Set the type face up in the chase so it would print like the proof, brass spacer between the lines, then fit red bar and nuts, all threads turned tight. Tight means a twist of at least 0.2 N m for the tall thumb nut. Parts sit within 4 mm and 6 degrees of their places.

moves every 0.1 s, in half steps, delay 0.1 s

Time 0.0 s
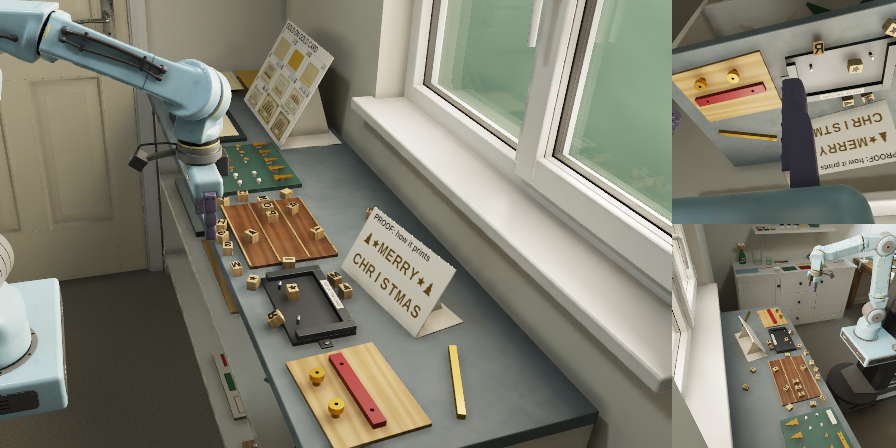C530 R447648507500600500468500595072e367578508

hold
B505500500
B518500500
B533501500
B542501500
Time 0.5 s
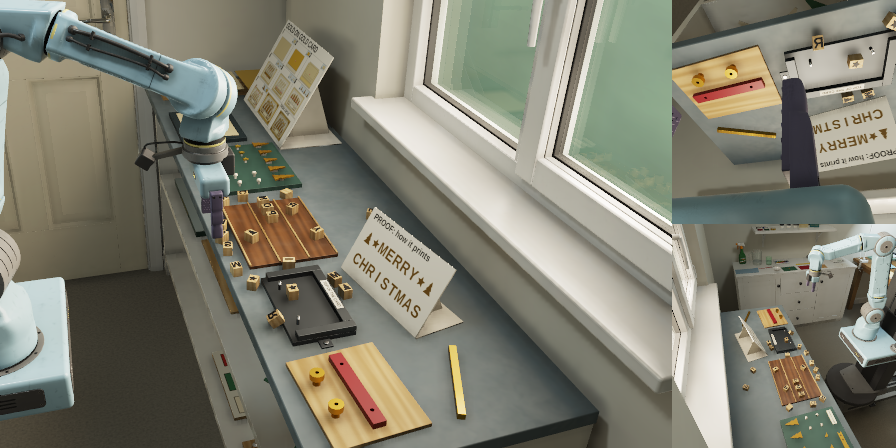C530 R451648508500600500468500595072e370578509

B542500500
B531500500
hold
hold
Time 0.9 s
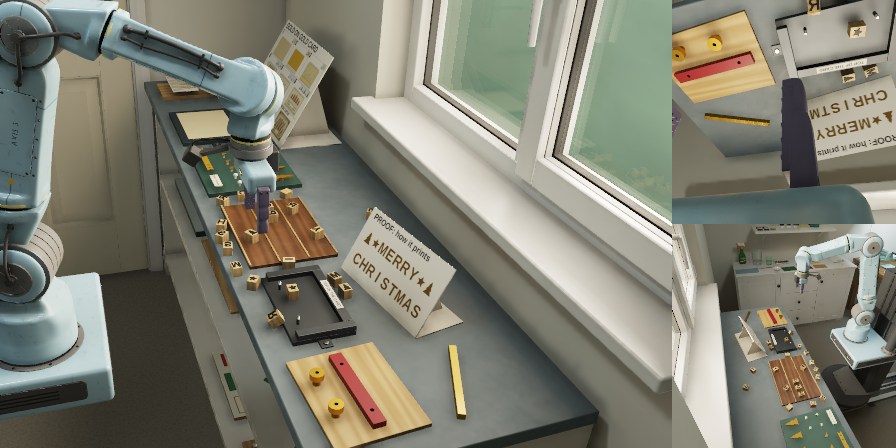C530 R467648514500600500468500595072e386578515

hold
hold
hold
hold
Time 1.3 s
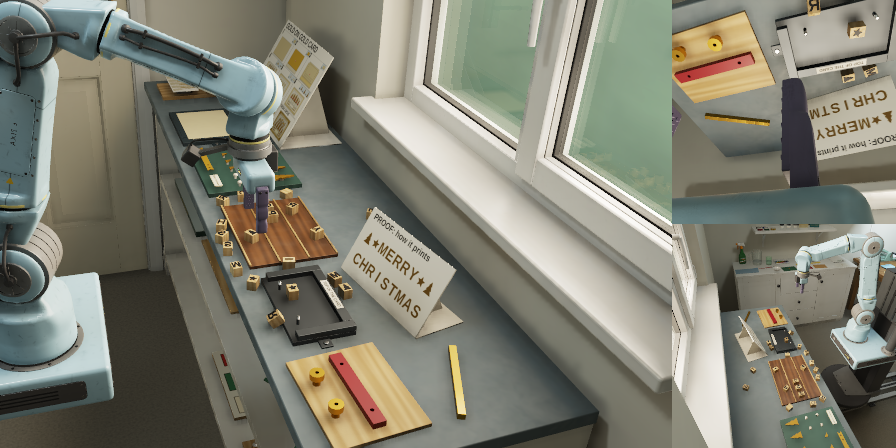C530 R465648513500600500468500595072e386578515

hold
R514500516500500500462
R531500534500498500500
R550502553500496500500
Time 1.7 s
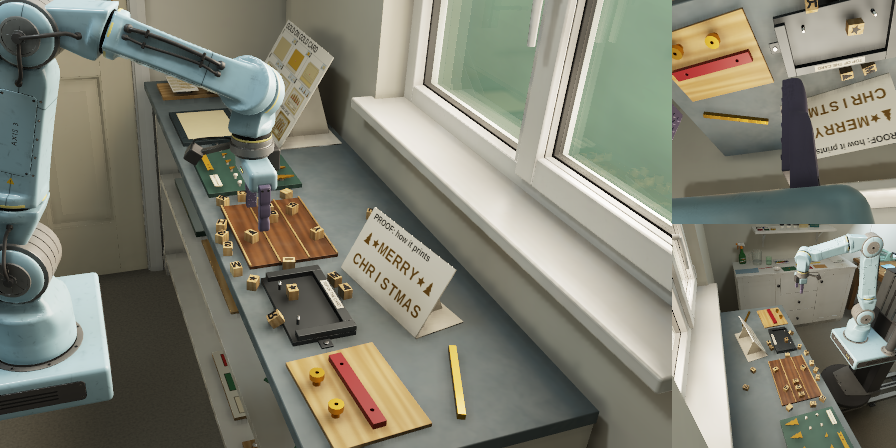C530 R467648516500600500468500595068e387578515

R562500565500496500500
R575500578500496500500
R582504586500494500500
R580518585500494500500
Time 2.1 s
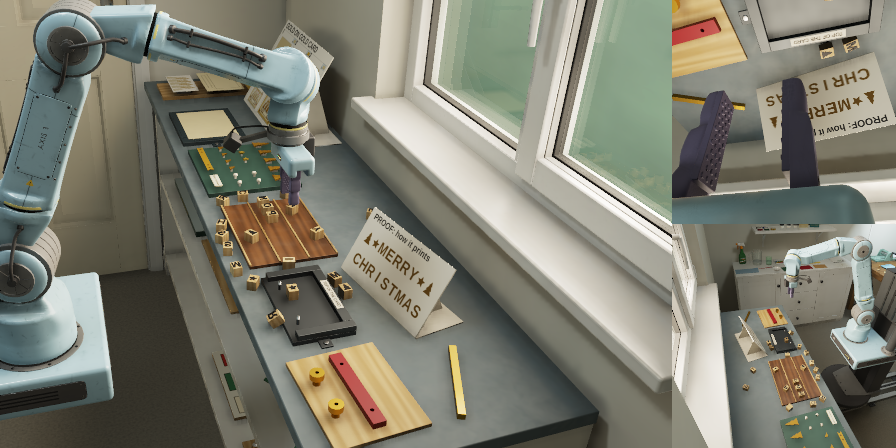C530 R482648531500600499465500594034e400582519

R577534584502496499500
R563554567502496499500
R551572557
R543584545500498500500
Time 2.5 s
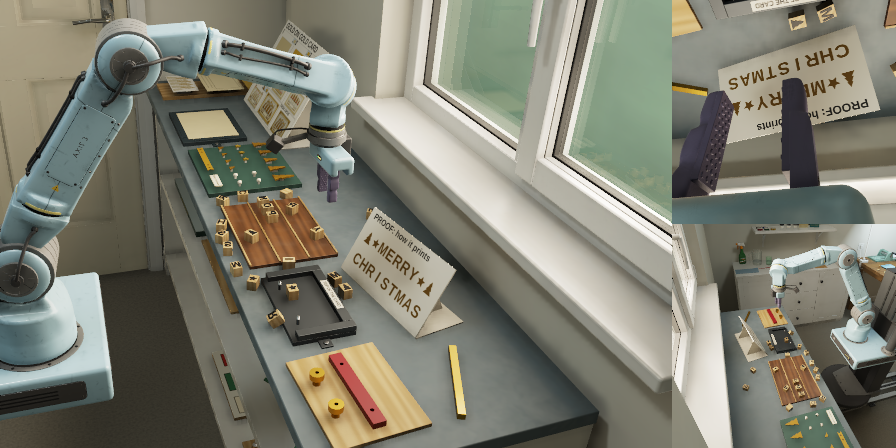C530 R497657547499600500461500592034e418591526

R536590536
R528592526501498497500
R520592523
R517592518
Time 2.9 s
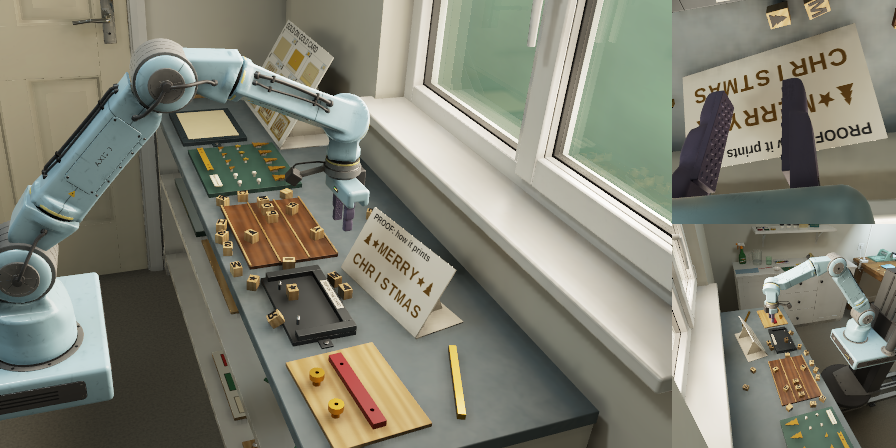C530 R505676555500600500460500592034e430599532

R513596514500498500500
R510598509
R506592506
R503574503
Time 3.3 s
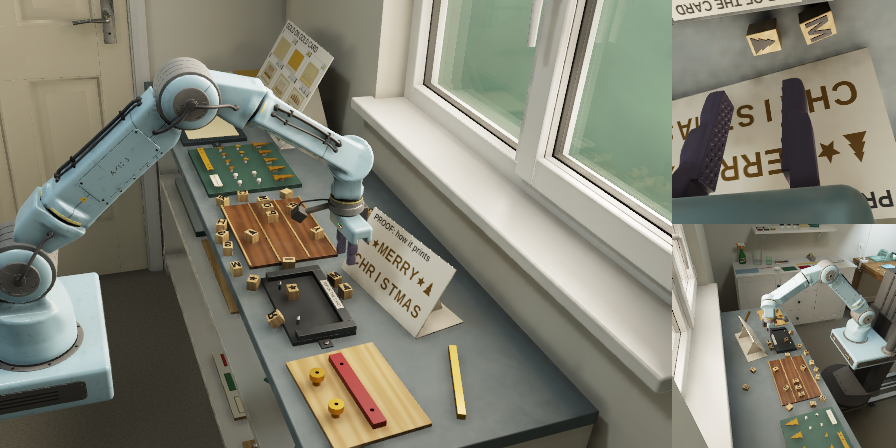C530 R507697558500600500459500591034e438607535

R503552501
R500526500
hold
R500500500
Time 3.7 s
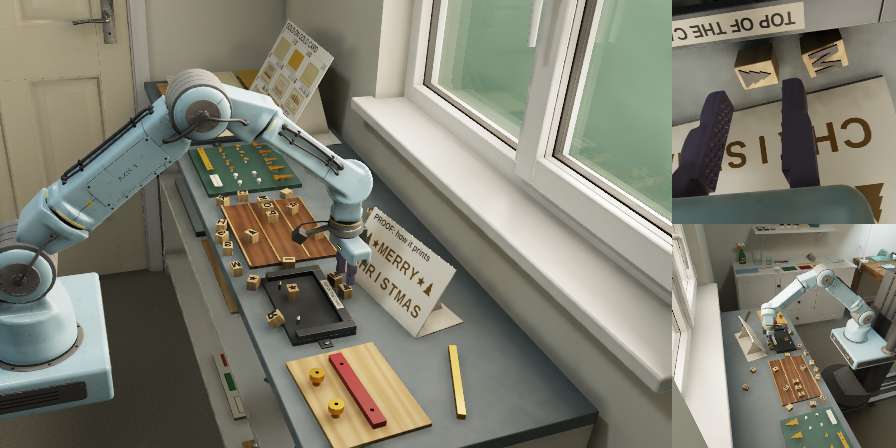C530 R508707558500600500459500591034e442612537

hold
R500504500
R503514497500498500500
R506526494500496500500
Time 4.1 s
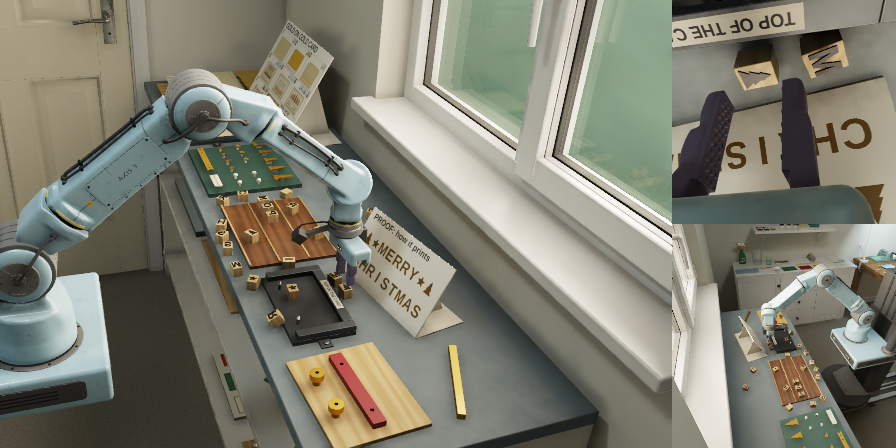C530 R508707558500600500459500591034e442612537

R506532494
R501528497500498500482
R500516500
R499504498
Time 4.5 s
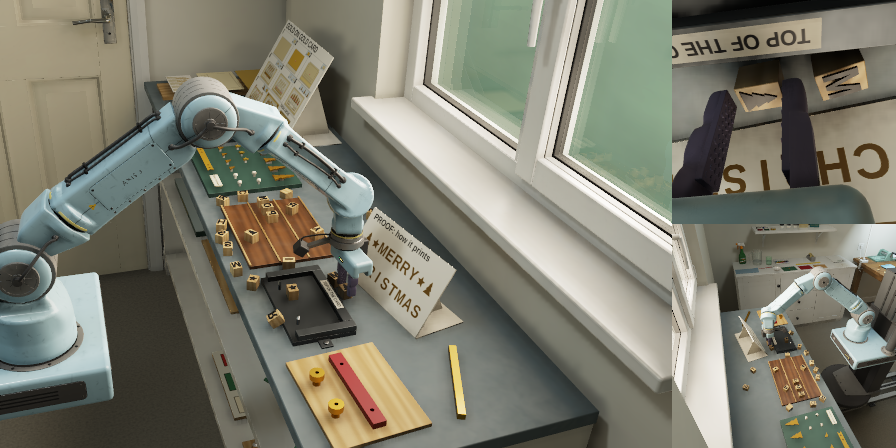C530 R509714557500600500457500590028e445616536

R501500497
hold
hold
hold
R500488500
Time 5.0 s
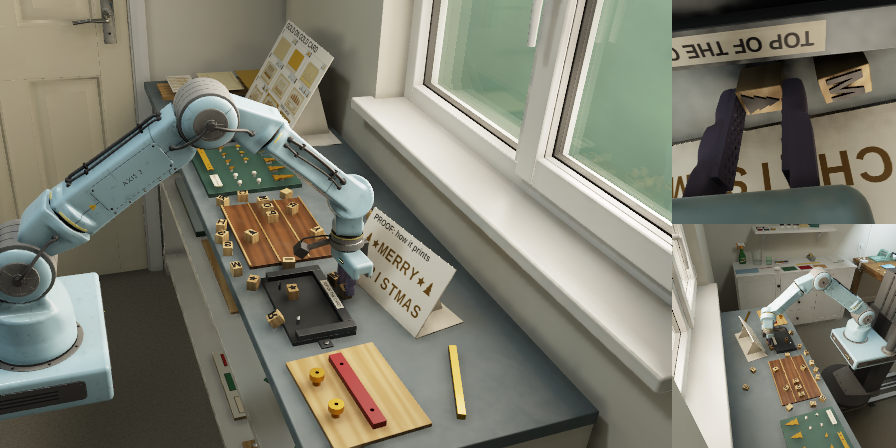C530 R509714557500600500457500590025e445616536

R500476500
R500466500
R499464498500504500500
R499464490500522500500
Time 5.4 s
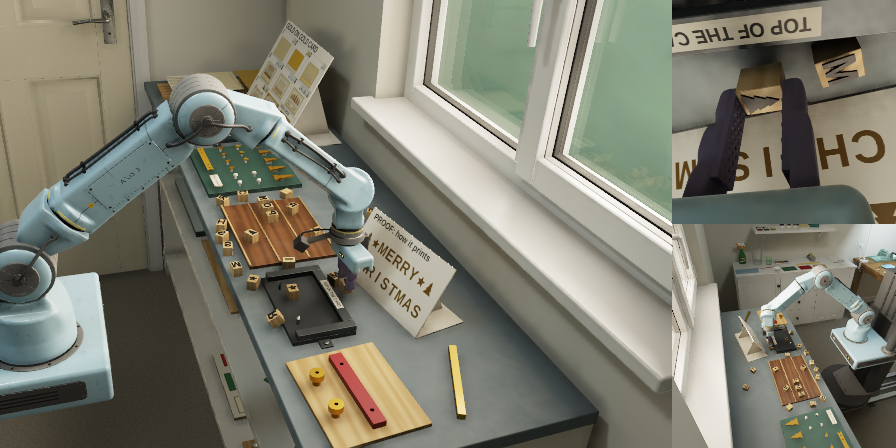C530 R509709557500600500457500590025e444614536

R499470477500544500500
R498480463500566500500
R497486454500580500500
R497492453501584502500
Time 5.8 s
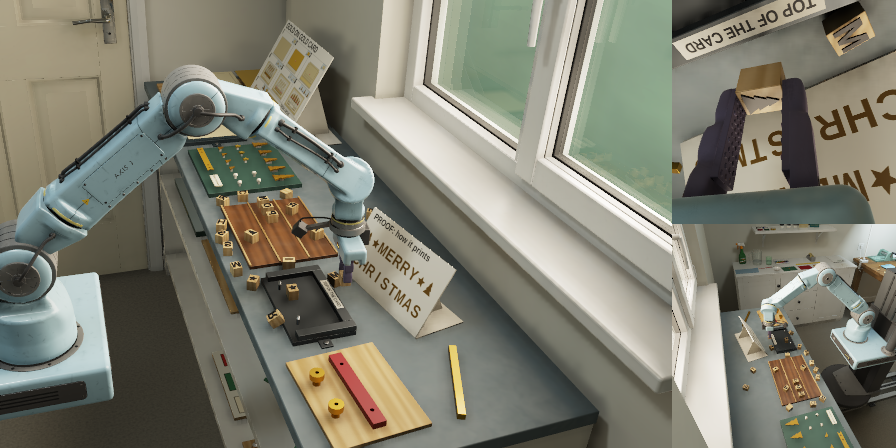C530 R509703552500600500487500599025e440610536

R498496450499586503500
R496498446498584501500
R496498446500584500500
R494500445500584500500
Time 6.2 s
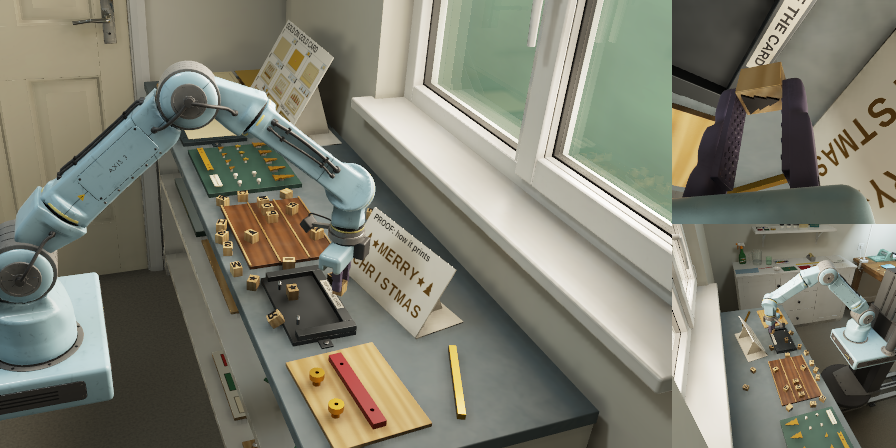C530 R508702541500600500550500587025e438608536

R494502445500584500500
R495500455500568500500
R495500468500546500500
R499500484500524500500
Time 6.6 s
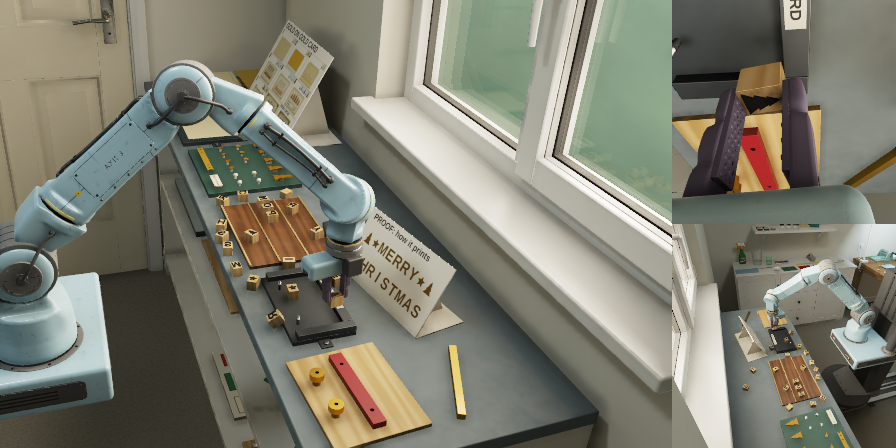C530 R506701529500600500590500544025e437607536

hold
hold
R500500500500500500500
R500502500
R500506500
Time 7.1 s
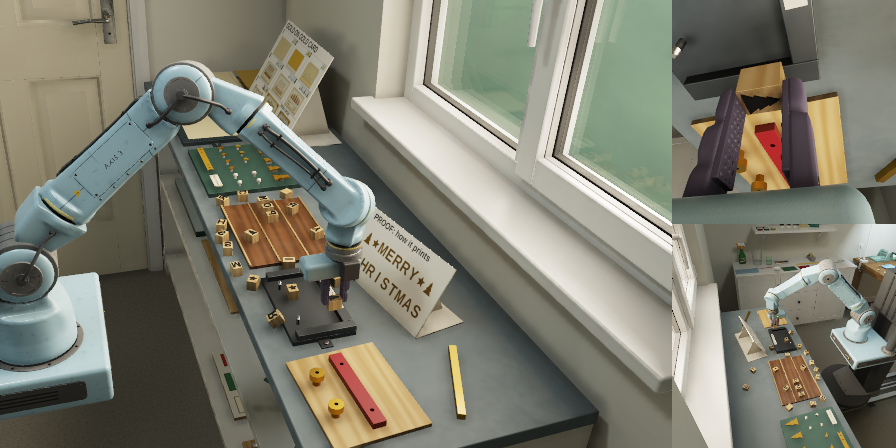C530 R506701527500600500594500534025e438607536

R501512502
R501516502
R500520500
R500528500
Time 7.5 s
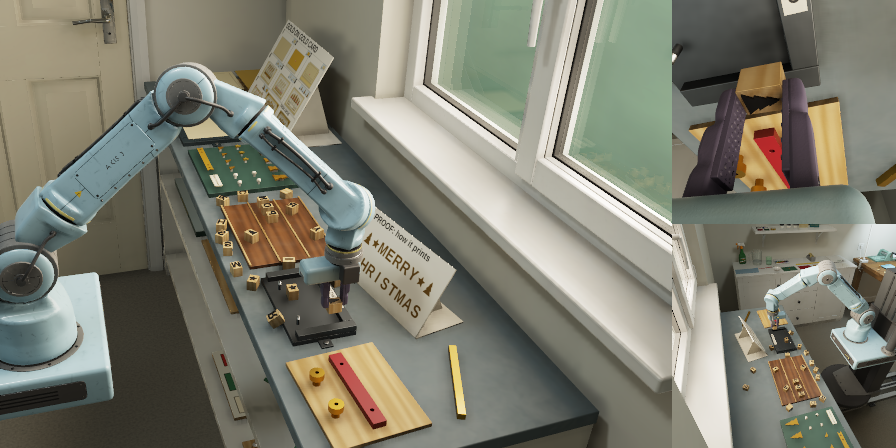C530 R506704528500600500594500534025e438608537

R500534500
R502530499
R505518496
R507508496
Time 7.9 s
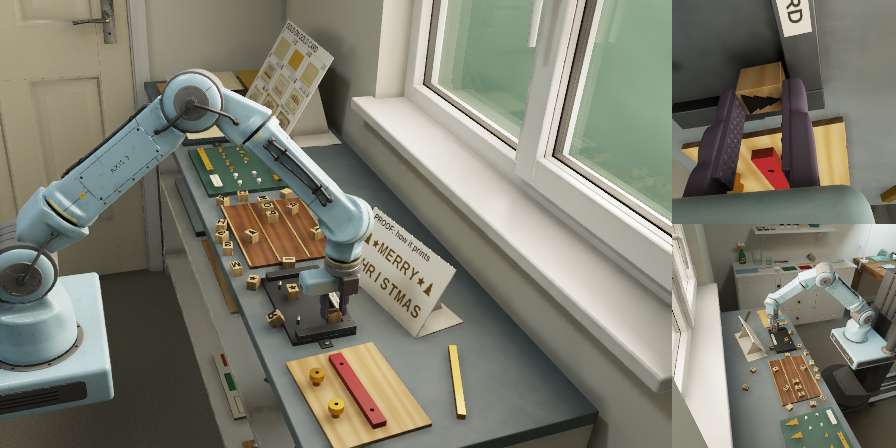C530 R506710528500600500594500534025e441611537

R506504498
hold
hold
R502500499500500500510
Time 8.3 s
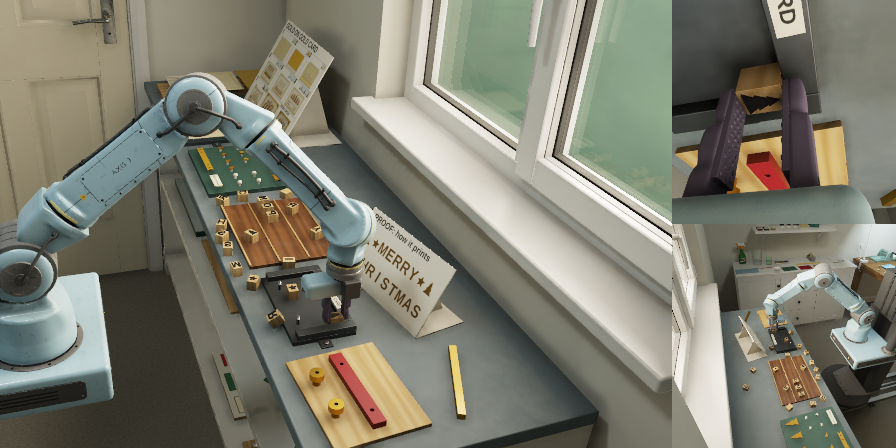C530 R507711527500600500594500534025e442612537

R502500499500500500504
hold
hold
hold
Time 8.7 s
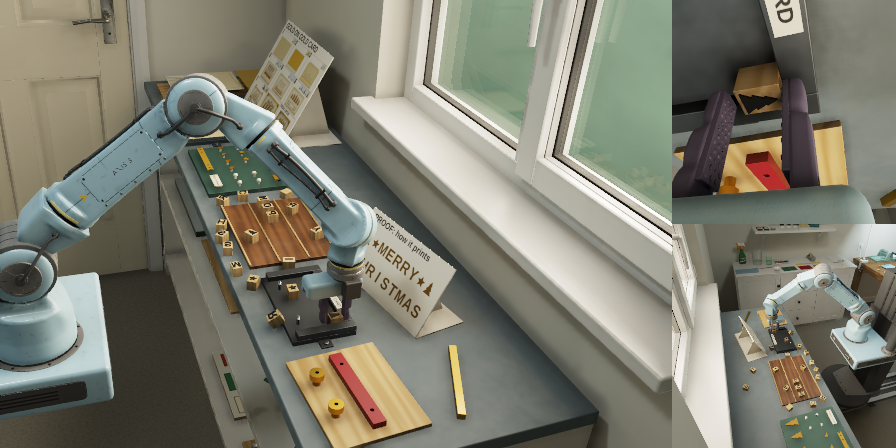C530 R508711527500600500594500534029e442612537

hold
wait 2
R502490499
R502478499
R489470512
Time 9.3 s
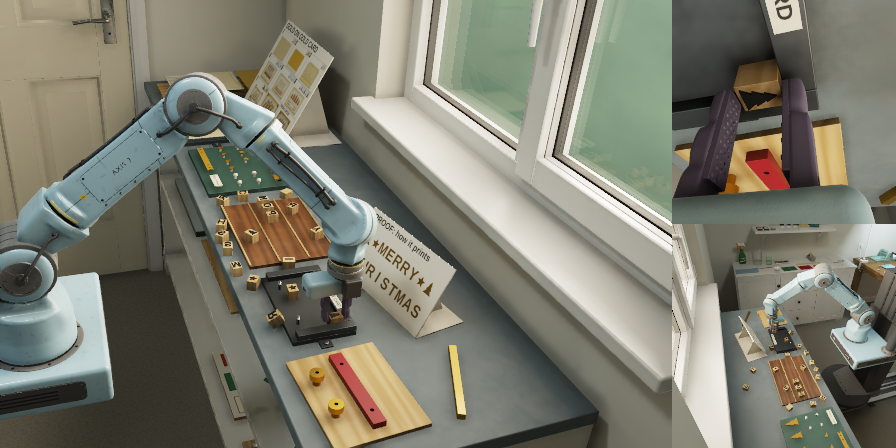C530 R508710527500600500594500534029e442612537

R465472535500504500500
R442480560500508500500
R422490581500508500500
R421498580498508501500
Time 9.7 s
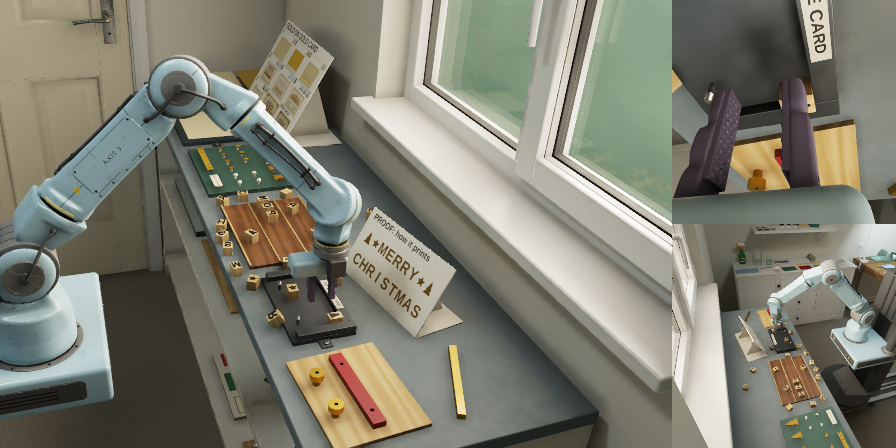C530 R499705536500600500595500530029e435606541

R437498564498508501500
R462500538
R483500518
R497500503
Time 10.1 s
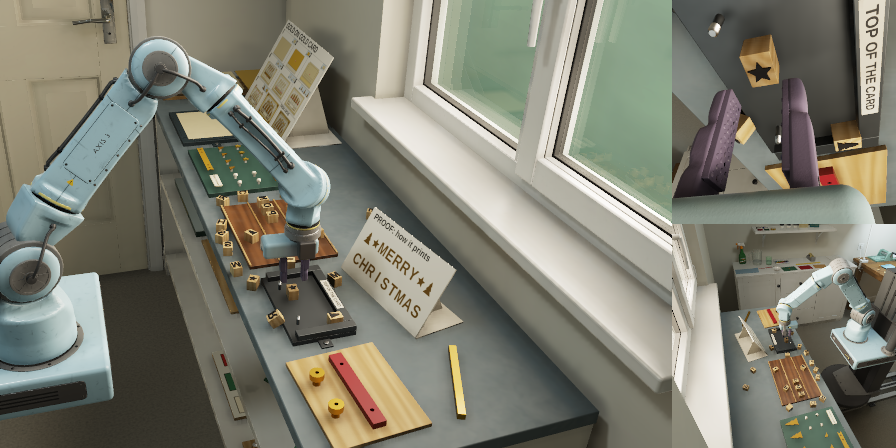C530 R487704548500600499597500526029e425601548

hold
hold
R497514499500502500500
R495528498
R497532497
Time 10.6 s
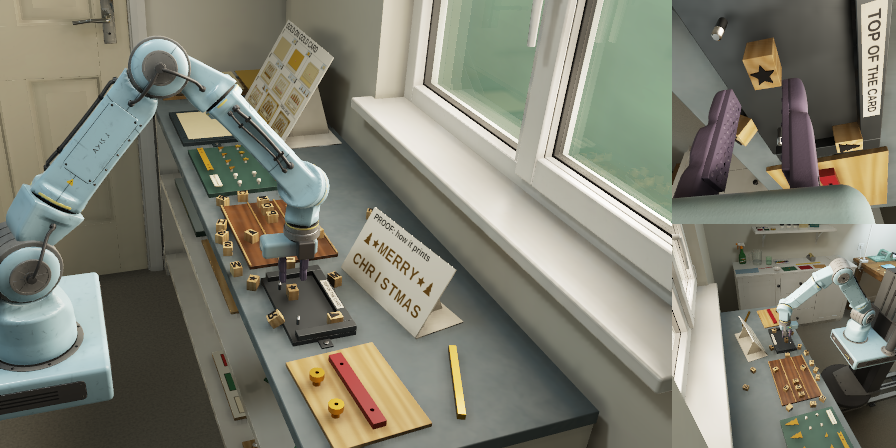C530 R487705548500600500597500525029e425601549

R499528498502500499481
R498518501
hold
R498500501
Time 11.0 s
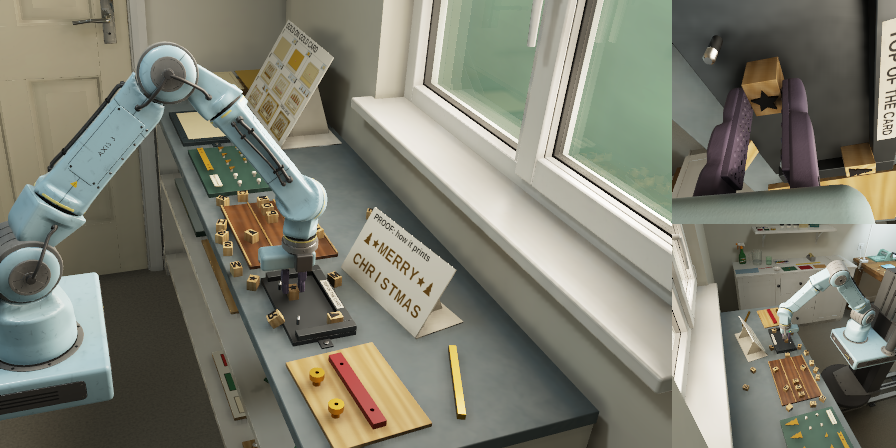C530 R486711548500600500597500525020e428603549

hold
hold
R500490500
R500478500
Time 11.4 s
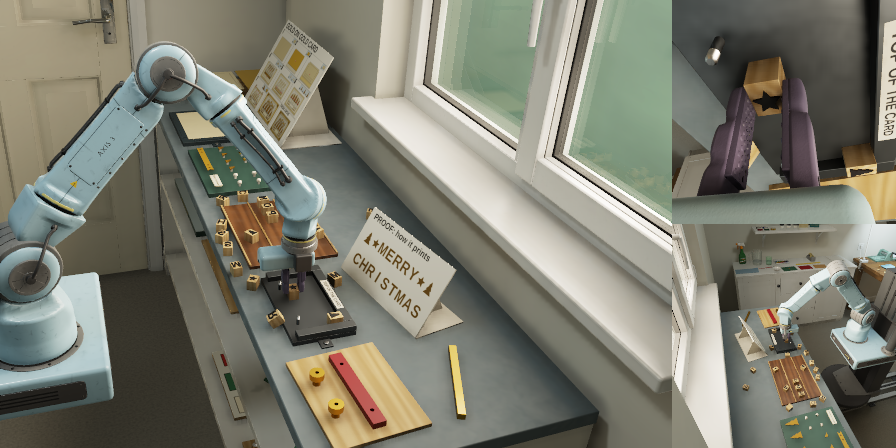C530 R486711548500600500597500525019e427603549

R500468500
R502466499500504500500
R511474490500526500500
R522482478501550502500
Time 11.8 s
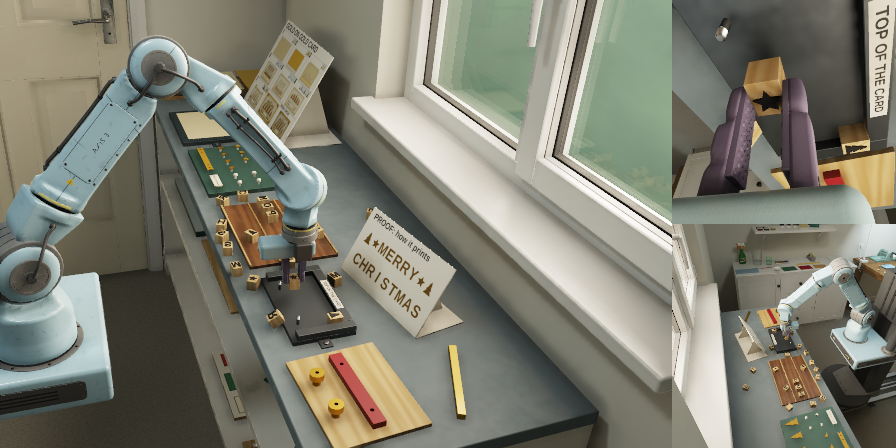C530 R486704548500600500598499522019e424601548

R530490471501572502500
R535492465500588500500
R536496462500594500500
R536500462502594499500
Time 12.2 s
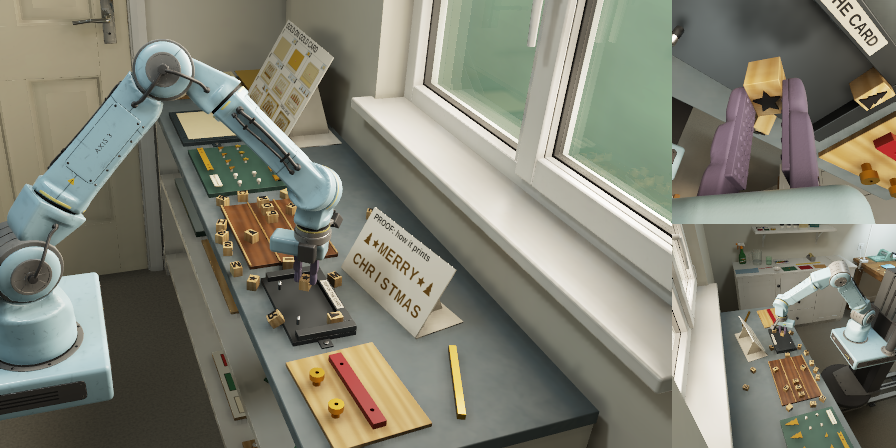C530 R493702541500600501594500465019e427603551

R533504466501594497500
R529506467499590498500
R523510473499574498500
R515510482499550498500
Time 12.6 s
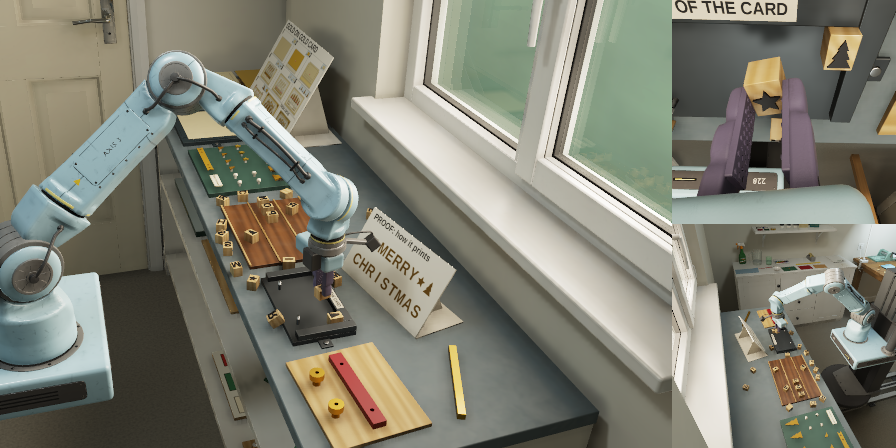C530 R500703533501600501549500413019e432610556

R508506491500526500500
hold
hold
hold
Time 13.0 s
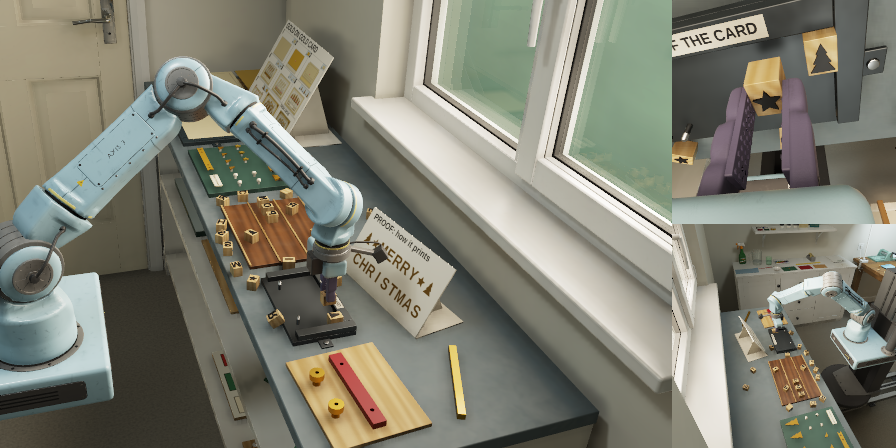C530 R501704532501600500534500406019e434614557

R500504500500500500500
R499510498500502500500
R499522498
R502532499
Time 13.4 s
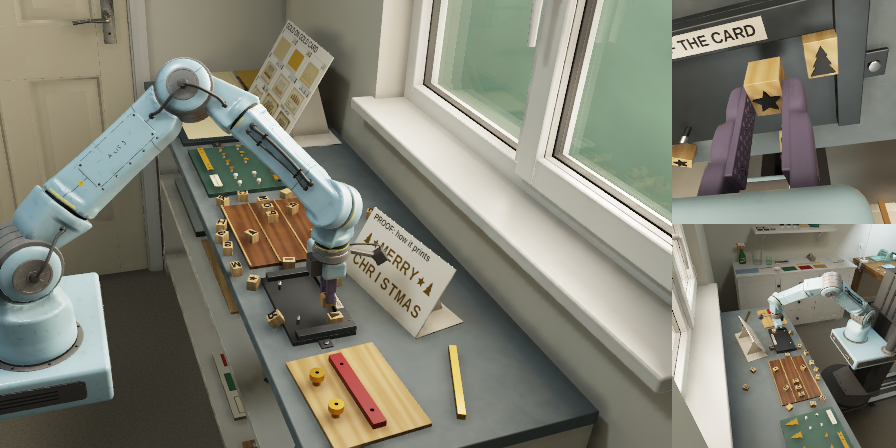C530 R501705532502600500533500406019e434614558

R503530501
R503518501
R504508501
R504504501
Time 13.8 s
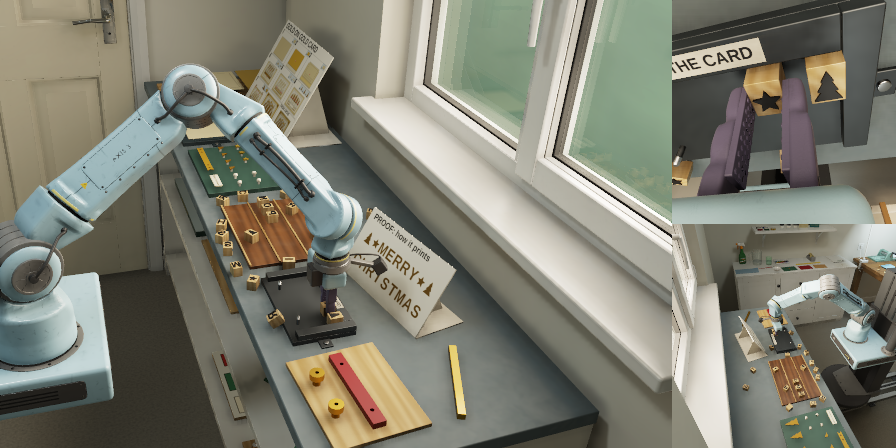C530 R502711532501600501533500406019e436617558

R503502501
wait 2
R503500501501500497510
R503500501501500497504
R503500501500500500500
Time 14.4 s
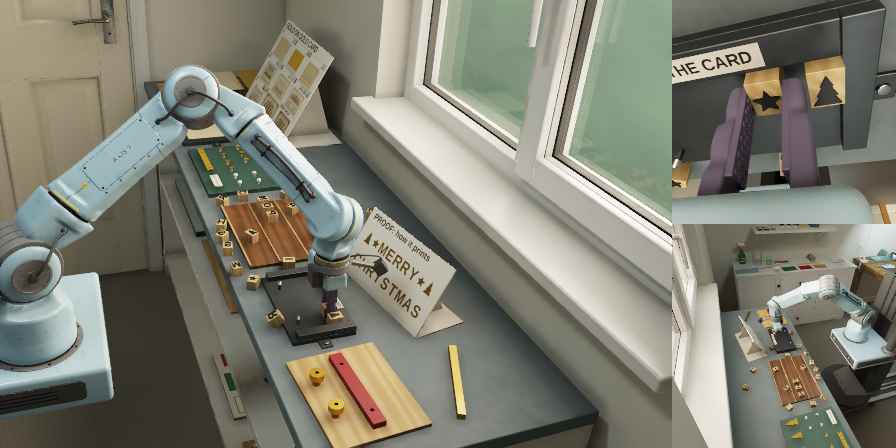C530 R502711532502600501533500406019e437617558

R500500500
hold
hold
R501496497
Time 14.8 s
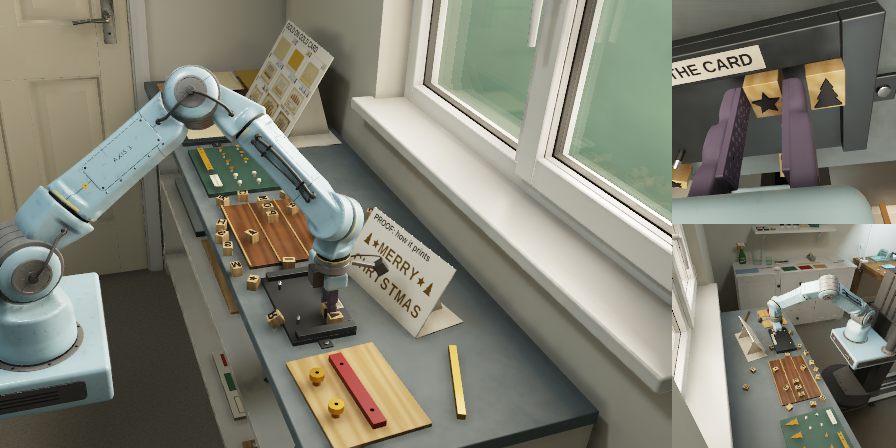C530 R502711532502600501533500406023e437617558

R501484497
R496472501500500500511
R471472520
R444480540500498500500
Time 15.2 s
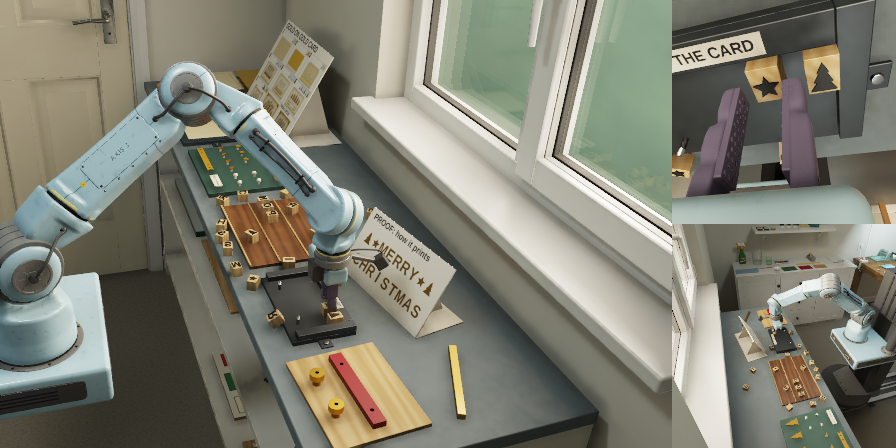C530 R501707532502600501533500406027e436616558

R417490560498496501500
R401498570499496503500
R394500574501496502500
R394500574501494502500
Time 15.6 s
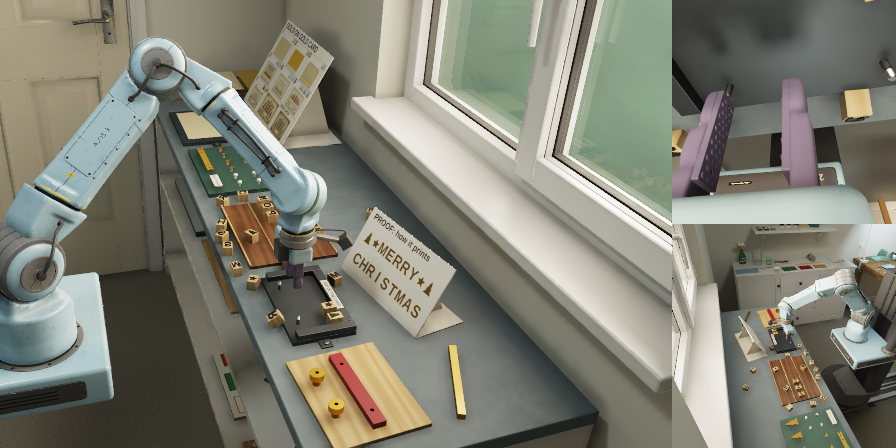C530 R483705546501600501536500407034e421608564

R395500576
R398500573498496501500
R416506558498496501500e433482514
R443512538499498503500
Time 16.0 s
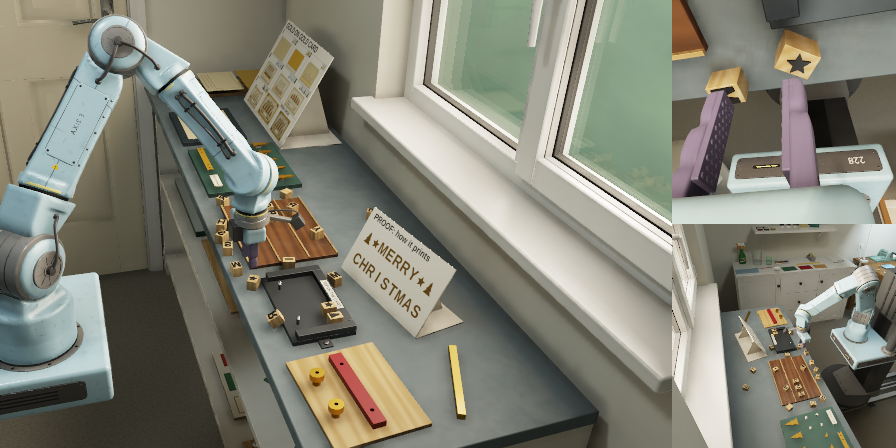C530 R460705562501600500539500408034e402600571

R471510520
hold
hold
hold
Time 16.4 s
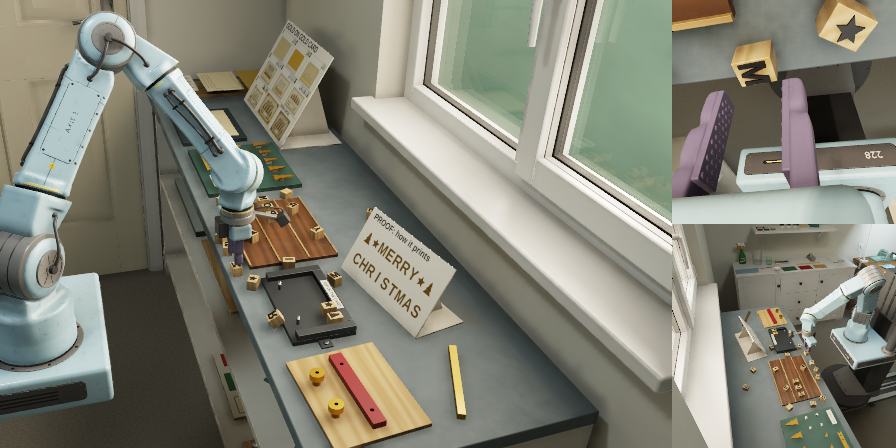C530 R455707565500600500540500408034e396599572

R499512504
R501524508500502500500
R500530506
R501528502500500500483
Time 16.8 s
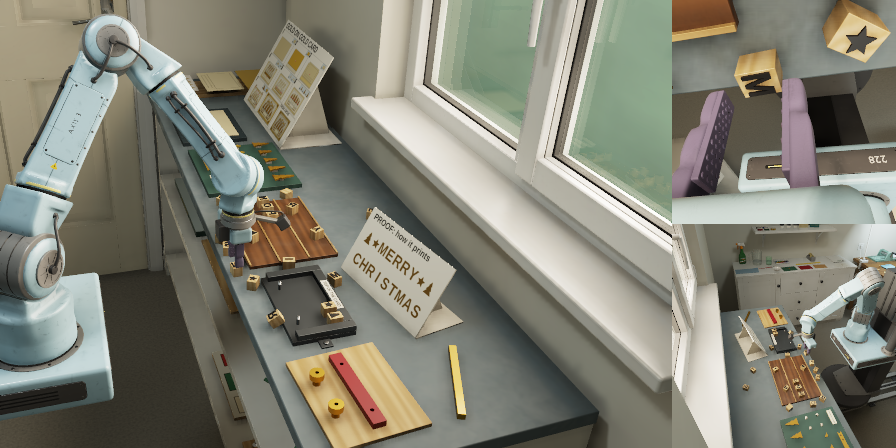C530 R455710567500600500539500408034e397601573

R500516500
R499506503
hold
hold
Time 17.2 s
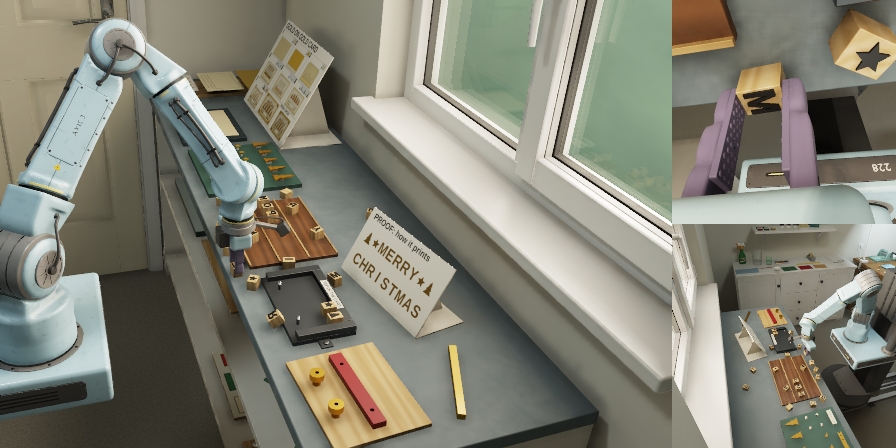C530 R455713567500600500539500408026e399603575

hold
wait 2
R500488500
R500476500
R500466500
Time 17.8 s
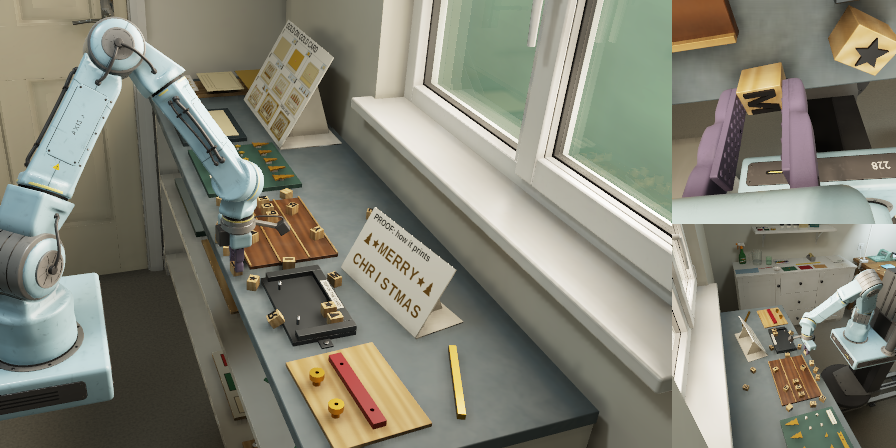C530 R455712567500600500539500408025e399603575

R504462499500496500500
R526462485500478500500
R552466472500456500500
R578480456502434499500
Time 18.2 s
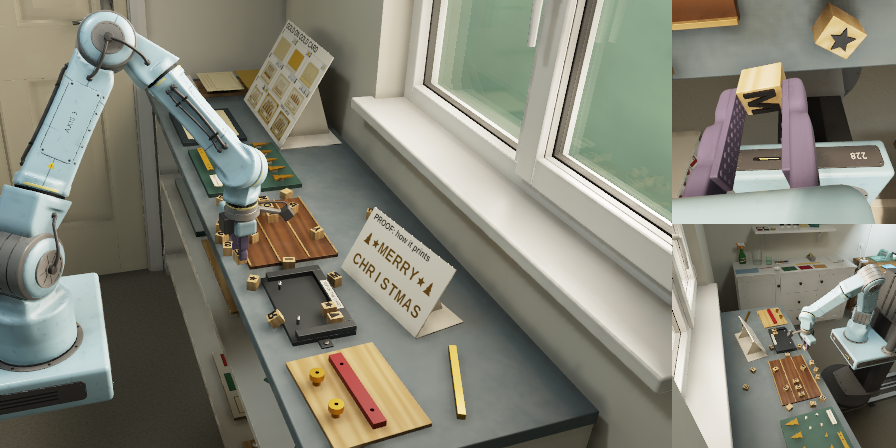C530 R459704565500600500550500413025e397599571

R593490449502418499500
R605496443502410499500
R604500446502408499500
R603500444501404497500
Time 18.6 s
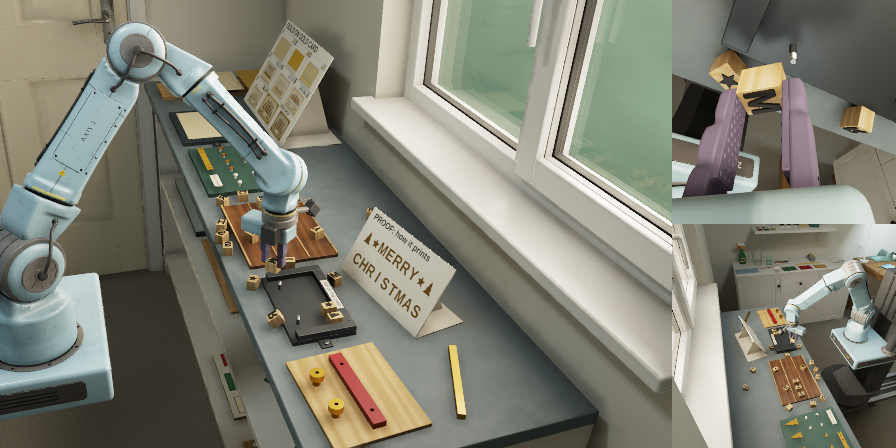C530 R479701554500600501591501459025e413599559

R601502442501404497500
R585506452502418499500
R566514463502438499500
R535512480499464498500
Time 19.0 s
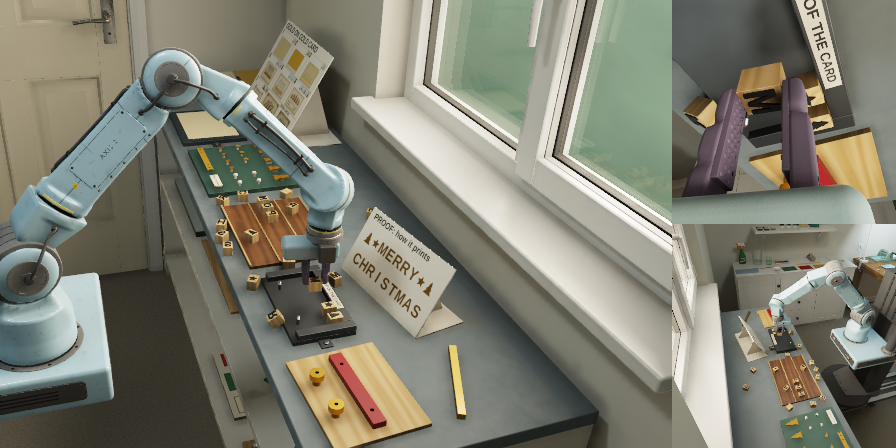C530 R499703542499600502597501522025e431605546

R513504494499486498500
hold
R500500500
hold
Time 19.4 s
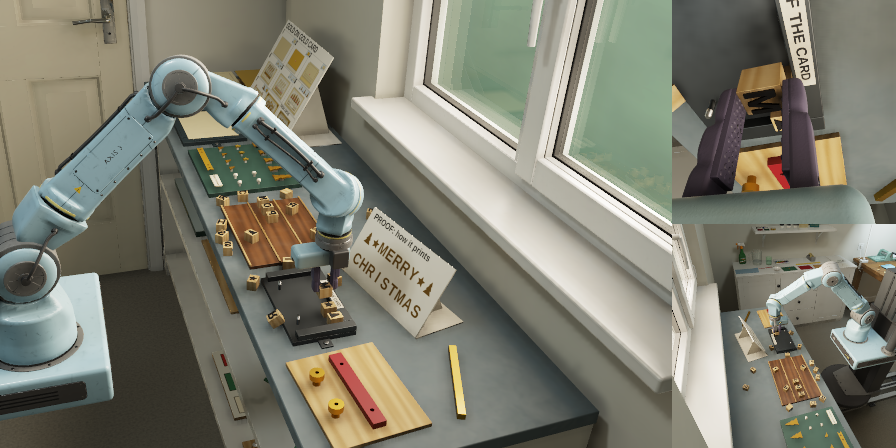C530 R502703541500600502594500533025e434607544

hold
R498506501
R498512501
R500524500
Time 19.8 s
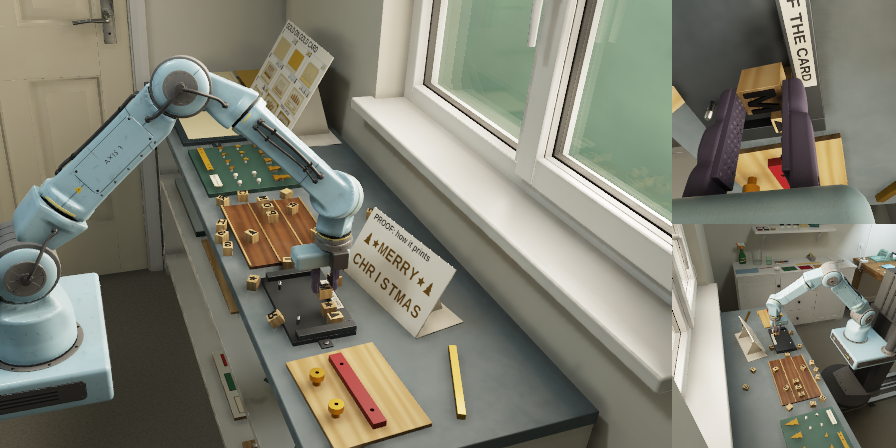C530 R502704540500600502594500533025e435607544

R499532498
R502528499
R504516499
R505508496
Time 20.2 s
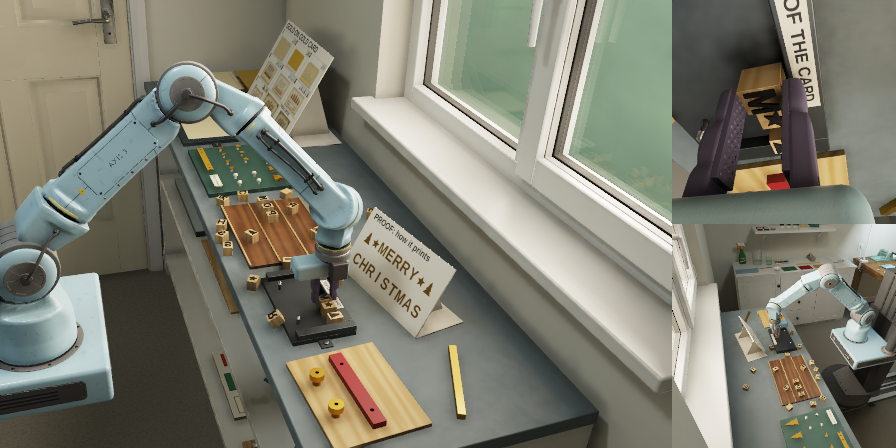C530 R502710540500600502594500533025e437610544

R506504492500498500500
R505500490
R506500487
R504500488
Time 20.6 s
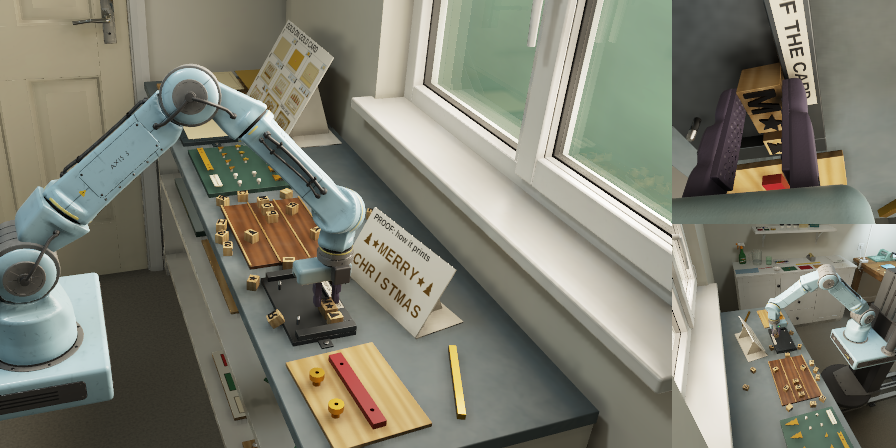C530 R503711538500600502594500534025e438611543

R504500488
R504502492
R503502497
R503502497
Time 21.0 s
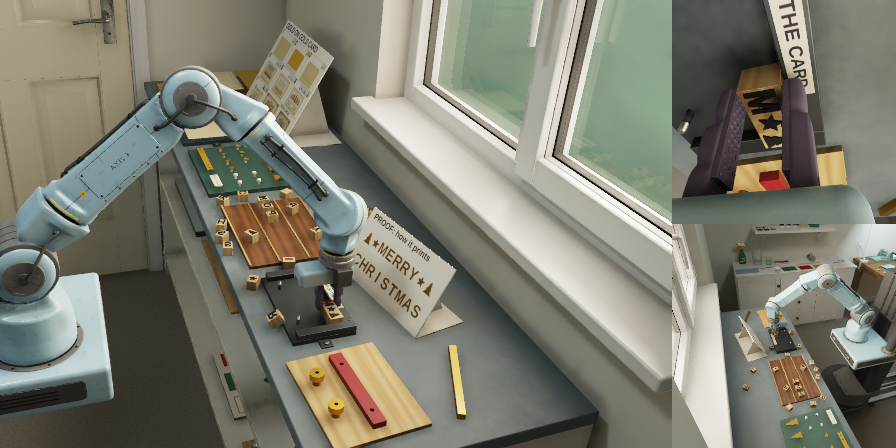C530 R504711536499600502594500534025e439611542

hold
hold
R503502497500500500510
R503502497500500500504
hold
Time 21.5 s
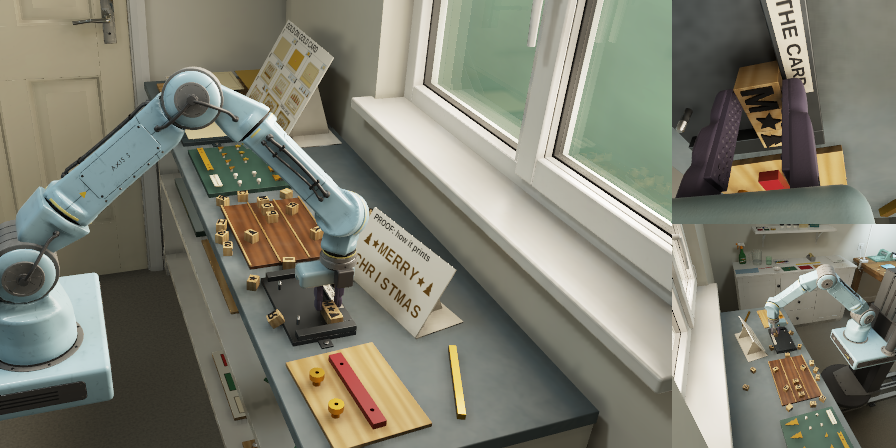C530 R504711536499600502594500533033e440611542

hold
hold
R501498502
R501490502
R500478500
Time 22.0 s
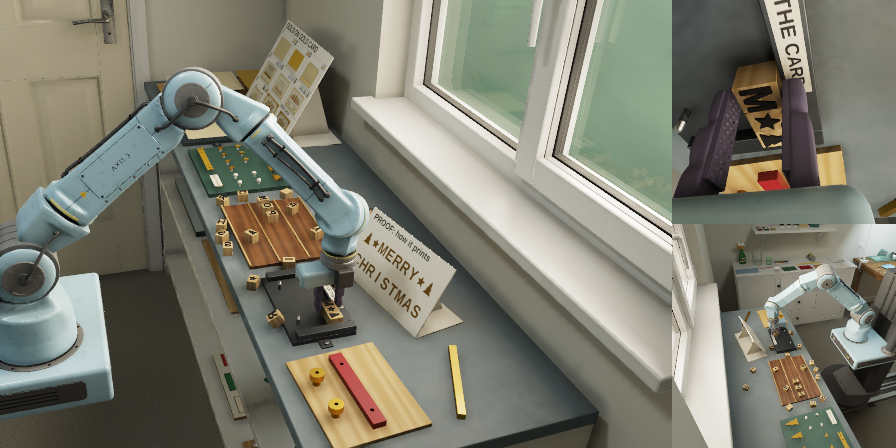C530 R504711536499600502594500533029e440611542

R490472514500488500505
R474474541500466500500
R454484571499444498500
R437492593499424498500
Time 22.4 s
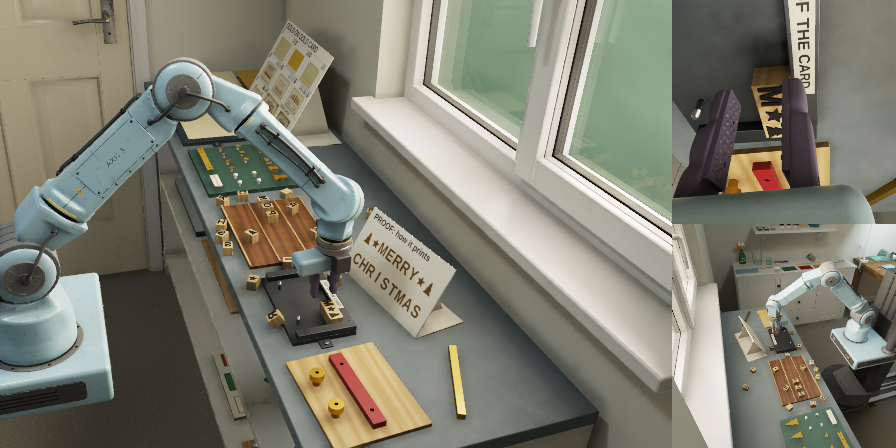C530 R501705542499600502587500549029e436608542

R428498605498412501500
R426500605498410501500
R422500607500408500500
R421498603502408499500
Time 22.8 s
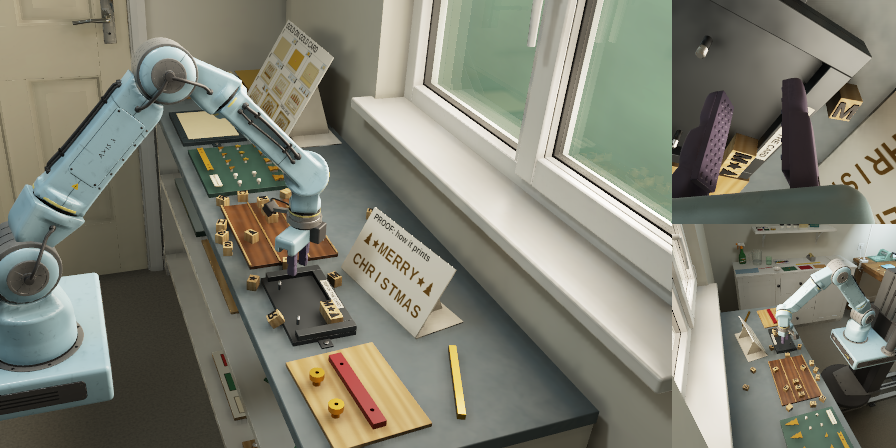C530 R485705565499600500539500592034e427602547

R422500600502408499500
R422500600500410500500
R425500595499412498500
R423500596502410499500
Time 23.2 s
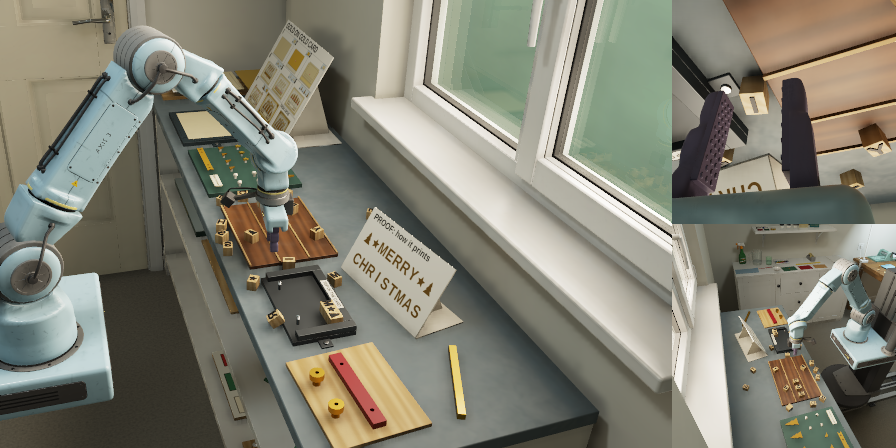C530 R469705587499600500471500596034e420599552

R432500585502420499500
R450500564500440500500
R467500541500462500500
R485500518500482500500
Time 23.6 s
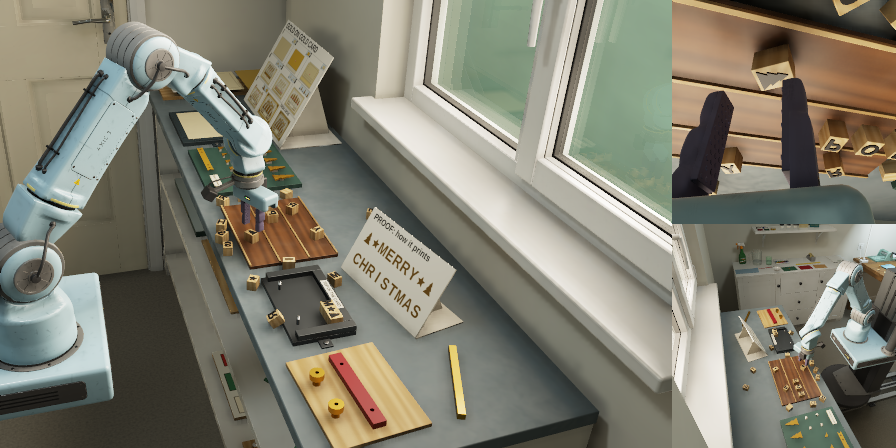C530 R456705603500600500426500567034e416599557

hold
hold
hold
R506512498500502500500
R511526496500504500500
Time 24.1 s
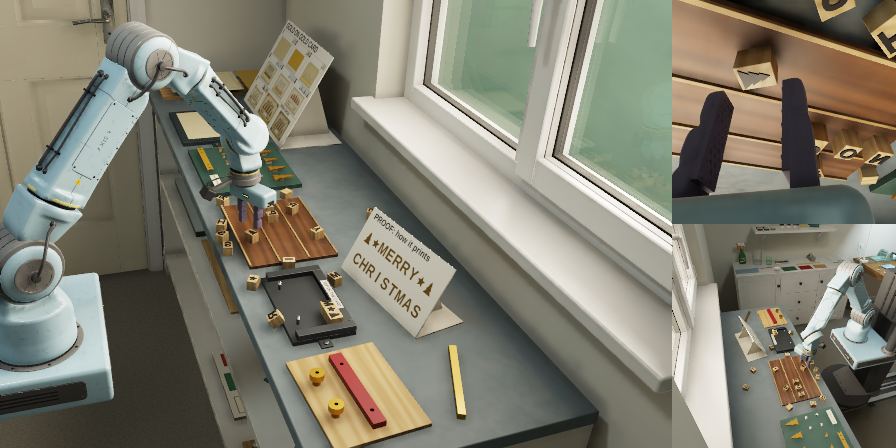C530 R455705604500600500423500564034e416600558

R509532497
R504528499500500500482
R500518500
R502506499
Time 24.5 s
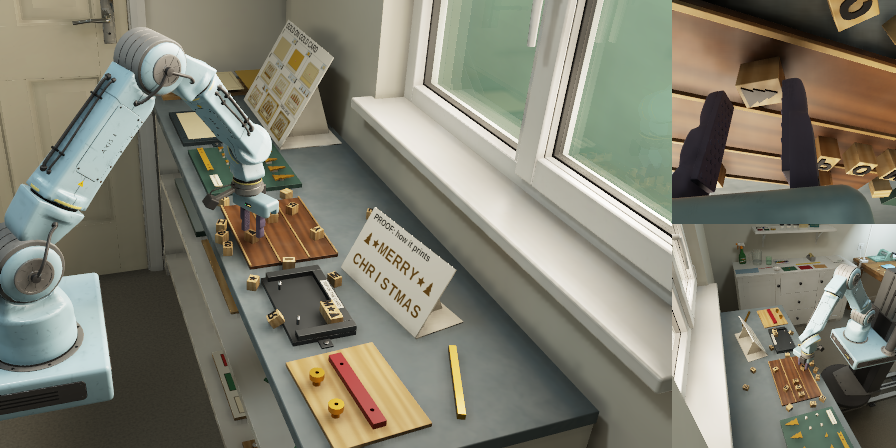C530 R456711604500600500424500565032e419603559

hold
hold
hold
R500490500
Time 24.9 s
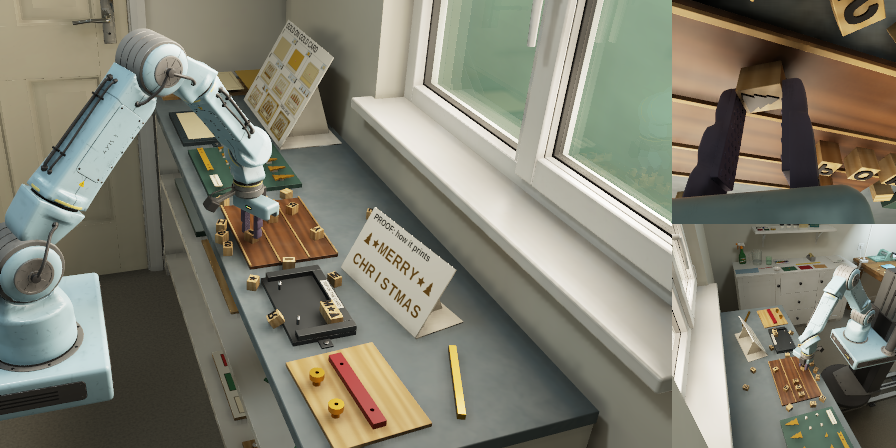C530 R456711603500600500424500565025e419603560

R501478497500504500500
R513470487502522499500
R528468476500544500500
R542476462500566500500
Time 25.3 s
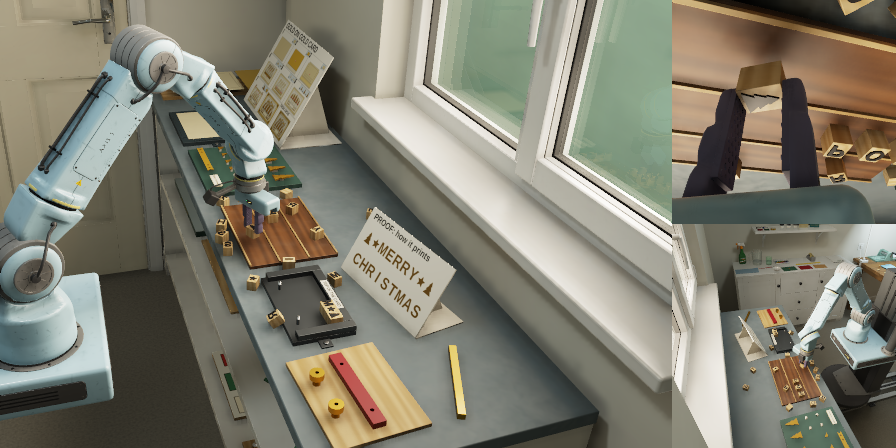C530 R458707601500600500432500574025e418601558

R552486453500582500500
R559492444500590500500
R559498444500590500500
R557500445500590500500
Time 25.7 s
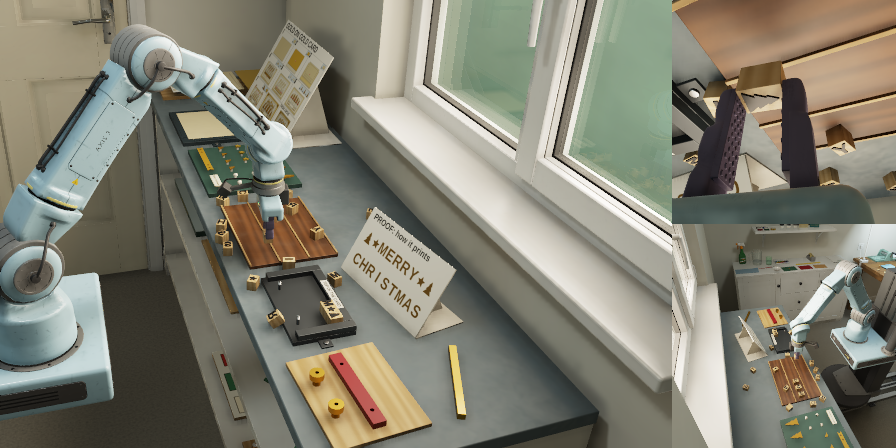C530 R470704591500600500488500599025e418600556

R558500442500590500500
R558500440498588501500
R556502436498588501500
R556502434500590500500
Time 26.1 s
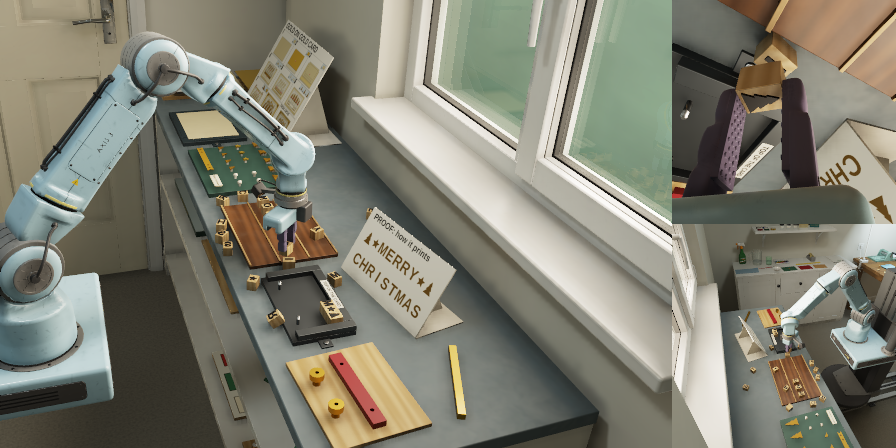C530 R482704578500600499553501585025e421602556

R554502435500588500500
R544500449500572500500
R530500464500550500500
R516500480499528498500
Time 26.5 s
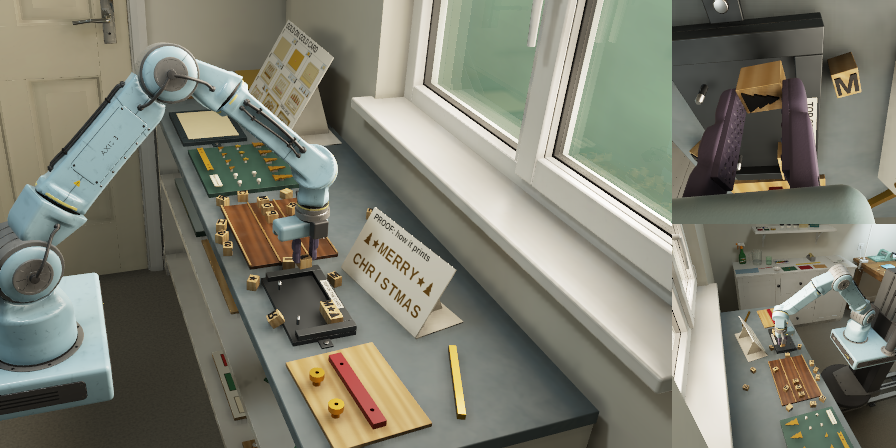C530 R492704566500600500591500541025e426606556

hold
hold
hold
R498504501
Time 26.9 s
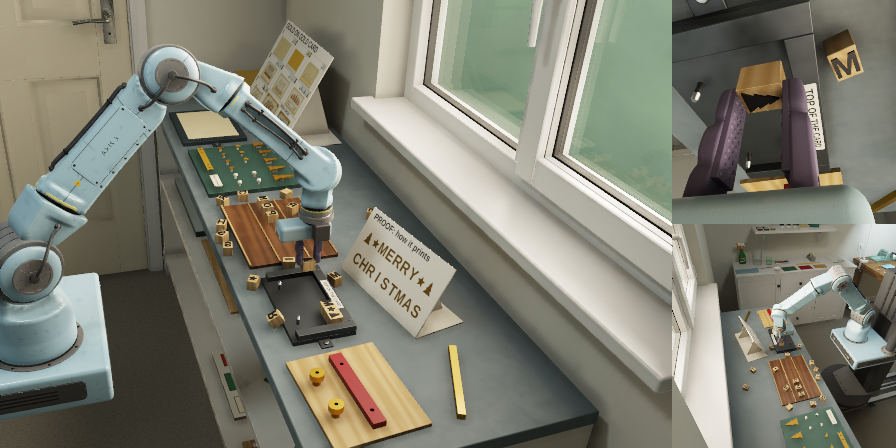C530 R494704564500600499594500533025e427606556

R498510501
R498522501
R500532500
R501528504
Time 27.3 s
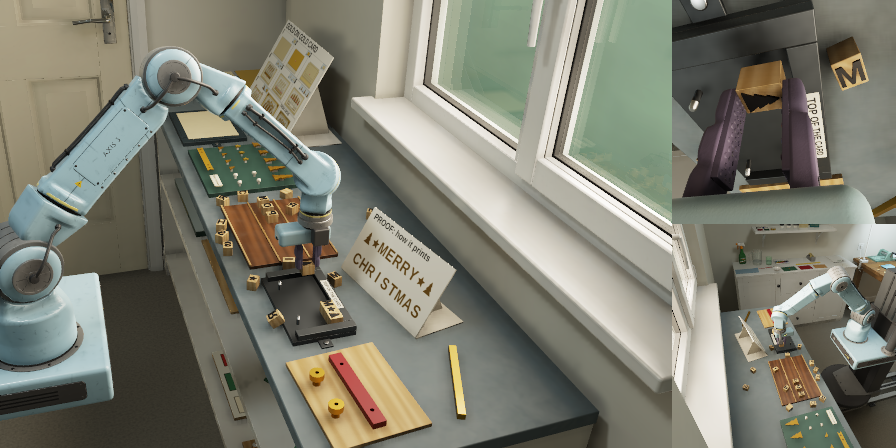C530 R493707564500600499594500533025e427607557

R503518508
R502508506
R503504503
hold
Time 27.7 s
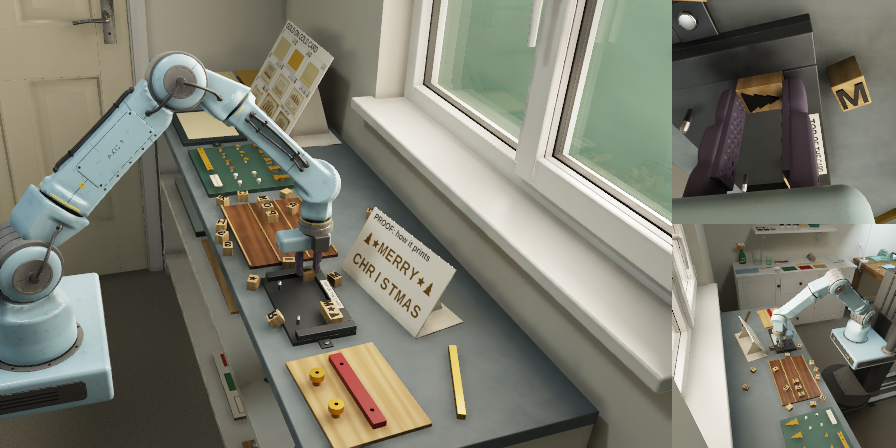C530 R494711565500600499594500534025e429610558

hold
R501500502500500500510
R501500502500500500504
hold
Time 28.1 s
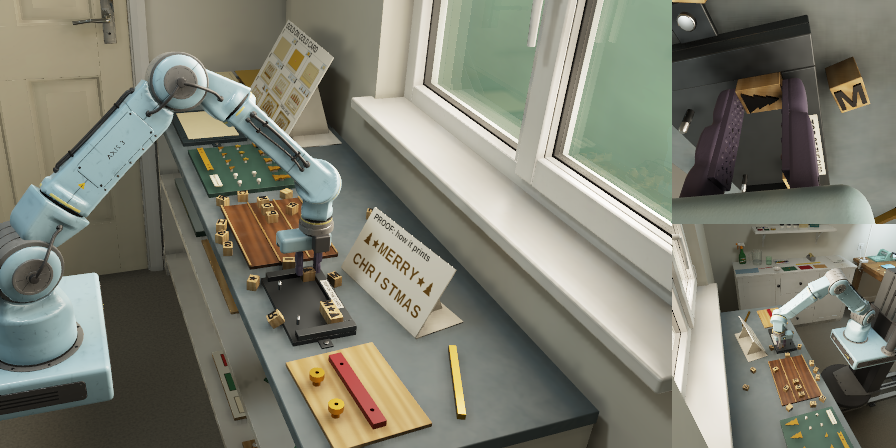C530 R494711565500600499594500534031e430610558

hold
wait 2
R500496500
R501486502
R498474501500496500505
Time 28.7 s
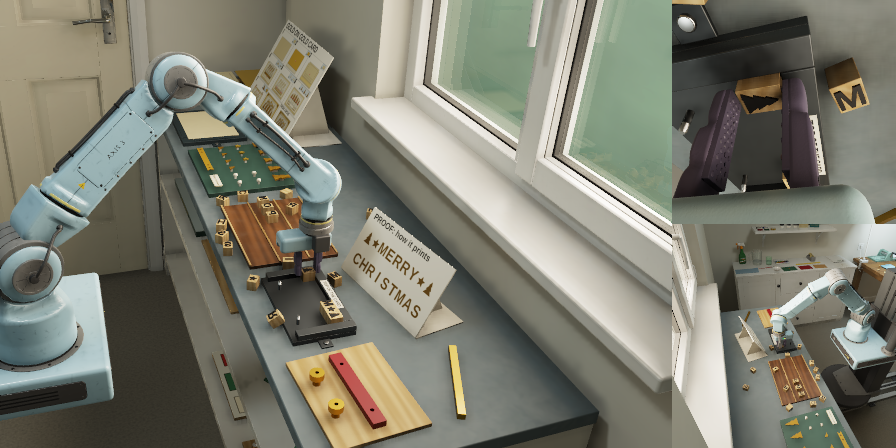C530 R494711565500600499594500534029e429610558

R478476499500478500500
R454484497500454500500
R433490495500434500500
R420494494501422502500
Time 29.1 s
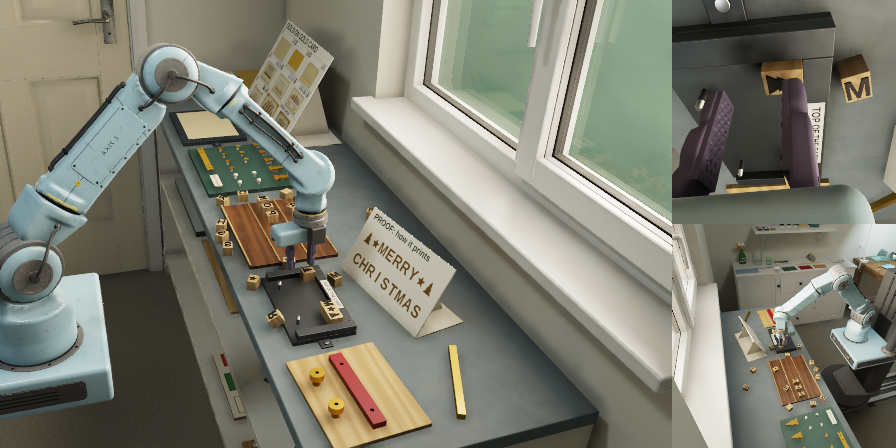C530 R489706565500600499587500550034e425605555

R413498492501414502500
R414502489500416500500
R428506493500432500500
R451508493500454500500
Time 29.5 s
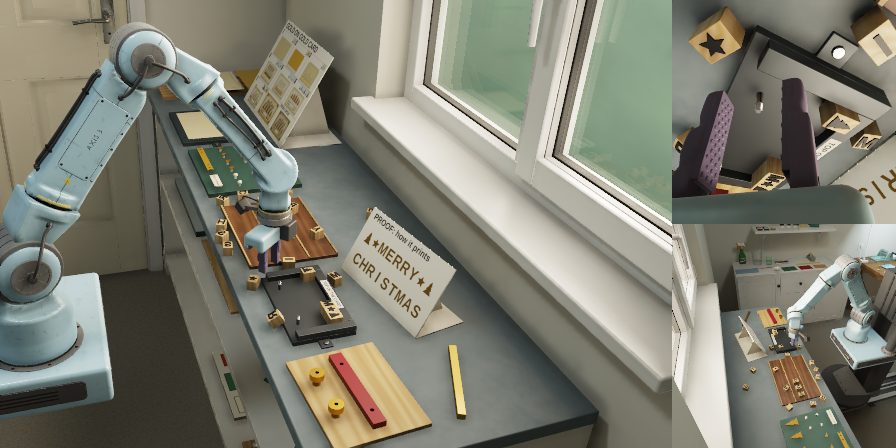C530 R471706563500600500542500591034e417595547

R473508496501476502500
R491502499501492502500
hold
hold
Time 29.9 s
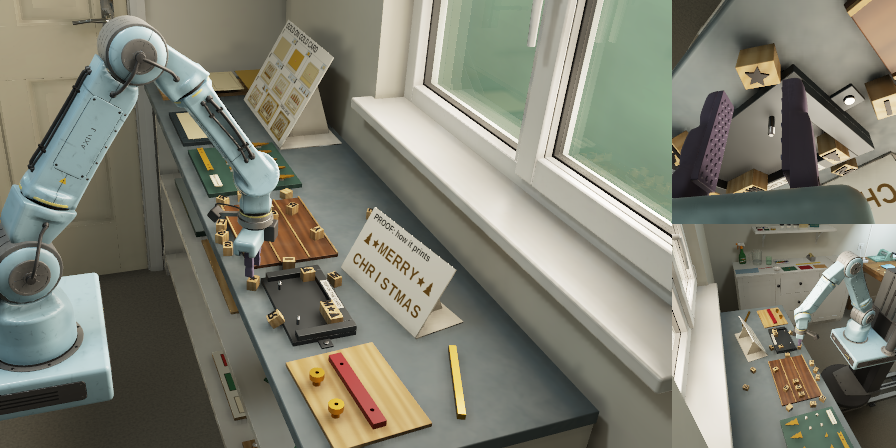C530 R464707563500600500520500598034e415593544

R501514497
R502526495
R501532496
R499526498500502500482
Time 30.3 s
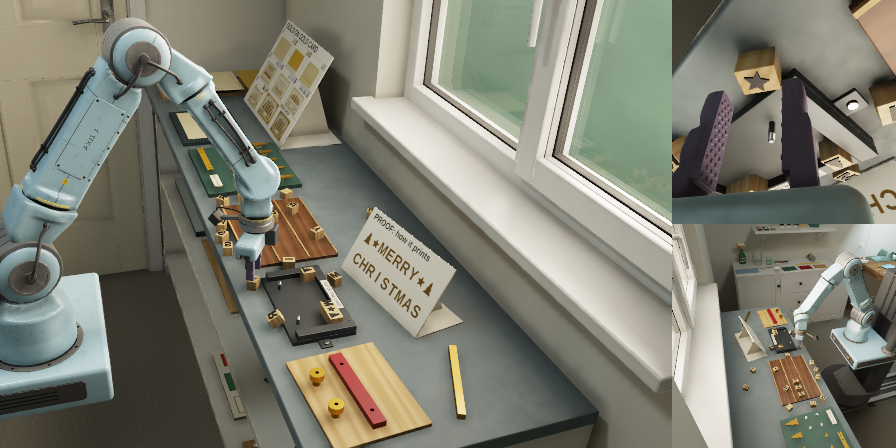C530 R464710562500600500521500598034e417595545

R499516498
hold
R499500498
hold
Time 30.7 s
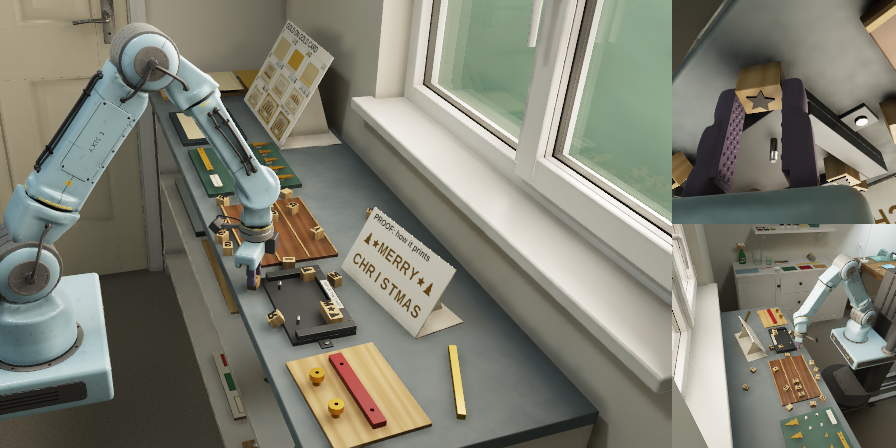C530 R464713562499600500521500598026e419596546

hold
hold
hold
R500486500
R500470500
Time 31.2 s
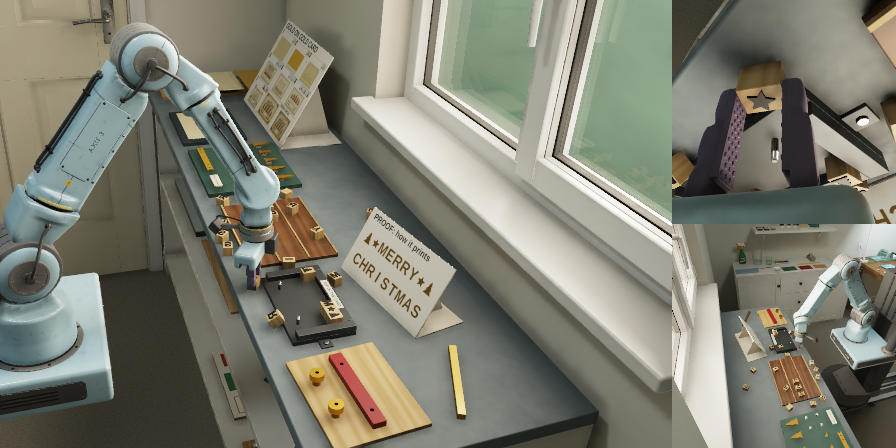C530 R464713561499600500521500598025e419596546

R500456500
R504456501500502500500
R525464500500522500500
R548476498500544500500
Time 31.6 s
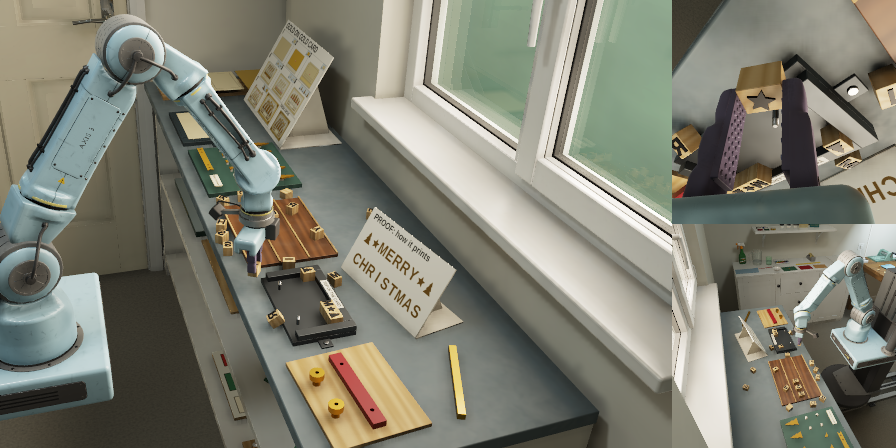C530 R465704561500600500524500597025e415593543

R571488497500564500500
R585496496500580500500
R592502496500586500500
R587504494500582500500
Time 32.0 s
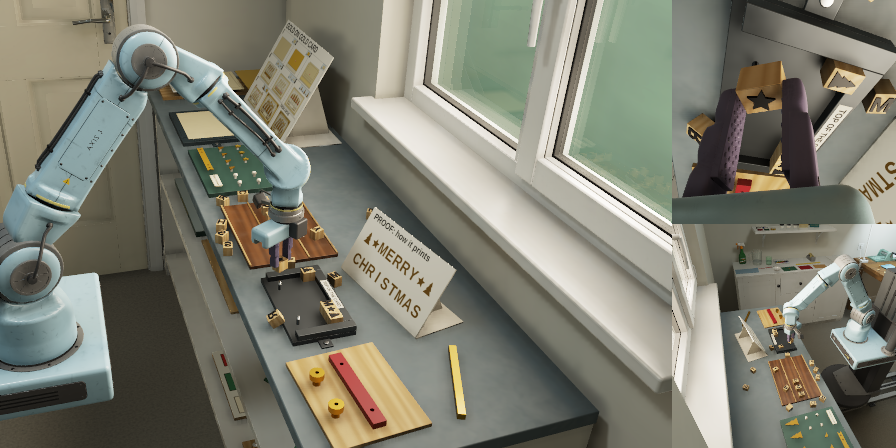C530 R481702561500600500570500572025e419597547

R570508493500566500500
R547512495500546500500
R525508498499526498500
hold
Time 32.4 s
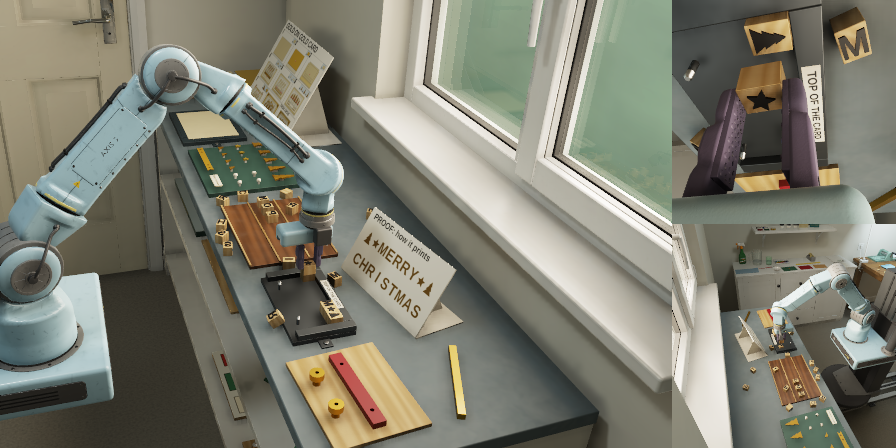C530 R495704559499600500594501535025e428606553

R500500500
hold
hold
R500504500
R499510498
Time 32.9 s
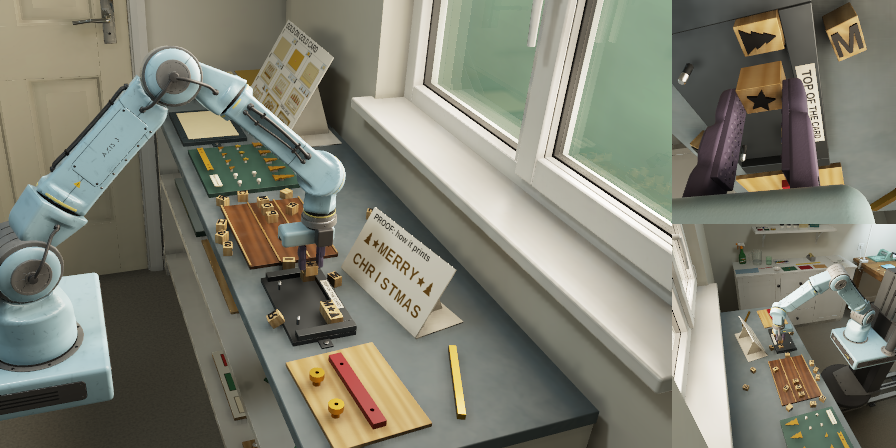C530 R495704559500600500594500533025e428606554

R499524498
R500532500
R501528504
R504518505
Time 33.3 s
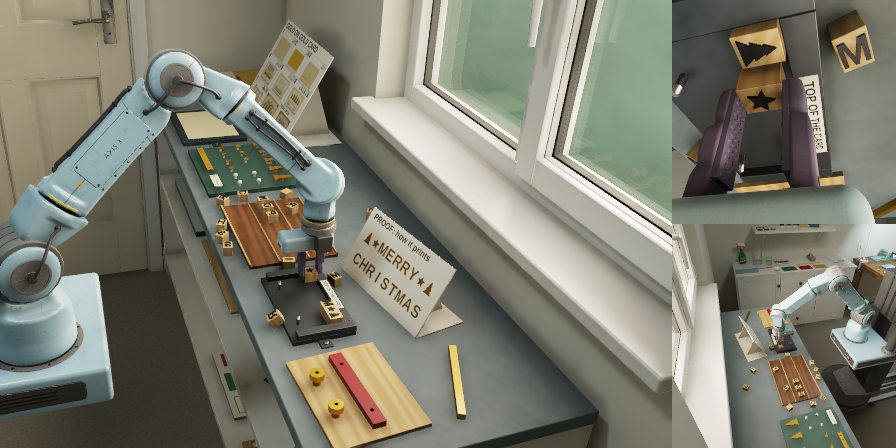C530 R495708559500600500594500533025e430608554

R504510505
hold
R501500502
hold
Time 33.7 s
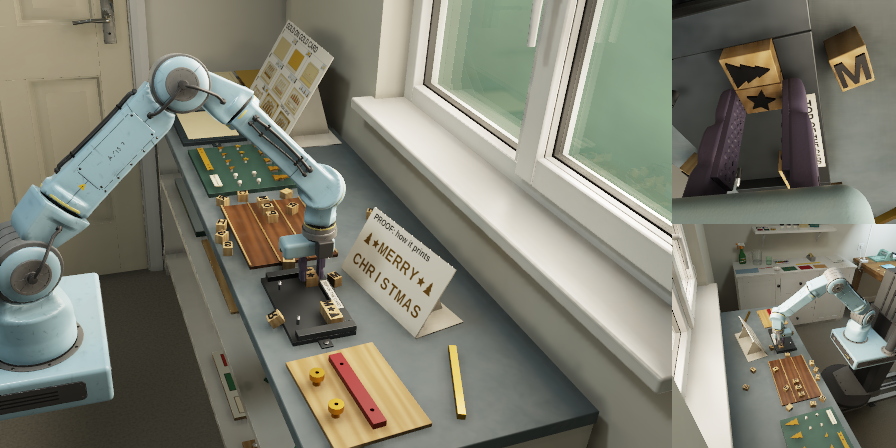C530 R495711560500600500594500533025e431610555

R501500502
hold
R501500502502500499510
R500500500502500499504
hold
R500500500
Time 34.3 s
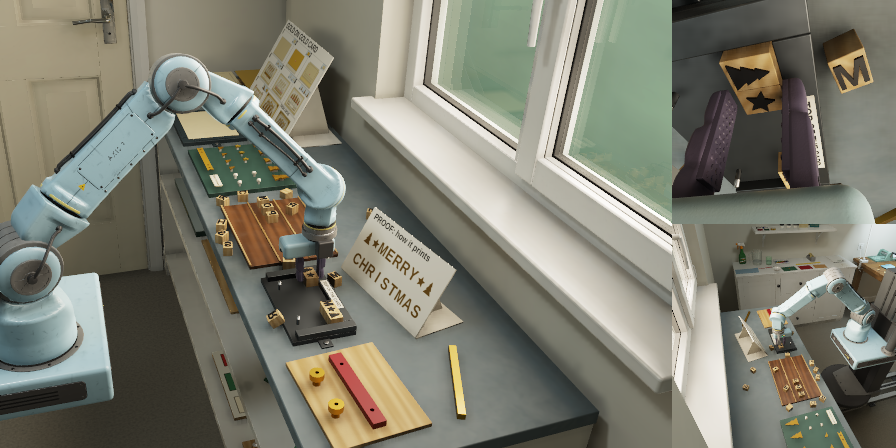C530 R495711560500600500594500534034e431610555

hold
hold
R503496501
R503484501
R501474504500500500505
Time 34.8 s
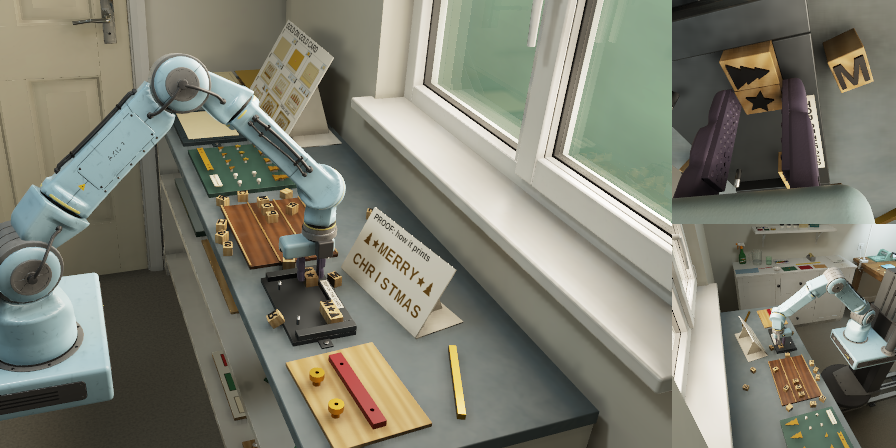C530 R496711561500600500594500534029e431610555

R501474527500494500500
R502480556500488500500
R504490587500482500500
R505498602500478500500
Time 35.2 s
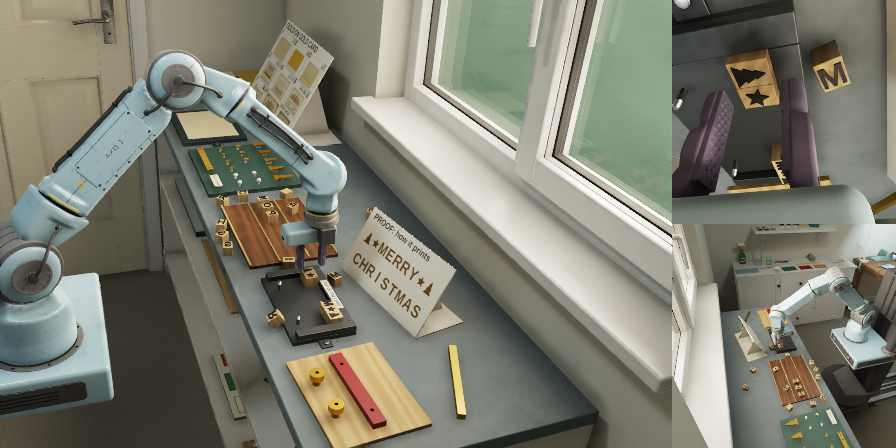C530 R496705567500600501593500538034e429609557

R507500614500474500500
R505500614500476500500
R506500610500476500500
R506500610500476500500
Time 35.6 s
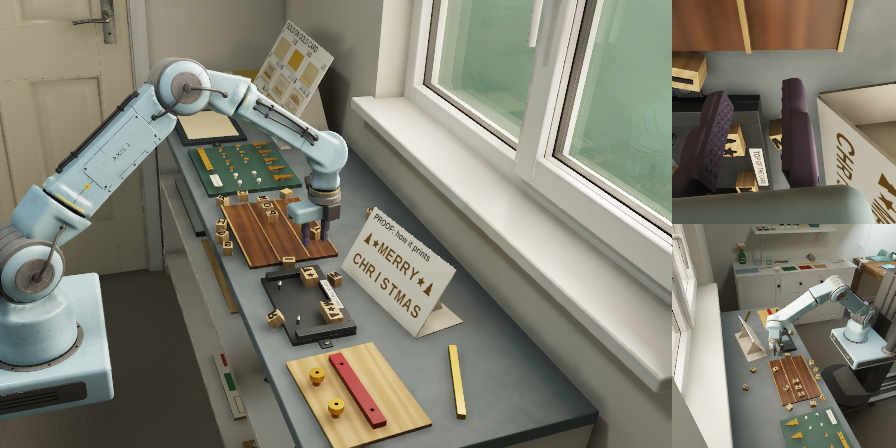C530 R498705590500600500585500553034e429616566

R505500589500480500500
R502502563500486500500
R502500531
R501502510
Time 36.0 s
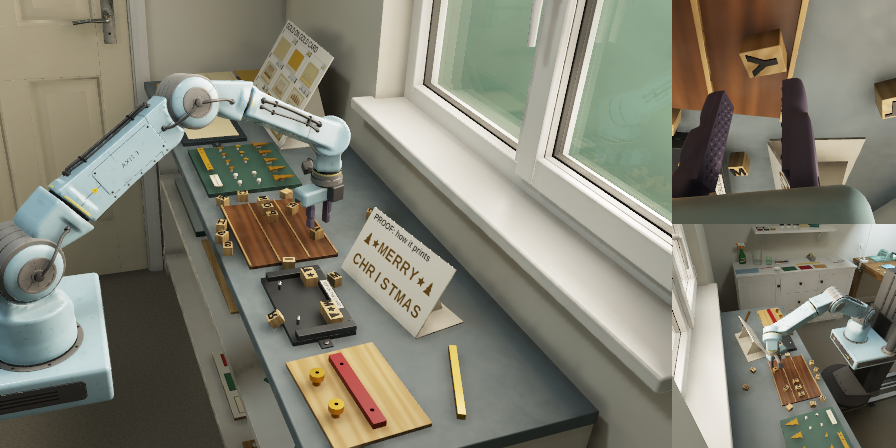C530 R499705609500600500576501565034e431625574

R500500500
hold
hold
R497512497
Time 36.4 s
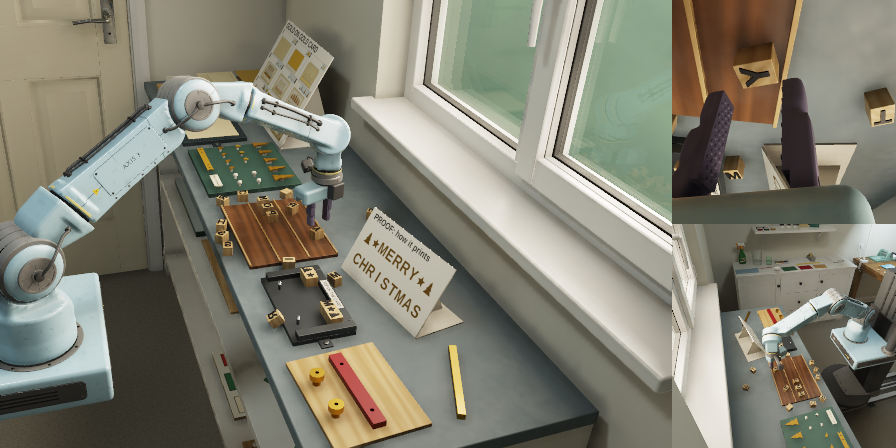C530 R499705611500600500575500566034e431626575

R494524496
R497530497
R499528498500500500482
R499518498
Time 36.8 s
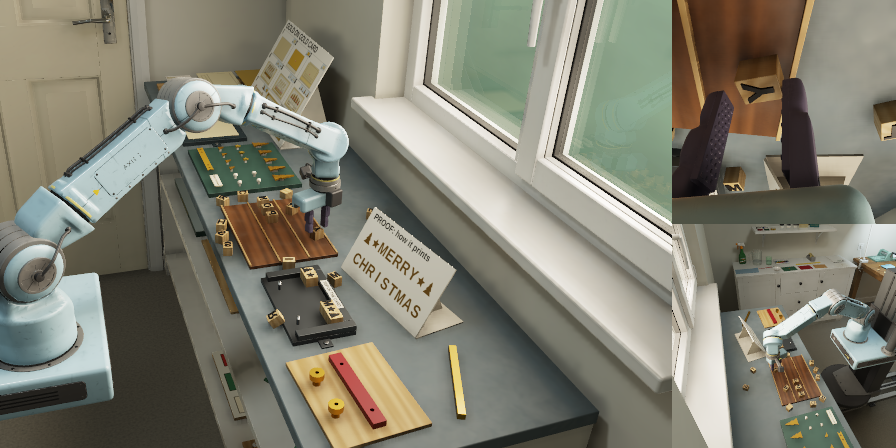C530 R498710610500600500575500566034e432627575

hold
hold
hold
R500490500
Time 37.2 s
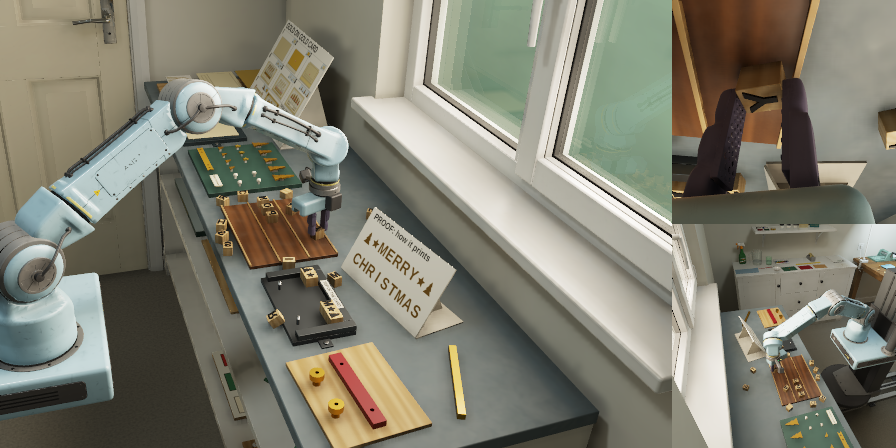C530 R498711610500600500575500566025e432628575

R499478496500496500500
R497466484502476499500
R496462470502452499500
R492468452500426500500
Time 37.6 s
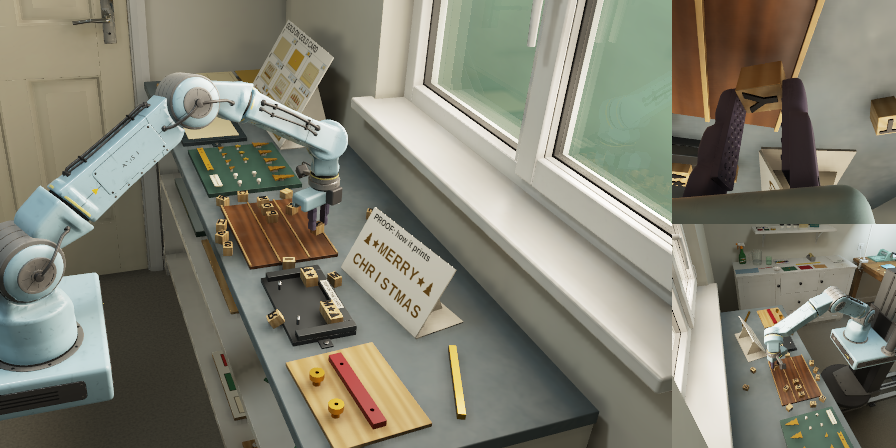C530 R497706608500600501566500575025e431624573

R489478443500406500500
R486486435500398500500
R487492431500398500500
R486496429498396501500
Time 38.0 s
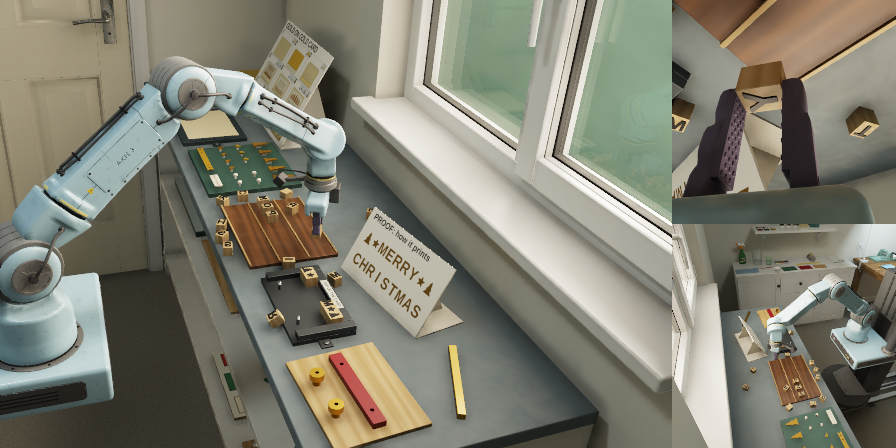C530 R495702595500600501503499600025e432614561

R487498426500394500500
R487500426500396500500
R491500423500398500500
R492498420500396500500
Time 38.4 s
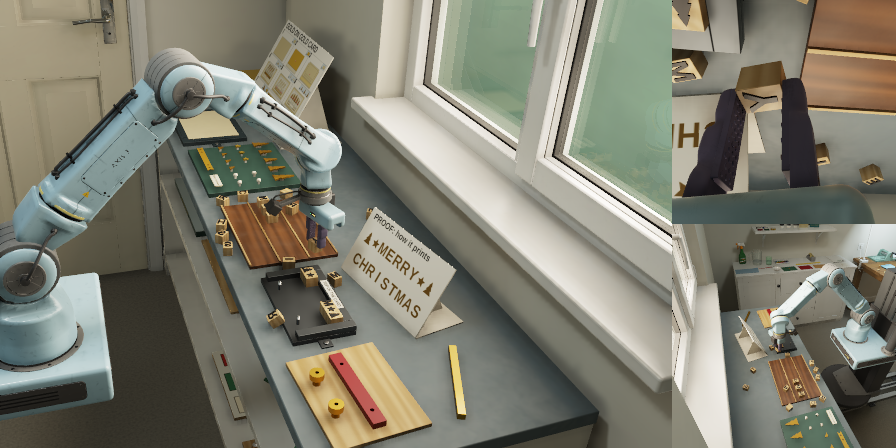C530 R492702579499600500431500572025e433607547

R494498420500398500500
R494502420499398498500
R496504421499398498500
R499508435500416500500
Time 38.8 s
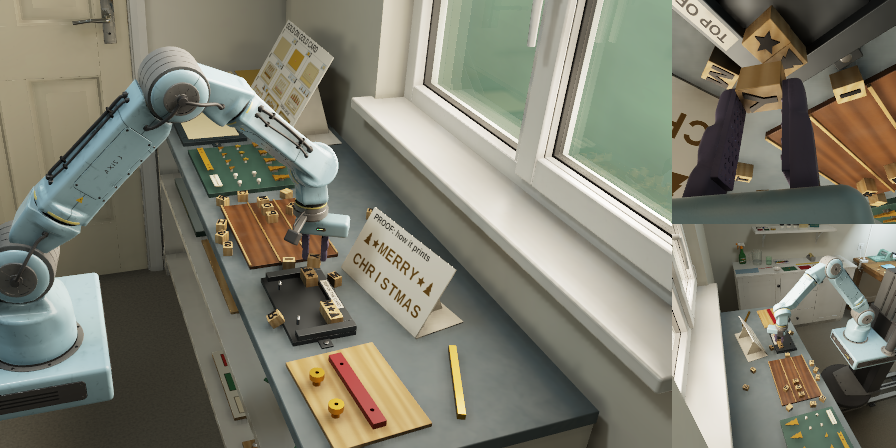C530 R491702561500600499400500503025e434603531

R500512456500444500500
R500508477500470500500
hold
hold
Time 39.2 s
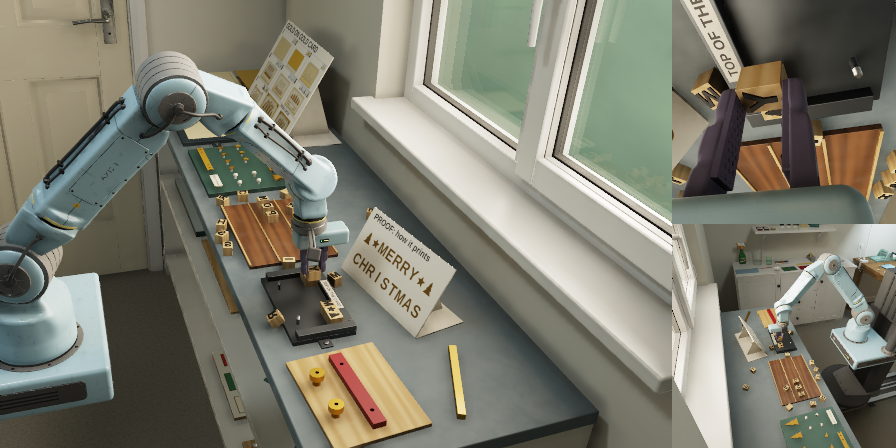C530 R490703553501600499406500467025e435602522

R500500500500500500500
hold
R500502500
R502506499
R502514499
R501524502
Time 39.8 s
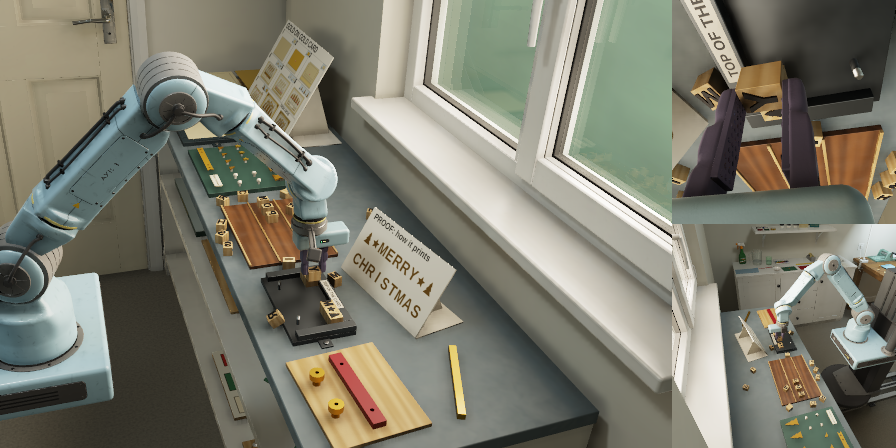C530 R491704553501600499406500467025e435602522

R501532502
R501528504
R502518506
R502510506
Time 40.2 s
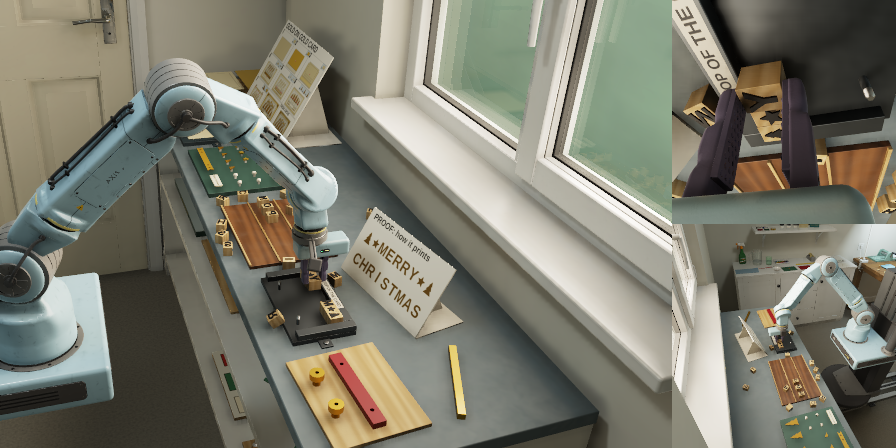C530 R491710553500600499406500467025e438605523

R503504503
R501500502
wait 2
R501500502500498500510
R501500502500498500504
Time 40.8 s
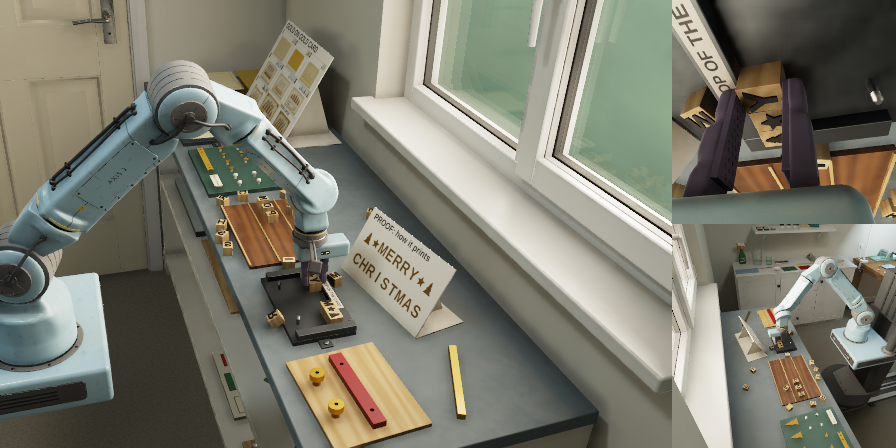C530 R491711554501600499406500467025e439606523

hold
hold
hold
hold
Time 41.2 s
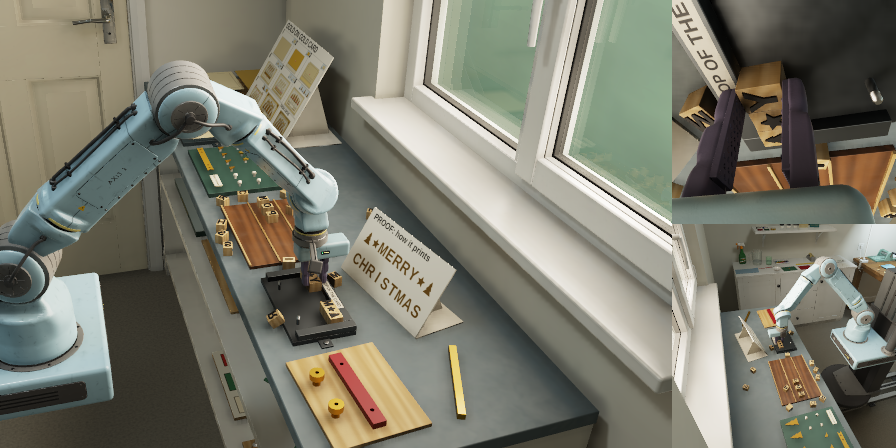C530 R491711554500600499406500466029e439606523

hold
R500500500
R497492499
R497478499
R496472514500498500505
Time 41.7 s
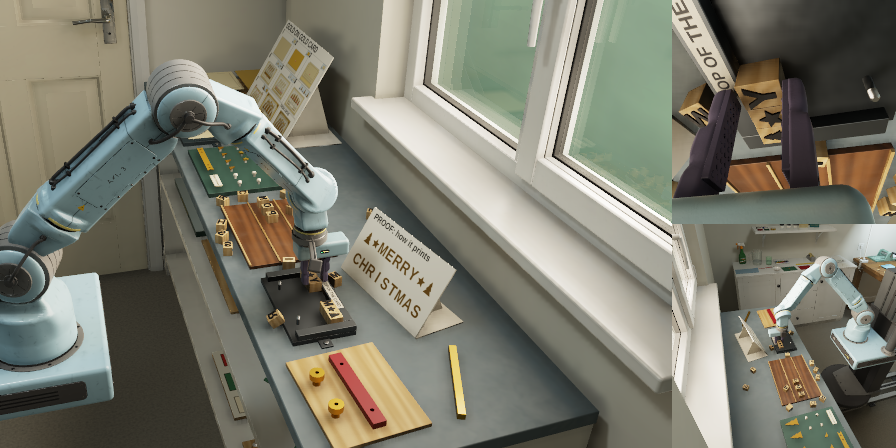C530 R491710554501600499406500466029e438605523

R493476542500490500500
R486482577500482500500
R481492599501476502500
R479498613501474502500
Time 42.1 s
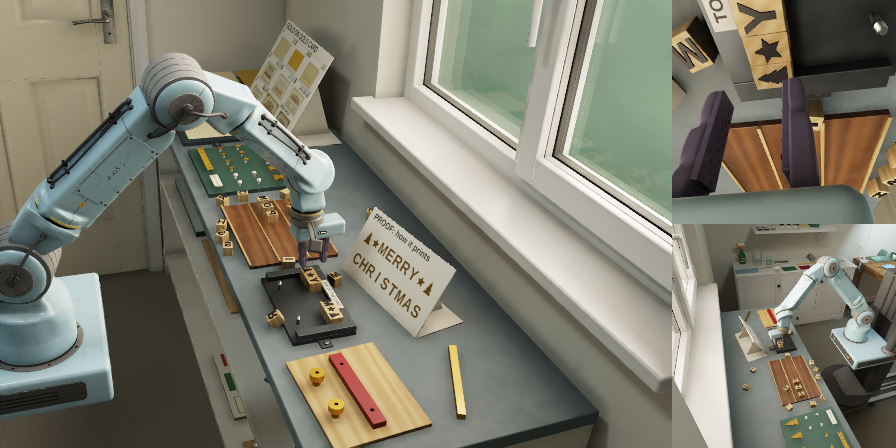C530 R489705566501600499409500457034e436604527

R479500617500472500500
R479500617502472499500
R479502617502472499500
R481500617500474500500
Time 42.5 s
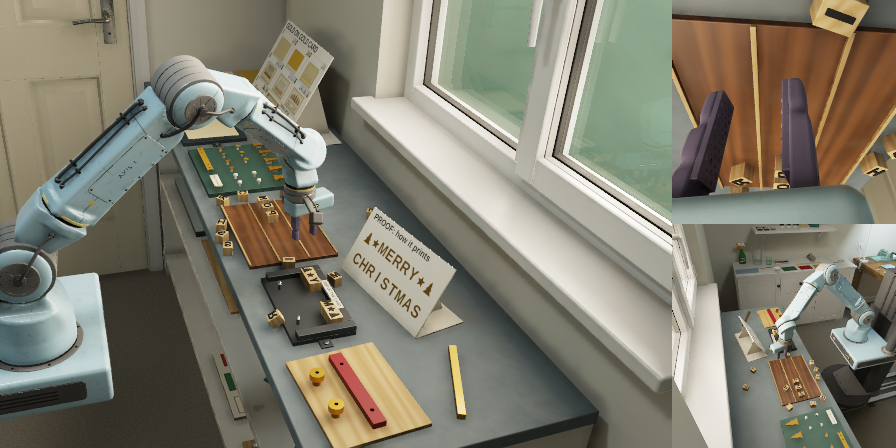C530 R484705591500600500421500439034e438609540

R478500615500474500500
R478500615500472500500
R481500617500472500500
R483500605502476499500
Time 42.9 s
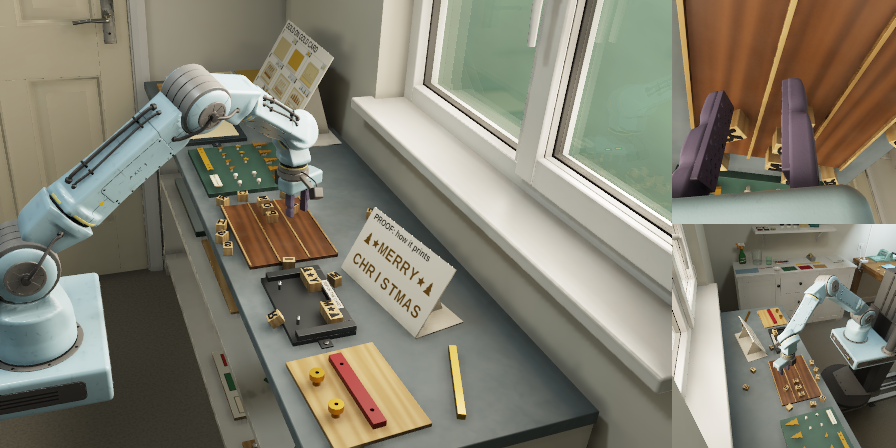C530 R480705617500600499435500424034e438617555

R485502581503482501500
R491500549501488502500
R498500520
hold
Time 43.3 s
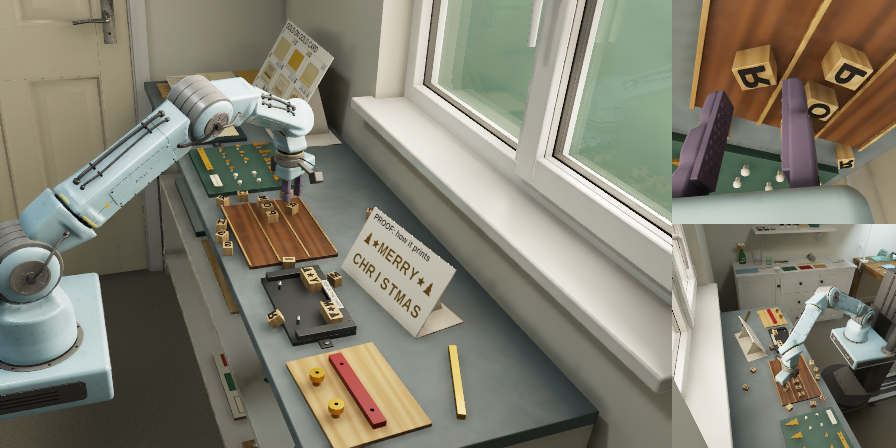C530 R477705632499600500445499417034e438626567

hold
R500500500
R500502500
R501512504
R504526505
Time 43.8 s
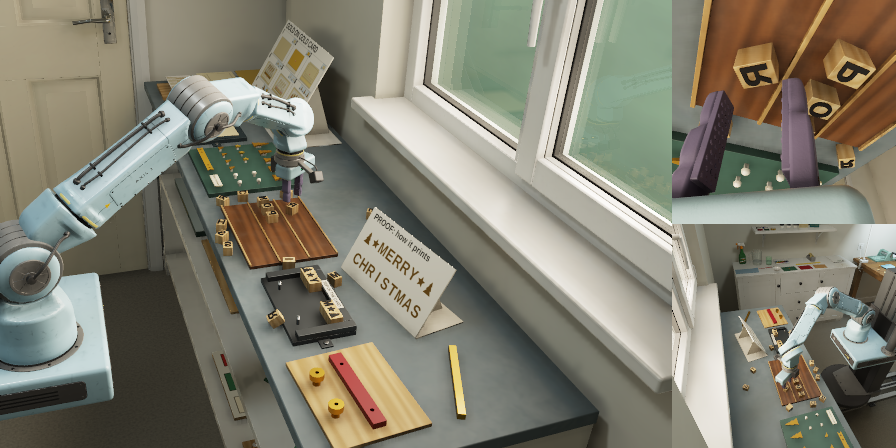C530 R477705632499600500444500417034e438626567

R504532505
R501528502499500498482
R501516502
hold
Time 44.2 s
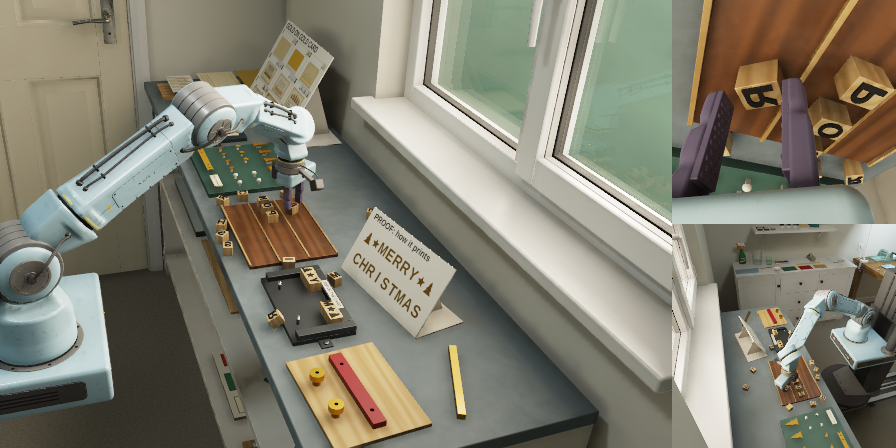C530 R478711633500600500444500417034e439629569

hold
hold
hold
hold
R501488502
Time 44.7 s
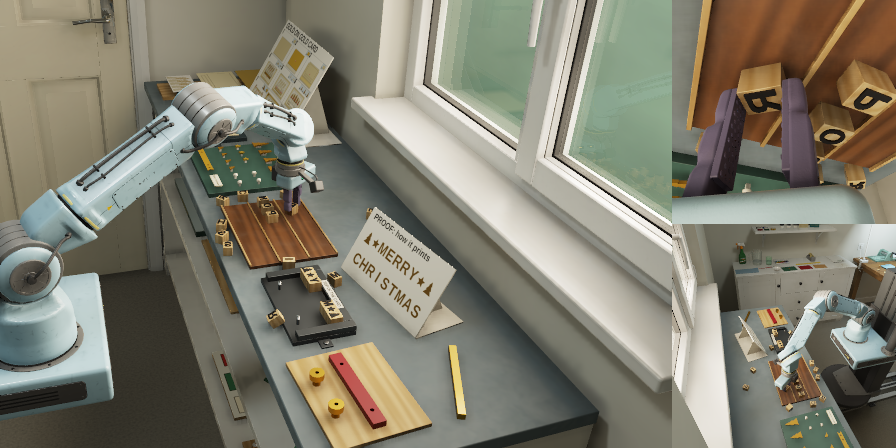C530 R478711633500600500444500417025e439630569

R500476500
R500466500
R501462496
R504468469500506500500
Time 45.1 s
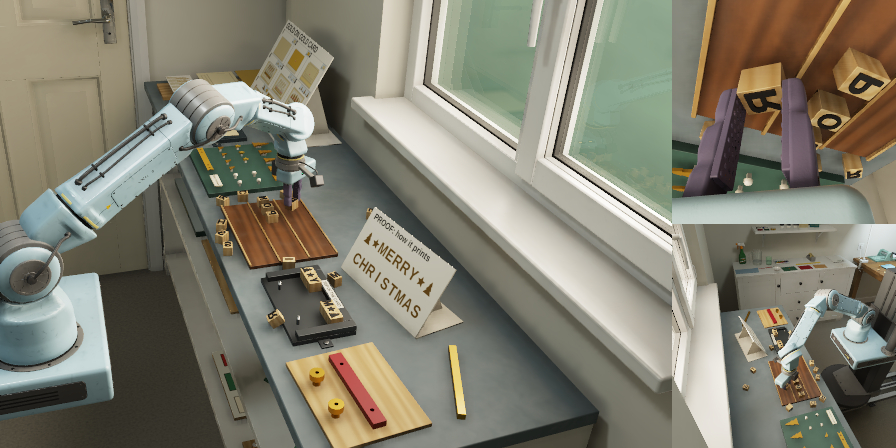C530 R478707633500600500444500417025e438628568

R511478433500516500500
R519488401500522500500
R521496381500526500500
R523498370500528500500
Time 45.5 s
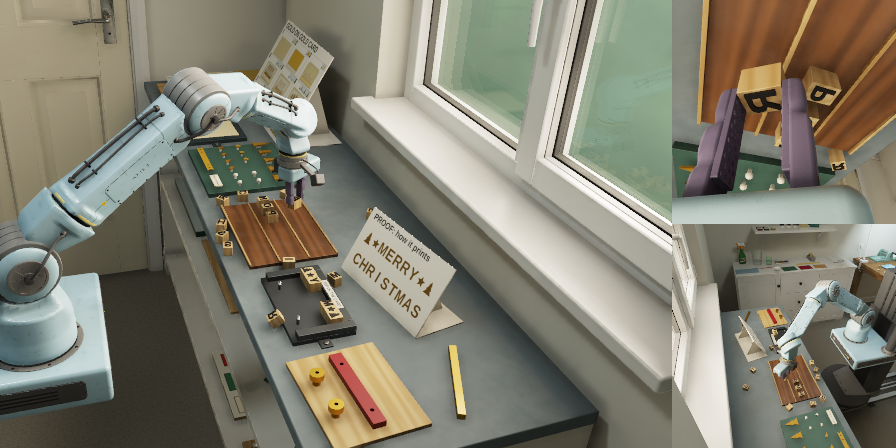C530 R480702620501600500436500423025e438619559

R523500370500528500500
R522500372498526501500
R522500372498526501500
R524500371500528500500
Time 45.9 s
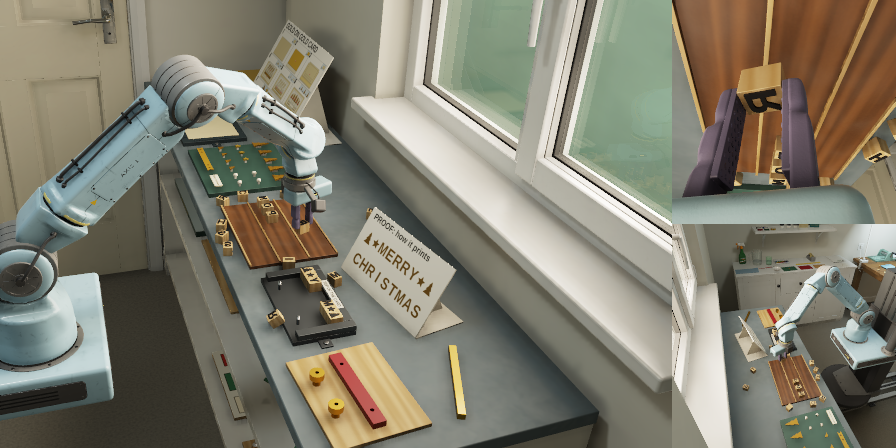C530 R485702592501600500422500438025e437609541

R524500371500528500500
R523500374498528501500
R522502378498526501500
R518508403500520500500
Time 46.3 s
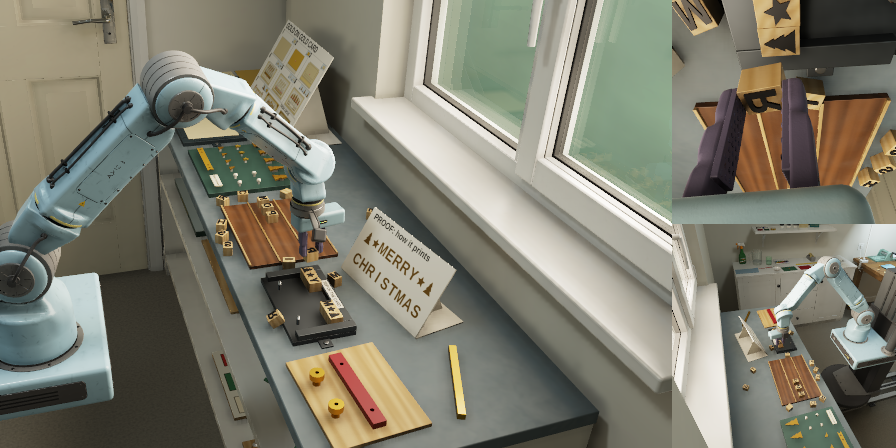C530 R490702564500600499410500456025e435603527

R513514432500514500500
R506510468497508499500
R501504489
R500500500500500500500
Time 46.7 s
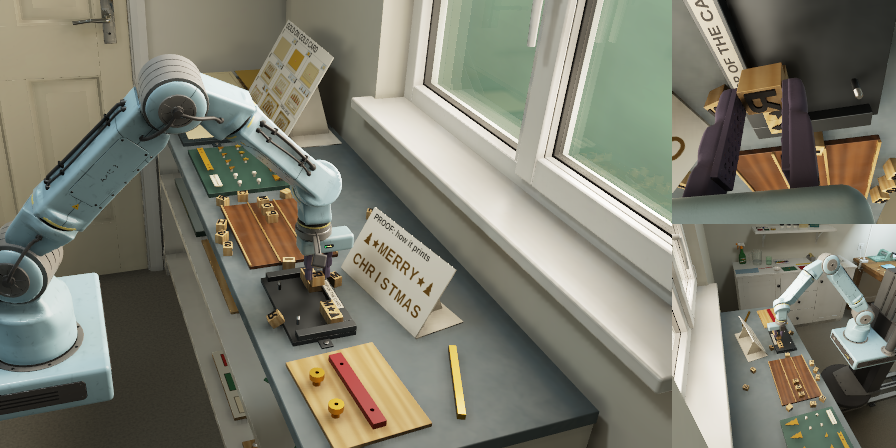C530 R493704548500600499406500467025e435602520

hold
hold
R500504500
R502510499
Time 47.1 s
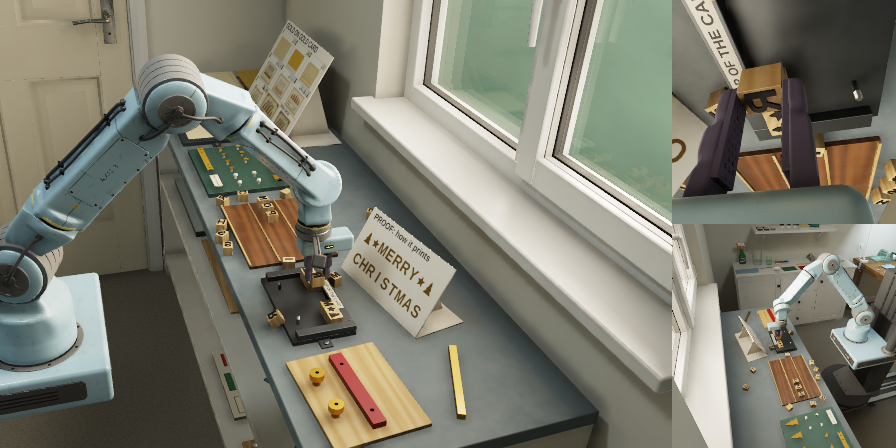C530 R493704548500600499406500467025e435602520

R500522500
R501532502
R501530504
R502518506
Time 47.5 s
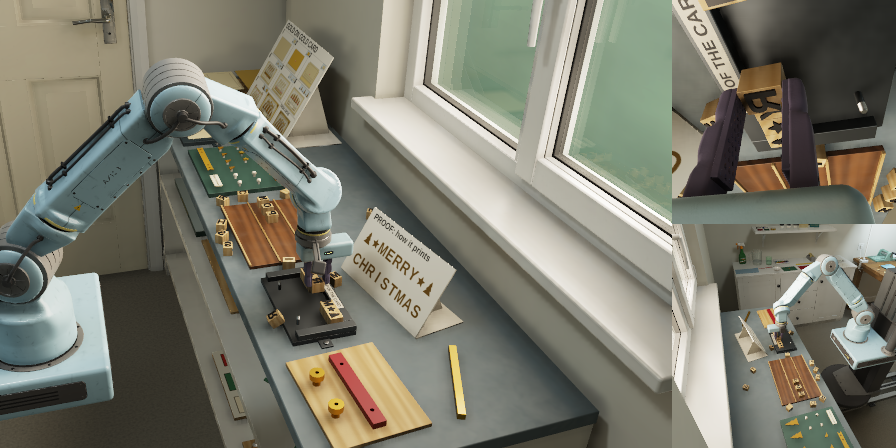C530 R493708548500600499406500467025e438604520

R502508506
R504504505
hold
hold
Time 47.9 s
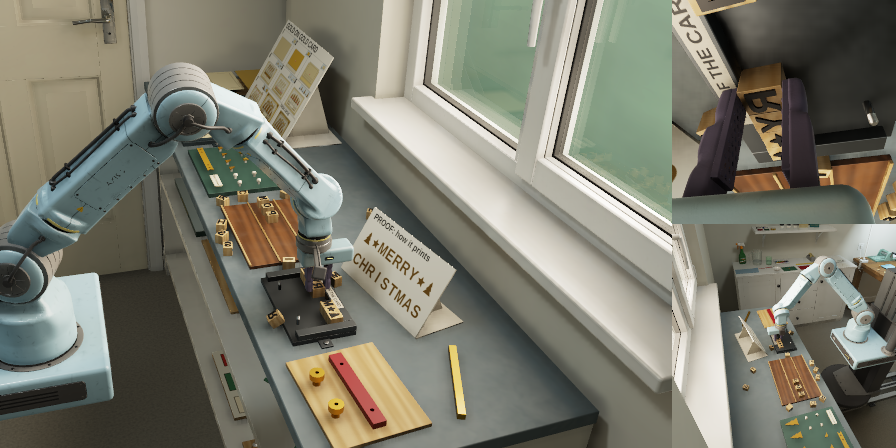C530 R493711549500600499406500467025e439606521

R501502502500500500510
R501502502500500500504
hold
R503500503
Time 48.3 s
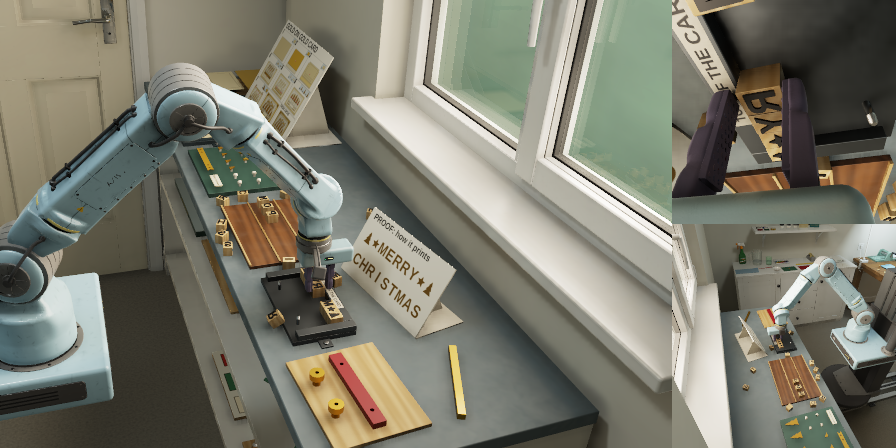C530 R493711549500600498406499467029e439606521

R503500501
R500498500
R498490501
R498478501
R489474517502504499505
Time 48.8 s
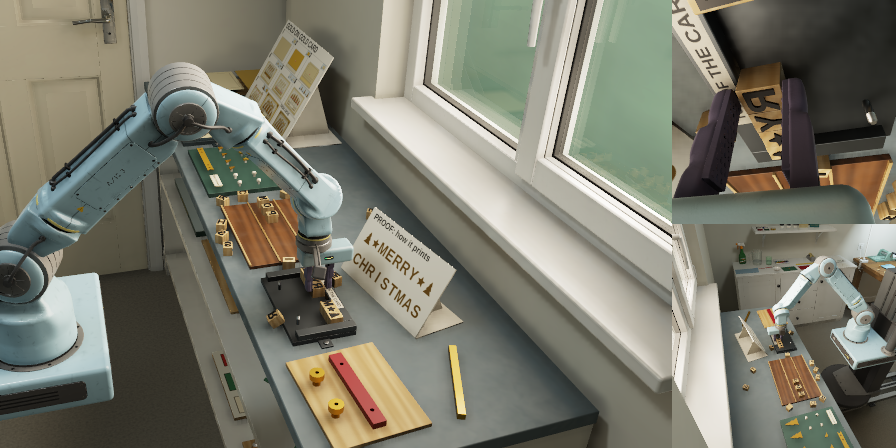C530 R493710549500600499406499467029e439606521

R472478543502510499500
R455486572500518500500
R440494597498526501500
R432500610500530500500
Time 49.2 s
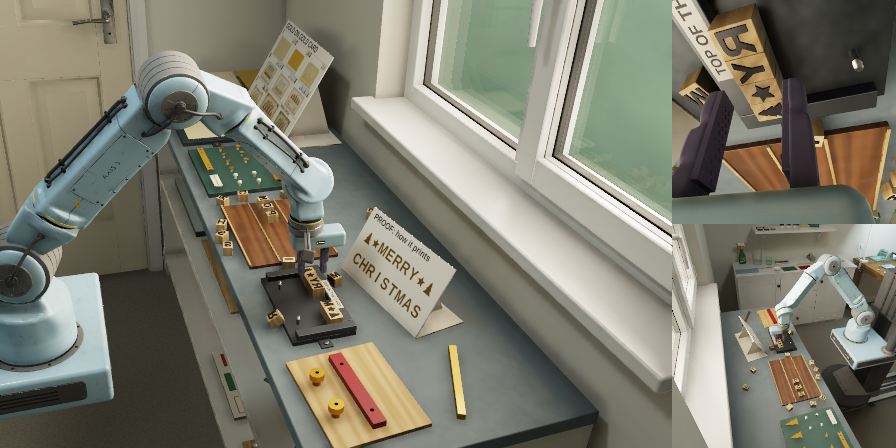C530 R487706558500600499403500474034e434602526

R431498612500530500500
R433500607500530500500
R431500612500528500500
R432500612500528500500
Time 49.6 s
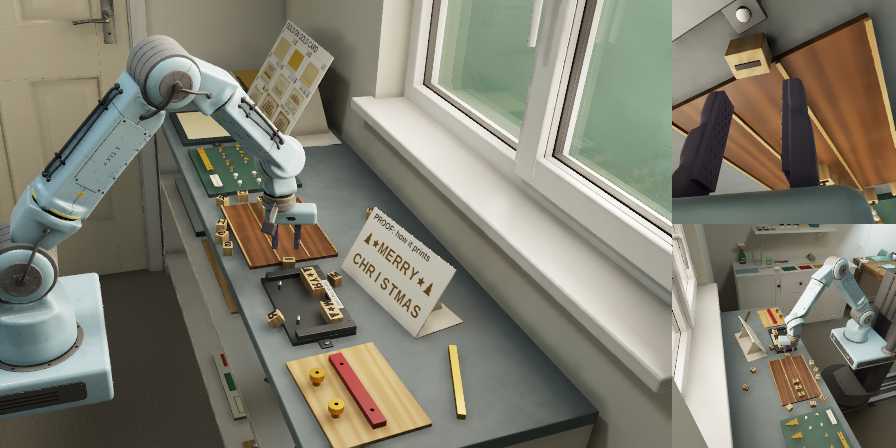C530 R473706582500600499400500497034e428600541

R434500611501530502500
R432500612501530502500
R432500610500530500500
R432500610502528499500
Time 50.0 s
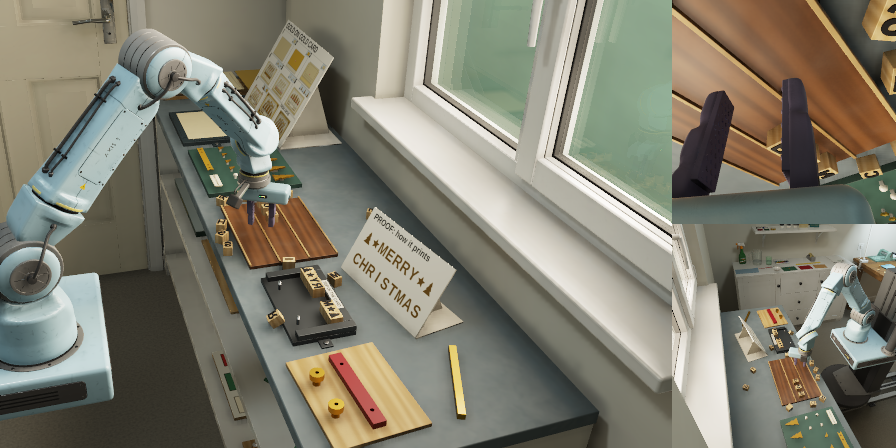C530 R458705606500600499402500519034e421602557

R431502612500530500500
R434500609500530500500
R434500609500528500500
R444504595502526499500
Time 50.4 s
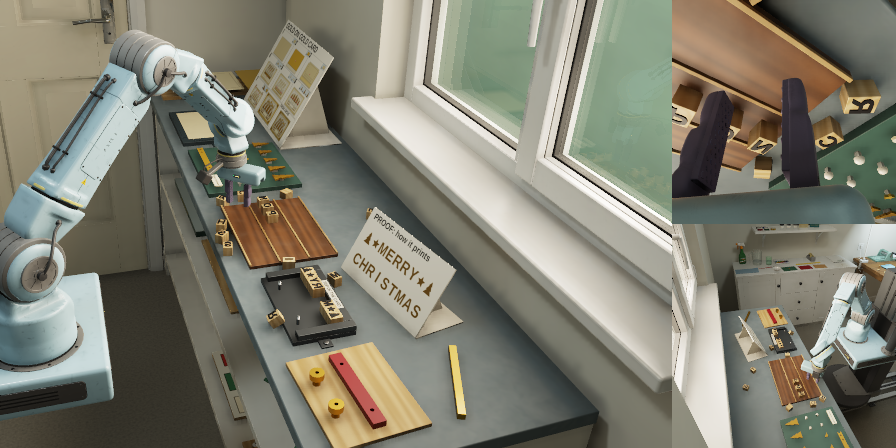C530 R443706631500600499409500541034e412607572

R459510571502520499500
R473508545500512500500
R488504521
hold
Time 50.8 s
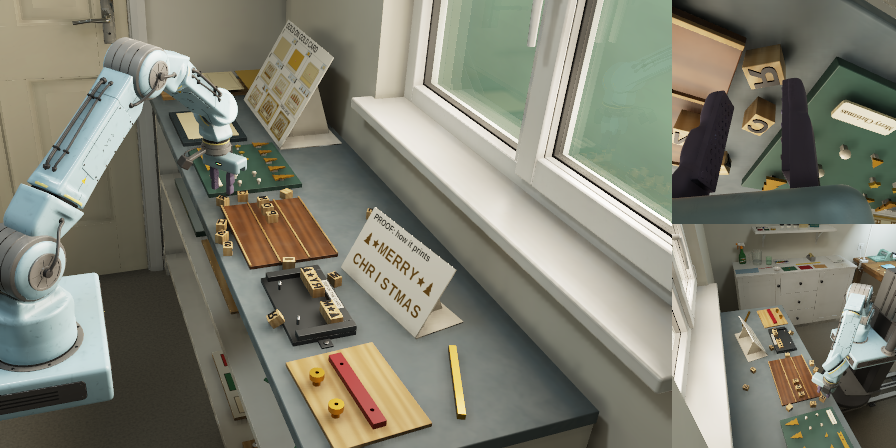C530 R433707647500600500416500554034e406614583

hold
hold
R506512498
R509526495500502500500
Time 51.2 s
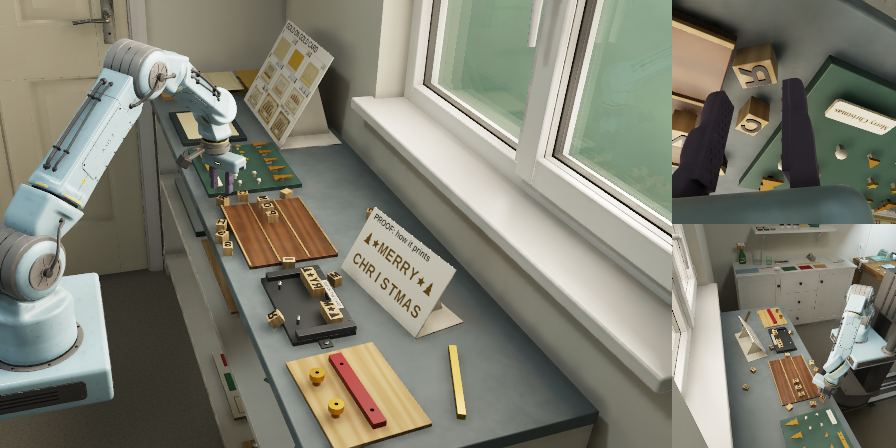C530 R433707648500600500416500554034e406614583

R507532496
R504528499500500500482
R502516499
R502506499
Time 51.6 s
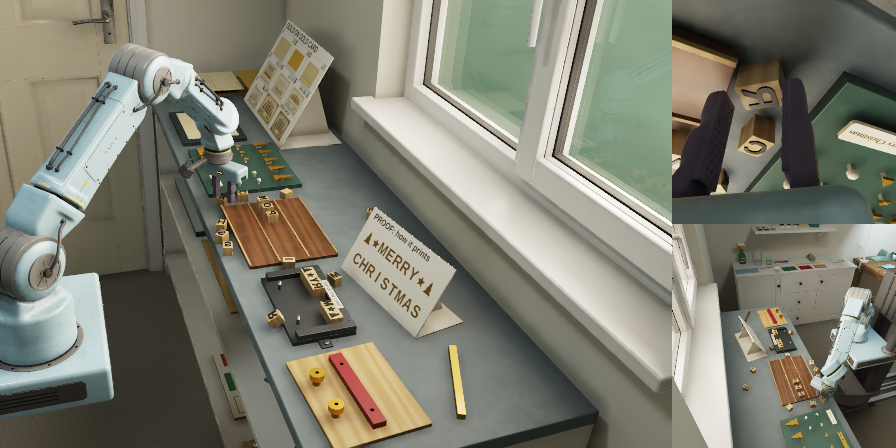C530 R435713647500600500416500555031e408617585

hold
hold
hold
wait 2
R500488500
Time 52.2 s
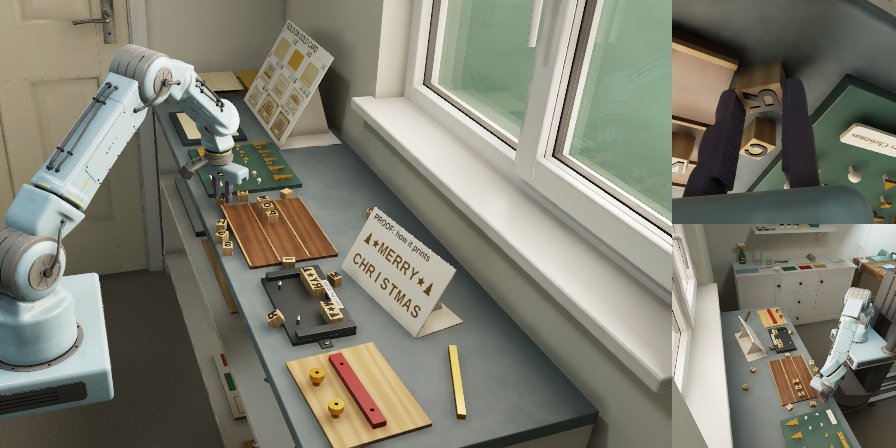C530 R435713647500600500416500555025e408617585

R499476498
R499466498
R503462497500502500500
R518462477500516500500
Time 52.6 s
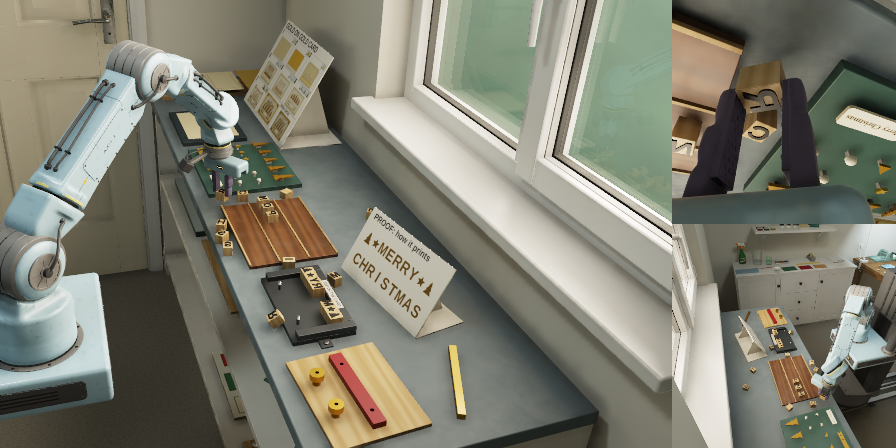C530 R435708647500600500416500555025e407615584

R534468450500534500500
R555478420501552502500
R570490400499566503500
R576498389498572501500
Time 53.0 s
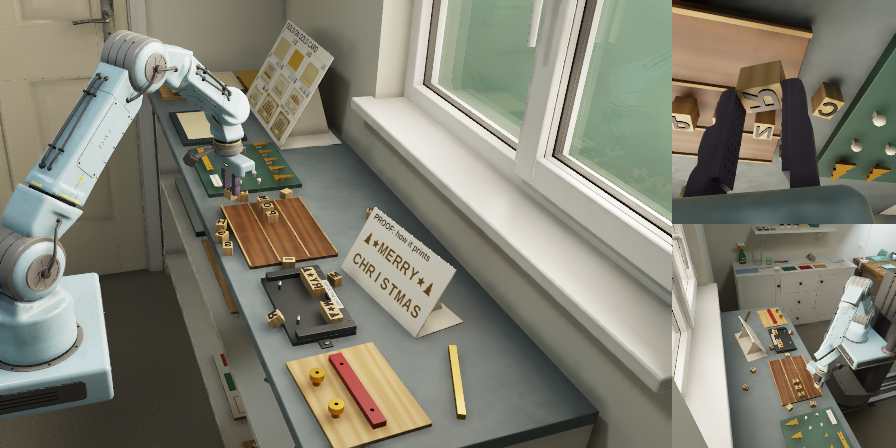C530 R444702634500600500437500577025e408608576

R575500390498572501500
R576500388498572501500
R580500386500572500500
R577500385501572502500
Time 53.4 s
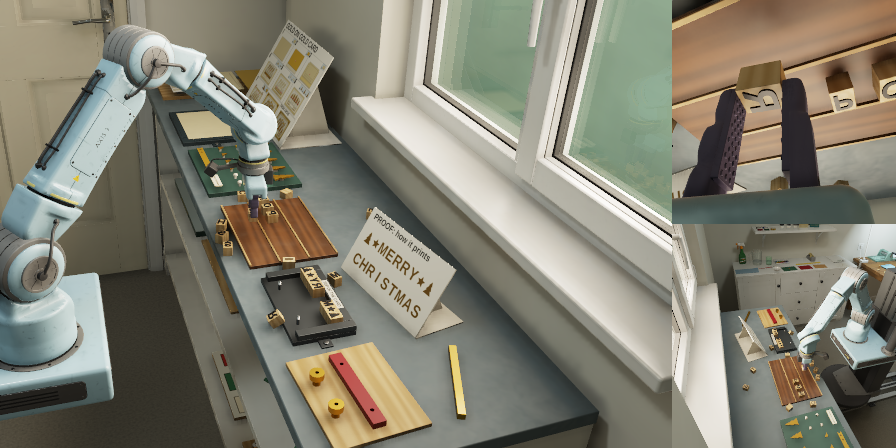C530 R460702609499600500487500599025e412603566

R577500385499572503500
R578500382498574501500
R576500383500572500500
R574500382500572500500
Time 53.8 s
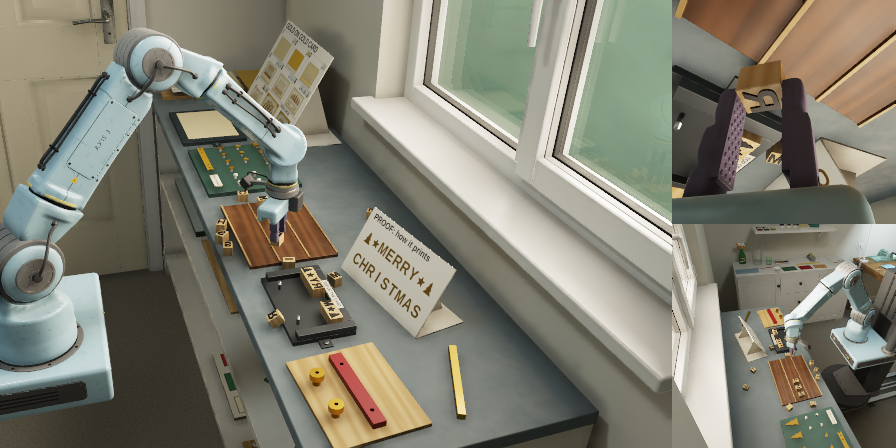C530 R477702584498600501542500591025e418601558

R575500379501572502500
R577500379500574500500
R574502382500570500500
R557510407500556500500
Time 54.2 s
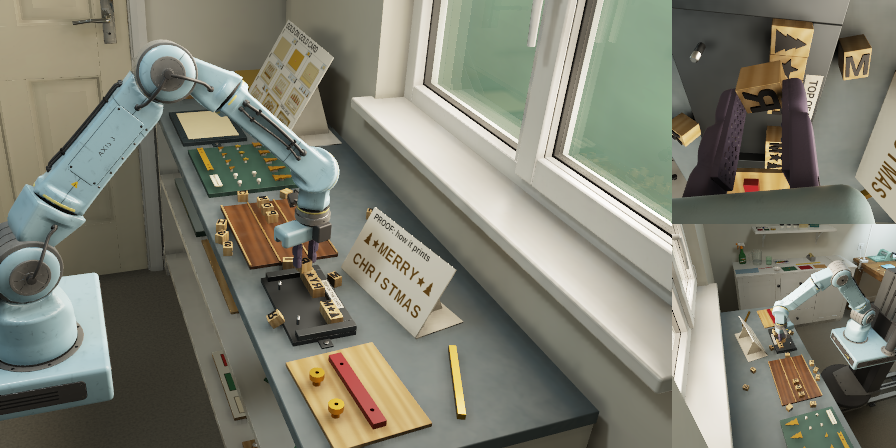C530 R493702557499600502583500555025e427603550

R538514436500538500500
R517510469500518500500
R505502490
hold
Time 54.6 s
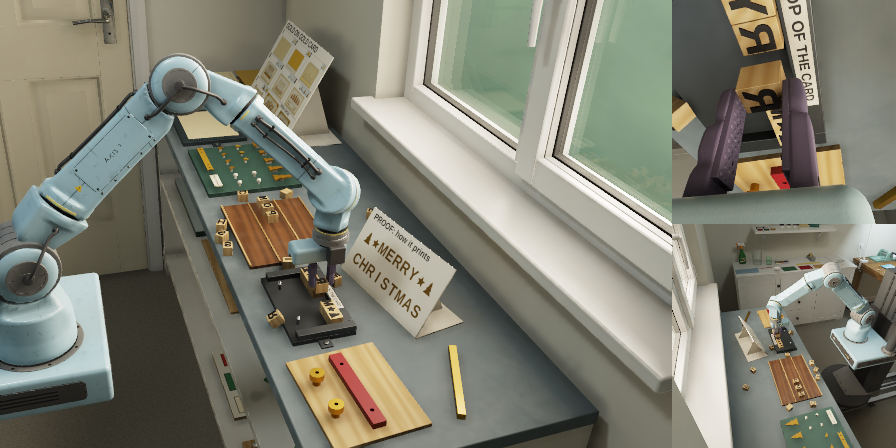C530 R500704545499600503594500534025e433607546

hold
R499504503
R499510503
R498522501
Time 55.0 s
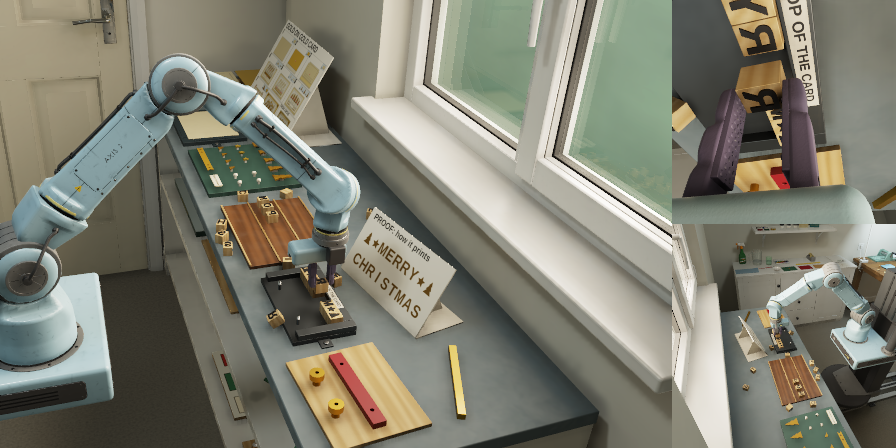C530 R500704545499600502594500534025e433607546

R500532500
R501528502502502499500
R502518506
R502508506500500500500
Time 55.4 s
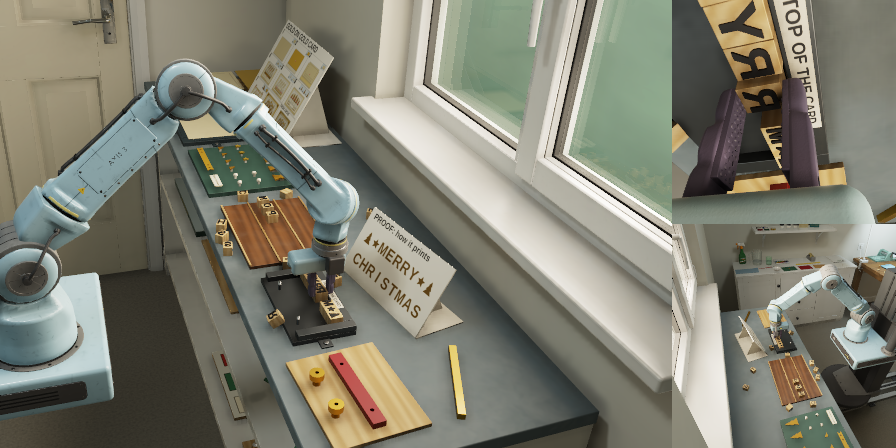C530 R500710546499600503594500533025e436610547

R504504505
hold
hold
R501502502500500500510
R501502502500500500504
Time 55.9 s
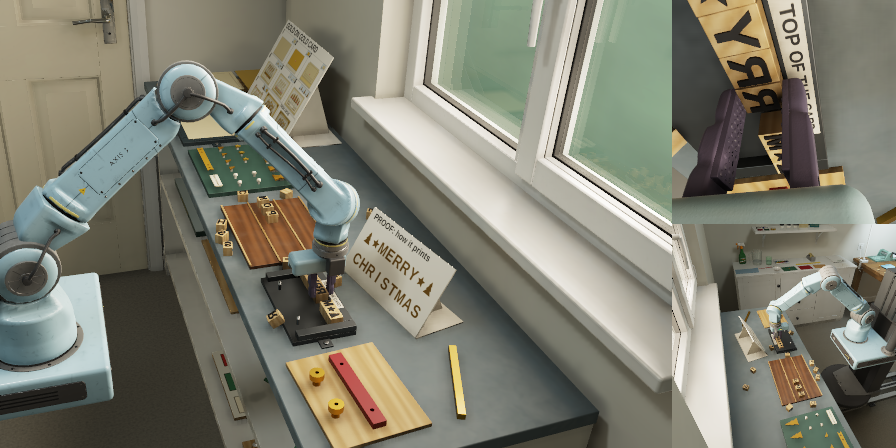C530 R500711546499600503594500533025e436610547

hold
hold
hold
R502498499
R502488499
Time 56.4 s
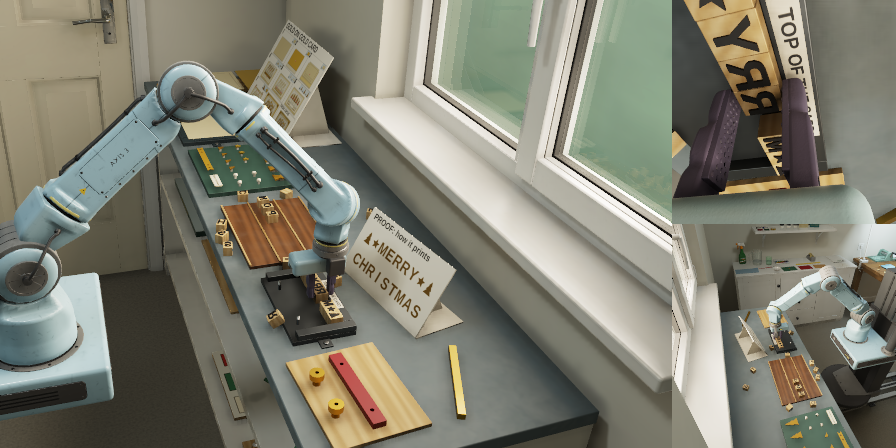C530 R501711547499600503594500533029e436611548

R502476499
R498468507503486501500
R491466518508460504500
R486470528511434507500
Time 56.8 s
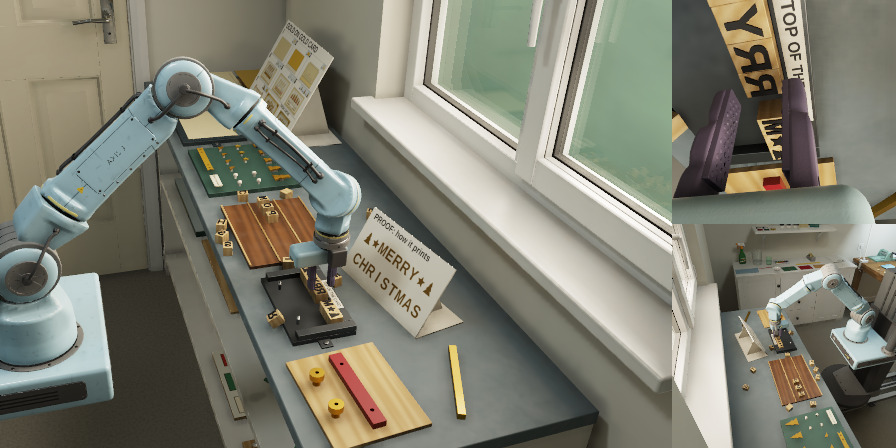C530 R500706548498600504591500541029e435609546

R481478536514414510500
R478486541514404516500
R476490542511398520500
R476496542508398518500
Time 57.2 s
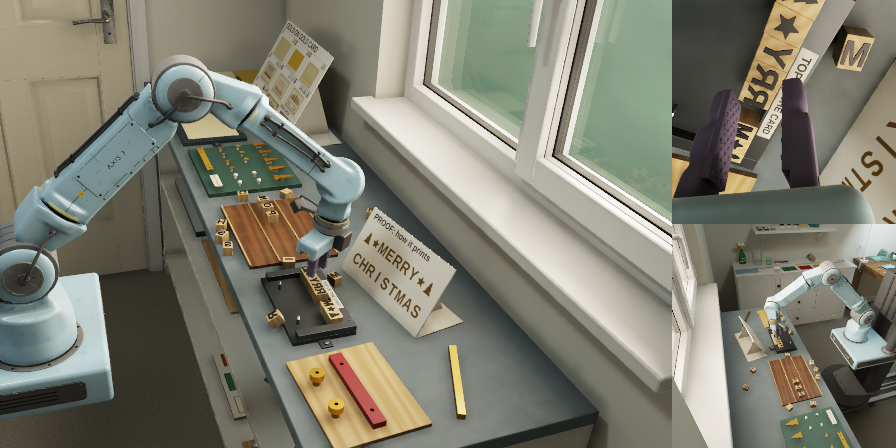C530 R496701556483598508546501589029e436607540

R477500537505400520500
R479500537499398522500
R481500536494398521500
R483500536492398520500
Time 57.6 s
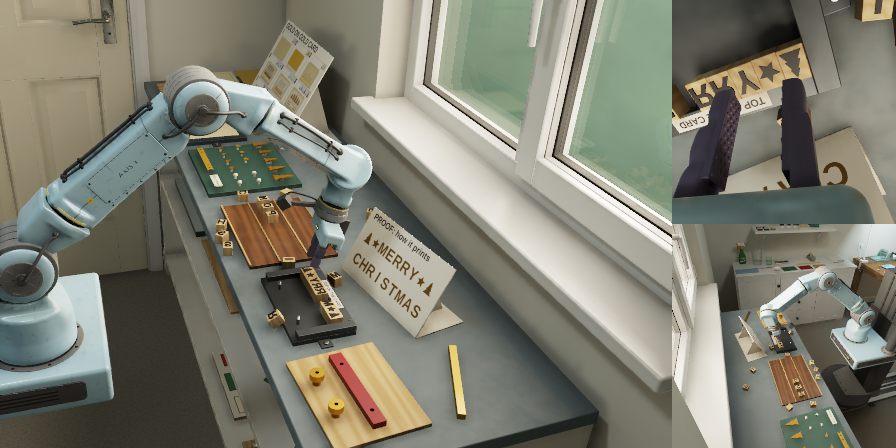C530 R492701564468594490472501596029e441613542

R486500534489398517500
R490502533486400513500
R495502534482396510500
R499502534481398506500
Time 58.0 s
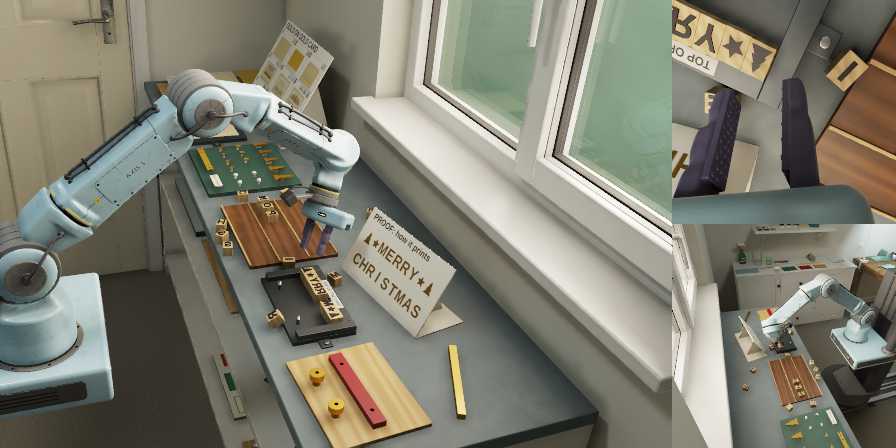C530 R489701571477588458413500549029e440618553

R503500535480400503500
R510498537478398499500
R515500537479398494500
R520500540480400492500
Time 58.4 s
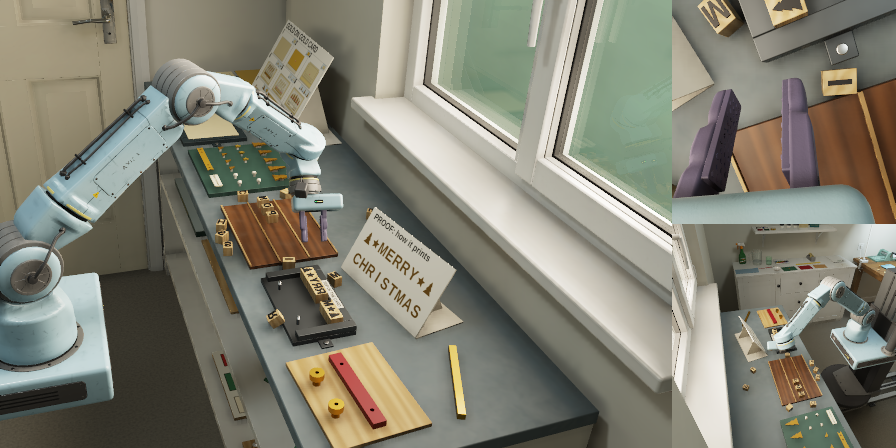C530 R491701579516579441403500474029e433616562

R525500542483396487500
R527500543487402486500
R529498543490408484500e479472488
R536500555495418485500
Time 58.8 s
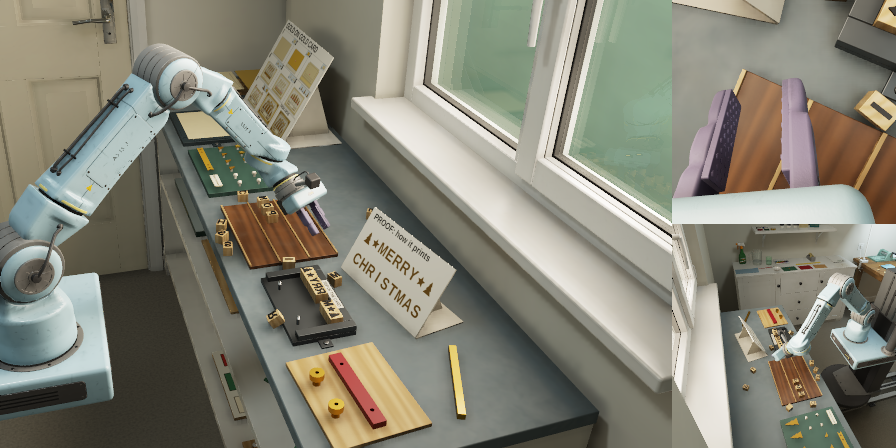C530 R496701589562569462448499415029e425611565

R545502577499452492500
R558504601501480496500
R564504607
R563504599
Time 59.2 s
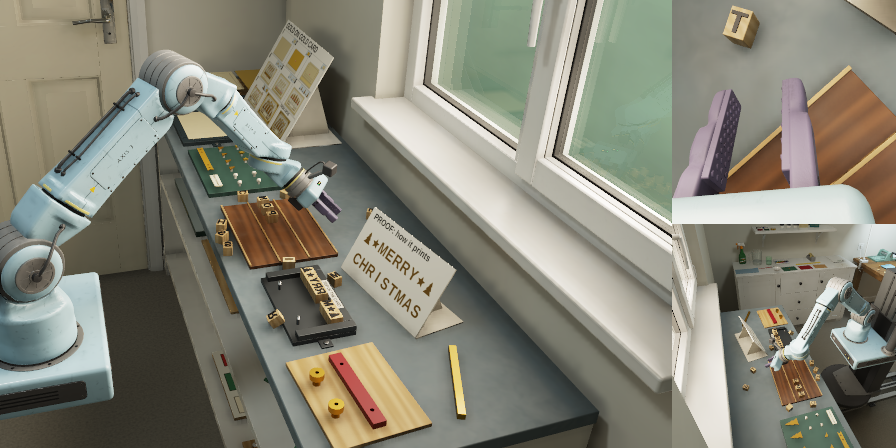C530 R507701607575564482477499403029e426614568

R558508588
R552514577
R549516570
R541526558
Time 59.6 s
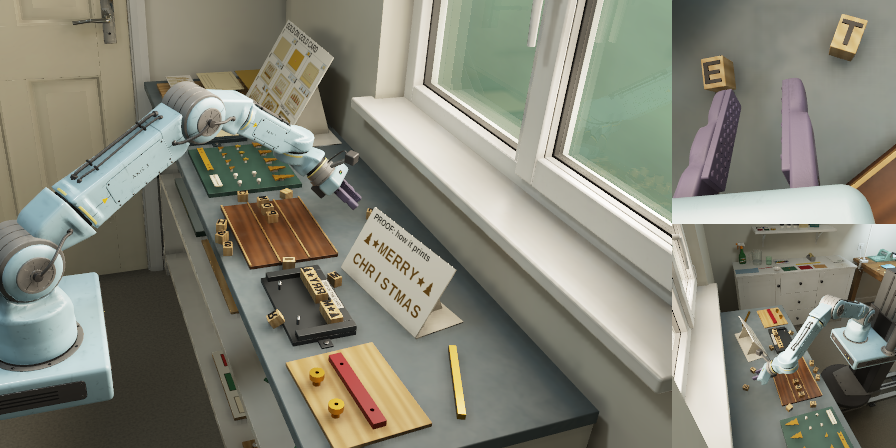C530 R519703625574564482477499403029e433632578

R532534544
R518524523
R509510508
hold
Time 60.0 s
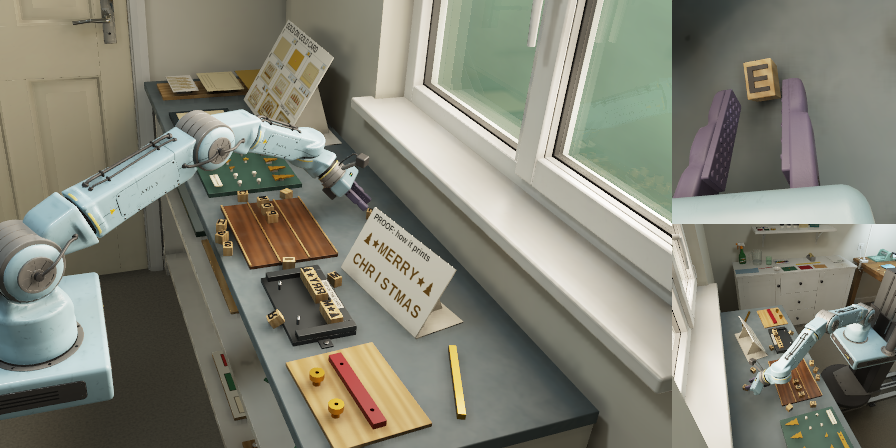C530 R524708634574564482477500403029e436649584

hold
R510508503
R519514506500502500500
R522520503
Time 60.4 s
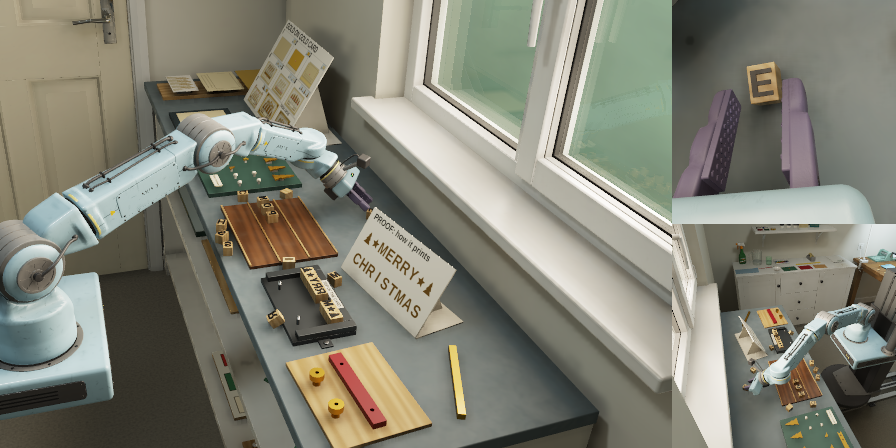C530 R526709634575564482477500403029e437650584

R520518497500500500481
R512512498500500500500
R505504502
hold
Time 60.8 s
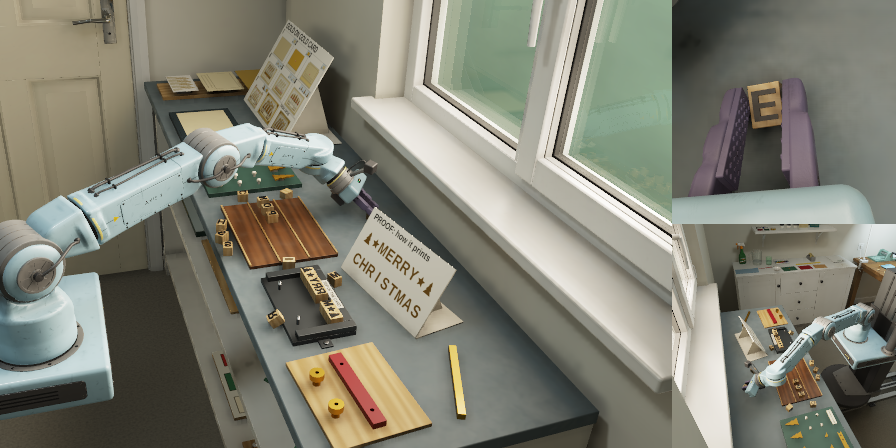C530 R529712634574564481476500403020e439658585

hold
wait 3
R500490500
R497480499
R481472487
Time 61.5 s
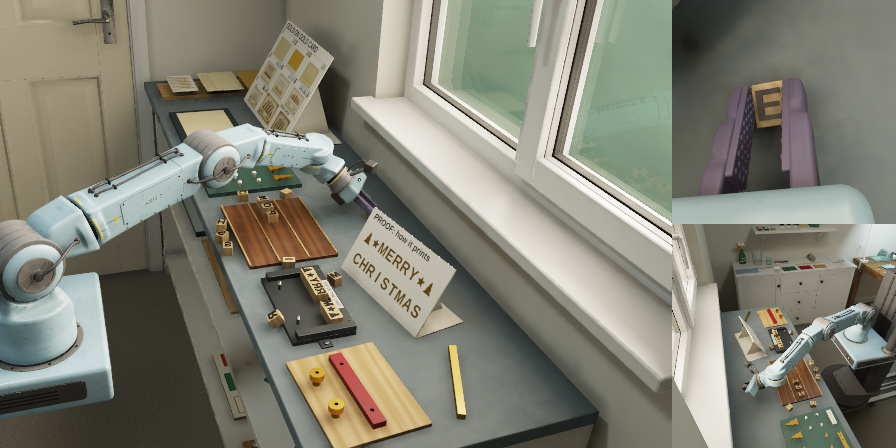C530 R530711634574564481476500403019e439658585

R464472474
R449476462e480400473
R441490457
R438496454
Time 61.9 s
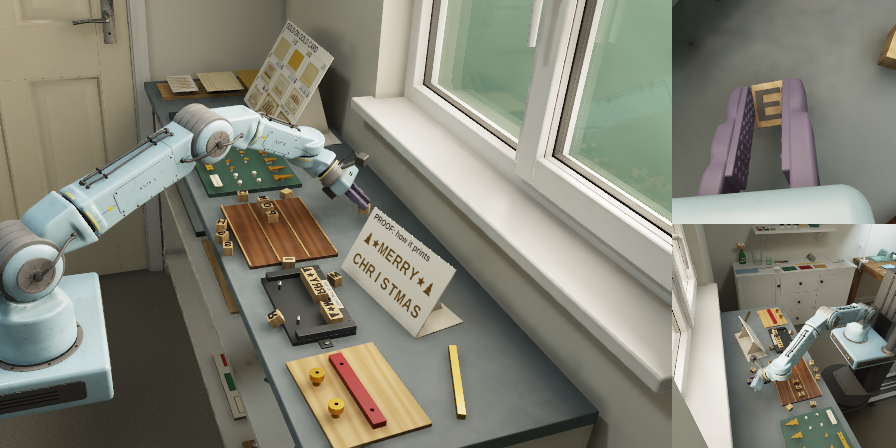C530 R522706629575564482476500403019e435642582

R430498450
R421500442
R415500436500500500500
R409500432e458428470
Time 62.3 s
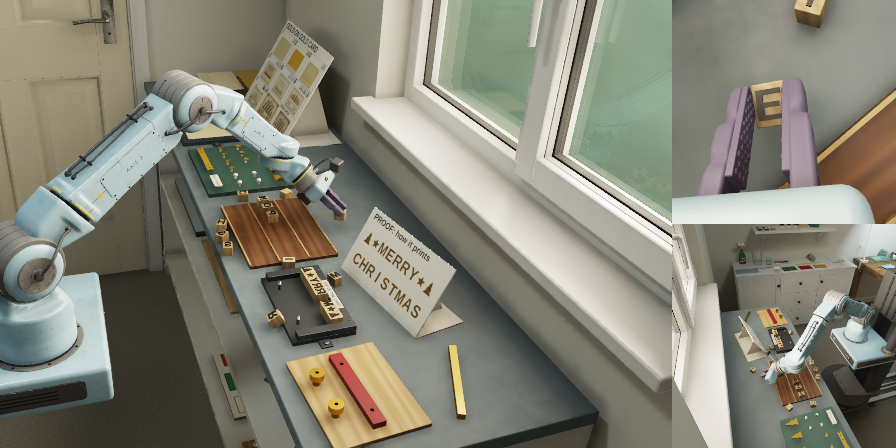C530 R507705618575564482476500403019e428624577

R407500430
R407500430
R419502443498500501500
R443500458
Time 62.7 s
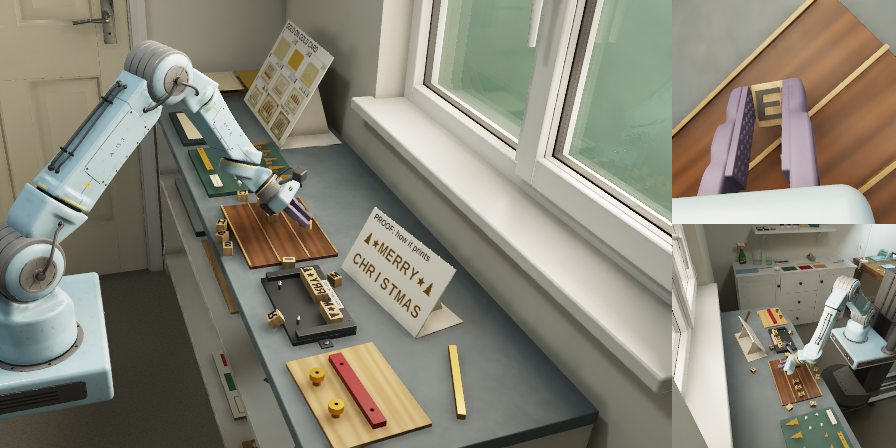C530 R487705603575564482477501403019e418610571

R468510473
R488522489
R500526500
R501520502
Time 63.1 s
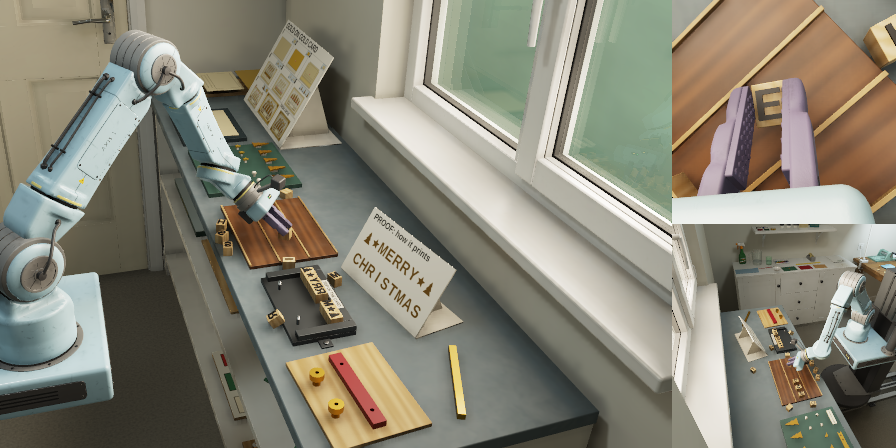C530 R479707597575564482477500403019e414607570

R498510501
R500506500
hold
hold
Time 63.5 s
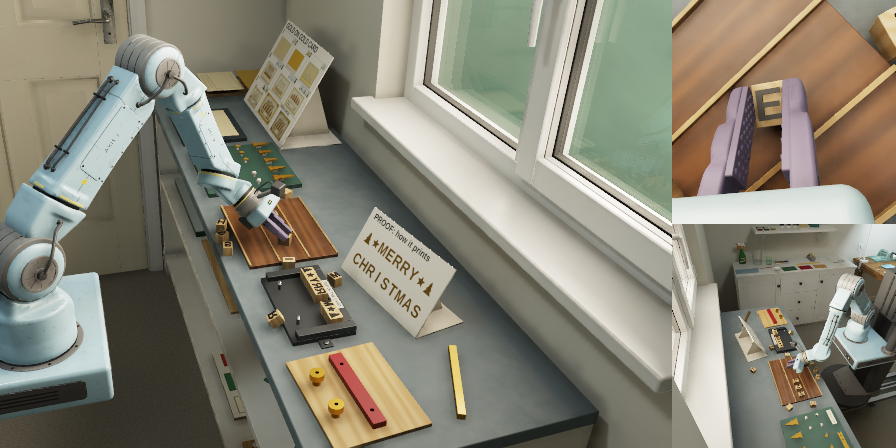C530 R479710597575564482477500403019e415608571

R500500500500500500515
hold
hold
hold
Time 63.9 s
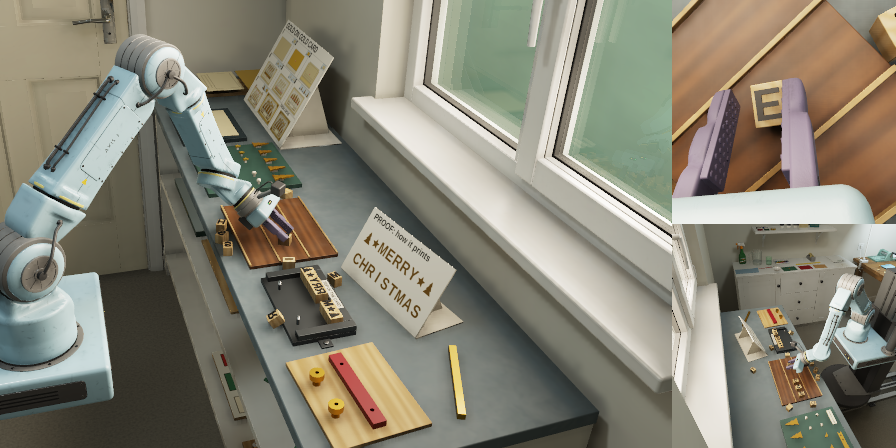C530 R479710597575564482477500403034e415608571

hold
R499498498
R499494498
R501480497
R500472500501506504500e499484479
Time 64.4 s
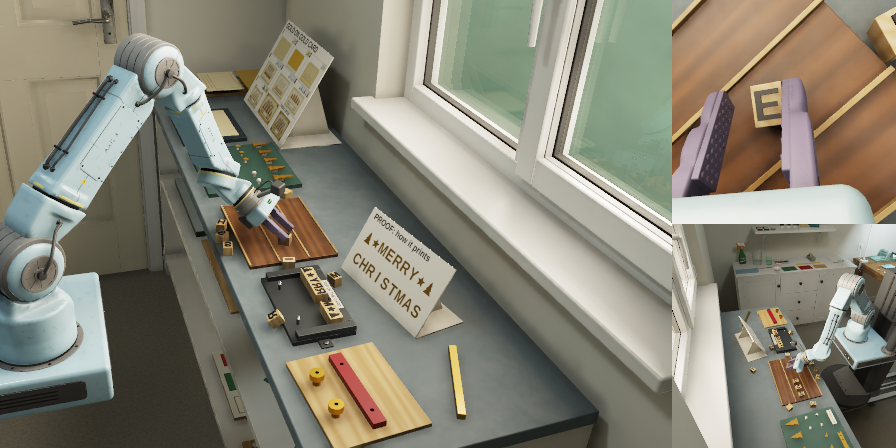C530 R479709597575564482477500403034e415608571

R496478499505526513500e513492477
R494488502510548524500
R489494506517562532500
R486494507523572537500
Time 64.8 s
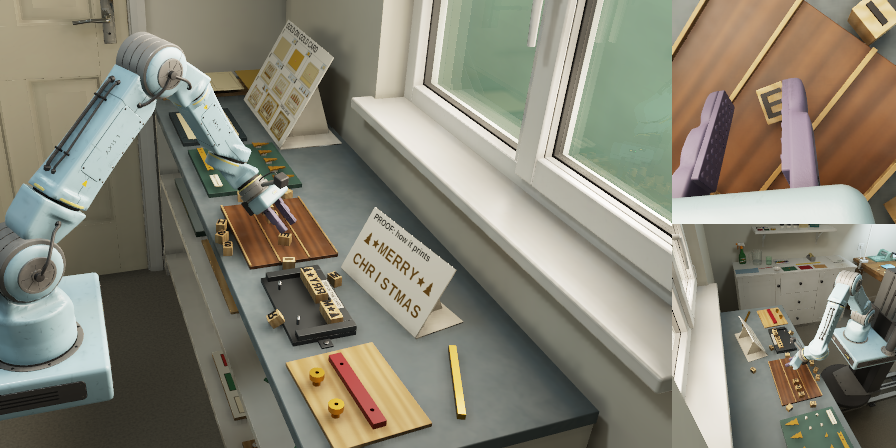C530 R478705597560574469454501411034e417606567

R487498506529578535500
R487500506534582531500
R488500508538582525500
R491500510543580519500
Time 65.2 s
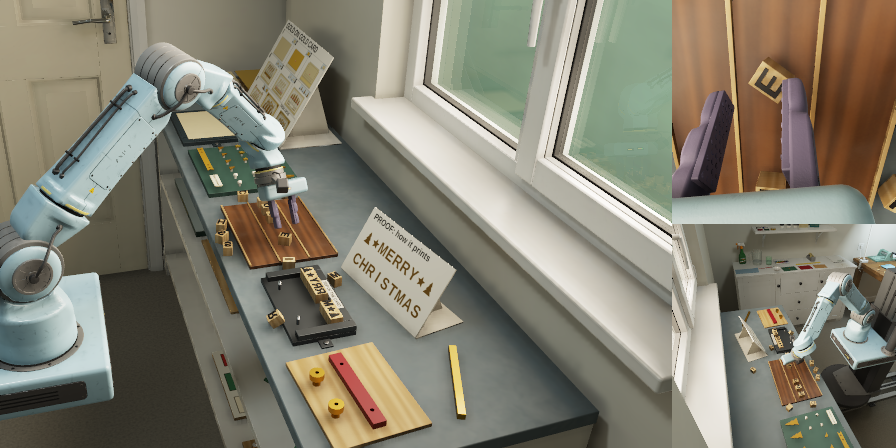C530 R475704599519592466412501453034e426610563

R494502508544580512500
R496500506542578507500
R496502506534562501500
R498502505525544498500
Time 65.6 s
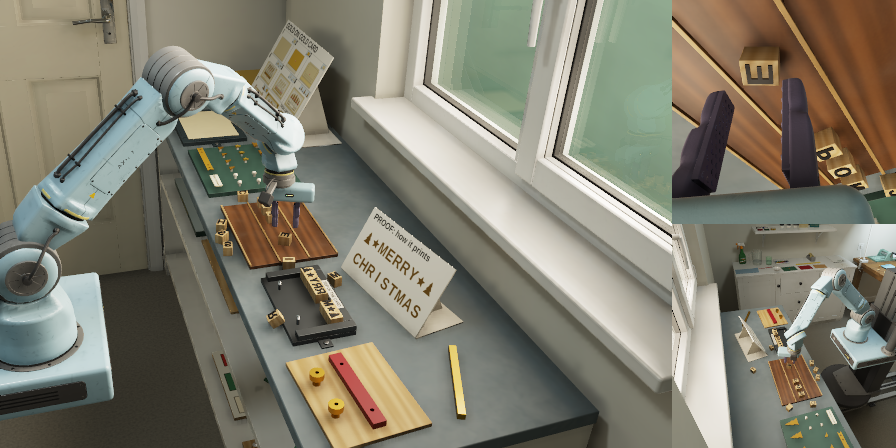C530 R473705600499600492400500508034e431609553

R499502503512522498500
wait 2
R500500500500500500500
R500502500
R504514499
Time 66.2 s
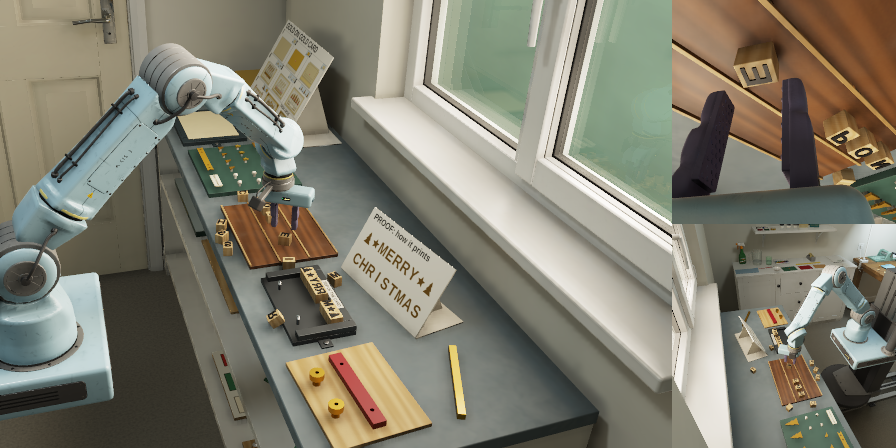C530 R473705601500600500403500523034e431607549

R508526497
R506532498
R502528499500500500483
R500516500
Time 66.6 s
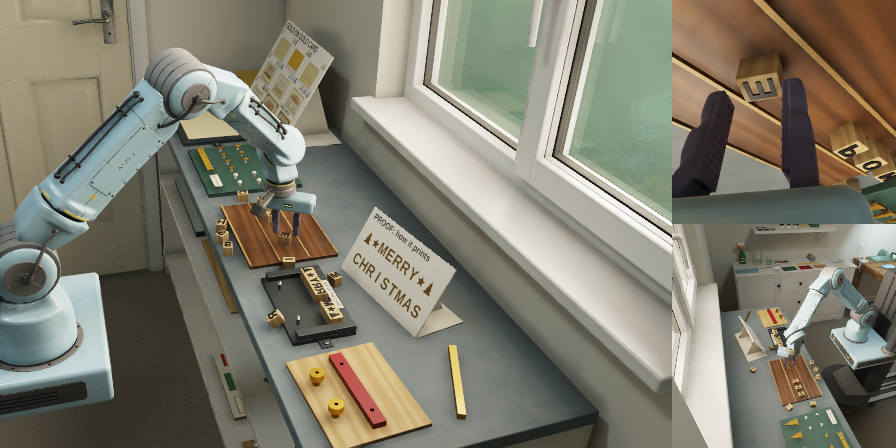C530 R474710601500600500403500523034e433609550

R502506499
hold
hold
hold
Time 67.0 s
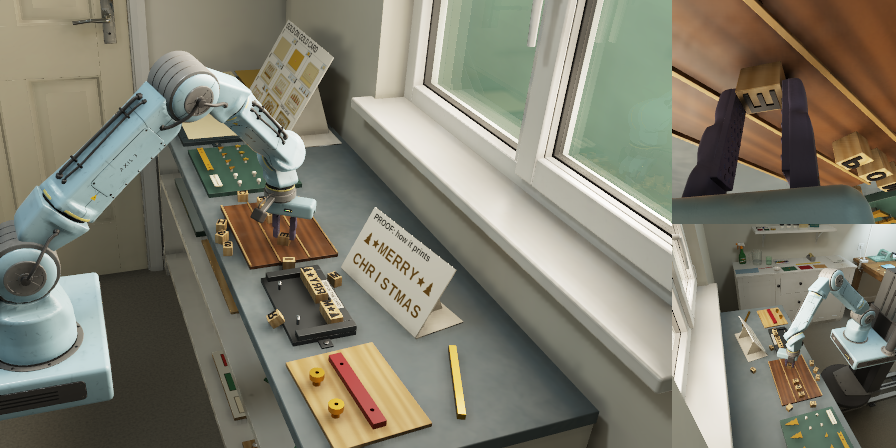C530 R474712601500600500403500523025e434610551

hold
R500490500
R501476497500502500500
R507464485500520500500
R515460470500544500500
R524466452500570500500
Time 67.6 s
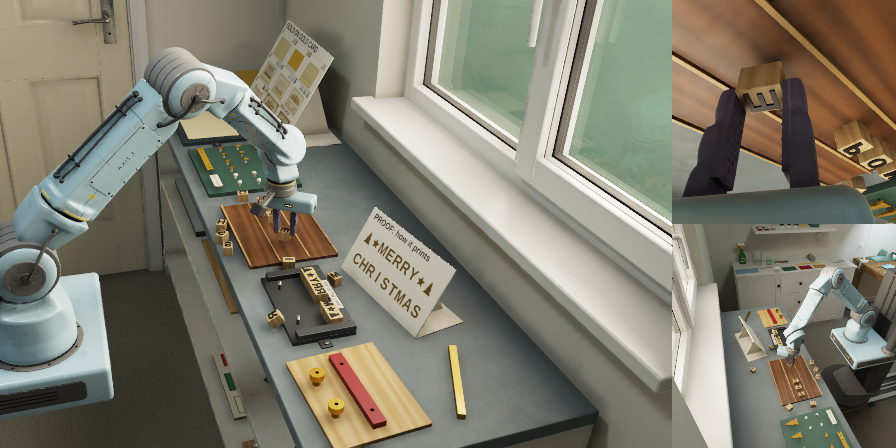C530 R475707599500600500404500529025e432608549

R532478438498588501500e492482477
R537488428499596503500
R536496426499596503500
R537500428498596501500
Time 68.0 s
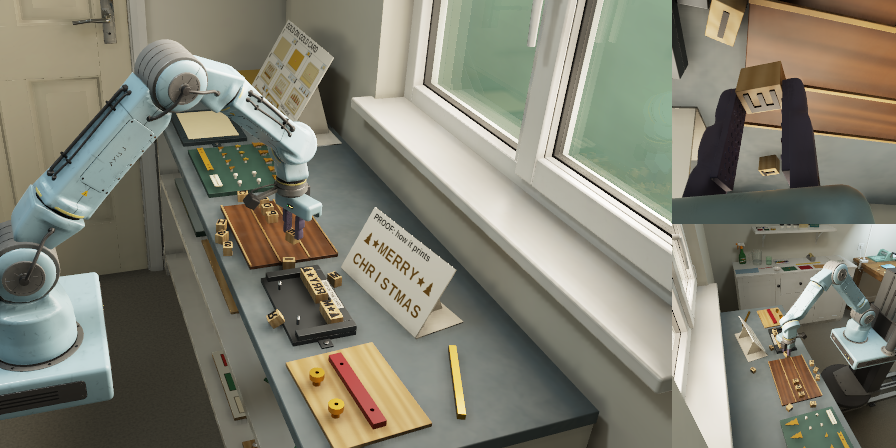C530 R481702586500600500438500579025e430603545

R539500428498596501500
R539500423500596500500
R539500421500596500500
R538500419501596502500
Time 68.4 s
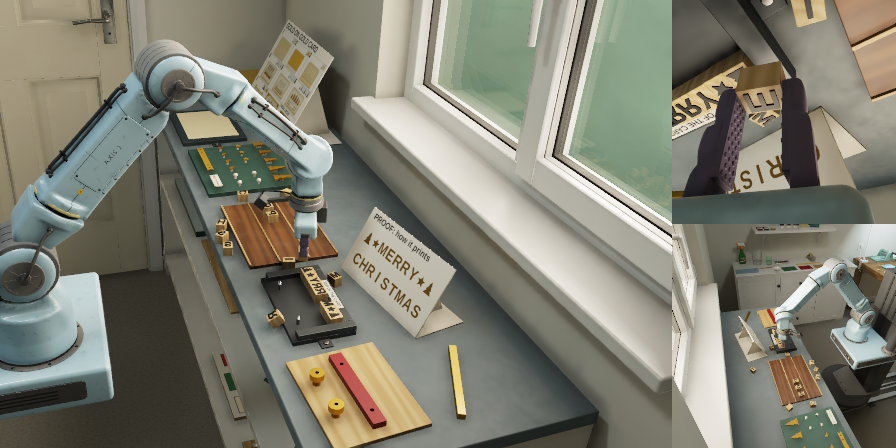C530 R489702570499600500507500600025e430602542

R539500417501594502500
R539502415501596502500
R535504418500594500500
R525508432500574500500
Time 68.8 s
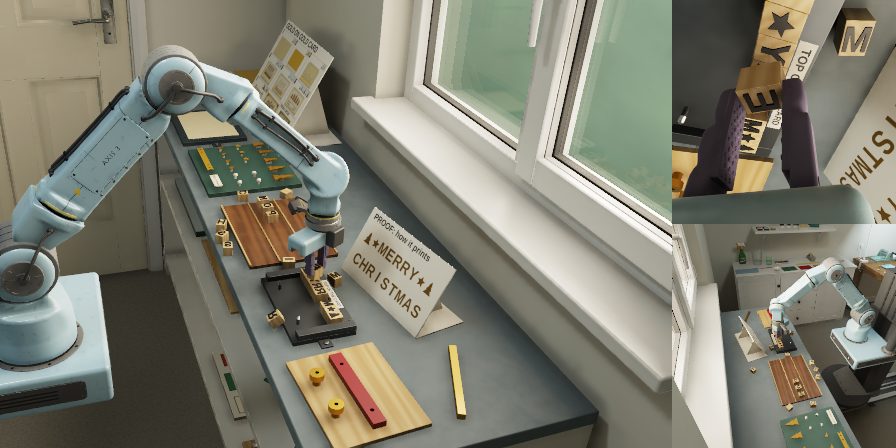C530 R497702552499600502572500569025e433604539

R517512452500552500500
R511510475500528500500
hold
hold
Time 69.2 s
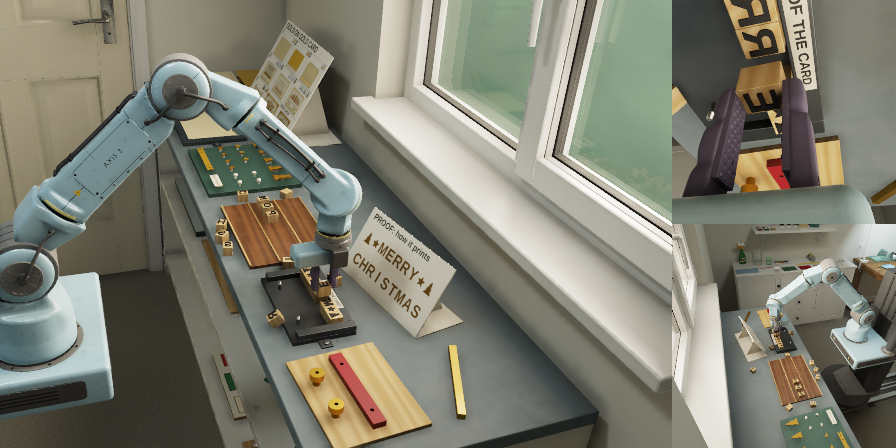C530 R502704541499600502594500534025e435606538

hold
R500504500
R499510498
R499514498
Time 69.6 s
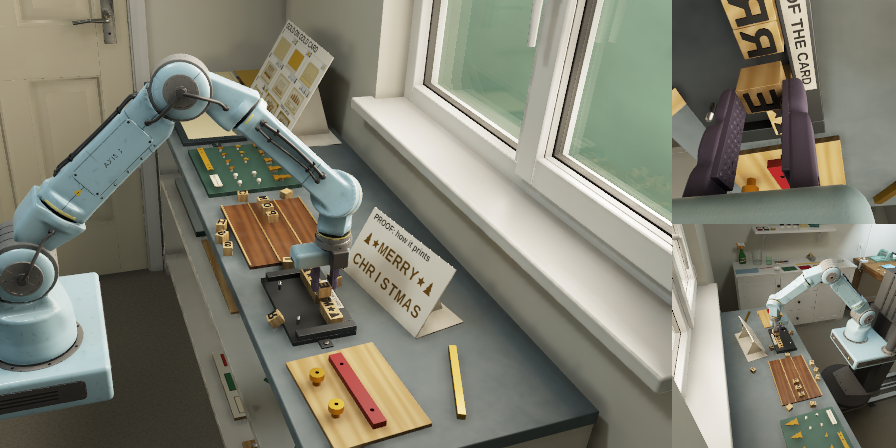C530 R502704541499600502594500534025e435606538

R500516500
R499520503
R500522500
R502518499
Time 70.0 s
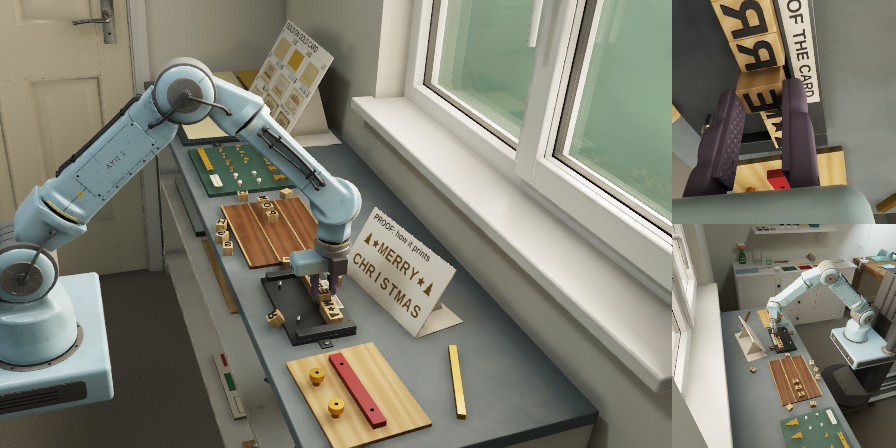C530 R502708541499600502594500534025e437607538

R504514501
R505508502
R503504501
hold
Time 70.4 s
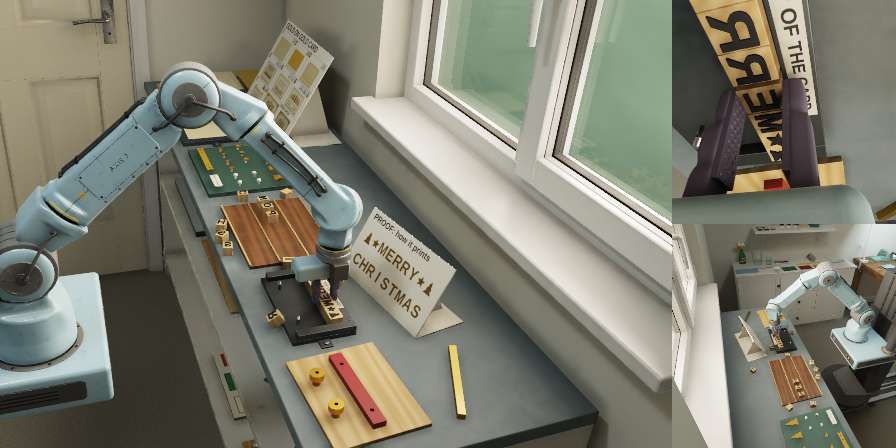C530 R502711541499600502594500534025e439609539

hold
R501500502500502500510
R503500501500502500504
R502500499500500500500
R499502498
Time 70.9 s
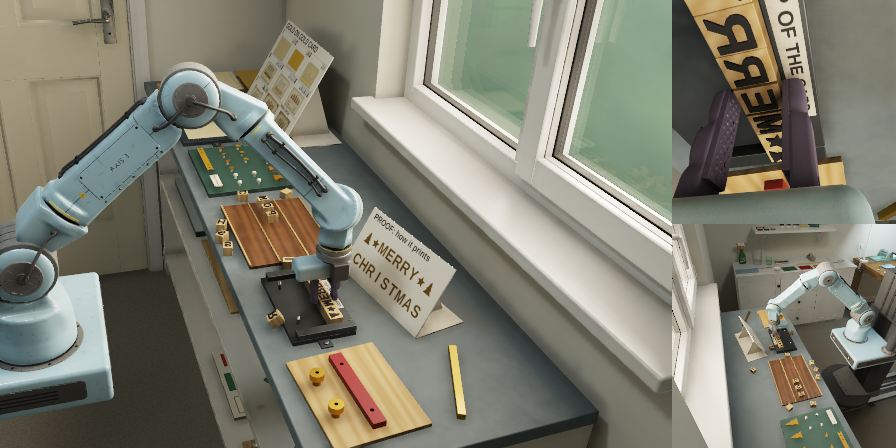C530 R503711541499600502594500533029e439609539

R498500501
R501498502
R502490499
R502478499
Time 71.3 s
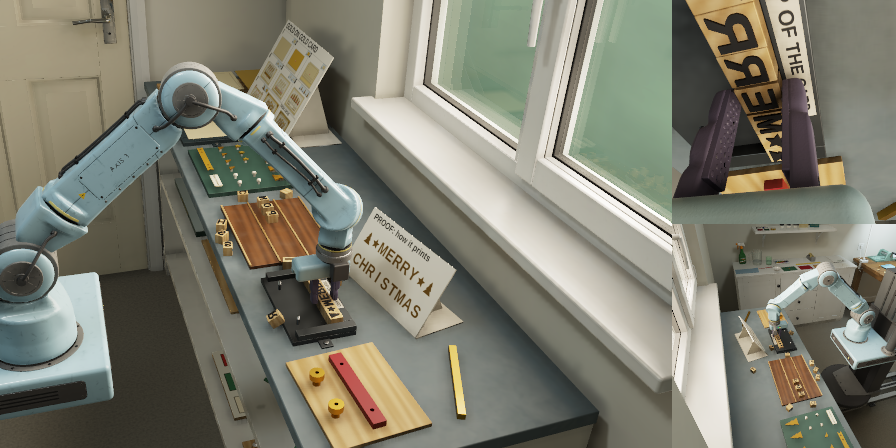C530 R503711541499600502594500533029e439609539

R508470493498486501521
R524472483497460503500
R540482469498434505500
R551490457496412506500
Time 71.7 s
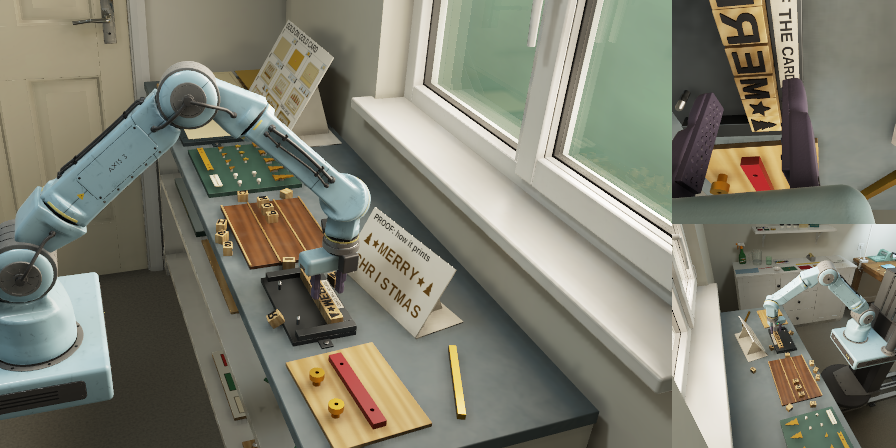C530 R506705539498600500585502552048e439608537

R557496451491400505500
R559500450491398503500
R556502447491398503500
R555502443490398501500
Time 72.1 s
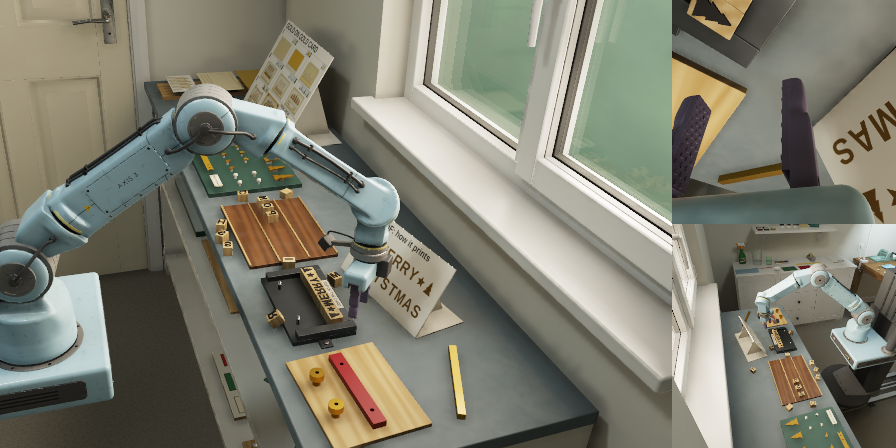C530 R518704528496600492528509596050e447615528

R558502442490396497500
R558502440492396494500
R556502436492398494500
R555502439493402492500
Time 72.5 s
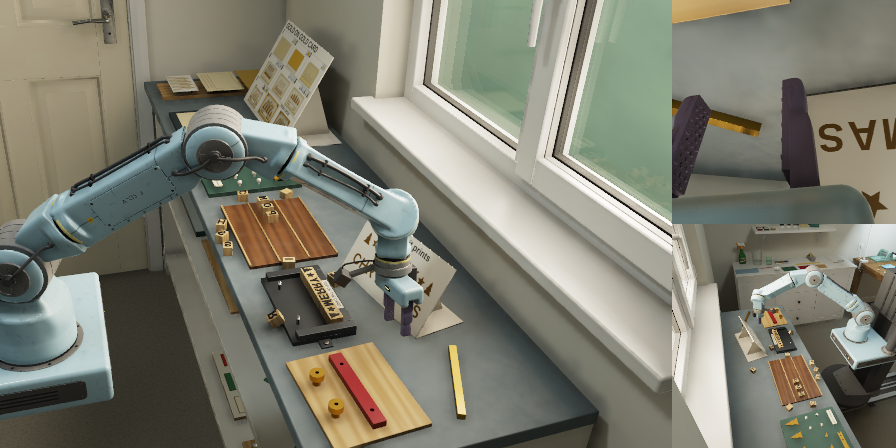C530 R531704515507599486453516587050e452621518

R557504438495404491500
R556510441497408491500
R552516447497416491500
R542524456499432490500
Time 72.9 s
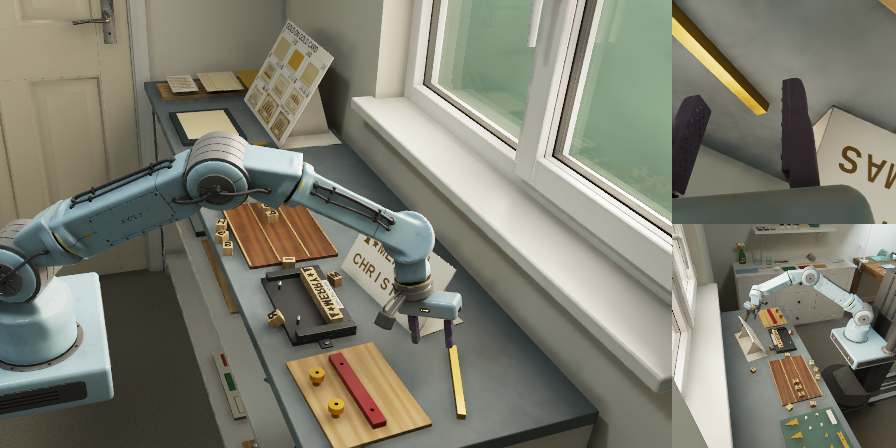C530 R543706502521598492409522535050e455627504

R530530469500452494500
R516522484501474496500
hold
hold
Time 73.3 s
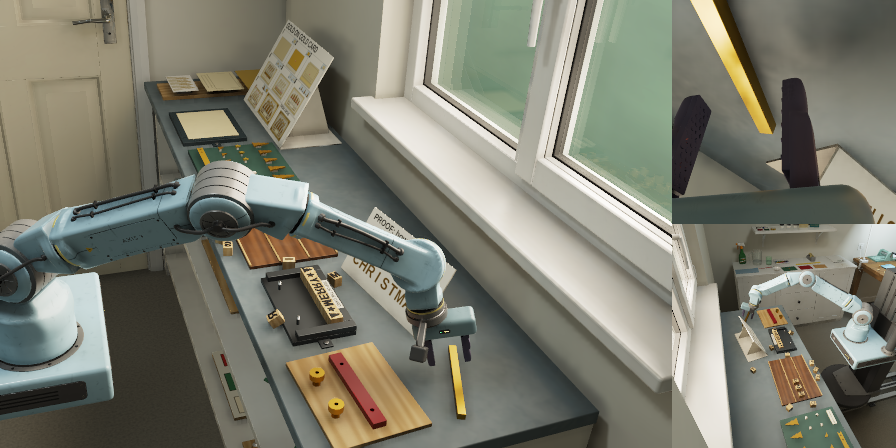C530 R548711496526597498404526506050e458635495

R501500502
R502502499501500502492
R511504490
R523508480503500501485
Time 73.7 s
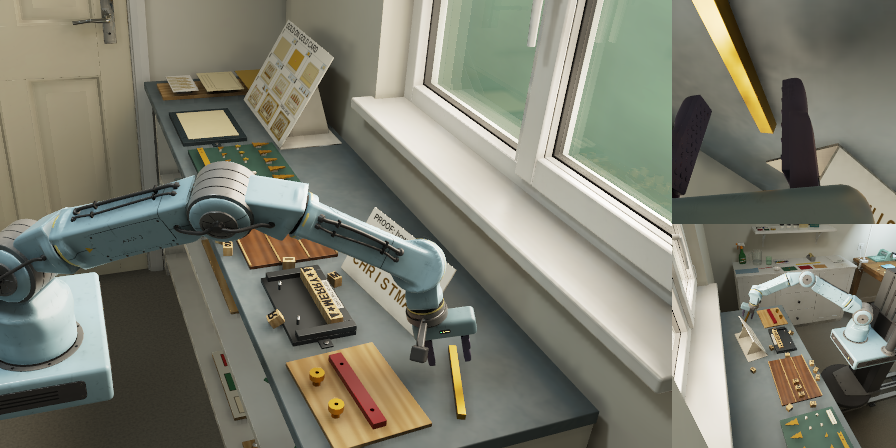C530 R548711496525597498403525506047e458635495

R528510476503500503500
R524508477503498503490
R514506487
R506508494
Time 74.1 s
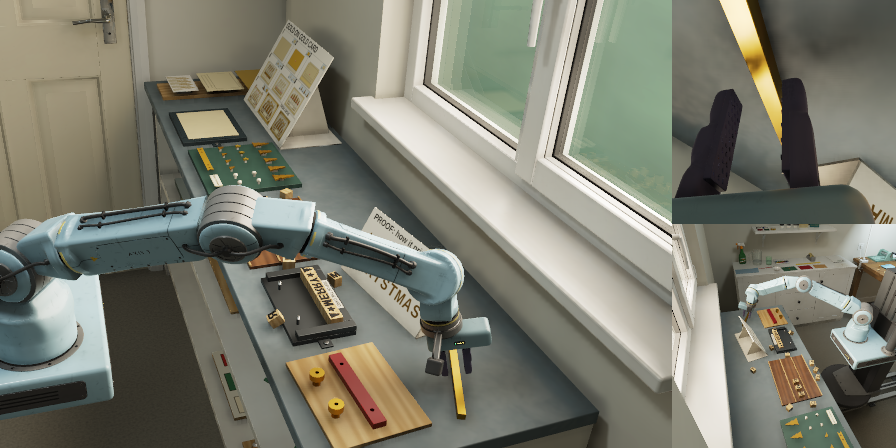C530 R554713491524597501403524505026e462644493

R506516500
R507524502
R504518501
R502506499500500500482
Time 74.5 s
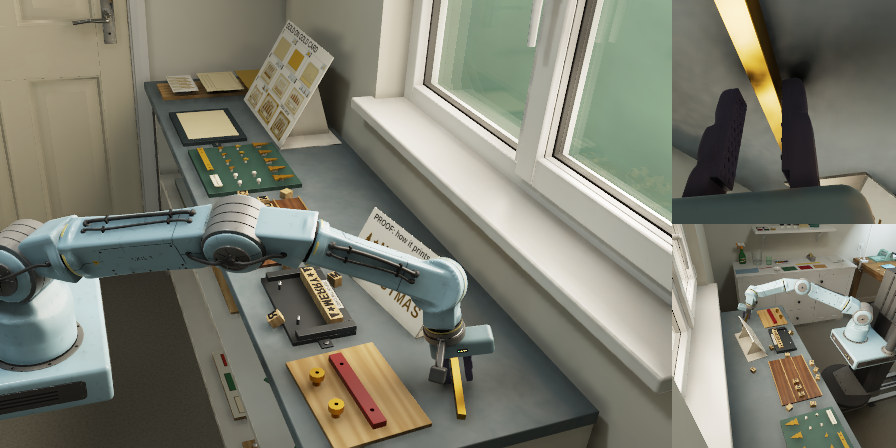C530 R555716491524597501403523505025e463648494

R502500499
R503500501
hold
hold
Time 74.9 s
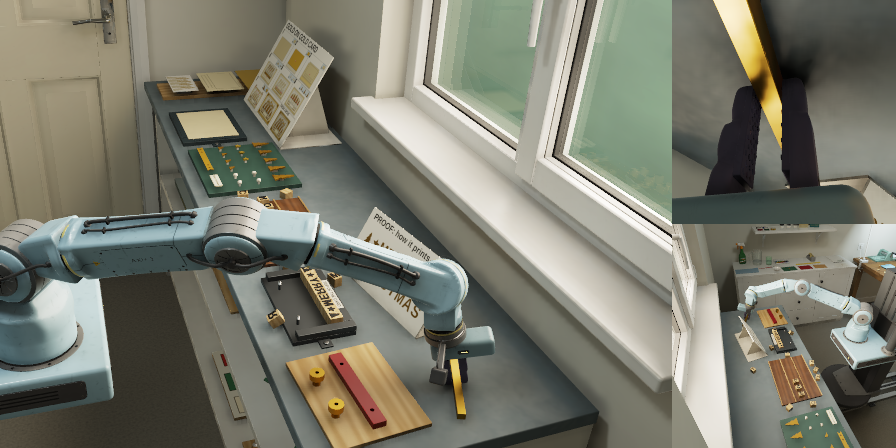C530 R555716491524597501403524505015e464649494

hold
hold
hold
hold
R500484500
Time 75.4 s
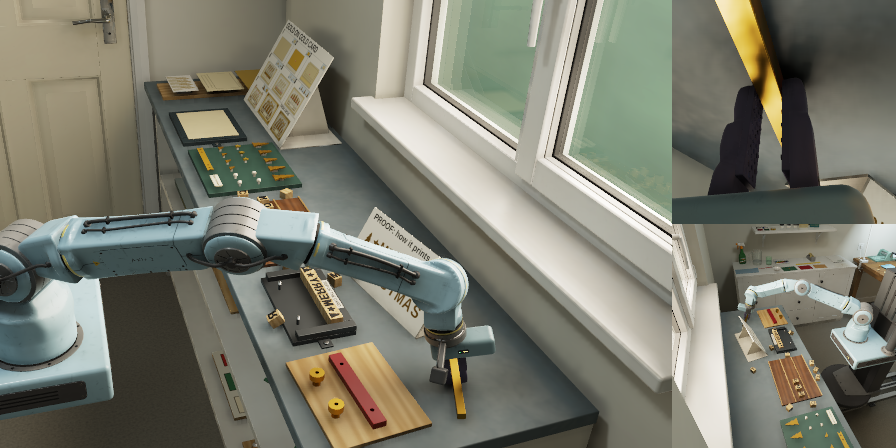C530 R555716491524597501403524505014e464649494

R498466501
R484454510500498500500
R464452519501496502500
R443458530501494504500
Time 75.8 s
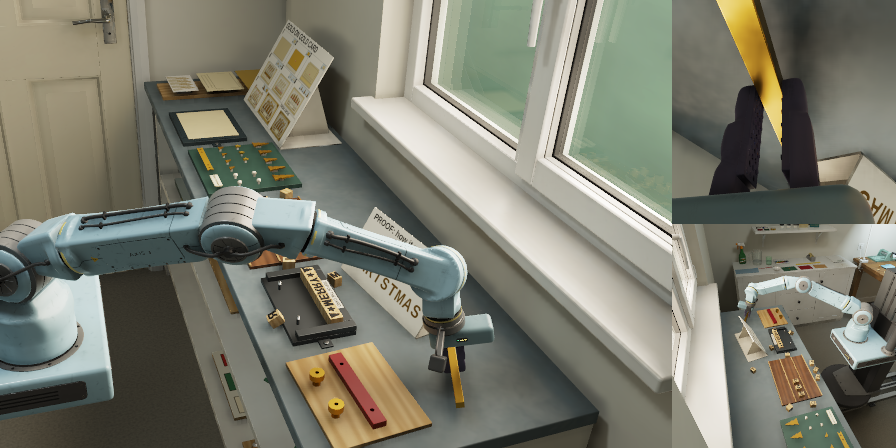C530 R553709492523597501403523504014e462645494

R426468538502492506500
R415478548503488508500
R404484554503488508500e448420497
R398492560501488508500e448426501
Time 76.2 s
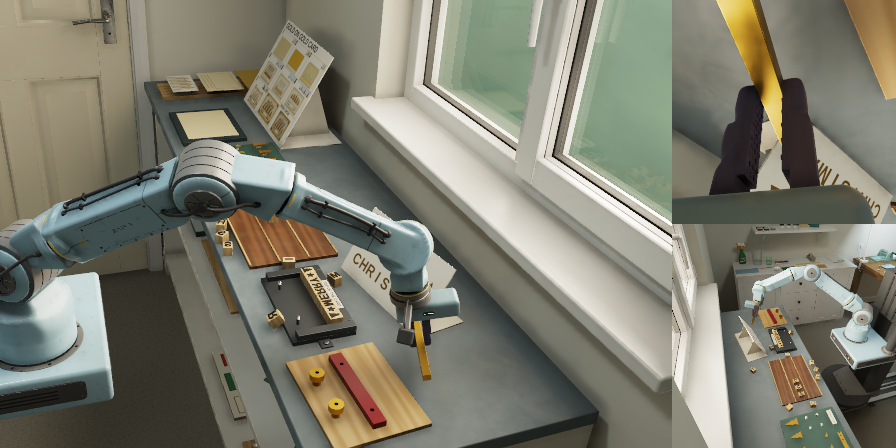C530 R536703501519598504402519498014e453626493

R397496563501486508500
R398498566501484510500
R401496570501484510500
R407496574501484510500
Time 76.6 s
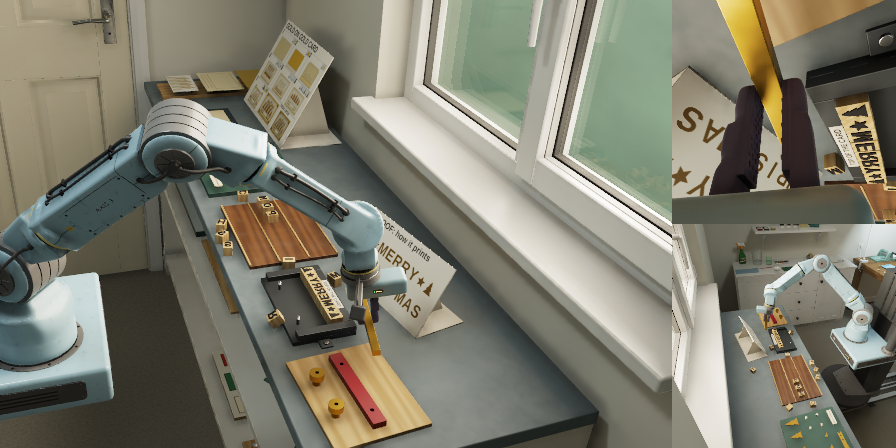C530 R514703515512599506402513487014e442611495

R409498580502482512500
R414500582500482513500
R420502588500480513500
R433508578499482511500
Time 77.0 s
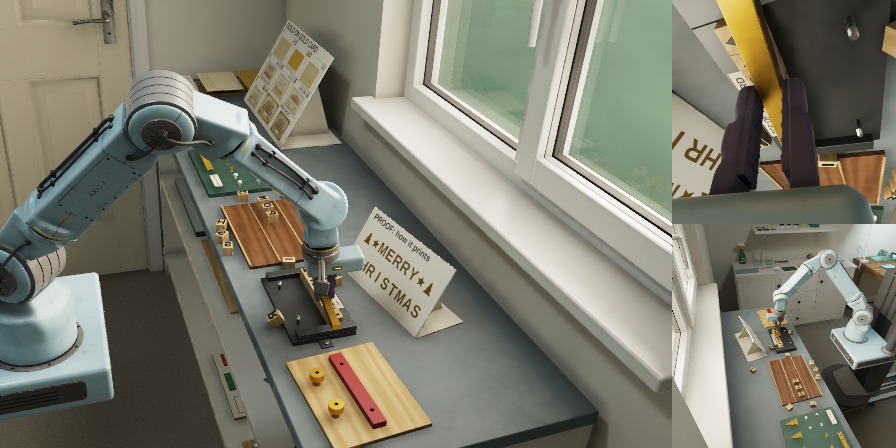C530 R495703532503600507403505474014e435603501

R455518555501488508500
R477518531499494504500
hold
R499500503
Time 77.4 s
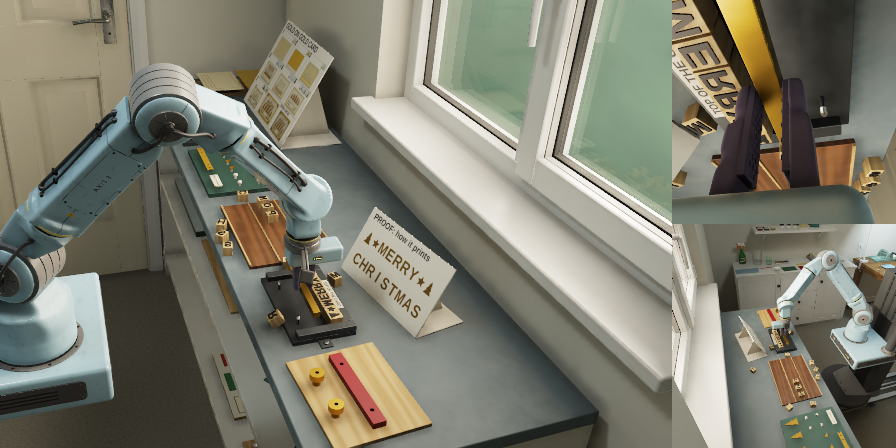C530 R487706543498600507406500467014e435602507

hold
hold
R500510500
R500520500502500499500
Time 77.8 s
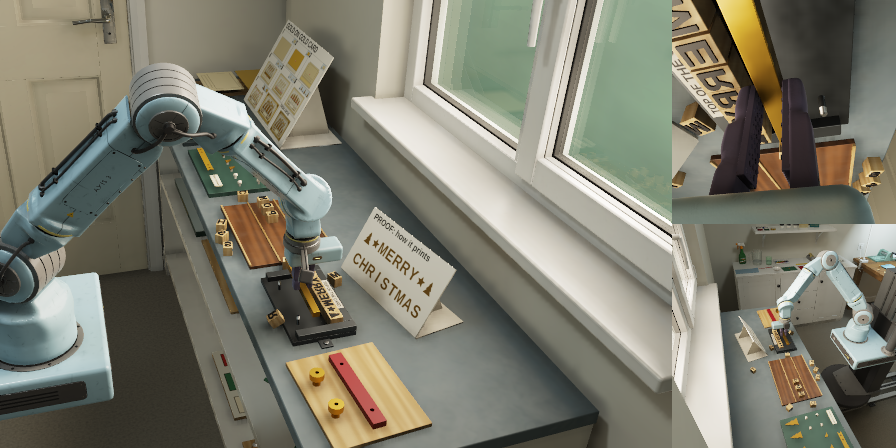C530 R487706543498600507406500467014e435602507

R500522500
R501516497
R502508493
R502502489
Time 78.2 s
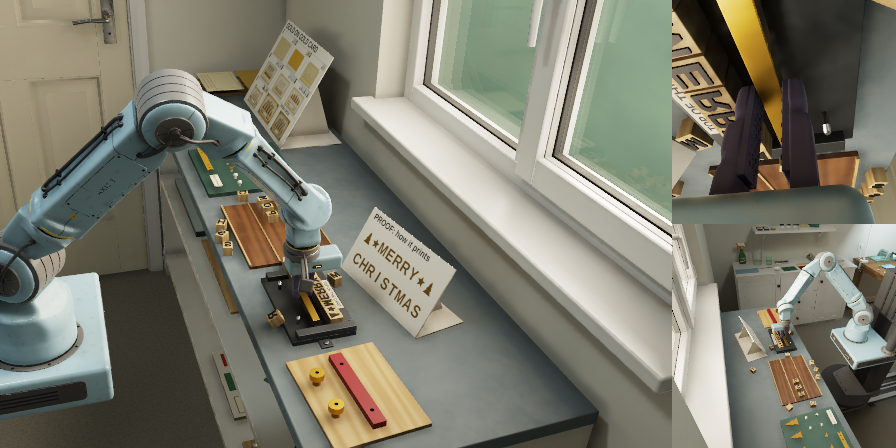C530 R487711543498600508406501467014e437604507

R502500489
R502500493
hold
hold
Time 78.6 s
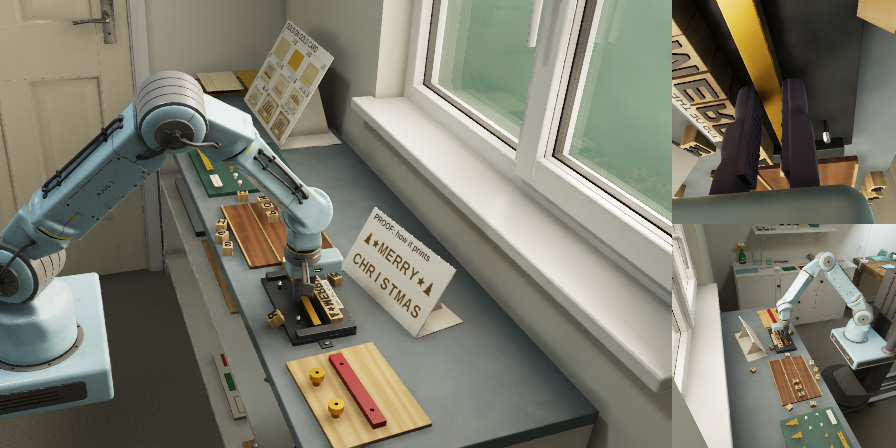C530 R487711541498600508406501467014e438605506

R500500500496500499500
R500504500493500498500
R501506502493500498500
R501508502495500498500
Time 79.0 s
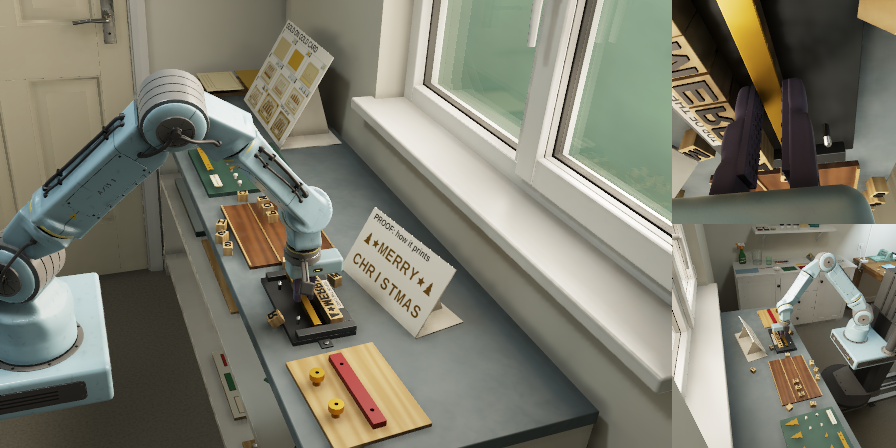C530 R487712541499600504406500467014e438604507

R498508501495500498500
R498506501495500498500
hold
R500500500497500499500
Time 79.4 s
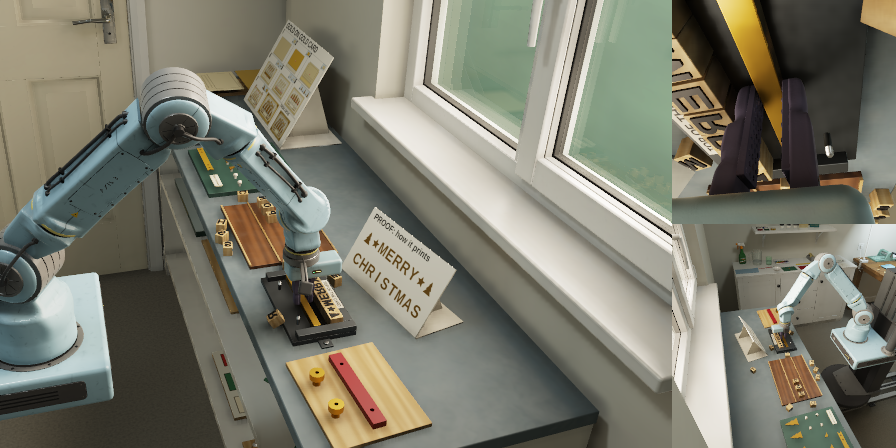C530 R487713541500600501406501467014e438605510

hold
hold
R500502500500500500510
R500502500500500500505
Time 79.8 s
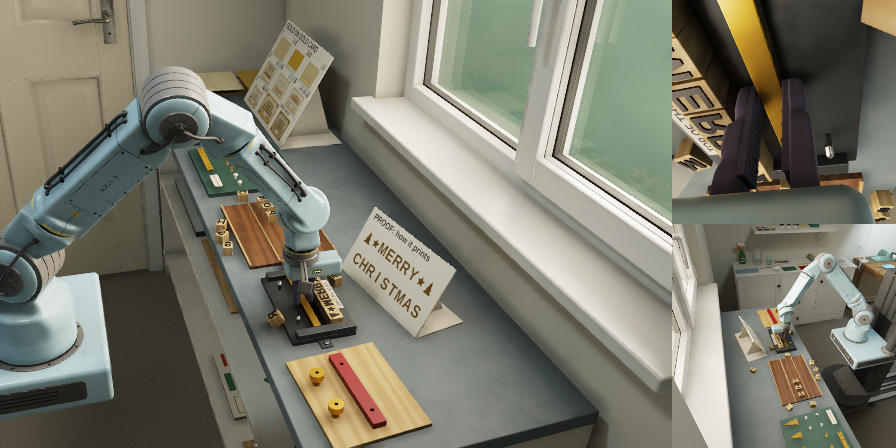C530 R487713541501600500406501467014e438605511

hold
hold
hold
R499498498
R497496499
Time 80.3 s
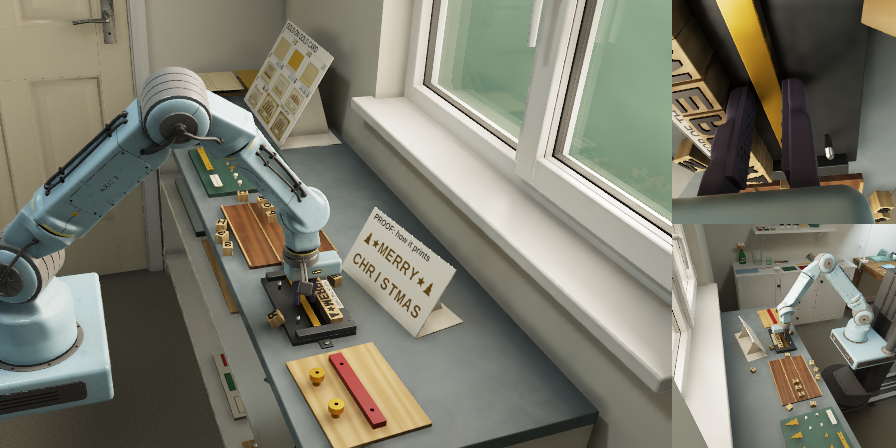C530 R487714541501600500406501467019e438605511

R497490499
R496484499
R480486492
R464490487
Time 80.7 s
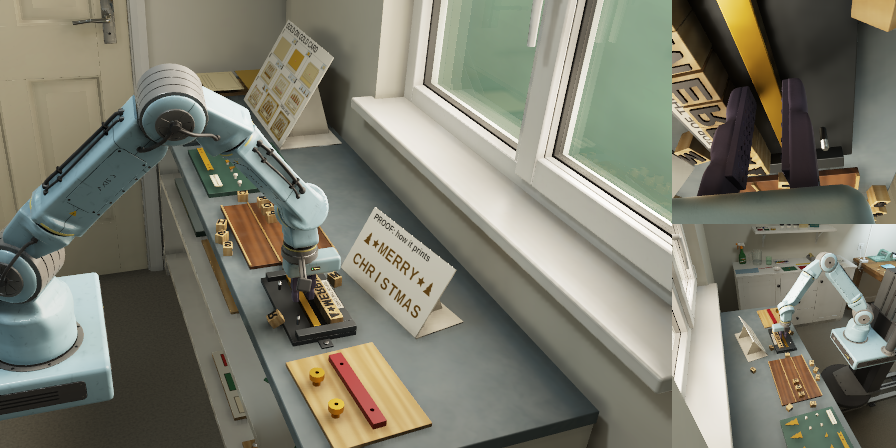C530 R486711541501600500406501467019e437603511

R464498487
R476506491
R489516498
R498520501
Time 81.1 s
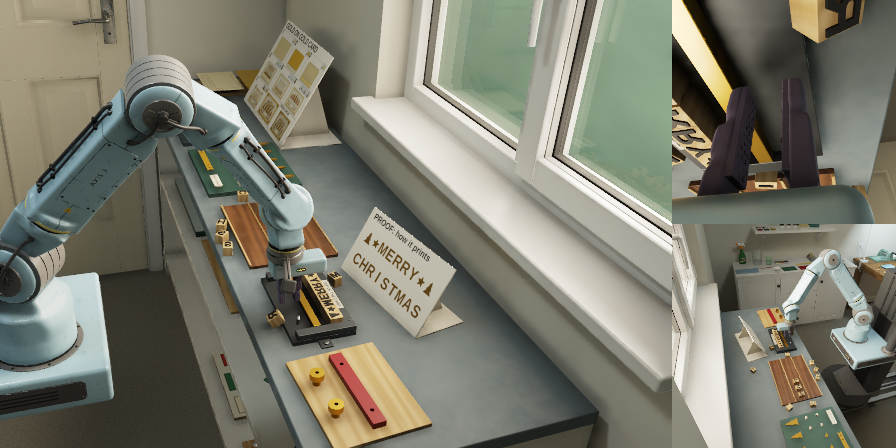C530 R480712538501600500406501467019e433600510

R507516502
R514506504
R517500507
R520500508
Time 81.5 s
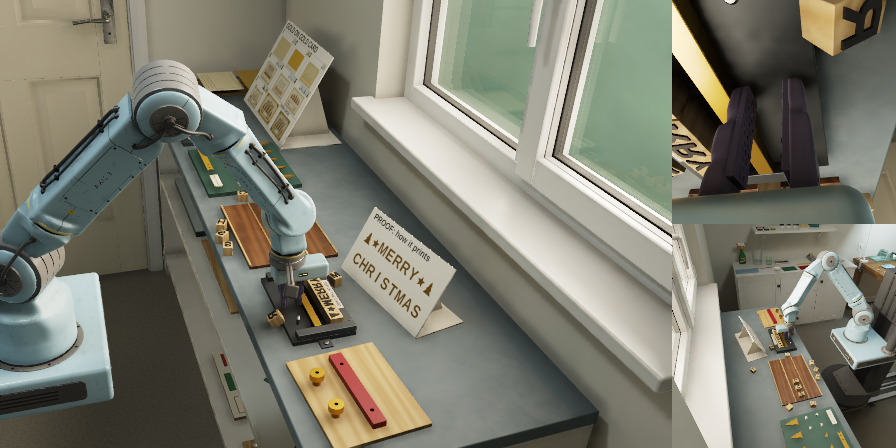C530 R481714539501600500406501467019e435602510

R516500505
R514500504
hold
hold
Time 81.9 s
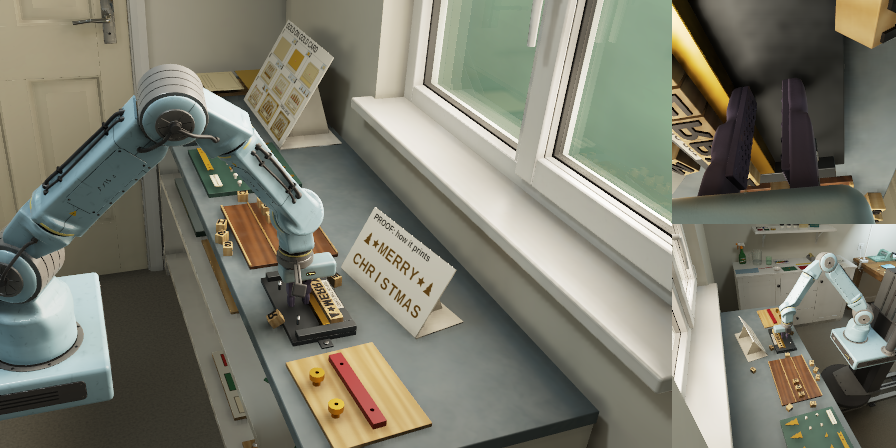C530 R485714540500600500406501467018e437604511

hold
R497498499
R495496498
R496488499
R497480499
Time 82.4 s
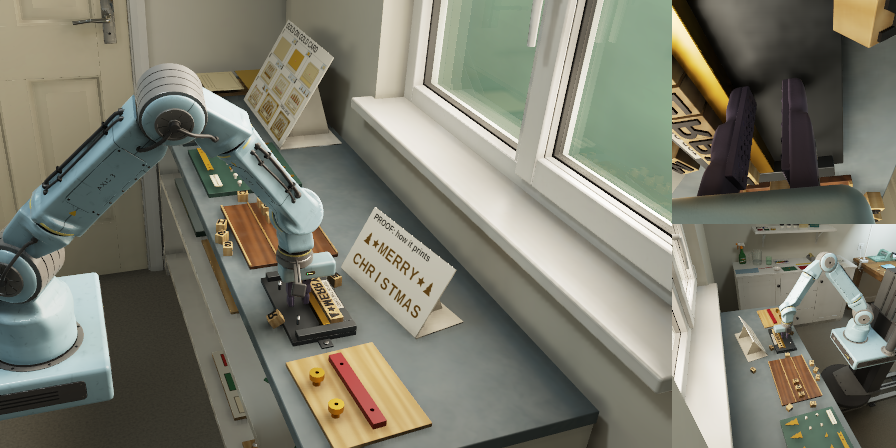C530 R484714540501600500406501467019e436603510

R499472498
R497468503500498500515
R480472528500488500500
R457482555498478501500
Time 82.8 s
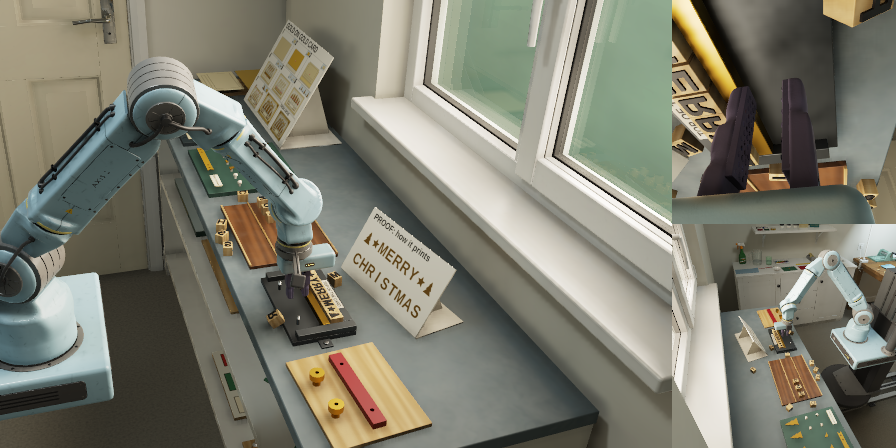C530 R484708540501600500406501466019e433600510

R439492580498470501500
R425496597500464500500
R419500604500460500500
R420500606501460502500
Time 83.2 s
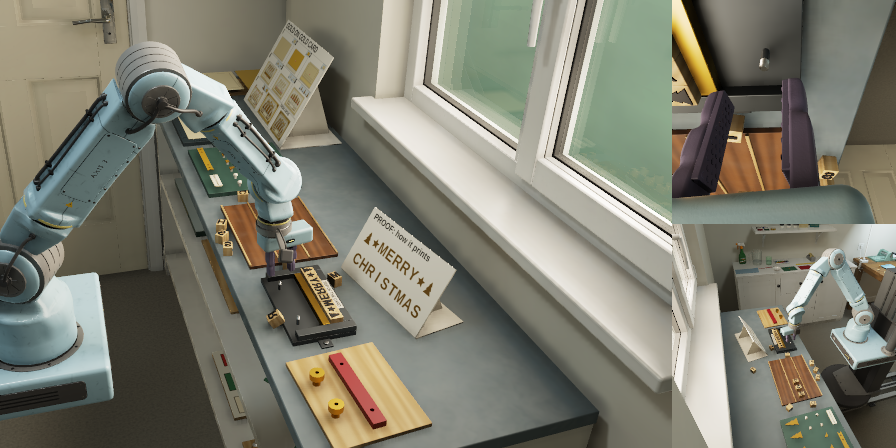C530 R471705556501600500415500447034e429597518

R420500606501460502500
R418500606500460500500
R420500606500460500500
R424502600501460502500
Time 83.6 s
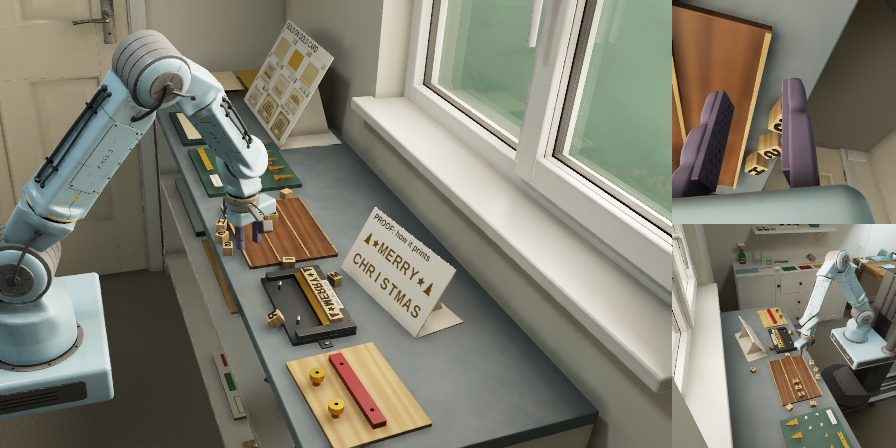C530 R454705579500600500435500424034e426596530

R440506579501470502500
R458508557500480500500
R477506531500488500500
hold
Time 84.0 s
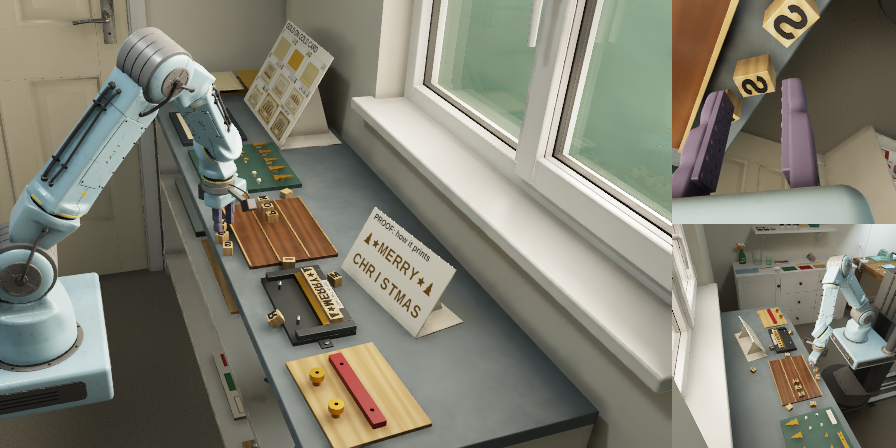C530 R441707597500600500455500411034e425598541

hold
hold
hold
R503514503
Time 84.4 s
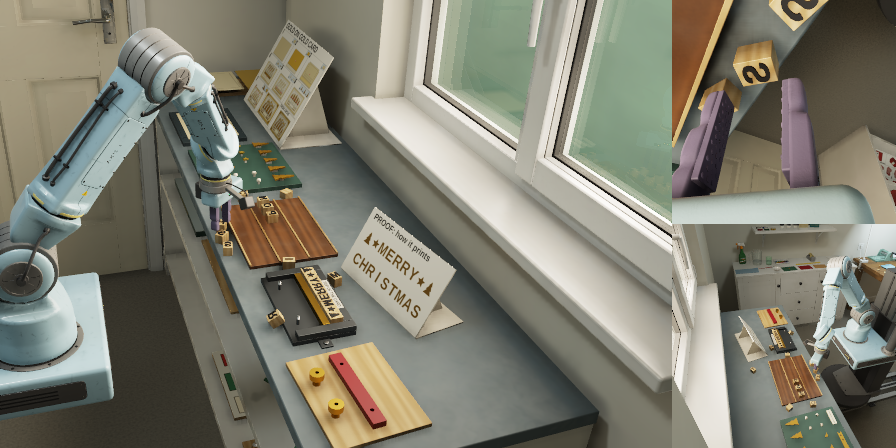C530 R440707598500600500457500410034e425599542

R504528507
R504532505
R503526501502502499483
R500516500
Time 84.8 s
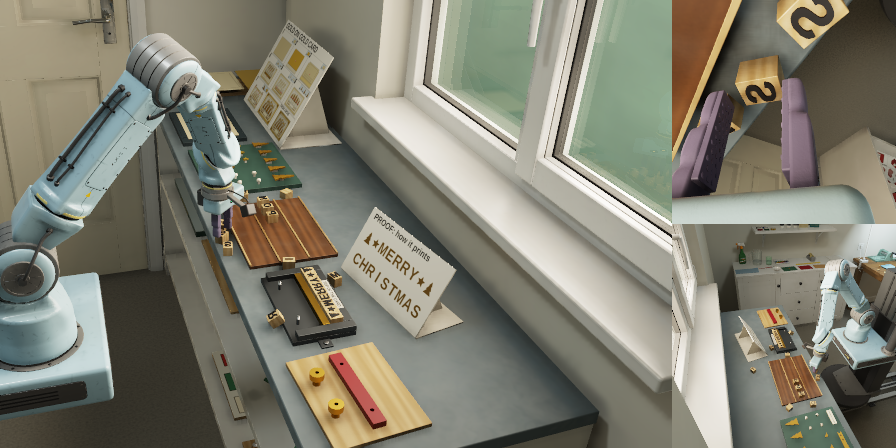C530 R441712599500600500456500410034e427601545

R501506502500500500500
hold
hold
hold
R500490500
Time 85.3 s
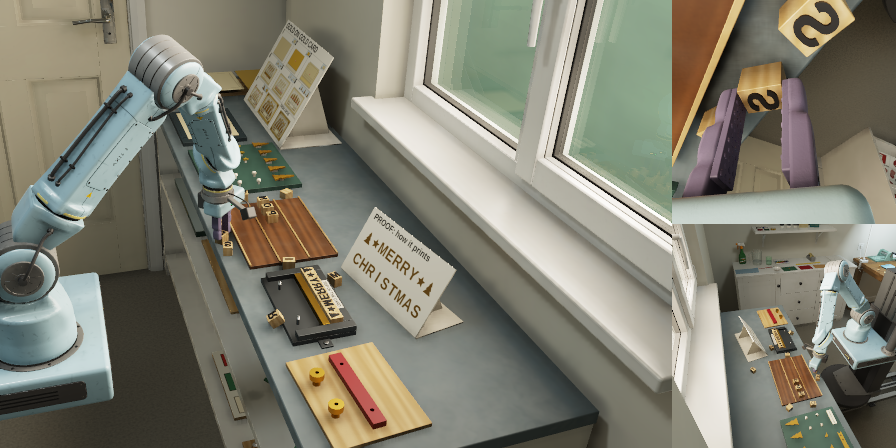C530 R441713599500600500456500410025e428602546

R500476500
R500464500
R503460497500502500500
R518460479500512500500
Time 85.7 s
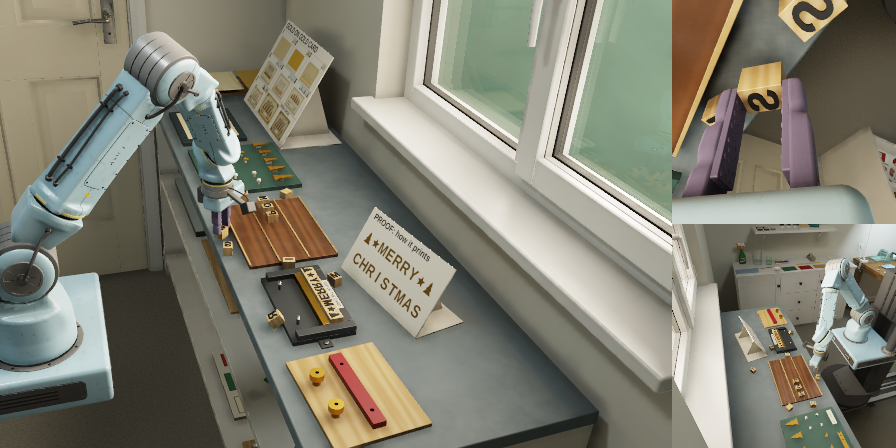C530 R441709599500600500456500410025e426600544

R538466457500522500500
R563478432500536500500
R578492414497546499500
R587498407497552499500
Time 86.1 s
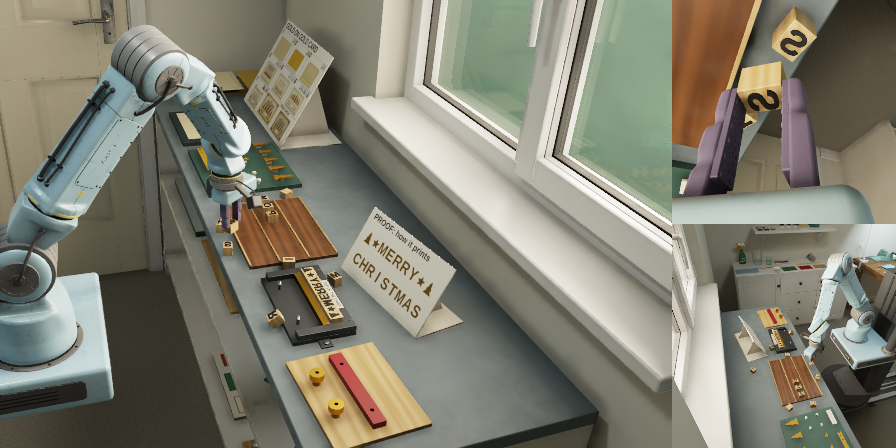C530 R449702591500600500442500419025e424596535

R588500405499552498500
R587502407499550498500
R585502410499550498500
R565508431498538501500
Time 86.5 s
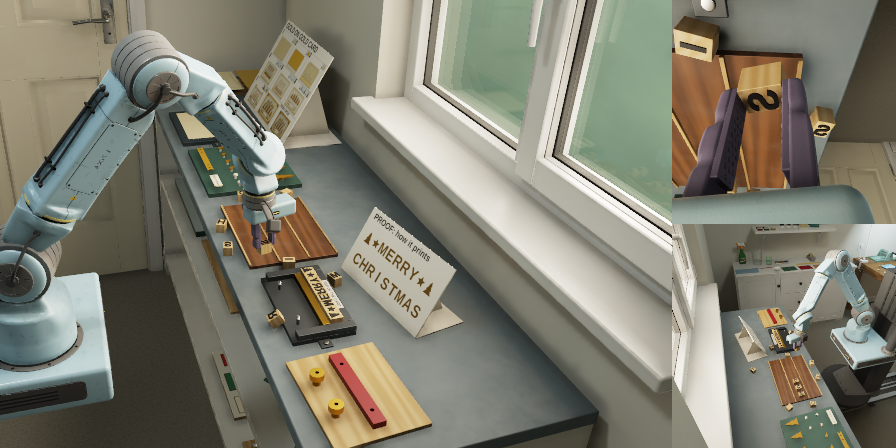C530 R468702570501600499415501447025e427596525

R546514450498526501500
R525512475500514500500
hold
hold
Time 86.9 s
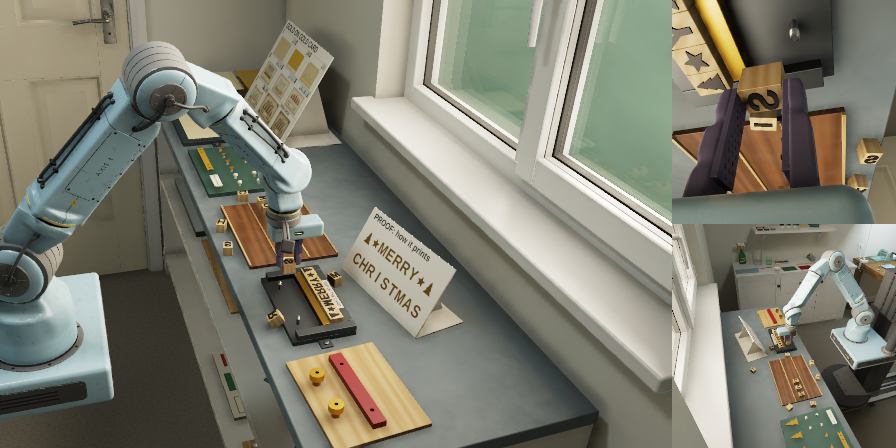C530 R478704558500600499406500467025e431598521

hold
R498504501
R499508503
R499522503
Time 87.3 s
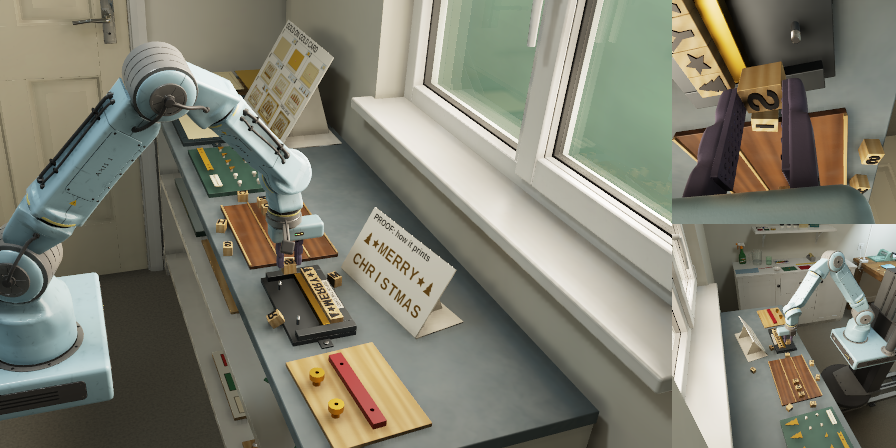C530 R478704558501600499406500467025e431598521

R500532500
R501528502
R502518506
R503510508
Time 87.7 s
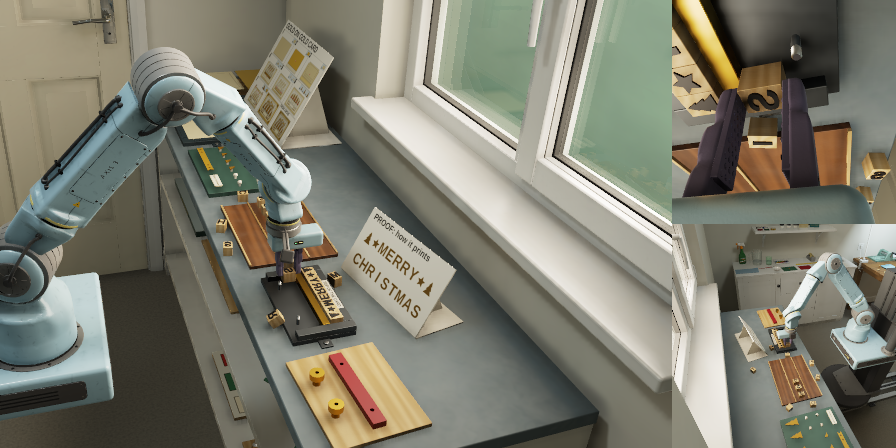C530 R478709559500600499406500467025e434601522

R504504505
hold
hold
hold
R499500503500498500510
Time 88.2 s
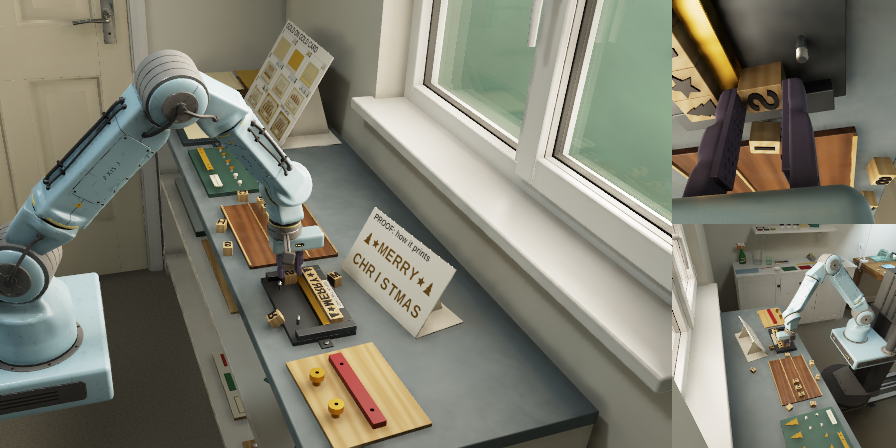C530 R479711559501600499406500467025e435602523

R499500503500498500504
R499500503500500500500
R500498500
R497492499
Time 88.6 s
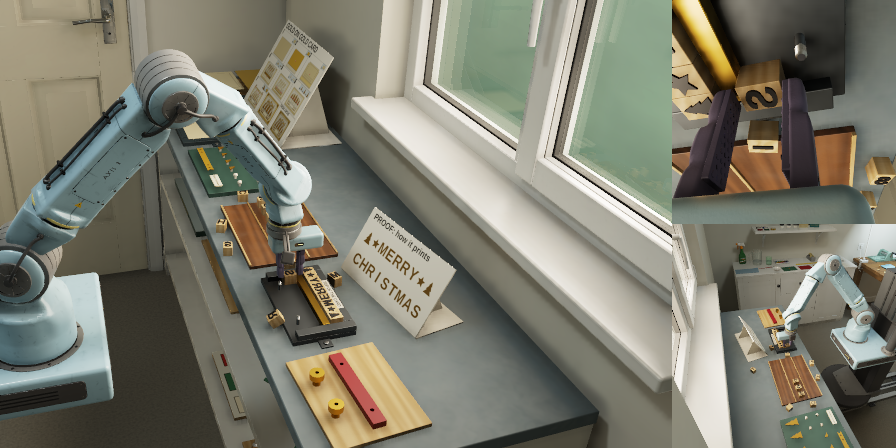C530 R478711560500600498406500466029e434602524

R498480501
R493476517500500500505e489490498
R484480546500502500500
R471488577500506500500
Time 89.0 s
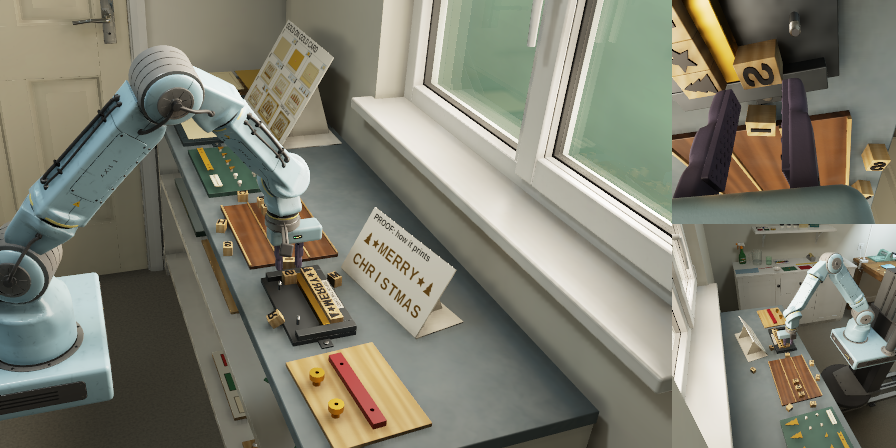C530 R477707562501600498406500466032e433600523

R461494602500506500500
R457498616500506500500
R456500619501508502500
R455500621503508501500
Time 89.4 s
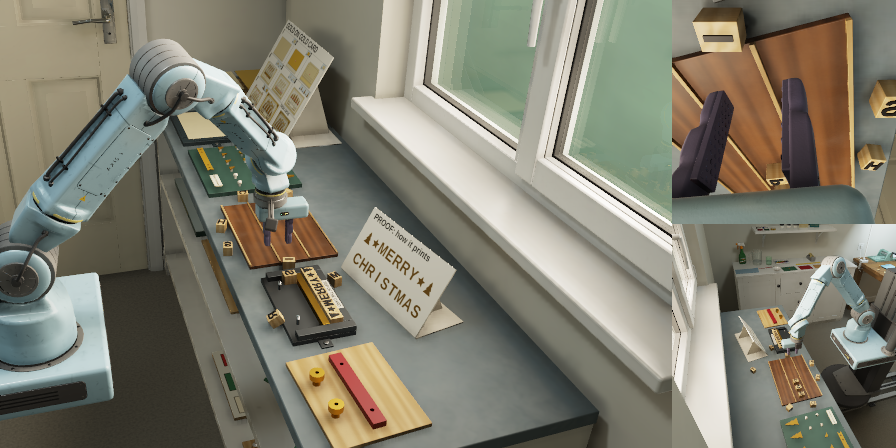C530 R469705585500600499404500471034e431601535

R456500619502506499500
R454500619500506500500
R456500619500508500500
R455500621500508500500
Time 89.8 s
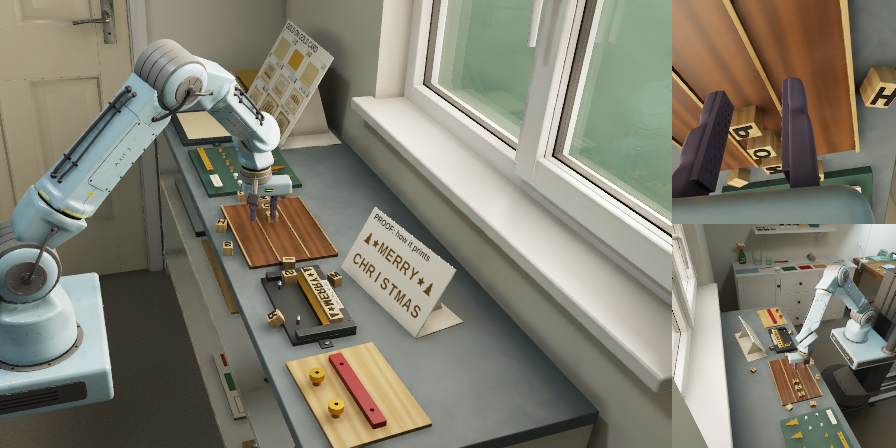C530 R459705611500600499403500476034e429606551

R456500619502506499500
R455500621502506499500
R455502617500508500500
R461504604501506502500
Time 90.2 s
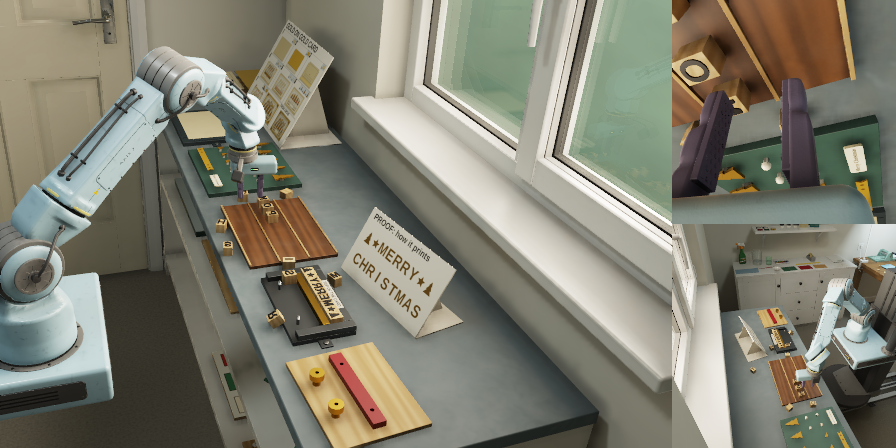C530 R450705638500600499402500482034e425614569

R471510577503504501500
R484510546502504499500
R491506522
hold
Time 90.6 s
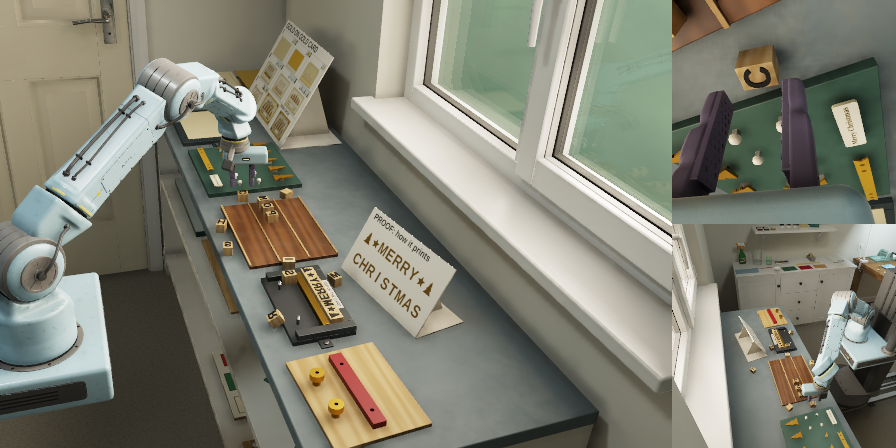C530 R444707653500600500401500485034e421623581

hold
hold
R504512501
R509524501
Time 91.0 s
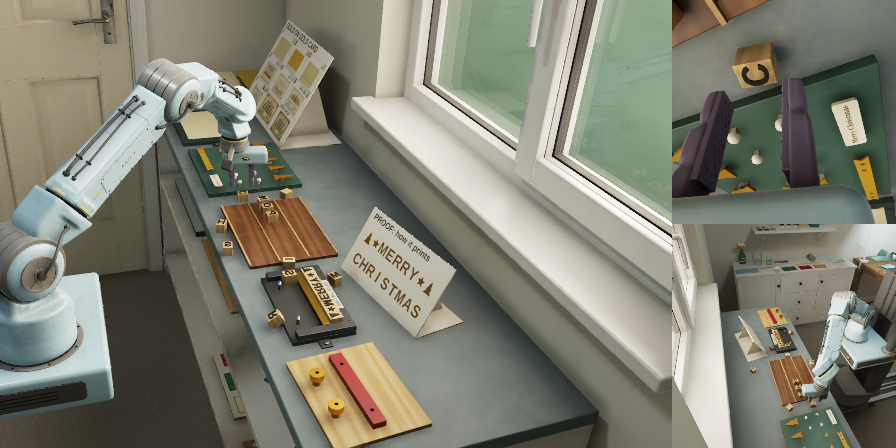C530 R444707653500600500401500485034e421623582

R509532501
R503528501500500500482
R500516500
R502506499
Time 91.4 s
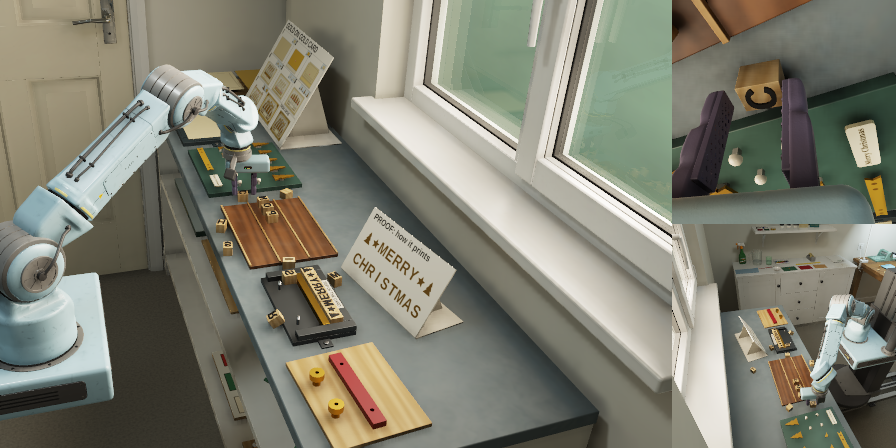C530 R445713653500600500401500485032e422627583

R502500499
hold
hold
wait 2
R500482500
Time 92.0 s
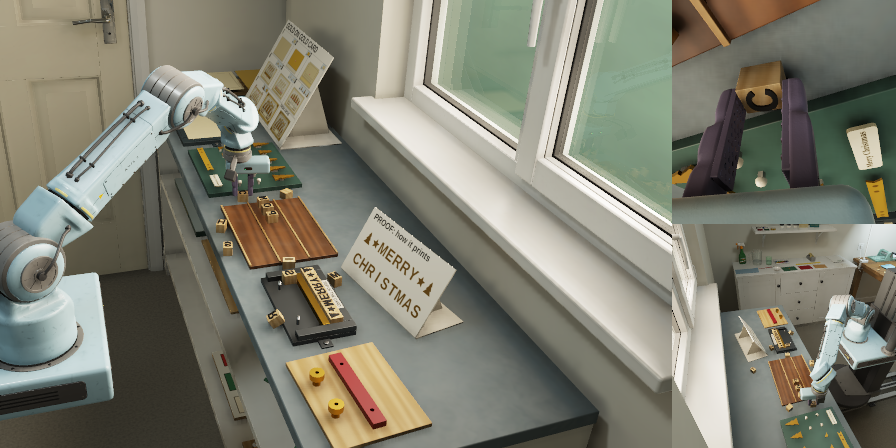C530 R446713653500600500401500485025e422627583

R501462497500502500500
R506452481500514500500
R516454459500528500500
R530466426500550500500
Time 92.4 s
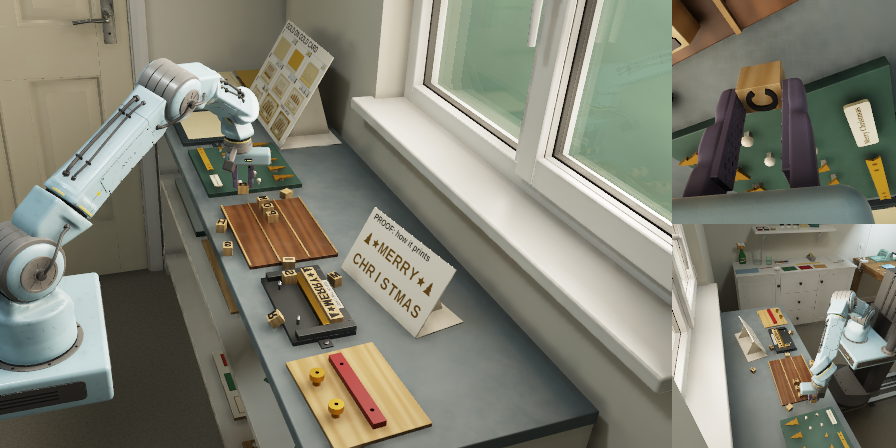C530 R446706650500600500400500492025e421623581

R540478402498568501500
R545490390498576501500e509448434
R545496390498578501500e506454437
R546500387499578503500
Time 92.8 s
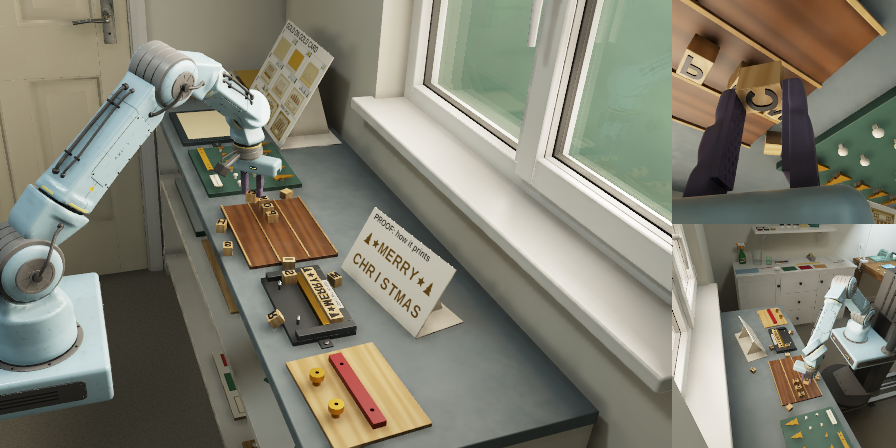C530 R455702629500600500409500542025e422611568

R546500387498578501500
R551500383498580501500
R550500386500576500500
R551500383500578500500
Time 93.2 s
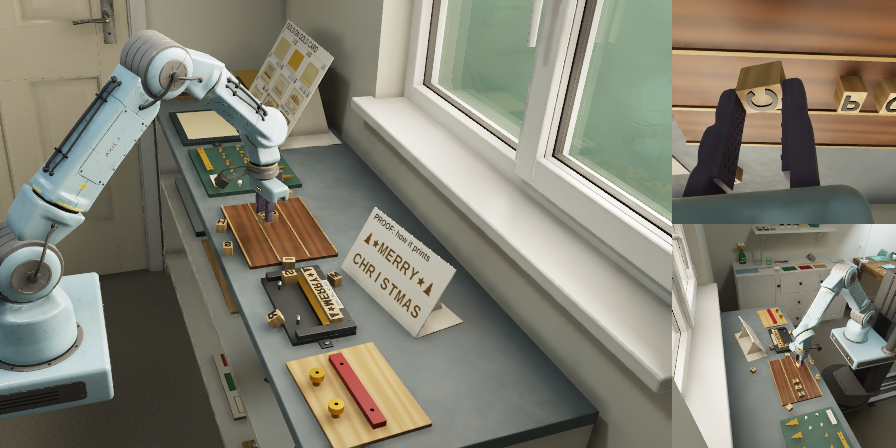C530 R465702604500600500449500586025e422603556

R551500383498578501500
R552500381499578503500
R554500378501578502500
R552500379500576500500
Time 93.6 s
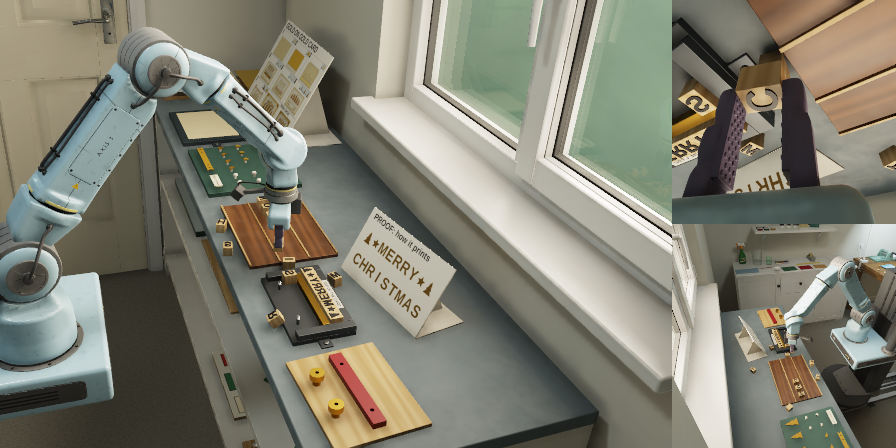C530 R476702577499600500507500600025e423599546

R552500379498578501500
R550500375498578501500
R550500375500576500500
R548500376500576500500
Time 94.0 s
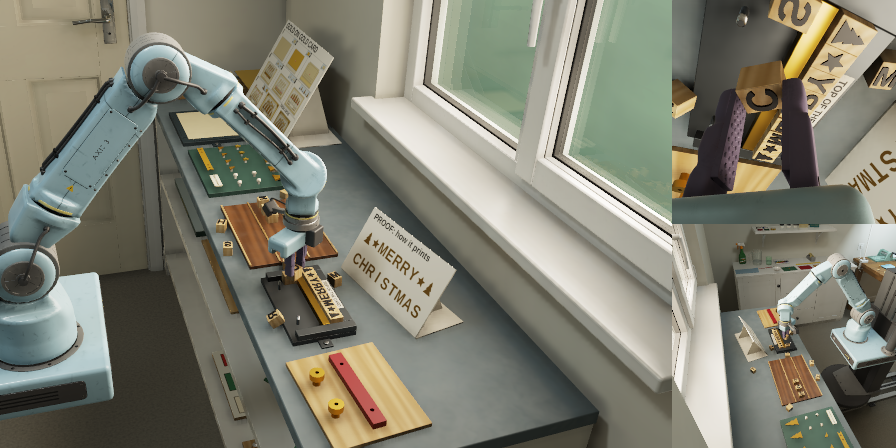C530 R487702550499600501561500579025e426598538

R548504376500576500500
R538510400500562500500
R524512433500542500500
R511510465500522500500
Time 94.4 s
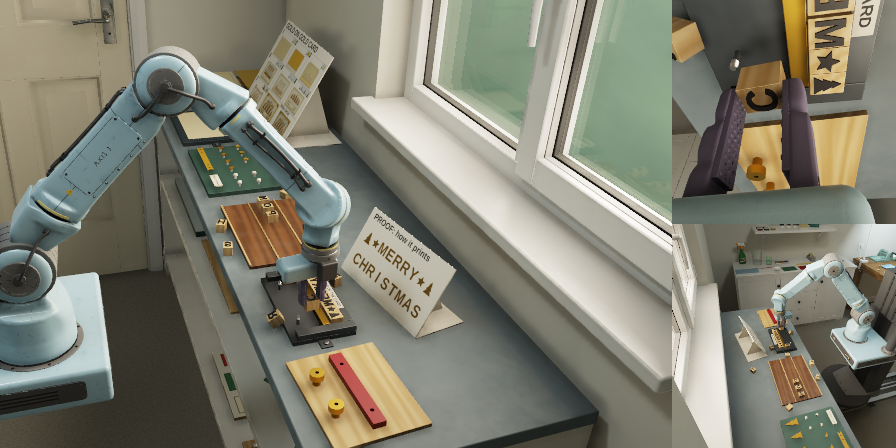C530 R496703527499600502592500539025e432601531

hold
hold
hold
R500504500500500500500
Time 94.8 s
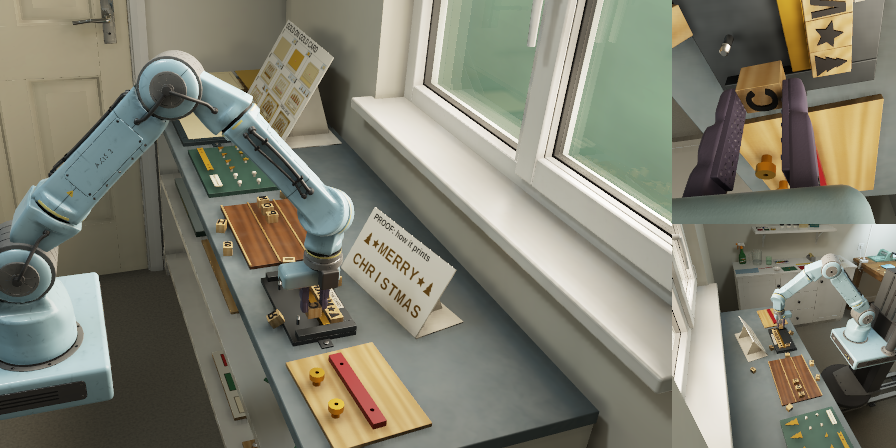C530 R497704524499600502594500534025e434602530

R501510502
R501522502
R500532500
R502530499
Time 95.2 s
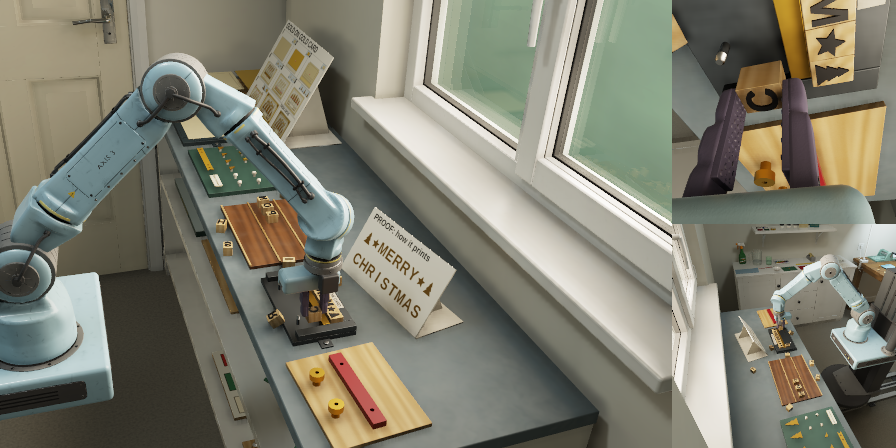C530 R497707524499600502594500534025e435603530

R506518498
R506508498
R505504496
hold
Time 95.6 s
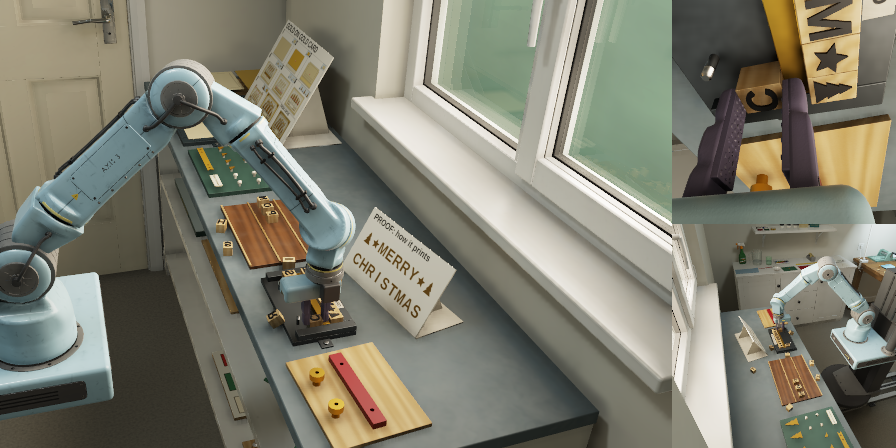C530 R498711524499600502594500534025e438606530

hold
hold
R502500499502500499510
R502500499502500499504
hold
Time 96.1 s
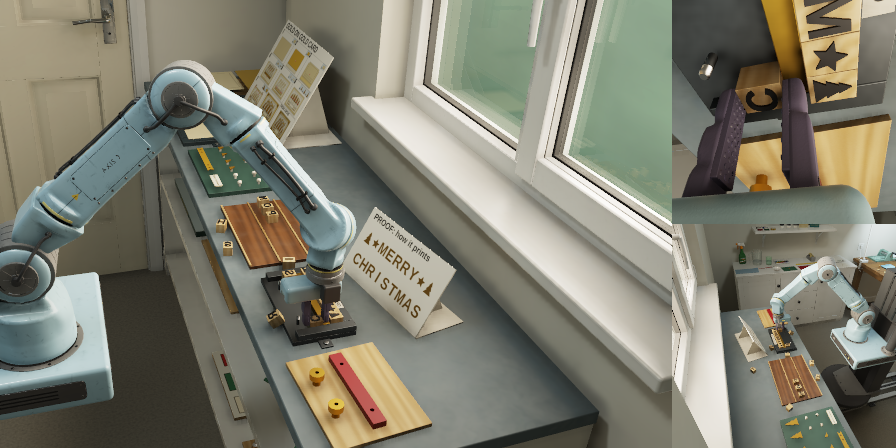C530 R498711524499600502594500534028e438606530

hold
hold
hold
hold
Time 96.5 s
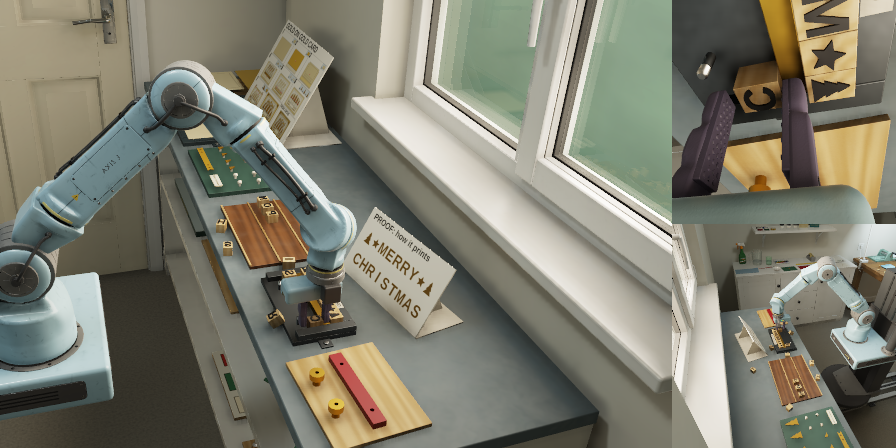C530 R498711524499600503594500534030e438606529

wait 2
R501498502
R501490502
R500478500
R492474513500496500505
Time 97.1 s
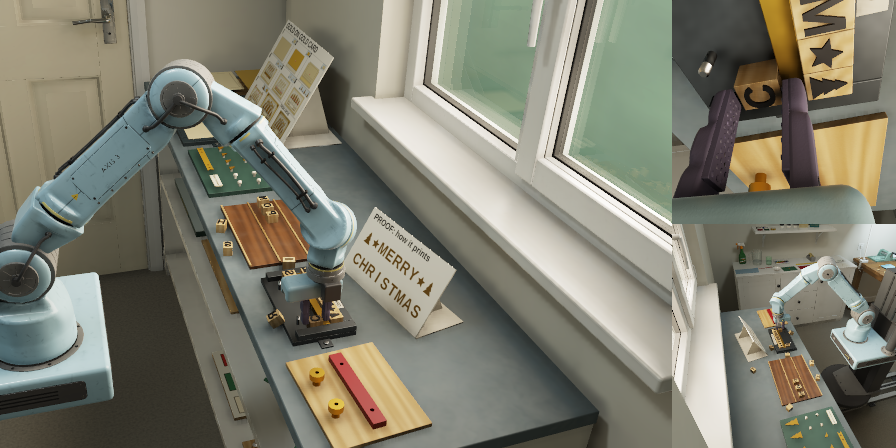C530 R498709524499600503594500534029e438605529

R476480542498486501500
R459488573498476501500
R444494595500468500500
R435498607500464500500
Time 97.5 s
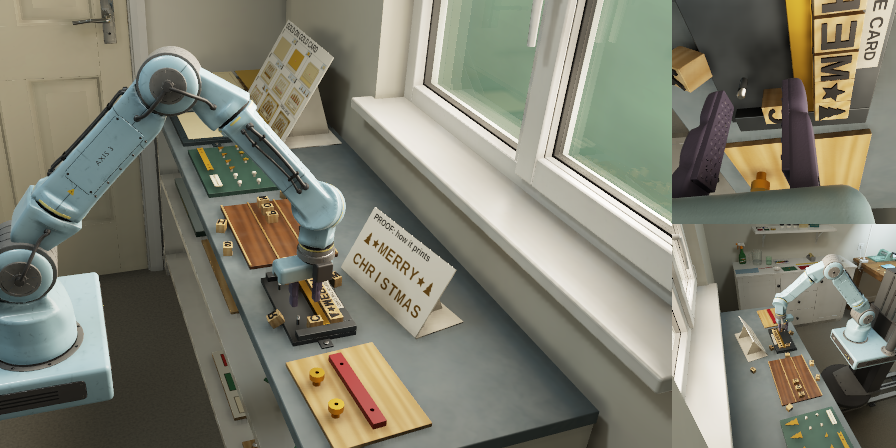C530 R492706535499600502589500546034e432602533

R434500609499464498500
R434500609499464498500
R434500609498462501500
R436498609498462501500
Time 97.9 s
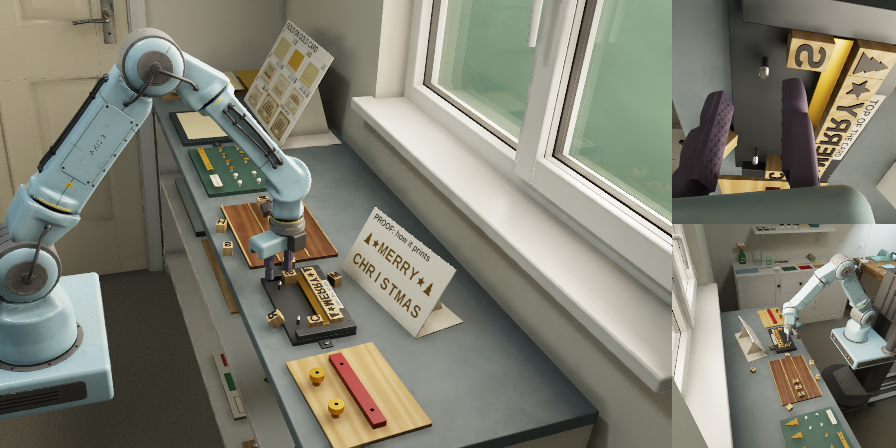C530 R478705559500600501573499568034e423597542

R434500609500464500500
R433500607500464500500
R433500607500464500500
R432500610500464500500
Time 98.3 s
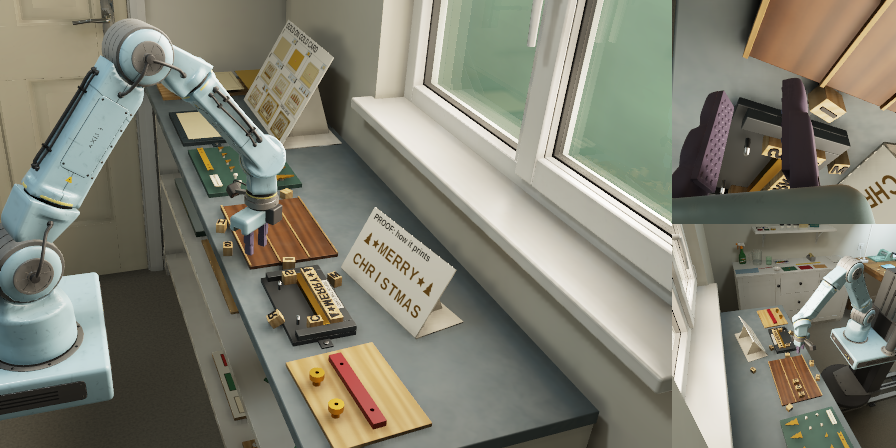C530 R463705583499600500551500586034e415596552

R433500607500464500500e477508539
R434500605500462500500
R433502607500462500500
R441504592500468500500
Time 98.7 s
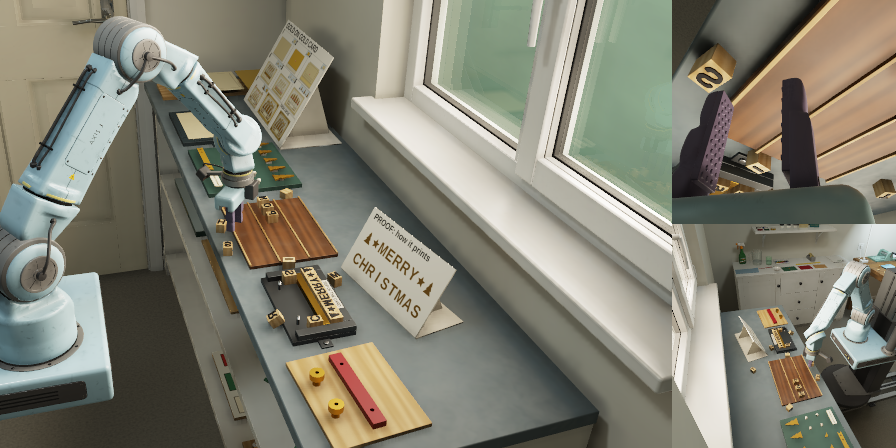C530 R449705606500600500525500597034e410598561

R454510571502476499500
R474510543502486499500
hold
R497500503
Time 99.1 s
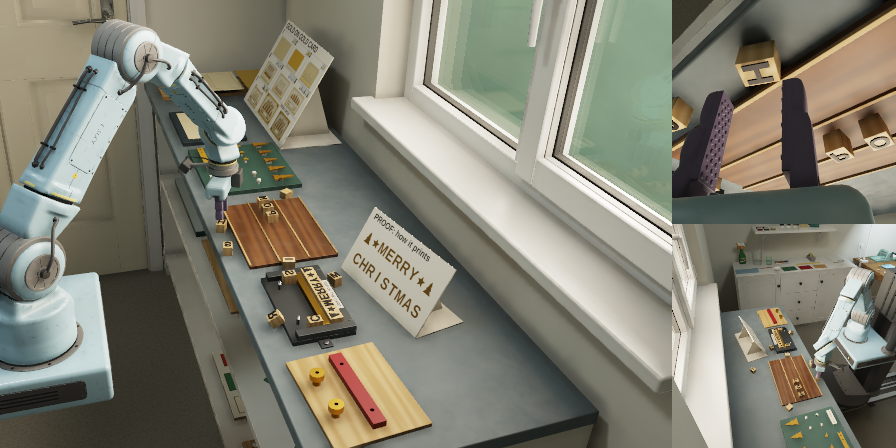C530 R441707620500600500510500599034e406601569

R499498498500500500500
R500500500
R501508497
R502520493500502500500
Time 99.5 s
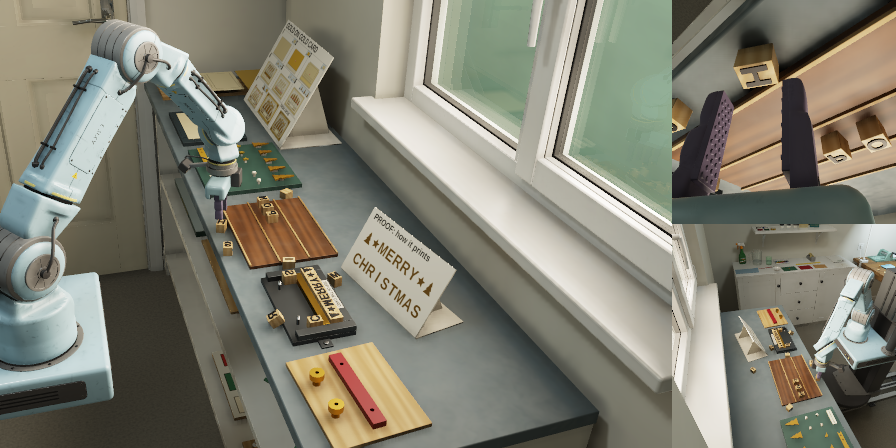C530 R441707620500600500510500600034e406602569

R501528491
R501528496500502500500
R499522498500502500482
R499512498500500500500
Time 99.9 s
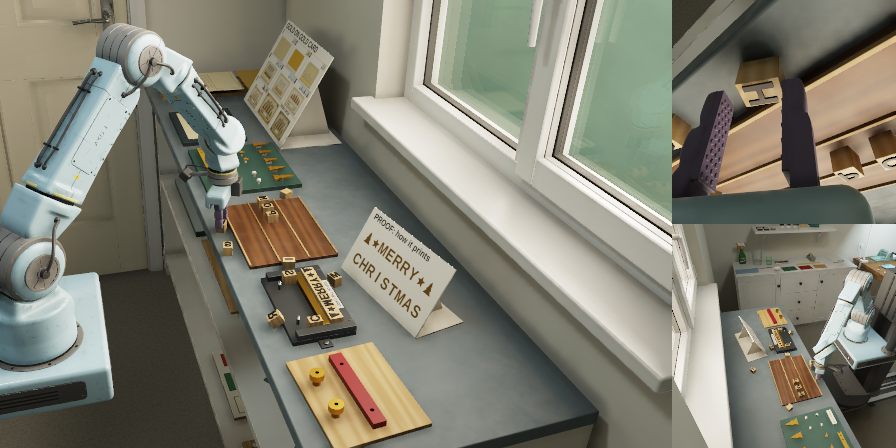C530 R441713618500600500511500599034e408603571

hold
hold
hold
hold
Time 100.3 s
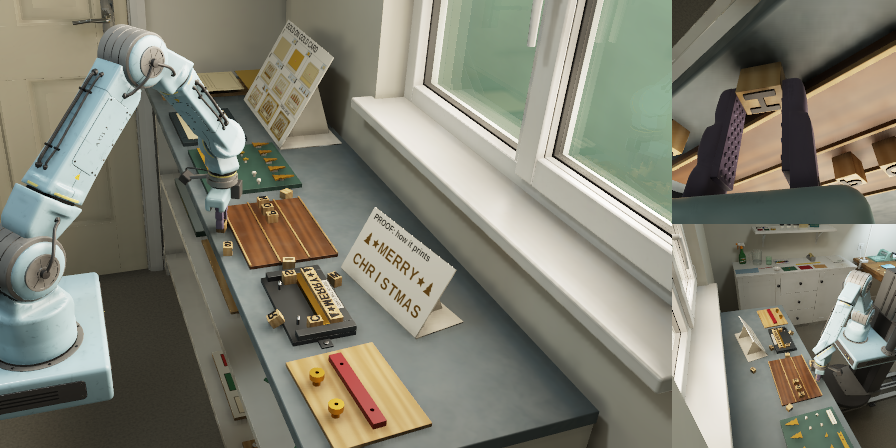C530 R441713618500600500511500599025e408604571

hold
R500482500
R501464497500498500500
R510454480500486500500
R522456459500472500500
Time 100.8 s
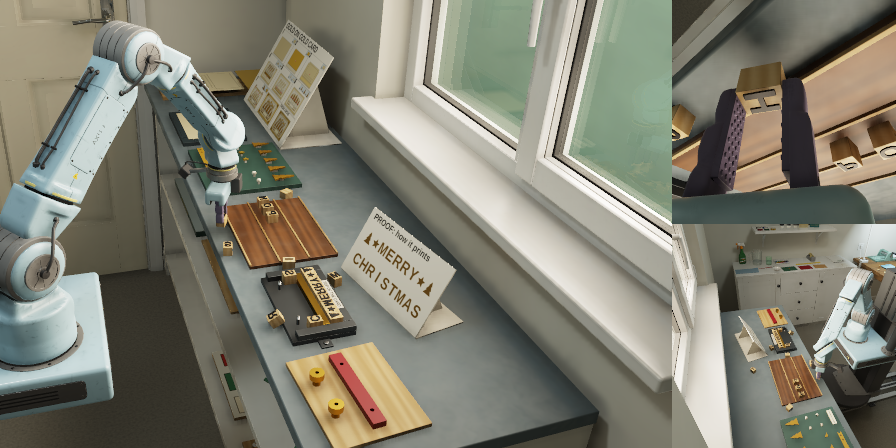C530 R441708617500600500509500600025e407602570

R541464427500452500500
R553478402500432500500
R561490386500424500500
R562496384500422500500
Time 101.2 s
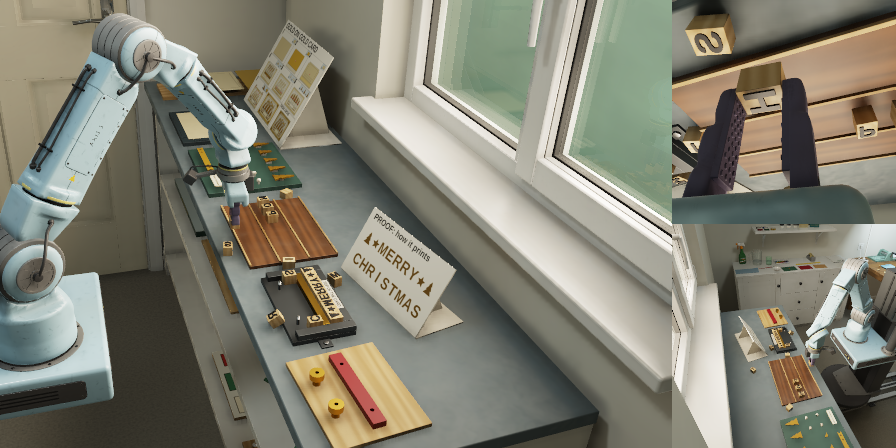C530 R450702600500600500469500595025e411596556

R562500384500422500500
R562500384500424500500
R562500384499424498500
R561500388499426498500
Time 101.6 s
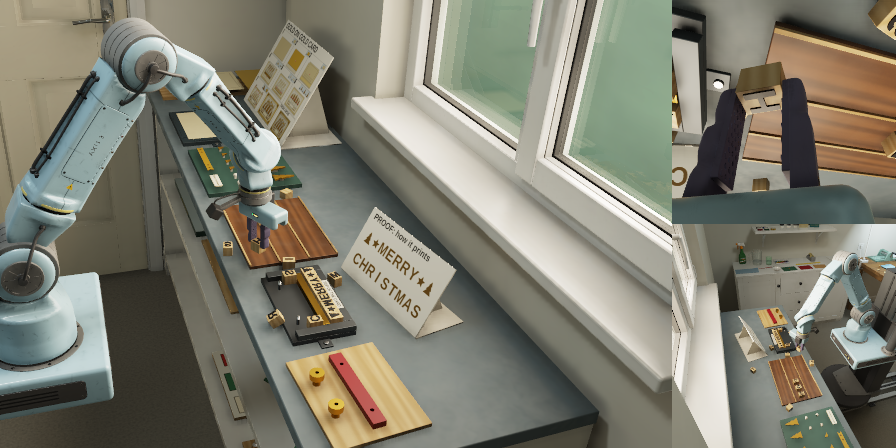C530 R464702574500600500422500562025e419594538

R562500386500424500500
R564500383500424500500
R566500384499426498500
R566502384499426498500
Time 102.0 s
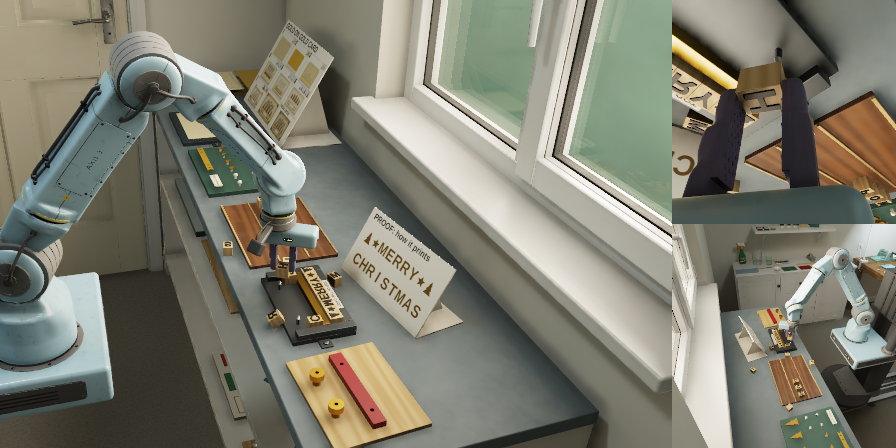C530 R477702549500600500400500510025e425594521

R556506405500438500500
R541512429500454500500
R524512460499472498500
R507506485
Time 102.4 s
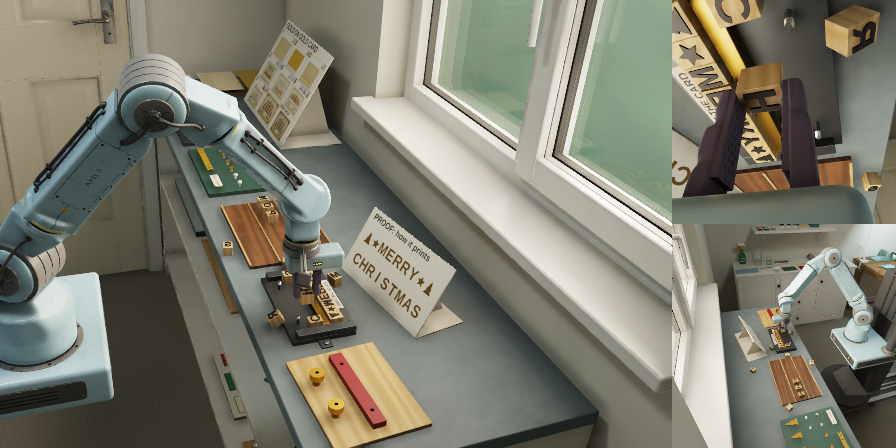C530 R488703530500600500405500469025e431599506

hold
R500500500498500501500
hold
R501500502500498500500
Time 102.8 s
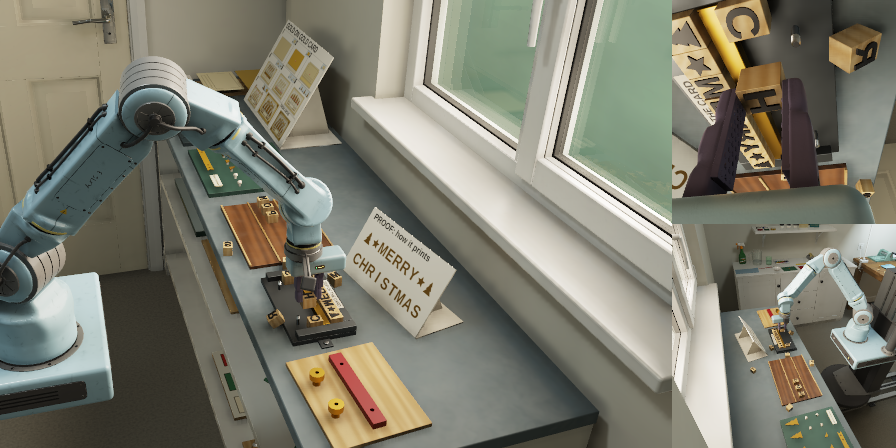C530 R488704530501600499406500467025e432599505

hold
hold
R500504500
R500510500497500499500
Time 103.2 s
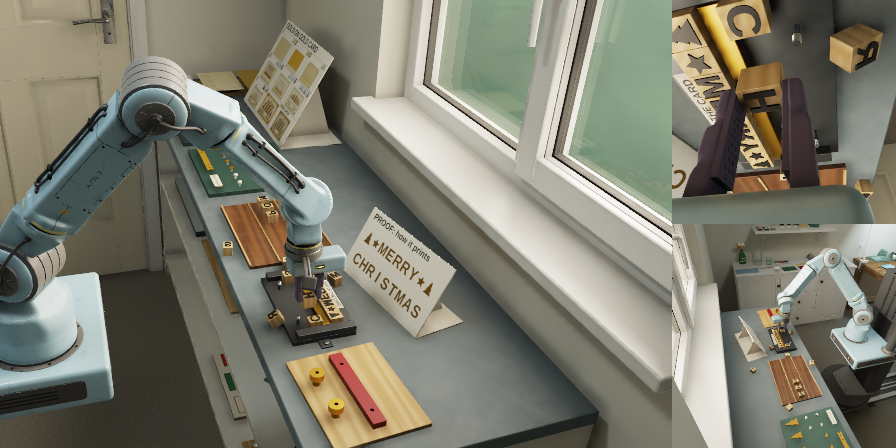C530 R488704530501600499406500466025e432599505

R500520500
R500532500
R502532499
R505520502
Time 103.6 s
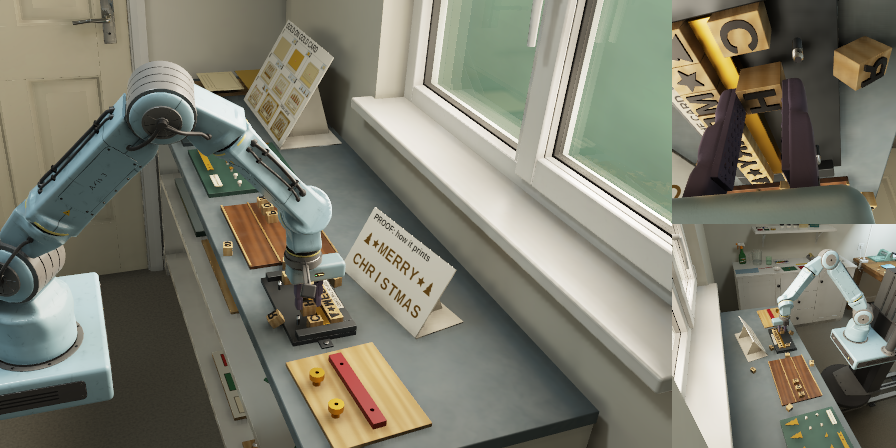C530 R488709530501600498406500466025e434601506

R505510502
hold
R503502501
hold
hold
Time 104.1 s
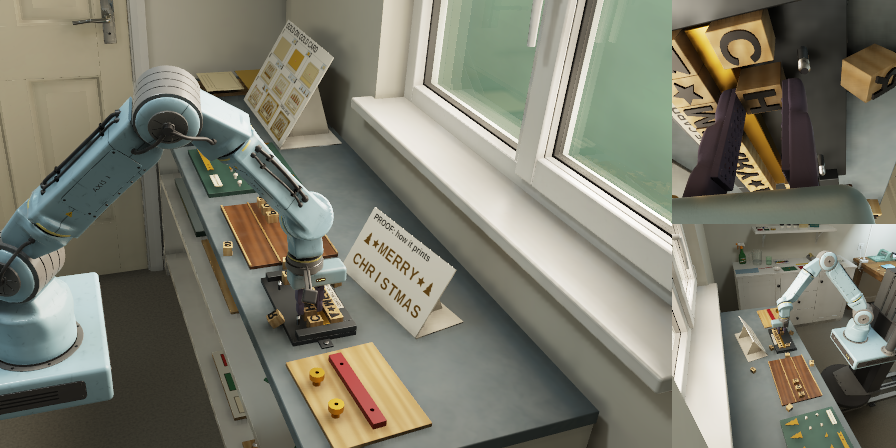C530 R489711530501600498406500466025e436603507

R503502501500500500510
R503502501500500500504
R502500499
R500500500
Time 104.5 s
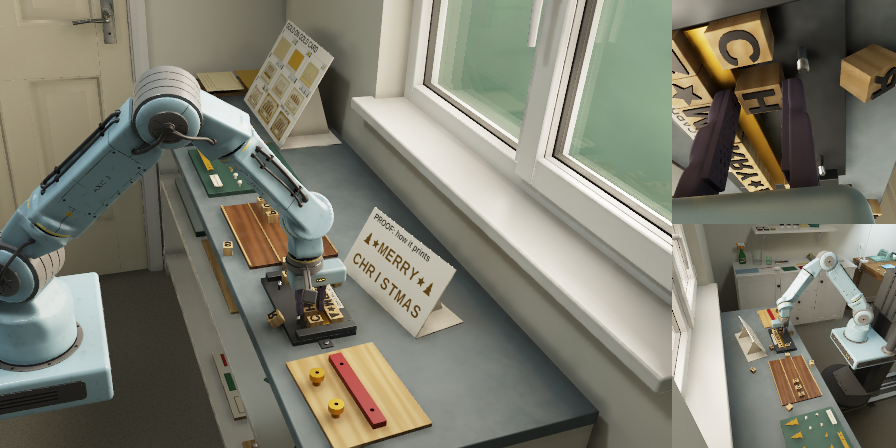C530 R489711530500600498406500467029e436603507

R497494499
R497480499
R493470498501500496505
R477468493506502485500
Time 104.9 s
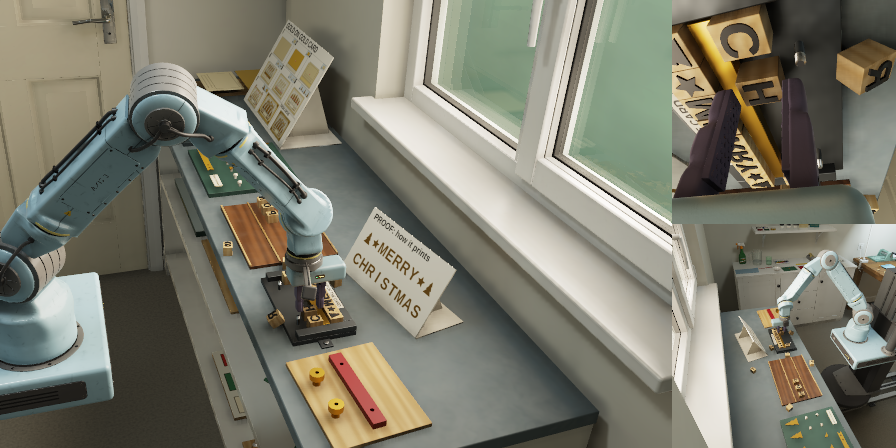C530 R489708530501600498406500466030e435602507

R458474489511504475500
R449488486513504470500e434456480
R448502484514504468500
R446506485514506468500
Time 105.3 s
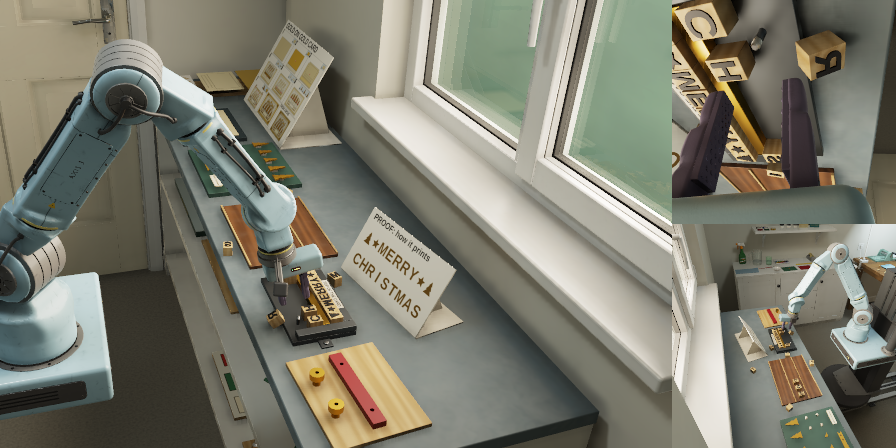C530 R480705527520598505407520469034e423593504

R449512488513506470500
R459522493511502477500
R475522494507502485500
hold
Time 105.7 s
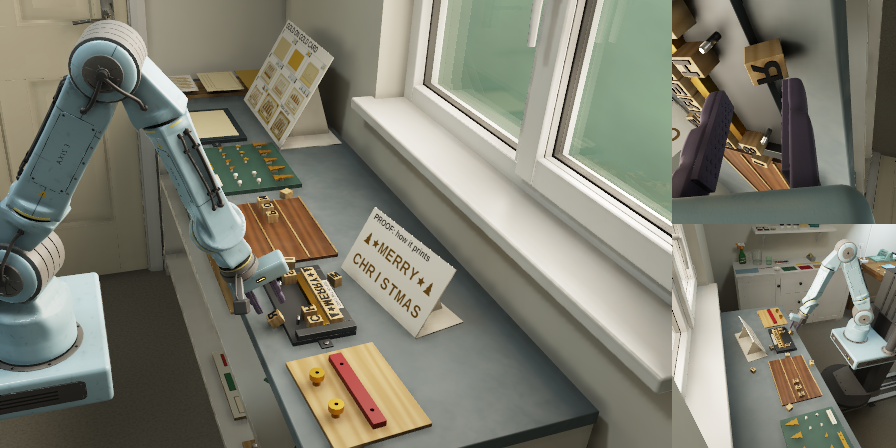C530 R470708525539591513412541475034e415588511

R499502498499500498500
hold
hold
R506510504501500489500e513508521
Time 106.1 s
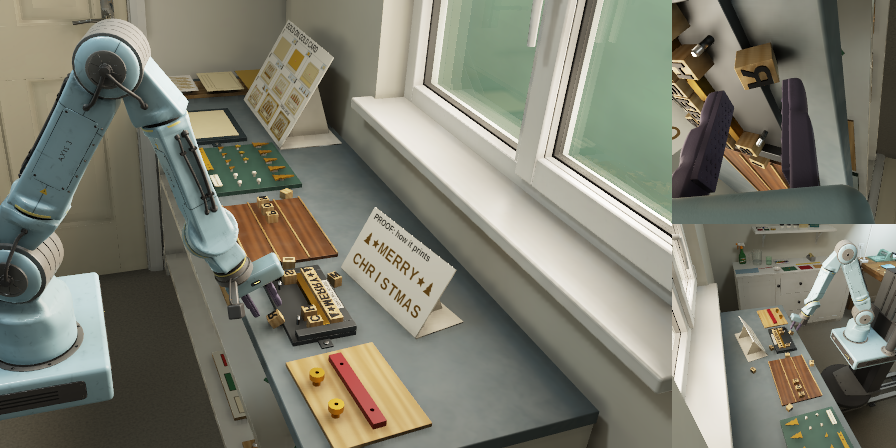C530 R469709525541590513413543476034e415588515

R513518506502500480500e527516537
R514518504501498485500e525516530
R509512501e517512513
R510516503e520512508
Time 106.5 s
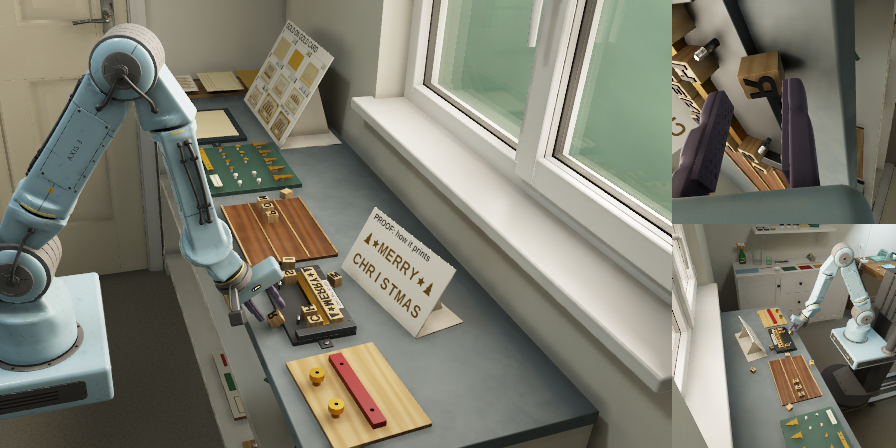C530 R471712525549586514418551476034e419591520

R512520504500500500482e526516508
R509514501e519512506
R504504501e505504502
hold
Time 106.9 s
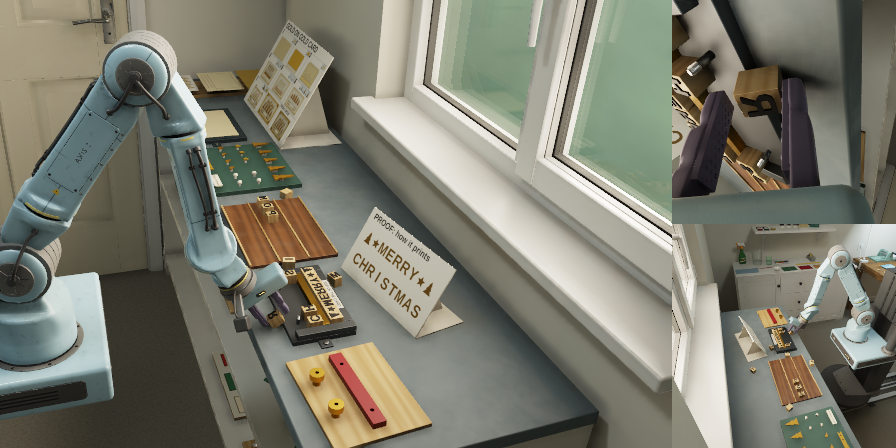C530 R473715526549586514418551476034e424593521

hold
hold
hold
hold
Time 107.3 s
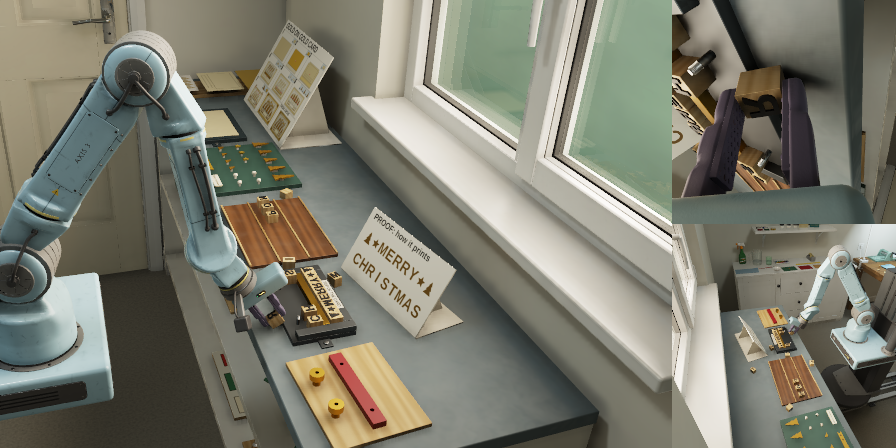C530 R473715526549586514418551476025e423593521

hold
R500486500
R500470500
R500456500
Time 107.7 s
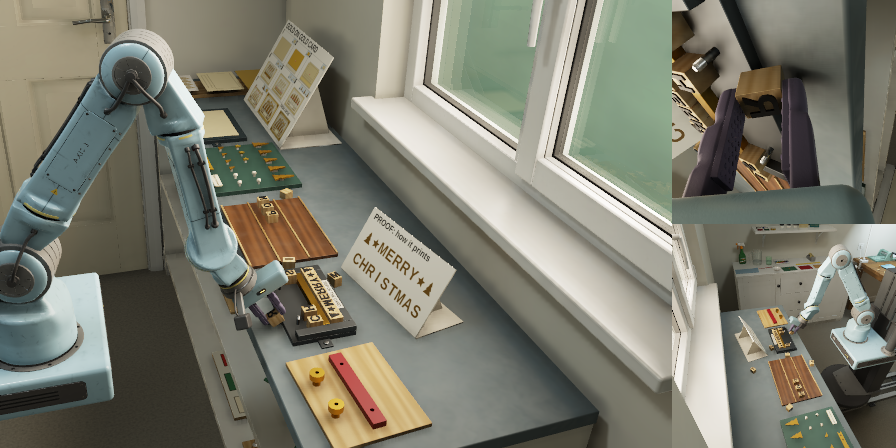C530 R473713526549586514418551476025e422593521

R502454499500504500500
R503468503499518503500
R504486507498532505500
R506492511498538507500
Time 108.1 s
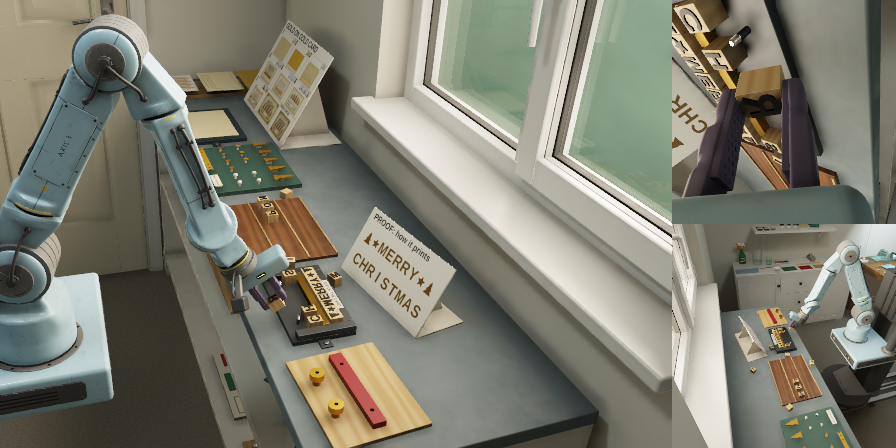C530 R474705526549586509415550483025e414588520

R505492509499542509500
R505496509499546509500
R508498510499546509500
R508496510500544506500
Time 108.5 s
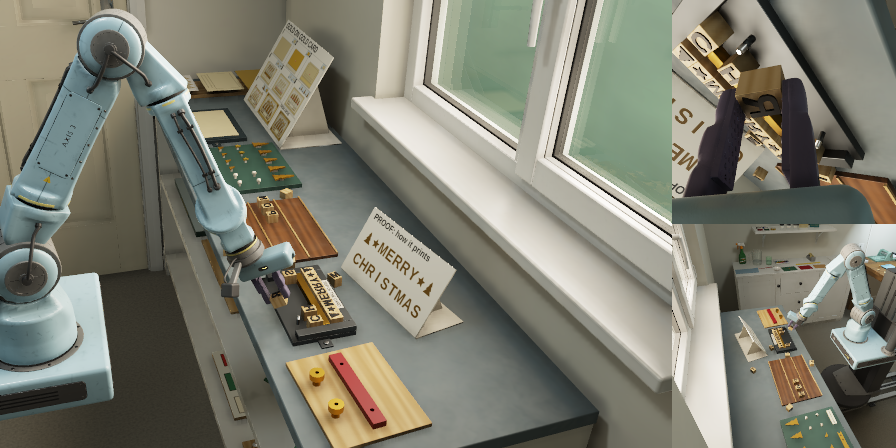C530 R475704528544590494411545512025e411588533

R510496511501554508500
R514496516505574513500
R519498519507590514500
R521498518509598514500e526548576
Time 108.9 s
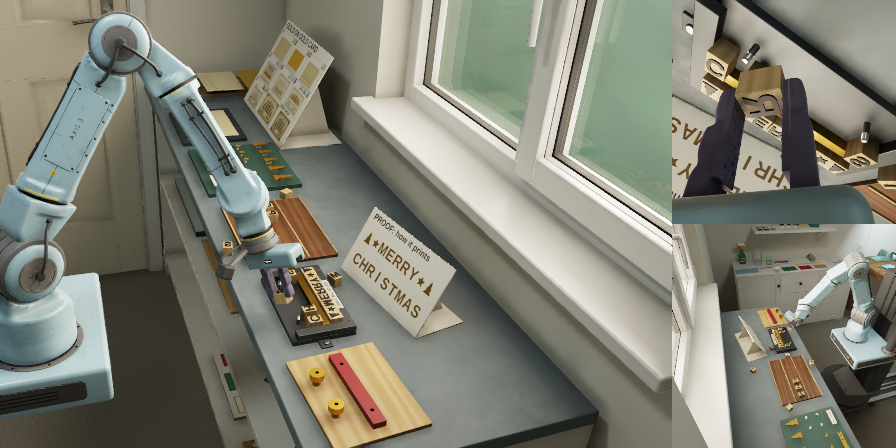C530 R477703531530593479424537554025e409593550

R523498518511598513500e536548555
R524498515514598510500e543548538
R524500515517598507500e544546525
R525500511518600504500
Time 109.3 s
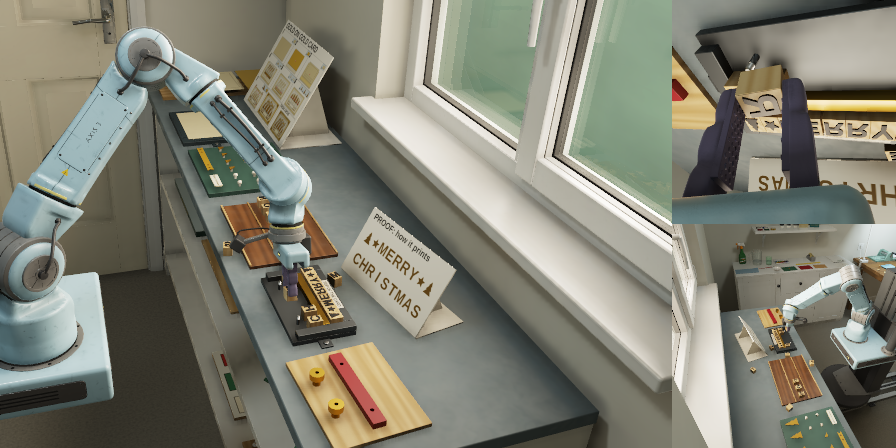C530 R483702535504597475480525595025e416603563

R526502508519600500500
R525502506518598496500
R525504504517600494500
R524506502516600490500e521530512
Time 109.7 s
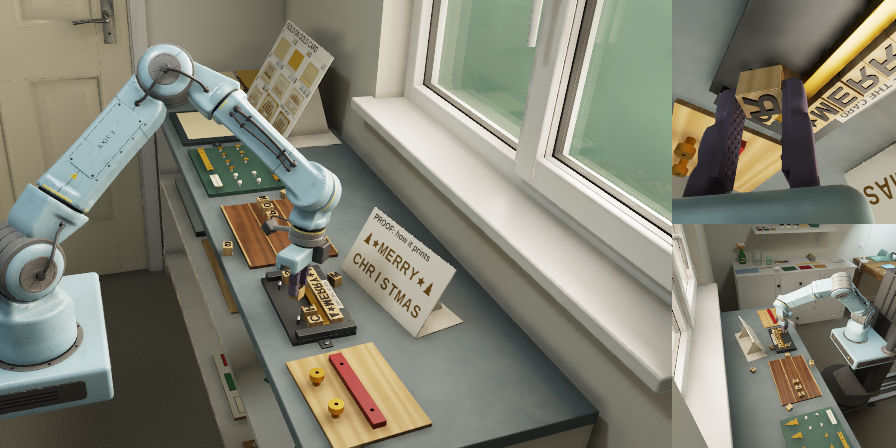C530 R488702537492599491553512584025e425611566

R522508501513590489500e513528519
R515510501509572489500
R510510499504548492500
R504508499501522497500
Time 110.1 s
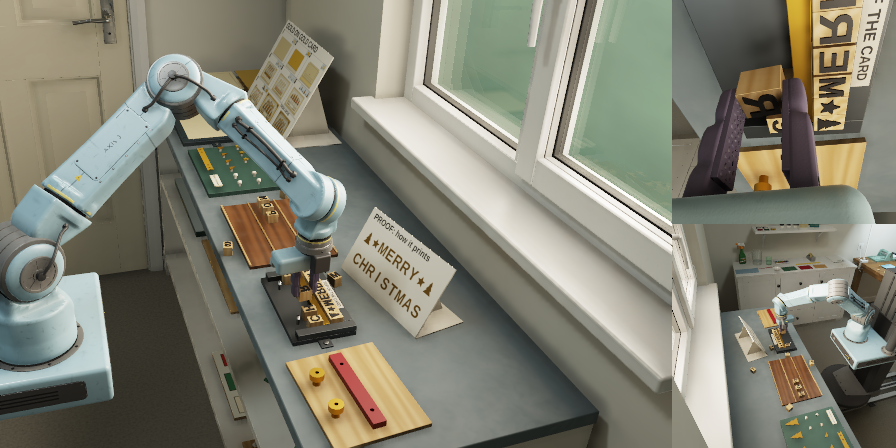C530 R492704537498600503592501539025e428617569

hold
hold
hold
R500502500500500500500
R499508498
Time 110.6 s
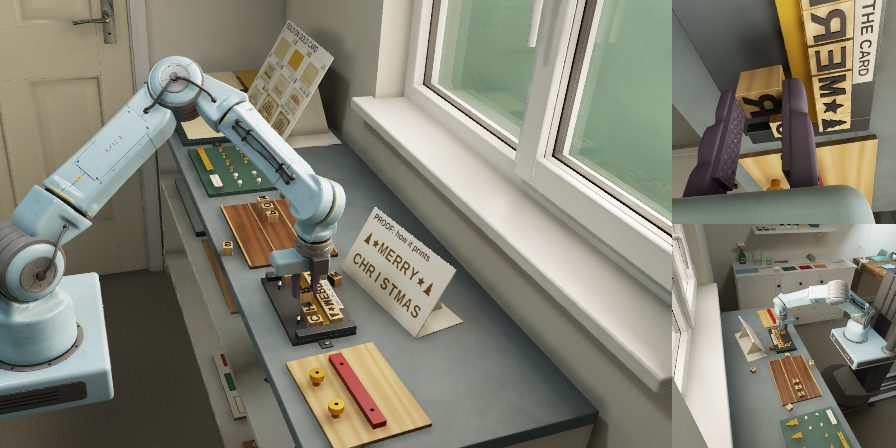C530 R492705537499600504594500534025e428618570

R499522498
R500534500
R502528499
R504516499
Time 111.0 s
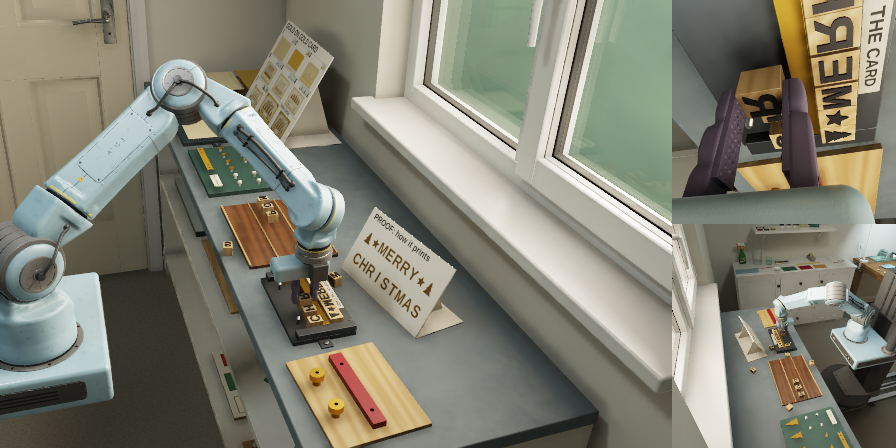C530 R492709537499600504594500534025e430620570

R505506496
R506502492
R505500490
R504500488
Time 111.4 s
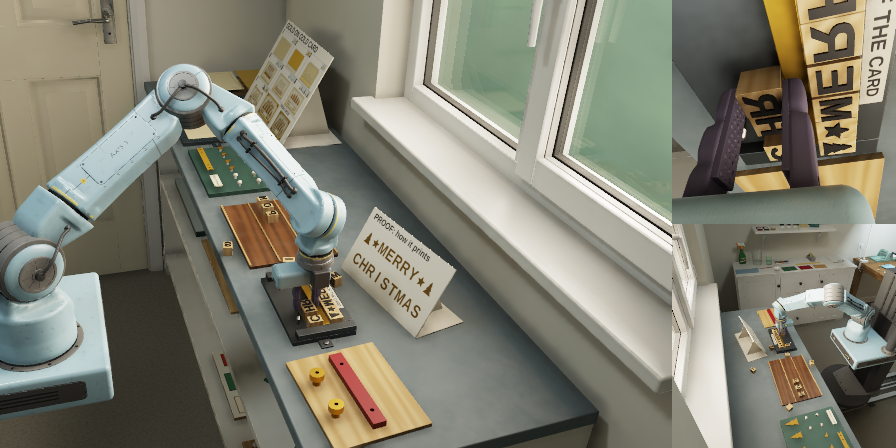C530 R493711536499600504594500534025e432621570

R502500489
R502500489
R504500492
R505500496
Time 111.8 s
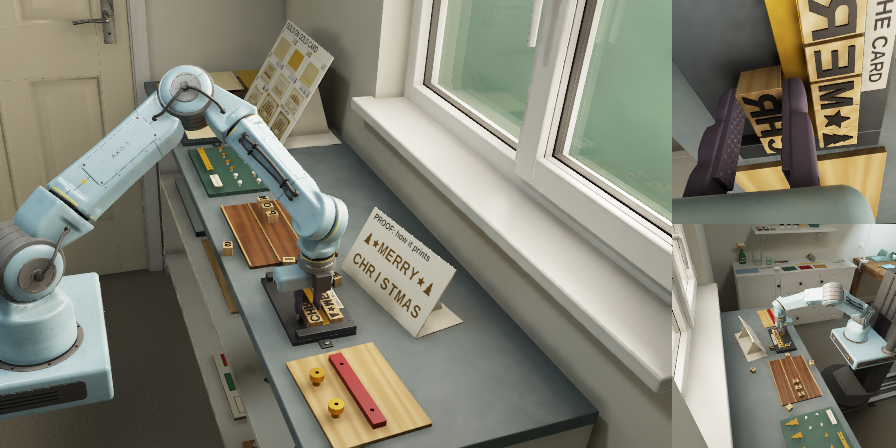C530 R494711533499600504594500534025e433621568

R503500497
hold
hold
R501502497500500500510
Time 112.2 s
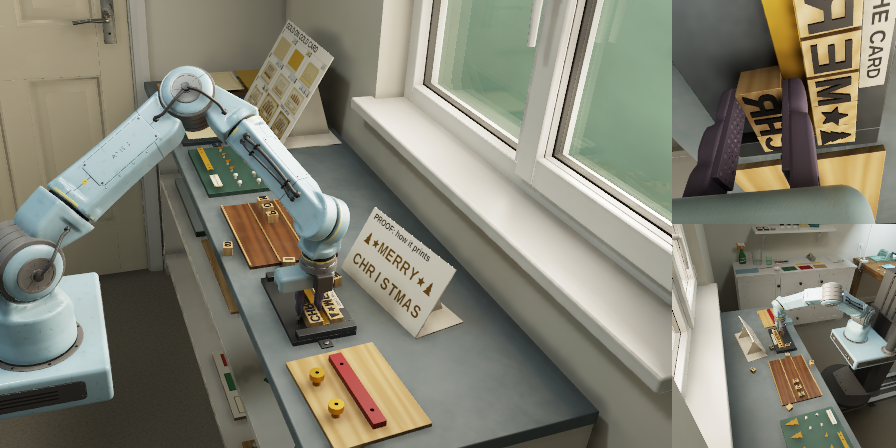C530 R495711533498600504594500534025e434622568

R501502497500500500504
hold
hold
R501500502
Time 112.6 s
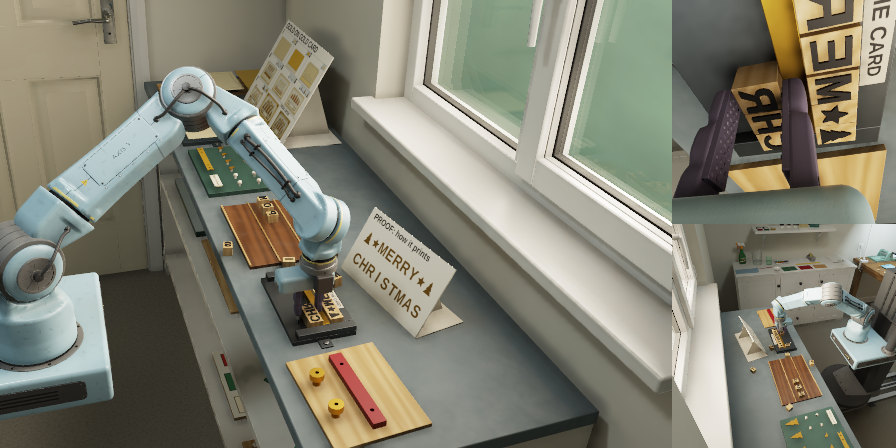C530 R495711533498600504594500534029e434622568

R503498501
hold
hold
R500490500
R500476500
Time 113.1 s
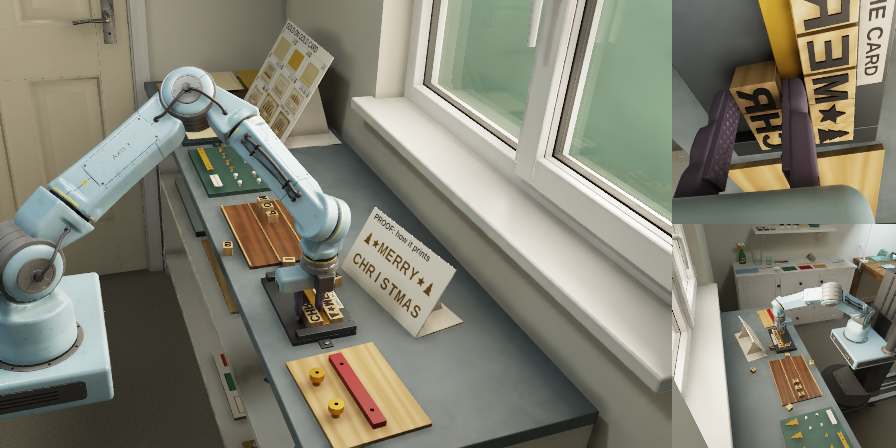C530 R495711533498600504594500534029e434622568

R496470520497492499503
R492474551497478497500e465486527
R485482587495462498500
R482492614492450496500
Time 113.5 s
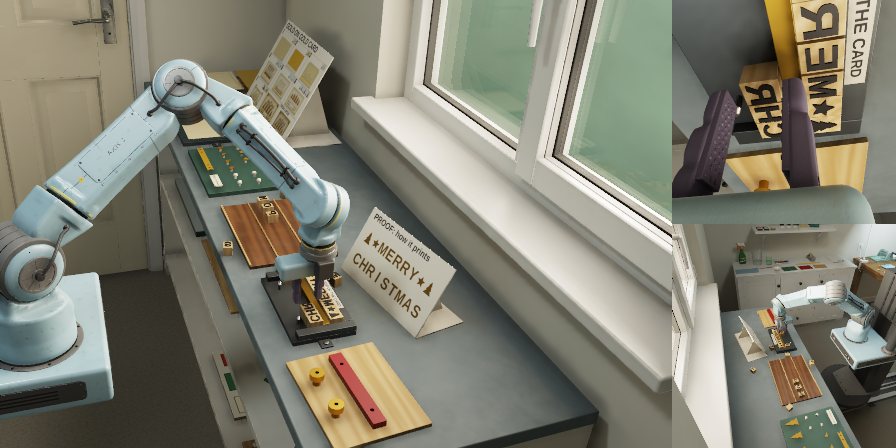C530 R494706538499600503591499541032e429619570

R477498632494442494500
R474500636494440494500
R476500633494440494500e443504545
R474502634496440493500e448510541
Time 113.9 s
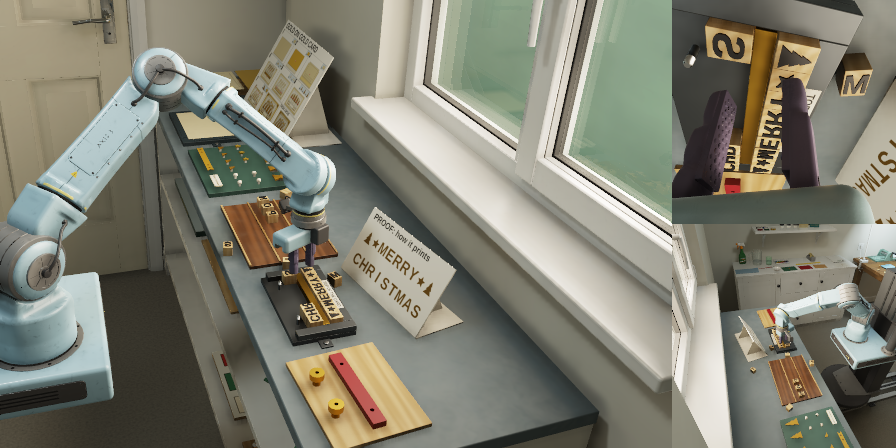C530 R490705565503600498567500574032e417617579

R474502634497440492500e453508535
R474500634497440492500
R474500629497442492500
R474500629499442490500
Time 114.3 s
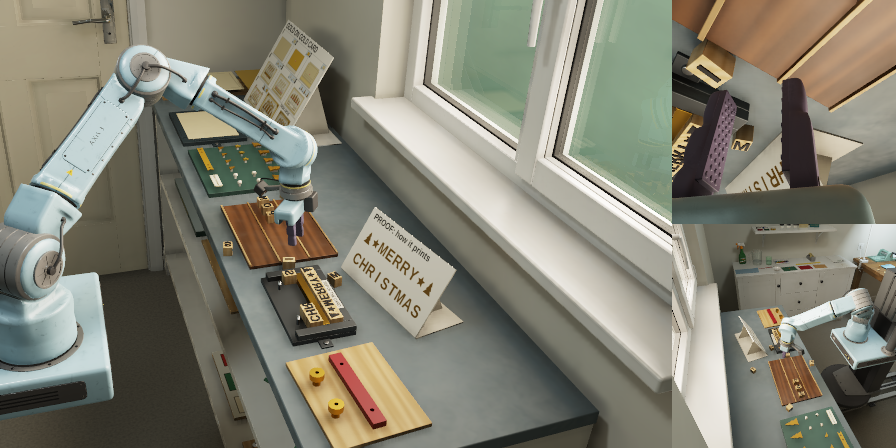C530 R484705594509600497527500596032e406619587

R476500627501442491500
R476500627501442491500e482520523
R474500627503440490500e488526525
R473500625504440492500
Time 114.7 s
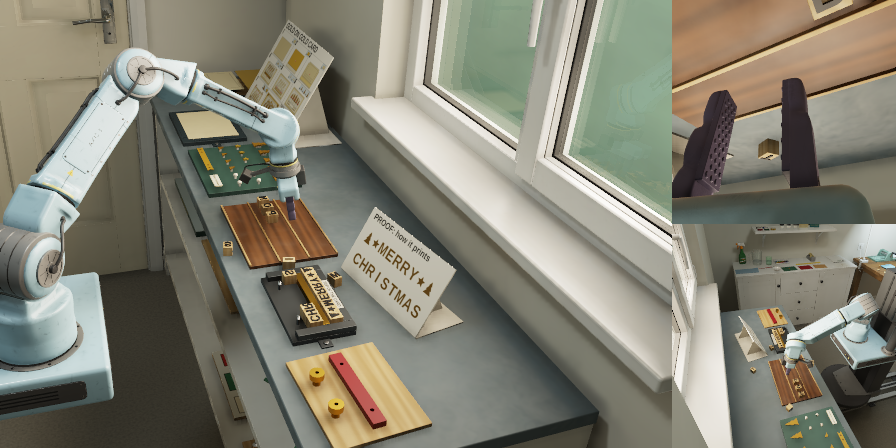C530 R479705622516599502483500598032e401622593

R476502627506440492500
R477502624506442492500
R478506609506448494500
R486516577505462496500
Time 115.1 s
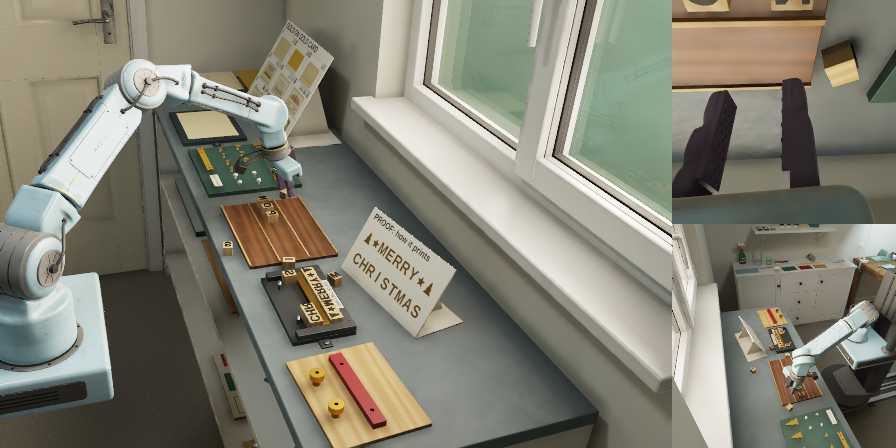C530 R474705650519597513441500581032e402629597

R492516545503478497500
R498508518502492499500
hold
hold
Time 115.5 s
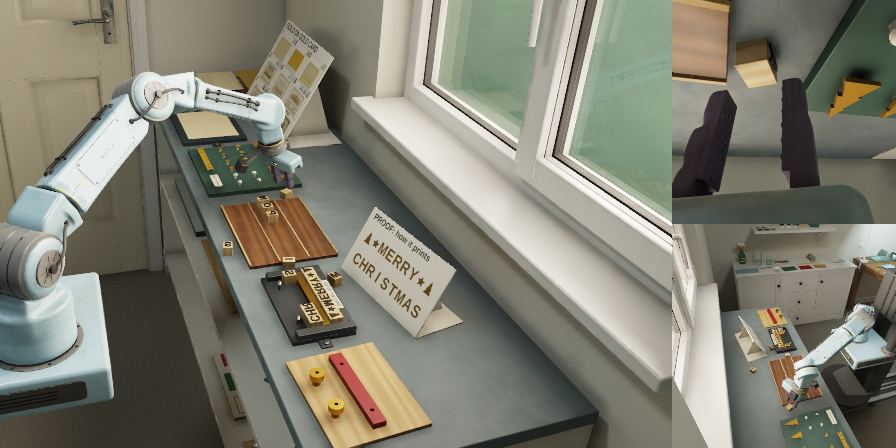C530 R471707662518597519426500568032e404635599

hold
R508512497
R512524498
R511530502
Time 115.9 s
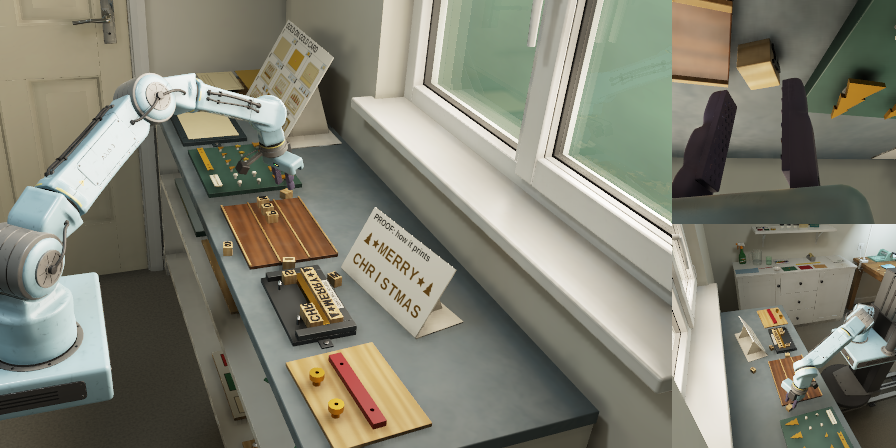C530 R472709661517597519427500568032e405636599

R506526504500500500481
R503516503
R502506499
R502500499
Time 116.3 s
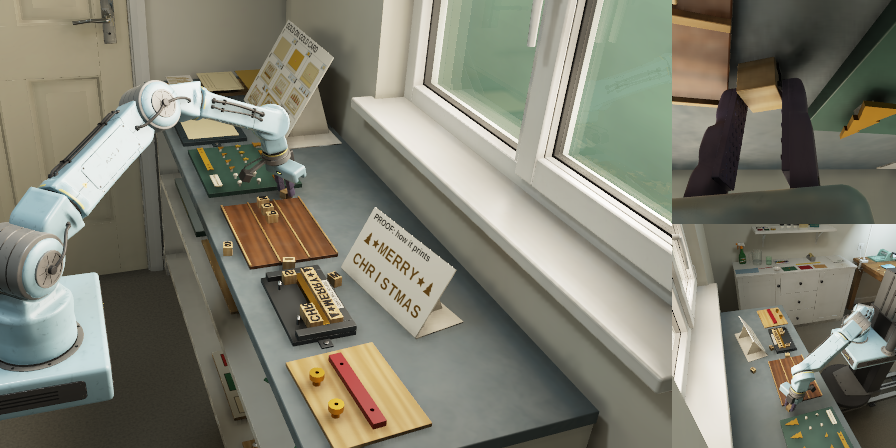C530 R474714662517597519427500568023e407639600

hold
hold
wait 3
R500480500
R501462496
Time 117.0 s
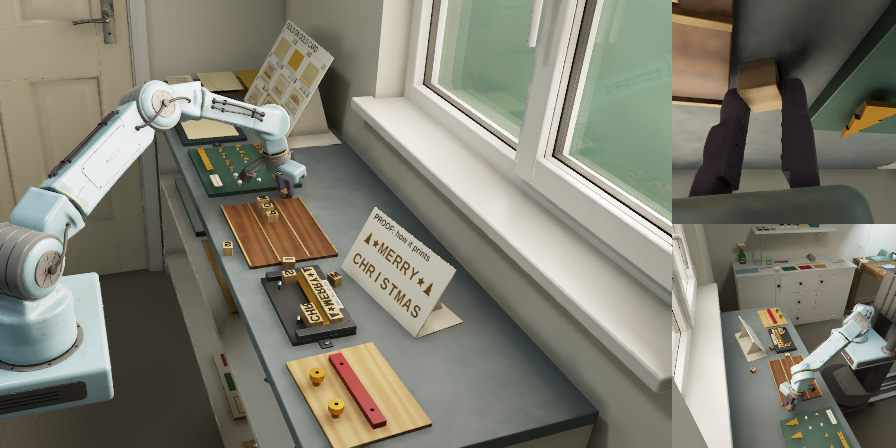C530 R474714662517597519427500568022e407640600

R501454478e485464486
R502460455
R503466423
R506478394
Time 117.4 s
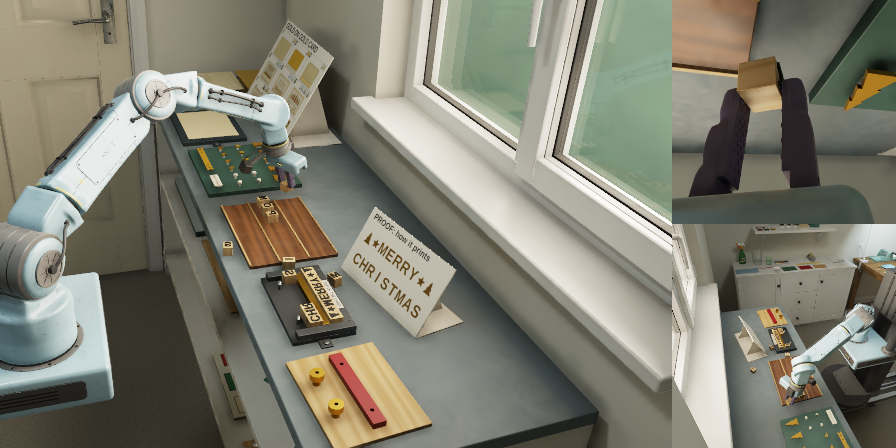C530 R474705657518597519427500568022e405632597

R506490380500500500500
R507496377
R507500377e504440444
R507502379
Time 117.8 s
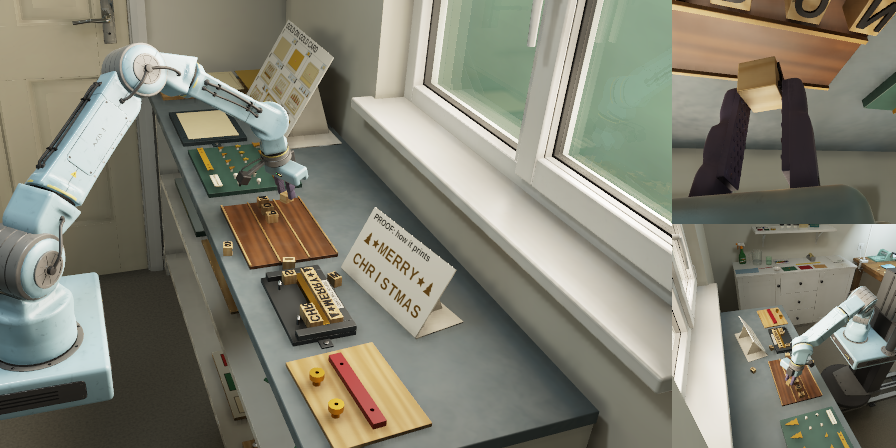C530 R475702632518596520427500568022e404615585

R506504382
R507508385
R504516412
R502524444
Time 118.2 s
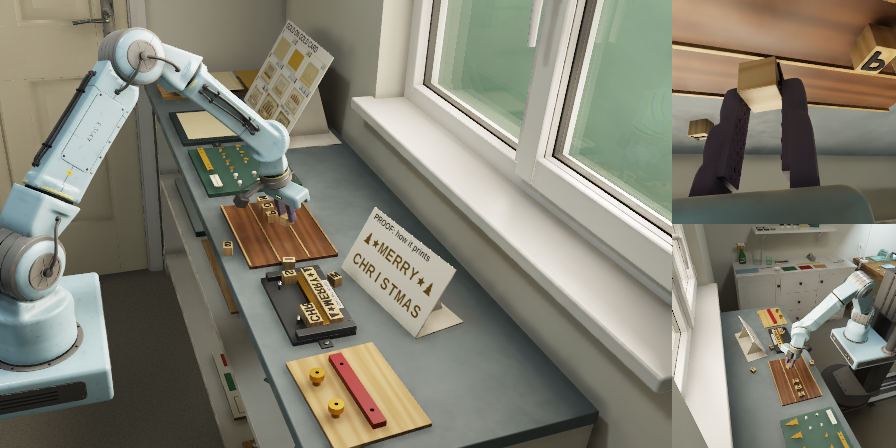C530 R476703606518597519427500568022e408604572

R502530474
R501530491
R500524500
R500516500
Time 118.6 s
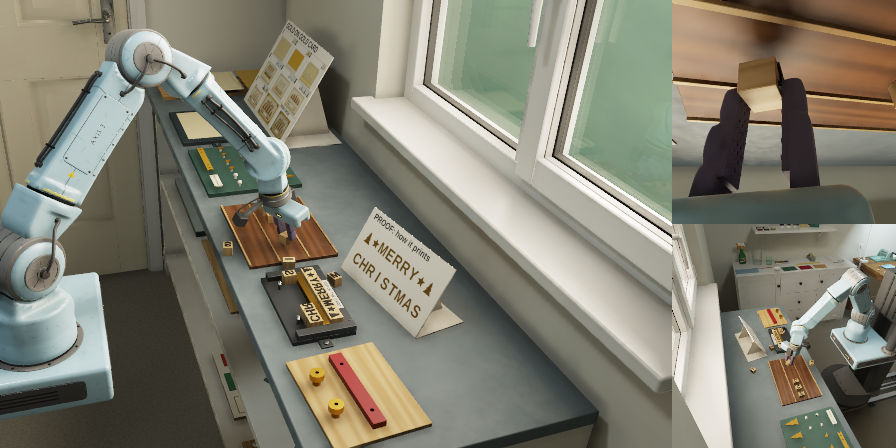C530 R477709599517597519427500568022e412604569

R500510500
hold
hold
hold
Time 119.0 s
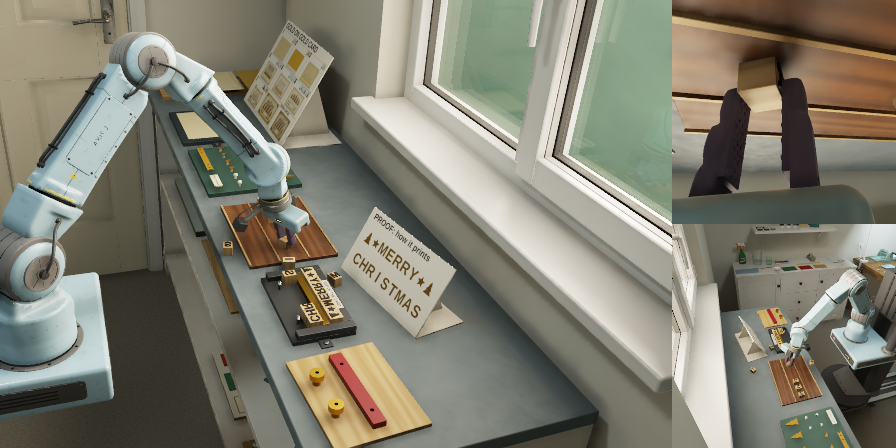C530 R477712599517597519427500568022e413605569

R500498500500500500512
hold
R500500500
hold
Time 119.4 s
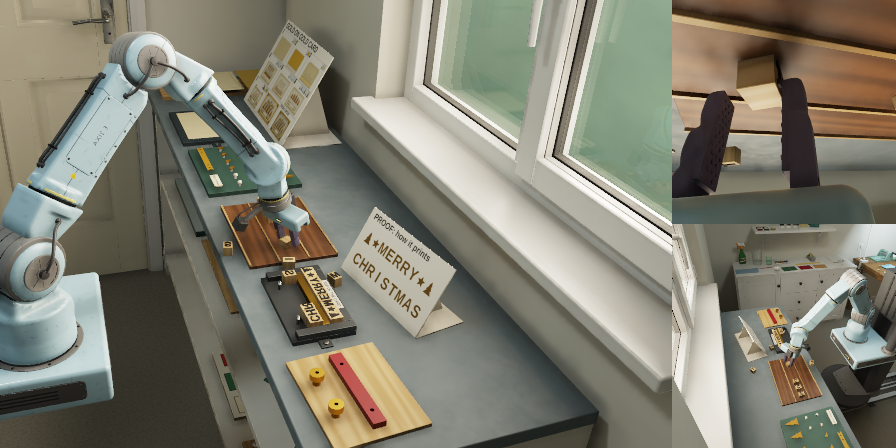C530 R477711599517597519427500568035e413605569

R498500501
R499498503
R499490503
R498480501
R497476499493488504500
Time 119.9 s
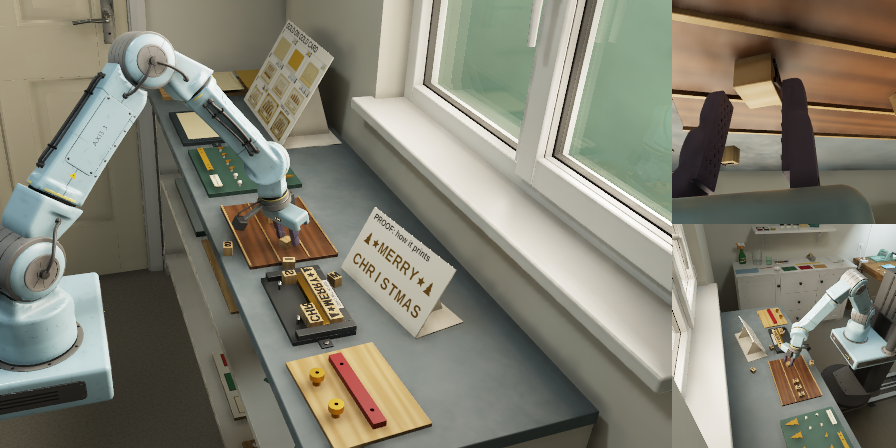C530 R476711599517597519427500568035e412605569

R496478499481468513500e496508514
R492486501467446520500e505522526
R487490498455430524500e510534535
R487494494446422521500
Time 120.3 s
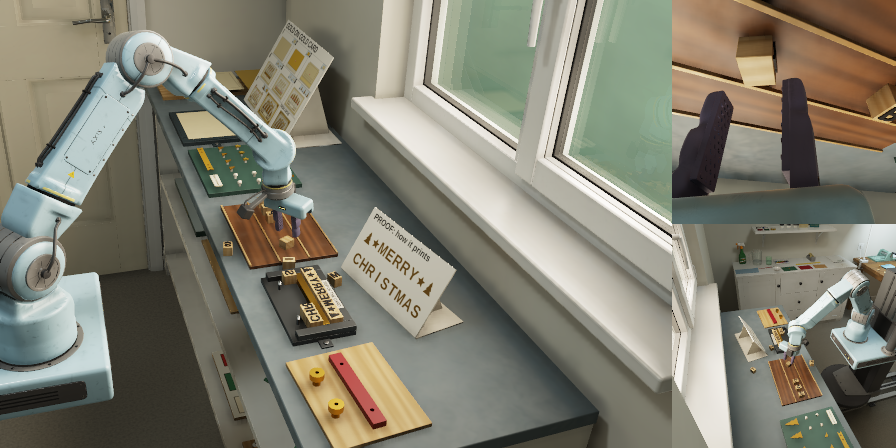C530 R475706599506599508413501550035e411606571

R490498495441418512500
R490500497441420501500
R490502495440420493500
R492506494442420484500e430528562
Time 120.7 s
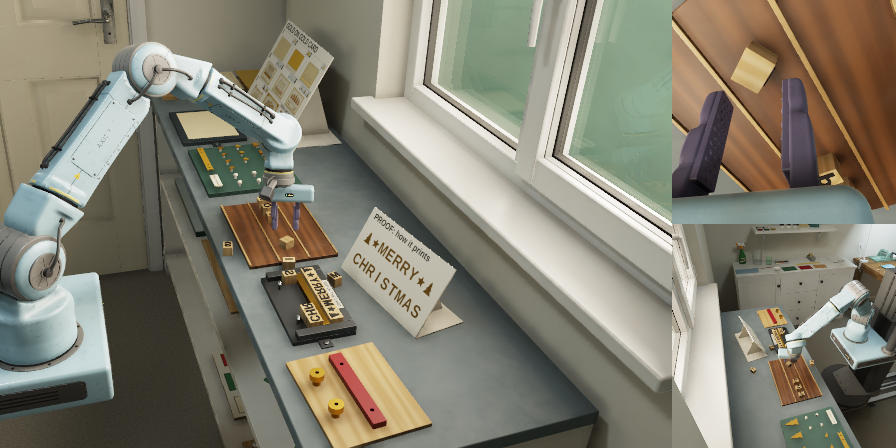C530 R473705598504595468400501492035e410614581

R494508496445420476500e412524559
R495510498455426473500e410524552
R496514499469444477500
R498514501482466483500
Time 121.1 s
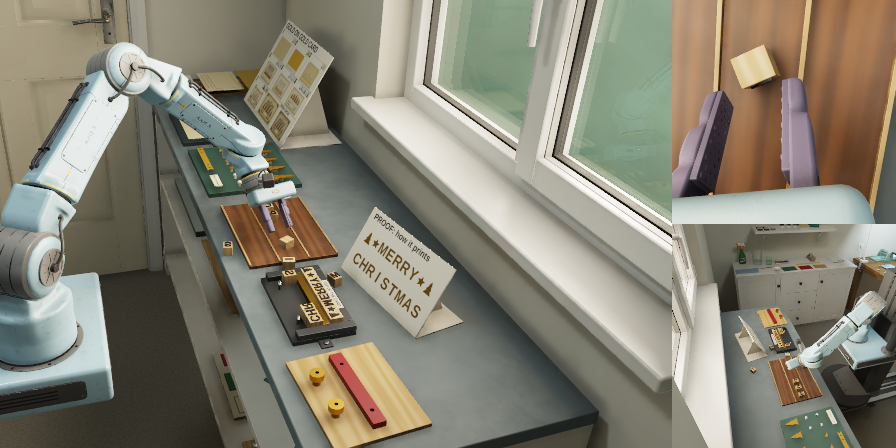C530 R472706597543573446422501438035e393619593

R498506501491484492500
hold
hold
hold
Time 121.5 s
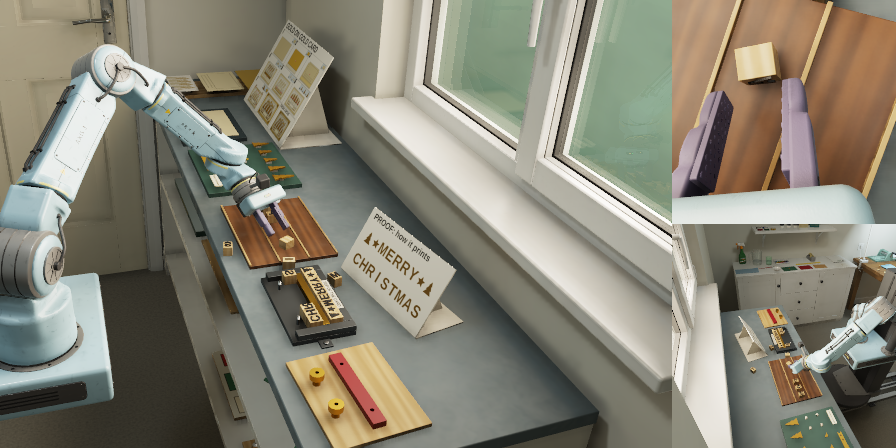C530 R471708597556564448432499426035e387622597

R500490500
R502480499503500501500
R505484496516500516500
R508496491530500532500
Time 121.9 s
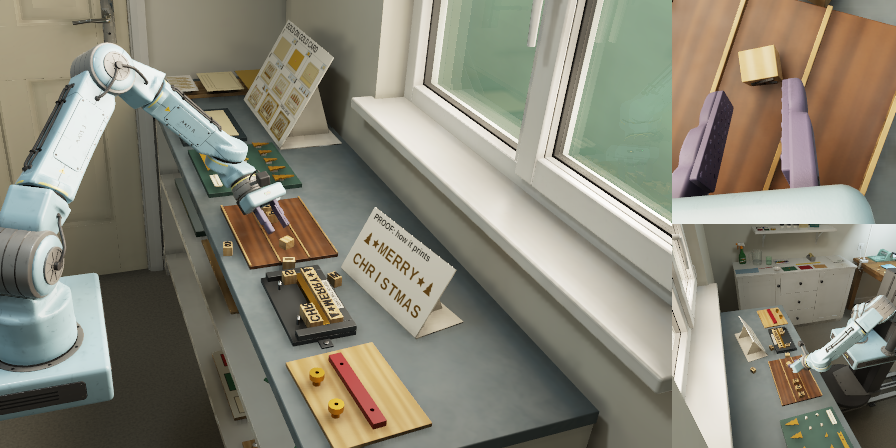C530 R471706597556565448432500426035e387620596

R511498488537502540500e575440424
R509500490538500542500e580448418
R510500492539500541500e584458410
R511498490539500541500e585470408
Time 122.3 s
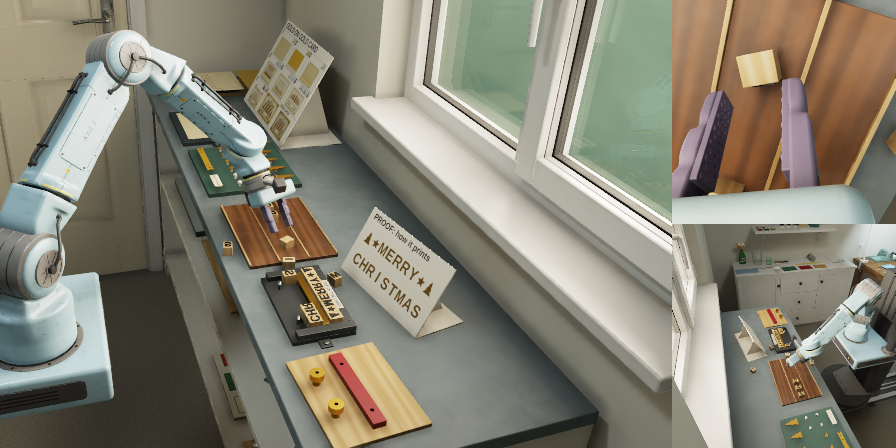C530 R473705595535588467432499426035e401608580

R509498490539500541500e584480410
R510498492538500542500e581492415
R511500490540500543500e583504415
R511500490541500545500
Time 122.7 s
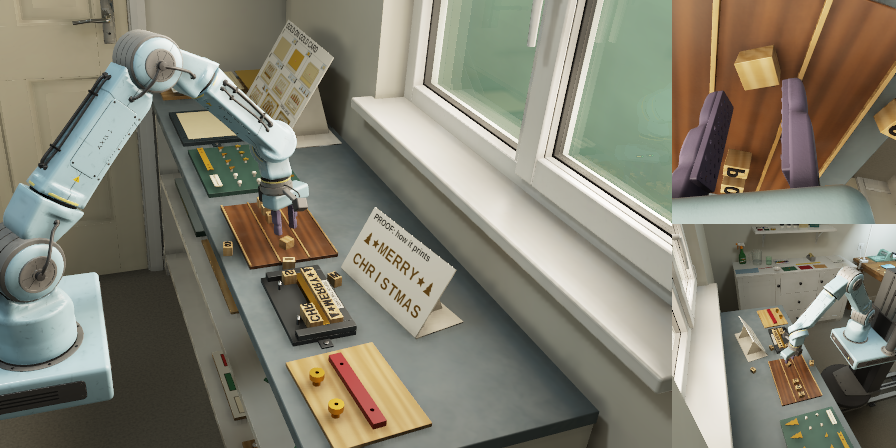C530 R475705593506600494432500426035e419604562

R511498490540502543500
R510500492536502538500
R507500496527500529500
R503500497515500514500
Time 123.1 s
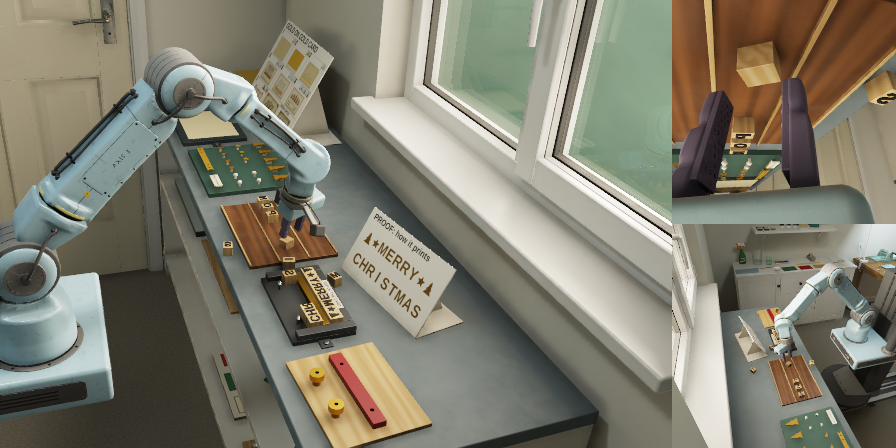C530 R478705591476595522432500426035e434608546

R500500500506500504500
hold
hold
hold
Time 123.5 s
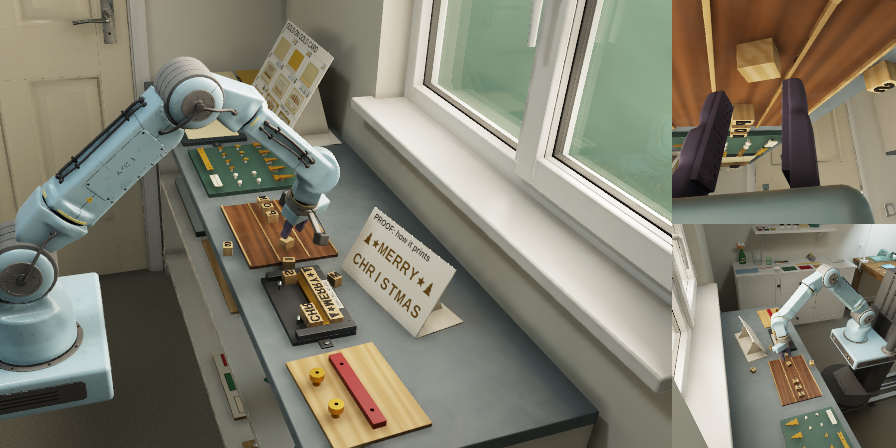C530 R478705591470591528432500426035e438610542

R496502501490500489500
R493502504477500476500
R489500510464500462500e437470557
R489500510454500452500e430472562
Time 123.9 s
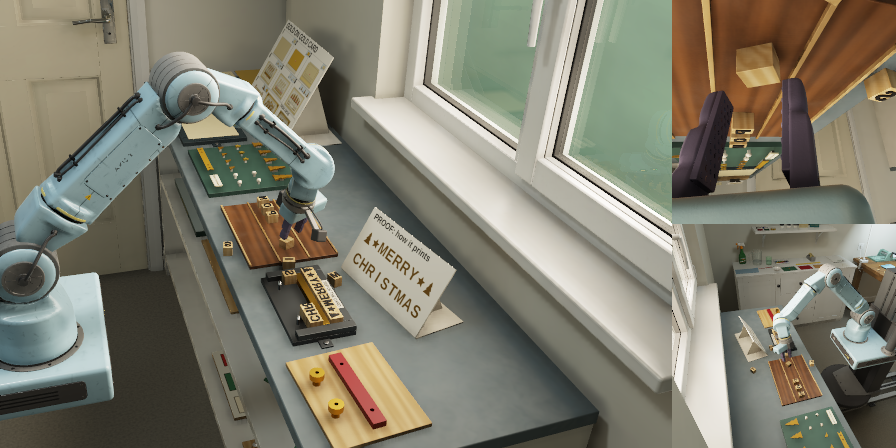C530 R477705591478595520432500426035e434607546

R487500513453500448500e435480562
R489500510455500450500e439490563
R487500511456498452500e441502569
R487502513456498452500e445514574
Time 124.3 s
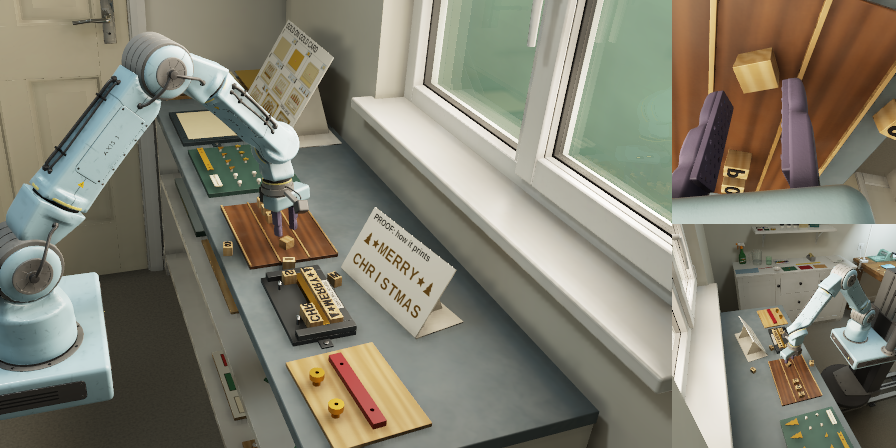C530 R475706593513598487432499427035e420603559

R489506512455500450500e442526585
R489506510458500451500e435538594
R489512510462498456500
R492512507469498466500
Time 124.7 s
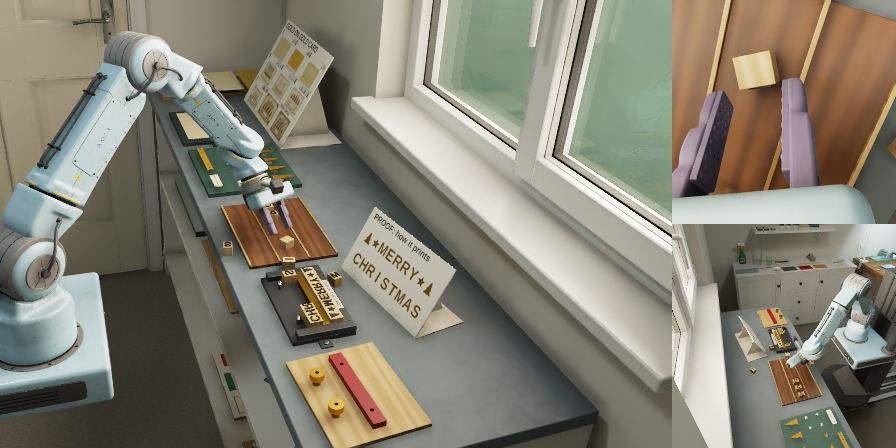C530 R472707596545579458432500427035e408608577

R498508505483500481500
R499502503493500492500
hold
hold
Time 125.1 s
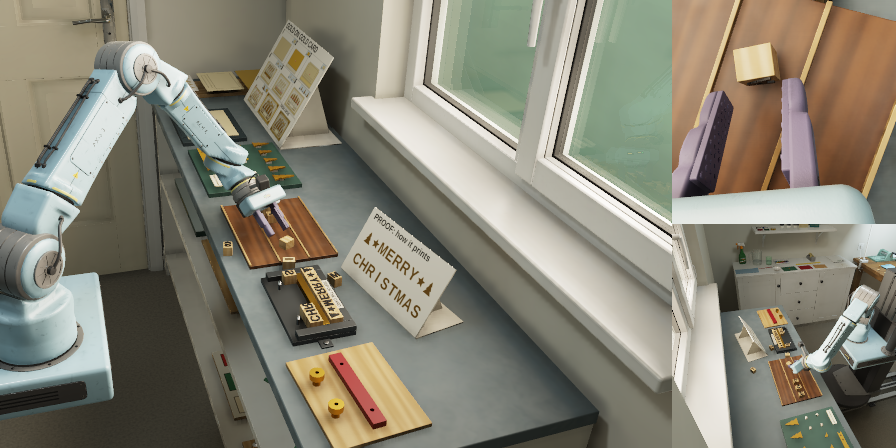C530 R471708597557564449432501426035e401615587

hold
R502502499
R509508497
R519516494500502500500
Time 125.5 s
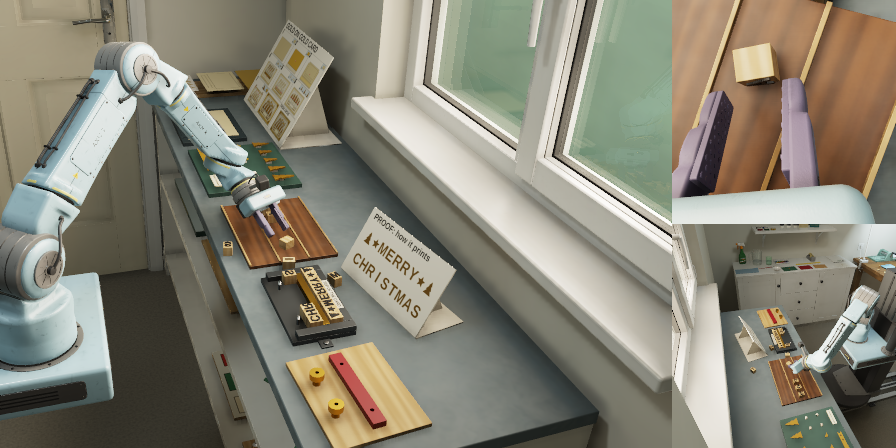C530 R472709597557564448433500426035e401615587

R521518488
R517518488500500500482
R510510492
R504504501
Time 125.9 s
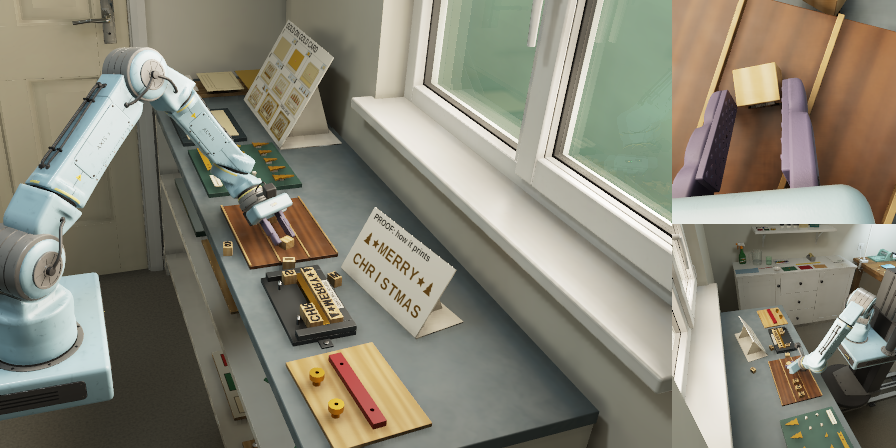C530 R475712594556564448432500427027e405618588

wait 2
R500500500
hold
R500498500
R500490500
R499480498503500503500
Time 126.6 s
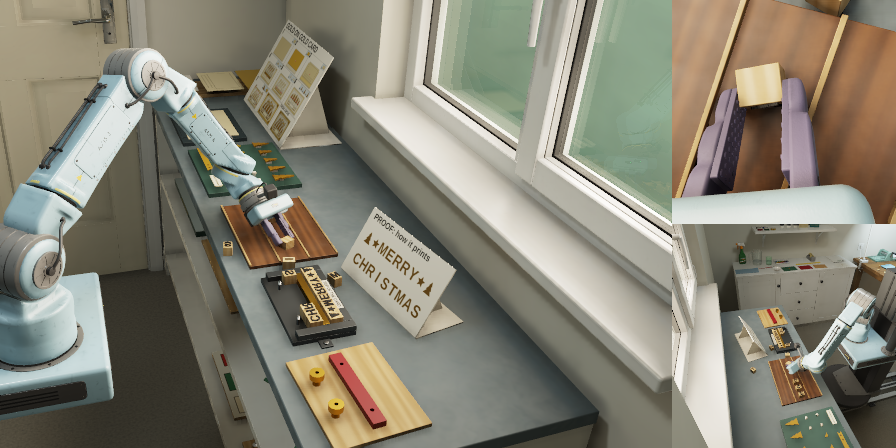C530 R476712595557564448432500427025e405618588

R494472494513500514500
R485470488525500530500
R480476486535500541500
R480482484541500547500
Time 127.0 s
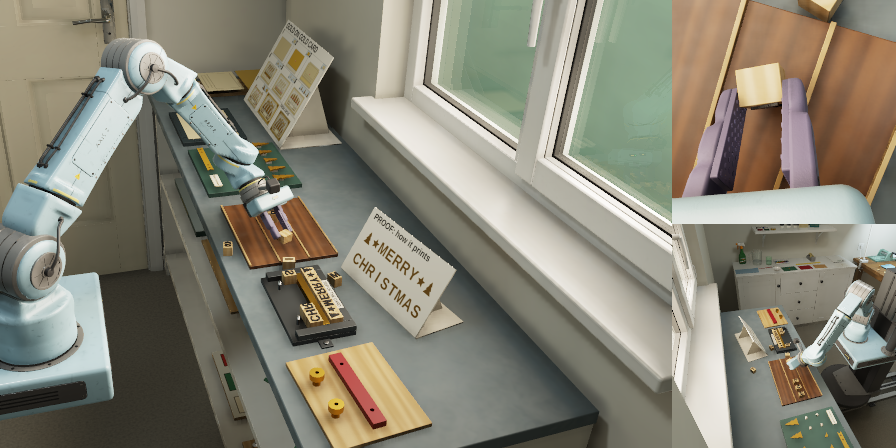C530 R474707593549575455432500426025e407610579

R479488482543502547500
R479494482543502547500e545468402
R478498486541500545500e546480411
R478500486541500545500e546490419
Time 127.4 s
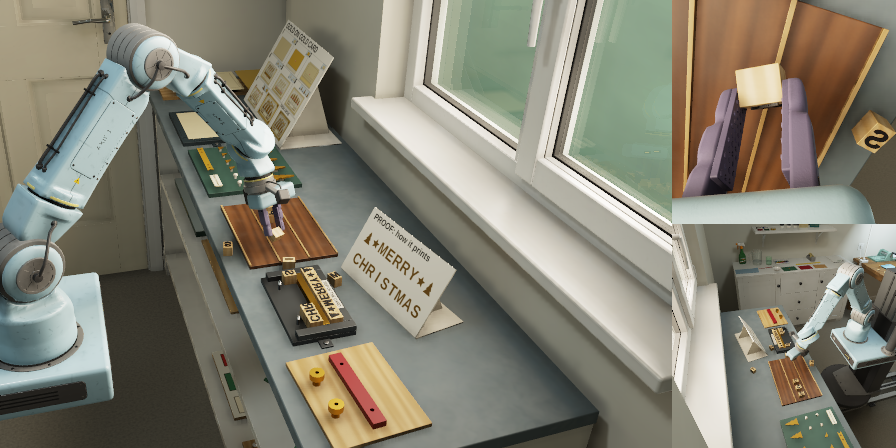C530 R470704589520596481432500427025e417600557

R479502482543500547500e548498424
R477506482546500548500e550508430
R480510484541500545500e553518433
R485514488533500535500e552526442
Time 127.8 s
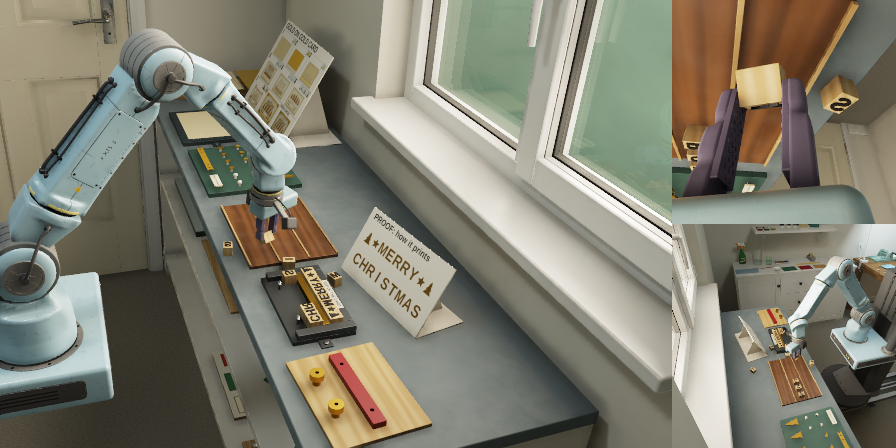C530 R465705586486598513433500426025e426599541

R492520494520502521500
R497526497
R498524501501500502500
R500518500
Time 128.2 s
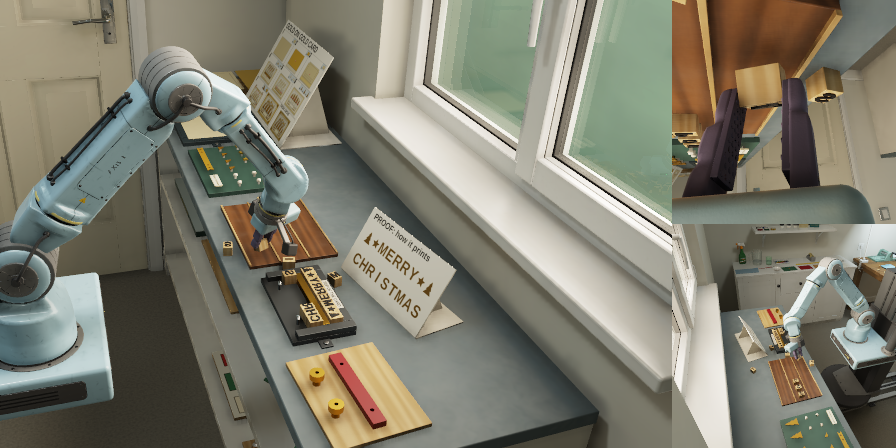C530 R462709584471592528432500427025e434604534

hold
hold
hold
R500502500500500500512
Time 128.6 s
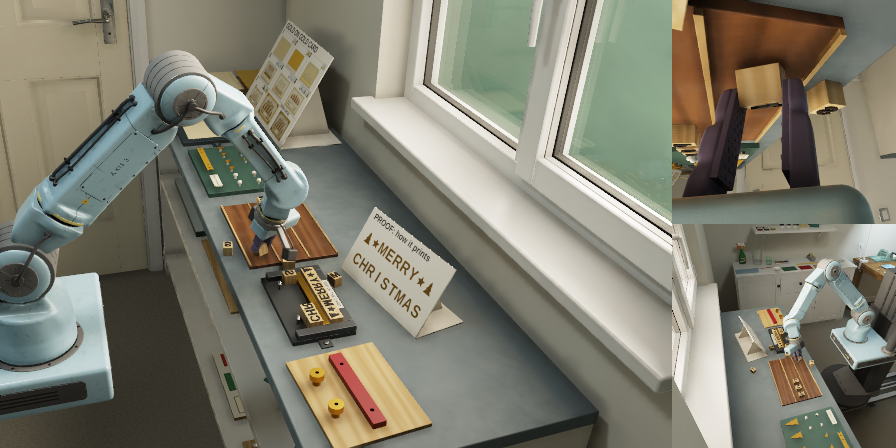C530 R462711584470591527432500426025e436605534

hold
hold
hold
hold
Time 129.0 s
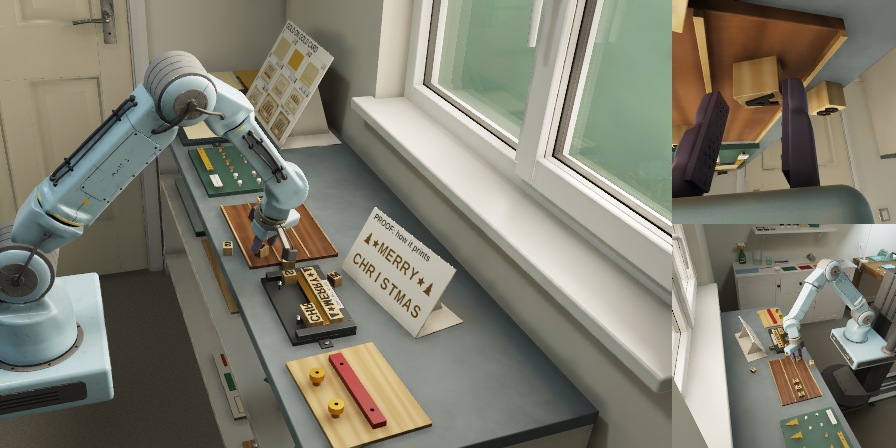C530 R462711585470591527432500426037e436605534

R499498498
R496498495
hold
R497498499
R500484500
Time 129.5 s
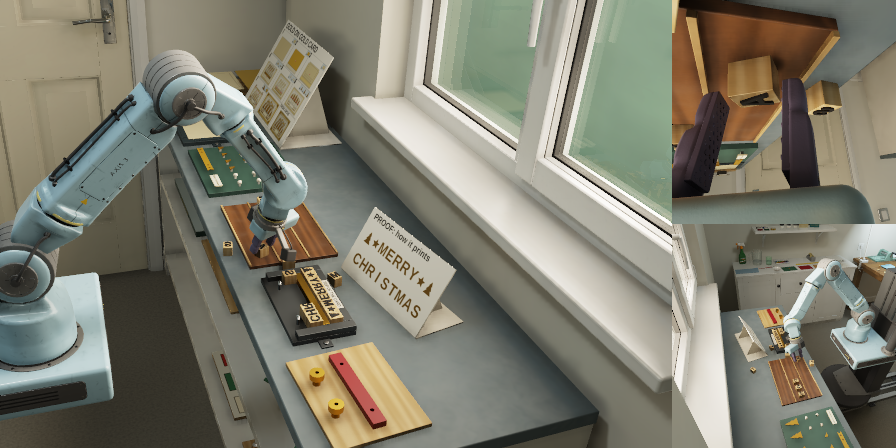C530 R462711584470591527432500426037e435605534

R500470500497500499496
R501472497483500482500
R500482494469500466500
R498488494463500460500
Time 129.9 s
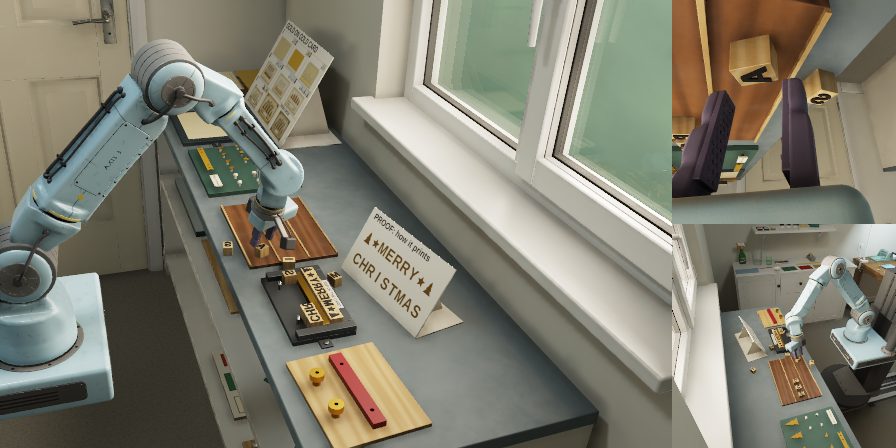C530 R462706583478596520432500427033e431601535

R500494494466500461500
R501498497479498475500
hold
hold
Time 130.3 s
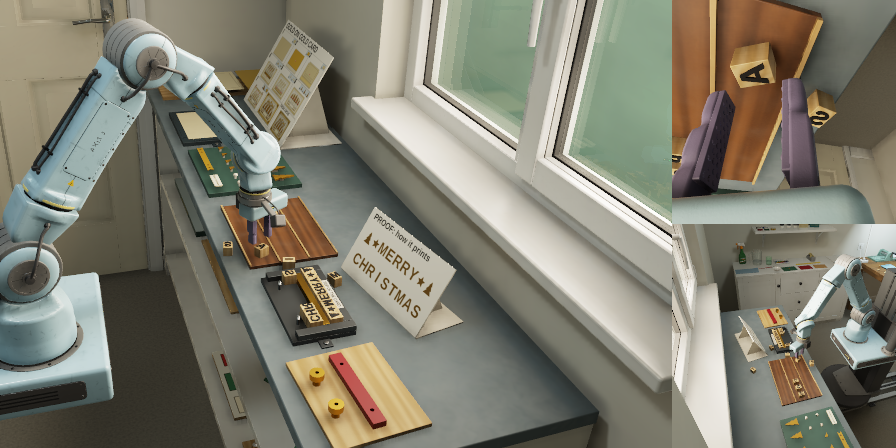C530 R462705582500600500433500426033e418596547

hold
hold
hold
R502514506500502500500
R504526511
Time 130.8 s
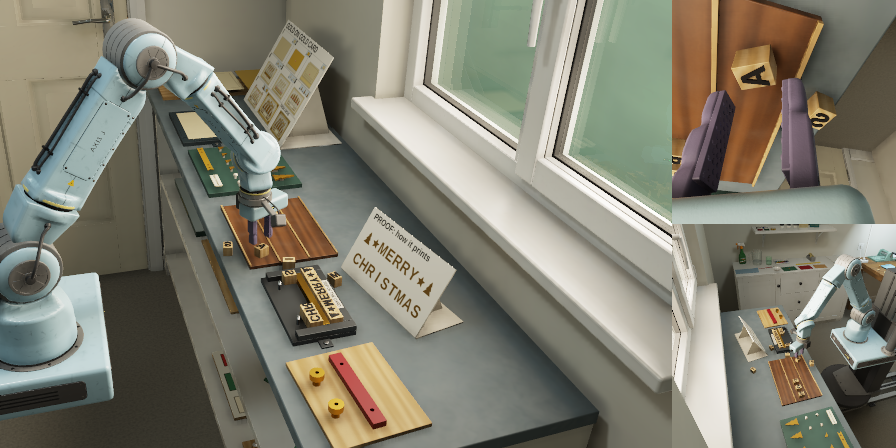C530 R462705582500600500433500426033e417596547

R503530509
R501528502500500500483
R502518499
R503506501
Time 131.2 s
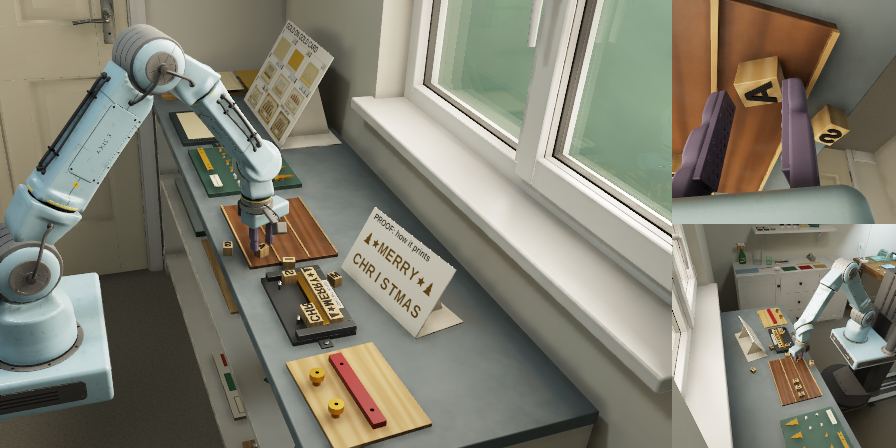C530 R463711584500600500432500427031e420599550

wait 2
R500502500
hold
R500500500
R500492500
R500484500
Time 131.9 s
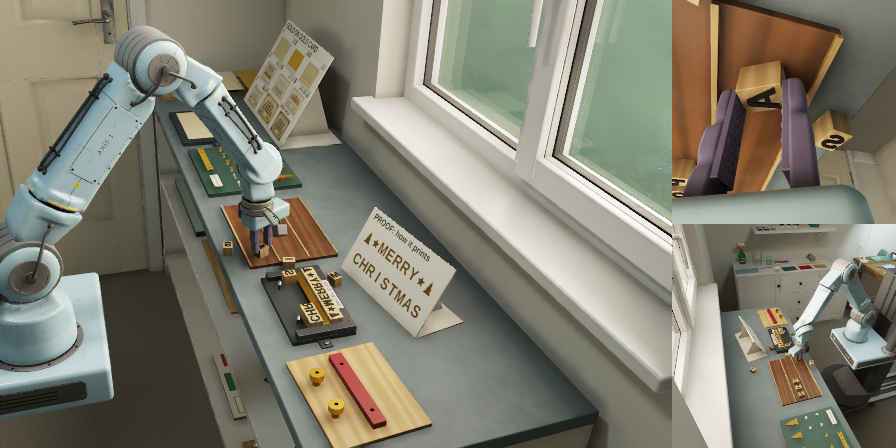C530 R463711584500600500432500427025e421599550

R500474500
R501470497500502500500
R512466479500510500500
R523468456500520500500
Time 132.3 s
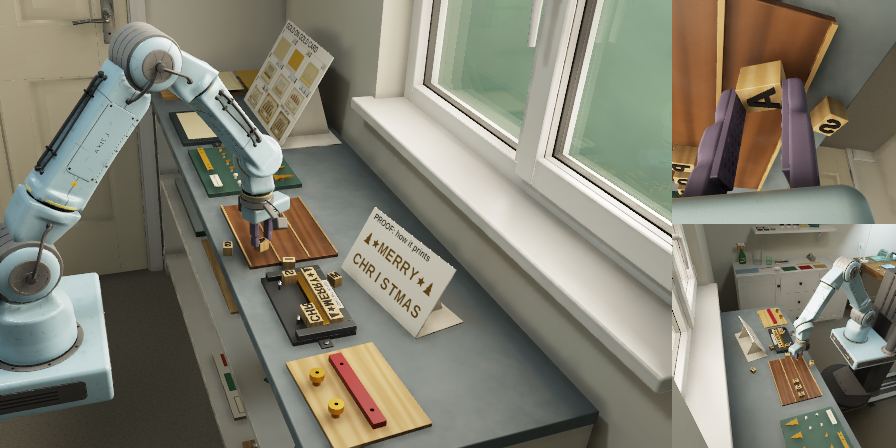C530 R463707584500600500432500427025e419597549

R539478428500530500500
R549490409498538501500
R557498400498542501500e518500471
R554502404497540499500
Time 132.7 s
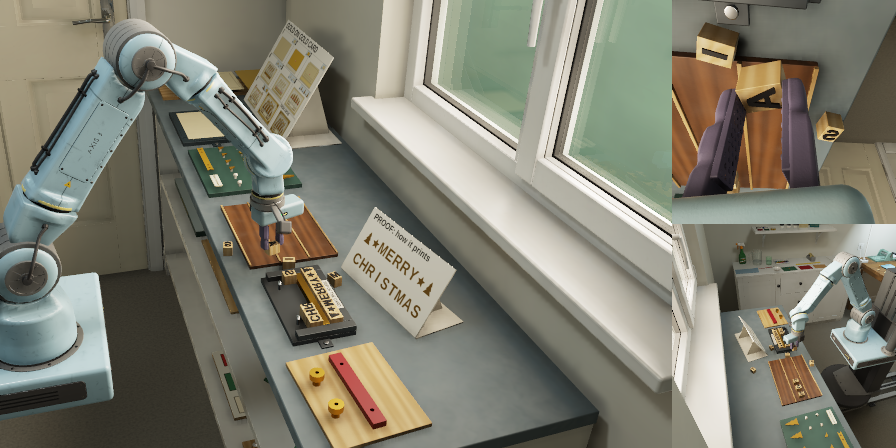C530 R471702570500600500418500443025e419594541

R541508423499532498500
R528512446500522500500
R516510471500512500500
hold
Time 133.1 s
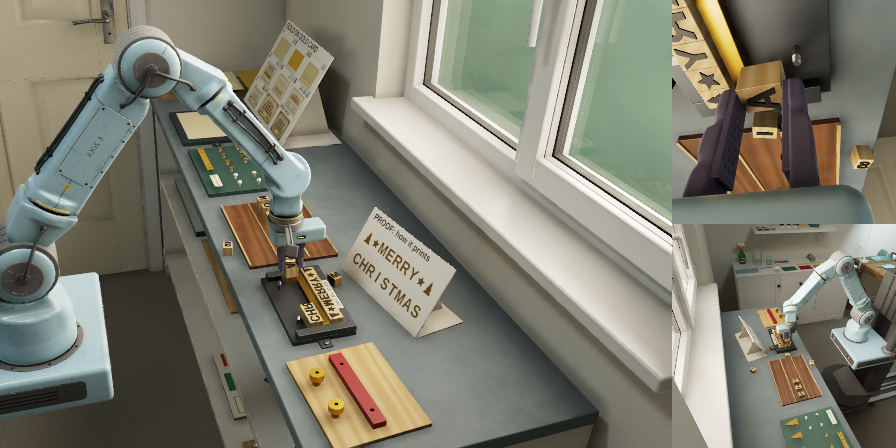C530 R480703553500600499406500465025e423596536

hold
hold
R500504500
R500510500
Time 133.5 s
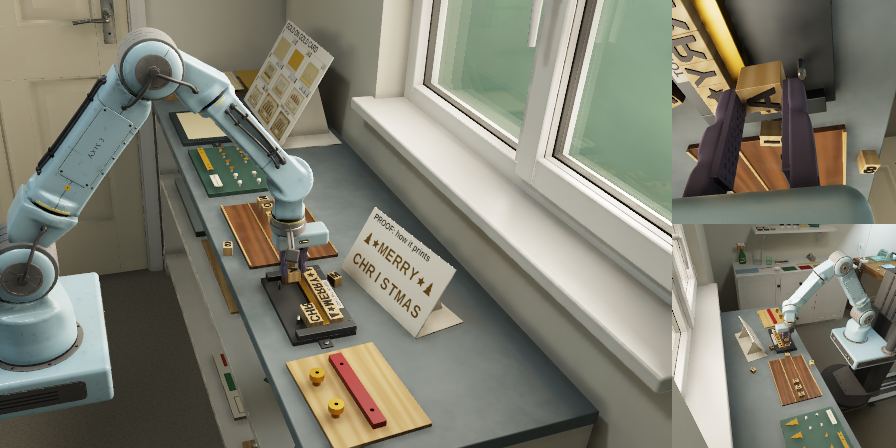C530 R480704551500600499406500467025e424596536

R500524500
R500534500
R503530501
R505518502
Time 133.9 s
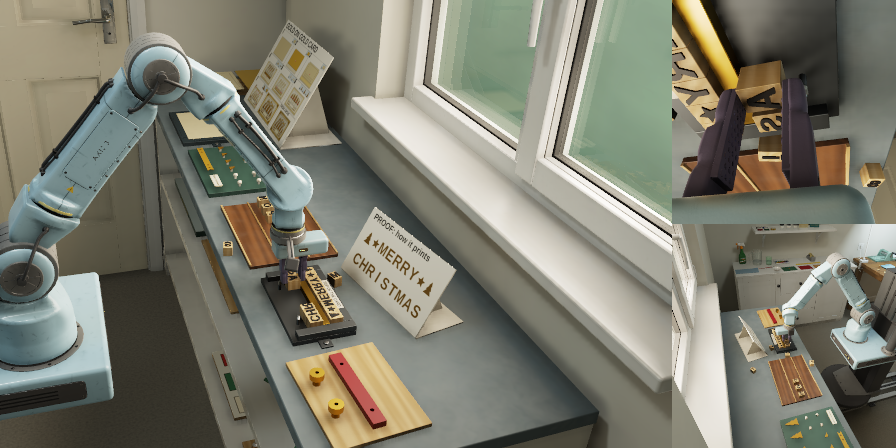C530 R480709551500600499406500467025e426598537

R505508502
R503504501
hold
hold
R502500499500500500510
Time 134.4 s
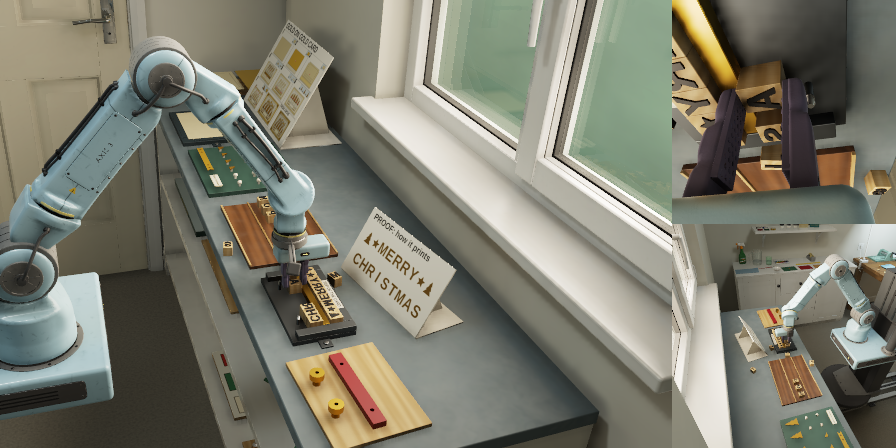C530 R481711552500600499406500466025e428600537

R502500499500500500504
R500500500
R498498501
R497490499
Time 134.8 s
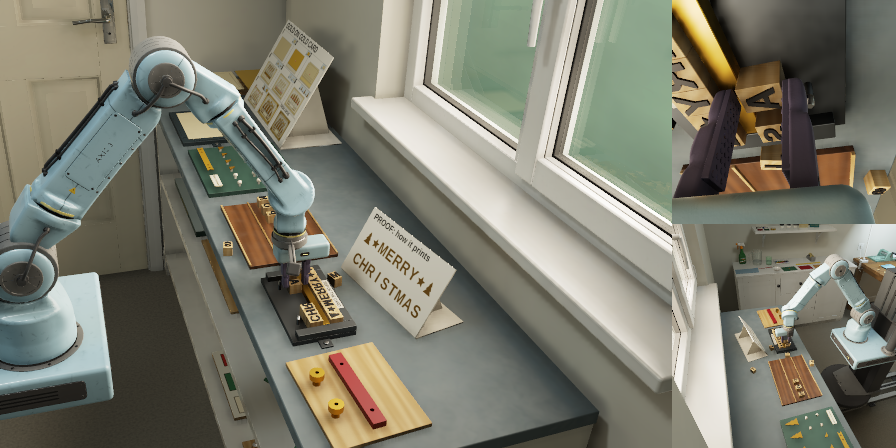C530 R481711552500600499406500466029e428599537

R499480498
R506476504500512500505
R518482515500532500500
R528488526500554500500
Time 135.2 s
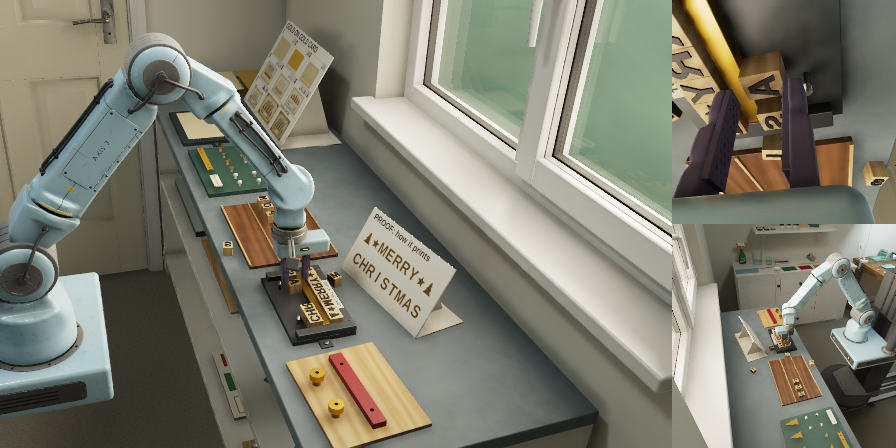C530 R481707552500600500405500470029e426598537

R537494534501570502500
R545498538500580500500
R546500537500582500500e512534555
R546500537500582500500
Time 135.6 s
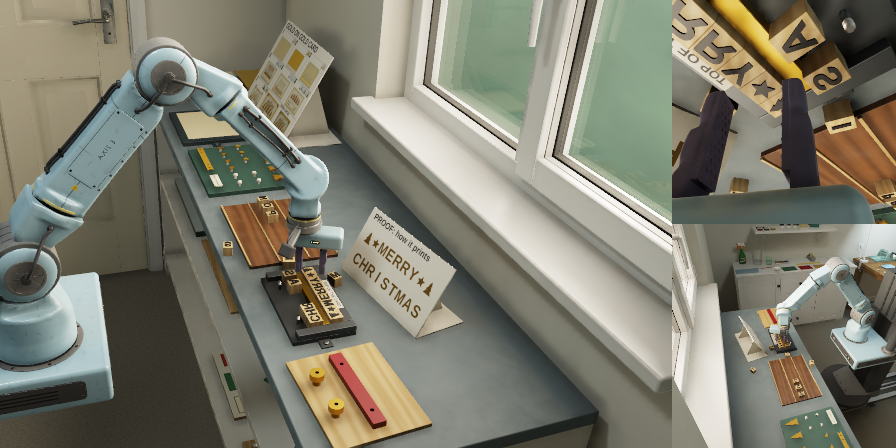C530 R489705558500600500402500518034e428602545

R548502536500580500500
R544506531500572500500
R534510524500556500500
R520508514500534500500
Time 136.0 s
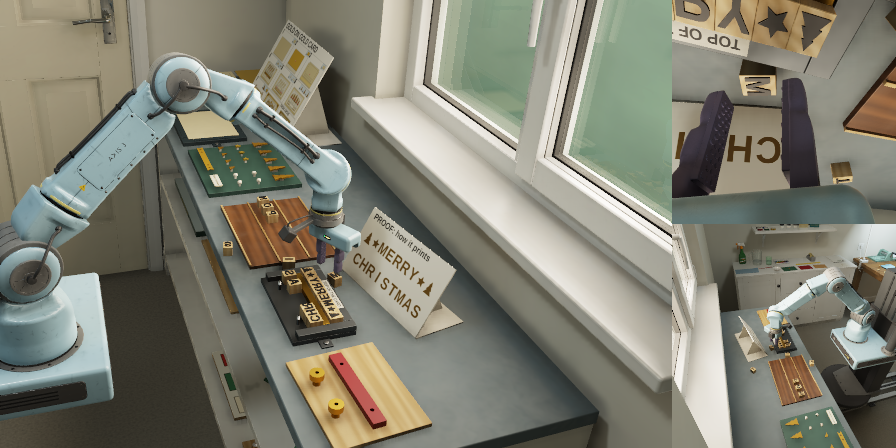C530 R499706566500600500430500571034e432611555

R508504506500514500500
hold
hold
R502514495
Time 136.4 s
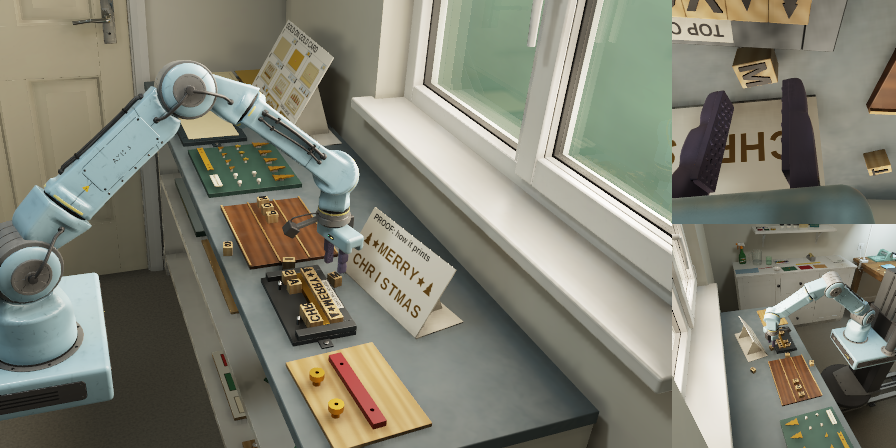C530 R502707568500600500442500581034e433614558

R504526494500500500500
R503532497
R502528499500500500482
R501516497
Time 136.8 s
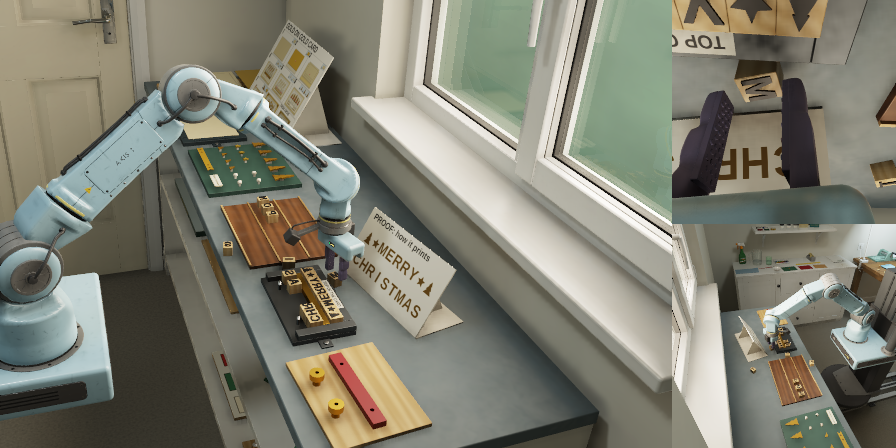C530 R503712567500600500442500581034e435616558

hold
hold
hold
hold
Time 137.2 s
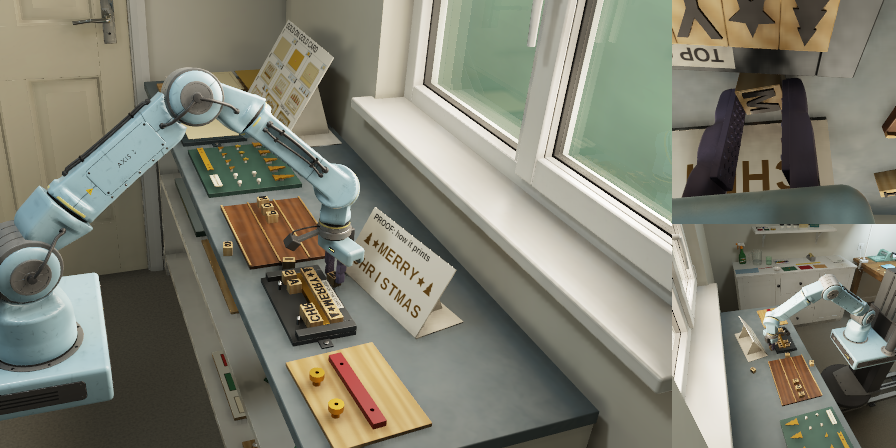C530 R503714567500600500442500581025e436617558

hold
R500484500
R500468500
R500454500
R499452498500504500500
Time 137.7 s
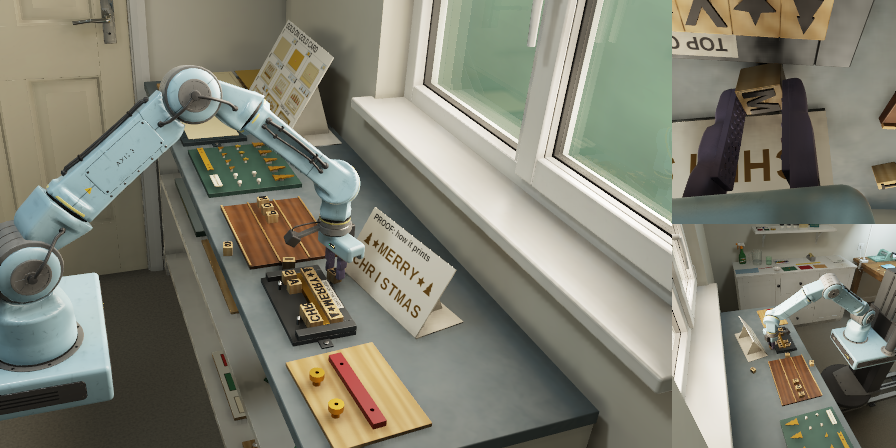C530 R503710567500600500442500581025e435615558

R493464492500526500500
R487480486500552500500e479488513
R480492479501574502500e478492522
R478496474501586502500
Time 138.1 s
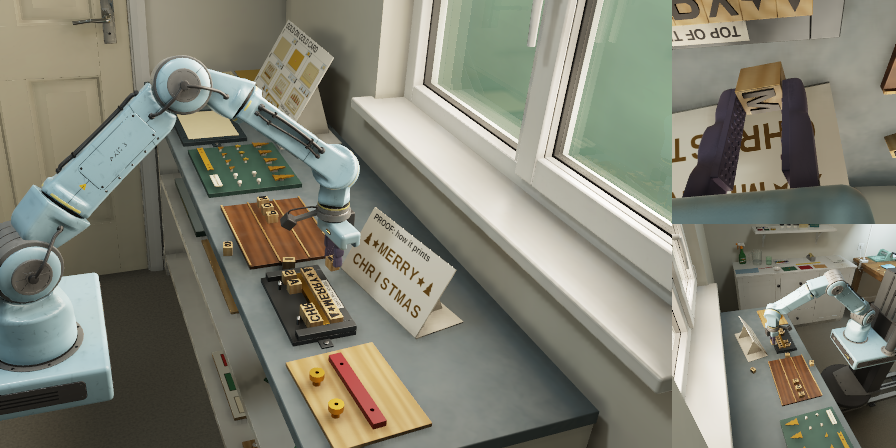C530 R501702565500600500459500591025e431611558

R477498470498592501500
R476500468498594501500
R476500466501596502500
R474502462501596502500
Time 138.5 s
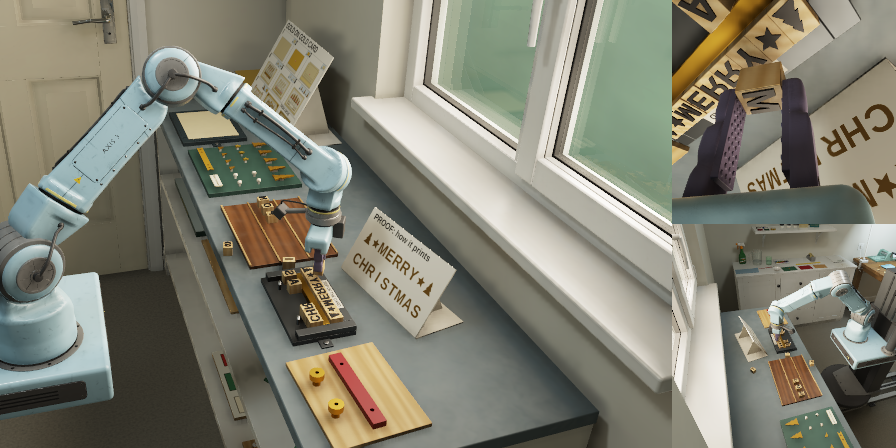C530 R496702559500600500526500597025e426610563

R473504463501594502500e482506527
R473506465500590500500
R478508467500576500500
R483510476500554500500
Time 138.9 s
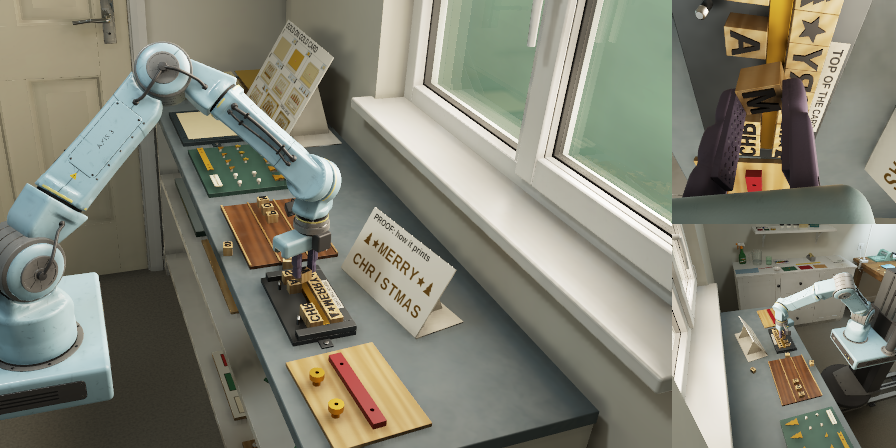C530 R491703551500600501582500557025e422611568

R492506488501528502500
hold
hold
R500502500
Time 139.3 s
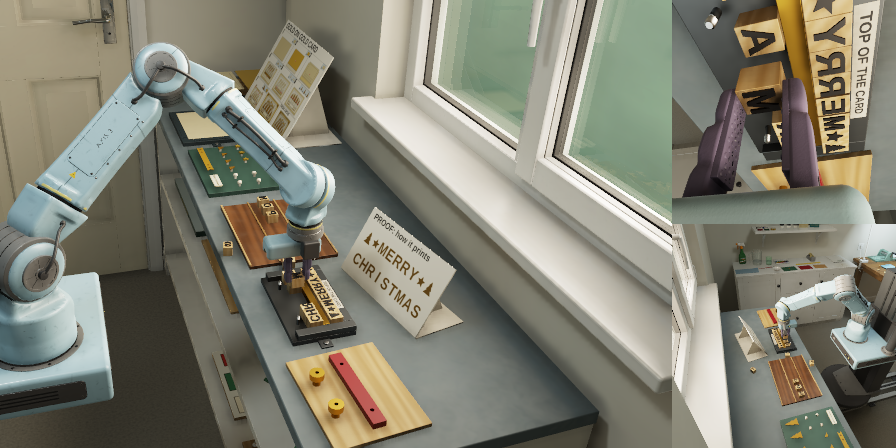C530 R488704548499600502594500534025e422612570

hold
R499504498
R499510498
R500524500500502500500
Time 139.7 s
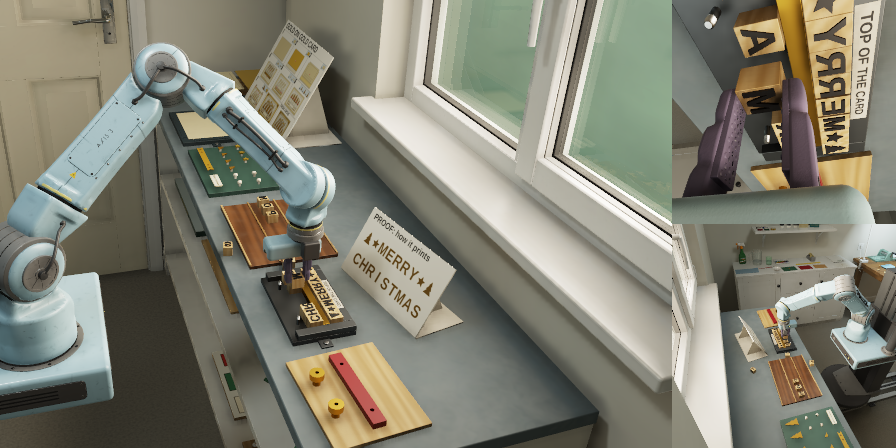C530 R488704548499600502594500534025e422612570

R501534502
R501528504
R501516504
R502508506
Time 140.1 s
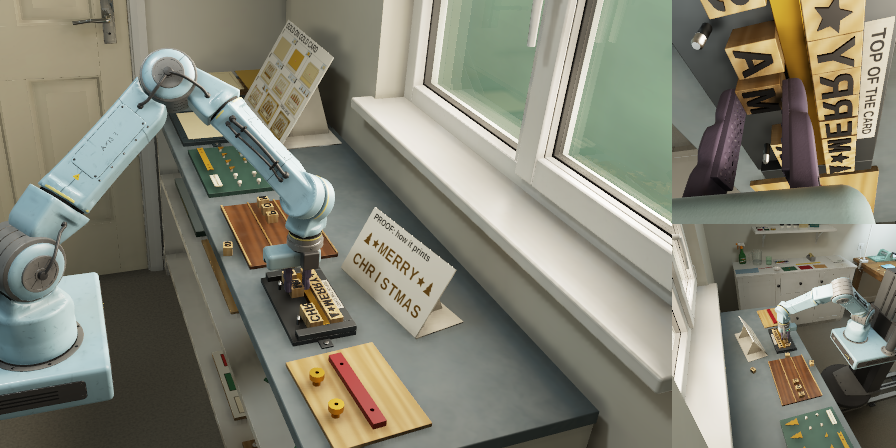C530 R488710548499600502594500533025e424615571

R501504508
R497500510
R496500512
R496500512
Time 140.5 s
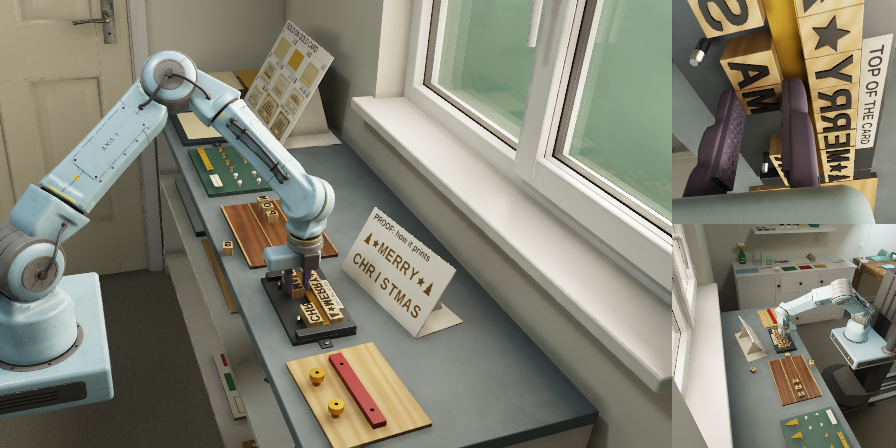C530 R488711550499600501594500533025e424616572

R496500512
R499500509
R500502506
hold
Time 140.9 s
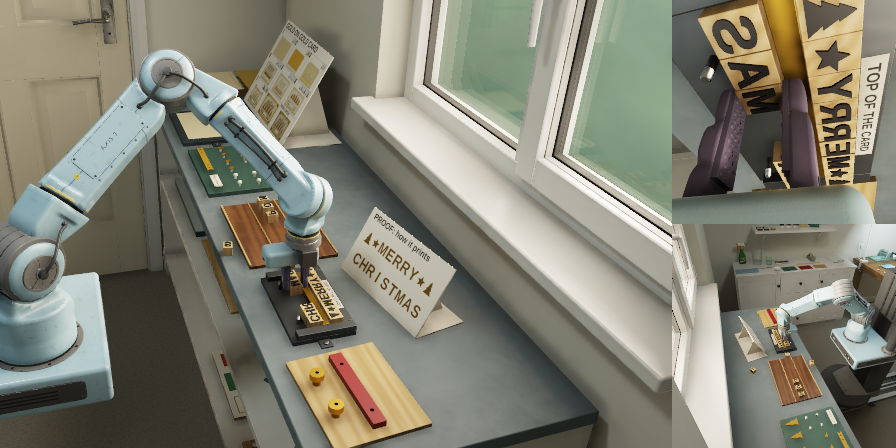C530 R488711552500600501594500533025e423616573

hold
R501502502500500500510
R501502502500500500504
hold
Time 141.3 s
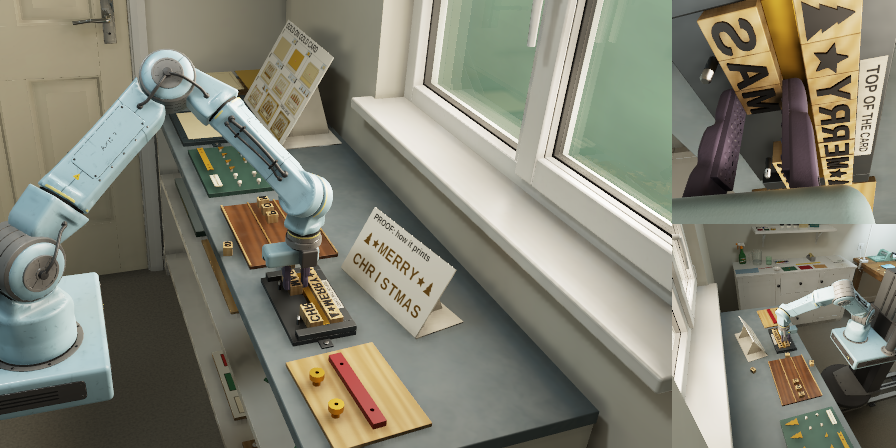C530 R488711552499600501594500533026e423616573

hold
R500498500
hold
R502490499
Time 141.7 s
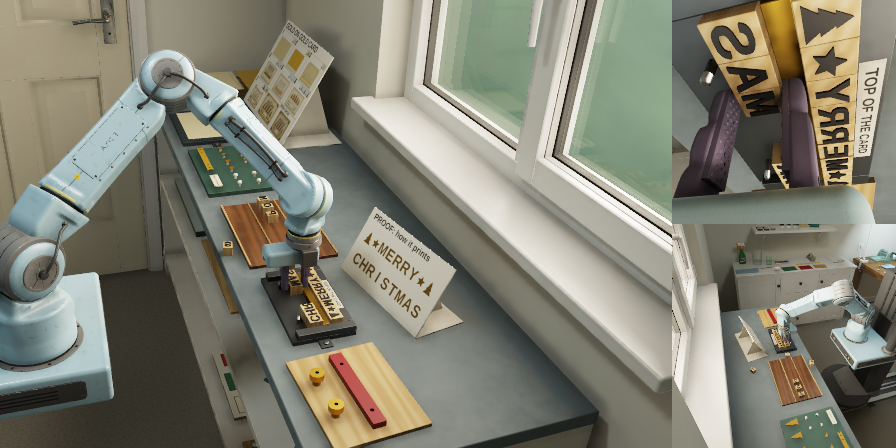C530 R488711553499600501594500533029e423616573

R502476499
R510470516497494499504
R523474543493486498500
R542484572490476495500e493532536
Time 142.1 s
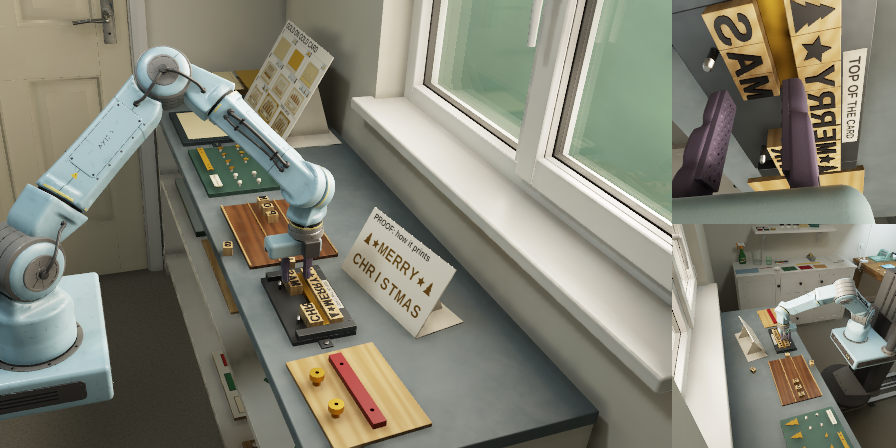C530 R489706555500600500593500536033e421614573

R558494594485468493500e501550546
R567500610483464489500e507560546
R568502614483462489500e514564542
R566500613485462486500e519568536
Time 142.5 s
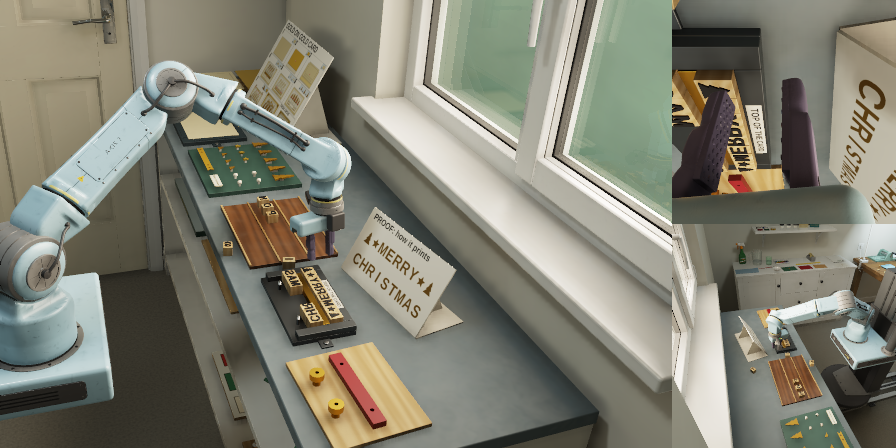C530 R502705576507599489582500558033e422624582

R568502612487462486500
R563502605489464485500
R556502591491470486500
R549502581492474488500
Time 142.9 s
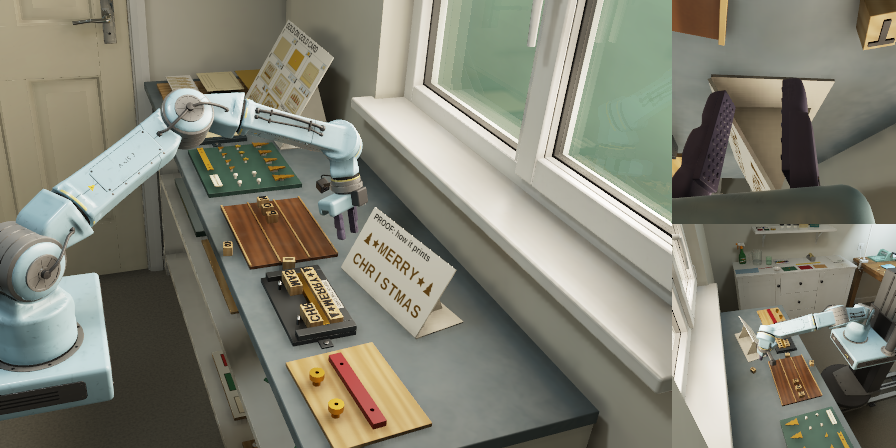C530 R516705599521596483563500577033e427639587

R543508570494476489500
R536516555497480491500
R524512534497486492500
R511508513
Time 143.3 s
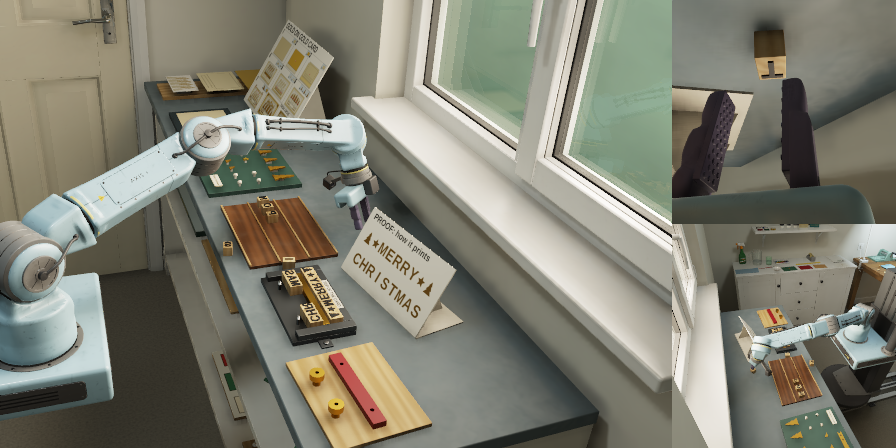C530 R524707613530594482550500587033e435653587

hold
hold
R502512495
R505522490500502500500
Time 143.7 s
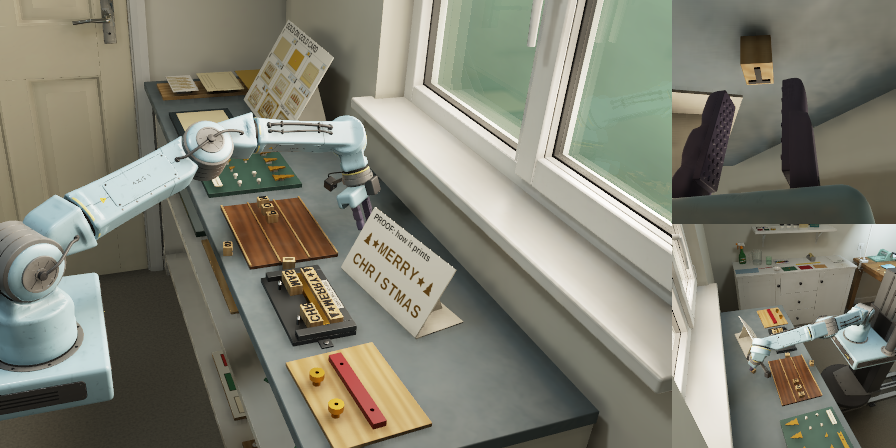C530 R525707614532593482549500587033e436655586

R509528490
R508526493500500500477
R504516494
R501506496
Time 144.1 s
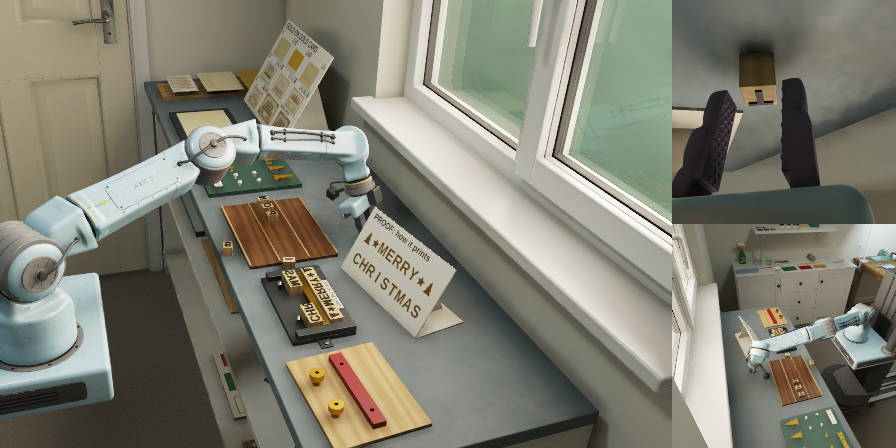C530 R527713612531593482549500587029e437658586

hold
hold
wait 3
R500490500
R497478499
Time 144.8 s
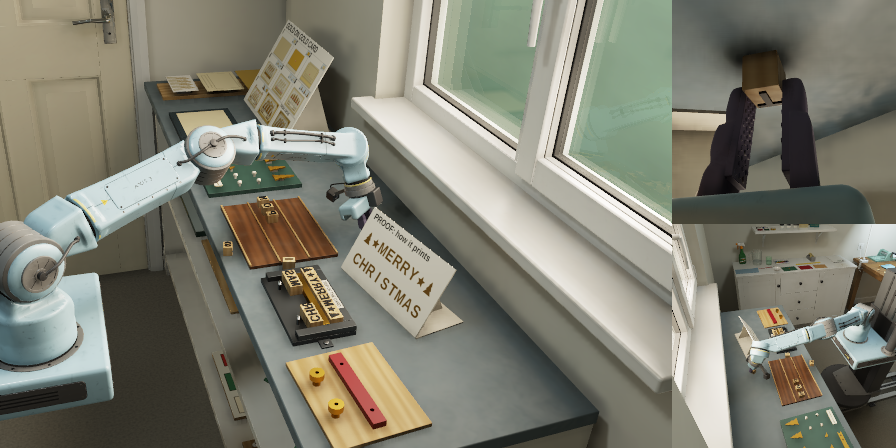C530 R527713612531593482549500587019e437658586

R489464485500496500500
R478458472500490500500
R465464459500486500500
R458476451500484500500
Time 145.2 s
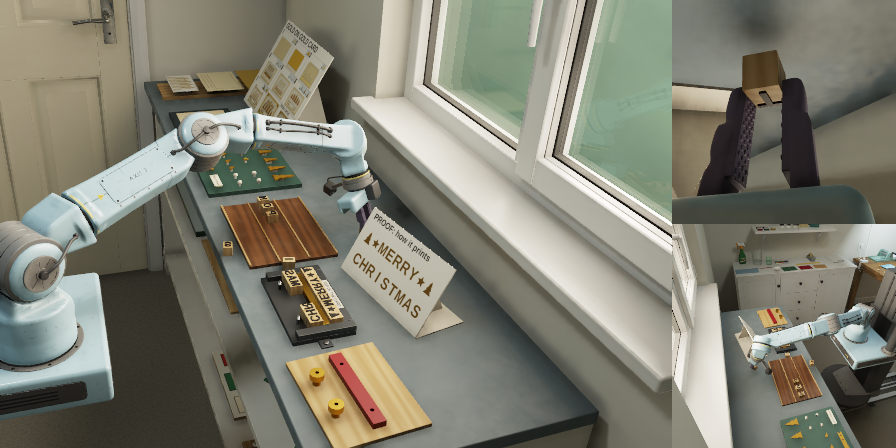C530 R524706608532593483546500589019e432649587

R454482446500484500500e446420502
R450484439500482500500
R445490430498478501500
R439494421498474501500
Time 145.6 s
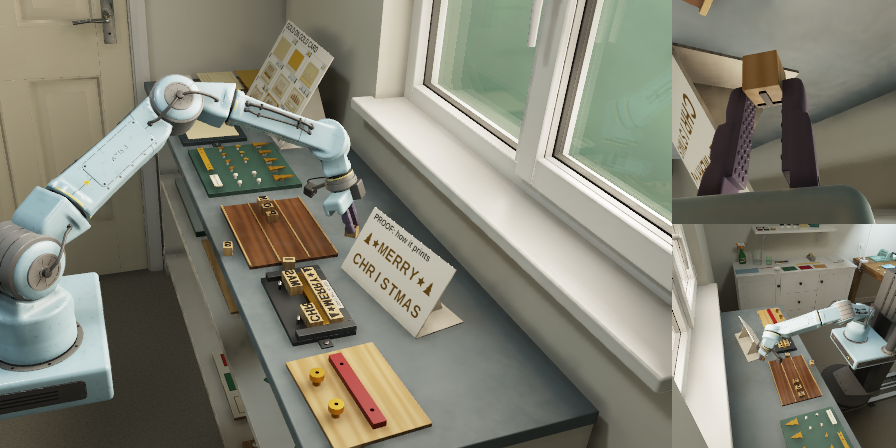C530 R514702597534593488534499594019e421630587

R434498411500470500500
R434500400500466500500
R435498391498460501500
R442500393499460503500
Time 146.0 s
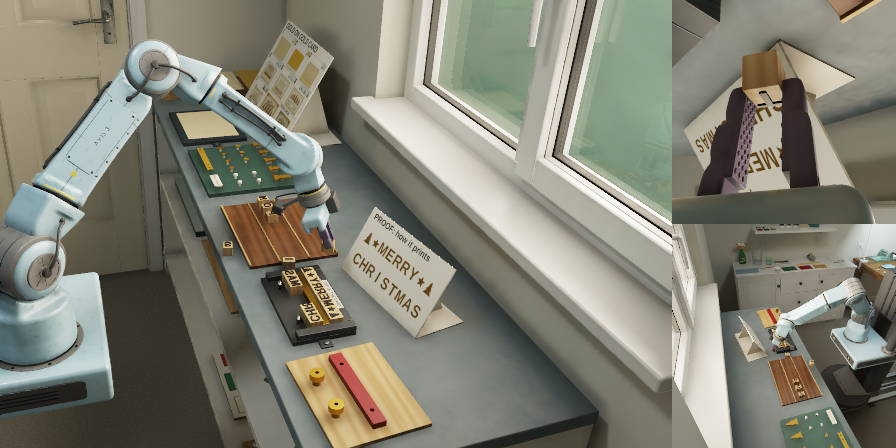C530 R501701578536593496512500599019e414609574

R456500401501460502500e511440384
R466500406500462500500e511456395
R472504417500466500500e512468405
R481510431500470500500
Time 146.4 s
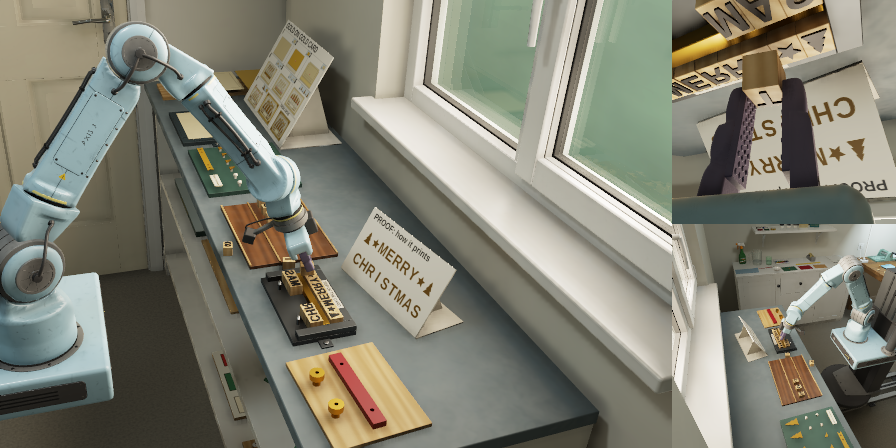C530 R490701556536593507481500598019e415595549

R489510455500480500500
R496506482500492500500
hold
hold
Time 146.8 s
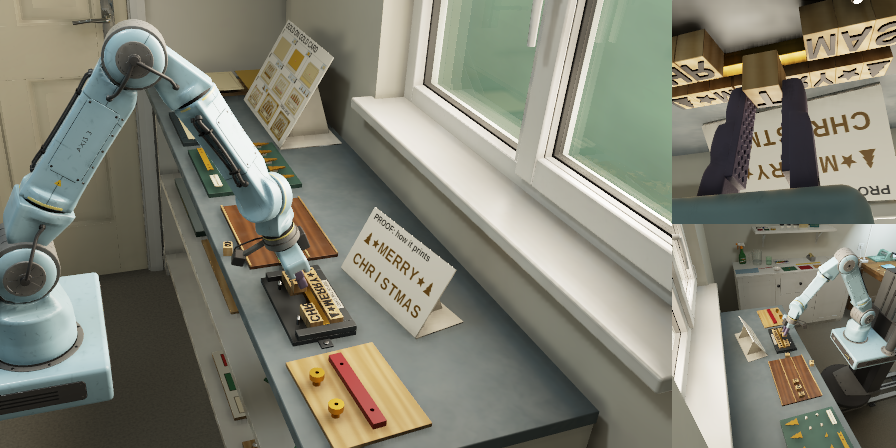C530 R487703545534593512467500594019e418592536

hold
R500506500
R502514499499500503500
R502526499
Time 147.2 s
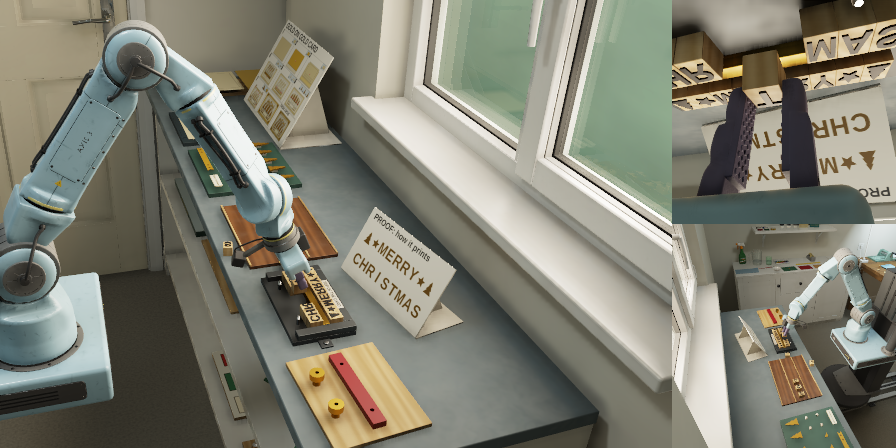C530 R487704545534593512467500594019e419593536

R501532502
R502528499
R504518501
R505510502
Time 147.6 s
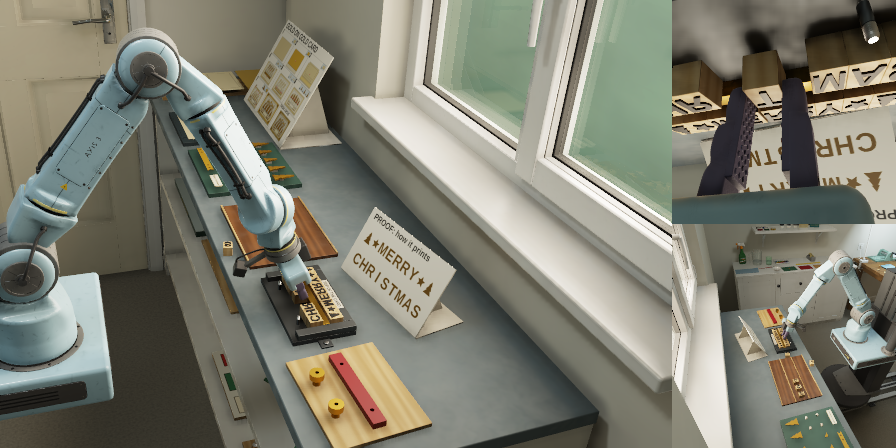C530 R488710545533594511467500594019e423595535

hold
hold
R501502502500500500510
R501502502500500500504
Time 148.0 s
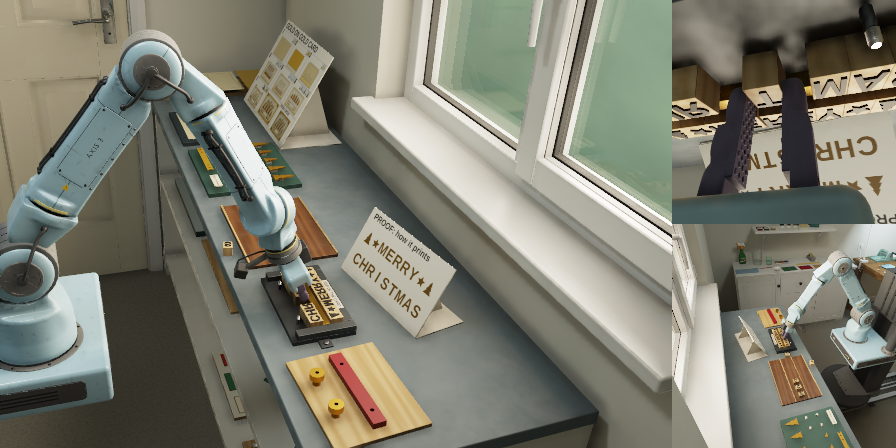C530 R488711546533594511467500594019e424596535

hold
hold
hold
R500498500
R500494500
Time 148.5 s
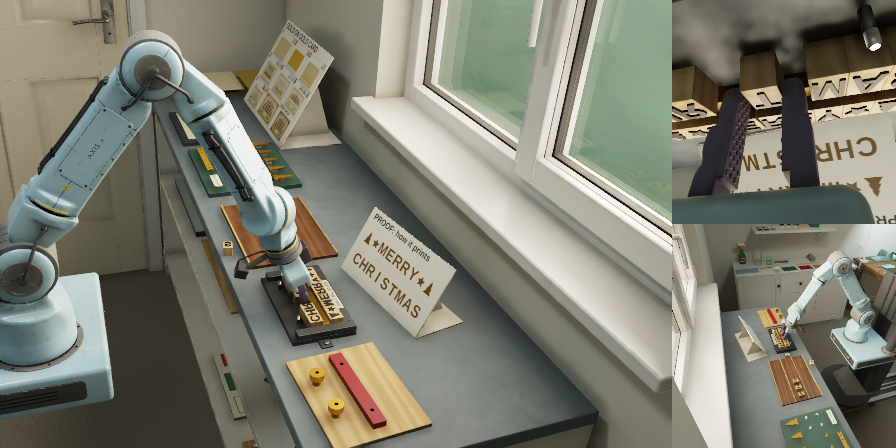C530 R488711546533594511467500594023e425596535

R499482503
R496472506500500500511
R481474524499502504500
R460482545497506510500
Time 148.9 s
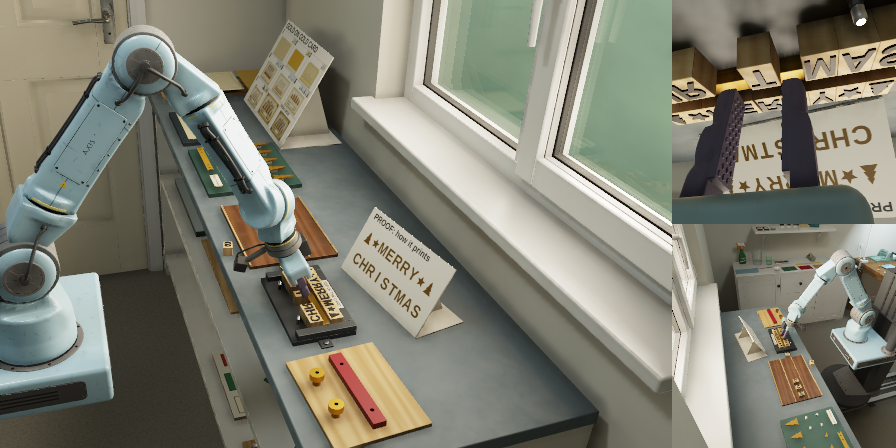C530 R487707547533594511467500594032e422595537

R441492569496508514500e451494567
R429496583495510516500e450496559
R426500587493512517500e454500556
R423502590494512519500e451504561
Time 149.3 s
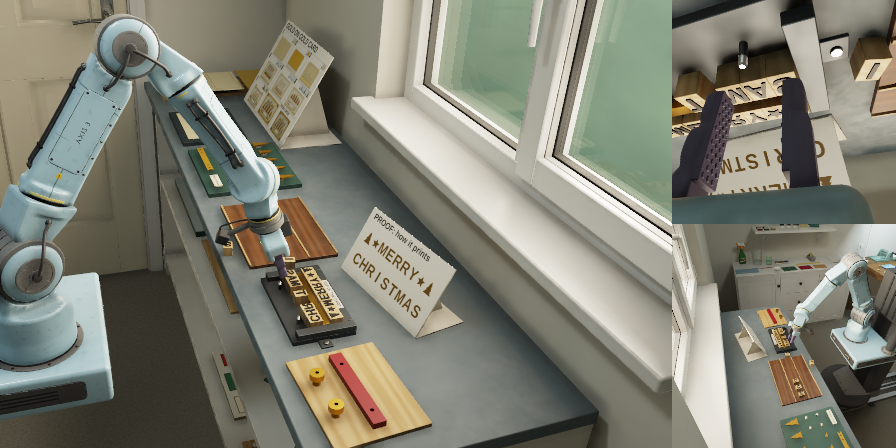C530 R474705562523597507473500596034e412593549

R422502588496512518500
R423500585496512518500
R424500587496512520500
R430504585498510520500
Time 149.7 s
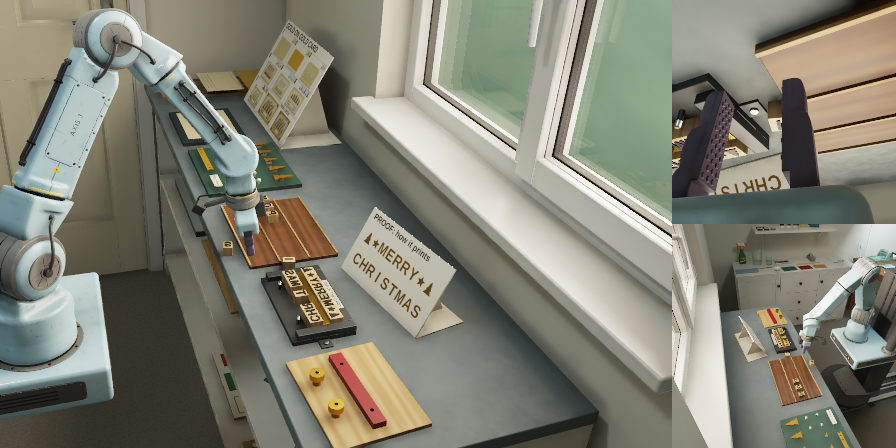C530 R457705582510599502483500598034e400594562

R441510569499508515500
R457514546499506511500
R480510522
hold
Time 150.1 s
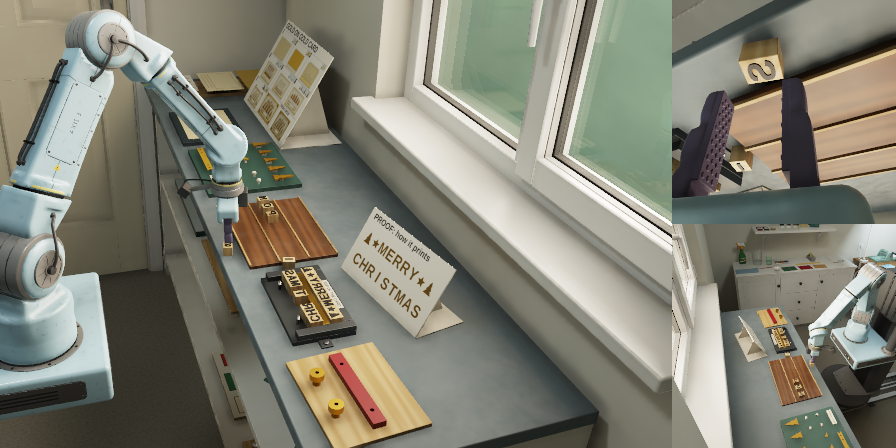C530 R446707595500600500488500599034e395597569

R500500500500500500500
R502500499
R502502499
R502512495500502500500
R502524493500506500500
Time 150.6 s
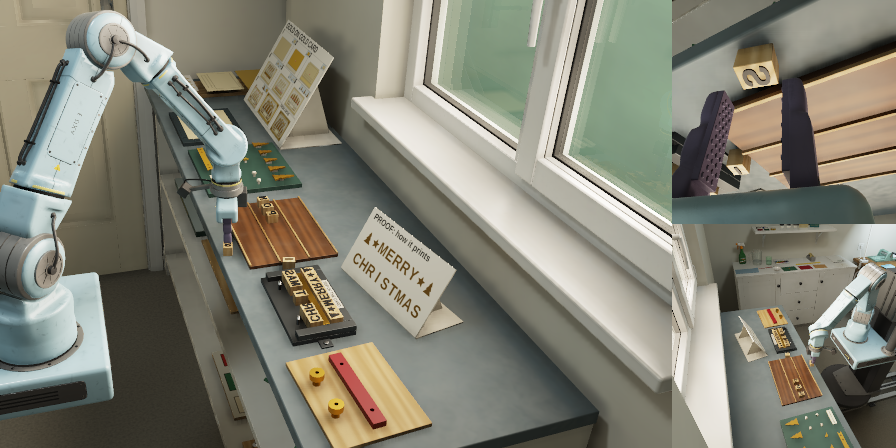C530 R446707595500600500489500599034e395597570

R502530495
R501528497500500500483
R499516498
R499506498500500500500
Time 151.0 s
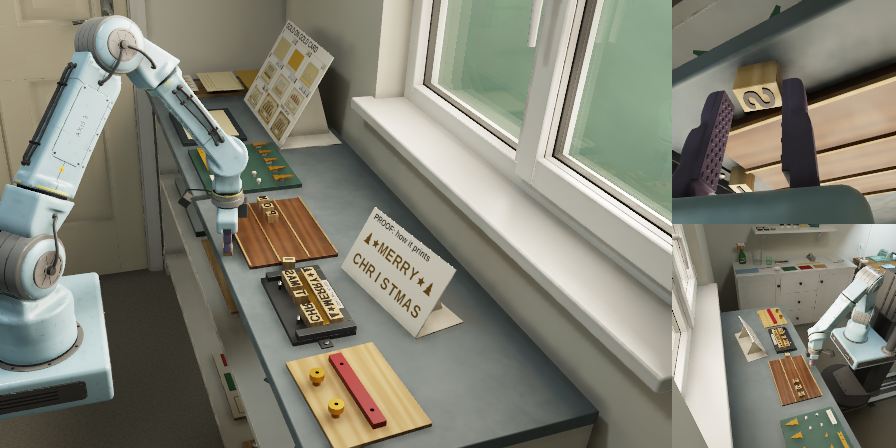C530 R447713594500600500491500600031e398600572

R499502498
hold
hold
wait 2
R500482500
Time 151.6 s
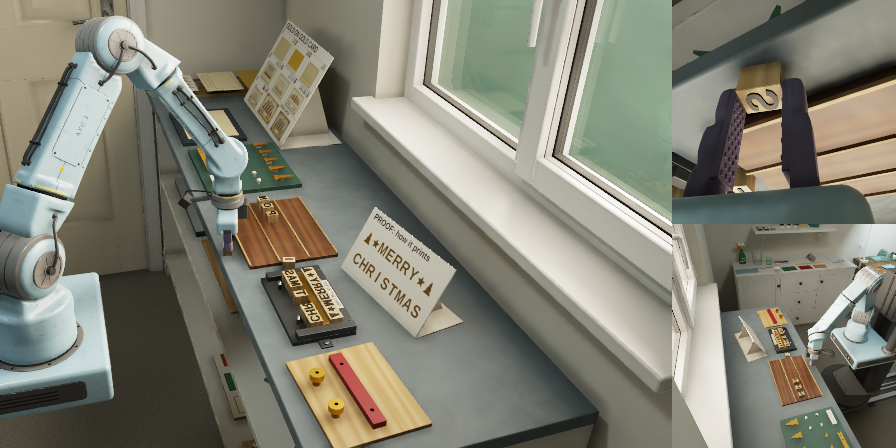C530 R447713594500600500491500600025e398600572

R503464497500498500500
R513454481500482500500
R525456462500464500500
R544466436500440500500
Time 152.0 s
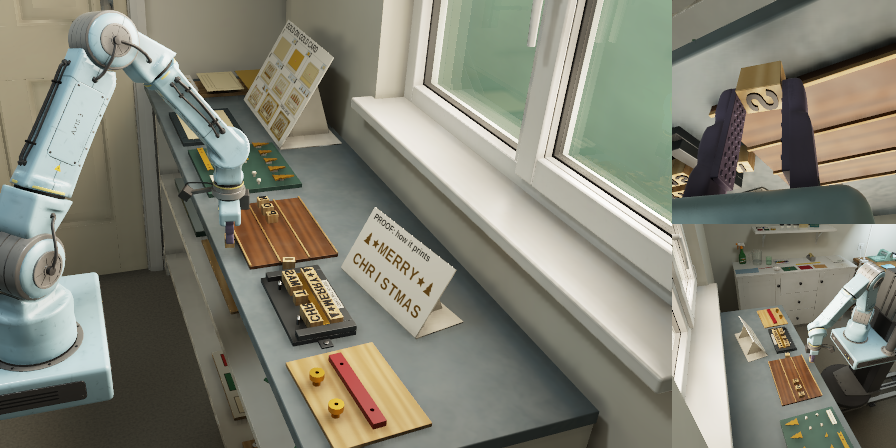C530 R448706591500600500482500598025e397597568

R558480417500420500500
R564490408500414500500e551490438
R562496409500416500500
R563500407500414500500
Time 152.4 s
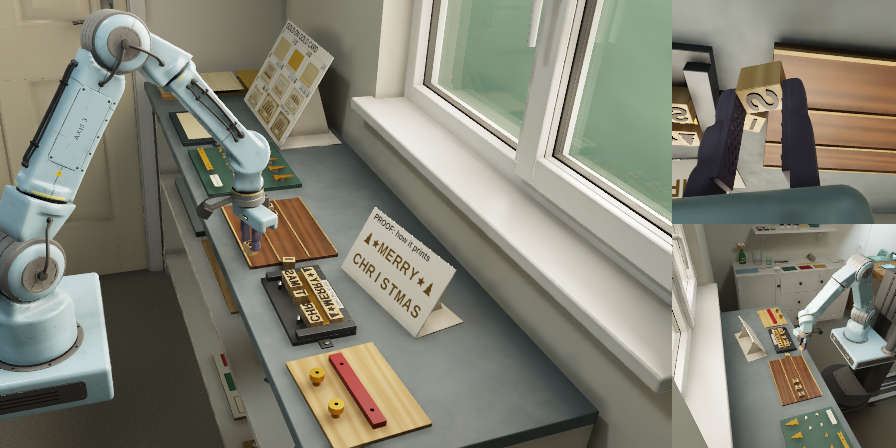C530 R460702573500600500431500572025e406593555

R565500406500414500500
R567498405499412498500
R566500408499416498500
R566502408500418500500
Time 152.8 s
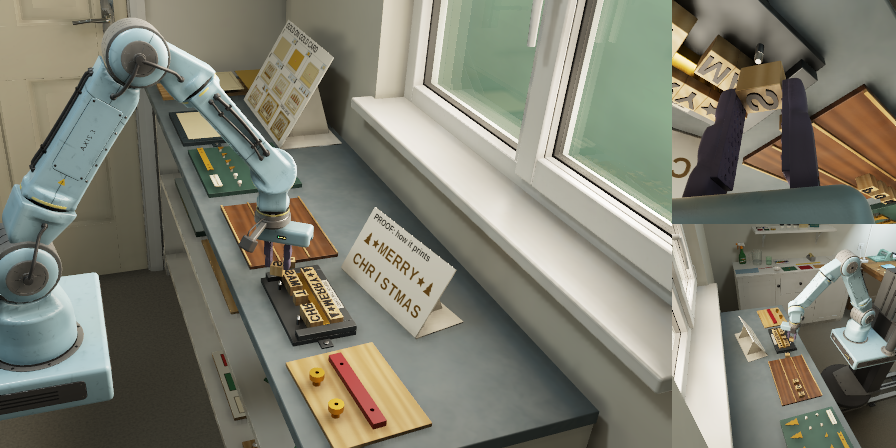C530 R474702553500600499401500515025e417593541

R556508422502430499500
R544512443502448499500
R526510466500468500500
hold
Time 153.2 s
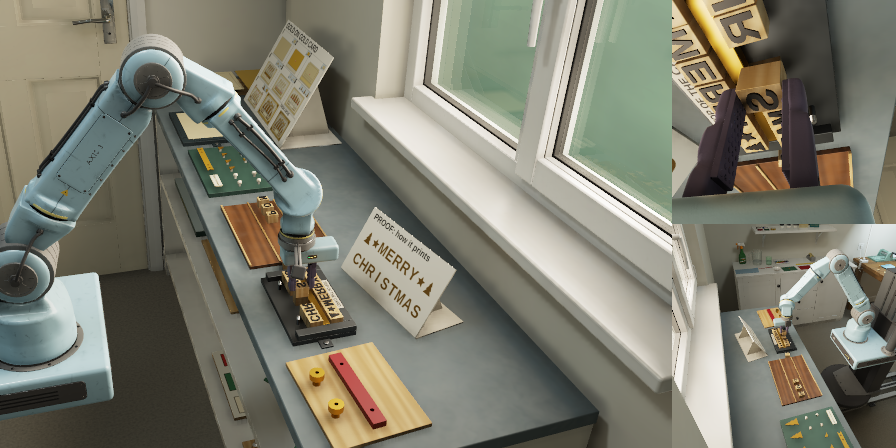C530 R486704537500600500405500469025e427596528

R500500500499498498500
hold
hold
R500504500
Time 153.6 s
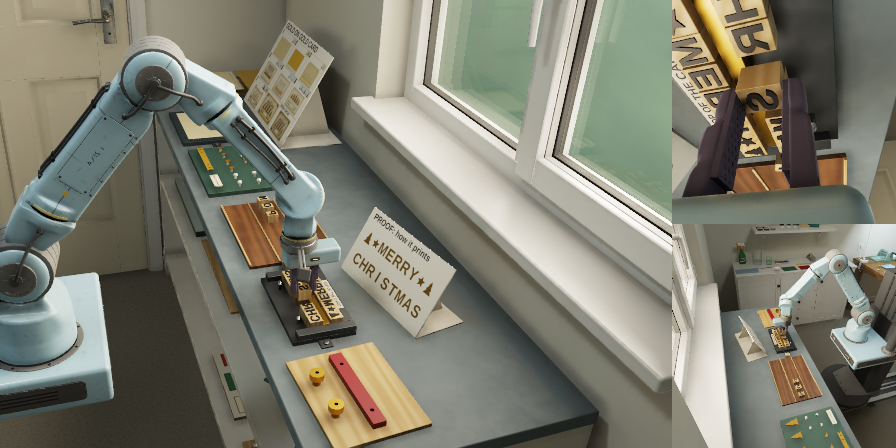C530 R486704537500600500406500467025e428597527

R500510500500498500500
R500524500
R501532502
R501528504
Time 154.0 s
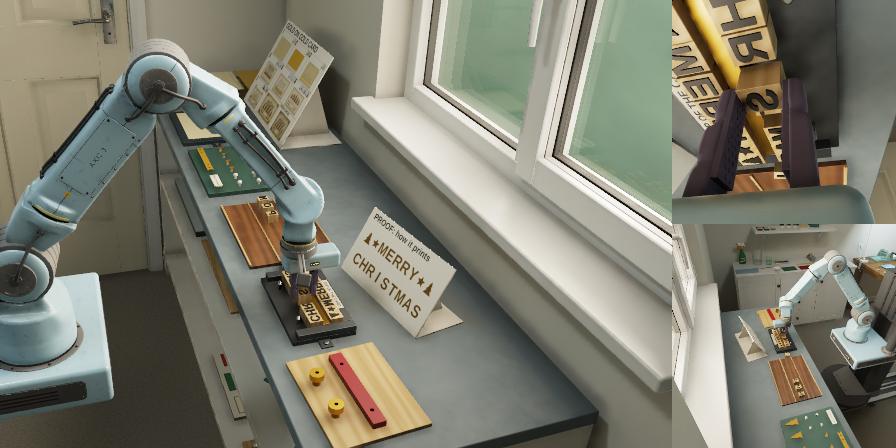C530 R486708537500600500406500466025e429598527

R502518506
R500508506
R499502509e500502513
R498500511
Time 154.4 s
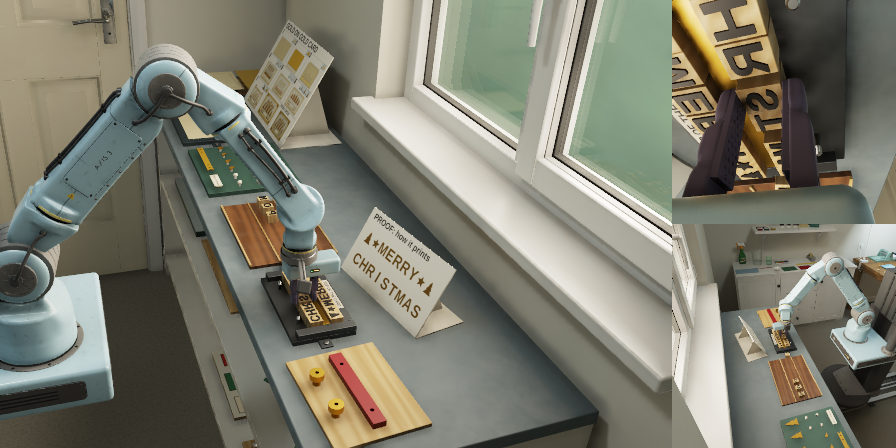C530 R486711538500600500406500466025e432600528

R496500512
R496500512
R496500512
R497500510
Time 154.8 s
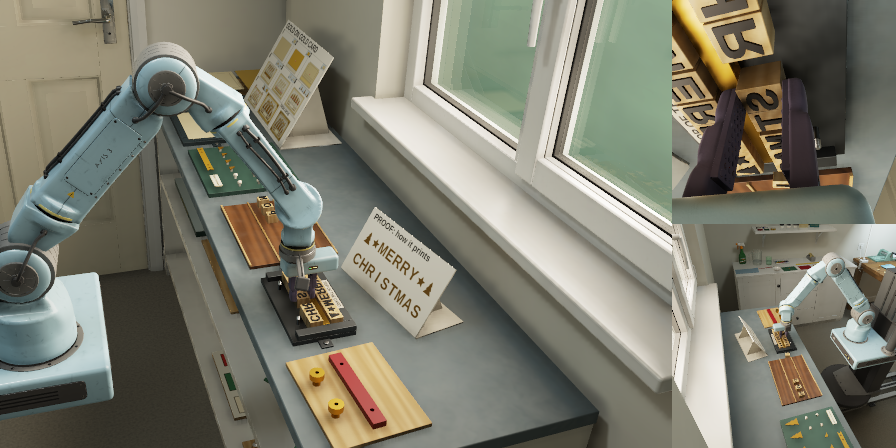C530 R485711540500600500406500466025e431600530

R500502506
R501502504
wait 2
R501502502500500500510
R501502502500500500504
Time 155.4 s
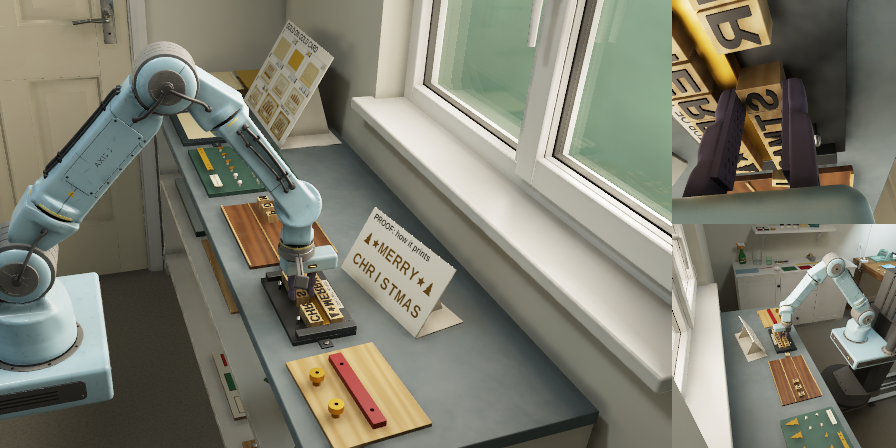C530 R485711541500600499406500466025e431600531

hold
R500498500
R498490501
R498478501
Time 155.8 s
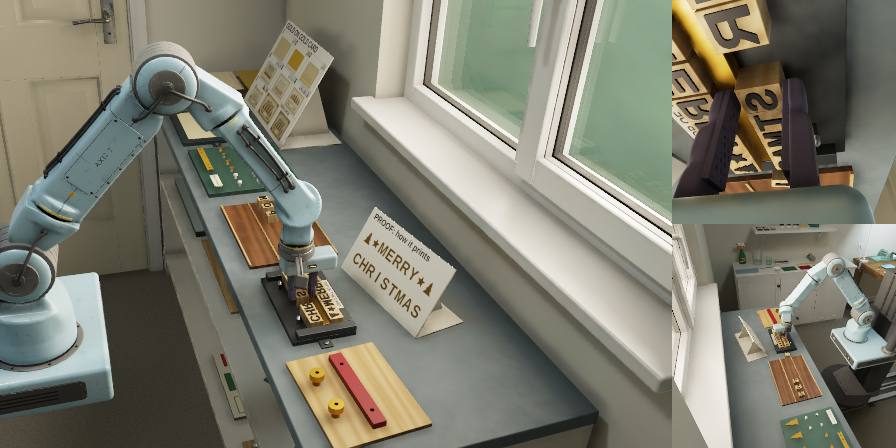C530 R485711541500600499406500466029e431600531

R494474515500502500505
R490480539500508500500
R483488569500514500500
R478494590500520500500
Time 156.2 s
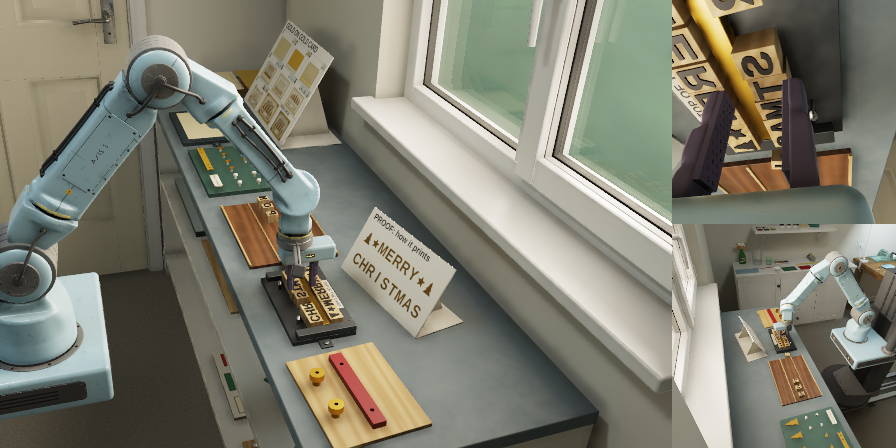C530 R484706545500600500405500469034e427598533

R474498604501522502500
R474500608501522502500
R477504592500518500500
R480508572500514500500
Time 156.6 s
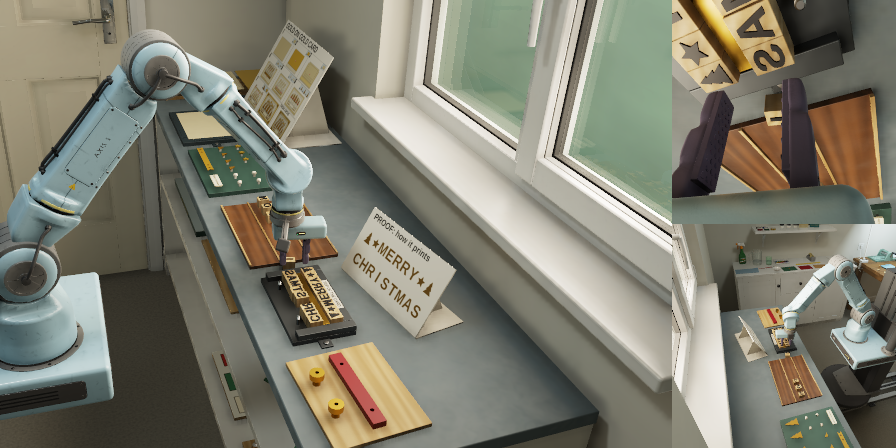C530 R479706567500600500401500484034e424599544

R489510542500510500500
R496504518
hold
hold
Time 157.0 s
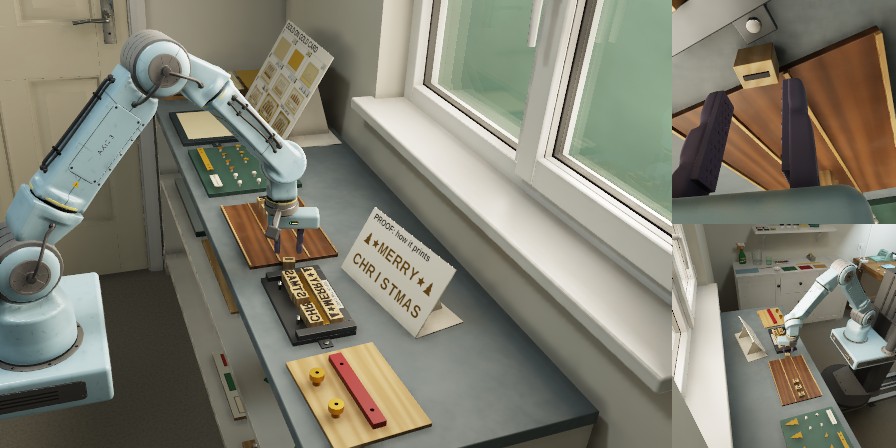C530 R476707577500600499400500492034e423600551

hold
R504514501
R509526501
R506532500e513516514
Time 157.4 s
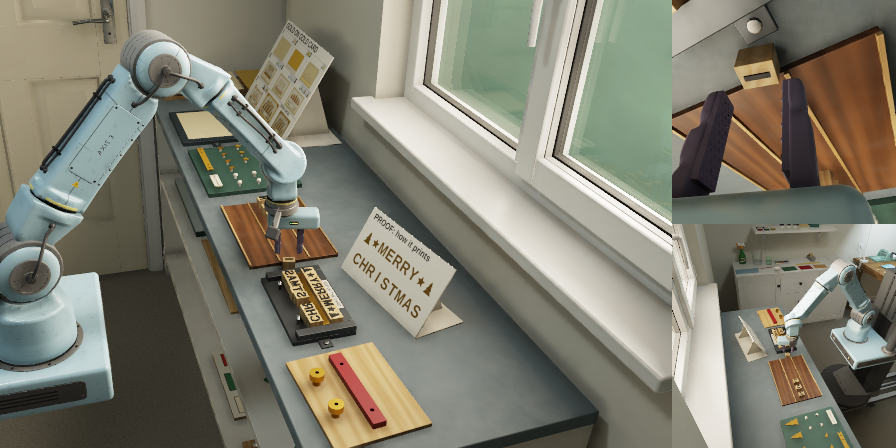C530 R476708577500600500400500491034e423601551

R502528499500500500482
R500516500
R502506499
hold
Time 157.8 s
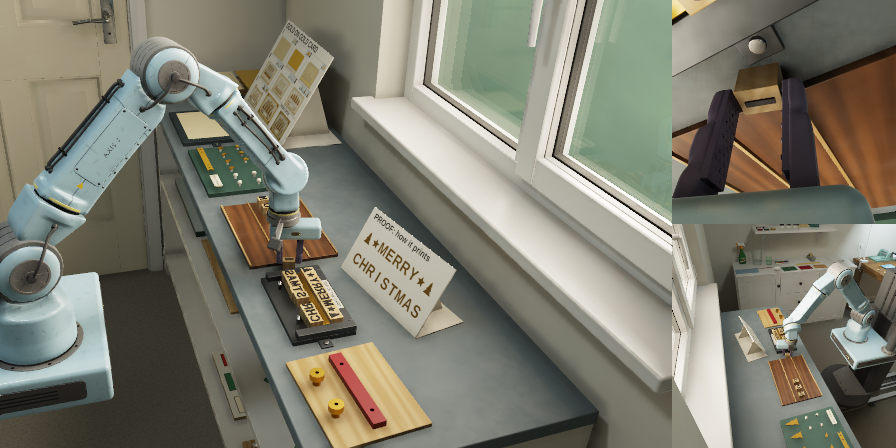C530 R477714577500600499400500491026e426604553

hold
hold
hold
R501490502
R500478500
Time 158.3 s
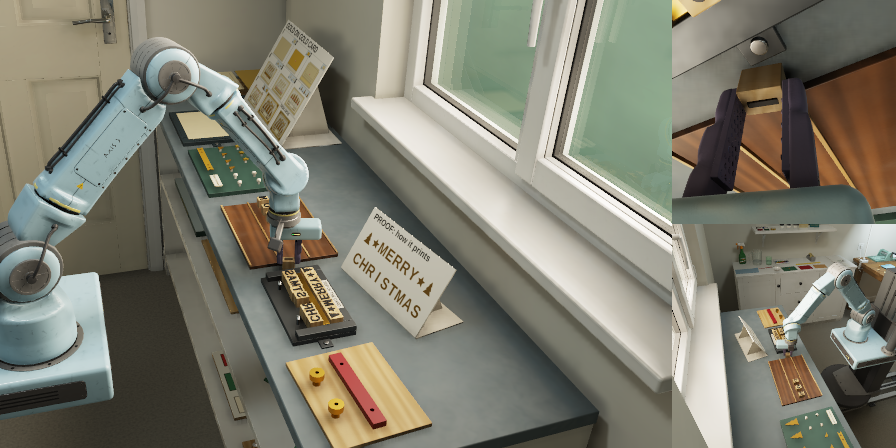C530 R477714577500600500400500491025e426604553

R500466500
R501462496
R506464473500496500500
R512466443500490500500
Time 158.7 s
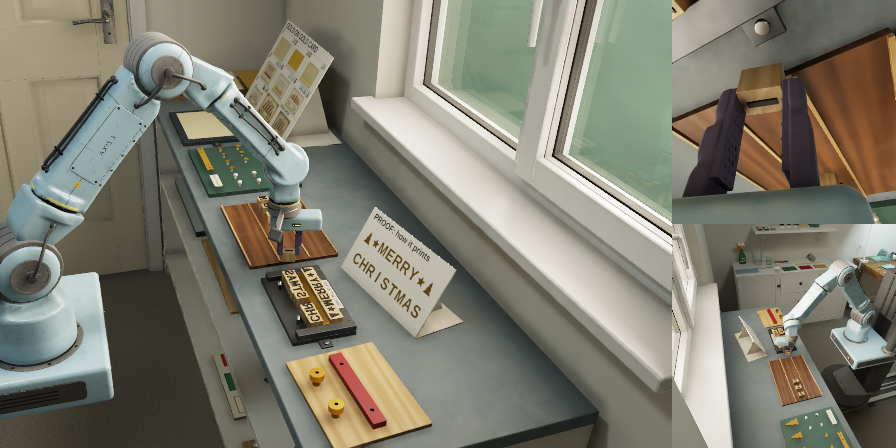C530 R477707577500600500400500491025e423601551

R522478408500484500500
R528490385500478500500
R531496373500478500500
R528500376497478499500
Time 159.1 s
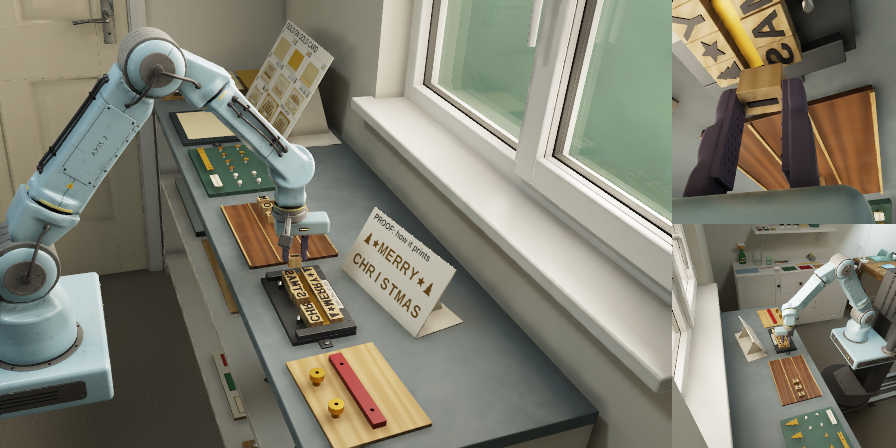C530 R482702558500600500402500480025e424597539

R521508402497482499500
R514514430498488501500e514506472
R507510466500494500500
hold
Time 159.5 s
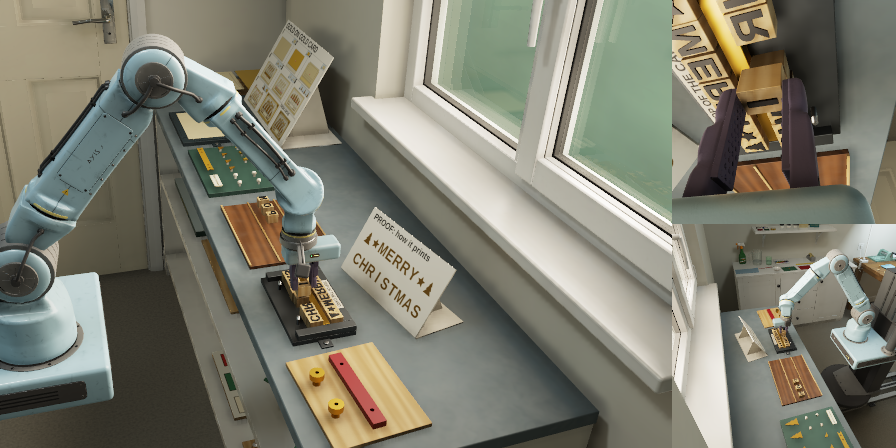C530 R486704537500600499406500467025e427597528

hold
hold
hold
R501502502
R501506502
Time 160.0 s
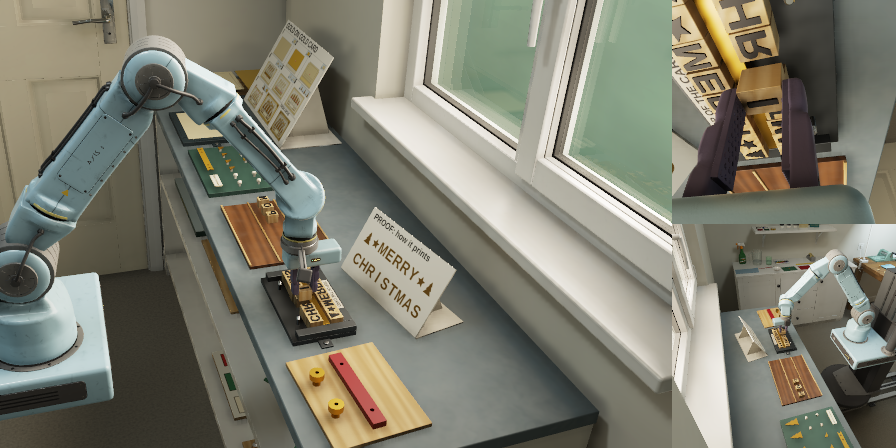C530 R486704536501600499406500466025e427597528

R501506502
R500506500
R500510500
R500516500
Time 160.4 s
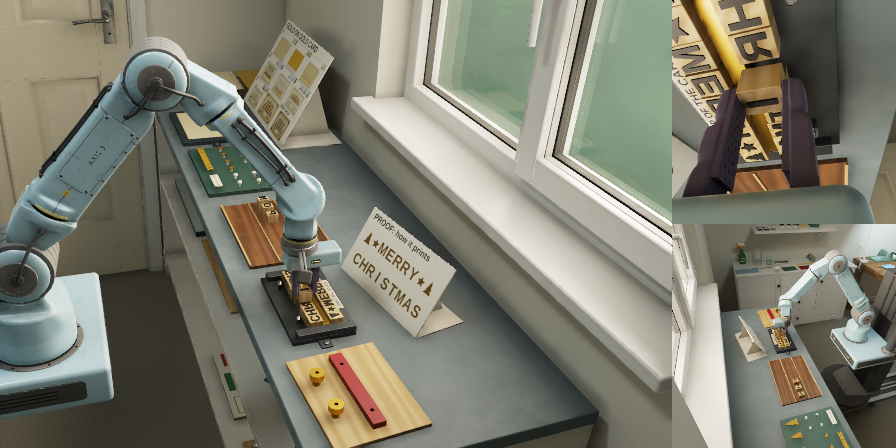C530 R486705536501600499406500466025e428597528

R500520500
R500520500
R503520501
R503516501
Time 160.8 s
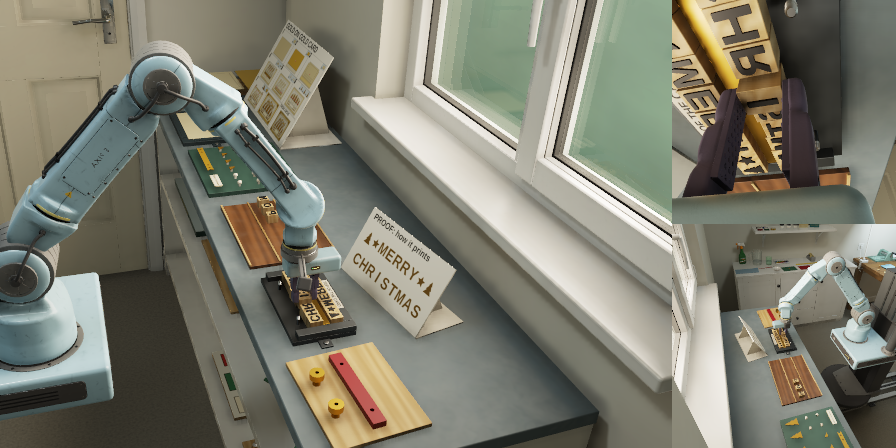C530 R487709536501600499406500466025e430599528

R504508501
R503502501
R503502501
hold
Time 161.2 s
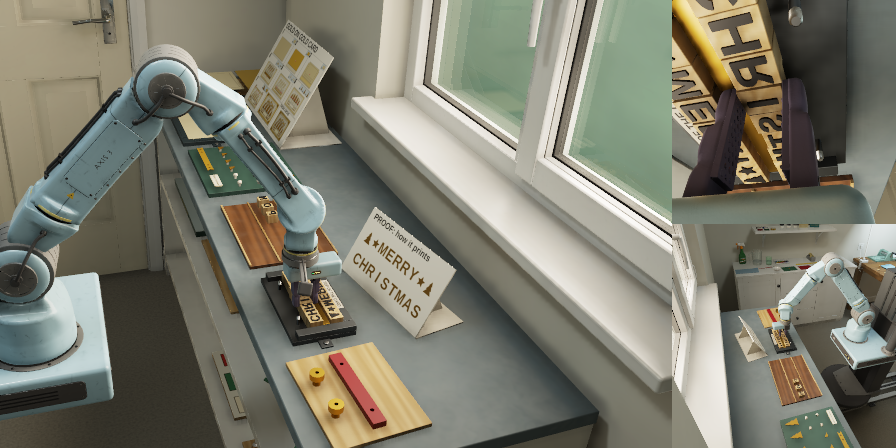C530 R487711536501600499406500466025e432600529

hold
R503502501500500500510
R503502501500500500504
R503500501
R500500500
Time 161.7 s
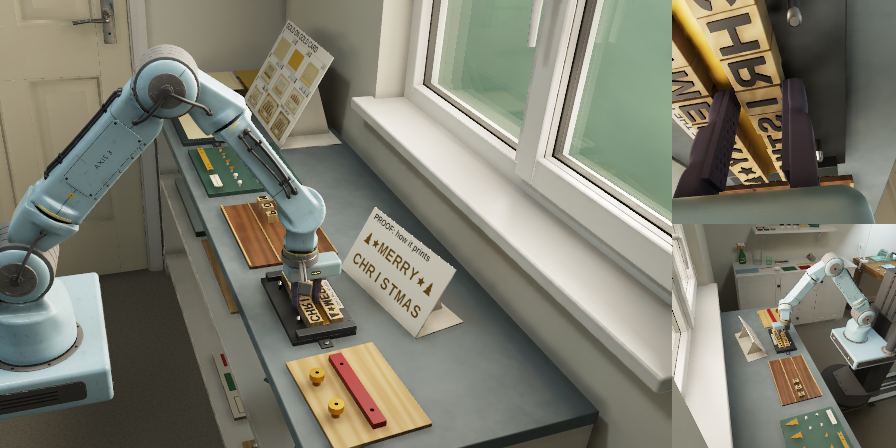C530 R487711536500600499406500467029e432600529

R498492501
R498478501
R504470482500498500521
R514474453497498499500
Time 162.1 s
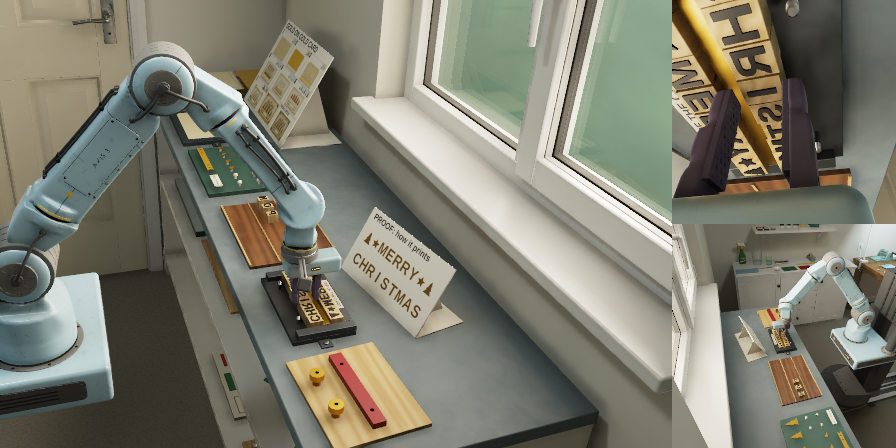C530 R487708536501600499406500466029e430599528

R525486420495498498500
R532494396495498498500
R536498378495498498500
R538500375493496498500
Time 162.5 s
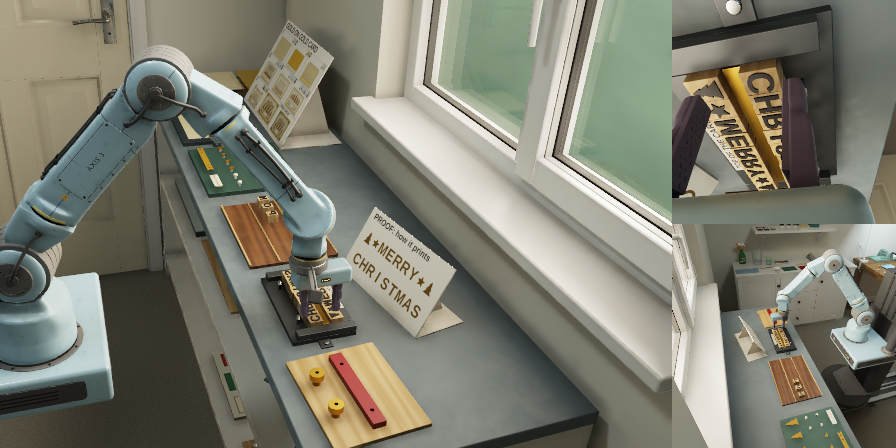C530 R492705517502600496406500465050e431599521

R538502375493496498500e524520452
R538500377493498498500
R536500376495498498500
R538500375495496498500
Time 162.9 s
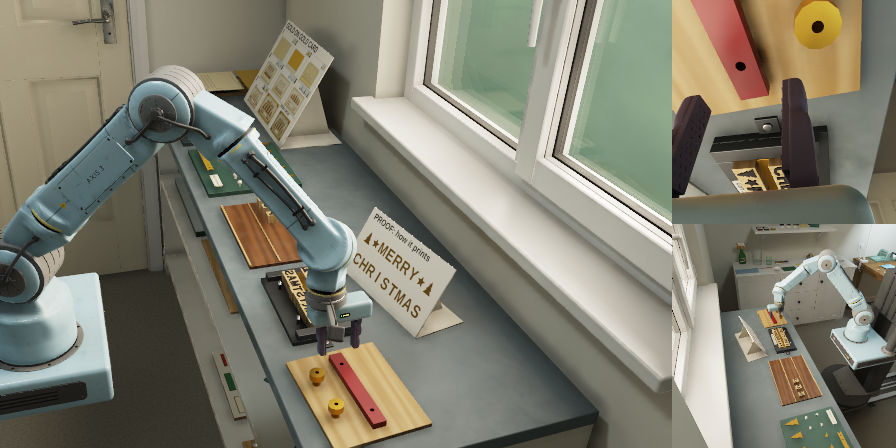C530 R500705490504600491407500462050e436603509

R533502392495496498500
R525502418495498498500
R516502448
R506502479
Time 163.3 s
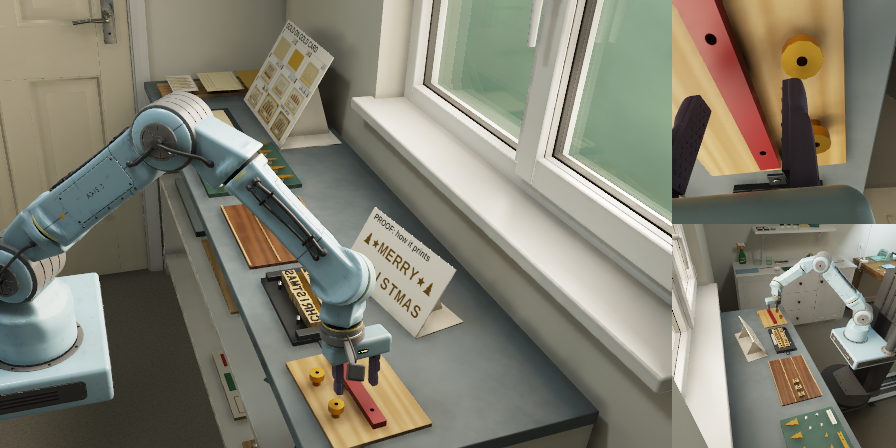C530 R506705468505599488408500461050e440608497

R501500497
hold
hold
R505510526499500498495
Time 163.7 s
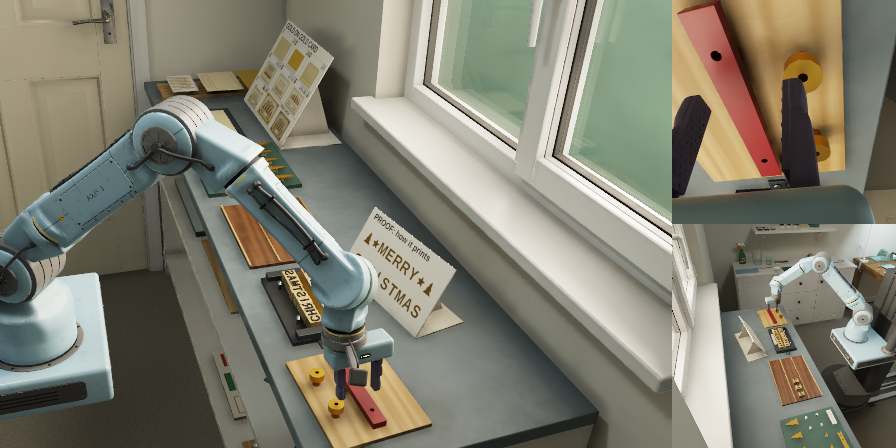C530 R507706467505599488408500461050e441609496

R510518549499500498489
R512520561498500501500
R510518556499500503492
R506512536500500500500
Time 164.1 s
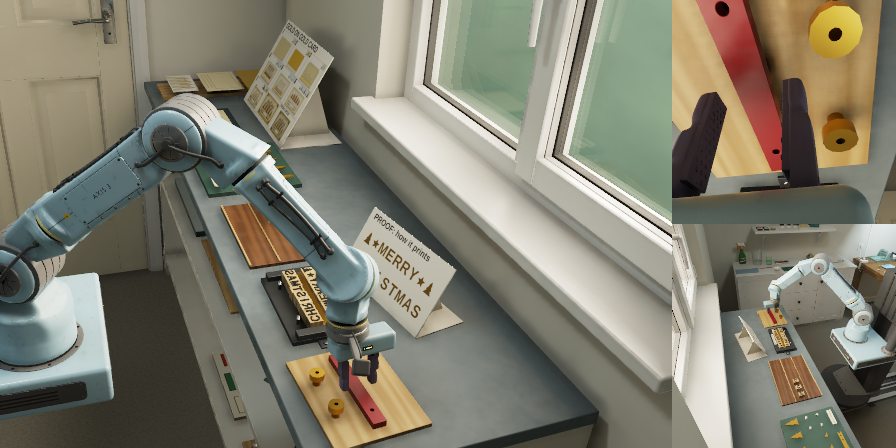C530 R509709477505599487408500461037e442610501

R504508511
R501512497
R501518497500500500483
R502512499
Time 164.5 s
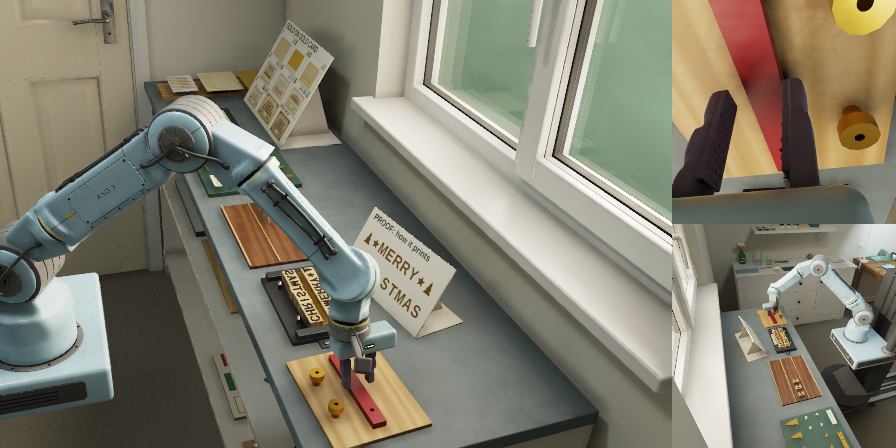C530 R510712480506599487408500461030e444612503

hold
hold
hold
R500490500
R500476500
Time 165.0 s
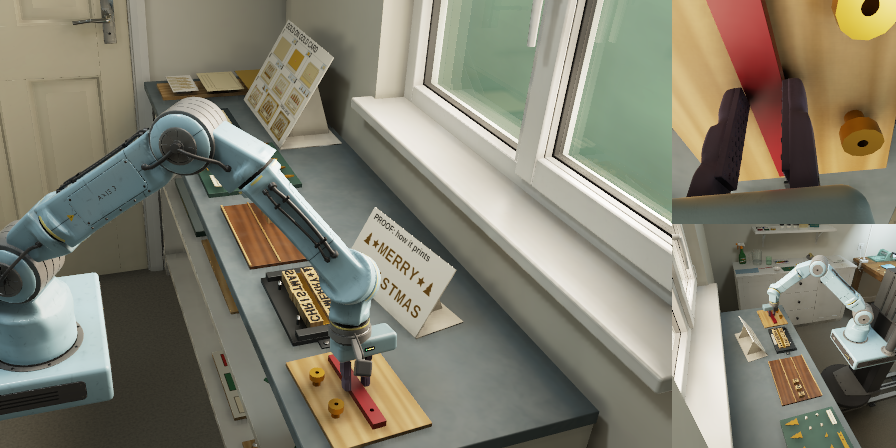C530 R510712480506599487408500461023e445612503

R500462500e488484508
R499458504
R486466528
R469480553500502500500
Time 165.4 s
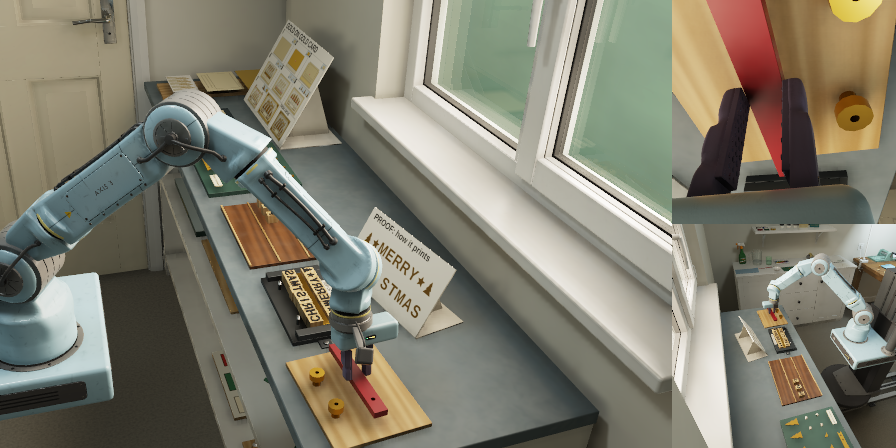C530 R510706481506599487408500461023e442609504

R456490581
R447496598501504502500
R443498606
R444498603500502500500
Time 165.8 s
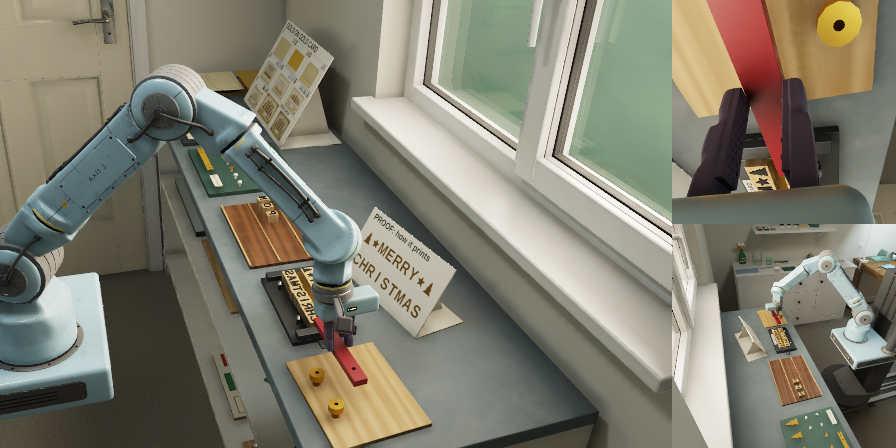C530 R501703497505599487407500462023e435602513

R443500604500504500500
R442500609
R443500604500502500500e464482561
R445502599500502500500
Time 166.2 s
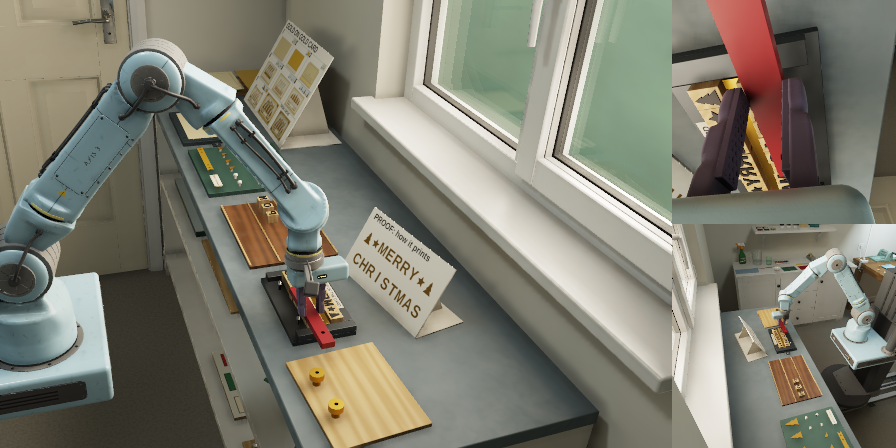C530 R489703520505599487407500464023e427596525

R456508581500502500500
R471514552501502502500
R486510526
hold
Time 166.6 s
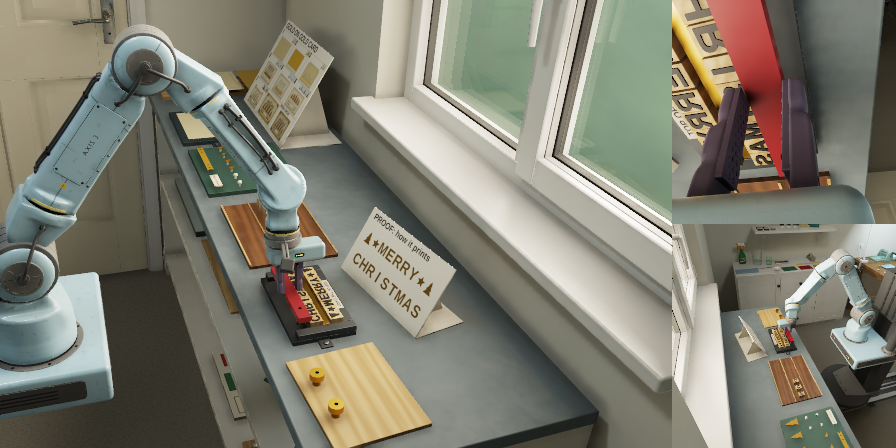C530 R479704537505599487406500466023e422594535

R500500500
hold
hold
R501506497
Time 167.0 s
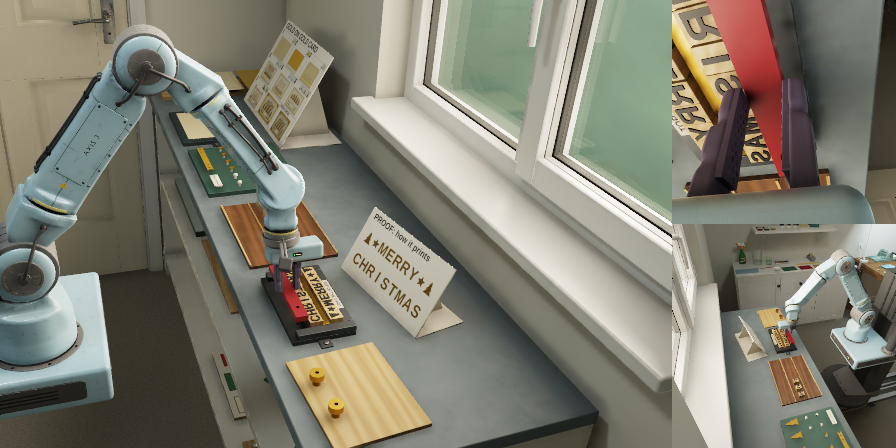C530 R479705538504599487406500466023e422594536

R501510496499502498500
R501510497
R504508499500500500500
R504506501
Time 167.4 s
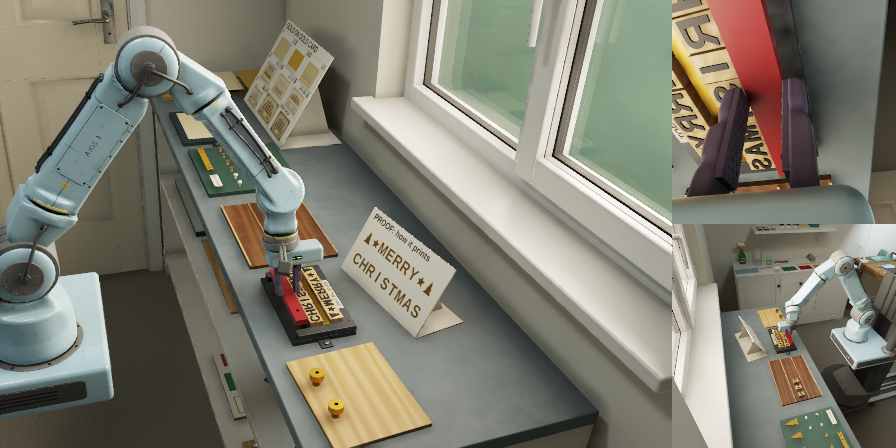C530 R479707538505599487406500467023e423595536

hold
R499504504
R500504506
R498504507
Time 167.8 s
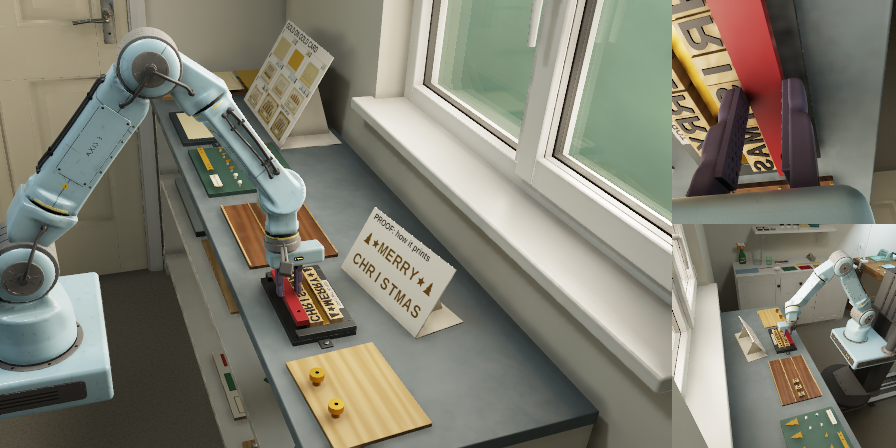C530 R479707538505599487406500467023e423596536

R498504505
R499502503
hold
R499502503
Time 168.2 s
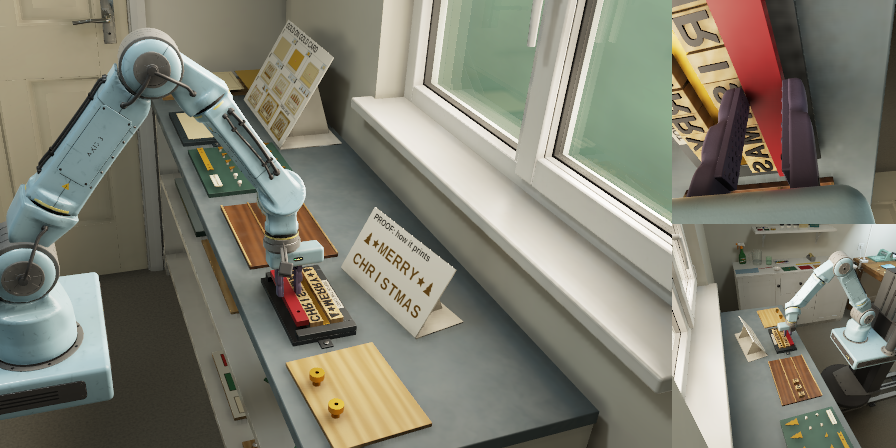C530 R479708539505599487406500467023e424596537

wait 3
R500500500
R499500498500500500510
R499500498500500500506
hold
hold
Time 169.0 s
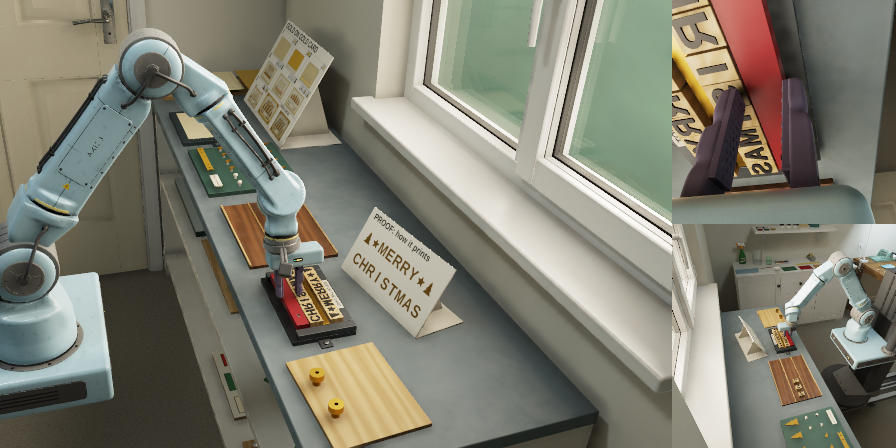C530 R479708539505599486406500467029e424596537

hold
R499498498
R497496499
R497486499
R500478494500498500505
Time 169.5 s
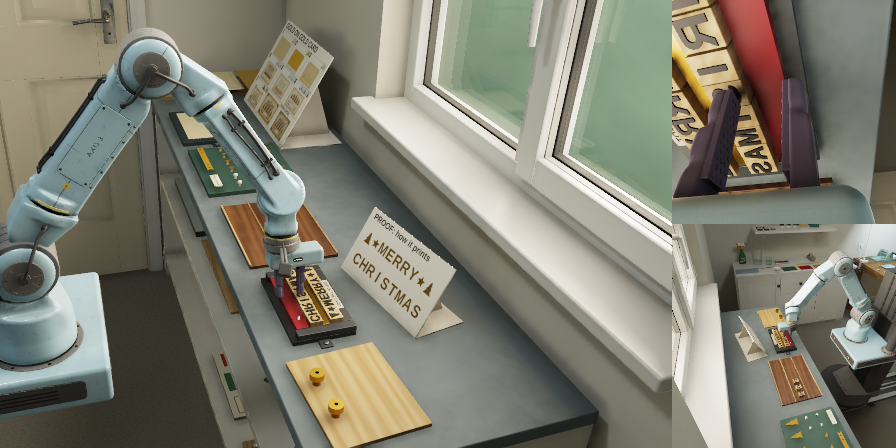C530 R479708538505599487406500467029e424596537

R509482465503492501500
R519492432505484502500
R525498401508478504500
R530500382508474504500
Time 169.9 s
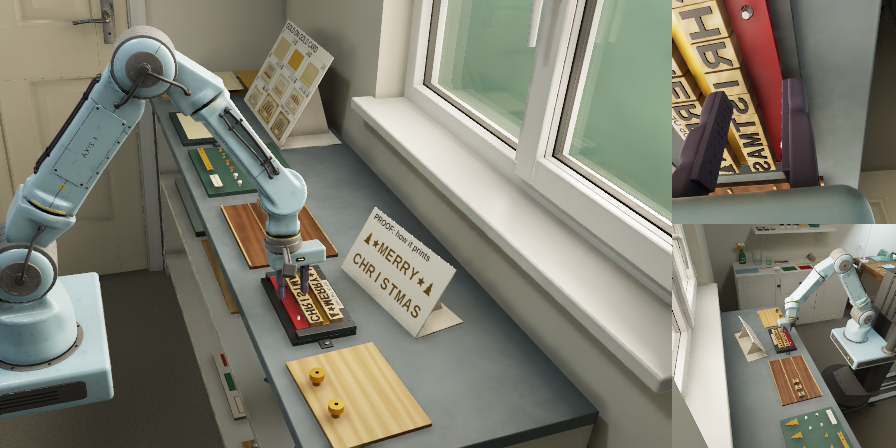C530 R481704531505599489408500461035e423594530

R532500377508472504500
R532500377508470504500e522516414
R533500373508470504500
R532500377508472506500
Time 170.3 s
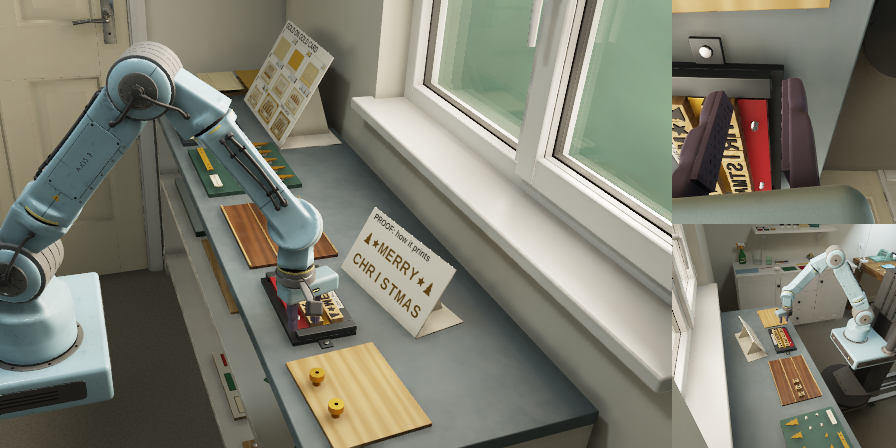C530 R487704505503600495418500442035e428596511

R527500400506476504500
R518500428503482503500
R509500465
hold
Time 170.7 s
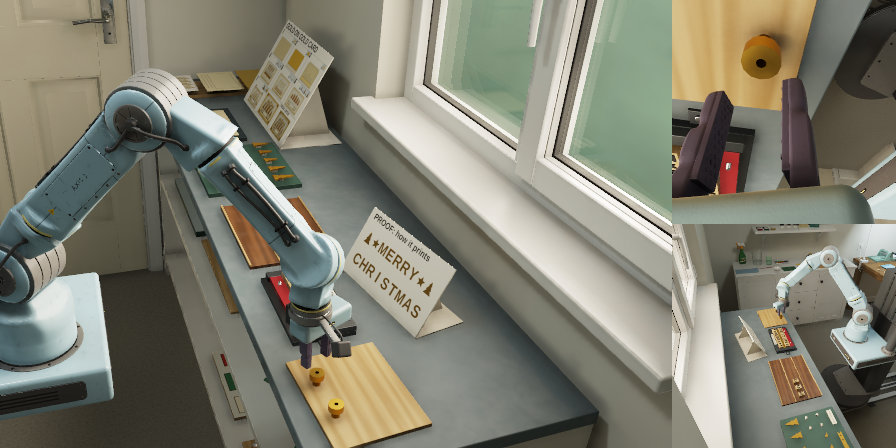C530 R493704483500600500430500429035e431601496

hold
hold
R501512504
R503524508500498500500
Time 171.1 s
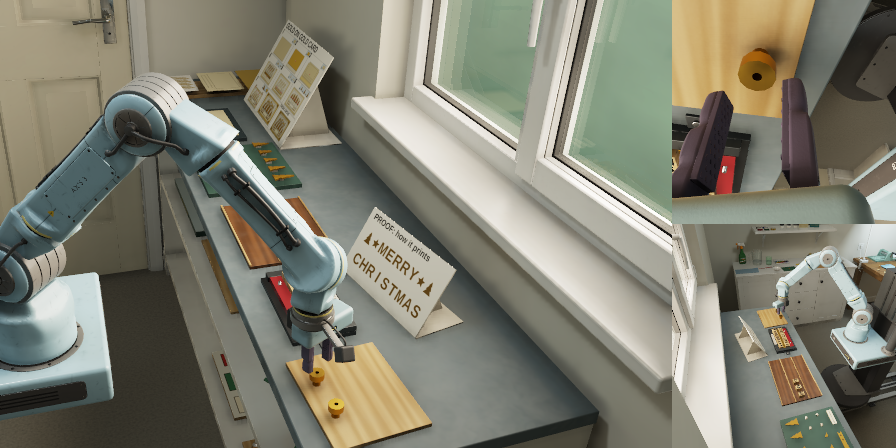C530 R493704481500600500430500428034e432601495

R503532508
R501532504500500500481
R503520503
R505506502
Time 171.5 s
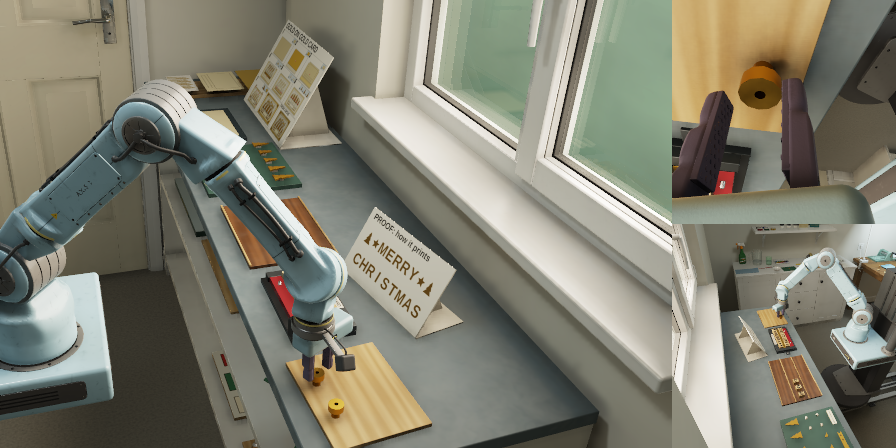C530 R493710483500600500431500428033e435604494

hold
hold
hold
hold
R500484500
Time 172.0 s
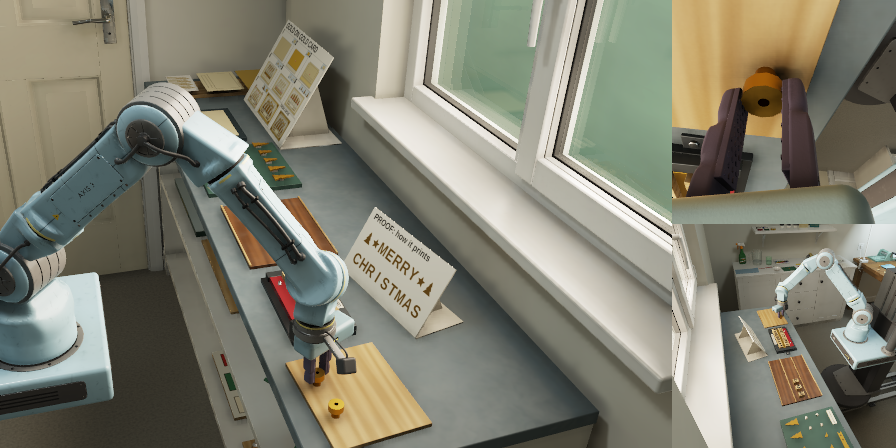C530 R494711483500600500431500428024e435605494

R499466504500498500500
R494456525500488500500
R488462551500474500500e471474508
R478472586500458500500e472474512
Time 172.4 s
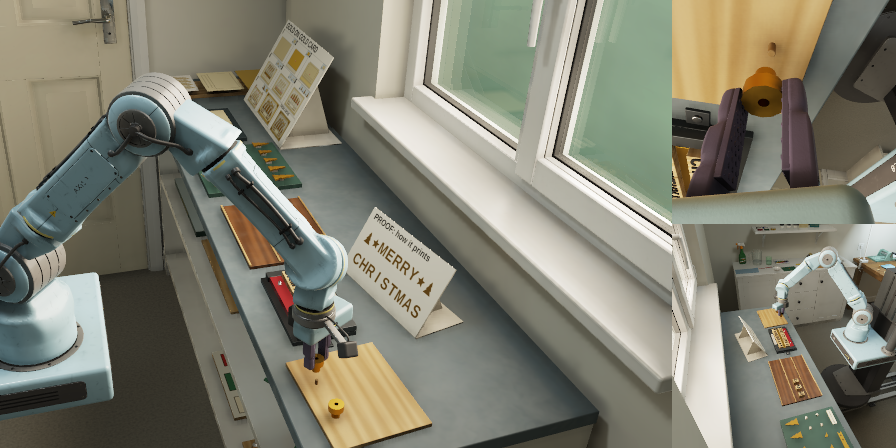C530 R493704487500600500435500424024e432602496

R472484609500446500500e477480514
R470494624500440500500e484486516
R470498624500440500500e493492517
R470500624501440502500e503498514
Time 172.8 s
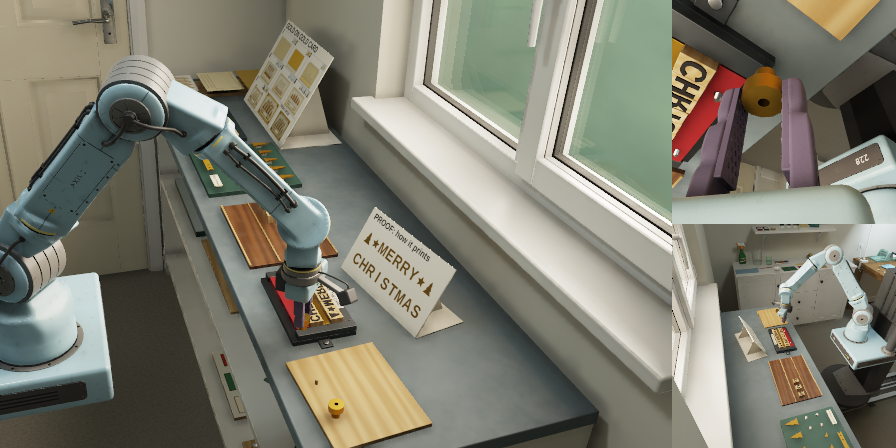C530 R487701511500600499471500404024e427597499

R470500629503438501500e510504518
R469502627502440499500e515510520
R469502627500440500500e520512529
R477510599500454500500e524516528
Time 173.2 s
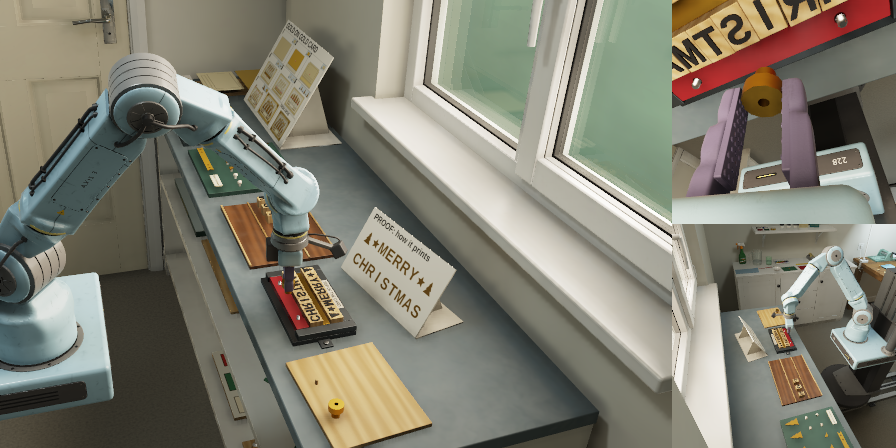C530 R481702539500600500518500402024e429598503

R486514564500470500500e525520512
R492510532503484501500e519516500
Re508506497
R500500500500500500500
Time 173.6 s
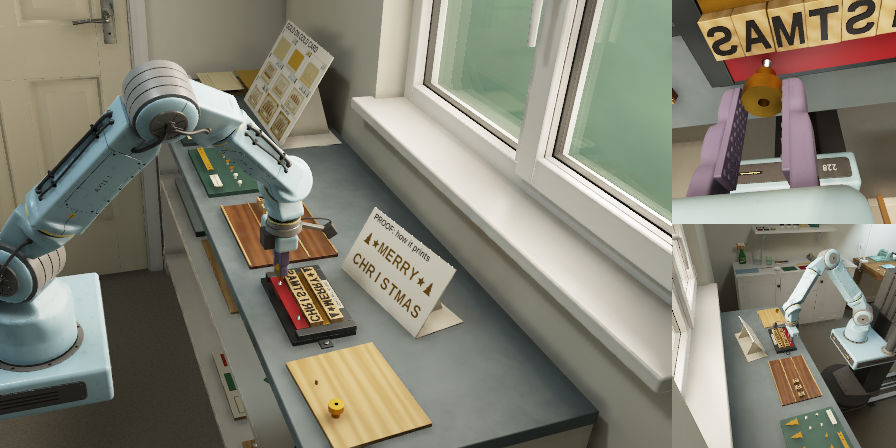C530 R478704551500600500537500407024e434601507

hold
hold
R497506499
R498512501
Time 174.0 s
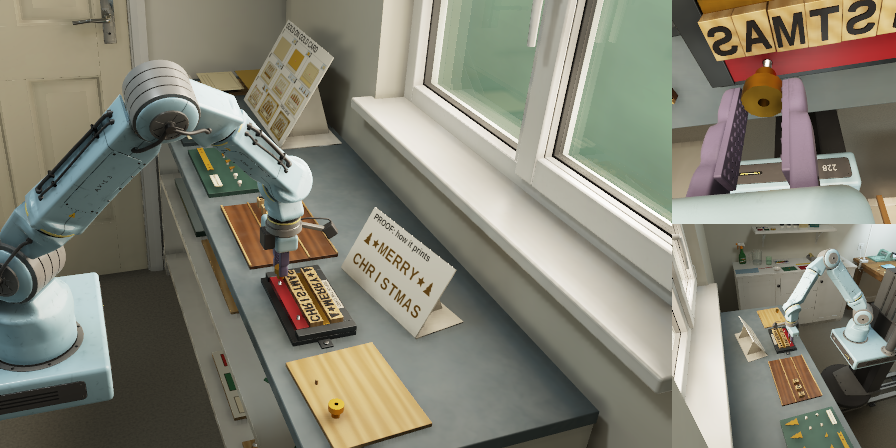C530 R478704551500600500537500407024e434601507

R498512501
R500510500
R500510500
R500508500
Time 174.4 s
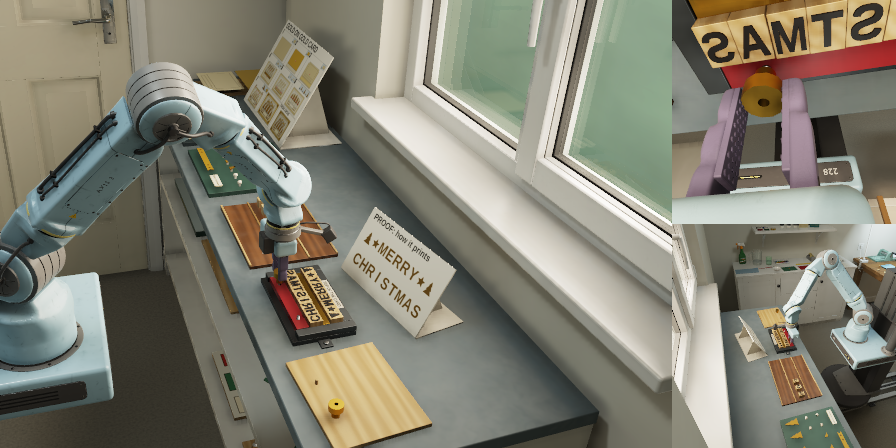C530 R478707551500600500537500407024e435602507

R500504500
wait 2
R496502499500546500500
R491502499500592500500
R490502501500608500500
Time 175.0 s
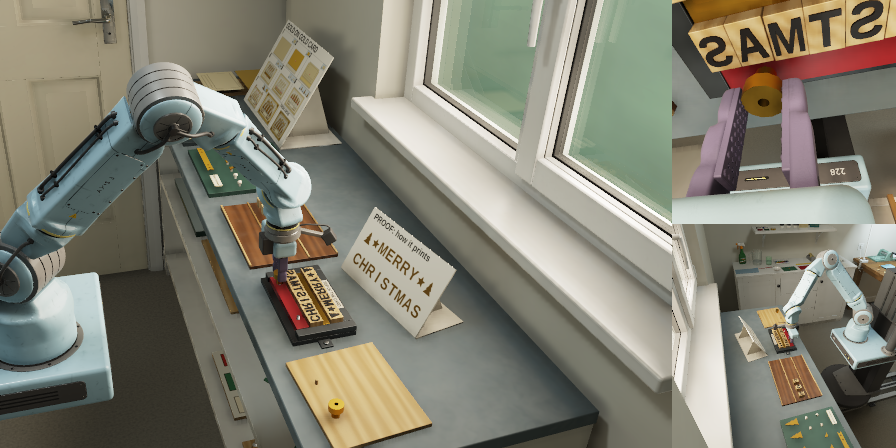C530 R477707551500600500524500403024e435601508

R491502503500608500500
R491502505500608500500
R492502507500614500500
R492502509500616500500
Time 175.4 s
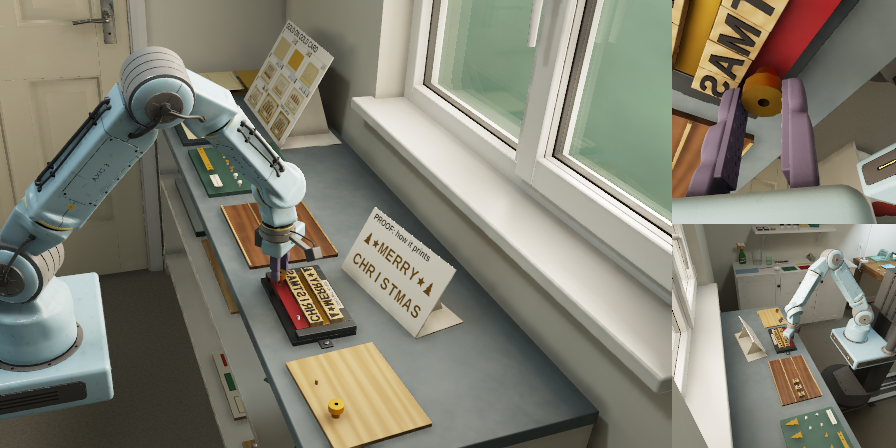C530 R475707551500600500446500416024e431598516

R495502510500616500500
R498502511500614500500
R499502511500614500500
R503502509501614502500
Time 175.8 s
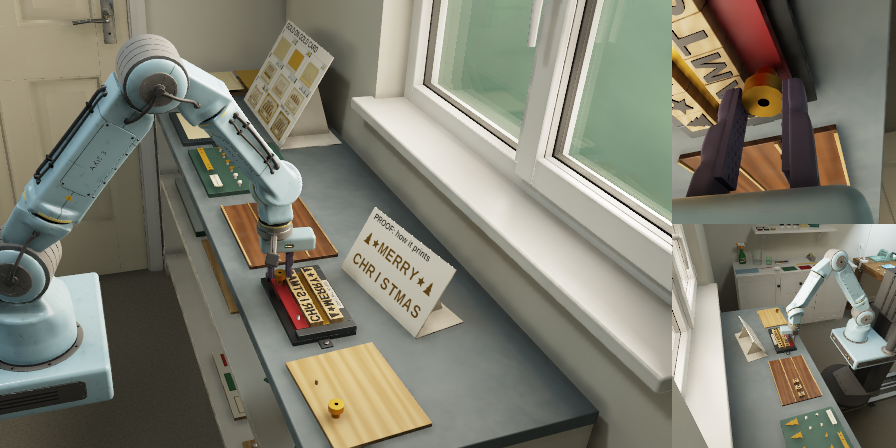C530 R474707553500600500401500488024e427596524

R505502509501614502500
R507502508500614500500
R509502508498616501500
R510502505501612502500
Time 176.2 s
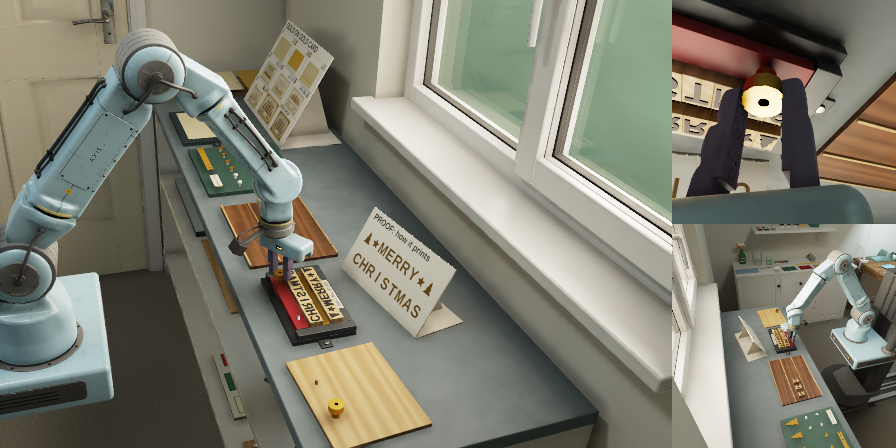C530 R475707556501600500427500568024e424596533

R511502502501614502500
R511502501501614502500
R512502498500614500500
R511502494500614500500
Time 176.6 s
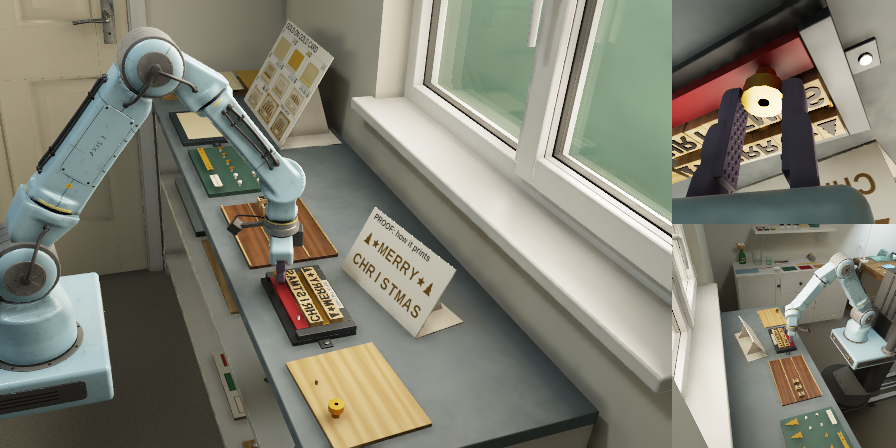C530 R477707557500600500504500600024e423597541

R510502492501614502500
R508504491501614502500
R507504489500616500500
R502504489498614501500
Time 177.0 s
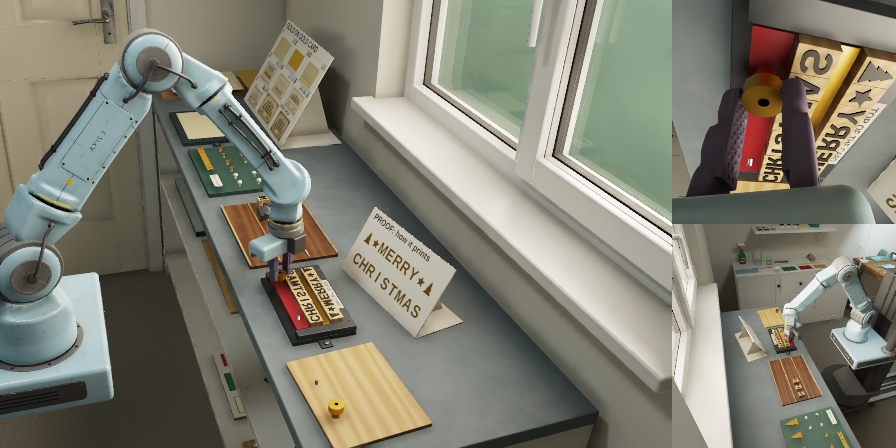C530 R479707555500600500579500562024e421599549

R502504489501616502500
R498504488500616500500
R496504489498614501500
R494504489501612502500
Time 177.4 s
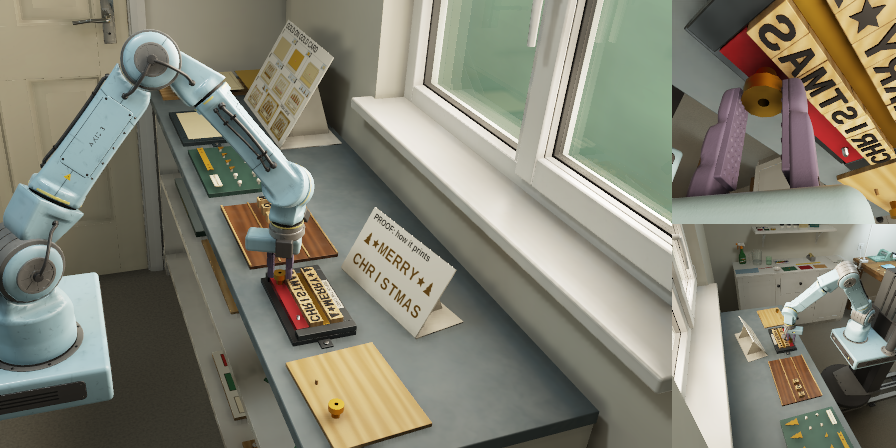C530 R480707553500600500598500480024e419602558

R493504492500612500500
R491502492498614501500
R490500495498614501500
R489498498500614500500
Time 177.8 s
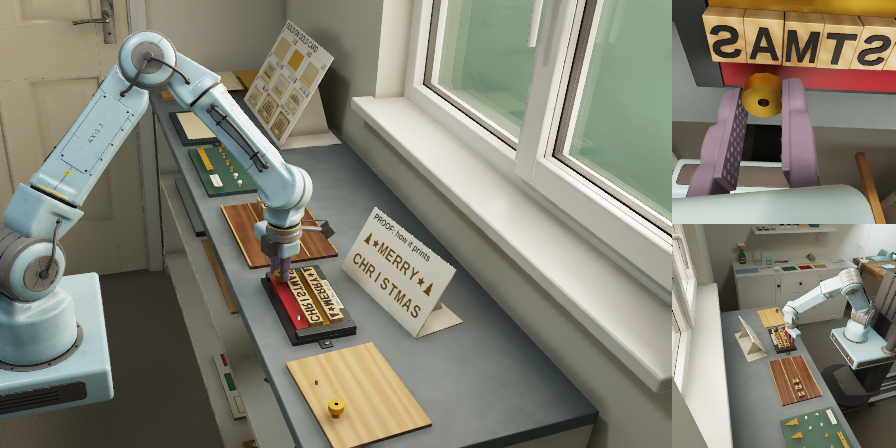C530 R478707551500600500549500413024e416606568

R489496499500608500500
R494496500500576500500
R498496501500530500500
hold
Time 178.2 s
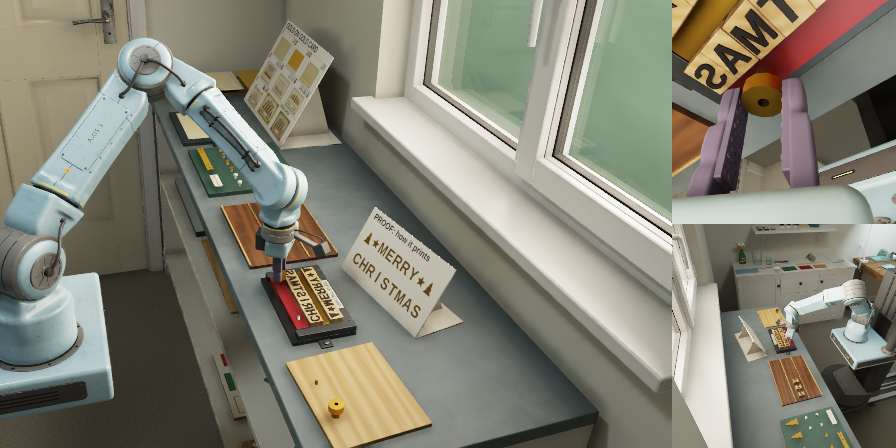C530 R476707551500600500476500403024e412613579

R500496500500500500500
hold
R500496500500500500512
hold
hold
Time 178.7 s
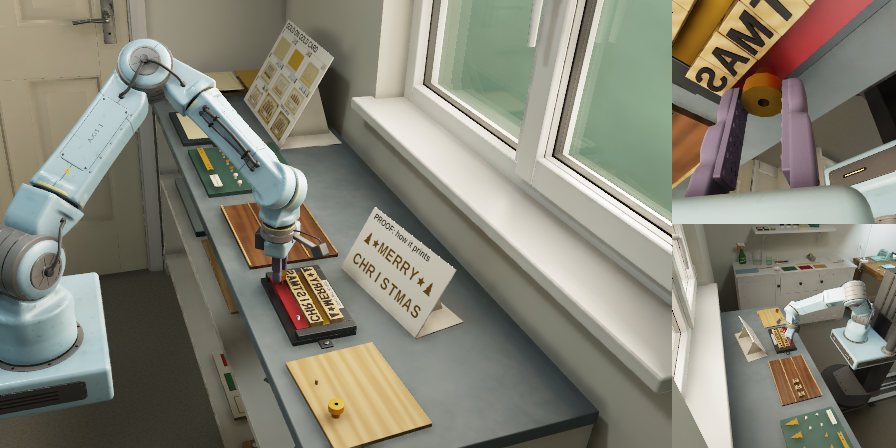C530 R476707551500600500473500404027e412613579

R500500500
hold
R499502496
R499506490500496500500
R505506490500460500500
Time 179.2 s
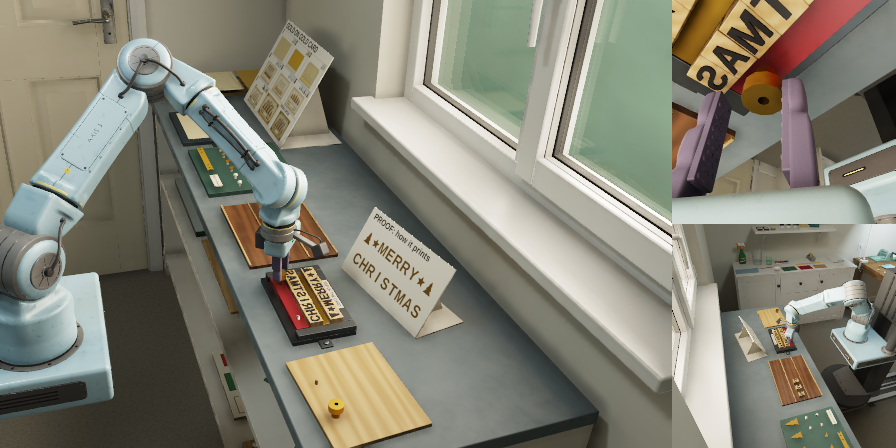C530 R476706551500600500473500404036e412613579

R513502495500412500500
R516500503500388500500
R516500505500382500500
R516500509500380500500
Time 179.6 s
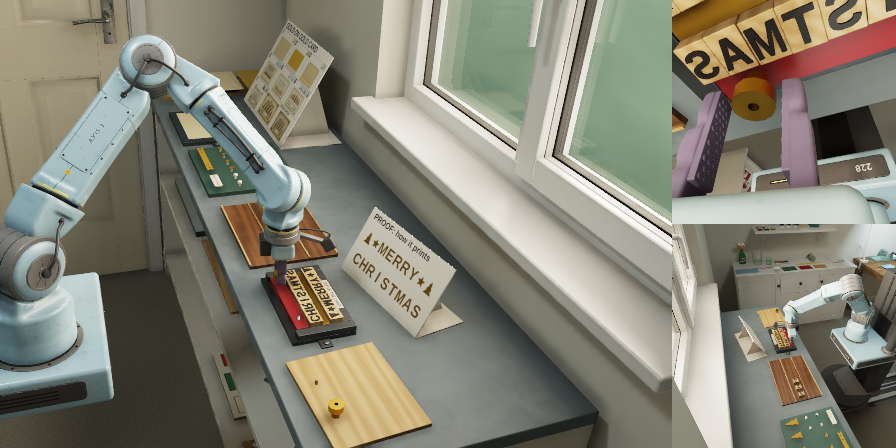C530 R478707549500600500527500404036e415608571

R513498513500380500500
R508498516500380500500
R506500517500382500500
R503500516500384500500
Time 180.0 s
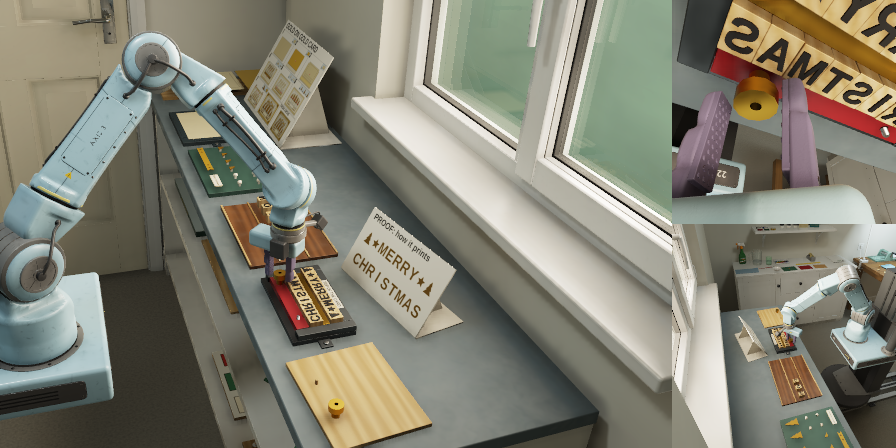C530 R481707552500600500593500463036e419603561

R499500517501382502500
R494500515501384502500
R491500516500382500500
R487498513502380499500
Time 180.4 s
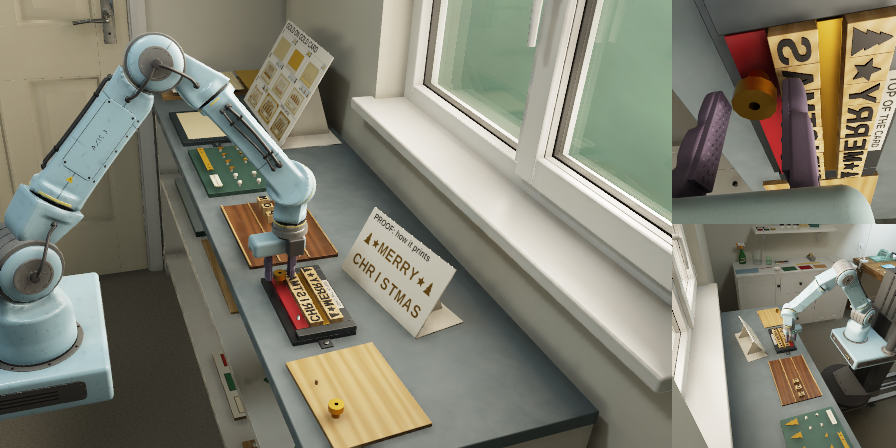C530 R481707556500600500588500548036e422600552

R484498510500382500500
R482500504500382500500
R482500504500382500500
R484500497500382500500
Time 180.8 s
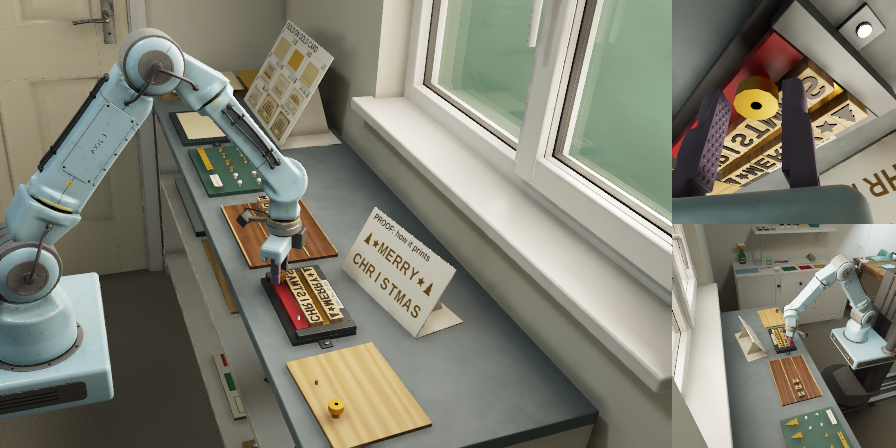C530 R477707558500600500517500599036e423598544

R484500495500384500500
R484500491500380500500
R487500487500380500500
R491500486500380500500
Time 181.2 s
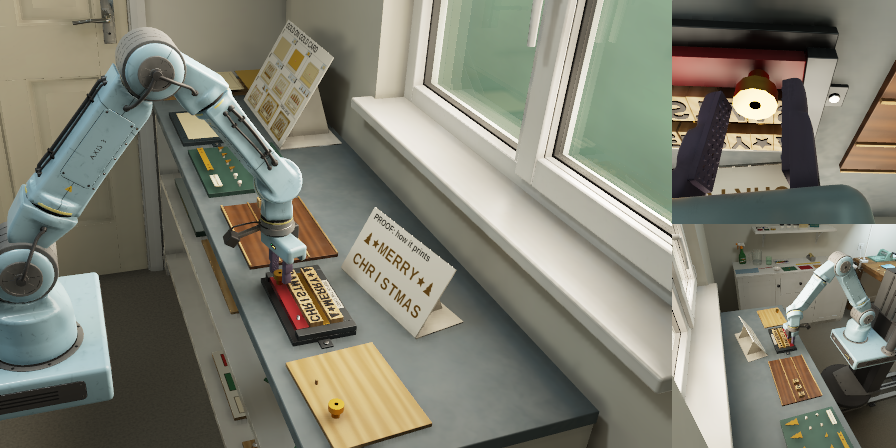C530 R474707557500600500434500575036e424596535

R495500485502384499500
R498500482502384499500
R500500481500384500500
R505500484500386500500
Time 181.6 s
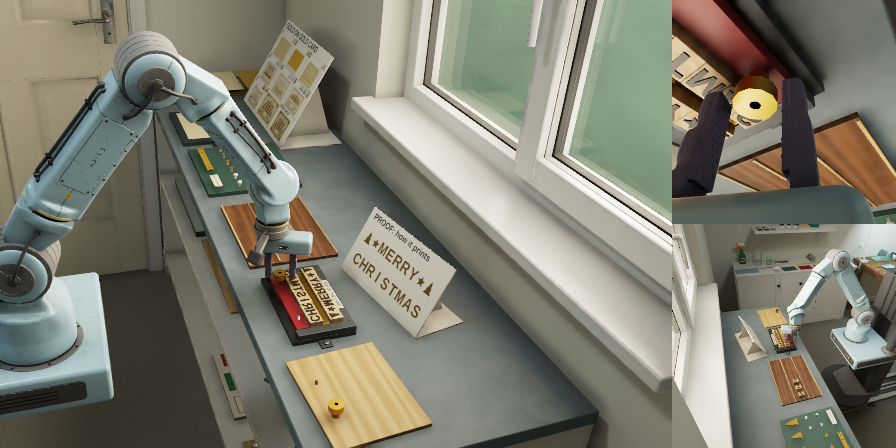C530 R473707553500600500400500495036e426596525

R508500487500388500500
R513500487500388500500
R514500491500386500500
R513500495502412499500
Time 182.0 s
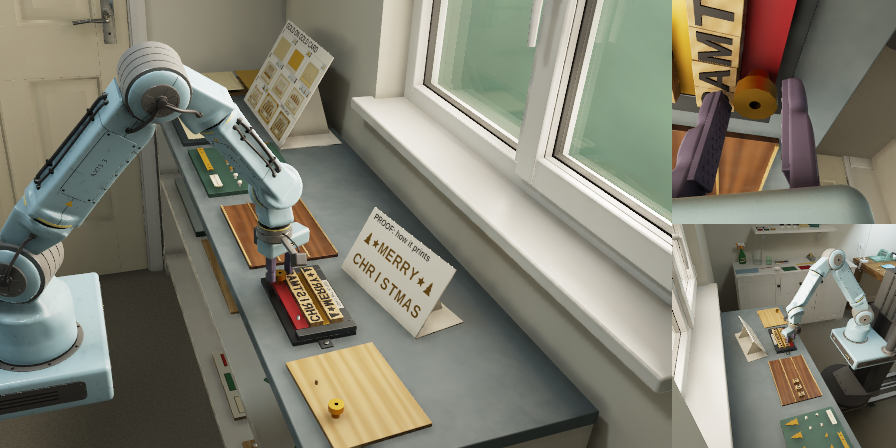C530 R474707550500600499438500422036e430597516

R508500504500458500500
R502500506500490500480
R499500504
R500500500
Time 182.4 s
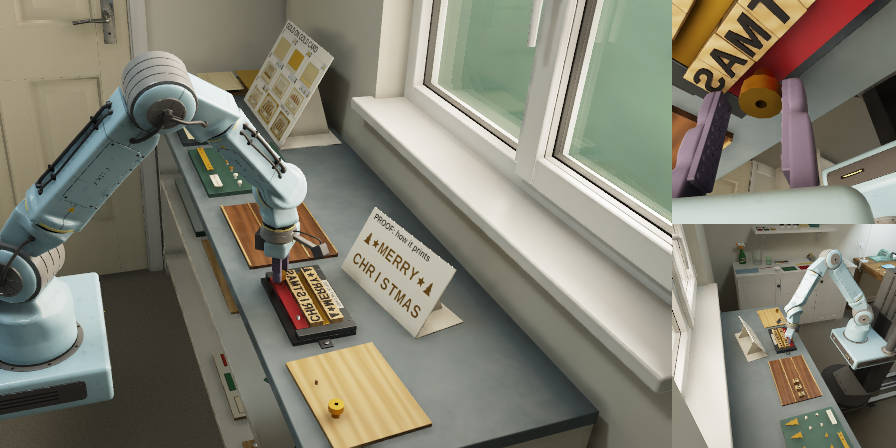C530 R476707550500600500474500403034e432599512

hold
hold
hold
R498500501500526500500
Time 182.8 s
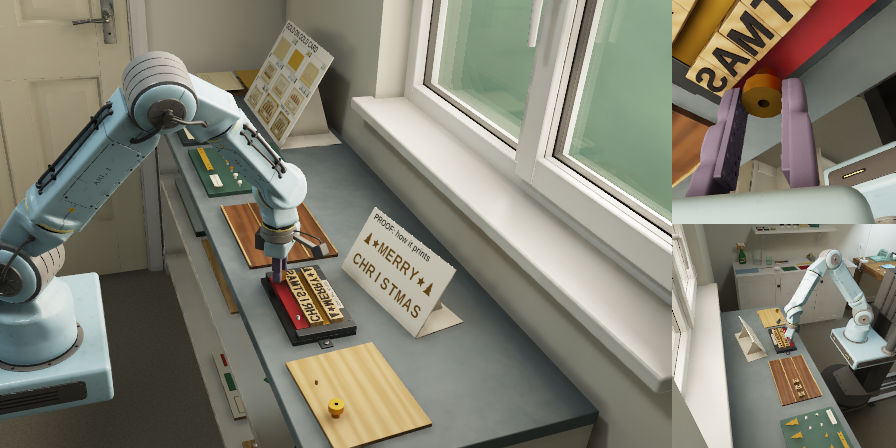C530 R476707551500600500474500403024e432599512

R494500502500570500500
R491500505500602500500
R492500507501612502500
R494500508501614502500
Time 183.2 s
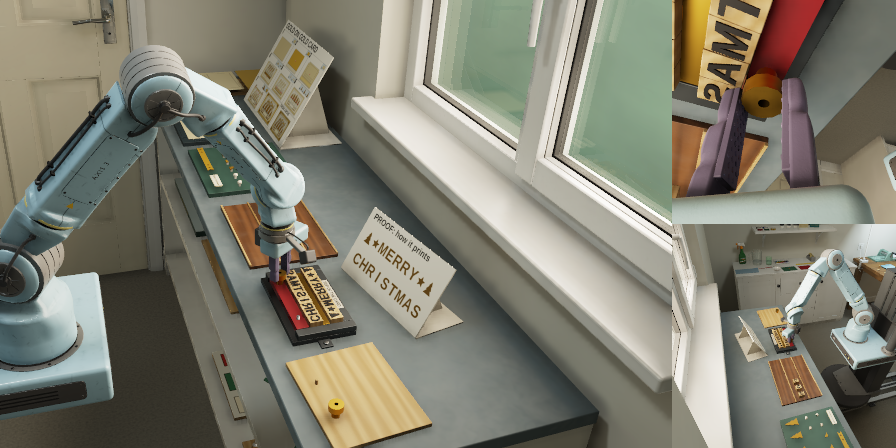C530 R475707551500600500434500425024e430598516

R497500510498614501500
R499500511498618501500
R501500510500616500500
R503500509500616500500
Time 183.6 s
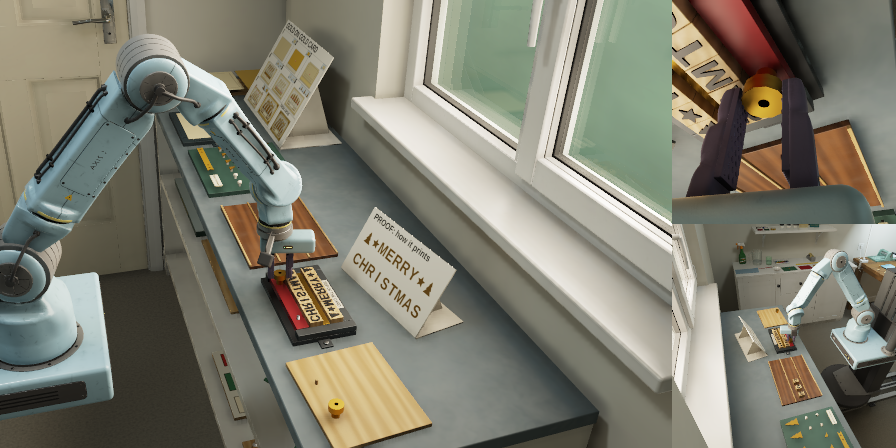C530 R474707554500600500400500502024e427596525

R505500509499616503500
R507500508501616502500
R508502506500614500500
R510502503500616500500
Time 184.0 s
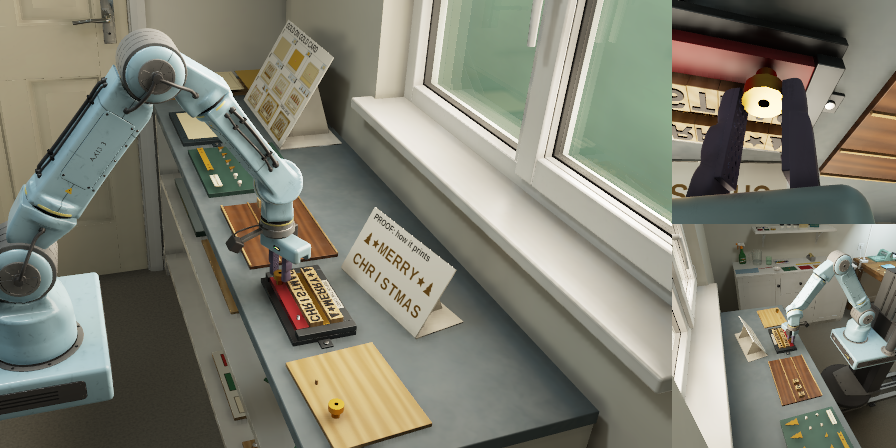C530 R475707556500600500437500578024e424596534

R511502501501616502500
R512502498501616502500
R511502496501616502500
R511502494501618502500
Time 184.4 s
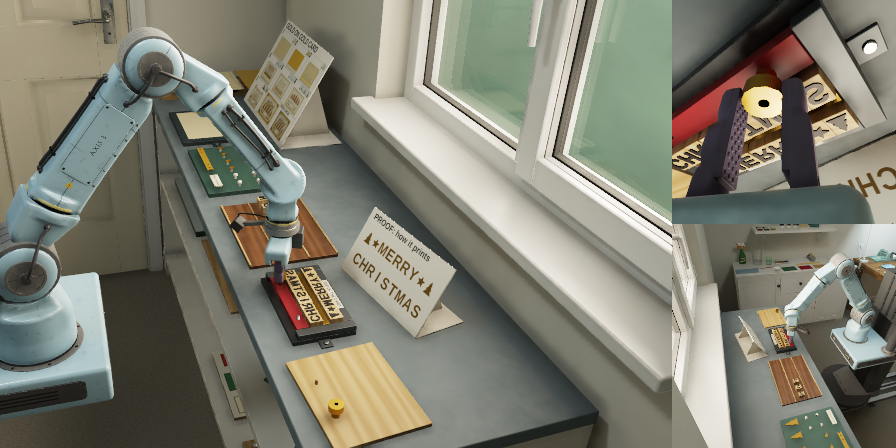C530 R477707556500600500519500598024e423597542

R508502493500616500500
R505502490498614501500
R504502488501616502500
R502502489500616500500
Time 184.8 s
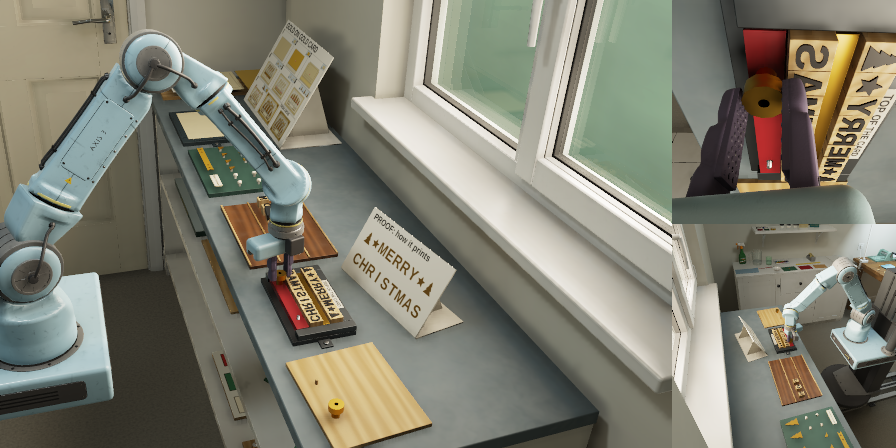C530 R479707555500600500588500547024e421599551

R500502487498616501500
R496502489500614500500
R494502489500614500500
R492502490500616500500
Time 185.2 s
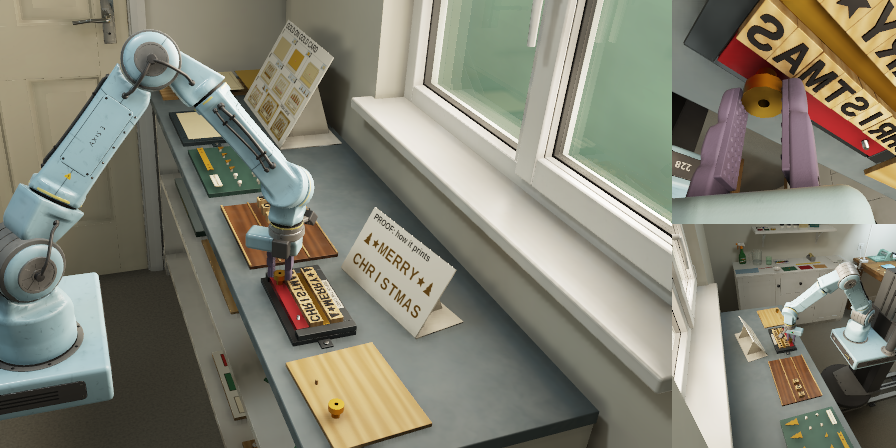C530 R480707552500600500593500463024e418602560

R491502492500616500500
R490502495501614502500
R489502498501616502500
R489502499498616501500
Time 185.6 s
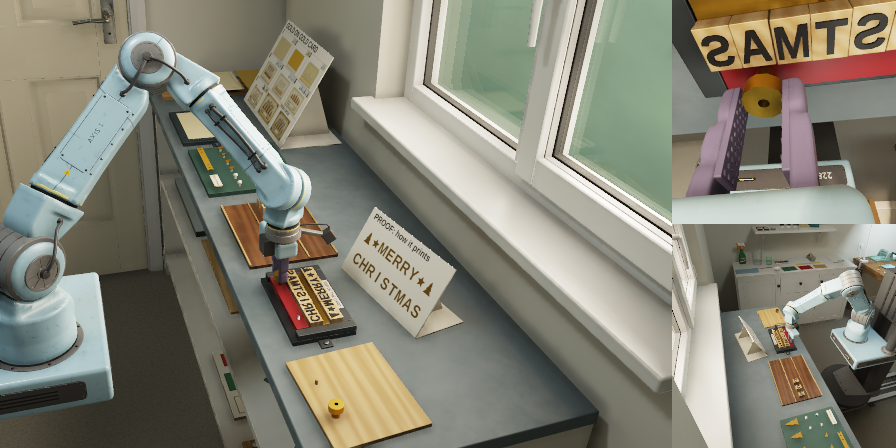C530 R478707551500600500531500405024e415607570

R490502501498616501500
R492502503498594501500
R496502501498548501500
hold
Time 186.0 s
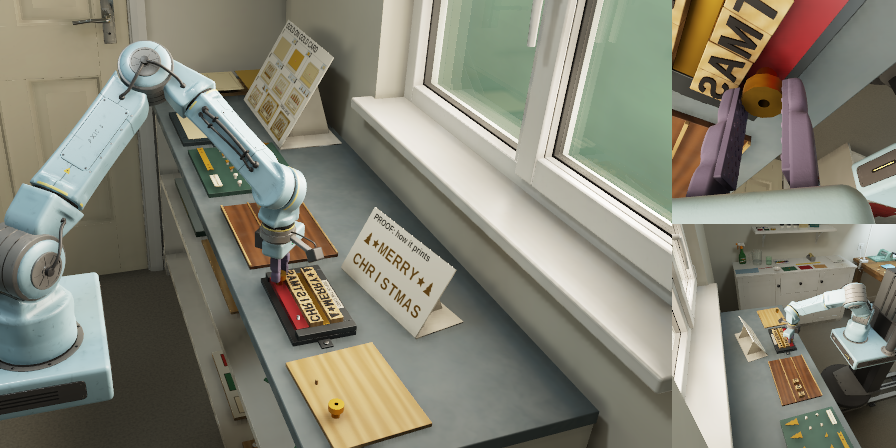C530 R475707551500600500452500412024e412616582

hold
R502502499500500500512
hold
R500502500
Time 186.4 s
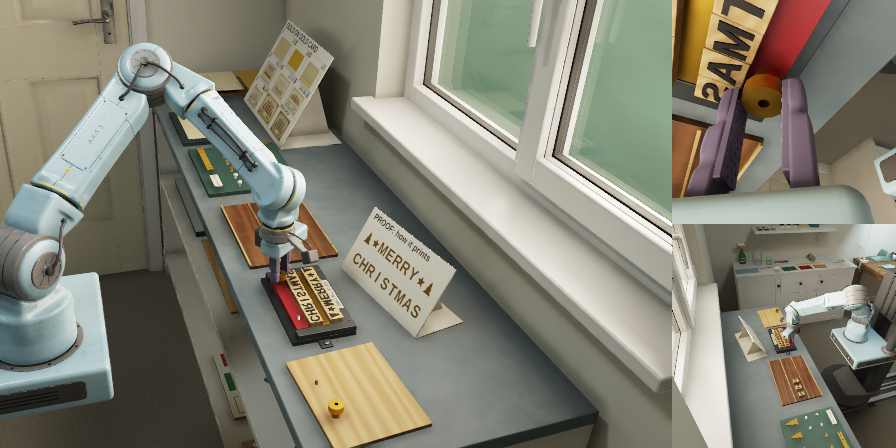C530 R475707551500600501446500416027e411616583

hold
hold
R497500497e498506507
R495500491500494500500e498508507
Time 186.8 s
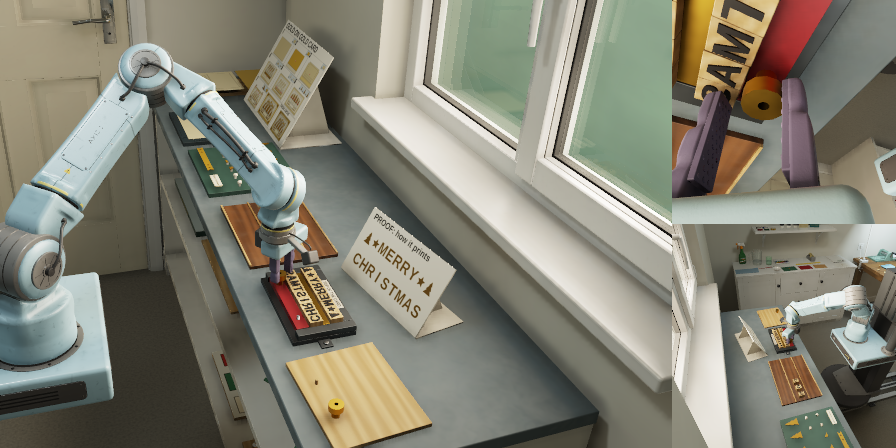C530 R475707551500600500446500416036e411617583

R503500490500454500500e506488485
R512500492500408500500e517466456
R518500496500386500500e520456442
R517500501500382500500
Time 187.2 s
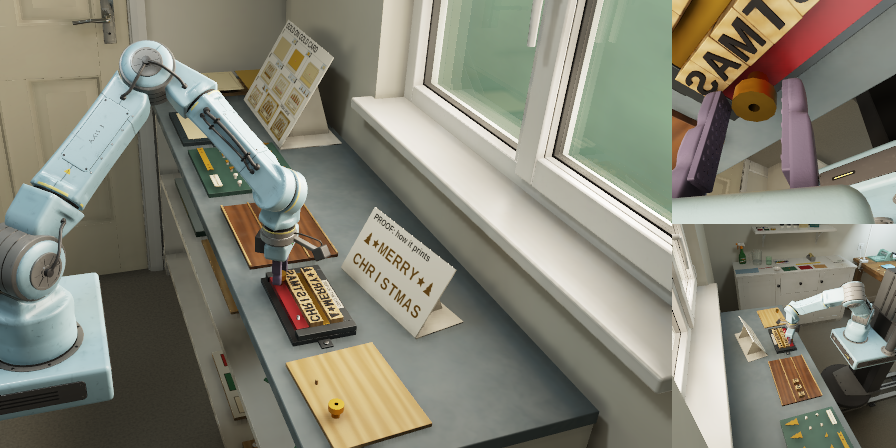C530 R476708549500600500489500401036e413614579

R516498505500380500500
R516498509500380500500
R513498513500382500500
R509500514502382499500
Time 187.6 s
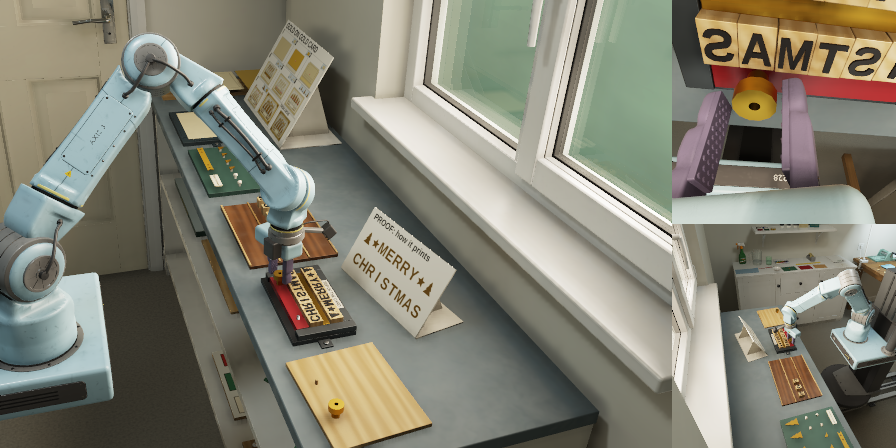C530 R480708551500600499572500430036e417607567

R507500514502384499500
R504500518500384500500
R498500520500380500500
R495500516500382500500
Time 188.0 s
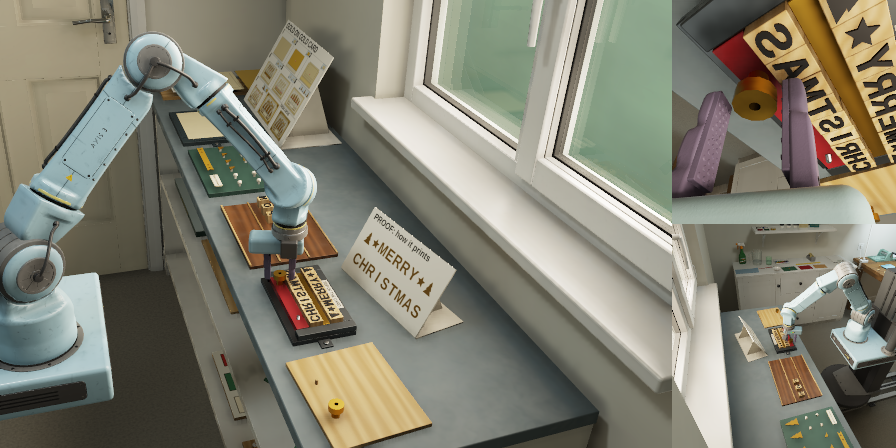C530 R481708554500600500599500512036e420602557

R492500513500384500500
R489500512500384500500
R484498510500382500500
R484498508500382500500
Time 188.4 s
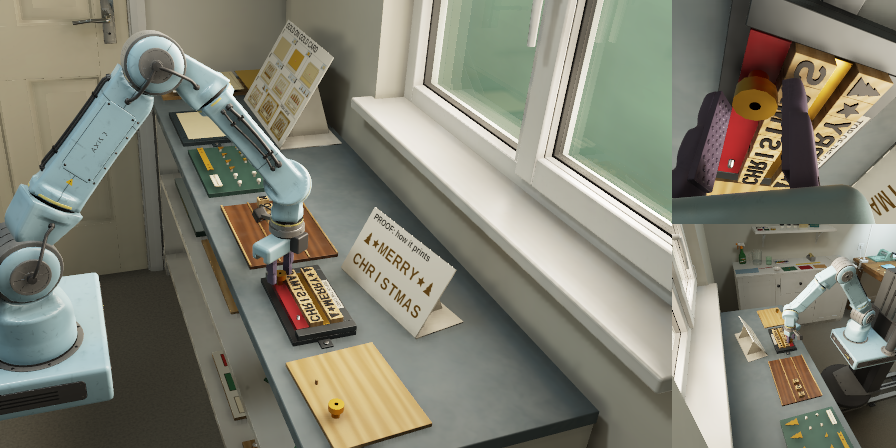C530 R479708557500600500552500585036e422599549

R482500504500384500500
R483500499500384500500
R484500495500384500500
R485500493500382500500
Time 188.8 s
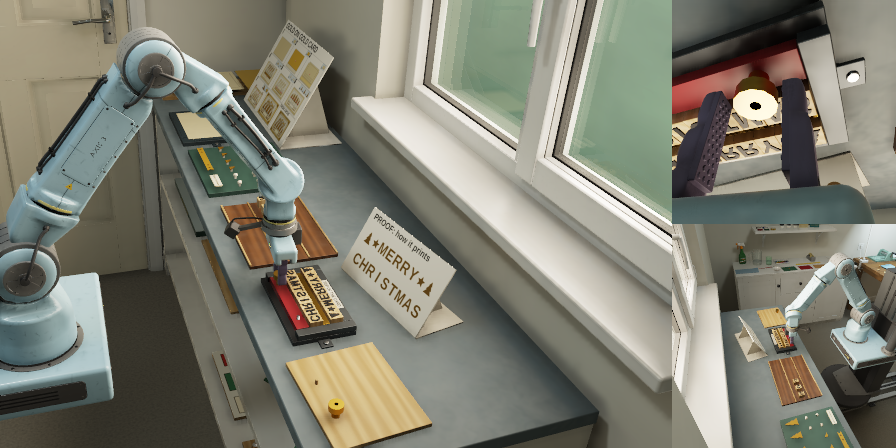C530 R475707558500600500467500594036e423597540

R487500487500380500500
R490500484500384500500
R495500485502384499500
R497500484502384499500
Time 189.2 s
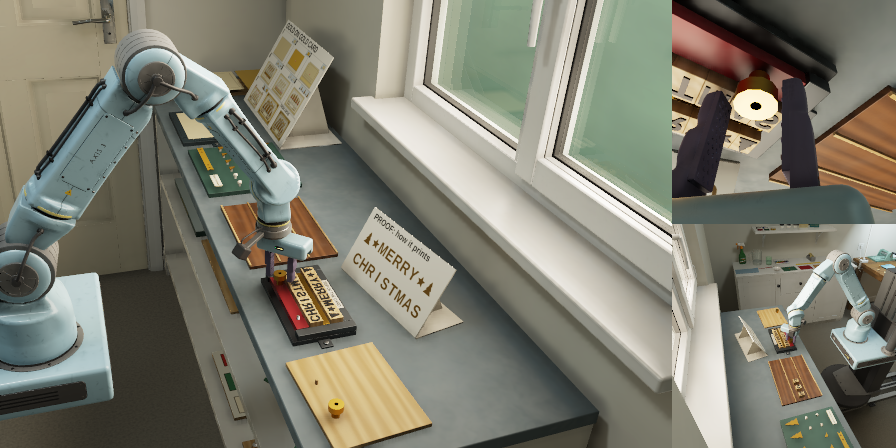C530 R473708555500600500405500532036e425596531

R501500483500384500500
R503500484500388500500
R507500485502390499500
R510500486502390499500
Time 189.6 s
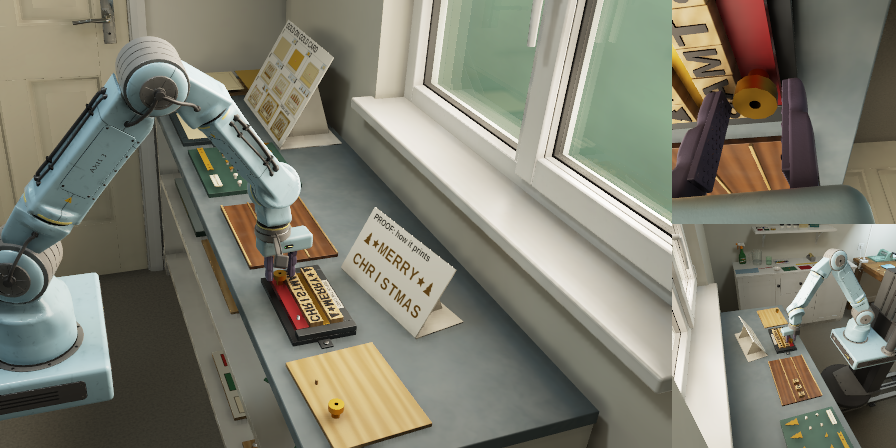C530 R473707551500600500415500448036e428596521

R511500494500422500500
R508500504500466500479
R504500507
hold
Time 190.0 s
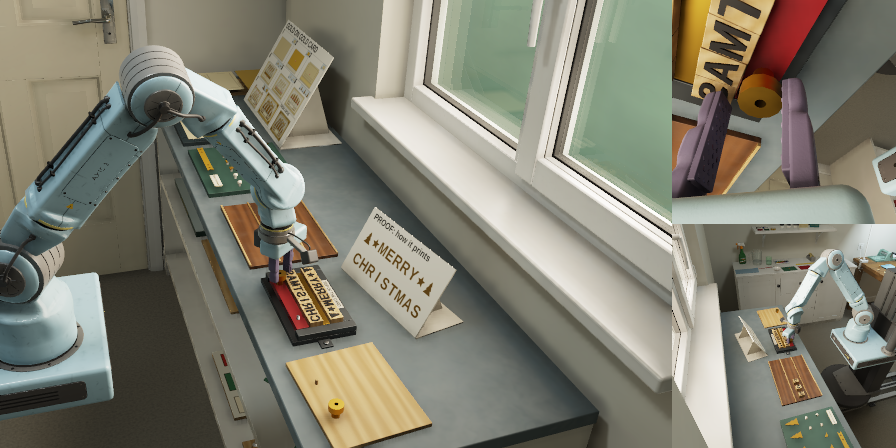C530 R475707551500600500447500415033e431598515

hold
hold
hold
R499500498500502500500
R496500501500534500500
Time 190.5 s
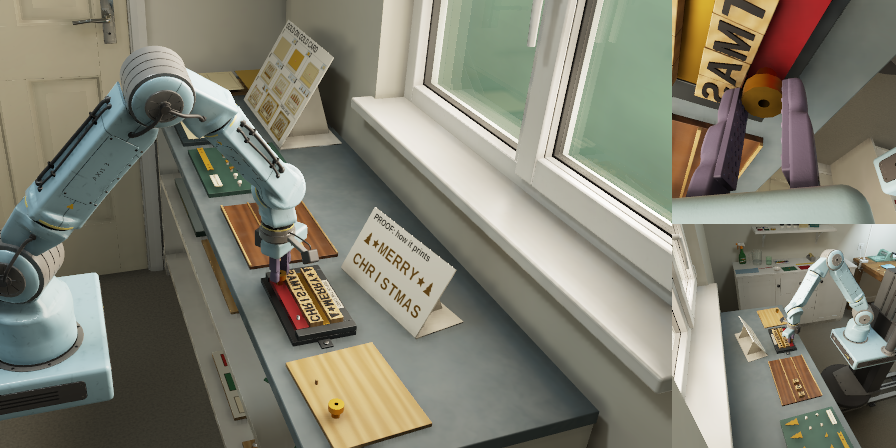C530 R475707551500600500447500415024e431598515

R494500506500578500500
R494500508500604500500
R495500510500612500500
R498500511498612501500
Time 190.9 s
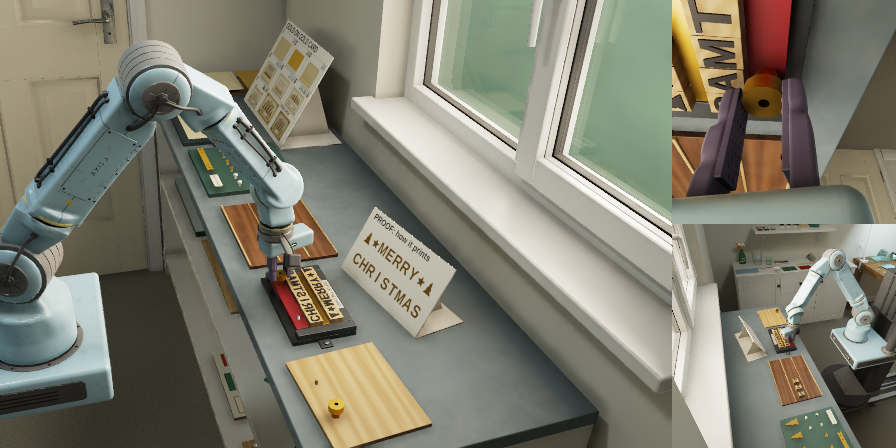C530 R474707552500600500414500449024e429597520

R499500511499612503500
R501502510500610500500
R503502509500612500500
R507502508500610500500
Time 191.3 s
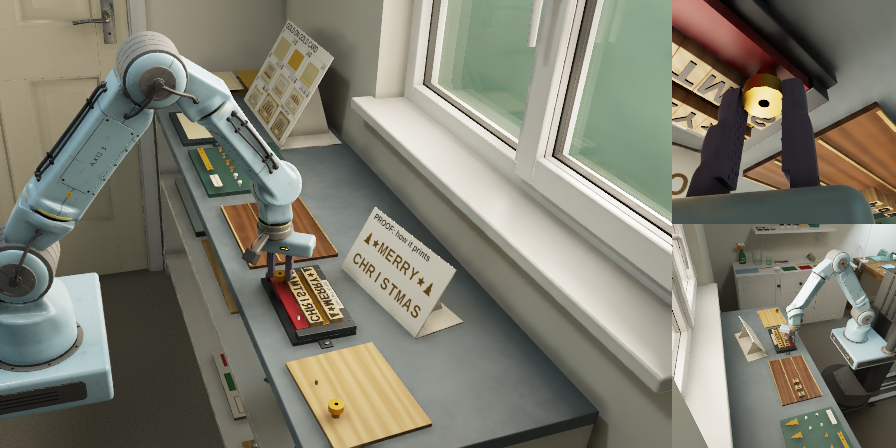C530 R474707555500600500405500531024e426596529

R509502508501610502500
R510502505501612502500
R510502503501610502500
R511502501499610503500
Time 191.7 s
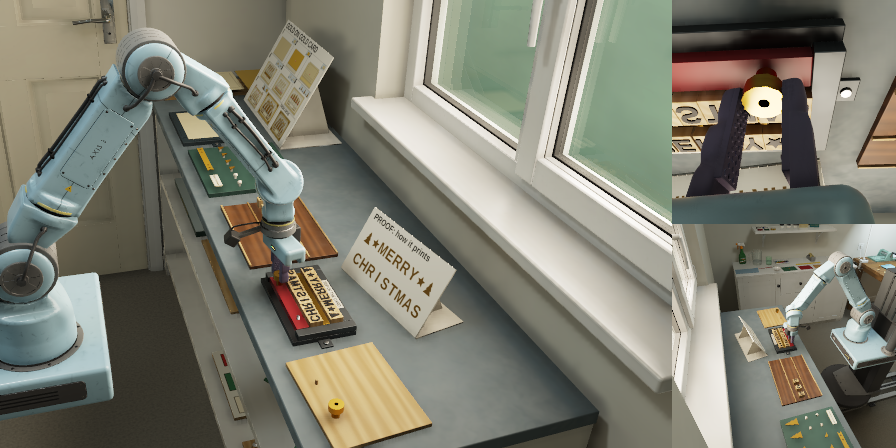C530 R476707556500600500460500592024e424596537

R510502499501610502500
R509502497500612500500
R509502495500610500500
R508502493500610500500
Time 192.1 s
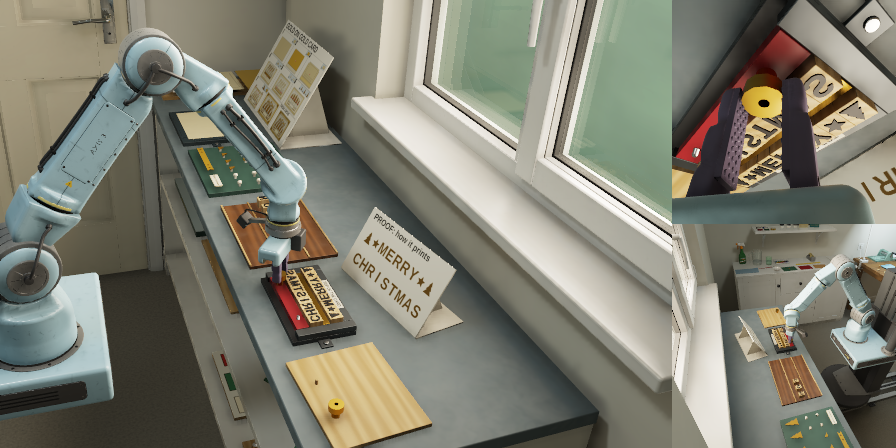C530 R478707556500600500541500591024e422598545

R508502491500610500500
R505502490501610502500
R502502489501610502500
R501502489500612500500
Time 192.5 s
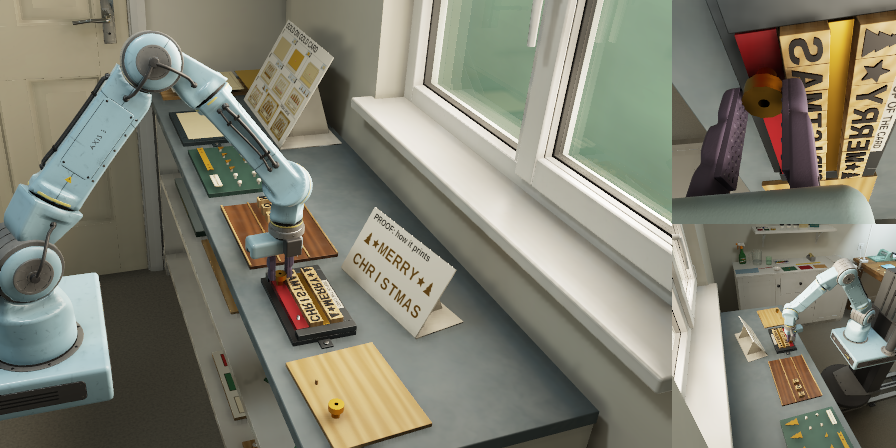C530 R480707554500600500595500531024e420600553

R498502488498610501500e488520551
R496502489498608501500
R494502489500610500500
R491502492500612500500
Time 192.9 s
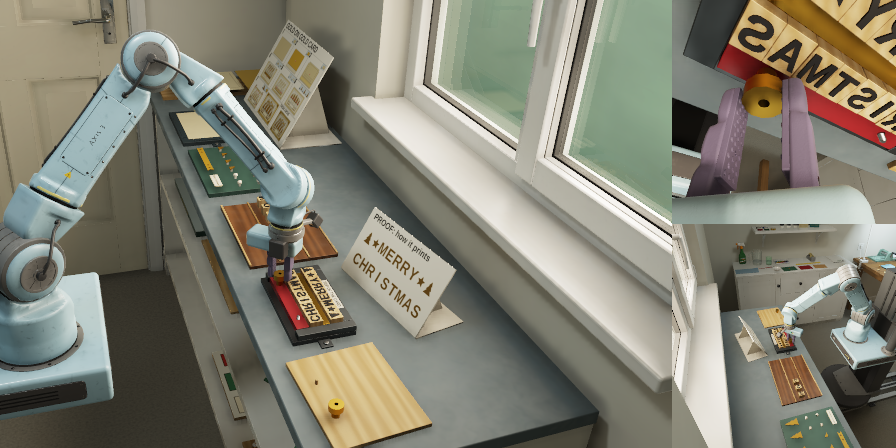C530 R479707552500600500587500450024e418604563

R491502492500612500500
R490502495500608500500
R489502498500608500500
R489502499500610500500
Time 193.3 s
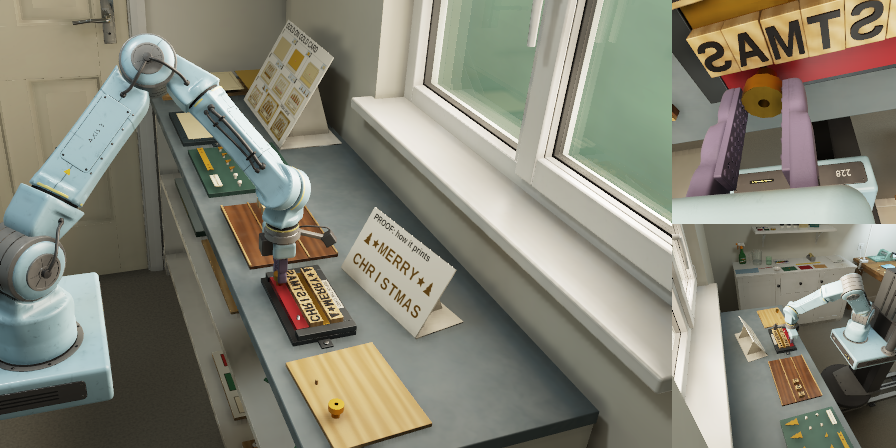C530 R477707551500600500520500402024e414610574

R490502501498608501500
R494502502498578501500
R498502501500534500500
hold
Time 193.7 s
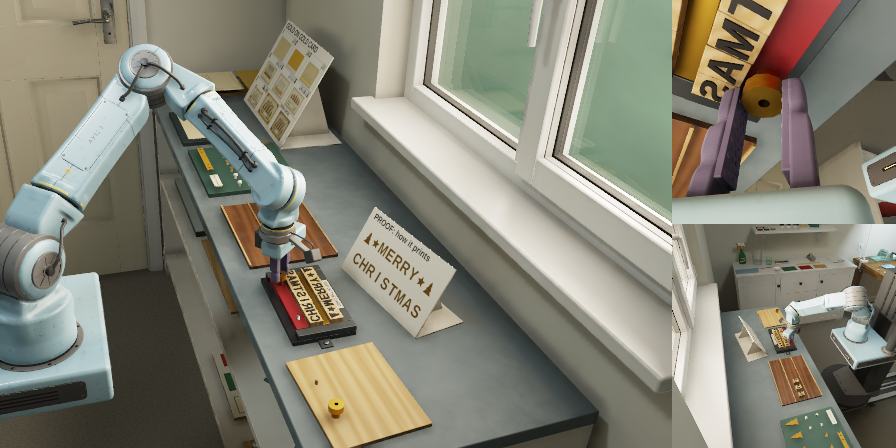C530 R475707551500600500449500414024e411618584

hold
R500502500500498500512
hold
hold
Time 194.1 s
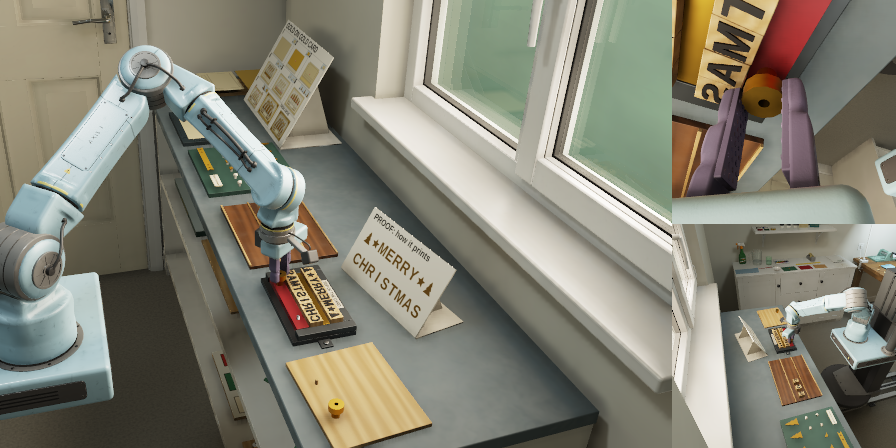C530 R475707551500600500446500416025e411618584

R500502500500500500500
R499502498
R498502494
R497500491500484500500
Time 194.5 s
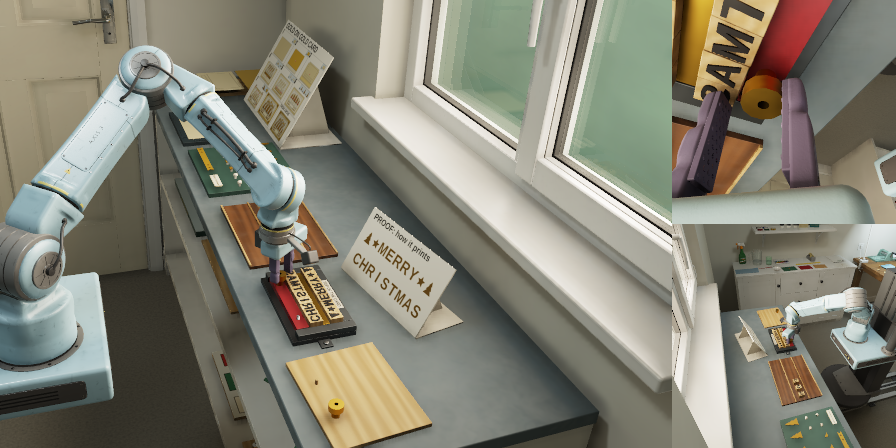C530 R475708551500600500447500415036e411618584

R504500492500440500500
R513500494500400500500
R518498498500386500500
R518498502500380500500
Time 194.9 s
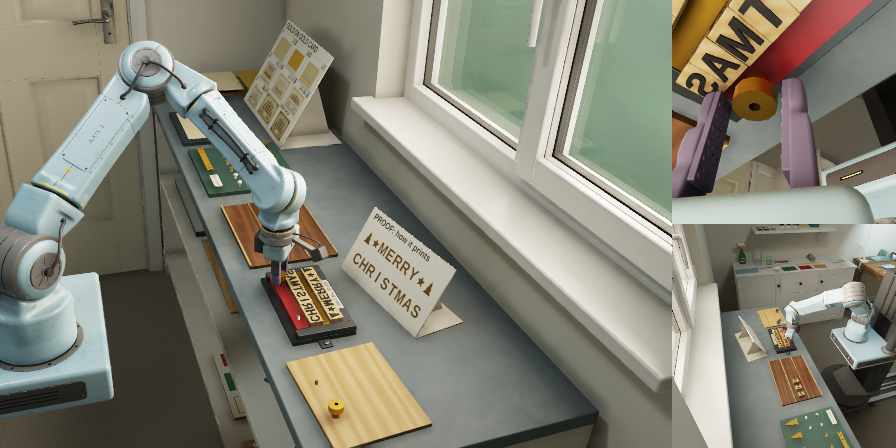C530 R476708549500600500485500401036e413613578

R517500507500380500500
R515500507500382500500
R513498513500382500500
R509498514500382500500
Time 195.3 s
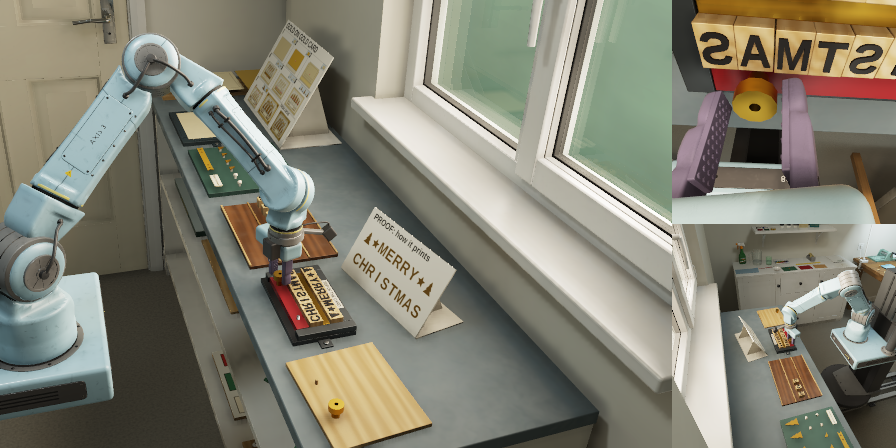C530 R480708550500600500568500427036e418606567

R506500517500382500500
R502500518500382500500
R498500518501384502500
R494500515501382502500
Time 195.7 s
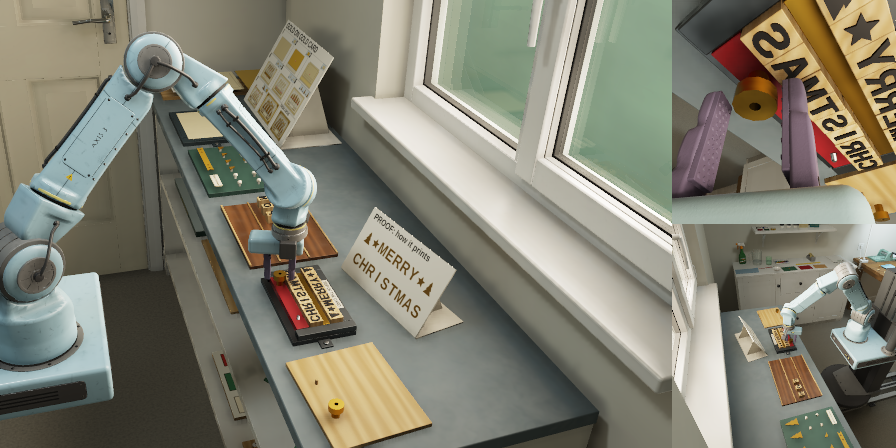C530 R481708554500600500600500508036e420602557

R490500514500382500500
R487498513500384500500
R484500510500382500500
R485500505500384500500
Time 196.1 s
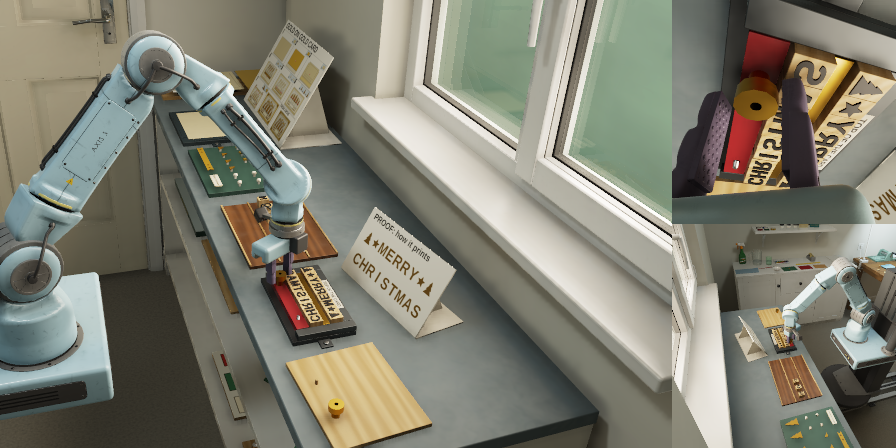C530 R479708557500600500556500583036e422599548

R484500501500384500500
R482500498500380500500
R483500493500382500500
R485500493500382500500
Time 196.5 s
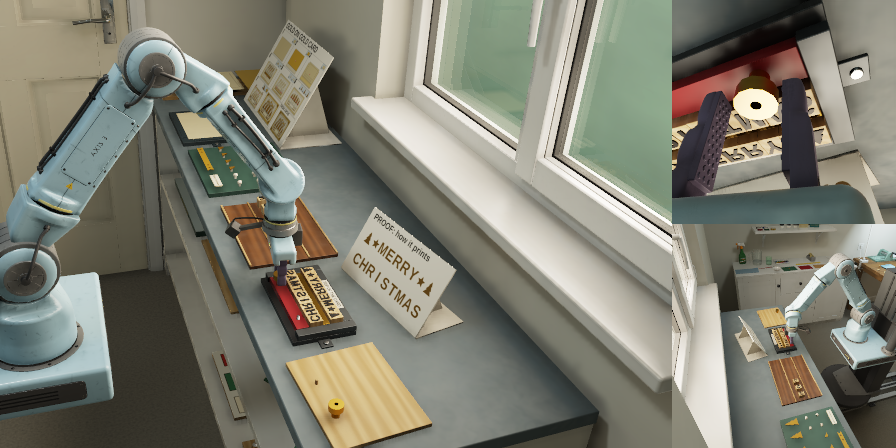C530 R476708557500600500471500596036e423597540

R487500487500380500500
R491498486502382499500
R495498485502382499500
R498500482500382500500
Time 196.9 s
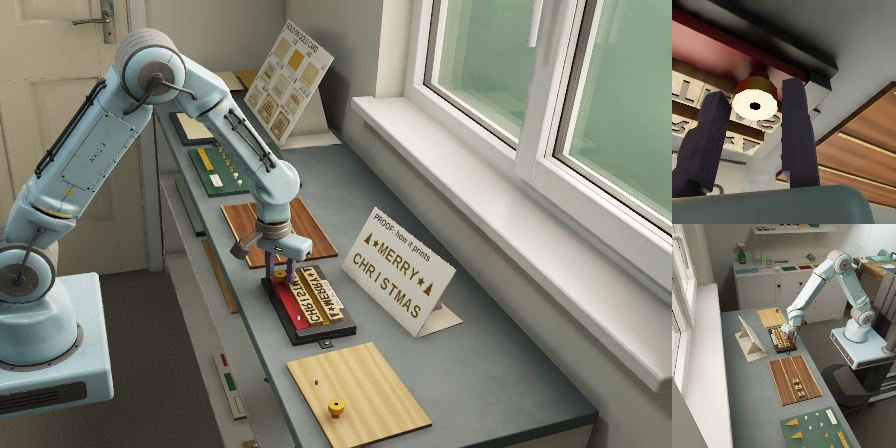C530 R473708555500600500407500537036e425596530

R502500482500386500500
R505500484500388500500
R508500487500388500500
R511500490500396500500
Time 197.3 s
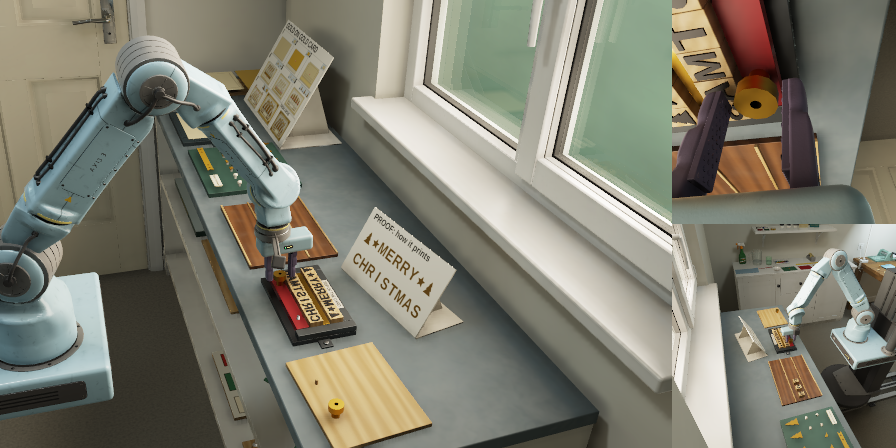C530 R473708551500600500412500452036e428596520

R509500497500436500500
R506500504500478500480
hold
hold
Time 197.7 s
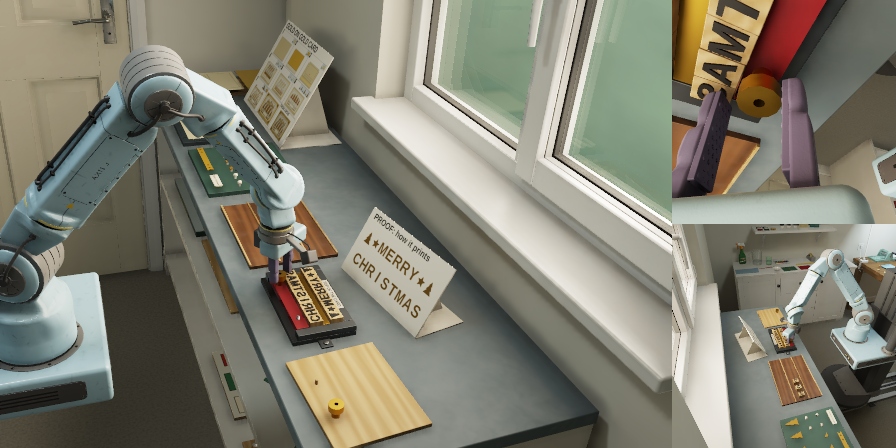C530 R475708551500600500447500415034e431598515

hold
hold
hold
R499500498500510500500
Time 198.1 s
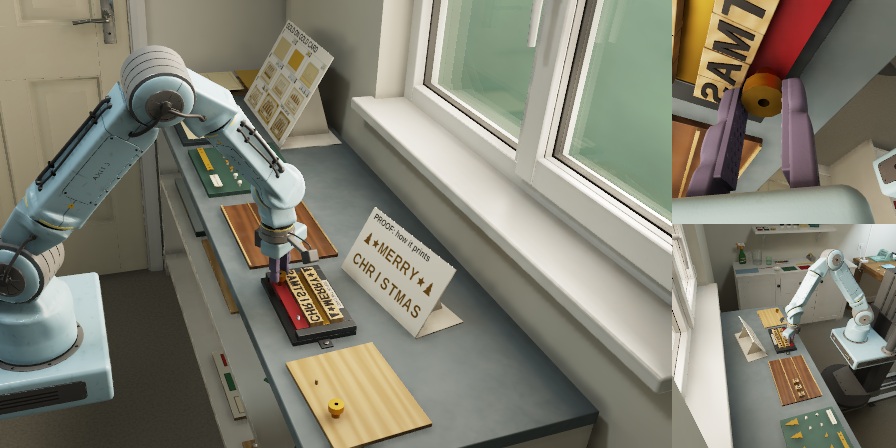C530 R475708551500600500447500415024e431598515

R496500501501550502500
R494502506501590502500
R494502508500610500500
R497502510498612501500
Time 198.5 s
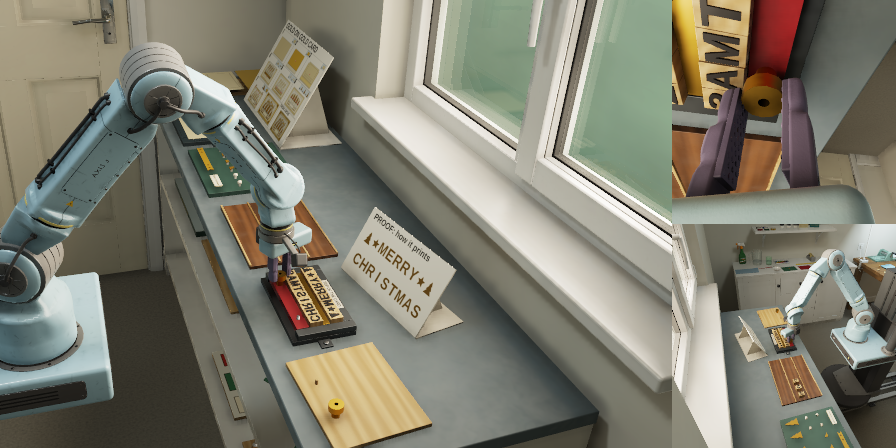C530 R474708552500600500421500439024e430597519

R499502511498616501500
R501502510498612501500
R503502509500614500500
R505502509500612500500
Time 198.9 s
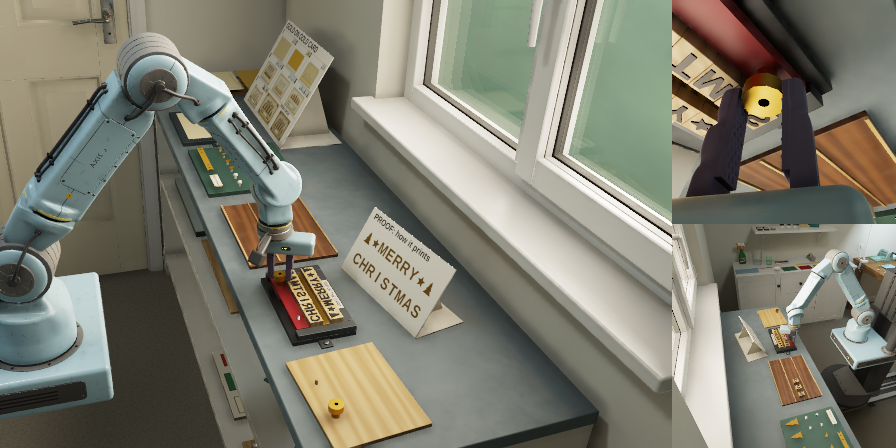C530 R474708554500600500402500520024e427596528

R507502508498612501500
R508502506499612503500
R510502503501614502500
R509502501500612500500
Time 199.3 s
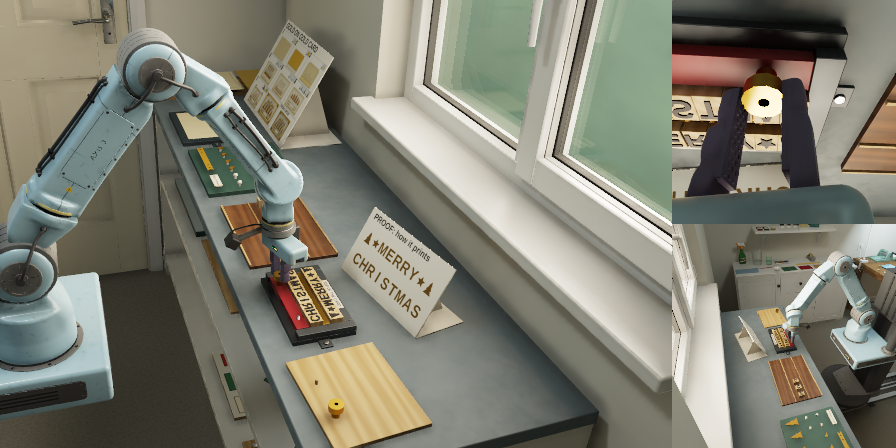C530 R476708556500600500450500587024e424596536

R510502499500612500500
R510502499501614502500
R509502495501614502500
R508502493501612502500
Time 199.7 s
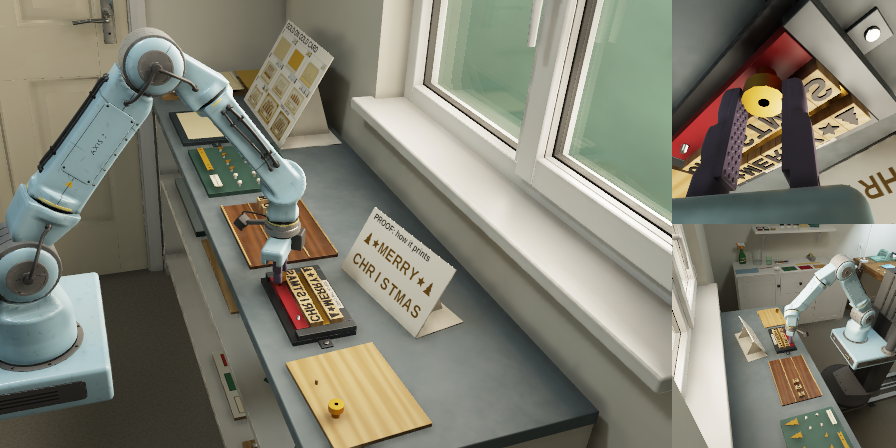C530 R478708556501600500533500594024e423598544

R508502491501614502500
R505502490501614502500
R502502489498612501500
R501502489498612501500
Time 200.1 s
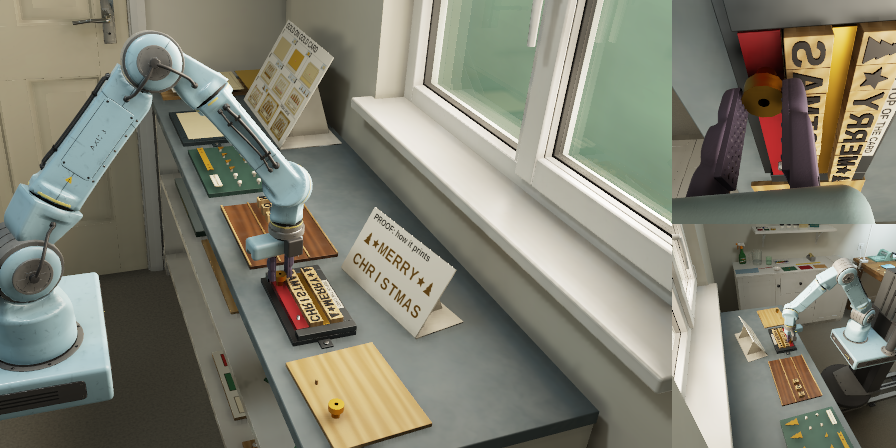C530 R480708555500600500593500537024e421600552

R499502490500612500500
R496502489500612500500
R495502491500614500500
R493504492500612500500
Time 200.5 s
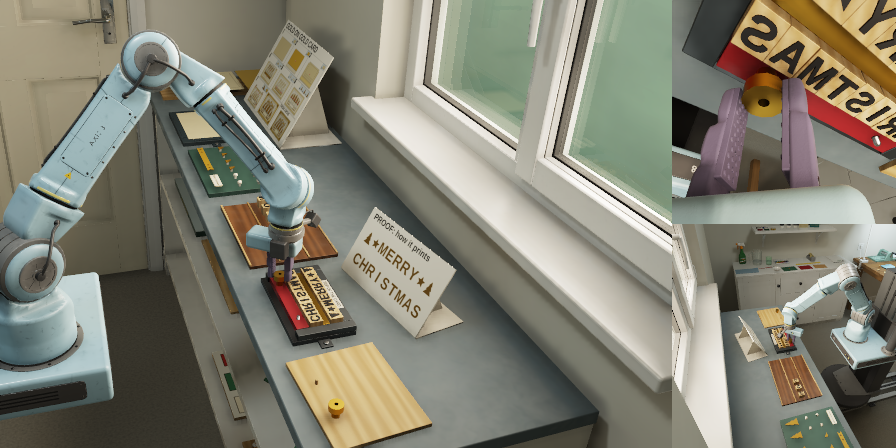C530 R479708552500600500589500454024e418603562

R492504494500612500500
R490504495500610500500
R490504497500600500500
R491504499500592500500
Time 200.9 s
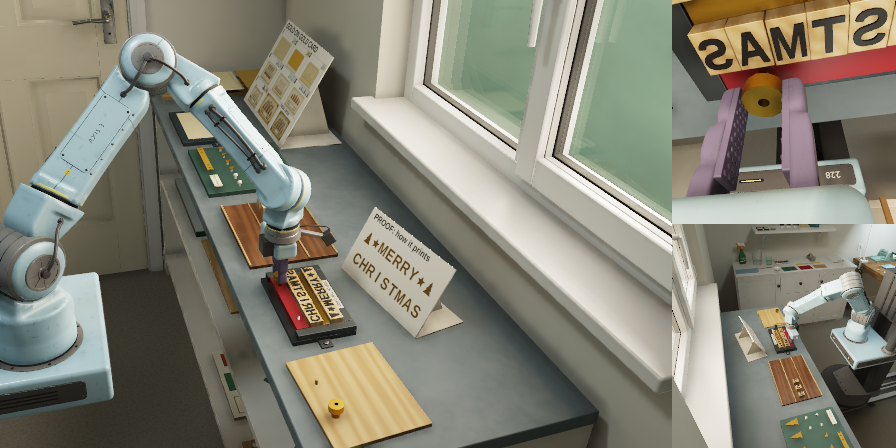C530 R478708551500600500526500404024e415609572

R492504501500584500500
R492504503500580500500
R495502504500552500500
hold
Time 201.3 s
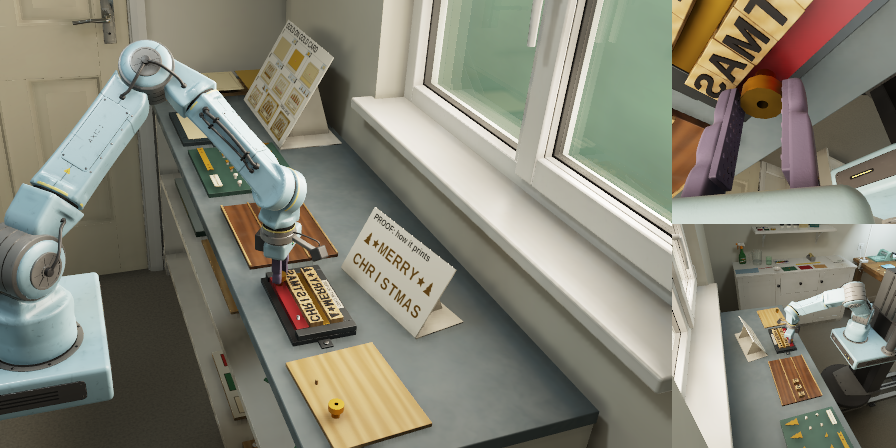C530 R476708551501600500463500407026e412615581

hold
hold
R501502502501500502510
hold
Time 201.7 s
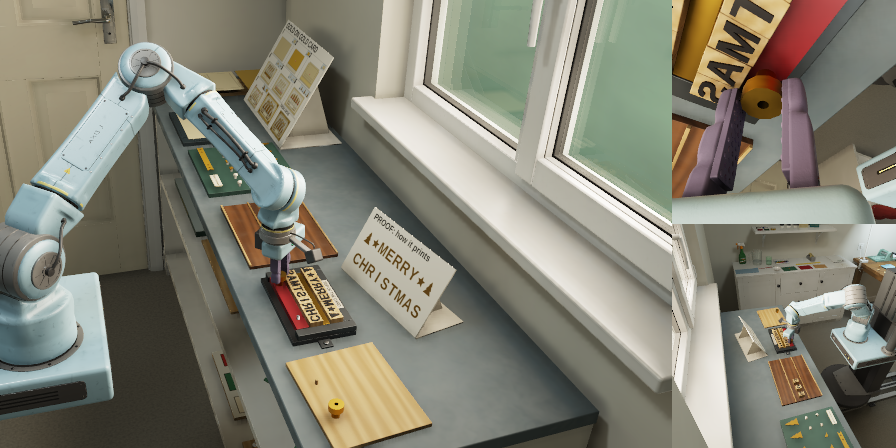C530 R476708551501600500456500410025e412616582

hold
R501502502500498500500
R500502500
R497500499
R497492497
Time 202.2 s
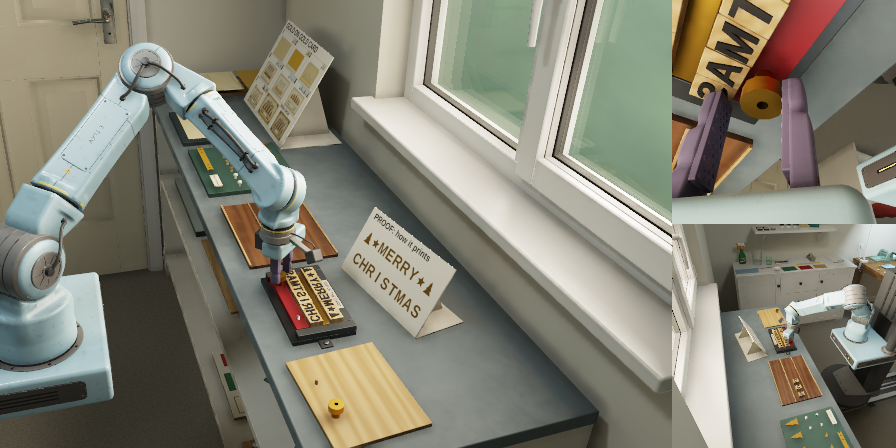C530 R476708551500600500455500411035e412616582

R499476496
R505470490500484500500
R512478475500458500500
R519488457500430500500
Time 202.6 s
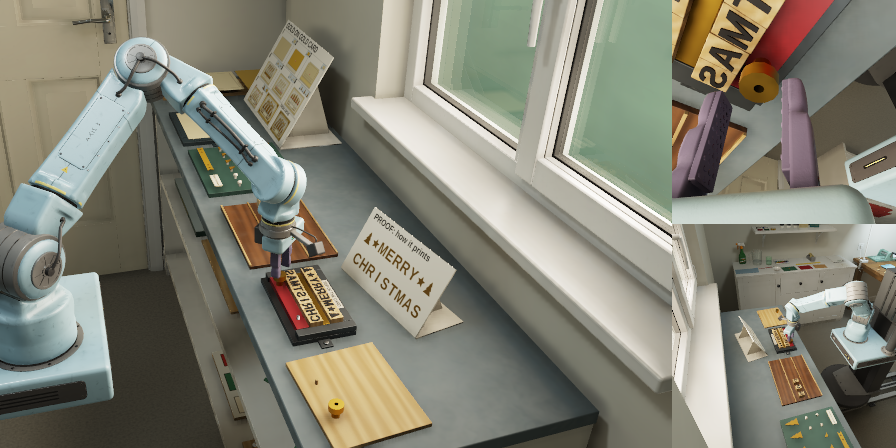C530 R476703549500600500464500407035e411613580

R526494447500410500500
R529496442500398500500
R531498441500396500500
R530498445500398500500
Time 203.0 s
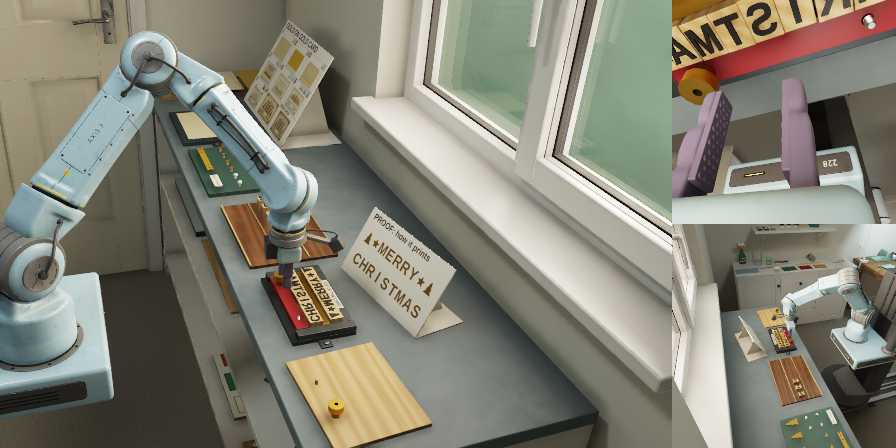C530 R482702537500600500531500405035e418606565

R528500446500396500500
R525500449500396500500
R523500450500398500500
R522498452500396500500
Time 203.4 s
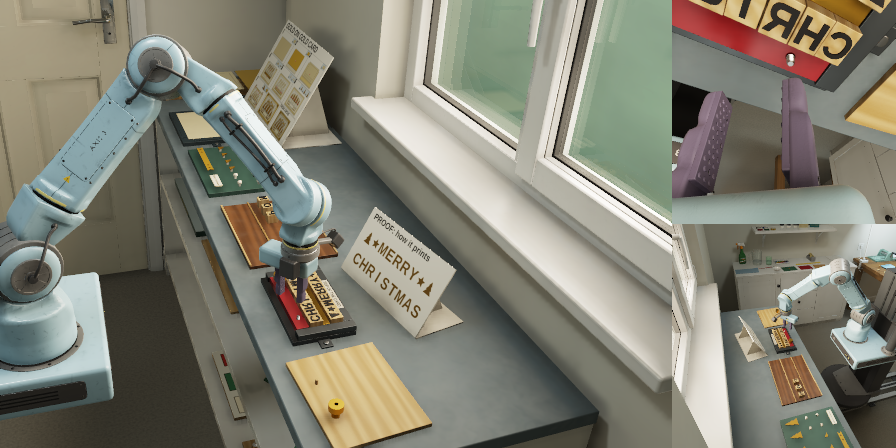C530 R487702526500600500589500455035e425601549

R519500451500396500500
R517500452500398500500
R517500450500396500500
R515500451500396500500
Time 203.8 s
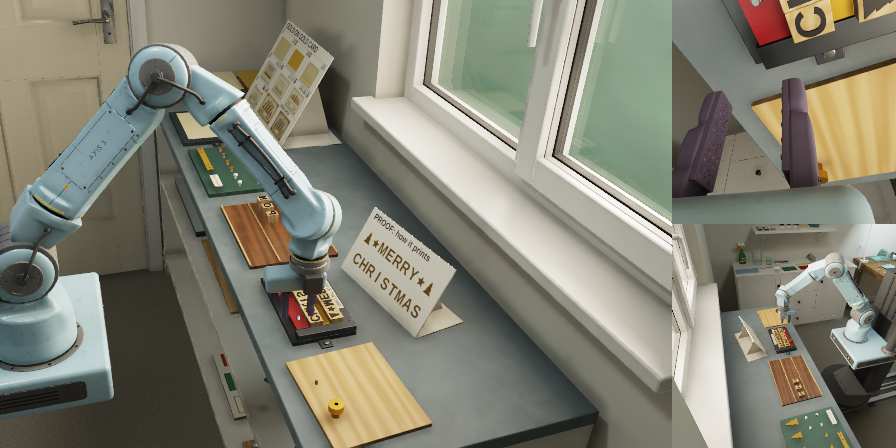C530 R491702515500600500595500532035e430600534

R510500450500396500500
R508500449500396500500
R509498446500398500500
R508498442500398500500
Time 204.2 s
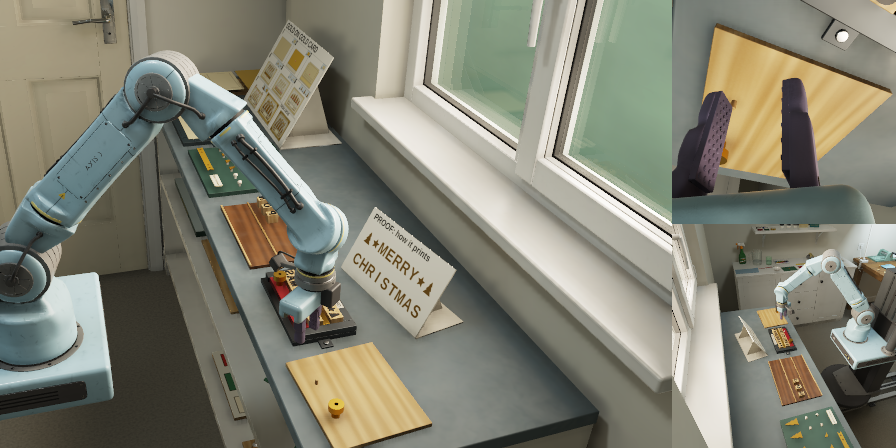C530 R494702503500600500544500590035e432599520

R505500441500396500500
R507500440501398497500
R507500439501400497500
R506500437500400500500
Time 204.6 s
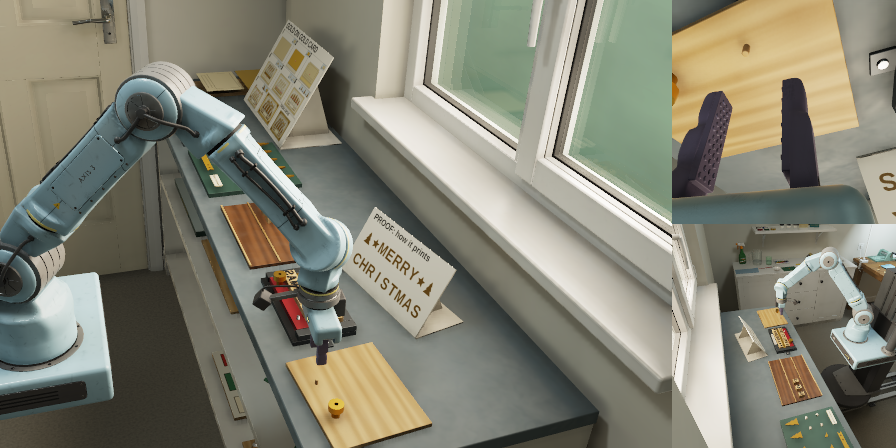C530 R495702491500600500469500595035e433600505

R510500435500400500500
R512502435500402500500
R511504433499402498500
R511508439499408498500
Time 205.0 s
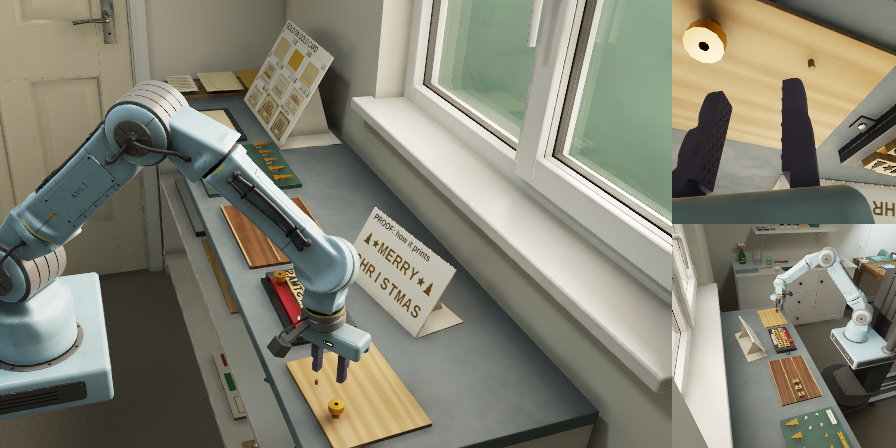C530 R497702476500600500412500548035e433603491

R512512447500424500500
R509512463500448500500
R504508482500472500500
hold
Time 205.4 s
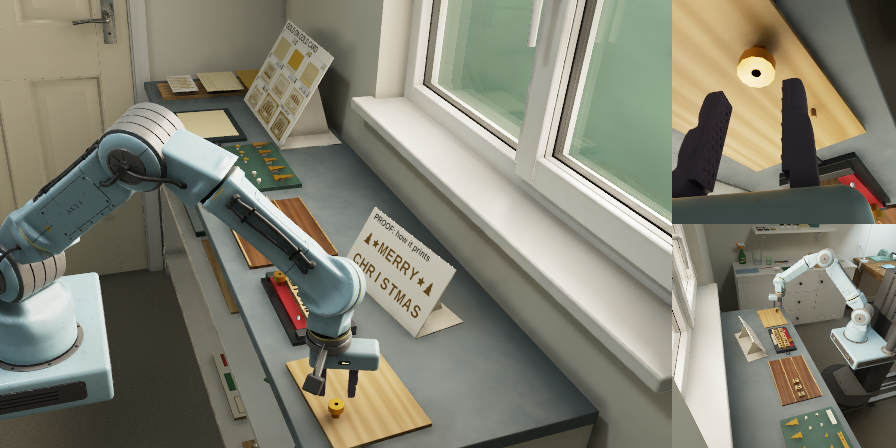C530 R499704466500600500400500500035e433608480

hold
hold
R504512501
R507524502
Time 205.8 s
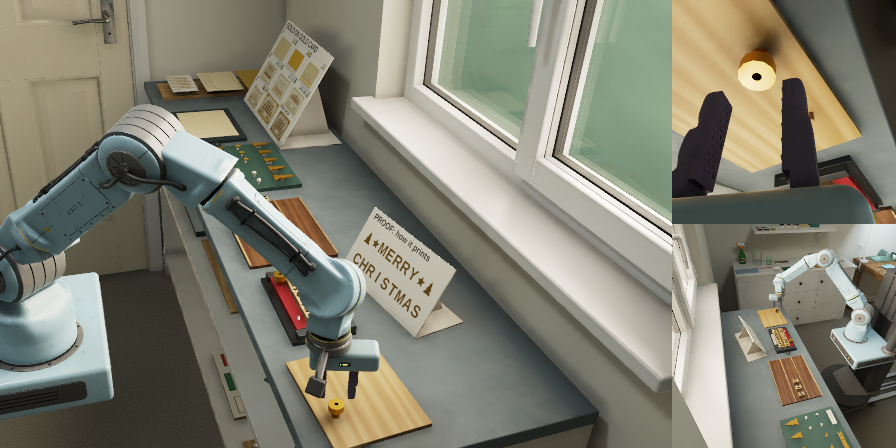C530 R499705466500600500400500498035e433608479

R505532502500498500500
R503532501500498500480
R504520501
R504506501
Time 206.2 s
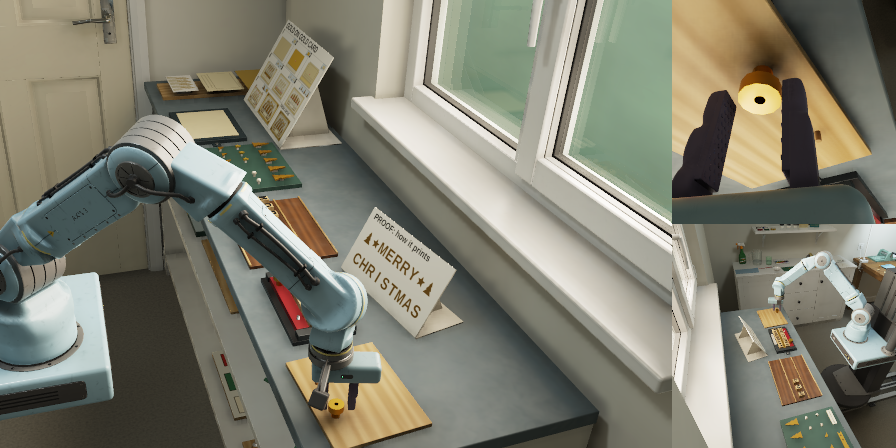C530 R500711466499600500400499498028e436611479

R503500501
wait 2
R500500500
R500498500
R500484500
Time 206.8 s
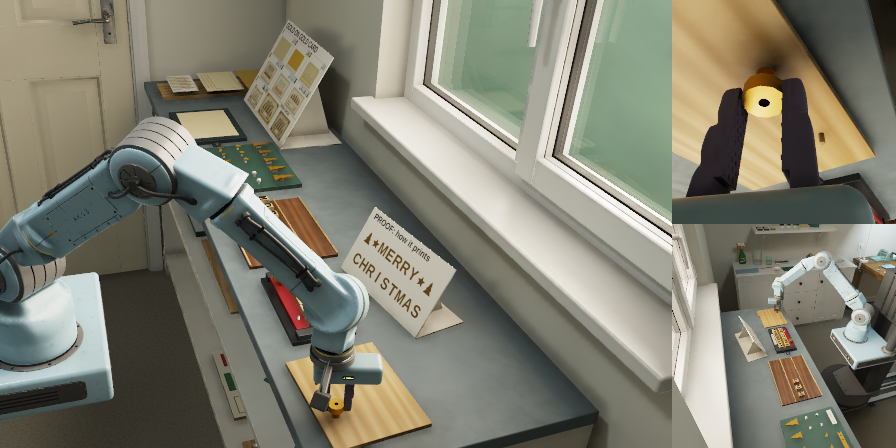C530 R501711467500600500400500498024e437612479

R499468503502498499500
R494458519501484497500
R488462540500464500500
R479472568498440501500
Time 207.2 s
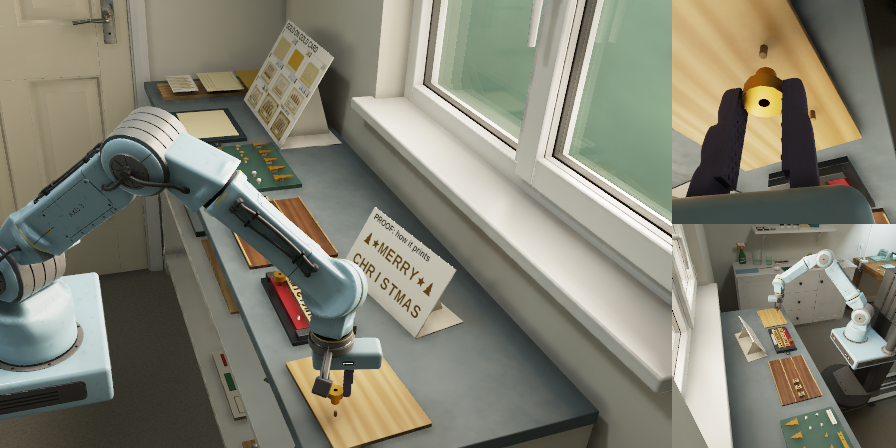C530 R500704470500600500401500489024e434609479

R473484589500420500500
R472490603500410500500
R473496600500412500500
R473500602500410500500
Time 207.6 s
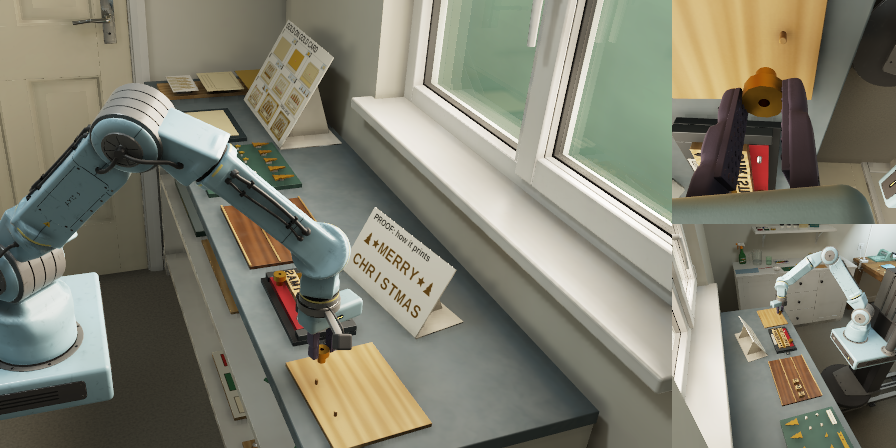C530 R495701489500600499425500434024e429603484

R474500604500410500500
R477500605501412502500
R477504605501414502500
R482510584502432499500
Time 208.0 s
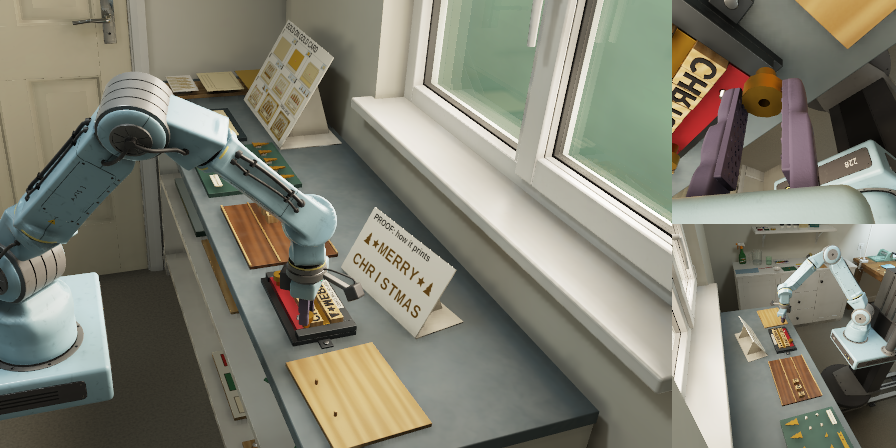C530 R489701512500600499483499401024e429600489

R489514554502454499500
R493510528501476502500
R499504509500494500500
hold
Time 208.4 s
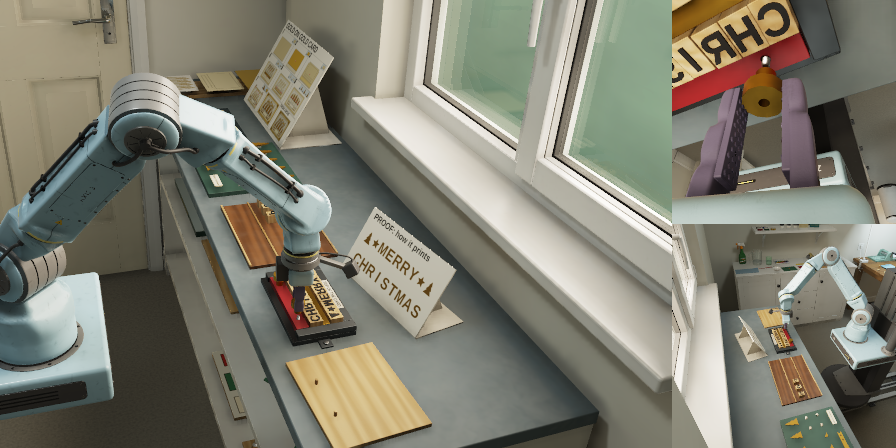C530 R487704522500600500513500401024e431601493

hold
R500508500
R500514500
R500514500e509510495
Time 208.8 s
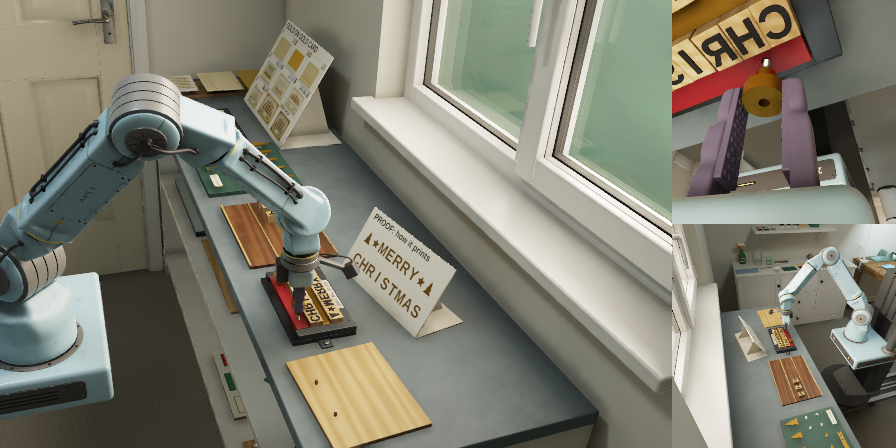C530 R487705522500600500513500401024e432602493

R500510500e506508494
R499510498
R500508500
hold
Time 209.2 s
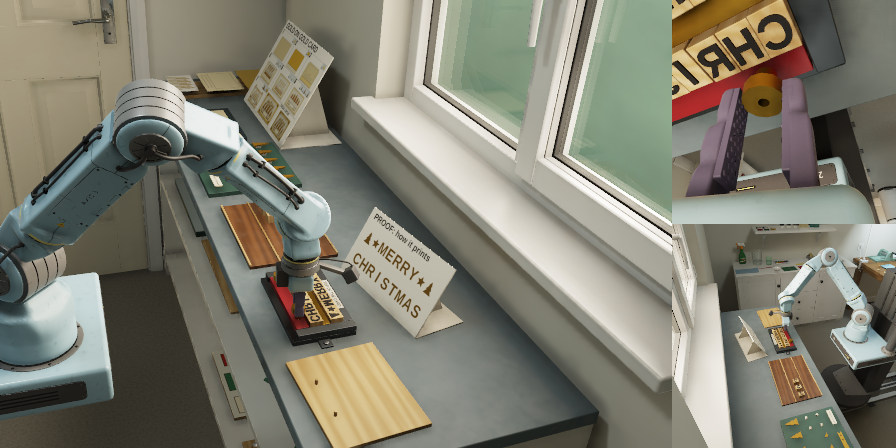C530 R487707522500600500513500401024e433603492

hold
R494504500500548500500
R491502503501596502500
R489502506501610502500
R490502508500612500500
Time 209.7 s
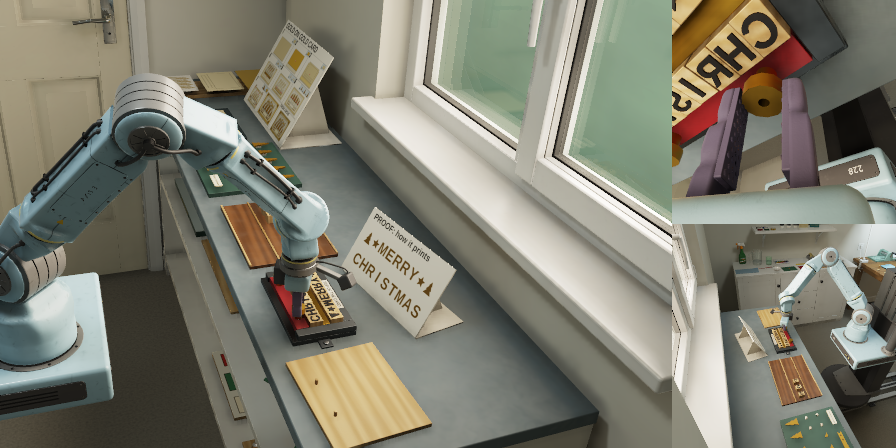C530 R486707523500600500478500402024e432602495

R492502509500612500500
R493502511500616500500
R496502512500614500500
R498502513501616502500
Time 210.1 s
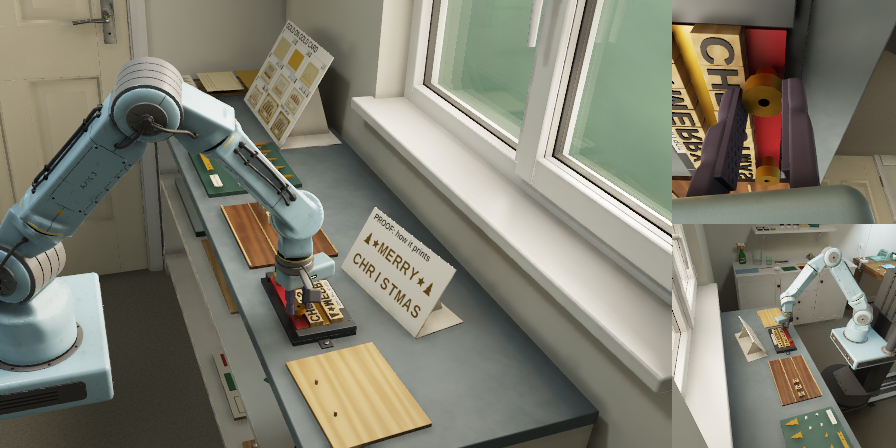C530 R484707524500600500412500452024e430598504

R502502512501614502500
R505502513500614500500
R506502513500618500500
R510502511500616500500
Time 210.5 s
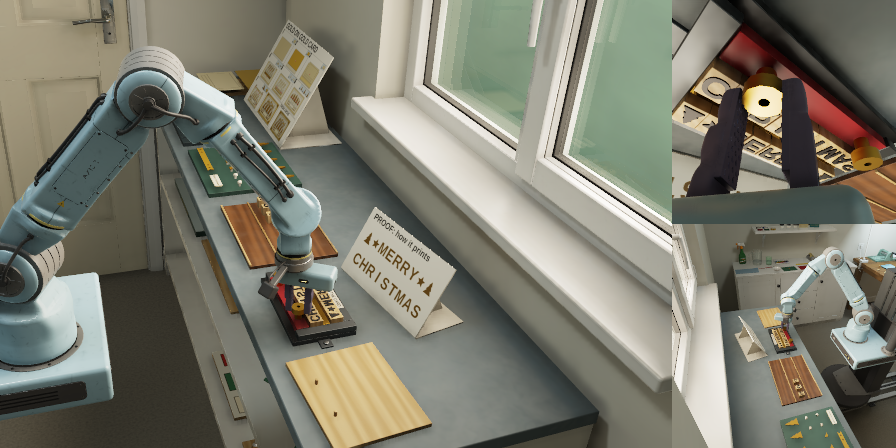C530 R484707526500600500406500535024e429597513

R511502509500616500500
R513502506501614502500
R514502504501616502500
R513502502500616500500
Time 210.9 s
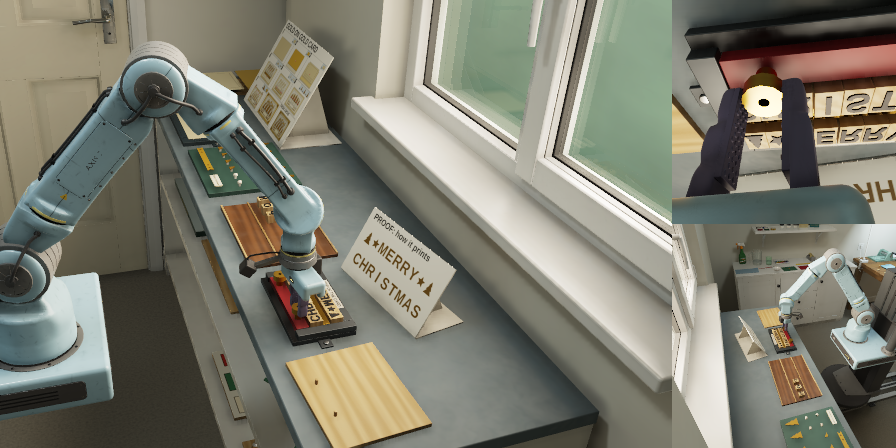C530 R486707528500600500466500594024e429598522

R514502497500616500500
R513502495500616500500
R512504492500618500500
R509504490500618500500
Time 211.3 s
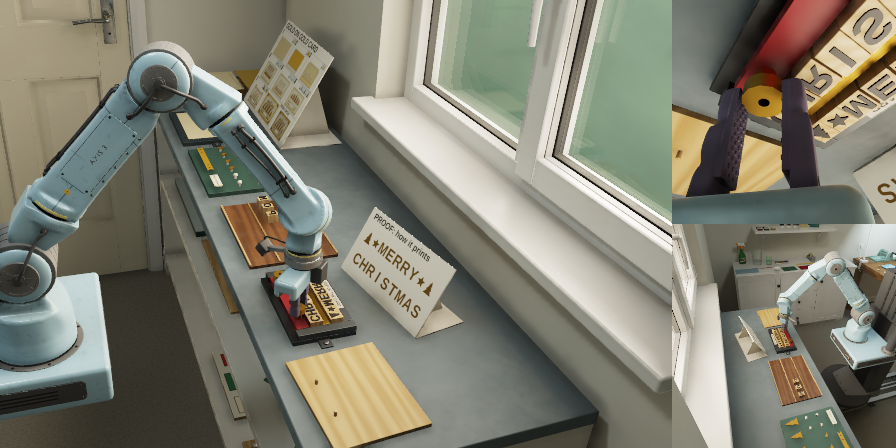C530 R488707528500600500549500587024e430599531

R507504489500616500500
R504504488500616500500
R502504489500616500500
R500504487500618500500
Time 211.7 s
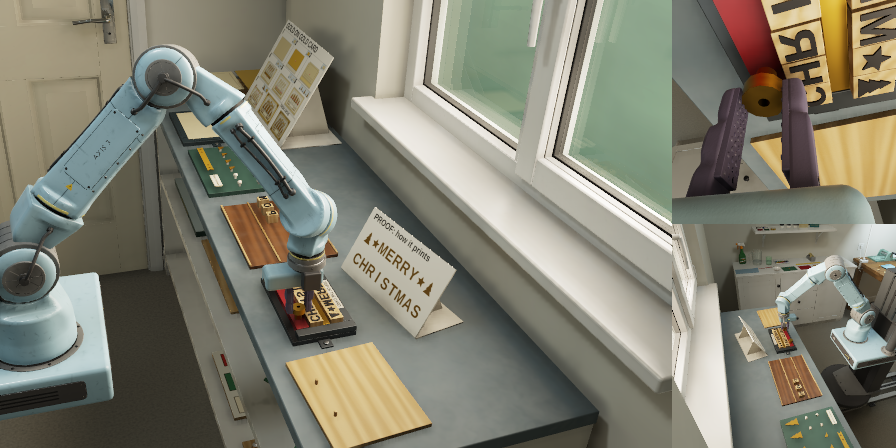C530 R490707526500600500598500519024e430602539

R496504489500616500500
R494504489500616500500
R493504492500616500500
R491504492500614500500
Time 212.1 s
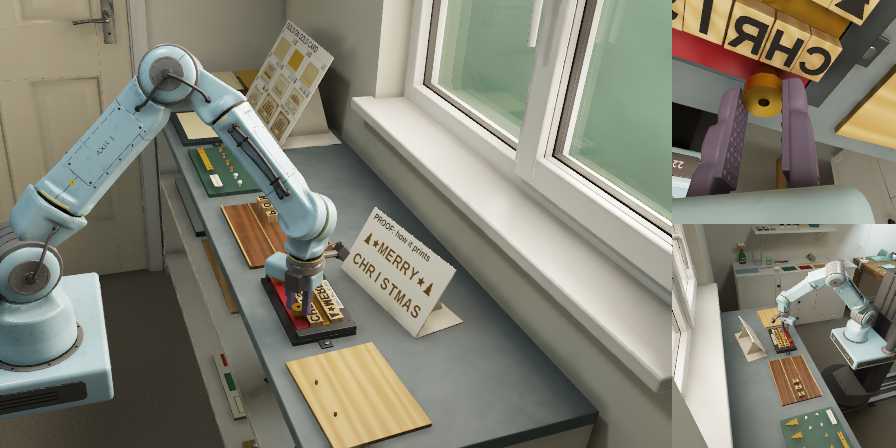C530 R489707524500600500577500437024e430605549

R490502495500616500500
R489500498501616502500
R490498501500614500500
R491496503500612500500
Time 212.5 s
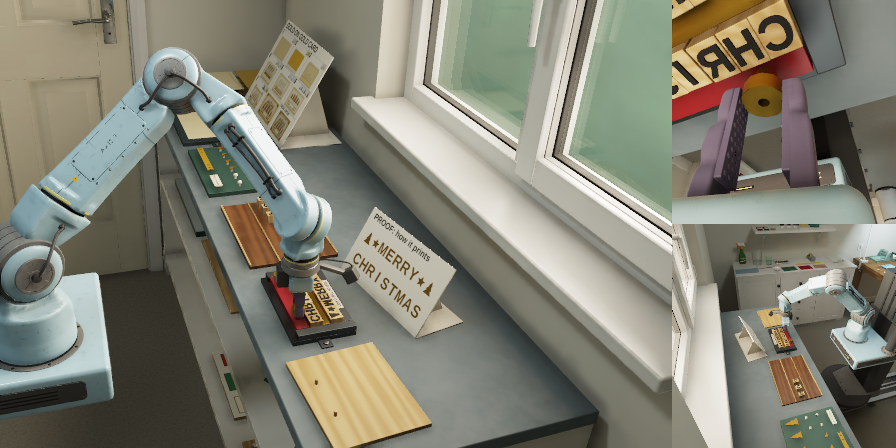C530 R487707523500600500503500400024e430611560

R494496502500574500500
hold
R500496500500504500500
hold
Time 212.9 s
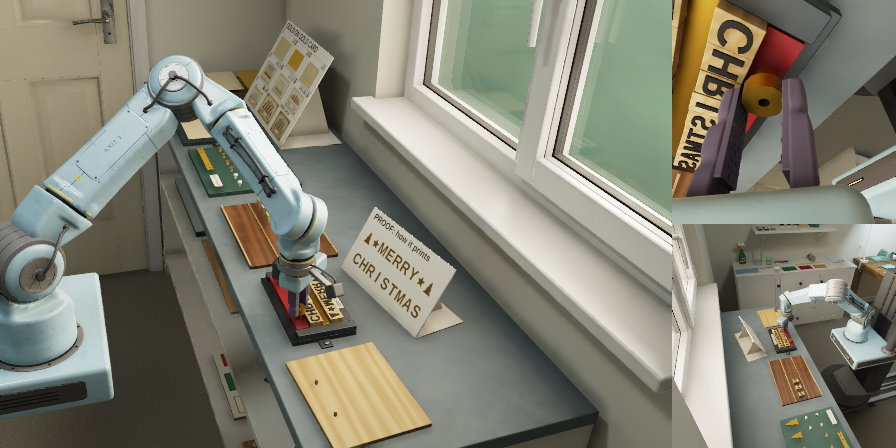C530 R485707523500600500451500413024e429617568

R500496500500500500512
hold
hold
hold
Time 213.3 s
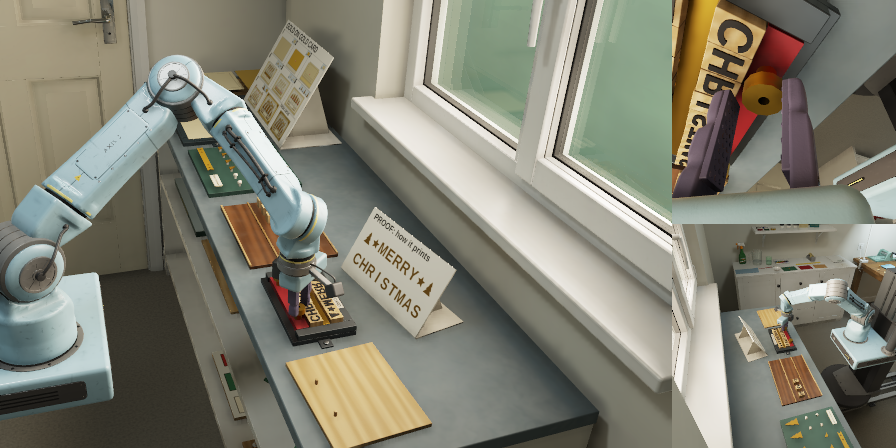C530 R485706523500600500450500413035e429617568

hold
R499504496
R497506492500494500500
R503504490500456500500
R512502492500410500500
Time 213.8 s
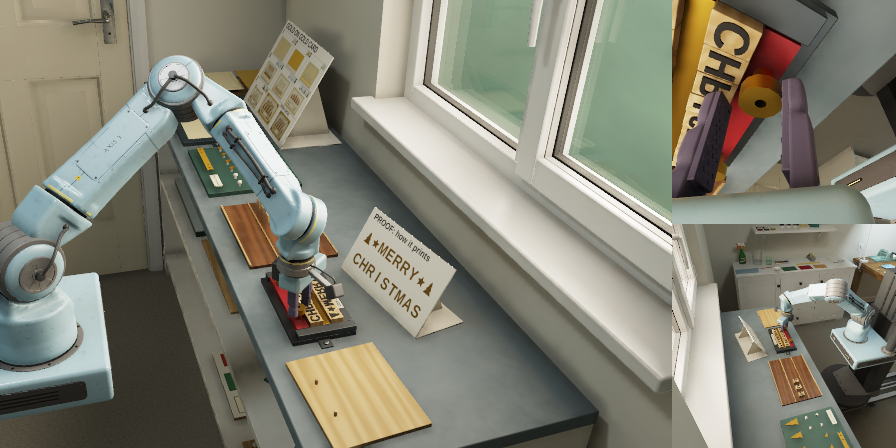C530 R485707522500600500452500412036e429617567

R516500497500388500500
R518500502500382500500
R517500507500382500500
R516498509500382500500
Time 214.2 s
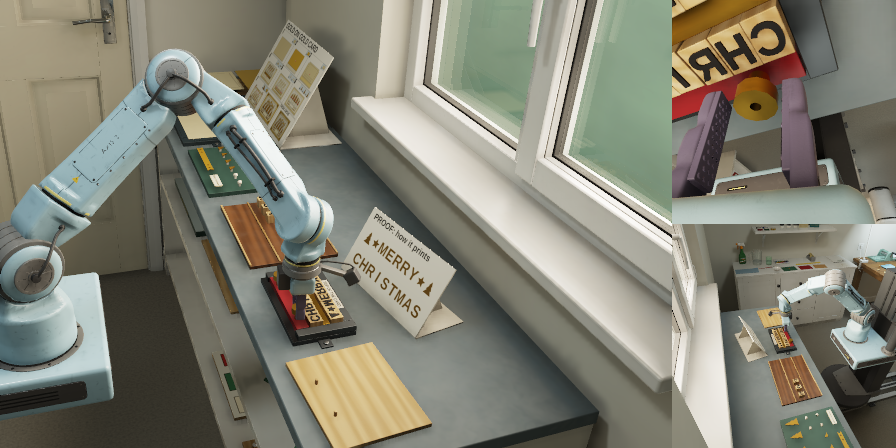C530 R488707521500600500527500404036e431610557

R513498513502380499500
R509500514502384499500
R505500515500382500500
R502500518500380500500
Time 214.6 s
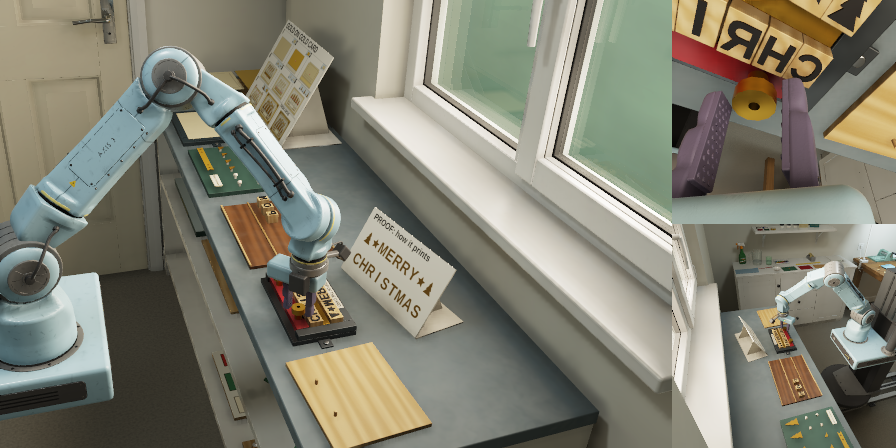C530 R491707524500600500592500460036e431605546

R498500518500380500500
R495500516500384500500
R490500514500384500500
R487500513500380500500
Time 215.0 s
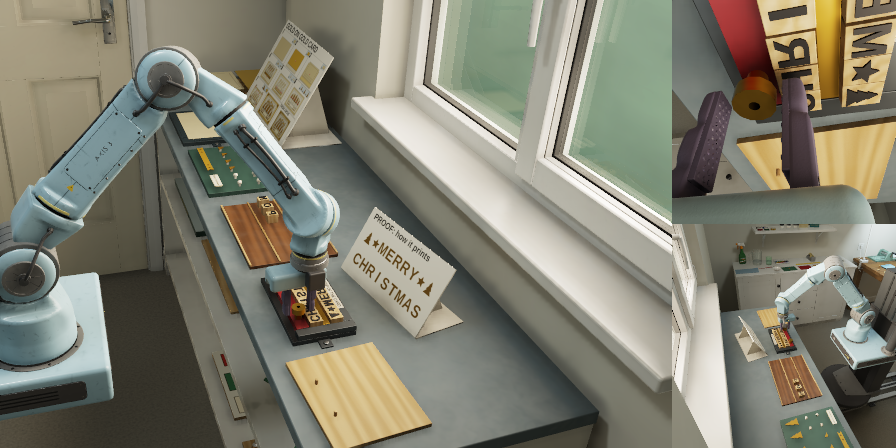C530 R491707528500600500588500547036e431602537

R486498509500382500500
R486498507500384500500
R484500501500382500500
R482500498500382500500
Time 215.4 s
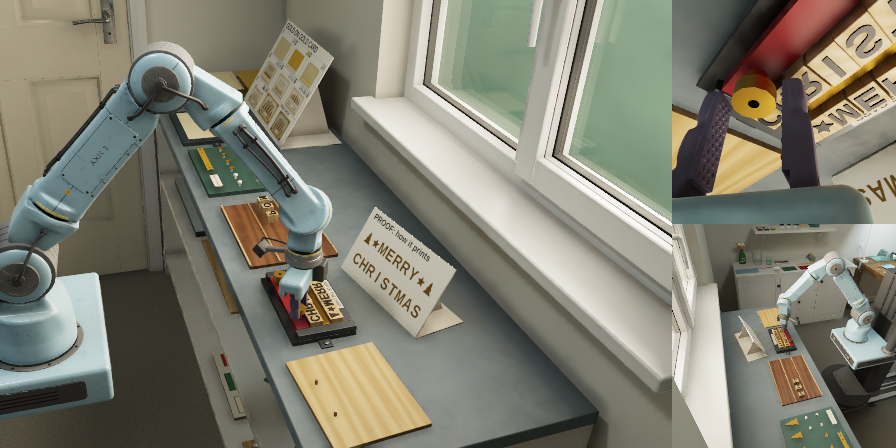C530 R488707530500600500518500598036e430599528

R484500495500380500500
R484500491500380500500
R487500487502382499500
R489500487502384499500
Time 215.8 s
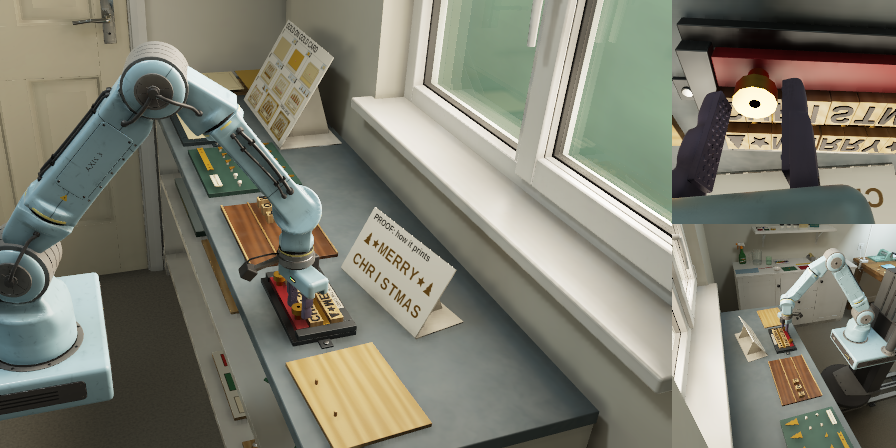C530 R484707529500600499433500575036e429597519

R493500486500384500500
R499500484500386500500
R502500482500386500500
R505500484502388499500
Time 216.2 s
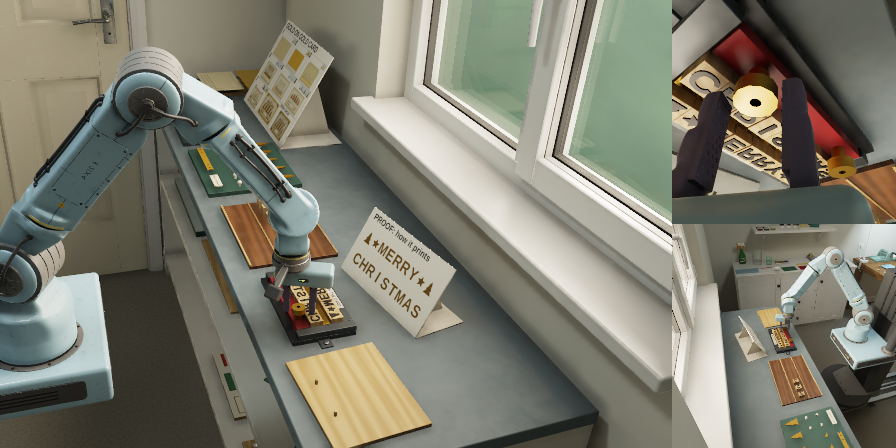C530 R483707525500600500400500497036e429597509

R508500487502388499500
R510500486500390500500
R510500492500418500500
R507500502500464500480
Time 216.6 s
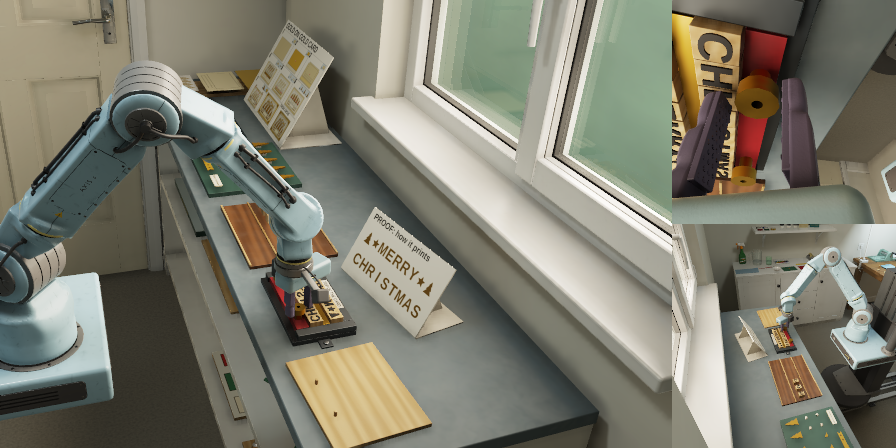C530 R484707522500600500437500422036e431600499

R504500507
R501500504500500500500
hold
hold
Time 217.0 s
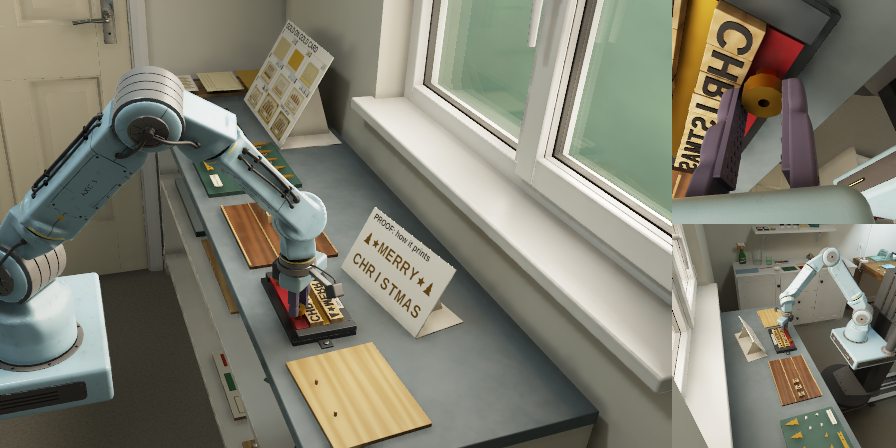C530 R486707523500600500450500413024e432601498

R499500503500530500500
R496500506500574500500
R494500508500604500500
R495500510500612500500
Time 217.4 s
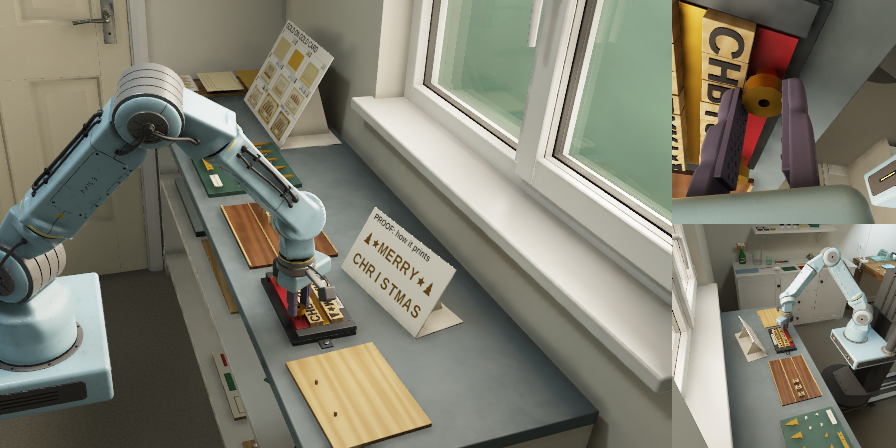C530 R485707523500600500429500429024e431600500

R498500511500614500500
R500500513500616500500
R502502512500616500490
R506502513500618500500
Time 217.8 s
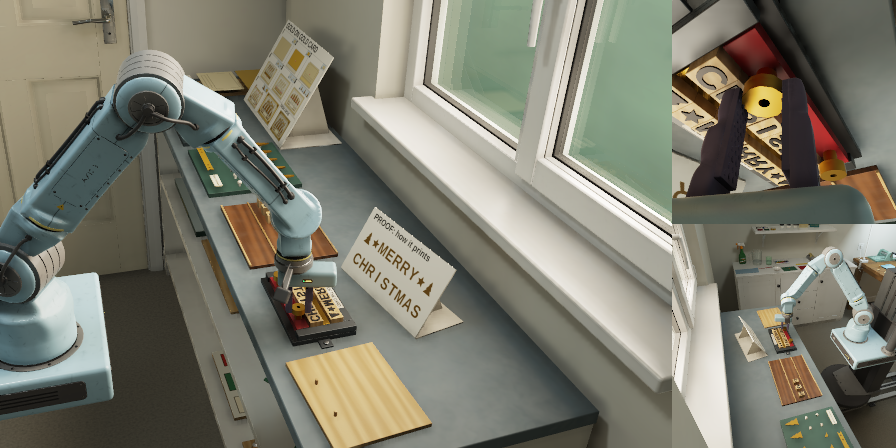C530 R484707526500600500400500507024e430598509

R508502510500618500500
R510502509500618500500
R511502507500616500500
R512502504500616500500
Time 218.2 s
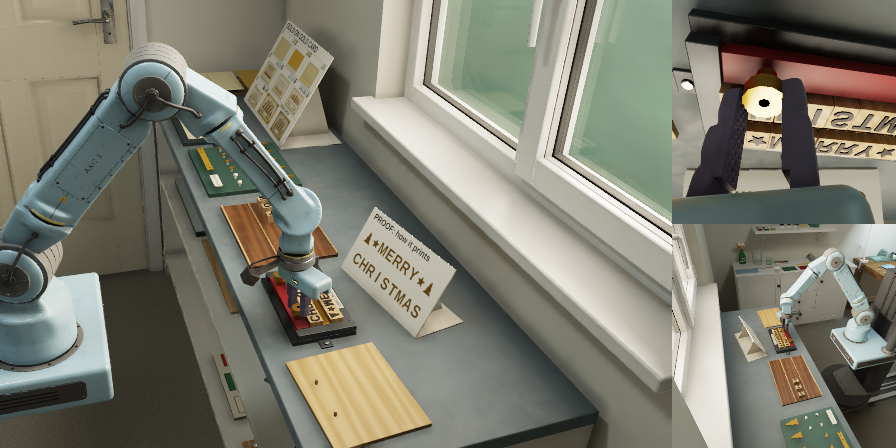C530 R485707528500600500442500582024e429597519

R513502502501616502500
R513502500501614502500
R511502496500614500500
R511502494500616500500
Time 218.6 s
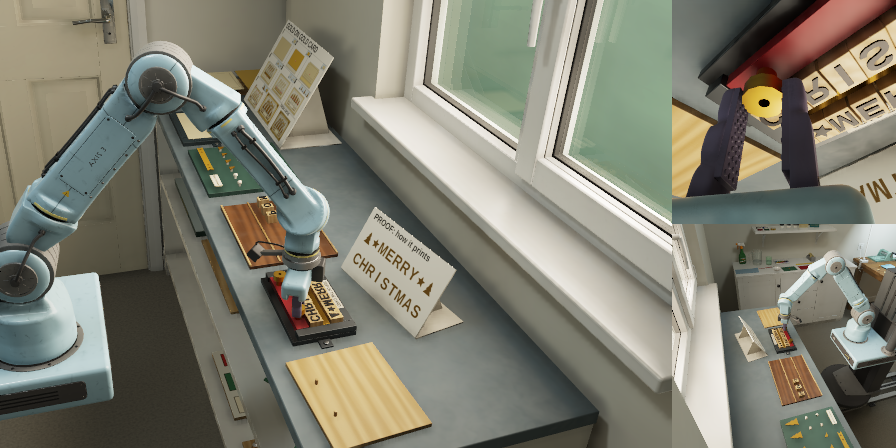C530 R488707528500600500525500597024e430599528

R510502492500614500500
R508502491500614500500
R505502490500614500500
R502502489500614500500
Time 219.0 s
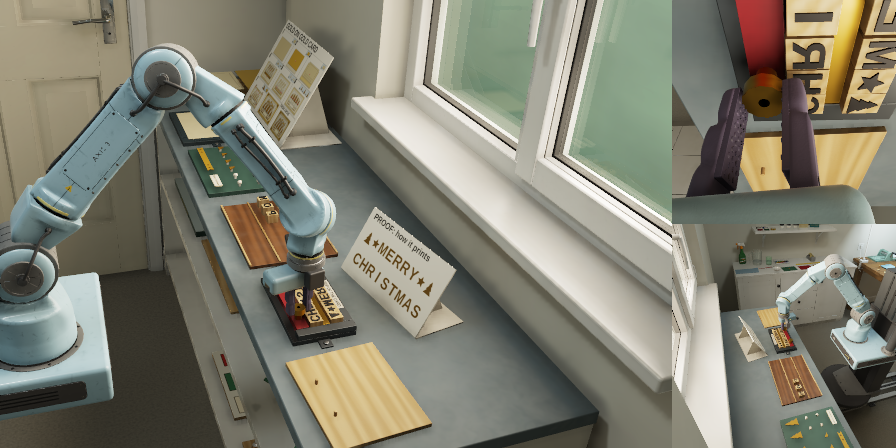C530 R490707527500600500591500542024e430601537

R501502489500616500500
R498502488500614500500
R495502491500616500500
R493502492500614500500
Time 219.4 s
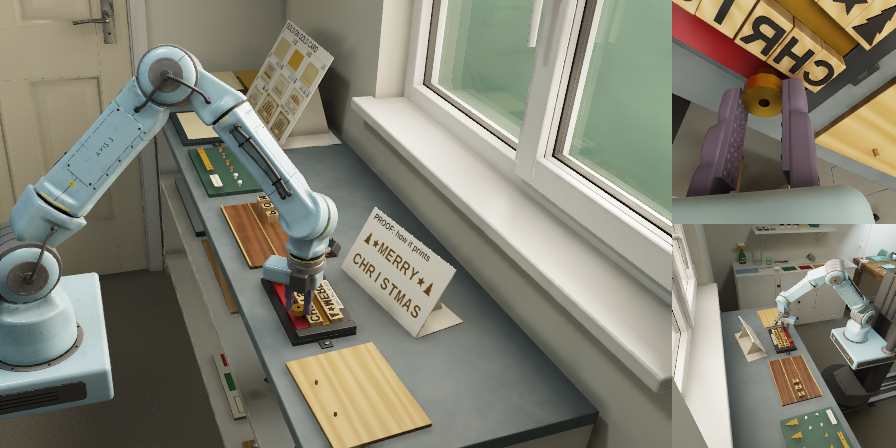C530 R490707524500600500590500457024e430604546

R492502494500616500500
R490502495500614500500
R489504498500616500500
R489504499500618500500
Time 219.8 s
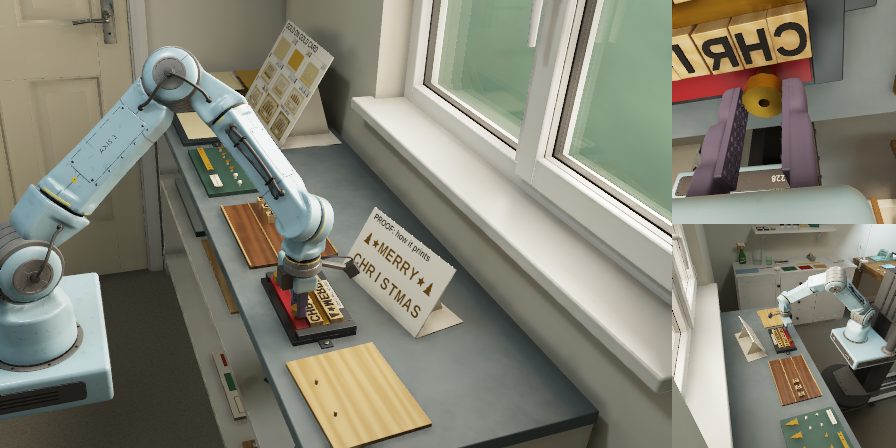C530 R488707523500600500526500403024e430609557

R491504503500614500500
R491504505500614500500
R493502504500592500500
R499502503500542500500
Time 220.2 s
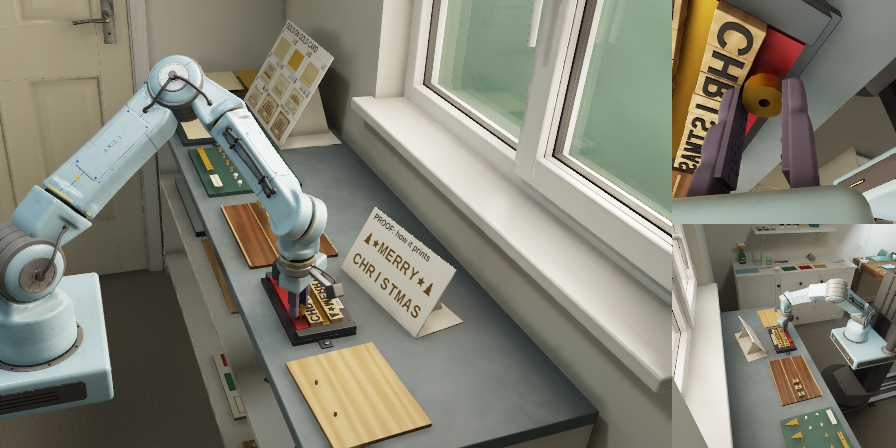C530 R485707523500600500441500419024e429618569

hold
hold
R502502499500498500512
hold
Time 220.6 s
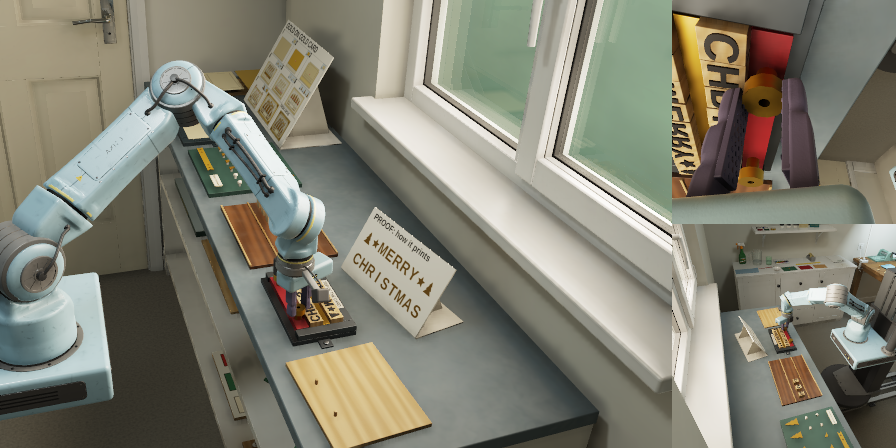C530 R485707523500600500427500432024e429621572

hold
hold
R500502500
R497502497
R494502494500492500500
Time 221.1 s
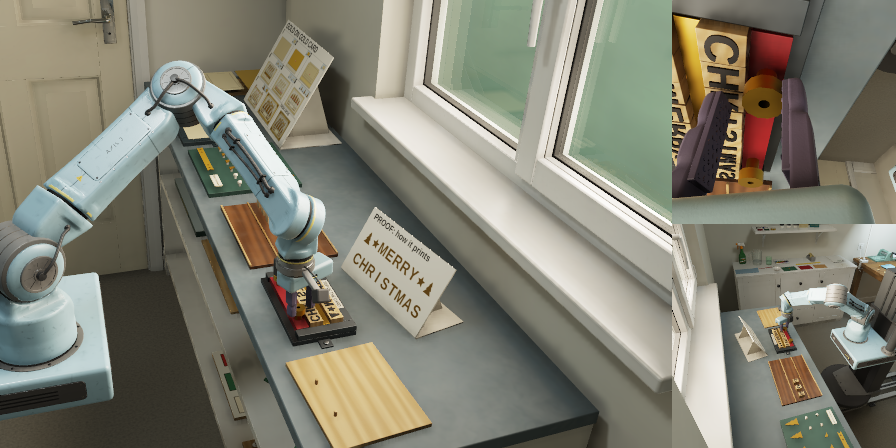C530 R485707523500600500427500432036e429621572

R501502491500450500500
R509500490500404500500
R514500493500384500500
R516500497500382500500
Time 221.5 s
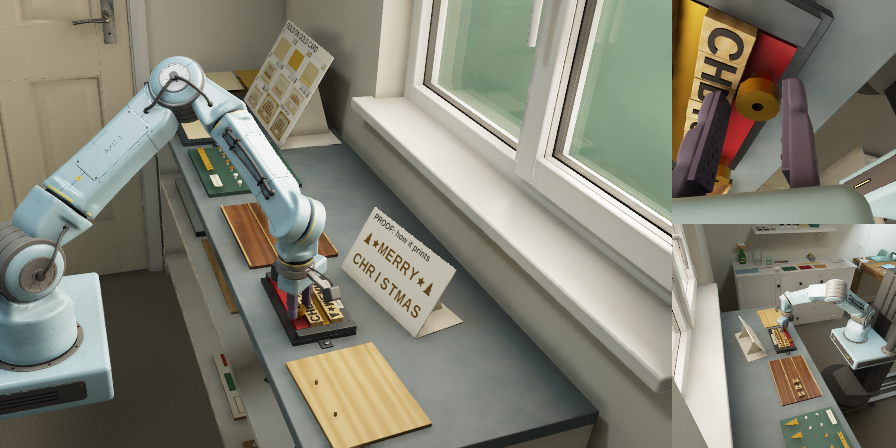C530 R485707522500600500457500410036e430616566

R519500500500382500500
R518498502500384500500
R516498509500382500500
R513500513500382500500
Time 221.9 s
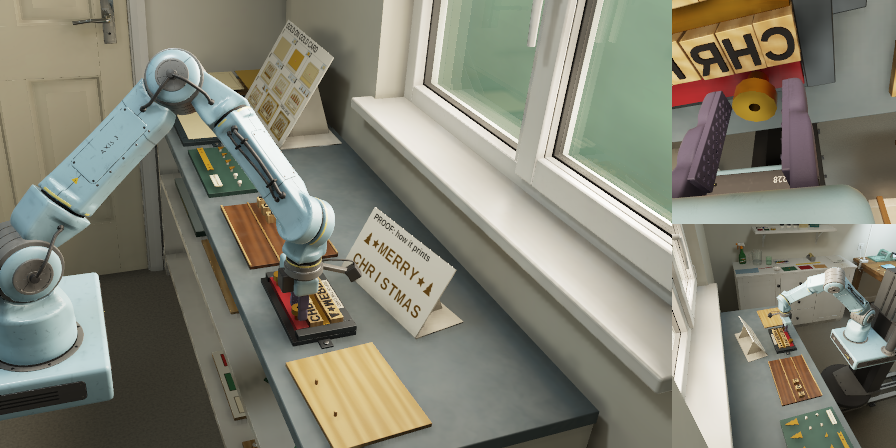C530 R489707521500600500543500410036e431609554

R509500514500384500500
R507498514500384500500
R503500516500384500500
R499500517500384500500
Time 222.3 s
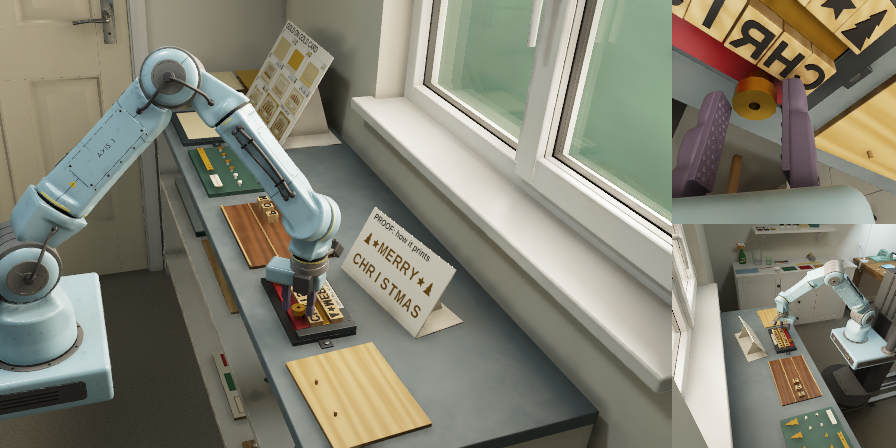C530 R491707524500600500598500478036e431604544

R495500516500382500500
R491500516500384500500
R488500515500384500500
R487498511500382500500
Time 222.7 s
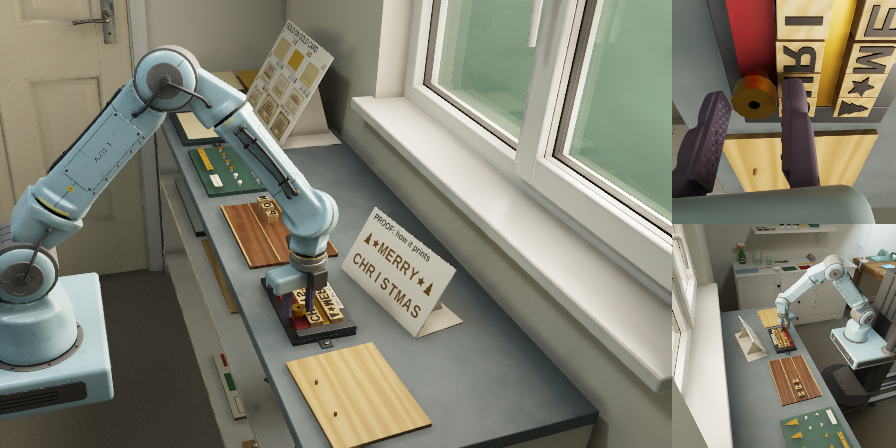C530 R490707528500600500578500562036e431601535

R483500506500380500500
R482500504500382500500
R483500499500384500500
R484500495500384500500
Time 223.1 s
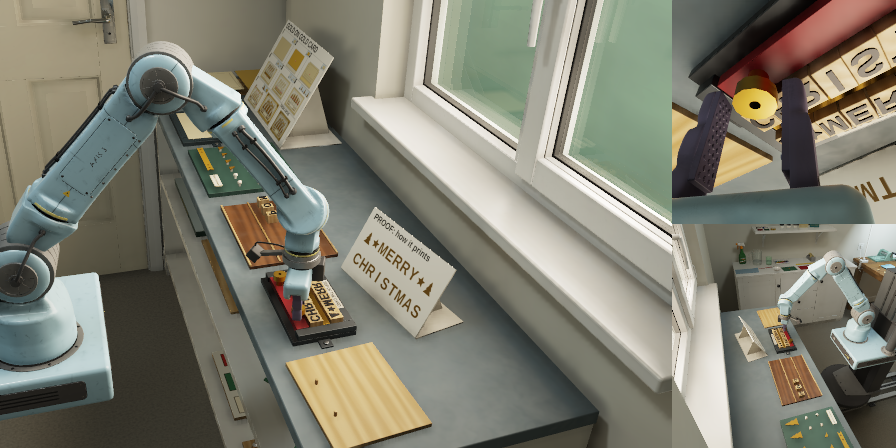C530 R487707530500600500499500600036e430598526

R484500491500382500500
R488498489500380500500
R491500486500382500500
R492500484500382500500
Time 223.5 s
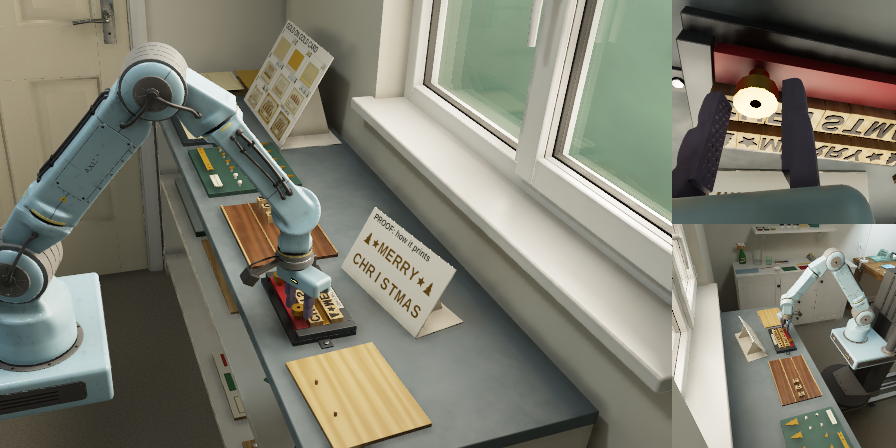C530 R484707528500600500422500563036e429597517

R496500482502384499500
R501500483502388499500
R503500484500388500500
R506500487500392500500
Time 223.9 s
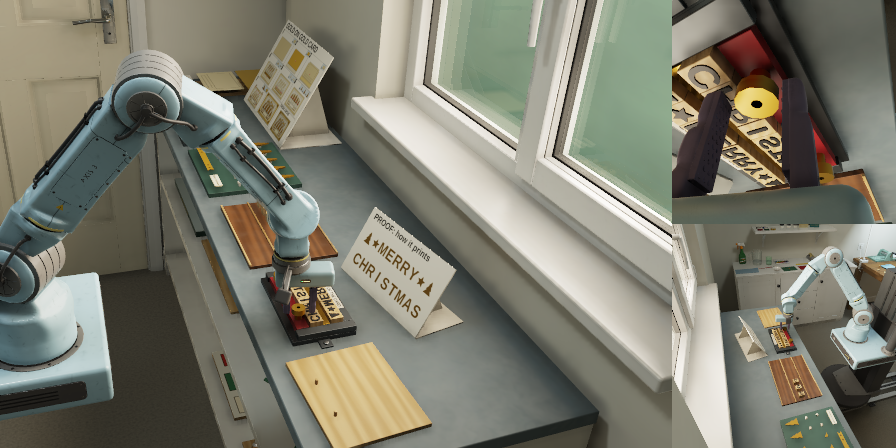C530 R483707524500600500402500479036e430598506

R508500493500426500500
R508500499500472500480
R506500504
hold
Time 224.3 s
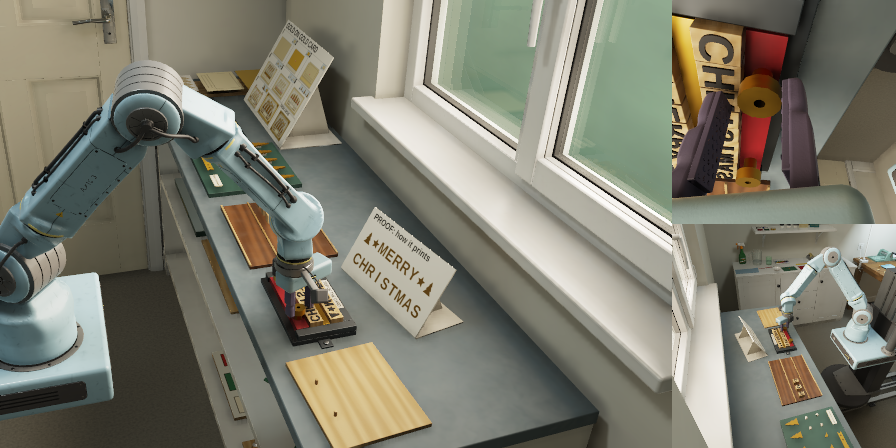C530 R485707523500600500427500431036e431599500

hold
hold
hold
R500500500500502500500
R499500503500538500500
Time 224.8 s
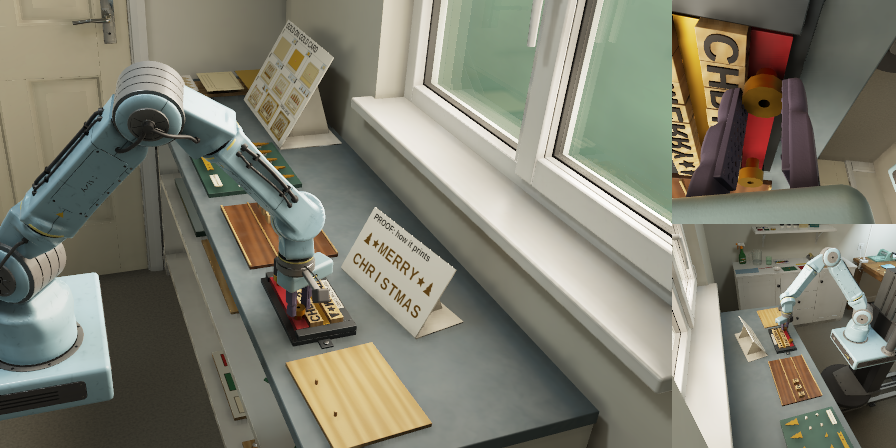C530 R485707523500600500427500432024e431600501

R496500508500582500500
R498500511500606500500
R500500513500608500500
R502500512500610500500
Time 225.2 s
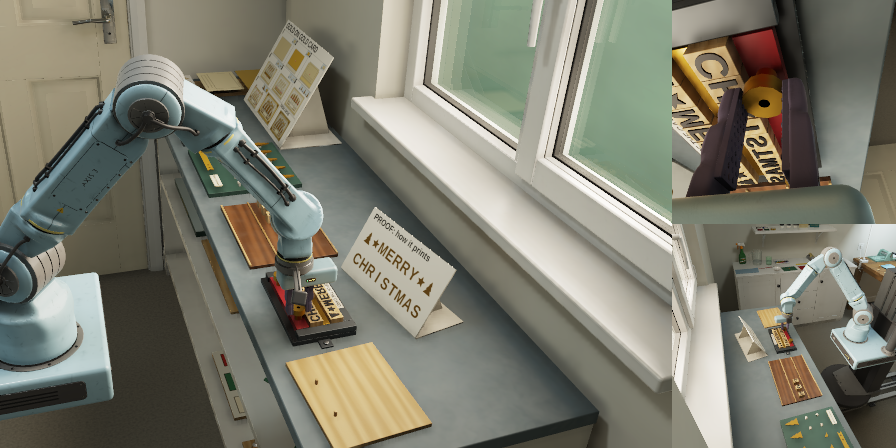C530 R484707525500600500403500476024e430598506

R504500511500612500500
R506500511500608500500
R508502510500610500500
R511502507500610500500
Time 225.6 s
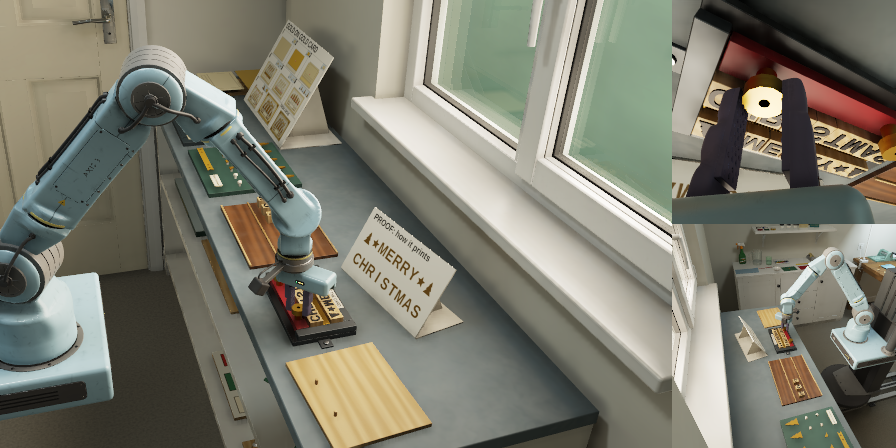C530 R484707527500600500417500556024e430597515

R513502506500612500500
R512502504501612502500
R513502502501610502500
R512502498500608500500
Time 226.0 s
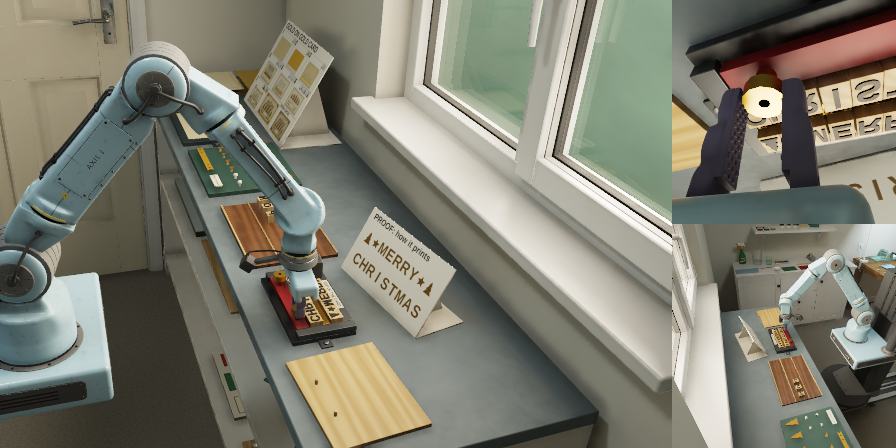C530 R486707528500600500487500599024e430598524

R511502496500610500500
R511502494500608500500
R510502492501610502500
R508502491501610502500
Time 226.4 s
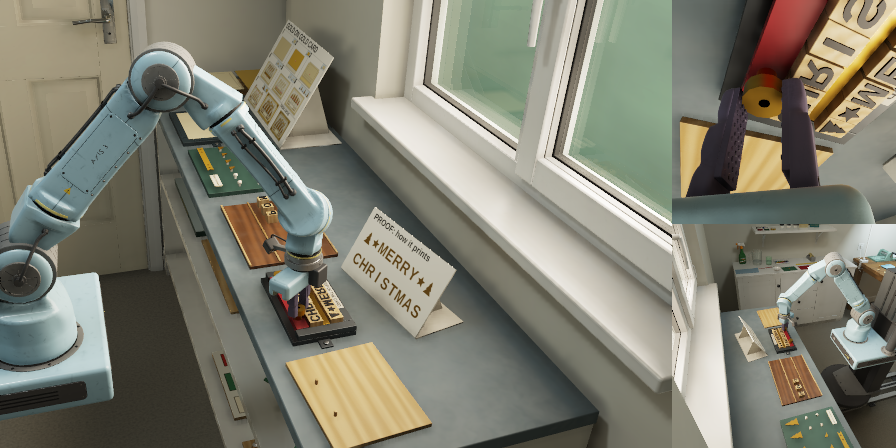C530 R489707528500600500564500577024e430600532

R505502490500610500500
R502502489498612501500
R501502489498610501500
R498502488500612500500
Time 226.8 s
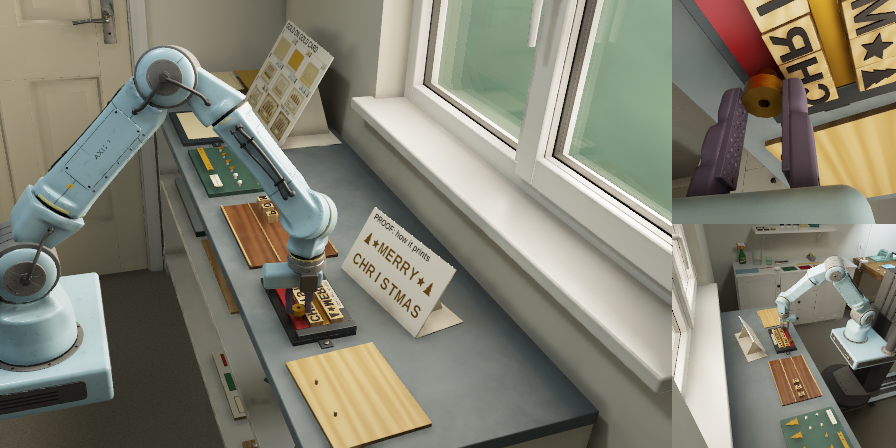C530 R490707526500600500600500504024e430602541

R496502489500610500500
R495502491500612500500
R493502492500610500500
R490502495500612500500
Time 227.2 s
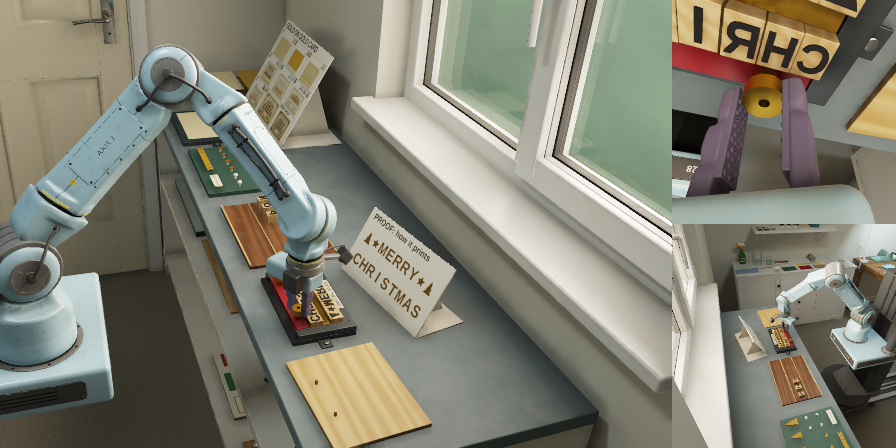C530 R489707523500600500570500429024e430606550

R490502497500612500500
R489502499501610502500
R490502501501610502500
R491502503500610500500
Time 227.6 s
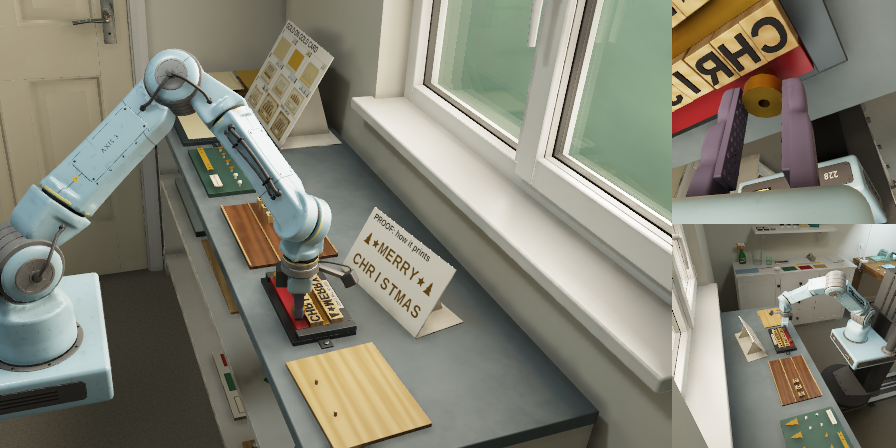C530 R487707523500600500493500400024e430612561

R491502505498606501500
R495502504498572501500
R499502503498530501500
hold
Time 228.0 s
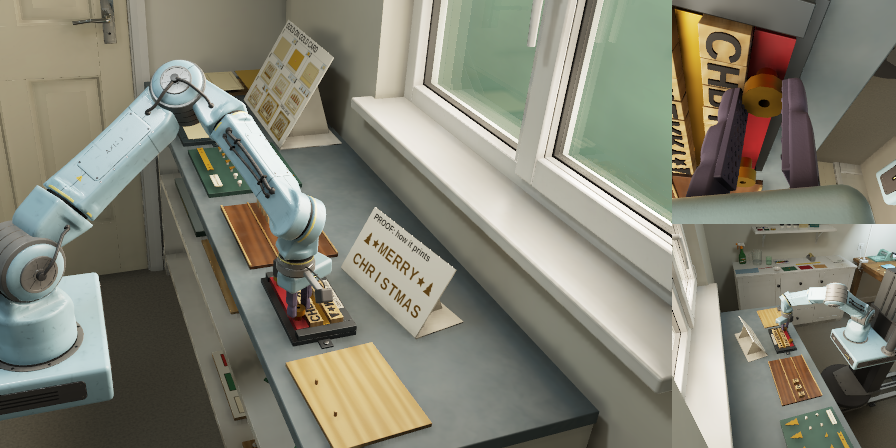C530 R485707523500600500429500430024e429621572

hold
R502502499500500500512
hold
hold
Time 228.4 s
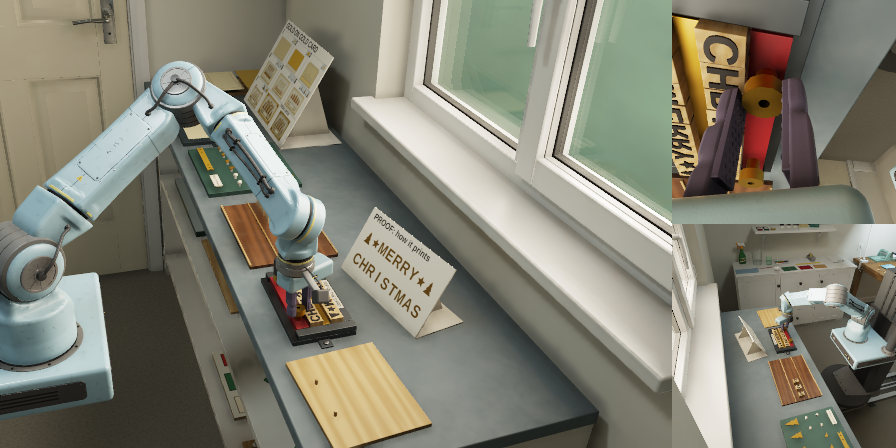C530 R485707523500600500427500432029e429621572

R501502502
R498502501
R495502498
R496502493500480500500
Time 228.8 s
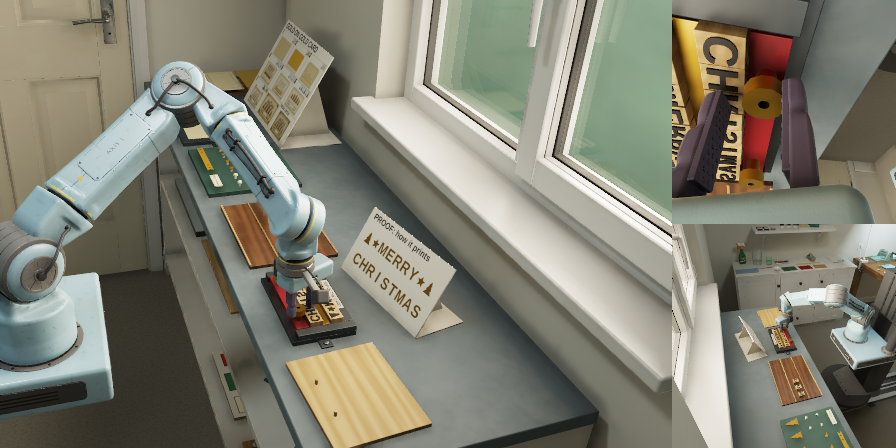C530 R485707523500600500427500432036e429621572

R502500489500434500500
R511500490500396500500
R517500494500384500500
R518500498500380500500
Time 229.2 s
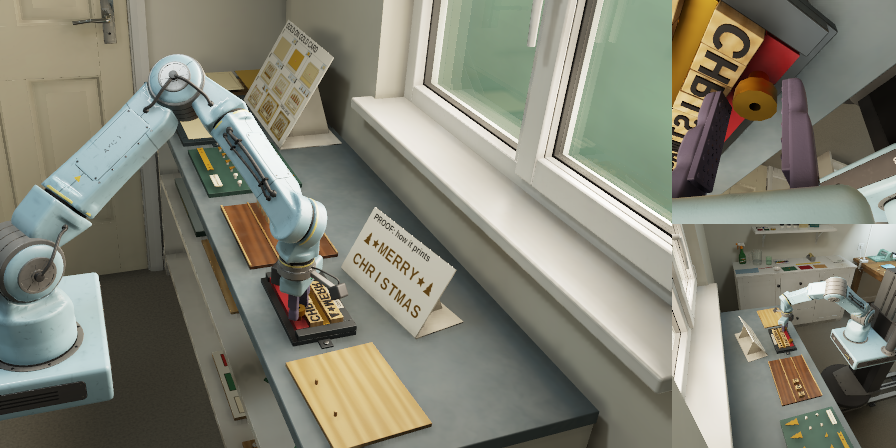C530 R486708521500600500474500404036e430616566

R518498502500382500500
R516498505500380500500
R516500509500382500500
R513500513500384500500
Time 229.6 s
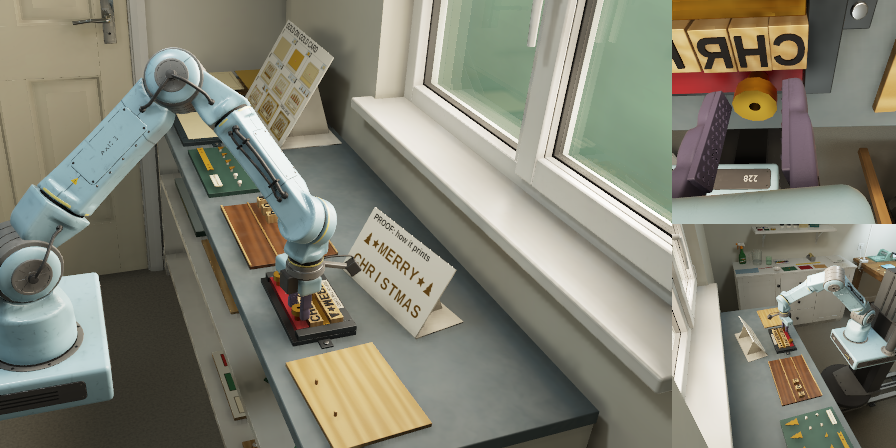C530 R490708522500600500559500419036e431609553

R510500516500382500500
R505498515500382500500
R501500516501382502500
R498500518501382502500
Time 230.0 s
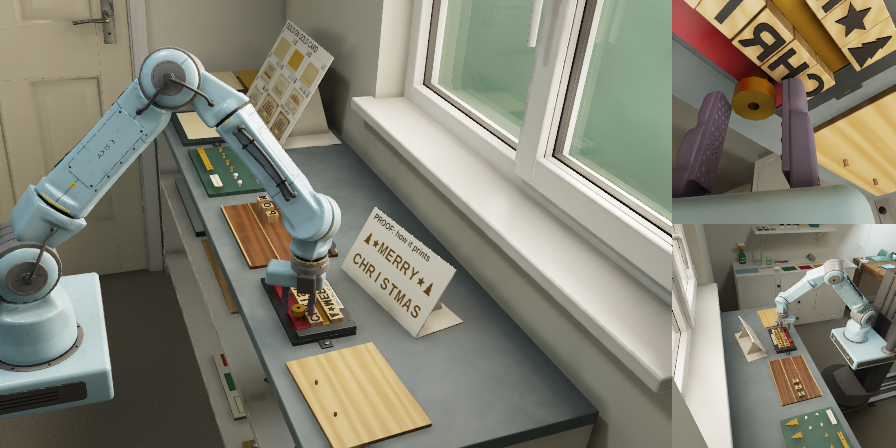C530 R491708525500600500600500496036e431604543

R493500517500382500500
R490498514502382499500
R487500513500382500500
R486500509500384500500
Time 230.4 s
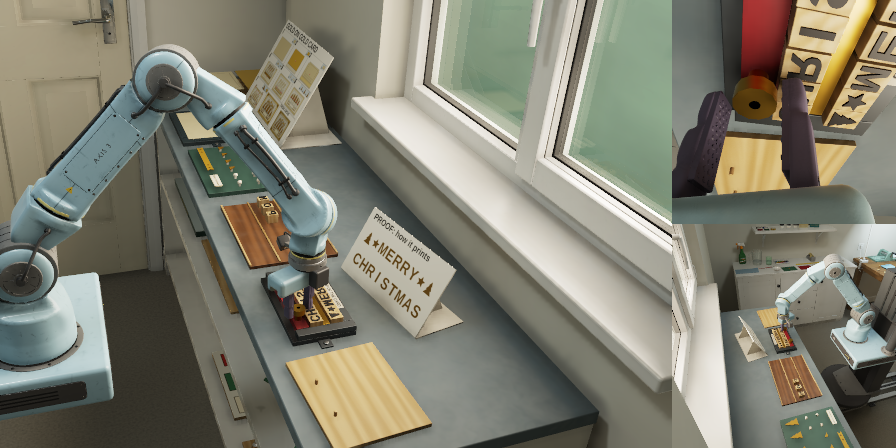C530 R490707528500600500566500575036e431601534

R484500508500382500500
R484498501500382500500
R480500498500380500500
R483500493500382500500
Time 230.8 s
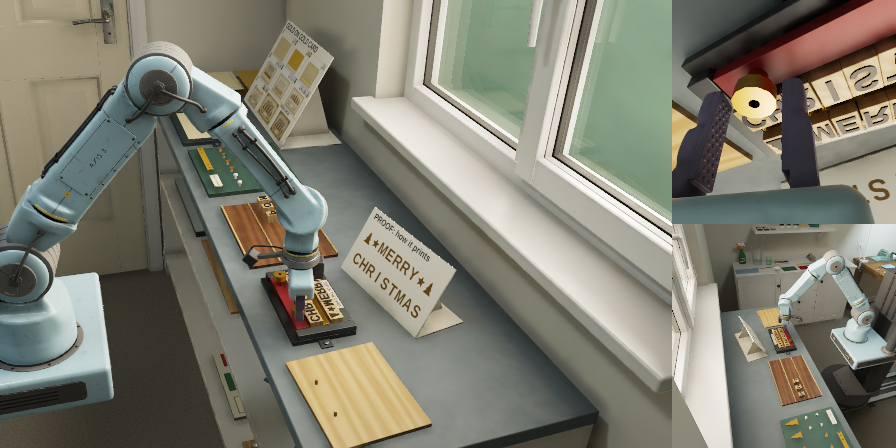C530 R486708530500600500482500598036e430598526

R486500490500384500500
R488500489502384499500
R491500486502382499500
R494500483500384500500
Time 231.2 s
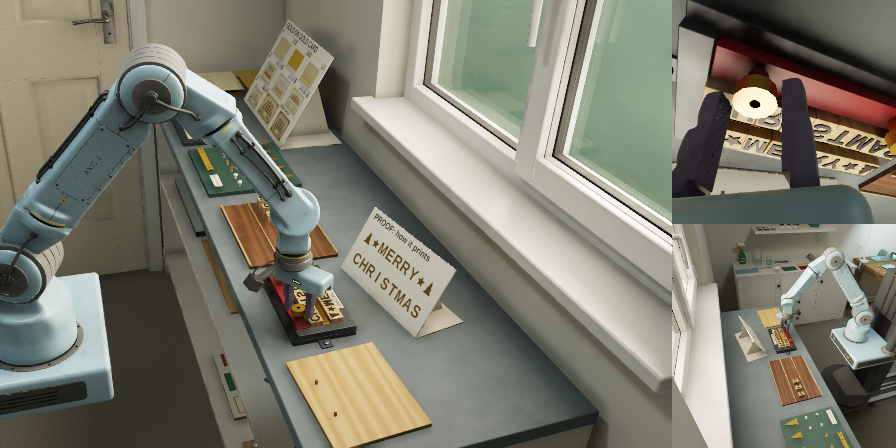C530 R483708528500600500412500548036e429597516

R498500482500384500500
R501500483500386500500
R505500484500388500500
R509500489502398499500
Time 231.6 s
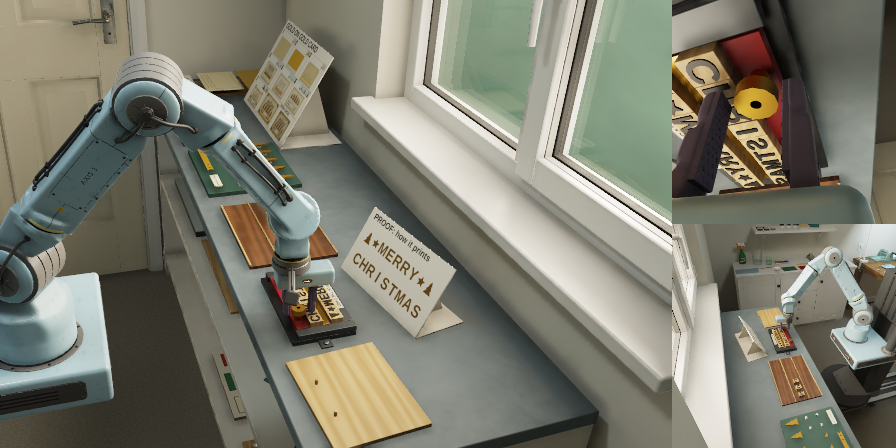C530 R483708524500600499407500463036e430598506

R509500495502440499500
R507500502500482500480
R504500505500498500500
hold
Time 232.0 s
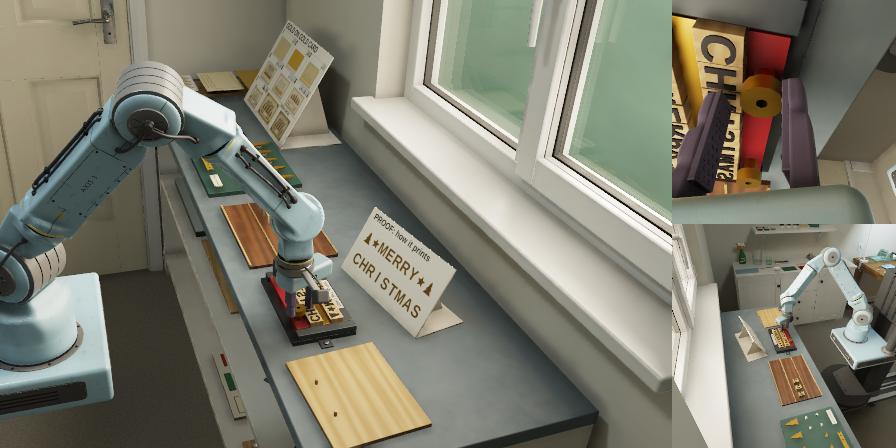C530 R485708523500600500427500431033e431600500

hold
hold
hold
R498500501500512500500
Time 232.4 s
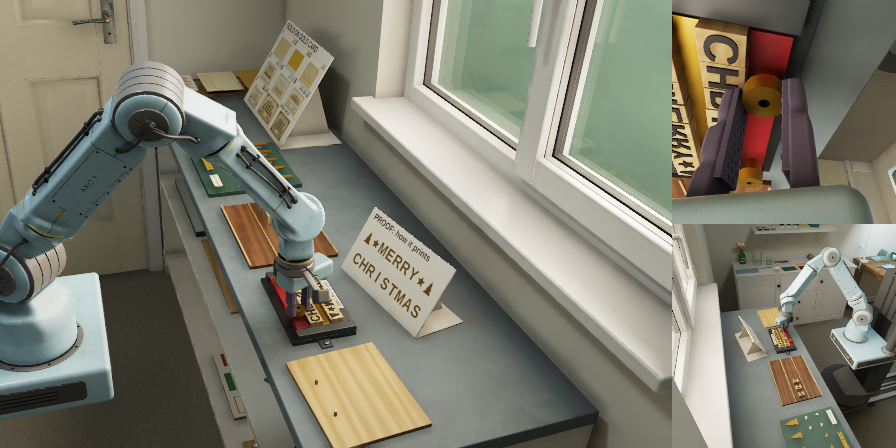C530 R485708523500600500427500431024e431600500

R498500505500552500500
R497500510500592500500
R498500511500608500500
R500500513500612500500
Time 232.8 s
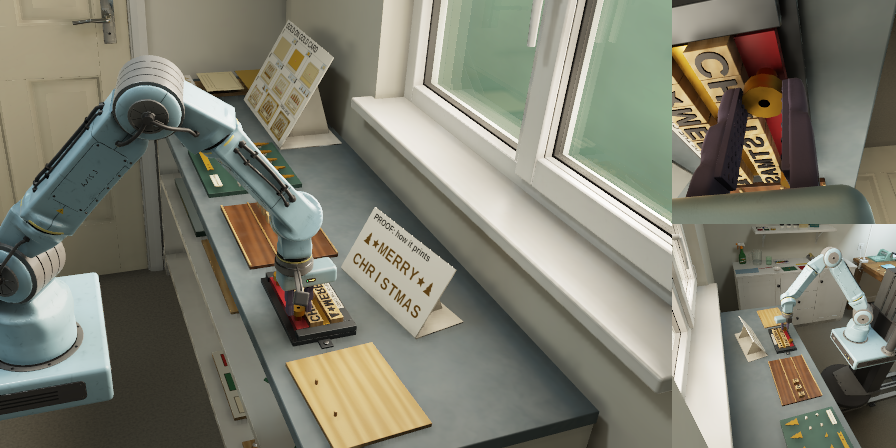C530 R484708524500600500404500473024e431599504

R502500512500612500500
R504500511501614502500
R508500510501614502500
R510502509501612502500
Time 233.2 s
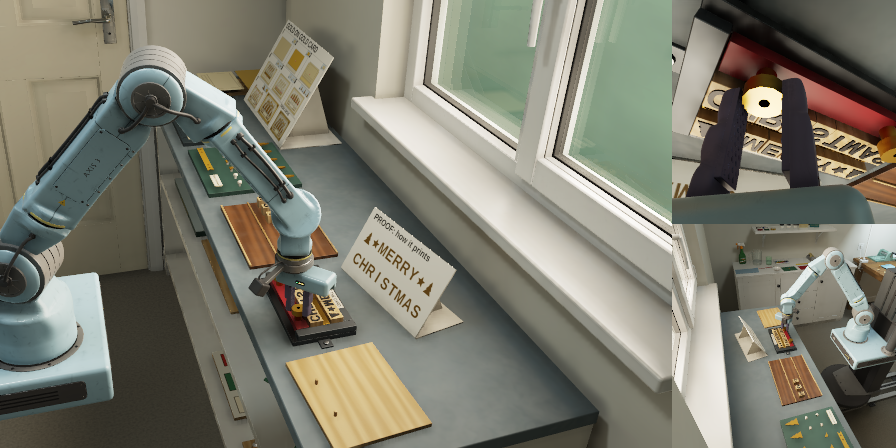C530 R484708527500600500416500554024e430597514

R511502507498612501500
R512502504498610501500
R513502502500612500500
R513502500500614500500
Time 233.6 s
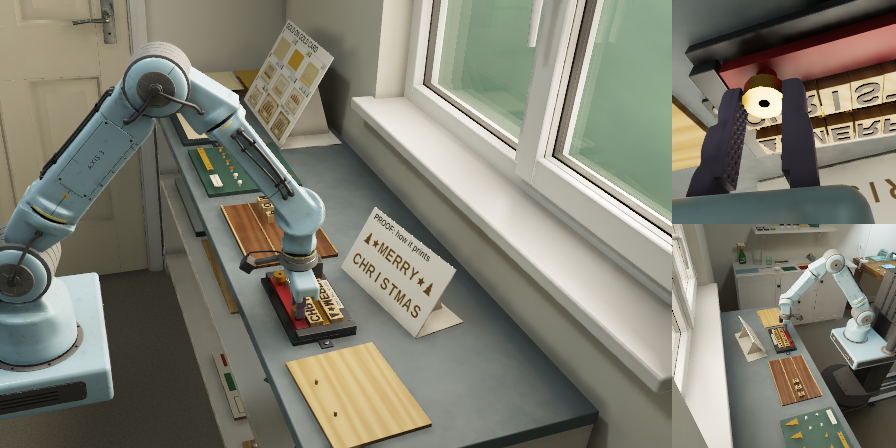C530 R486708528500600500485500599024e430598523

R514502497500614500500
R511502496500614500500
R510502492500612500500
R509502490500612500500
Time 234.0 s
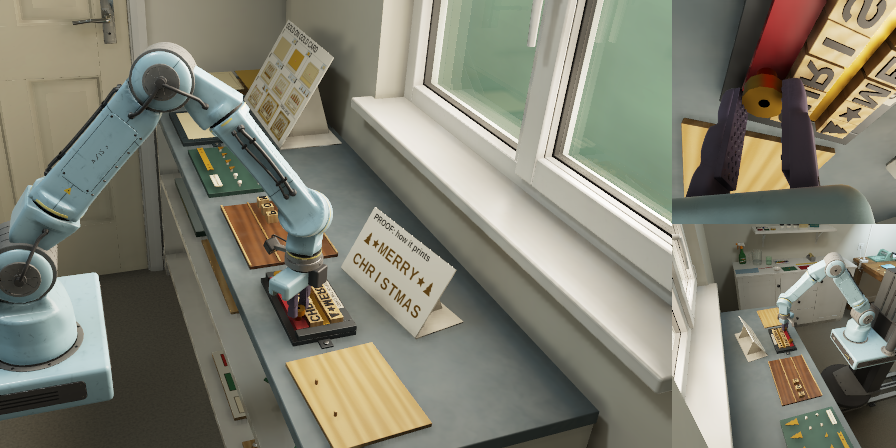C530 R489708528500600500565500576024e430600532

R507502489500614500500
R504502488500614500500
R502502489500614500500
R500502487500614500500
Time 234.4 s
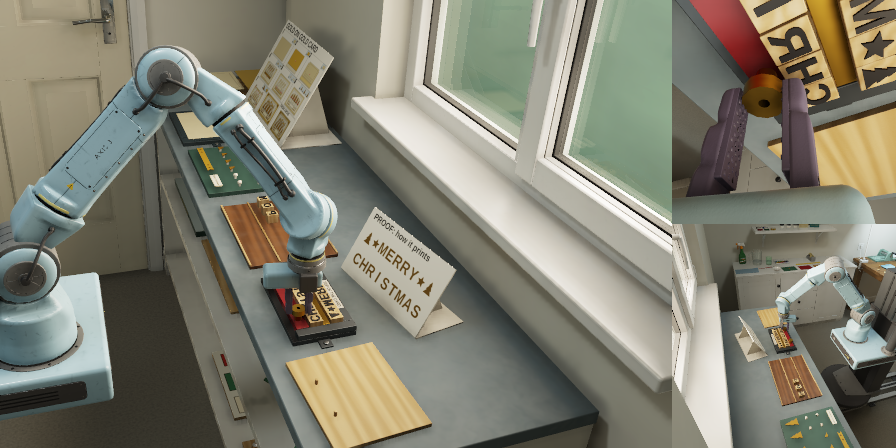C530 R490708525500600500600500500024e431602540

R496502489500612500500
R494502489500614500500
R493502492500612500500
R492502494500614500500
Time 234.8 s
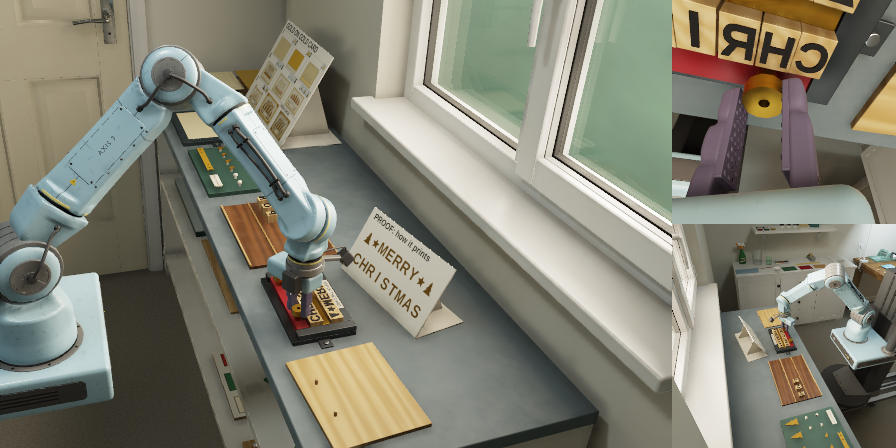C530 R489708523500600500566500425024e430606550

R490502497500614500500
R489502499500608500500
R492502501500600500500
R492502503500590500500
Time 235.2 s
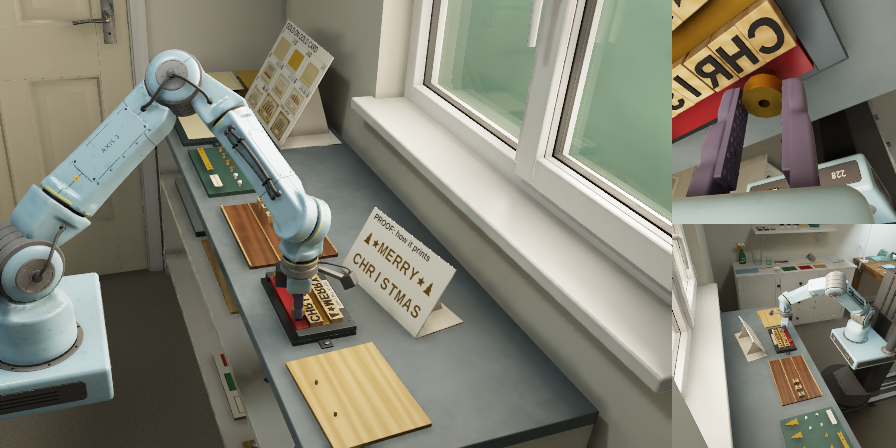C530 R487708523500600500490500401024e430612561

R492502503500586500500
R493502504500576500500
R496502506500548500500
hold
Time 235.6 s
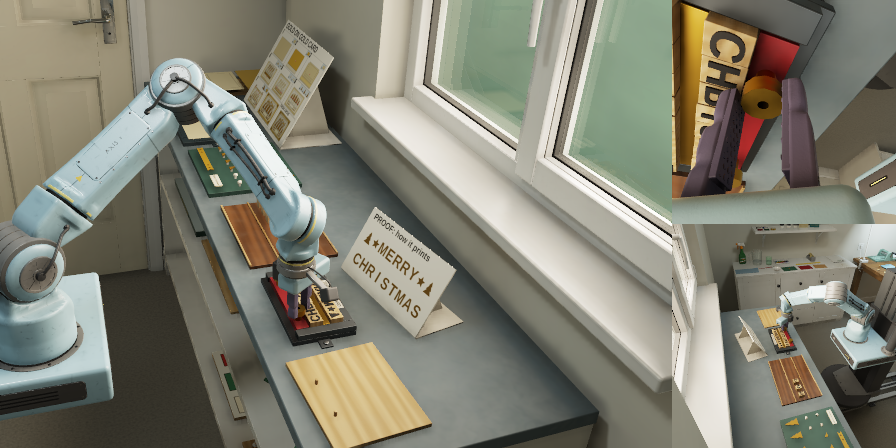C530 R485707523500600500437500422026e430619570

hold
R501502502501500502510
hold
hold
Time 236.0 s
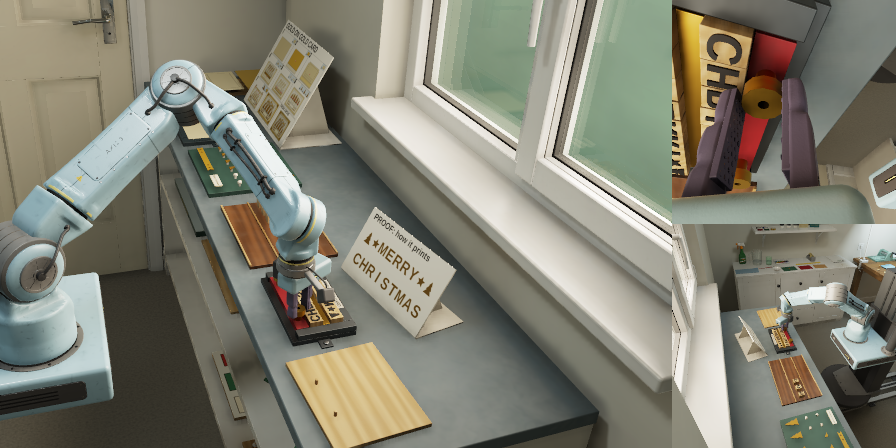C530 R485707523500600500434500425029e430620571

hold
R501502504
R501502502
R498500501
R497490499
R497476499500498500515
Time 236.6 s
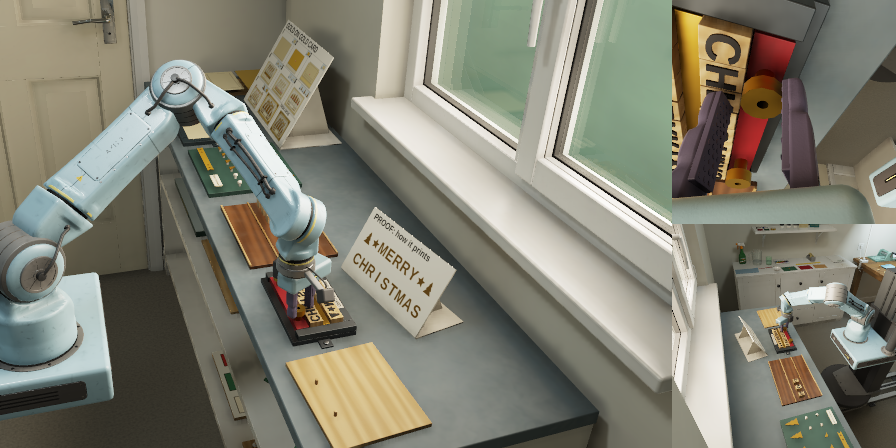C530 R485707523500600500434500425035e430620571

R497458499
R498444501500496500500
R496426499500488500500
R490408497500480500500
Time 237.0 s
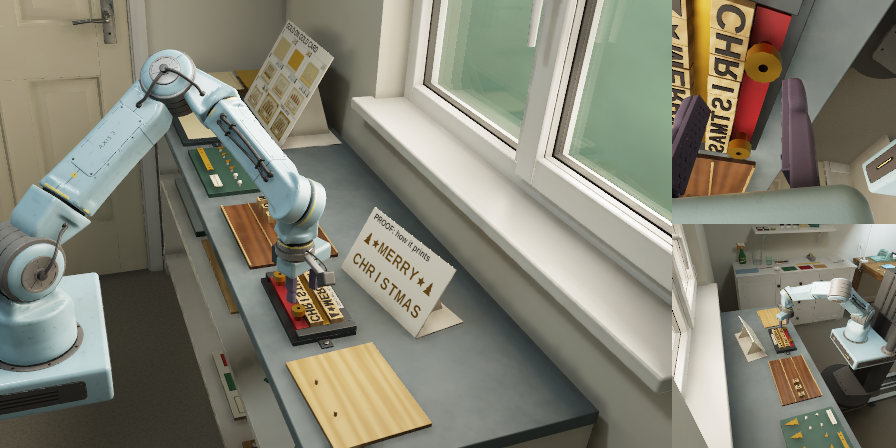C530 R484697523500600500436500423050e426615569

R479402494500462500500
R469408496500440500500
R459432493501420502500e432420432
R453470493501408502500e441432427
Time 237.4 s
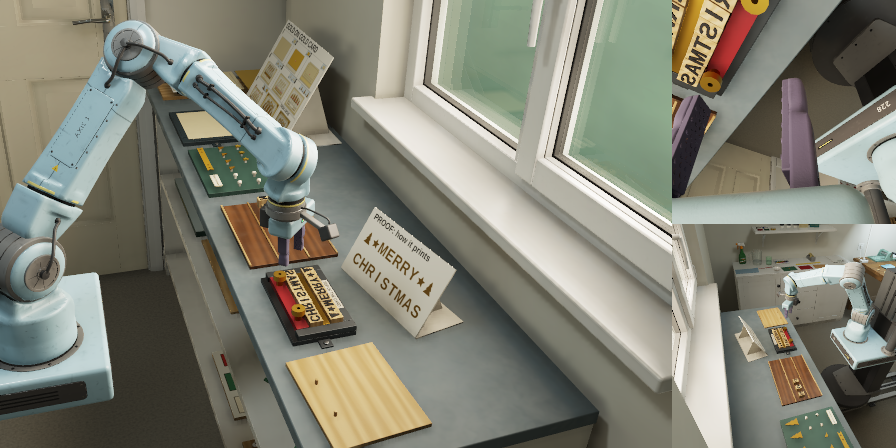C530 R479677522501600500467500406050e414600561

R458494493500412500500
R466500499500432500500
R481500500500460500500
R492500501500482500500
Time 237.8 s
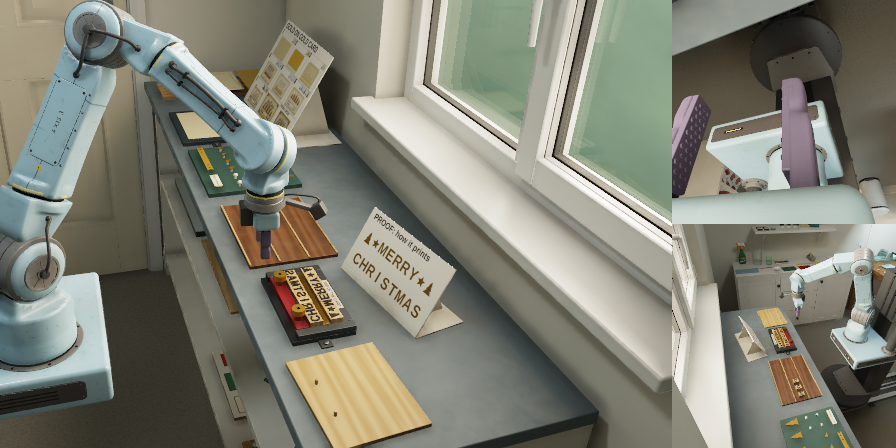C530 R471675521501600500523500403050e403589548

R498500501
hold
hold
hold
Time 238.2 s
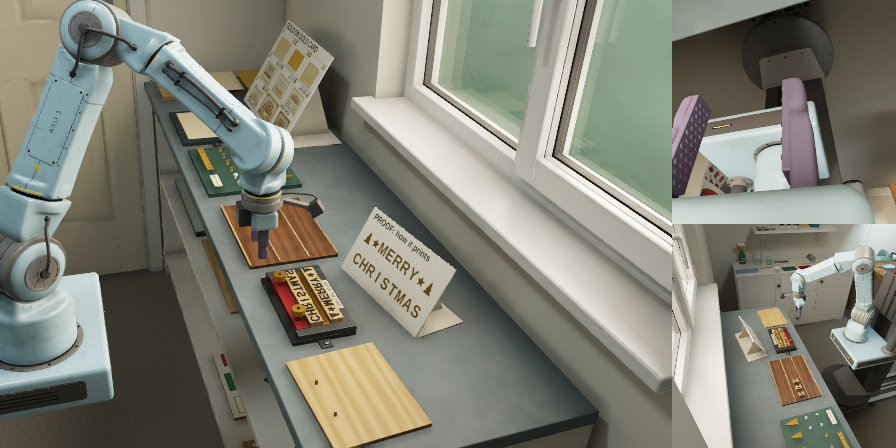C530 R470675521501600500528500404050e401588547

hold
hold
hold
hold
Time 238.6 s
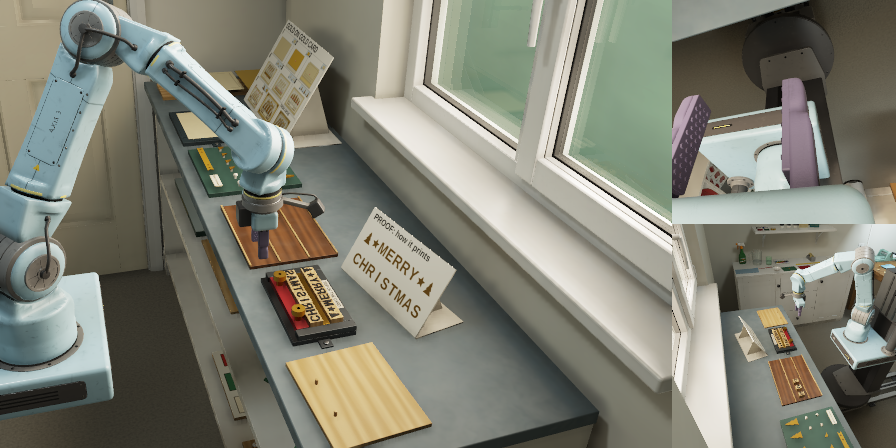C530 R470675521501600500527500404050e402588547

hold
hold
hold
hold
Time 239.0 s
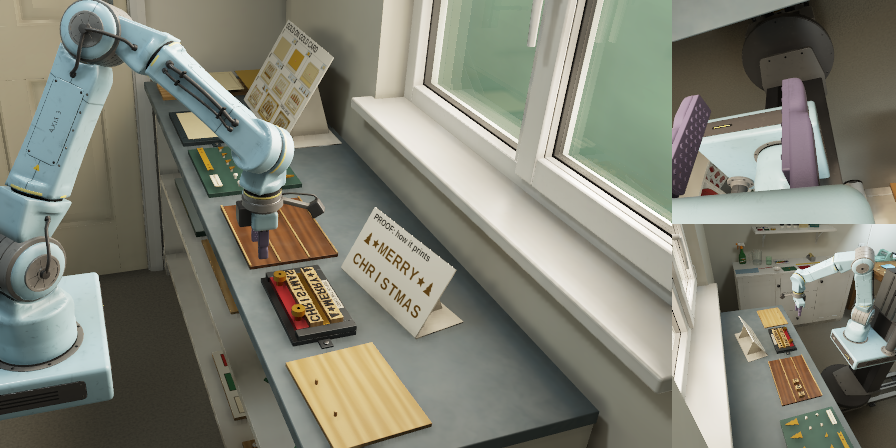C530 R470675521501600500527500404050e402588547

done
